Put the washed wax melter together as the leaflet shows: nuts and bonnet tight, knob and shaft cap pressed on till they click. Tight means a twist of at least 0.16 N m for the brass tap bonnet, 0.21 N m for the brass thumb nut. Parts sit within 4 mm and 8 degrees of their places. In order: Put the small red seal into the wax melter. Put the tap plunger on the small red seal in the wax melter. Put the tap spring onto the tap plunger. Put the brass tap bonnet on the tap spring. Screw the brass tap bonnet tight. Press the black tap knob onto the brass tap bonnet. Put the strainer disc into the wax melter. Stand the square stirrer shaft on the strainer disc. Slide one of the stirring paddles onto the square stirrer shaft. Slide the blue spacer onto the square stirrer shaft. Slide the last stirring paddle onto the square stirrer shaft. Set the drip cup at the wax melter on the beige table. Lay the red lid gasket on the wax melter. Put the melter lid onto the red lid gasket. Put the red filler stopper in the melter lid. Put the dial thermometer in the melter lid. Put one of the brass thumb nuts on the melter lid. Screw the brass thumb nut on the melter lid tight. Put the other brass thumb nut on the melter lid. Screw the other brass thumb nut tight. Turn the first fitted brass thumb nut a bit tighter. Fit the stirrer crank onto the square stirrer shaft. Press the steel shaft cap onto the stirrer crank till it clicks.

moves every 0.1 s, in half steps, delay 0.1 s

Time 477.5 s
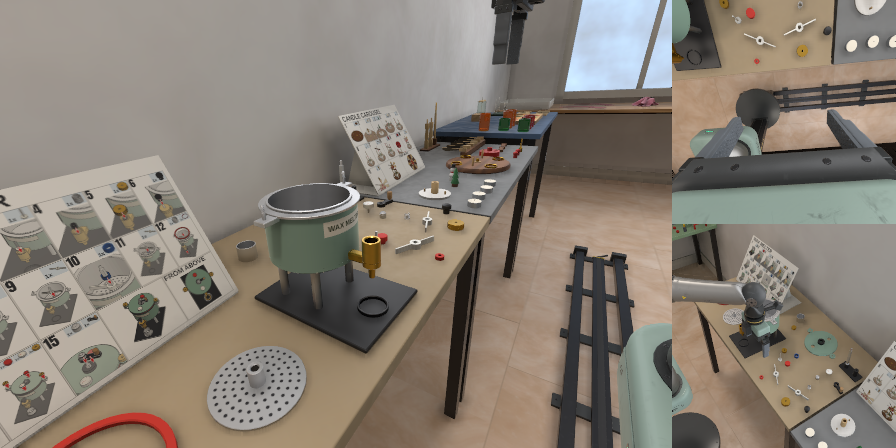C523 R576498415500600500559500581110e598449328

hold
R498500498
R497500495 B500498500
R495500493 B500495500
R494500491 B500493500
R489500485 B500492500
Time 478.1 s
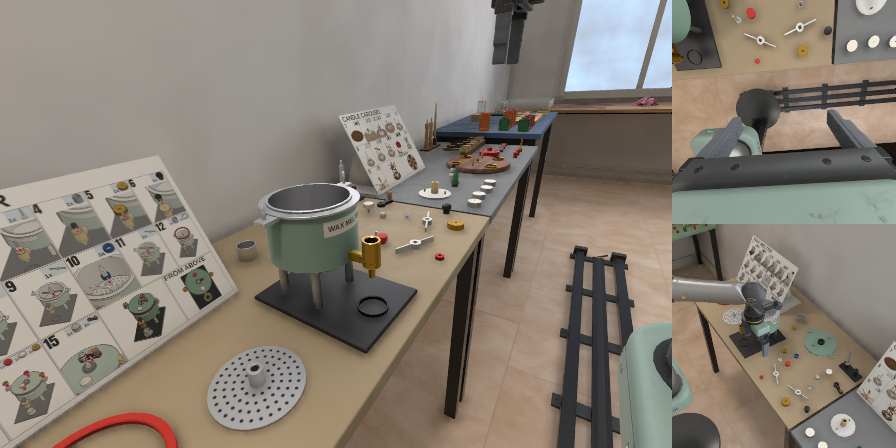C523 R576498415500600500559500581110e599449328

R487500483 B500490500
R486500481 B500488500
R484500478 B500487500
R483500476 B500486500
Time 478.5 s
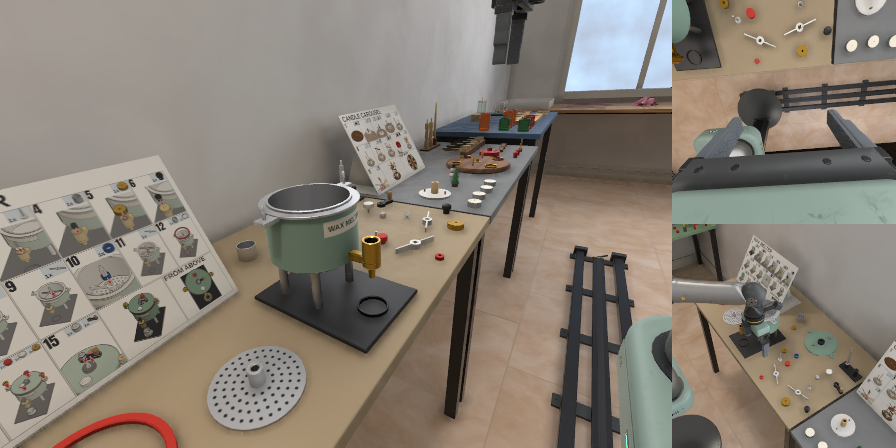C523 R575498415500600500559500581110e603448329

R483500476 B500485500
R483500476 B500484500
R481500474 B500485500
R481500474 B500485500
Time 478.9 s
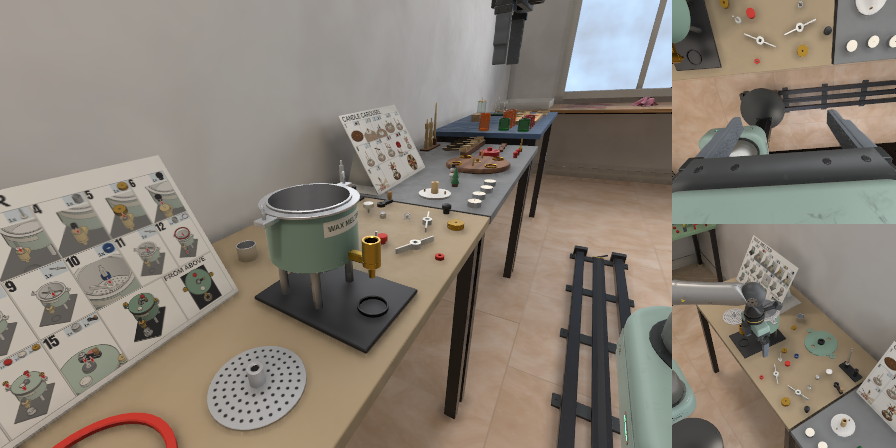C523 R576498415500600500559500581110e607447330

R483500476 B500485500
R484500478 B501485500
R484498478 B501487499
R484500480 B499488499
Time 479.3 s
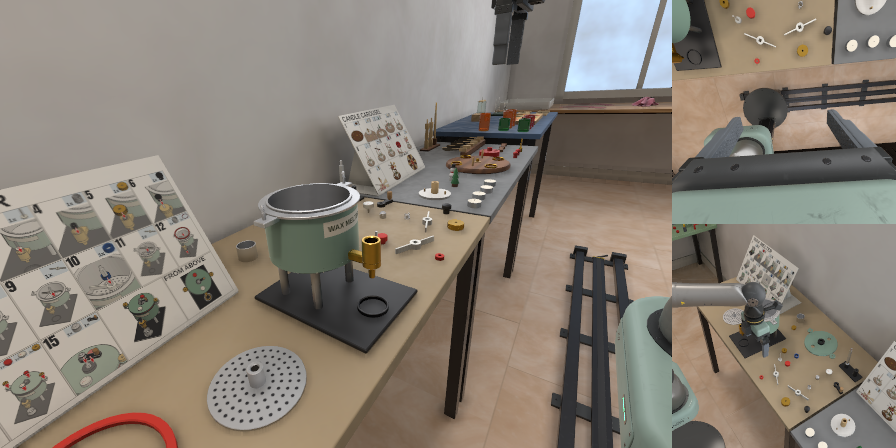C523 R575498415500600500559500581110e611447332

R490500481 B499490500
R491500486 B501491500
R490500490 B501493500
R493500492 B500495500
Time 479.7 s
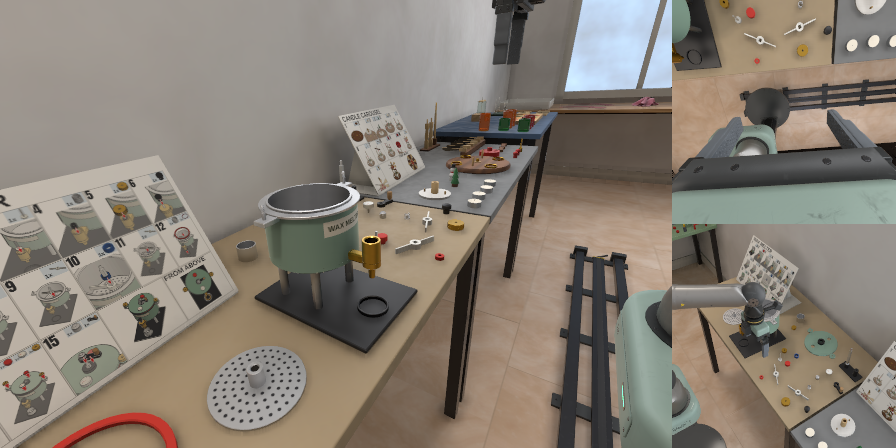C523 R575498415500600500559500581110e614447333

hold
R498500498
hold
R500500500
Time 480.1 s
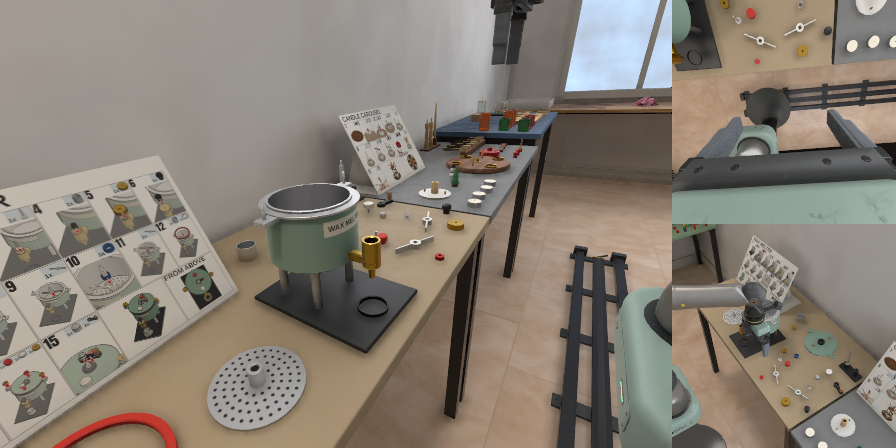C523 R575498414500600500559500581110e615447333

hold
hold
R498496500500500500460
R496496499500500500460
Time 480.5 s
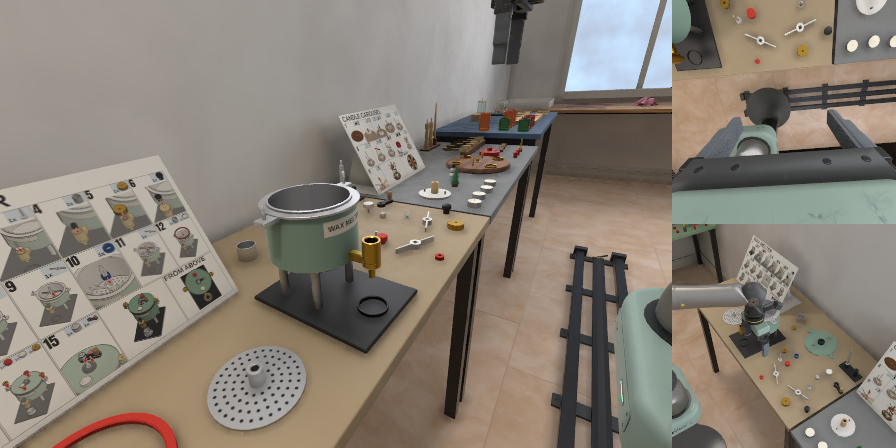C523 R575498415500600500559500581108e614447333

R489516496500500500460
R481542492500500500470
R473568490
R468586489
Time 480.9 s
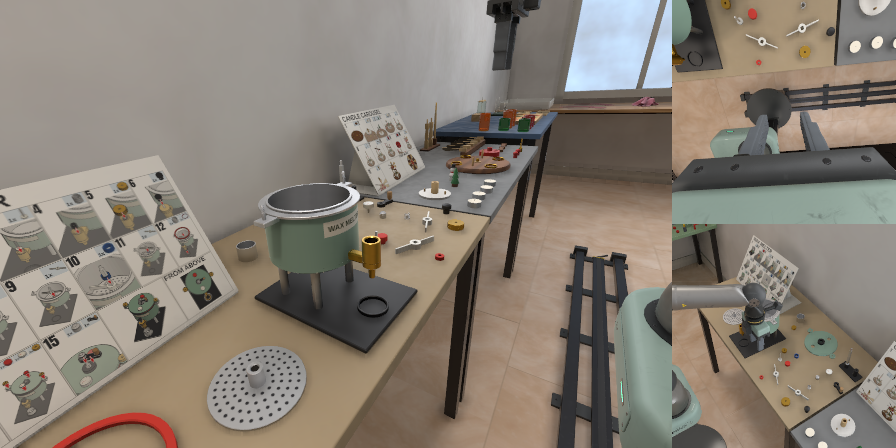C523 R572503413500600500559500581040e614447333

R466594489
R468594487
R468596487
R468598489
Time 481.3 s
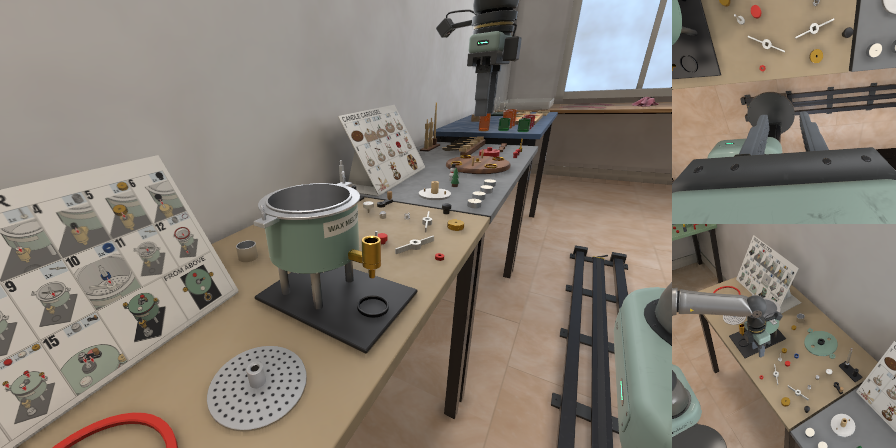C523 R565524411500600500559500581040e612447337

R468596489
R469594490
R468596489
R468596489
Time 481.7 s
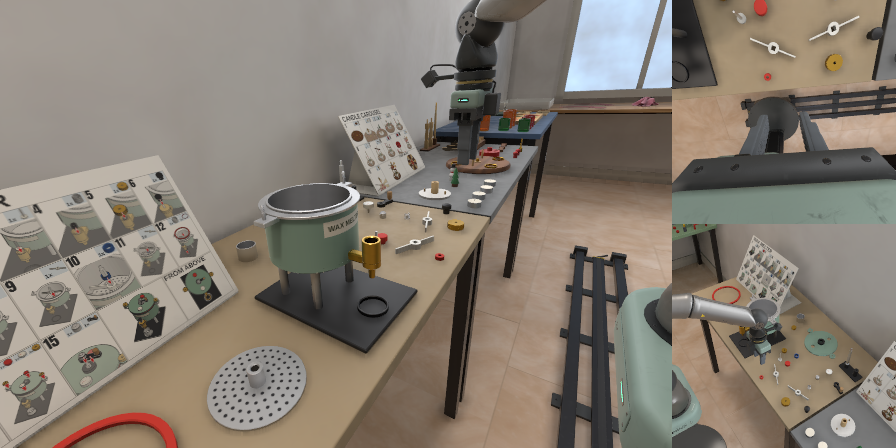C523 R558546408500600500559500581040e607449345

R470596488
R470596488
R471594490
R475588493
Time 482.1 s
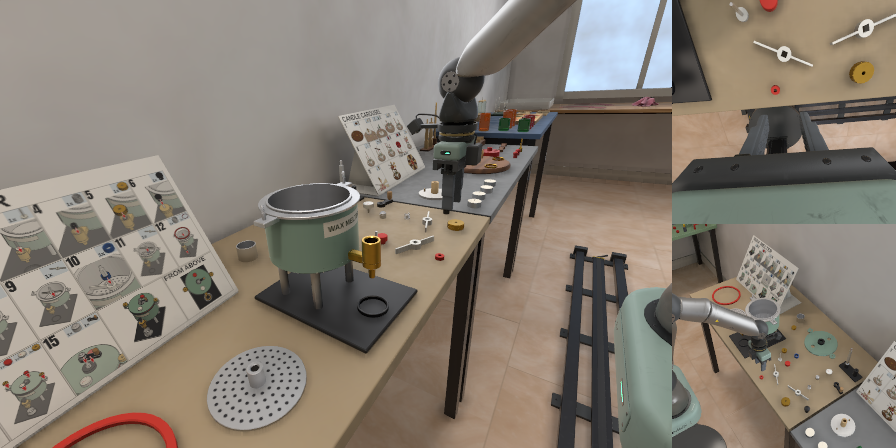C523 R551567406500600500559500581040e598453356

R483568494
R491546496
R496522497
hold
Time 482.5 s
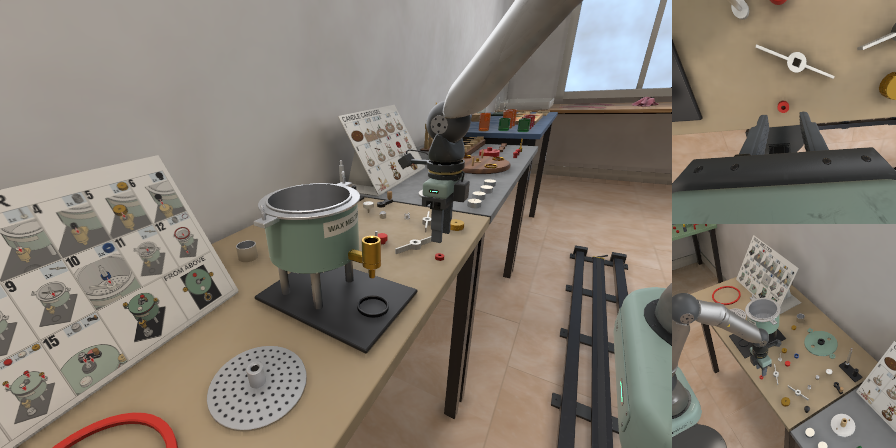C523 R548581405500600500559500581040e593456362

hold
hold
hold
R502514500
R502530500
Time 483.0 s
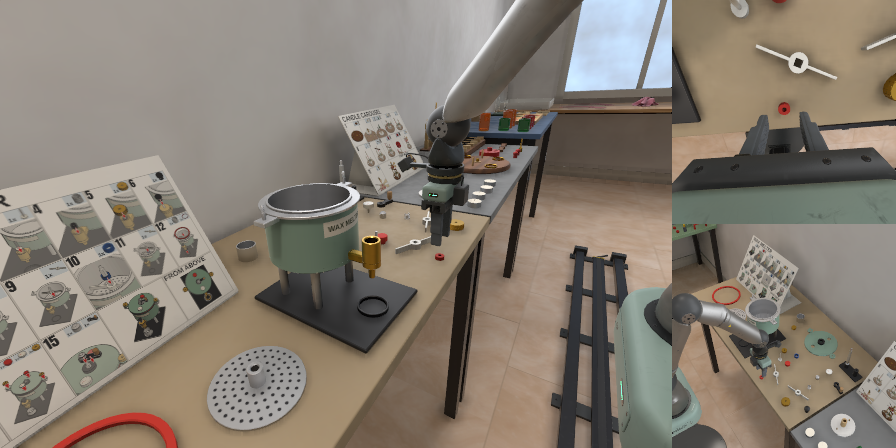C523 R548581405500600500559500581040e592456363

R500540500
R500540500
R500532500
R500520500
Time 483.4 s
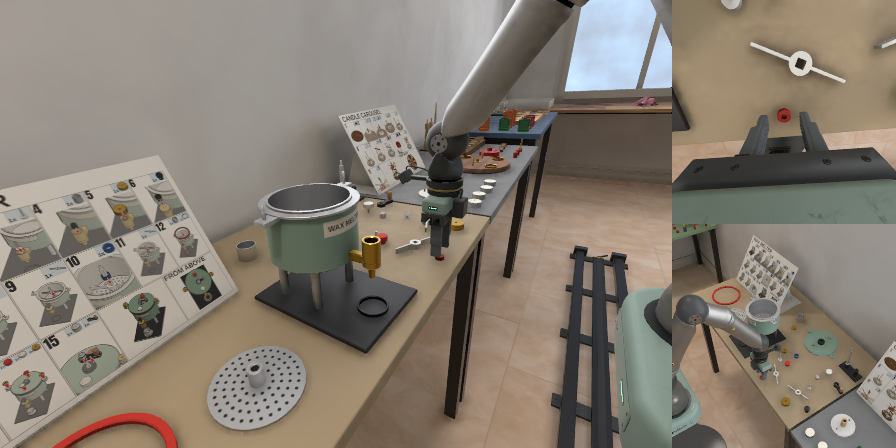C523 R548589405500600500559500581040e589460367

hold
R500502500
R500500500500500500470
hold
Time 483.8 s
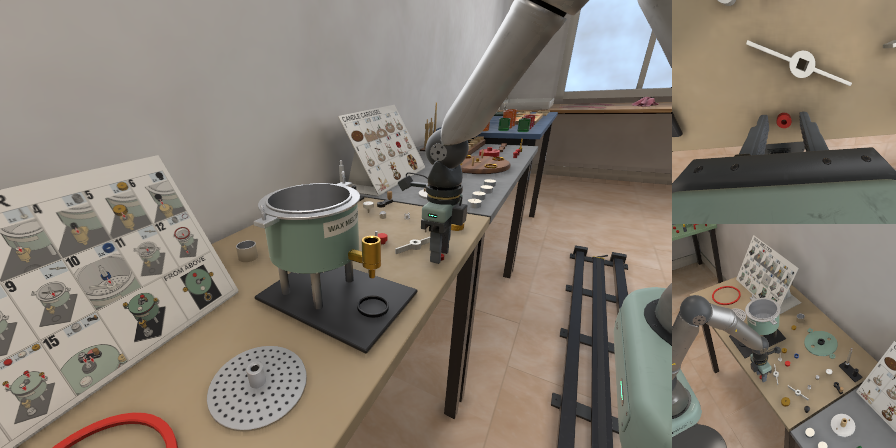C523 R548591405500600500559500581040e588460368

hold
hold
R500496500
R498478498
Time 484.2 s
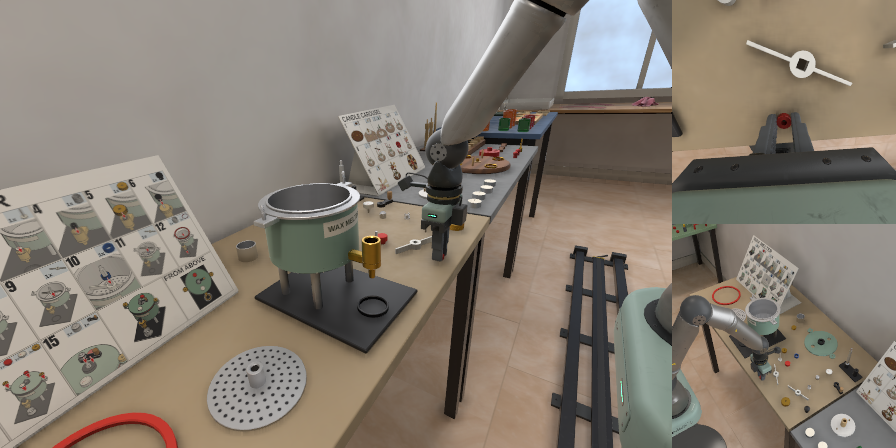C523 R548591405500600500559500581018e588460368

R493458492500498500500
R477440475500496500500
R458428458500492500500
R446428446500490500500
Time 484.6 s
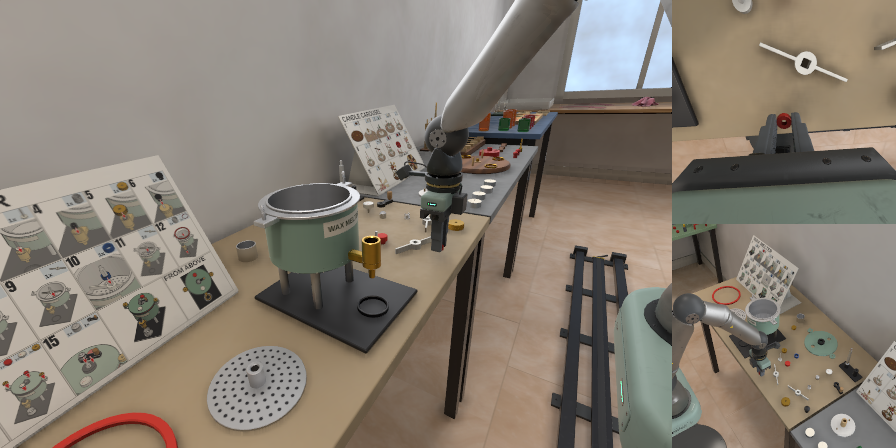C523 R544581401500600500557500582018e592455359

R443432441500490500500
R439436438498490500500
R437438438498490500500
R436442436500490500500
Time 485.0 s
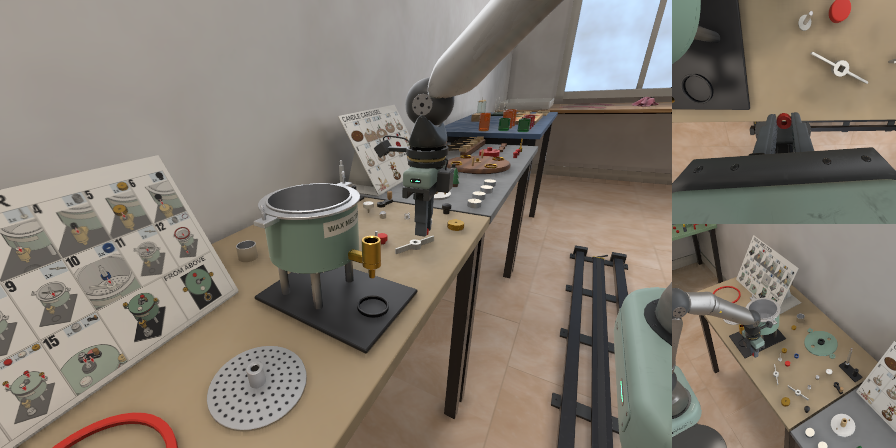C523 R531566388500600500551500586018e593452350

R436442436500488500500
R434446433500488500500
R436450436498488500500
R439462438498490500500
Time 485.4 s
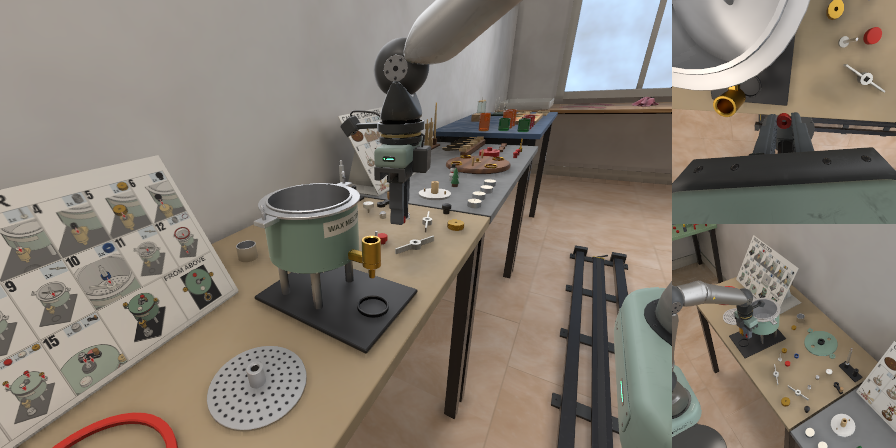C523 R517553373500600500543500590018e592452346

R446478446500492500500
R463502464500494500500
R483518482500496502500e487506512
R495516495
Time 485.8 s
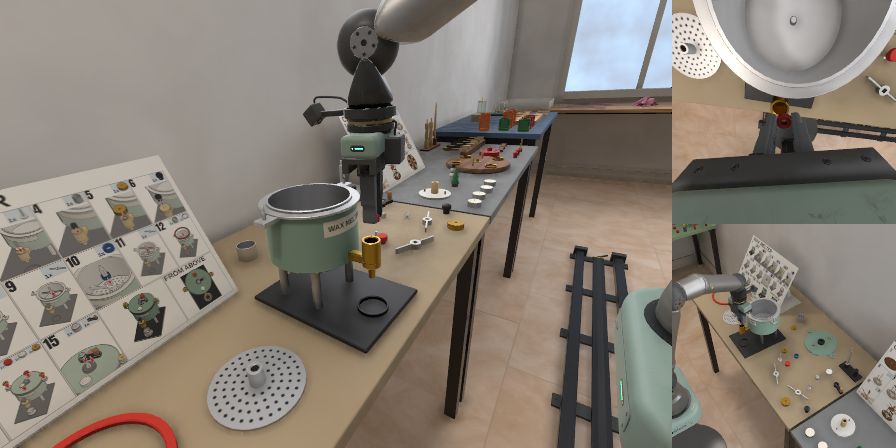C523 R507551363500600500537500593018e587453346

R500506500
hold
hold
R500514500
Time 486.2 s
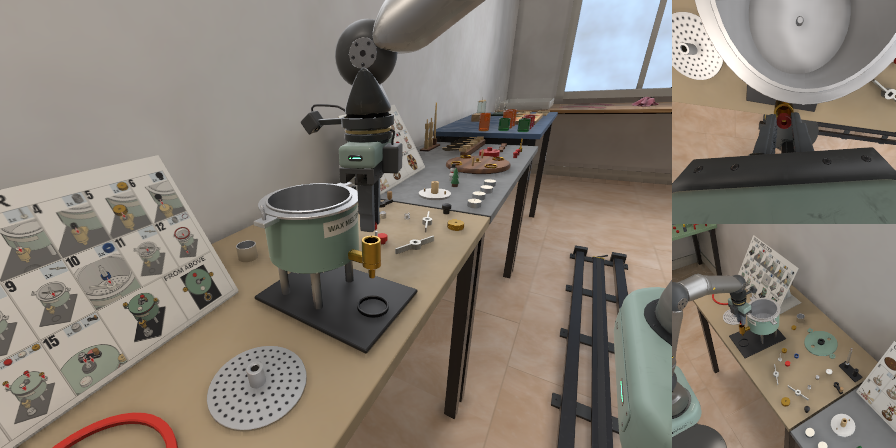C523 R507552363500600500537500593018e587453347

R500526500
R500526500
R500518500
hold
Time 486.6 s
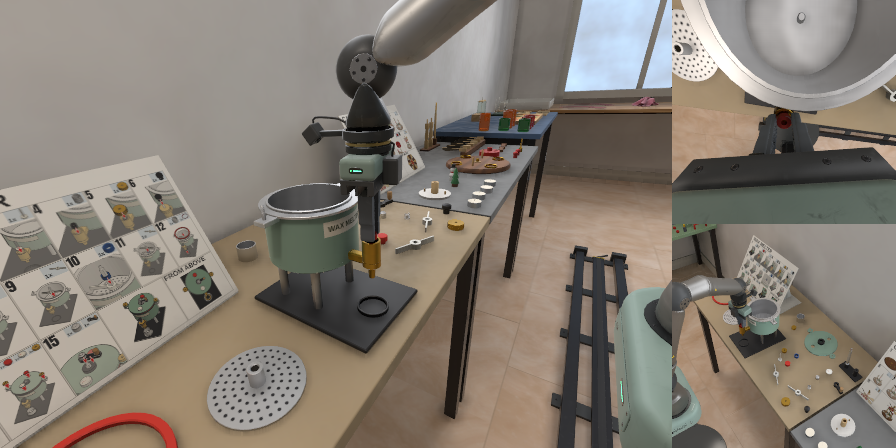C523 R507557363500600500537500593018e585454348

hold
hold
R500500500500500500514
R500500500500500500510
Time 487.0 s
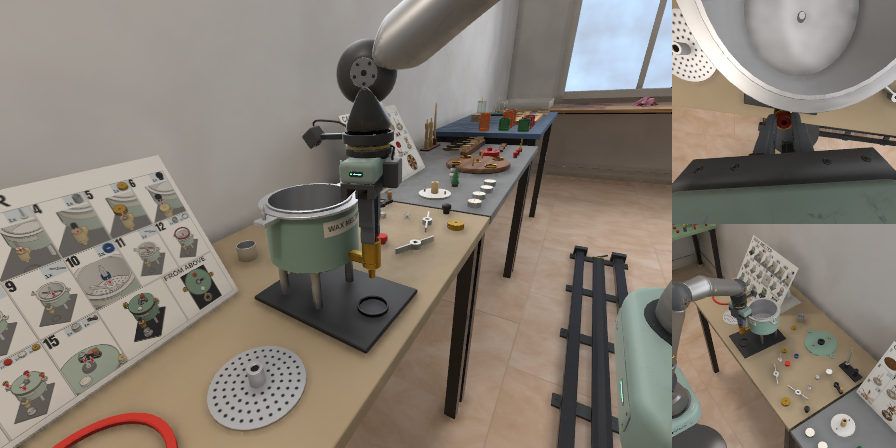C523 R507557363500600500537500593022e585454348

hold
hold
R500490500
R502470500
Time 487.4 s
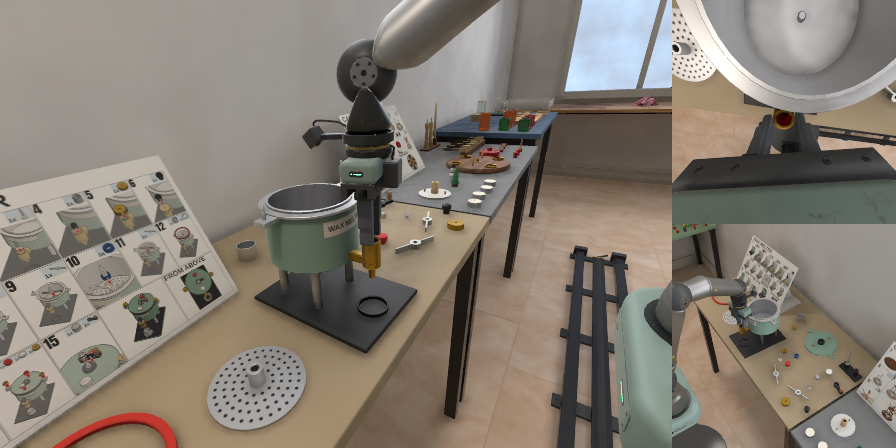C523 R507556363500600500537500593028e585454348

R509454508500498500500
R520448523500496500500
R534462542500494500500
R551486558500490498500
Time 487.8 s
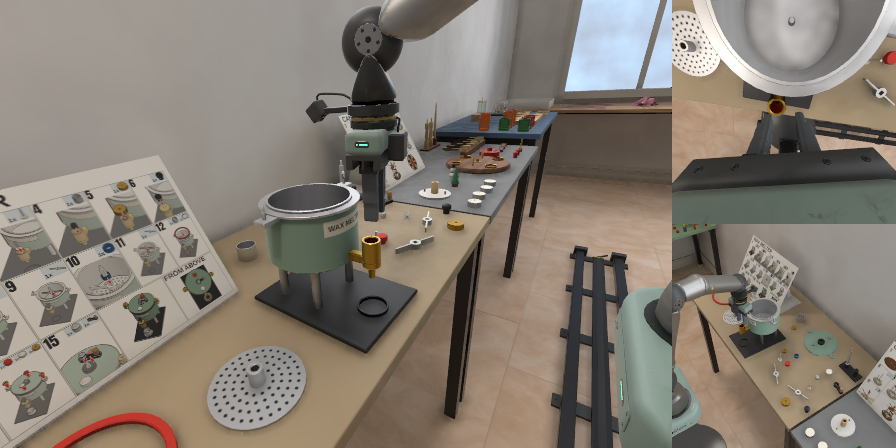C523 R511546368500600500535500594028e592452345

R557508571500488498504
R553522577500488500500
R542530580500488500500
R525534585500488500500
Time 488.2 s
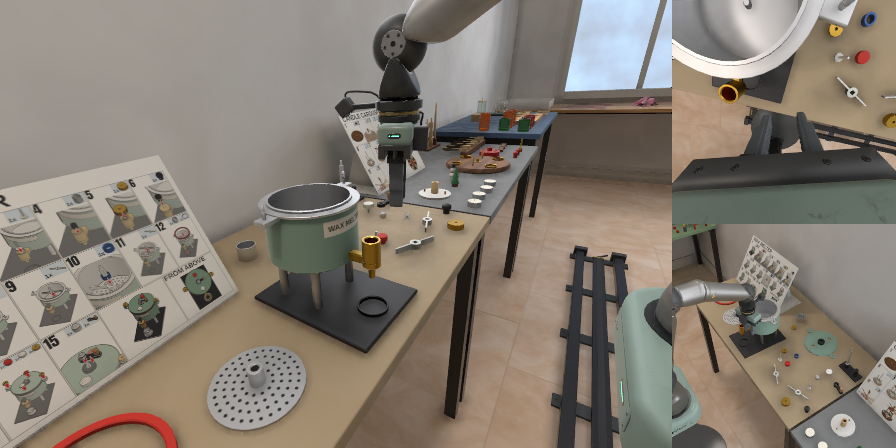C523 R523550384500600500526500597032e595451348

R504532591500488500500
R485530591500488500500
R472534586500488500500
R467542581502488500500
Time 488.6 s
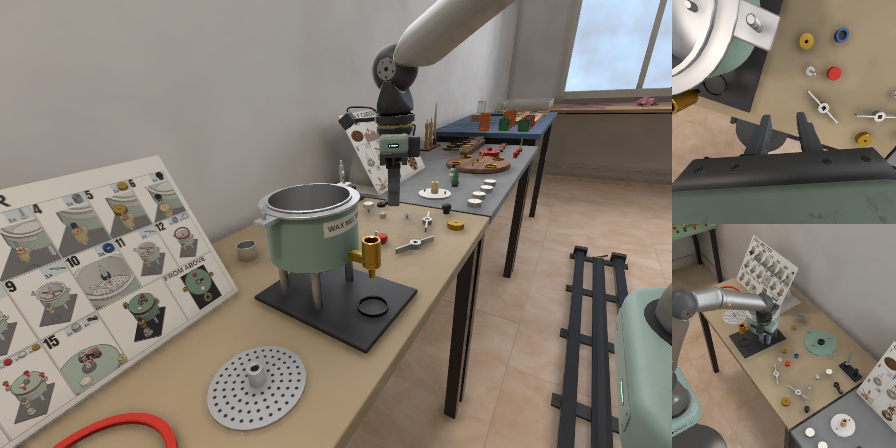C523 R520557404500600499517501599032e588457361

R469554569502490500500
R475566552502494500500
R483566533500496500500
R493552513
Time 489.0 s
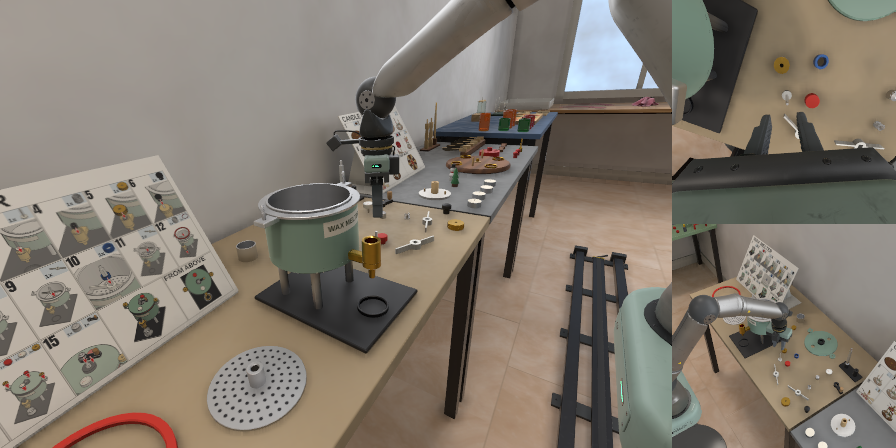C523 R515571416501600499511501599032e580466373

R499532504
hold
hold
hold
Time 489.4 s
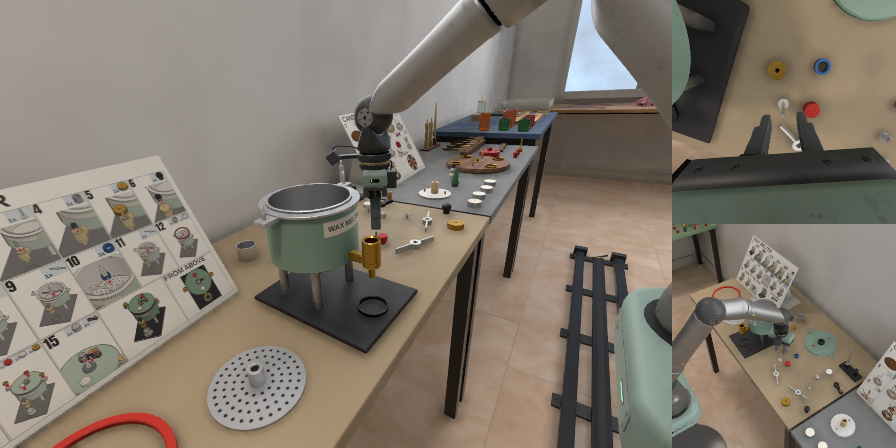C523 R515575416500600500511500599032e578468374

hold
R500514498
R500528498502500500500
R498536498
R498536498
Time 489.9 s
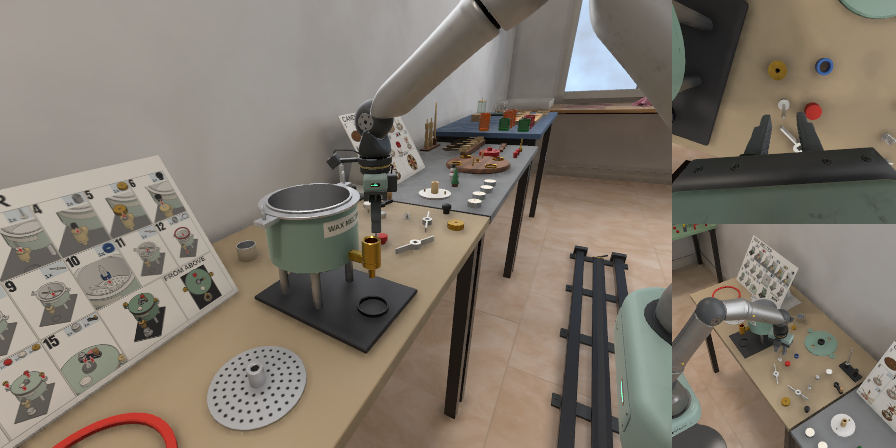C523 R515579416500600500511500599032e577469375

R500530500
R500520500
R500508500
hold
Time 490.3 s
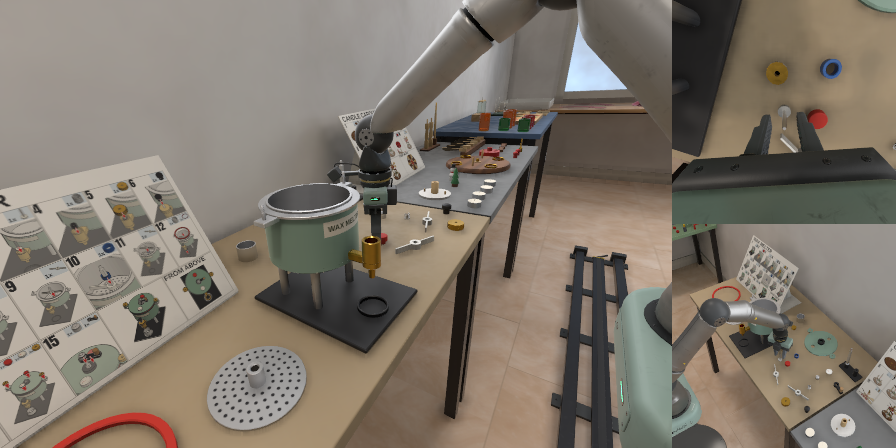C523 R515584416500600500511500599032e575471377

hold
R500500500500500500468
hold
hold
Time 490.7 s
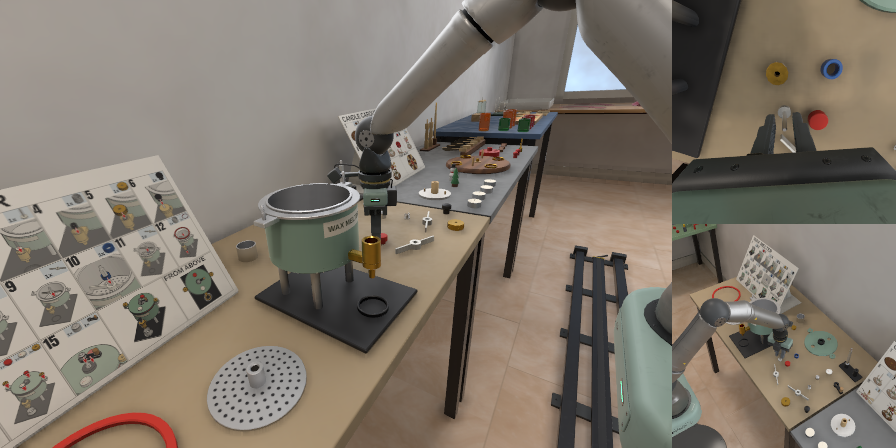C523 R515585416500600500511500599005e575471377

hold
R500496500
R500478500
R500456500
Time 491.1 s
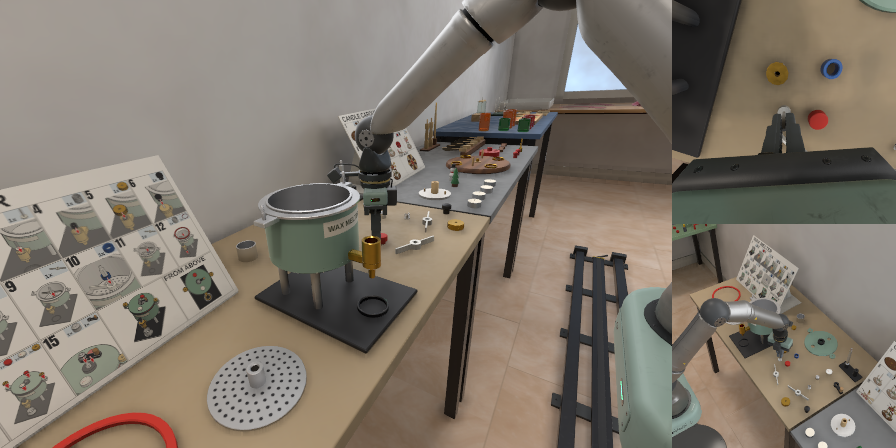C523 R515583416500600500511500599005e576470376

R503430496
R504412489
R512404474
R518408461
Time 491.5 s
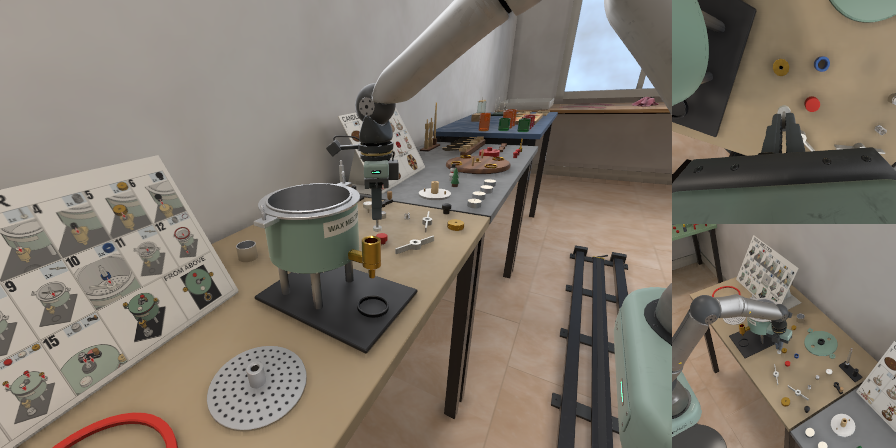C523 R516565413500600501511499599005e582463369

R526424444
R532442427
R531458412
R524466407498502500500
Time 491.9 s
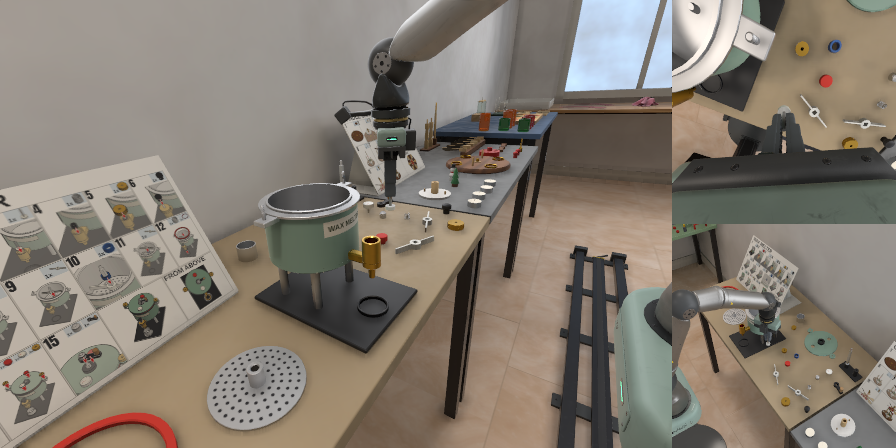C523 R522551398500600501511499599005e592454355

R502472404
R479472404
R458474409
R445476419
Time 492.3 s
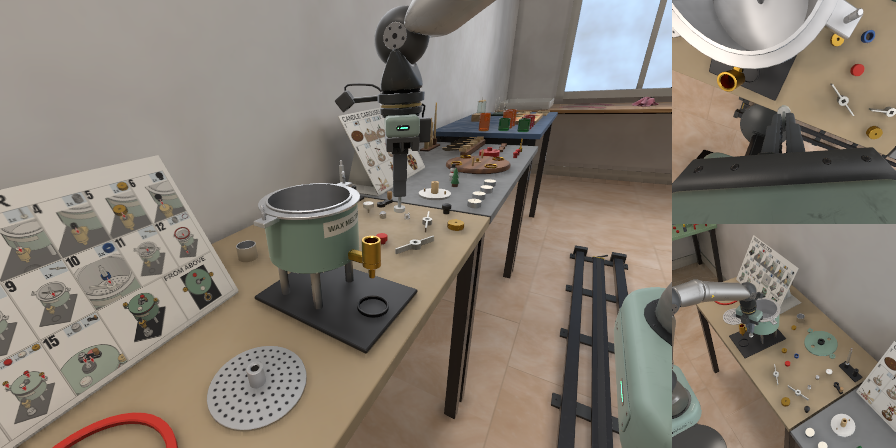C523 R519545377500600500512500599005e596451345

R439484428
R446494438
R464508458
R482518480500502500500
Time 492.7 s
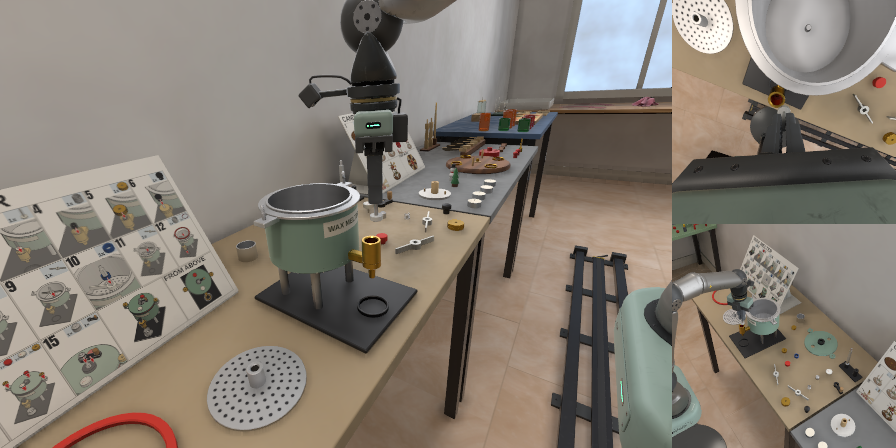C523 R508543364500600500512500599005e590452345

R493514494
hold
hold
R500516500
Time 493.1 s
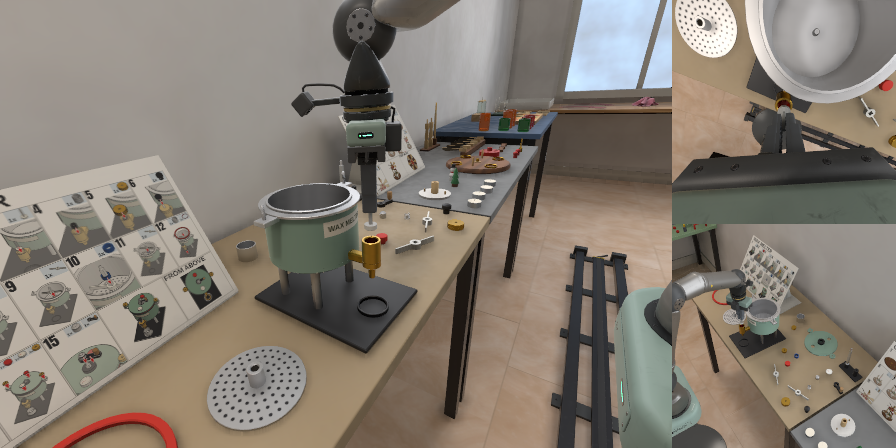C523 R507545363500600500513500599005e589452345

R502528498
R500528500500500502500
R500520500
R500524500
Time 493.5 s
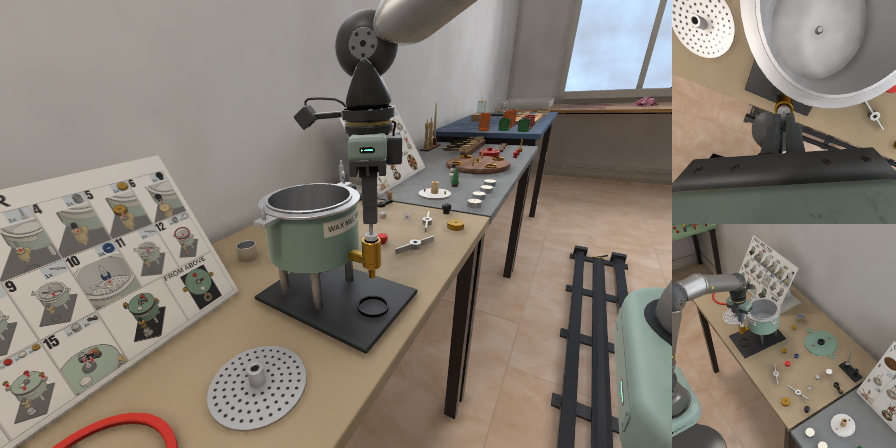C523 R507550363500600500513500599005e588453346

R500528500
R500526500e491506514
R500520500
R500512500
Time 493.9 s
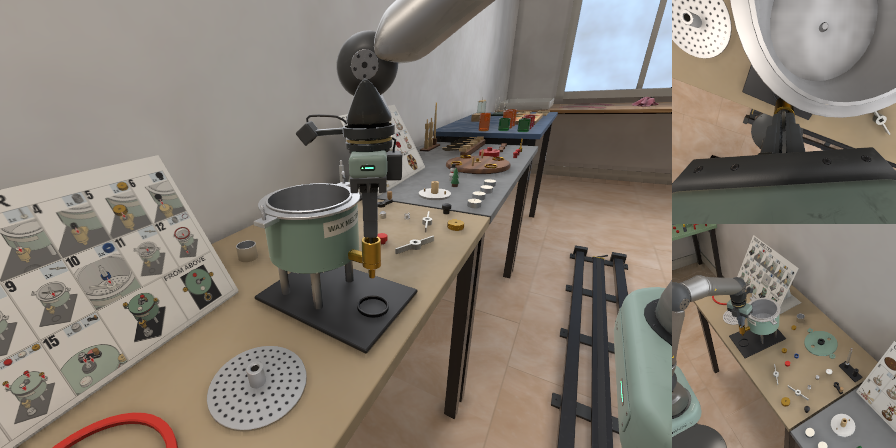C523 R507556363500600500513500599005e586454349

hold
hold
R500500500500500500515
R500500500500500500510
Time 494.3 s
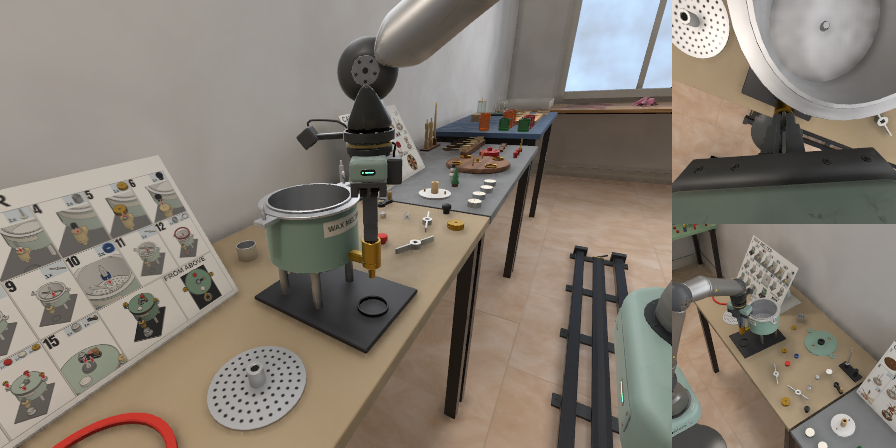C523 R507556363500600500513500599020e586454349

hold
hold
R500496500
R500480500
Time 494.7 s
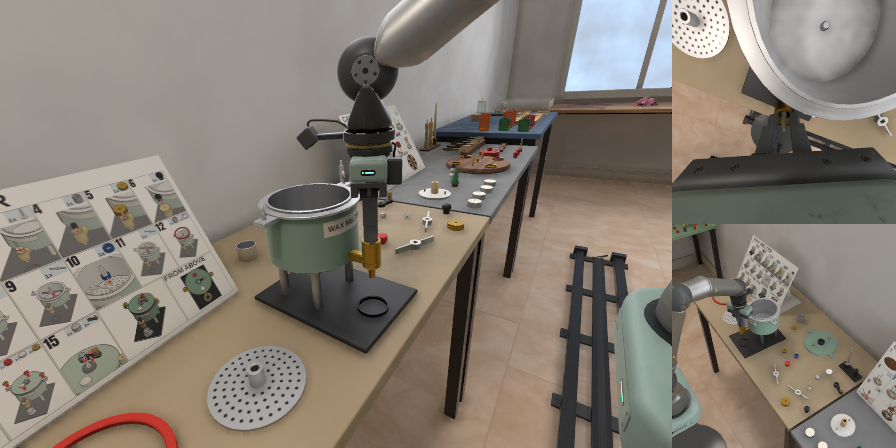C523 R507556363500600500513500599015e586454349

R500460500
R502444502
R504436509
R512440531500502500500
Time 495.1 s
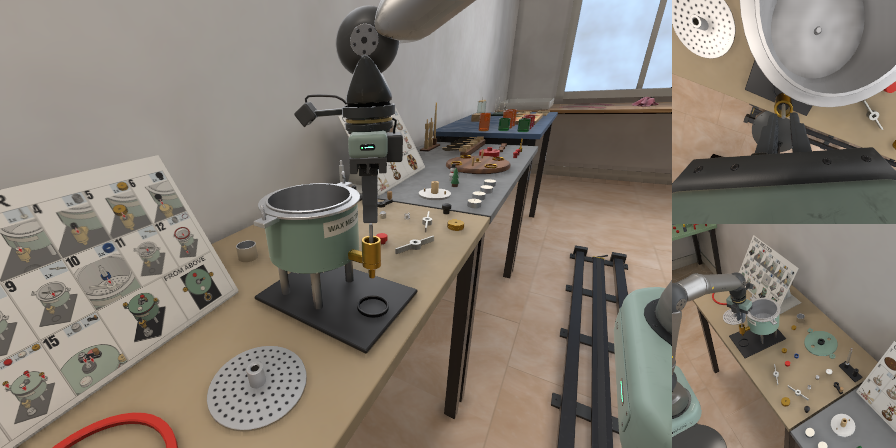C523 R508545364499600500512500599015e590452346

R519452557500504500500
R526476581500506498500
R532498592500506498500
R533516597500506500500
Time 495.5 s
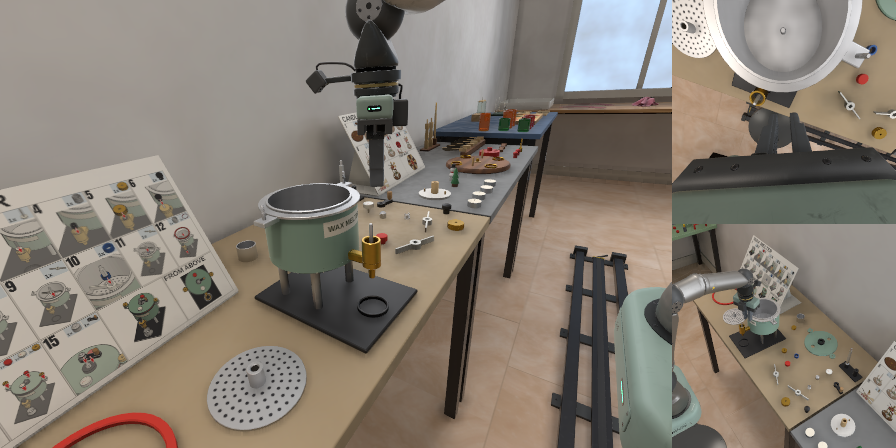C523 R513539380500600500516500599015e593452348

R535526597500508500520
R533532595500508500500
R531536594500506500500
R531538594500506500500
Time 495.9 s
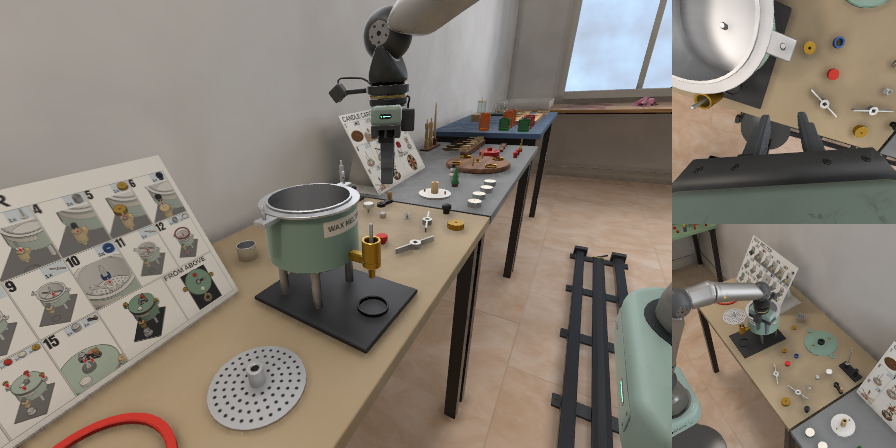C523 R520545401500600500522500598035e592454356

R532540592500506500500
R534540591502506500500
R532540592502508500500
R532540592500508500500
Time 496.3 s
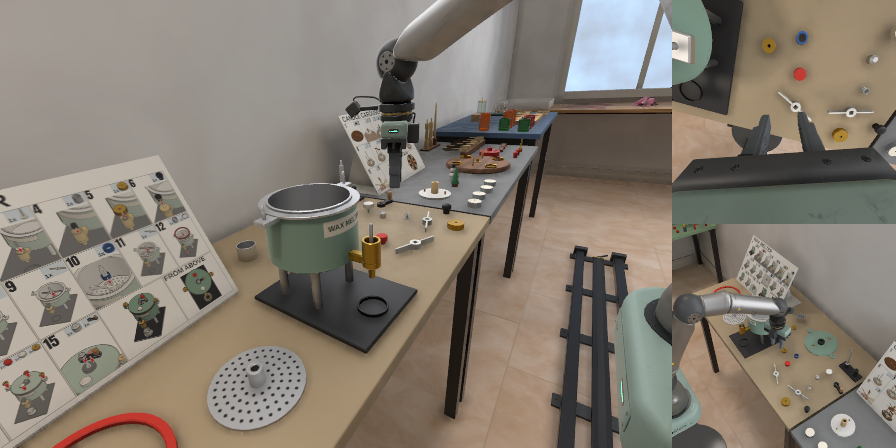C523 R527554421500600500527500596035e590459367

R532542592500506500500
R532542590502506500500
R532544590502506500500
R531546588500506500500
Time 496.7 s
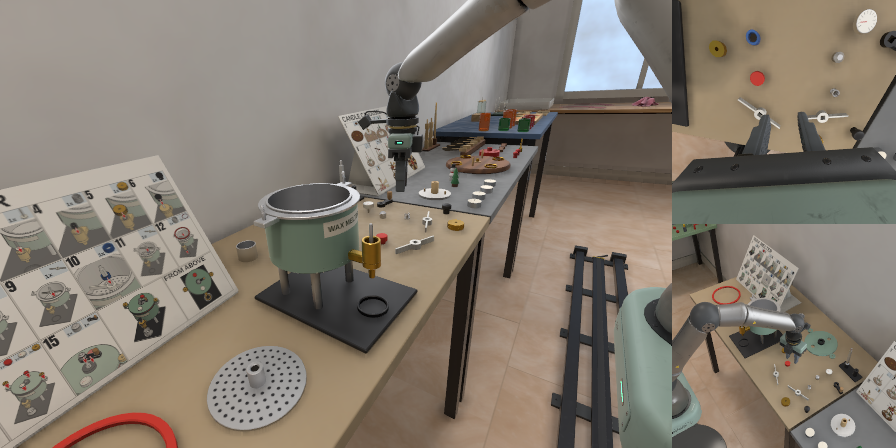C523 R535564442500600500531500595035e588467380

R529548586500506500500
R528552581502506500500
R526556573502506500500
R516552548
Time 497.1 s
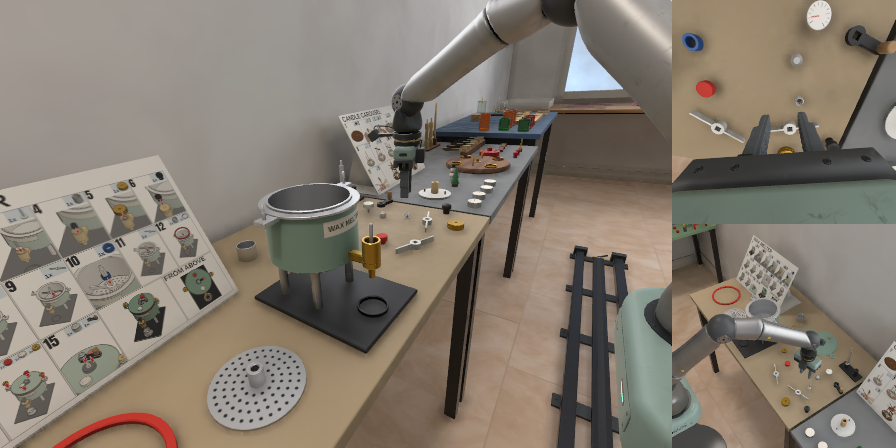C523 R541575459500600500535500594035e587477392

R508542522e503528527
R503522507
hold
hold
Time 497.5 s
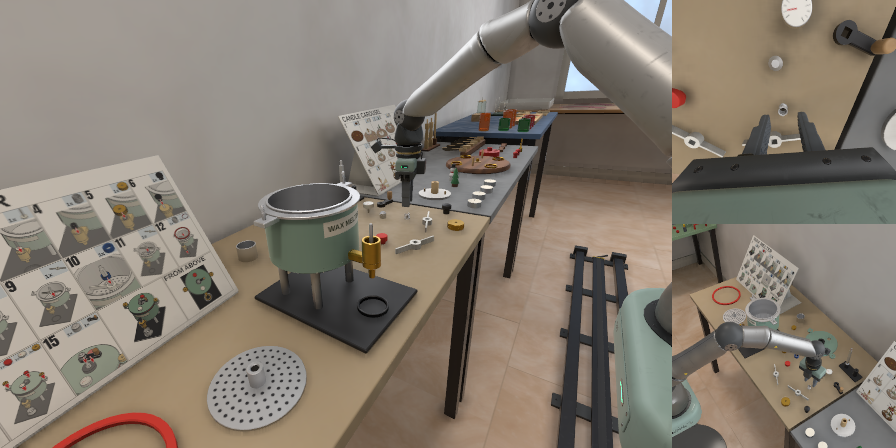C523 R542581462500600500536500593035e587481396

R500500500
hold
R500508500
R500520498
R500530498
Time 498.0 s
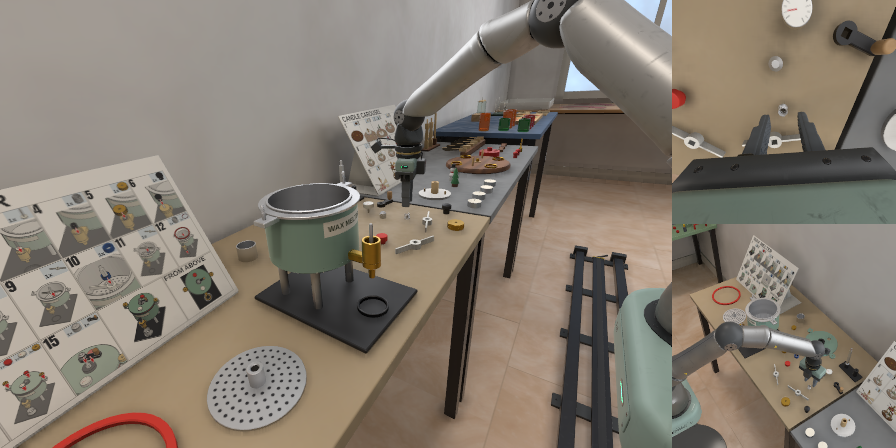C523 R542582462500600500536500593035e587482396

R500534498
R500532498
R500524500500502500500
R500512500
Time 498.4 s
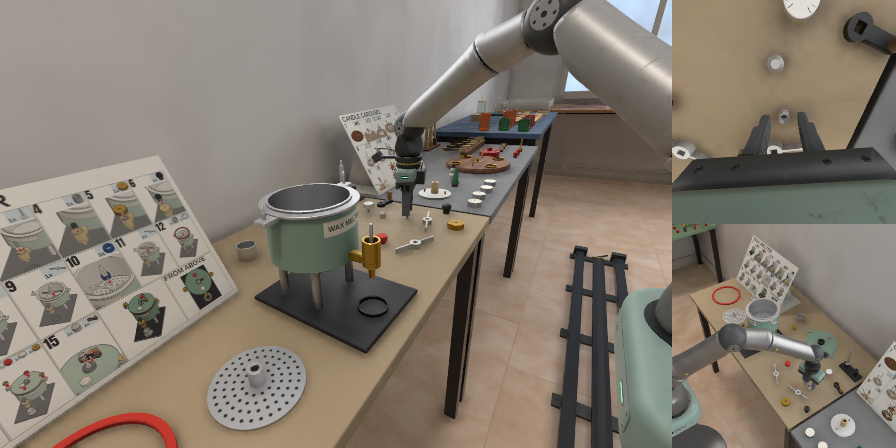C523 R542589462500600500536500593035e586484398

R500504500
hold
R500500500500500500476
hold
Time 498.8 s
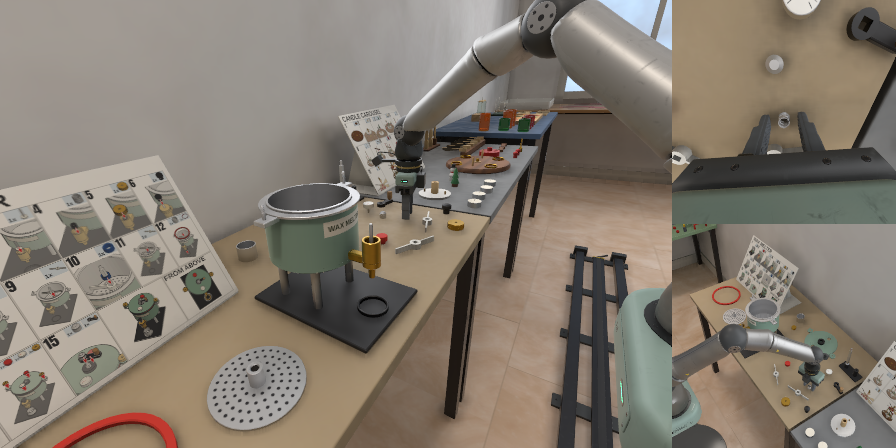C523 R542590462500600500536500593033e586485398

hold
hold
R500496500
R498478498500500500496
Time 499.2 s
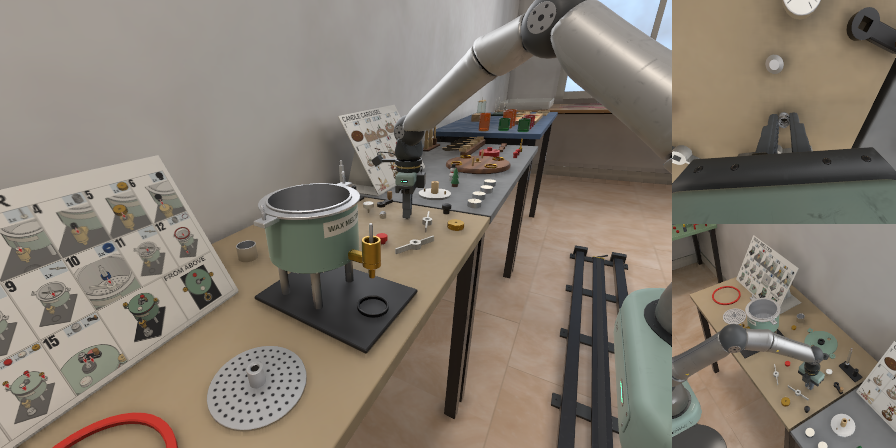C523 R542590462500600500536500593014e586484398

R497458493
R490440471
R482432447
R476432430
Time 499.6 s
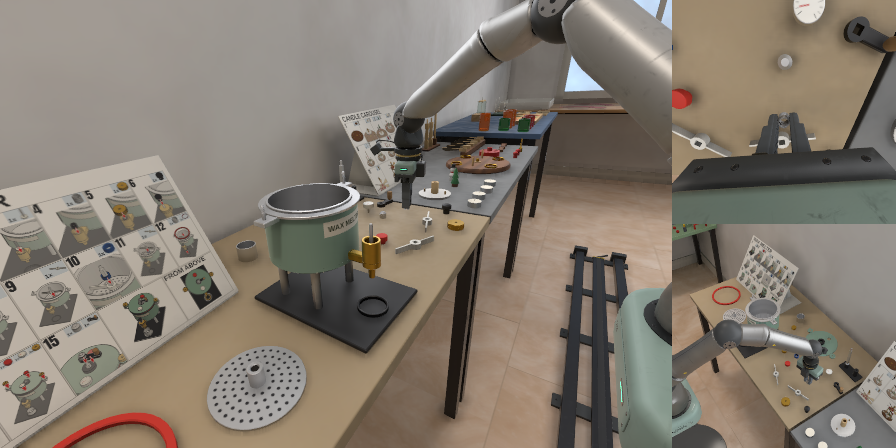C523 R540578456500600500536500593014e587477391

R472440421
R469448414
R470454410
R468458410
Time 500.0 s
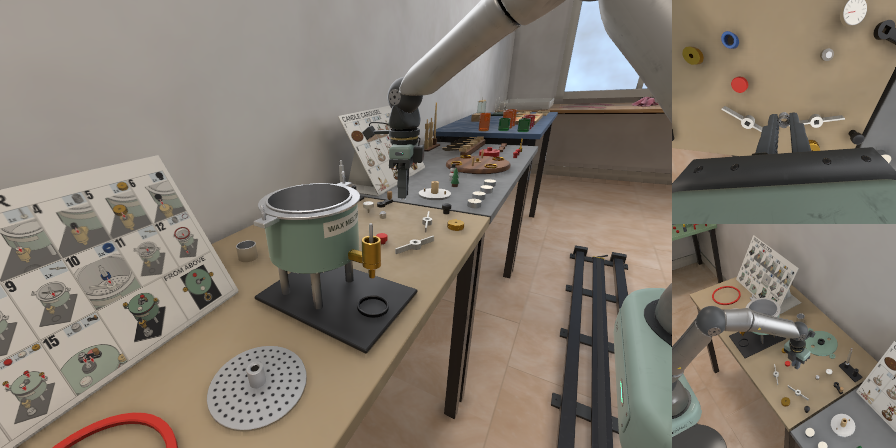C523 R533566437500600500536500593014e588466378

R466460409
R468460408
R469462406
R468464408
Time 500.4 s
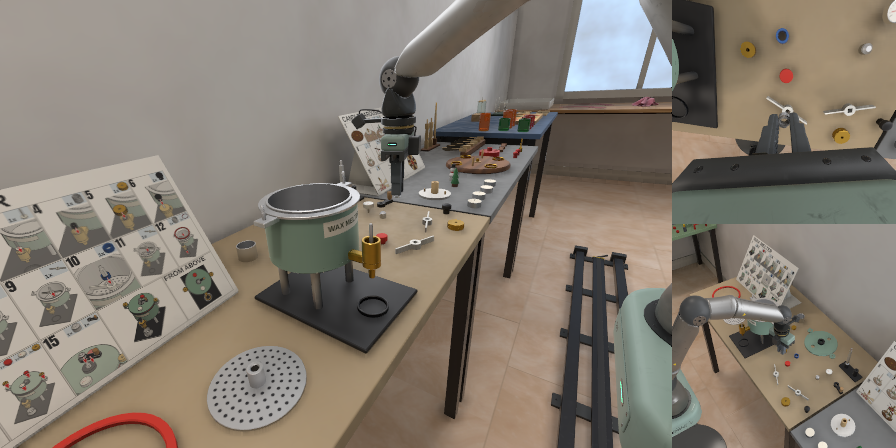C523 R526557417500600500537500593014e589459365

R466464407
R466462407498502500500
R468464408
R466466407
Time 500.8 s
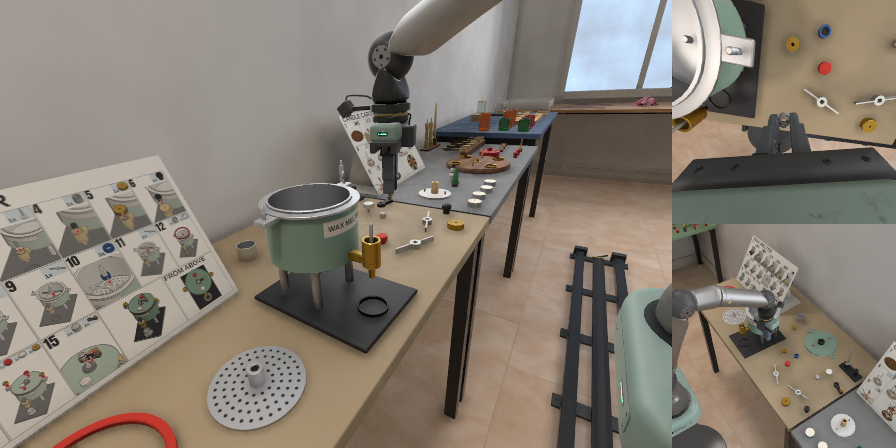C523 R519549396500600500537500593014e590454354

R467466405500500500500
R467470403
R467474405
R467482411
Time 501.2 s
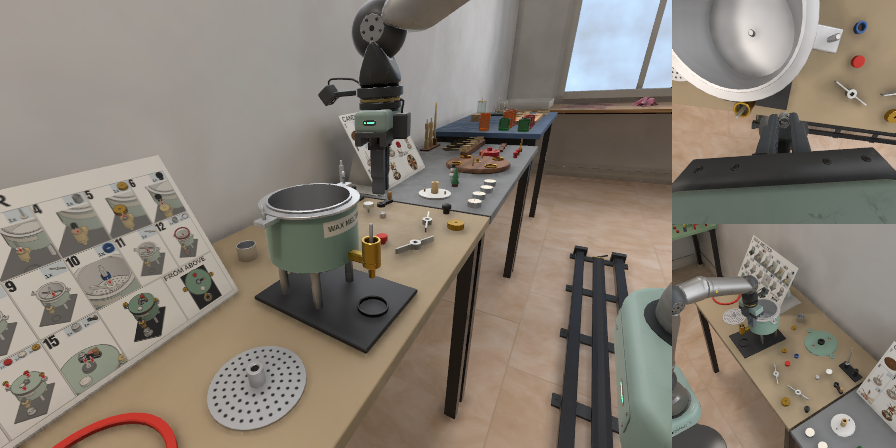C523 R510542373500600500537500593014e591452346

R471494422
R482512449
R491522474
R498516491
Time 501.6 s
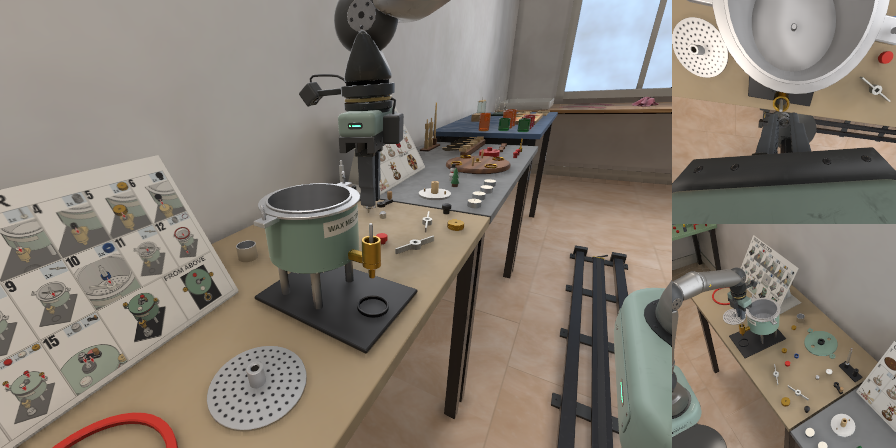C523 R507544363500600500537500593014e589452344

hold
hold
hold
R500514500
R500528500
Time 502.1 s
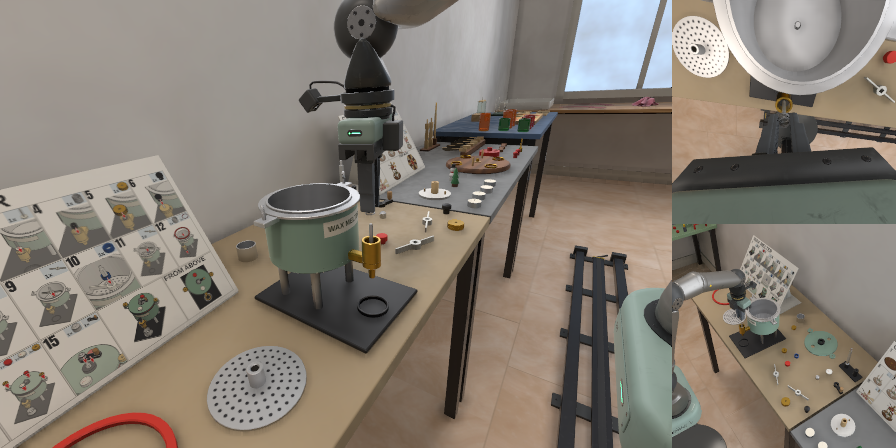C523 R507544363500600500537500593014e589453345

R500530500
R500524500
R500528500
R500536500
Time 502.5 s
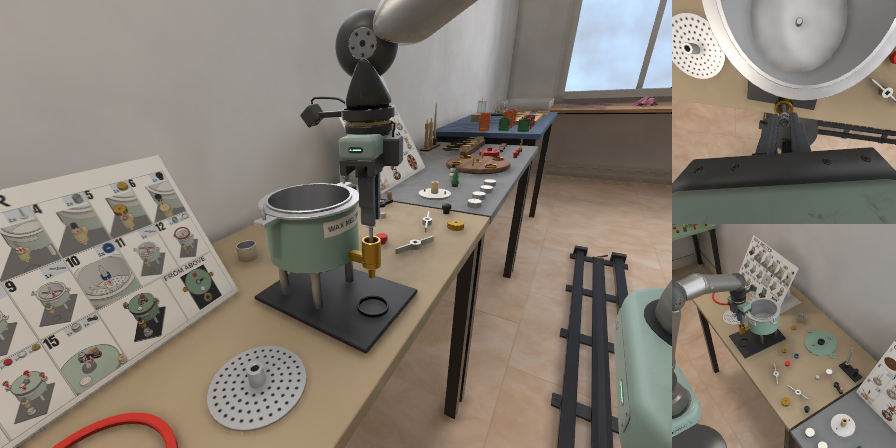C523 R507551363500600500537500593014e587453346

R500532500
R500522500
R500512500
hold
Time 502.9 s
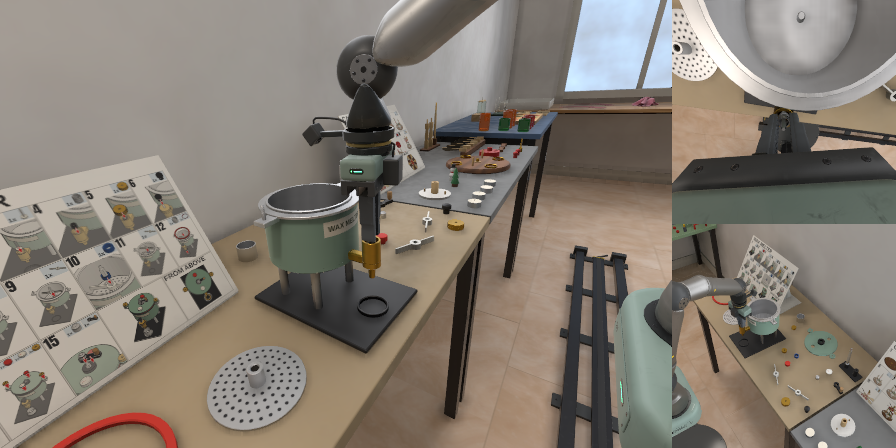C523 R507557363500600500537500593014e585454347

hold
hold
R500498500500500500514
R500498500500500500510
hold
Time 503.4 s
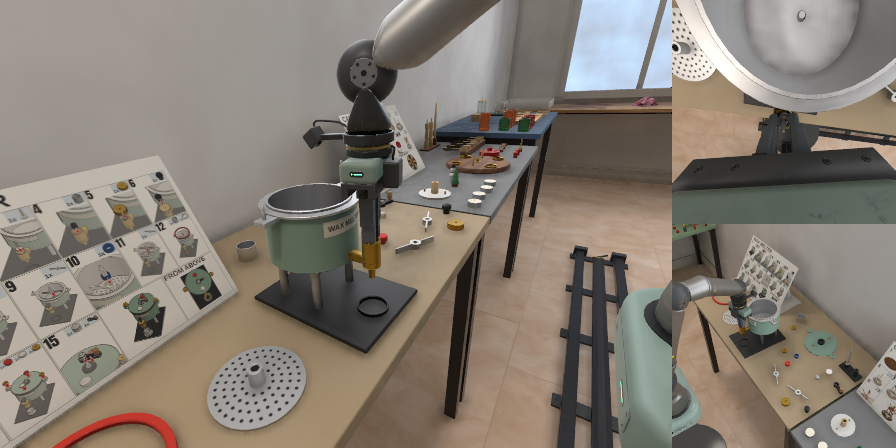C523 R507557363500600500537500593026e585454347

hold
R500490500
R500470500
R504448503
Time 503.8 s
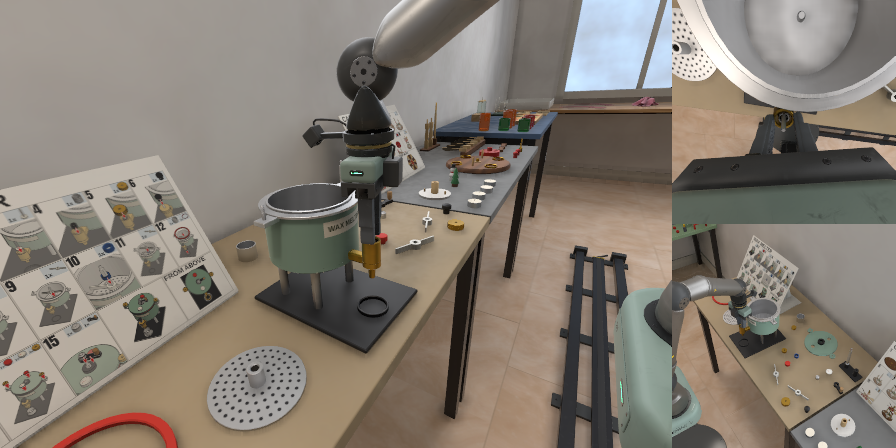C523 R507555363500600500537500593024e586454346

R510434512
R524440532
R543460556
R556482573
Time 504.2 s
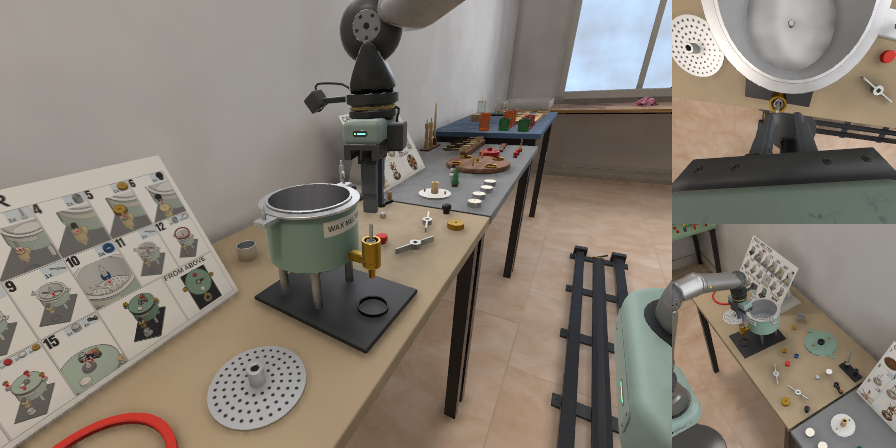C523 R511543368500600500537500593024e593451344

R562504583
R562520583
R565528581
R563532581500498498536
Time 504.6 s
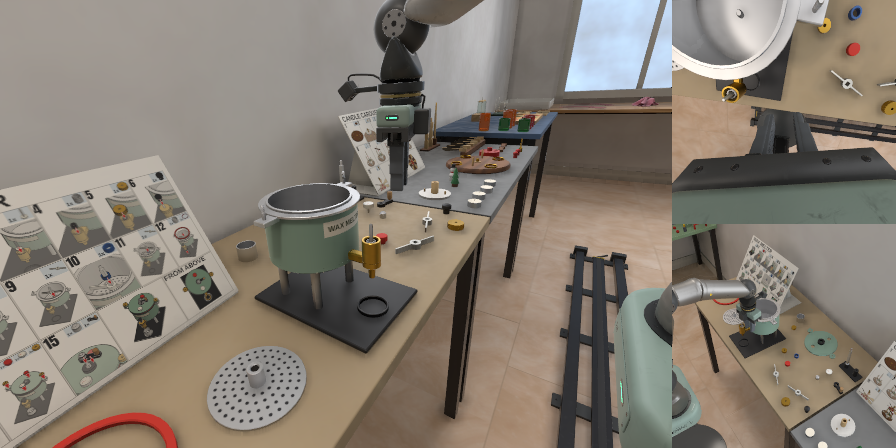C523 R525544386500600500537500593024e598450345

R563536581
R561540580
R561540578
R561540578
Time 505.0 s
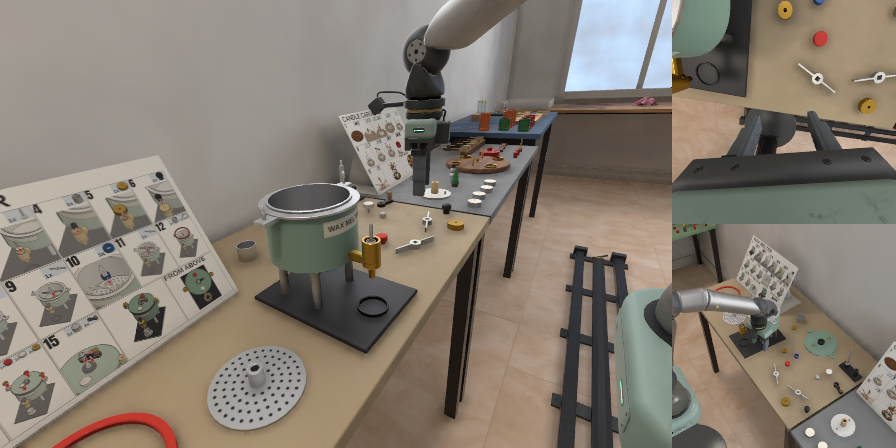C523 R538552403500600500536500593060e598452352

R561540578e506510542
R561540578e506512548
R561542578
R560544576
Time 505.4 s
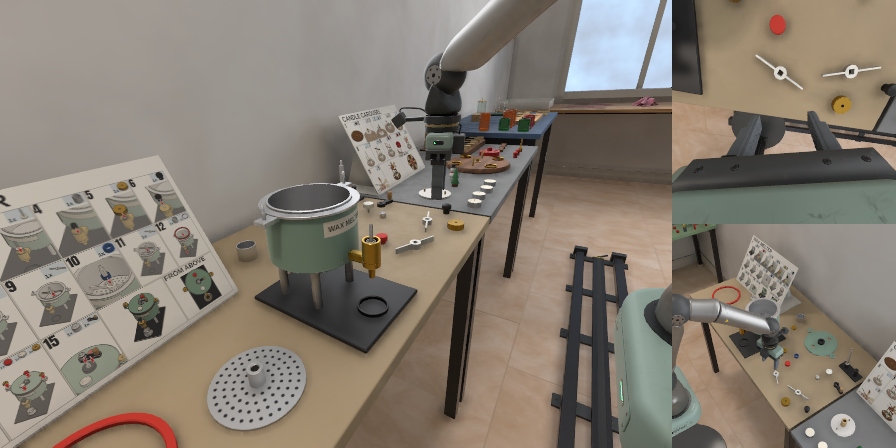C523 R552561421500600500536500593060e599455362

R558546575
R556550573502500500500
R553556568
R542554554
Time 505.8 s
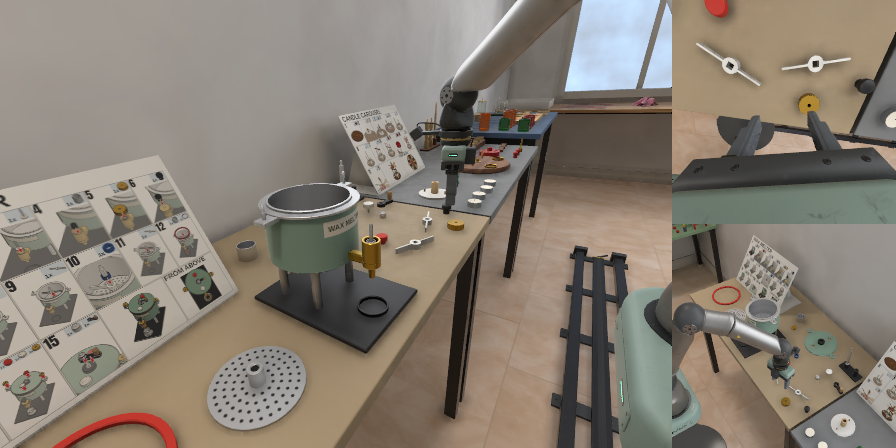C523 R565572437500600500536500593060e600460375

R524548532
R510532512
hold
hold
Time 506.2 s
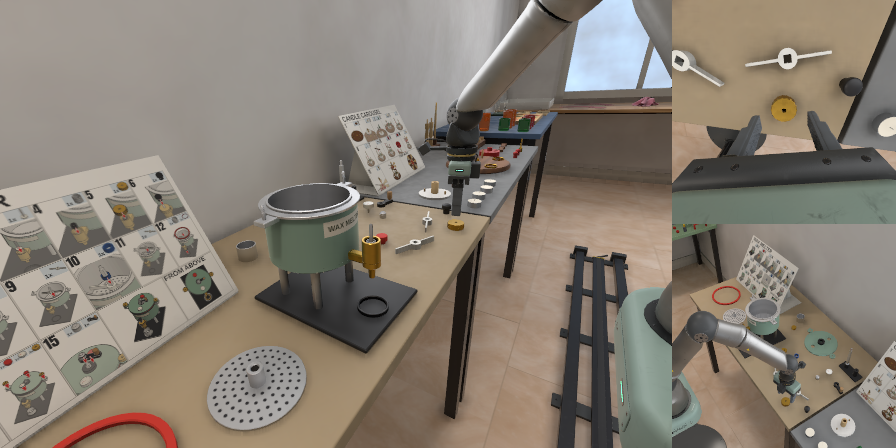C523 R570581443500600500536500593060e599464381

hold
hold
R500514500
R498530498
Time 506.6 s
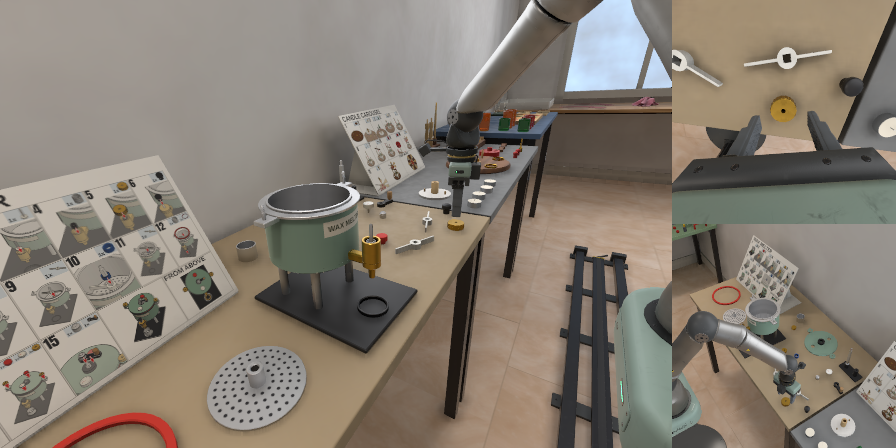C523 R569581443500600500536500593060e599464381

R498538498500498500500
R500538500
R502530500
R500520500
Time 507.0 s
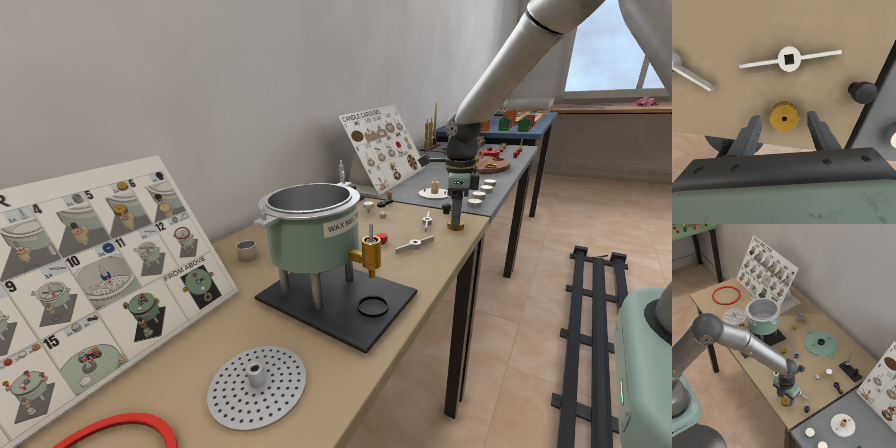C523 R569589443500600500536500593060e597467385

R500510500
R500504500
hold
R500500500500500500470
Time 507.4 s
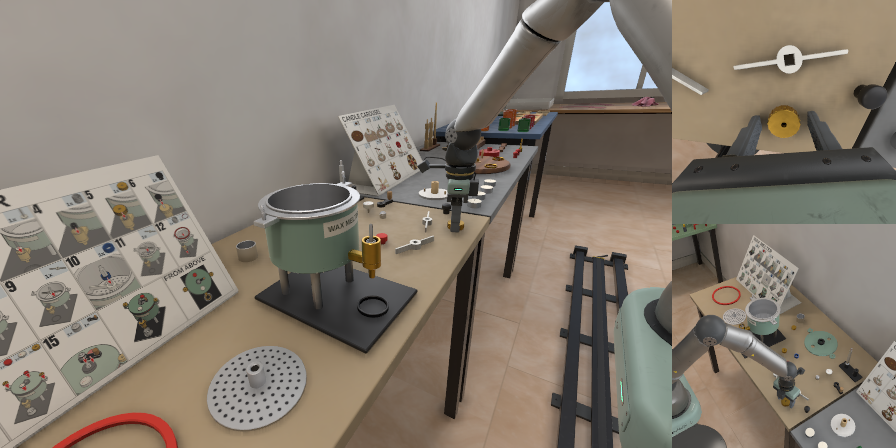C523 R569591443500600500536500593060e597468385

R500500500
hold
hold
R500496500
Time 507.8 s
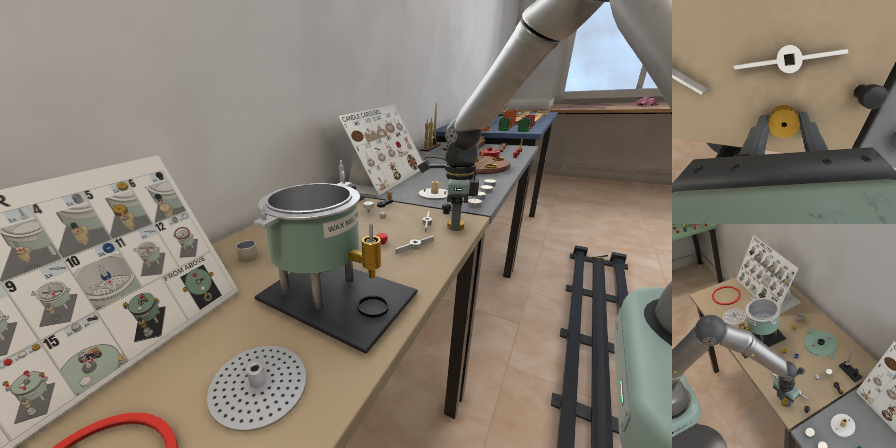C523 R569591443500600500535500593039e597468385

R498480498
R494462491
R477448471500496500500
R461442453500490500500
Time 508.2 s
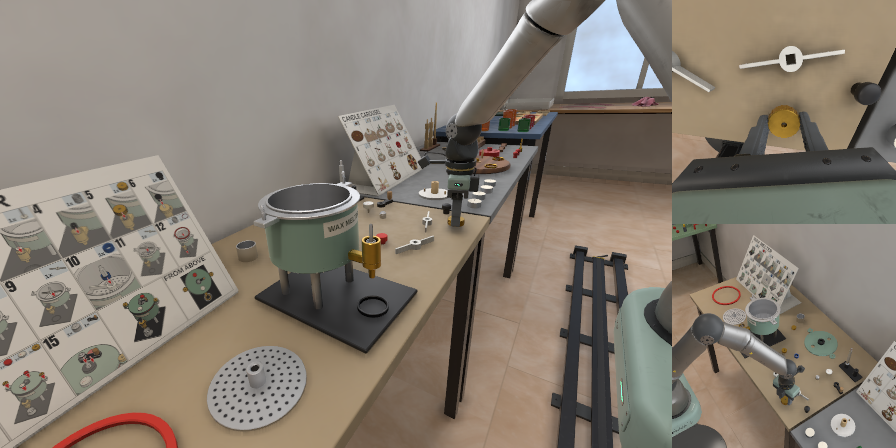C523 R568585441500600500535500594039e598464380

R451442439500486500500
R449448432498486500500
R445452429498486500500
R441454429500486500500
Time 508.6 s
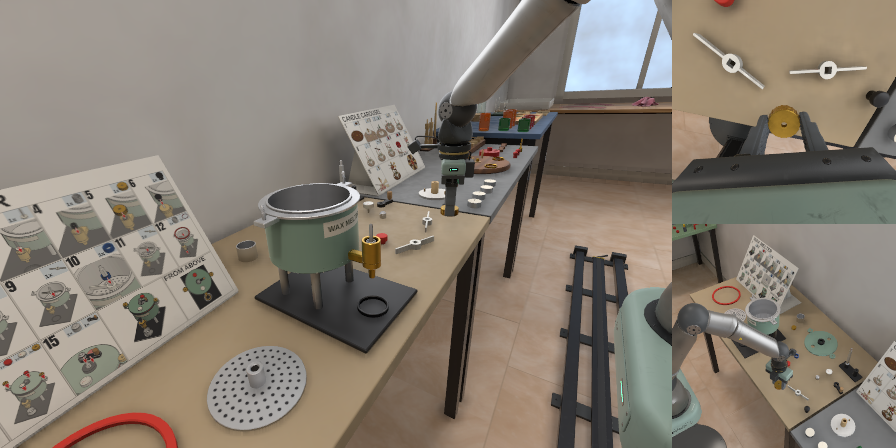C523 R558573428500600500526500597039e597457368

R443456429500486500500
R444458427498486500500
R444458427498486500500
R442458427500486500500
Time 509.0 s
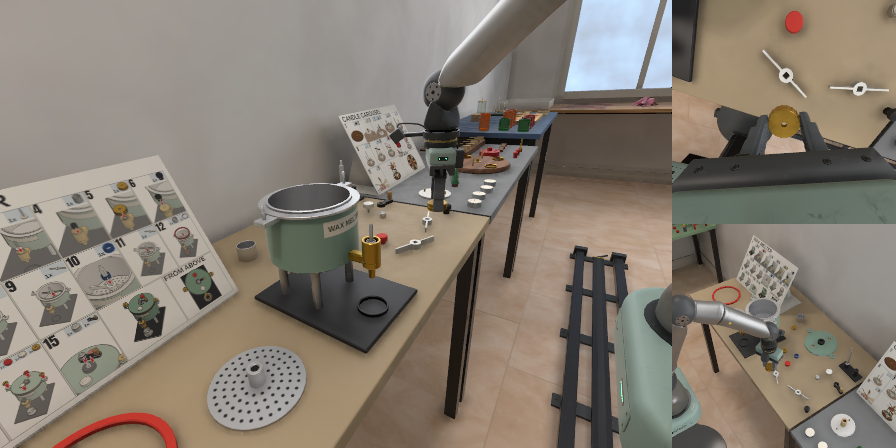C523 R545564412500600500515500599039e597453357

R442458427500486500500
R442460427500486502500
R442460427498486502500
R444460427498486500500
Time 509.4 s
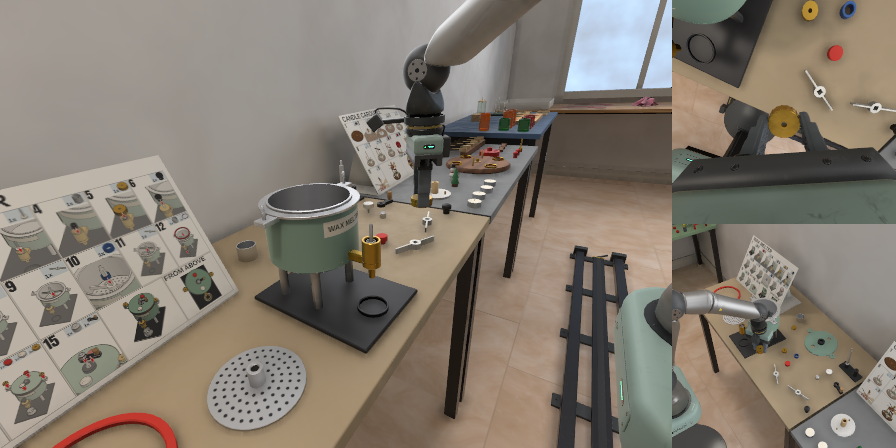C523 R532555395500600500504500600039e597451350

R442462427500486500500
R440464426500486500500
R440466424500484500500
R442470425500484500500
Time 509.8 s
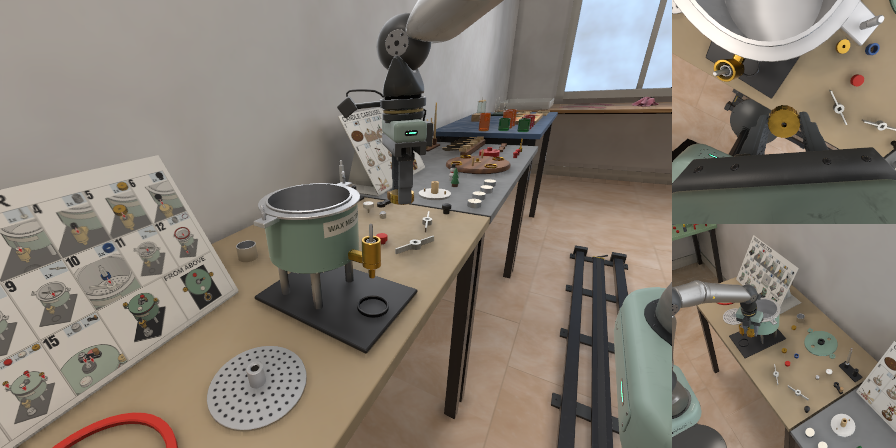C523 R518545377500600500492500600039e595451346

R445480429500486500500
R451492439498488500500
R469508461
R485520483500496502500
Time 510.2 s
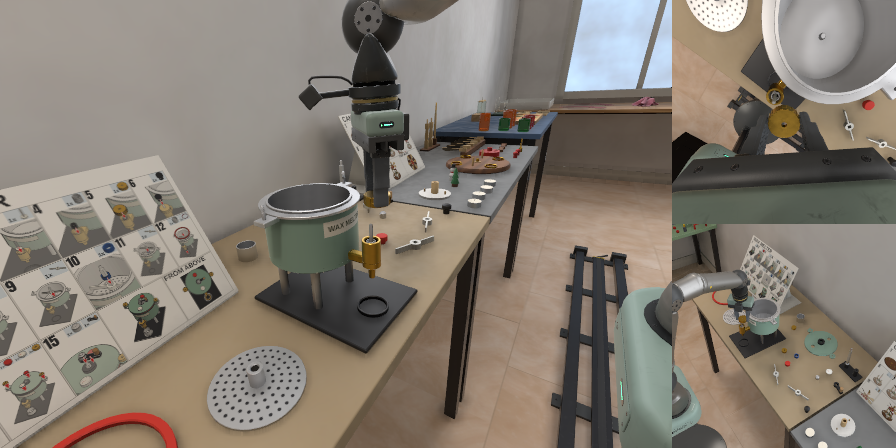C523 R508543364501600500484500599039e590452346

R495516495500498502500
hold
hold
hold
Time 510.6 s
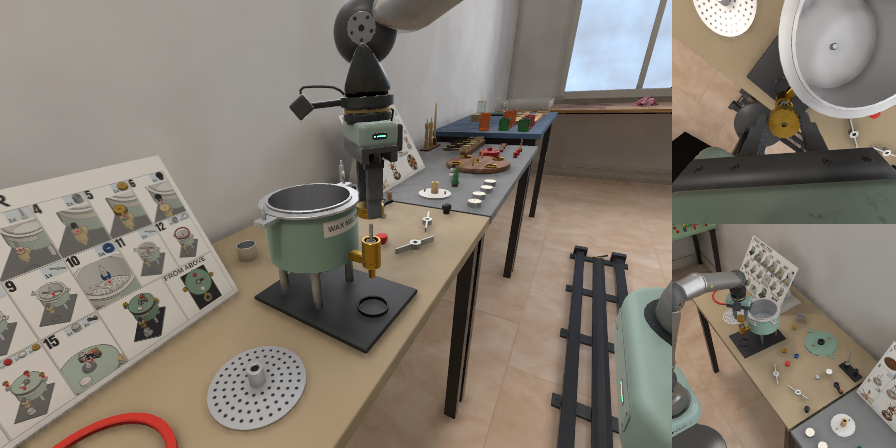C523 R507545363500600500483500598039e589453346

R500512500
R498524500
R498522500
R500516500
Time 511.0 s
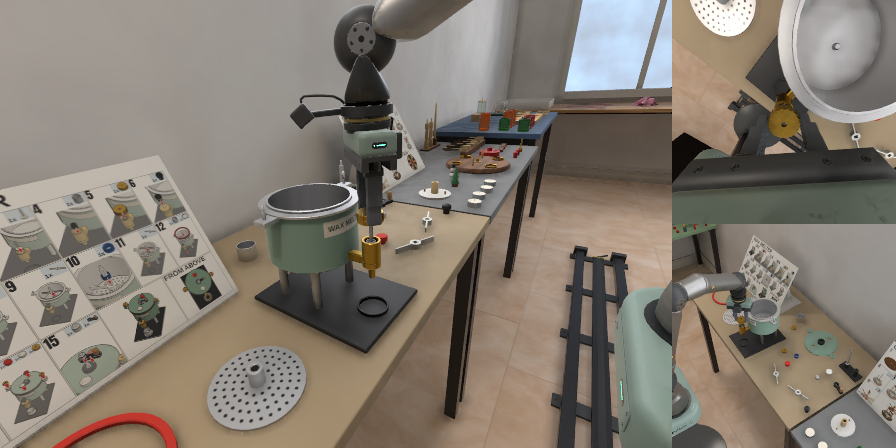C523 R507549363500600500483500598039e588453347

R500512500
R500512500
R500514500
R500514500
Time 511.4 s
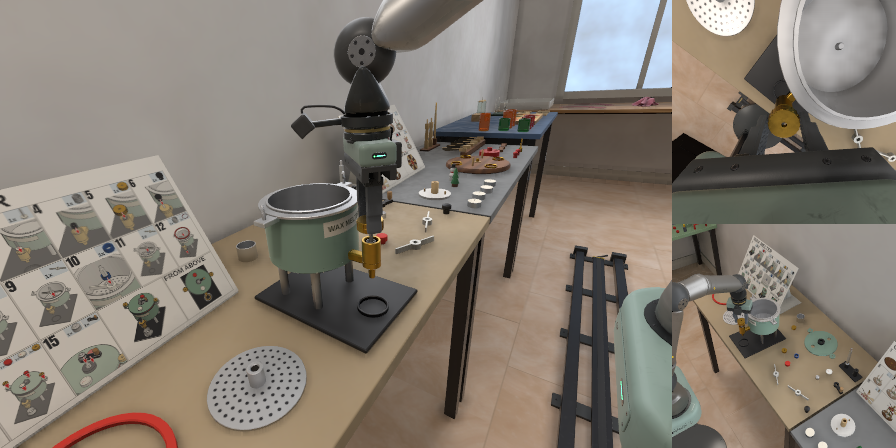C523 R507552363500600500483500599039e587454347

R500518500
R502520500
R500518500
R500514500
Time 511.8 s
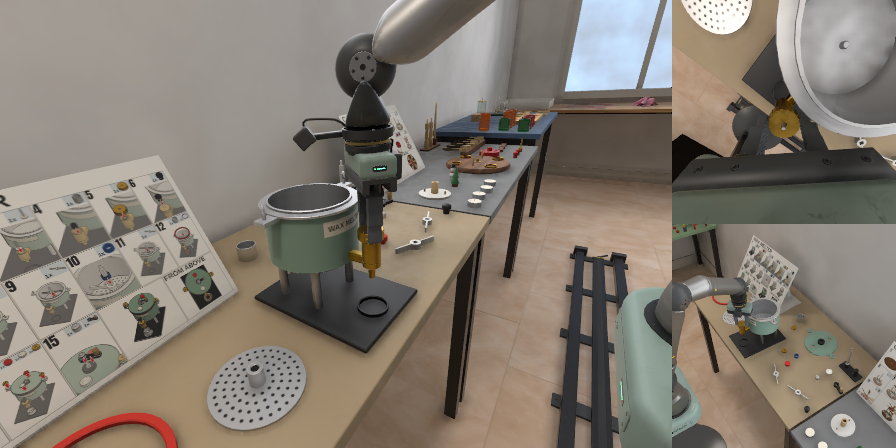C523 R507557363500600500483500598039e585454348

R500508500
hold
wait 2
R500504500500508500500
R500504500500546500500
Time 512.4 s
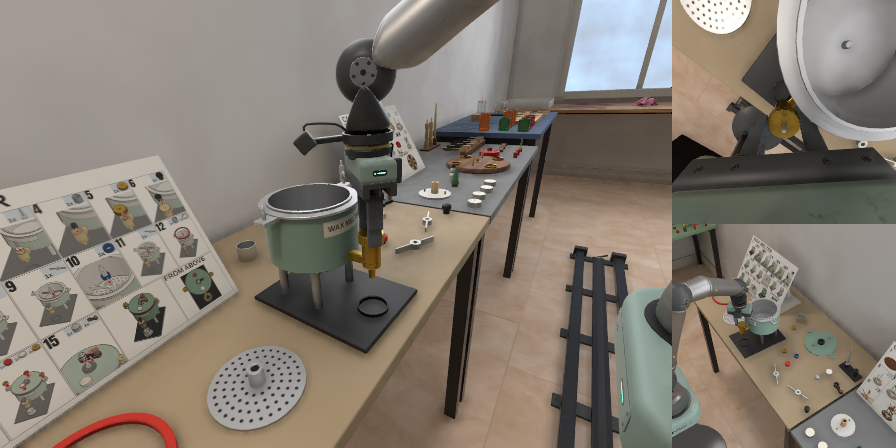C523 R507557363500600500483500599039e585455348

R500504500500586500500
R500502500500604500500
R500502500500610500500
R500502500500610500500
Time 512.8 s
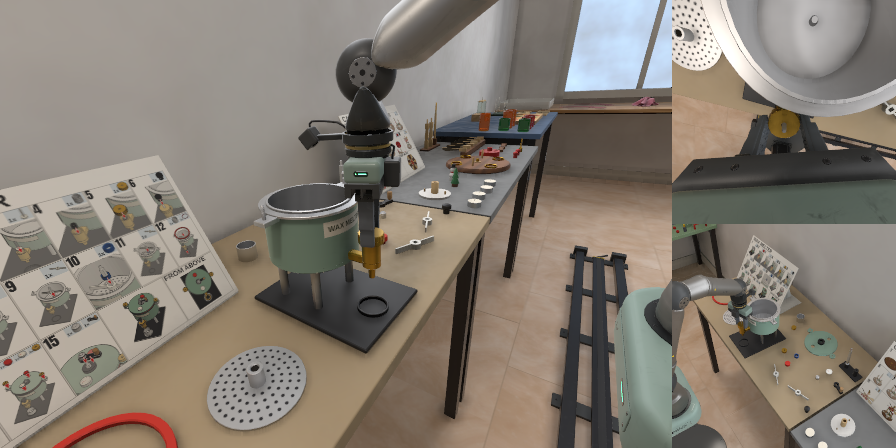C523 R507557363500600500545500589039e584454345

R500502498500610500500
R500502498500608500500
R500500498500600500500
R500500498500564500500
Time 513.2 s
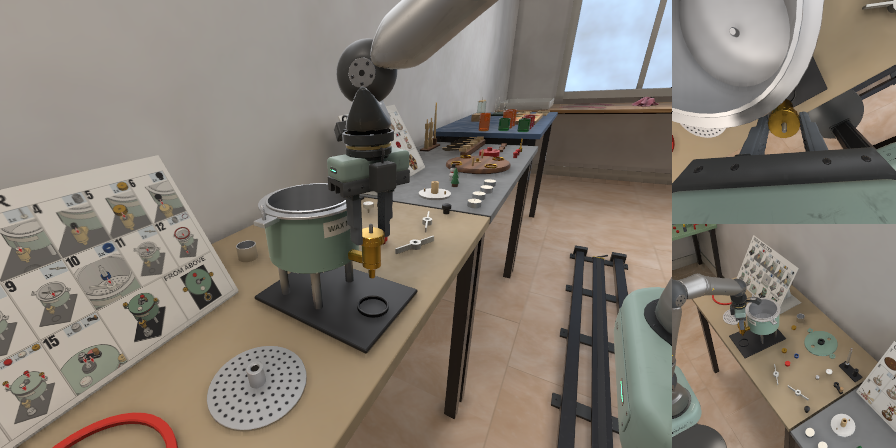C523 R507557363500600500596500528039e583454342

R498500498500514500514
R498500498500456500506
R500500500500412500500e504502519
R500500500500394500500
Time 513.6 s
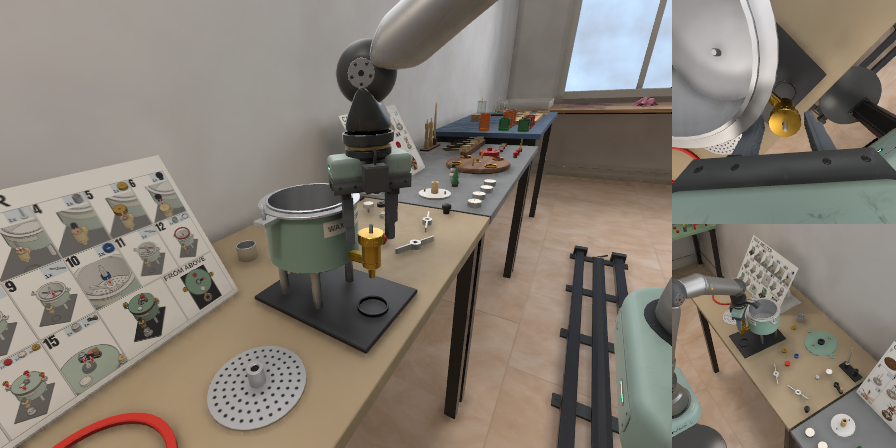C523 R507557363500600500591500542045e584454344

R500500502500392500500
R500500500500392498500
R500500500500392498500
R500500500500392500500
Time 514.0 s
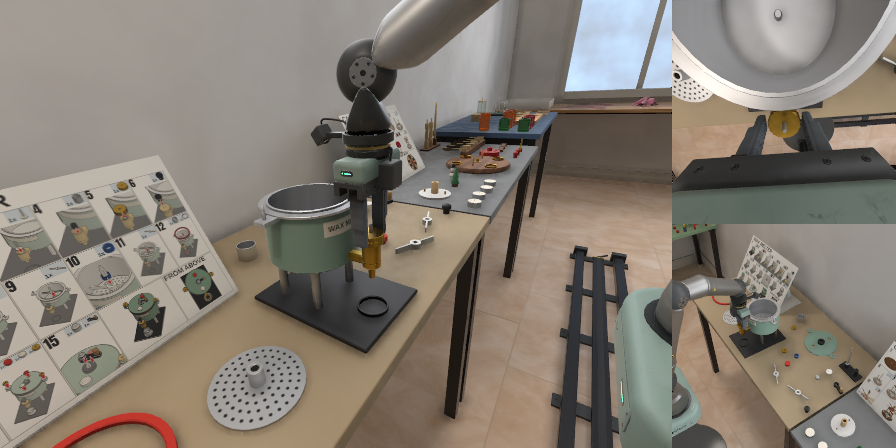C523 R507557363500600500540499592045e584454347

R500500500500400500500
R500500500500438500500
R500500500500486500485
R502500500500542500500
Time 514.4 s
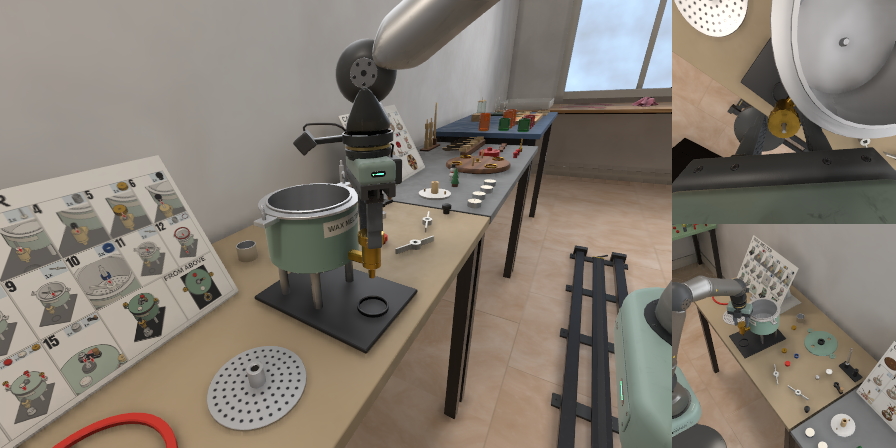C523 R507557363500600500483500599045e585455349

R500500500500586500500
R500500500500606500500
R500500500500610500500
R500500500500608500500
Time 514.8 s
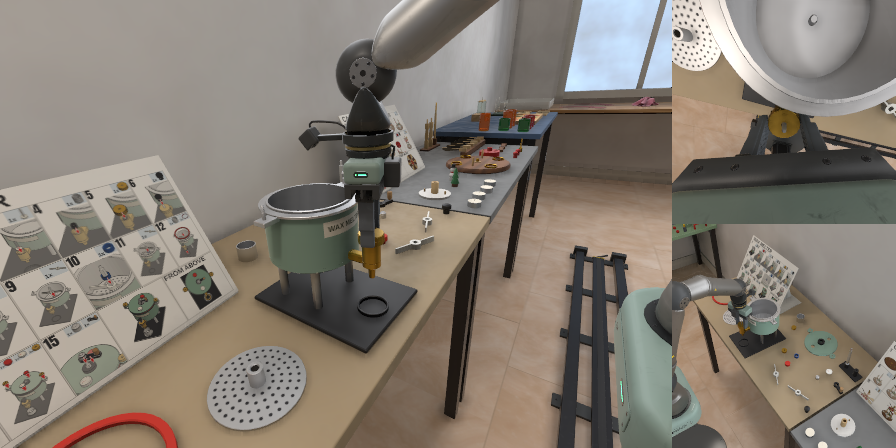C523 R507557363500600500546500589039e584454346

R500500500500608500500
R500500498500608500500
R500500498500600500500
R498500498500564500500
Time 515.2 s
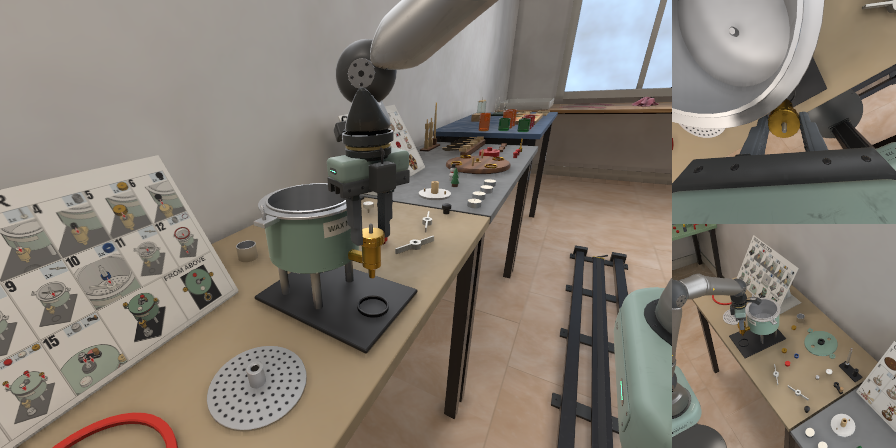C523 R507557363500600500596500528039e583454343

R498500498500514500514
R498500498500456500506
R500500500500412500500
R502502502498396500500
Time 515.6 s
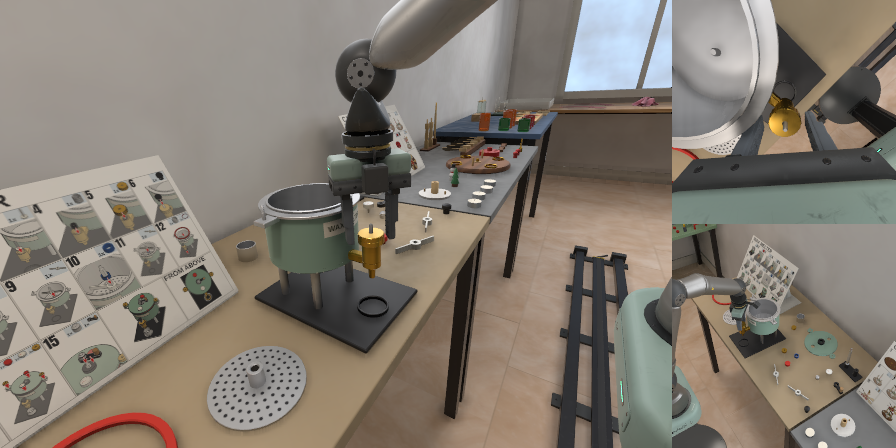C523 R507557363500600500594500533045e583454343

R500502500498392500500
R500500500500392500500
R500500500500390500500
R500500500500390500500
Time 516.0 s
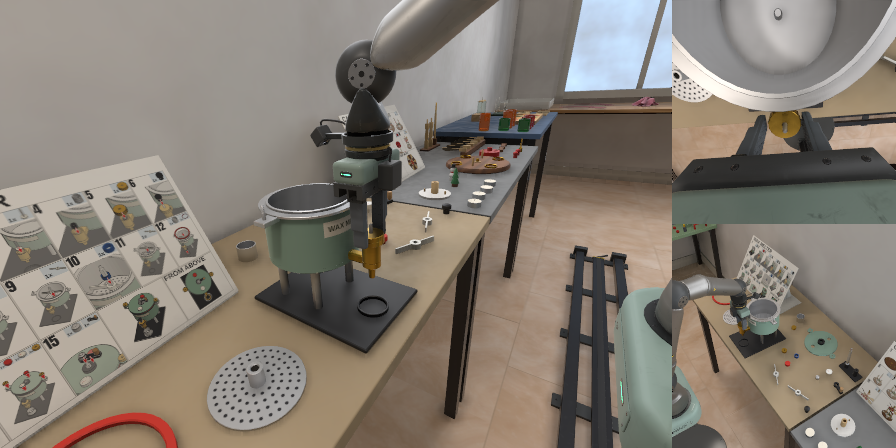C523 R507557363500600500530500595045e584454347

R500500502500400500500
R500500500500438500500
R500500500500486500485
R500500500500542500500
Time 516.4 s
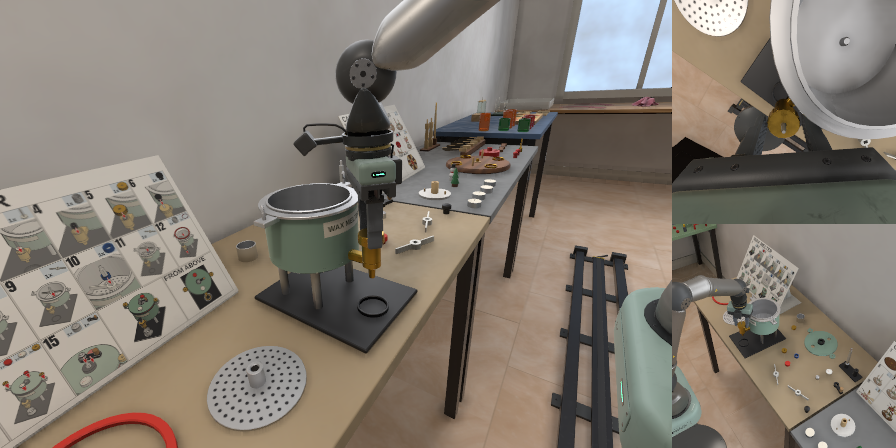C523 R507557363500600500483500599045e585455348

R500500500500588500500
R500500500500606500500
R500500500500610500500e500498492
R500500500500608500500
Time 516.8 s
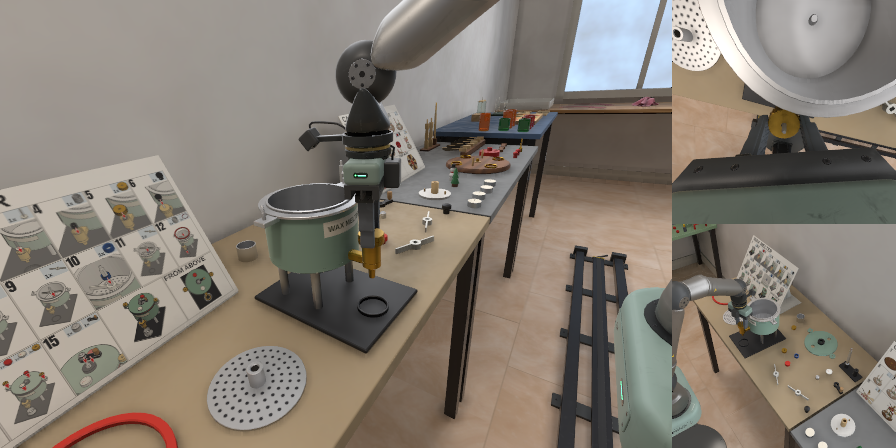C523 R507557363500600500545500589038e584454346

R500500500500608500500
R500500498500608500500
R500500498500602500500
R498500498500564500500
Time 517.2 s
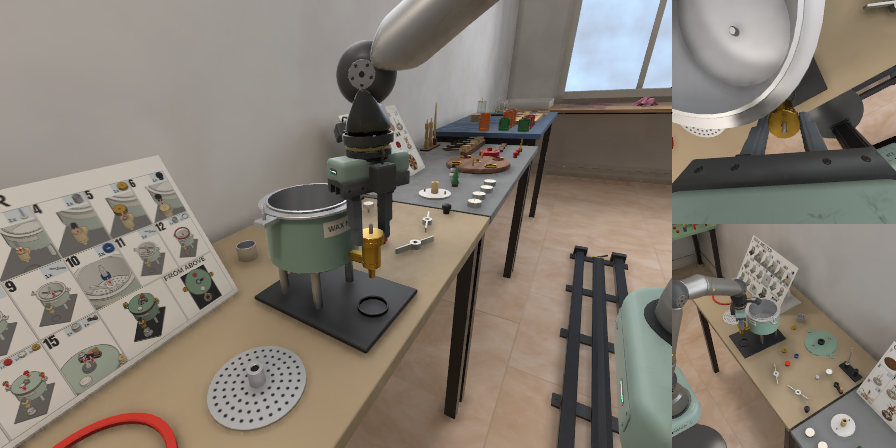C523 R507557363500600500596500528039e583454343

R498500498500514500514
R498500498500456500507
R500500500500412500500
R500500502500394500500
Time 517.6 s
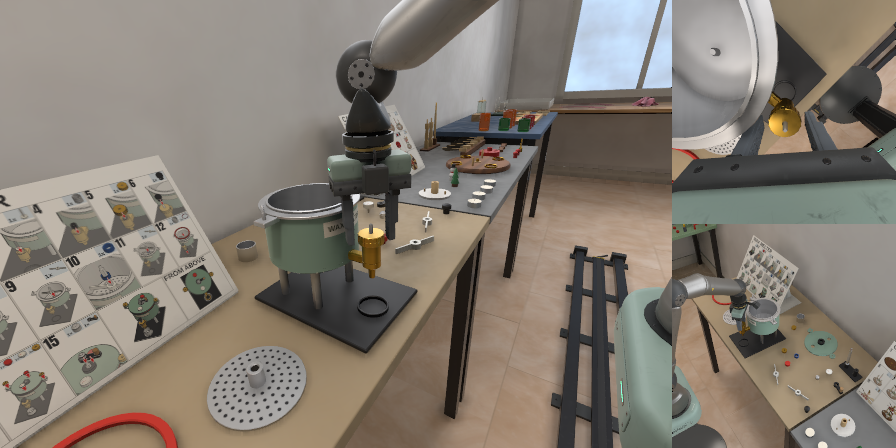C523 R507557363500600500591500542046e584454344

R500500500500392500500
R500500500500392500500
R500500500500392500500
R500500500500392500500
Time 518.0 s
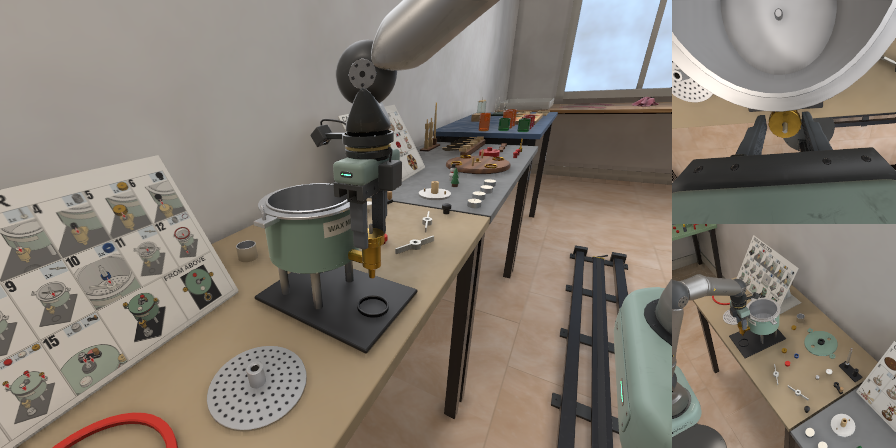C523 R507557363500600500540500592046e584454347

R500500500500398500500
R500500500500438500500
R500500500500486500484
R500500500500542500500
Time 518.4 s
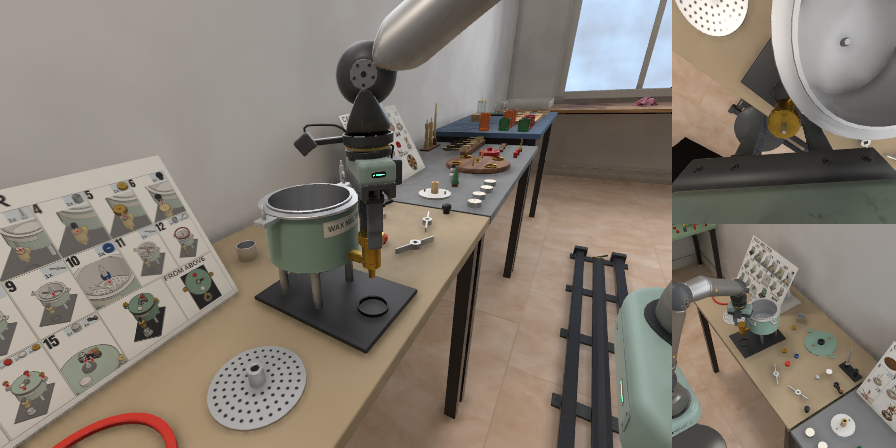C523 R507557363500600500483500599045e585455349

R500500500500588500500
R500500500500606500500
R500500500500608500500
R500500500500608500500
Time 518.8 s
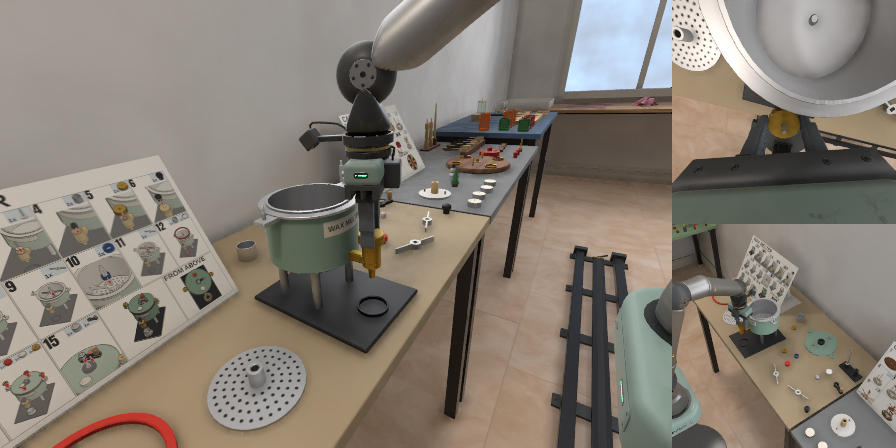C523 R507557363500600500545500589039e584454346

R500500498500610500500
R500500498500610500500
R500500498500600500500
R498500500500562500500
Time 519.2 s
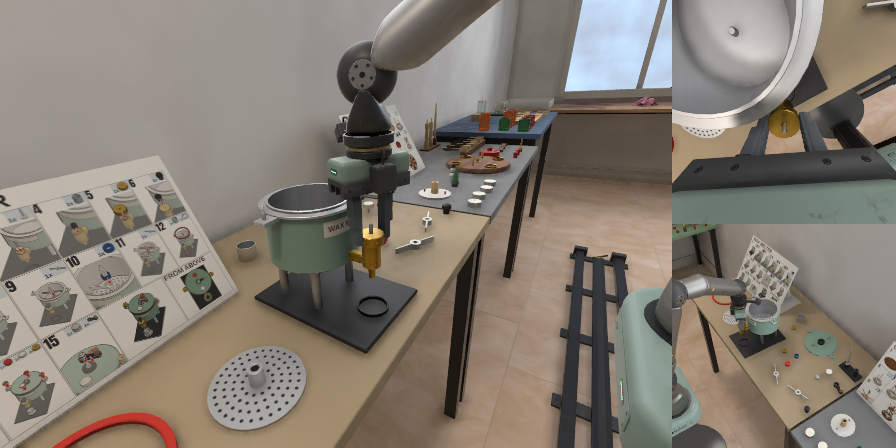C523 R507557363500600500596500527039e583454342

R498500500500522500500
hold
hold
R498500500500454500514
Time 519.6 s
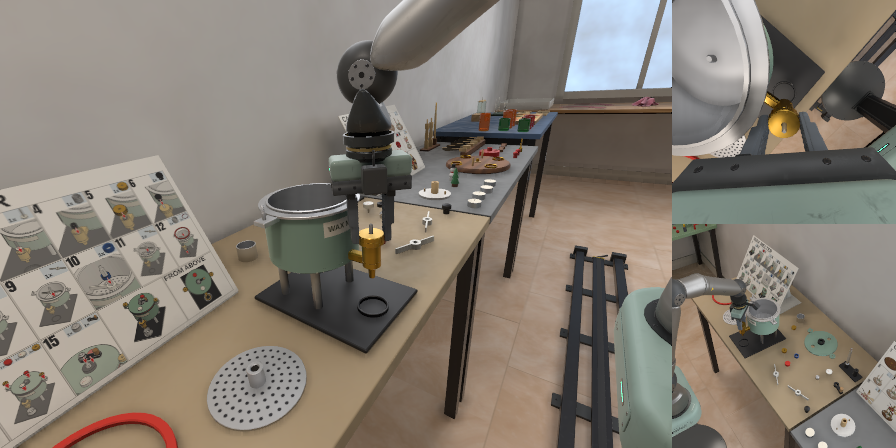C523 R507557363500600500600500509039e583454342

R498500500500408500507
R500500500500390500500
R500500500500390500500e506502522
R500500500500392498500
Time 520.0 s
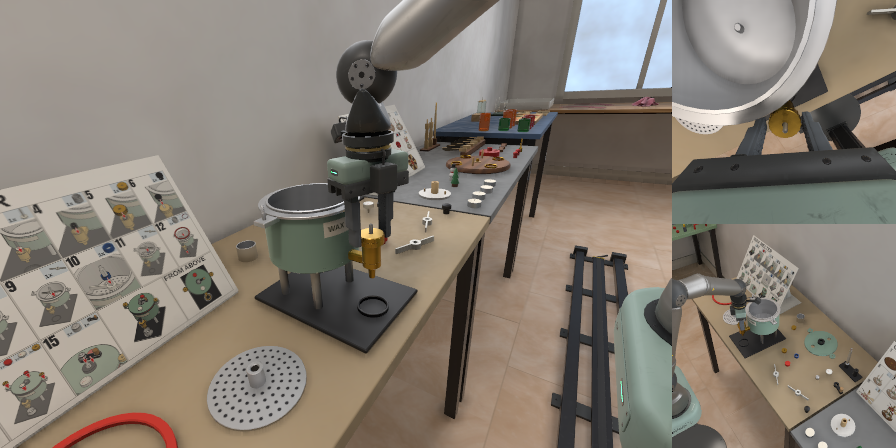C523 R507557363500600500573500568046e584454345

R500500500500392498500
R500500500500392500500
R502500500500400500500
R500500500500438500500
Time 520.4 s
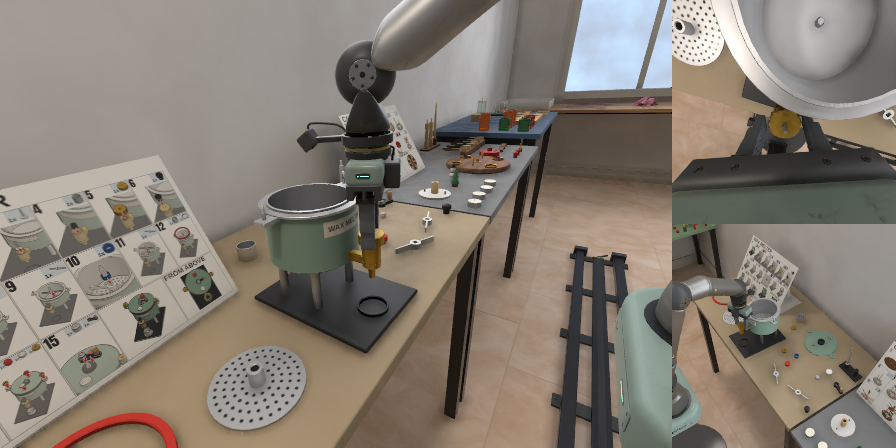C523 R507557363500600500501500600046e585455349

R500500500500486500484
R500500500500542500500
R500500500500586500500
R500500500500606500500
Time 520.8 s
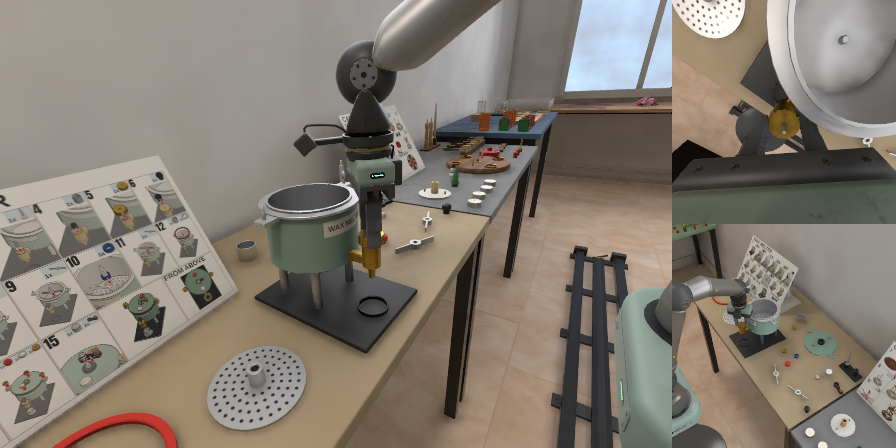C523 R507557363500600500506500600039e584455348

R500500500500610500500
R500500500500608500500
R500500500500608500500
R500500498500610500500
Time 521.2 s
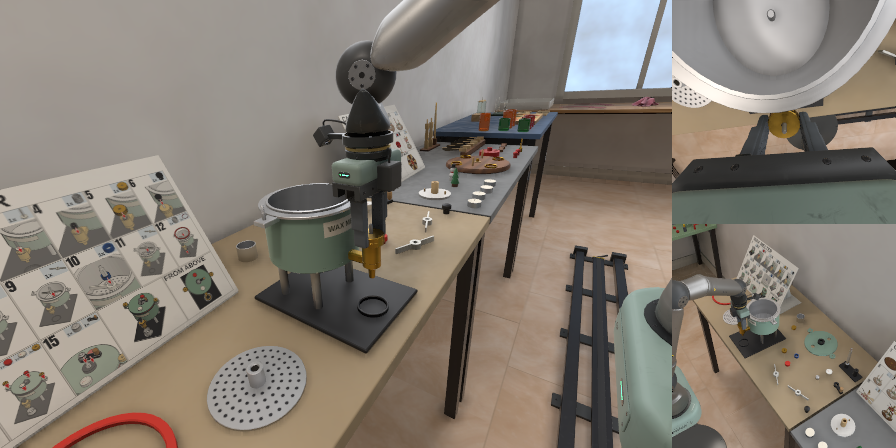C523 R507557363500600500583500555039e583454344

R500500498500602500500
R498500498500562500500
R498500498500514500514
R498500498500456500507
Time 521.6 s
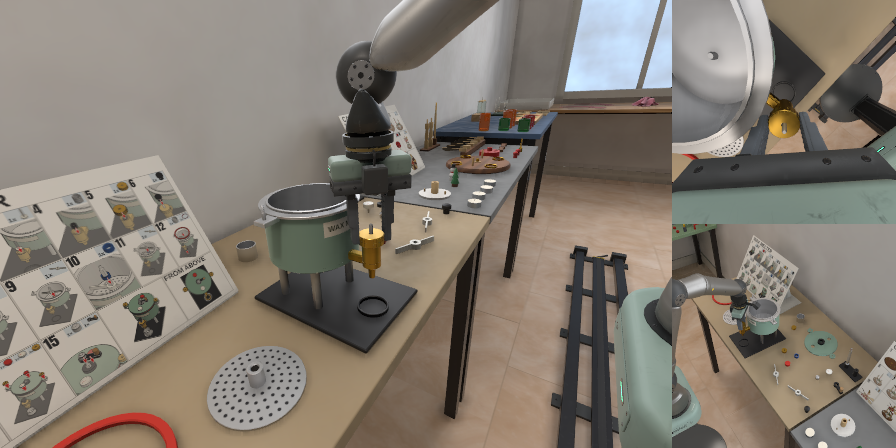C523 R507557363500600500600500510039e583454343

R498500500500412500500
R502500502500394500500
R500500500500392500500
R500500500500392500500
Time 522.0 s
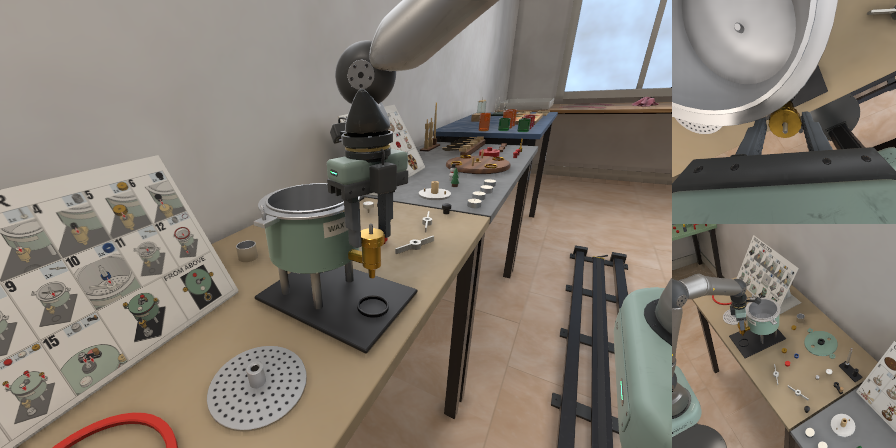C523 R507557363500600500574500568046e584454345

R500500500500392500500
R502500500500392500500
R500500500500398500500
R500500500500438500500
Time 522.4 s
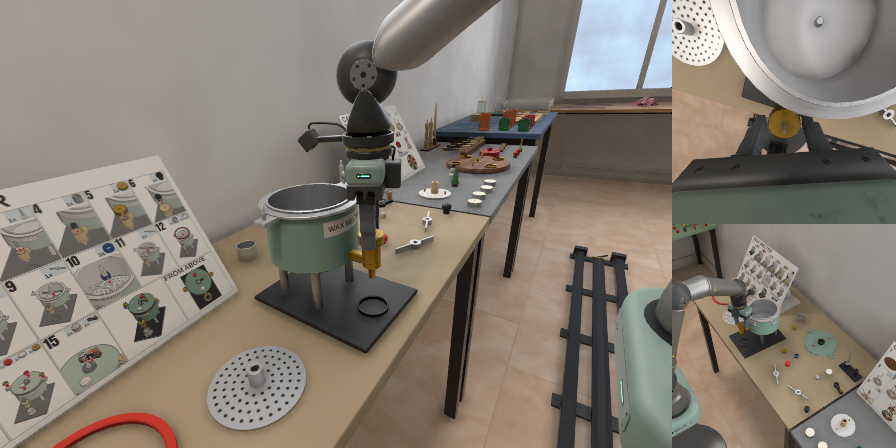C523 R507557363500600500501500600046e585455348

R500500500500486500484
R500500500500542500500
R500500502500586500500
R500500500500606500500
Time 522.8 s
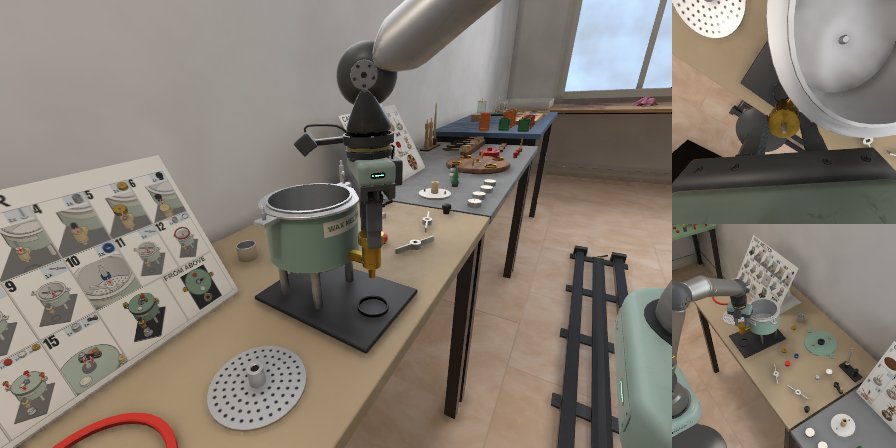C523 R507558363500600500506500600039e584454347

R500500500500610500500
R500500500500610500500
R500500500500608500500
R498500500500608500500
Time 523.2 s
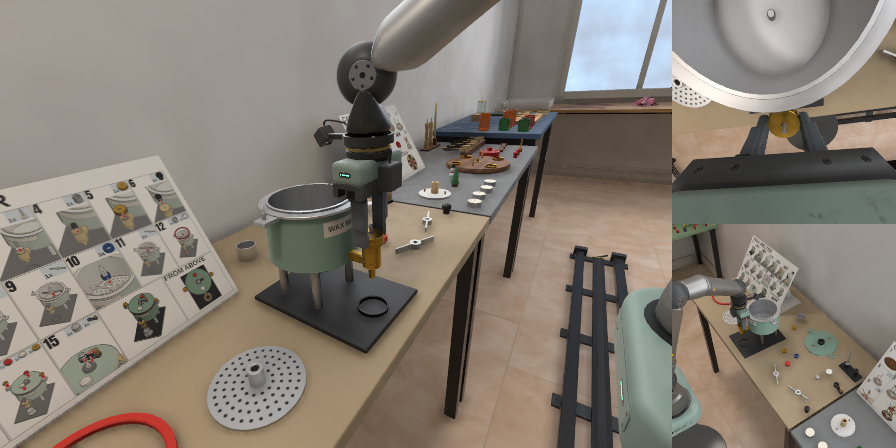C523 R507558363500600500578500563039e583454344

R498500500500602500500e497500495
R498500500500562500500
R498500500500514500514
R498500500500458500507
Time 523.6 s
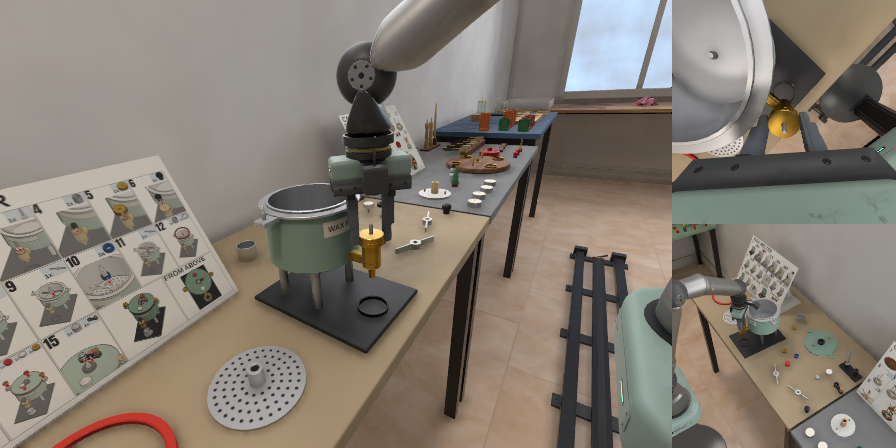C523 R507558363500600500599500510039e583454343

R500500500500414500500
R500500500500394500500
R500500500500390500500
R500500500500392500500
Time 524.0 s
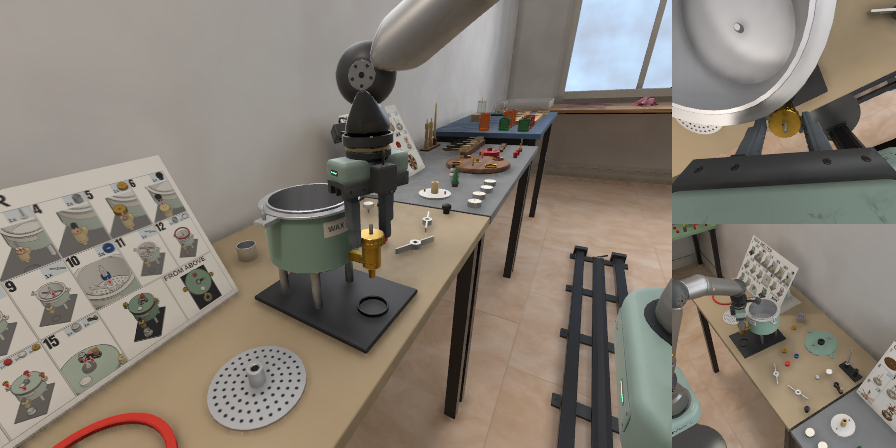C523 R507558363500600500566500575046e584454345

R502500500500392500500
R500500500500390500500
R500500500500398500500
R500500500500438500500
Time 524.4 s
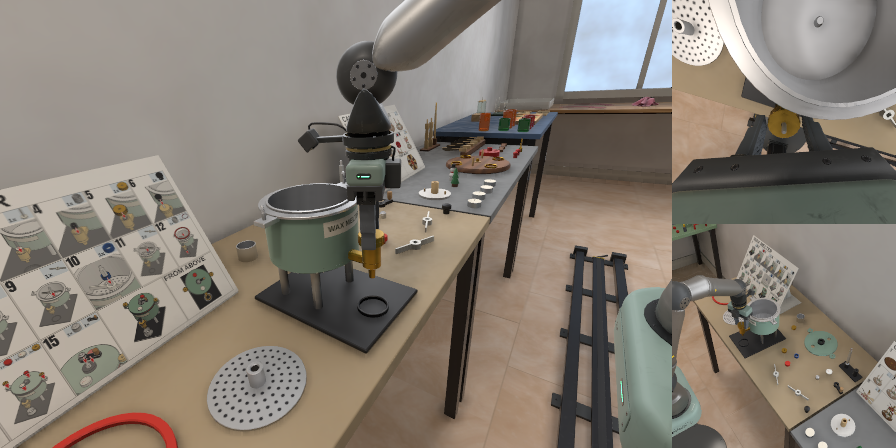C523 R507558363500600500500500600046e585455348

R500500500500486500484
R500500500500544500500
R500500500500588500500
R500500500500606500500
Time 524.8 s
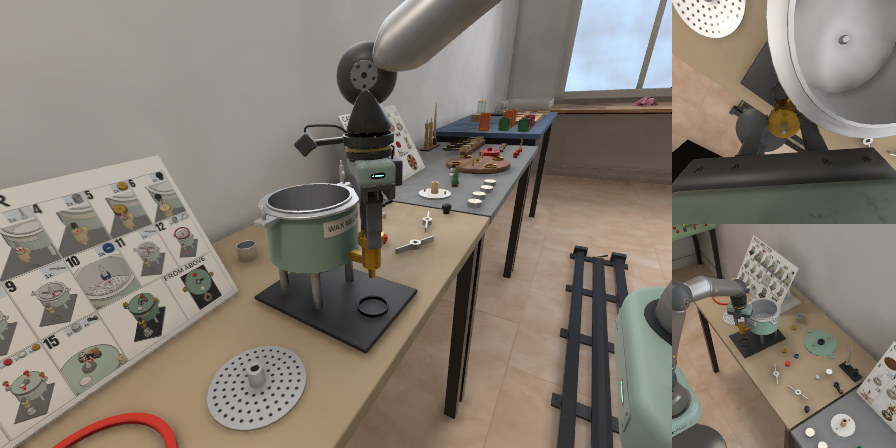C523 R507558363500600500506500600039e584454347

R500500500500608500500
R500500500500608500500
R500500500500608500500
R498500500500610500500
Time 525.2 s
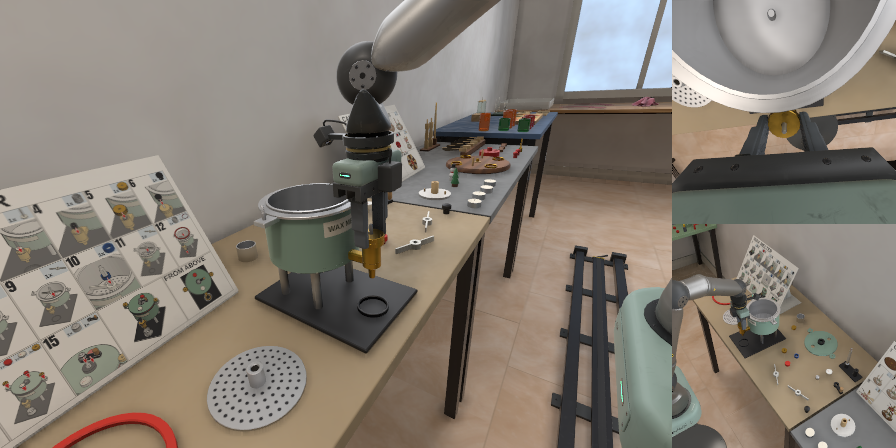C523 R507558363500600500577500563039e583454344

R498500500500602500500
R498500500500562500500
R498500500500514500514
R498500500500458500506
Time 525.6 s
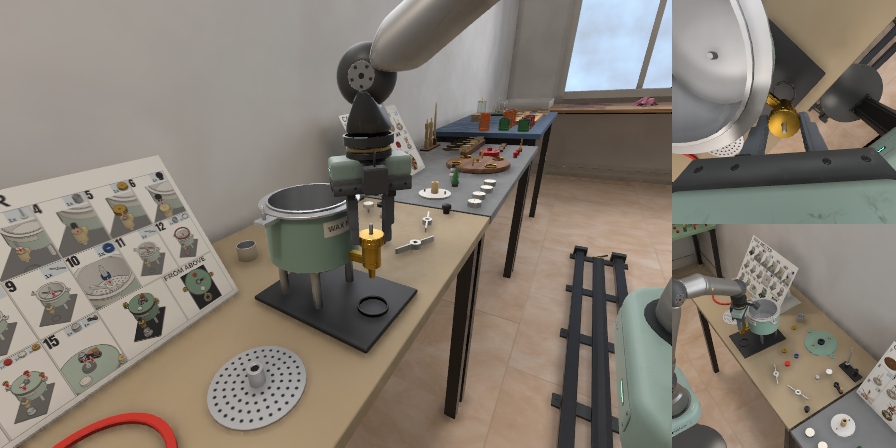C523 R507558363500600500599500511050e583454342

R500500500500412500500
R500500500500394500500
R500500500500390500500
R500500500500390500500
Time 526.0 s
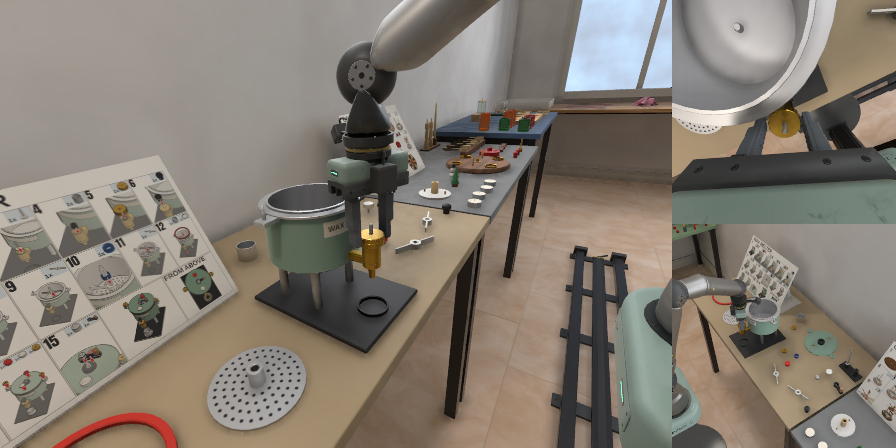C523 R507558363500600500574500568045e584454345

R502500500500392500500
R500500500500392500500e506502522
R500500500500400500500
R500500500500438500500
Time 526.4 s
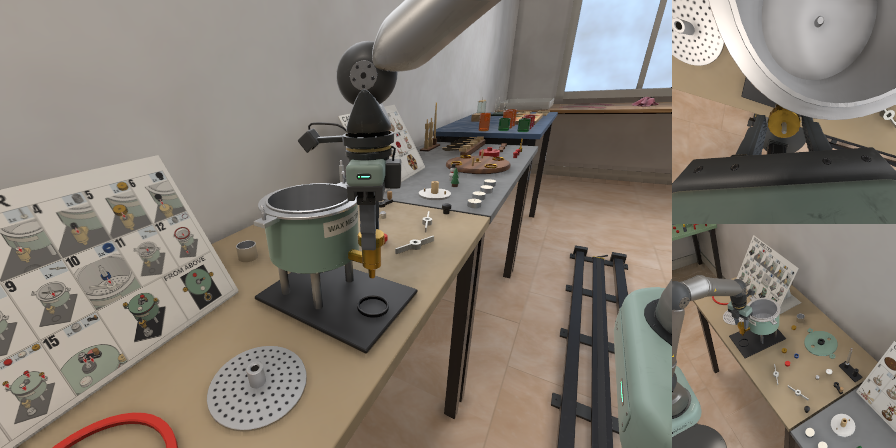C523 R507558363500600500501500600045e585455349

R500500498500478500500
hold
hold
R500500500500546500485
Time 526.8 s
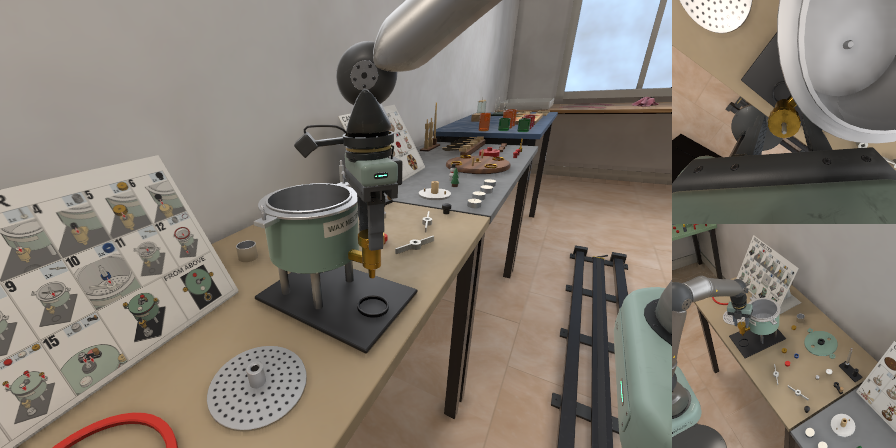C523 R507558363500600500482500598045e585455349

R500500500500592500500
R500500500500608500500
R500500500500610500500
R500500500500610500500
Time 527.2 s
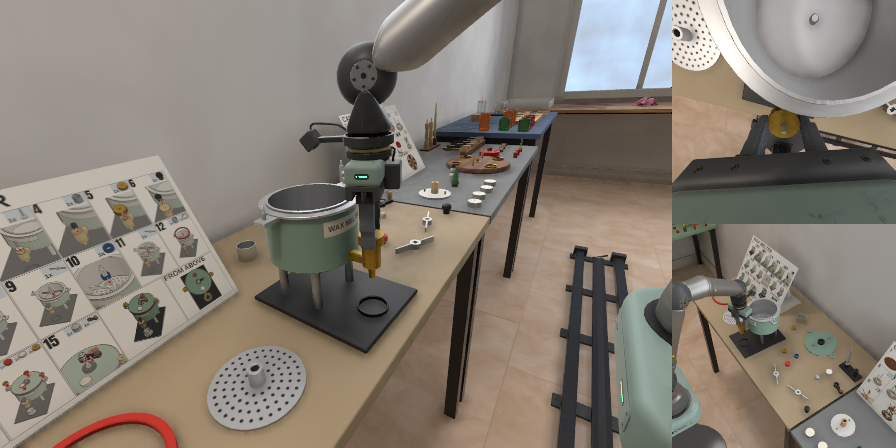C523 R507558363500600500546500589038e584454346

R500500500500608500500
R498500500500608500500
R498500500500600500500
R498500500500564500500
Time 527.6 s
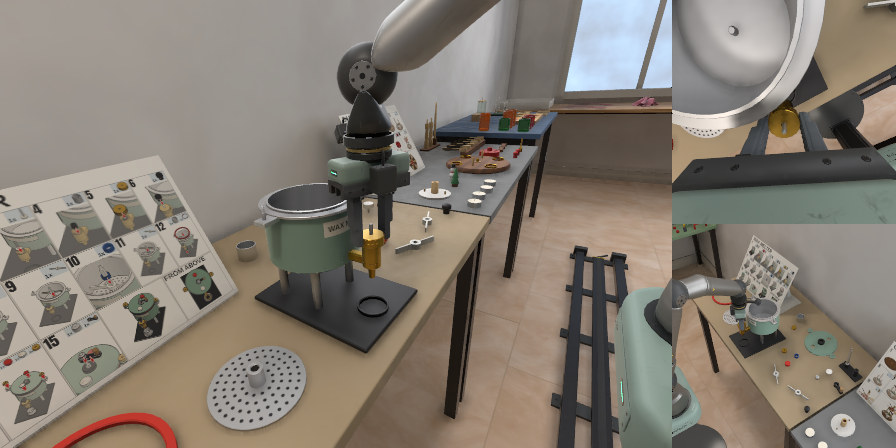C523 R507558363500600500596500528039e583454343

R498500500500514500514
R498500500500456500507
R498500500500412500500
R498500500500394500500
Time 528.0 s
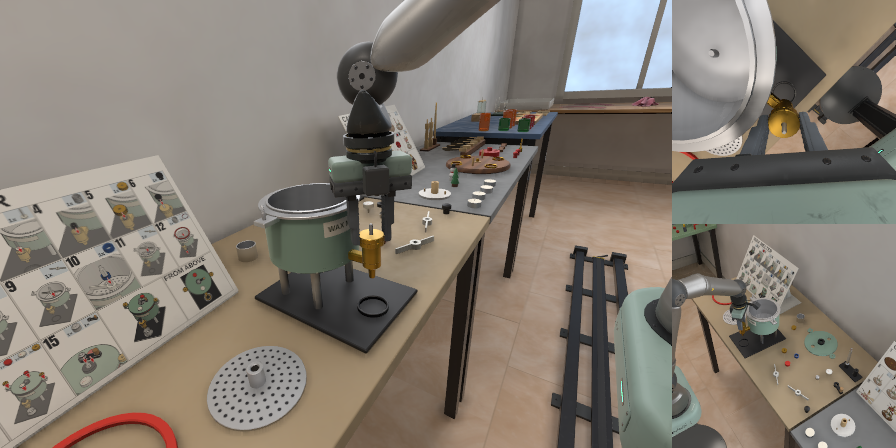C523 R507558363500600500595500532039e583454344

R498500500500390500500
R498500500500388500500
R500500500500390500500
R502500500500392500500
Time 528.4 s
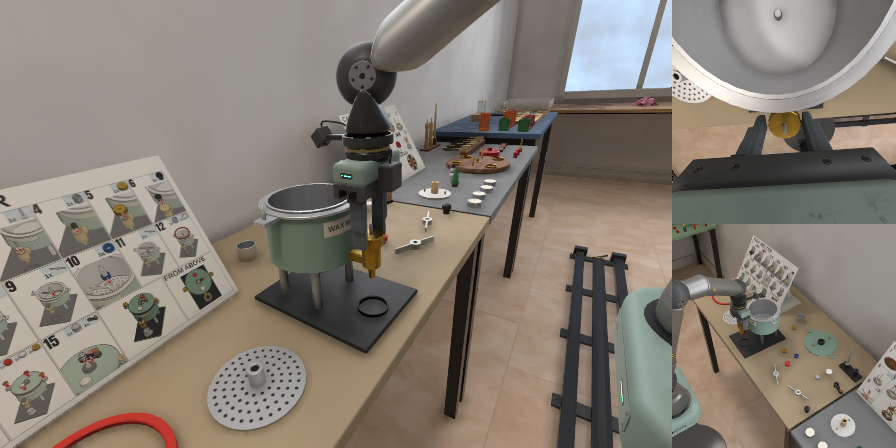C523 R507558363500600500540500592046e584454347

R502500500500400500500
R500500500500438500500
R500500500500486500484
R500500500500542500500
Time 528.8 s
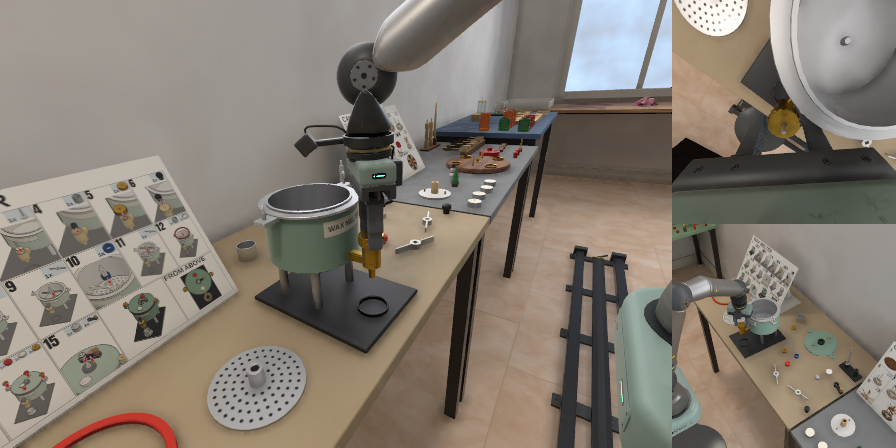C523 R507558363500600500484500599044e585455348

R500500500500586500500
R500500500500606500500
R500500500500610500500
R500500500500608498500
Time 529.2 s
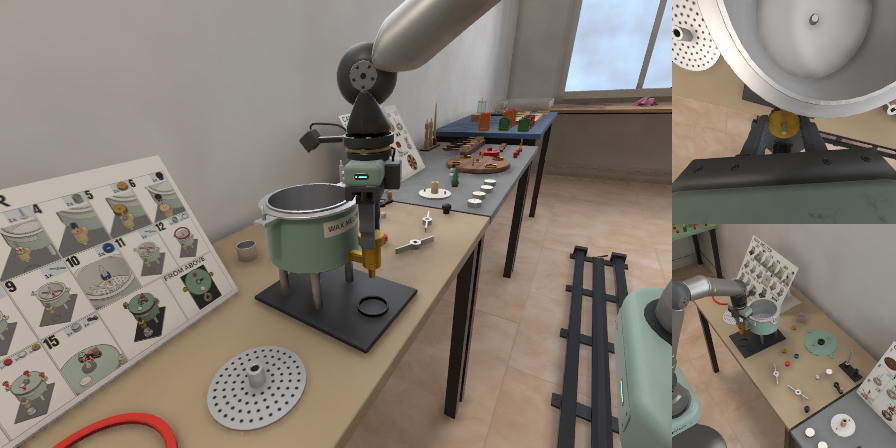C523 R507558363500600500546500589038e584454345

R500500500500608500500
R500500500500610500500
R498500500500602500500
R498500498500562500500
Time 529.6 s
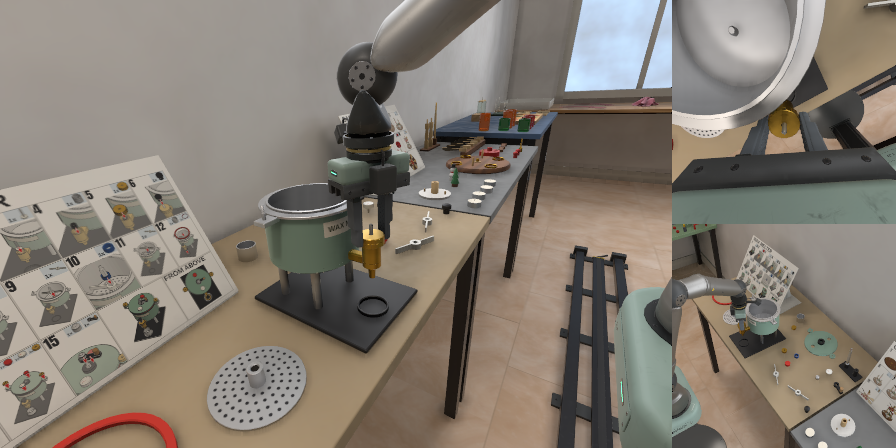C523 R507558363500600500598500519039e583454342

R498500498500514500514
R498500500500458500507e503502513
R498500500500412500500
R502500502500394500500
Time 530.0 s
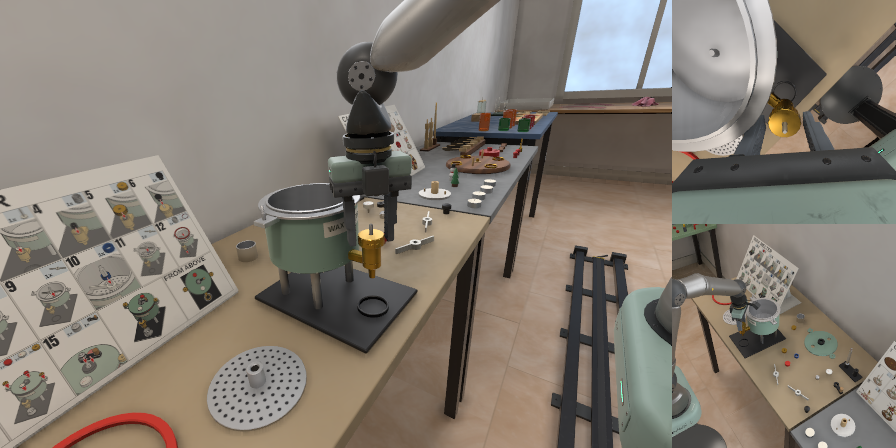C523 R507558363500600500595500532046e583454344

R500500498500390500500
R500500500500390500500
R500500500500392500500
R500500500500392500500
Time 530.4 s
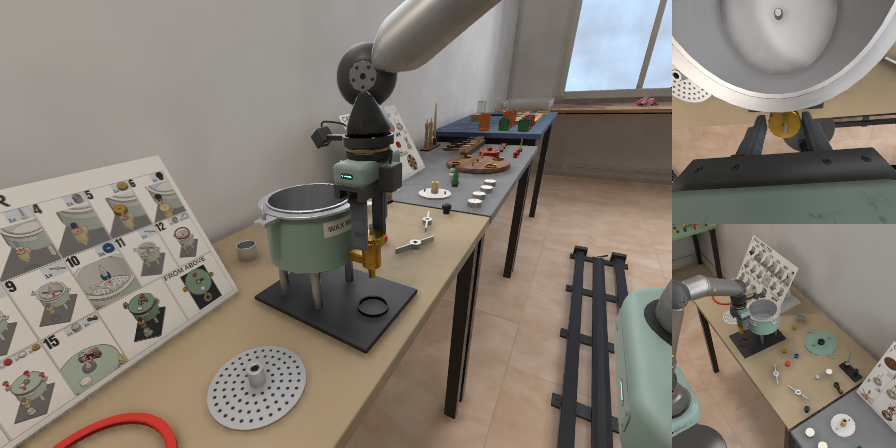C523 R507558363500600500540500592046e584455347

R500500500500400500500
R500500500500438500500
R500500500500486500484
R500500500500542500500
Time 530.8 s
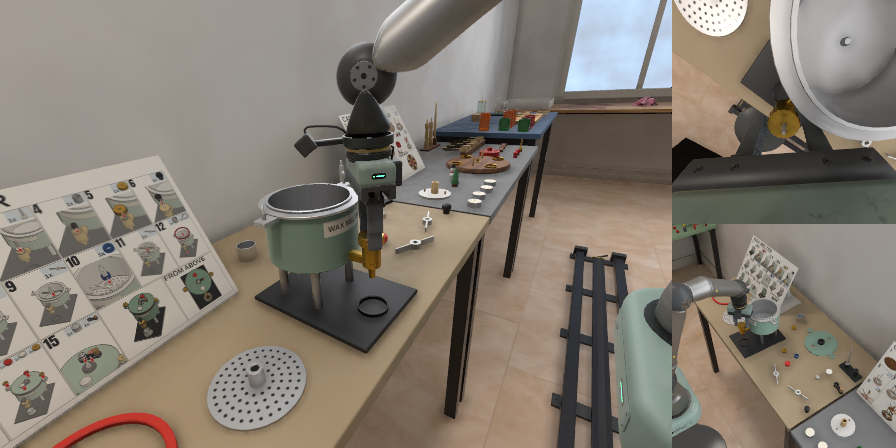C523 R507558363500600500485500599046e585455349

R500500500500586500500
R500500500502606500500
R500500500500610500500
R500500500500608500500
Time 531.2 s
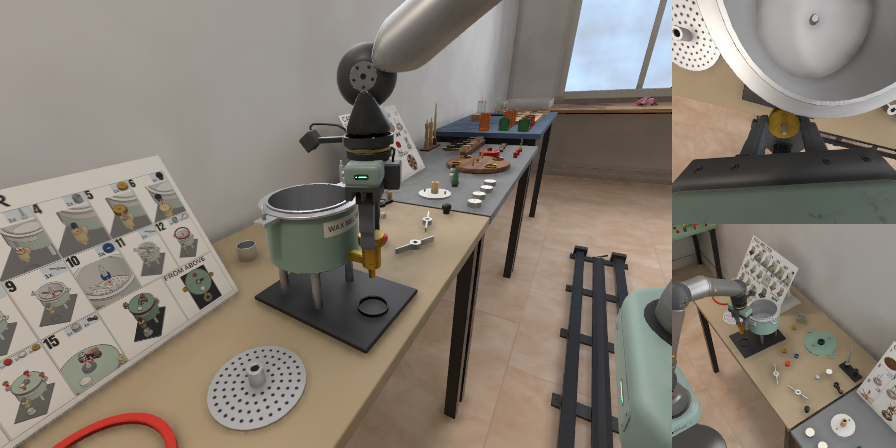C523 R507558363500600500555500584039e584454346

R500500500500608498500
R500500498500610500500
R498500498500602500500
R498500498500562500500
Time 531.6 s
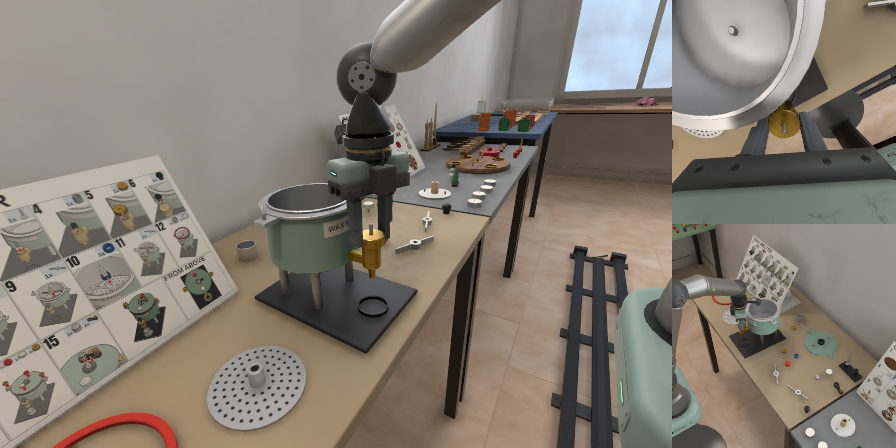C523 R507558363500600500596500527039e583454343

R498500498500514500515
R498500498500456500507
R500500500500412500500
R502500502500394500500
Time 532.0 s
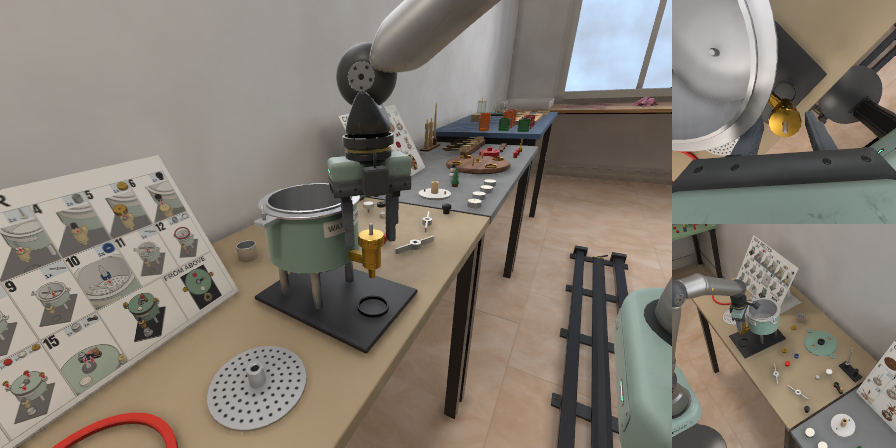C523 R507558363500600500594500533045e583454343

R500500500500392500500
R500500500500392500500
R500500500500392500500
R500500500500392500500e504502521
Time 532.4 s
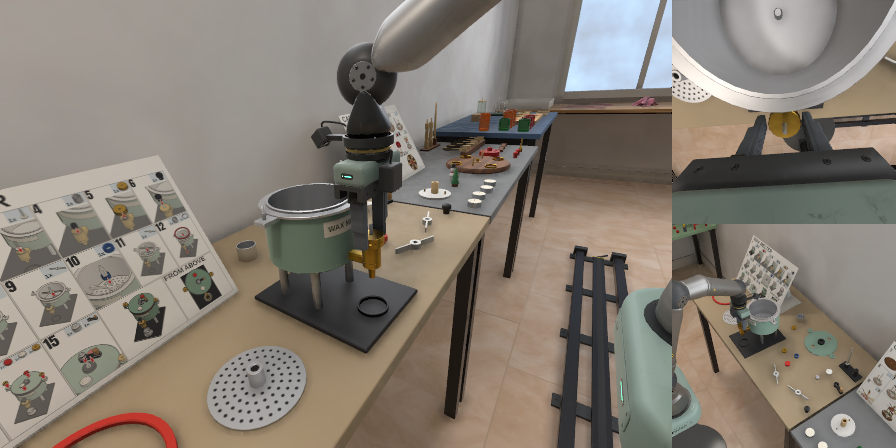C523 R507558363500600500541500591046e584454346

R500500500500398500500
R500500502500438500500
R500500500500486500484
R500500500500542500500
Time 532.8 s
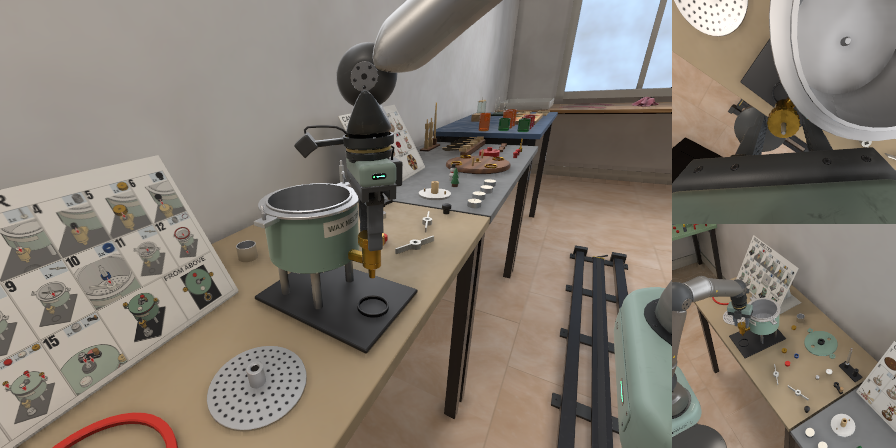C523 R507558363500600500483500599046e585455349

R500500500500586500500
R500500500500606500500
R500500500500610500500
R500500500500608500500
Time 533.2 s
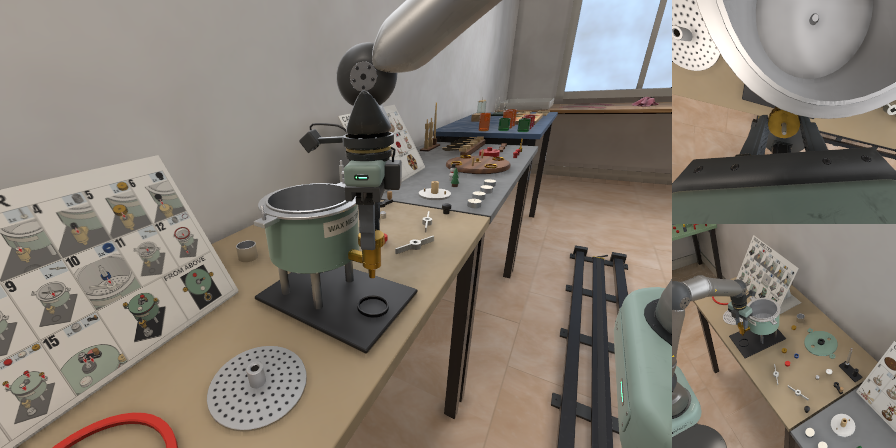C523 R507558363500600500546500589039e584454346

R500500500500608500500
R500500500500610498500
R498500500500602500500
R498500500500562500500
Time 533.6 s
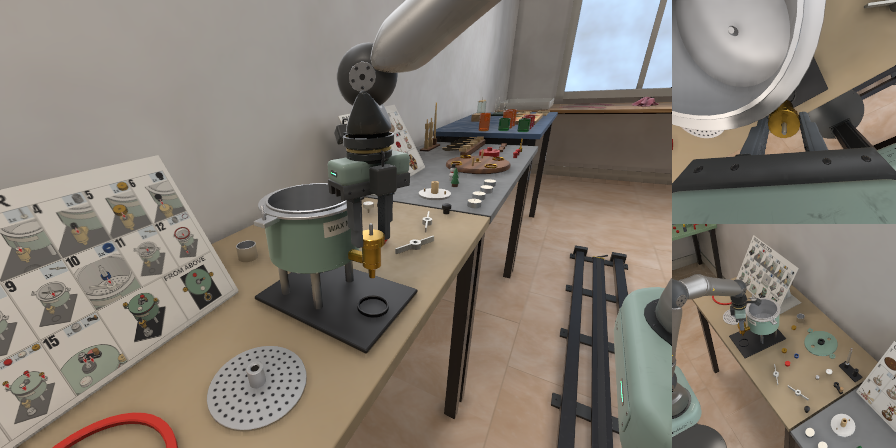C523 R507558363500600500596500527039e583454343

R498500498500522500500
hold
hold
R498500500500452500515
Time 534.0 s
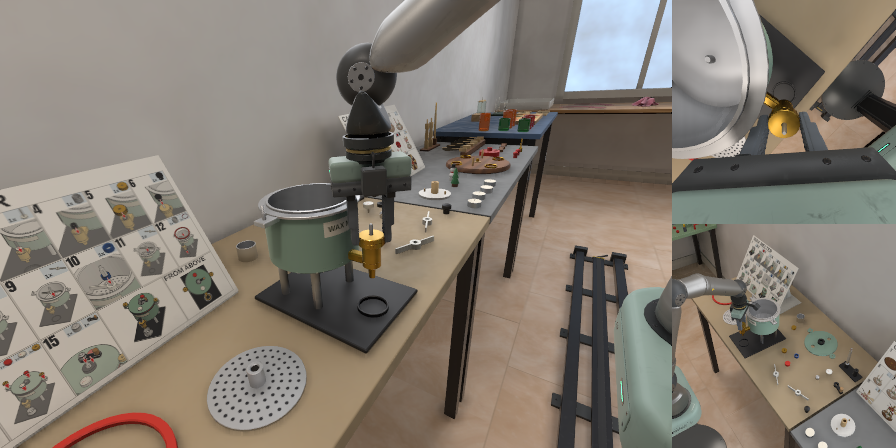C523 R507558363500600500600500508039e583454342

R498500500500406500507
R498500500500390500500
R500500500500390500500
R500500500500392500500
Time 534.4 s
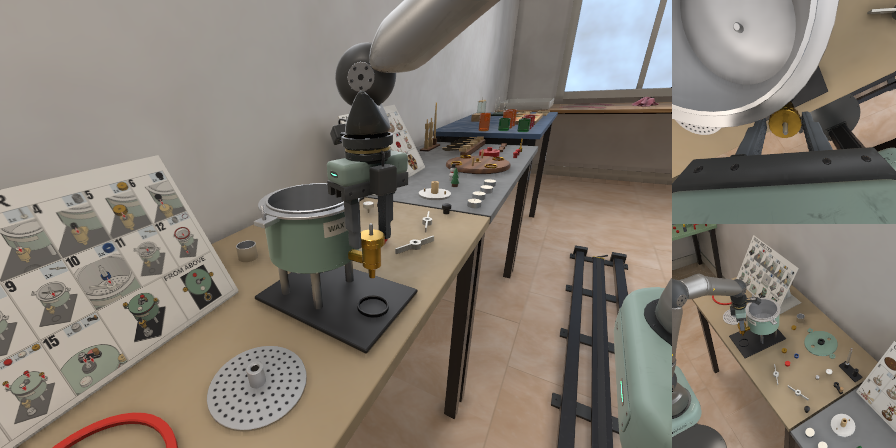C523 R507558363500600500574500568046e583454345

R500500500500392500500
R502500500500392500500
R502500500500400500500
R500500500500438500500
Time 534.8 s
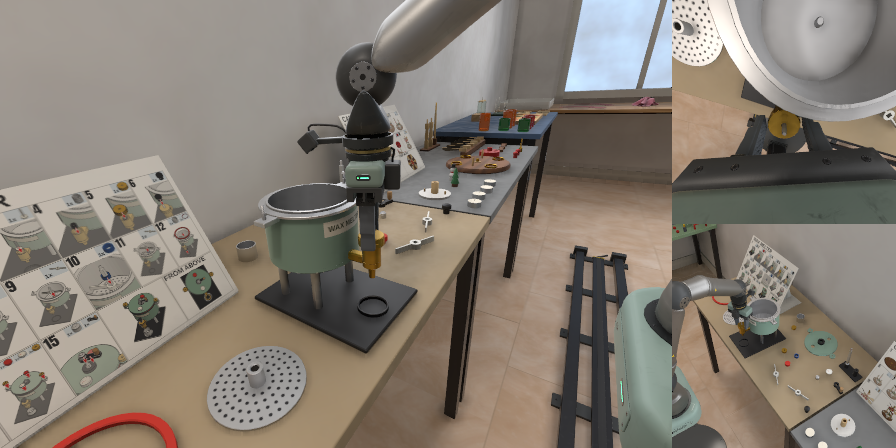C523 R507558363500600500501500600046e584455348

R500500500500484500484
R500500500500542500500
R500500500500588500500
R500500500500606500500
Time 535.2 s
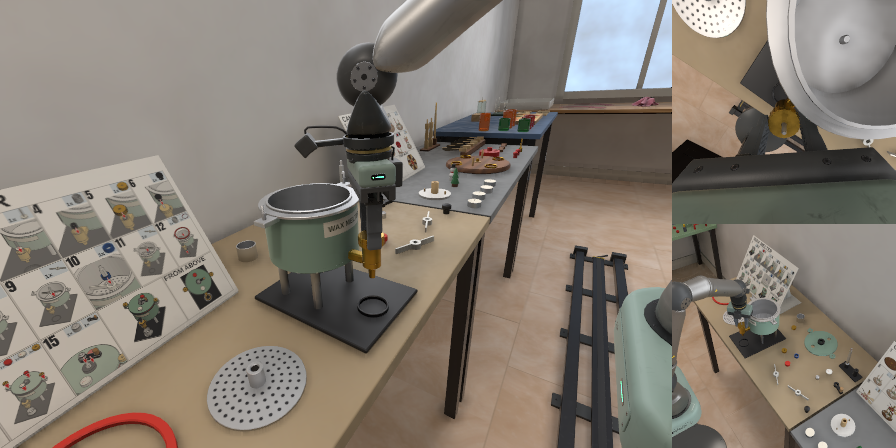C523 R507558363500600500506500600038e584454347

R498500500500608500500
R498500500500610500500
R498500500500610500500
R498500500500608500500e497500493
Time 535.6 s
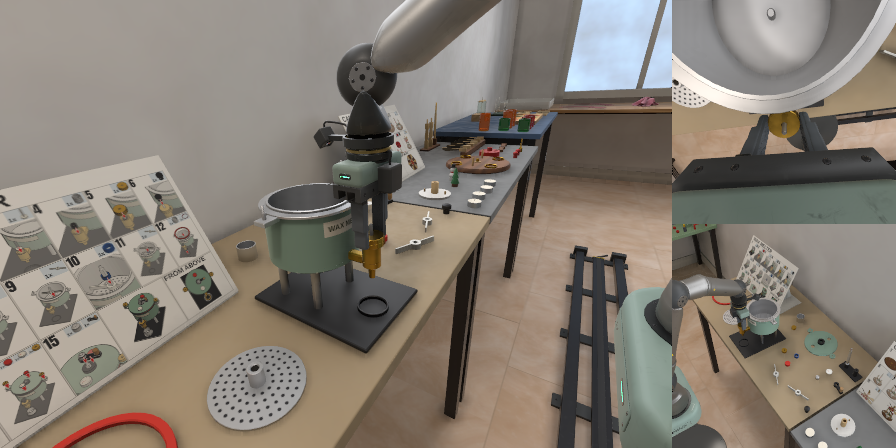C523 R507558363500600500578500563039e583454344

R498500500500600500500
R498500500500562500500
R498500500500514500514
R498500500500458500507
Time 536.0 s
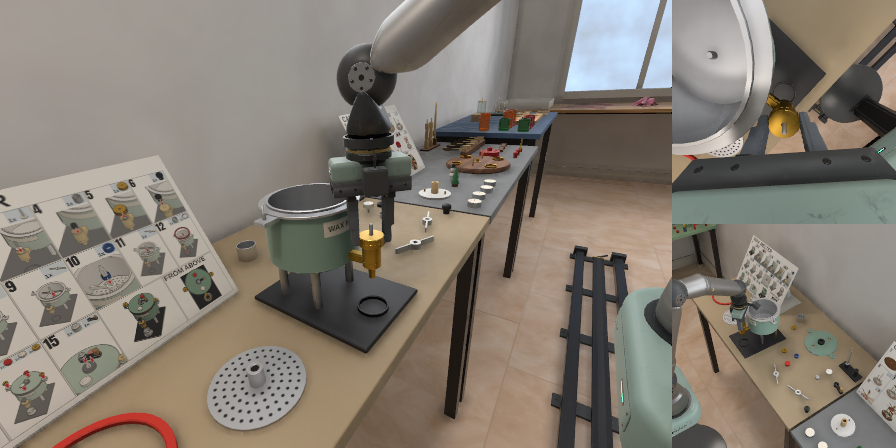C523 R507558363500600500599500511039e583454343

R500500500500414500500
R500500500500394500500
R500500500500390500500
R500500500500392500500
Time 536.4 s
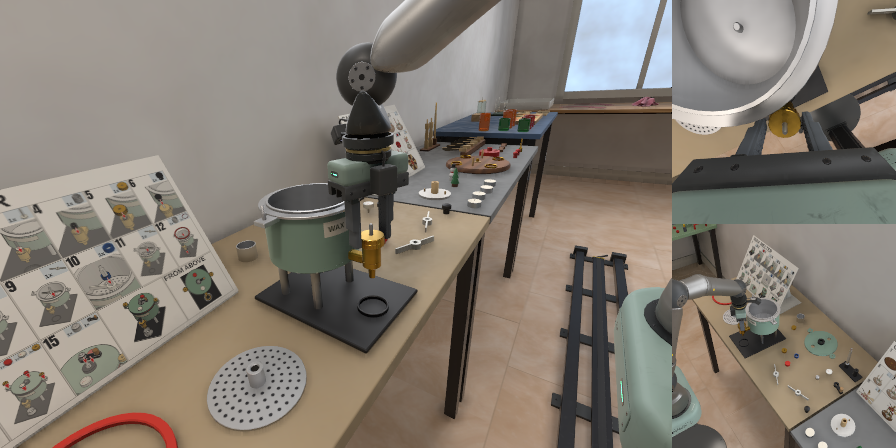C523 R507558363500600500573500568046e584454345

R500500500500392500500
R500500500500392500500
R500500500500400500500
R500500500500438500500
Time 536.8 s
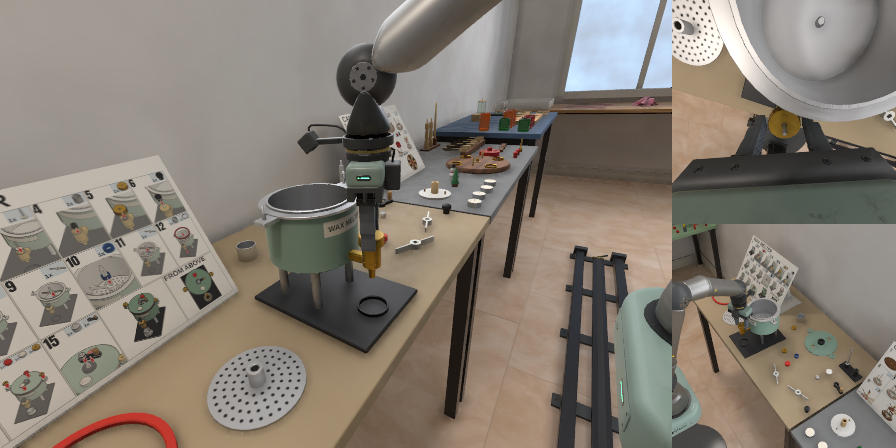C523 R507558363500600500501500600046e584455348

R500500500500484500484
R500500500500536500500
R500500500500576500500
R500500500500592500500
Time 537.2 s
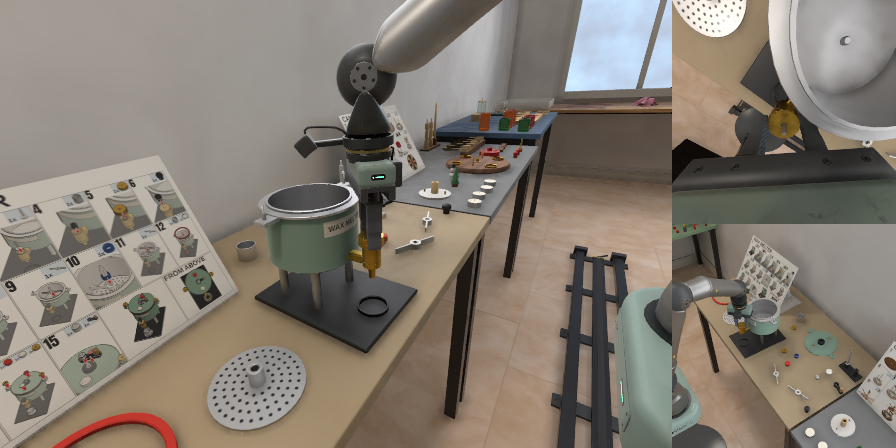C523 R507558363500600500502500600039e584455348

R500500500500594500500
R500500500500594500500
R500500498500594500500
R500500500500594500500
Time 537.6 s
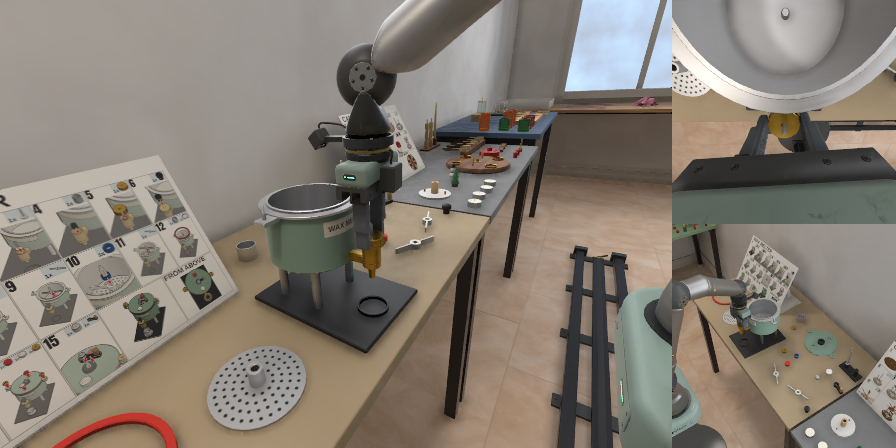C523 R507558363500600500566500575039e583454345

R498500500500588500500
R498500500500556500500
R498500500500520500500
hold
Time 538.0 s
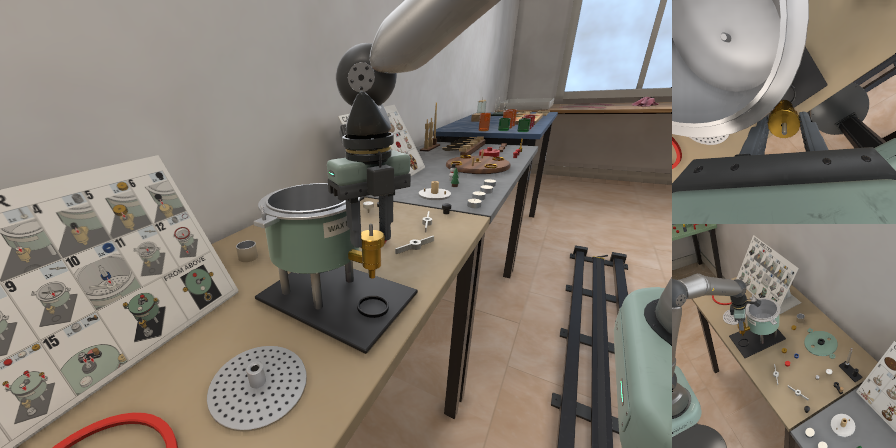C523 R507558363500600500594500534039e583454343

hold
R500500500500526500500
R500500500500550500500
R498500498500538502500
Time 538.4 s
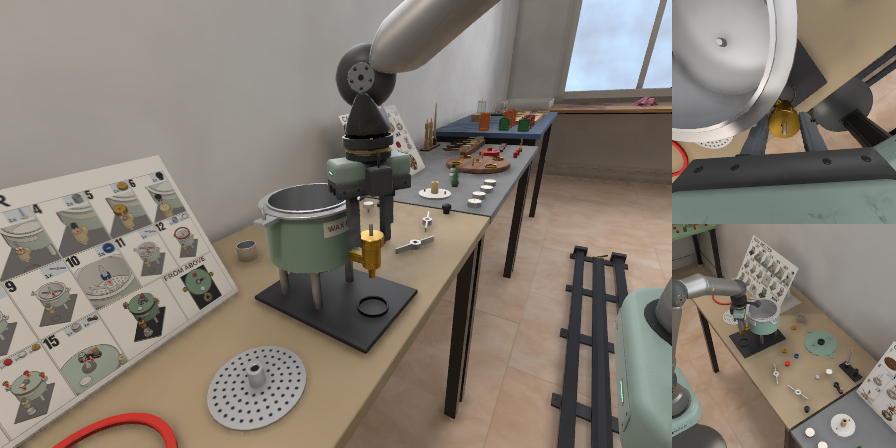C523 R507558363500600500598500521039e583454342

hold
R498500500
hold
R498500500500502500514
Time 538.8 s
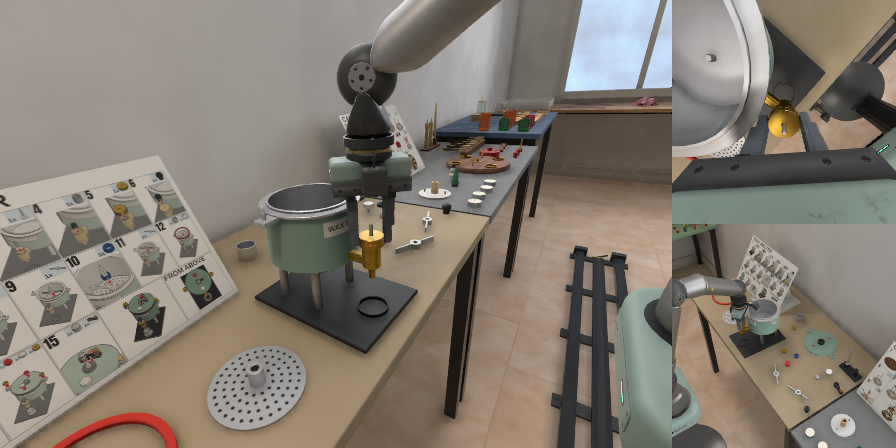C523 R507558363500600500600500510040e583454342

R498500500500502500506
hold
hold
R500496500
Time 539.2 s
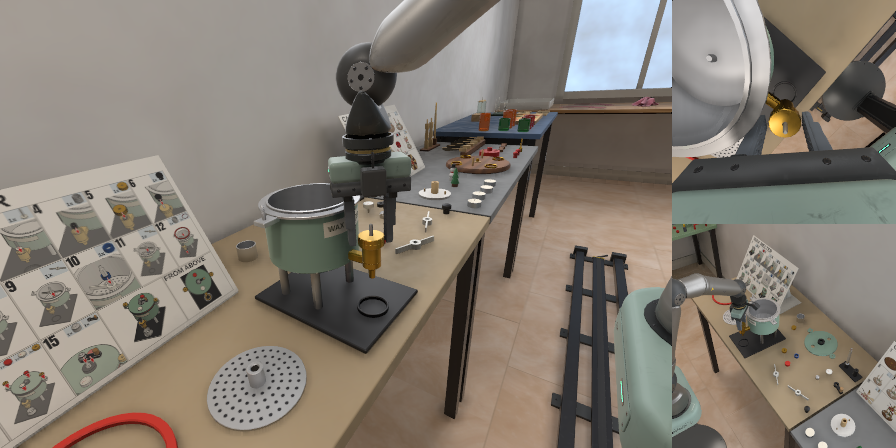C523 R507558363500600500600500509046e583454342

R502478500
R502460500
R500446500
R500442500
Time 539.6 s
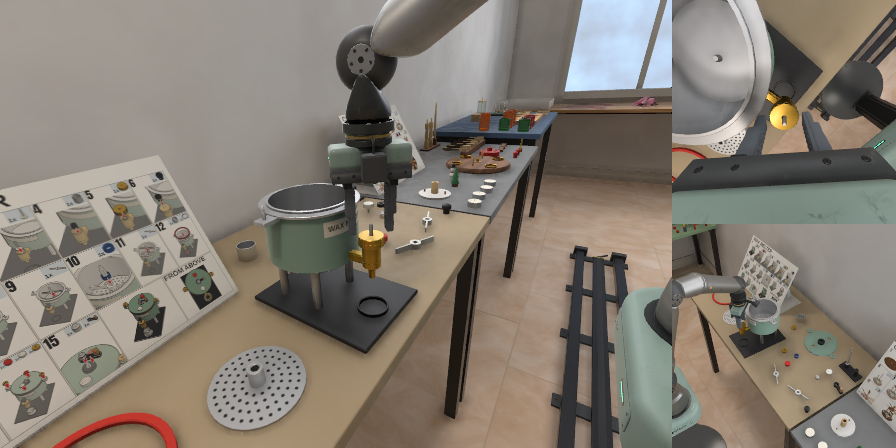C523 R507550363500600500600500509046e586453341

R502444502
R506448509
R519468535500504500500
R534486560502508500500
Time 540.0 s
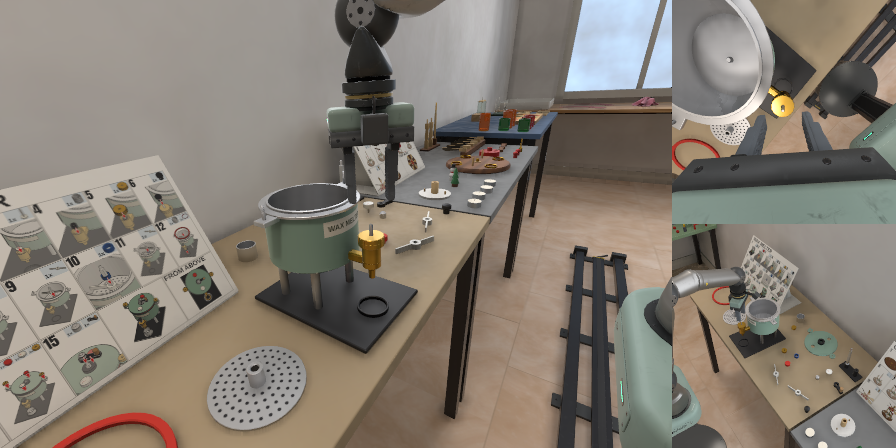C523 R509540366500600501600500508046e590451340

R547504577504510499500
R553516587506510499500
R555524591506510499500
R555526591506512499500
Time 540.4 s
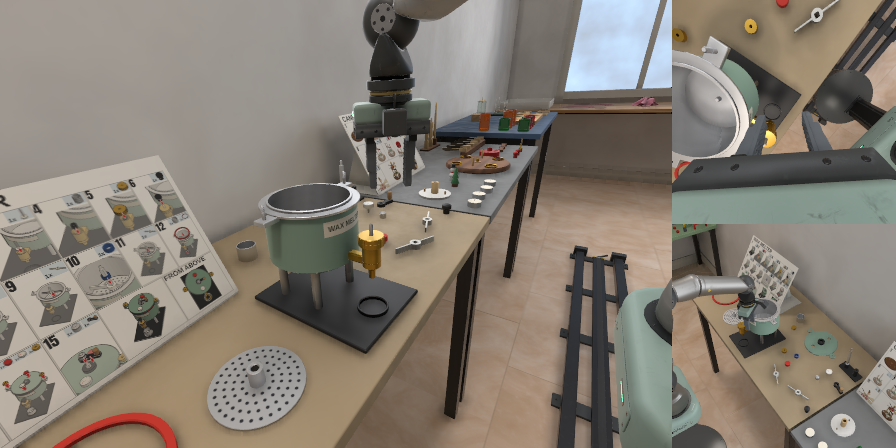C523 R520542385500600504600500500046e594451342

R553528589506512499500
R553528589506510501500
R553530589504510501500
R555530589504512499500
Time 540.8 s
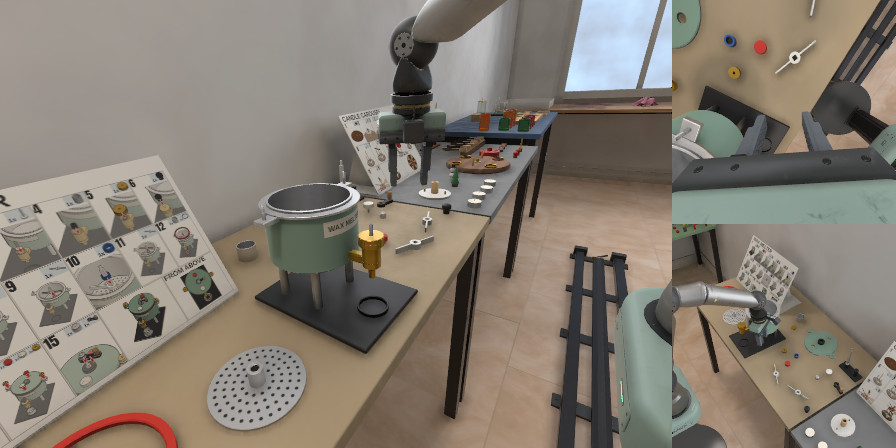C523 R532549404500600508600500492046e594451347

R553532589506512499500
R553530589506512499500
R555530589506512499500
R555530587506510499500e495516546
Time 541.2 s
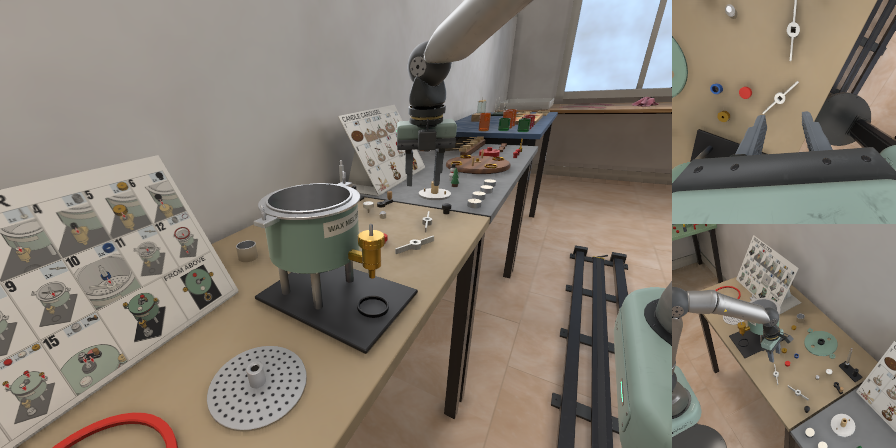C523 R546556427502599512598500481046e591454355

R555532587506510499500
R553532589506512499500
R553532587507512497500
R553534587505510497500
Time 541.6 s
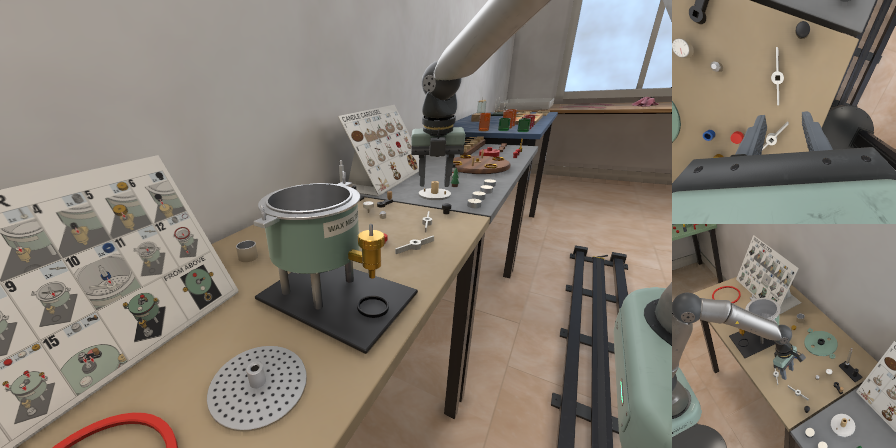C523 R556563443504599515597500474046e590459366

R553538587504510499500
R552542584506510499500
R549546580506510499500
R543548570504510499500
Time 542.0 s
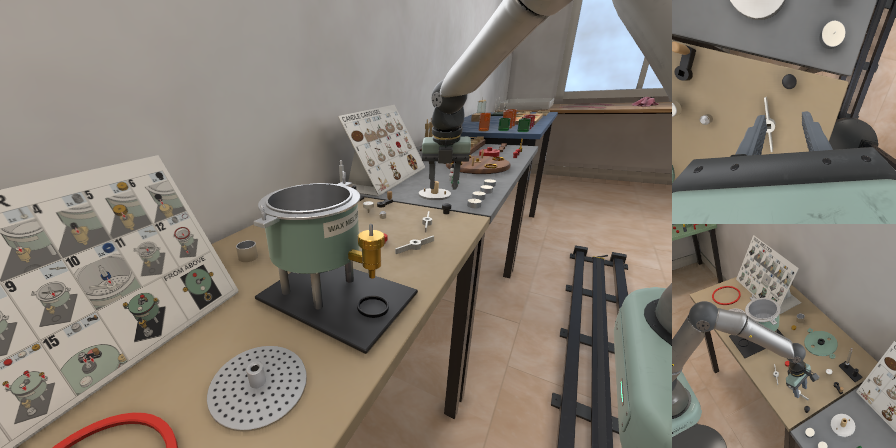C523 R567572462506598518594500467046e588466379

R531546549
R515540524502502498500
R503522507
R500506500
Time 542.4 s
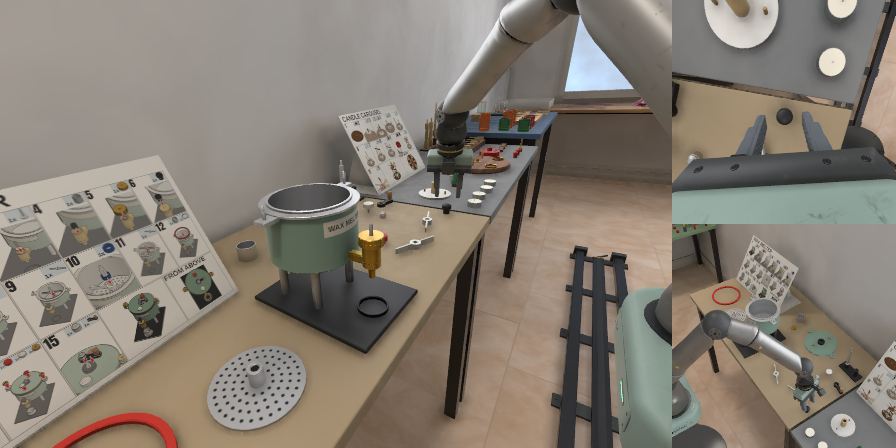C523 R572580469508598519593499464046e587472386

R500500500
hold
R498504500
R498520498
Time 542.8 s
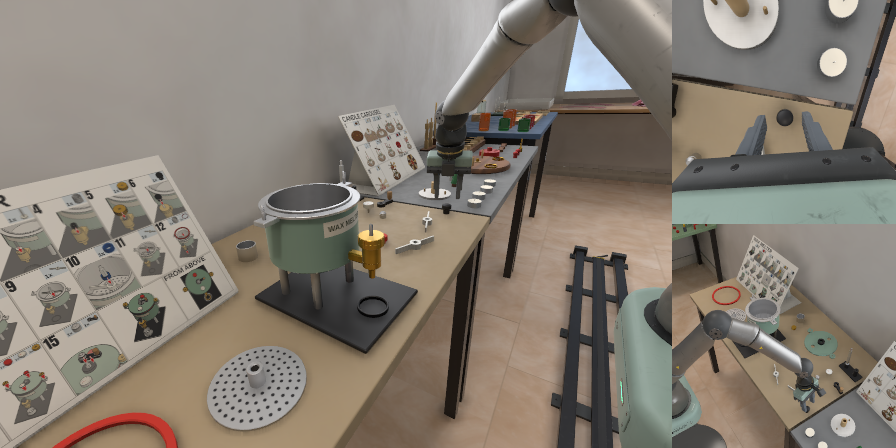C523 R571581469508598519593500464046e587472386

R500536498
R500536498
R500526500
R500514500
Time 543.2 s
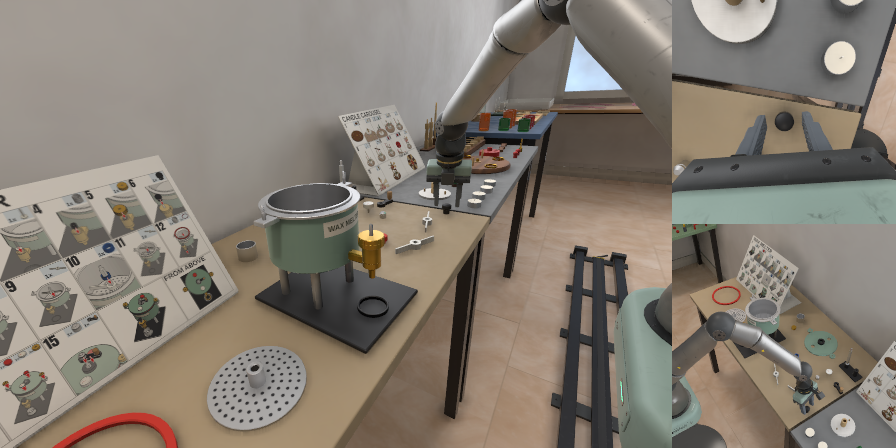C523 R572587469508598519593500464046e585475388

R500504500
hold
R500500500500500502470
hold
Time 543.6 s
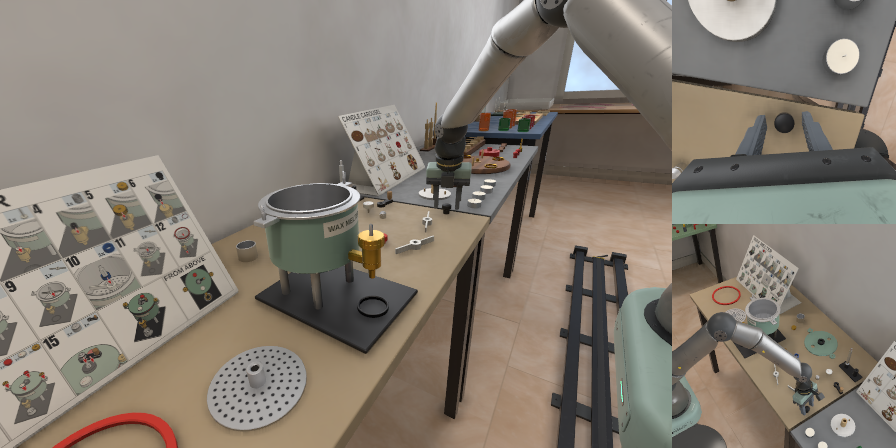C523 R571588469507598519593500464029e585475388

hold
hold
R498488498
R495470493500498500500
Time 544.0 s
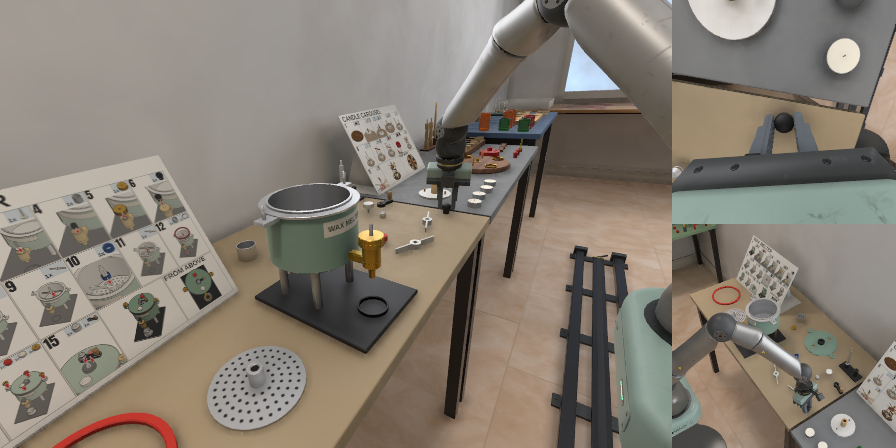C523 R571587469507598519593500464025e586474388

R486454477500490500500
R469446451500480498500
R455444431500470498500
R449448422500466500500
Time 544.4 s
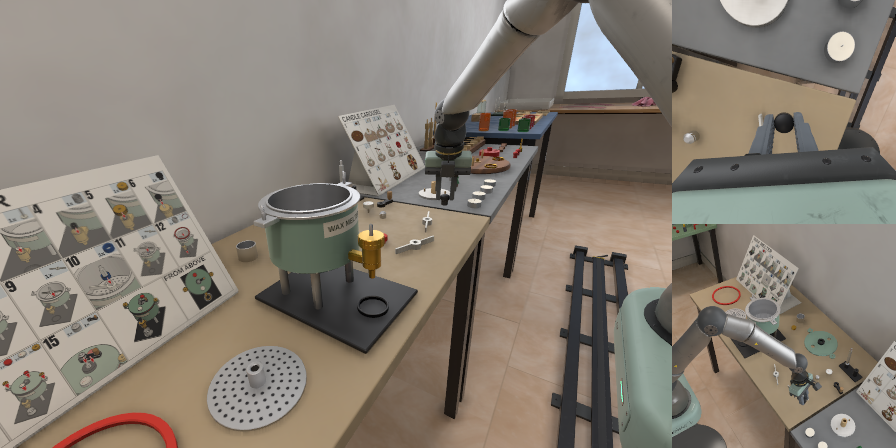C523 R565576459505598521598500478025e588466378

R448454418500464500500
R447458413498464500500
R447462413498464500500
R445462413498464500500
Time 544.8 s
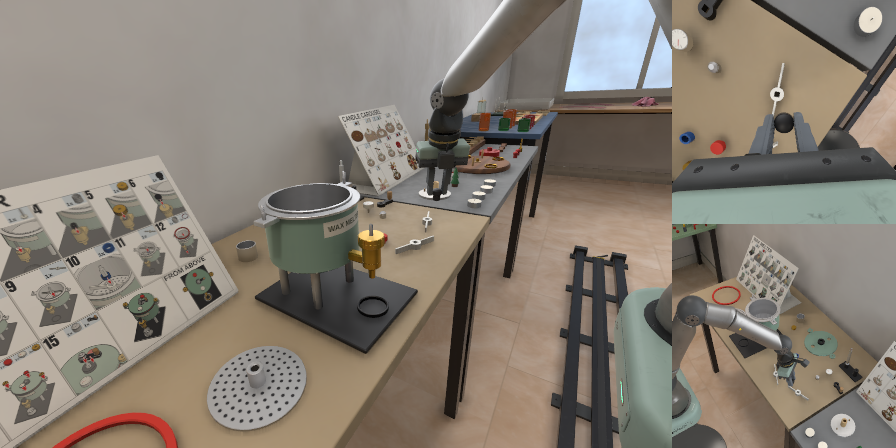C523 R554566440499598521600500505025e592457364

R445462413500462500500
R445464413500462500500
R445464411498462500500
R445464411498462500500
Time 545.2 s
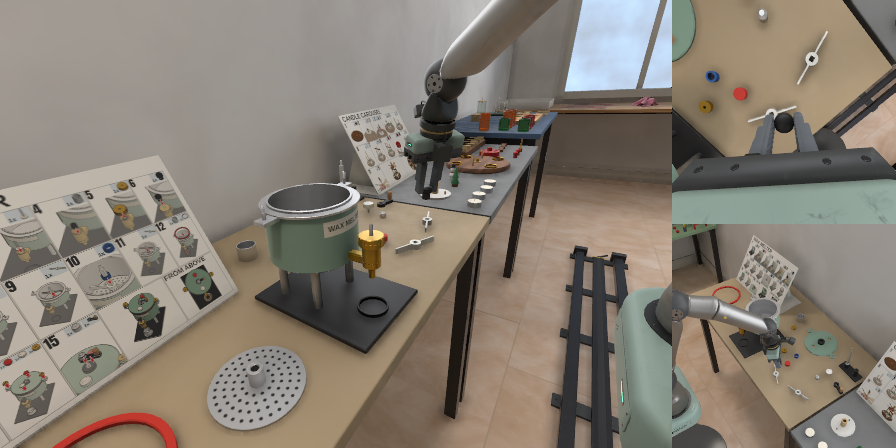C523 R541558421493598520594500534025e596452352

R445464411500464500500
R445466411500464500500
R445464413498462500500
R445464411498462500500
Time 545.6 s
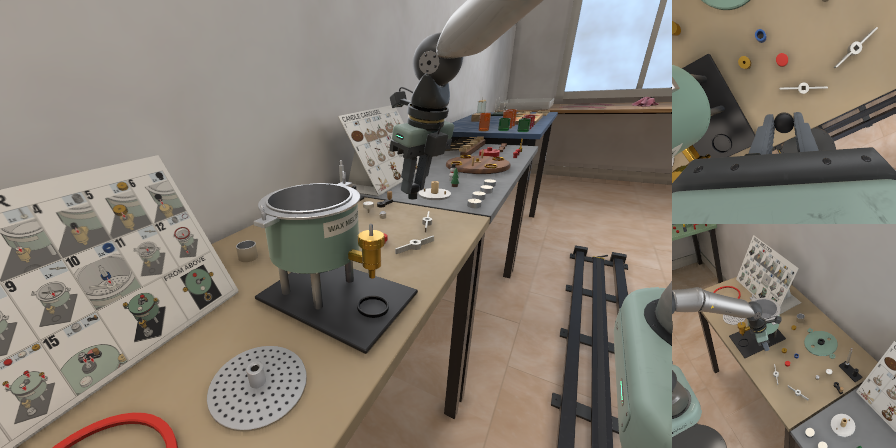C523 R529550401488598517581499559025e600449343

R445464411500462502500
R445466411500462502500
R445468411498462500500
R445470411498464500500
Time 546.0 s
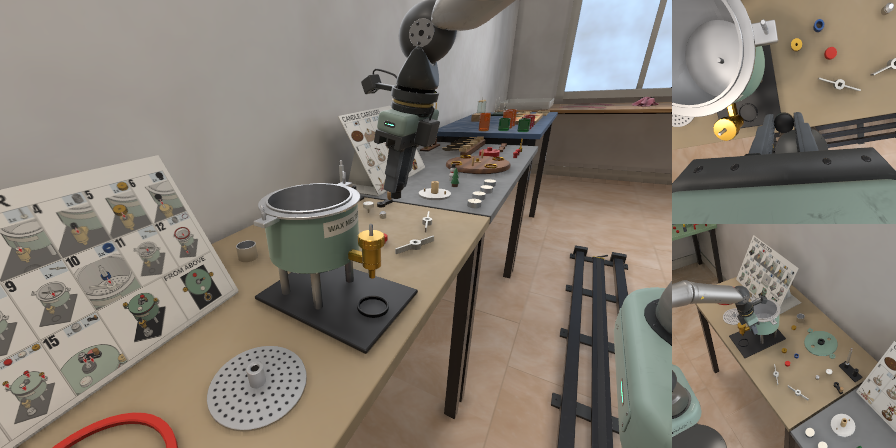C523 R517543381483598513560500580025e602449338

R448472416500466500500
R454480425500468500500
R465494444500476500500
R480508467500486500500
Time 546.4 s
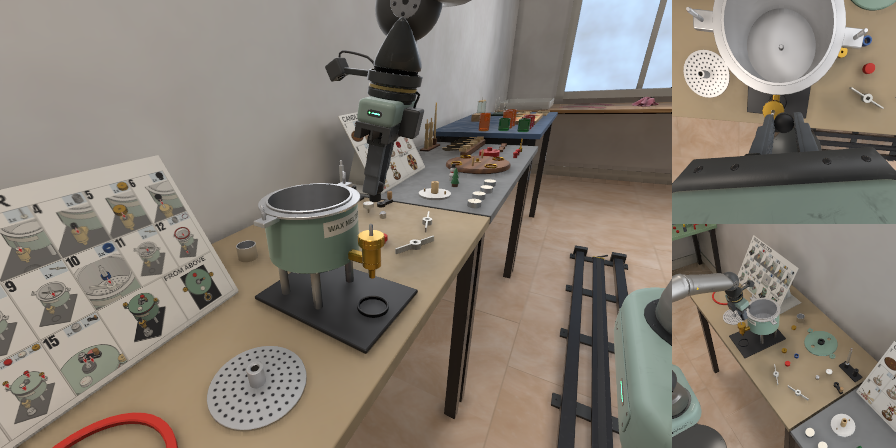C523 R507538365481598509540499591025e600449337

R491510486
R497506495498498502500
hold
R502500502500500500500
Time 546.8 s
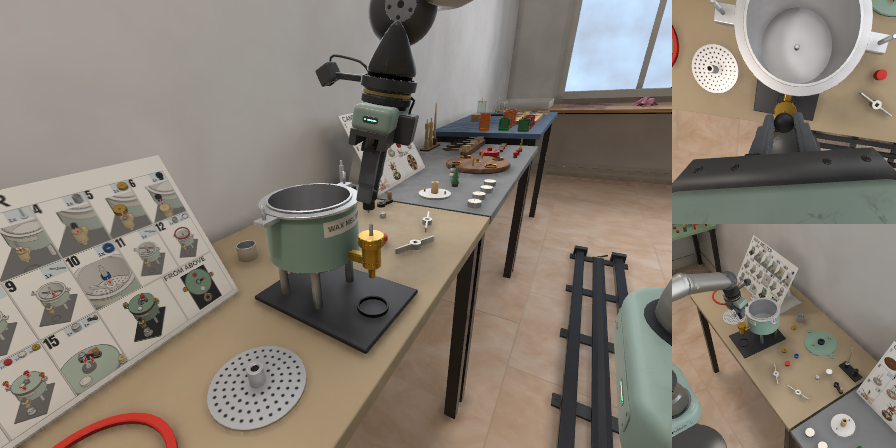C523 R506540363480598508537500593025e599449337

hold
hold
R502516500
R504532501
R502532500
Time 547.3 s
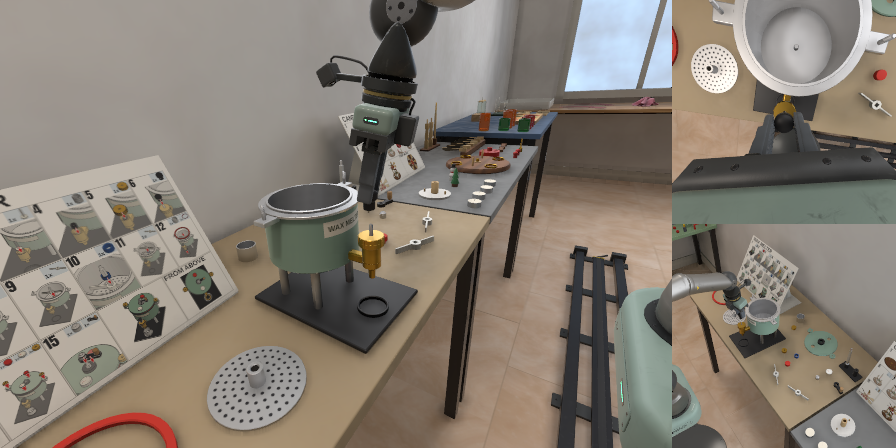C523 R507542363481598508538500593025e598449338

R502524500
R500520500
R500518500
R500516500
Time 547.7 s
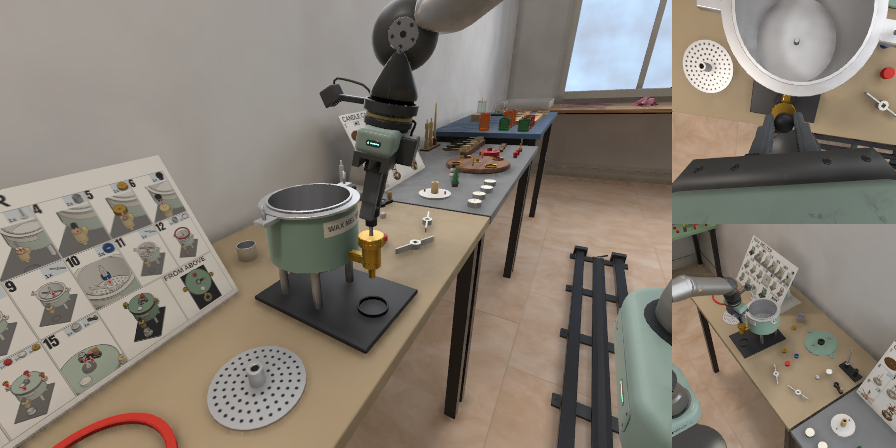C523 R507548363481598508538500593025e596450339

R500514500
hold
R502508500
hold
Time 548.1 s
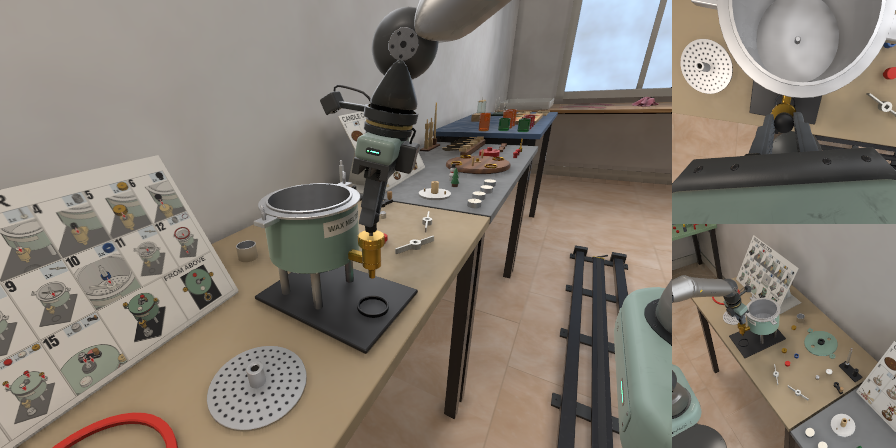C523 R507549363480598508538500593025e596450339

hold
R500504500
R500502500
R500498500
R500496500
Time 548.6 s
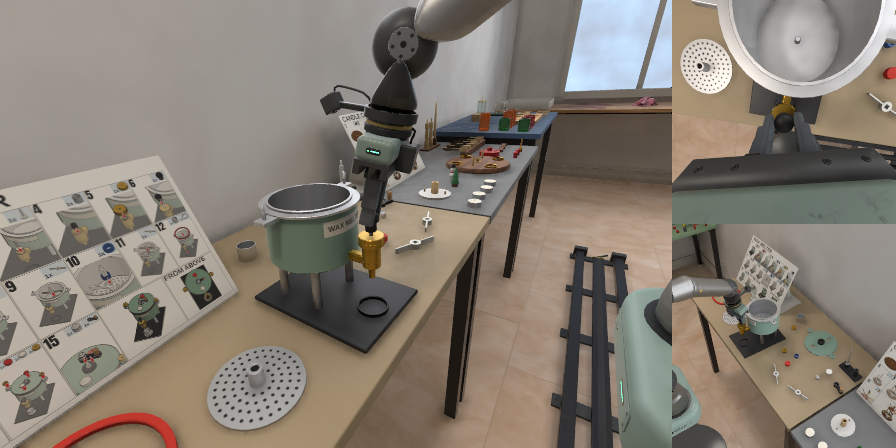C523 R507549363481598508538500593025e596450339

R500494500
hold
hold
R500498500500500500515
R500498500500500500511
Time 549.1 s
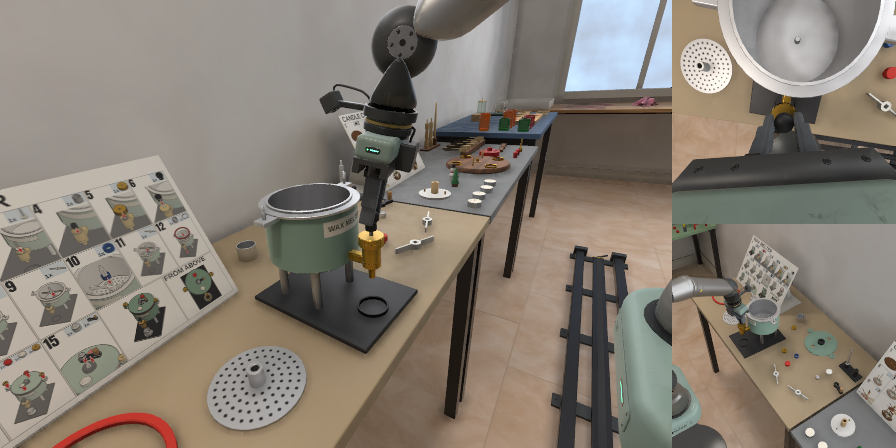C523 R507549363481598508538500593025e596450339

hold
hold
R500488500
R500468500
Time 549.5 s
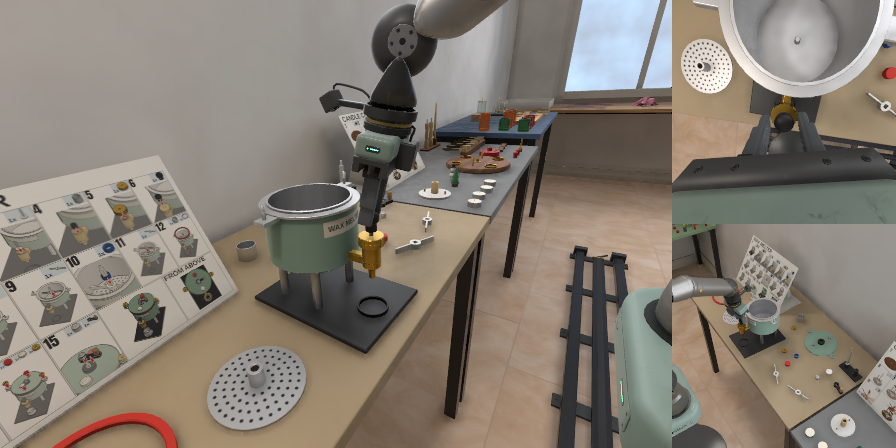C523 R507548363481598508538500593036e596450338

R493454494
R479450483498500498500
R458462467499500496500
R437488450498498491500
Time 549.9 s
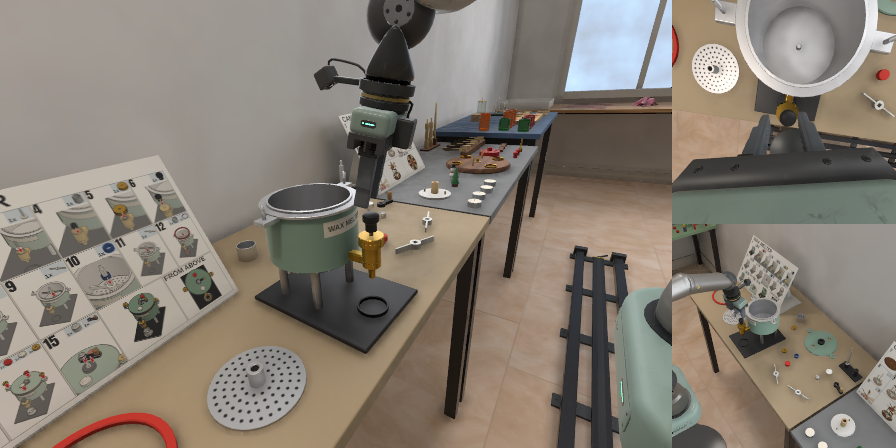C523 R503538361482598507538500593036e596450338

R423512439496498489500e421526528
R419528436496500489500
R423538437496500491506
R425544439496498491500
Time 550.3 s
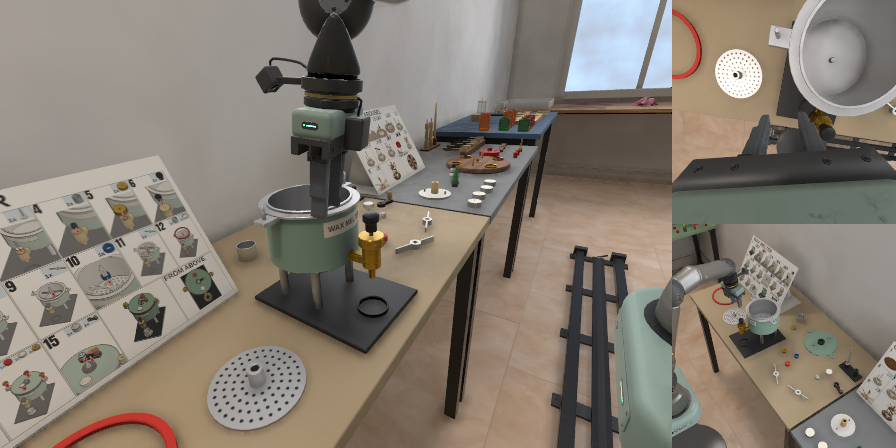C523 R487541348490599505537499593036e577457343

R430552444496498491500
R433562447496500491500
R441574451495500493500
R451584461497500495500
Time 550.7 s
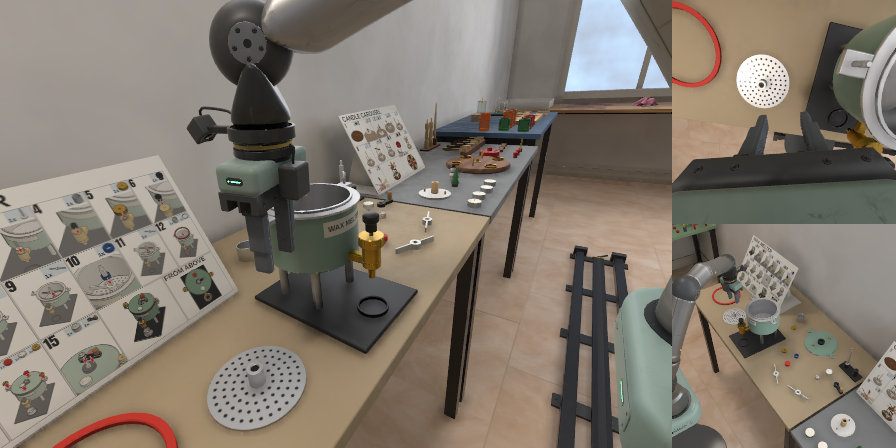C523 R472554335497600501536500593042e557469342

R463590472498500498500
R475596481498500498500
R486586487
R493562494
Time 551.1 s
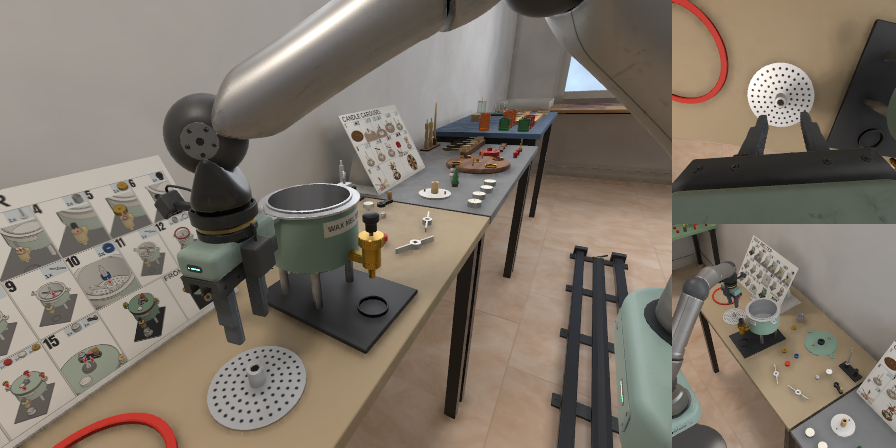C523 R464576329500600500536500593042e546480341

R498536500
R500516502
hold
hold
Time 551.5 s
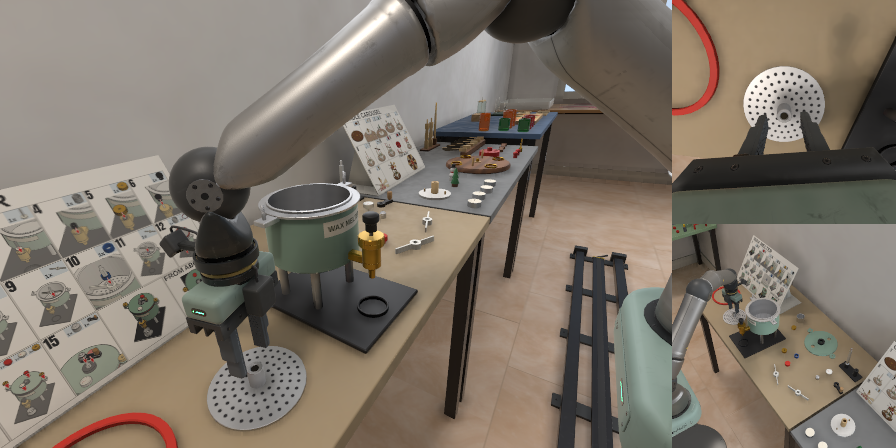C523 R464581329500600500536500593042e544482341

R502516498
R504530499
R502532500
R500522500
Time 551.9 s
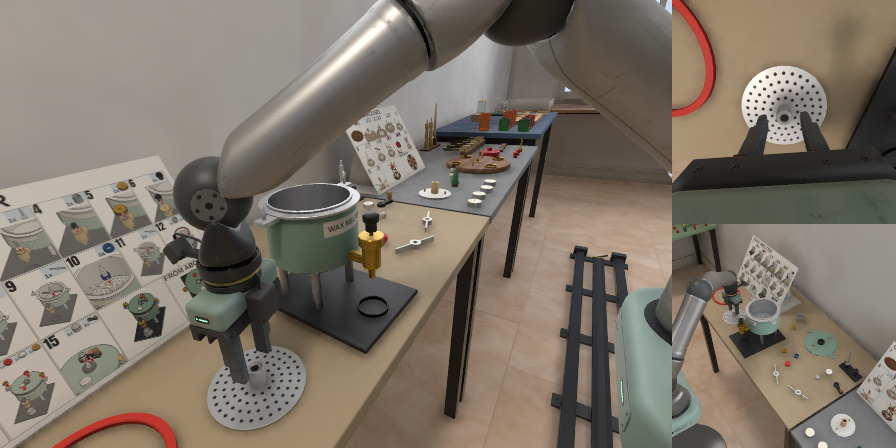C523 R464585329500600500536500593042e543483341

R500512500
hold
hold
R500500500500498500471
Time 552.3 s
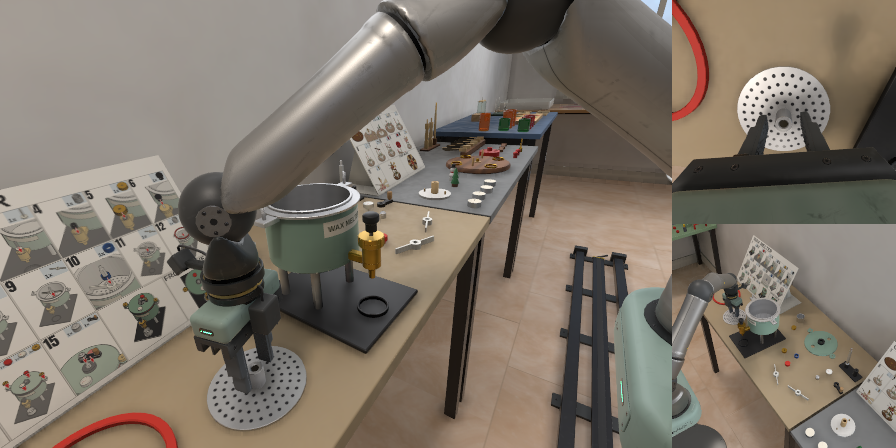C523 R464587329500600500536500593042e542484341

hold
hold
hold
R500496500
R500478500
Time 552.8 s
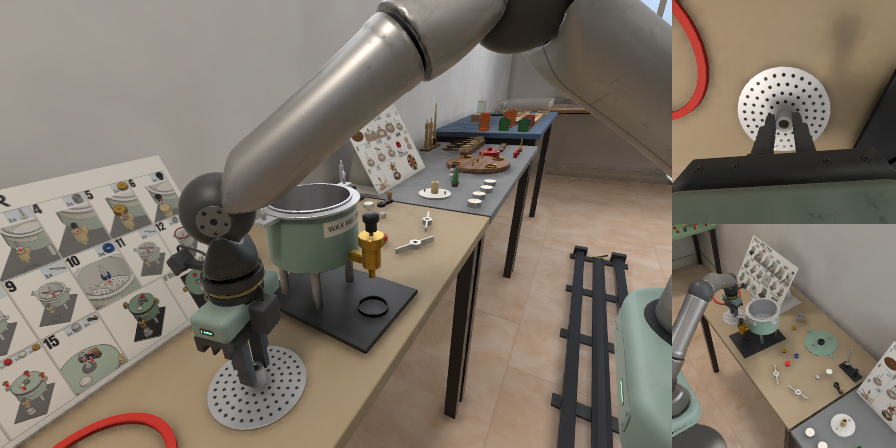C523 R465587329500600500536500593021e542484341

R500456500
R500430500
R500412500
R500400500
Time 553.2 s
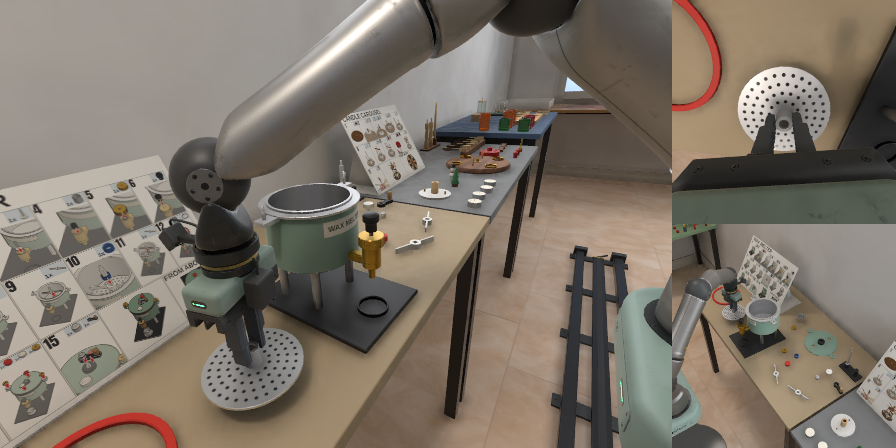C523 R465573329500600500536500593021e547479341

R500398500
R502398502
R503398507
R505398517e521482508
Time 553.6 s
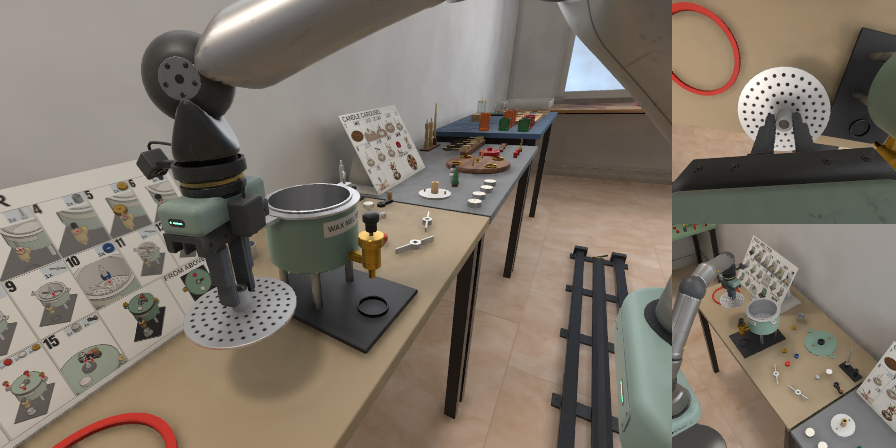C523 R465548330500600500536500593021e553472340

R508402528
R515412544500502500500
R521424557
R525442575
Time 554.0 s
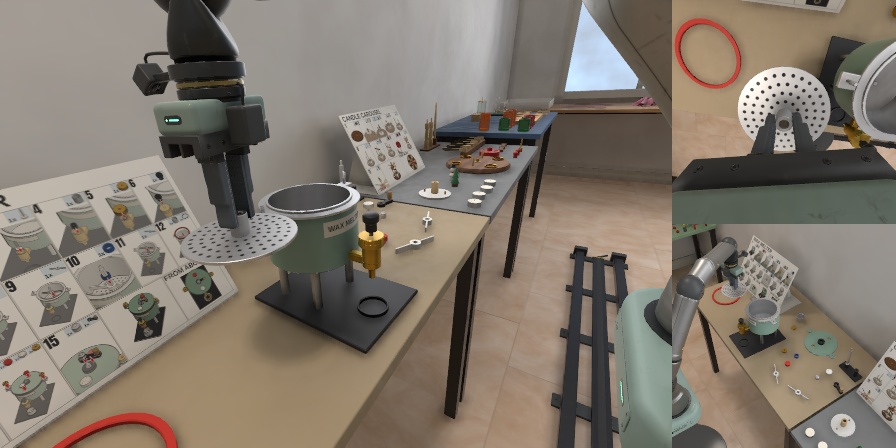C523 R469529341500600500536500593021e559468343

R529462586
R532482592500502498500
R533494597
R533504597
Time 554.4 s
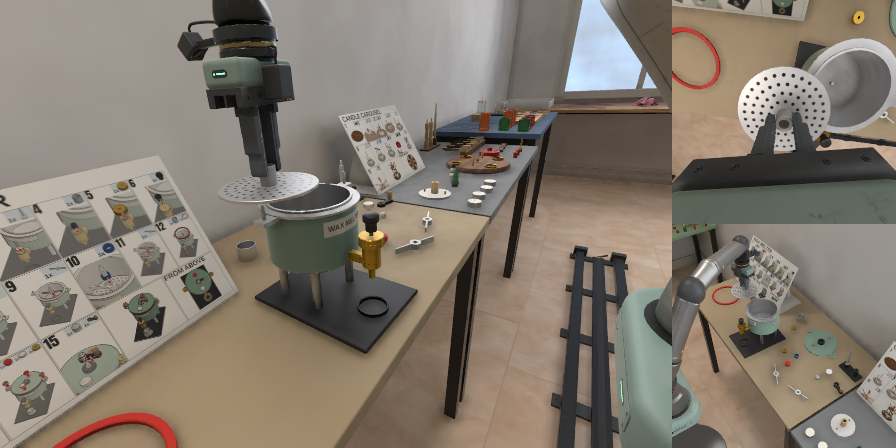C523 R475526359500600500537500593021e565465349

R535512595
R533522589500502500500
R526530579
R518536553
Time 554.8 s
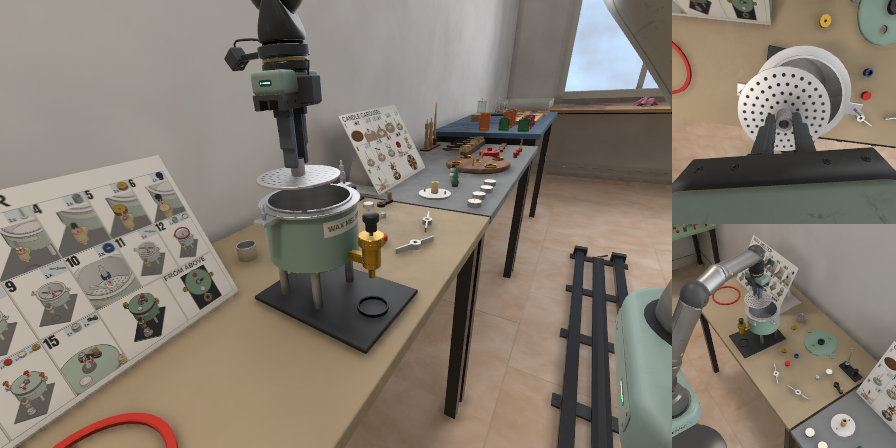C523 R482530378500600500538500593021e569464356

R509534524
R503520507
hold
hold
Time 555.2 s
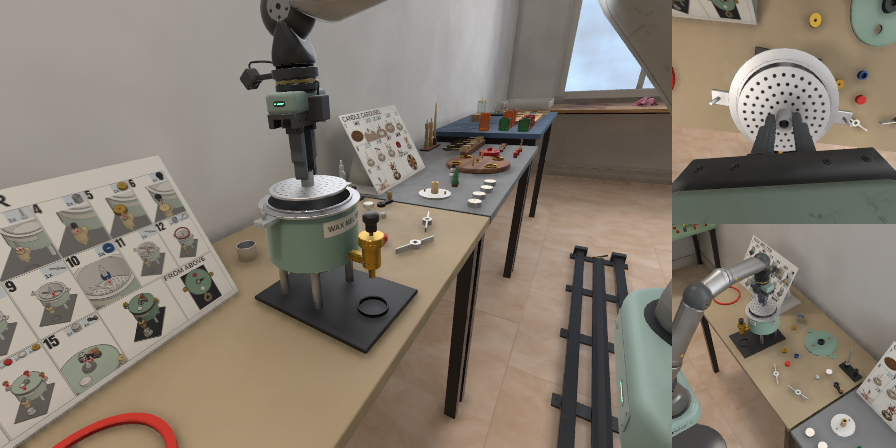C523 R483535382500600500538500593021e569465357

hold
R500518500
R500538500
R500552500
R500554498
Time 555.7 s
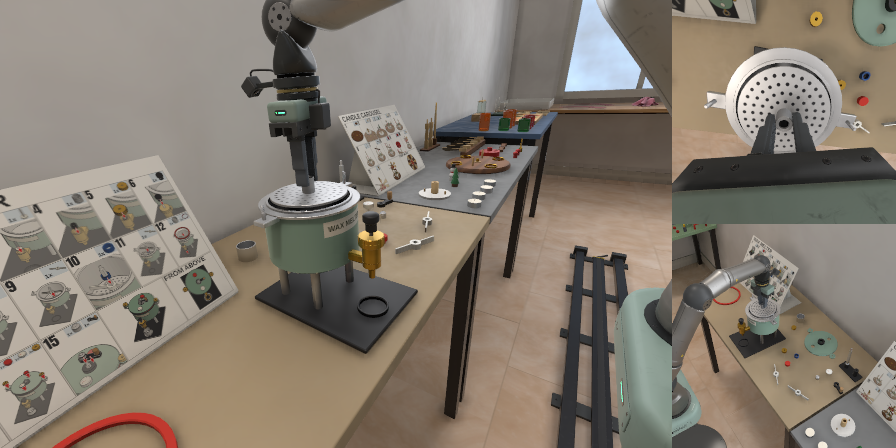C523 R483541382500600500538500593021e568466358

R500556498
R500556500
R500554500
R500546498
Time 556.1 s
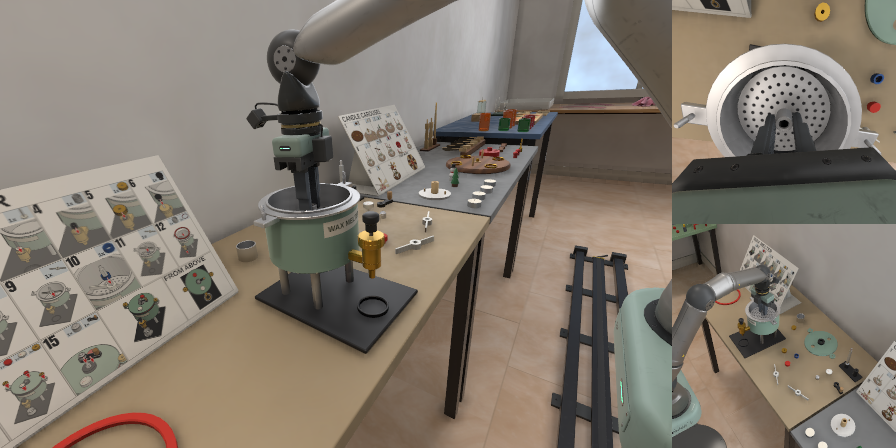C523 R483554381500600500538500593021e566468359

R500532500
R500520500
R500514500
R500514500
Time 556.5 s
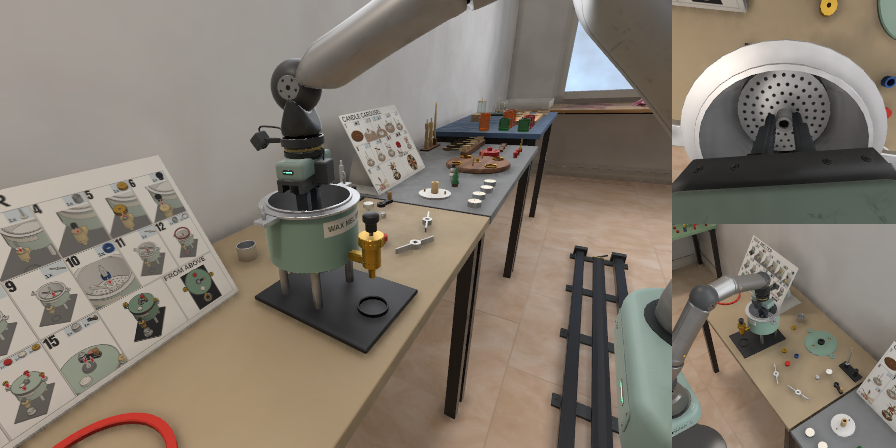C523 R483560381500600500538500593021e564469360

R500514500
R500512500
hold
R500502500
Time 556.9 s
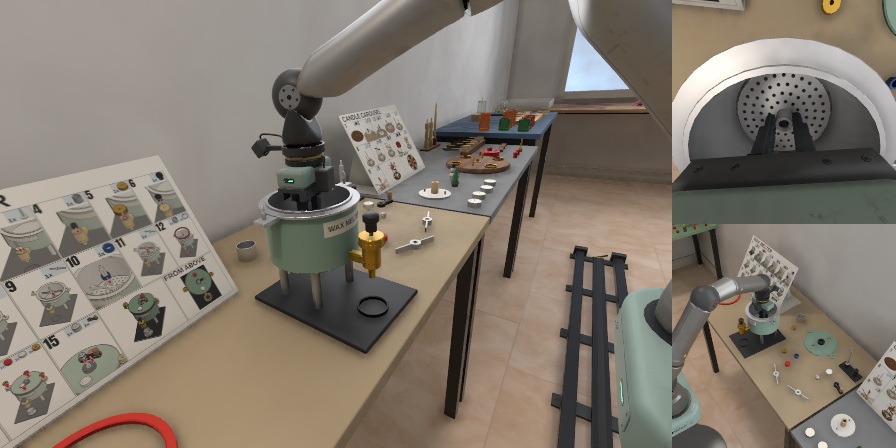C523 R483563381500600500538500593021e563470360

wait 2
R500502500500500502514
R500502500500500502509
R500500500500500500500
hold
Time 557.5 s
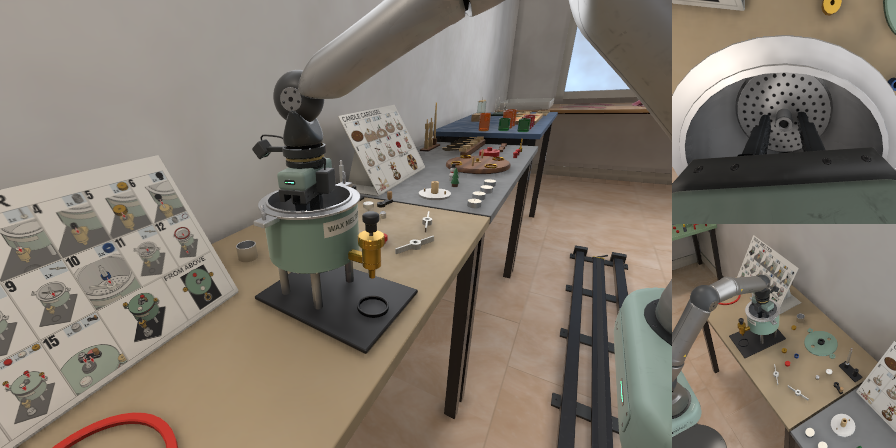C523 R483563381499600500538500593030e564470360

R500488500
R500470500
R500452500
R500442500
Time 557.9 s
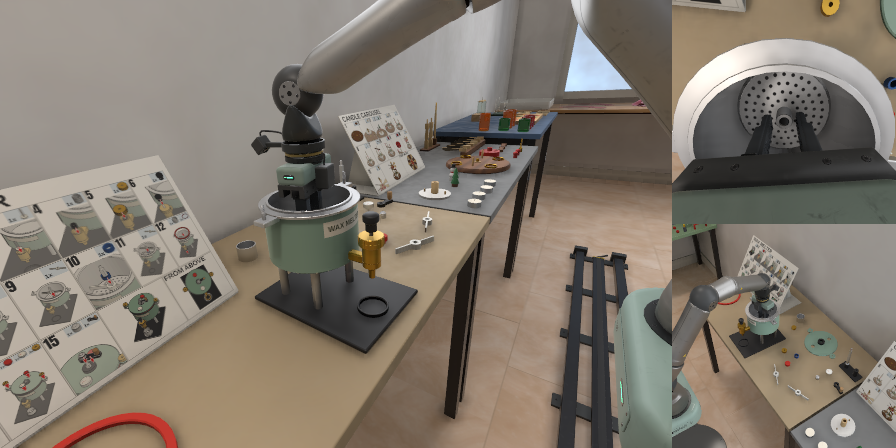C523 R483559381500600500538500593030e565468359

R500436502
R501434504
R503432523502502502500
R507432553505504507500
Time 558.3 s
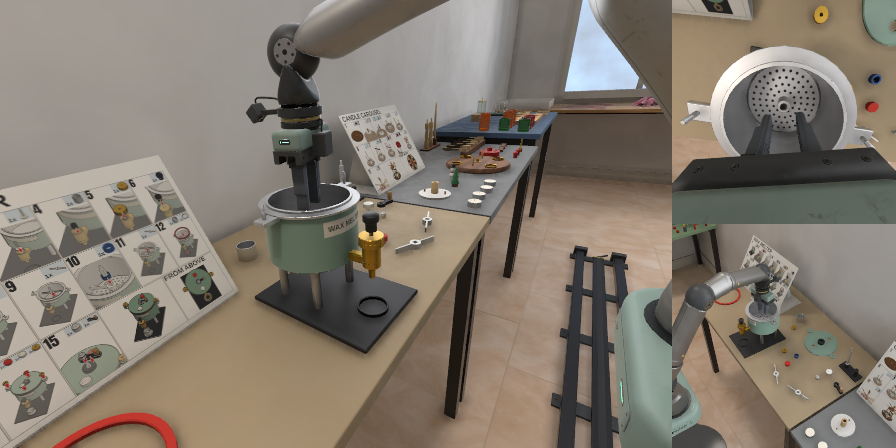C523 R483543383499600500538500592030e569465358

R510444580506506511500
R513464595505506513500
R513482603505506513500e521502535
R512492607507506516500
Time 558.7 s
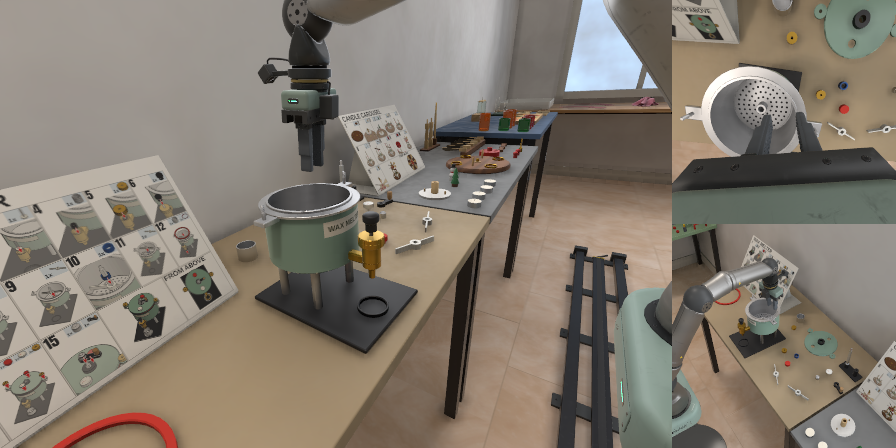C523 R485534400491599504542500591030e573465363

R512498607507506516500
R514504607507508514500
R514508607509508514506
R515510605509506514500
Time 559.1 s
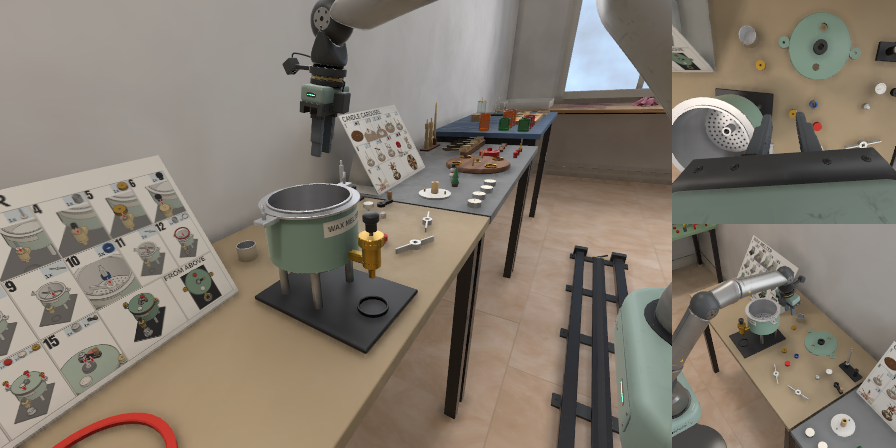C523 R488534424481598510547500588032e576467371

R515508605509506514500
R514512607509508514500
R512510607509508516500
R515510605509506514500
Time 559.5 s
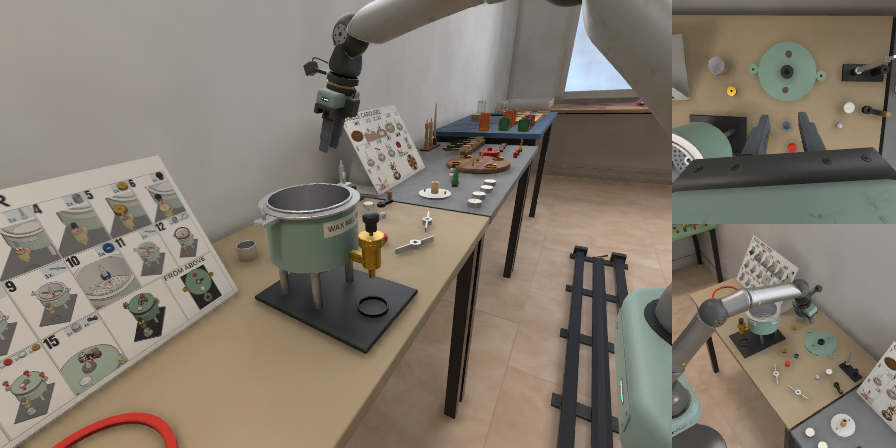C523 R491536447471594518551500586036e578472380

R517512606509506514500
R513514605509508514500
R514516607509508514500
R515518605509506514500
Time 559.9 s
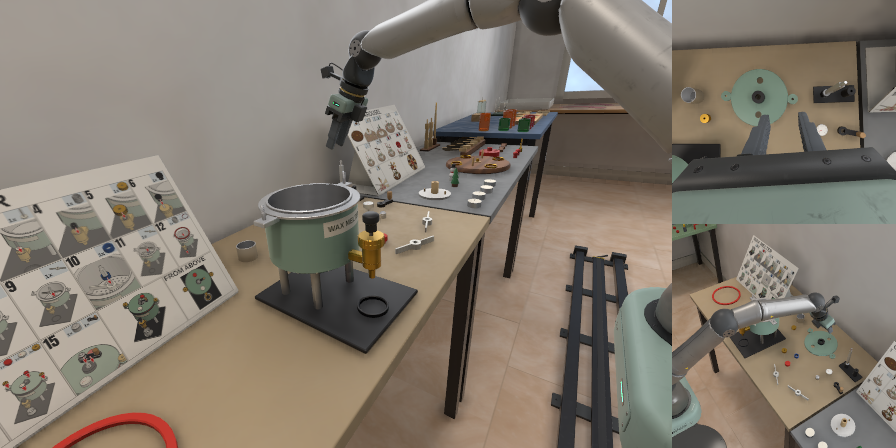C523 R494539471462589525556500583036e578481391

R515522603509506514500
R513530597510508512500
R509536575508506510500
R505536544
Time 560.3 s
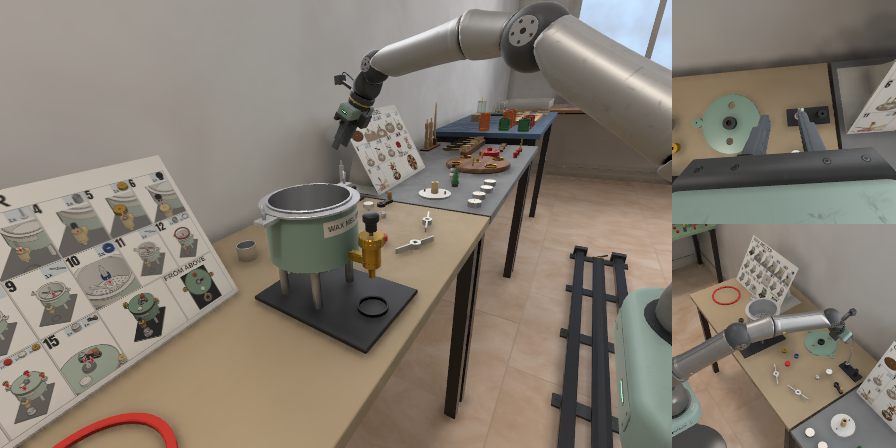C523 R498545492456583533560500580036e578494402

R502528519
hold
R500502500502502500500
hold
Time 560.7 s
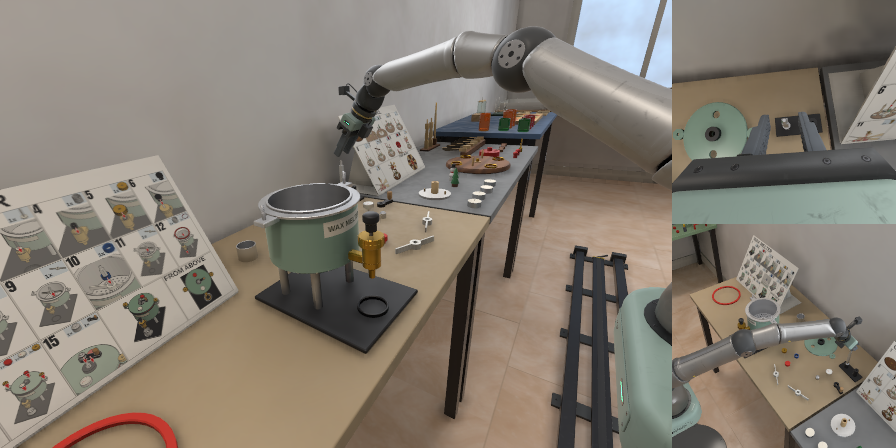C523 R498549497455582534560500580036e578497403

hold
hold
R502520500
R502544498500502502500
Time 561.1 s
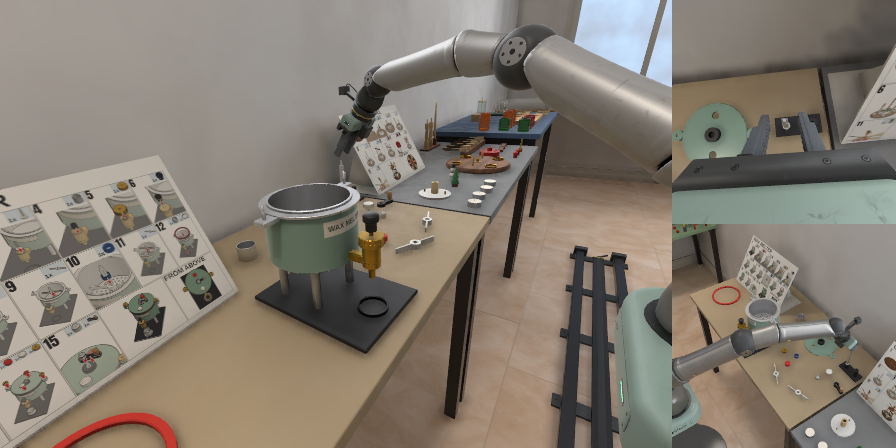C523 R498551496455582535561499579036e578496403

R502558498
R500556500
R500548500
R500536500
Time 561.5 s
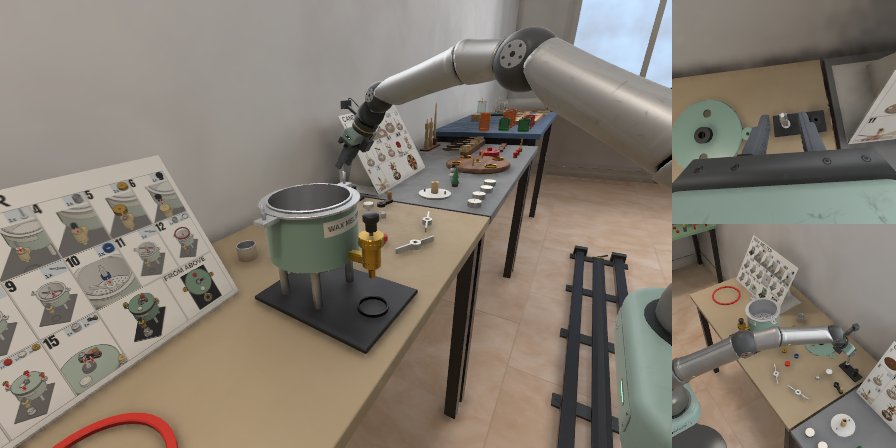C523 R498563496454582535561500579036e579498404

R500518500
hold
hold
R500498500500500500464
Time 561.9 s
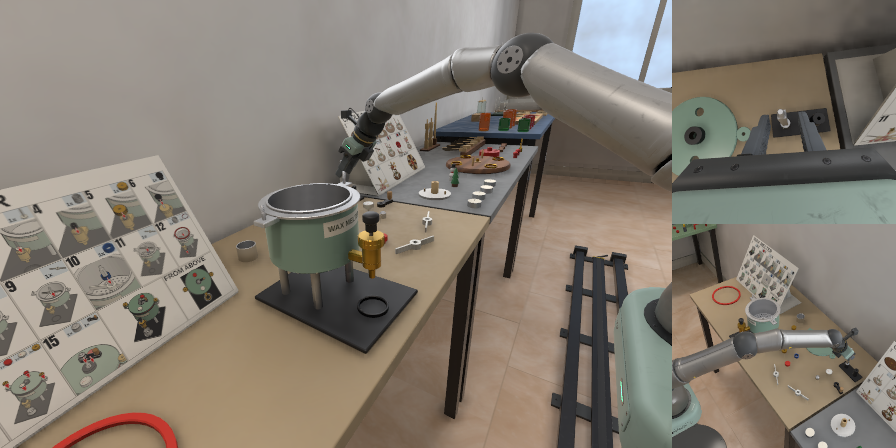C523 R498565496454582535561500579036e578499405

hold
hold
hold
hold
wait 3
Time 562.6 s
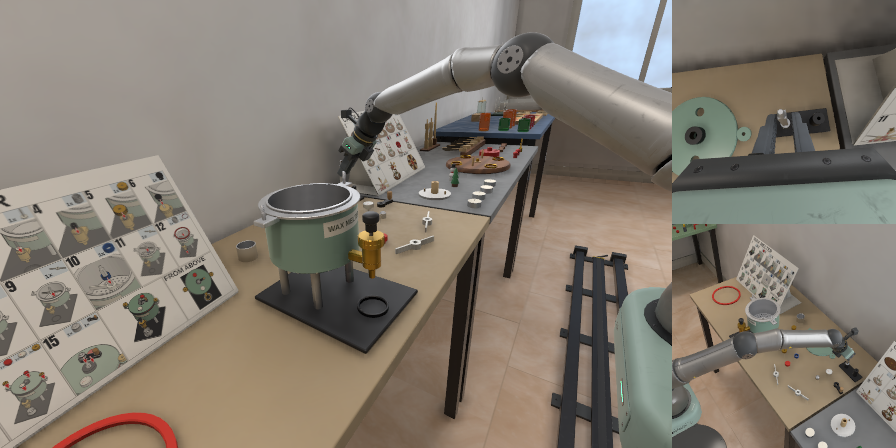C523 R498565496454582535561500579009e578499405

R500498500
R500482500
R500460498
R499446494
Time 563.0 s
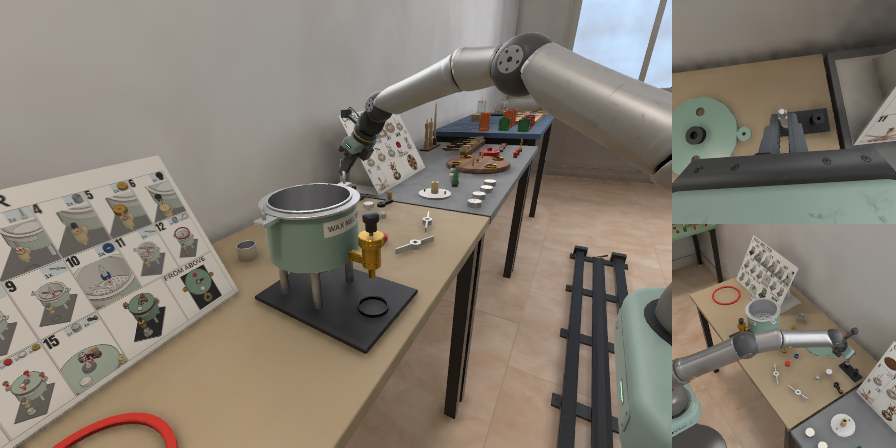C523 R498563496454582535561500579009e579498404

R499440487
R495436464
R493432437
R489436418
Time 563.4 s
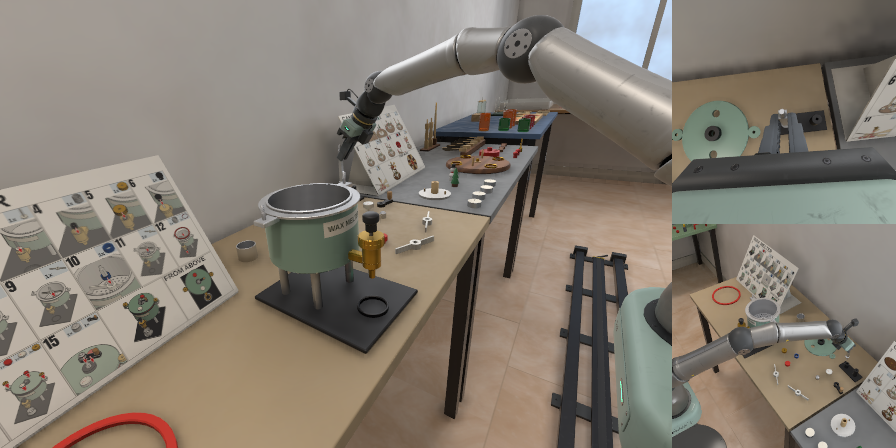C523 R498549490454582535561500579009e580487397

R488446412
R489454406
R489456404
R486460401e515446438
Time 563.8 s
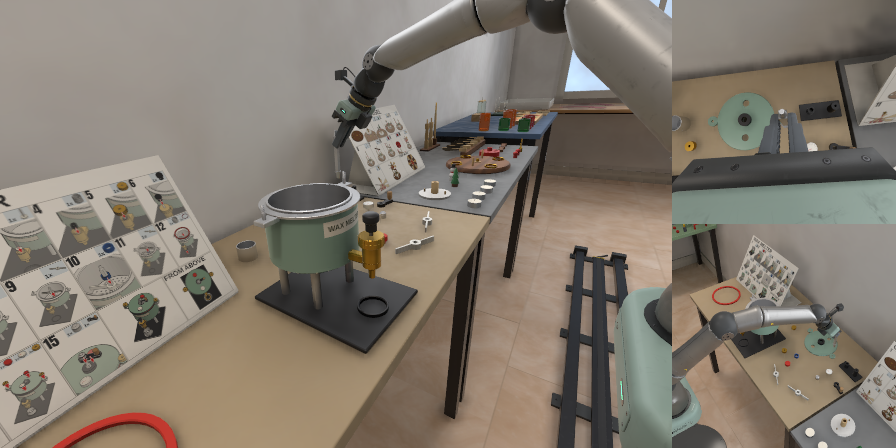C523 R495538471454582536562500579009e583471383

R486464401
R488466401
R488466401
R488466401
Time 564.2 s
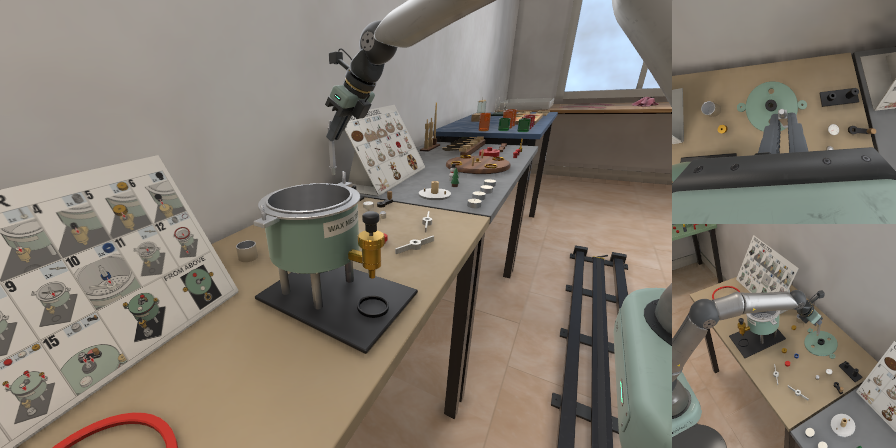C523 R492530449454582536562500579009e586461368

R486466399
R486468399500498498500
R488468401
R488468401
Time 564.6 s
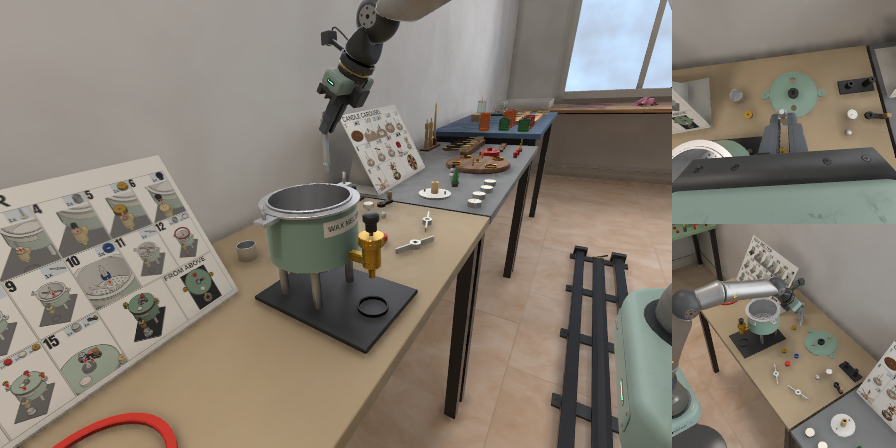C523 R489522427455582535561499579009e590455355

R486470399
R486474399
R487474397
R487482397
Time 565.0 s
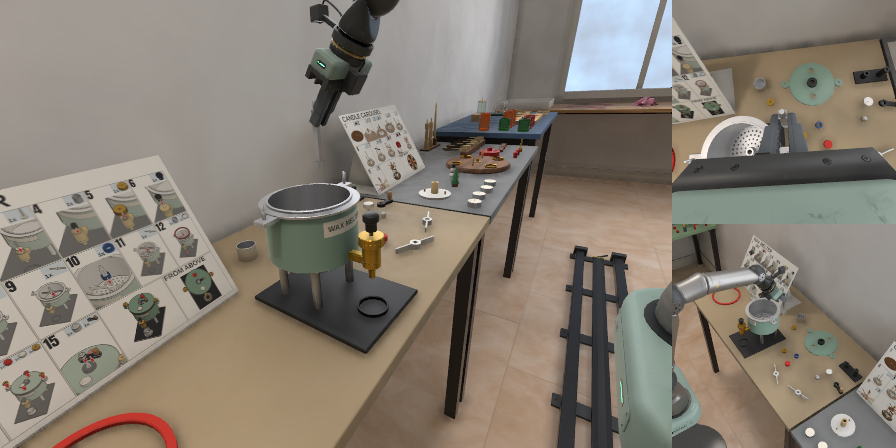C523 R487516404455582535561499579009e594451344

R486492399
R488510412
R492530431
R494556462
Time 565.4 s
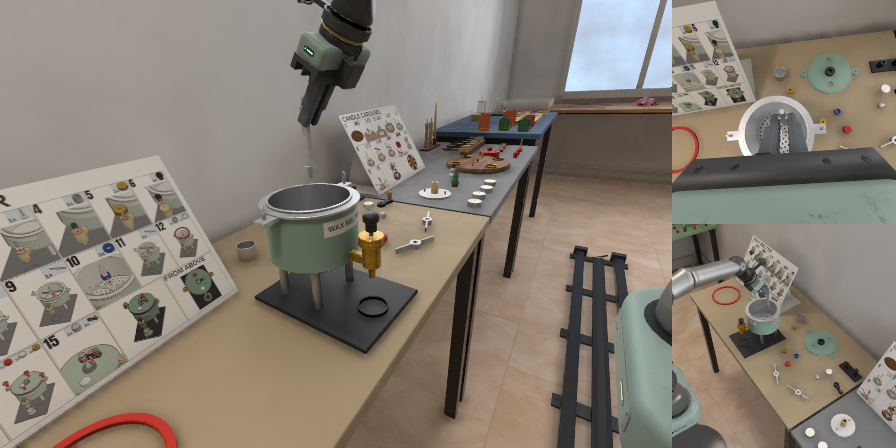C523 R484517382455582535561499579009e596450338

R497574487
R500568498
R502548498
R500526500
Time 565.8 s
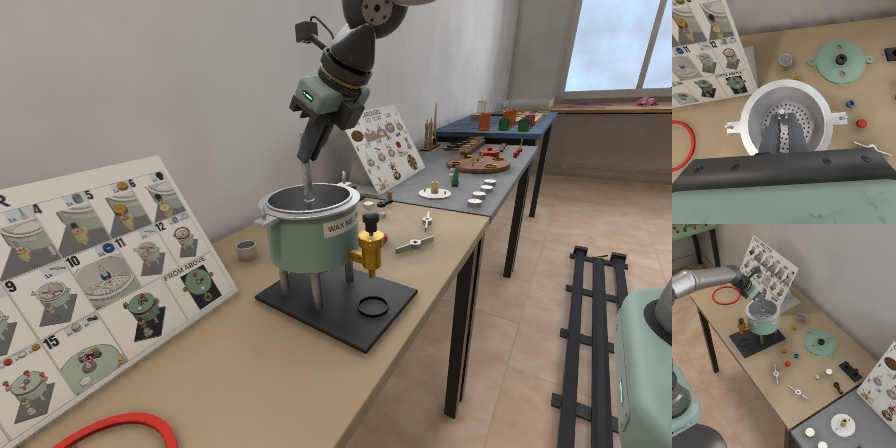C523 R484530381455582535561499579009e592451339

R500508500
hold
hold
R500514502500498502500
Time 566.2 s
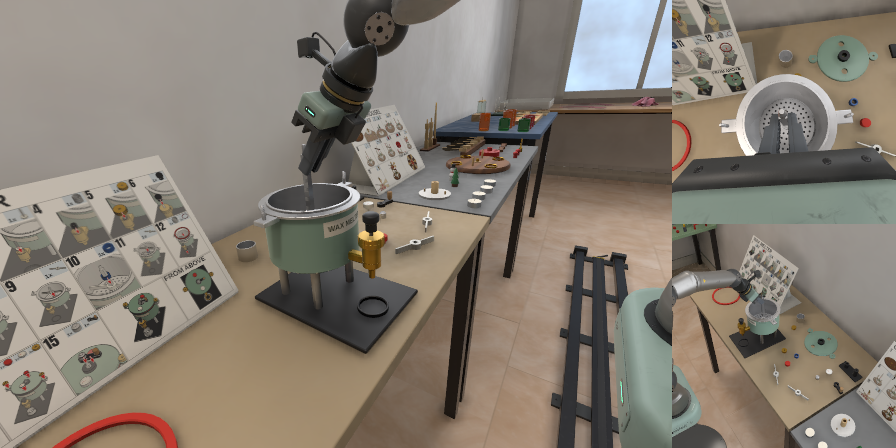C523 R484532380455582535561500579009e592451339

R499528504502496502500
R499528504
R500520500
R500516498
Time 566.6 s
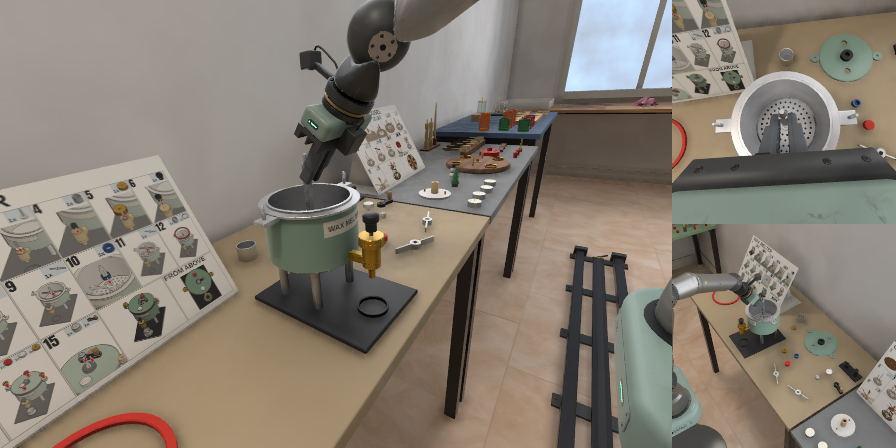C523 R483537381453581535559500581009e590451340

R500518500
R500518500
R500516500
R500510500
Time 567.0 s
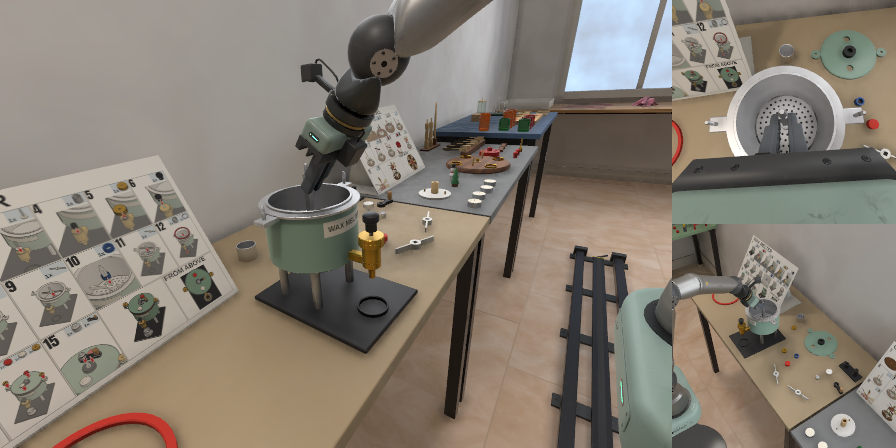C523 R483541381453581535559500580009e589452341

hold
hold
R500502500500500500515
R500502500500500500510
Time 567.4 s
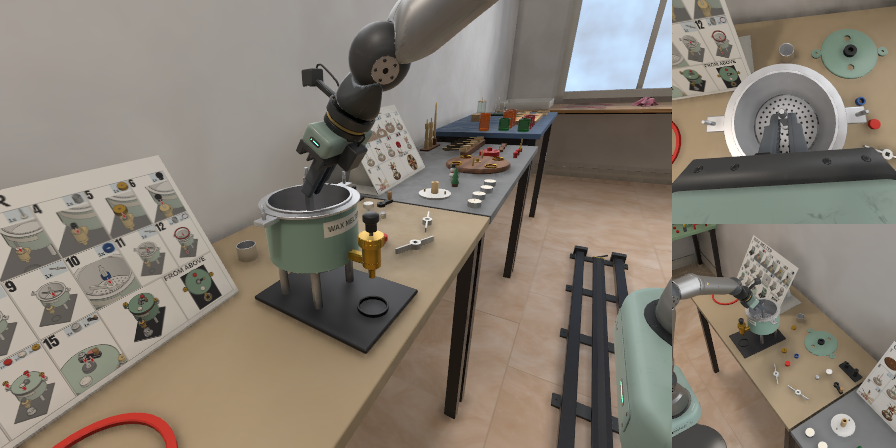C523 R483542381453581535559500580010e589452340

hold
hold
R500488500
R500466500
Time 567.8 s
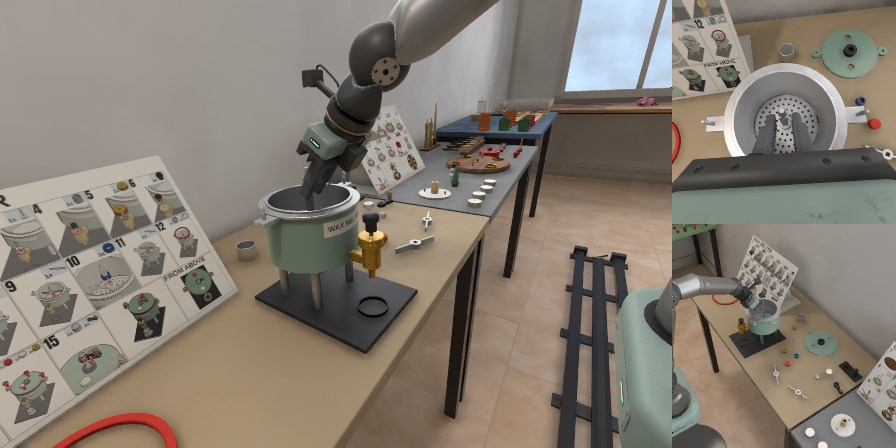C523 R484542381453581535559500580019e589452340

R500448500
R500440500
R505438507498504500500
R515436517498508498500
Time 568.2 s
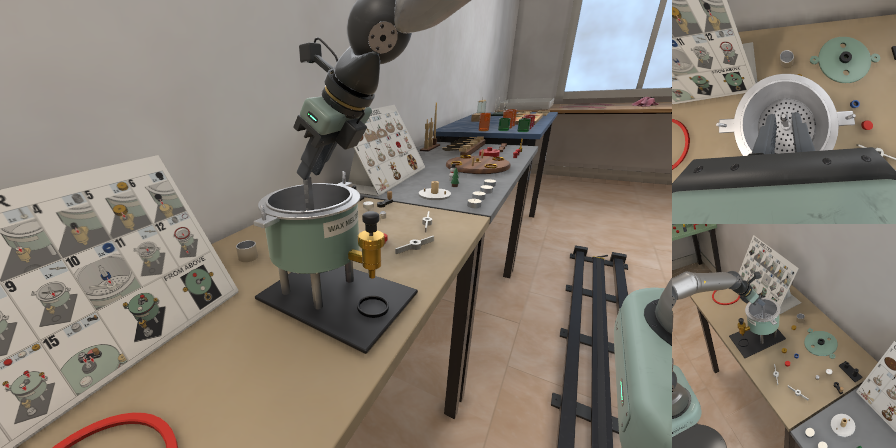C523 R484529381453581535560500580019e593450339

R531450535495514493500
R550478555492524490500
R563506572490530490500
R570528576488532489500
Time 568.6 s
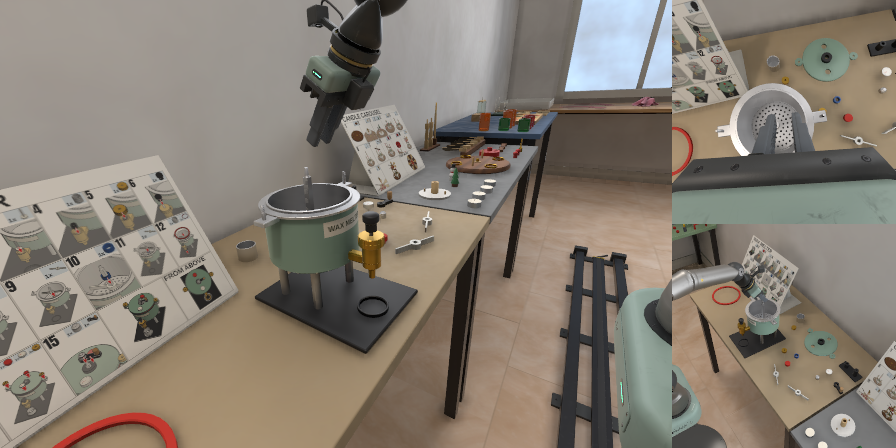C523 R492522391463585537570500571019e596450339

R570542576488534489500
R568548575488534489500
R566552573486532491506
R566556573485532493500
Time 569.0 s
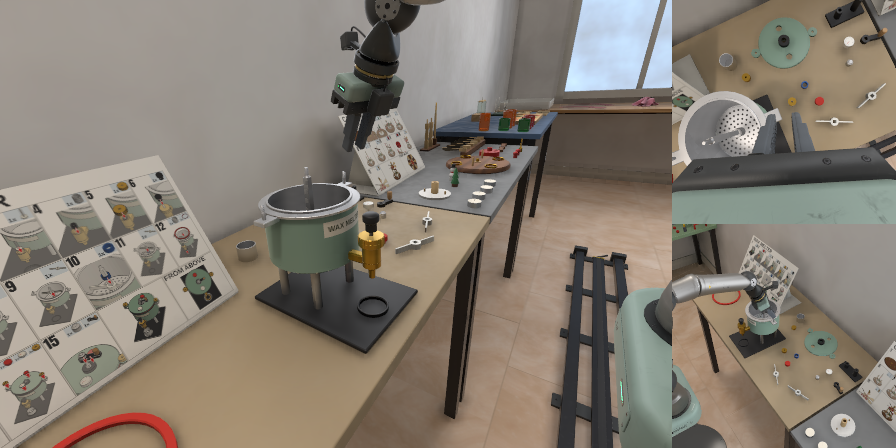C523 R507532407479591536586500551019e594451345

R565556571485532493500
R565556569485532493500
R565556571487530495500e485516550
R563556568486530497500
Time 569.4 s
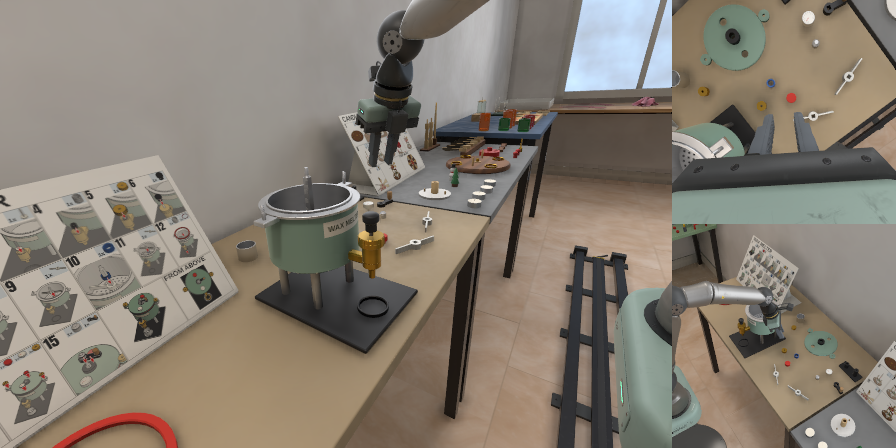C523 R523546425492596528596500526025e591454354

R563556568484532497500
R561556568484532497500
R561558568486532499500
R561556568485530501500
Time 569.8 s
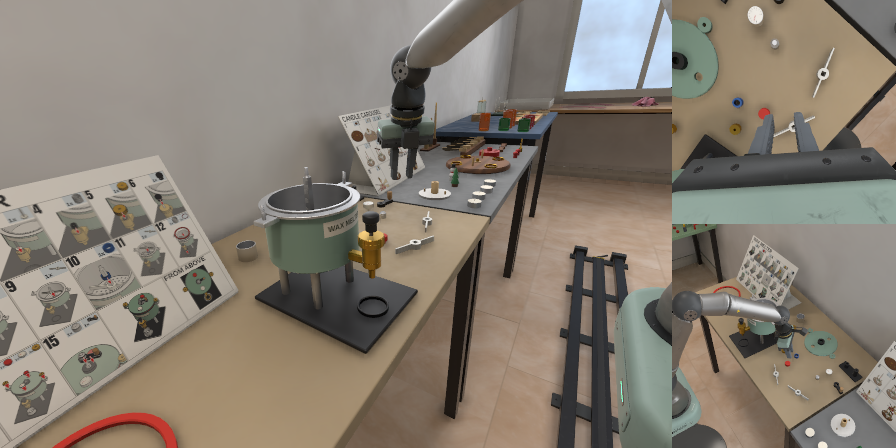C523 R536557438499598518600500505025e587460366

R561556568485530501500
R561560568485530501500
R556560565485530501500
R553558560487528503500
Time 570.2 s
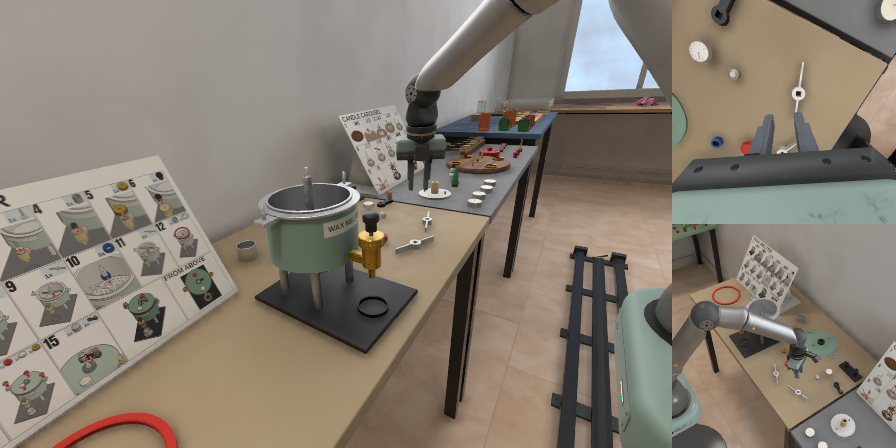C523 R550571455501600505598500479025e586469382

R540552545491520504500
R523540525496512501500
R508526510498506500500
hold
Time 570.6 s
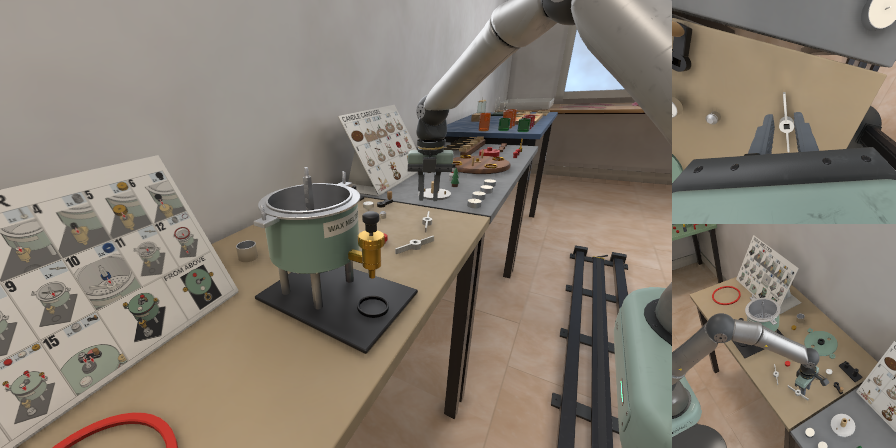C523 R556580461500600500595500469025e587475390

hold
R500500500
hold
R500508500
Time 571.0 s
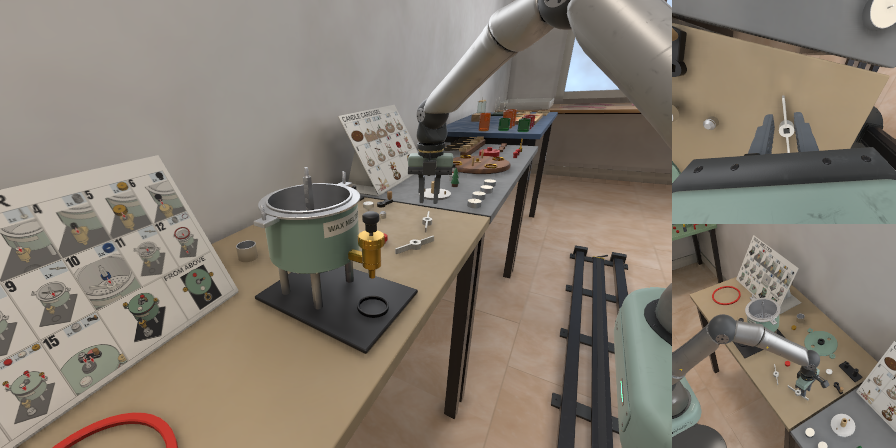C523 R556581461500600500595500468025e587475390

R500522498
R500536498
R500542498
R500538500
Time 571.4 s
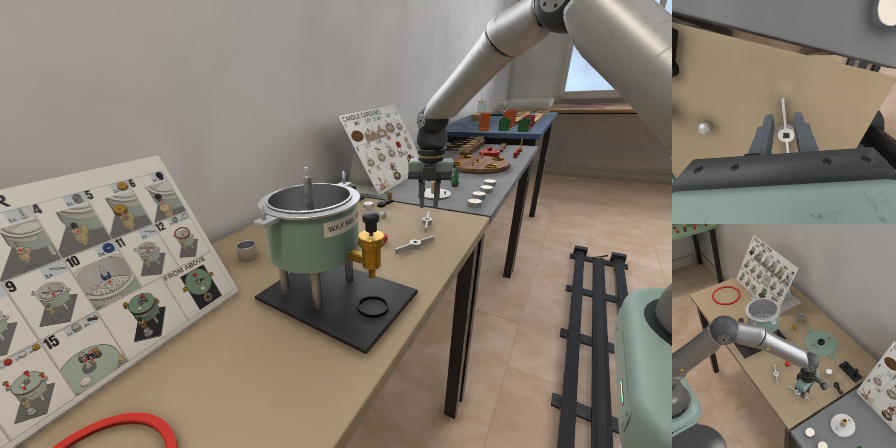C523 R557586461500600500595500469025e586478392

R500528500
R500516500
R500506500
hold
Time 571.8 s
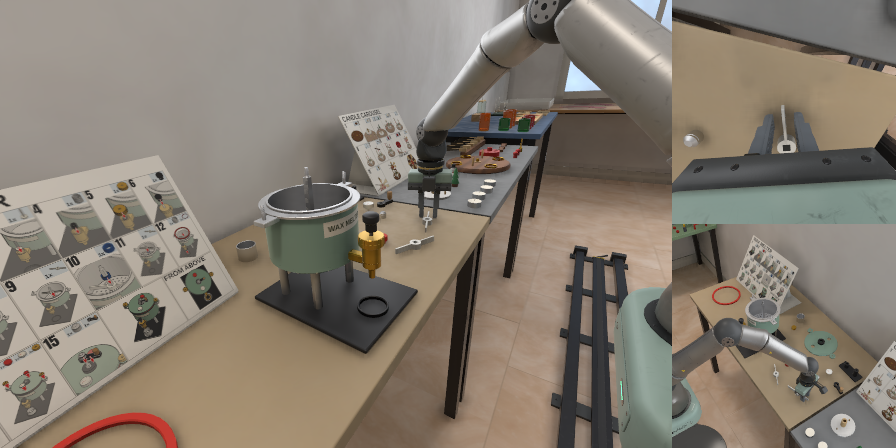C523 R556591461500600500595500469025e585480394

R500500500500500500475
hold
hold
hold
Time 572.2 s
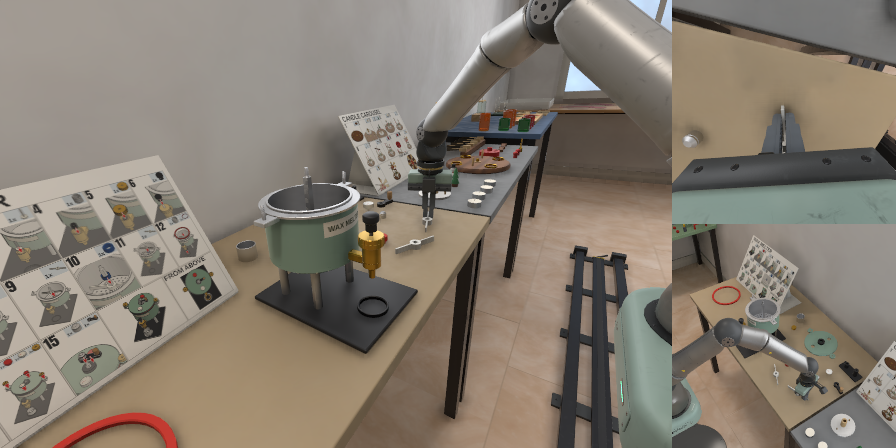C523 R556592461500600500595500469003e585480394

R500496500
R498480498
R495460495
R483438482500502500500
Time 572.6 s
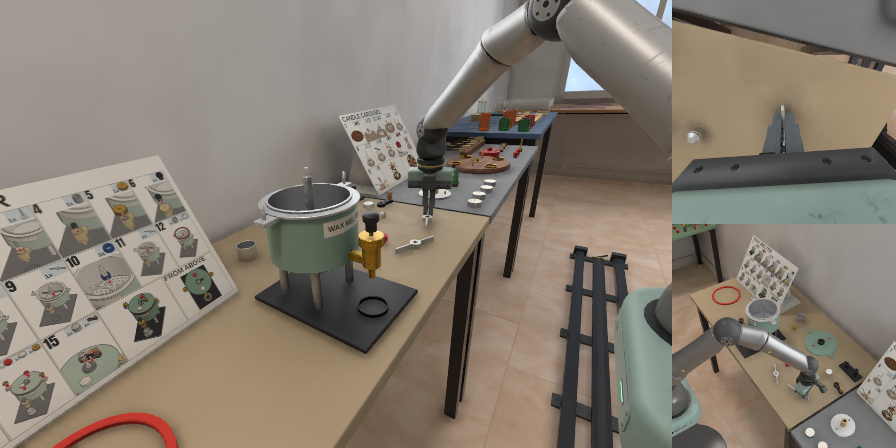C523 R556587461500600500595500469003e585478392

R472426470500504500500e508462461
R460424457500506500500
R451428449498506500500
R446432444498506500500
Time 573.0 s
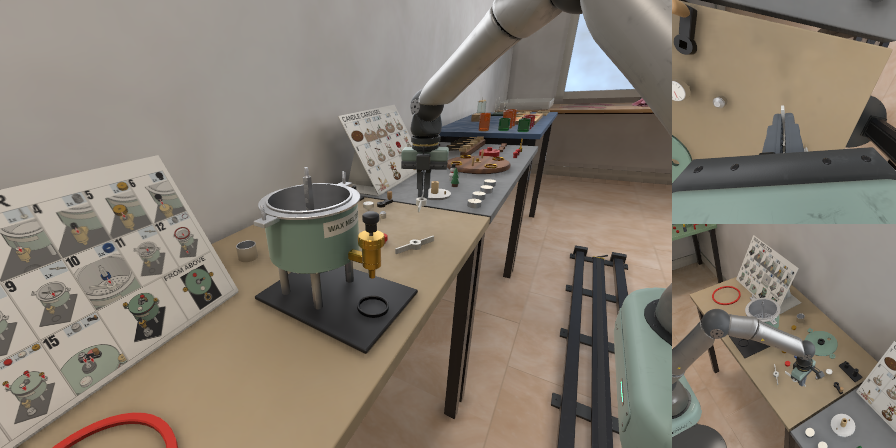C523 R548571452500600500594500465003e586469382

R447436442500508500500
R445440440500508500500
R441442439500508500500
R441444439498508500500
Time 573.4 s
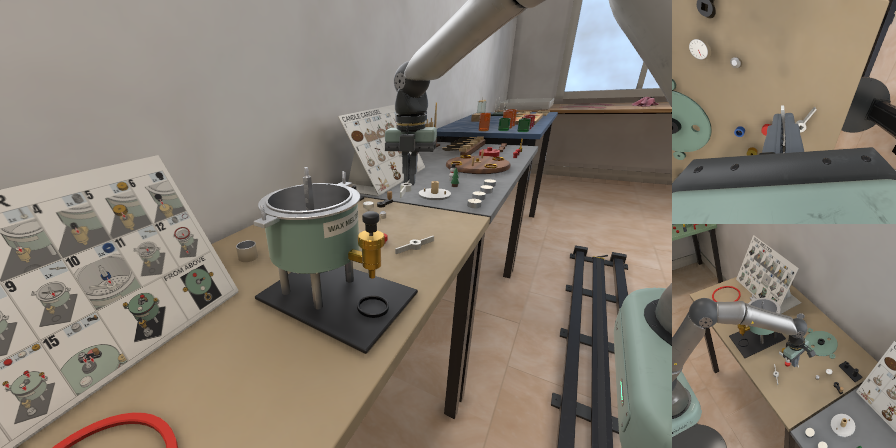C523 R535557439500600501591500459003e584463371

R441444439498508500500
R442446437500508500500
R442444437500508500500
R441446439500508502500
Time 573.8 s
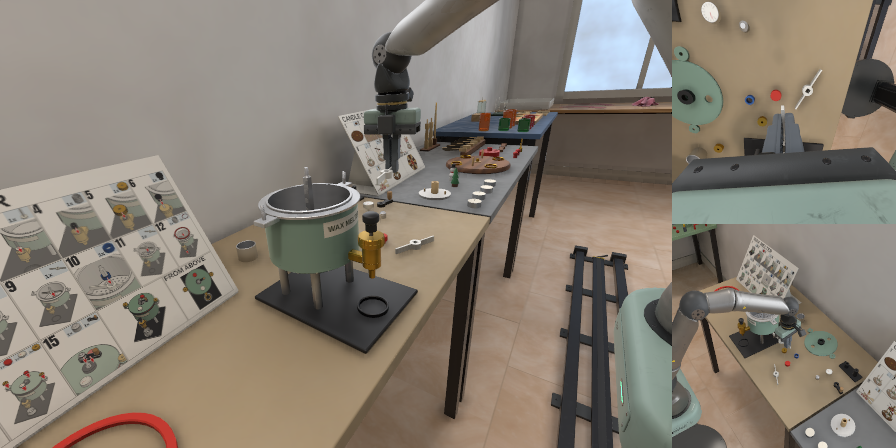C523 R523545425500600500589500454003e582460362

R439446438500508502500
R440446436500508500500
R440448436500508500500
R440450436498510500500
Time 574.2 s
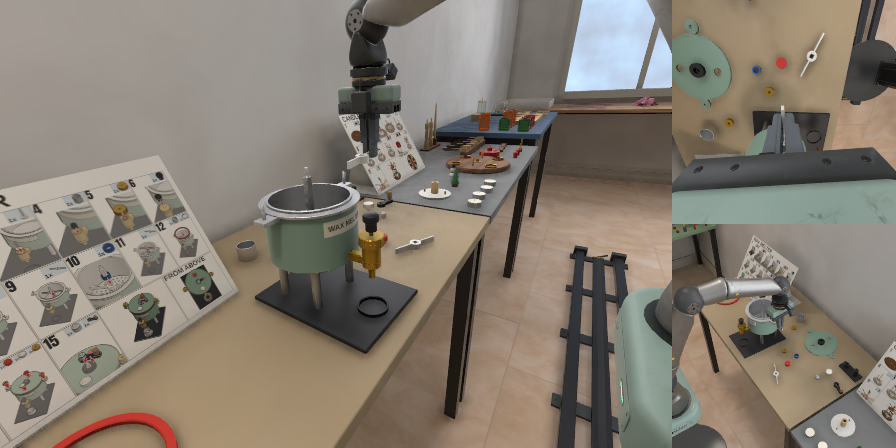C523 R509533411500600501585501448003e580459356

R440450434498510500500
R437456432500508500500
R437464432500508500500
R443482439500508500500
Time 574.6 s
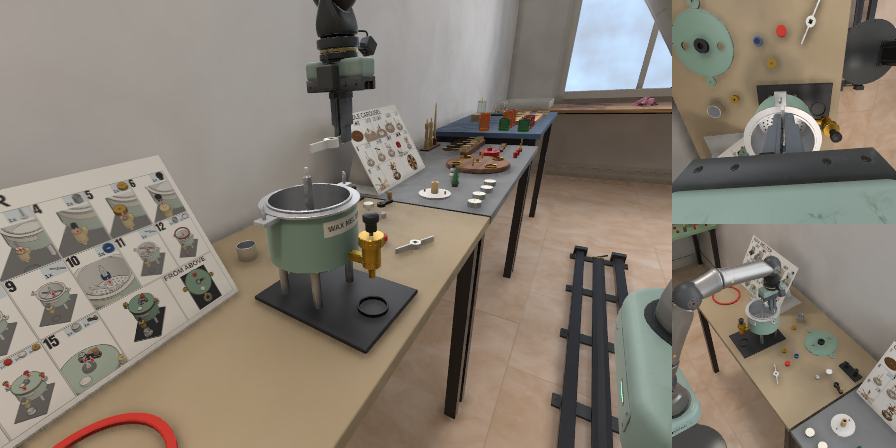C523 R496523396500600500582500442003e574460352

R453502451500506500500
R472520470
R486532487500502500500
R496520497
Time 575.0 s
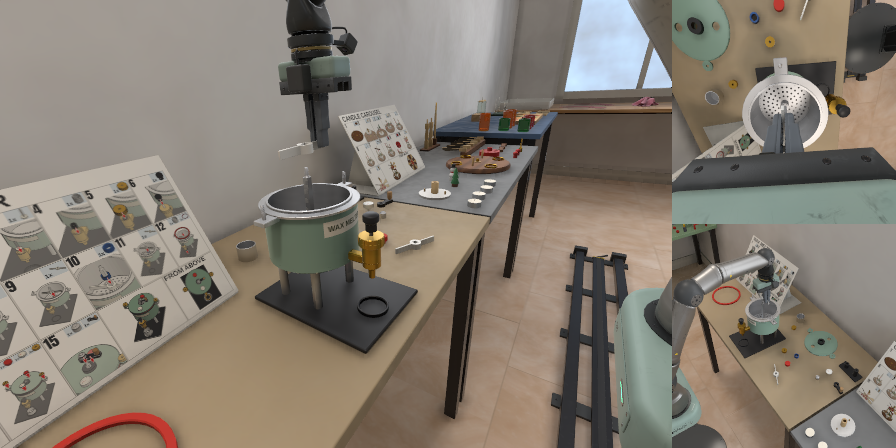C523 R489526389500600501580500440003e570462350

hold
hold
R502512502
R502526502
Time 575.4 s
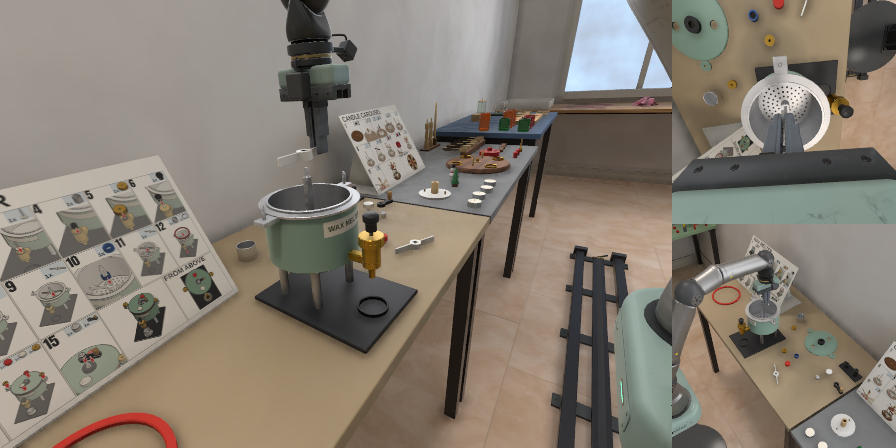C523 R489528389500600501580500439003e570462350

R502528500
R500522500
R500520500
R500522500
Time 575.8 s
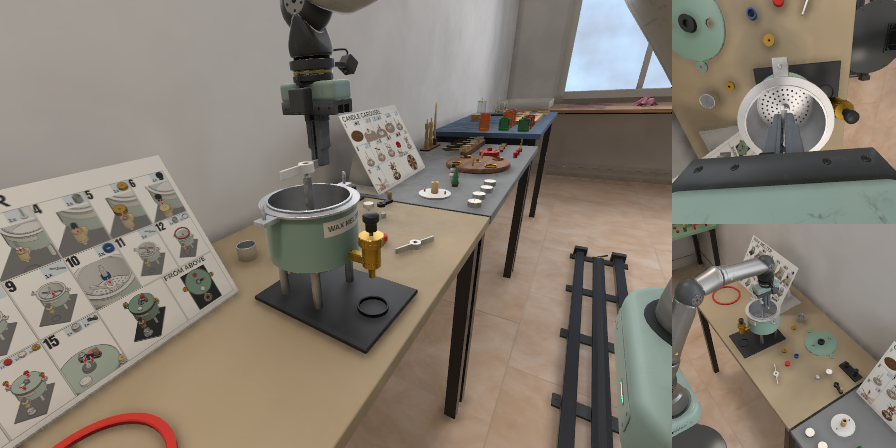C523 R489534389500600500580500439003e570462351

R500518500
R500514500
R500510500
hold
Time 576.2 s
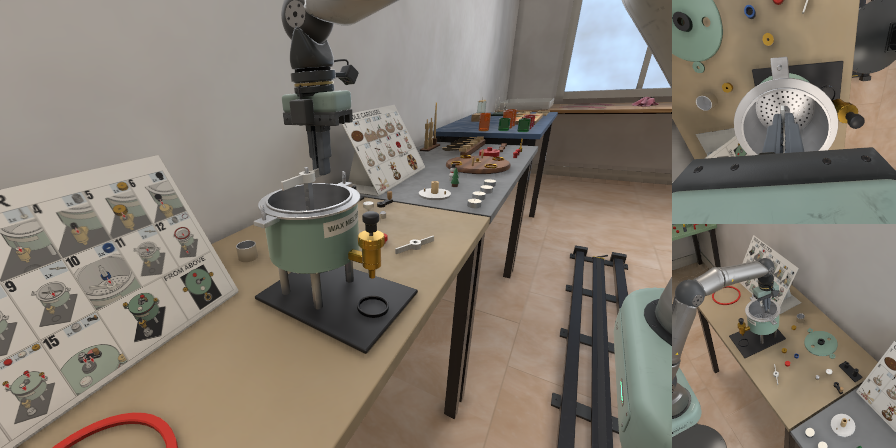C523 R489537389500600501580500439003e569463351

hold
hold
R500516500
R500534500
R500546500498498498500
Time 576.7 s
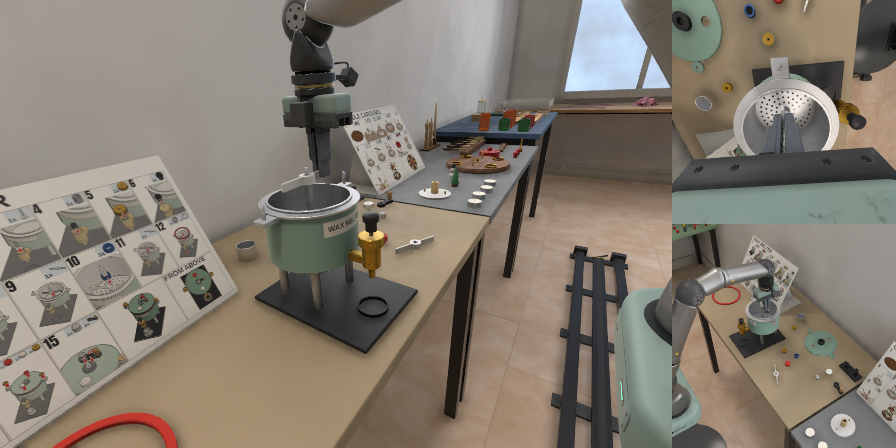C523 R489539389500600501580500439003e569463351

R500548500
R500550500500500500500
R502550500
R500548500
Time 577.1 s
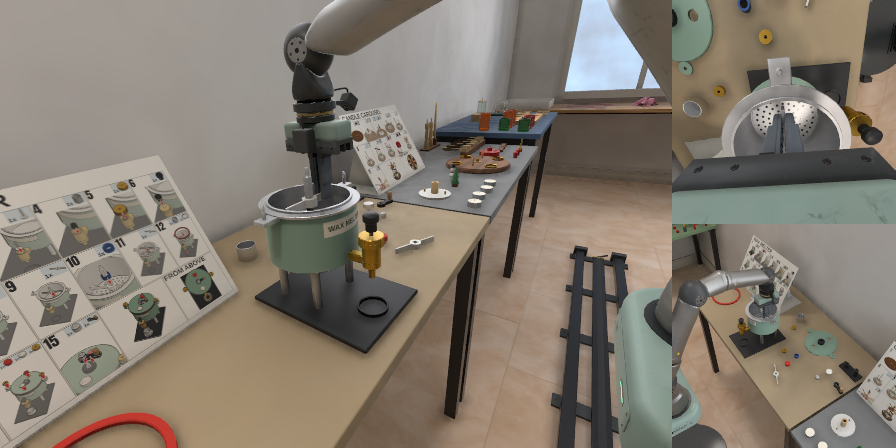C523 R489550389501600500580499440003e566465352

R500542500e494508511
R500530500
R502520500
hold
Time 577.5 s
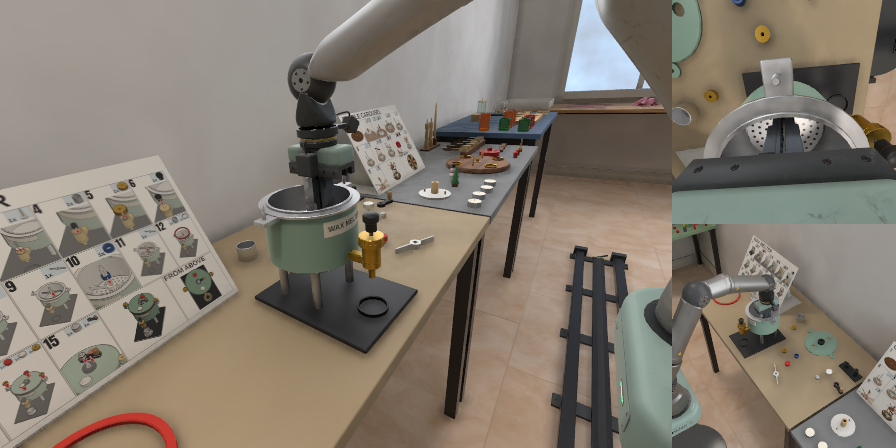C523 R489558389501600500580499440003e565467354

hold
R500500500
hold
R500500500500500500514
R500500500500500500509
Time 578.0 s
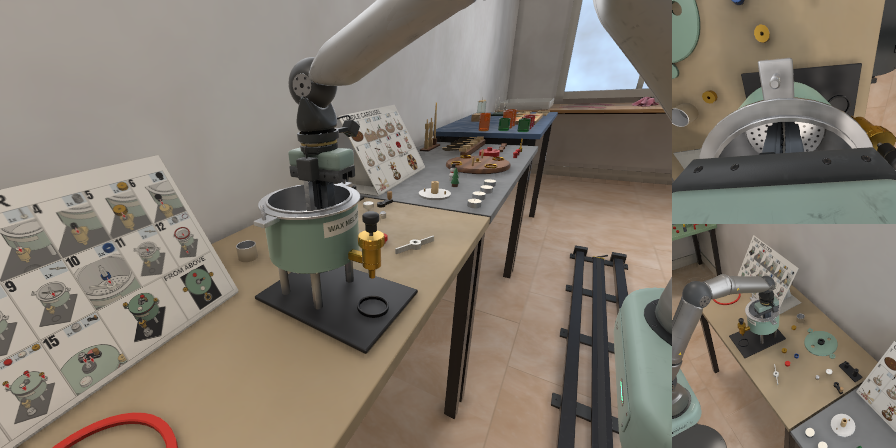C523 R489559389501600500580499440017e565467354

hold
hold
R500496500
R500480500
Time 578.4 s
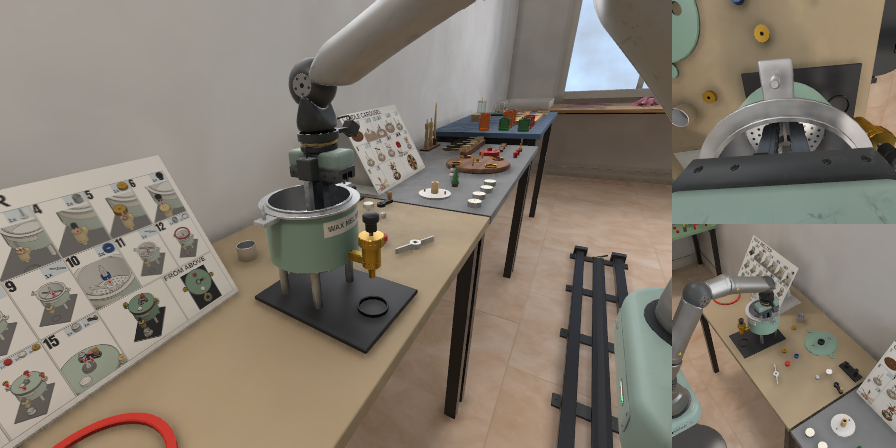C523 R489559389501600500580499440012e565467354

R500460500
R498446500
R500438500
R500424502
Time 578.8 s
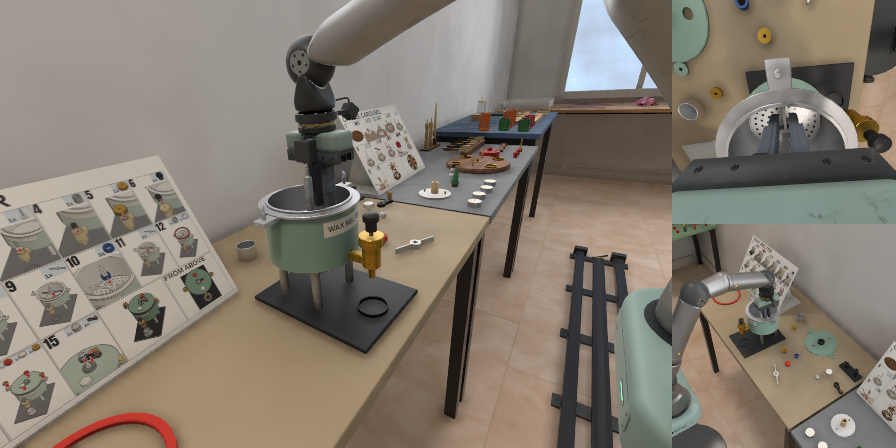C523 R489548389501600500580499440012e567464352

R501412504500496500500
R502404509500492500500
R505406515500488500500
R507426524500480500500
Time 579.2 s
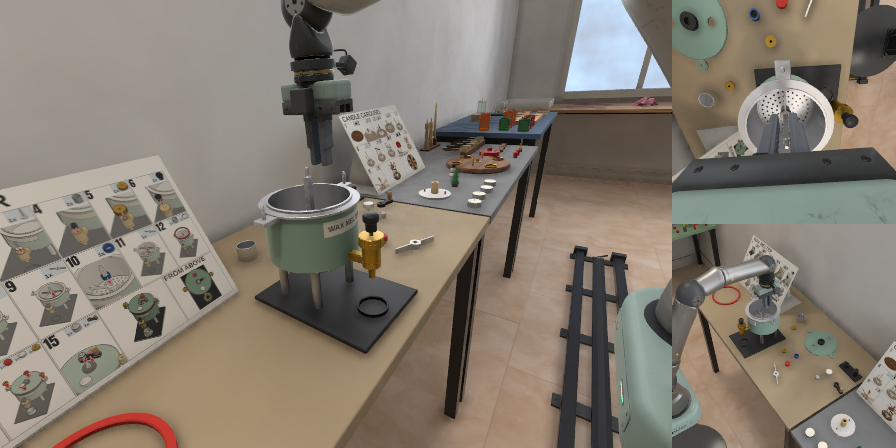C523 R490525392500600500584500446012e570462352

R510452533500472500500
R512484541500466500500
R513512544500464500500
R513534544500464500500
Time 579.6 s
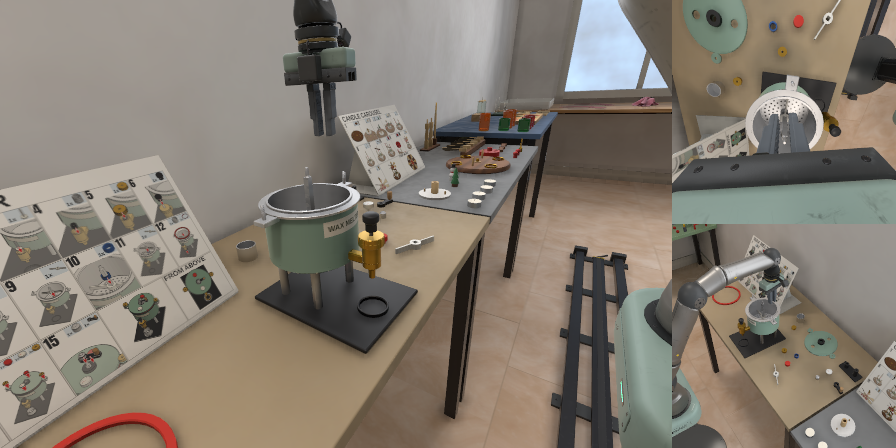C523 R492523399500600500594500466012e571463356

R513548544500464500532
R513558544500464500500
R513564544500464500500
R514568542500464500500
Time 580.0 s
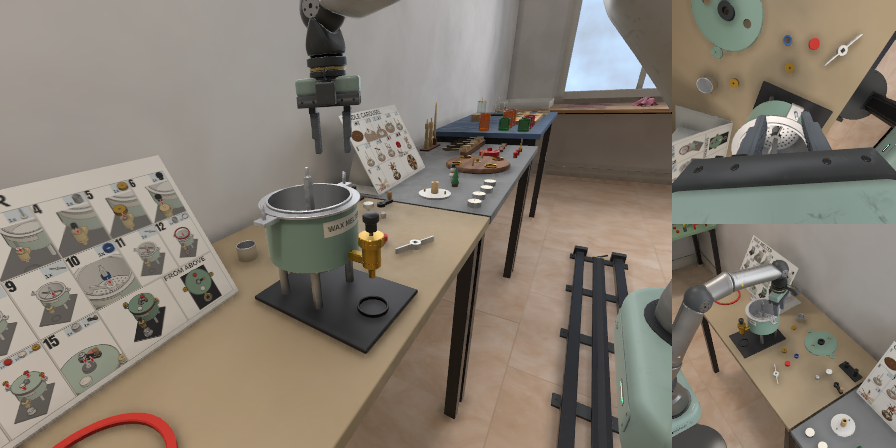C523 R495535409500600500600500493044e571465361

R513570544500464500500
R513570544500464500500
R513570544500464500500
R514570542500464500500
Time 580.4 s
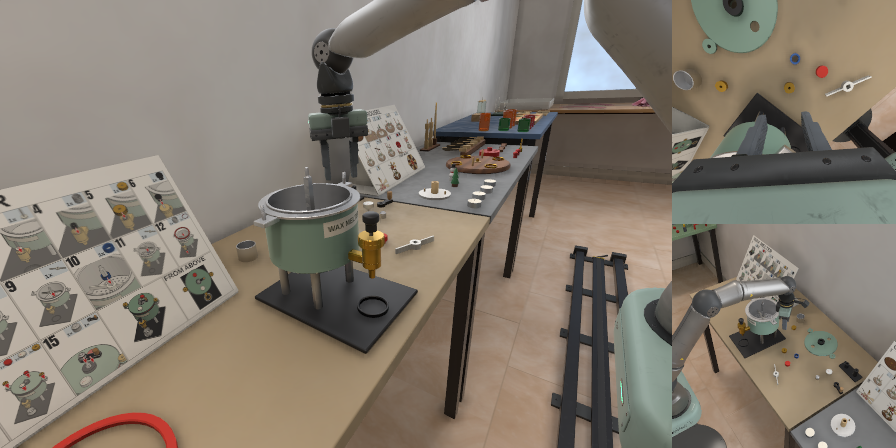C523 R498550418500600500598500521044e570469368

R513570544500464500500
R513572544500464500500
R513574544500464500500e499530545
R512576541500464502500e500534547
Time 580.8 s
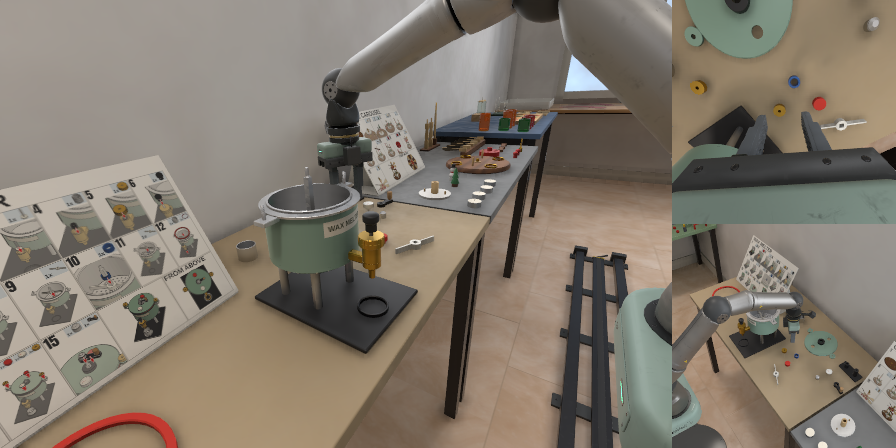C523 R501566428501600500588499548044e569476378

R510574539500468502500e498536540
R509560526502478500500e496528528
R503542513502488500500
R503522505
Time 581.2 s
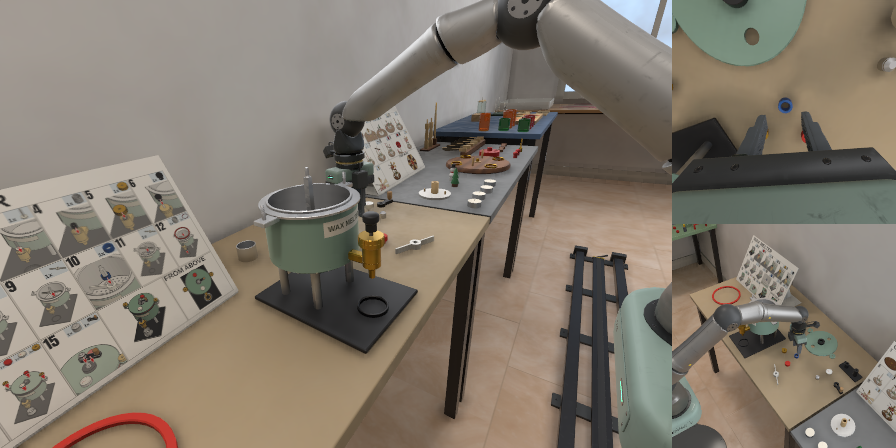C523 R502580434500600500578500563044e568482384

R502508502
R500500500500500500500
hold
R500502500
R500514500
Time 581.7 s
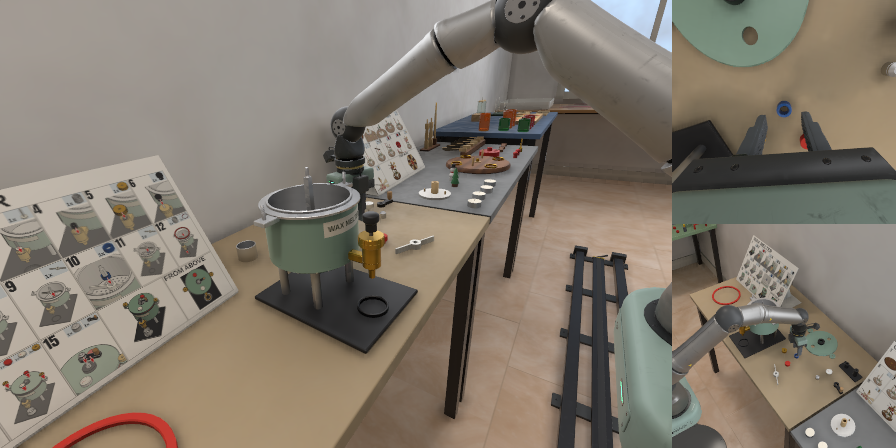C523 R503581434500600500578500563044e568483385

R500528500
R500536500
R500534498
R500528498
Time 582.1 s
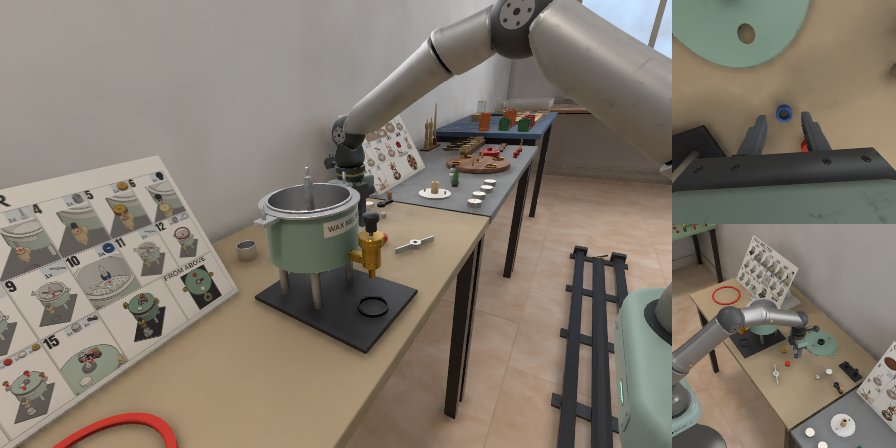C523 R503587434500600500578500563044e566485386

R500520500
R500510500
R500502500
hold
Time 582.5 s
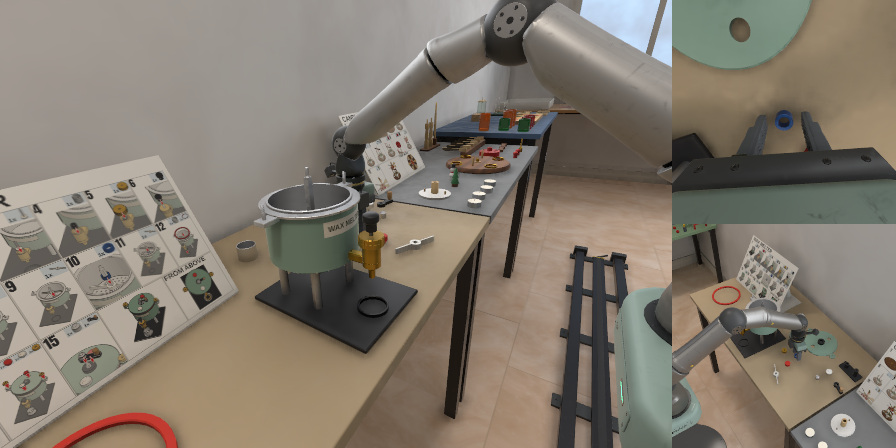C523 R503590434500600500578500563044e565487387

R500500500500500500470
hold
hold
hold
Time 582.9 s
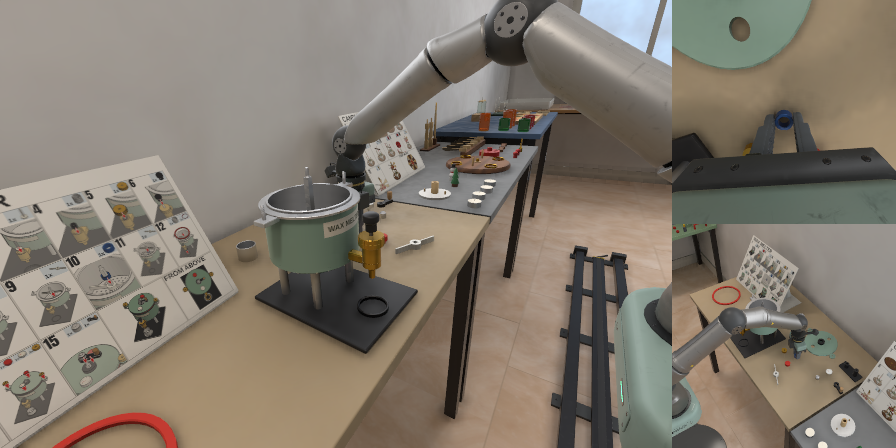C523 R503590434500600500578500563023e565486387

R500496500
R500478500
R500454500
R498426498
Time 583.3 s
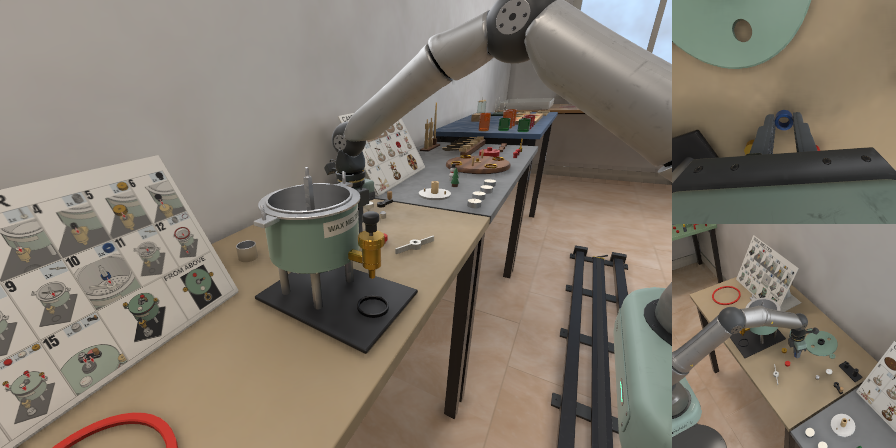C523 R503583434500600500578500563023e567484385

R497408493498498500500
R497398487500496500500
R493396482500494500500
R489398473500492498500
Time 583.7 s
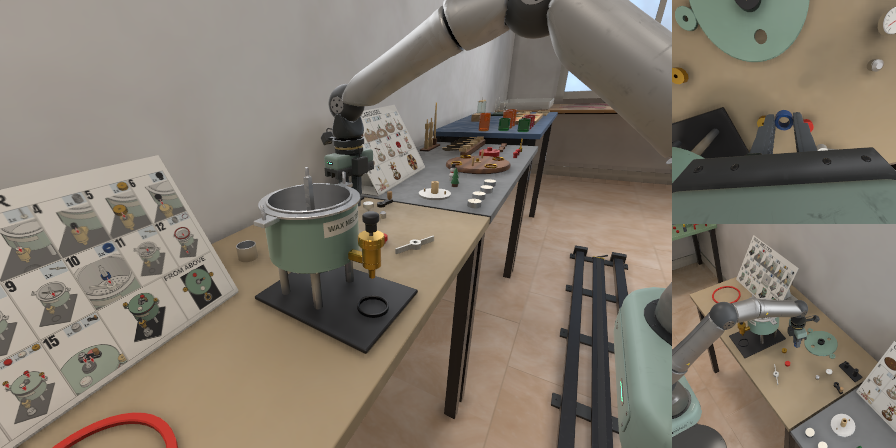C523 R502564431500600500576500565023e571476380

R487402467500492498500
R483406454498488500500
R479412445498484500500
R473424433500482500500
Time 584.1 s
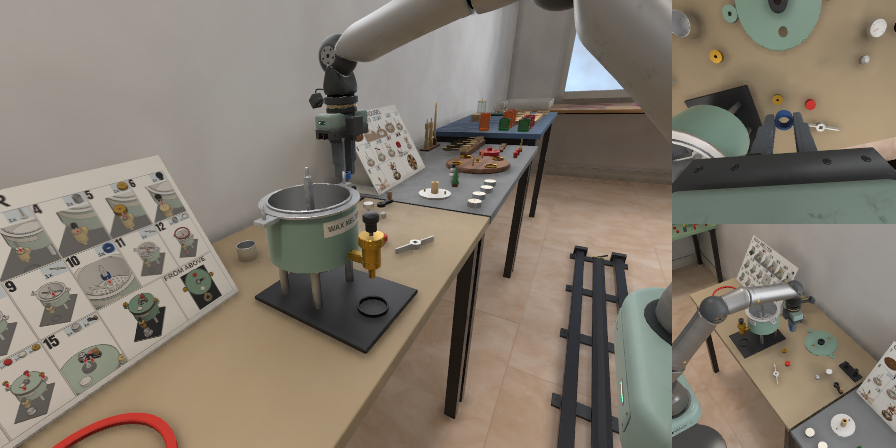C523 R498543422500600500570500572023e573470372

R471434422500480500500
R469446416500476500500
R465456411500474500500
R464462407500474500500
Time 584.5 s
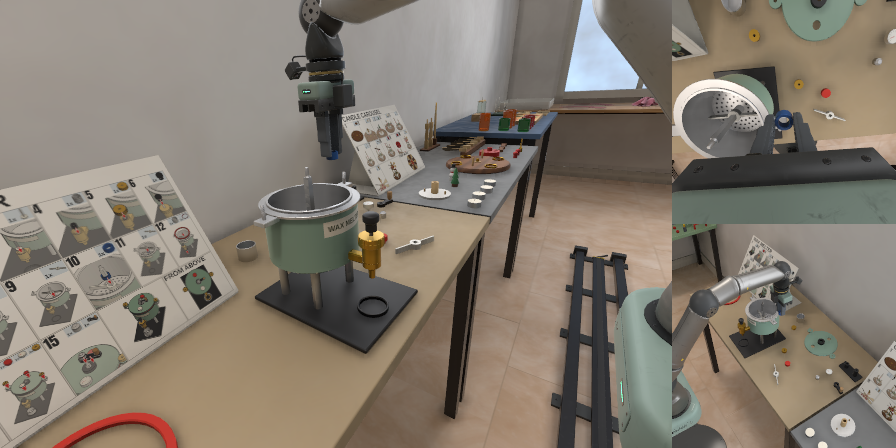C523 R491530403500600500556500583023e573465364

R464466407500474500500
R467474413498476500500
R473484425498480500500
R482500451500486500500
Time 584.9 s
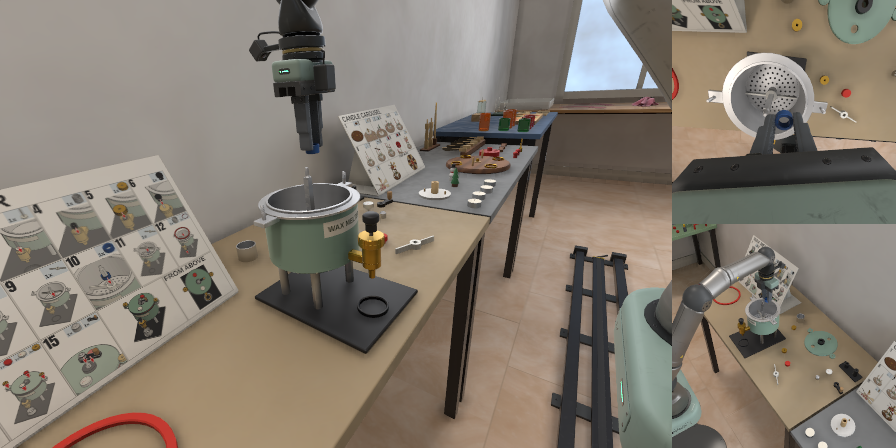C523 R484524384500600500540500591023e571464358

R491512476
hold
R498504498
hold
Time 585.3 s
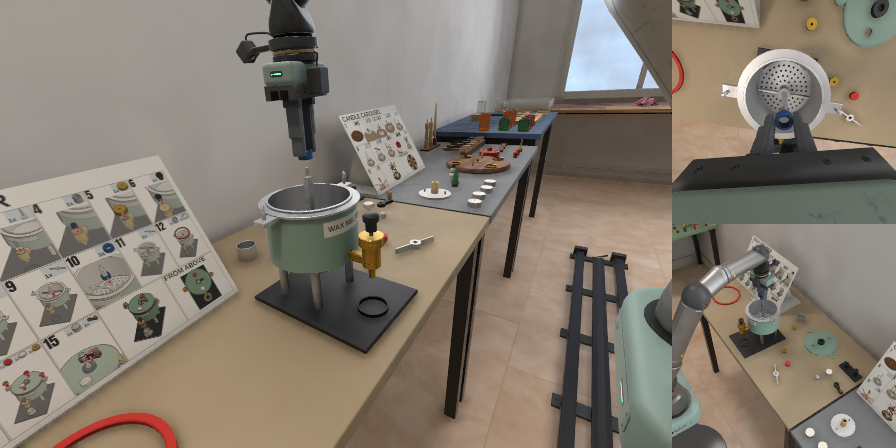C523 R483526381500600500538500593023e570464357

hold
R500512502e500502510
R500526502
R500528502
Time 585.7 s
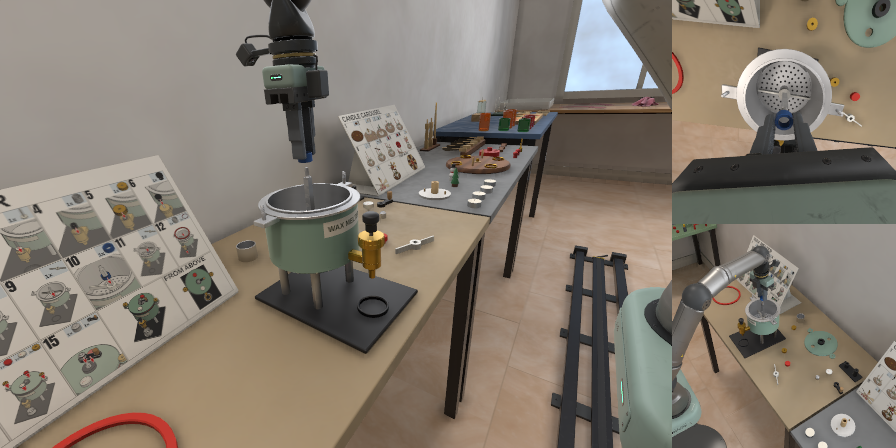C523 R483529381500600500538500593023e570464358

R502520500
R502520500
R500522500
R500522500
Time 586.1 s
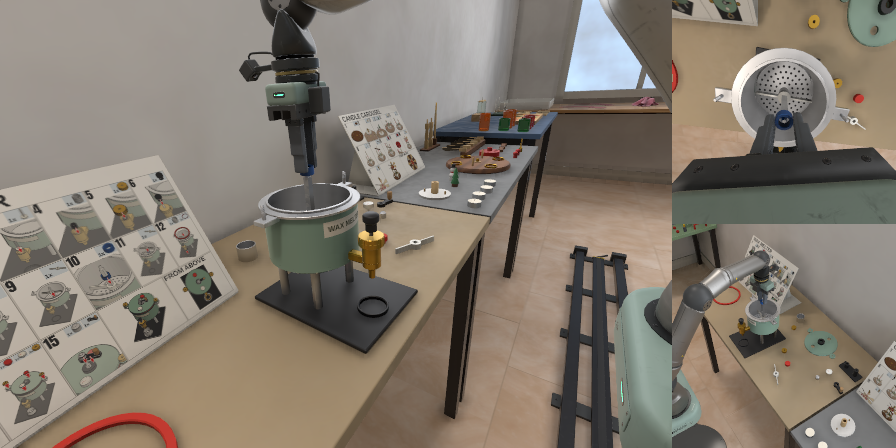C523 R483534381500600500538500592023e570465359

R500526500
R500540500
R500554500
R500560500
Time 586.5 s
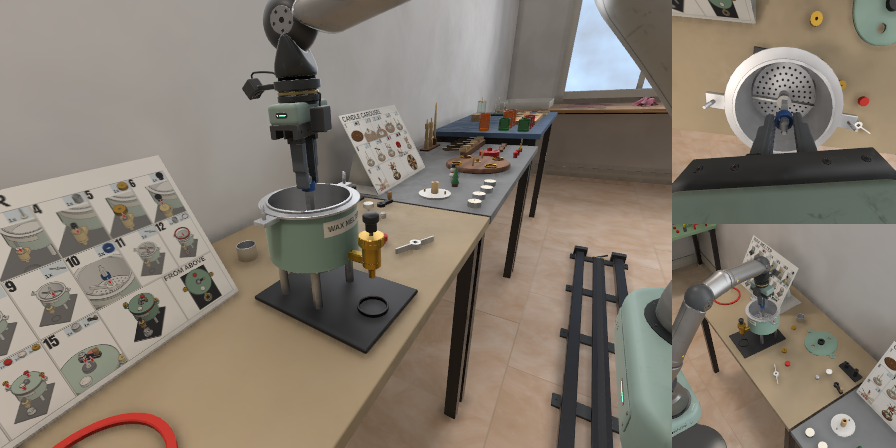C523 R483542381500600500538500592023e569466359

R500556500
R500542500
R500524500
R500512500
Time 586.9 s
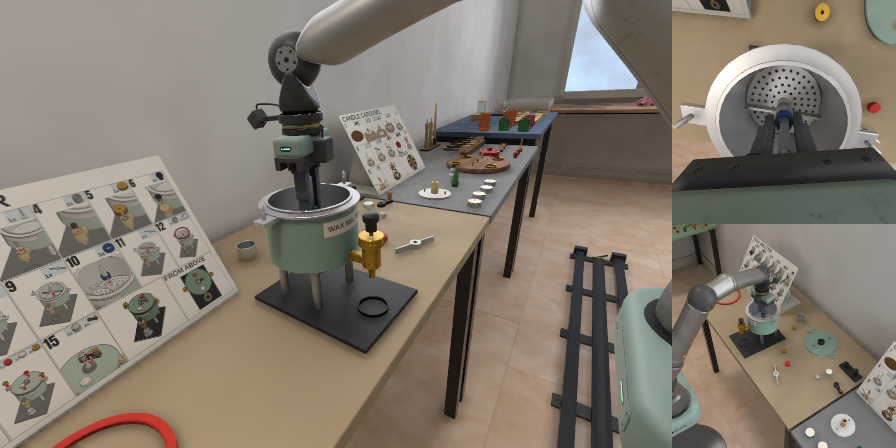C523 R483552381500600500538500593023e567467361

hold
hold
hold
R500500500500500500515
R500500500500500500510
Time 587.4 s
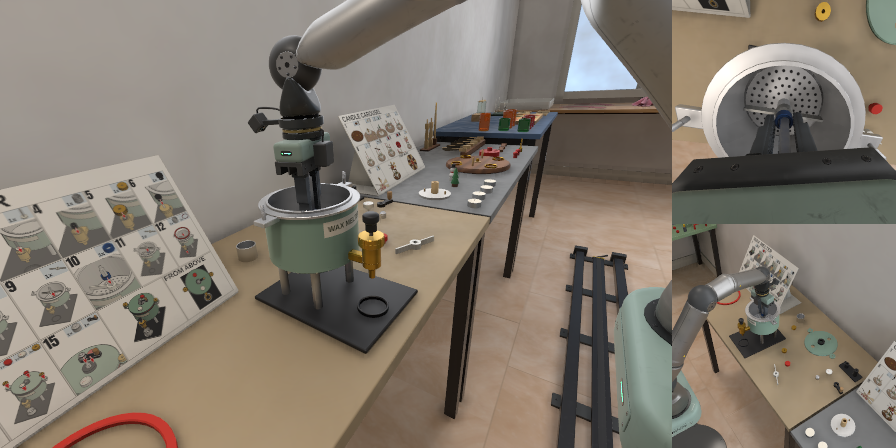C523 R483552381500600500538500593030e567467361

hold
hold
R500488500
R500470500
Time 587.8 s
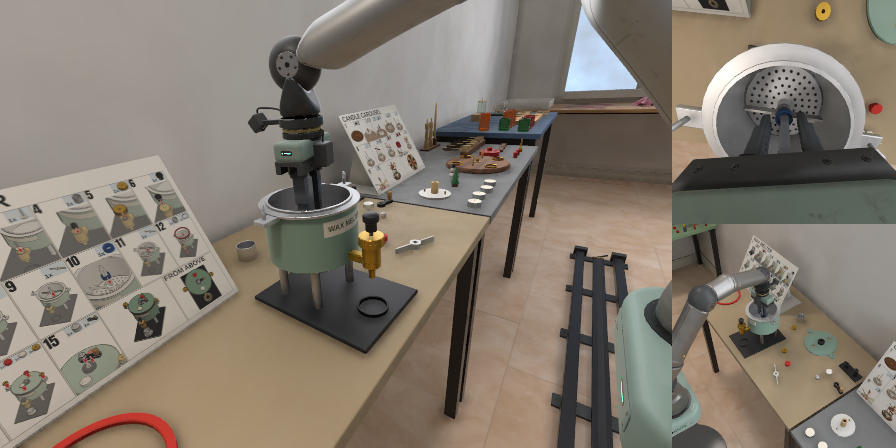C523 R483551381500600500538500592033e567467360

R500454500
R500446500
R500442500
R500442498
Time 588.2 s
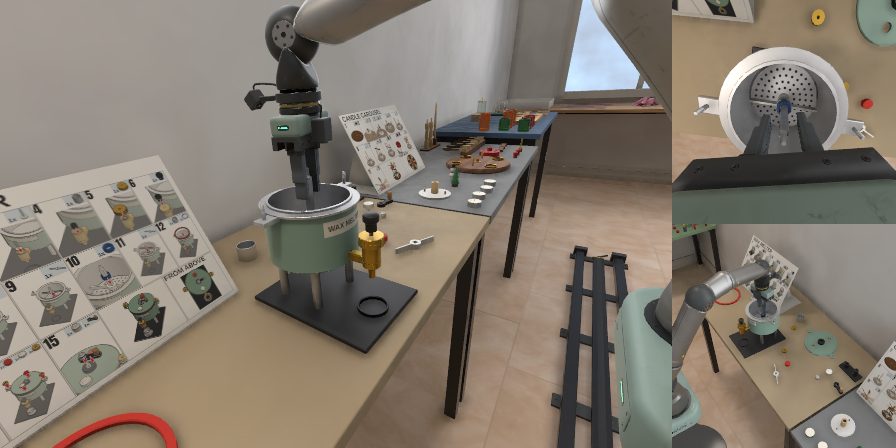C523 R483540381500600500538500592033e569465359

R504436501500498498500
R509424506500494498500
R519430514500488500500
R534452525500482500500
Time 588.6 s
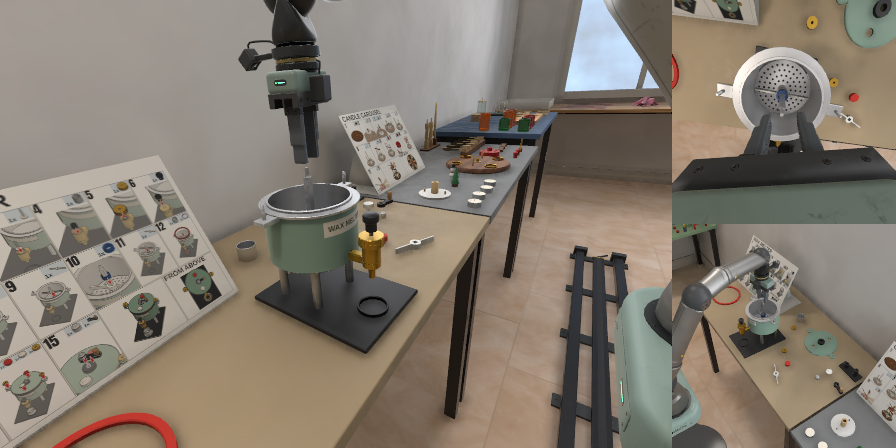C523 R485525383500600501533499594033e572463358

R548482536500476500500
R558512543498468500500
R564534546498466500500
R566550546500466500500
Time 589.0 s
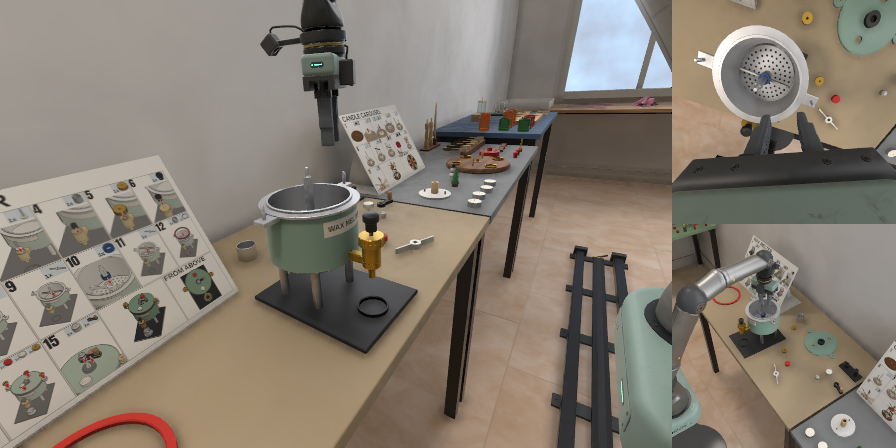C523 R497526392500600500512500599033e581459359

R564560546500466500493
R562566546500466500500
R560570543500466500500
R559570541502468500500
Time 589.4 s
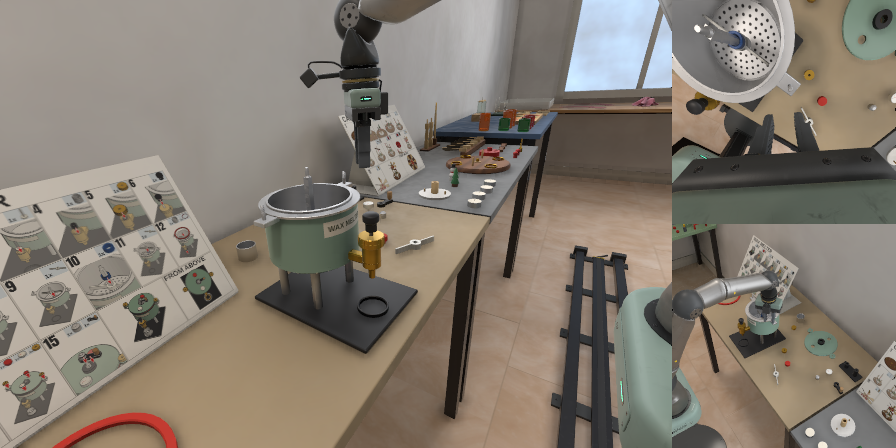C523 R513542403500600500482500598026e588457361

R555572540502470500500
R553576540500472498500e516508532
R550582537500474498500
R546586534500476500500
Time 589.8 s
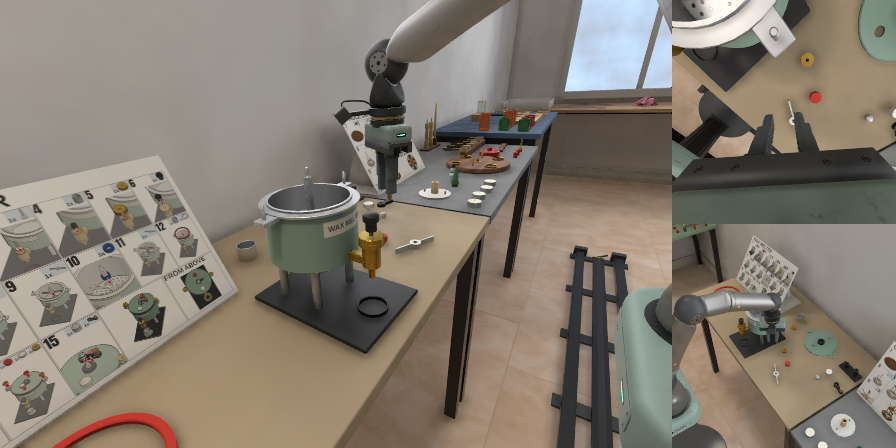C523 R523558410500600500464500593026e592459368

R537586526500480500500
R530588521500484500500
R518578512500490500500
R509558506
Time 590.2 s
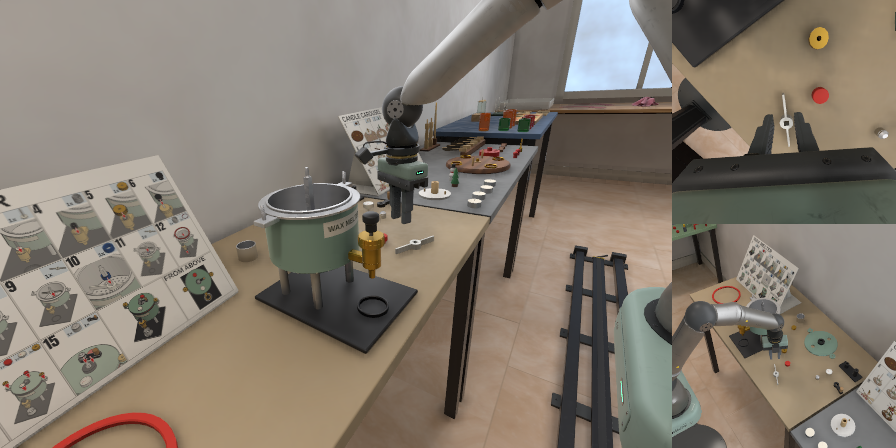C523 R529576415500600500453500588026e590463376

R502534502
R500514500502500500500
R500502500
hold
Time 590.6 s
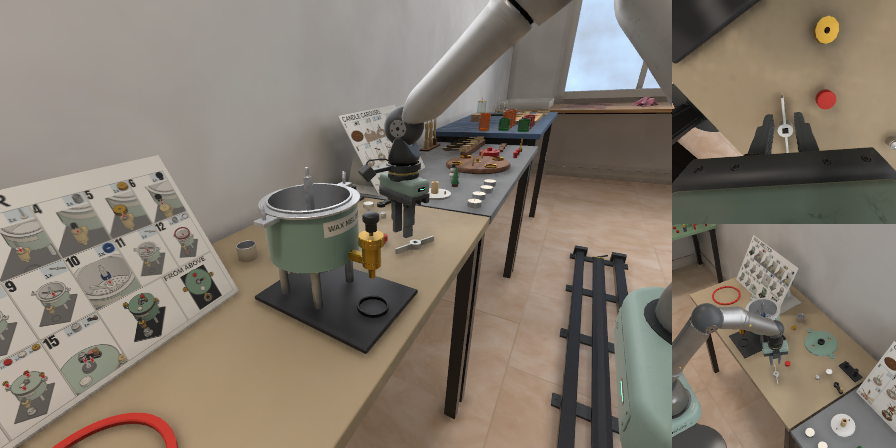C523 R530581415500600500452500588026e589465377

hold
R500514500
R500530500
R500540500
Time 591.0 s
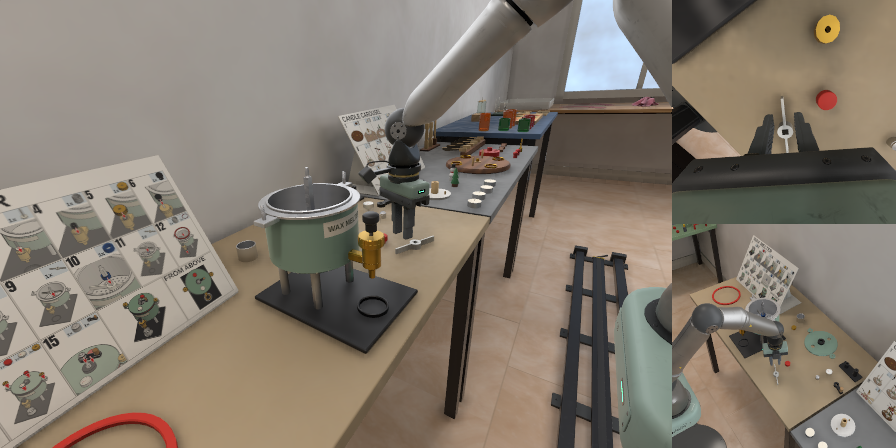C523 R530584415500600500453500588026e588466379

R500540498
R500532500
R500522500
R500510500
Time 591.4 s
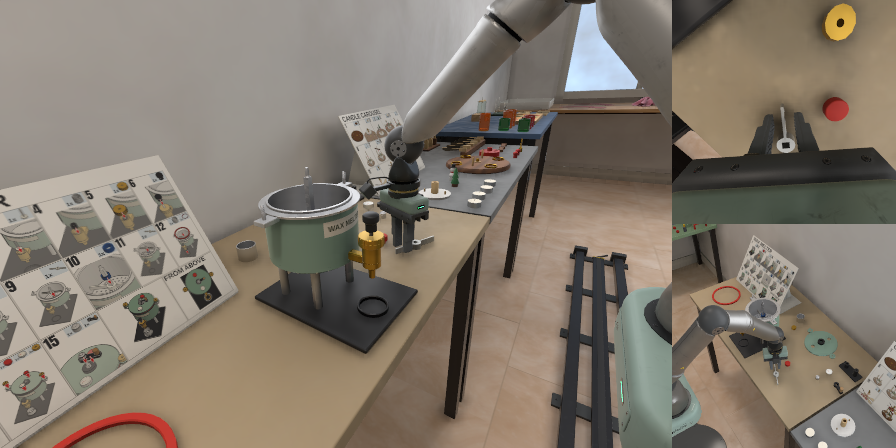C523 R530591415500600500453500588026e585469382

hold
hold
R500500500500500500474
hold
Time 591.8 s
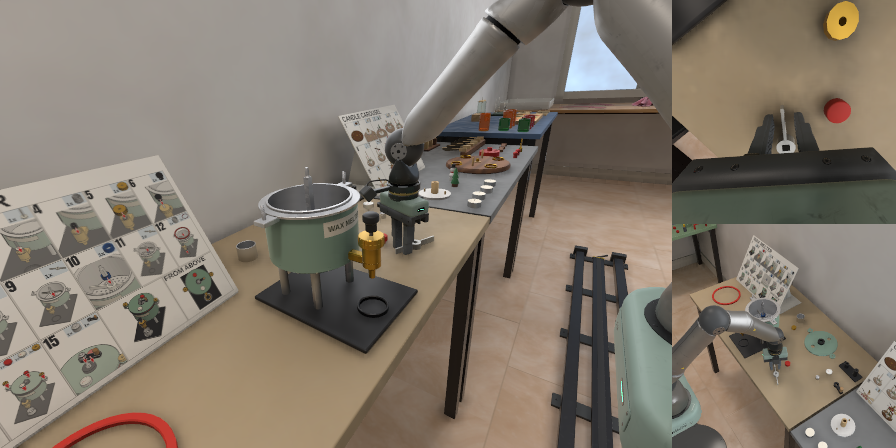C523 R530591415500600500453500588009e585469382

hold
hold
R500496500
R500478500
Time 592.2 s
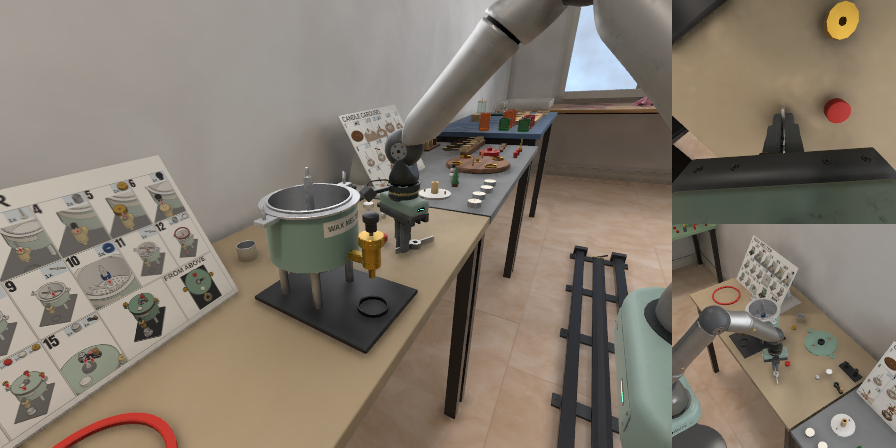C523 R530591415500600500453500588003e585469382

R498456500
R496430497
R495410495498498500500
R489400492498496500500
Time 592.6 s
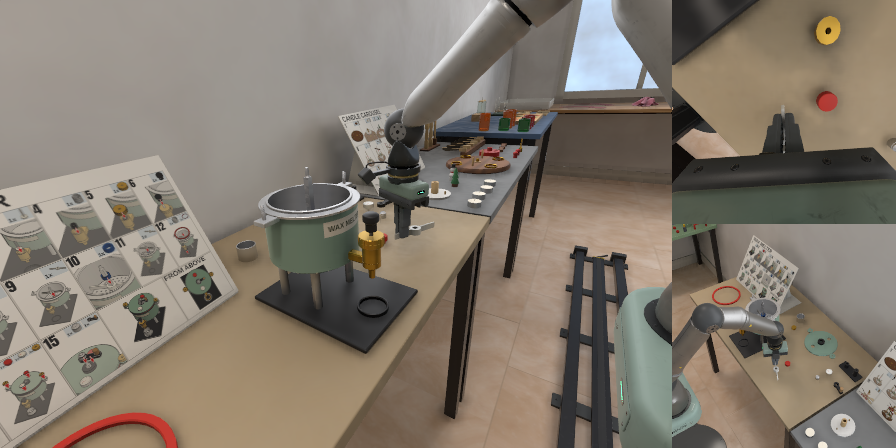C523 R529577414500600500452500588003e590463376

R484398488500496500500
R475402481500494500500
R468404475500492500500
R461410469500492500500
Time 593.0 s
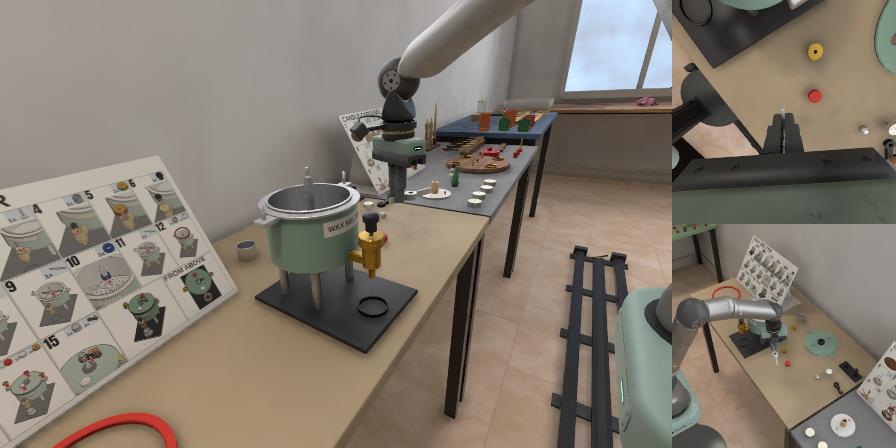C523 R523552410500600501448499585003e594458367

R454414464500490500500
R443424458498488500500
R436432452498486500500
R433444447500484500500
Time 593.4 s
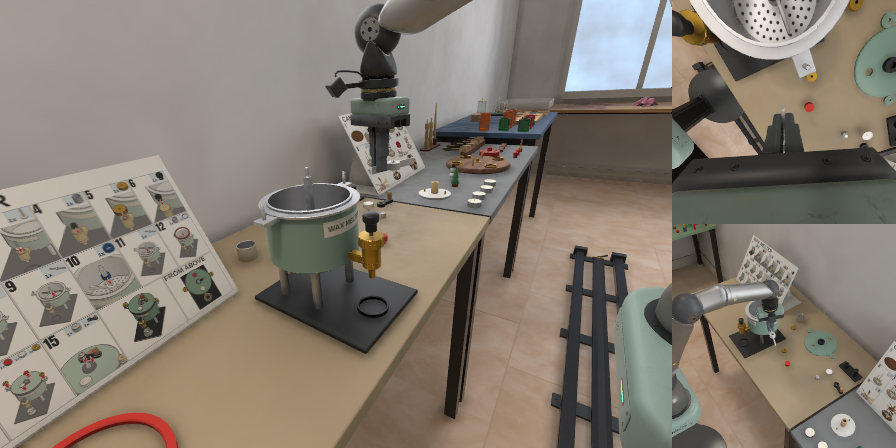C523 R512537401500600500441500581003e591457363

R428452444500482500500
R424460441500482500500
R423466439500482500500
R421468439500482500500
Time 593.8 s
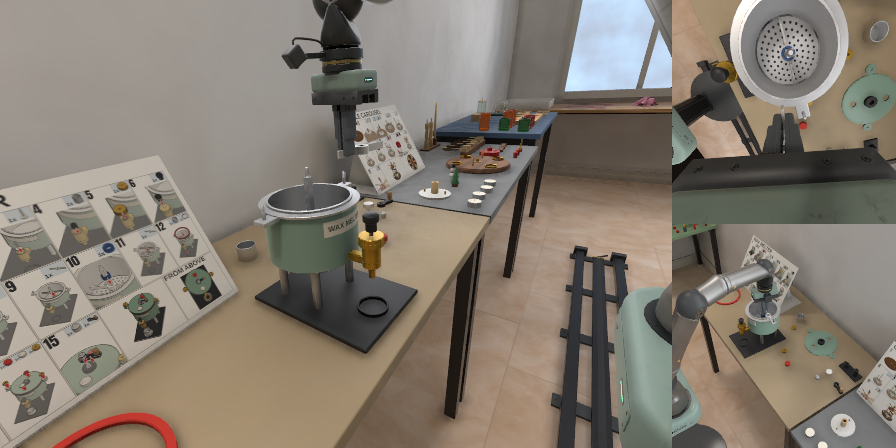C523 R496528388500600500430500572003e582460362

R421472439500482500500
R426484442500484500500
R435496448500486500500e447534501
R456514468500490500500
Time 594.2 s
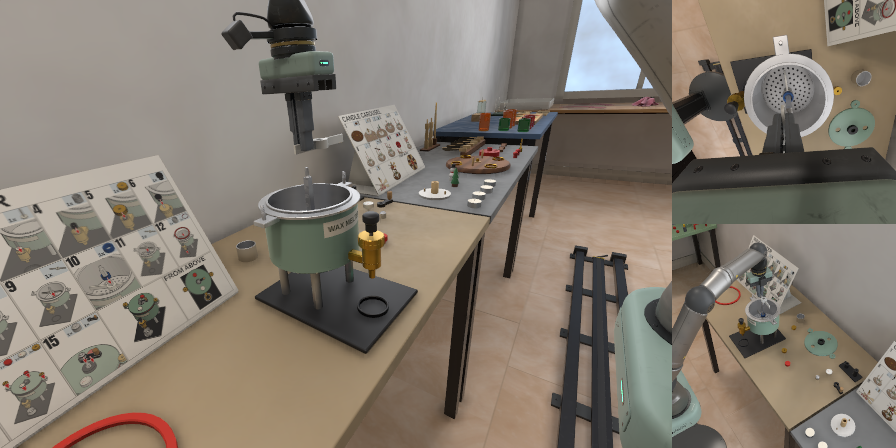C523 R480524376501600500422501562003e569467362

R479524485500494502500
R495516495
hold
hold
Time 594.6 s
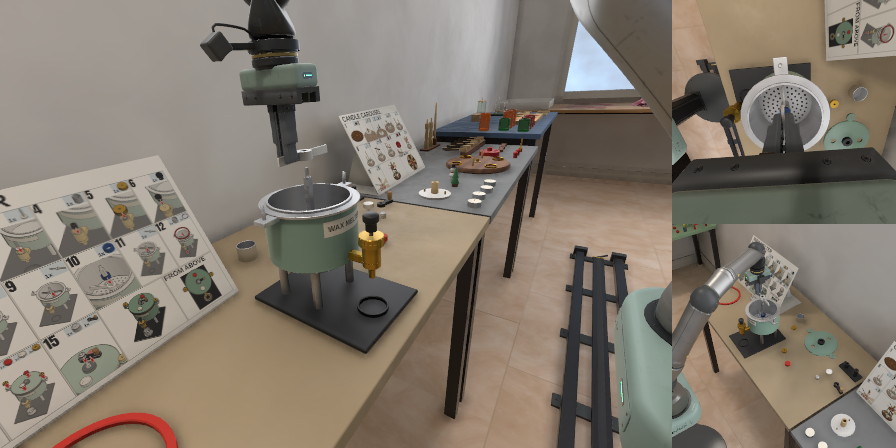C523 R477527374500600500420500560003e567468362

R500500500
R500502500
R500514500502500500500
R500526500504500501500
R500526500
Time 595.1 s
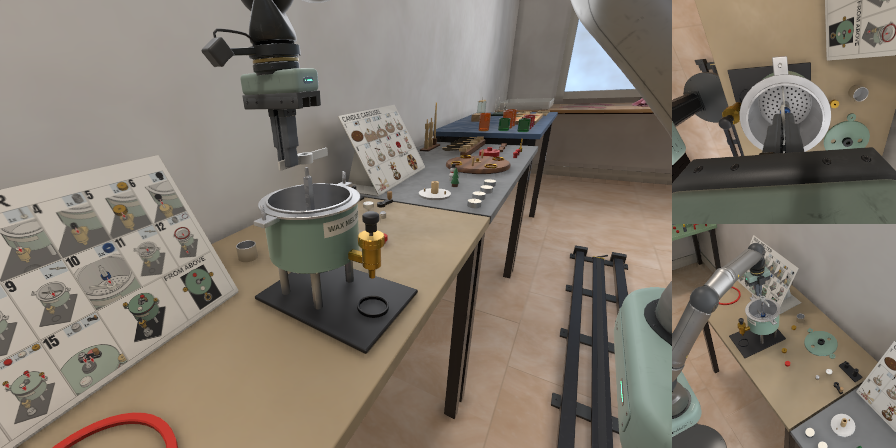C523 R477530374500600501420499560003e567468362

R500522500
R500520502
R500520500
R500518500
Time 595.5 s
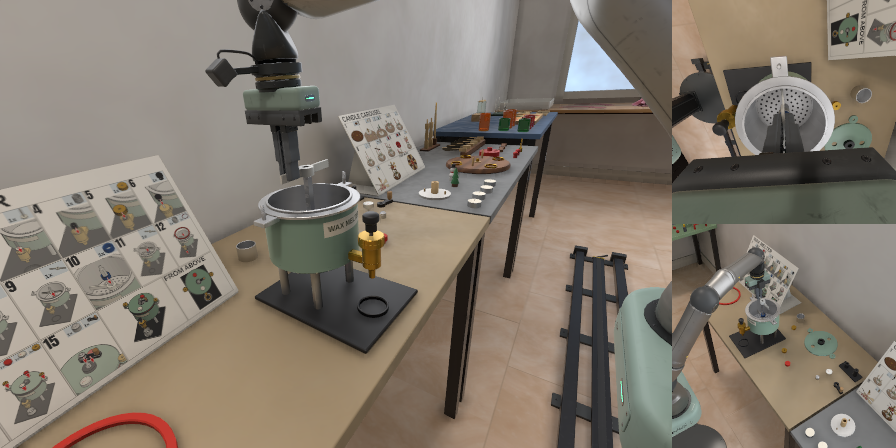C523 R477535374499600502420499560003e567468363

R500516500
R500510500
hold
hold
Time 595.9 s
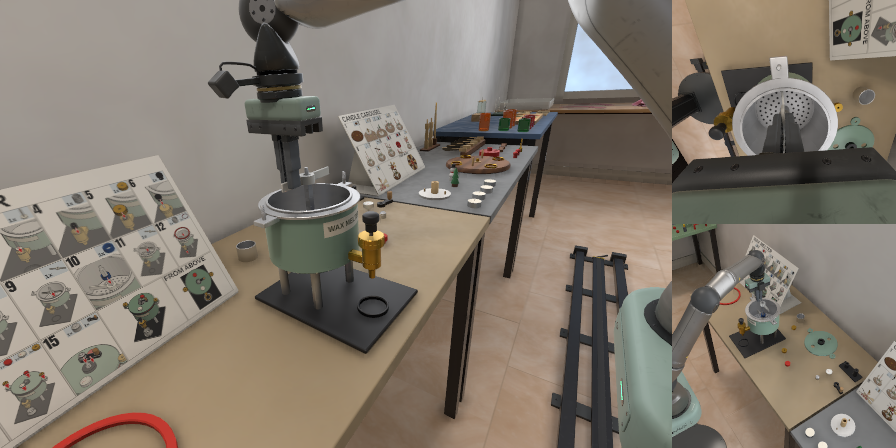C523 R477537374499600502420499560003e567469363

R500514500
R500532500
R500544500
R500546500
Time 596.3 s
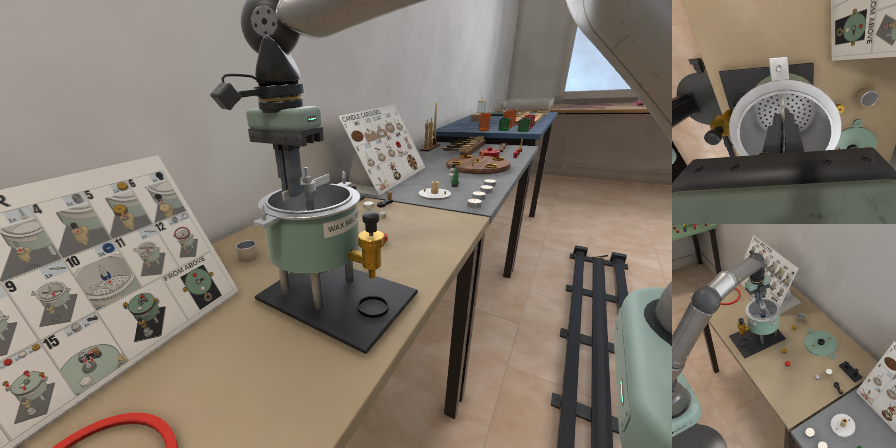C523 R477543374500600502420499560003e566469364

R500544500
R500538500
R500528500
R500516500
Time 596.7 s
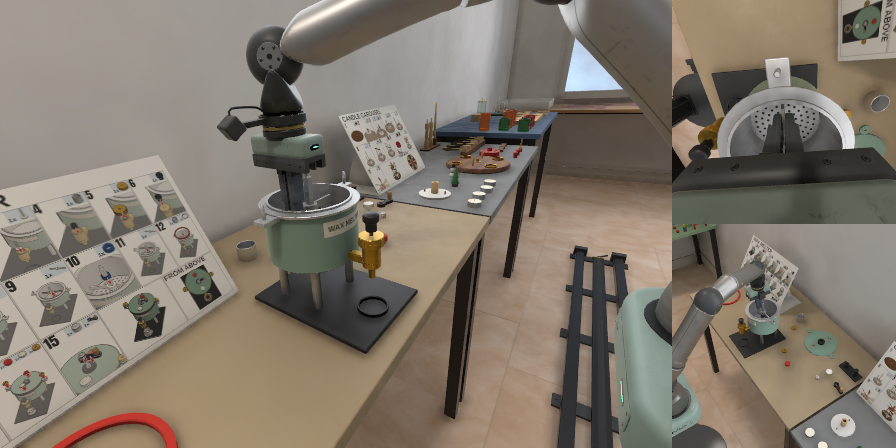C523 R477552374499600502420499560003e565471365

R500508500
R500502500
hold
hold
hold
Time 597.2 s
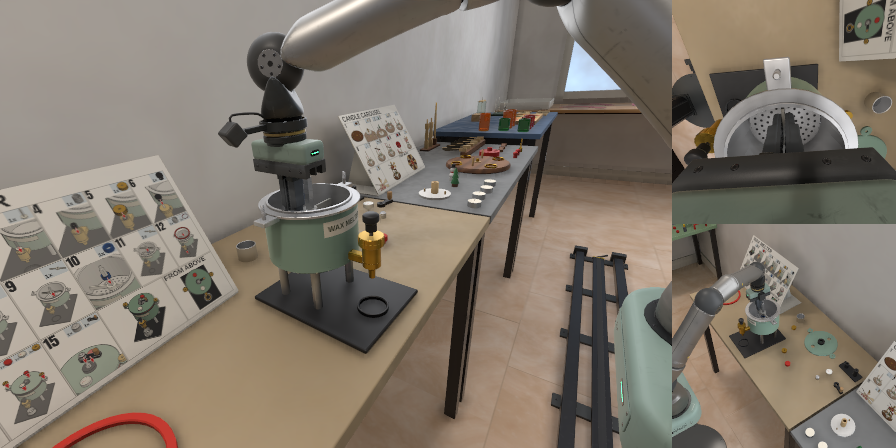C523 R477552374500600502420499560003e565471365

R500502500500500500514
R500502500500500500509
hold
hold
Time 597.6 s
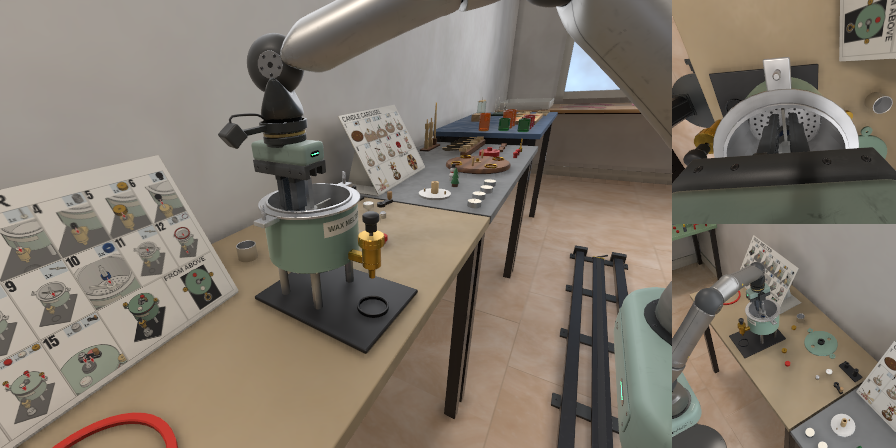C523 R477552374500600502420499560012e565471365

R500488500
R500470500
R498448502
R495432503498500502500
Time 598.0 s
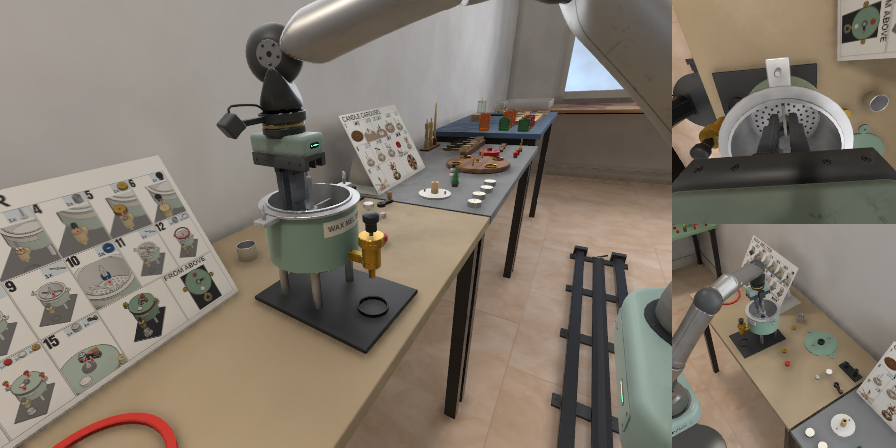C523 R477546374500600502420499560012e566470364

R489424512493504505500
R480422527490510508500
R467438540485514513500
R457462548480516516500
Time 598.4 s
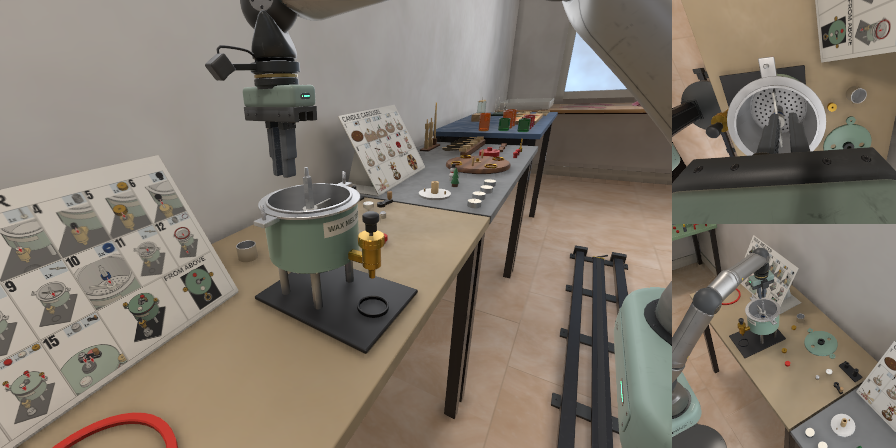C523 R472530379493600494424498565012e566471366

R452488555477518520500
R451504557477518522500
R451514557479518522540
R449522559481520523540
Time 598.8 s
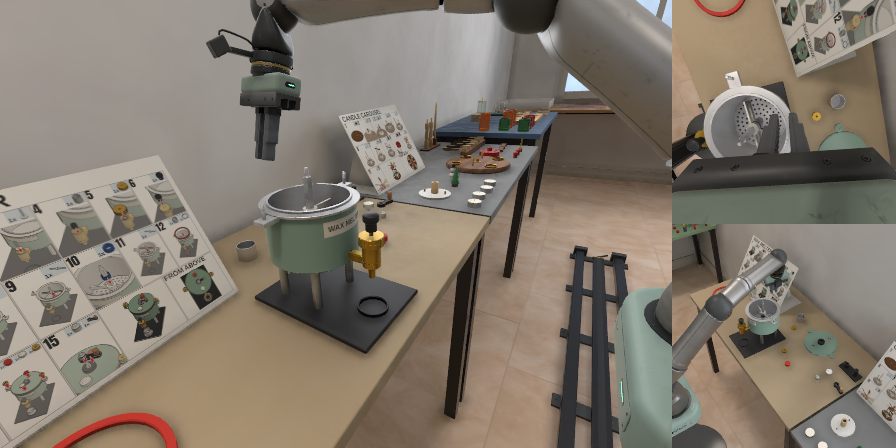C523 R462529391476595480434499575023e562480375

R449530559481520525540
R451534559481518525513
R451544559483518525500
R451556557484518525500
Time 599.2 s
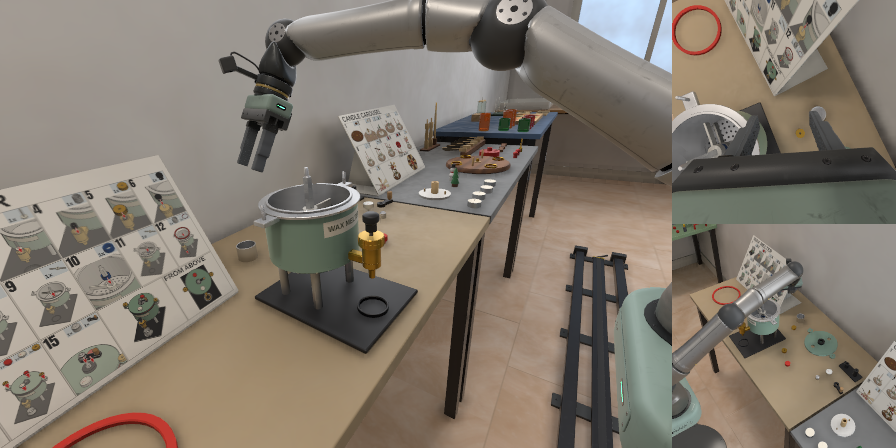C523 R451537404457586472445500584065e559491385

R456566556486518526500
R459576551487516524500
R467586542490514518500
R475594534493510515500
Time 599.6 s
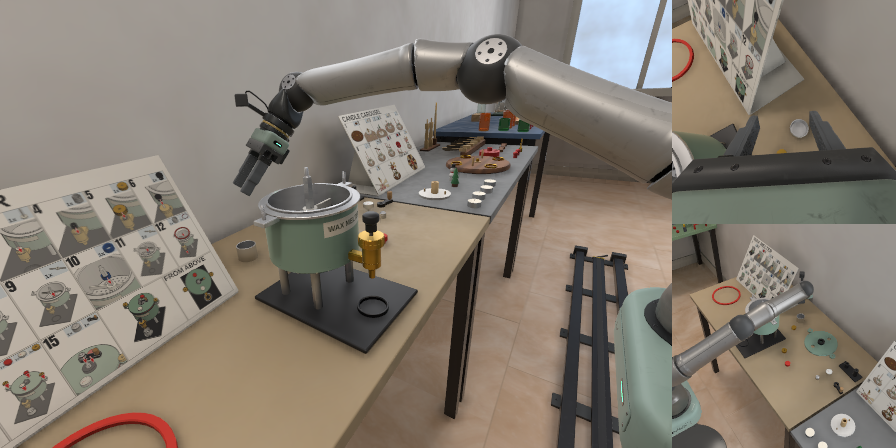C523 R442553416440574470456500590065e558503393

R481594523496506511500
R487594514498504508500
R492582507499504504500
R499562504
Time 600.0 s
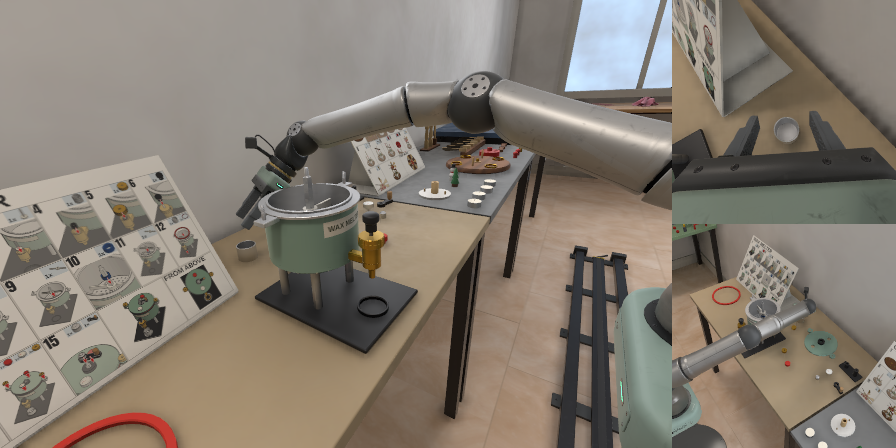C523 R439573419435570471459500591065e558514398

R502536502
R500516500
hold
hold
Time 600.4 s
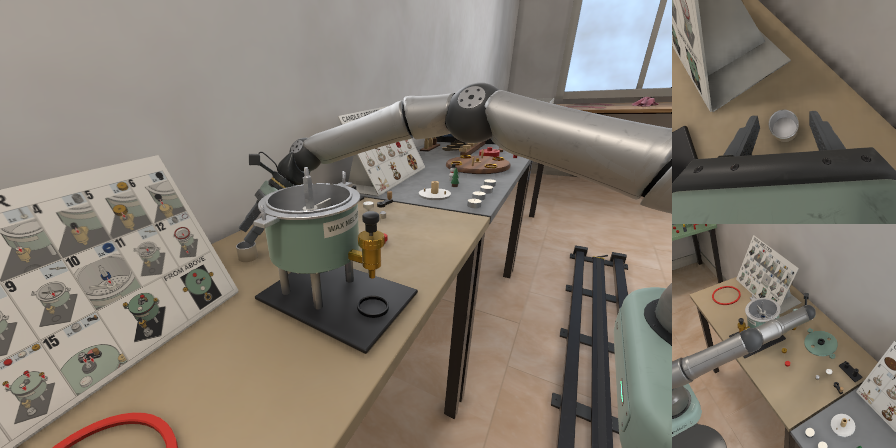C523 R439578419434570471460500591065e557517399

hold
R502512498
R502526498
R502534500
R500536500e502524509
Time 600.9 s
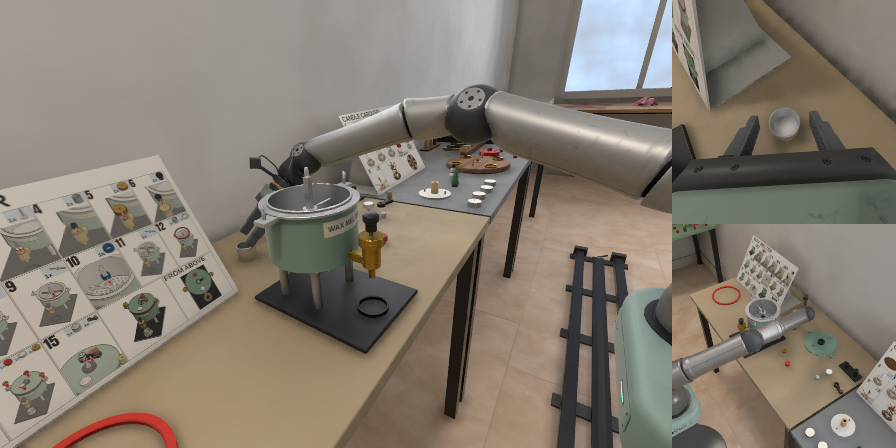C523 R439582419434570471460500592065e557519400

R500528500
R500518500
hold
R500502500
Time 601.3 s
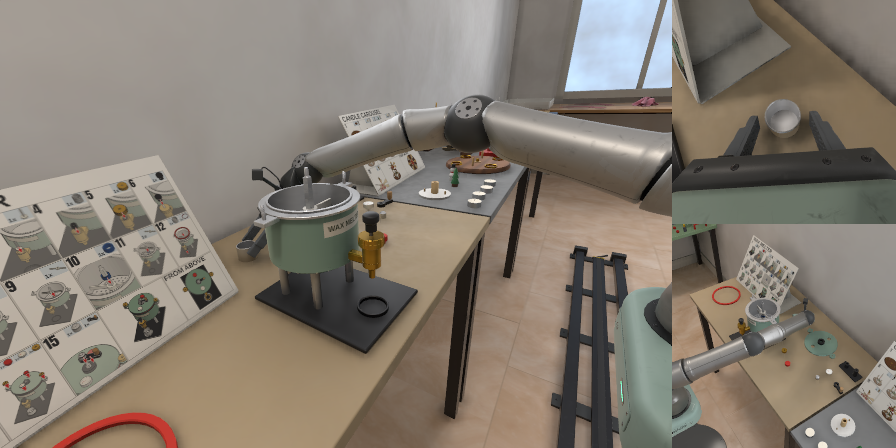C523 R439587419434570471460500591065e558522401

R500500500500500500474
hold
hold
hold
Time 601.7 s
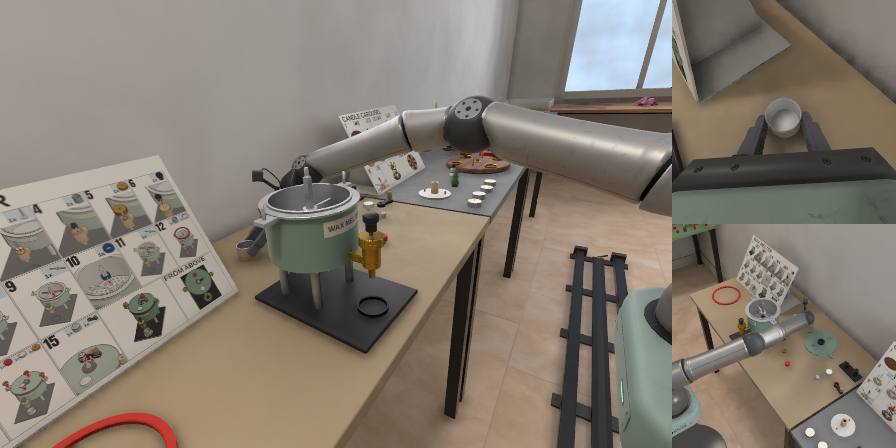C523 R439587419434570471460500592044e558522401

R500496500
R502480500500500500495
R510460502
R532446511500498500500
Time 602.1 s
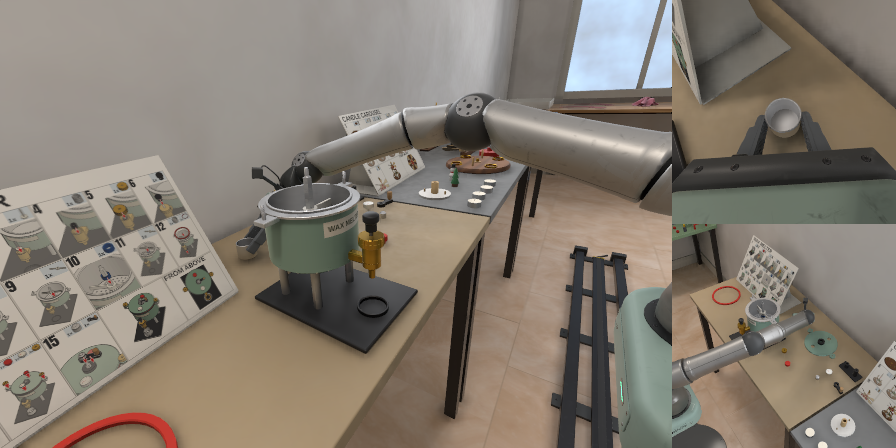C523 R440583419434570471460500592044e559519401

R559446521500496500504
R582458529
R593472532500496500500
R597484533
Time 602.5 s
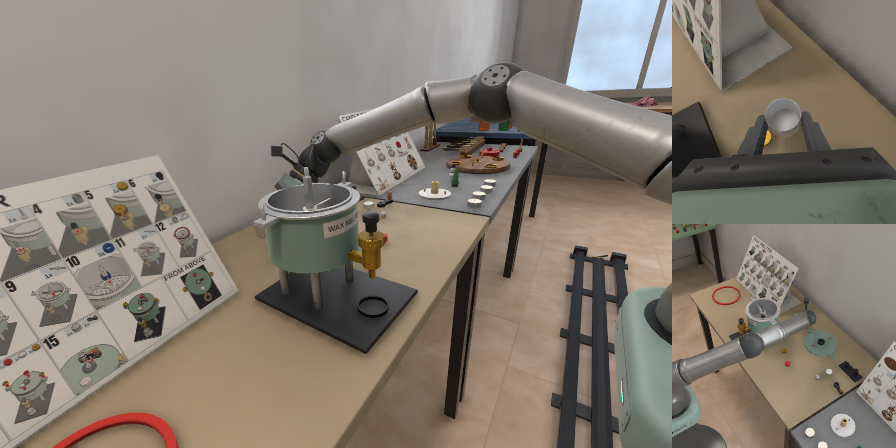C523 R457574425435570470458499591044e574507406

R599492533498496500500
R600498531498496500500
R600500529500496500500
R602502519500496500500
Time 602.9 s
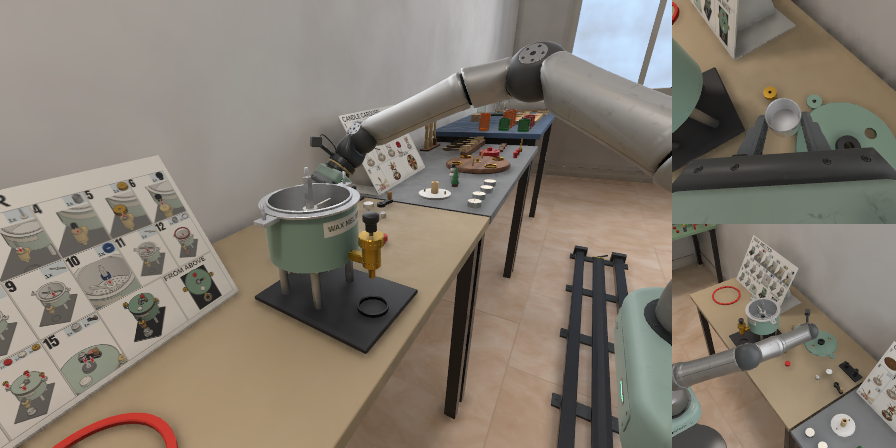C523 R479573432435570469456499590044e592501411

R602500509498494500500
R601502488498494500500
R595502467500494500500
R582502441500494500500
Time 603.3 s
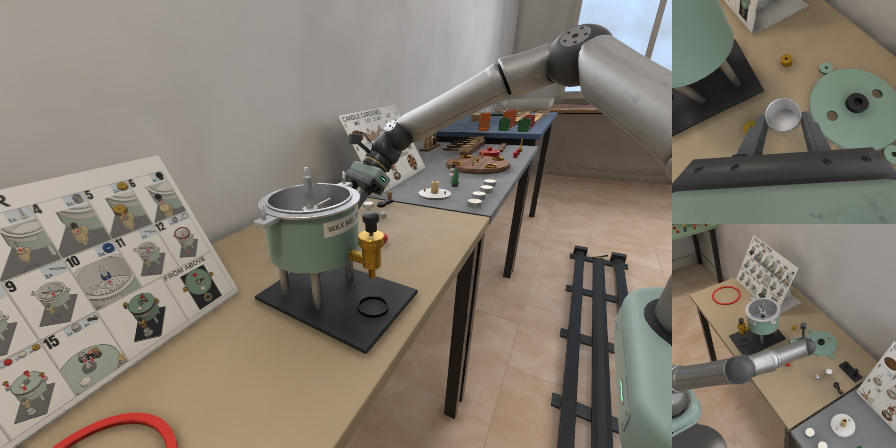C523 R501573430436569466453500588044e611495412

R567500424500494500500
R549500410
R537502401498496498500
R525502399498494498500
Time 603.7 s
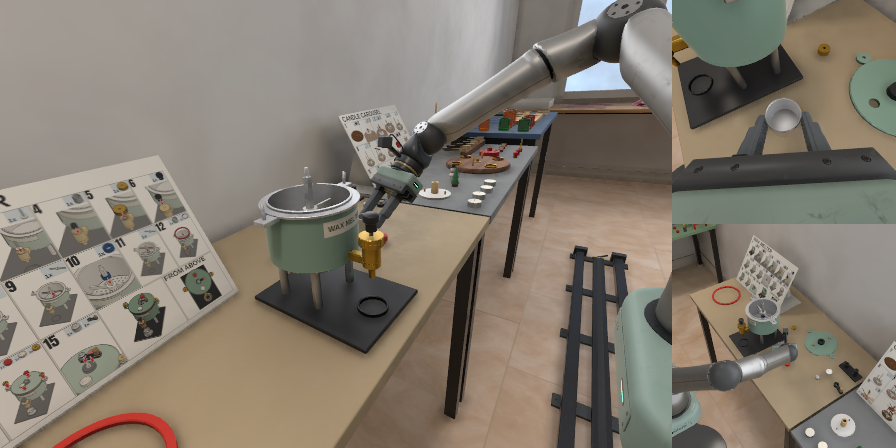C523 R512573411438570464450500587044e622486406

R519502398
R517504397500496500500
R517504397500496500500
R517506399500496500500
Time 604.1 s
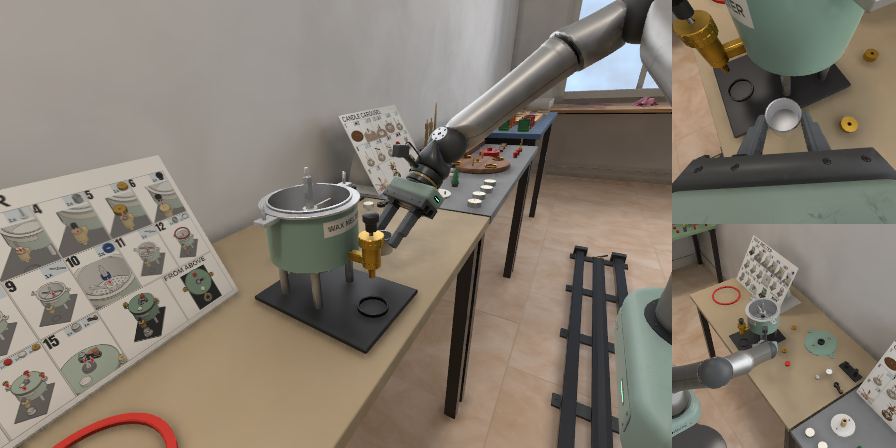C523 R516574388439570463447500585044e625480401

R516510405
R511516429498496500500
R506520452
R496526471
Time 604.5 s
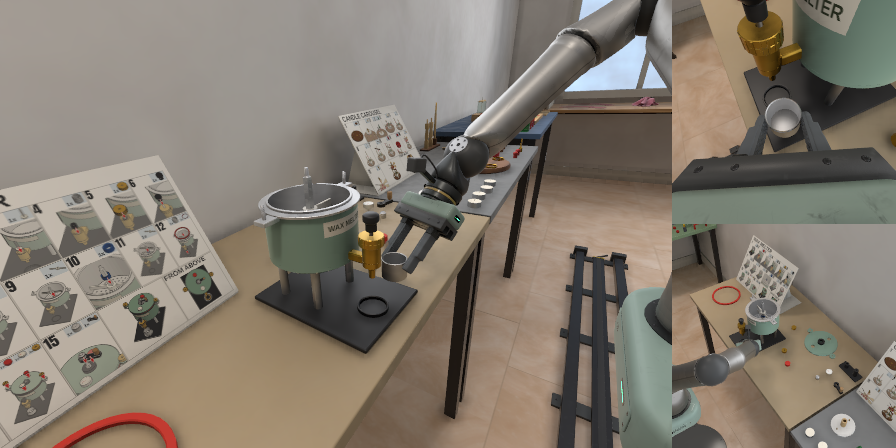C523 R519577372440570461446500584044e624480401

R487526483
R477518485
R471506482
R469502481
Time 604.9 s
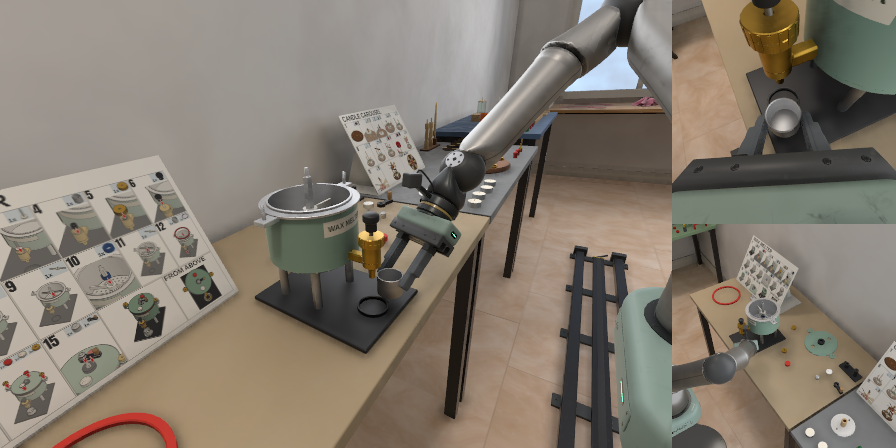C523 R514581367440570460445501584044e618482403

R471500482
R471500482
R477500485
R486500491
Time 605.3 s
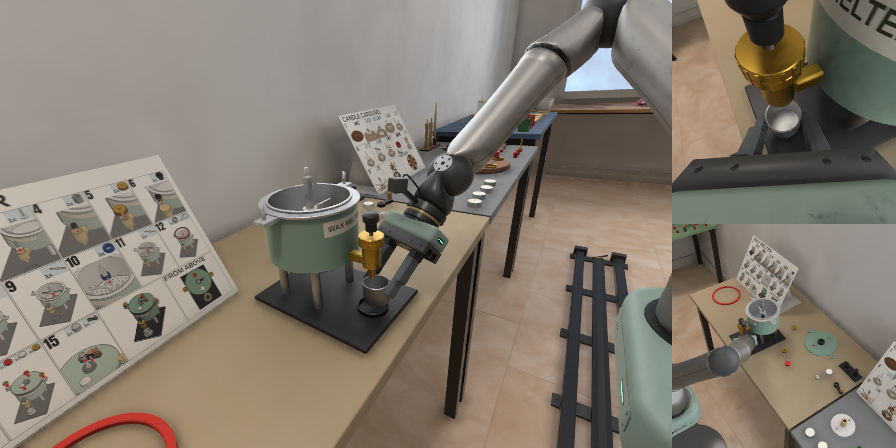C523 R508581364440570460445501584044e611482403

hold
hold
hold
R500504500500500502500
R500508500499500504500
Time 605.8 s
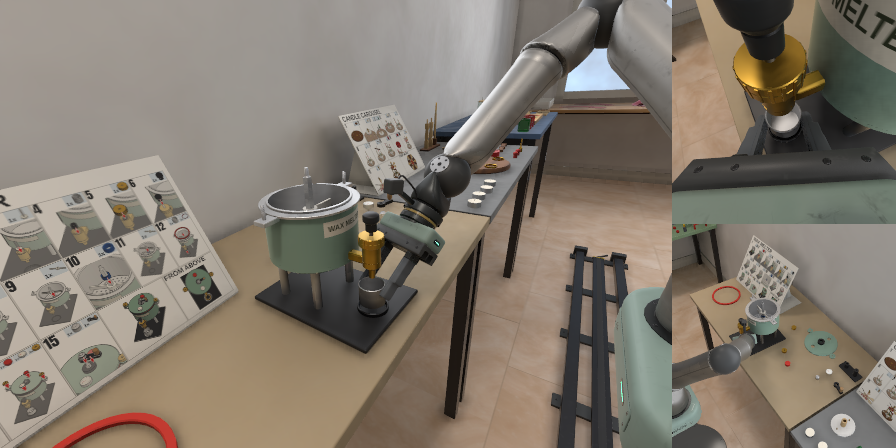C523 R508581363440570461445500584044e610483403

R500510502
R500510500
R500510500
R500510500
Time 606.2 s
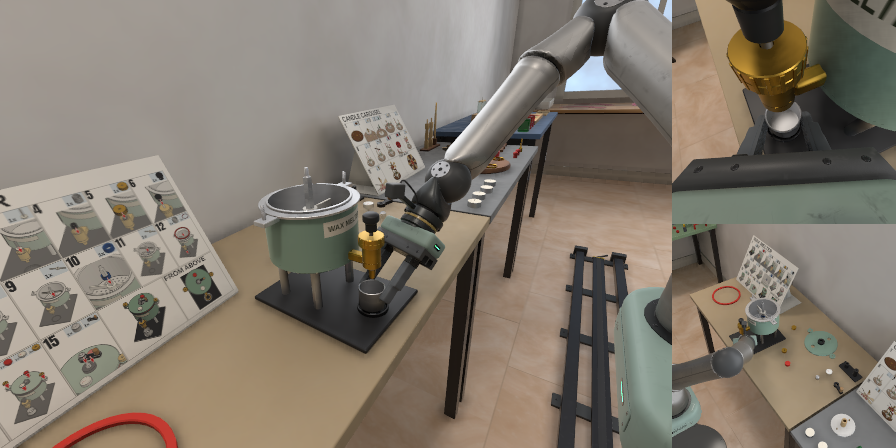C523 R507584363439569460445500584044e610485405

R500506500
hold
hold
R500500500500500500514
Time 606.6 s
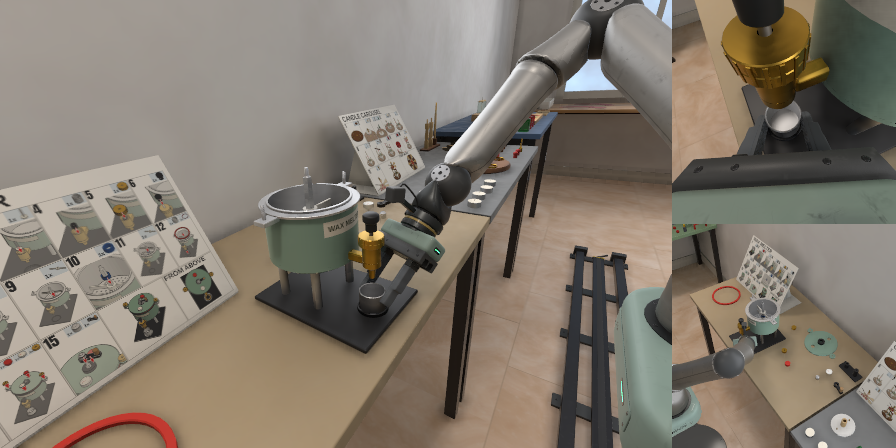C523 R508585363439569460445500584044e610486406

R500500500500500500510
hold
hold
R502500502
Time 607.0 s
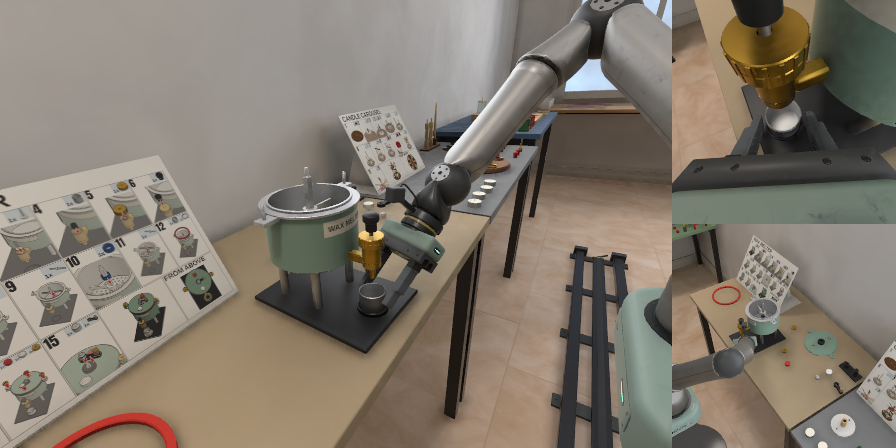C523 R508585363439569460445500584054e610486406

R516498512
R534494521
R545492528
R545492530
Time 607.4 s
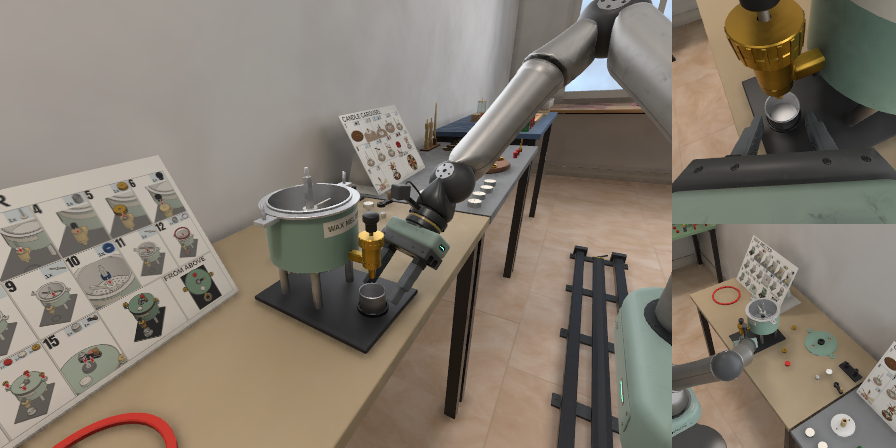C523 R513584367439569460445500584054e618485406

R534490523
R520482512
R507462504
R500438500
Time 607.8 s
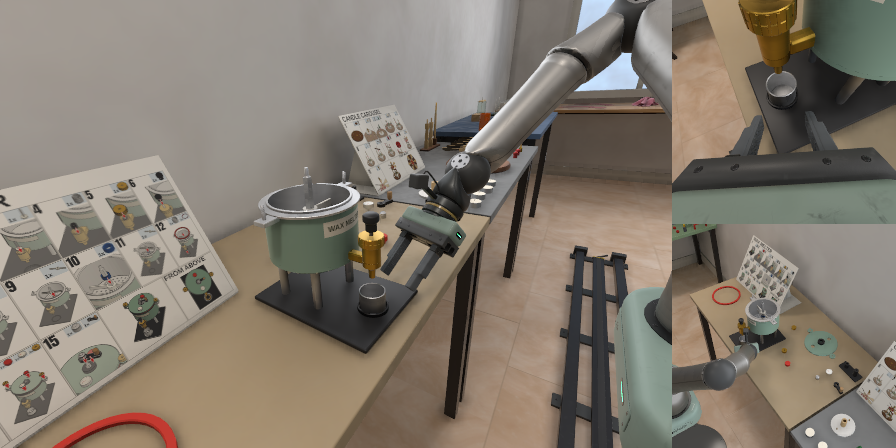C523 R519578371439569460445500584054e625482403

R496416497500502500500
R493402494500506498500e519430426
R489398492502508498500e512426413
R482398488503510496500e507432407
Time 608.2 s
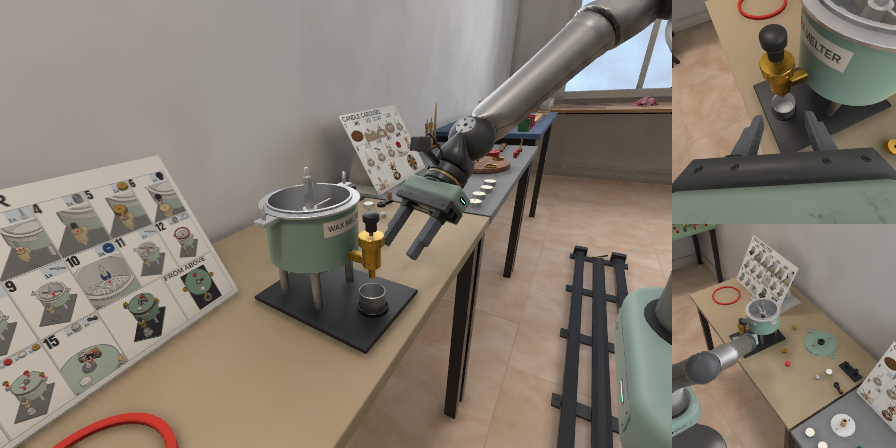C523 R518561370439570463448500585054e629467387

R475400483503514495500e497434399
R466406475504520493500
R458424469504526491500
R450444463505530487500
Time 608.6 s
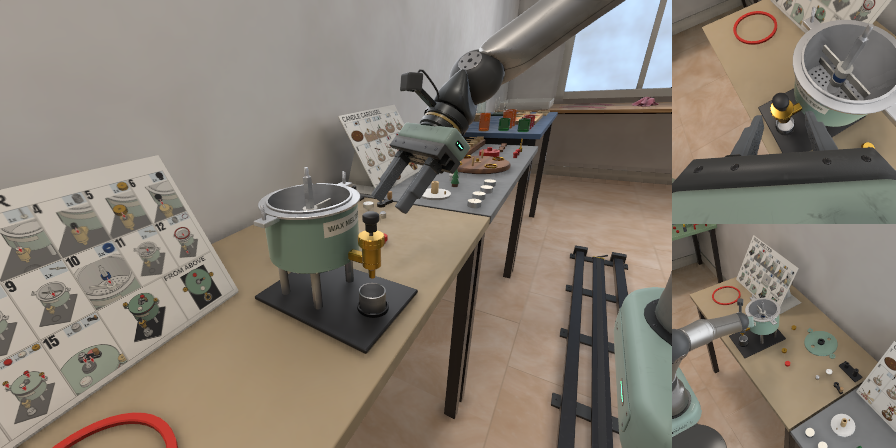C523 R512540366438574473459499591054e626453362

R449468461503532486500
R449488459503532486480
R449504461503534486500
R449516459503534484500
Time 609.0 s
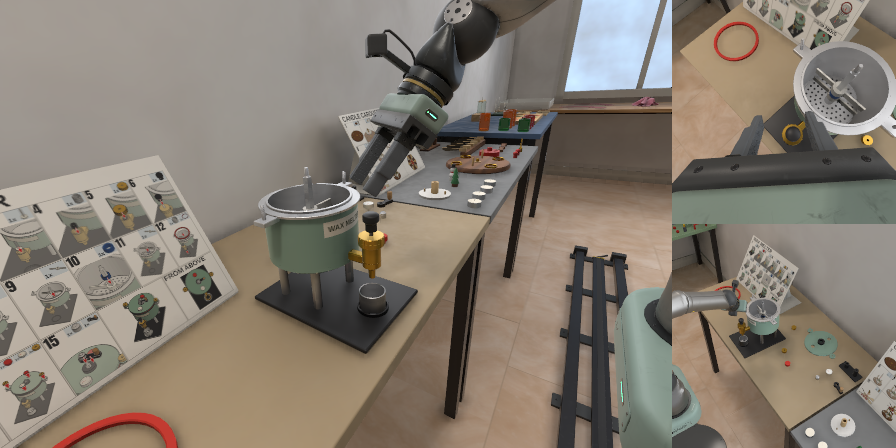C523 R501534357442581490483500598034e611447336

R451522459501532486500
R451522459499532485500e419524387
R453522462499532485500
R453524460499532485500
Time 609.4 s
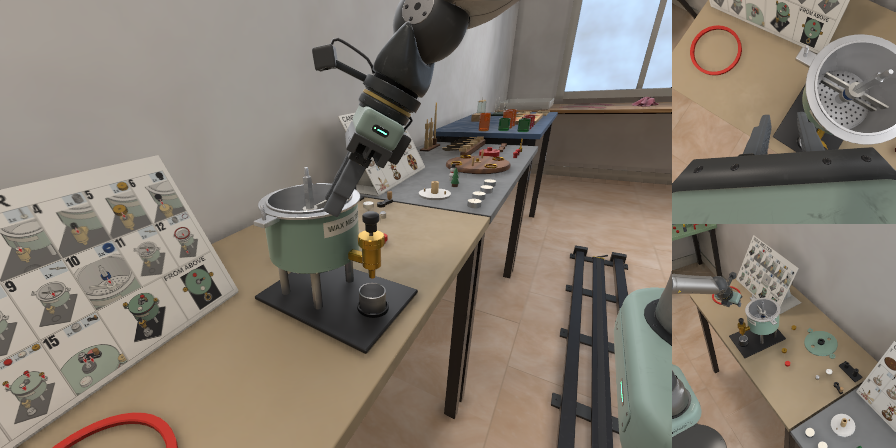C523 R490539348452587504508500600034e592452310

R454524458497532485500
R453524460497532485500
R452524457497532485500
R452524455495532487500
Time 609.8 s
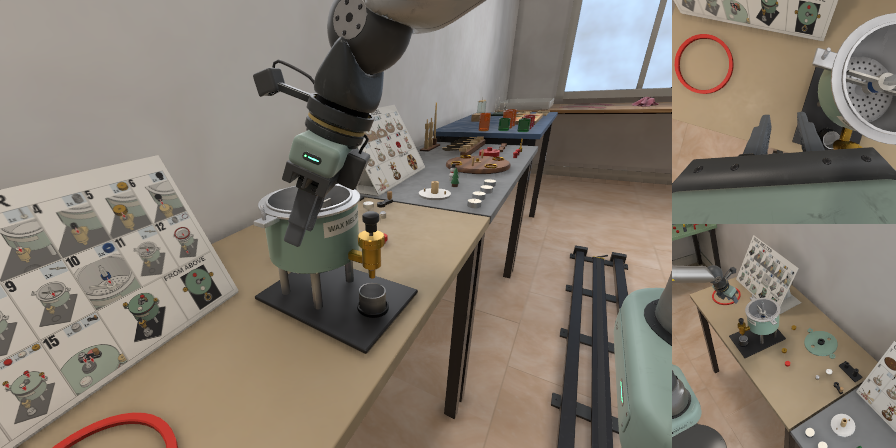C523 R480544339464593513532499595034e576465291

R454524456493534486500
R454522456493534486500
R452522455492532488500
R454524456490532490500
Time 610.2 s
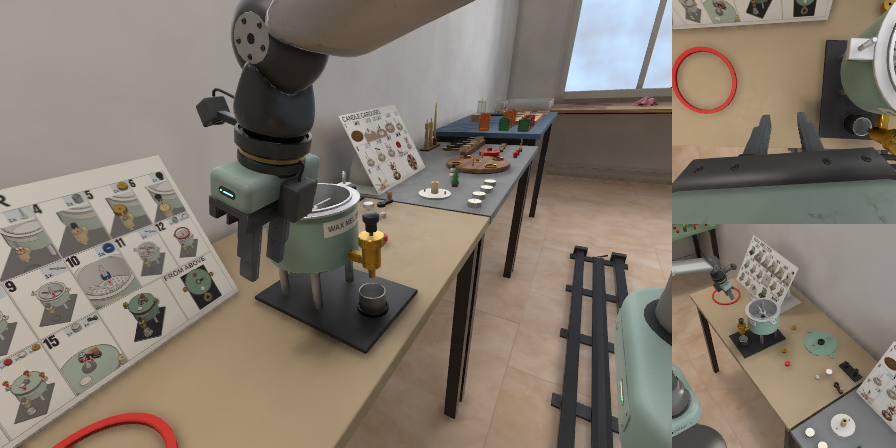C523 R470550329478596516555499583034e562479283

R454526456488532489500
R453528453488532489500
R453532453488532489500
R453538453488532491500
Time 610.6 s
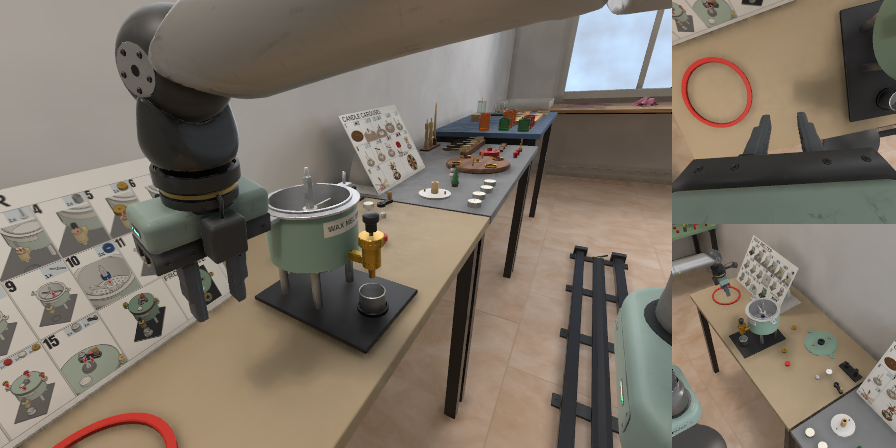C523 R459555319490599511574500567034e549492284

R450550455488532491500
R453562453487532493500
R459574461489526496500
R470580469491520496500
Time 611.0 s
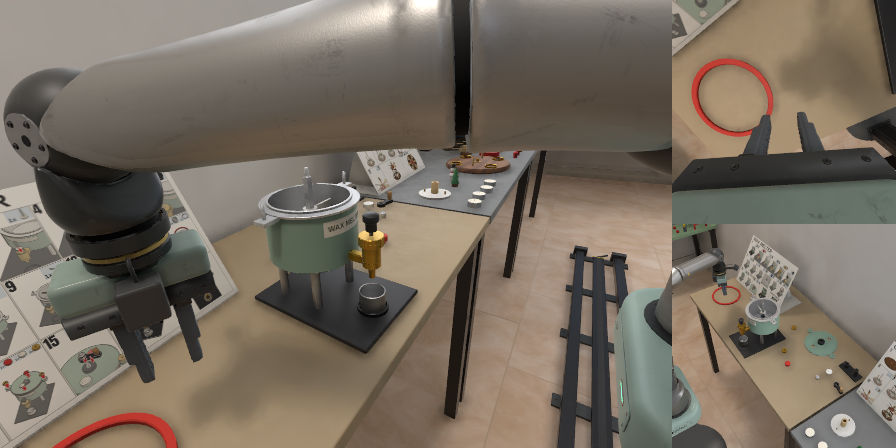C523 R449567309499600504588499547034e538507289

R483570484494512499500
R493550494
R498524498
hold
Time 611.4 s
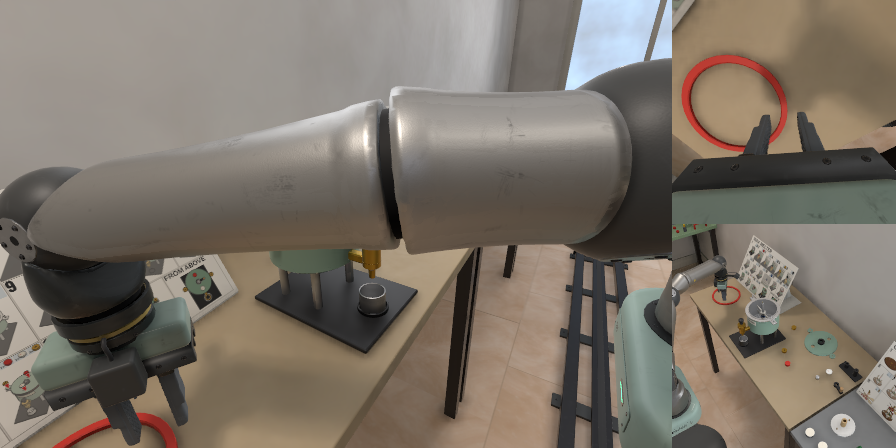C523 R446581306500600501591499541034e535514290

hold
hold
R502514500498500500500
R502530500
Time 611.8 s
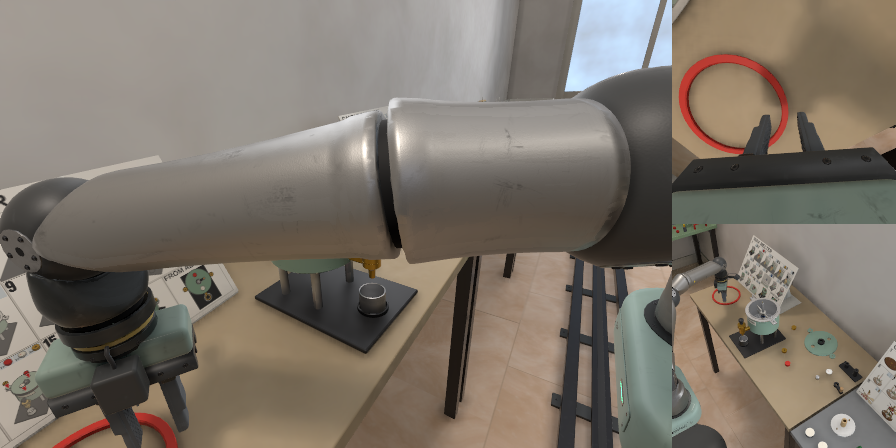C523 R446582306500600500591500541034e535514290

R500538500
R500538500
R500532500
R500522500
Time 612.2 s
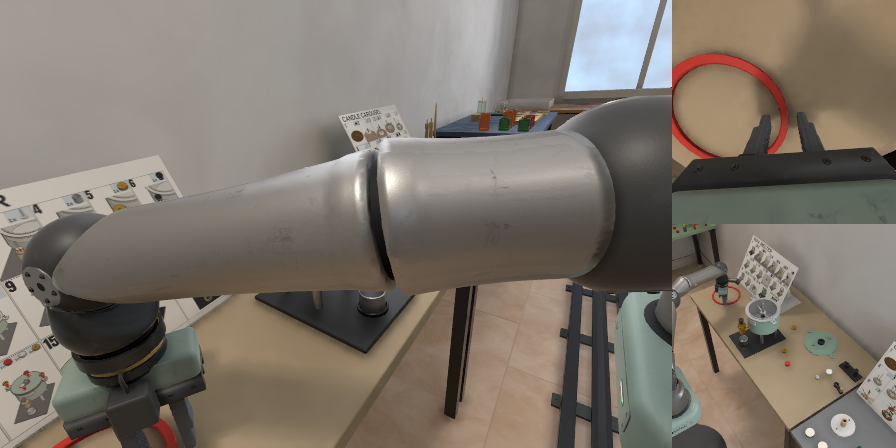C523 R446590306500600500591500541034e534517289

R500510500
hold
hold
R500500500500500500466
hold
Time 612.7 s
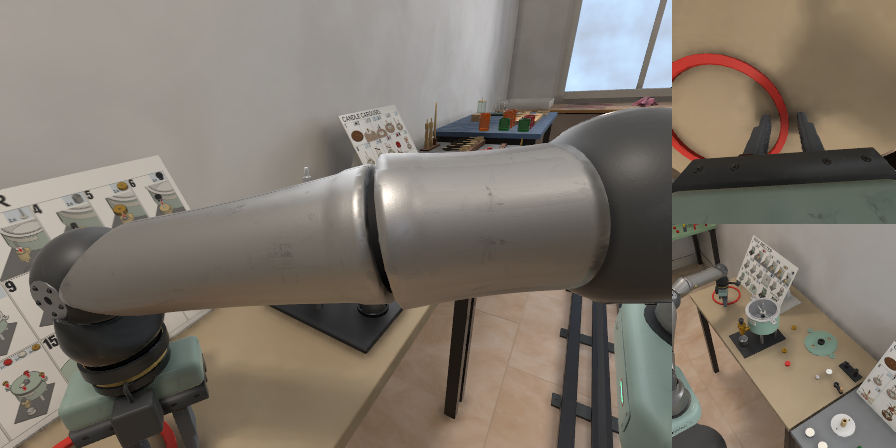C523 R446591306500600500591500541034e534518289

hold
hold
hold
hold
R500488500e501488504
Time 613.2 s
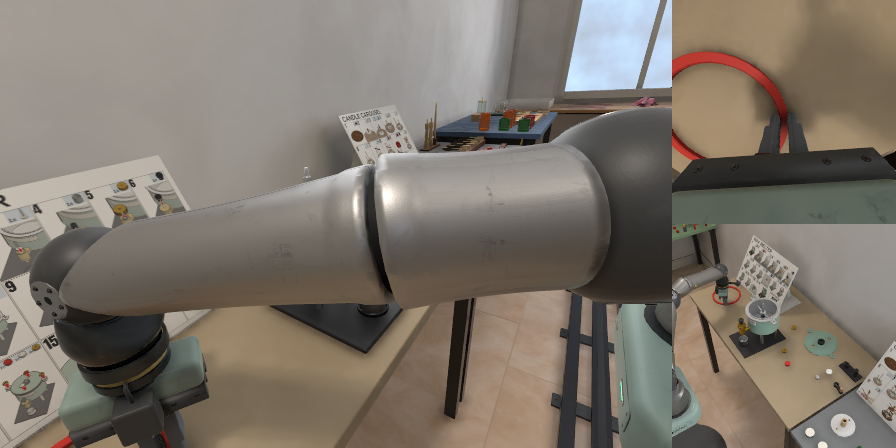C523 R446591306500600500591500541010e534518289

R500468500
R502442502
R503418505
R508402512
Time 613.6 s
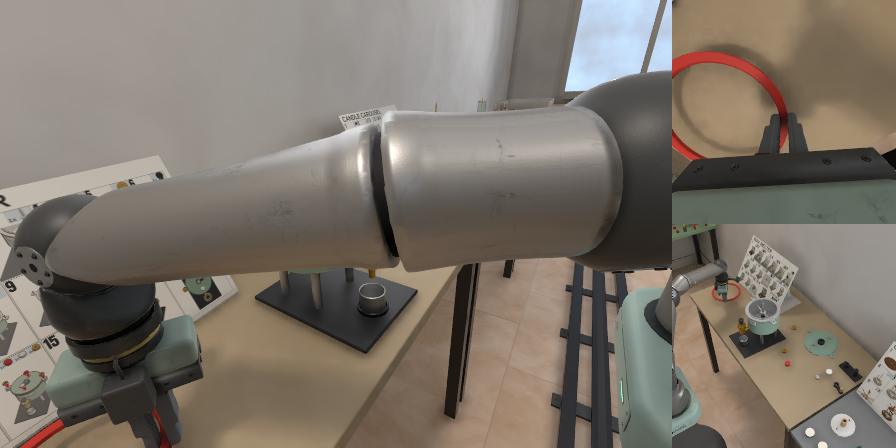C523 R447577306500600500591500541010e535512290

R512398521500498500500
R517400528
R521404535500498500500
R527410545500496500500
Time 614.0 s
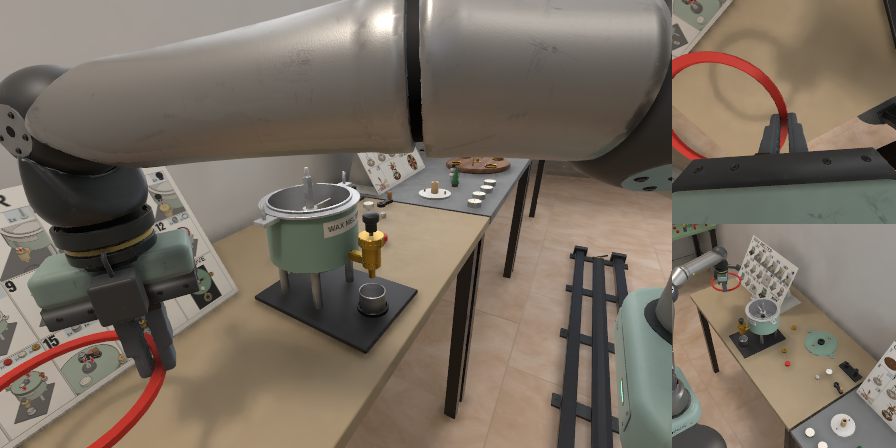C523 R451555313500600500591500542010e539501293

R533418556500496500500
R538426563500494500500
R541434570500494498500e526452524
R544444575500494498500e525452526
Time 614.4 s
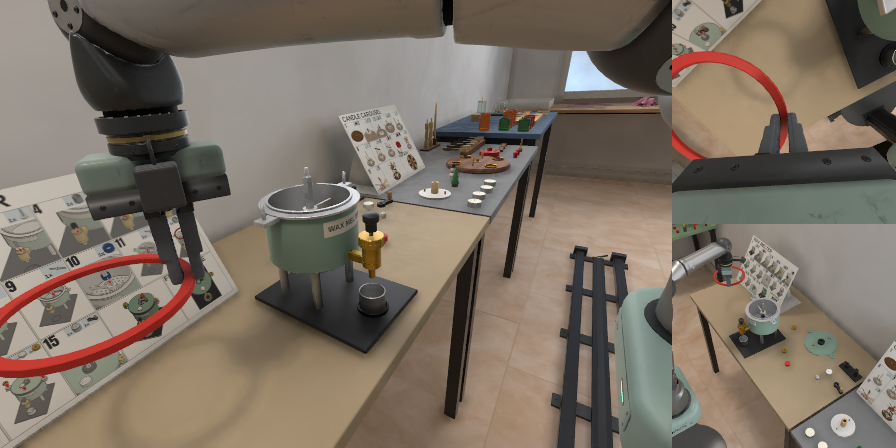C523 R458541326500600500589500546010e544490297

R546452581500494500500e526456524
R550458584500494500500e524460523
R551464586502494500500e523462525
R551470586502494500500
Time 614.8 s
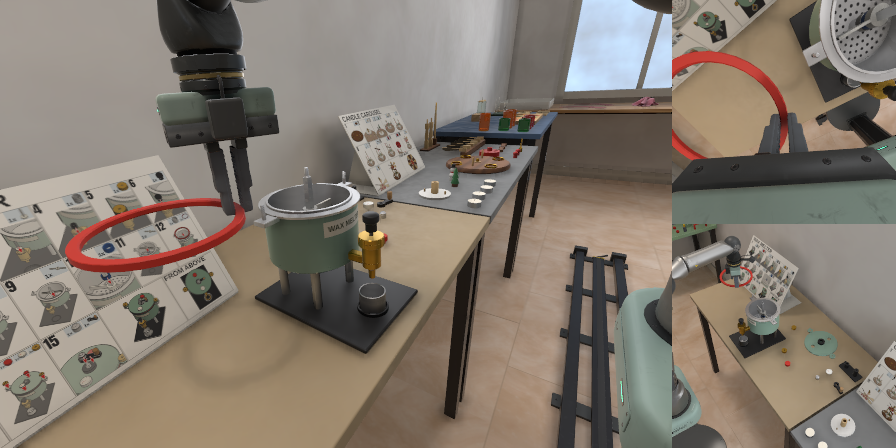C523 R469532344500600500587500550010e549480303

R551472586500492498500
R551472588500492498500
R551474586500494500500
R553478589500494500500
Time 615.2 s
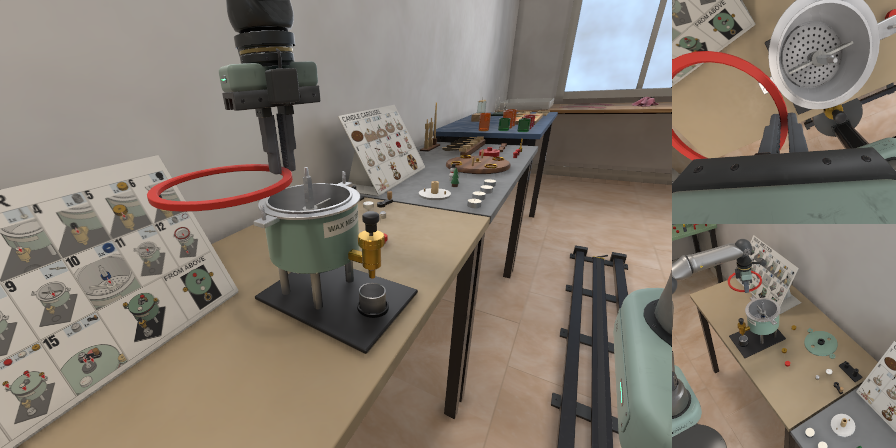C523 R480525363500600500584500555010e553474310

R553482589500492500500
R553490589500492500500
R553500589500494500500e510482541
R548520584500494500500e505488536
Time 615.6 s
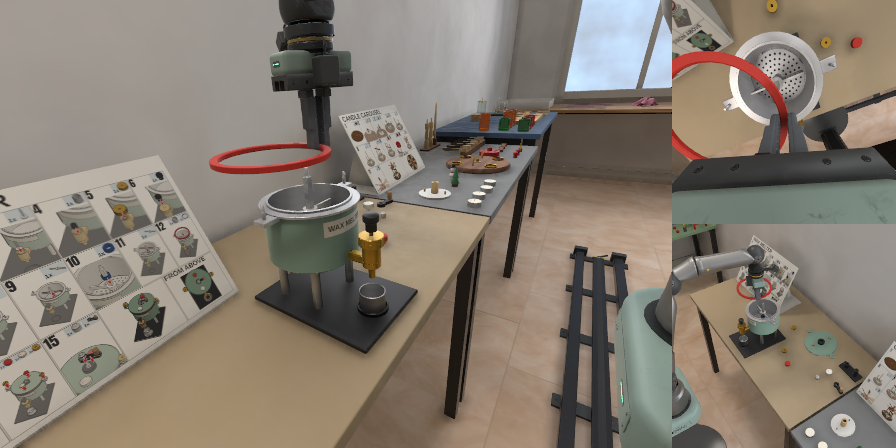C523 R492523383500600500580500559010e555470318

R541542570502494500500e499498526
R527554545
R514550521
R505534505
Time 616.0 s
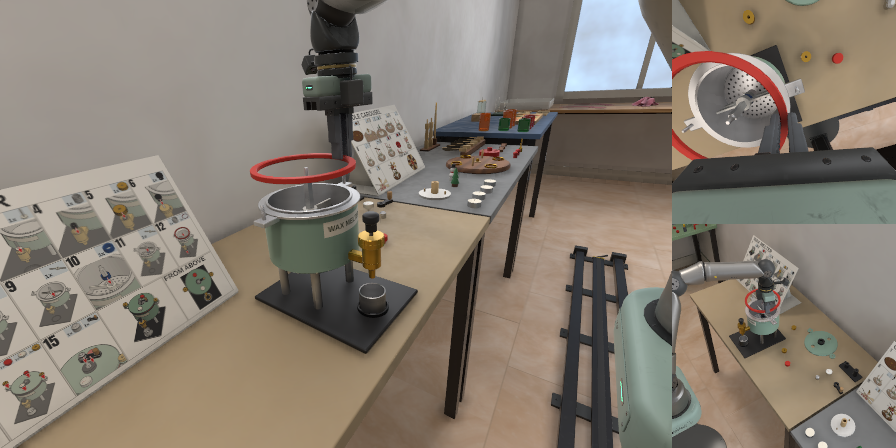C523 R498534394500600500579500561010e554471322

R500514500
hold
hold
R500500500
R500508500
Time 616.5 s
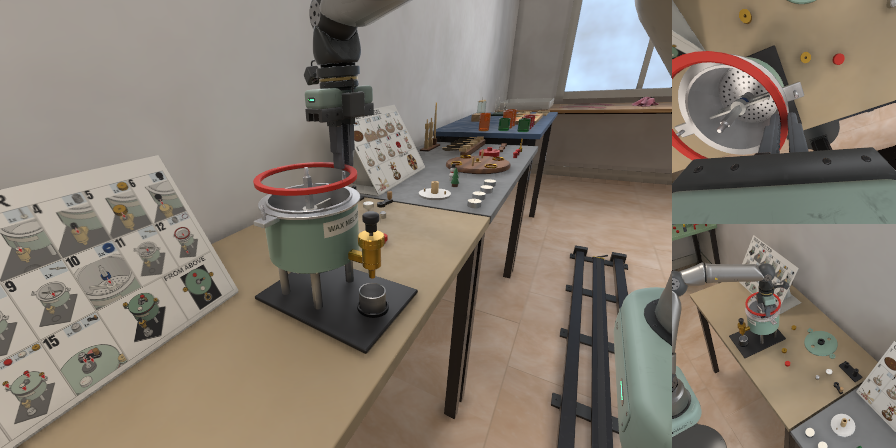C523 R499535394500600500579500561010e554471322

R502520498498500500500
R503528496
R502530498
R500526498
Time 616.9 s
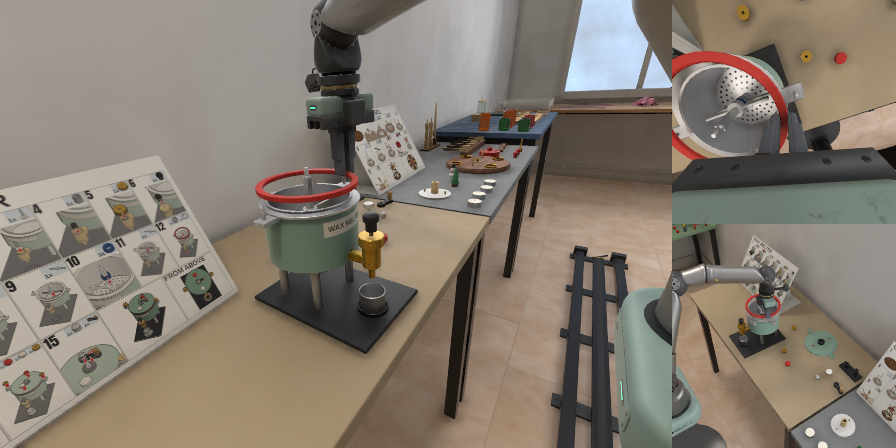C523 R499540393500600500579500561010e553472321

R502518500
R502510500
hold
hold
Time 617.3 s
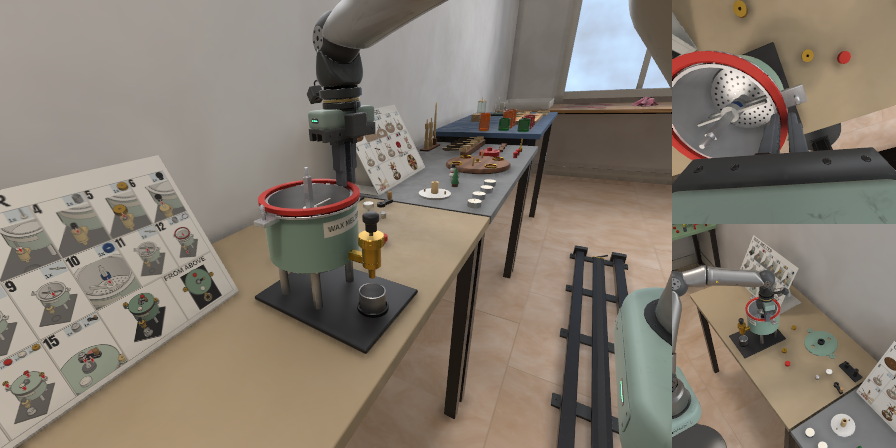C523 R499544393500600500579500561010e552473321

hold
R500500500500500500515
R500500500500500500510
hold
hold
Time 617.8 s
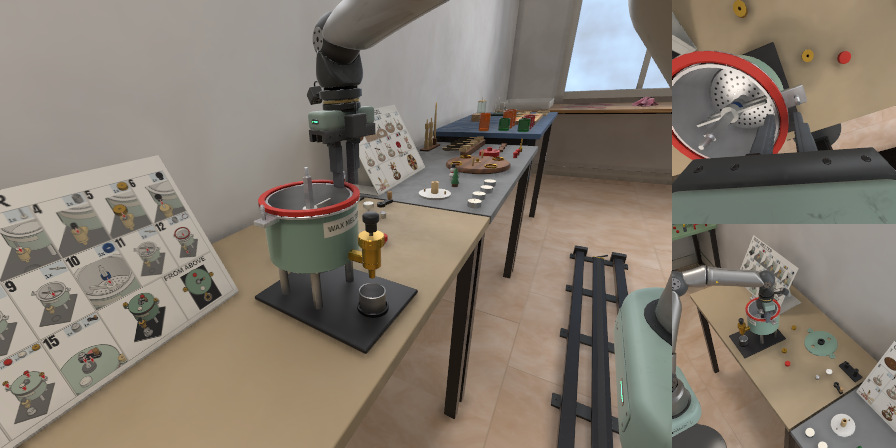C523 R499544393500600500579500562020e552473321

R500488500
R500468500
R496452509502498500500
R489448524504496503500
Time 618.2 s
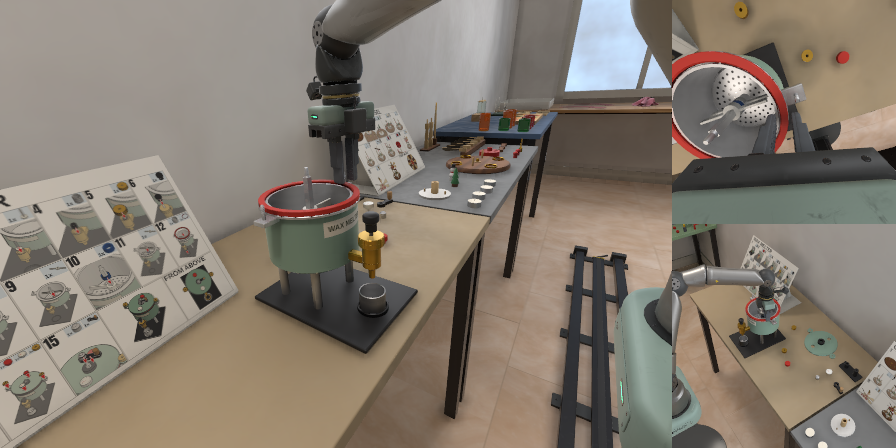C523 R499539393500600500579500562020e553472322

R478466546505494505500
R467498569509492508500
R460526584511490508500
R459544588512490511500
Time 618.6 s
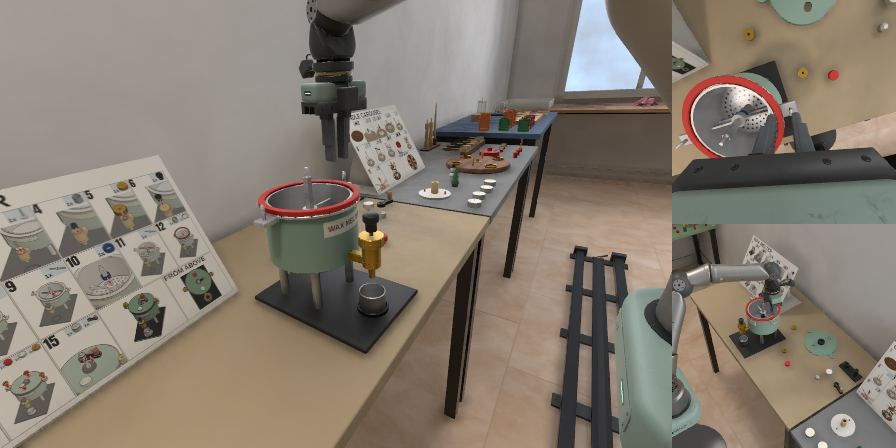C523 R492536408495600506575500566020e548476331

R460554586510490510500e472536555
R460560582510490510500e474538556
R463564580510490510537
R463564578510490512500
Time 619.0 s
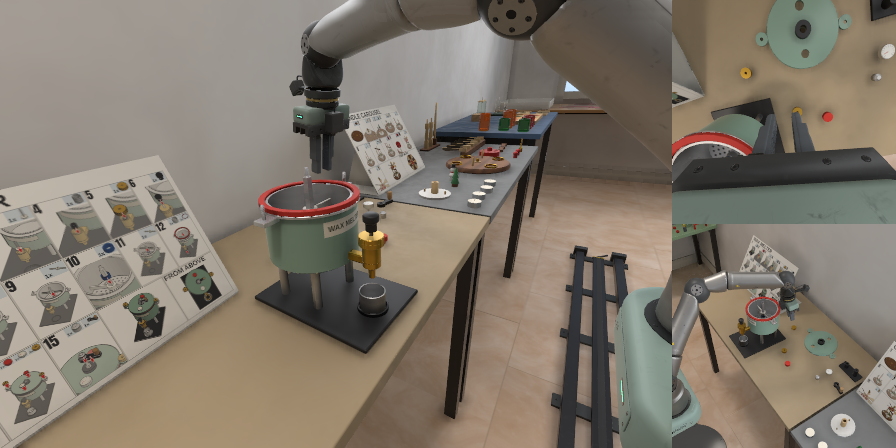C523 R485546424488599512570500571020e542485343

R463564578510490512500e474558548
R464566576512492511500e471564549
R462568576510492510500e477570552
R464568576510490512500e480572557
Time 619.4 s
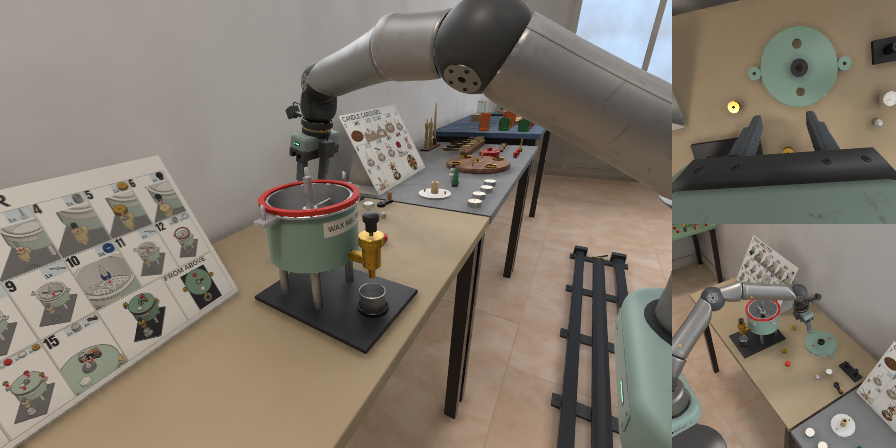C523 R477560440480596518565500576057e536499355

R466568573510490512500
R468564565508492510500
R477556550507494508500e495560544
R486546530e492552519
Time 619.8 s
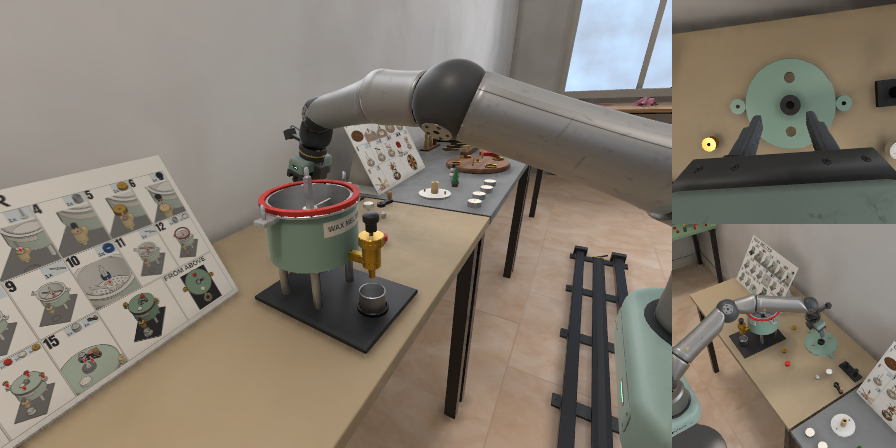C523 R470575455472594521560500580057e535514368

R492528511501498504500e493532505
Re496512499
R500502500
hold
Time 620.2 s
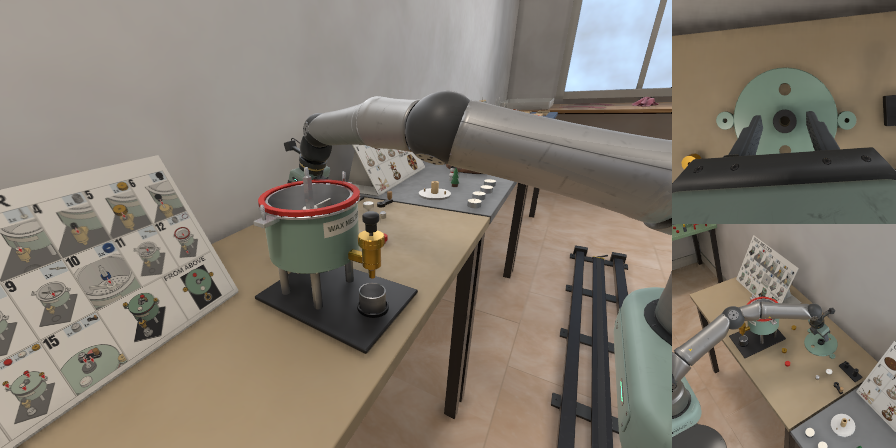C523 R469580458470593522559500581057e534518368

hold
R500514500
R502528500
R502538498
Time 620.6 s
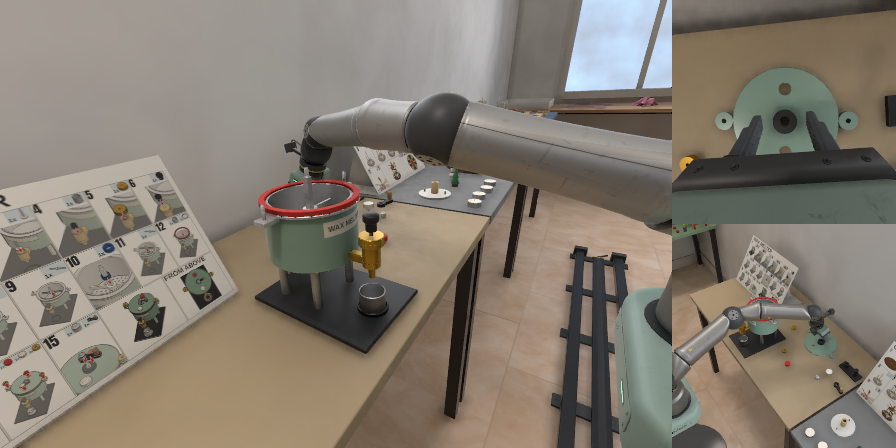C523 R469584458470593522559500581057e533519368

R500536498
R500530500
R500520500
R500510500
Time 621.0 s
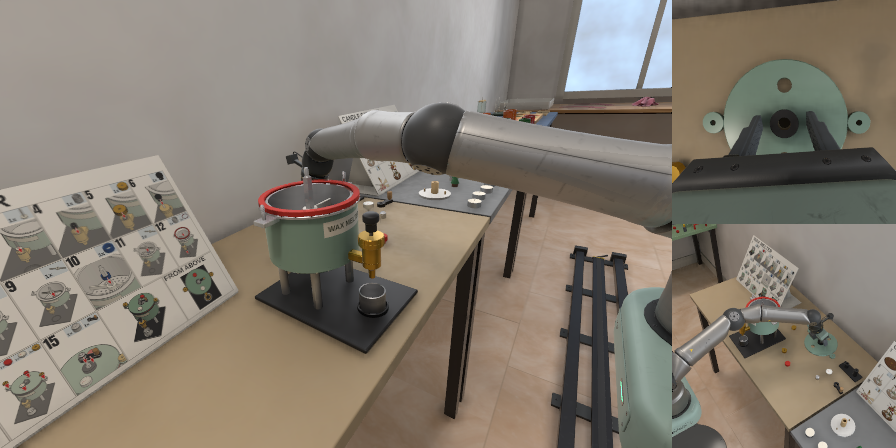C523 R469589458470593522559500581057e532522368

hold
hold
R502498500502500500472
hold
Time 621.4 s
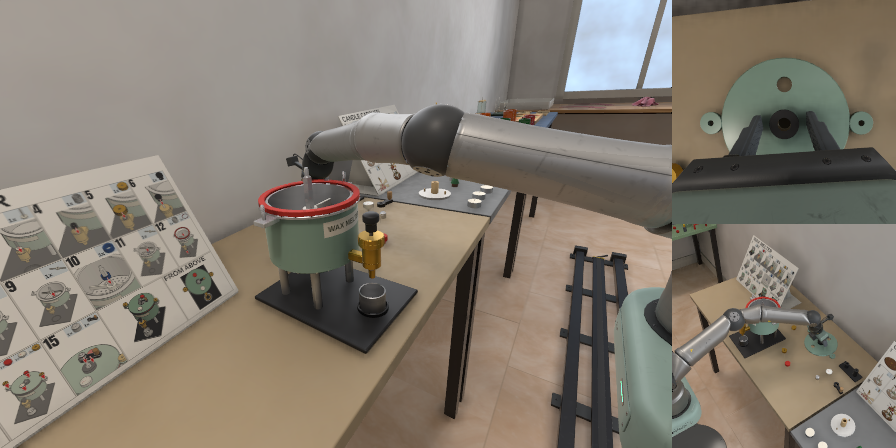C523 R469590458469593522559500581055e532522368

R500500500
hold
R500496502
R500480500
R500454500
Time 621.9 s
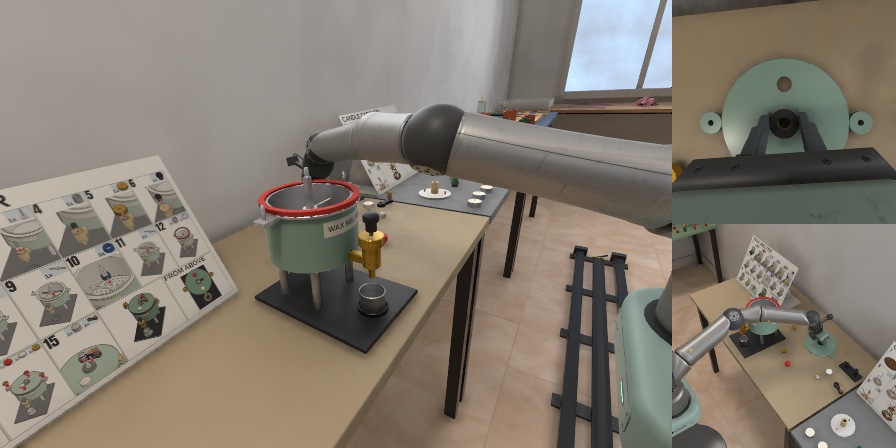C523 R469589458470593522559500581038e532521367

R501424496
R502406492
R501396484
R503398476
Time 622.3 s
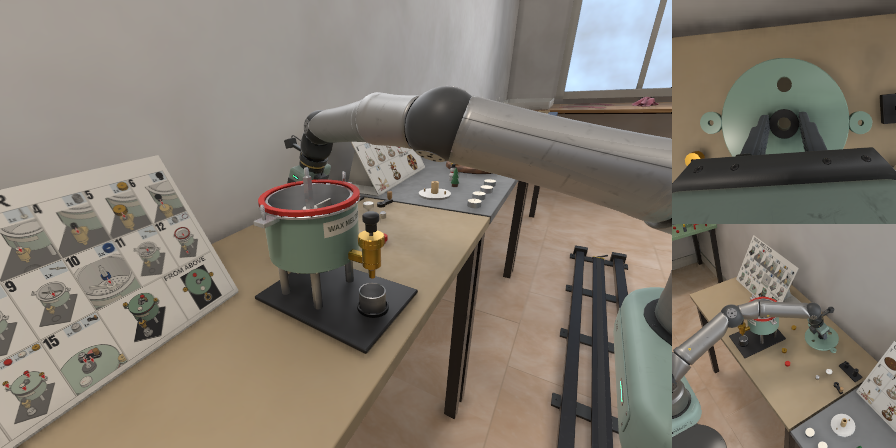C523 R469572457469593523559500581038e534512366

R505400466
R509402459
R508408451
R510414441500498500500
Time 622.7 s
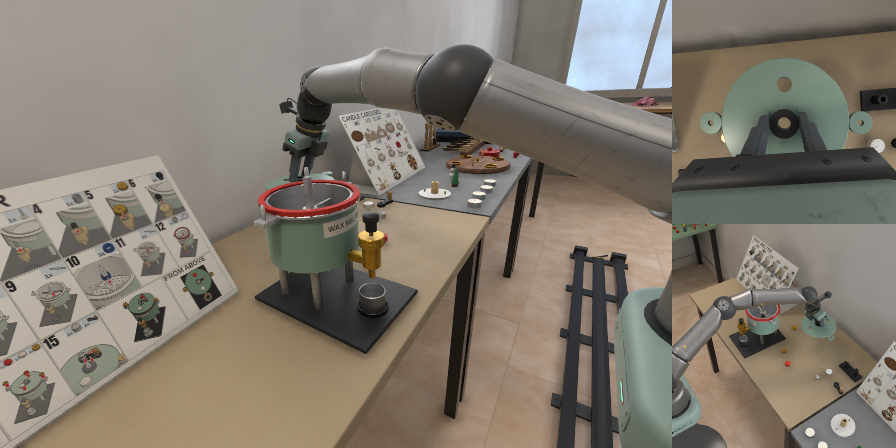C523 R470551449469592523559500581038e536500357

R512422431
R514428423
R513436417498498498500
R514444411e526448424
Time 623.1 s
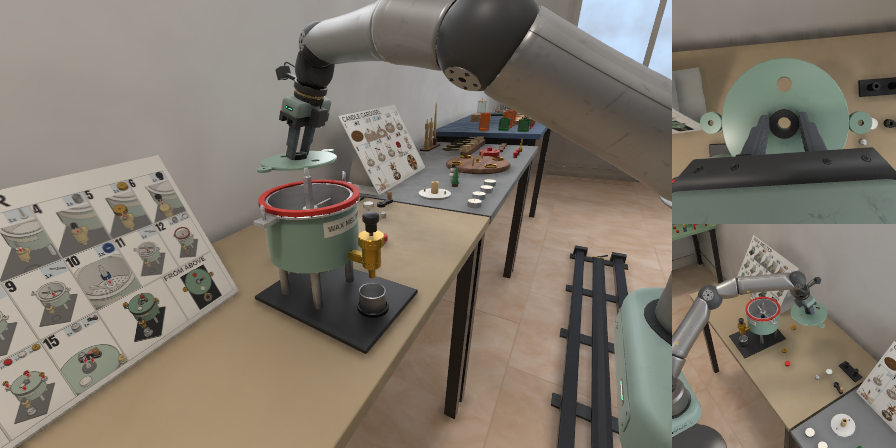C523 R473534433469592522558500582038e539489342

R515454407500498500500
R518458404500496500500
R516464403
R517466401
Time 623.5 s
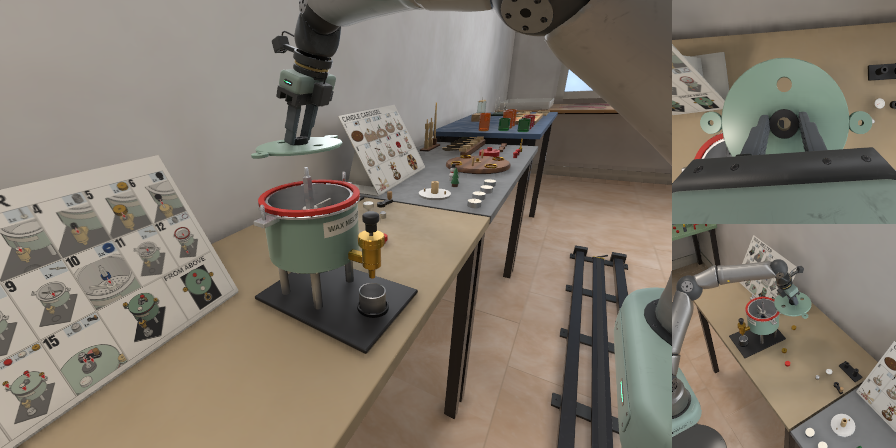C523 R477524413469593521556500583038e546478323

R517472397500498500500
R517480399
R515496407500498498500
R512514421
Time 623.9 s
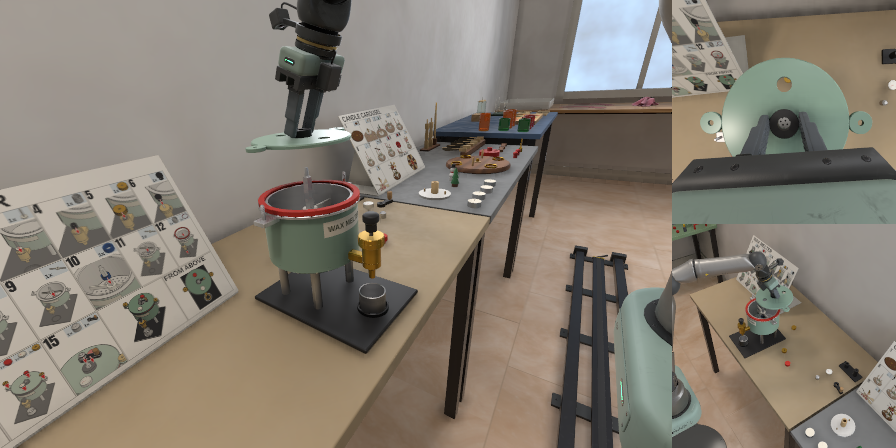C523 R481519389469593521555500584038e556473306

R508528451500498500500
R504532480
R501522494
hold
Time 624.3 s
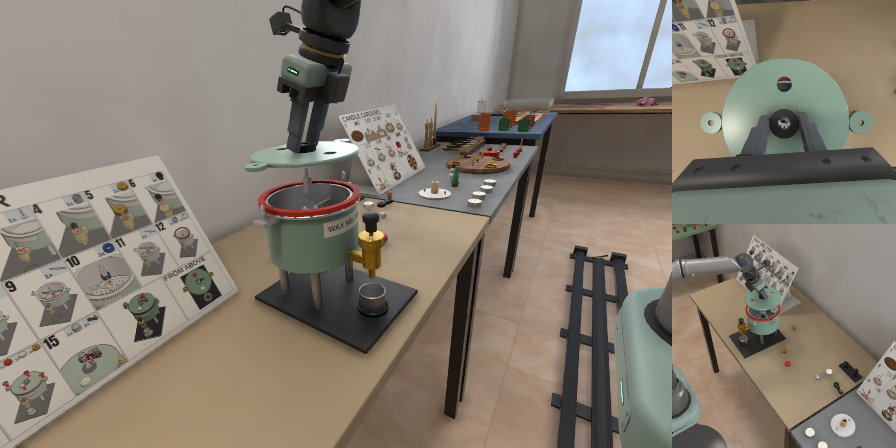C523 R482525382468593521554500584038e558473300

hold
R500500502
hold
R500512500
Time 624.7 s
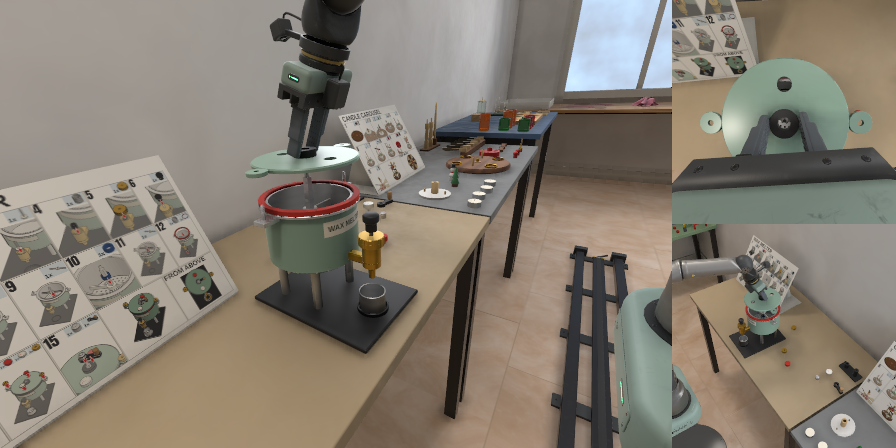C523 R482526382468593521554500584038e558473300

R500524500
R500530500
R500526500
R500520500
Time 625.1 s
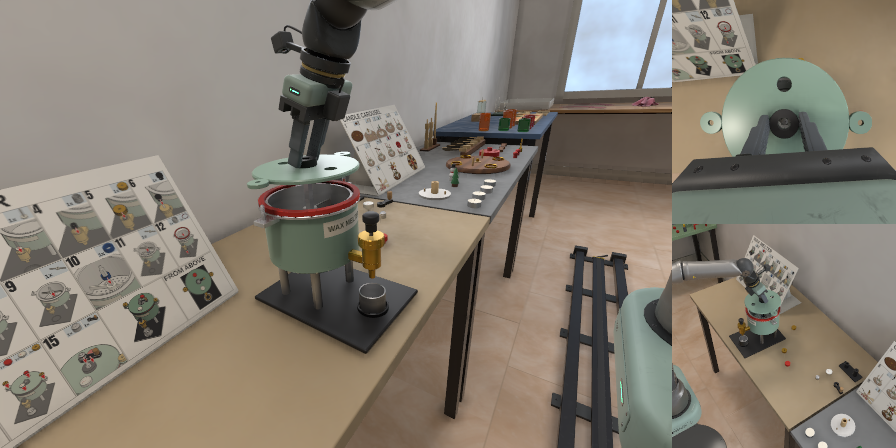C523 R482531382468593521554500584038e557474300

R500514500
R502514500e493508496
R502518500
R500516500
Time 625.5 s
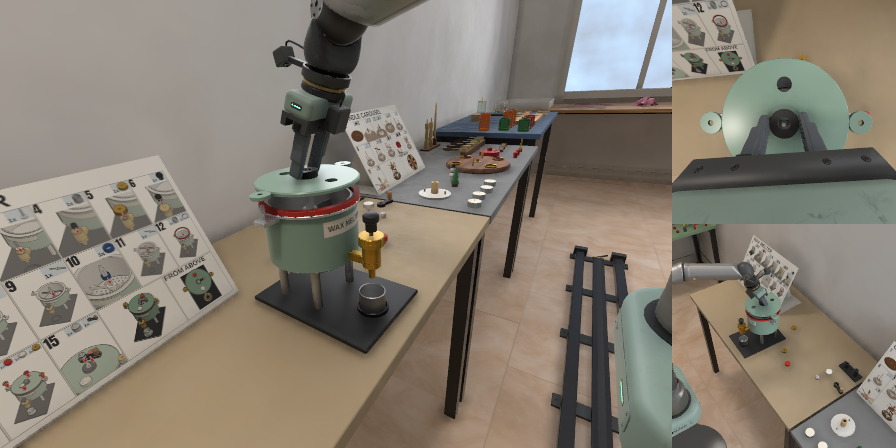C523 R482535382468593521554500584038e556475299

R500512500
hold
hold
hold
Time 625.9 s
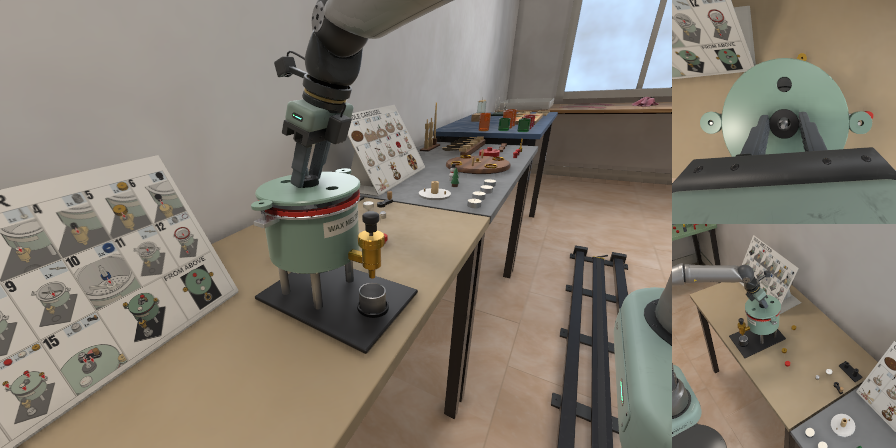C523 R482538382468593521554500584038e555476299

R500504500
R500508500502498502500
R500510500
R502508500
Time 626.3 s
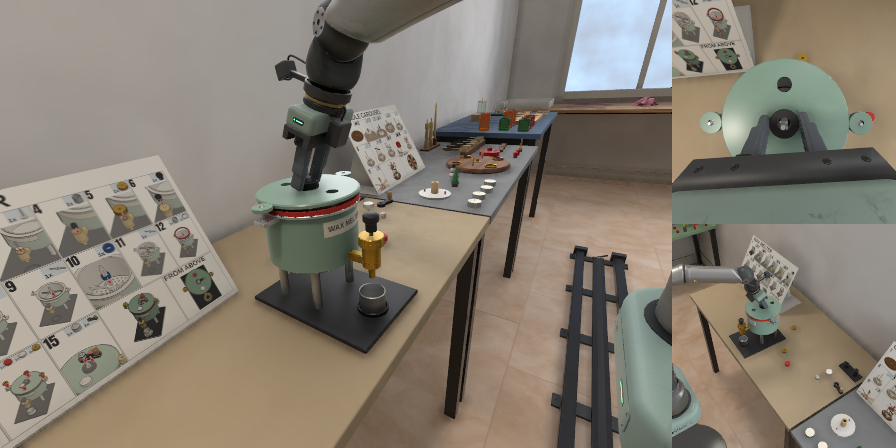C523 R482539382467592521553500585038e556476298

R500506500
hold
hold
R500502500500500500514
R500502500500500500509
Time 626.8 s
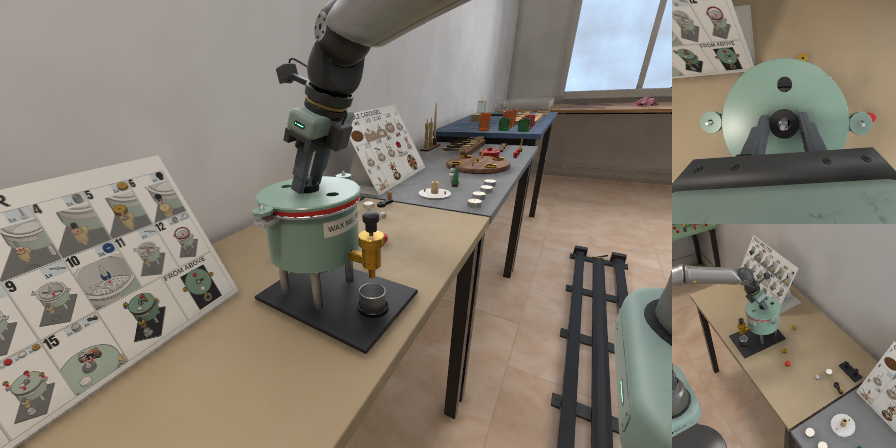C523 R482540382467592521553500585038e556476298

hold
hold
R500488500
R500468500
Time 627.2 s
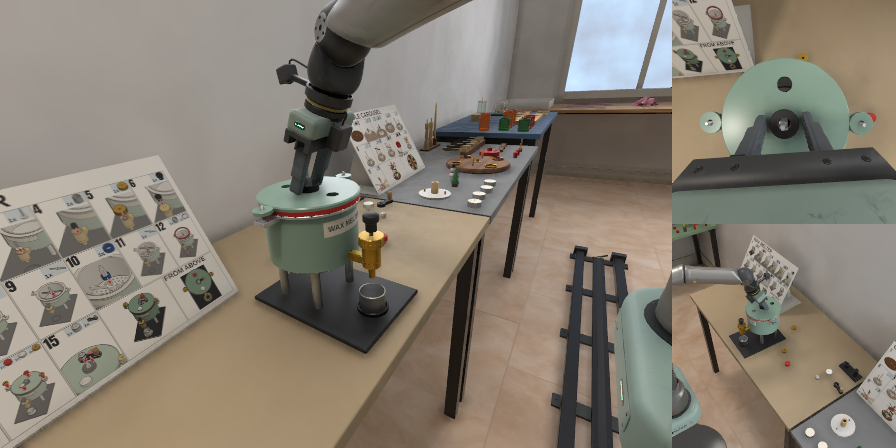C523 R482540382467592521553500585047e556476298

R502450500
R502438502
R511436515498502498500
R526442532495502493500
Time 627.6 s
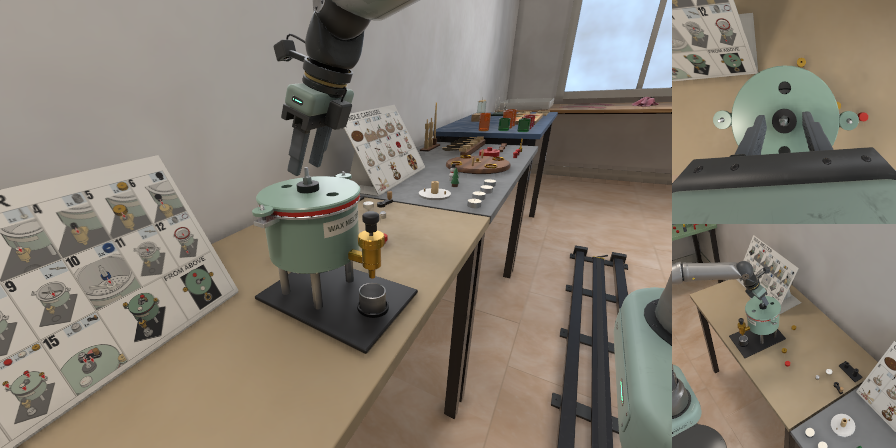C523 R482528383467592521553500585047e558473300

R542464554492502488500
R557496569491502486500
R562522576489502483500
R562536576489504483500
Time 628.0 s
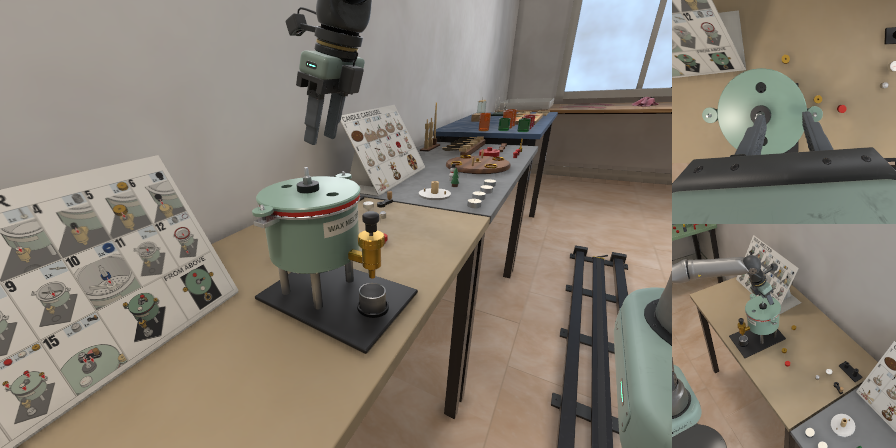C523 R494524397478596515555500583047e556471312

R562548576489504483504
R559554571489502485500e467522561
R556562567491502486500
R550570562492502488497
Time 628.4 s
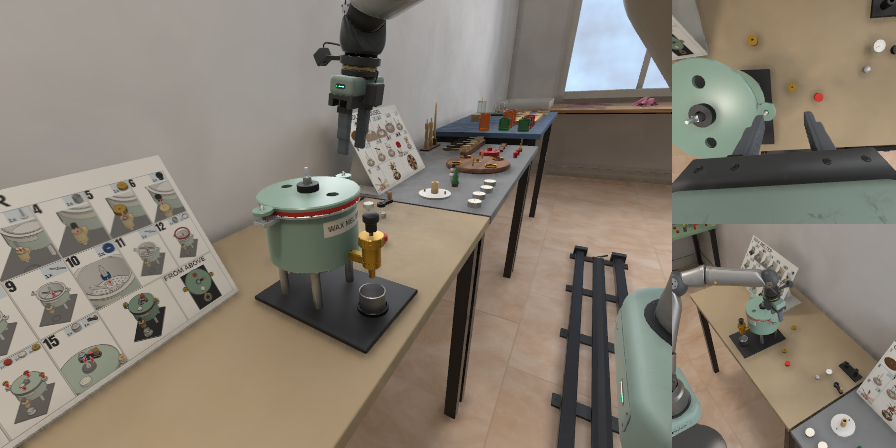C523 R506534412488599508557500582051e549475326

R545578556492504488500
R541586549494504491500
R533592540495502493500
R526596530495500493500
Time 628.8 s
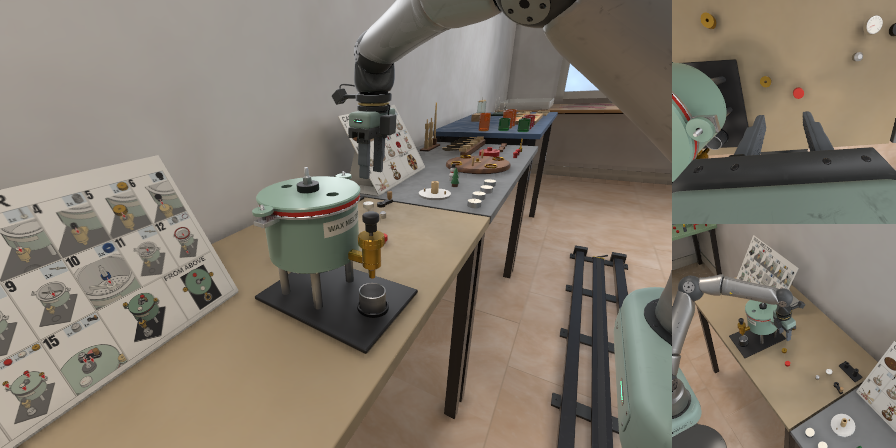C523 R515552423496600503559500581048e543483337

R518598522497500495500
R513598515498502498500
R508586510
R503564505500500498500
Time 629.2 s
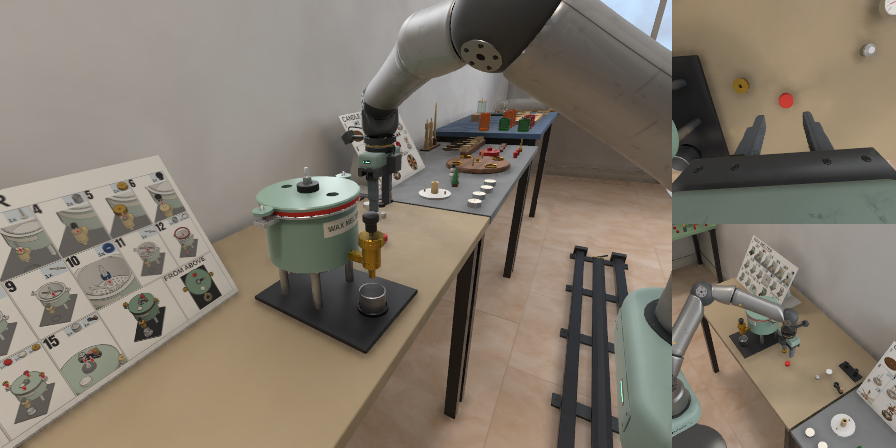C523 R519574428500600500559500581048e537491343

R500536500
R500514500
hold
R500500500
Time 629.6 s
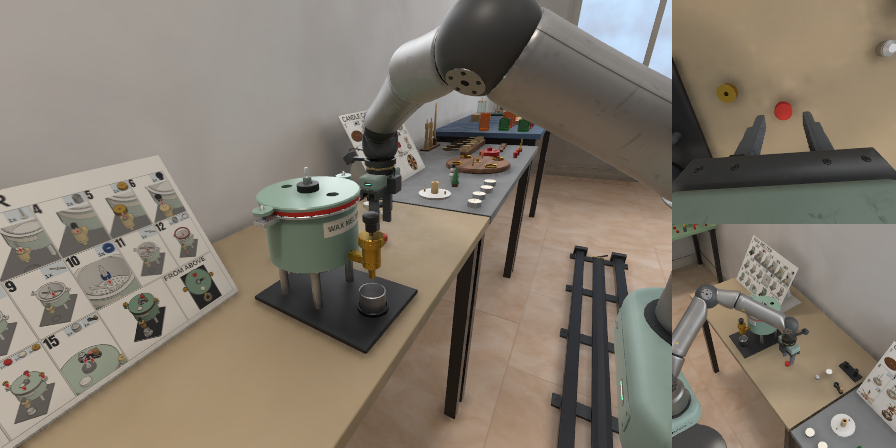C523 R519581428500600500559500581048e536494344

hold
R500506498
R499518496
R499530496
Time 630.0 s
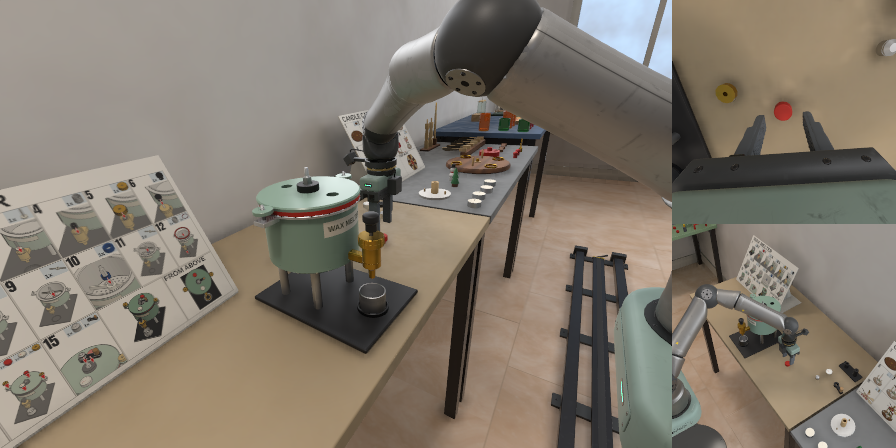C523 R519582428500600500559500581048e536494343

R500536498
R502530500
R500522502
R500514500
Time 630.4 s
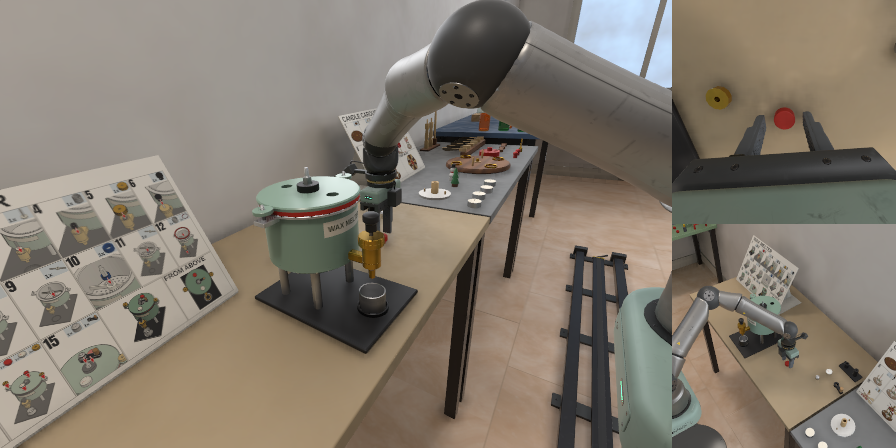C523 R519589427500600500559500581048e534497344

R500506500
hold
R500500500500500500470
hold
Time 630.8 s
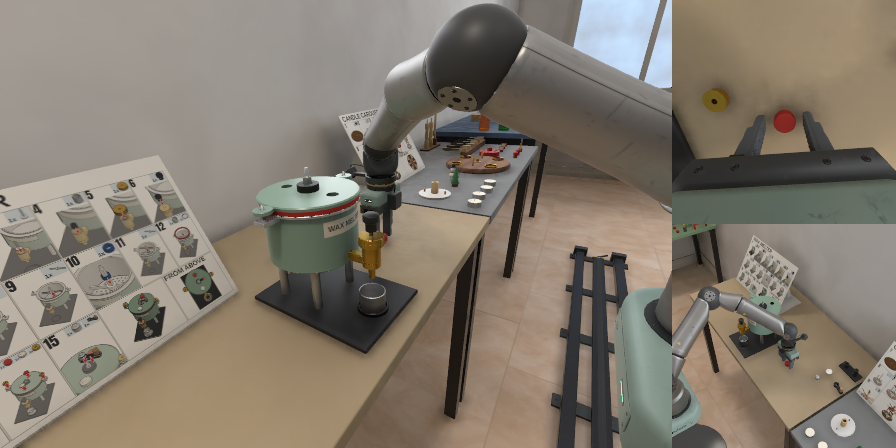C523 R519590427500600500559500581034e534498344

hold
hold
R500496500
R500476500
R500452500
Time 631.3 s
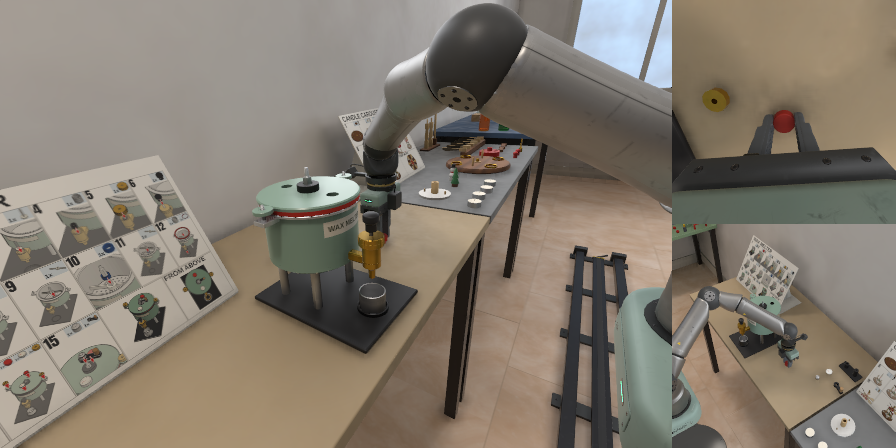C523 R519588427500600500559500581026e535497344

R500424500
R498404500
R495394495
R489394492498498500500
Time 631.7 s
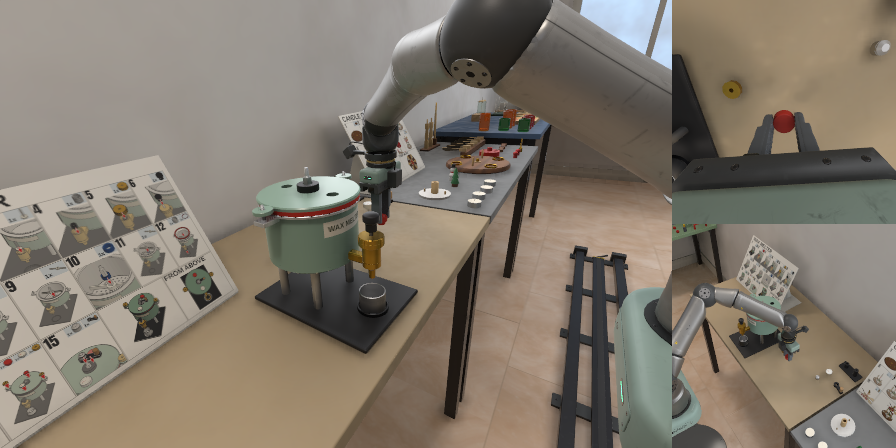C523 R519571427500600501559500581026e539488341

R481396484498496500500
R470400475500496500500
R458406465500494500500
R448418456500492500500
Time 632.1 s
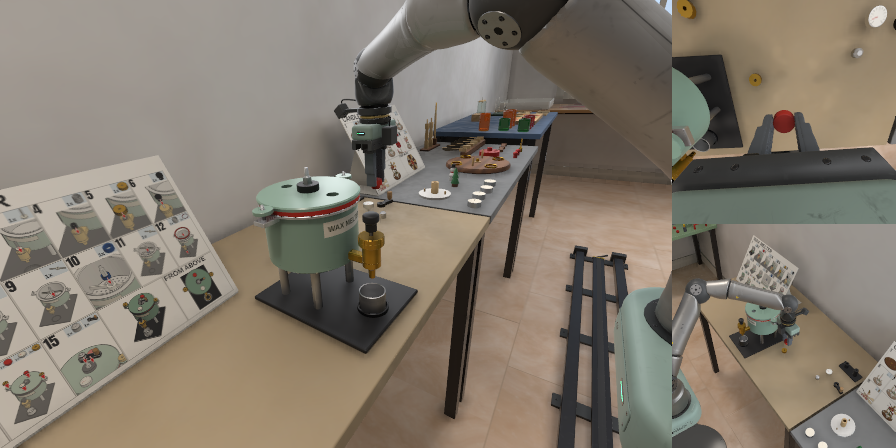C523 R514548423500600500557500582026e544481337

R437432450500490500500
R428446442498488500500
R421458437498488500500
R418468434500488500500
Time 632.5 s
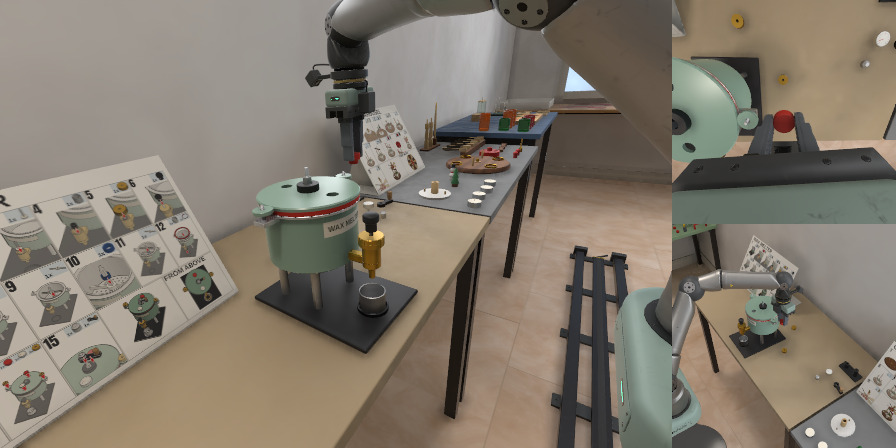C523 R500534411500600500550500587026e544481332

R418478432500488502500
R416484431500488502500
R419494436500488500500
R428506442500488500500
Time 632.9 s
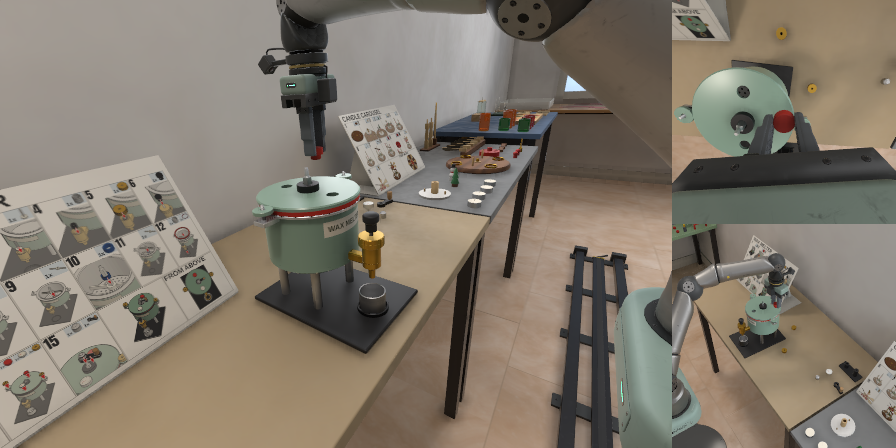C523 R481529396500600501542499591026e541485330

R453520462
R477528481
R493520494498498502500
hold
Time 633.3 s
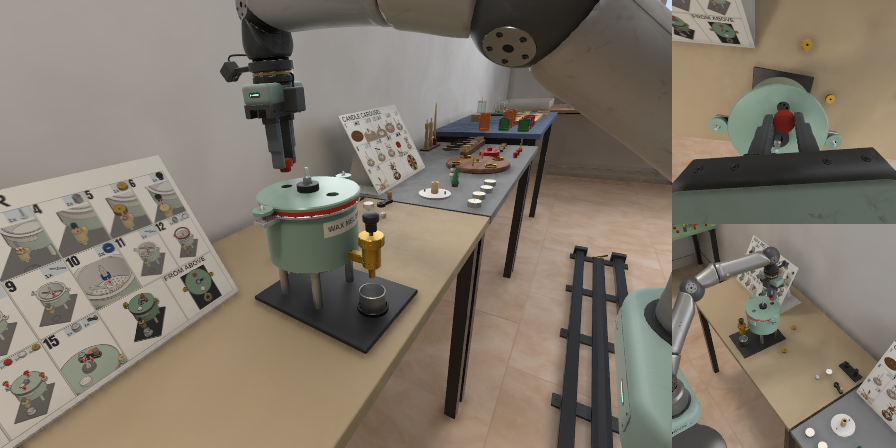C523 R473534389500600500538500593026e538488328

R500500502
hold
R500504500
R500514500
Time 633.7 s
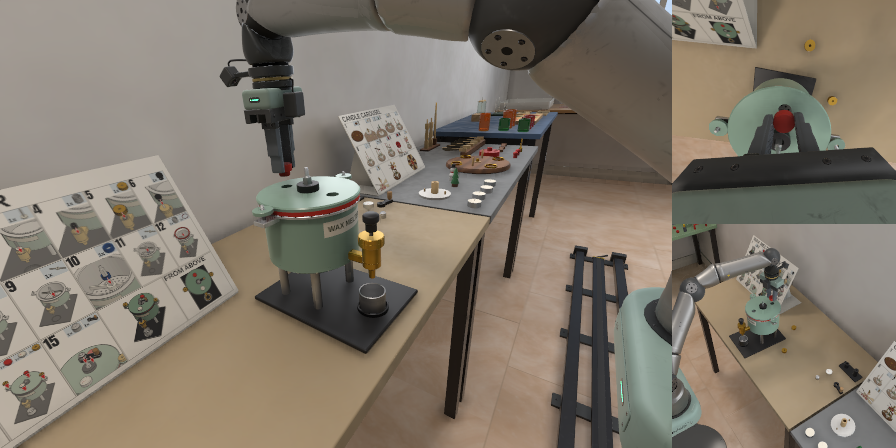C523 R472534389500600500537500593026e538488329

R500526502
R500528502
R500522502
R500516500502500500500
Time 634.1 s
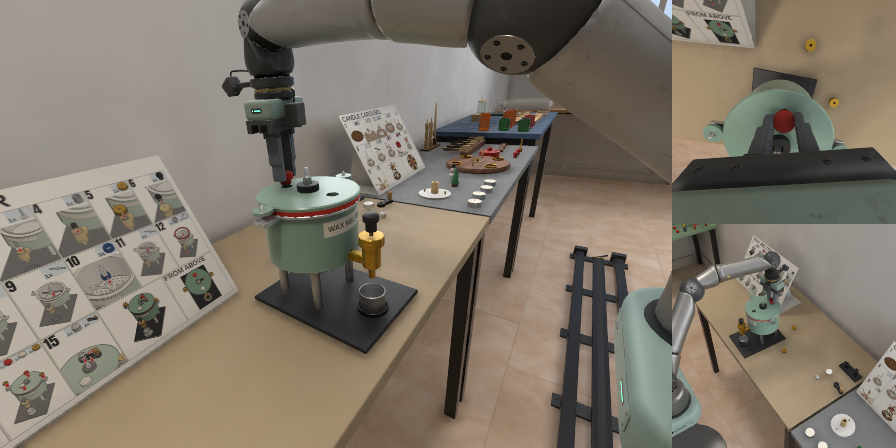C523 R472539389500600500537500593026e538489327

R502514500
R500510500
hold
hold
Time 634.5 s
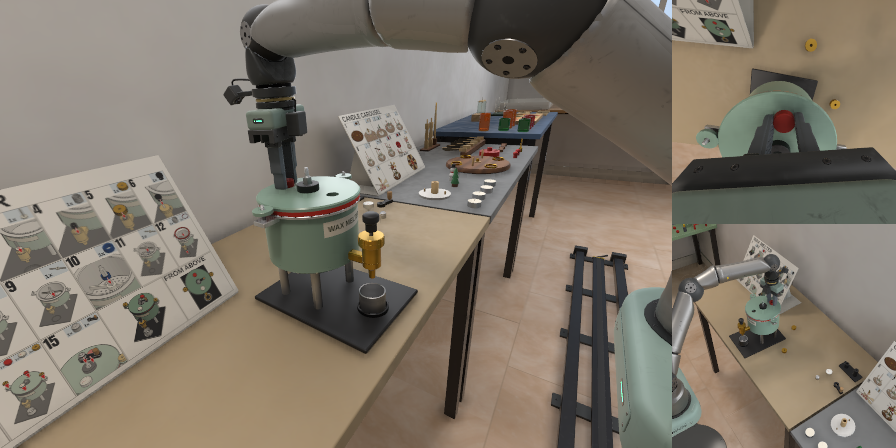C523 R472541389500600501537500593026e537490326

R500502500500500500515
R500502500500500500510
hold
R500500502
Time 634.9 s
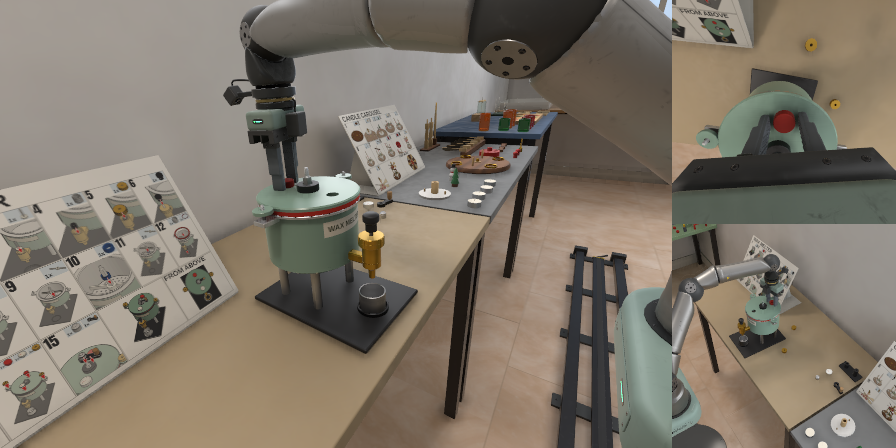C523 R472541389500600501537500593036e537490326

R500488502
R500468500
R504456509500502500500
R513456527502506502500
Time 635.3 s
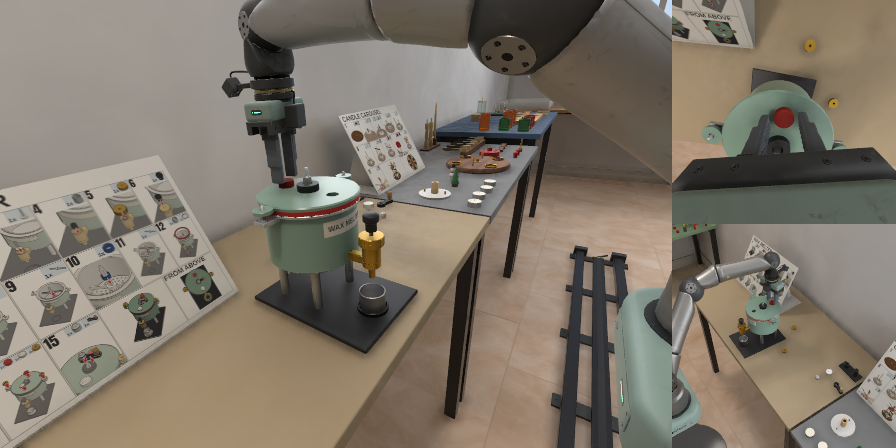C523 R473535390500600501538499593036e538489328

R524470552503514507500
R537492575504520509500
R542514591504522509500
R542526593506522509500
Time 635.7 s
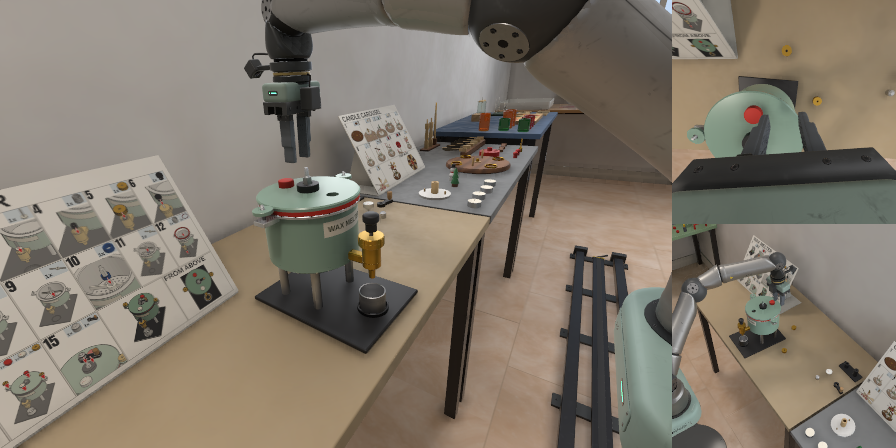C523 R481534408493600504551500586036e540486334

R542532593506522509500
R544536593506522509500
R542540591506522509515
R543540589509522508500
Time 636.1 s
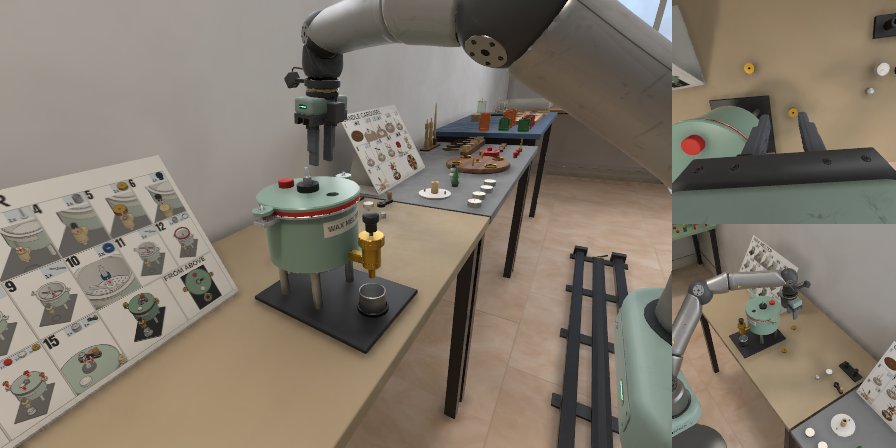C523 R489541426488599509564500577050e539488341

R543540589509522508500
R542542591509522508500
R542542591509522508500
R543544589509522508500
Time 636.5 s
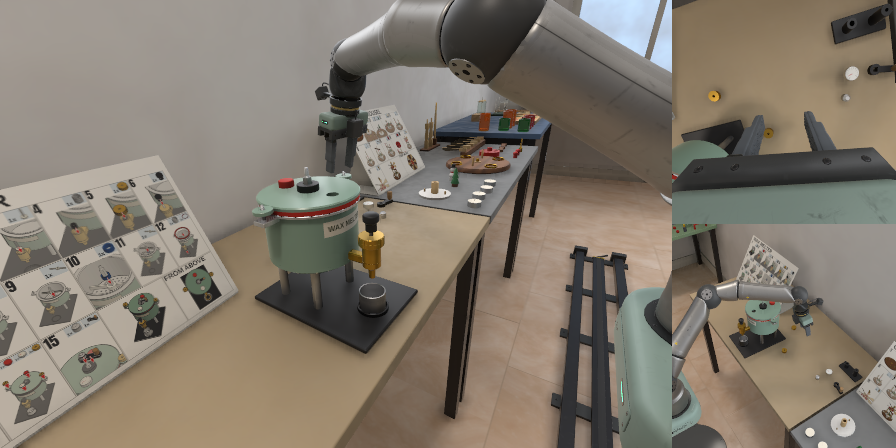C523 R499550446485597518576500565051e538492350

R543546589509522508500
R541548588511522506500
R539550586511520506500
R540554582509520506500
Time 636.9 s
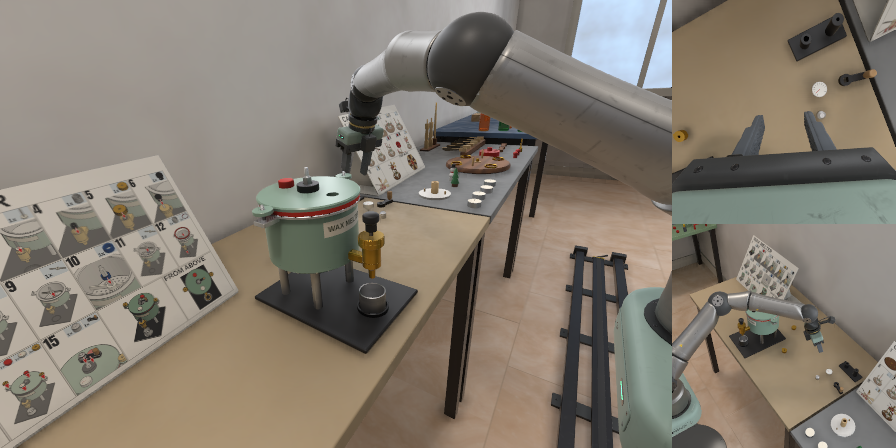C523 R509562467484595528586500551051e538499361

R536558573507518504500
R529558557507514504500e481570531
R523554546505512503500e466614517
R512552529504506501500e469614510
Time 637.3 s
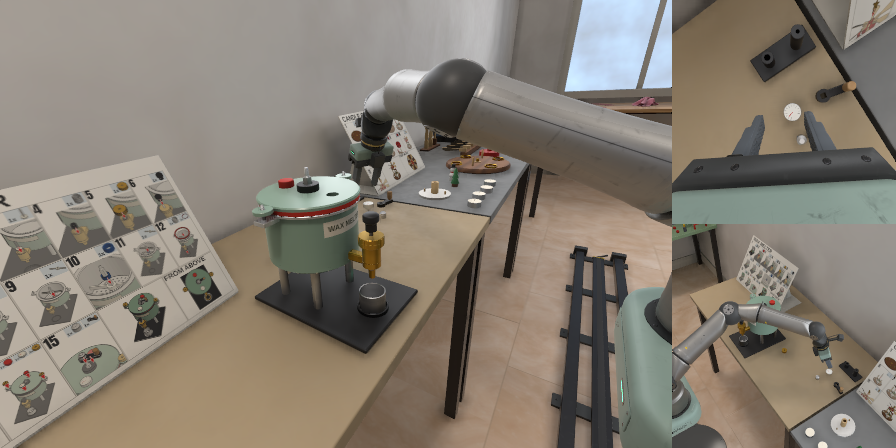C523 R515573478485593533591500541051e535516369

R503544513504502501500e481578504
R501526504e491536502
Re498510502
hold
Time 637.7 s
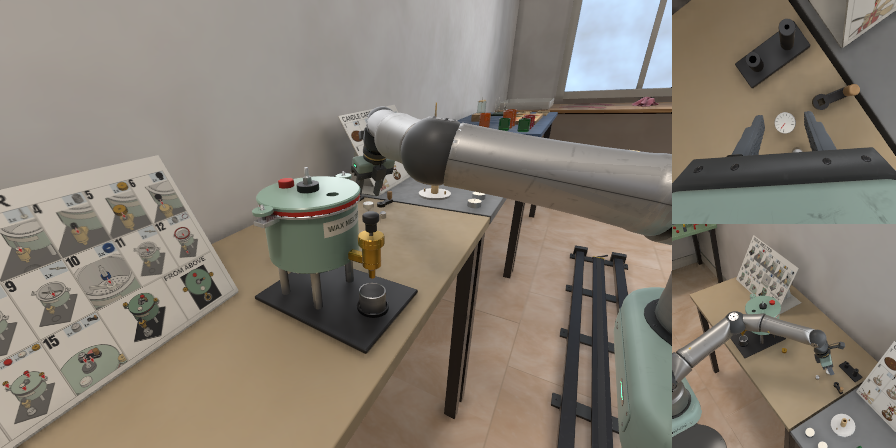C523 R515580480485593535591500541051e532526370

R500500498
hold
hold
R500512498
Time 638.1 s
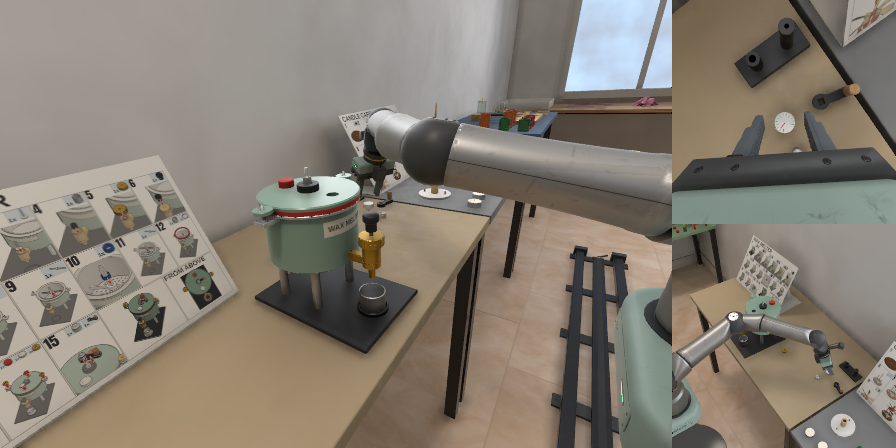C523 R515580480485593535591500541051e532526370

R501528496e500494500
R500532498e502488500
R502522498e502492502
R502514498e500498500
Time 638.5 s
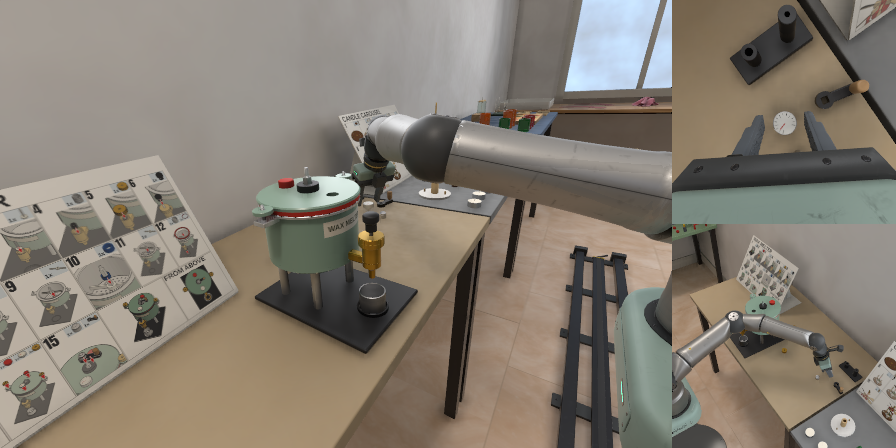C523 R516585480485593535591500541051e532525369

hold
hold
R500500500498500500471
hold
R500500500500500500500
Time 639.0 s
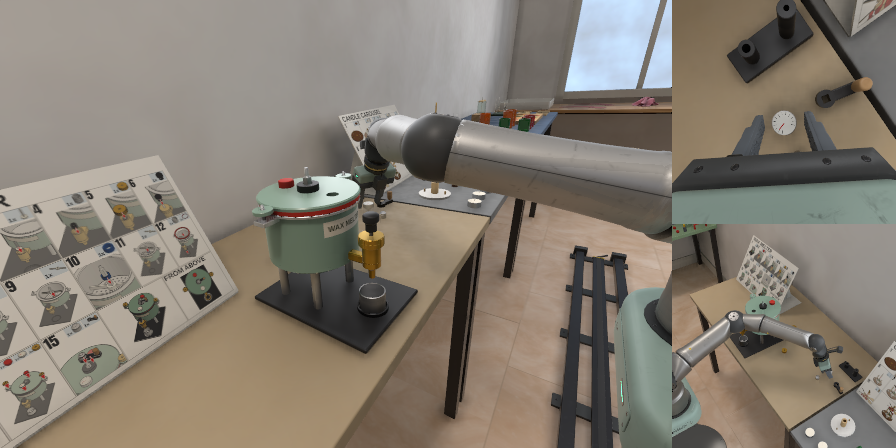C523 R516586480485593534591500541038e533525370

hold
hold
R500482500
R500458500
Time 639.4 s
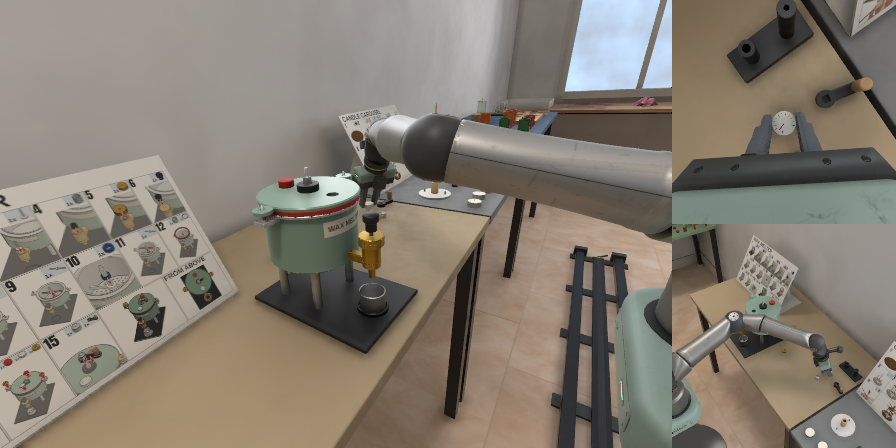C523 R516586479485593534591500541030e533524369

R497430493e511446494
R497410485500498500500e513432486
R494400470500494500500
R490404459500490500500
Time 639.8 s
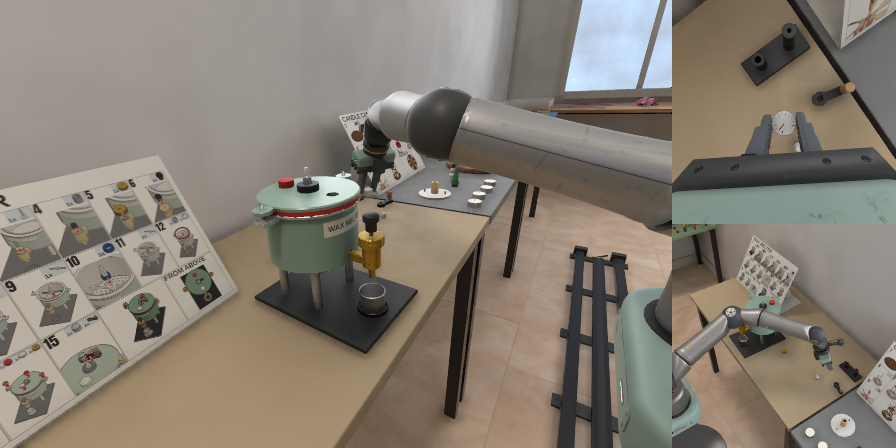C523 R515569477484593534591500542030e535512366

R487410444500488500500
R486416432500486500500
R481426423498484498500
R479436414498482498500
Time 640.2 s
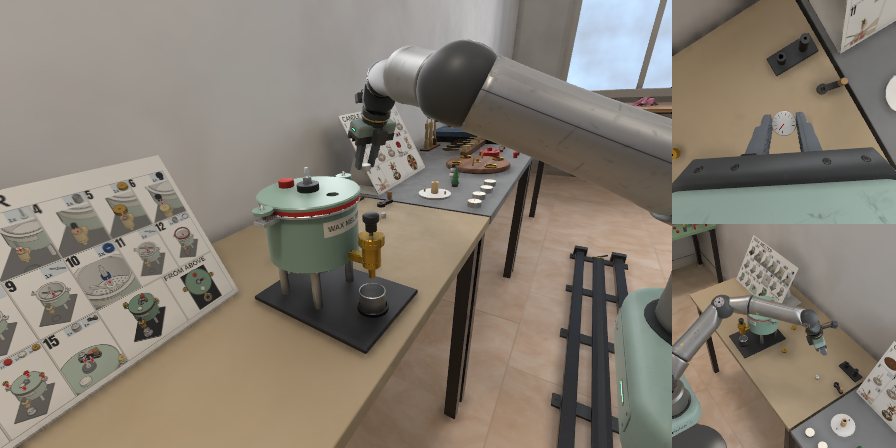C523 R512550464481592533586500551030e535499353

R478446408500480500500
R478454401500480500500e505464415
R478460401500480500500e507470416
R476466399498478500500
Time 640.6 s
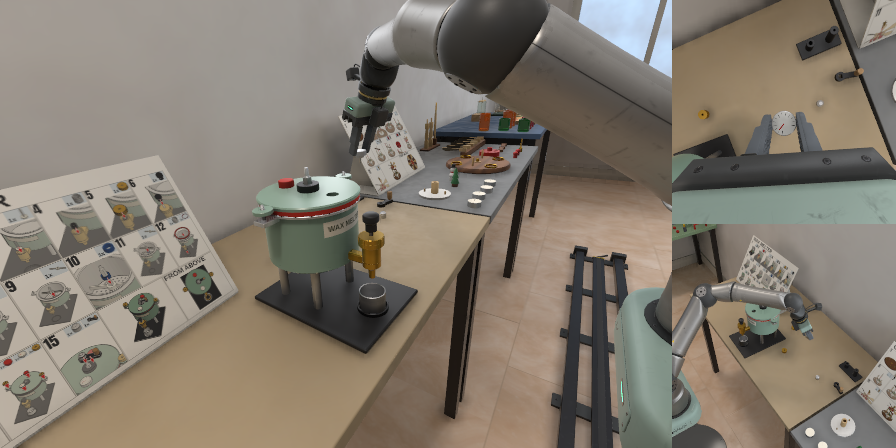C523 R507538443476592530578500563030e537491334

R477470397498478500500
R477472397500478498500
R477470395500478498500e525480419
R477470395498478500500e526484424
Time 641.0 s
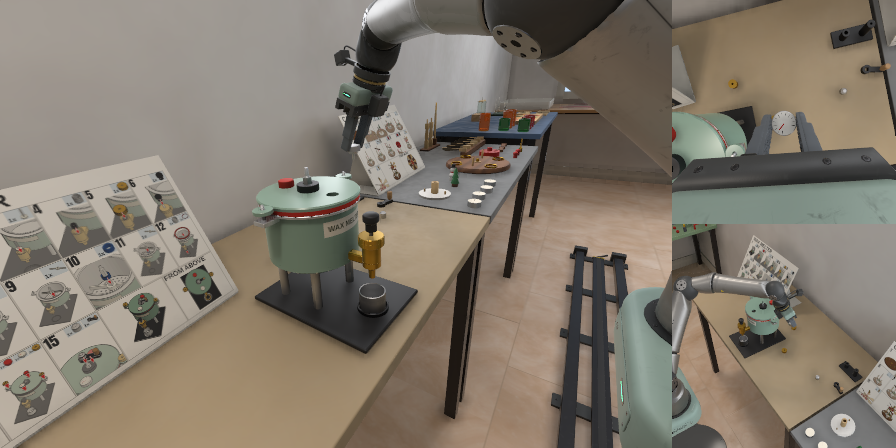C523 R502531420472593525566499575030e542485316

R475474397498478500500
R475476395500478500500
R477480393500478500500
R477486393500478500500e535494432
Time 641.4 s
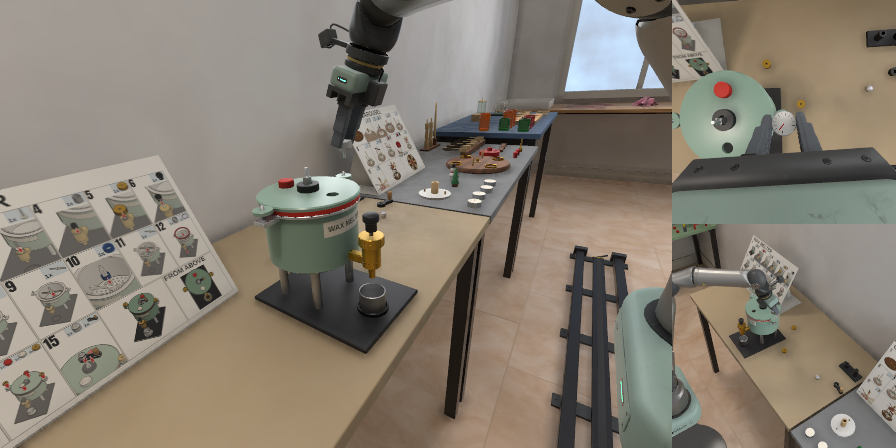C523 R497526397468592520552500585030e550481300

R476502399498478500500e528504436
R478518408498480500500
R486530438500488500500
R494536470500494500500
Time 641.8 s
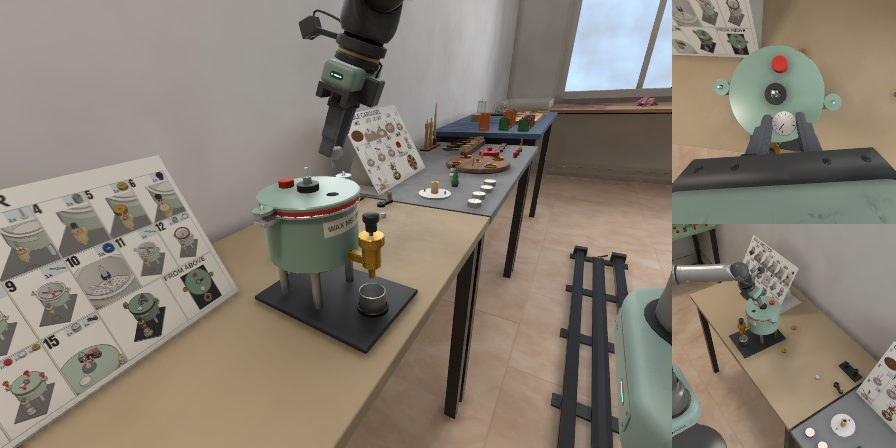C523 R493527376465593515539500592030e556482287

R498528491
R500510500
hold
hold
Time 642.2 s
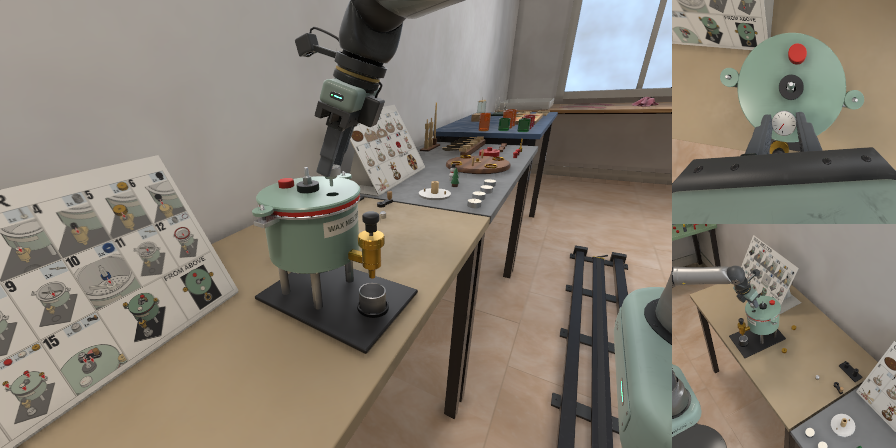C523 R492532374465593514538500593030e556482286

R500516500
R500530500
R500532500e491514494
R502526500
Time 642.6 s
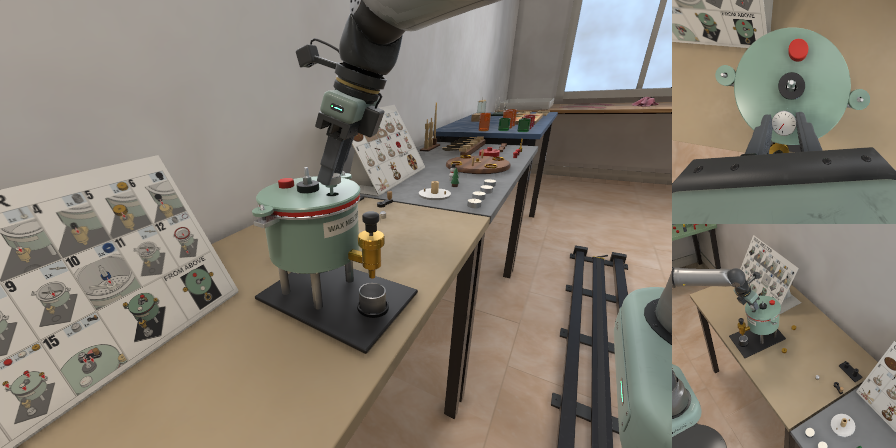C523 R492537374465593514537500593030e555484286

R502522500
R500516500
R498508500
R500502500
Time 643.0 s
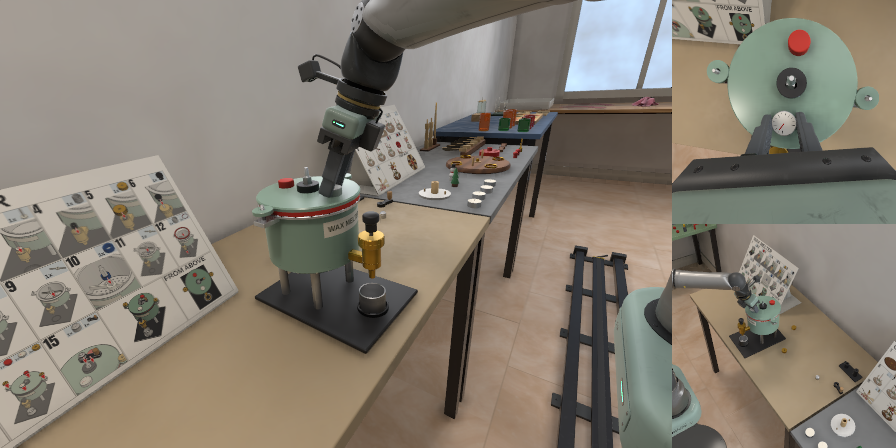C523 R492540374465593514538500593030e554485285

hold
hold
R500502500500500498515
R500502500500500498511
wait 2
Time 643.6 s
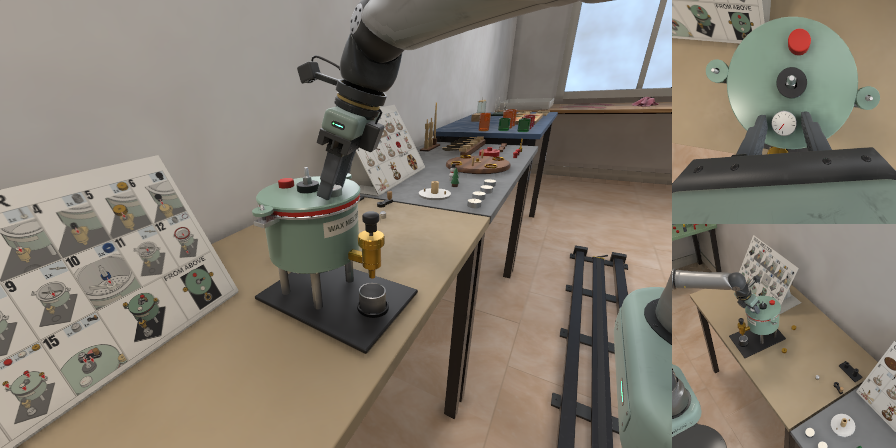C523 R492540374466593514538500593041e554485285

R500490500
R500470500
R509454496
R526446491e524482491
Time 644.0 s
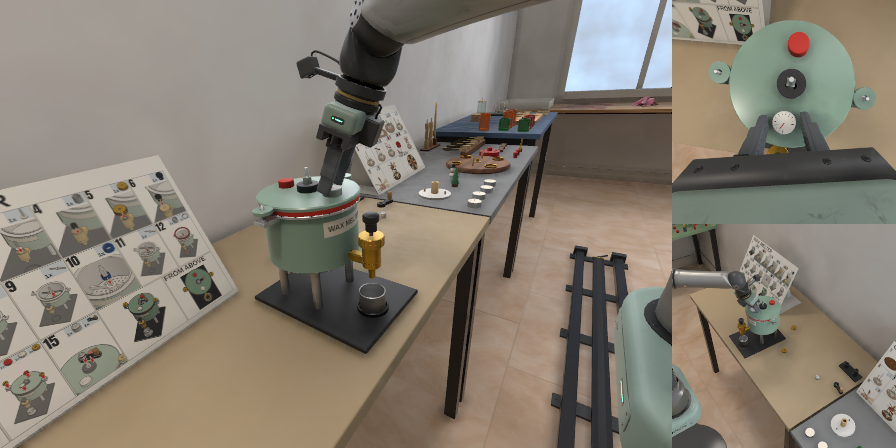C523 R493535374466593514538500593041e556483286

R550450484e535482477
R573464474e551482464
R586476469e558484457
R589488467e555492454
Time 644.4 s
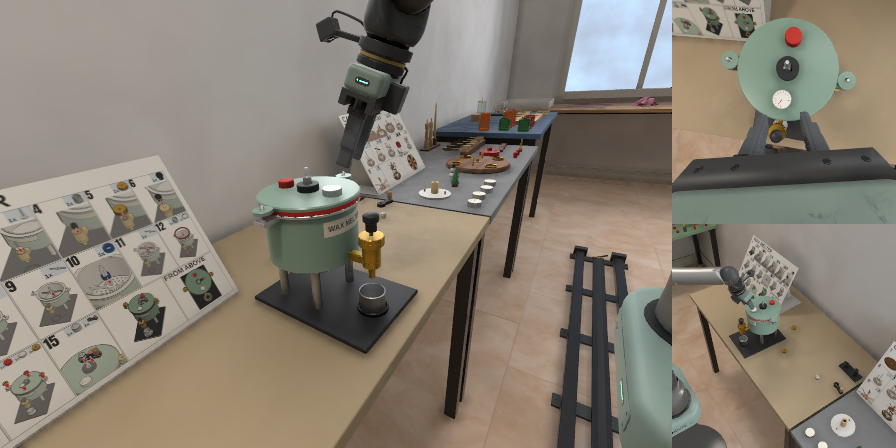C523 R505526370465593514538500593041e566479279

R576496471e545498460
R555498479e533502470
R533500489e518502483
hold
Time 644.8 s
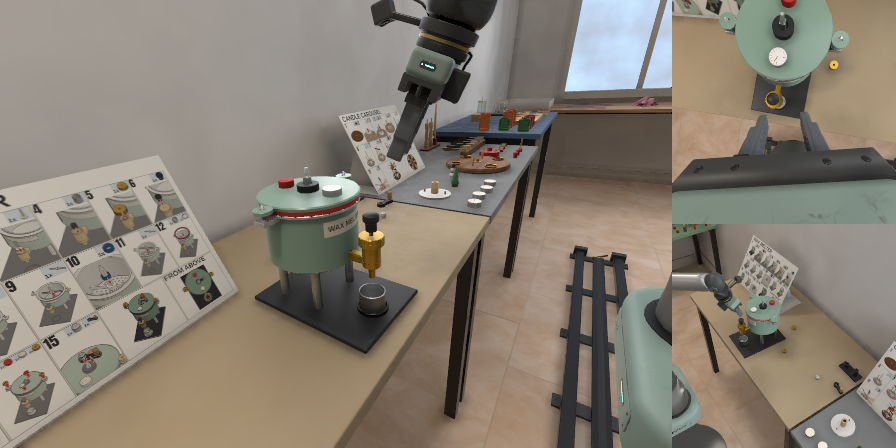C523 R520525364465593514538500593041e574479272

R502502498
hold
hold
Re513488505
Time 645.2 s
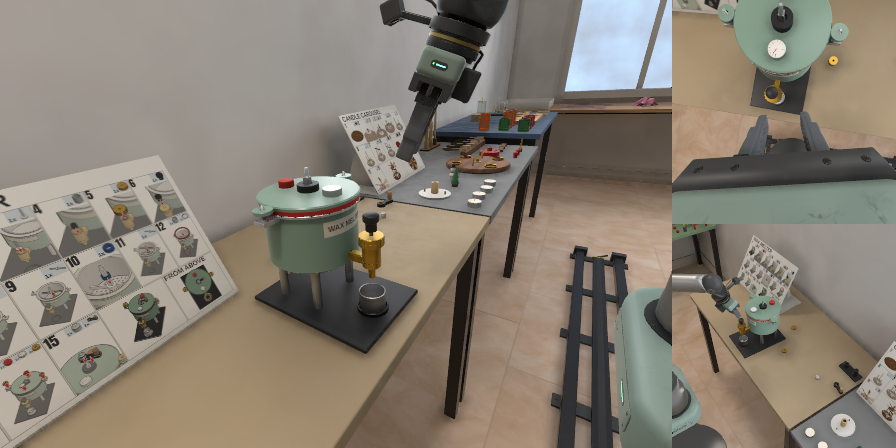C523 R520525364466593514538500593041e574479272

Re534468513
Re549454520
Re554452524
Re554454528
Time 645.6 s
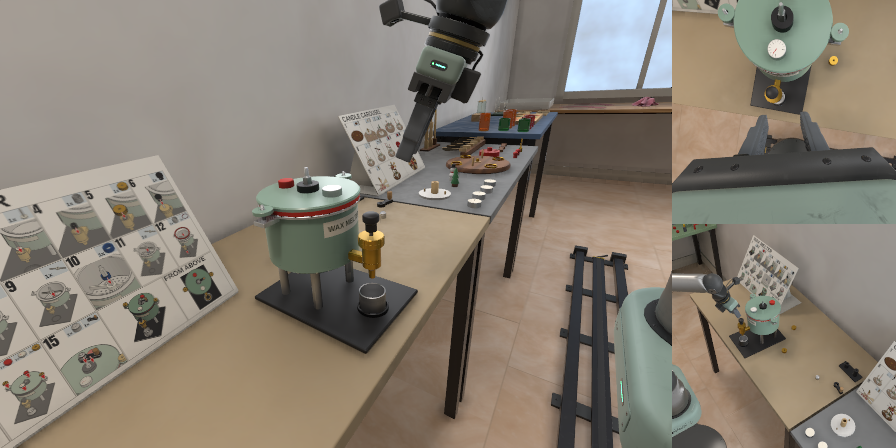C523 R520525364466593514538500593041e583471276

Re549460529
hold
hold
hold
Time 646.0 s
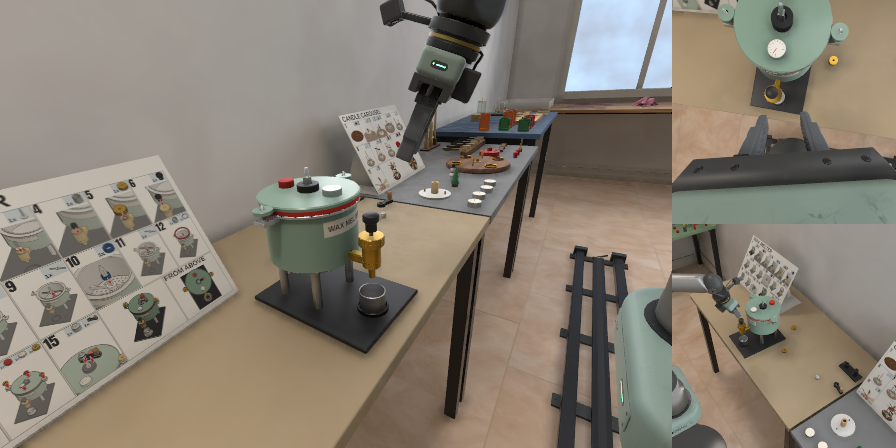C523 R520525364466593514538500593041e589465279

hold
hold
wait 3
R506500509500492500507
R512500521500482500500
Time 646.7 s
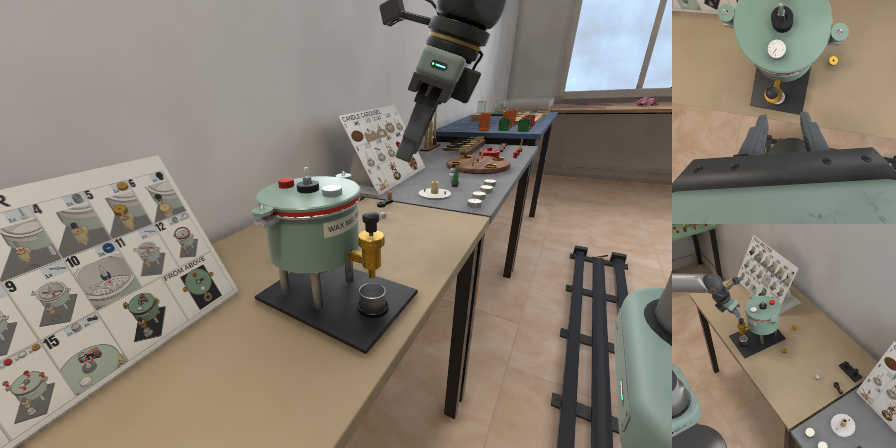C523 R521525365465593513533500594048e590465281

R520500533500472500500e513470546
R523500537500466500500e515466556
R526500540500464500500e523462568
R528498541500462500500e528462573
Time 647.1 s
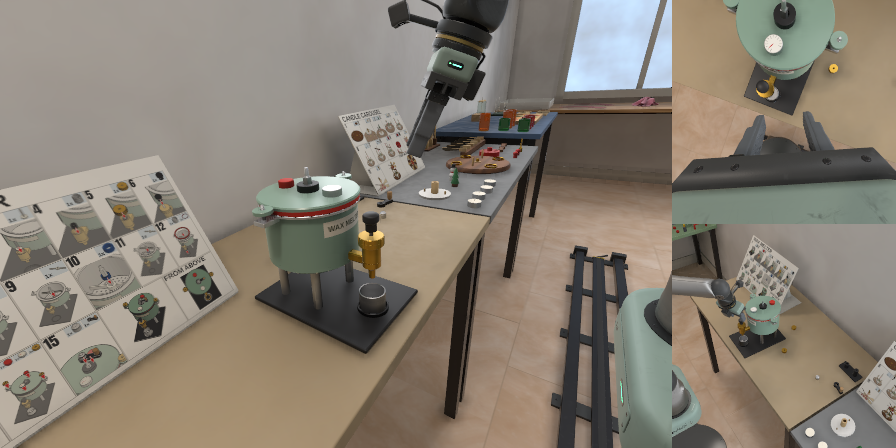C523 R526525372463593505512500599048e594457293

R528500541500462500500e527466577
R526500542500462500500e528470579
R526500542500462500500e530474580
R528500543500464500500e530478580
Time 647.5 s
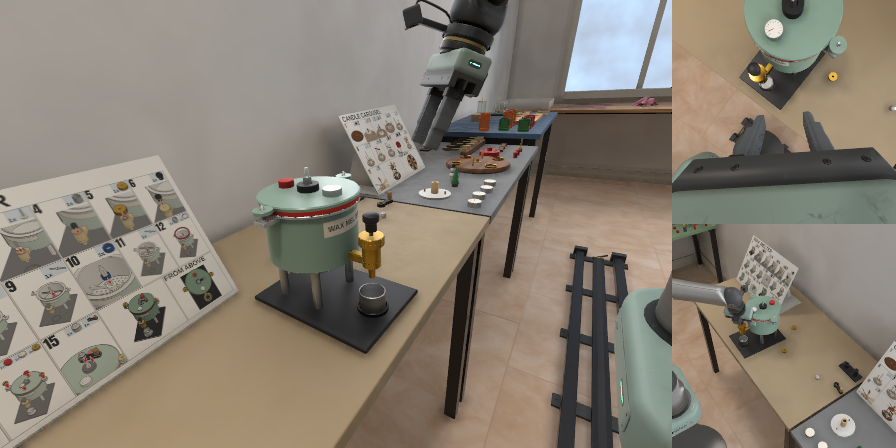C523 R532525382463593494482500598048e600450311

R528500543500464500500
R524500544500462500500
R507500546500462498500
R487502550500464498500
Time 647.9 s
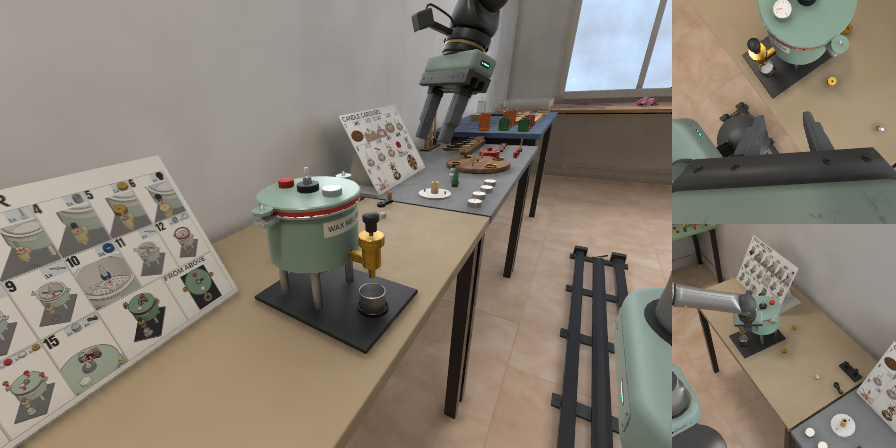C523 R536525391467593483455500589048e609447333

R458502553502470498500
R434504552503478496500
R413506545503484496500
R402508541505490497500
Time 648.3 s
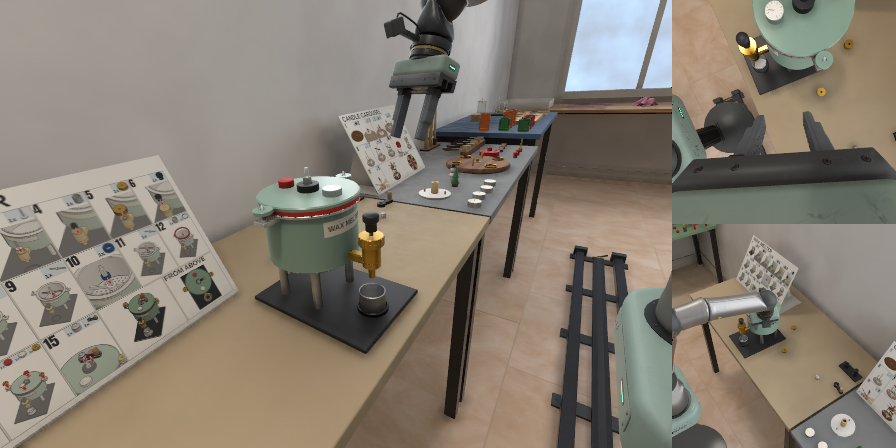C523 R523526403473594479439500579048e614455367

R397506536505496497500
R395506531505498497500
R396510529505500497500
R396514527505502497500
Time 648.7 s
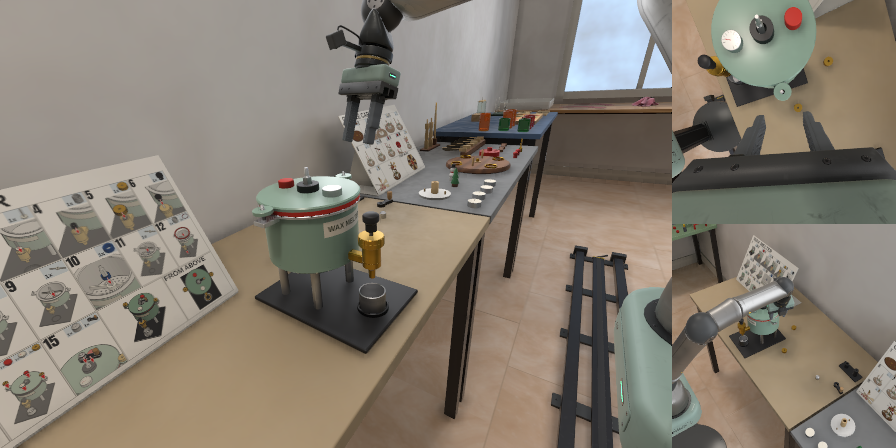C523 R500528410476595481437500577048e596467383

R397520525505502497500
R397528523505500497500
R402540520505500497500
R406552517505502497500
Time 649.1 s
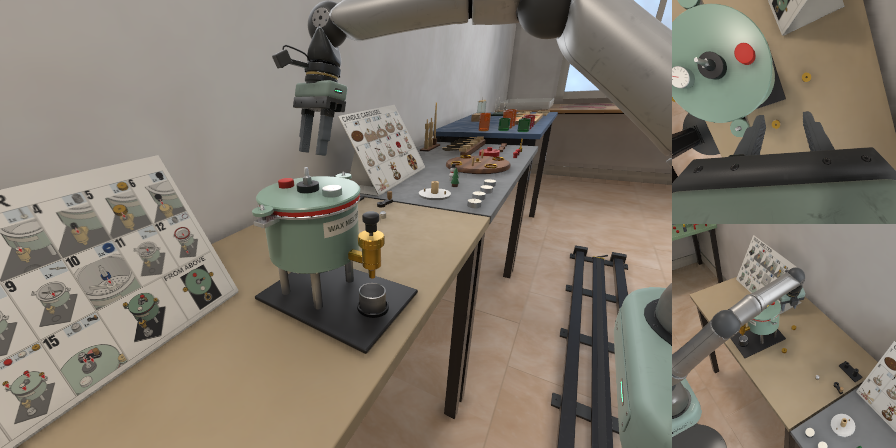C523 R478535415480596483437500577048e572483389

R418564511505502497500
R427576505505500497500
R441586500
R452594496502500498500
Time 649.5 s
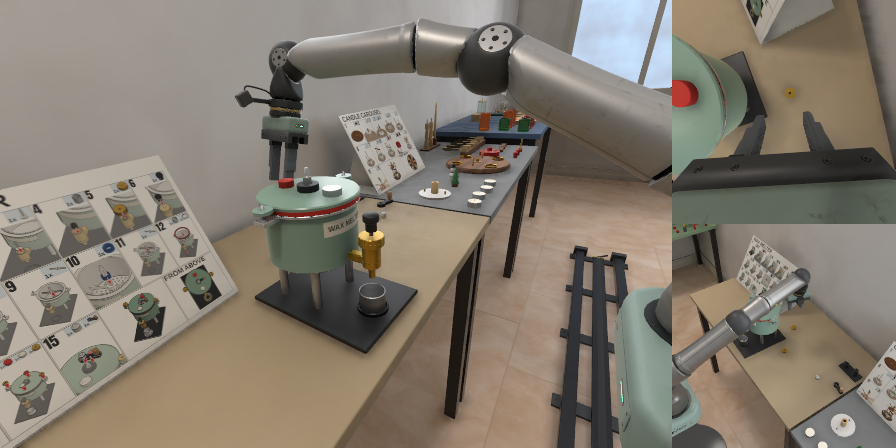C523 R462552416483597485437500578048e554500387

R470586496
R481572492502500498500
R493564494
R496564497
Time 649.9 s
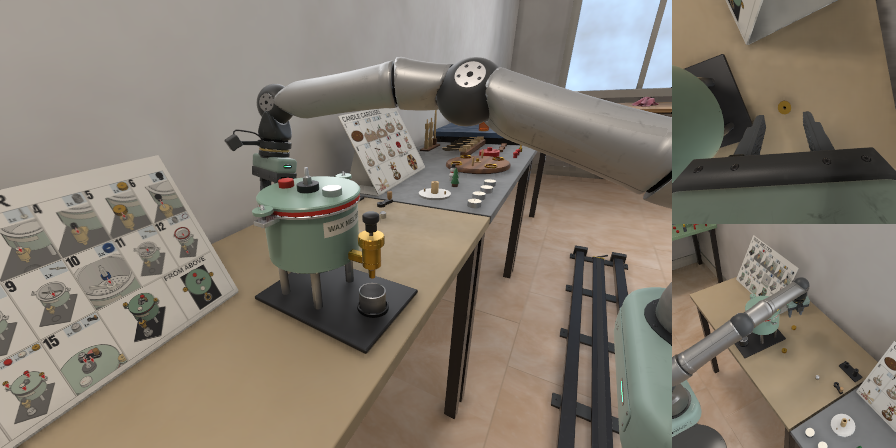C523 R457571415484598487437500578048e549509387

R500558502e507520516
R500550502
R500532500
hold
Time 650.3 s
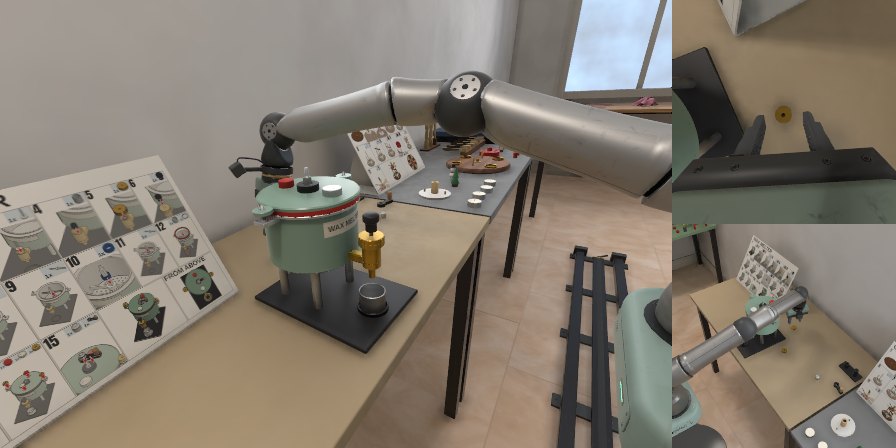C523 R457580415484598487437500578048e550512389

hold
hold
R500514500
R500530498
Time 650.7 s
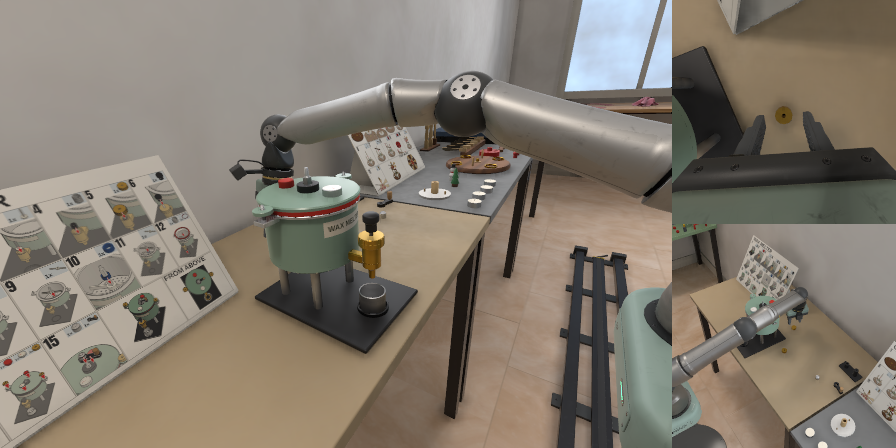C523 R457581415484598487437500578048e550512390

R500540498
R500538500
R502530502
R502520500
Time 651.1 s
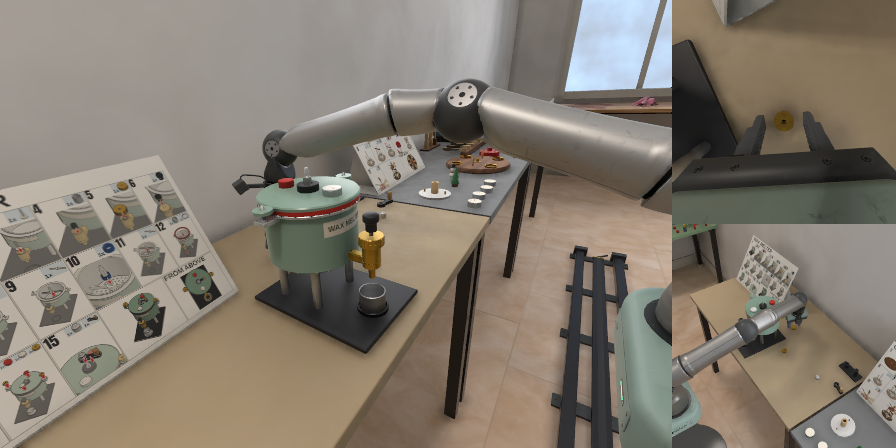C523 R457589415484598487437500578048e549515391

R500510500
hold
hold
R500498500500500500469
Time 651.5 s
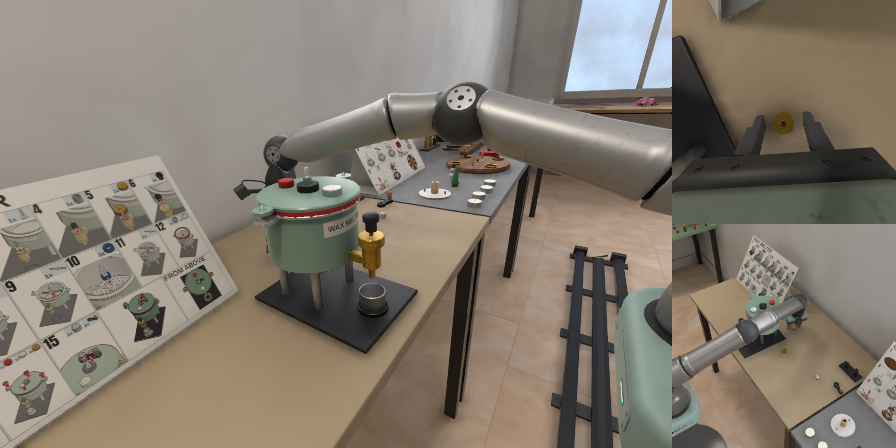C523 R457590415484598487437500578048e549516391

hold
hold
hold
R500498500
R500480500
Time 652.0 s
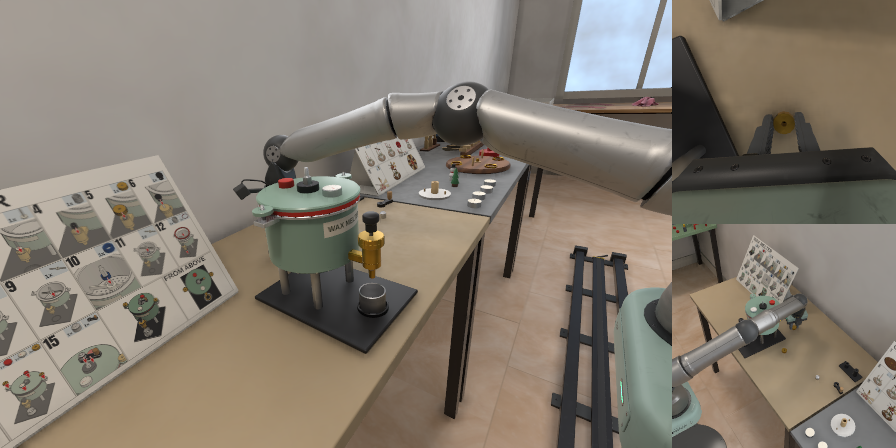C523 R457590415484598487437500578027e549516391

R500456500
R500428500
R500410500
R500400500
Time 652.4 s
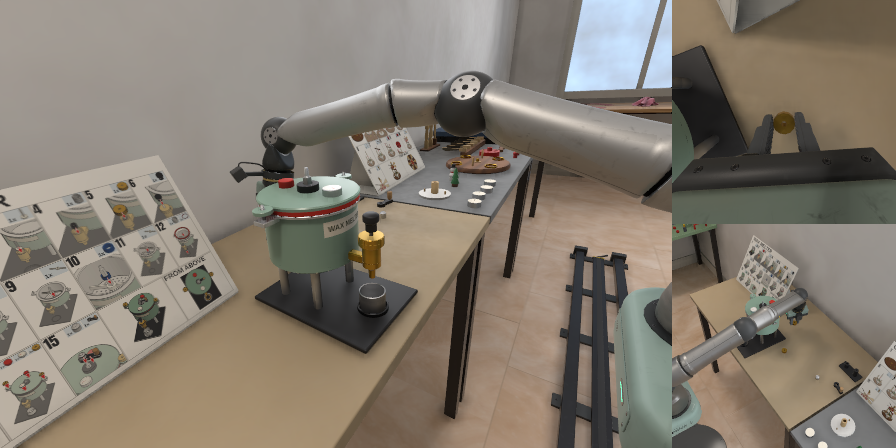C523 R457576415484598487437500578027e550510389

R500398498
R501398494
R502398492500502500500
R504400482
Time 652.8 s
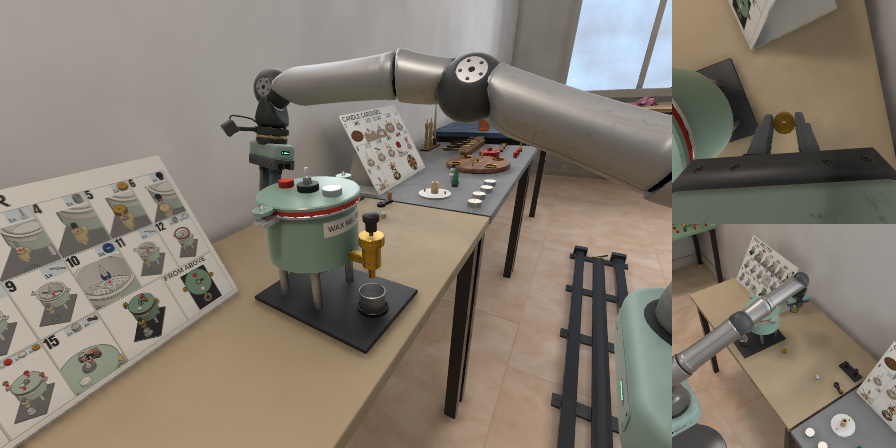C523 R457553414484598487438500578027e548505384

R506402473500504500500
R507408457500508500500
R510418443500508500500
R513434427500510500500
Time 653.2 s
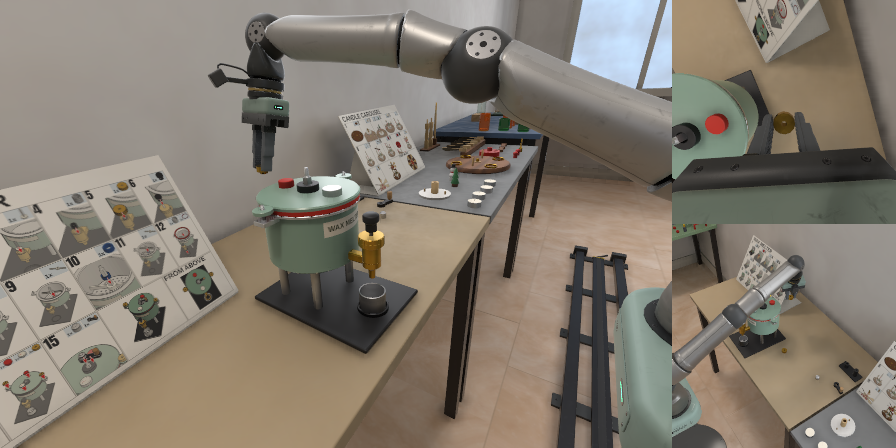C523 R459533405483598488441499581027e551495378

R516450415500512500500e549426482
R518468406500514500500
R518482402498514500500
R519492400498514500500
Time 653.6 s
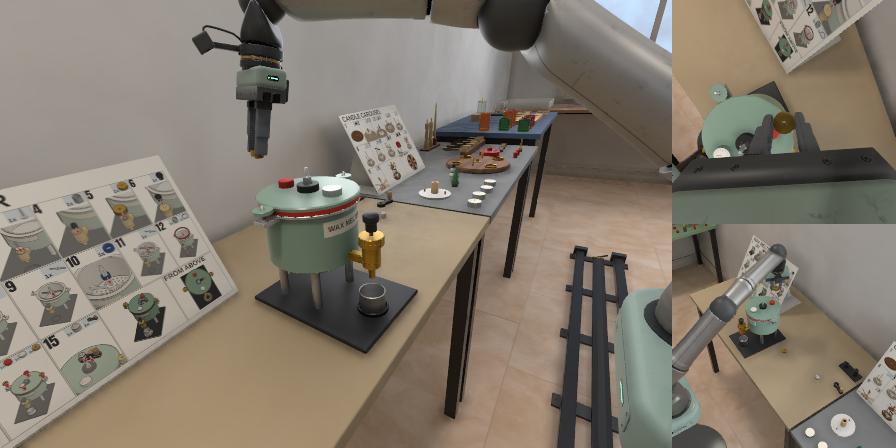C523 R462525385482598490450499587027e561479373

R519498400500514500500
R518508404500514500500
R515520417498512500500
R509530449498508500500
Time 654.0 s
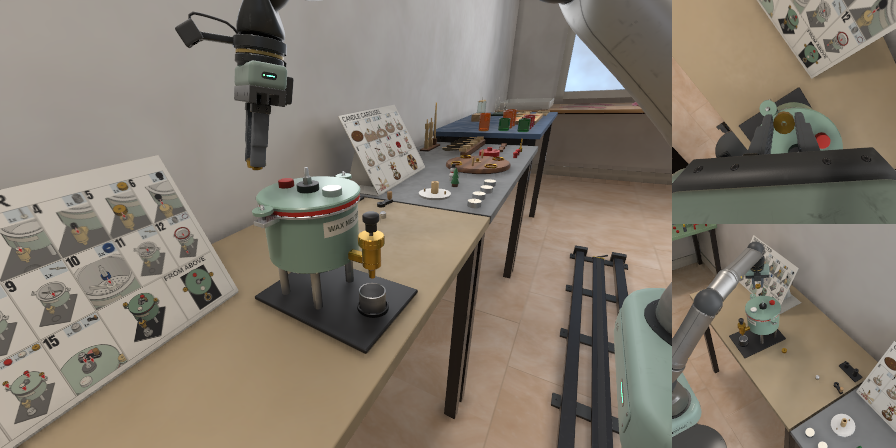C523 R466527364481598492459500591027e568469365

R505530475
R502520492
hold
hold
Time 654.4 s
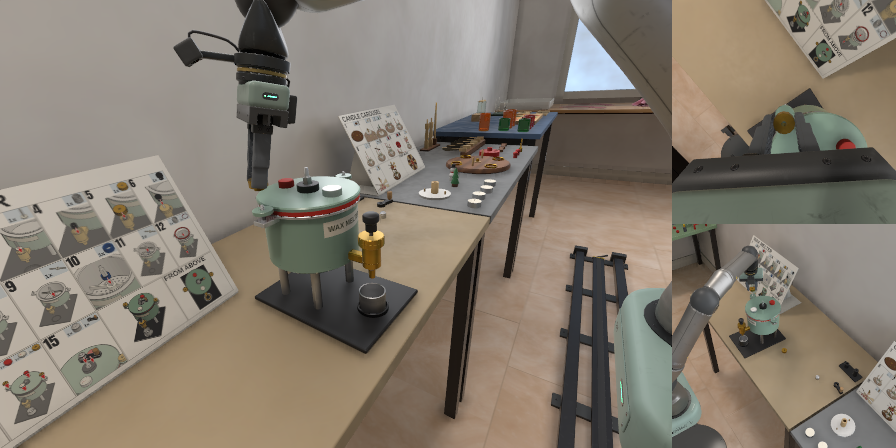C523 R467532361481598492461500592027e568468364

R500500500
R500502500
R500512500
R500524500
R498526500
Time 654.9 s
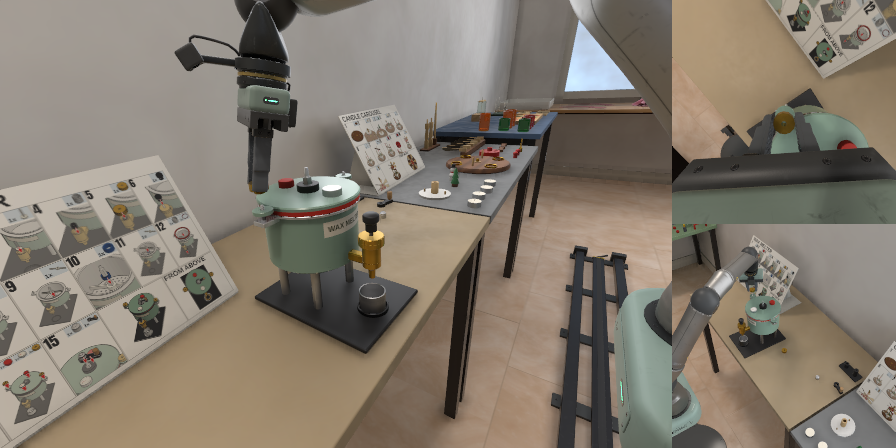C523 R467534361481598492461500592027e568468364

R500522500
R500518500
R500514500
hold
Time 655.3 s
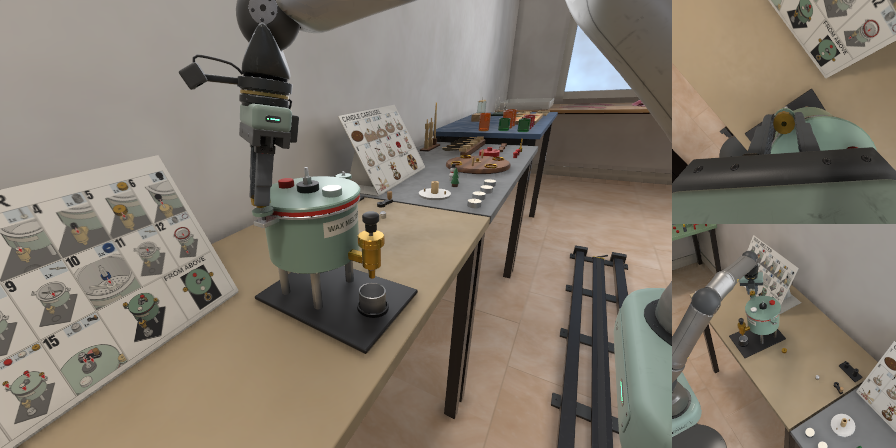C523 R467538361481598492461500592027e568469365

hold
R500504502500508500500
R500504502500516500500
R500504502500524500500
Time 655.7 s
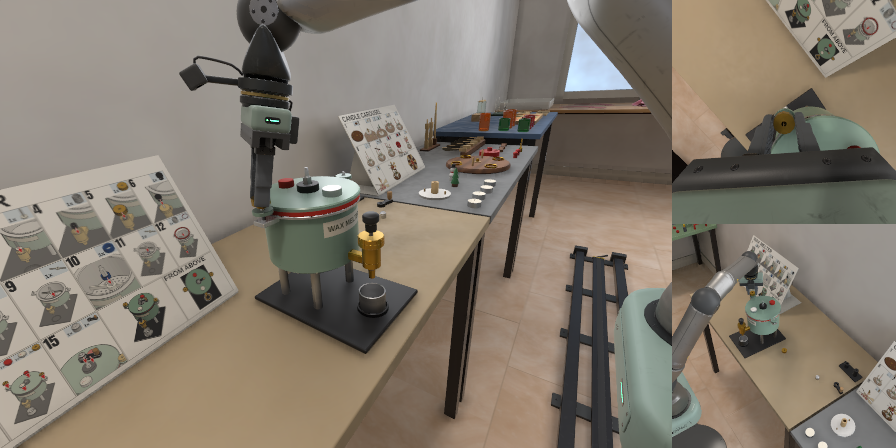C523 R467538361480598493466500594027e568468364

R500504502500532500500
R500504502500534500500
R500504502500534498500
R500504502500536498500
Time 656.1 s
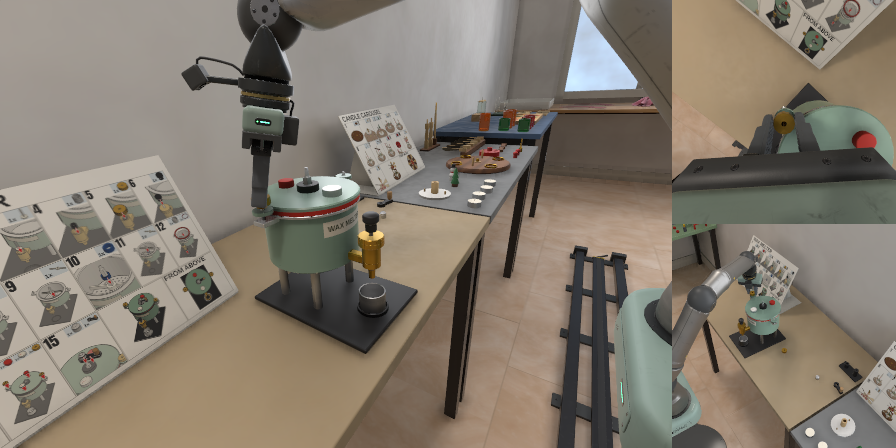C523 R467538361479598498489500599027e568467360

R500504502500536500500
R500504502500536500500
R500504502500536500500
R500504502500536500500
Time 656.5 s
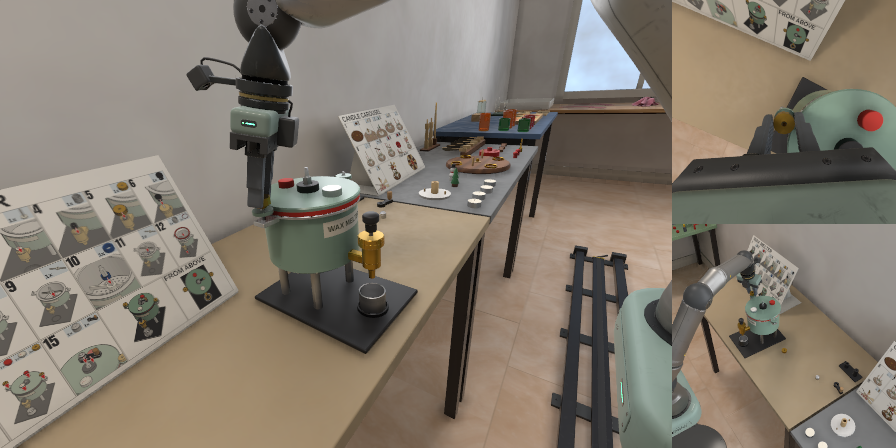C523 R467538361479598504519500598027e568465356

R500504502500536500500e496498491
R500504502500536500500
R500504502500536500500
R500504502500534500500
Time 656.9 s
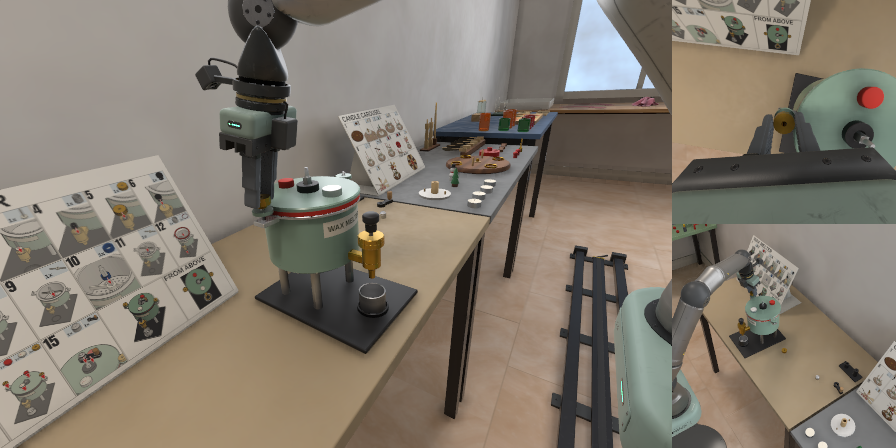C523 R467538361481598509542500591027e567465354

R500504502500532500500
R500504502500526500500
R500504502500518500500
R500504500500510500500
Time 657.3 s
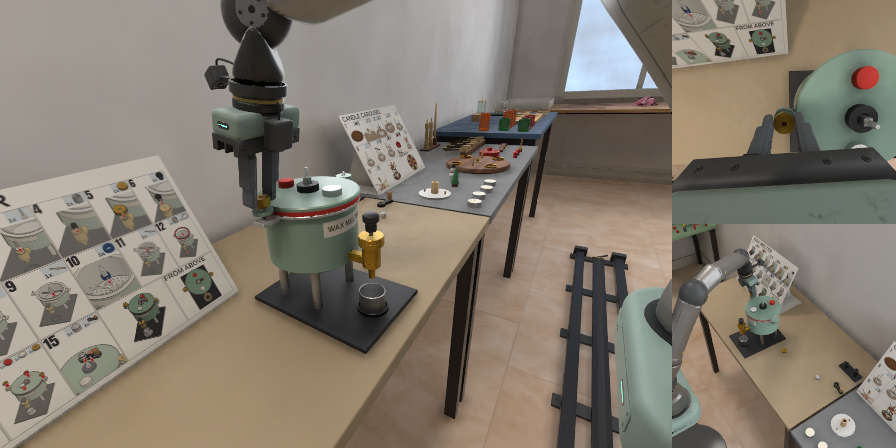C523 R467538361483598512558500581027e566465351

R500504500500504500515
R500504500500502500506
hold
R500500500500500500500
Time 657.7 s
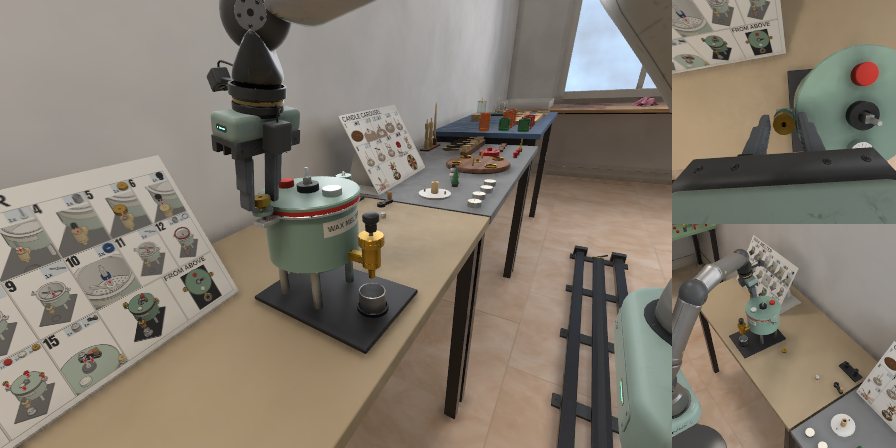C523 R467539361483598513560500580033e566465351

hold
R500500500495500495500
R502498500492500490500
R502500500487500483500
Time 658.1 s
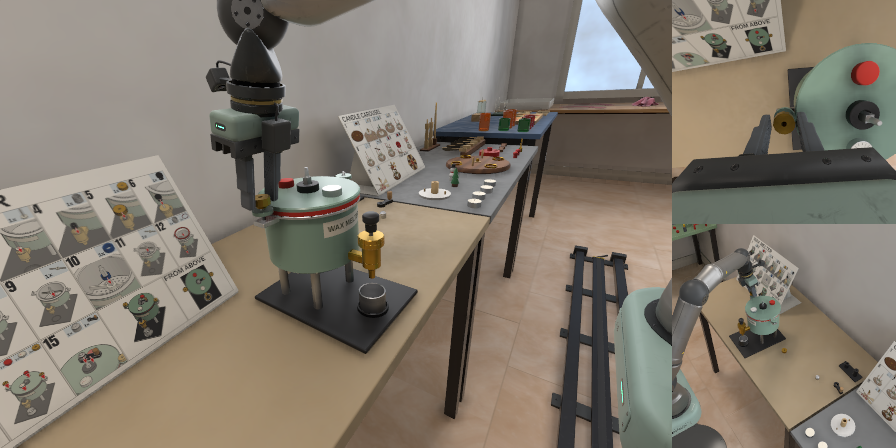C523 R467539362487599510560500580033e564466352

R502500498486500481500
R500502498487500483500
R500500498492500488500
hold
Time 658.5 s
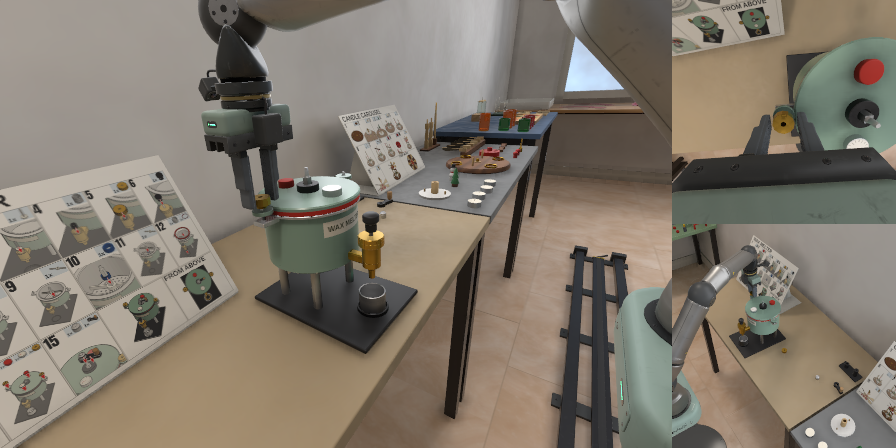C523 R467539361499600501560500580033e558472355

R500500500498492498503
R502500500498456500500
R500502500500418500500
R500500500500400500500
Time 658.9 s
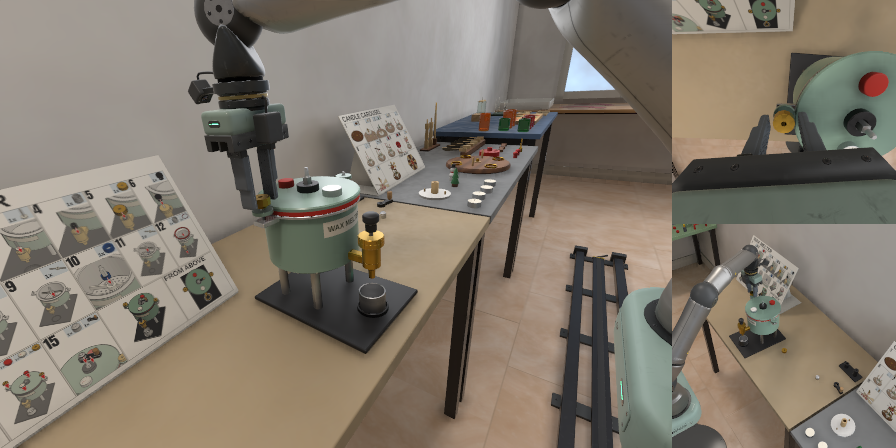C523 R467539361500600500521500598036e558473357

R500500500500396500500
R500500502500396500500e501512527
R500500500500396500500
R500500500500398500500
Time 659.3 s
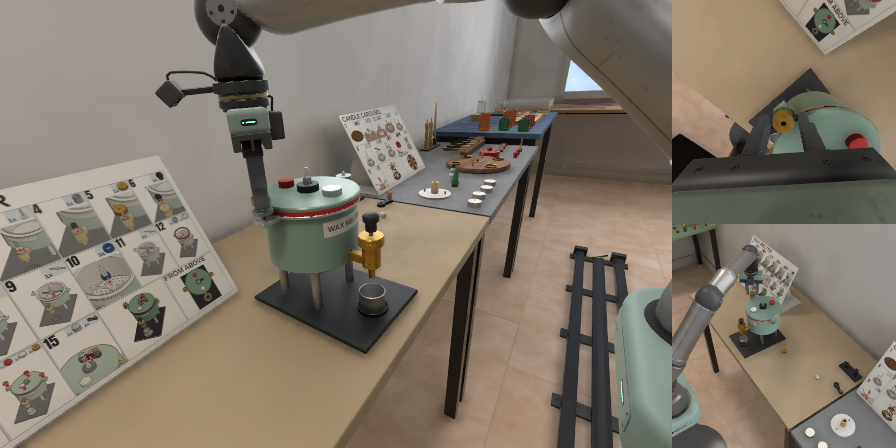C523 R467539361500600500454500589036e558475362

R500500500500398500500
R500500500500396500500
R500502500500396500500
R500500500500396500500e499516524
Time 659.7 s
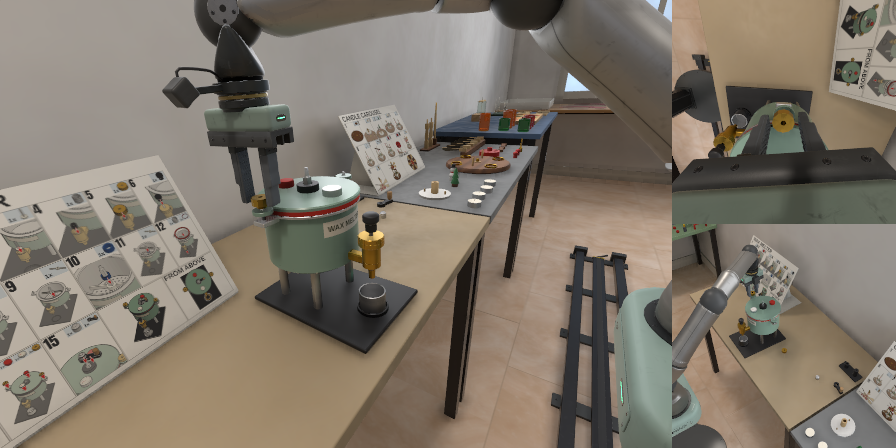C523 R467539361500600500405500530036e558477366

R500500500500404500500
R500500500500442500500
R500500500500488500482
R500500500500540500500
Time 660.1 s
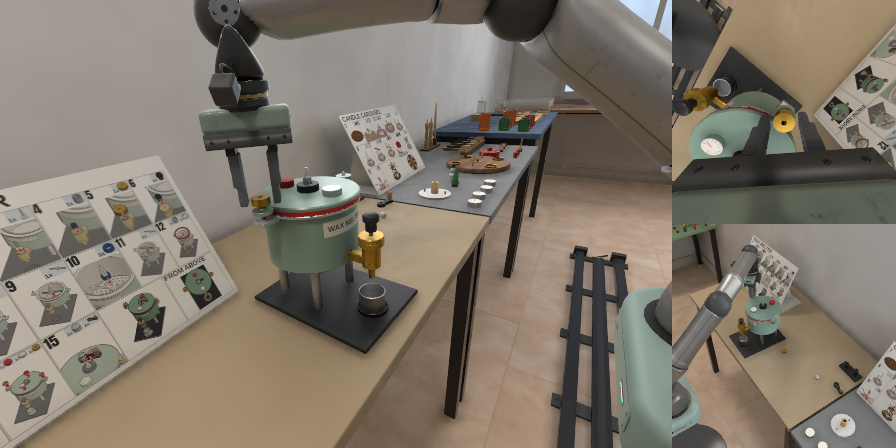C523 R467539361500600500401500486026e557479369

R500500500500584500500
R500500500502602500500
R498500500502604500500
R498500500500604500500e501490484
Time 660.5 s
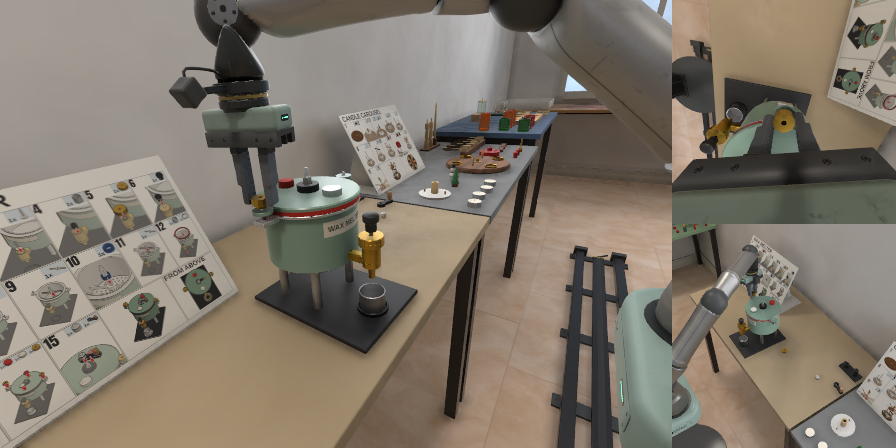C523 R468539361500600500421500562027e558477364

R498500500500604502500
R498500500500604500500
R498500500500606500500
R498500500502606500500
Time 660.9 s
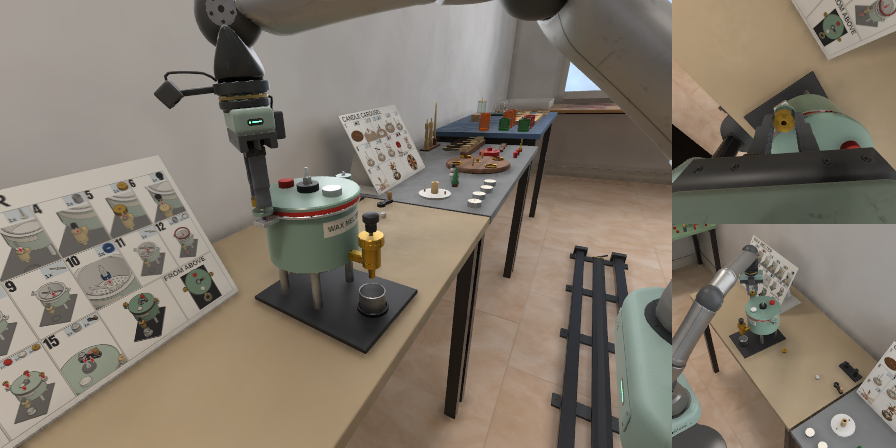C523 R468539361500600500489500599027e558474360

R498500502502604500500
R498500502502604502500
R498500502502604502500e499494484
R498500502500604500500
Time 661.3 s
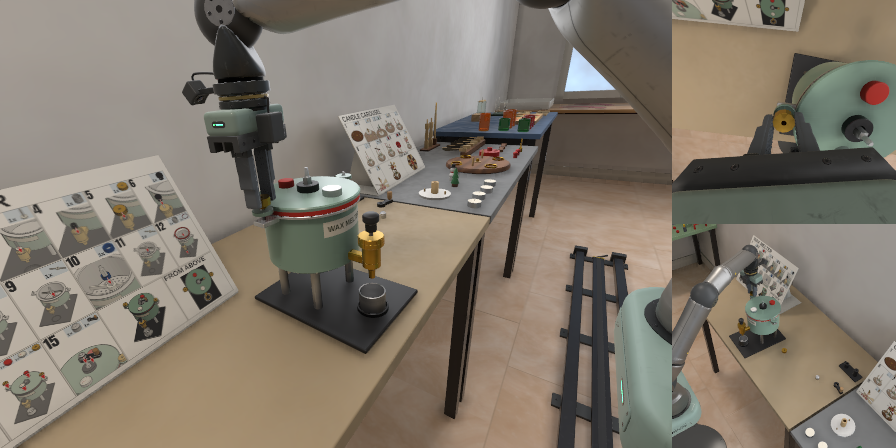C523 R468539361500600500555500583027e557473355

R498500502500606500500
R498502502502606500500
R498502502502604500500
R499502504502604500500
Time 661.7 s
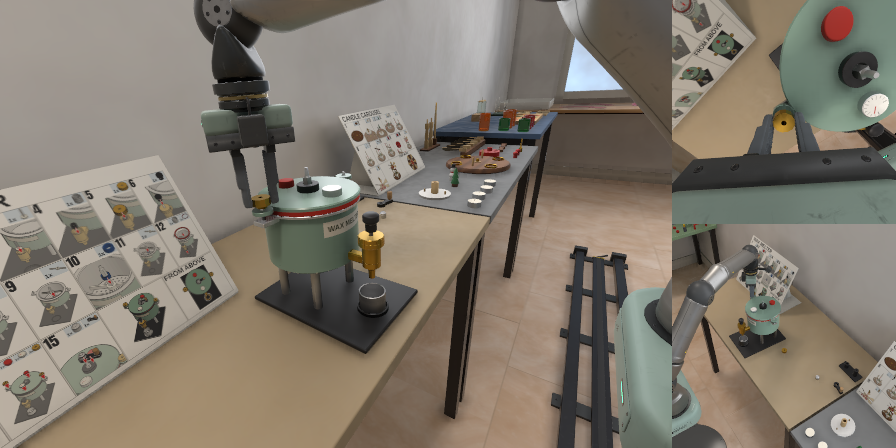C523 R467539361500600500598500518027e557472351

R499502504502604500500
R500502502502604500500
R500502502502606500500
R500502502500606500500e497498487
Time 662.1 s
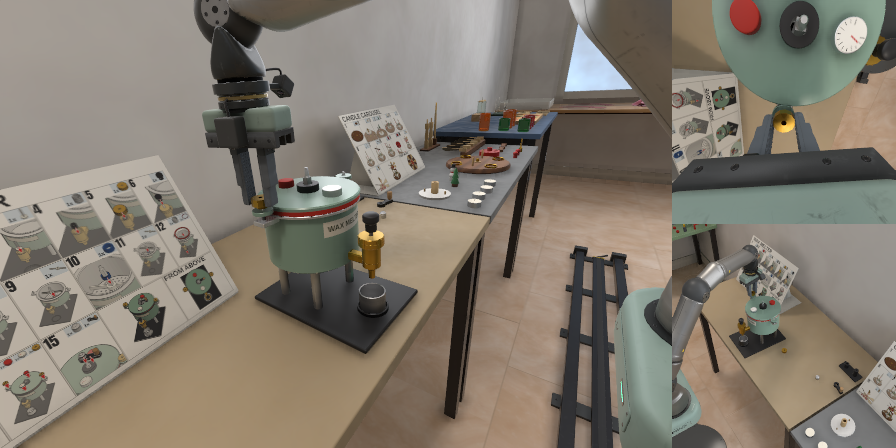C523 R467539361500600500582500443027e556471346

R500502502500604500500
R502502502500604500500
R502502502500598500500
R502502502500560498500
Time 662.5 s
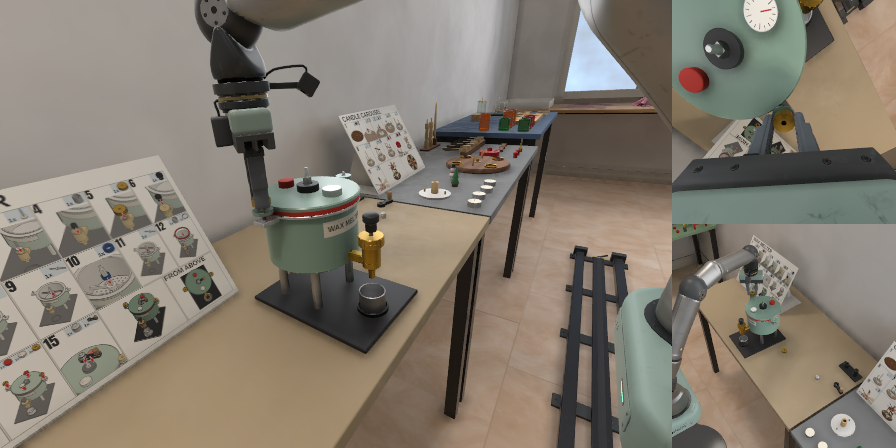C523 R467539361500600500513500401027e556470343

R502502502500520498500
hold
hold
R502502502500456500515
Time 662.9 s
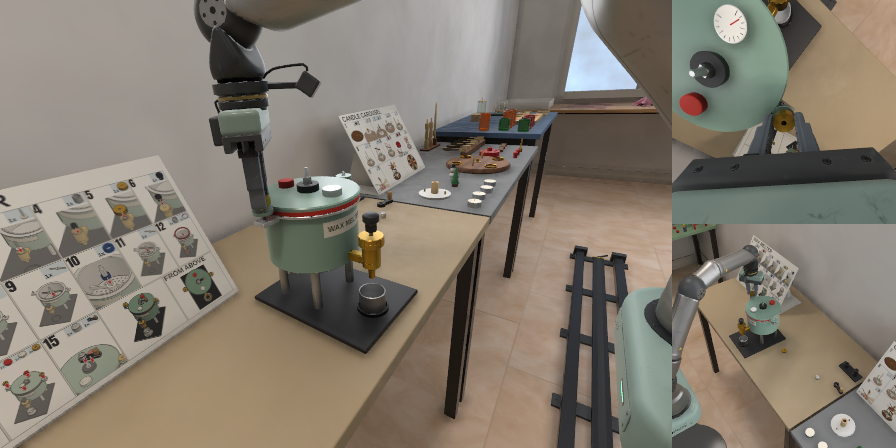C523 R467539361500600500509500400027e555471342

R502502502500410500510
R500500500500394500500
R498500498500396500500
R500500500500396500500
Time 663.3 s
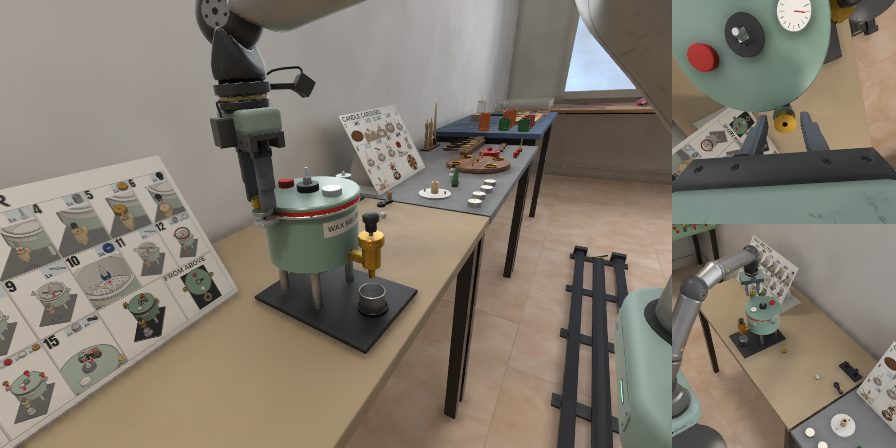C523 R467539361500600500573500432042e556471346

R500500500500396500500e505504526
R500500498500396500505
R500500500500396500500
R500500500500396500500
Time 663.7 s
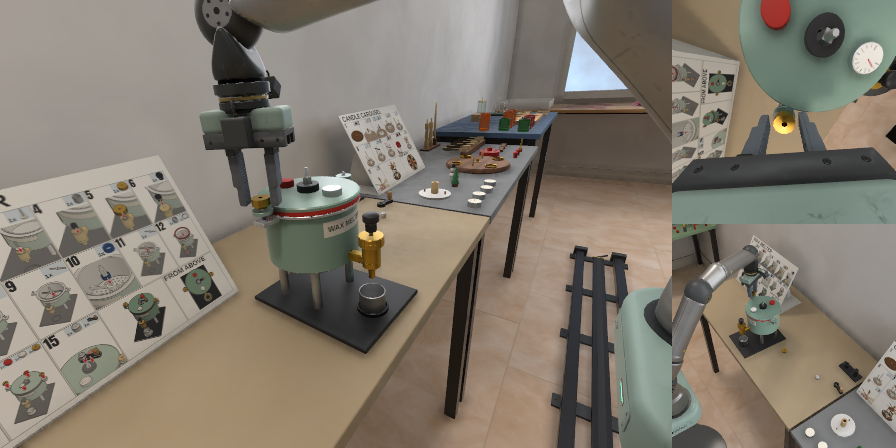C523 R467539361500600500600500504037e557471350

R500500500500396500500
R500500500500396500500
R500500500500396500500
R500500500500396500500
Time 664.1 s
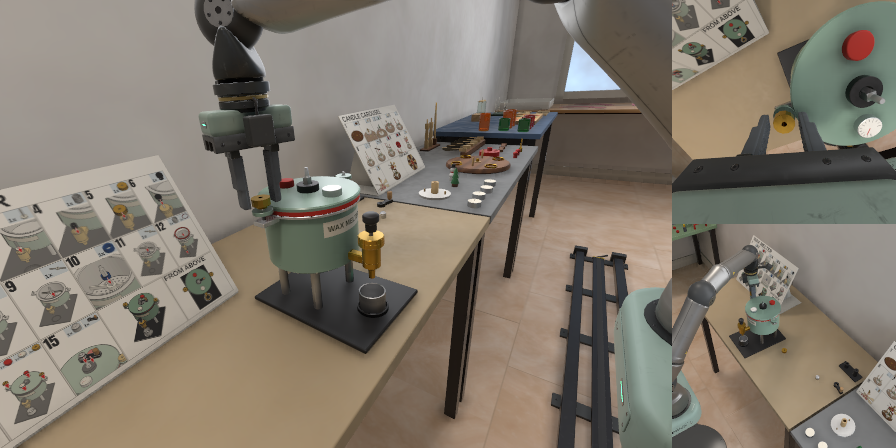C523 R467539361500600500559500581037e557472354

R500500500500394498500e501510525
R500500500500394500500
R500502502500396500500
R500500500500396500500
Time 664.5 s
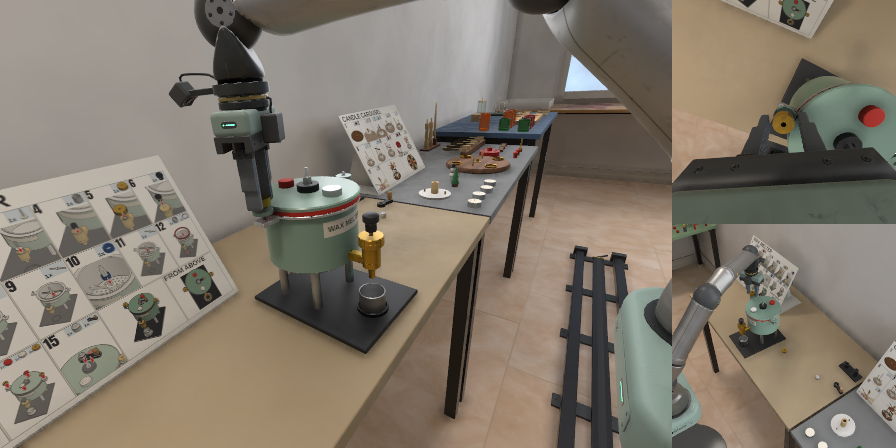C523 R467539361500600500493500600037e558474359

R500500500500396500500
R502500500500396500500
R500500500500396500500e501514525
R498500500500396500500
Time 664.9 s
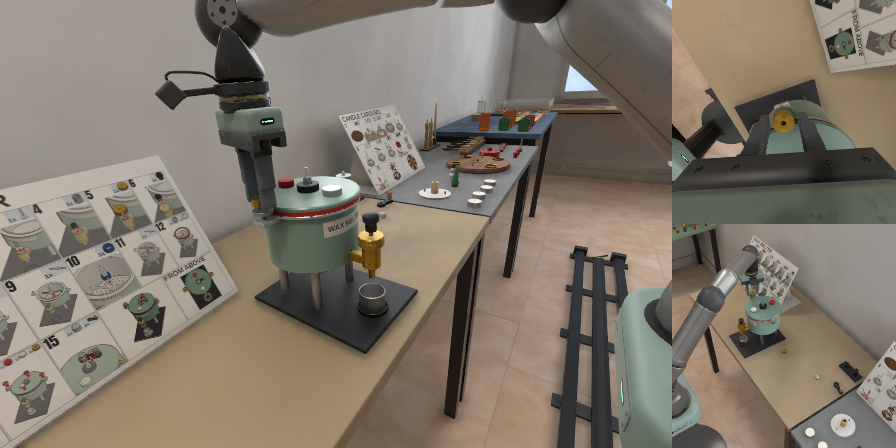C523 R467539361500600500424500565037e558476364

R500500500500396500500
R500500498500396500500
R500500500500404500500
R500500502500440500500
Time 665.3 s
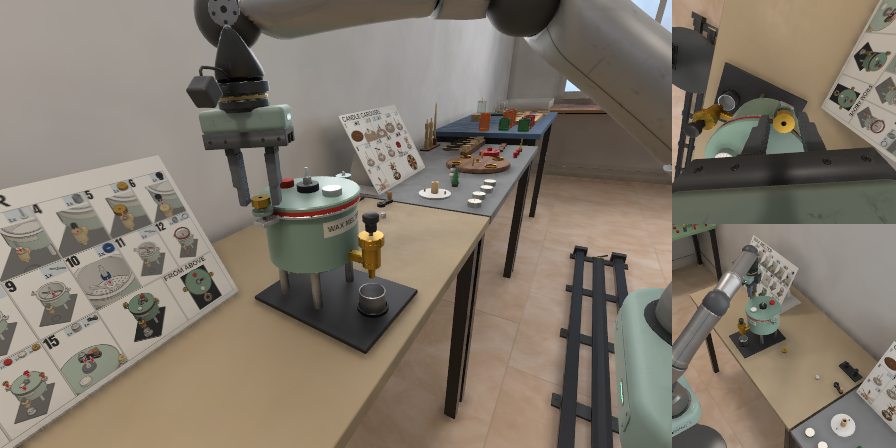C523 R467539361500600500400500493037e557479368

R500500500500486500481
R500500500500542500500
R500500500500584500500e502490488
R500500500500602500500
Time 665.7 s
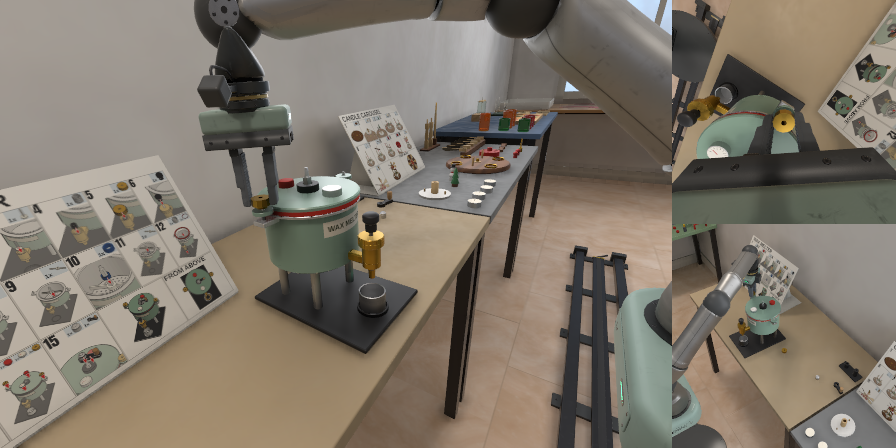C523 R468539361500600500401500517027e558478367

R498500500500604500500
R498500500502604500500
R498500500502606500500
R498502500500604500500
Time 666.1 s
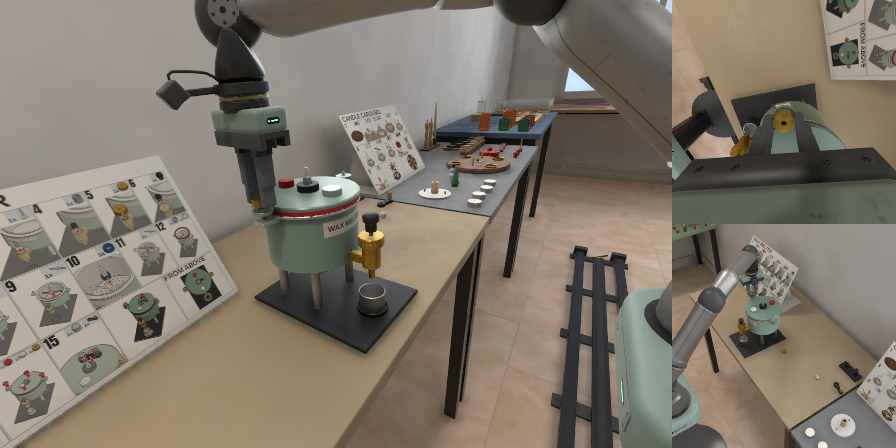C523 R468539361500600500443500582027e558475362

R498502500500604500500e499492484
R498502500502604500500
R498502502502606500500
R498502502500604500500
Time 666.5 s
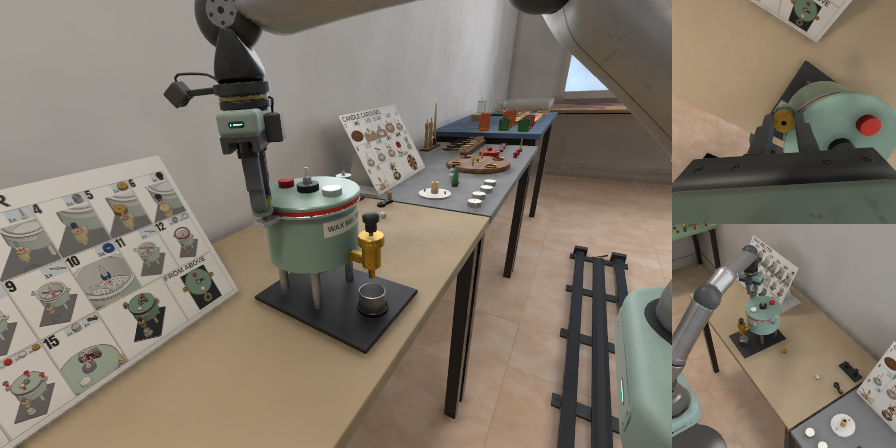C523 R468539361500600500519500598027e557473358

R498502502500604500500
R498502502502606500500
R498502502502606500500e499496484
R498502502502604500500
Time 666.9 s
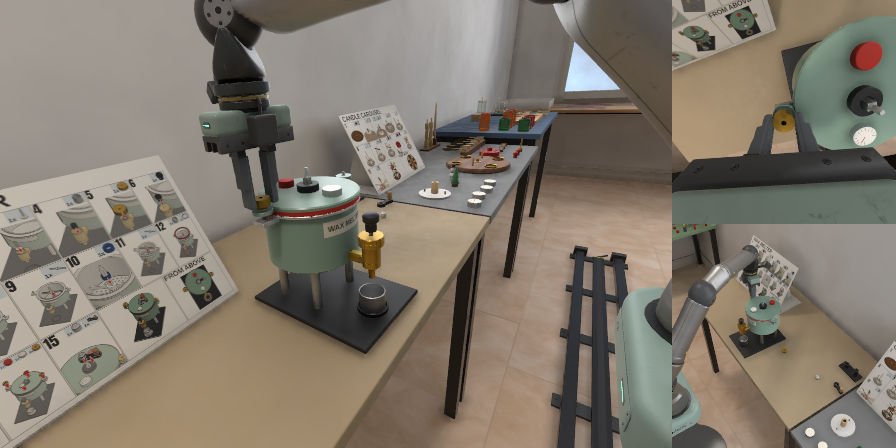C523 R468539361500600500584500555027e557472353

R497502504502604500500
R499502504502604500500
R499502504500604500500
R499502504500604500500
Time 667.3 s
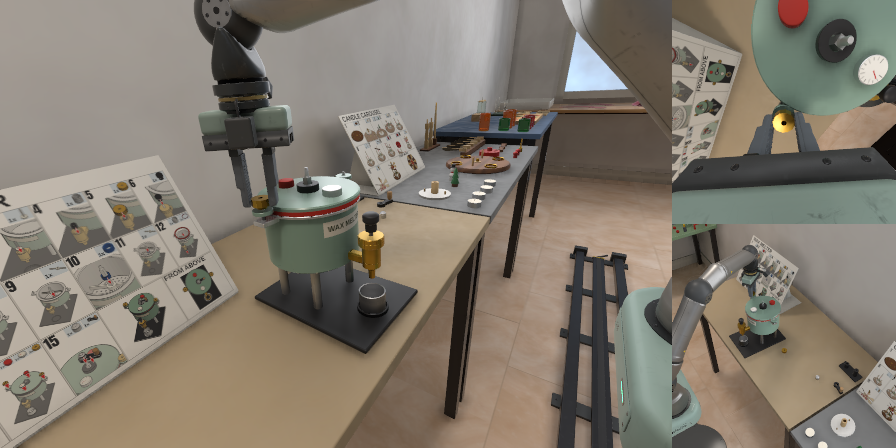C523 R467539361500600500598500479027e557471349

R500502502502604500500
R500502502502606500500
R502502502500606500500
R502502502500604500500
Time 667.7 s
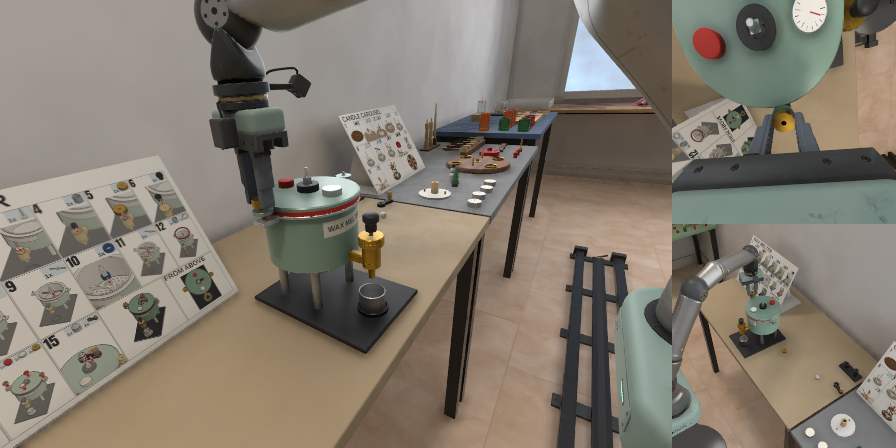C523 R467539361500600500553500415027e556470344

R502502502500596498500e496502489
R502502502500560498500
hold
R502502502500504500500
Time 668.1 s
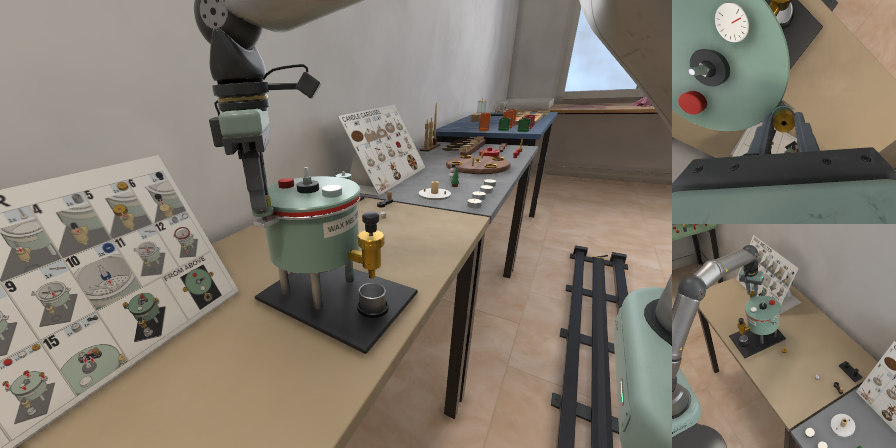C523 R467539361500600500509500400027e555471343

hold
hold
R502502500500454498514
R502502500500410498510
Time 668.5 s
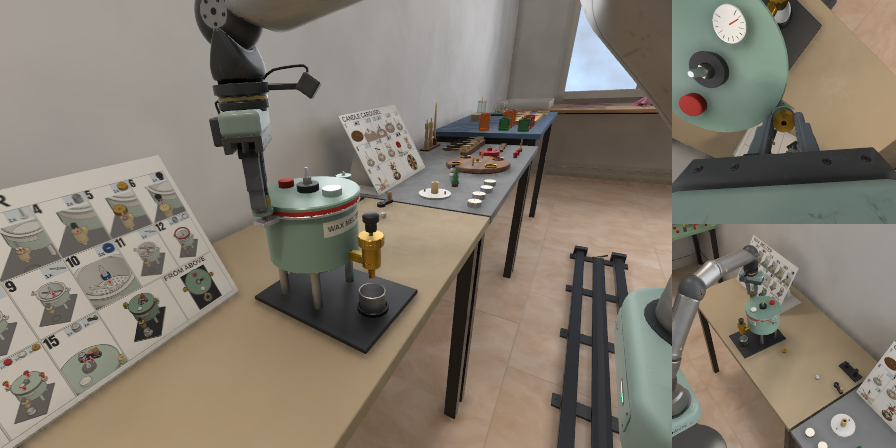C523 R467539361500600500522500402041e555471343

R500500500500396500500
R500498500500396502500
R500500500500394500500
R500500500500394500500
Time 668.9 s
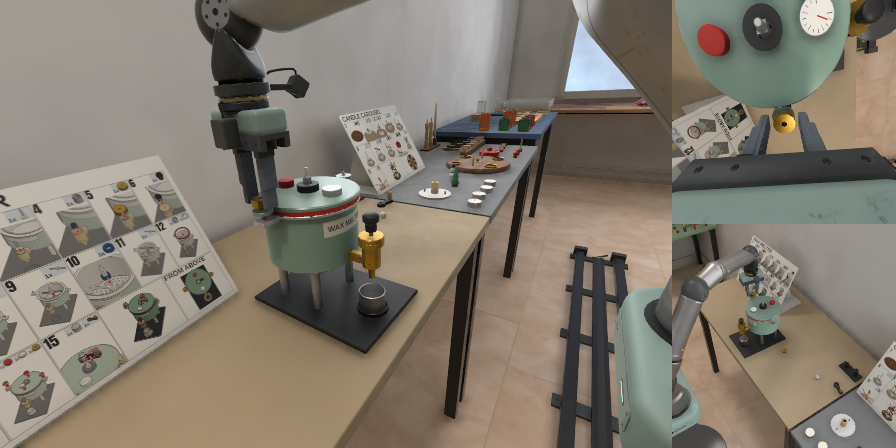C523 R468539361500600500585500448037e556471347

R498500500500396500500
R500500500500396500500
R500500500500396500500e503506527
R500500500500396500500
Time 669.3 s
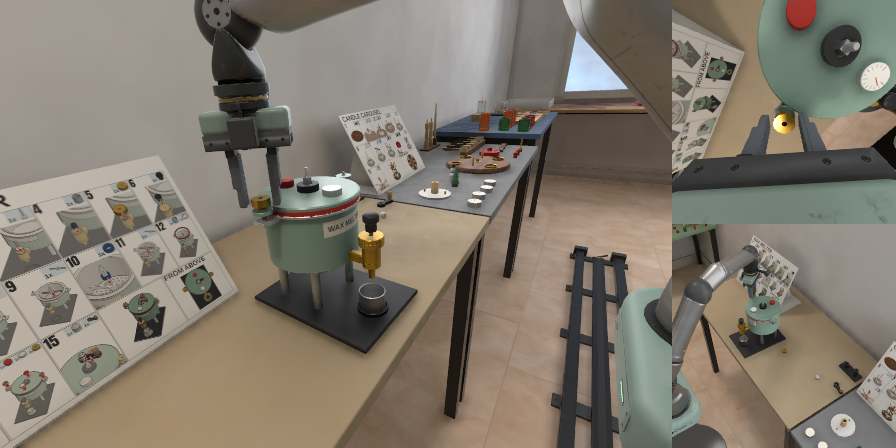C523 R467539361500600500597500524037e557471351

R500500502500396500500
R500502500500396498500
R500502500500396498500
R500500500500396500500
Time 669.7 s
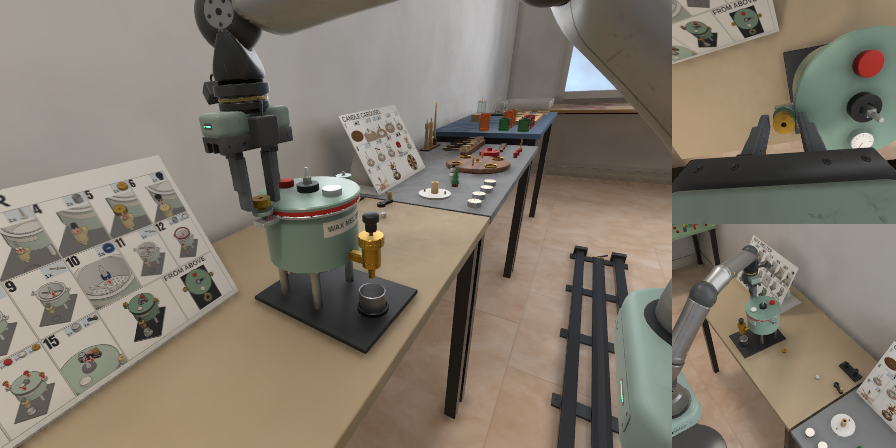C523 R467540361500600500551500586037e557473356

R500498500500396500500
R500500500500396500500
R500502500500396500500e501510527
R500500500500396500500
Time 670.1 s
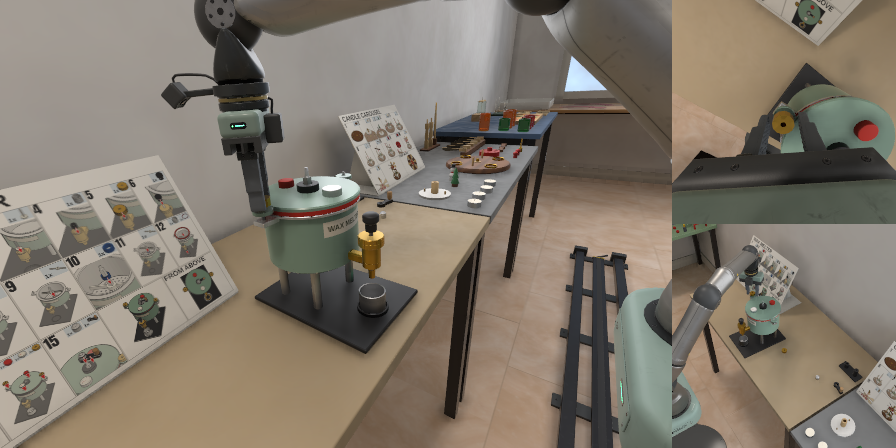C523 R467539361500600500474500597037e558475361

R500500500500396500500
R500500498500394498500
R500500500500396500500
R500502500500396500500
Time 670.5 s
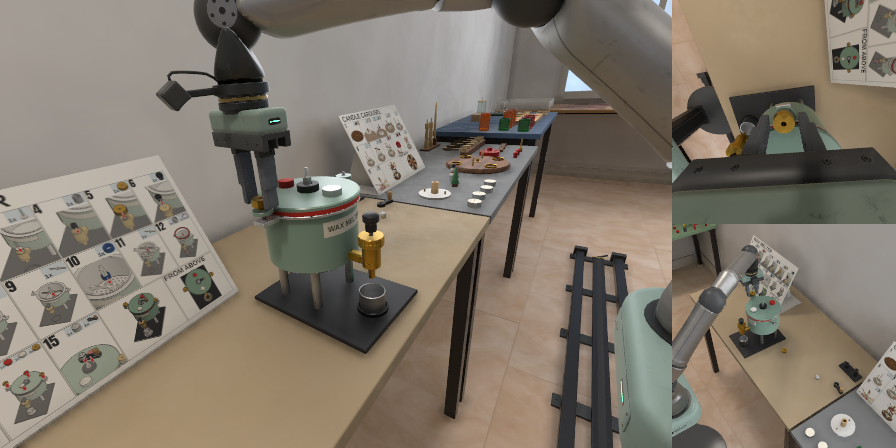C523 R467539361500600500413500548037e558477365

R502500500500396500500
R500500500500404500500e499516524
R500500500500440500500
R500500500500486500481
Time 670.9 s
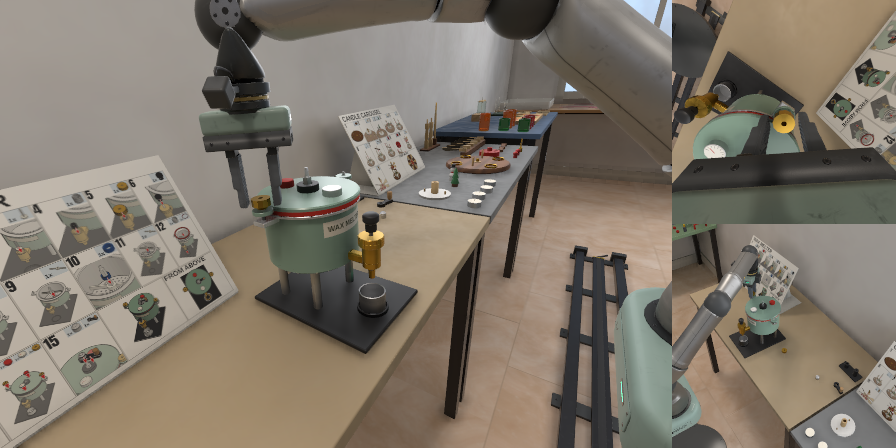C523 R467540361500600500401500485037e558480369

R500500498500542500500
R500502500500584500500
R500502500500602500500
R500502500500604500500
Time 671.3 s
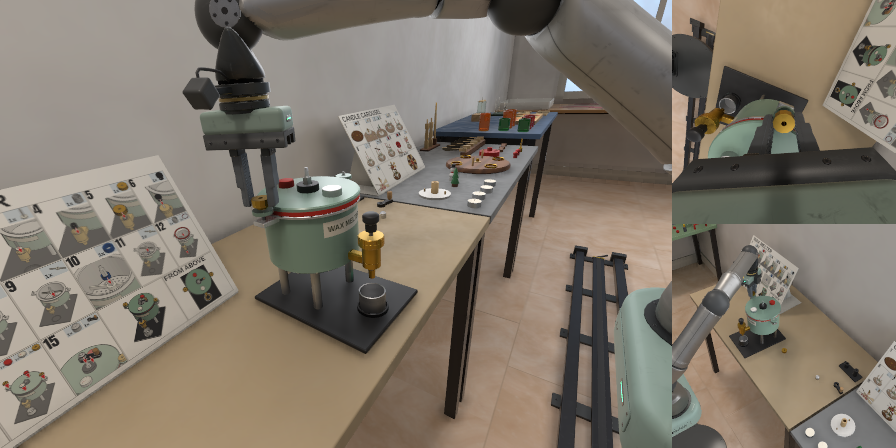C523 R467539361500600500411500545027e558477366

R500502500500604500500
R500502500500606500500e499492484
R500502502500606500500
R500502502500604500500
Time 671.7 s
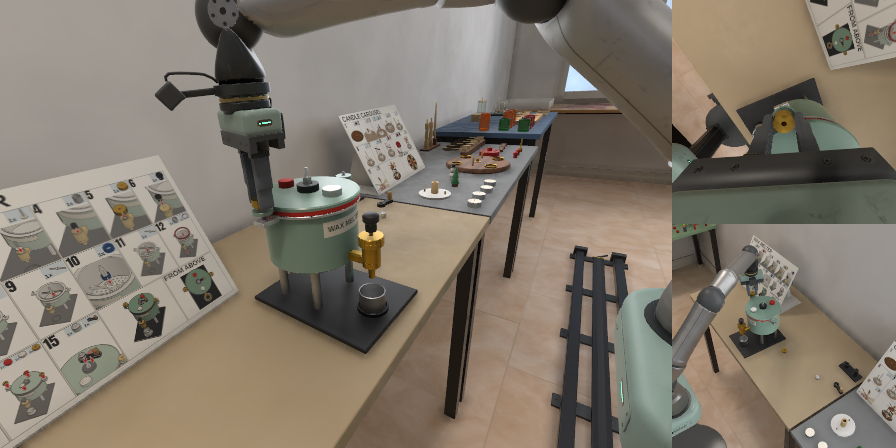C523 R468539361500600500461500592027e558475362

R500502502500604500500
R500502502500604500500
R500502502500604500500
R500502502500604500500
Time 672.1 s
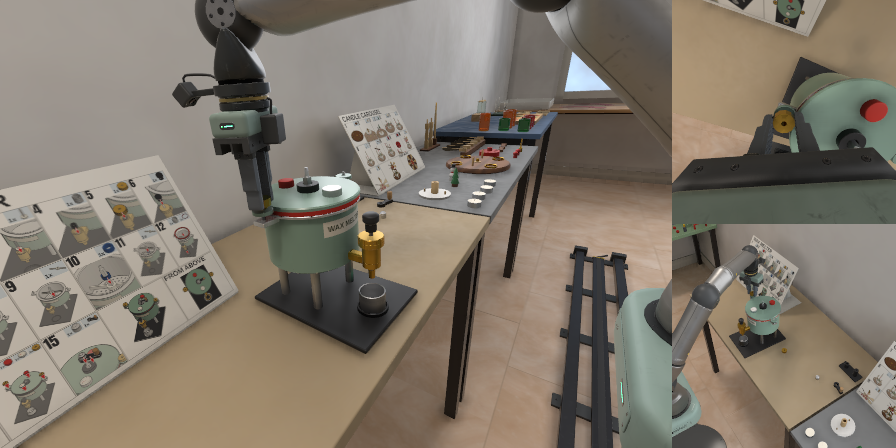C523 R468539361500600500538500593027e558473356

R500502502500604500500
R500502502500604500500
R500502502500606500500e497496487
R500502502500606500500
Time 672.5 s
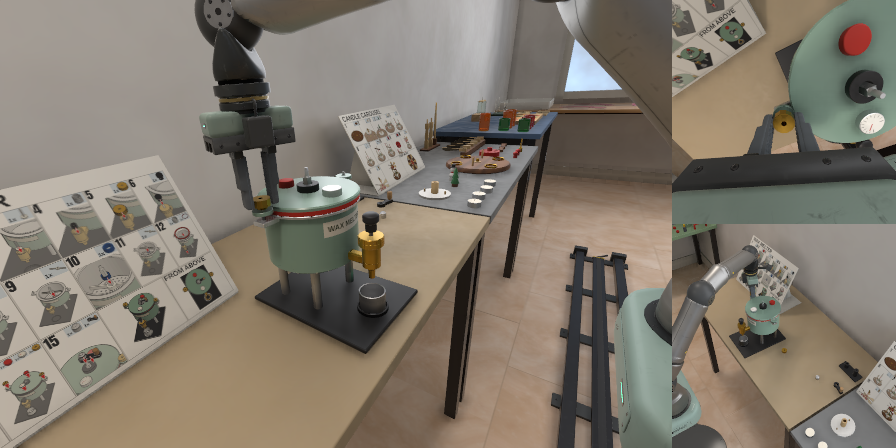C523 R467539361500600500593500537027e557472352

R500502502500604500500
R500502502500604500500
R500502502500604500500
R500502502500604500500
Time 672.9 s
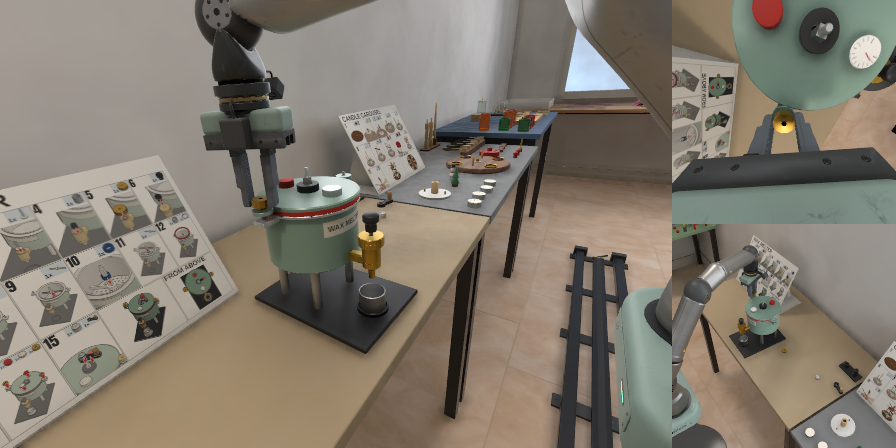C523 R467539361500600500592500460027e556471348

R500502502500604500500
R500502502500604500500
R500502502500604498500
R500502502500598498500
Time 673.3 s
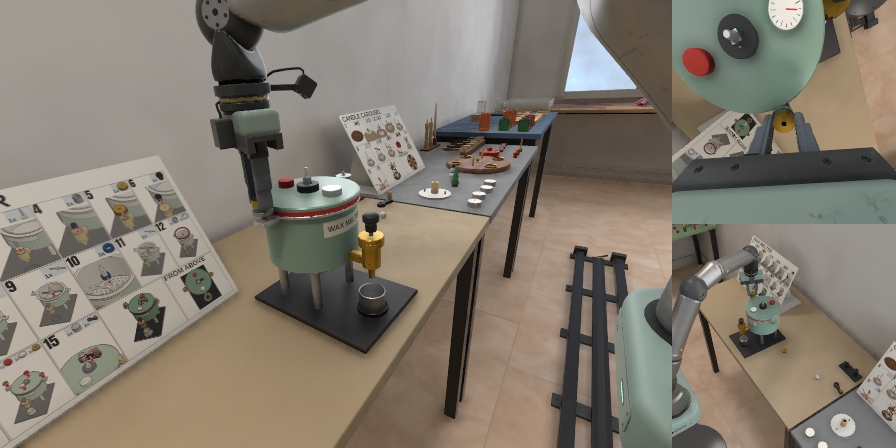C523 R467539361500600500536500407027e555471343

R500502502500560500500
R500502502502520500500e502500502
hold
R500502502500500500500
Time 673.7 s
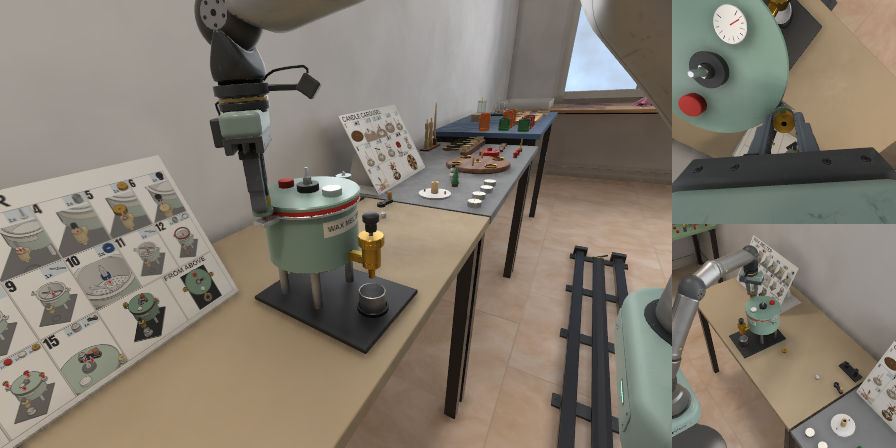C523 R467540361500600500509500400027e555471342

R500502502500492500515
R500502502500456500510
R500502502500416500500
R500500498500398500500
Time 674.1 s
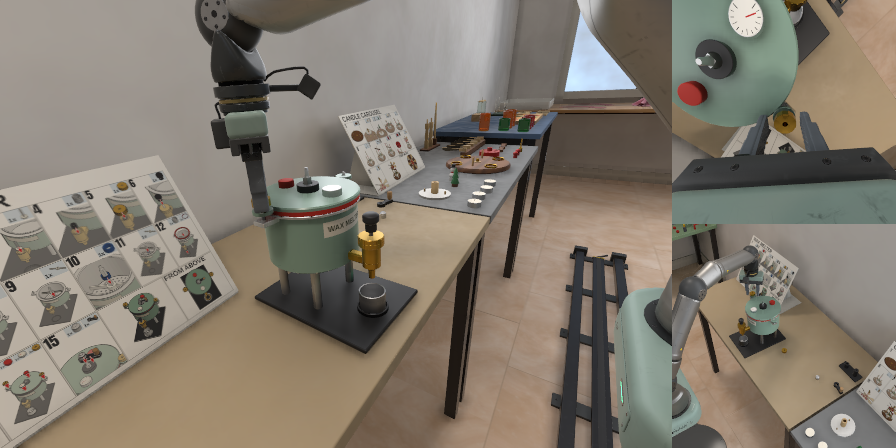C523 R467540361500600500549500413037e556471344

R500498498500394500500
R500500500500394500500
R500500500500396500500
R500500500500396500500
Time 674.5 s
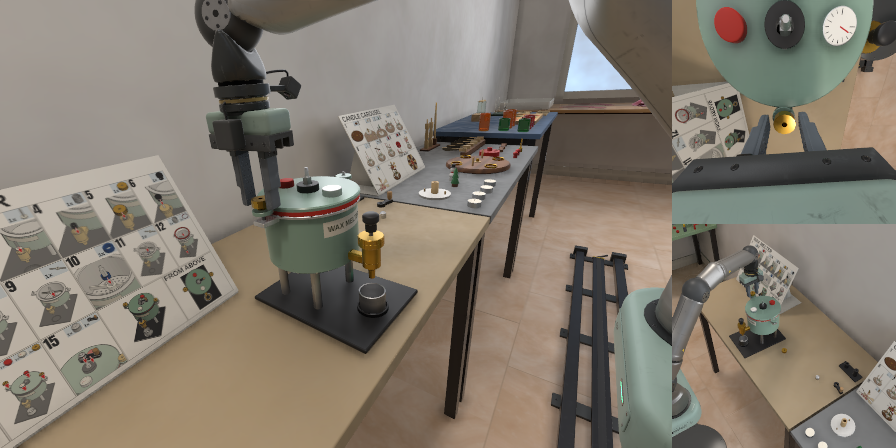C523 R467540361500600500594500465037e556471348

R500500500500396500500
R500500500500396500500e503506525
R500500500500396500500
R500500500500396500500
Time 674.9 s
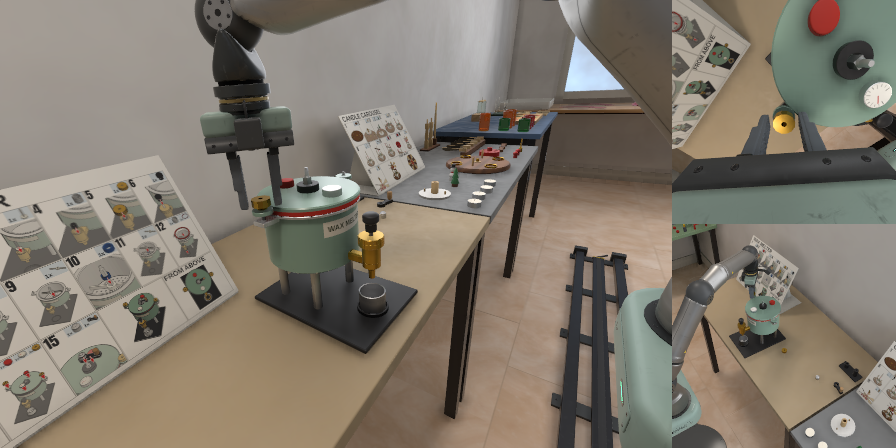C523 R467540361500600500590500543037e557472353

R500500500500396498500
R500500500500396498500
R500500500500396500500
R500500500500396500500
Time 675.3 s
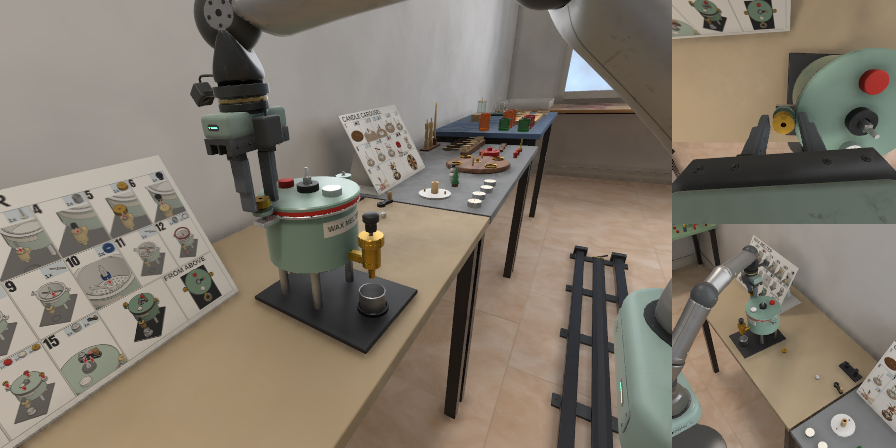C523 R467540361500600500533500595037e558473357

R500502500500396500500e501510527
R500502500500396500500
R500500500500396500500
R500500498500394498500
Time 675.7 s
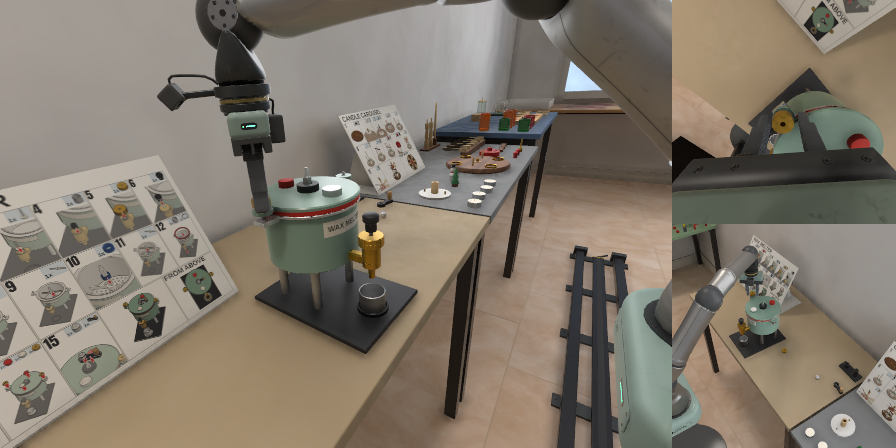C523 R467540361500600500455500589037e558475362

R500500500500396498500
R500500500500396500500
R500500500500396500500
R500500500500396500500e499514526
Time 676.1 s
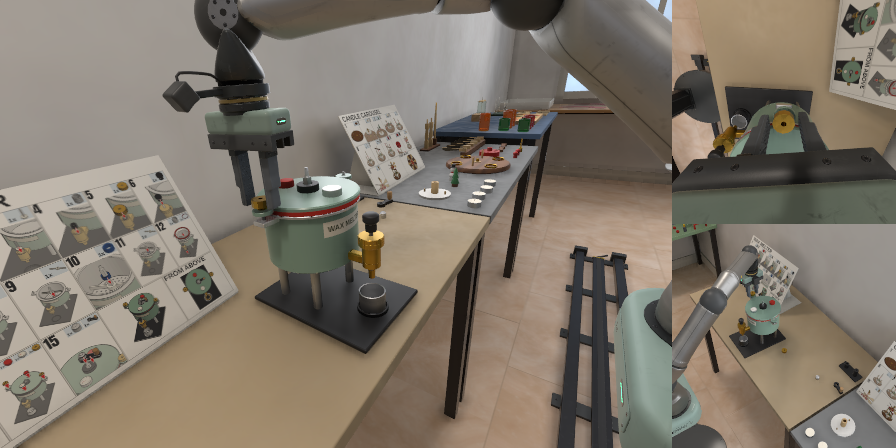C523 R467540361500600500405500530037e558478366

R500500500500402500500
R500502502500440500500
R500500500500486500481
R500500498500542500500
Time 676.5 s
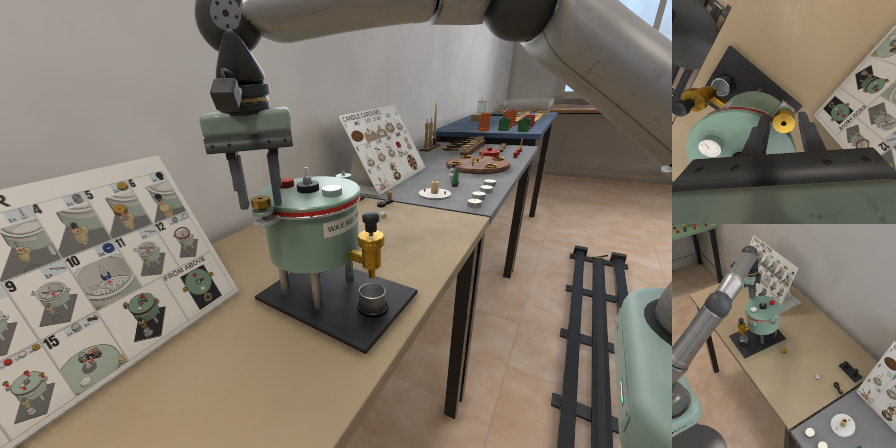C523 R467540361500600500401500486035e558479369

R500500498500584500500
R500500500500602500500
R498500500500606500500
R498500500500604500500
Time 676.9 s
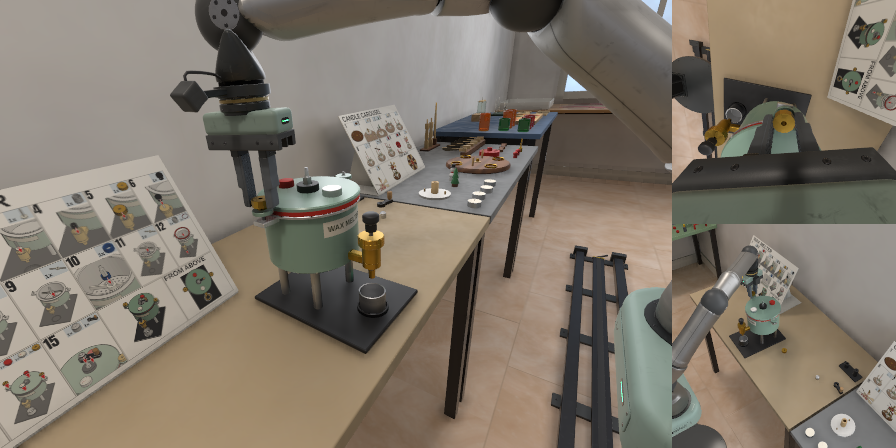C523 R468540361500600500416500554027e558477364

R498500500500604500500e501492484
R498500500500604500500
R498500500500606500500
R498500500500604500500
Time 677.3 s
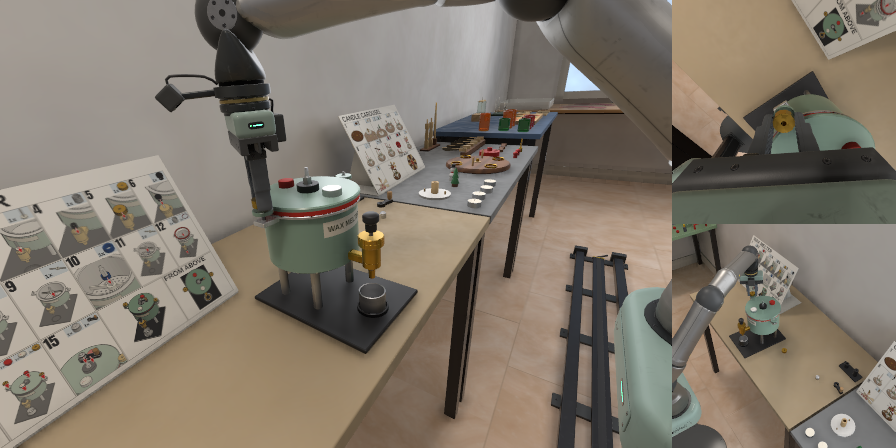C523 R468540361500600500479500598027e558474360

R498500502500604500500
R498500502500606500500
R498500502502606500500
R498500502502604500500e499496484
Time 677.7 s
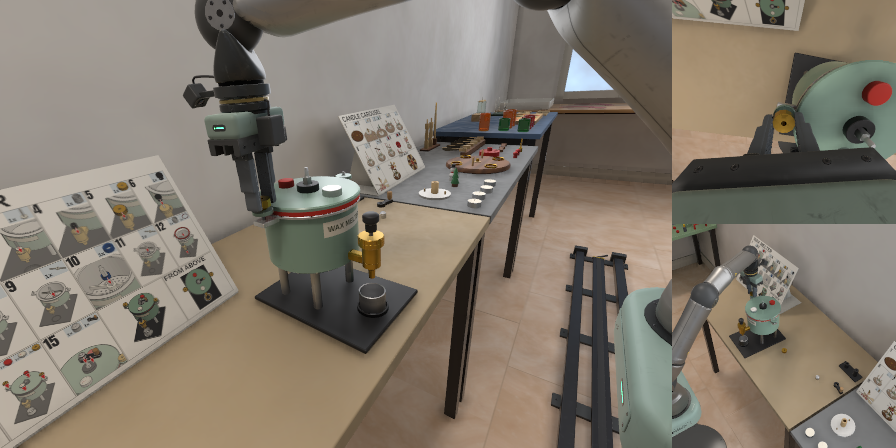C523 R468540361500600500556500583027e557473355

R498500502502604500500
R497500504502604500500
R497500504502604500500
R499500504502606500500
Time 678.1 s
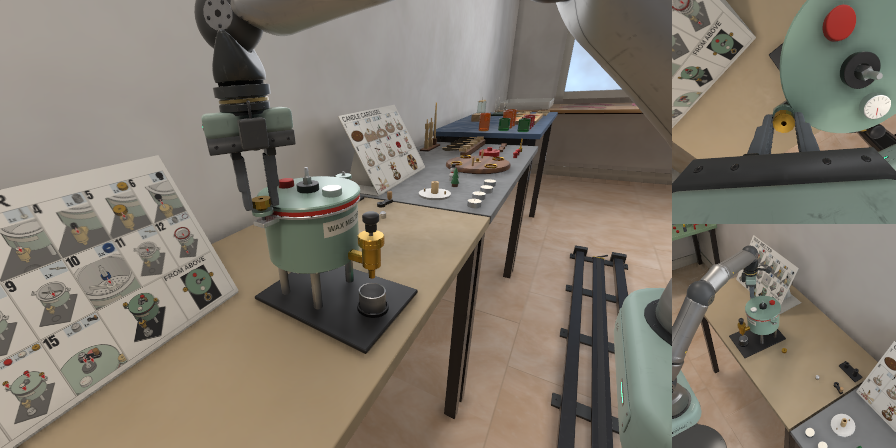C523 R468540361500600500598500519027e557472351

R499500504502604500500
R499500504502604500500
R499500504502606500500
R499500504500604500500
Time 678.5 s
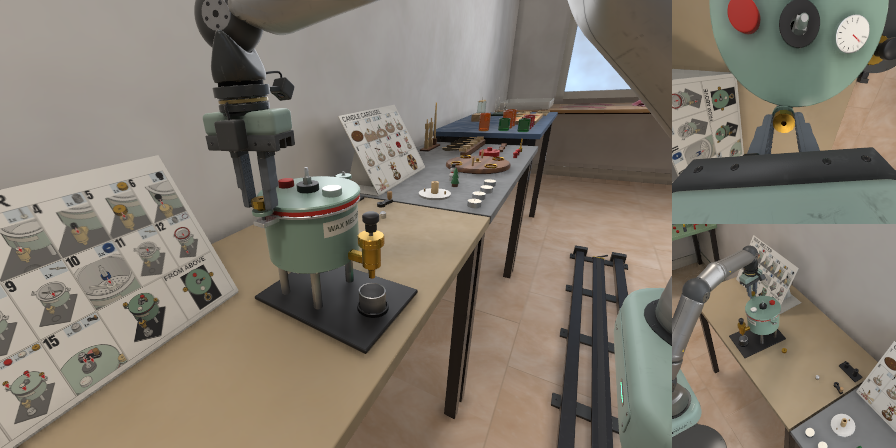C523 R467540361500600500582500442027e556471346

R502500502500604500500
R502500502502606500500e497498487
R502500502500598498500
R502500502500560498500
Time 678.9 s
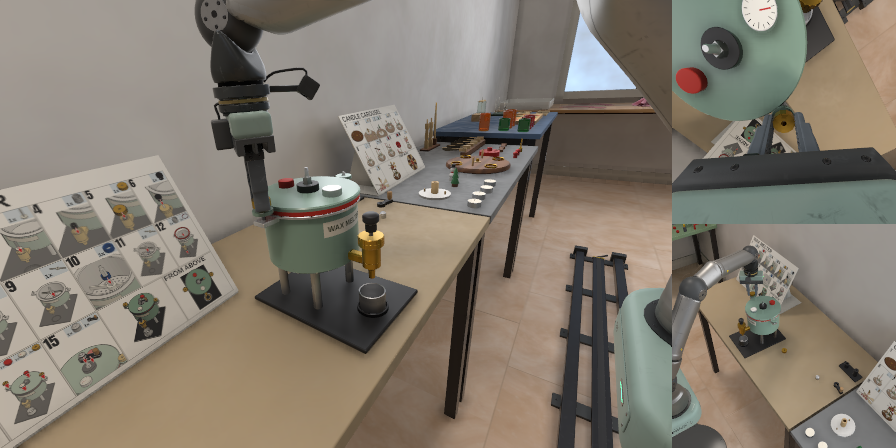C523 R467540361500600500518500402027e555471343

hold
hold
R502500502500500500500
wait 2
R502500500500454500514
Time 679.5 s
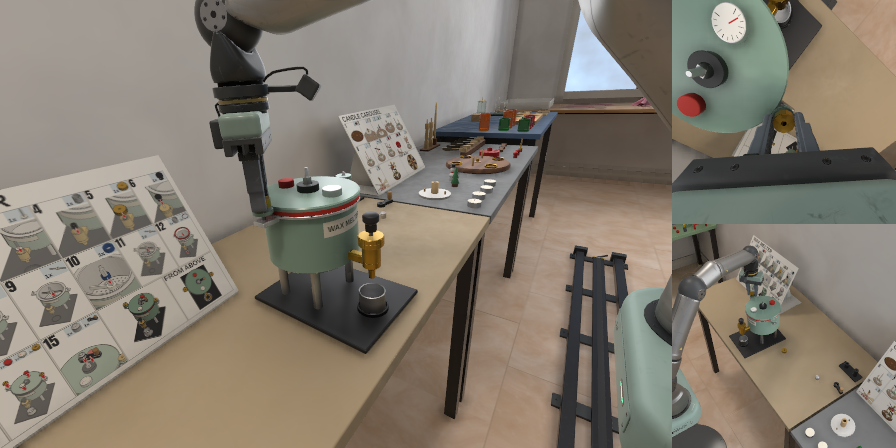C523 R467540361500600500509500400027e555471343

R502500500500410500510
R502500502500394500500
R500500500500392500500
R500500500500394500500
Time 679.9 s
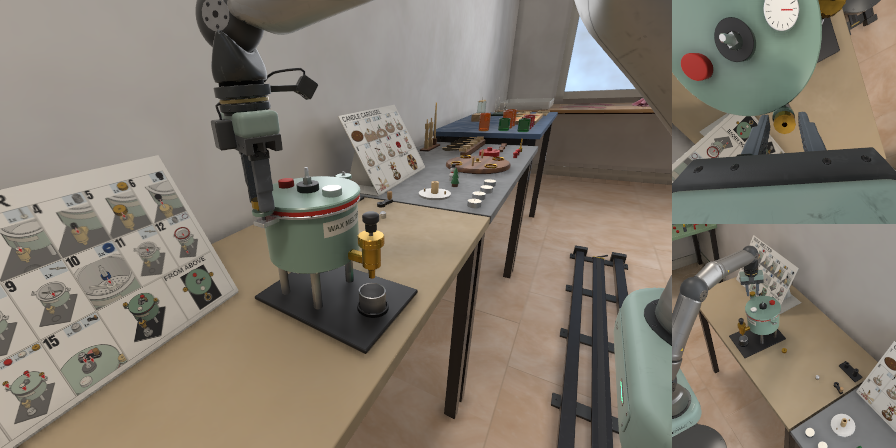C523 R467540361500600500574500433037e556471346

R500500500500394500500
R500502500500394500500
R498502500500394500500
R500500500500394500500
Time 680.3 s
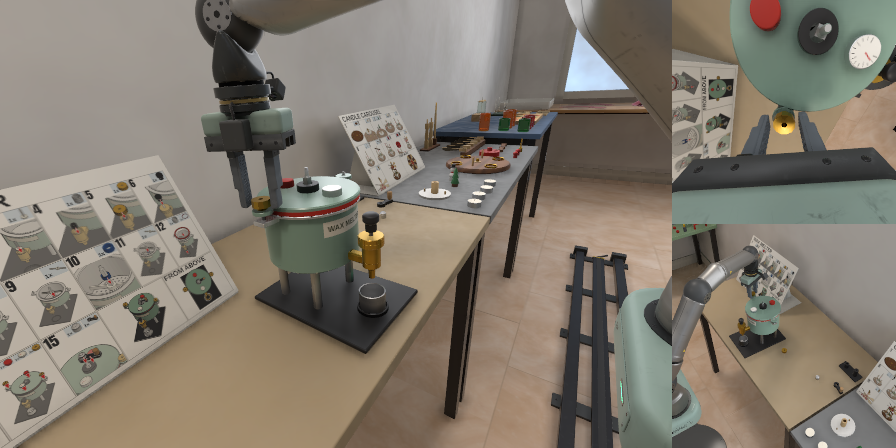C523 R467540361500600500600500497037e557472350

R500500500500392500500e503504527
R500500500500392500500
R500500500500394500500
R500500498500394500500
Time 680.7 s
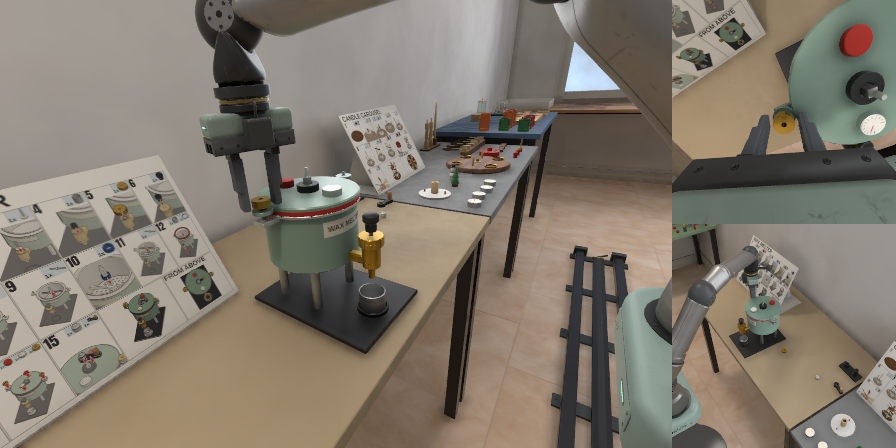C523 R467540361500600500571500571037e557472355

R500500500500394500500
R500500502500394498500
R500500500500394498500
R500500500500394500500e503512527
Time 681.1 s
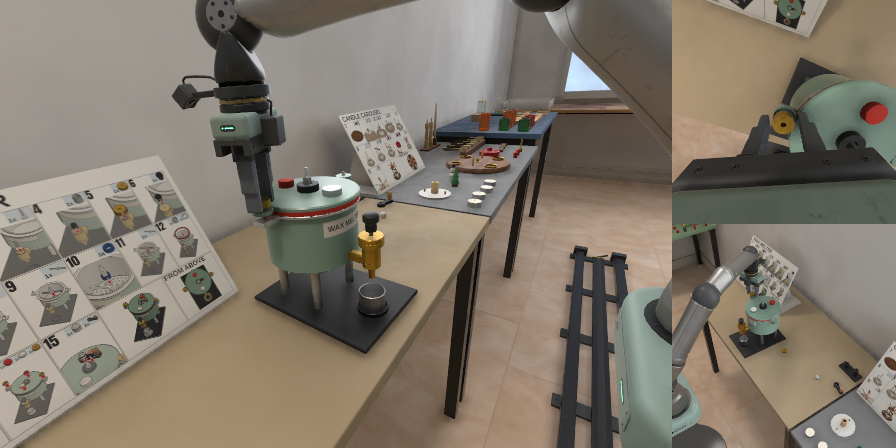C523 R467540361500600500497500600037e557474359

R500500500500394500500
R500502500500394500500
R500500498500394500500
R502500500500394500500
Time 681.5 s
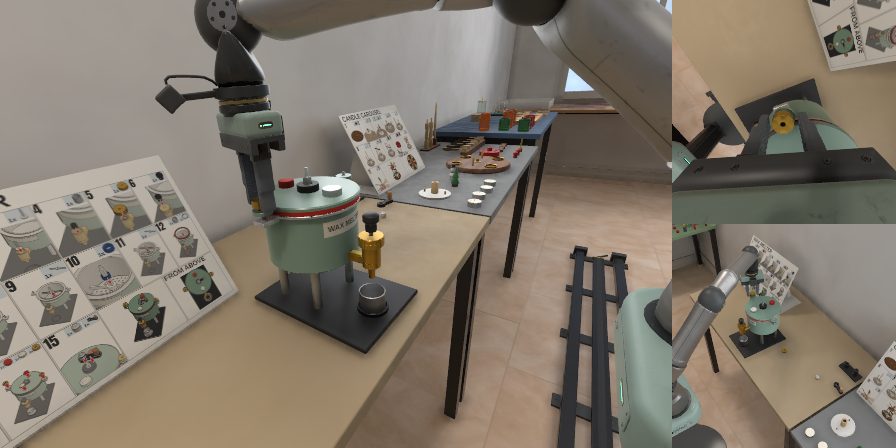C523 R467540361500600500426500567037e558477365

R500500500500394500500
R500500500500394500500
R500500500500394500500e497518526
R500502502500394500500
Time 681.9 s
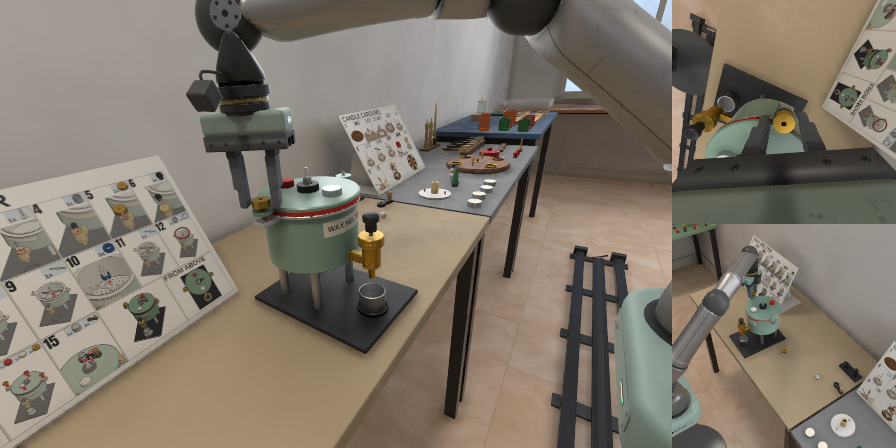C523 R468540361500600500400500492037e558480369

R500500502500394500500
R500500498500394500500
R498500498500400500500
R500500500500438500500
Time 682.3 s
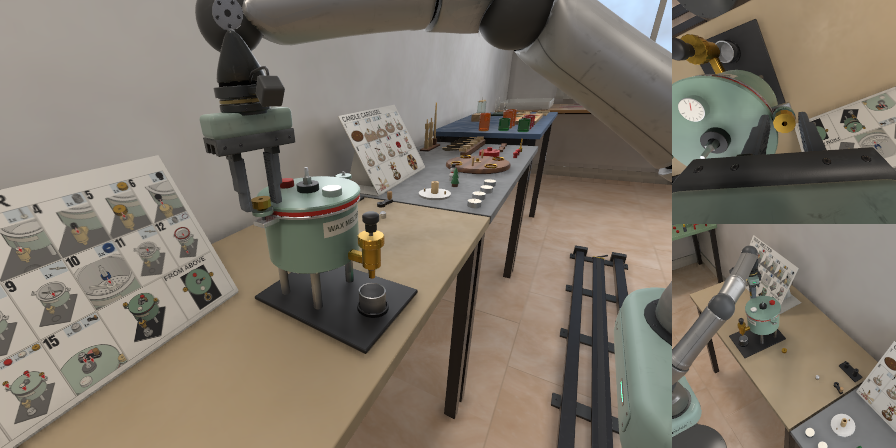C523 R467540361500600500436500423037e557483373

R500500500500486500481
R500500500500544500500e499498496
R500500502500588500500
R500500500500606500500
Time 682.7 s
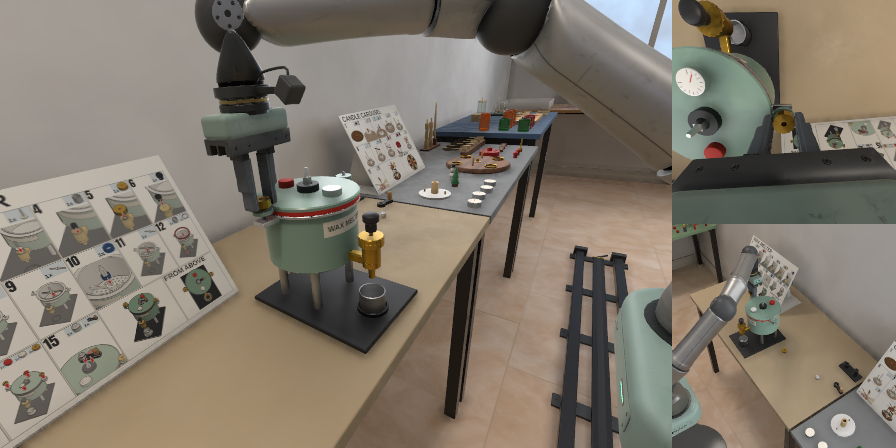C523 R467540361500600500432500427027e557482373

R500500500500608500500
R500500500500608500500
R500500500500608500500
R500500500500608500500e500488482
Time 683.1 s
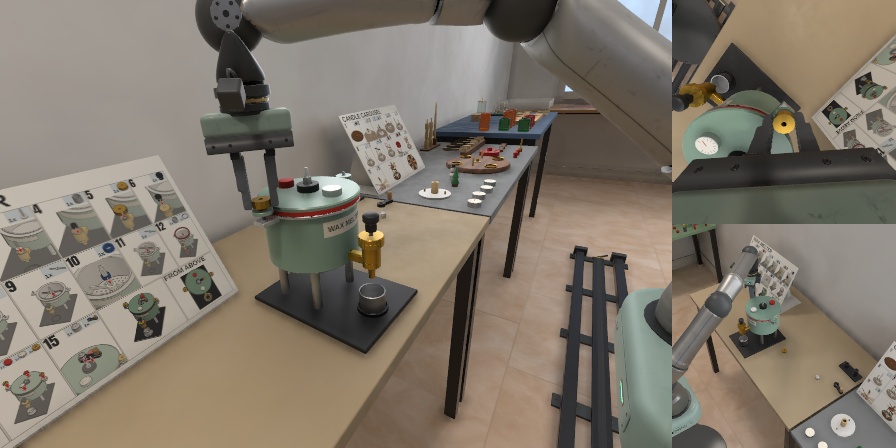C523 R467540361500600500400500500027e558478367

R500500500500608500500
R500500500500608500500
R500500500500608500500
R500502500500608500500
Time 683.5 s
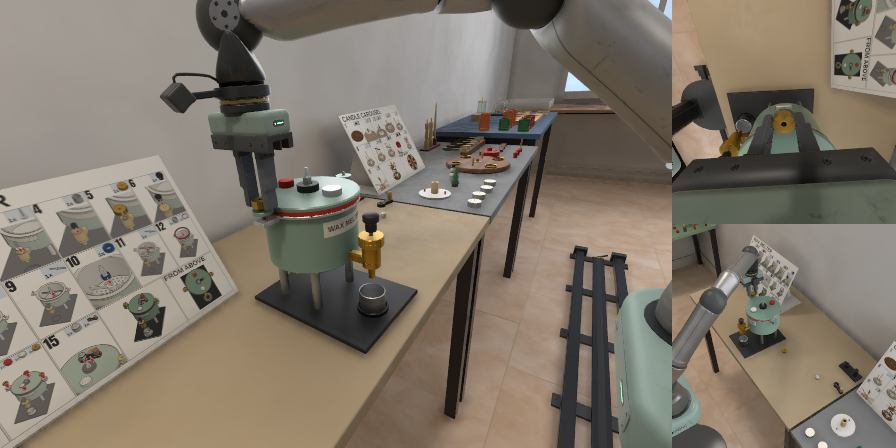C523 R467540361500600500432500573027e558476363

R500502502500610500500
R500502502500610500500e497494483
R500502502500608498500
R500502502500608500500
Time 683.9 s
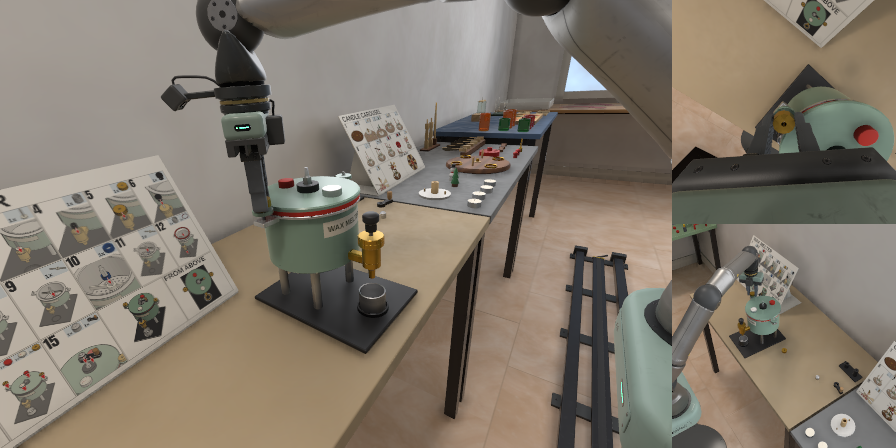C523 R468540361500600500508500600027e558474358

R500502502500608500500
R500502502500608500500
R500502502500608500500
R500502502502608500500
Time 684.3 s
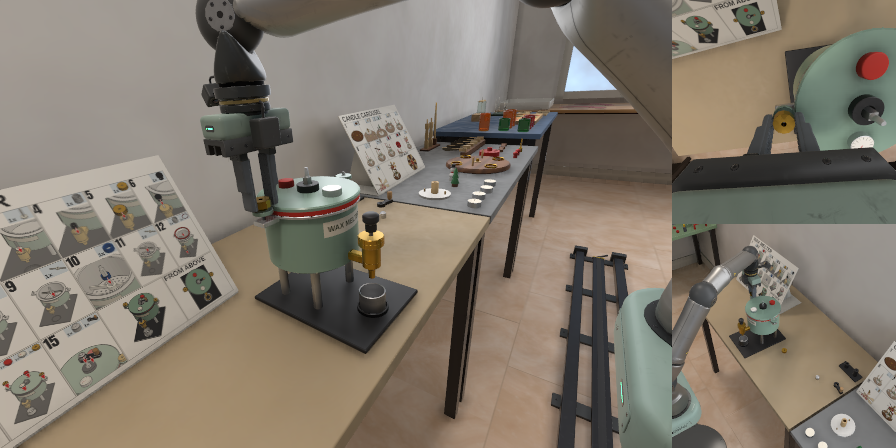C523 R467540361500600500579500562027e557472353

R500502502502608500500
R500502502500608500500e495498485
R500502502500600500500
R500502502500562500500
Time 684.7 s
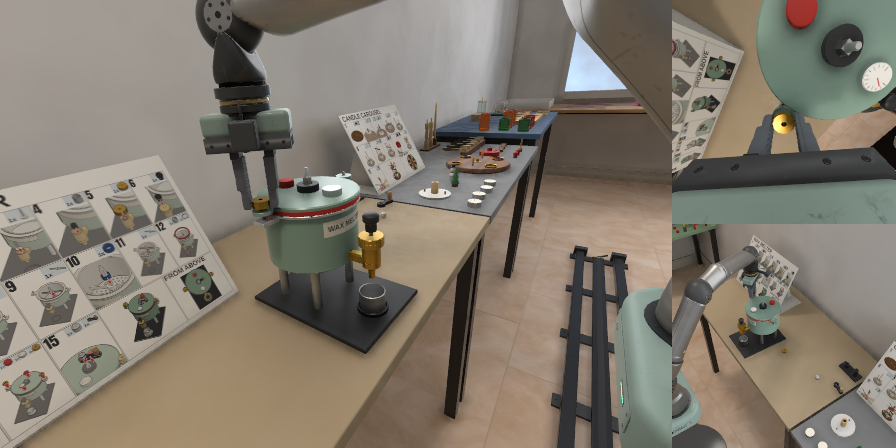C523 R467540361500600500599500485027e557471349

R500502502500522500500
hold
hold
R500502502500498500515
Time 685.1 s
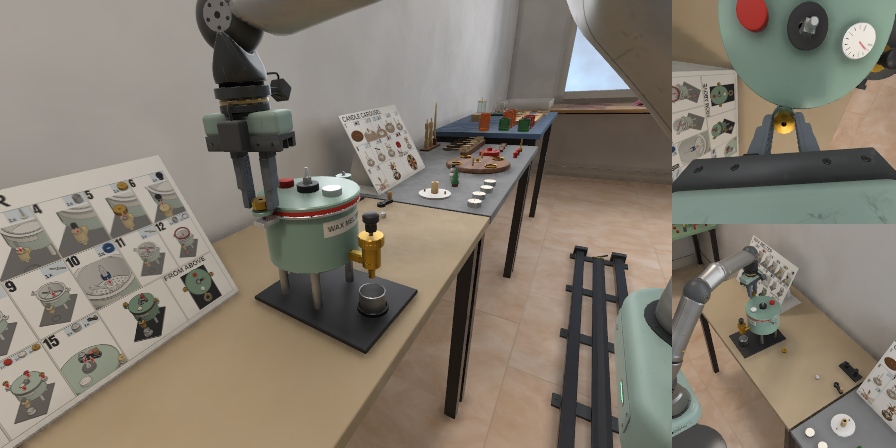C523 R467540361500600500594500467027e557471348

R500502502500498500510
R500500500
hold
R500496500
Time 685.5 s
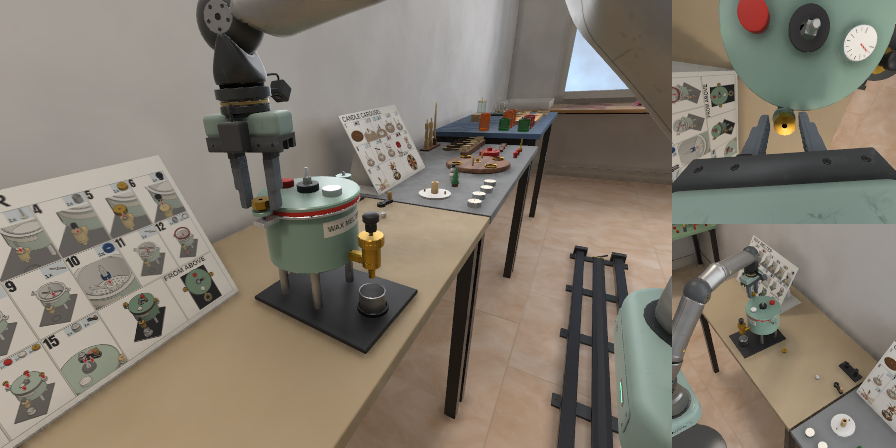C523 R467540361500600500595500467037e557471348

R500478500
R502460502
R511452517498490500500
R523456537496480501500
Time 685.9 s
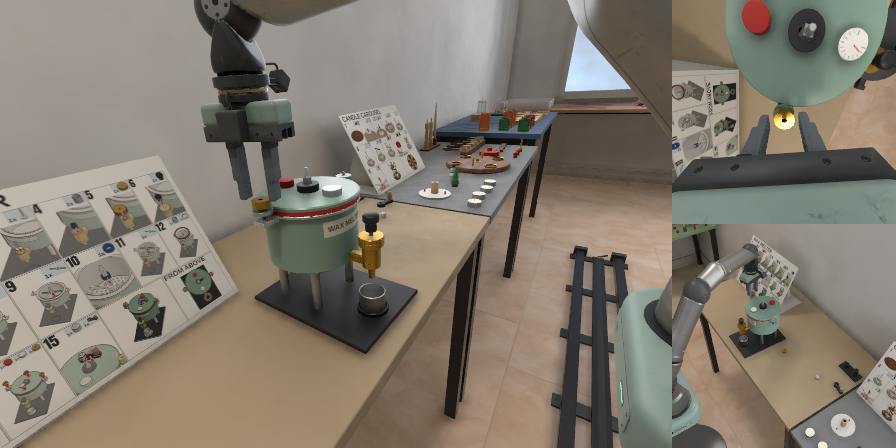C523 R468534362500600500595500469037e558470349

R533466556494472501500
R537476565494466501500
R539482569494464501500
R543486568492462500511
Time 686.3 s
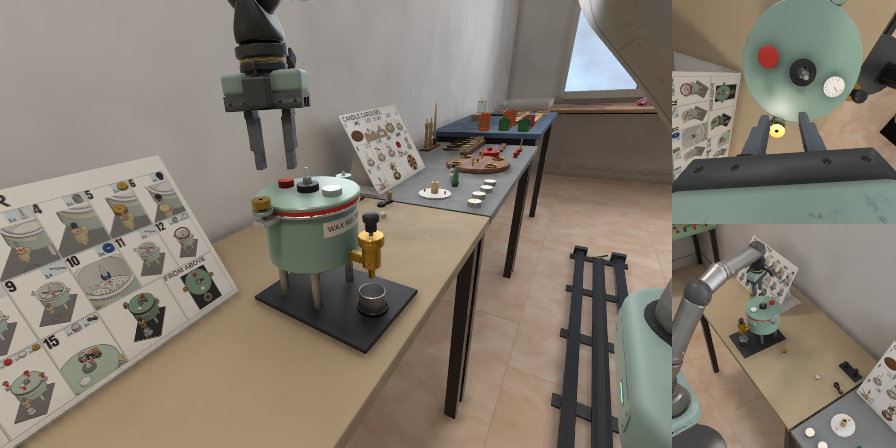C523 R475527374499600495600500491037e564468355

R543492568492464498500
R541494570492464498500
R541496568492464498500
R543498570492464498500
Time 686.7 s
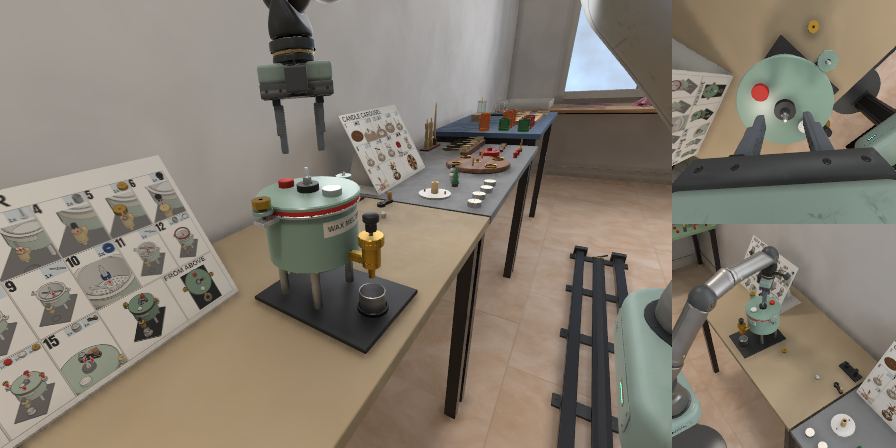C523 R484525389502599489598500519048e568468363

R543502570493464496500e511514545
R543510570495464497500
R543522570493464496500
R541534566493464496500
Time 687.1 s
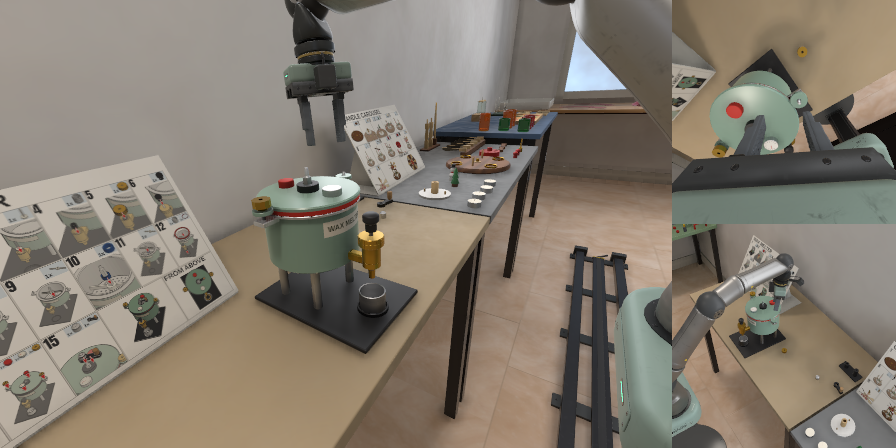C523 R494527405507599485589500545048e570472373

R535562556495470495500
R528584543498478498500
R514598523498488498500
R505604507
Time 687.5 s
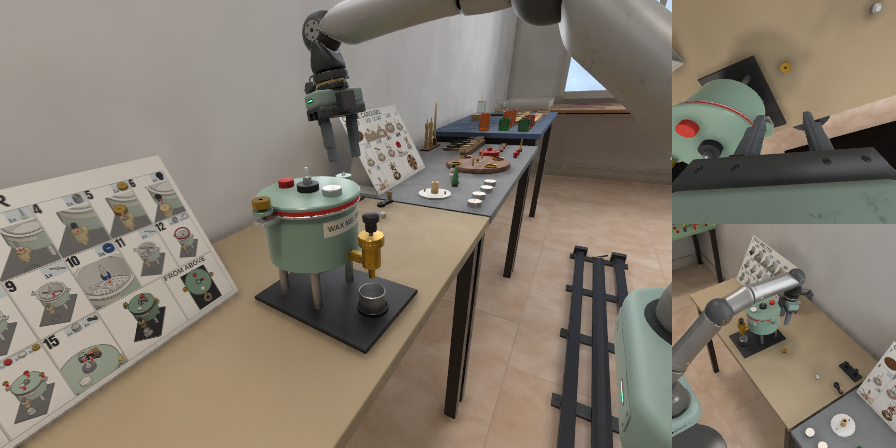C523 R501542416513598484578500562048e570476379

R500608500
R502606500
R500604502
R498598500e489530522
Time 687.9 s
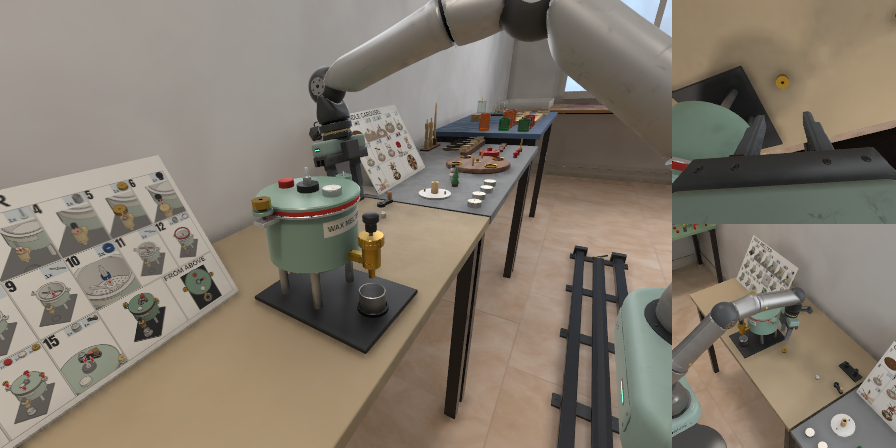C523 R501565417514598484578500563048e567482383

R500576500
R502552500
R500526498
hold
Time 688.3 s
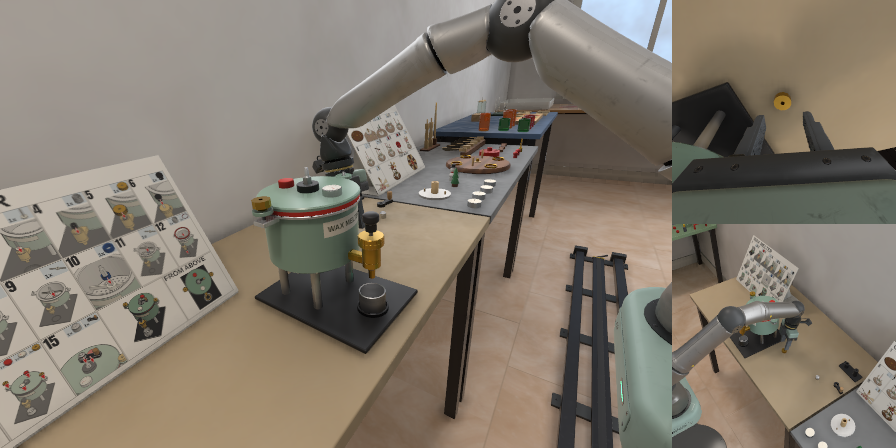C523 R501580416514598484578500563048e565486386

hold
hold
R500514500
R500528500
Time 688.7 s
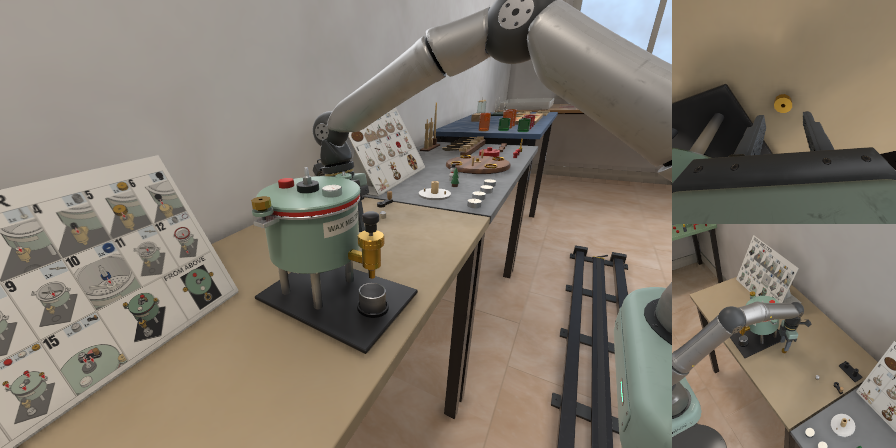C523 R501582416513598484578500563048e565486386

R498536500
R500536500
R500530500
R500520500
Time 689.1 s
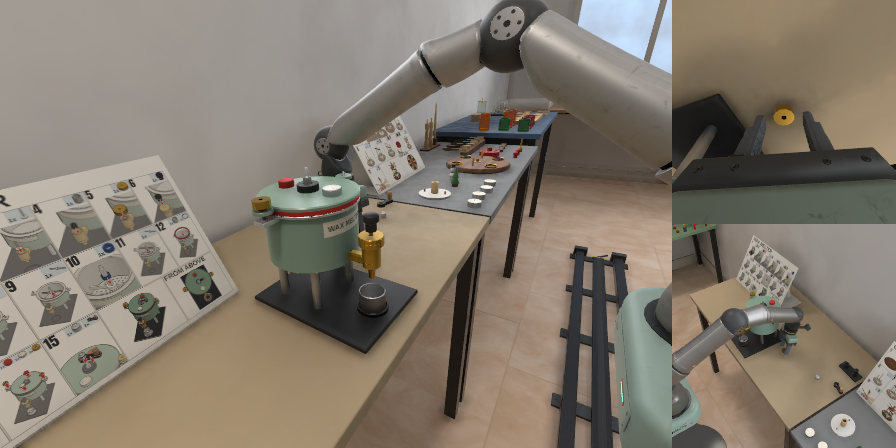C523 R501589416513598484578500563048e563489388

hold
hold
R500500500500498502470
hold
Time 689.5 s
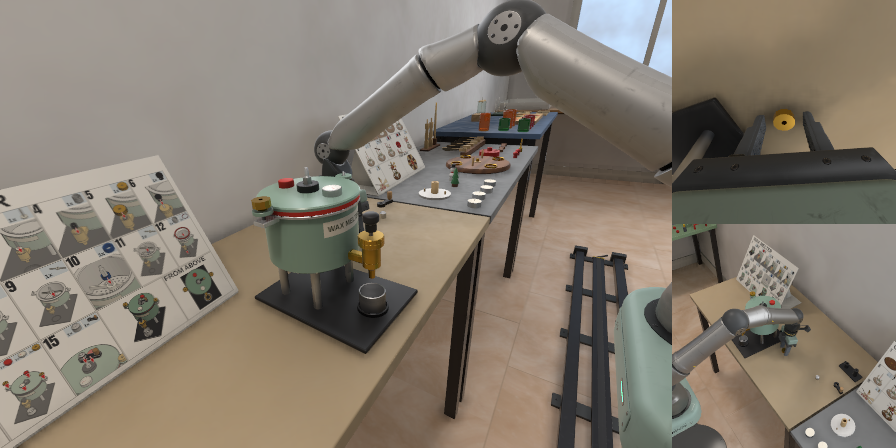C523 R501590416513598484578500563038e563490388

R500500500500500500500
R500500500
R500496500
R500480500
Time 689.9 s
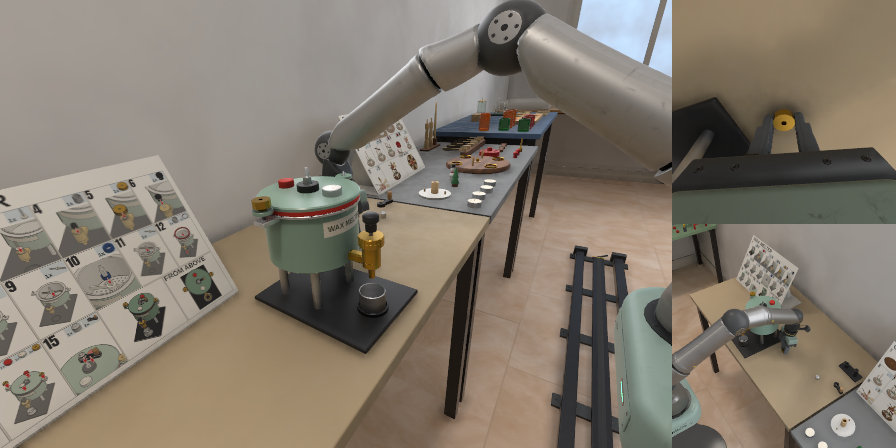C523 R501590416513598484578500563027e563490388

R500462500
R500452500
R500446500
R500436500
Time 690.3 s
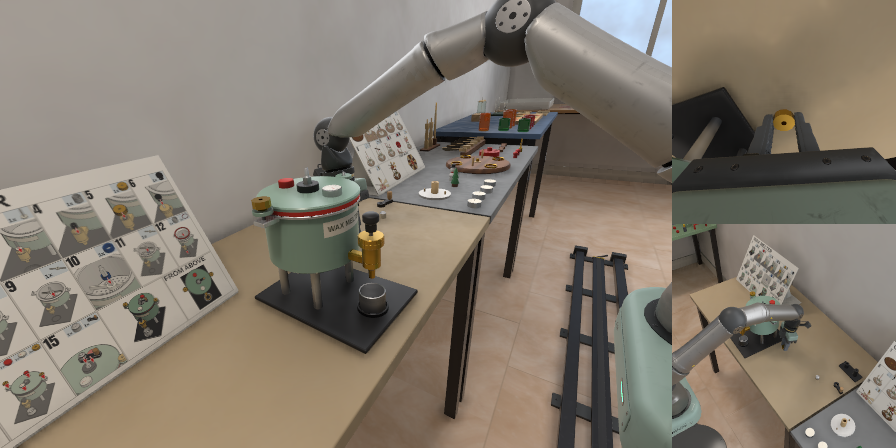C523 R501580416513598484578500563027e565485386

R500424500
R500410500
R500400500
R500394500
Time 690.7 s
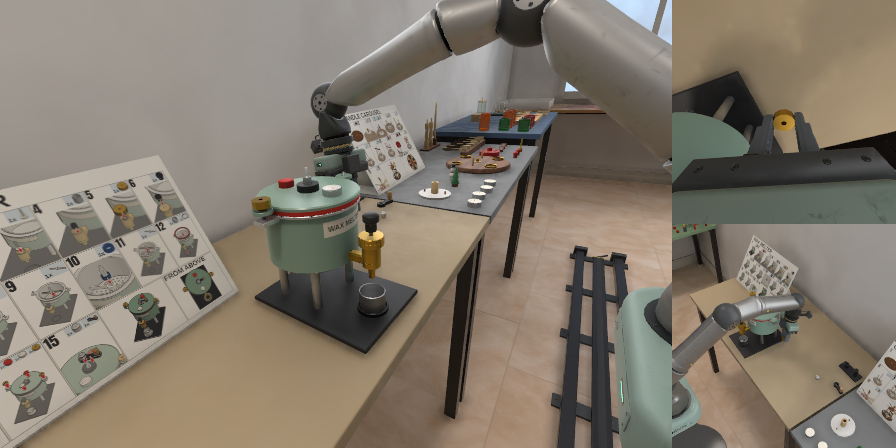C523 R501558416513598484578500563027e568479382

R500394498e513480486
R499396496e511484488
R498398489e506484483
R493410464500502500500e503480474
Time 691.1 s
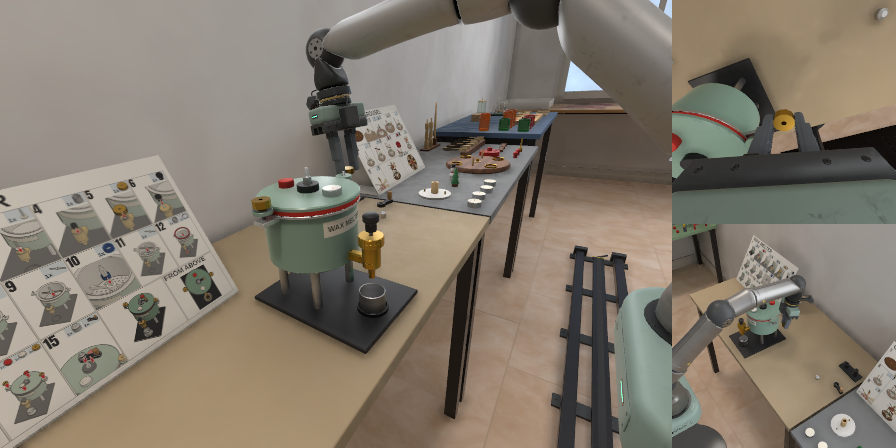C523 R501538415513598484578500563027e571475378

R491426445
R490456441500502498500
R490486449
R494516468
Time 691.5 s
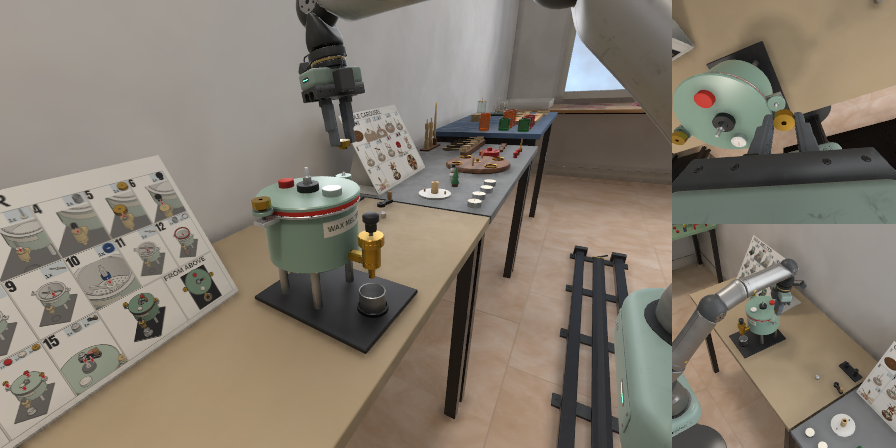C523 R499528403513598484579499562027e572470371

R499530485
R498524498
R500508500
hold
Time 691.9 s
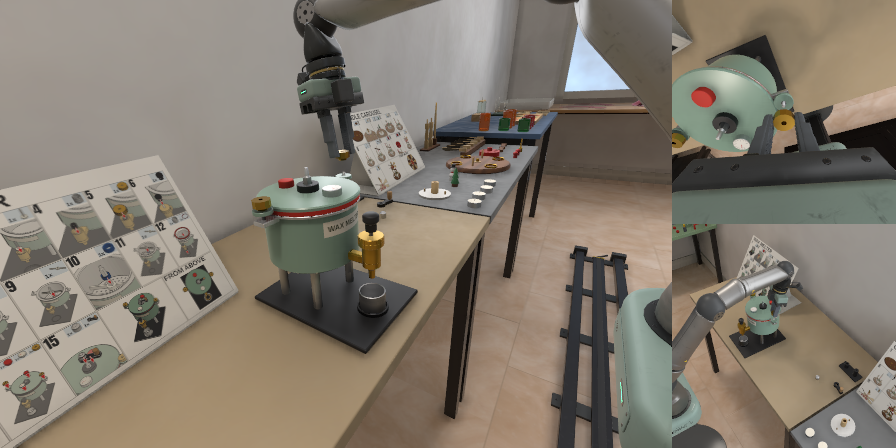C523 R498532401513598484579500562027e572470371

hold
R500514502
R500526502
R502526502
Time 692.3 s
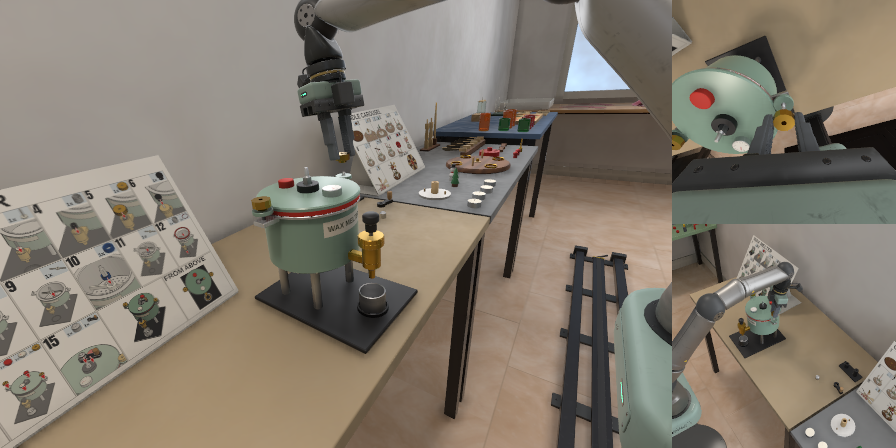C523 R498535402513598484579500562027e572470371

R502520500
R500516500
R498514500
R500508502
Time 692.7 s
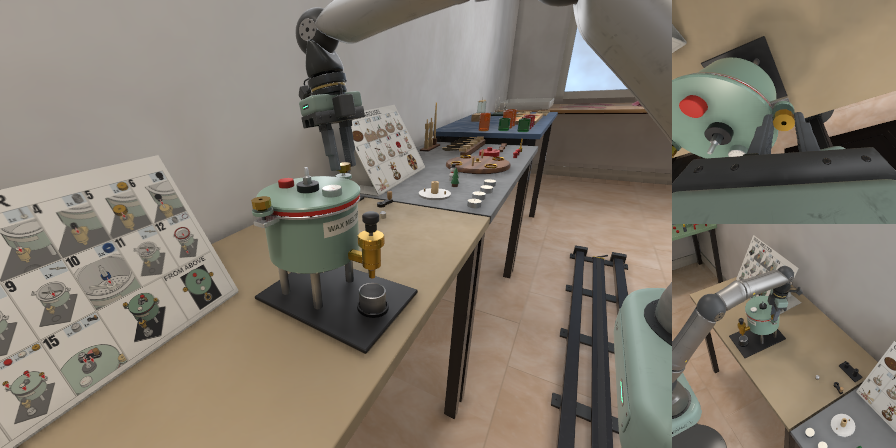C523 R499538401513598483579500562027e572470372

hold
hold
R500504502502508500500
R500504502500516500500
R500504502500524500500
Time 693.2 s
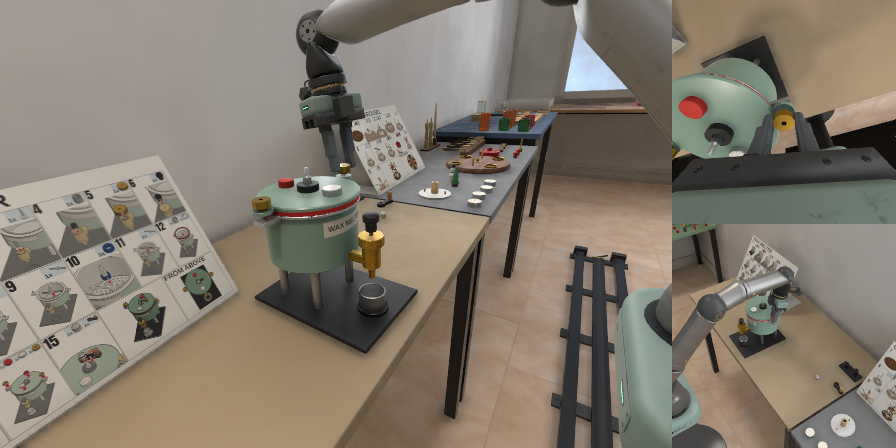C523 R499538401512598483581500559027e572470372

R500504502502530500500
R500504502502534500500
R500504502500536500500
R500504502500536500500
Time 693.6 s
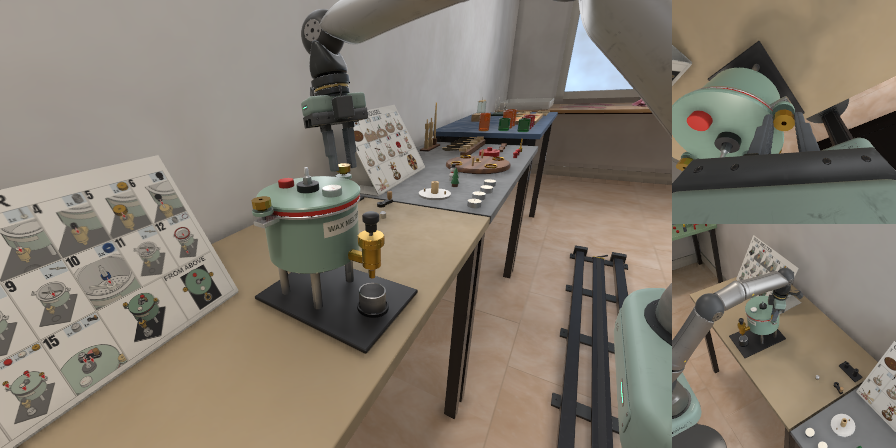C523 R498538401507598480593500535027e573469371

R499504504500536500500
R499504504500536500500
R499504504502536500500
R499504504502536500500
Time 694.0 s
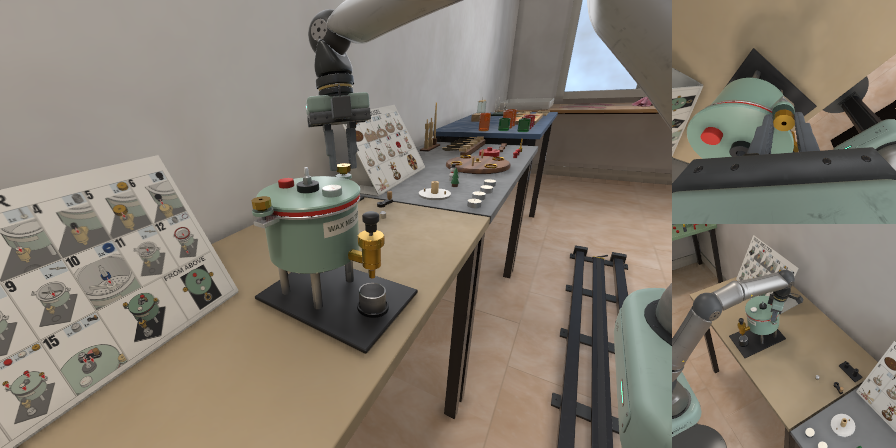C523 R498538401503598479599500513027e575467369

R499504504500536500500
R499504504500536500500
R499504504502536500500
R499504504502534500500
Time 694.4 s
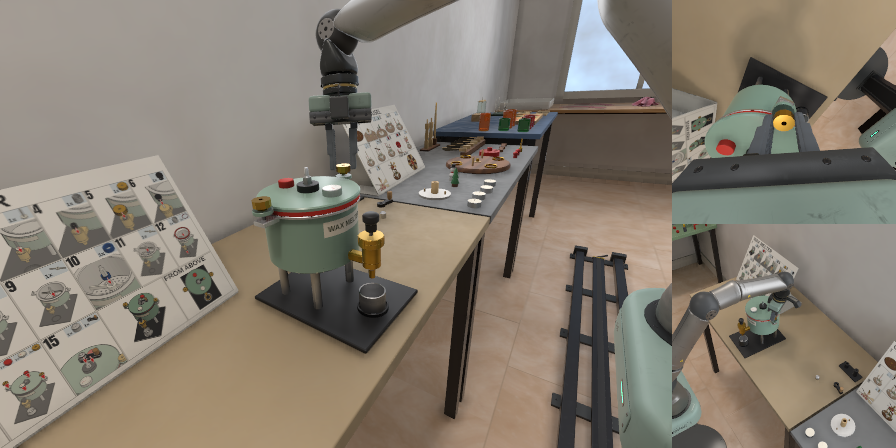C523 R498538401496598479598500483027e576465367

R497504504502532500500
R499504504502526500500
R499504504500518500500
hold
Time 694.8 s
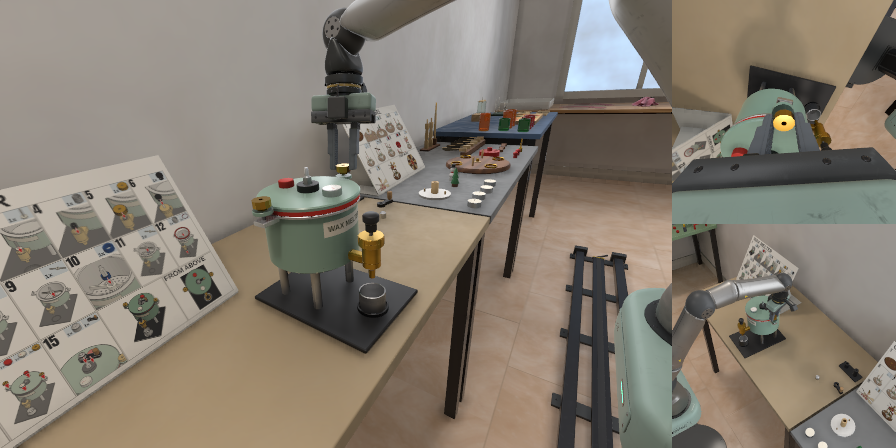C523 R498538401492598480594500466027e577464365

R499504504502504500514
R499504504502502500507
hold
hold
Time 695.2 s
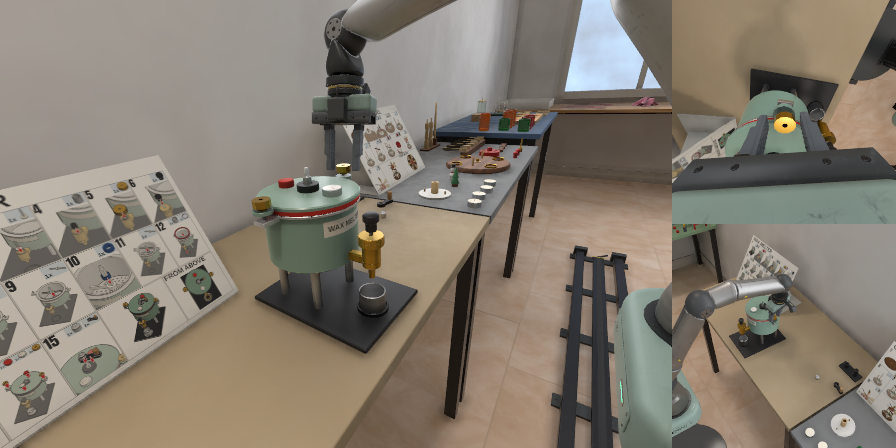C523 R498539402492598481593500463034e578463365

hold
R500500500507500497500
R500500500513500495500
R500500500518500492500
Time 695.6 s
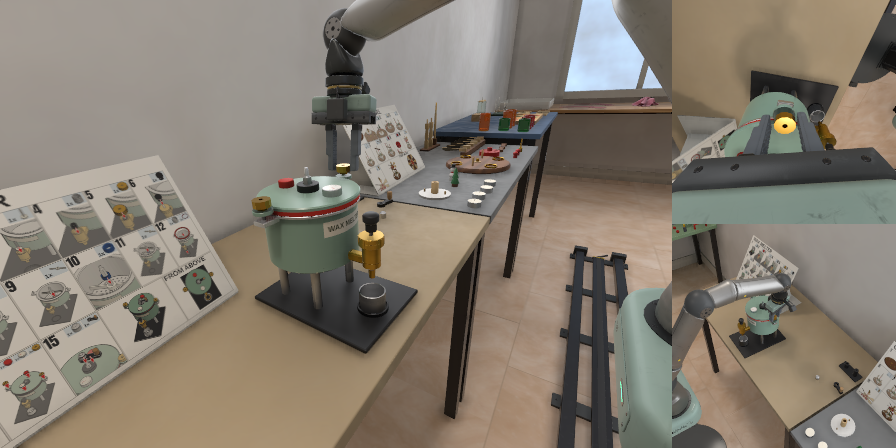C523 R498539402494599486593501463034e577463364

R500500502520500490500
R500500500520500492500
R500498500515500495500
hold
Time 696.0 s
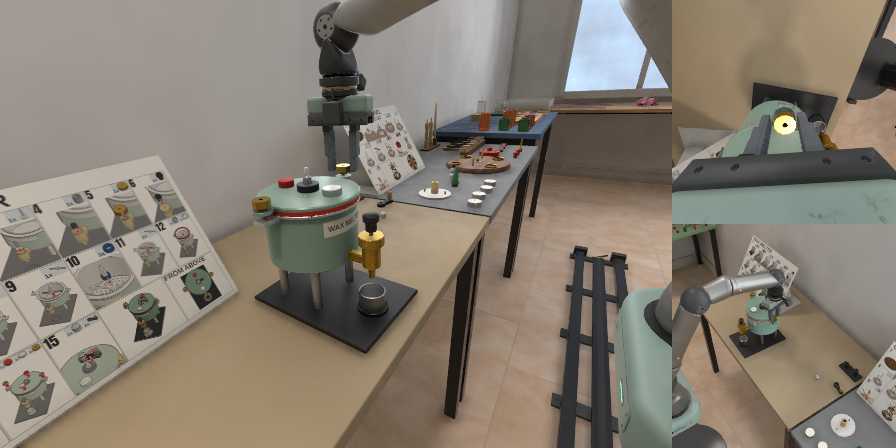C523 R498539402500600500593500463034e576462359

R500500500502492498503
R500502500500456500500e507500514
R500502500500418500500
R502500502500402500500
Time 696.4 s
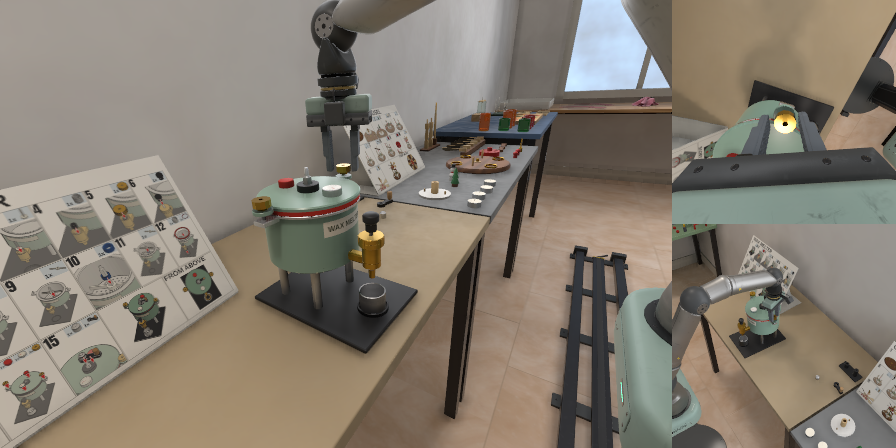C523 R498539402500600500600500495037e577462361

R500500500500400500500
R500500500500400500500
R500500500500398498500
R500500500500398498500
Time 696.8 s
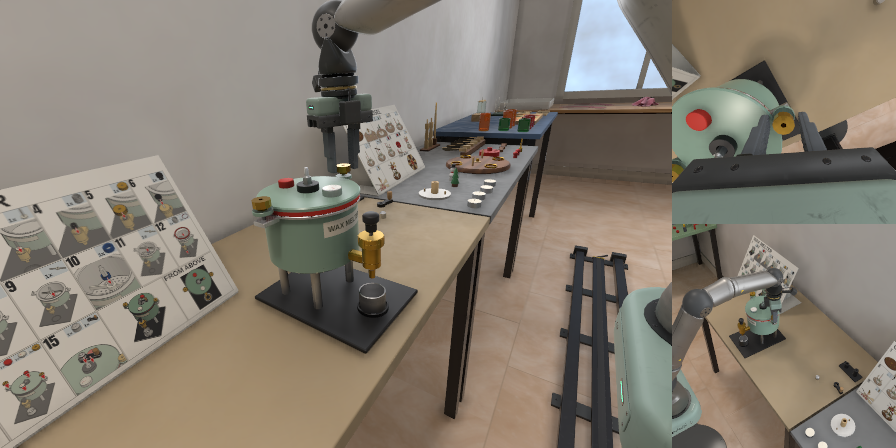C523 R498539402500600501568499573037e579462365

R500500500498398500500
R500500500500398500500
R500500500500398500500e512506523
R500500500500398500500
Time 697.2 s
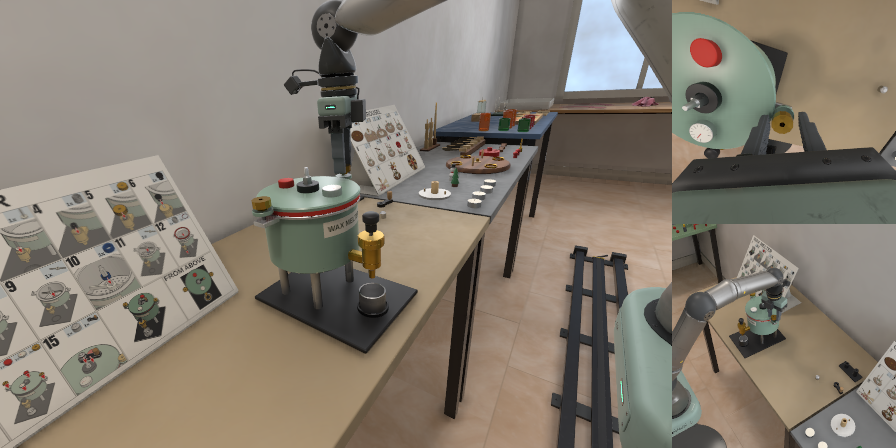C523 R498539402500600500507500600037e581463369

R500500502500398500500
R500500498500398500500
R500500500500400500500
R500502500500398500500
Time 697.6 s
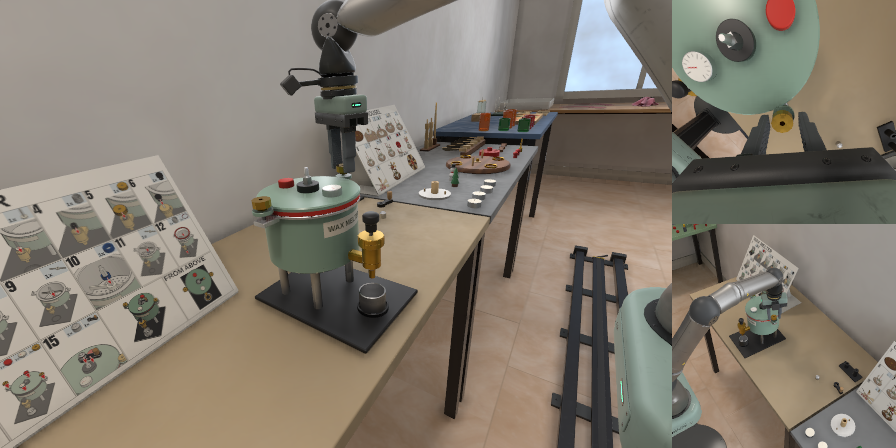C523 R498539402500600500435500576037e583465373

R500502500500398500500e510514529
R500500500500398500500
R500500500500398500500
R500500500500400500500
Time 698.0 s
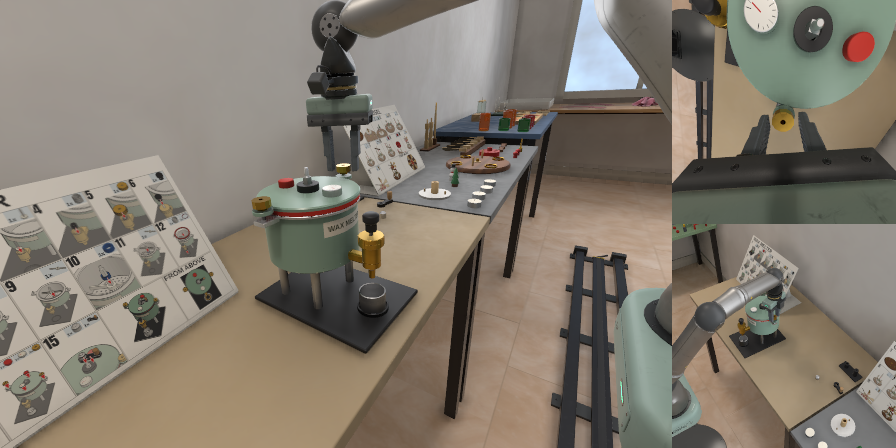C523 R498539402500600500400500508037e585468379

R500500500500406500500
R500500500500442500500
R500500500500480500500
hold
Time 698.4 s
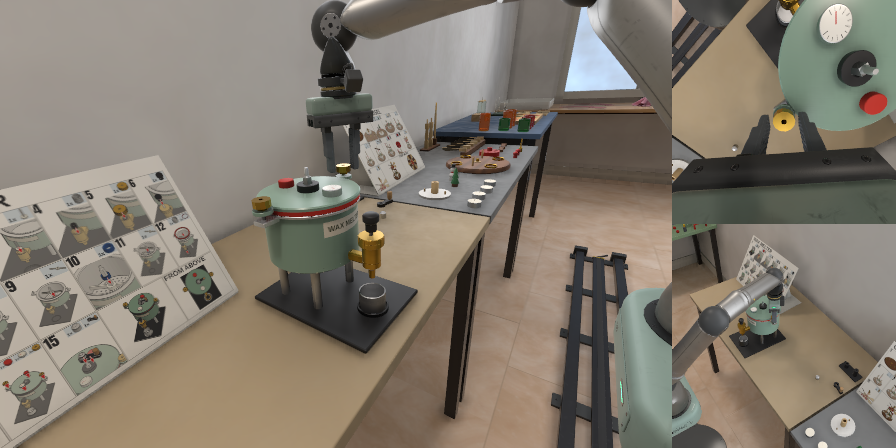C523 R498539402500600500407500464037e586469382

hold
R500500500500546500481
R500500500500592500500
R500500500500606500500
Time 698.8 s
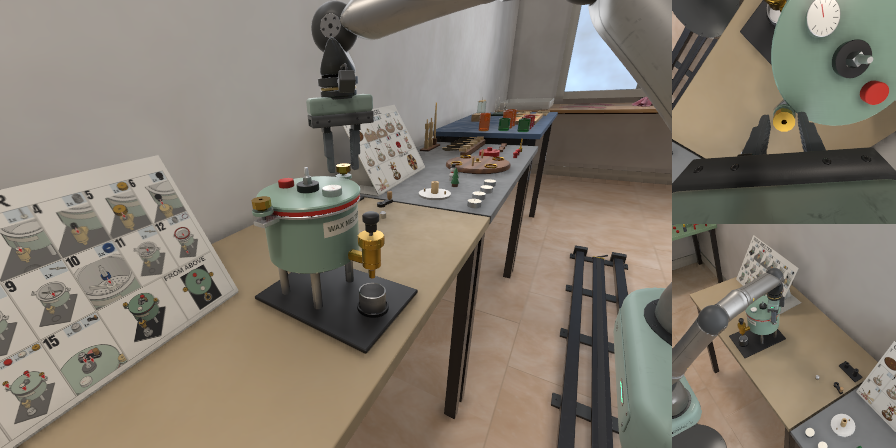C523 R498539402500600500400500497027e585468379

R498500500500608500500e492488478
R498500500500608500500
R498500500500608500500
R496500499502608500500
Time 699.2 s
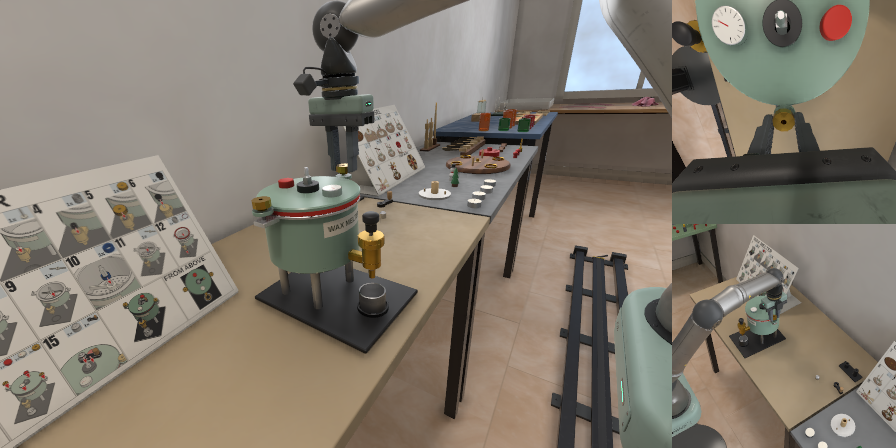C523 R499539402500600500437500578027e583465374

R496500501502608500500
R496500501500608500500
R493500503500606502500
R493500503502608502500
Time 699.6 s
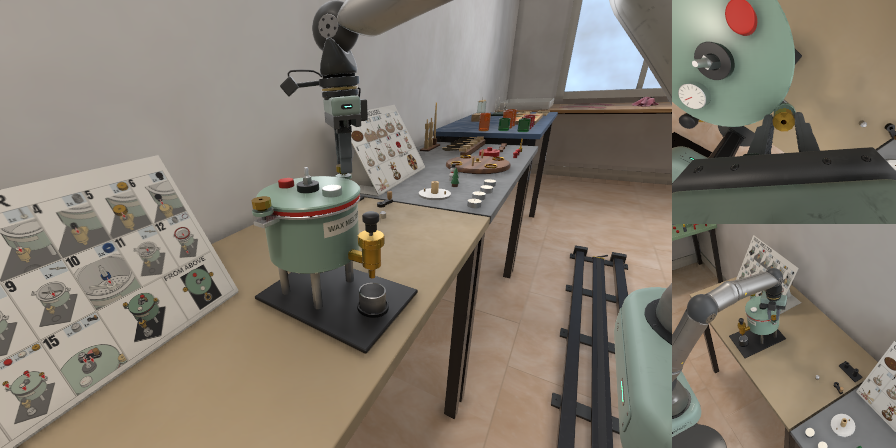C523 R499539402500600500504500600027e581463369

R495500503502608500500e491498486
R495500503502608500500
R495500505502608500500
R497500505502608500500
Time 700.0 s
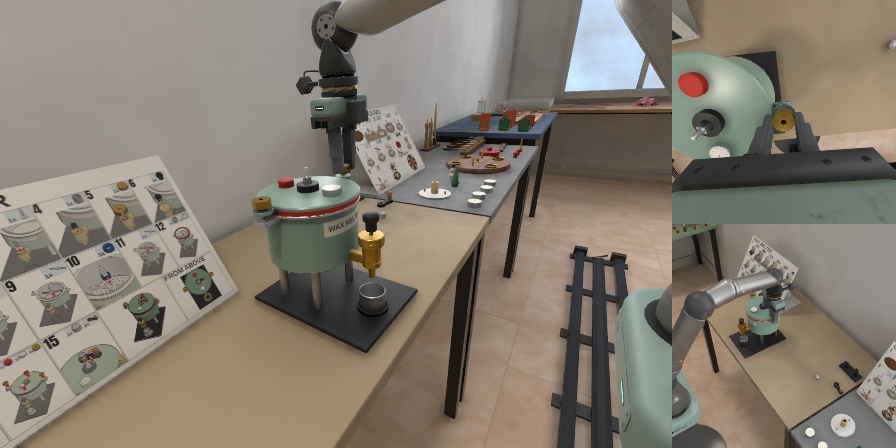C523 R499539401501600499576500565027e579463365

R497500505502608500500
R499500506502606500500
R499500506502608500500
R501500506502608500500
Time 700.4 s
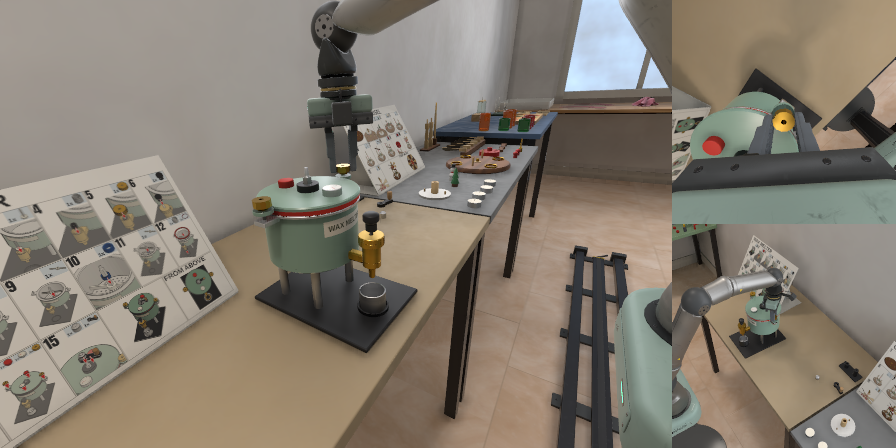C523 R498539401500600499599500489027e576462361

R501500506502608500500
R503500507502608498500
R503500507502608498500e494500489
R503500505502608498500
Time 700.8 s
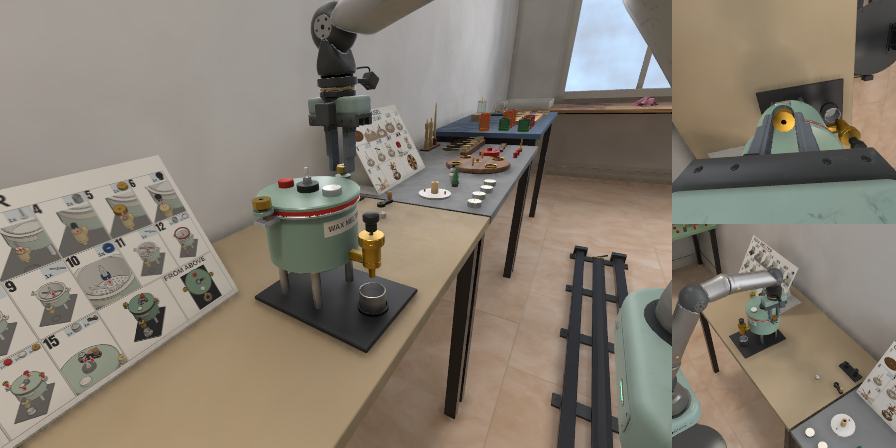C523 R498539402499600500560500420027e575462357

R505500505500608498500
R505500503500608498500
R505500503500602498500
R506500501500564498500
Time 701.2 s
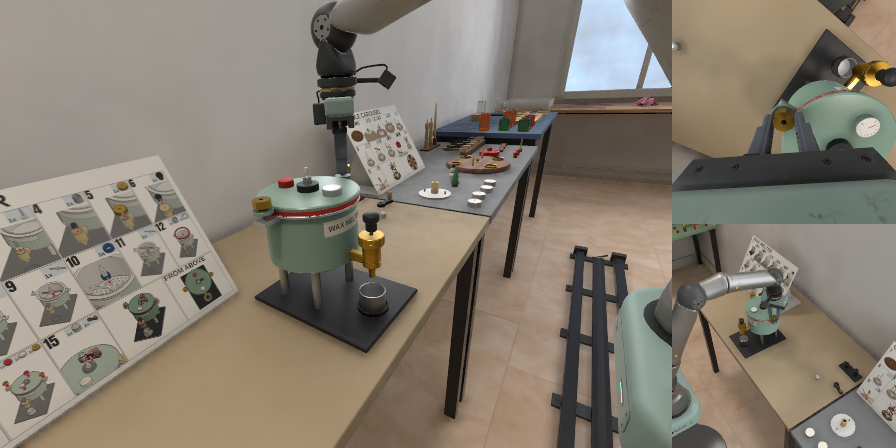C523 R498539402499600500484500401027e573462354

R506500501500514498515
R506500501500458498510
R504500501500414498500
R500500500500394498500
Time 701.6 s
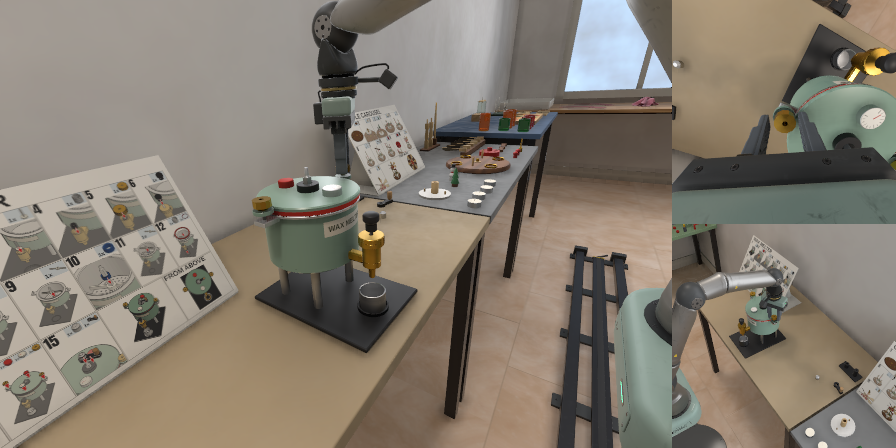C523 R498539402500600500508500400037e573462355

R500502500500390500500
R500500500500392500500
R500500500500394500500
R500500500500394500500e512502523
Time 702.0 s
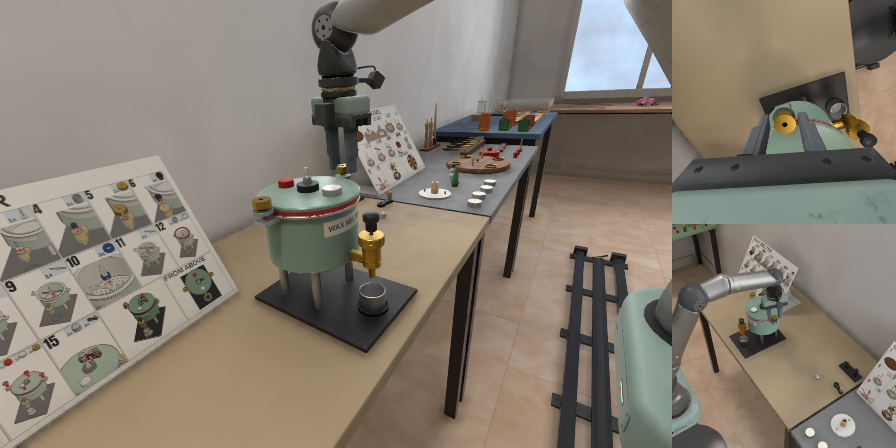C523 R498539402500600500579500438037e575462358

R502500500500392500500
R502500500500392498500
R498500498500392498500
R498500500500394500500
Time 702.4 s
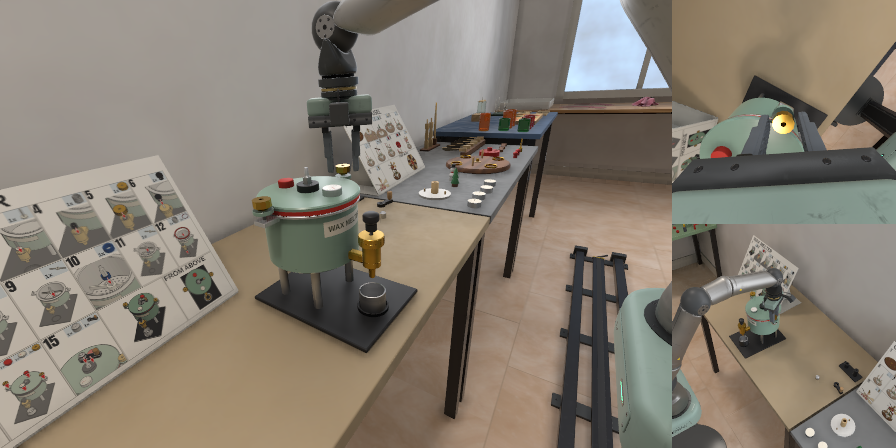C523 R498539402500600501599500516037e577462362

R500500502498394500500
R500500500498392500500
R500502500500392500500
R502500500500392500500e512504523
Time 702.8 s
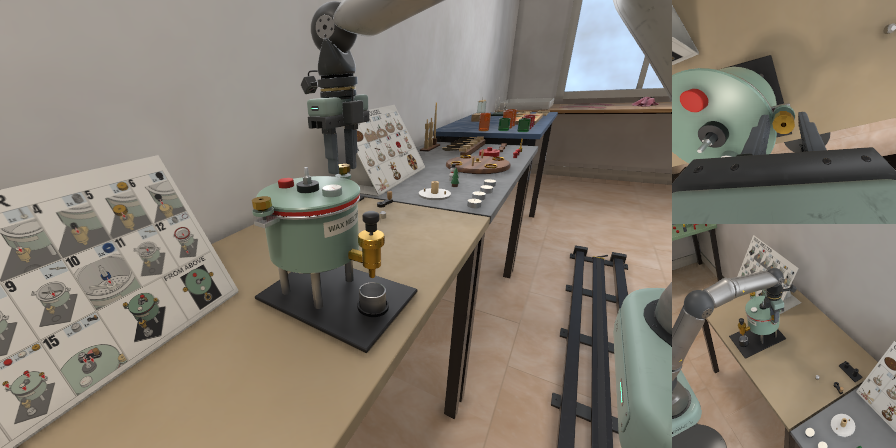C523 R498539402500600500547500588037e579463366

R500500500500392500500
R500500500500392500500
R500500498500392500500
R500500502500394500500
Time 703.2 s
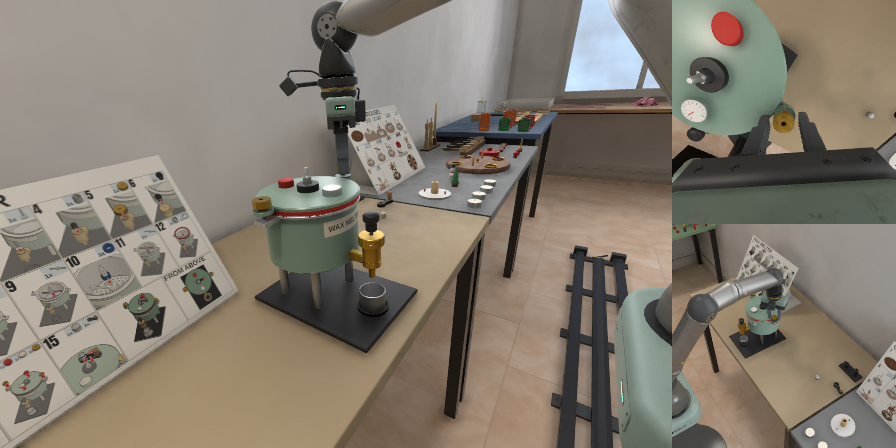C523 R498539402500600500467500595037e581464370

R500500502500394500500
R500500500500392500500e513510527
R500500500500392500500
R500500500500392500500
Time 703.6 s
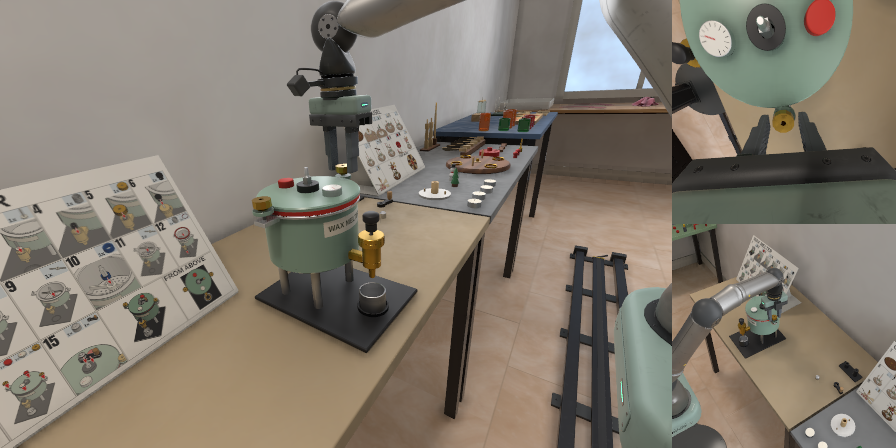C523 R498539402500600500409500541037e584466376

R500500498500392500500
R500502500500394500500
R500500500500400500500
R500500500500438500500e508512520
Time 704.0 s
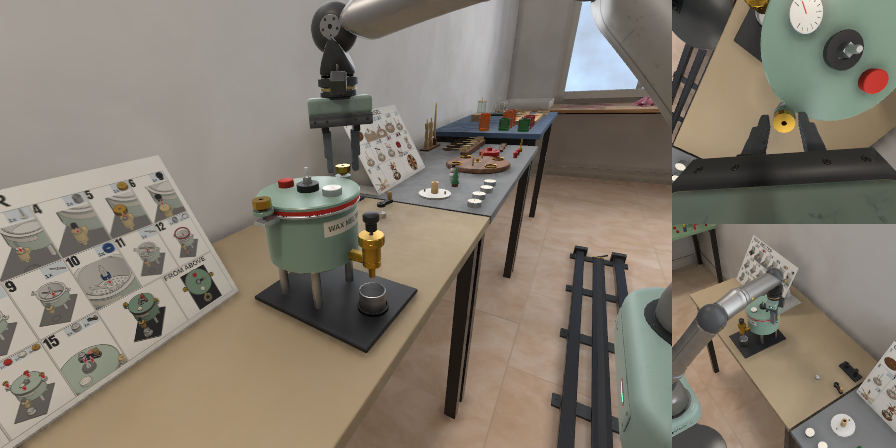C523 R498539402500600500404500473037e585469381

R500500500500478500500
hold
hold
R500500500500548500481
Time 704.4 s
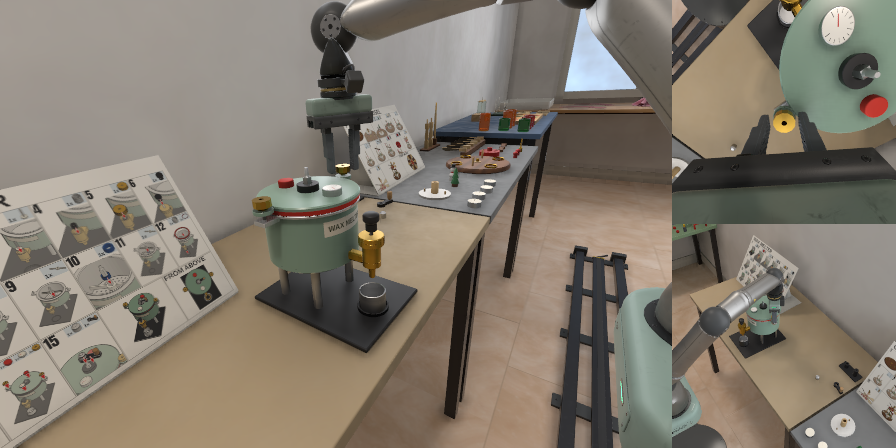C523 R498539402500600500407500463037e586470383

R500500500500592500500
R500500498500606500500
R500500500500608500500
R500500500500608500500
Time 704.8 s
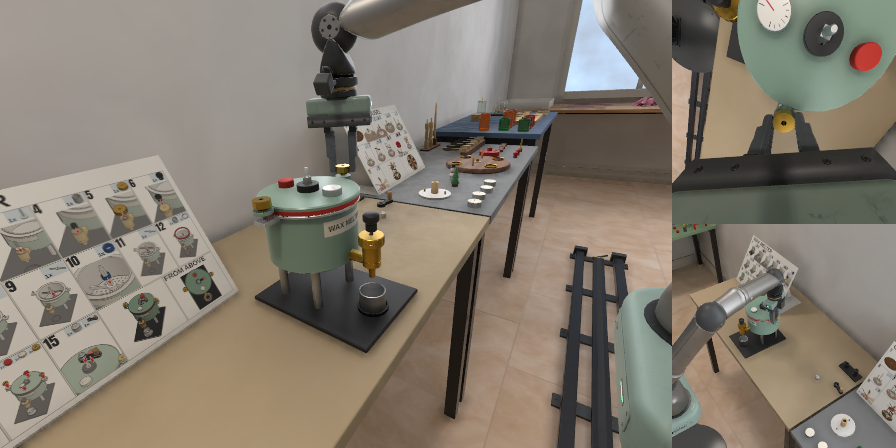C523 R498539402500600500407500537027e584467377

R500500500502608500500
R498500500502608500500
R498500500500608500500e493494482
R498500500500606500500
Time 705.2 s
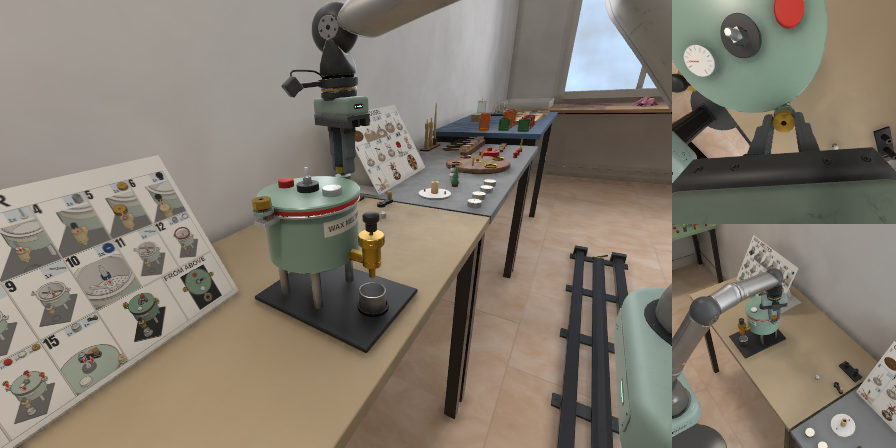C523 R499539402500600500464500593027e582464371

R498500502502606500500
R498500502502608500500
R498500502500608500500
R498500502500608500500
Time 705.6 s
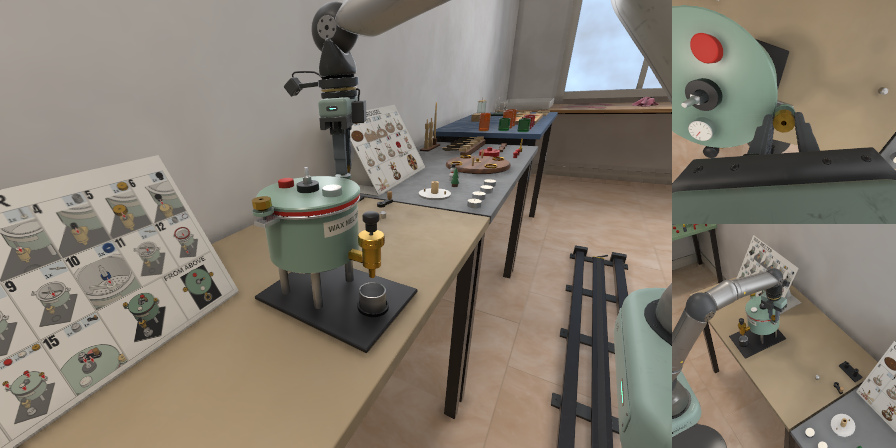C523 R499539402500600500543500590027e580463367

R497500504502608500500
R497500504502608500500
R499500504502608500500
R499500504502608500500
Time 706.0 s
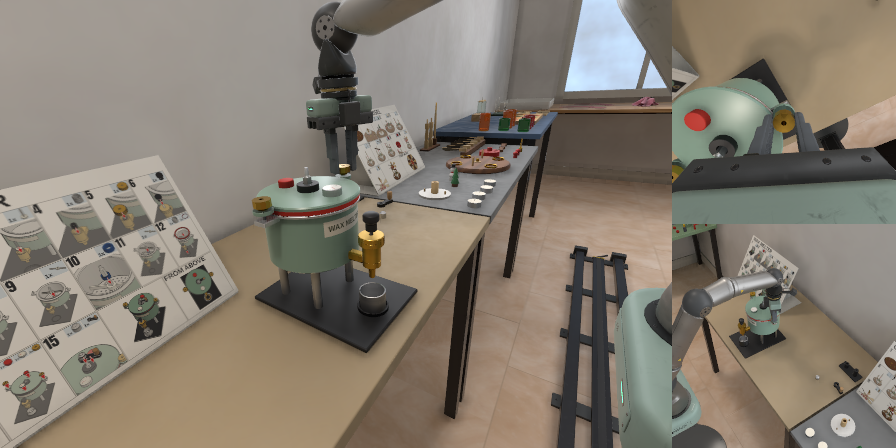C523 R498539402500600500598500520027e577462362

R499500504502608500500e494498489
R499500504502608500500
R501500504500608500500
R501500504500608500500
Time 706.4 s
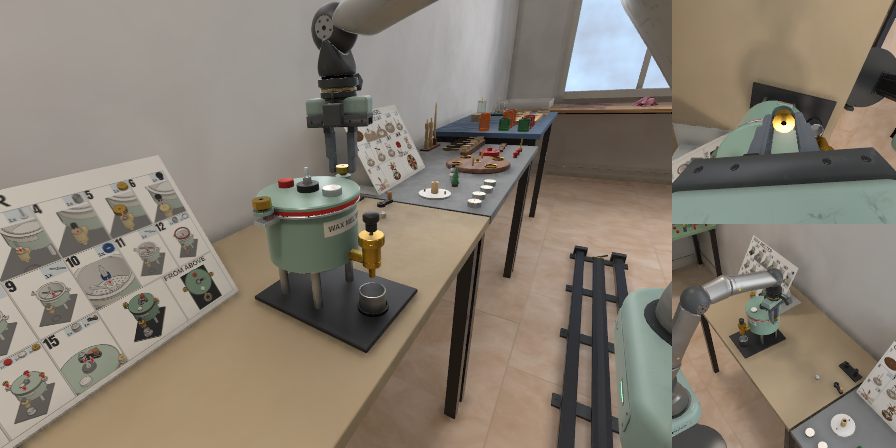C523 R498539402500600500581500441027e576462359

R501500504502608498500
R501500504500608498500
R504500503500606500500
R504500503500606500500
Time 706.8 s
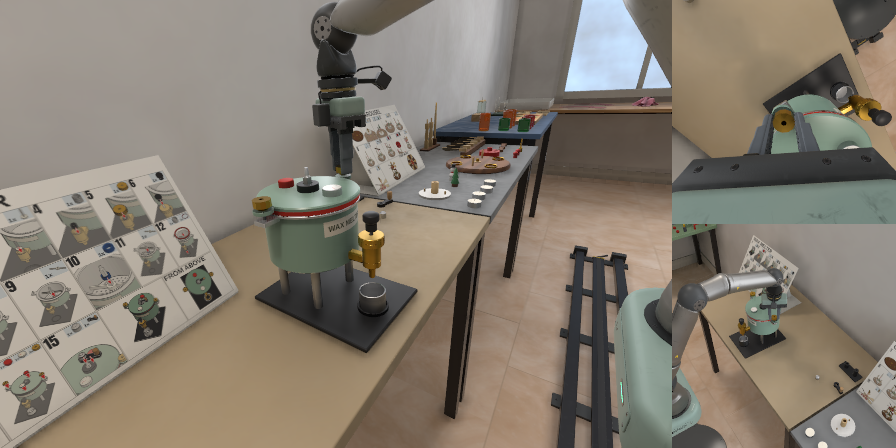C523 R498539402499600500513500401027e573462355

R504500503500600498500
R504500503500562498500
R504500501500514498514
R504500501500458498510
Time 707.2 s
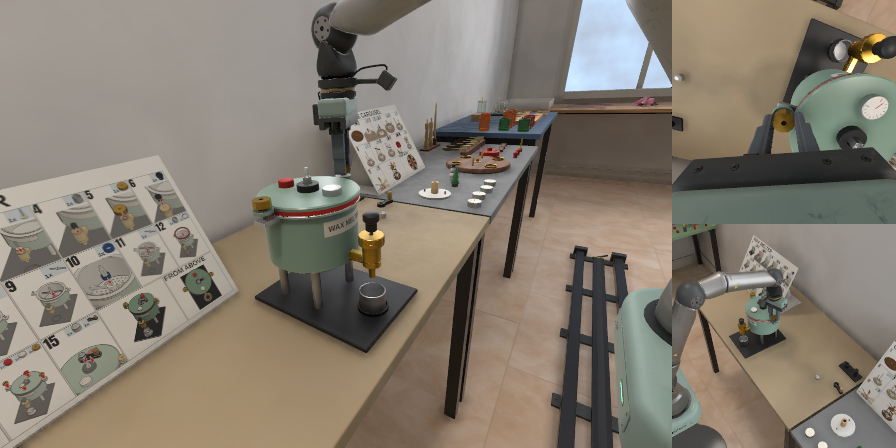C523 R498539402500600500481500402041e572462353

R502500500500414500500
R500500500500396500500e512500521
R500500500500392500500
R500500500500392500500
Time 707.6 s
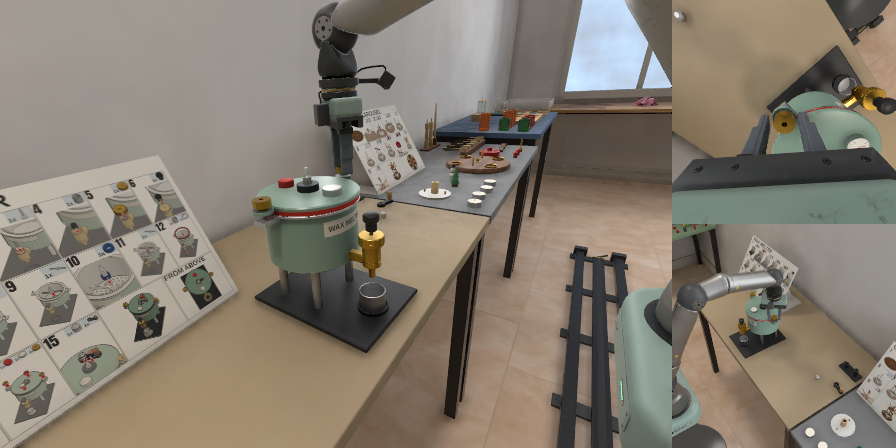C523 R498539402500600500556500417037e574462357

R500500500500392500500
R500500500500392500500
R500500500500392500500
R500500500500392498500
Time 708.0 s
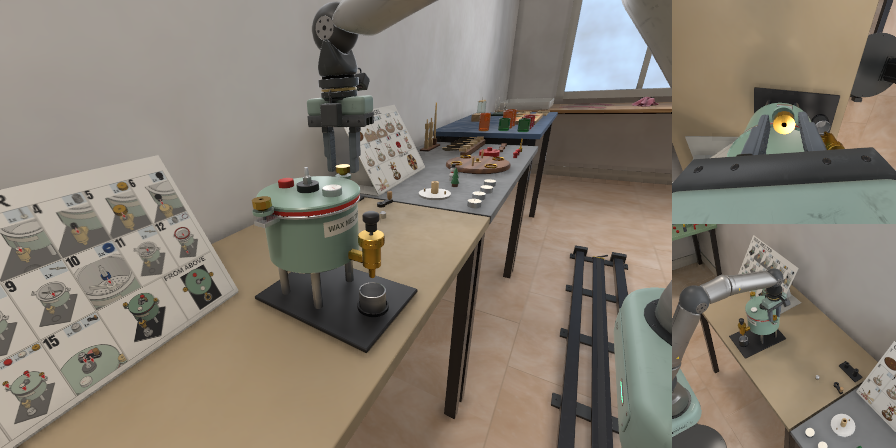C523 R498539402500600500597500475037e576462360

R500500500500392498500
R500502500500392500500e512504523
R500502500500394500500
R500500502500394500500
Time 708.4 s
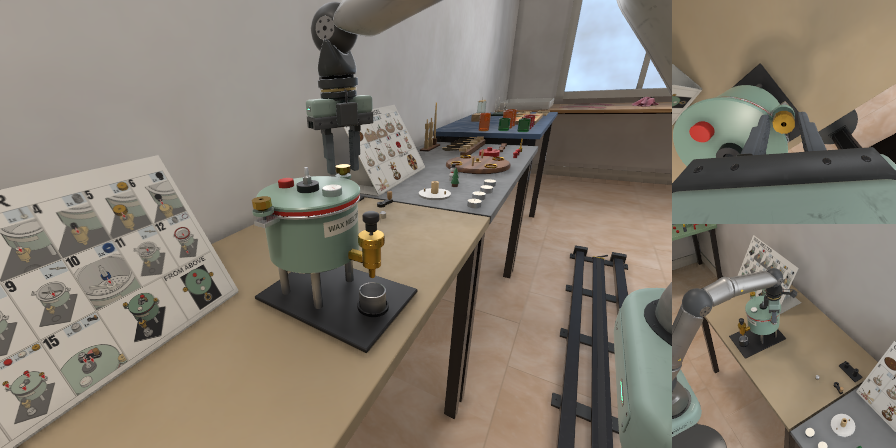C523 R498540402500600500585500553037e578463364

R498500500500392500500
R500500500500392500500
R500500500500392500500
R500500500500392500500
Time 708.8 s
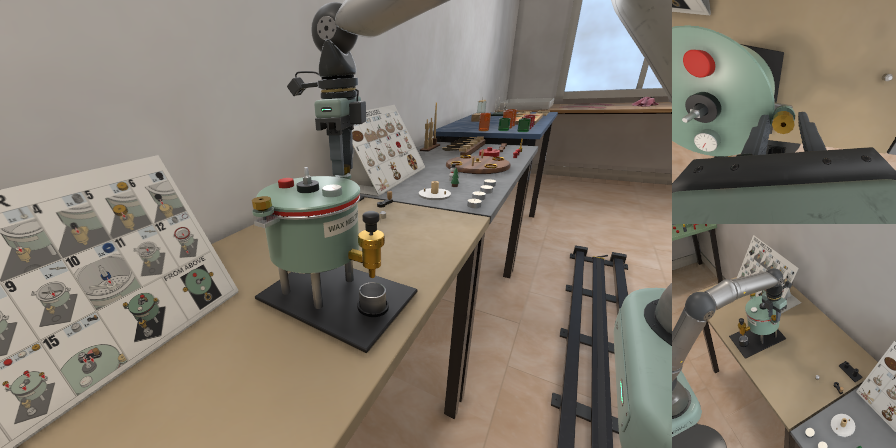C523 R498539402500600500508500600037e580463368

R500500500500392500500
R500500500500394498500e511508527
R500500500500394498500
R500500500500392500500
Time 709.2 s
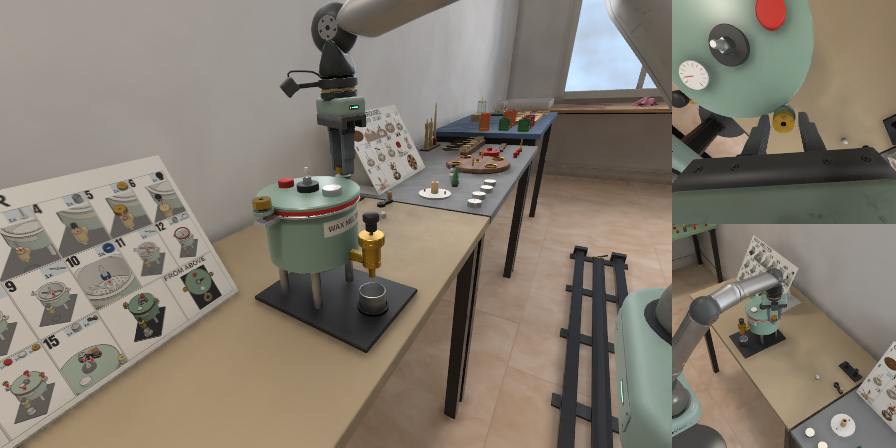C523 R498539402500600500441500581037e582465373

R500500498500392500500
R500500500500392500500
R500500500500392500500
R500502500500394500500
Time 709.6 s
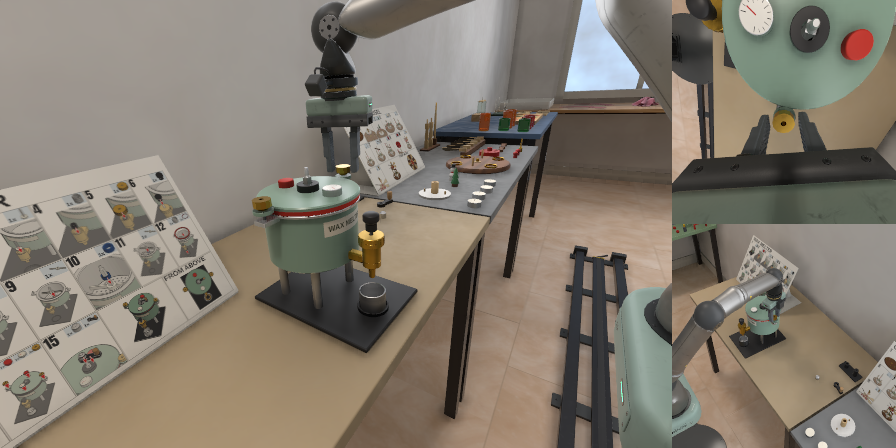C523 R498539402500600500401500511037e585467378

R500500500500400500500e510518531
R500500502500438500500
R502500502500478500500
hold
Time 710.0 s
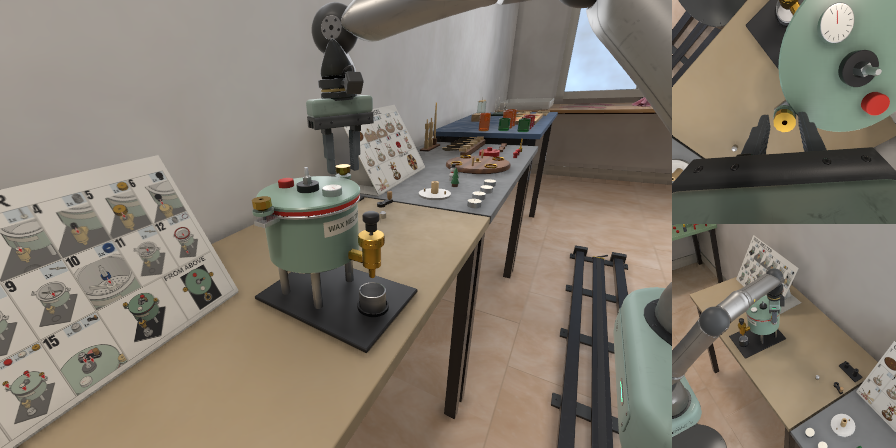C523 R498539402500600500407500463037e586470382

hold
R500500500500548500481
R498500498500592500500
R500500498500606500500
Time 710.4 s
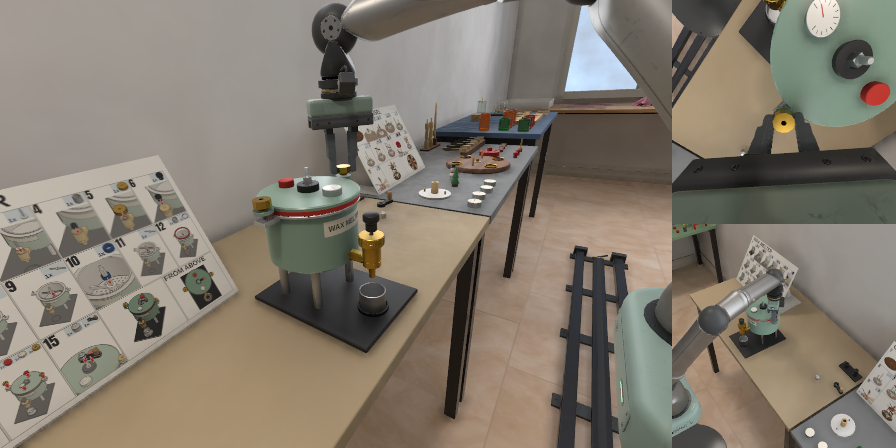C523 R498540402500600500400500497027e585468380

R500500498500608500500
R500500498500610500500
R498500500500608500500
R498500500500606500500
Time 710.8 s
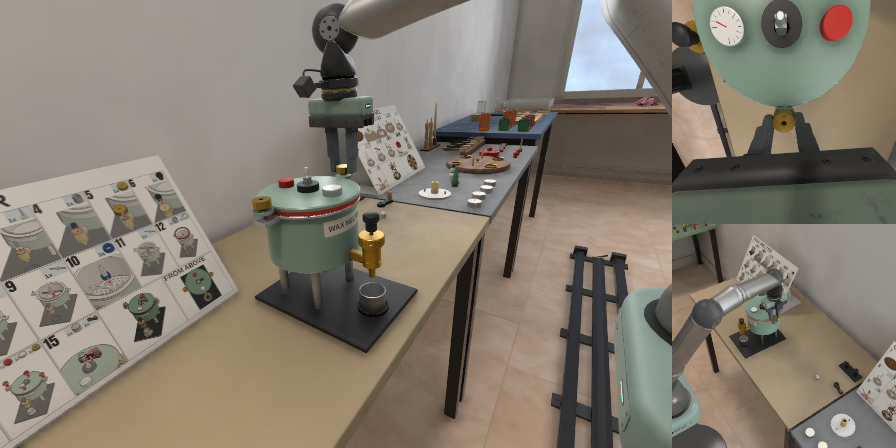C523 R499540402500600500430500571027e583465374

R498500500500608500500e492494482
R498500500500608500500
R496500501500608500500
R496500501500608500500
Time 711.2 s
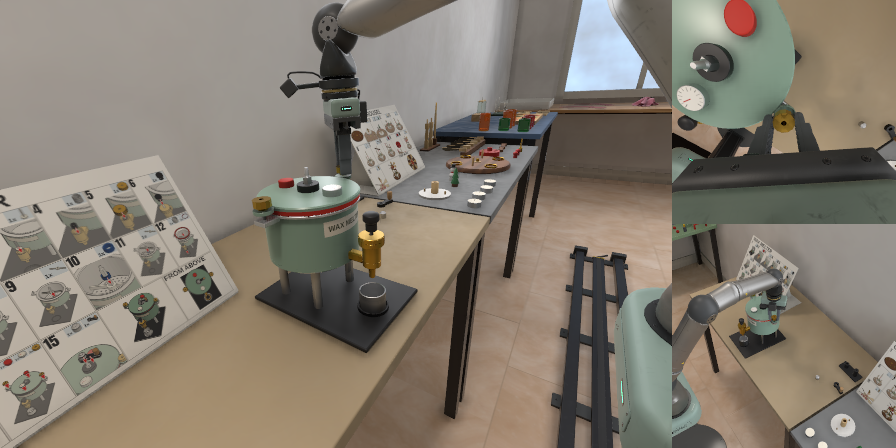C523 R499540402501600500514500599027e581464369

R496500501500608502500
R497500504502608502500
R497500504502608500500
R497500504502608500500
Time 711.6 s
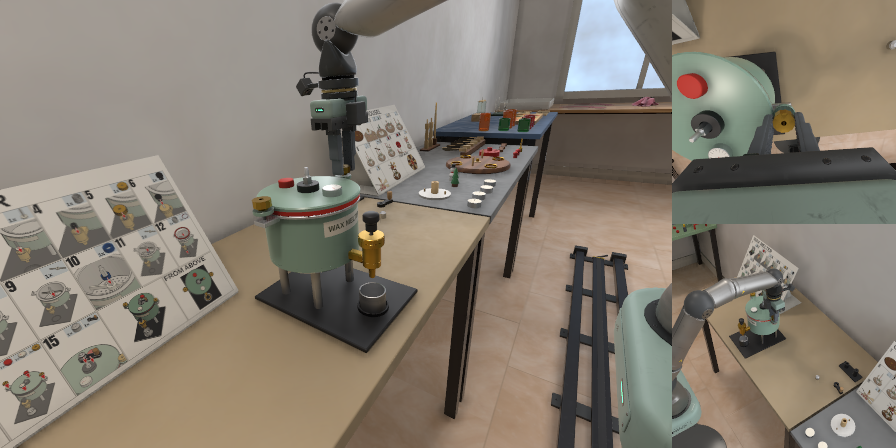C523 R499540402500600500576500565027e578463364

R497500504502608500500
R497500504502608500500e494498489
R499500504502608500500
R499500504502608500500
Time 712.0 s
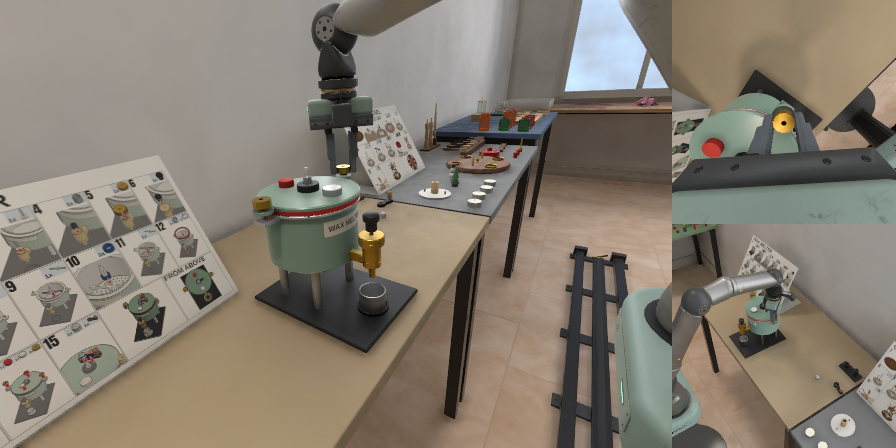C523 R498540402500600500599500489027e577462361

R499500504502608500500
R501500504502608500500
R501500504500608500500
R501500504500608500500
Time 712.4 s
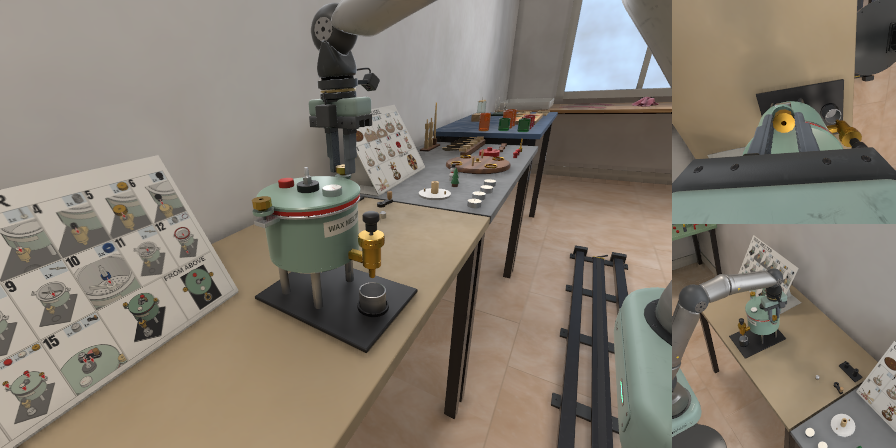C523 R498540402500600500559500420027e574462357

R502500502500608500500
R504500503500606498500
R504500503500600498500
R504500503500562498500
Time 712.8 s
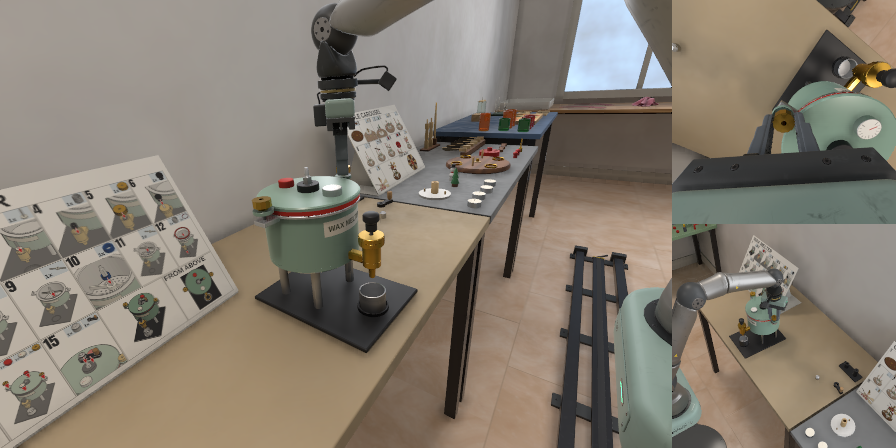C523 R498540402500600500484500401027e572462354

R504500501500514498514
R502500500500458498510
R500500500500414500500
R500500500500396500500e514500521
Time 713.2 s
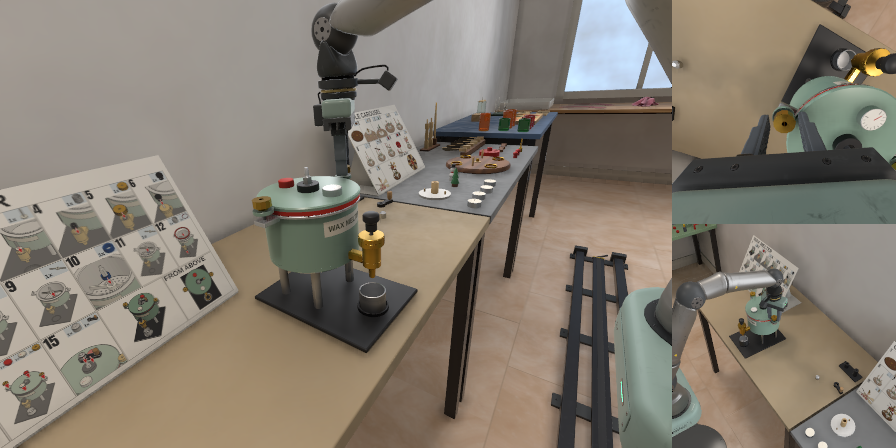C523 R498540402500600500508500400037e573462354

R502500500500392500500
R500500500500392500500
R500500500500392500500
R500500500500392500500
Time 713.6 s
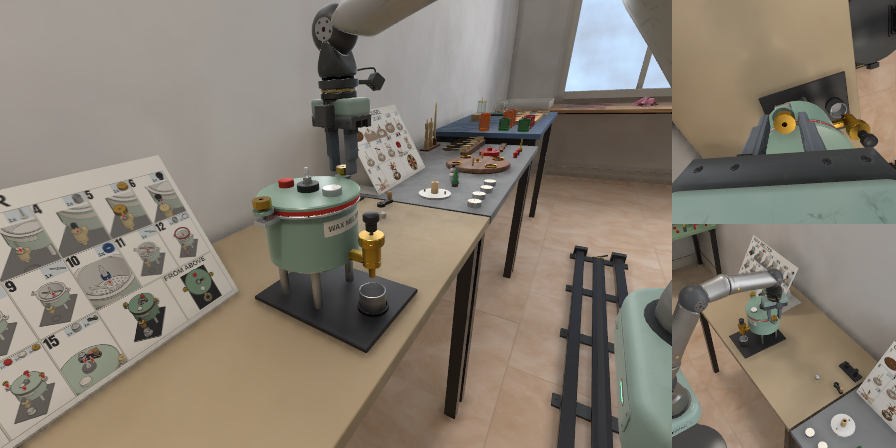C523 R498540402500600500578500438037e575462358

R500500500500392500500
R500500500500392500500
R500500500500392500500
R500500500500392498500
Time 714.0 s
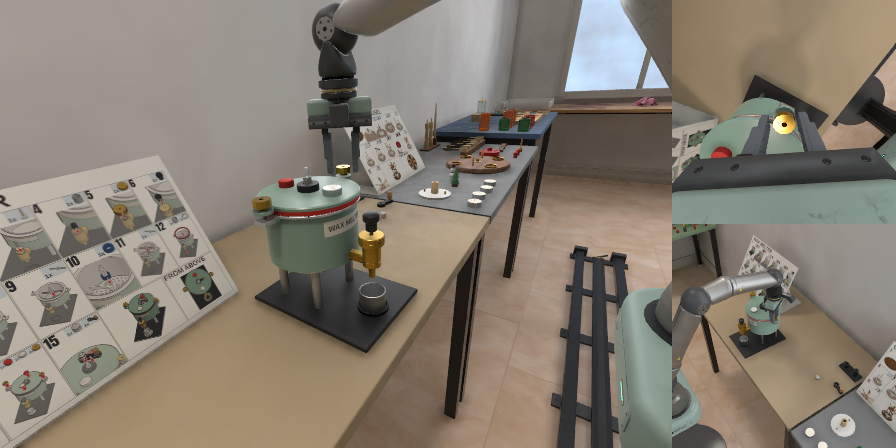C523 R498540402500600500599500516037e577462362

R500500500500394498500
R500502500500394500500e512504523
R500502500500392500500
R500500500500392500500
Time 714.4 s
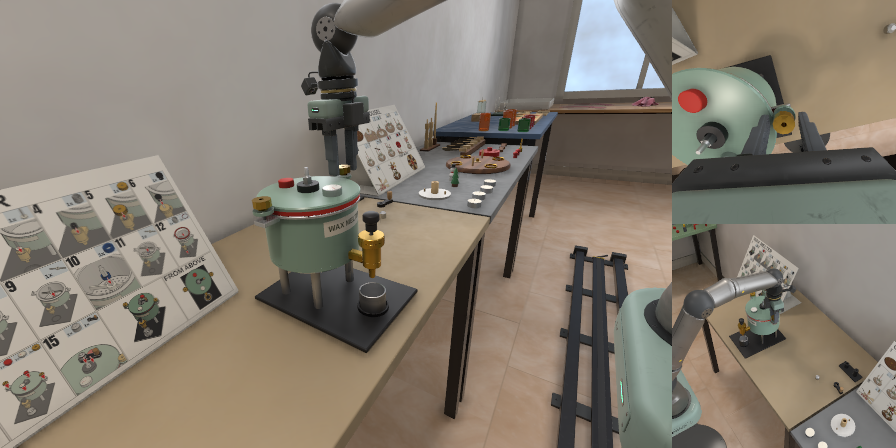C523 R498540402500600500556500583037e579463366

R500498500500392500500
R502500500500392500500
R500502500500394500500
R498500500500392500500
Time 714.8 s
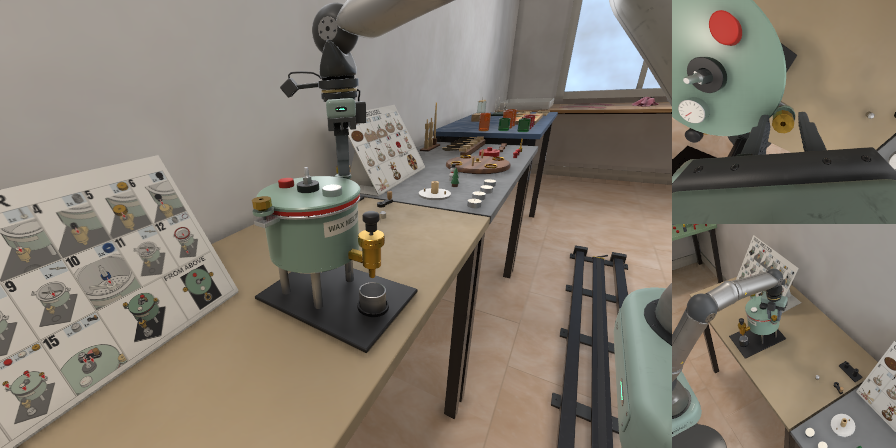C523 R498540402500600500478500598037e581464370

R500500500500392500500e510512529
R500500500500394498500
R500500500500394500500
R498500500500392500500
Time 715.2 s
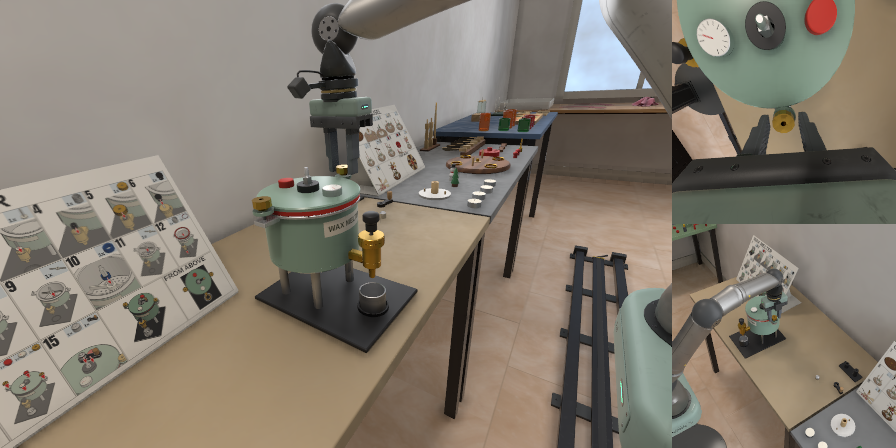C523 R498540402500600500414500550037e584466376

R502500500500392500500
R500502500500392500500
R500500500500400500500
R500500500500438500500
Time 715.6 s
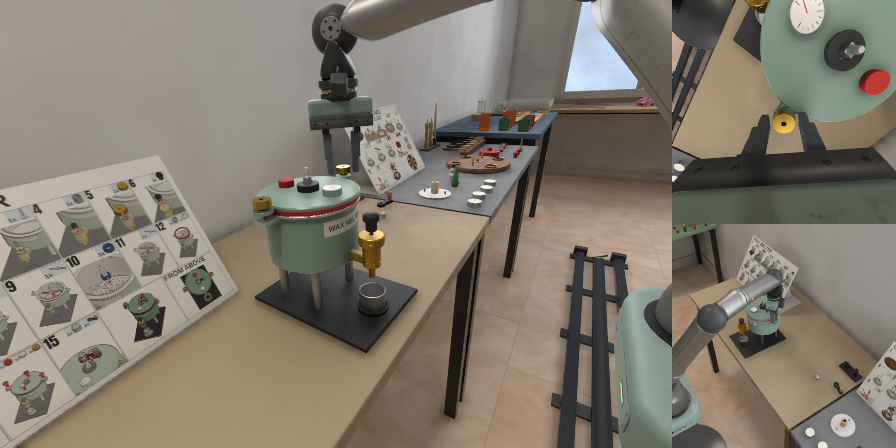C523 R498540402500600500405500467037e585469381

hold
hold
R500500500500500500500
hold
hold
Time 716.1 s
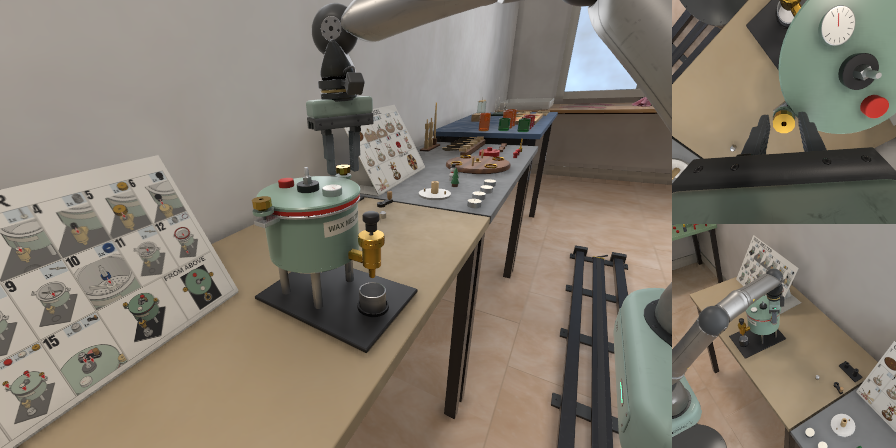C523 R498540402500600500407500464037e586469381

R500500500500546500481e497496495
R500500500500592500500
R500500500500606500500
R500500500500608500500
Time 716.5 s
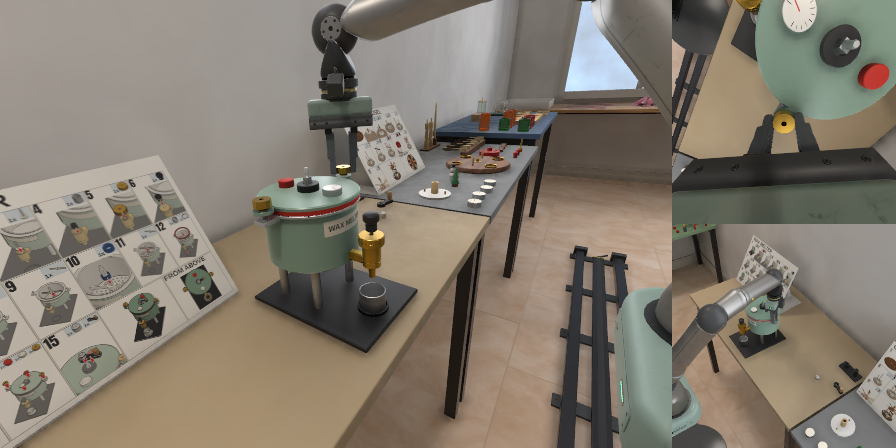C523 R498540402500600500401500517027e585467378

R500500500500608500500
R500500500500608500500
R500500500500608500500
R498500500500608500500
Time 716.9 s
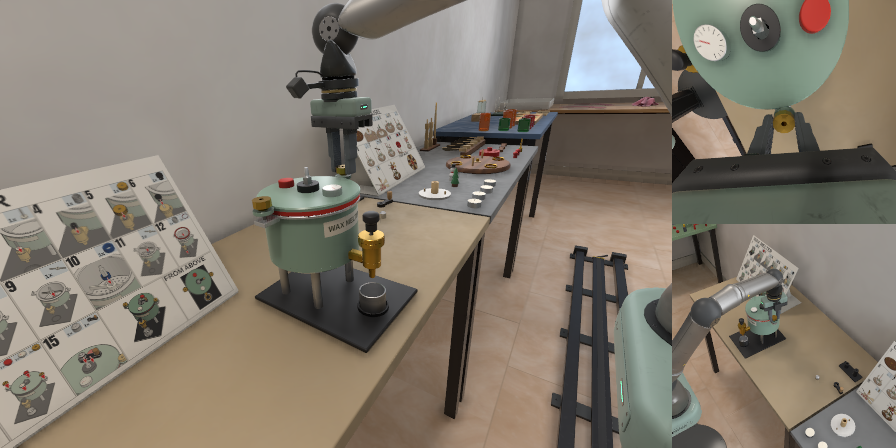C523 R498540402500600500445500584027e582465372

R498500502500608500500
R498500502500608500500e491496486
R498500502500608500500
R498500502500608500500
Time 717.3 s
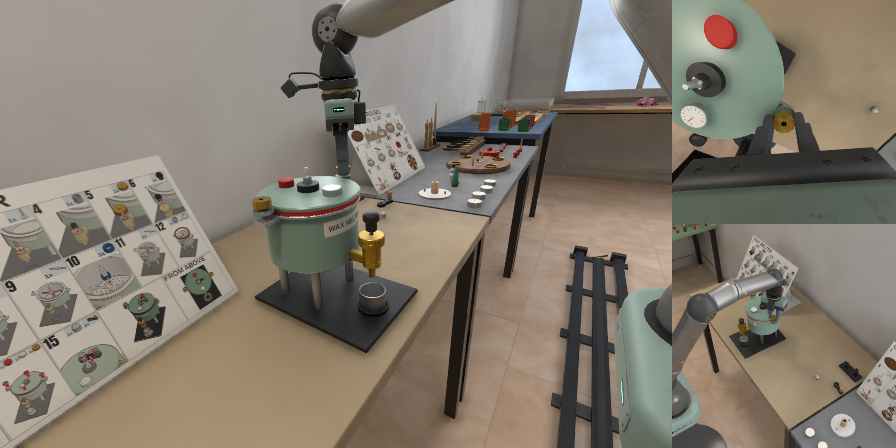C523 R498540402500600500525500597027e580463368

R498500502500606500500
R498500502500606500500
R500500502500608500500
R500500502502608500500
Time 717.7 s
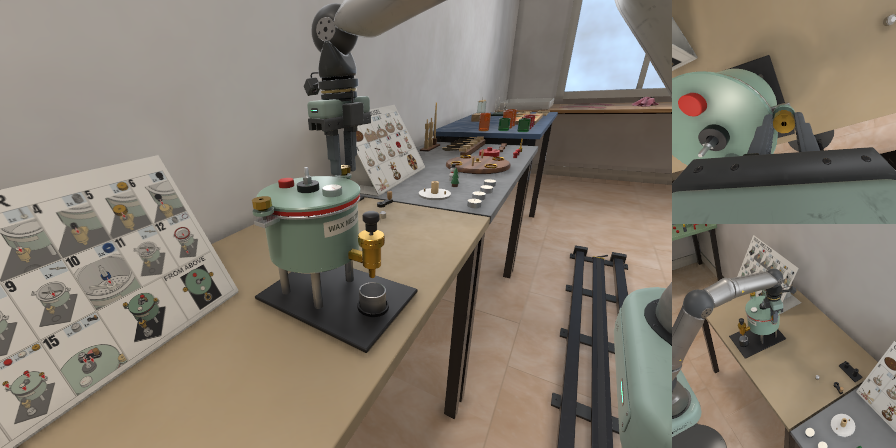C523 R498540402500600500592500539027e578462363

R500500502502608500500
R500502502500608500500
R500502502500608500500
R500502502500608500500e494500489
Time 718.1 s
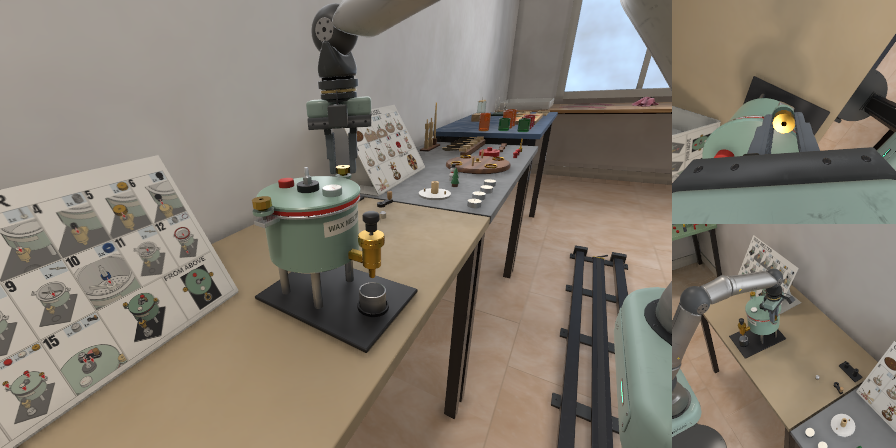C523 R498540402500600500595500469027e576462359

R500502502500608500500
R500502502500608500500
R502502502500608500500
R502502502500608500500
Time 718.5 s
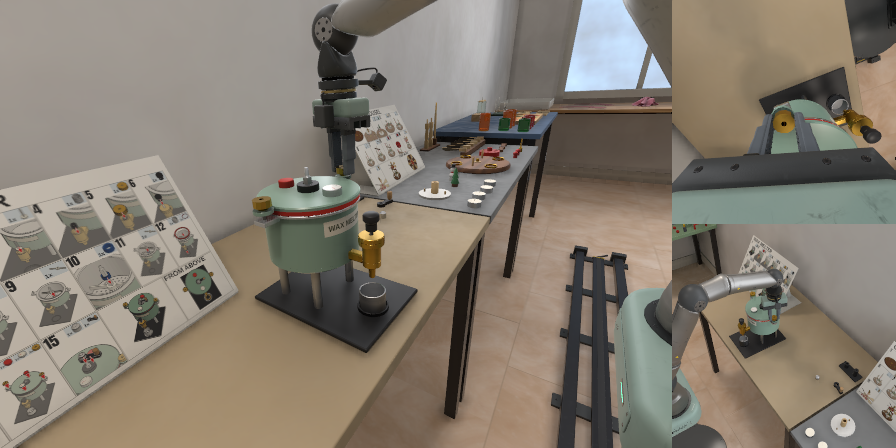C523 R498540402500600500542500409027e574462356

R502502502500606498500
R502502502500600498500
R502502502500562500500
R502502502500514500514
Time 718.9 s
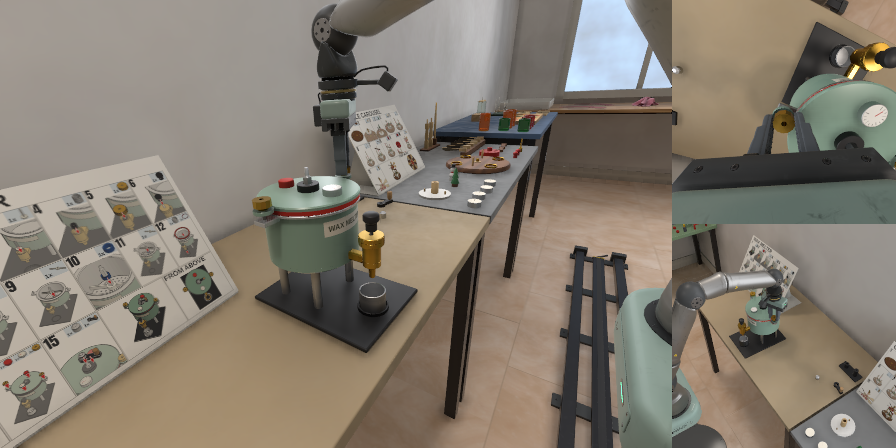C523 R498540402500600500476500403027e572462353

R502502502500458500510
R500500500500414500500
R498498498500396500500
R500500500500392500500e512500521
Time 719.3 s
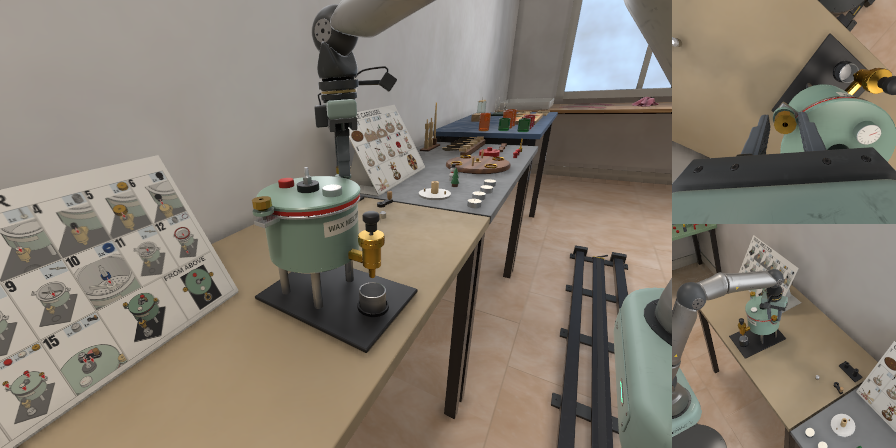C523 R498540402500600500528500404037e573462355

R502502500500394500500
R500500500500394500500
R498498500500394500500
R500500500500394500500
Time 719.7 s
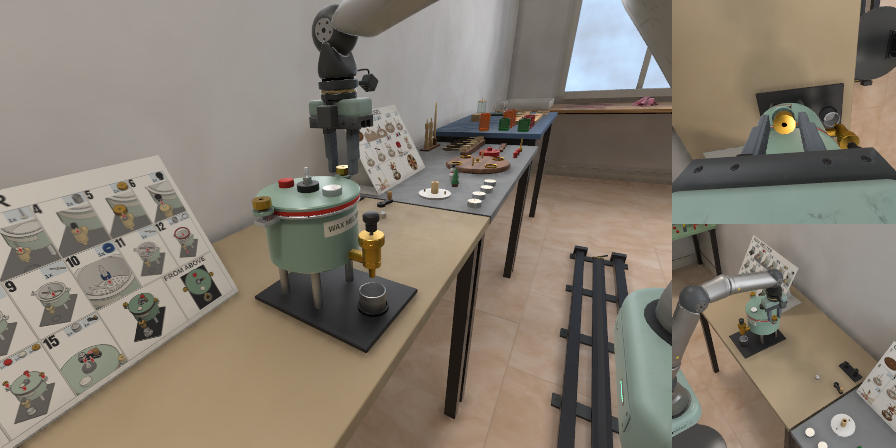C523 R498540402500600500589500454037e575462359

R500500500500394500500
R500500500500392500500
R500500500500392500500
R500500500500394500500e512504523
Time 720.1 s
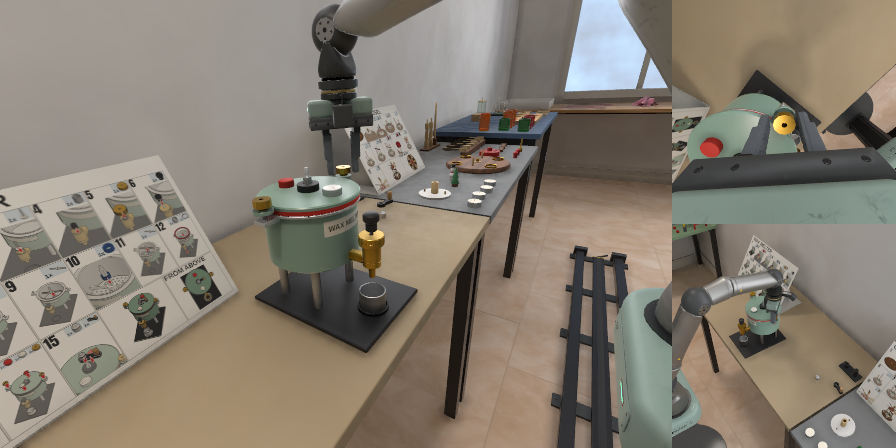C523 R498540402500600500594500534037e577462362

R500502500500394500500
R500502500500394500500
R500500498500394498500
R500500500500394498500
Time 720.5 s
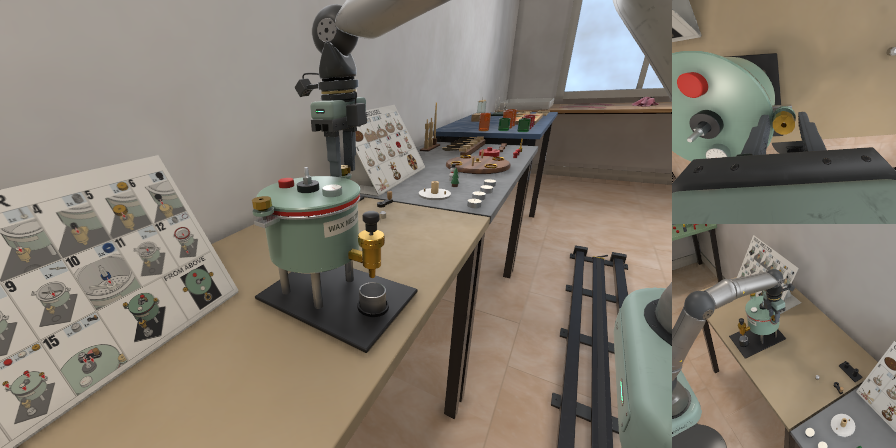C523 R498540402500600500540500591037e580463367

R500500502500394500500
R500500500500394500500
R500500500500394500500e513508527
R500500500500394500500
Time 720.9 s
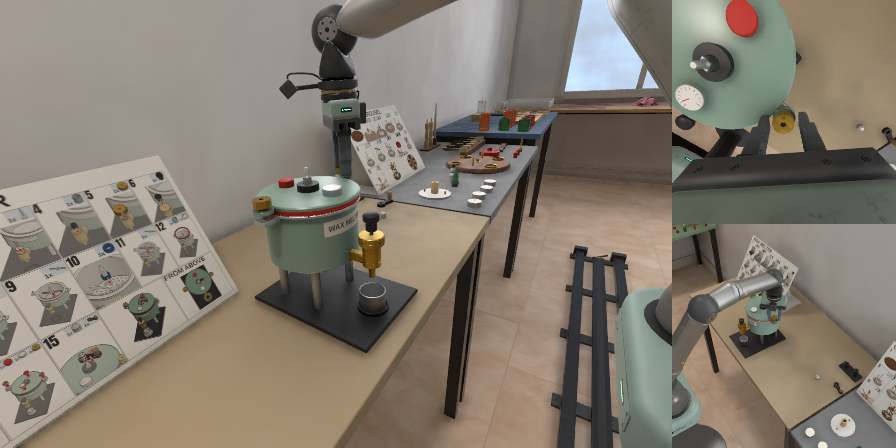C523 R498540402500600500462500592037e582465372

R502500502500394500500
R500500498500394500500
R500500500500394500500
R500500500500394500500
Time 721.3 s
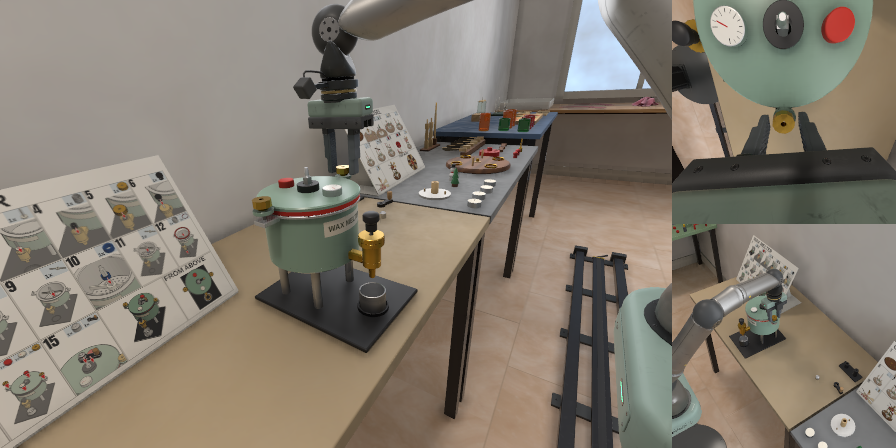C523 R498540402500600500407500536037e584466377

R500502500500394500500
R500500500500392500500
R500500500500392500500e510520533
R498500500500402500500
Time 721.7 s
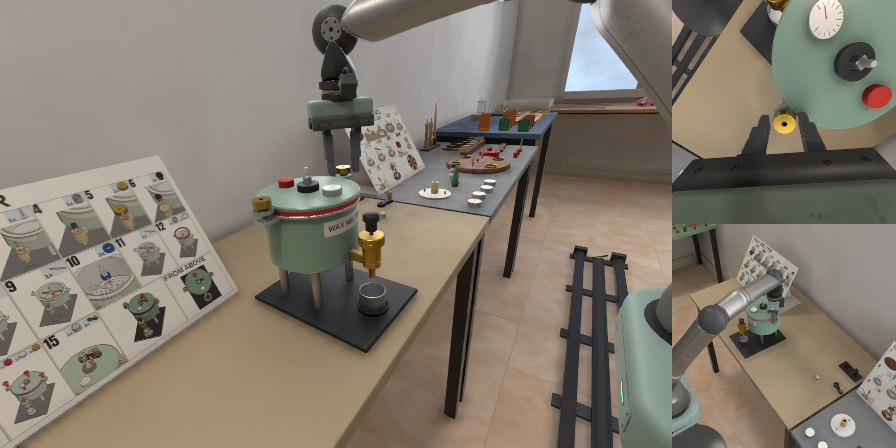C523 R498540402500600500410500456037e586470383

R500500500500440500500
R500500500500478500500
hold
hold
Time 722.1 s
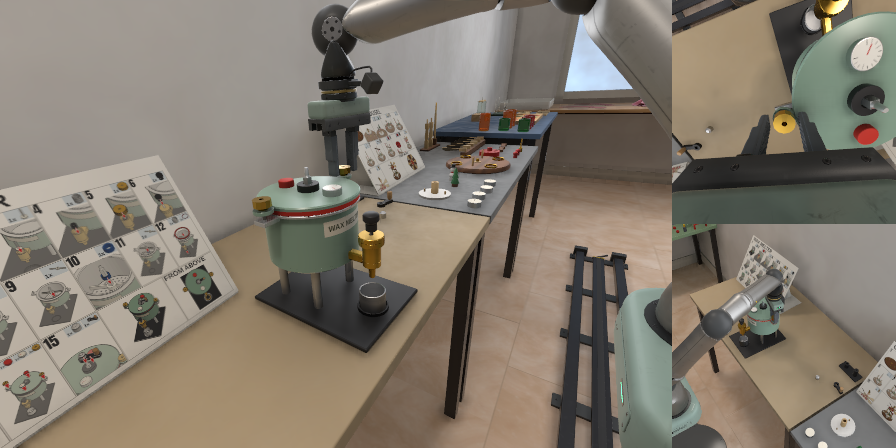C523 R498540402500600500425500433037e587471385

R500500500500544500481
R500500500500588500500
R500498498500602500500
R500498500500604500500
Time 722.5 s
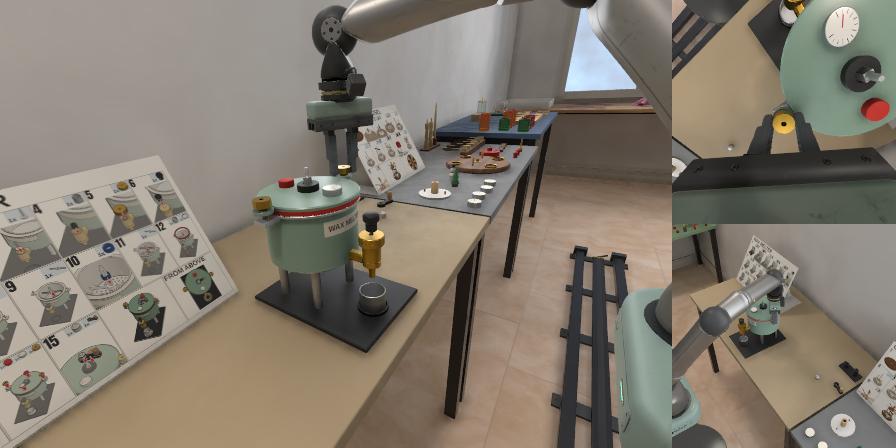C523 R498540402500600500402500479027e585469381

R500498500500604500500
R500498500500602500500e492490480
R498498500500602500500
R498498500500602500500
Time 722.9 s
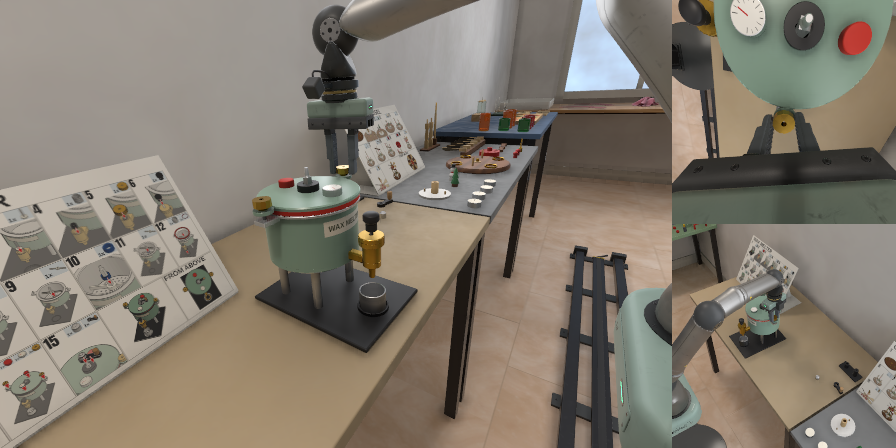C523 R498540402500600500416500555027e584466376

R498498500500602500500
R498498500500604500500
R498498500500604500500
R498498502500602500500
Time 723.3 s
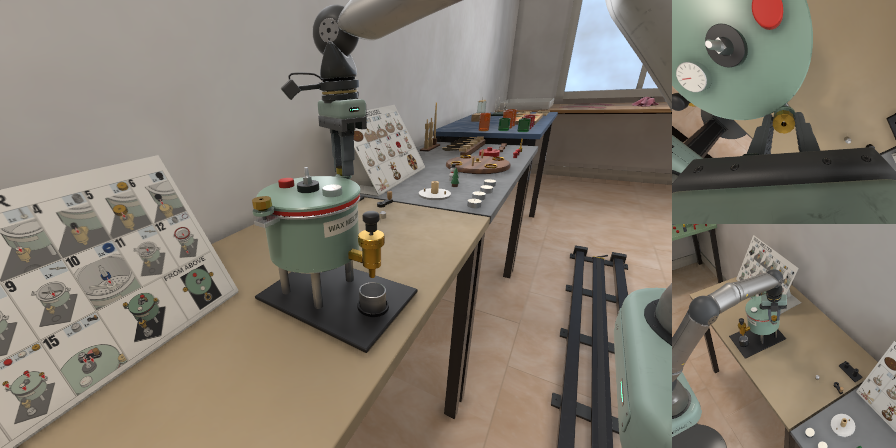C523 R499540402500600500489500599027e581464370

R498498502500602500500
R498498502500602500500
R498498502500604500500e493496486
R498498502500604500500
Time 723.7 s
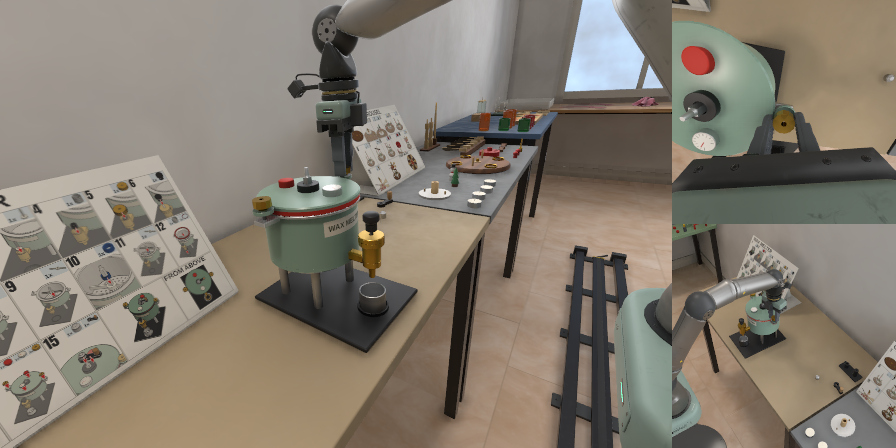C523 R499540402500600500555500584027e579463366

R498498502502602500500
R497498504502602500500
R497498504502602500500
R499498504500604500500
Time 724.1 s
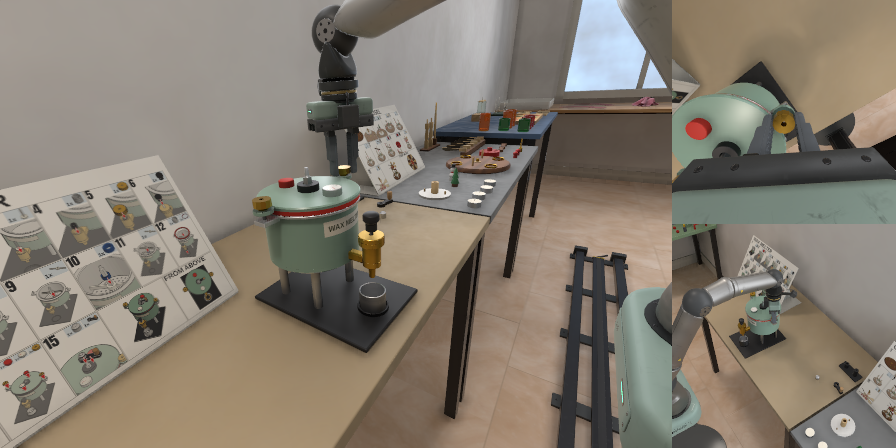C523 R498540402500600500598500521027e577462362

R499498504500604500500
R499498504502604500500
R499498504502602500500
R500498502502602500500
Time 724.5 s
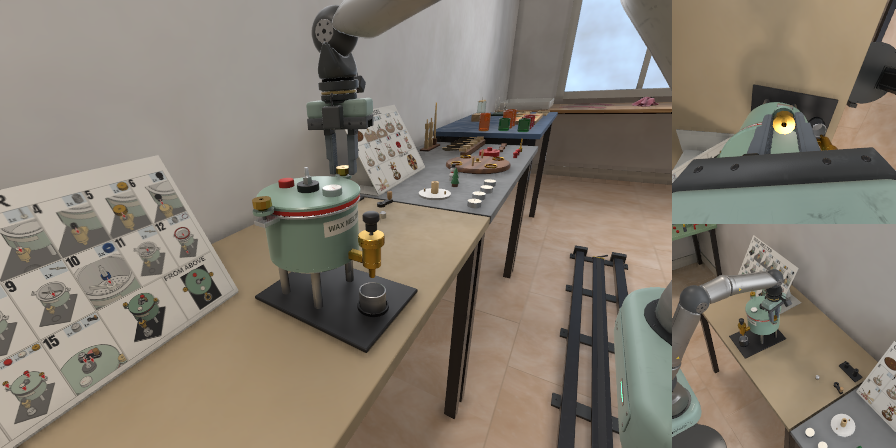C523 R498540402500600500584500446027e575462358

R498498500500604500500e494500491
R498498500500598500500
R498498500500560500500
R498498500500522500500
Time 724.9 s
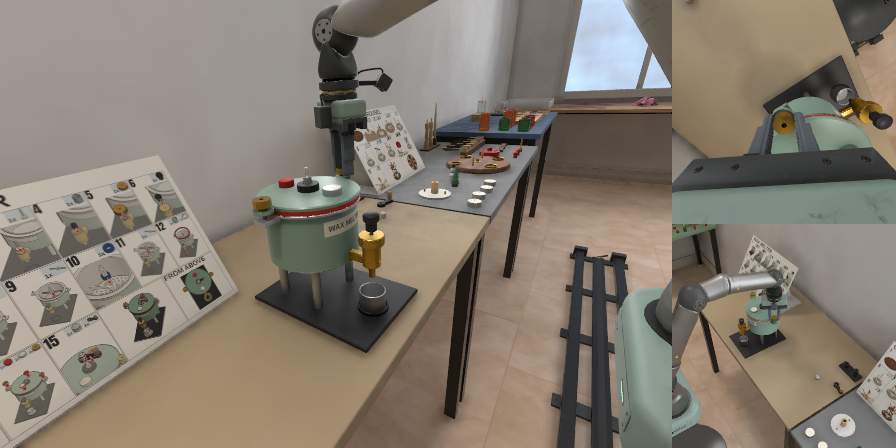C523 R499540402500600500535500406027e574462356

hold
hold
R498498502500472500514
R498498502500446500510
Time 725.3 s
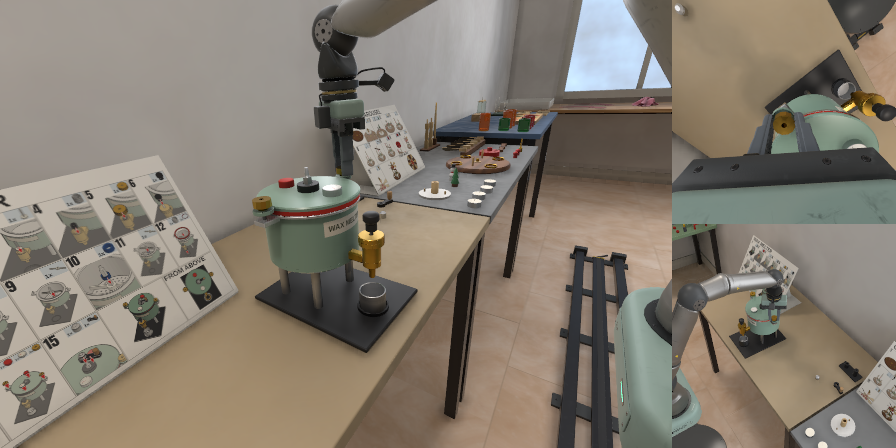C523 R498540402500600500541500409031e574462356

R498498500500436500500
R500502498500440500500
R500502500500462500500
R500500500500492500481
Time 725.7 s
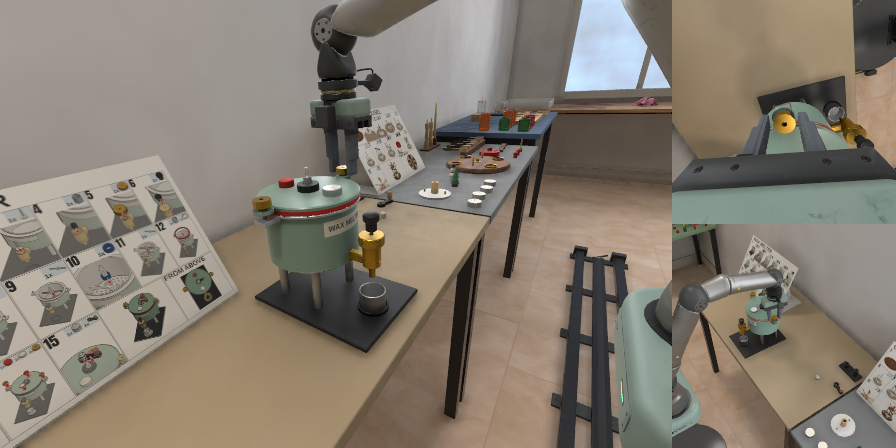C523 R498540402500600500573500432037e575462358

R500500500500530500500
R500500500500560500500
R500500500500572500500
R500500500500574500500
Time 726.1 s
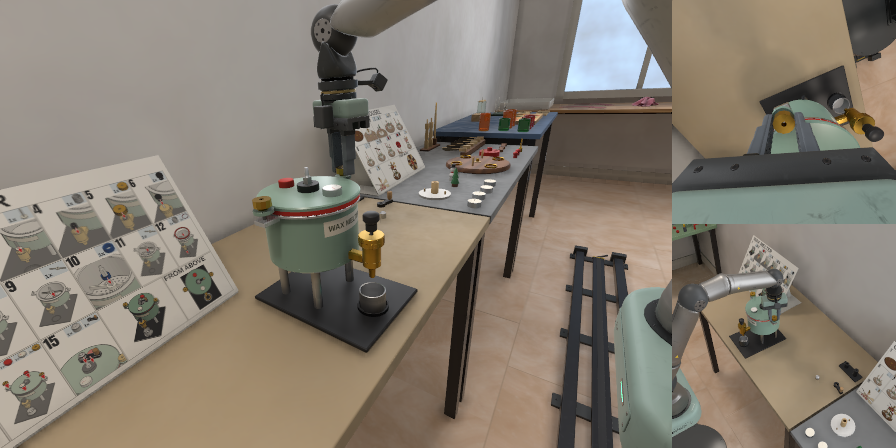C523 R498540402500600500545500411028e574462356

R500500500500574500500
R500500500500570500500
R500500500502544500500
hold
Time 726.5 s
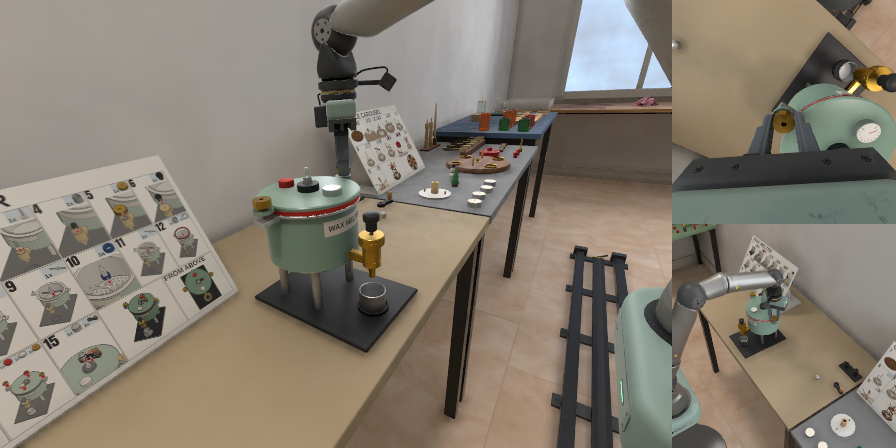C523 R498540402500600500500500400027e572462354

hold
hold
R500500500500502500515
R500500500500502500510
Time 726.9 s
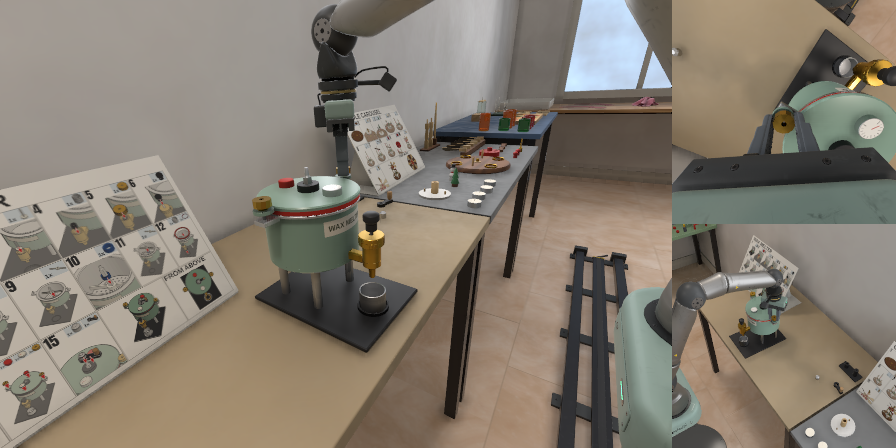C523 R498540402500600500499500400040e572462354

hold
hold
R500488500
R500468500500498500500
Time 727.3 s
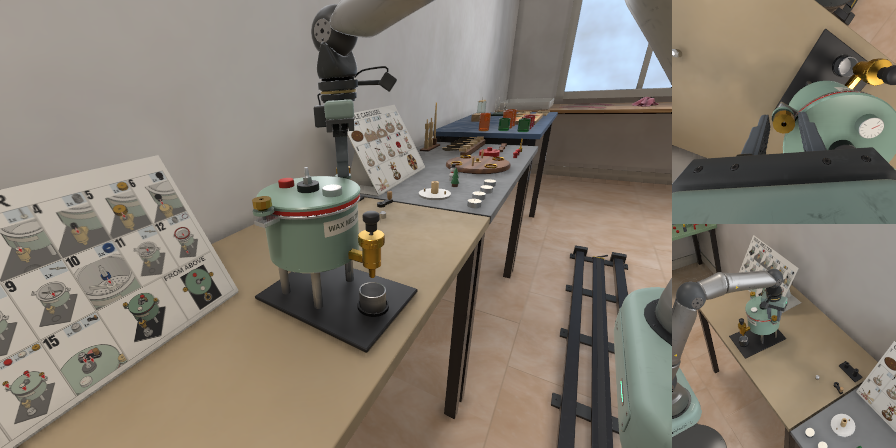C523 R498539402500600500499500400037e572462354

R495458493500492500500
R487460483500484500500
R479468473500474500500
R474476466500466500500
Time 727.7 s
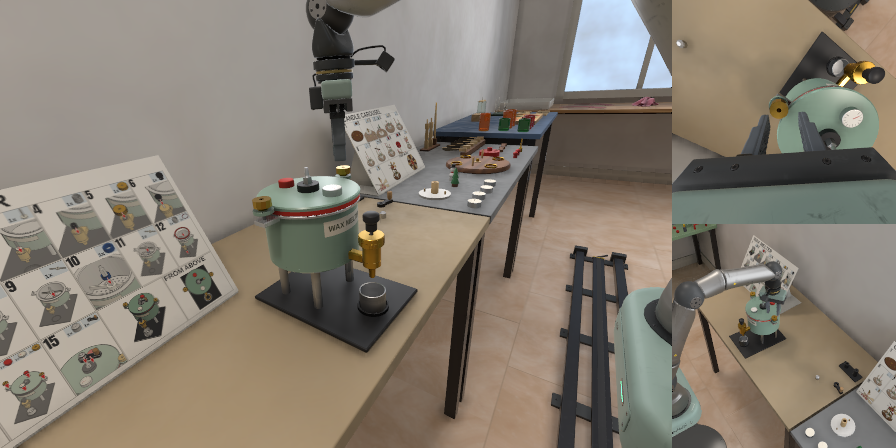C523 R496531399500600500511500401037e573461353

R471484461500462500500
R469488461500462500500
R471490463500464500500
R471492463500462500500
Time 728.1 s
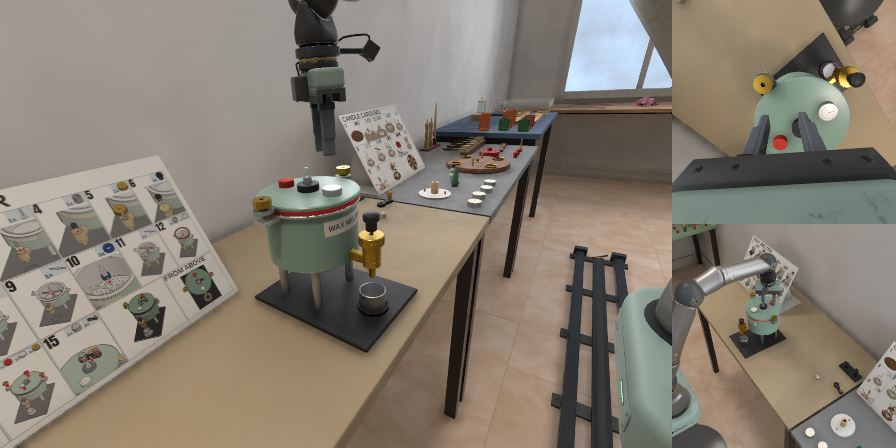C523 R489528390500600501538501408037e571462351

R471494461500462500505
R471496461500462500500
R471496461498462500500e487510503
R471496461498464500500e485510505
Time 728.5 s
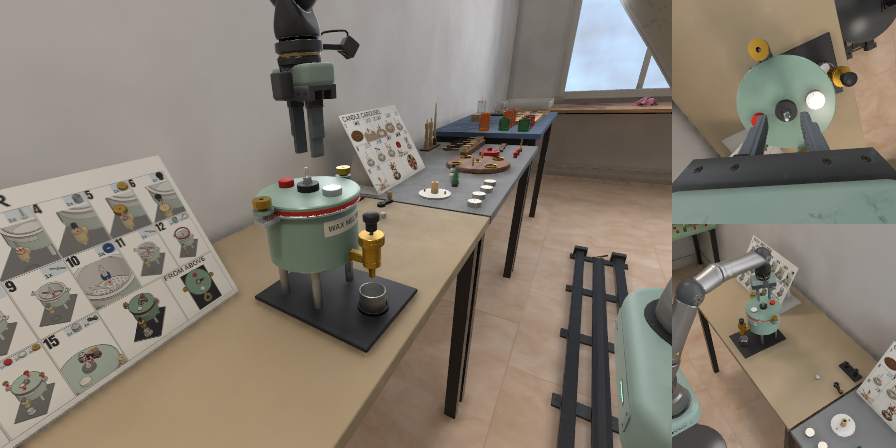C523 R482526381500600500566500425042e568463351

R471496463500464500500
R469496461500462500500
R471500461500462500500
R471502461500462500500
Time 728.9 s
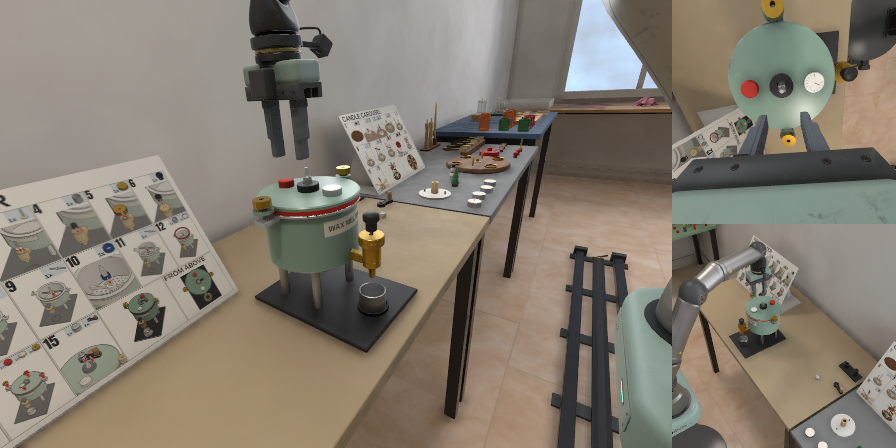C523 R476526374500600500583500444042e564466350

R471504461500462500500
R471512463500464500500
R473520464500466500500
R474534466500468500500
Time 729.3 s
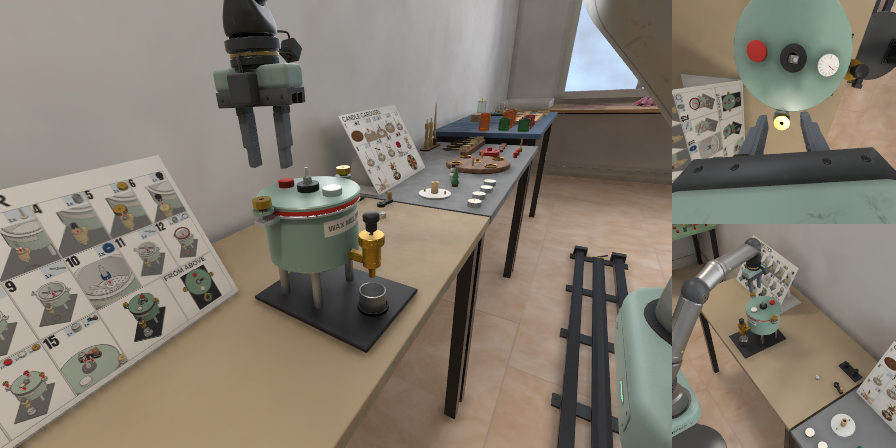C523 R470529364500600500596500472042e559469349

R481542476500476500500
R491544486500486500500
R497540493
R498532498500498502500
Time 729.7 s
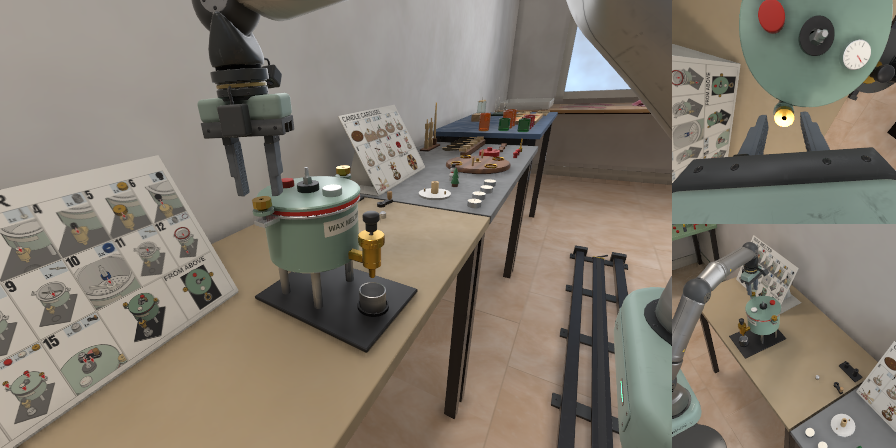C523 R468538361500600500598500481042e557471349

R500522500500478502500
R500508502500442500500
R500502500500418500500
R500500500500412500500
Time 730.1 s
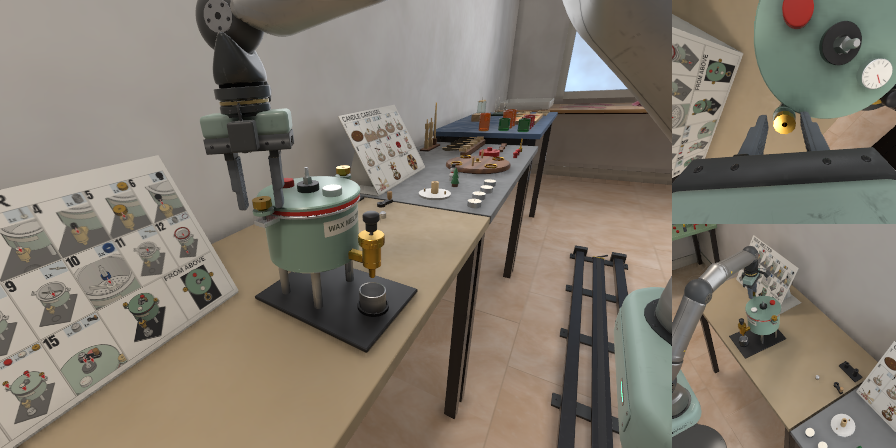C523 R467540361500600500596500527042e557471351

R500500500500410500500
R500500502500410500500e501508525
R500500500500410498500
R500500500500410500500
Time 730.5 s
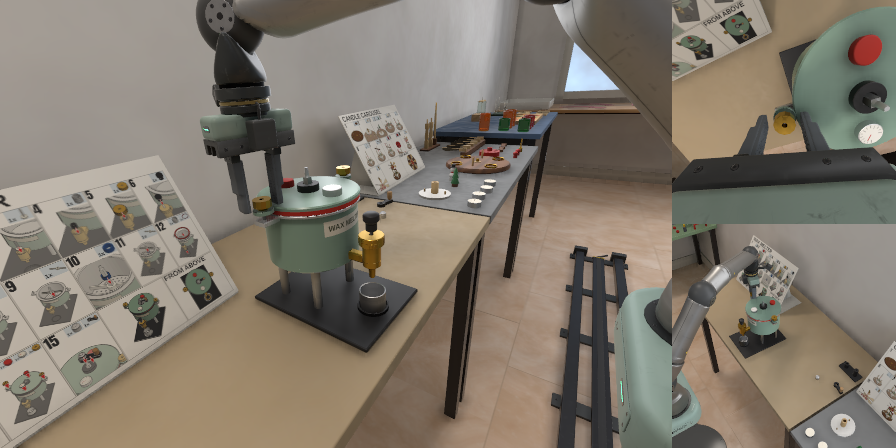C523 R467540362500600500564500577042e557473355

R500500498500430500500
R502500500500466500500
R500500500
hold
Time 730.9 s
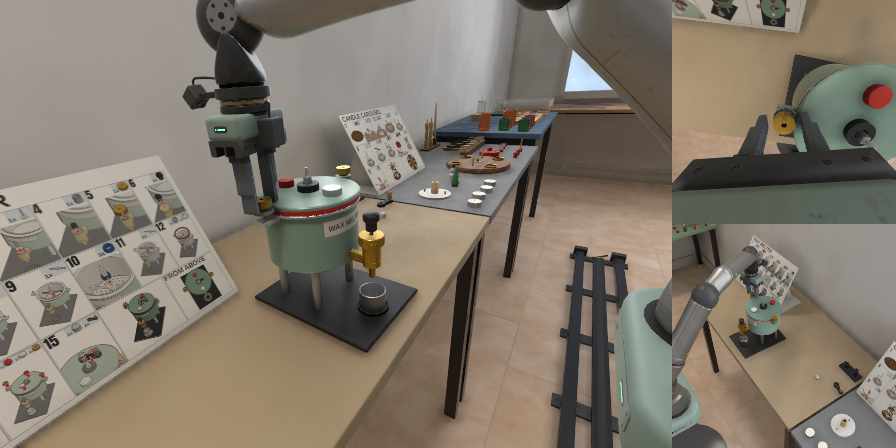C523 R467540361500600500536500593042e558473357

R500500500500500500476
hold
hold
hold
R500500500500508500500
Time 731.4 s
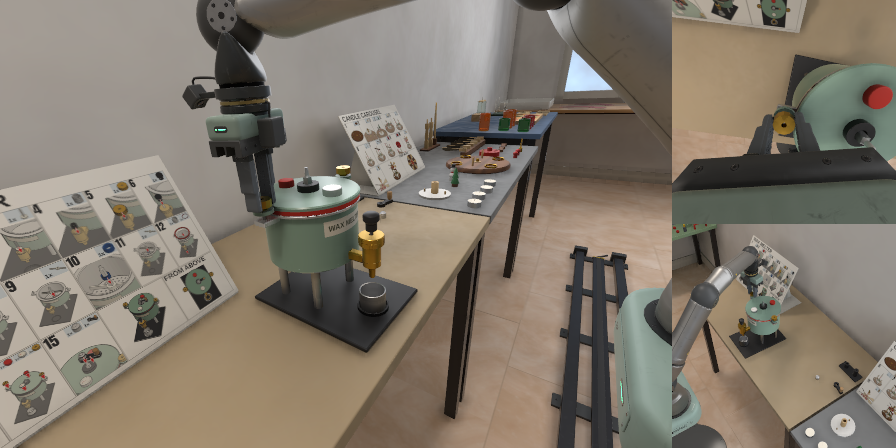C523 R467540361500600500536500593027e558473357

R500500500500546500500
R500500500500586500500
R500500500500604500500
R500500500500608500500
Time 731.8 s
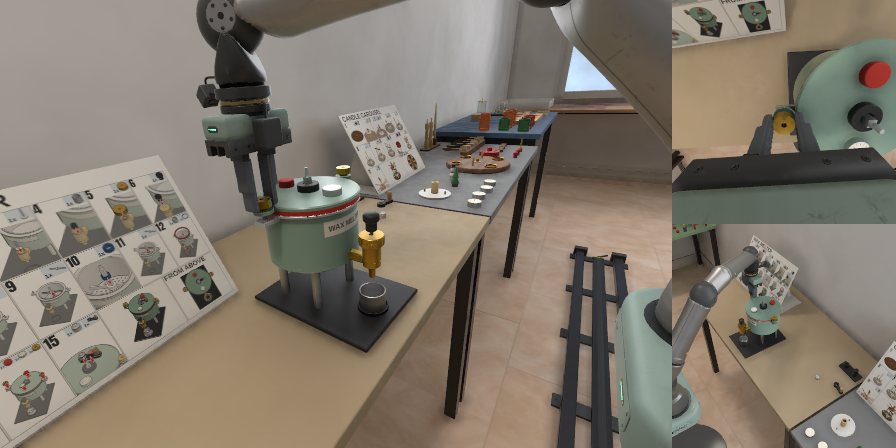C523 R468540361500600500572500569027e557472353

R500500500500608500500
R498500500500608500500e497498485
R498500500500608500500
R498500500500608500500
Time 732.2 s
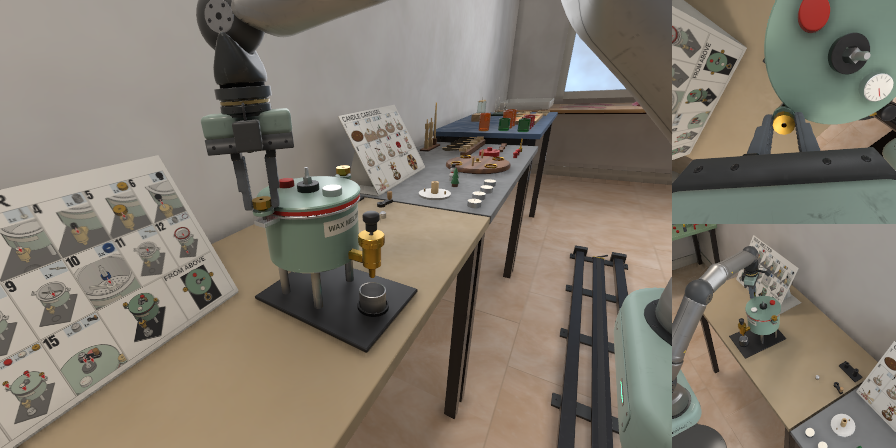C523 R468540362500600500600500495028e557471349

R498500498500608500500
R498500498500608500500
R496500499500608500500
R496500499502600500500
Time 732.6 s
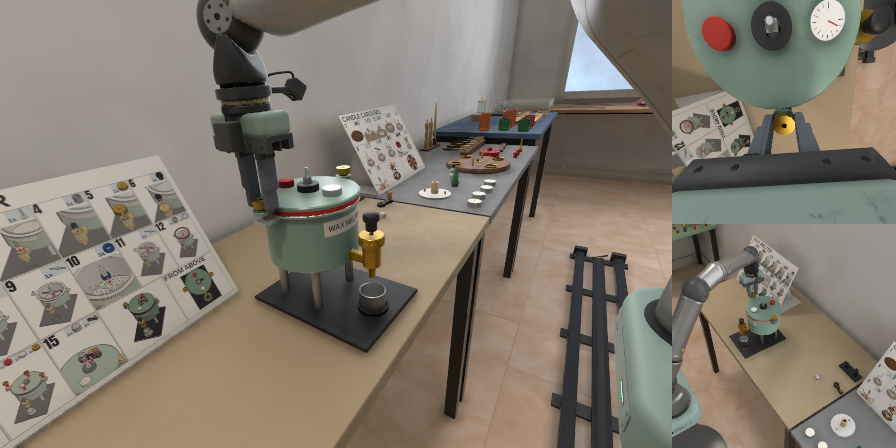C523 R468540361501600500565499424027e556471345

R496500499502564502500
hold
R502500502500504500500
hold
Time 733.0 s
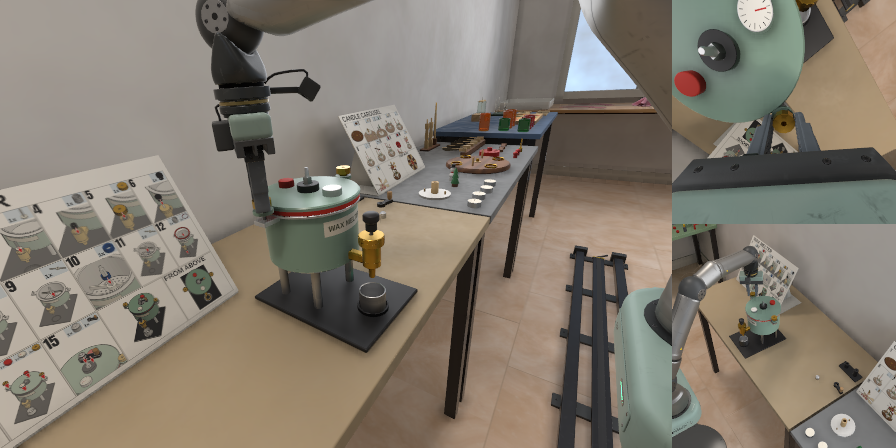C523 R467540361500600500532500405027e555471343

R502500502500496500515
R502500502500470500509
R500500500500442498500
R498500498500428498500
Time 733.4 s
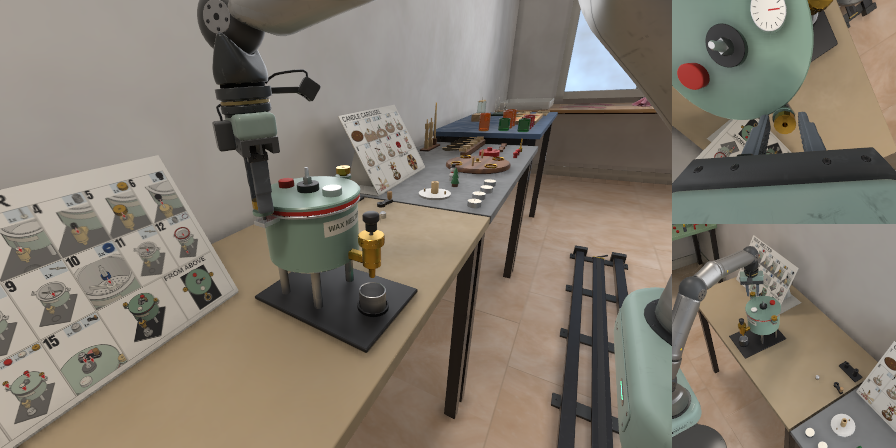C523 R467540361500600500553500415036e556471344

R500500500500426500500
R502500500500428500500e506500522
R500500500500432500500
R500500500500458500500
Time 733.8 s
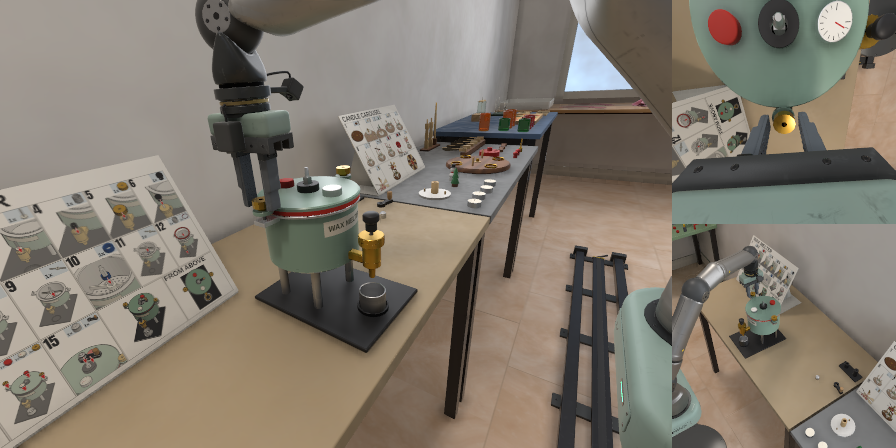C523 R467540362500600501589500455036e556471348

R500500498500492500482
R500500500500530500500
R500500502500558500500
R498500500500572500500
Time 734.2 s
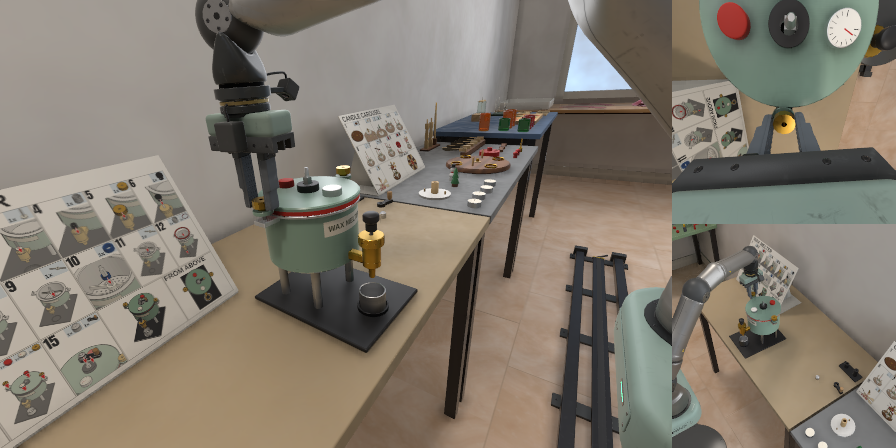C523 R468540361500600500581500441028e556471347

R498500500500576500500
R498500500500576502500
R500500502500568502500
R500500502500544500500
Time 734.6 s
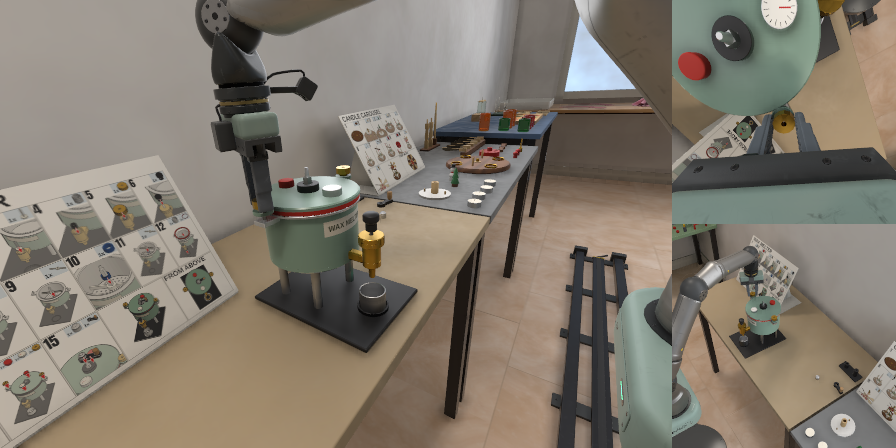C523 R467540361500600500539500408028e556471344

hold
hold
hold
R500500502502526500500
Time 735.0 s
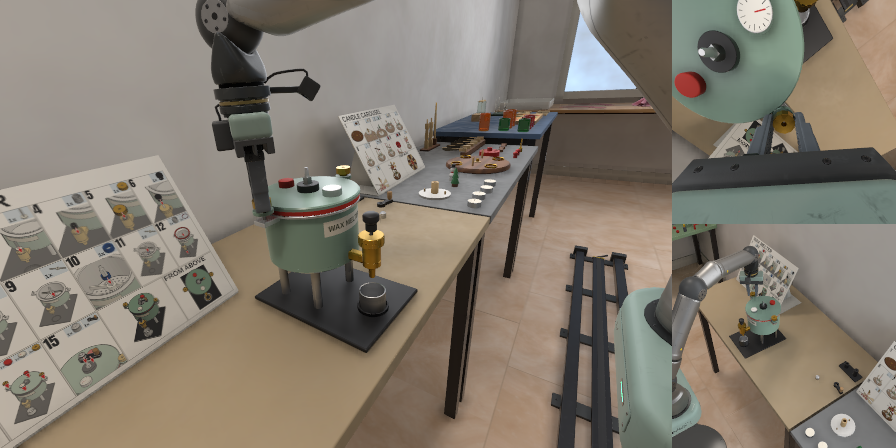C523 R467540361500600500532500405027e555471343

R500500502502546500500
R500500502500534500500
hold
hold
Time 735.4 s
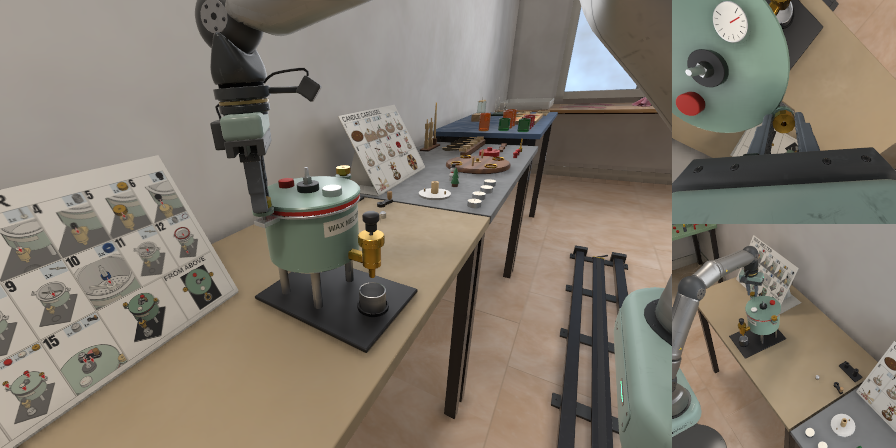C523 R467540361500600500511500401027e555471342

R500500500500502500515
R500500500500502500510
R500496500
R500478500
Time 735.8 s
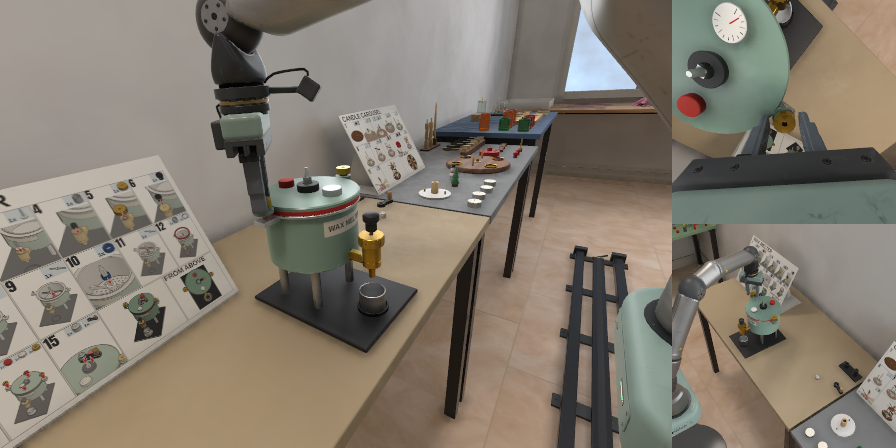C523 R467540361500600500510500400037e555471342

R502458502
R504434509500498500500
R510420520500494498500
R523428546501488496500
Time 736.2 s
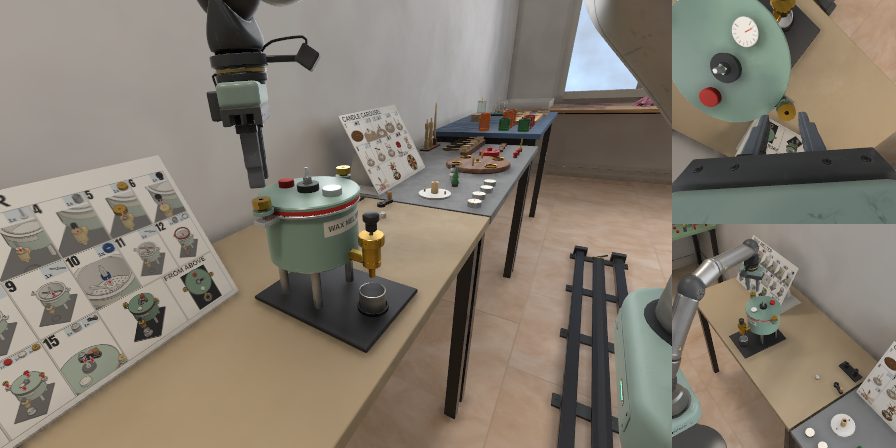C523 R469527364500600500512500401037e556470343

R534448572501484494500
R543476589502480492500
R545500595502478490500
R545516595502478490500
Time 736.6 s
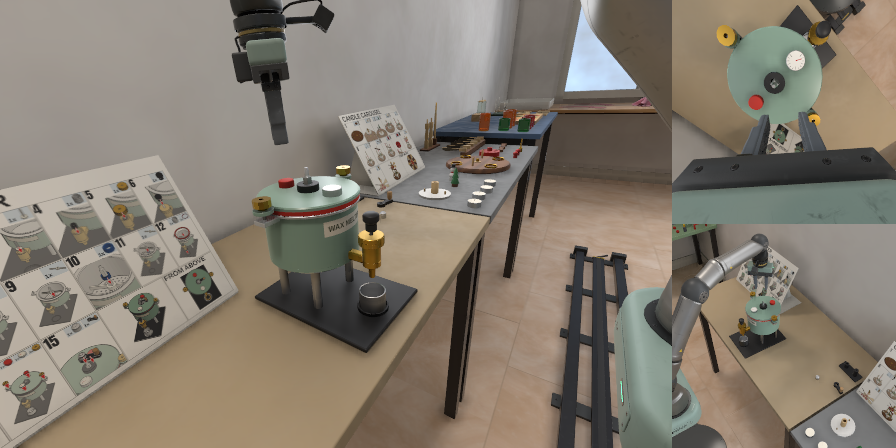C523 R477520382506600502526500403037e558470349

R544526595502480492510
R544534593504480493500
R544538595504478493500e512506539
R544538593504478493500e512508541
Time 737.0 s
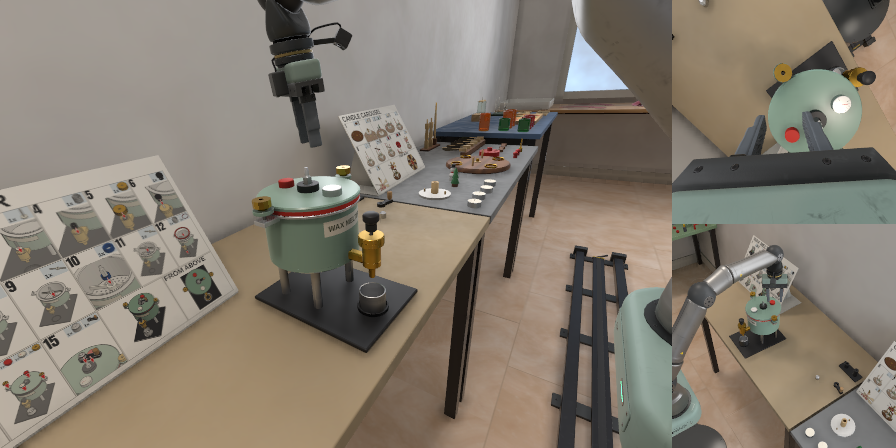C523 R487527403511599505541500409047e561471358

R544538593504480493500
R542538593506480493500
R542540593506480493500
R542540593505480495500
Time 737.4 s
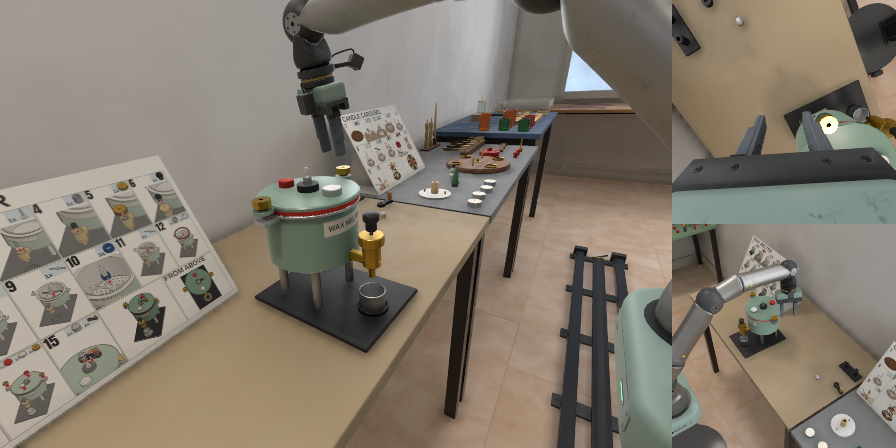C523 R498537426516598511557500418047e562474366

R542538591505480495500
R542538593506478493500
R542538593506478493500
R542540594505480495500
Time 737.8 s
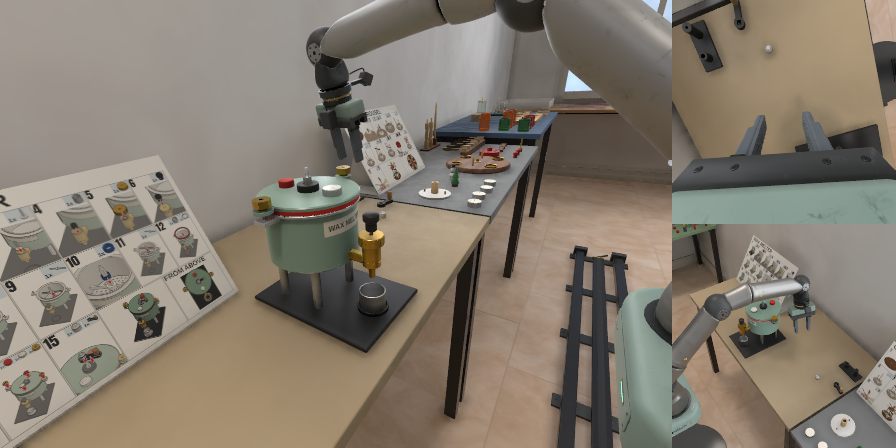C523 R506544444518597516568500427047e563478374

R542538593507480495500
R542540593507480495500
R540542590507480495500
R540544592507480495500
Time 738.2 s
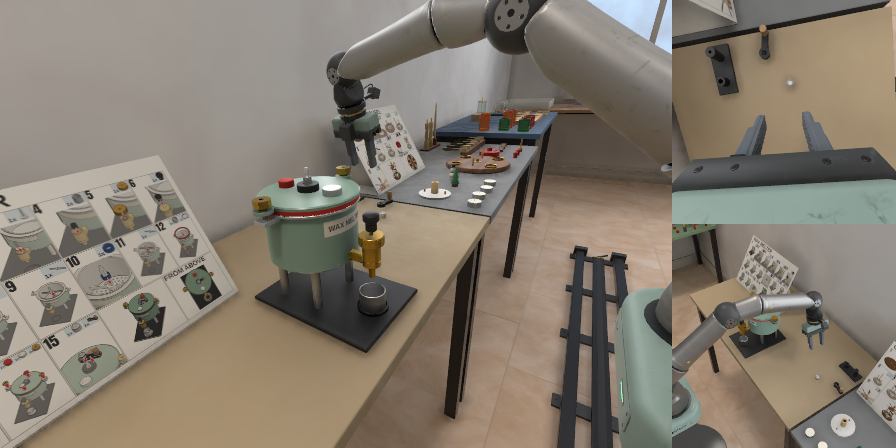C523 R515553464518596523578500438047e564485384

R538546590507480495500
R539552588507480497500
R538556583507480497500e516542548
R533564574507484497500e515546546
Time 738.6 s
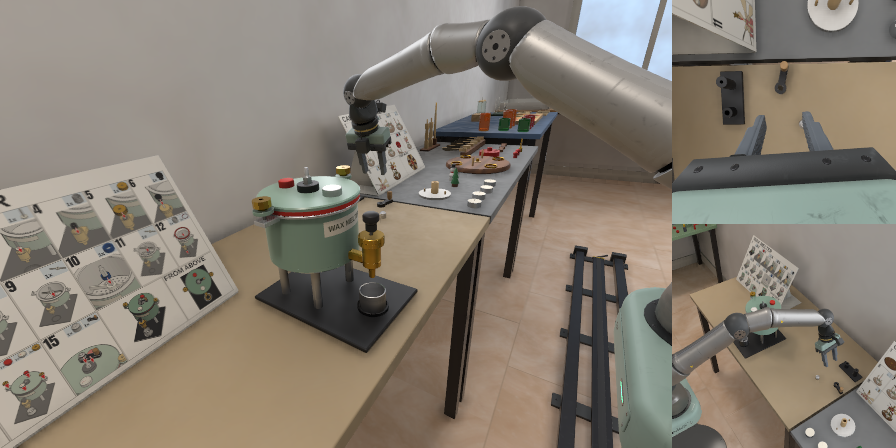C523 R525566485517594531588500452047e567494394

R526568563505486497500
R515560538504490499500
R507546516
R503526505
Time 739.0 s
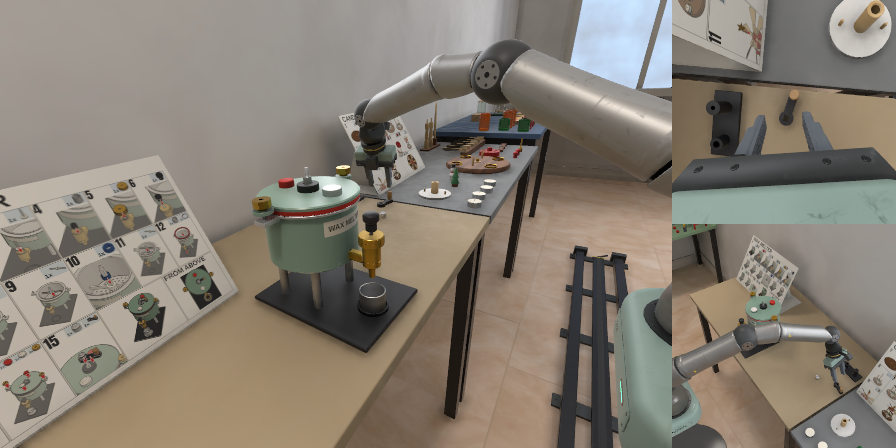C523 R527578492516593534590500457047e568502400

hold
hold
hold
R499516496
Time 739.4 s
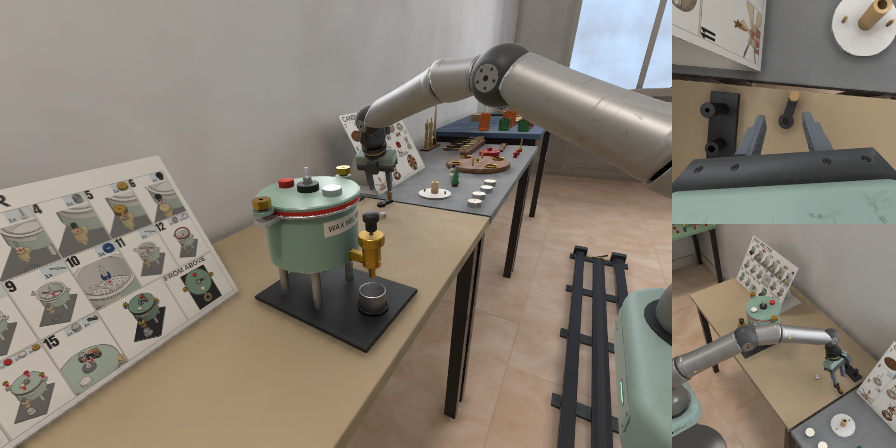C523 R528579493516593534590500457047e568502400

R499534494
R501546496
R500546500
R500536500
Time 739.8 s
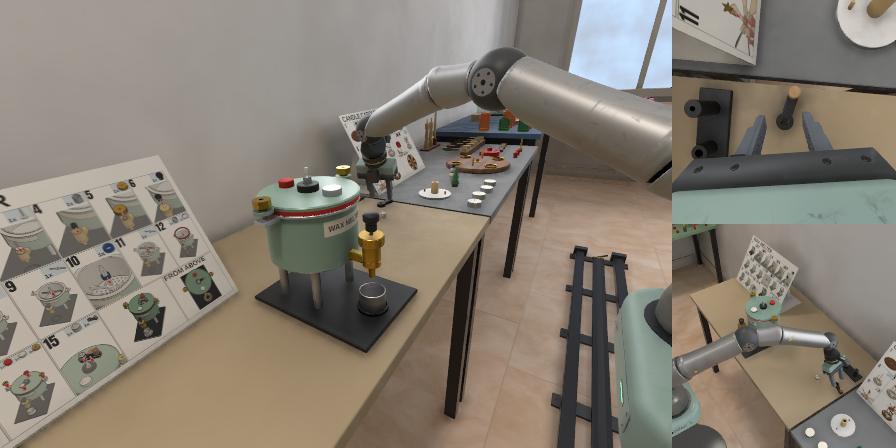C523 R528587492516593534590500457047e566505401

R498524500
R500512498
hold
hold
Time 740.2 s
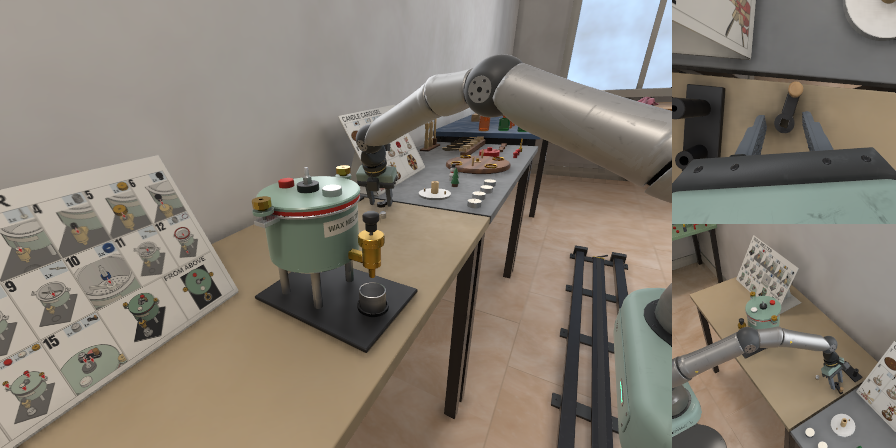C523 R528591492516593534590500457047e566506401

hold
R500500502500500500469
hold
hold
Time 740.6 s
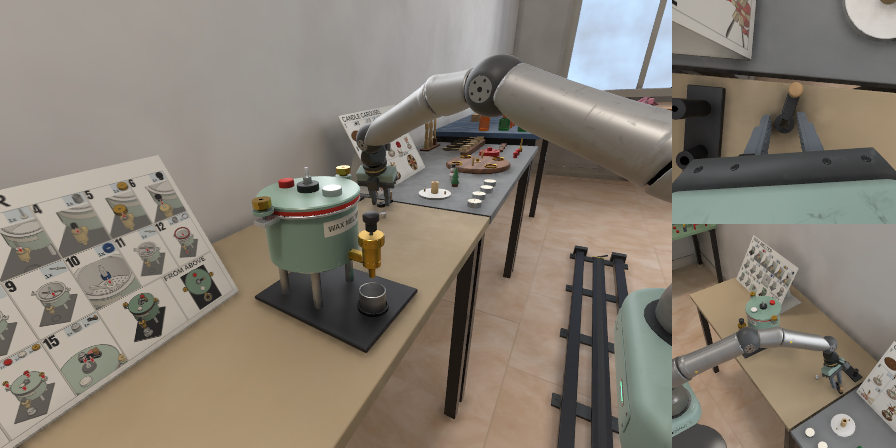C523 R528590492516593534590500457025e566507401

hold
R498490498
R497470493
R492450478
R483438456500498500500
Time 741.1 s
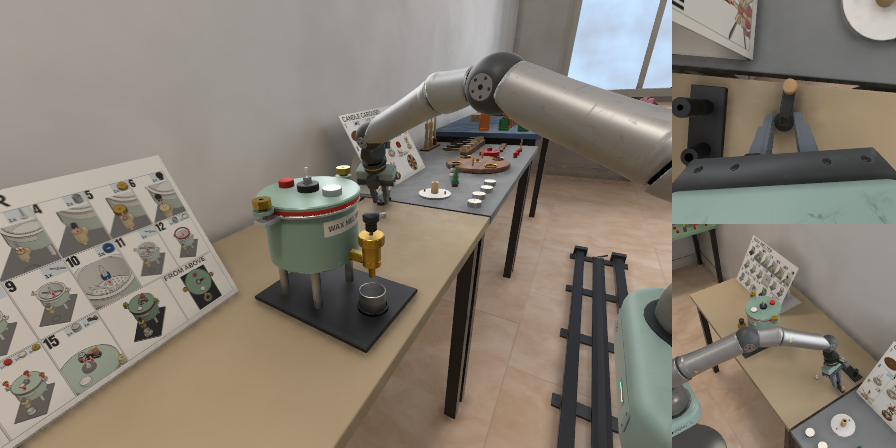C523 R527585490516593534590500457025e566502399

R474434437500496500500
R470434428498496500500
R469440422498496500500
R468444420
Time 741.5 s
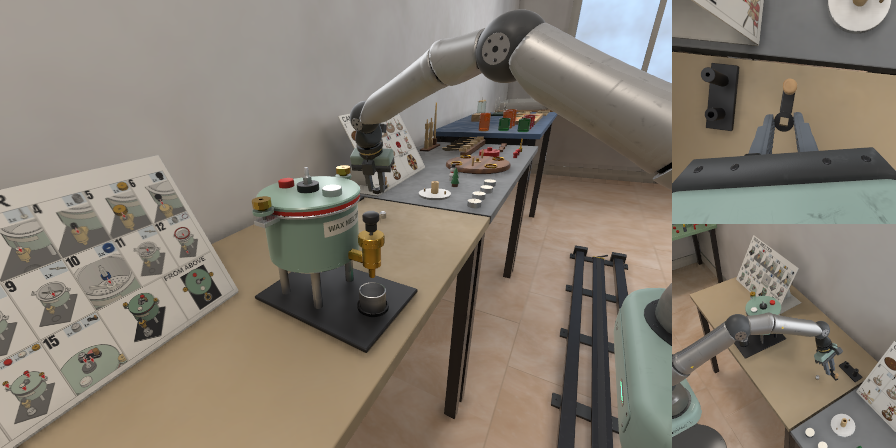C523 R521572477515593534591500460025e566487388

R466444417500498498500
R466446417498496498500e504452450
R467446415498496500500e510454453
R466448417500496500500
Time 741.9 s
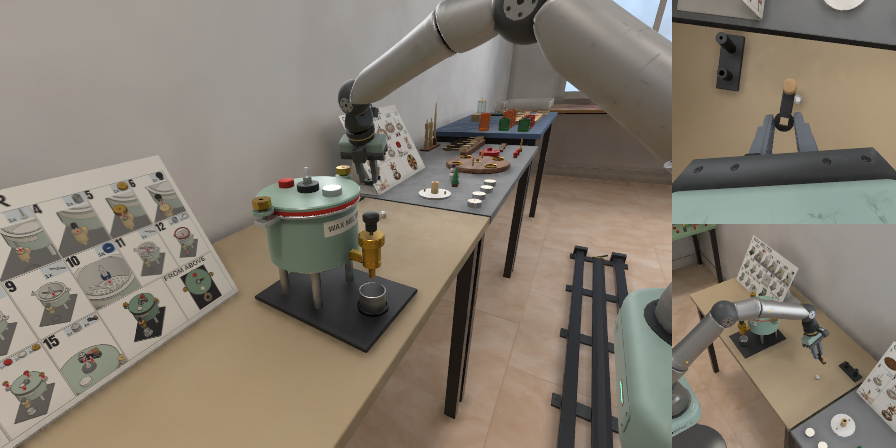C523 R514560459514593535593500462025e567476376

R463448415500496500500
R464448417500496500500
R466448417498496500500
R466448417498496500500
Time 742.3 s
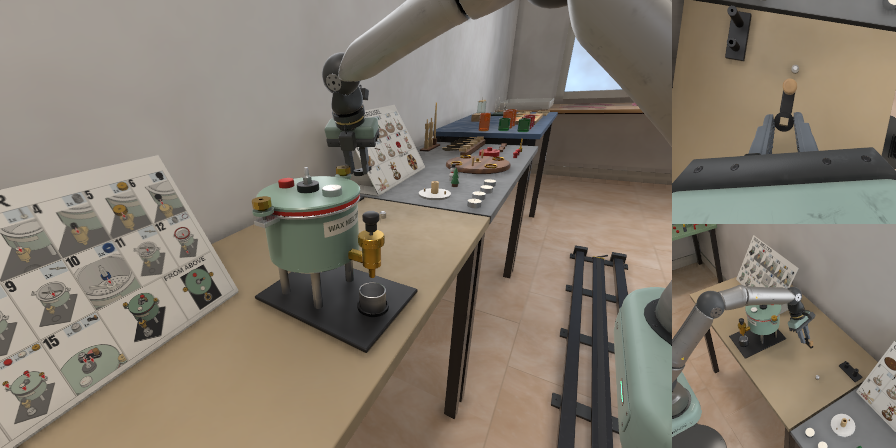C523 R506548440513593536594500465025e568469365

R466450417500496500500
R467450415
R467448415500496500500
R466448417
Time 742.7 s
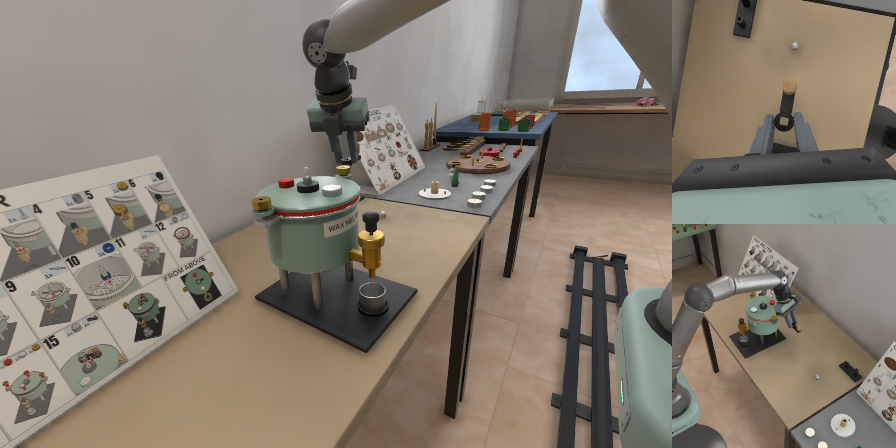C523 R499537421512593536595500467025e569464355

R467452415498496500500
R463454415498496498500
R463456413500496498500
R463462413500496500500
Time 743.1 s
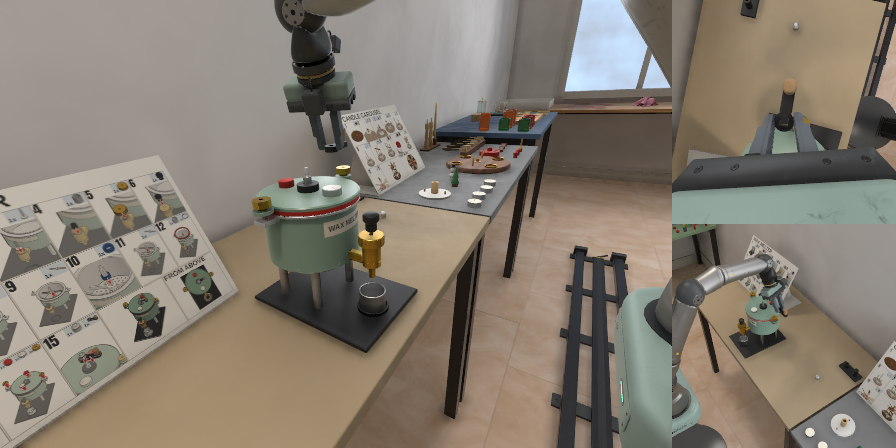C523 R490525400511593536596500471025e568462348

R467474415500496500500
R469492424500496500500
R477514444
R488528471
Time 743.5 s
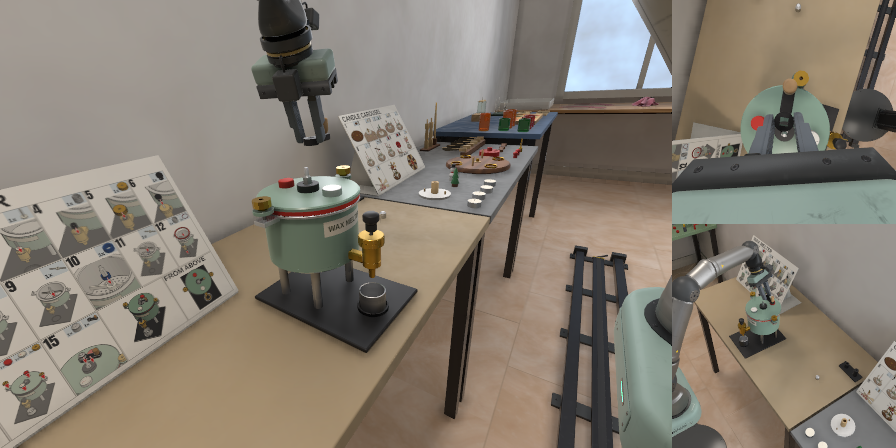C523 R484522385510593536596500473025e566463343

R496528491e499504506
hold
R500502500
hold
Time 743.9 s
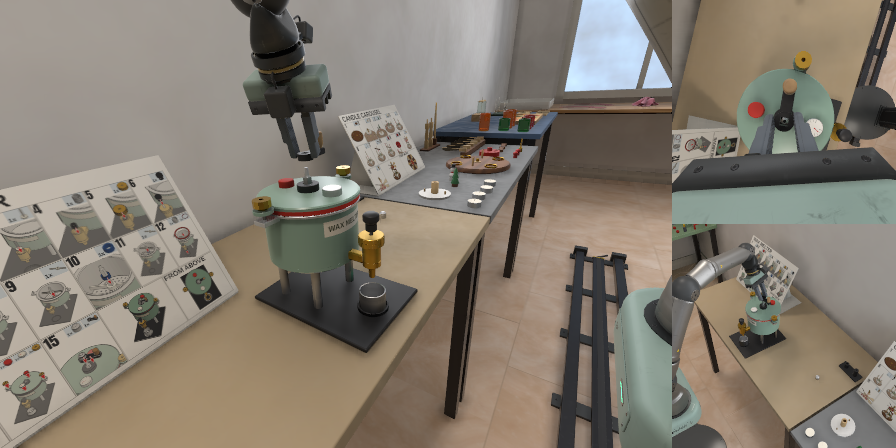C523 R483527383510593536596500473025e565463343

hold
R500502500500504500500
R500504500498510500500
R498506500498512500500
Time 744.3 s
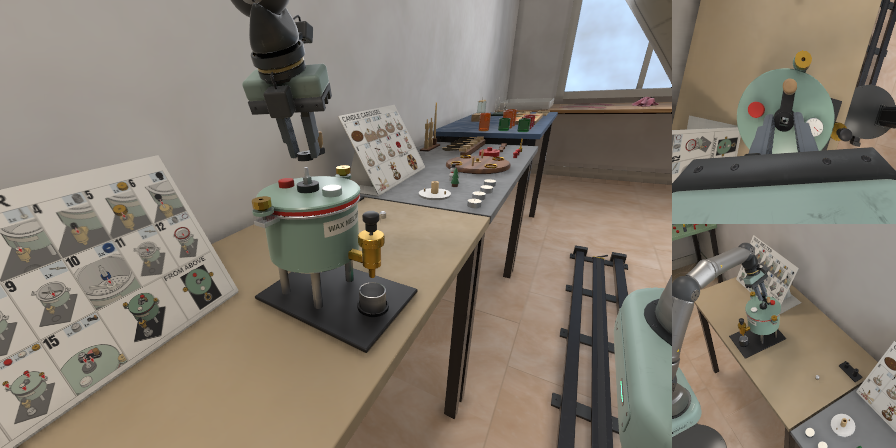C523 R483527383511593536596500471025e565464344

R500506498498512500500
R500508498498512500500
R498510500500510500500
R498514500500506500500
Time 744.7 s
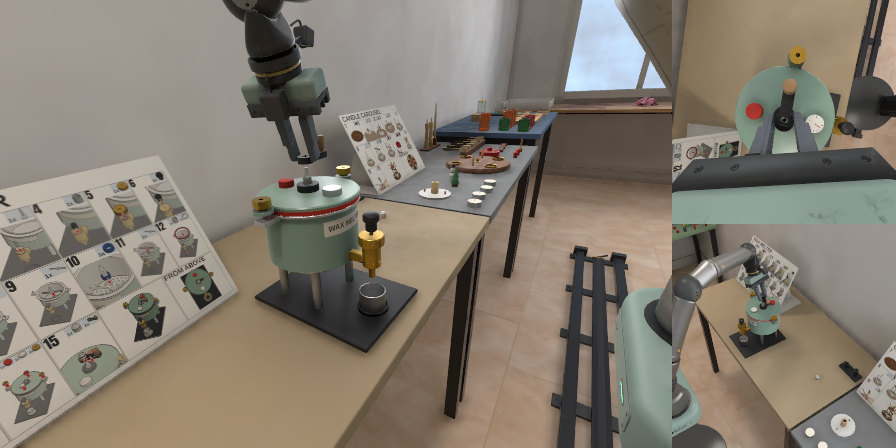C523 R483528382514593533593499462025e562466344

R500516498
R502520500
R500522500
R500520500
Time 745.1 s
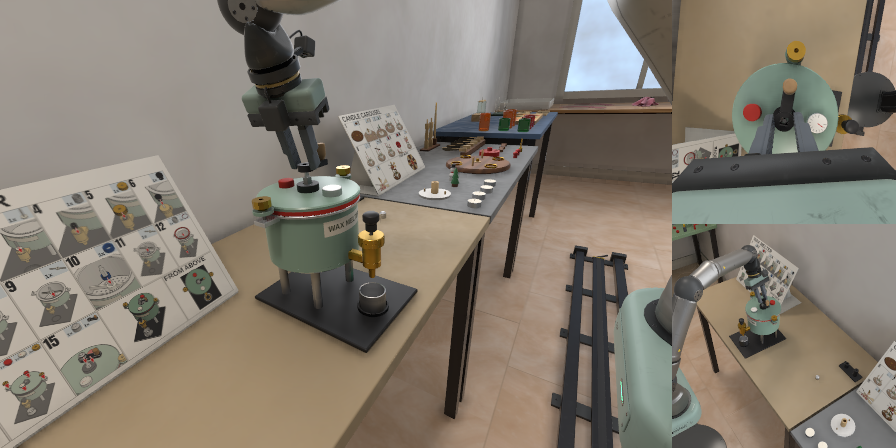C523 R483532382515593533592499461025e562466344

R500518500
R500514500
R500514500
hold
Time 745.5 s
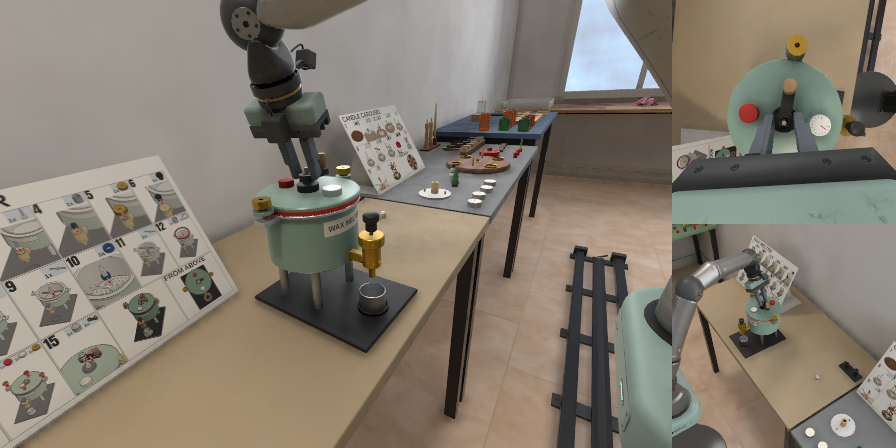C523 R483536382515593533592499461025e561466344

hold
R500502500
hold
R500502500500500500514
R500502500500500500510
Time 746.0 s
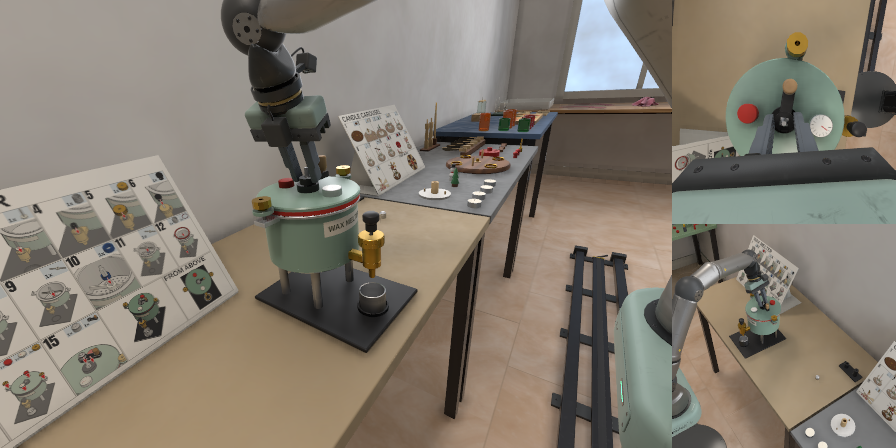C523 R483537382515593533592499461032e561466344

hold
hold
R500496500
R500480500
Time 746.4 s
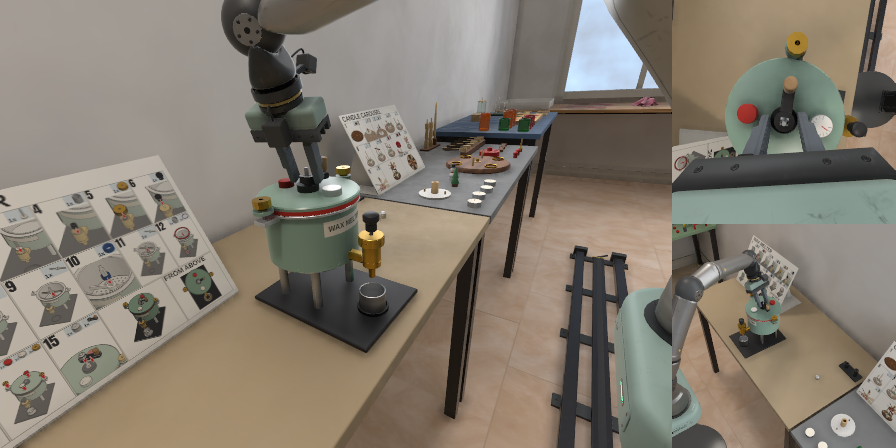C523 R483537382515593533592499461035e561466344

R500460500
R503444507498498500500
R508438520498494502500
R521454545495486503500
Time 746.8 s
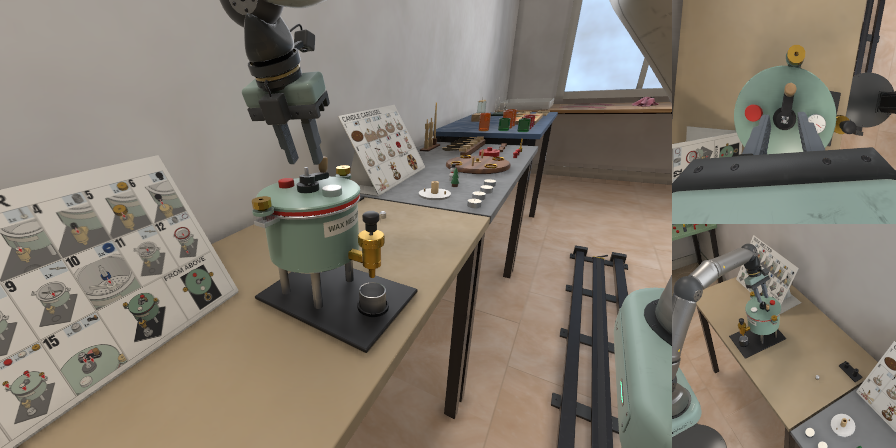C523 R484524385513594532593500464035e564465344

R531478566493476503500
R538504582491472502500
R540524584489470502500
R539536586489468502500
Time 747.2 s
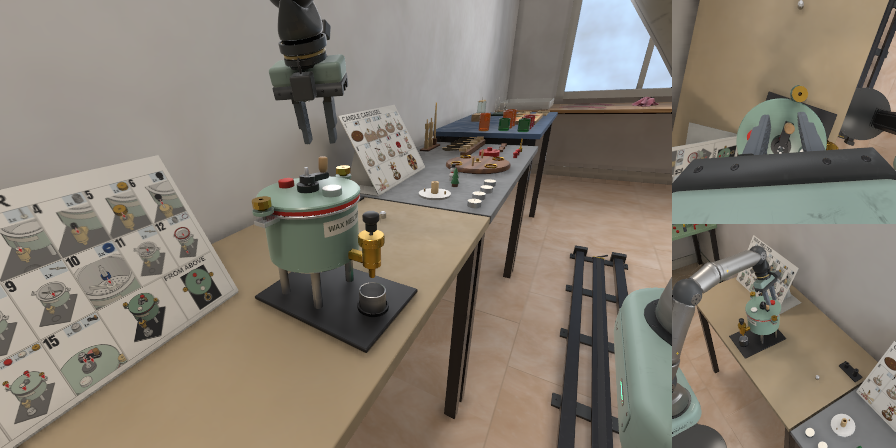C523 R491525400506596528598499482035e572461351

R540542584489470502504
R541546580489470502500
R541550580490470500500
R539552580492472500500
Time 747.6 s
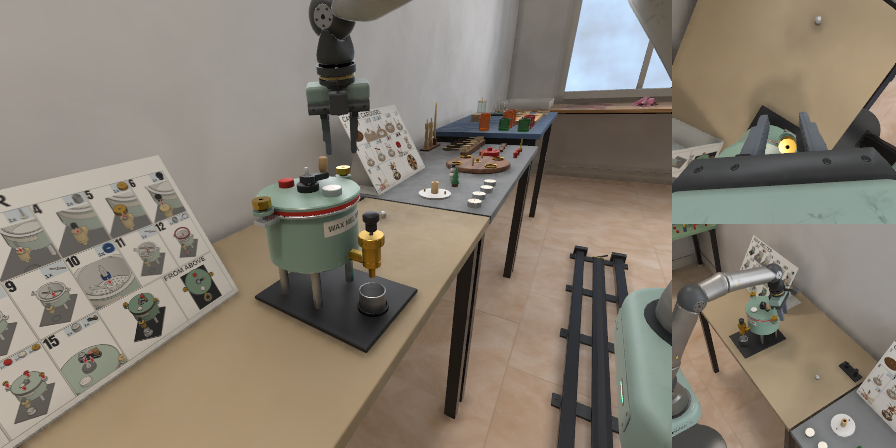C523 R500535419499598521600500506039e576462360

R539552580492472498500
R541550578490470498500
R539550578490472498500e511528566
R539552578490472498500
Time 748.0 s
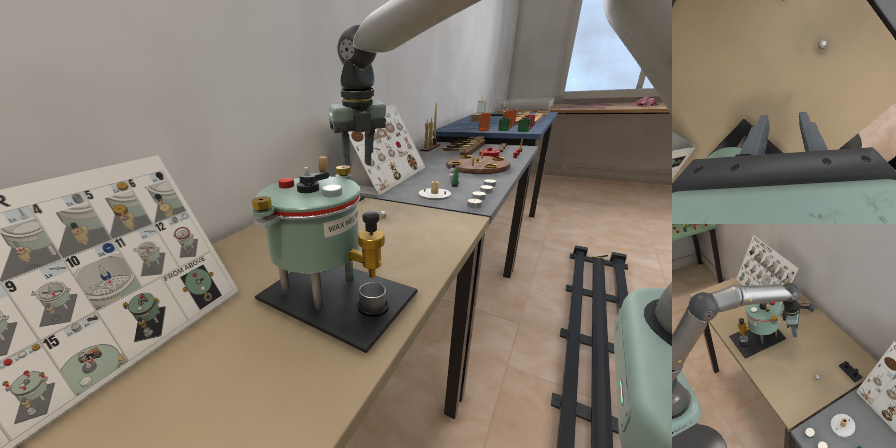C523 R509547436497599513596499527039e578467372

R539554578490472498500
R539558576493472496500
R539558576493472496500
R538562573493474496500
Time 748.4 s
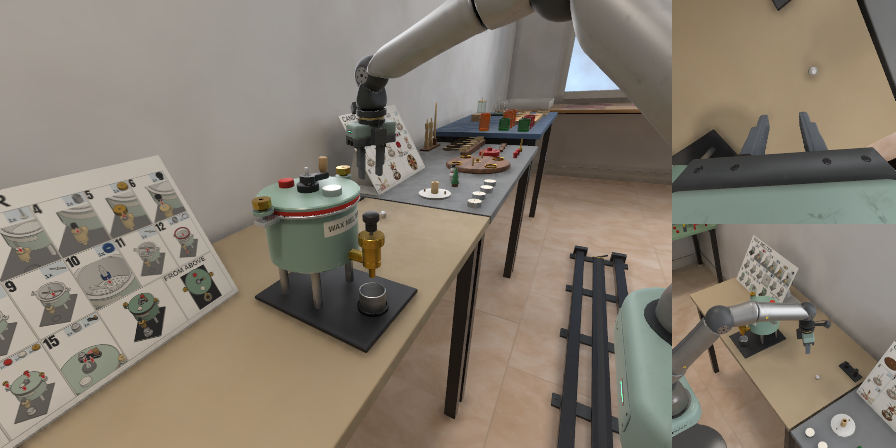C523 R518559453497600506588500547039e580476387

R537568569493476496500
R530572559495478497500
R525574548496482497500
R516562530498490498500
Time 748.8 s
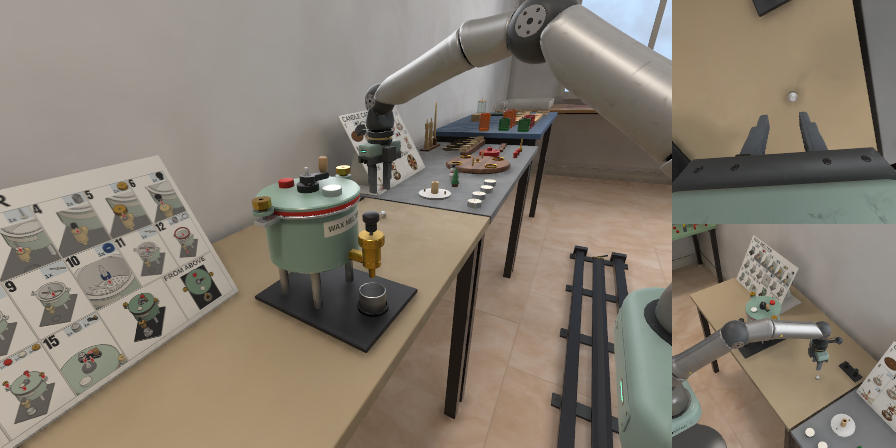C523 R524575466499600500579500561039e580489399

R507546514500496498500
R502524502
R500508500500500500500
hold
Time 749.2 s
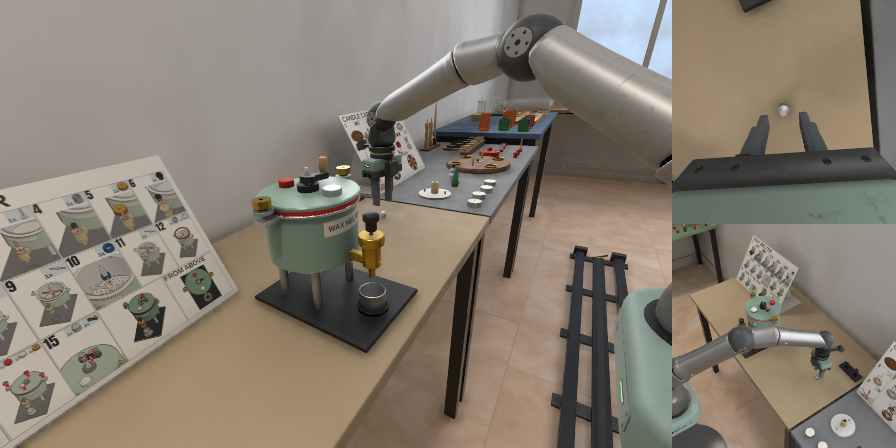C523 R525581468500600500578500563039e579493401

hold
R500514500
R500528498
R500538498
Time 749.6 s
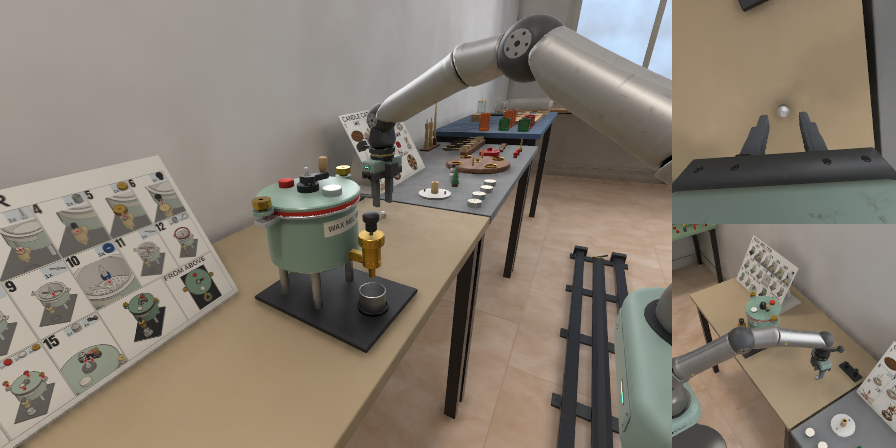C523 R525584468500600500578500563039e579494402

R498536498
R500530500
R500520500
R500508500
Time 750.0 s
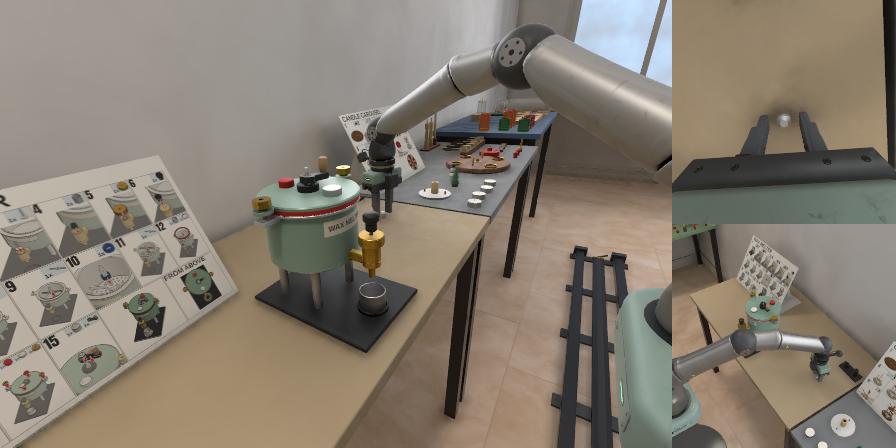C523 R526591468500600500578500563039e578496403

hold
hold
R500500500500500500471
hold
hold
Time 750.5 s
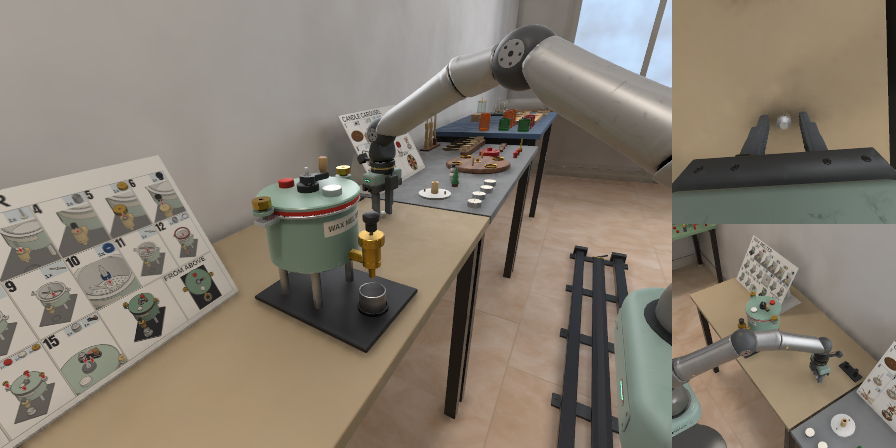C523 R525591468500600500578500563018e578497403

hold
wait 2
R500488500
R498470500
R496446491
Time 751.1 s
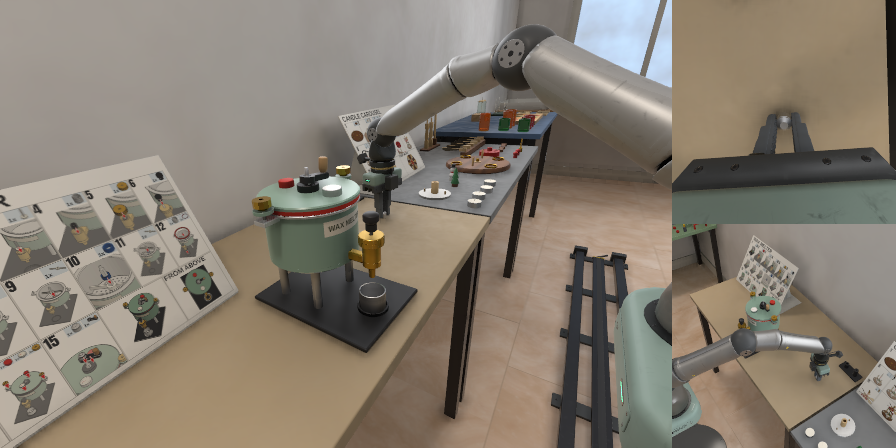C523 R525589468500600500578500563018e578495402

R490426480500498500500
R483414466
R475416452500496500500
R473424443500494500500
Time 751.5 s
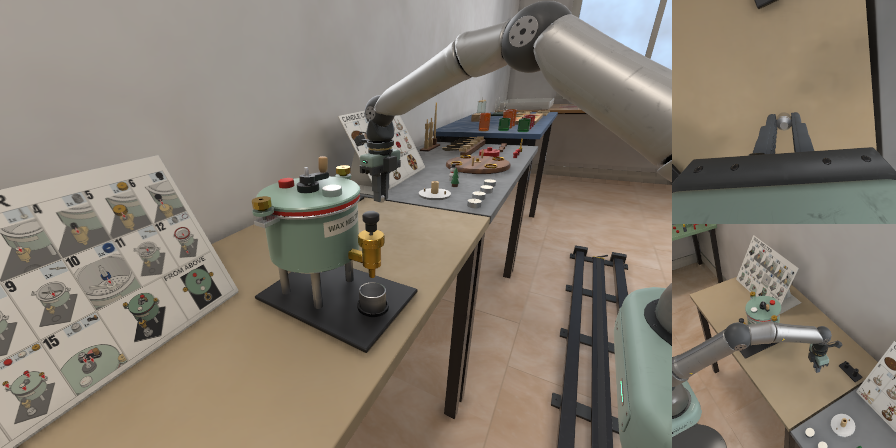C523 R522573462500600500577500564018e579485395

R470428437498494500500e504456462
R465432431498496500500e504460462
R464436429500494500500
R462440427500494500500
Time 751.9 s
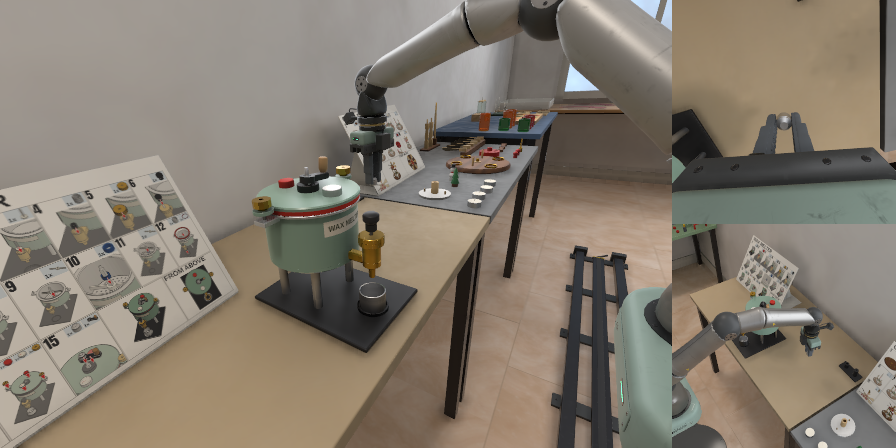C523 R514555446500600501574500568018e579475386

R463442425498494500500
R461444422498494500500
R461446420500494500500
R461446422500494500500
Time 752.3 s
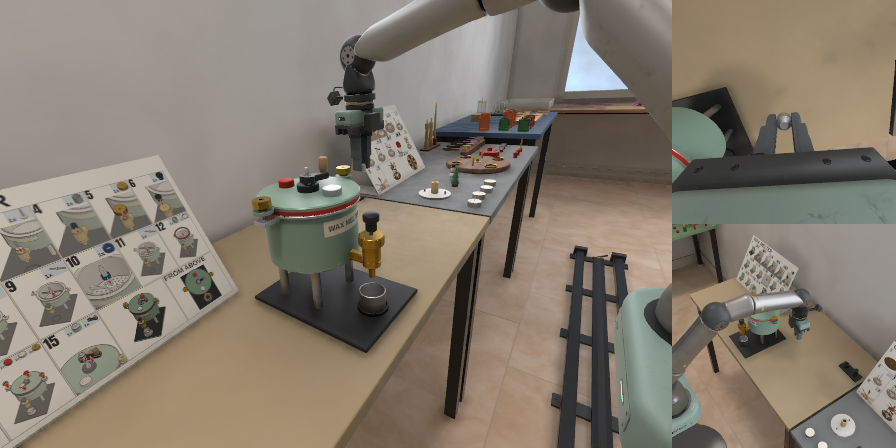C523 R507544431500600500571500570018e578469376

R461446422500494500500
R461448422500494500500
R461448422500494500500
R461450420498492500500
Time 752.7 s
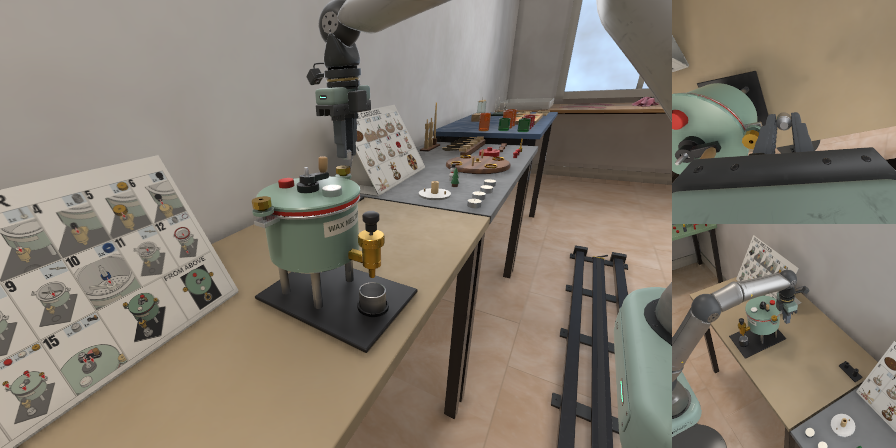C523 R499533413500600501568500574018e577465368

R459452420498492500500
R459454420500494500500
R458460418500494500500
R459472420500494500500
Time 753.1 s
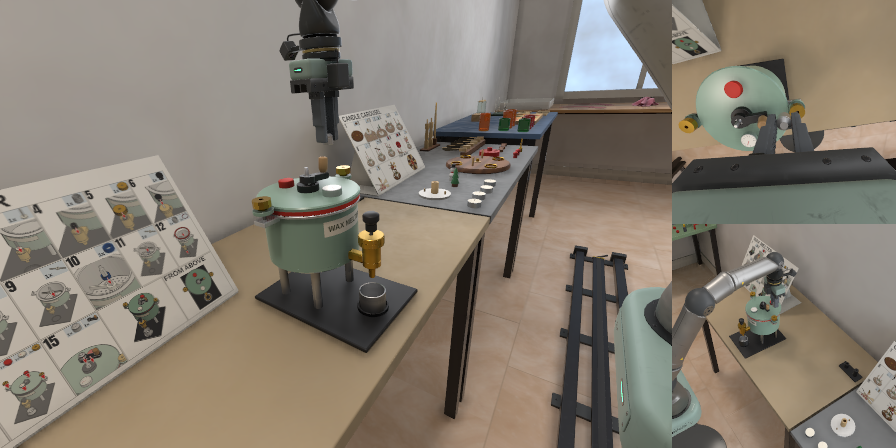C523 R490522396500600500564500577018e573464361

R464492429500494500500
R476514450
R487528475498498500500
R496528491
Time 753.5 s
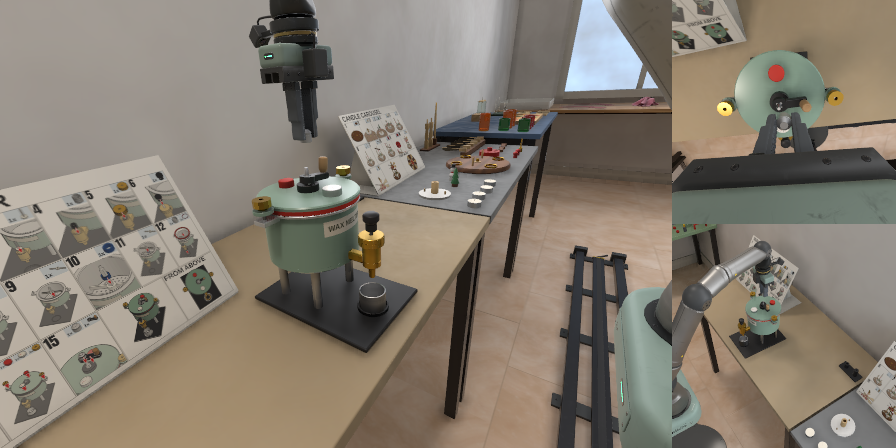C523 R483522382500600500561500579018e570464358

hold
hold
hold
hold
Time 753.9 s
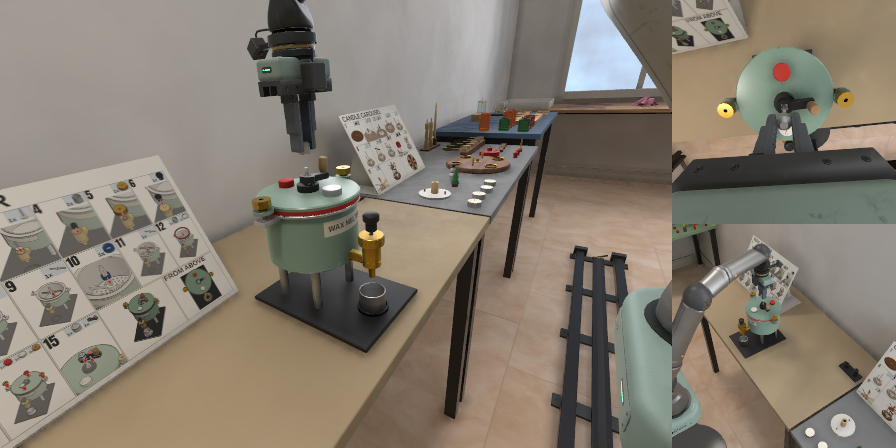C523 R483524382500600500561500579018e570464358

R500514502
R500526502502500500500
R500528502
R500522500e500504508
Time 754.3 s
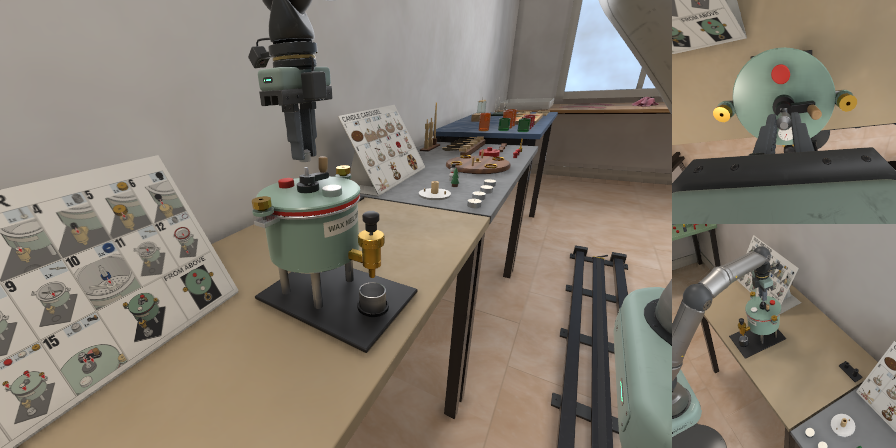C523 R483529382500600500561500579018e570464358

R500518500
R500514500
R498512498
R500514500
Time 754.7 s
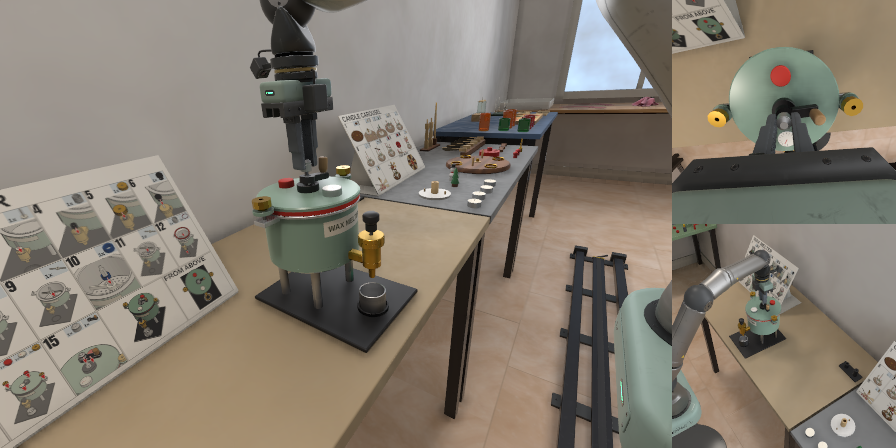C523 R483533382500600500561500579018e570465359

R500514500
R500516500
hold
hold
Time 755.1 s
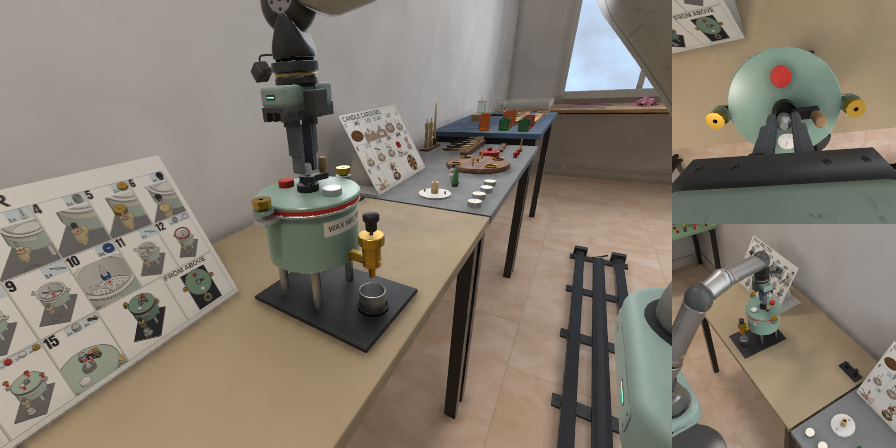C523 R483533382499600501561500579018e570465359

hold
R500508500
R500502500
R500498500500500500500
R500494500
R500492500
hold
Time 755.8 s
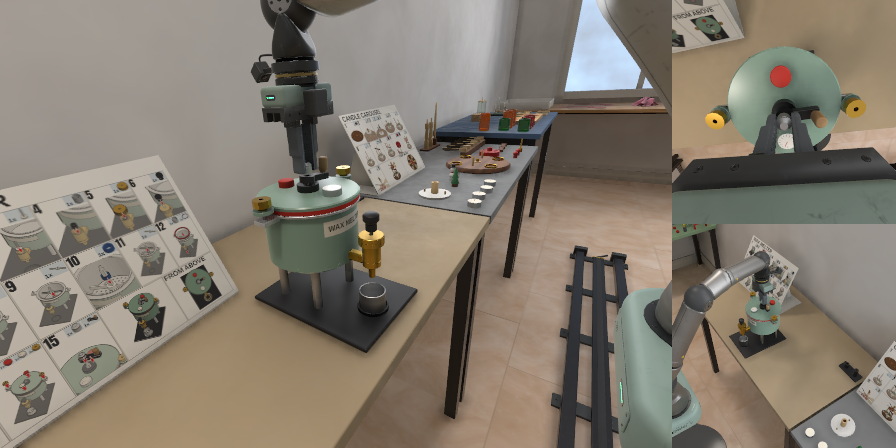C523 R483533382500600501561500579018e570465359

hold
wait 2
R500502500
R500506500
hold
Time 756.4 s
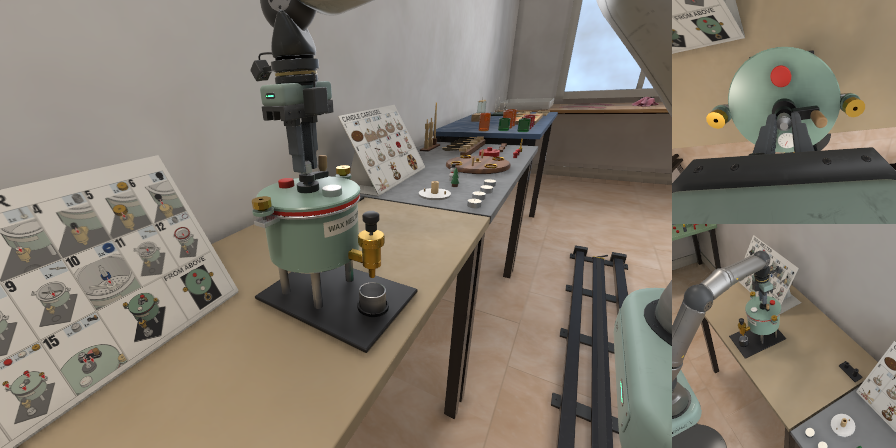C523 R483533382499600501561500579018e570465359

R500502500500500500515
R500500500500500500510
hold
hold
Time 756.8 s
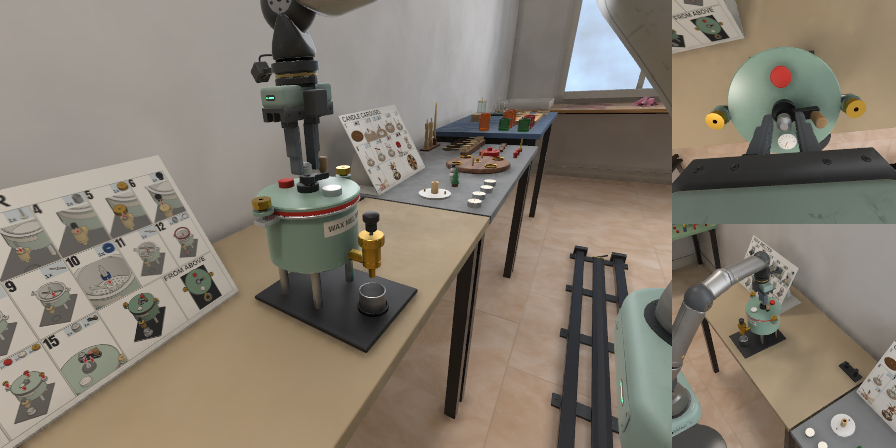C523 R483533382499600501561500579028e570465359

R500498500
R500482500
R500462500
R502448498
R507440495
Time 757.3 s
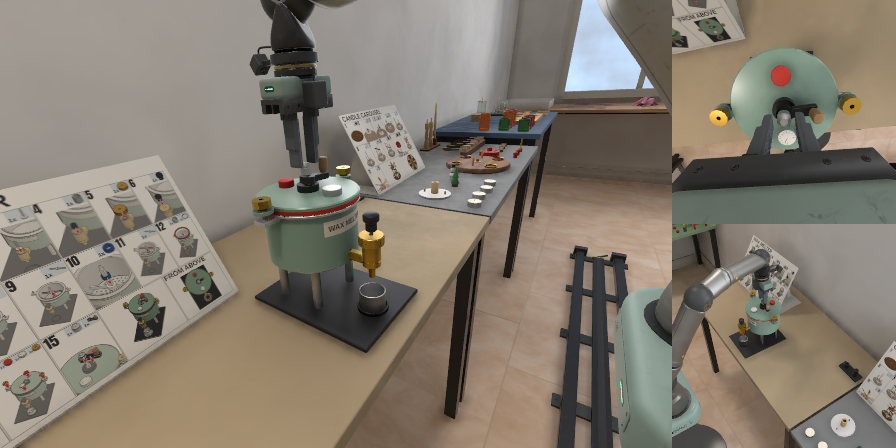C523 R483528382499600501561500579028e571464358

R527430489
R549428482
R571440472
R578460469
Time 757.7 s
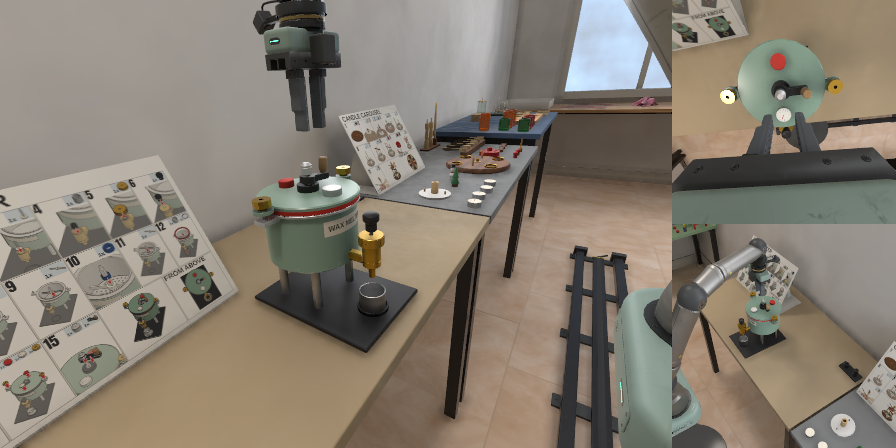C523 R490513379499600501561500580028e580458353

R567478473
R547490481
R524498491
hold
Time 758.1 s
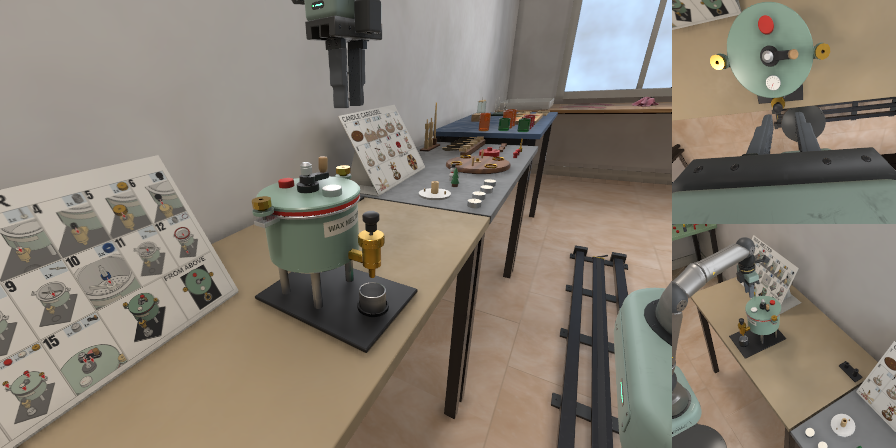C523 R503508373499600501561500580028e590452347

R500500502
hold
hold
hold
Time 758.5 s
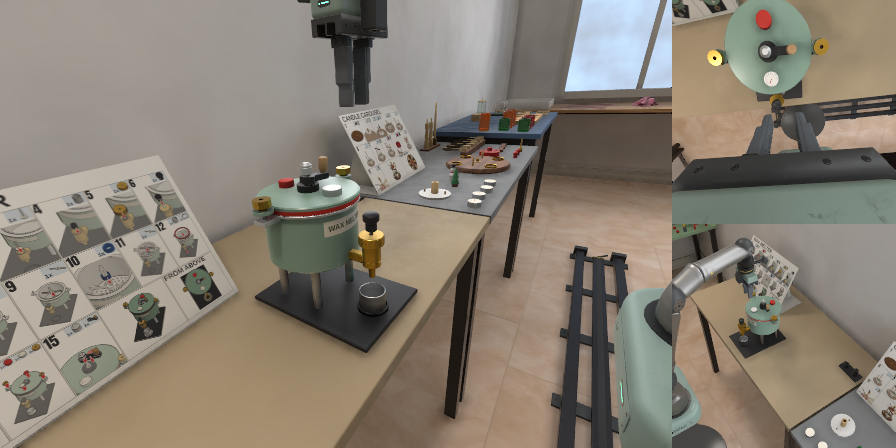C523 R504508374499600501561500579028e590452347

hold
hold
hold
hold
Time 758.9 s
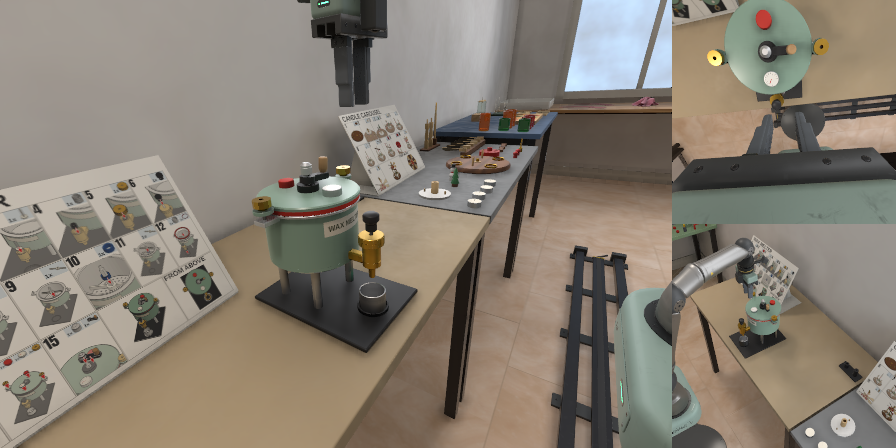C523 R504508374499600501561500579028e590453347

hold
hold
hold
hold
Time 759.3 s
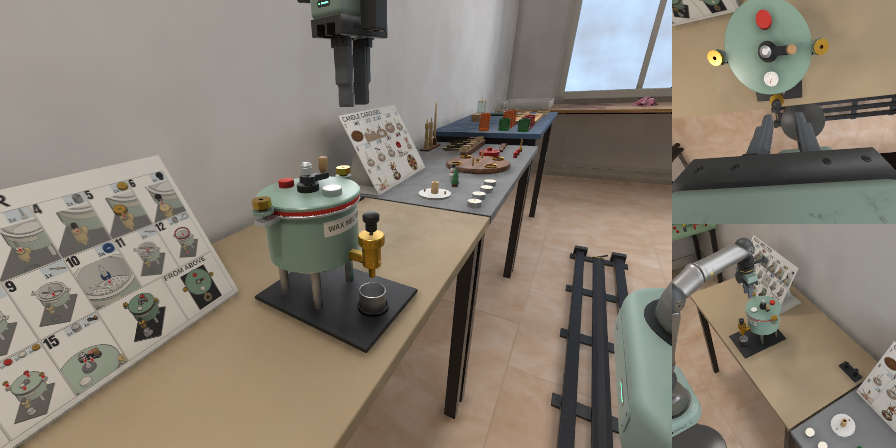C523 R504508374499600501561500579028e590453347

done
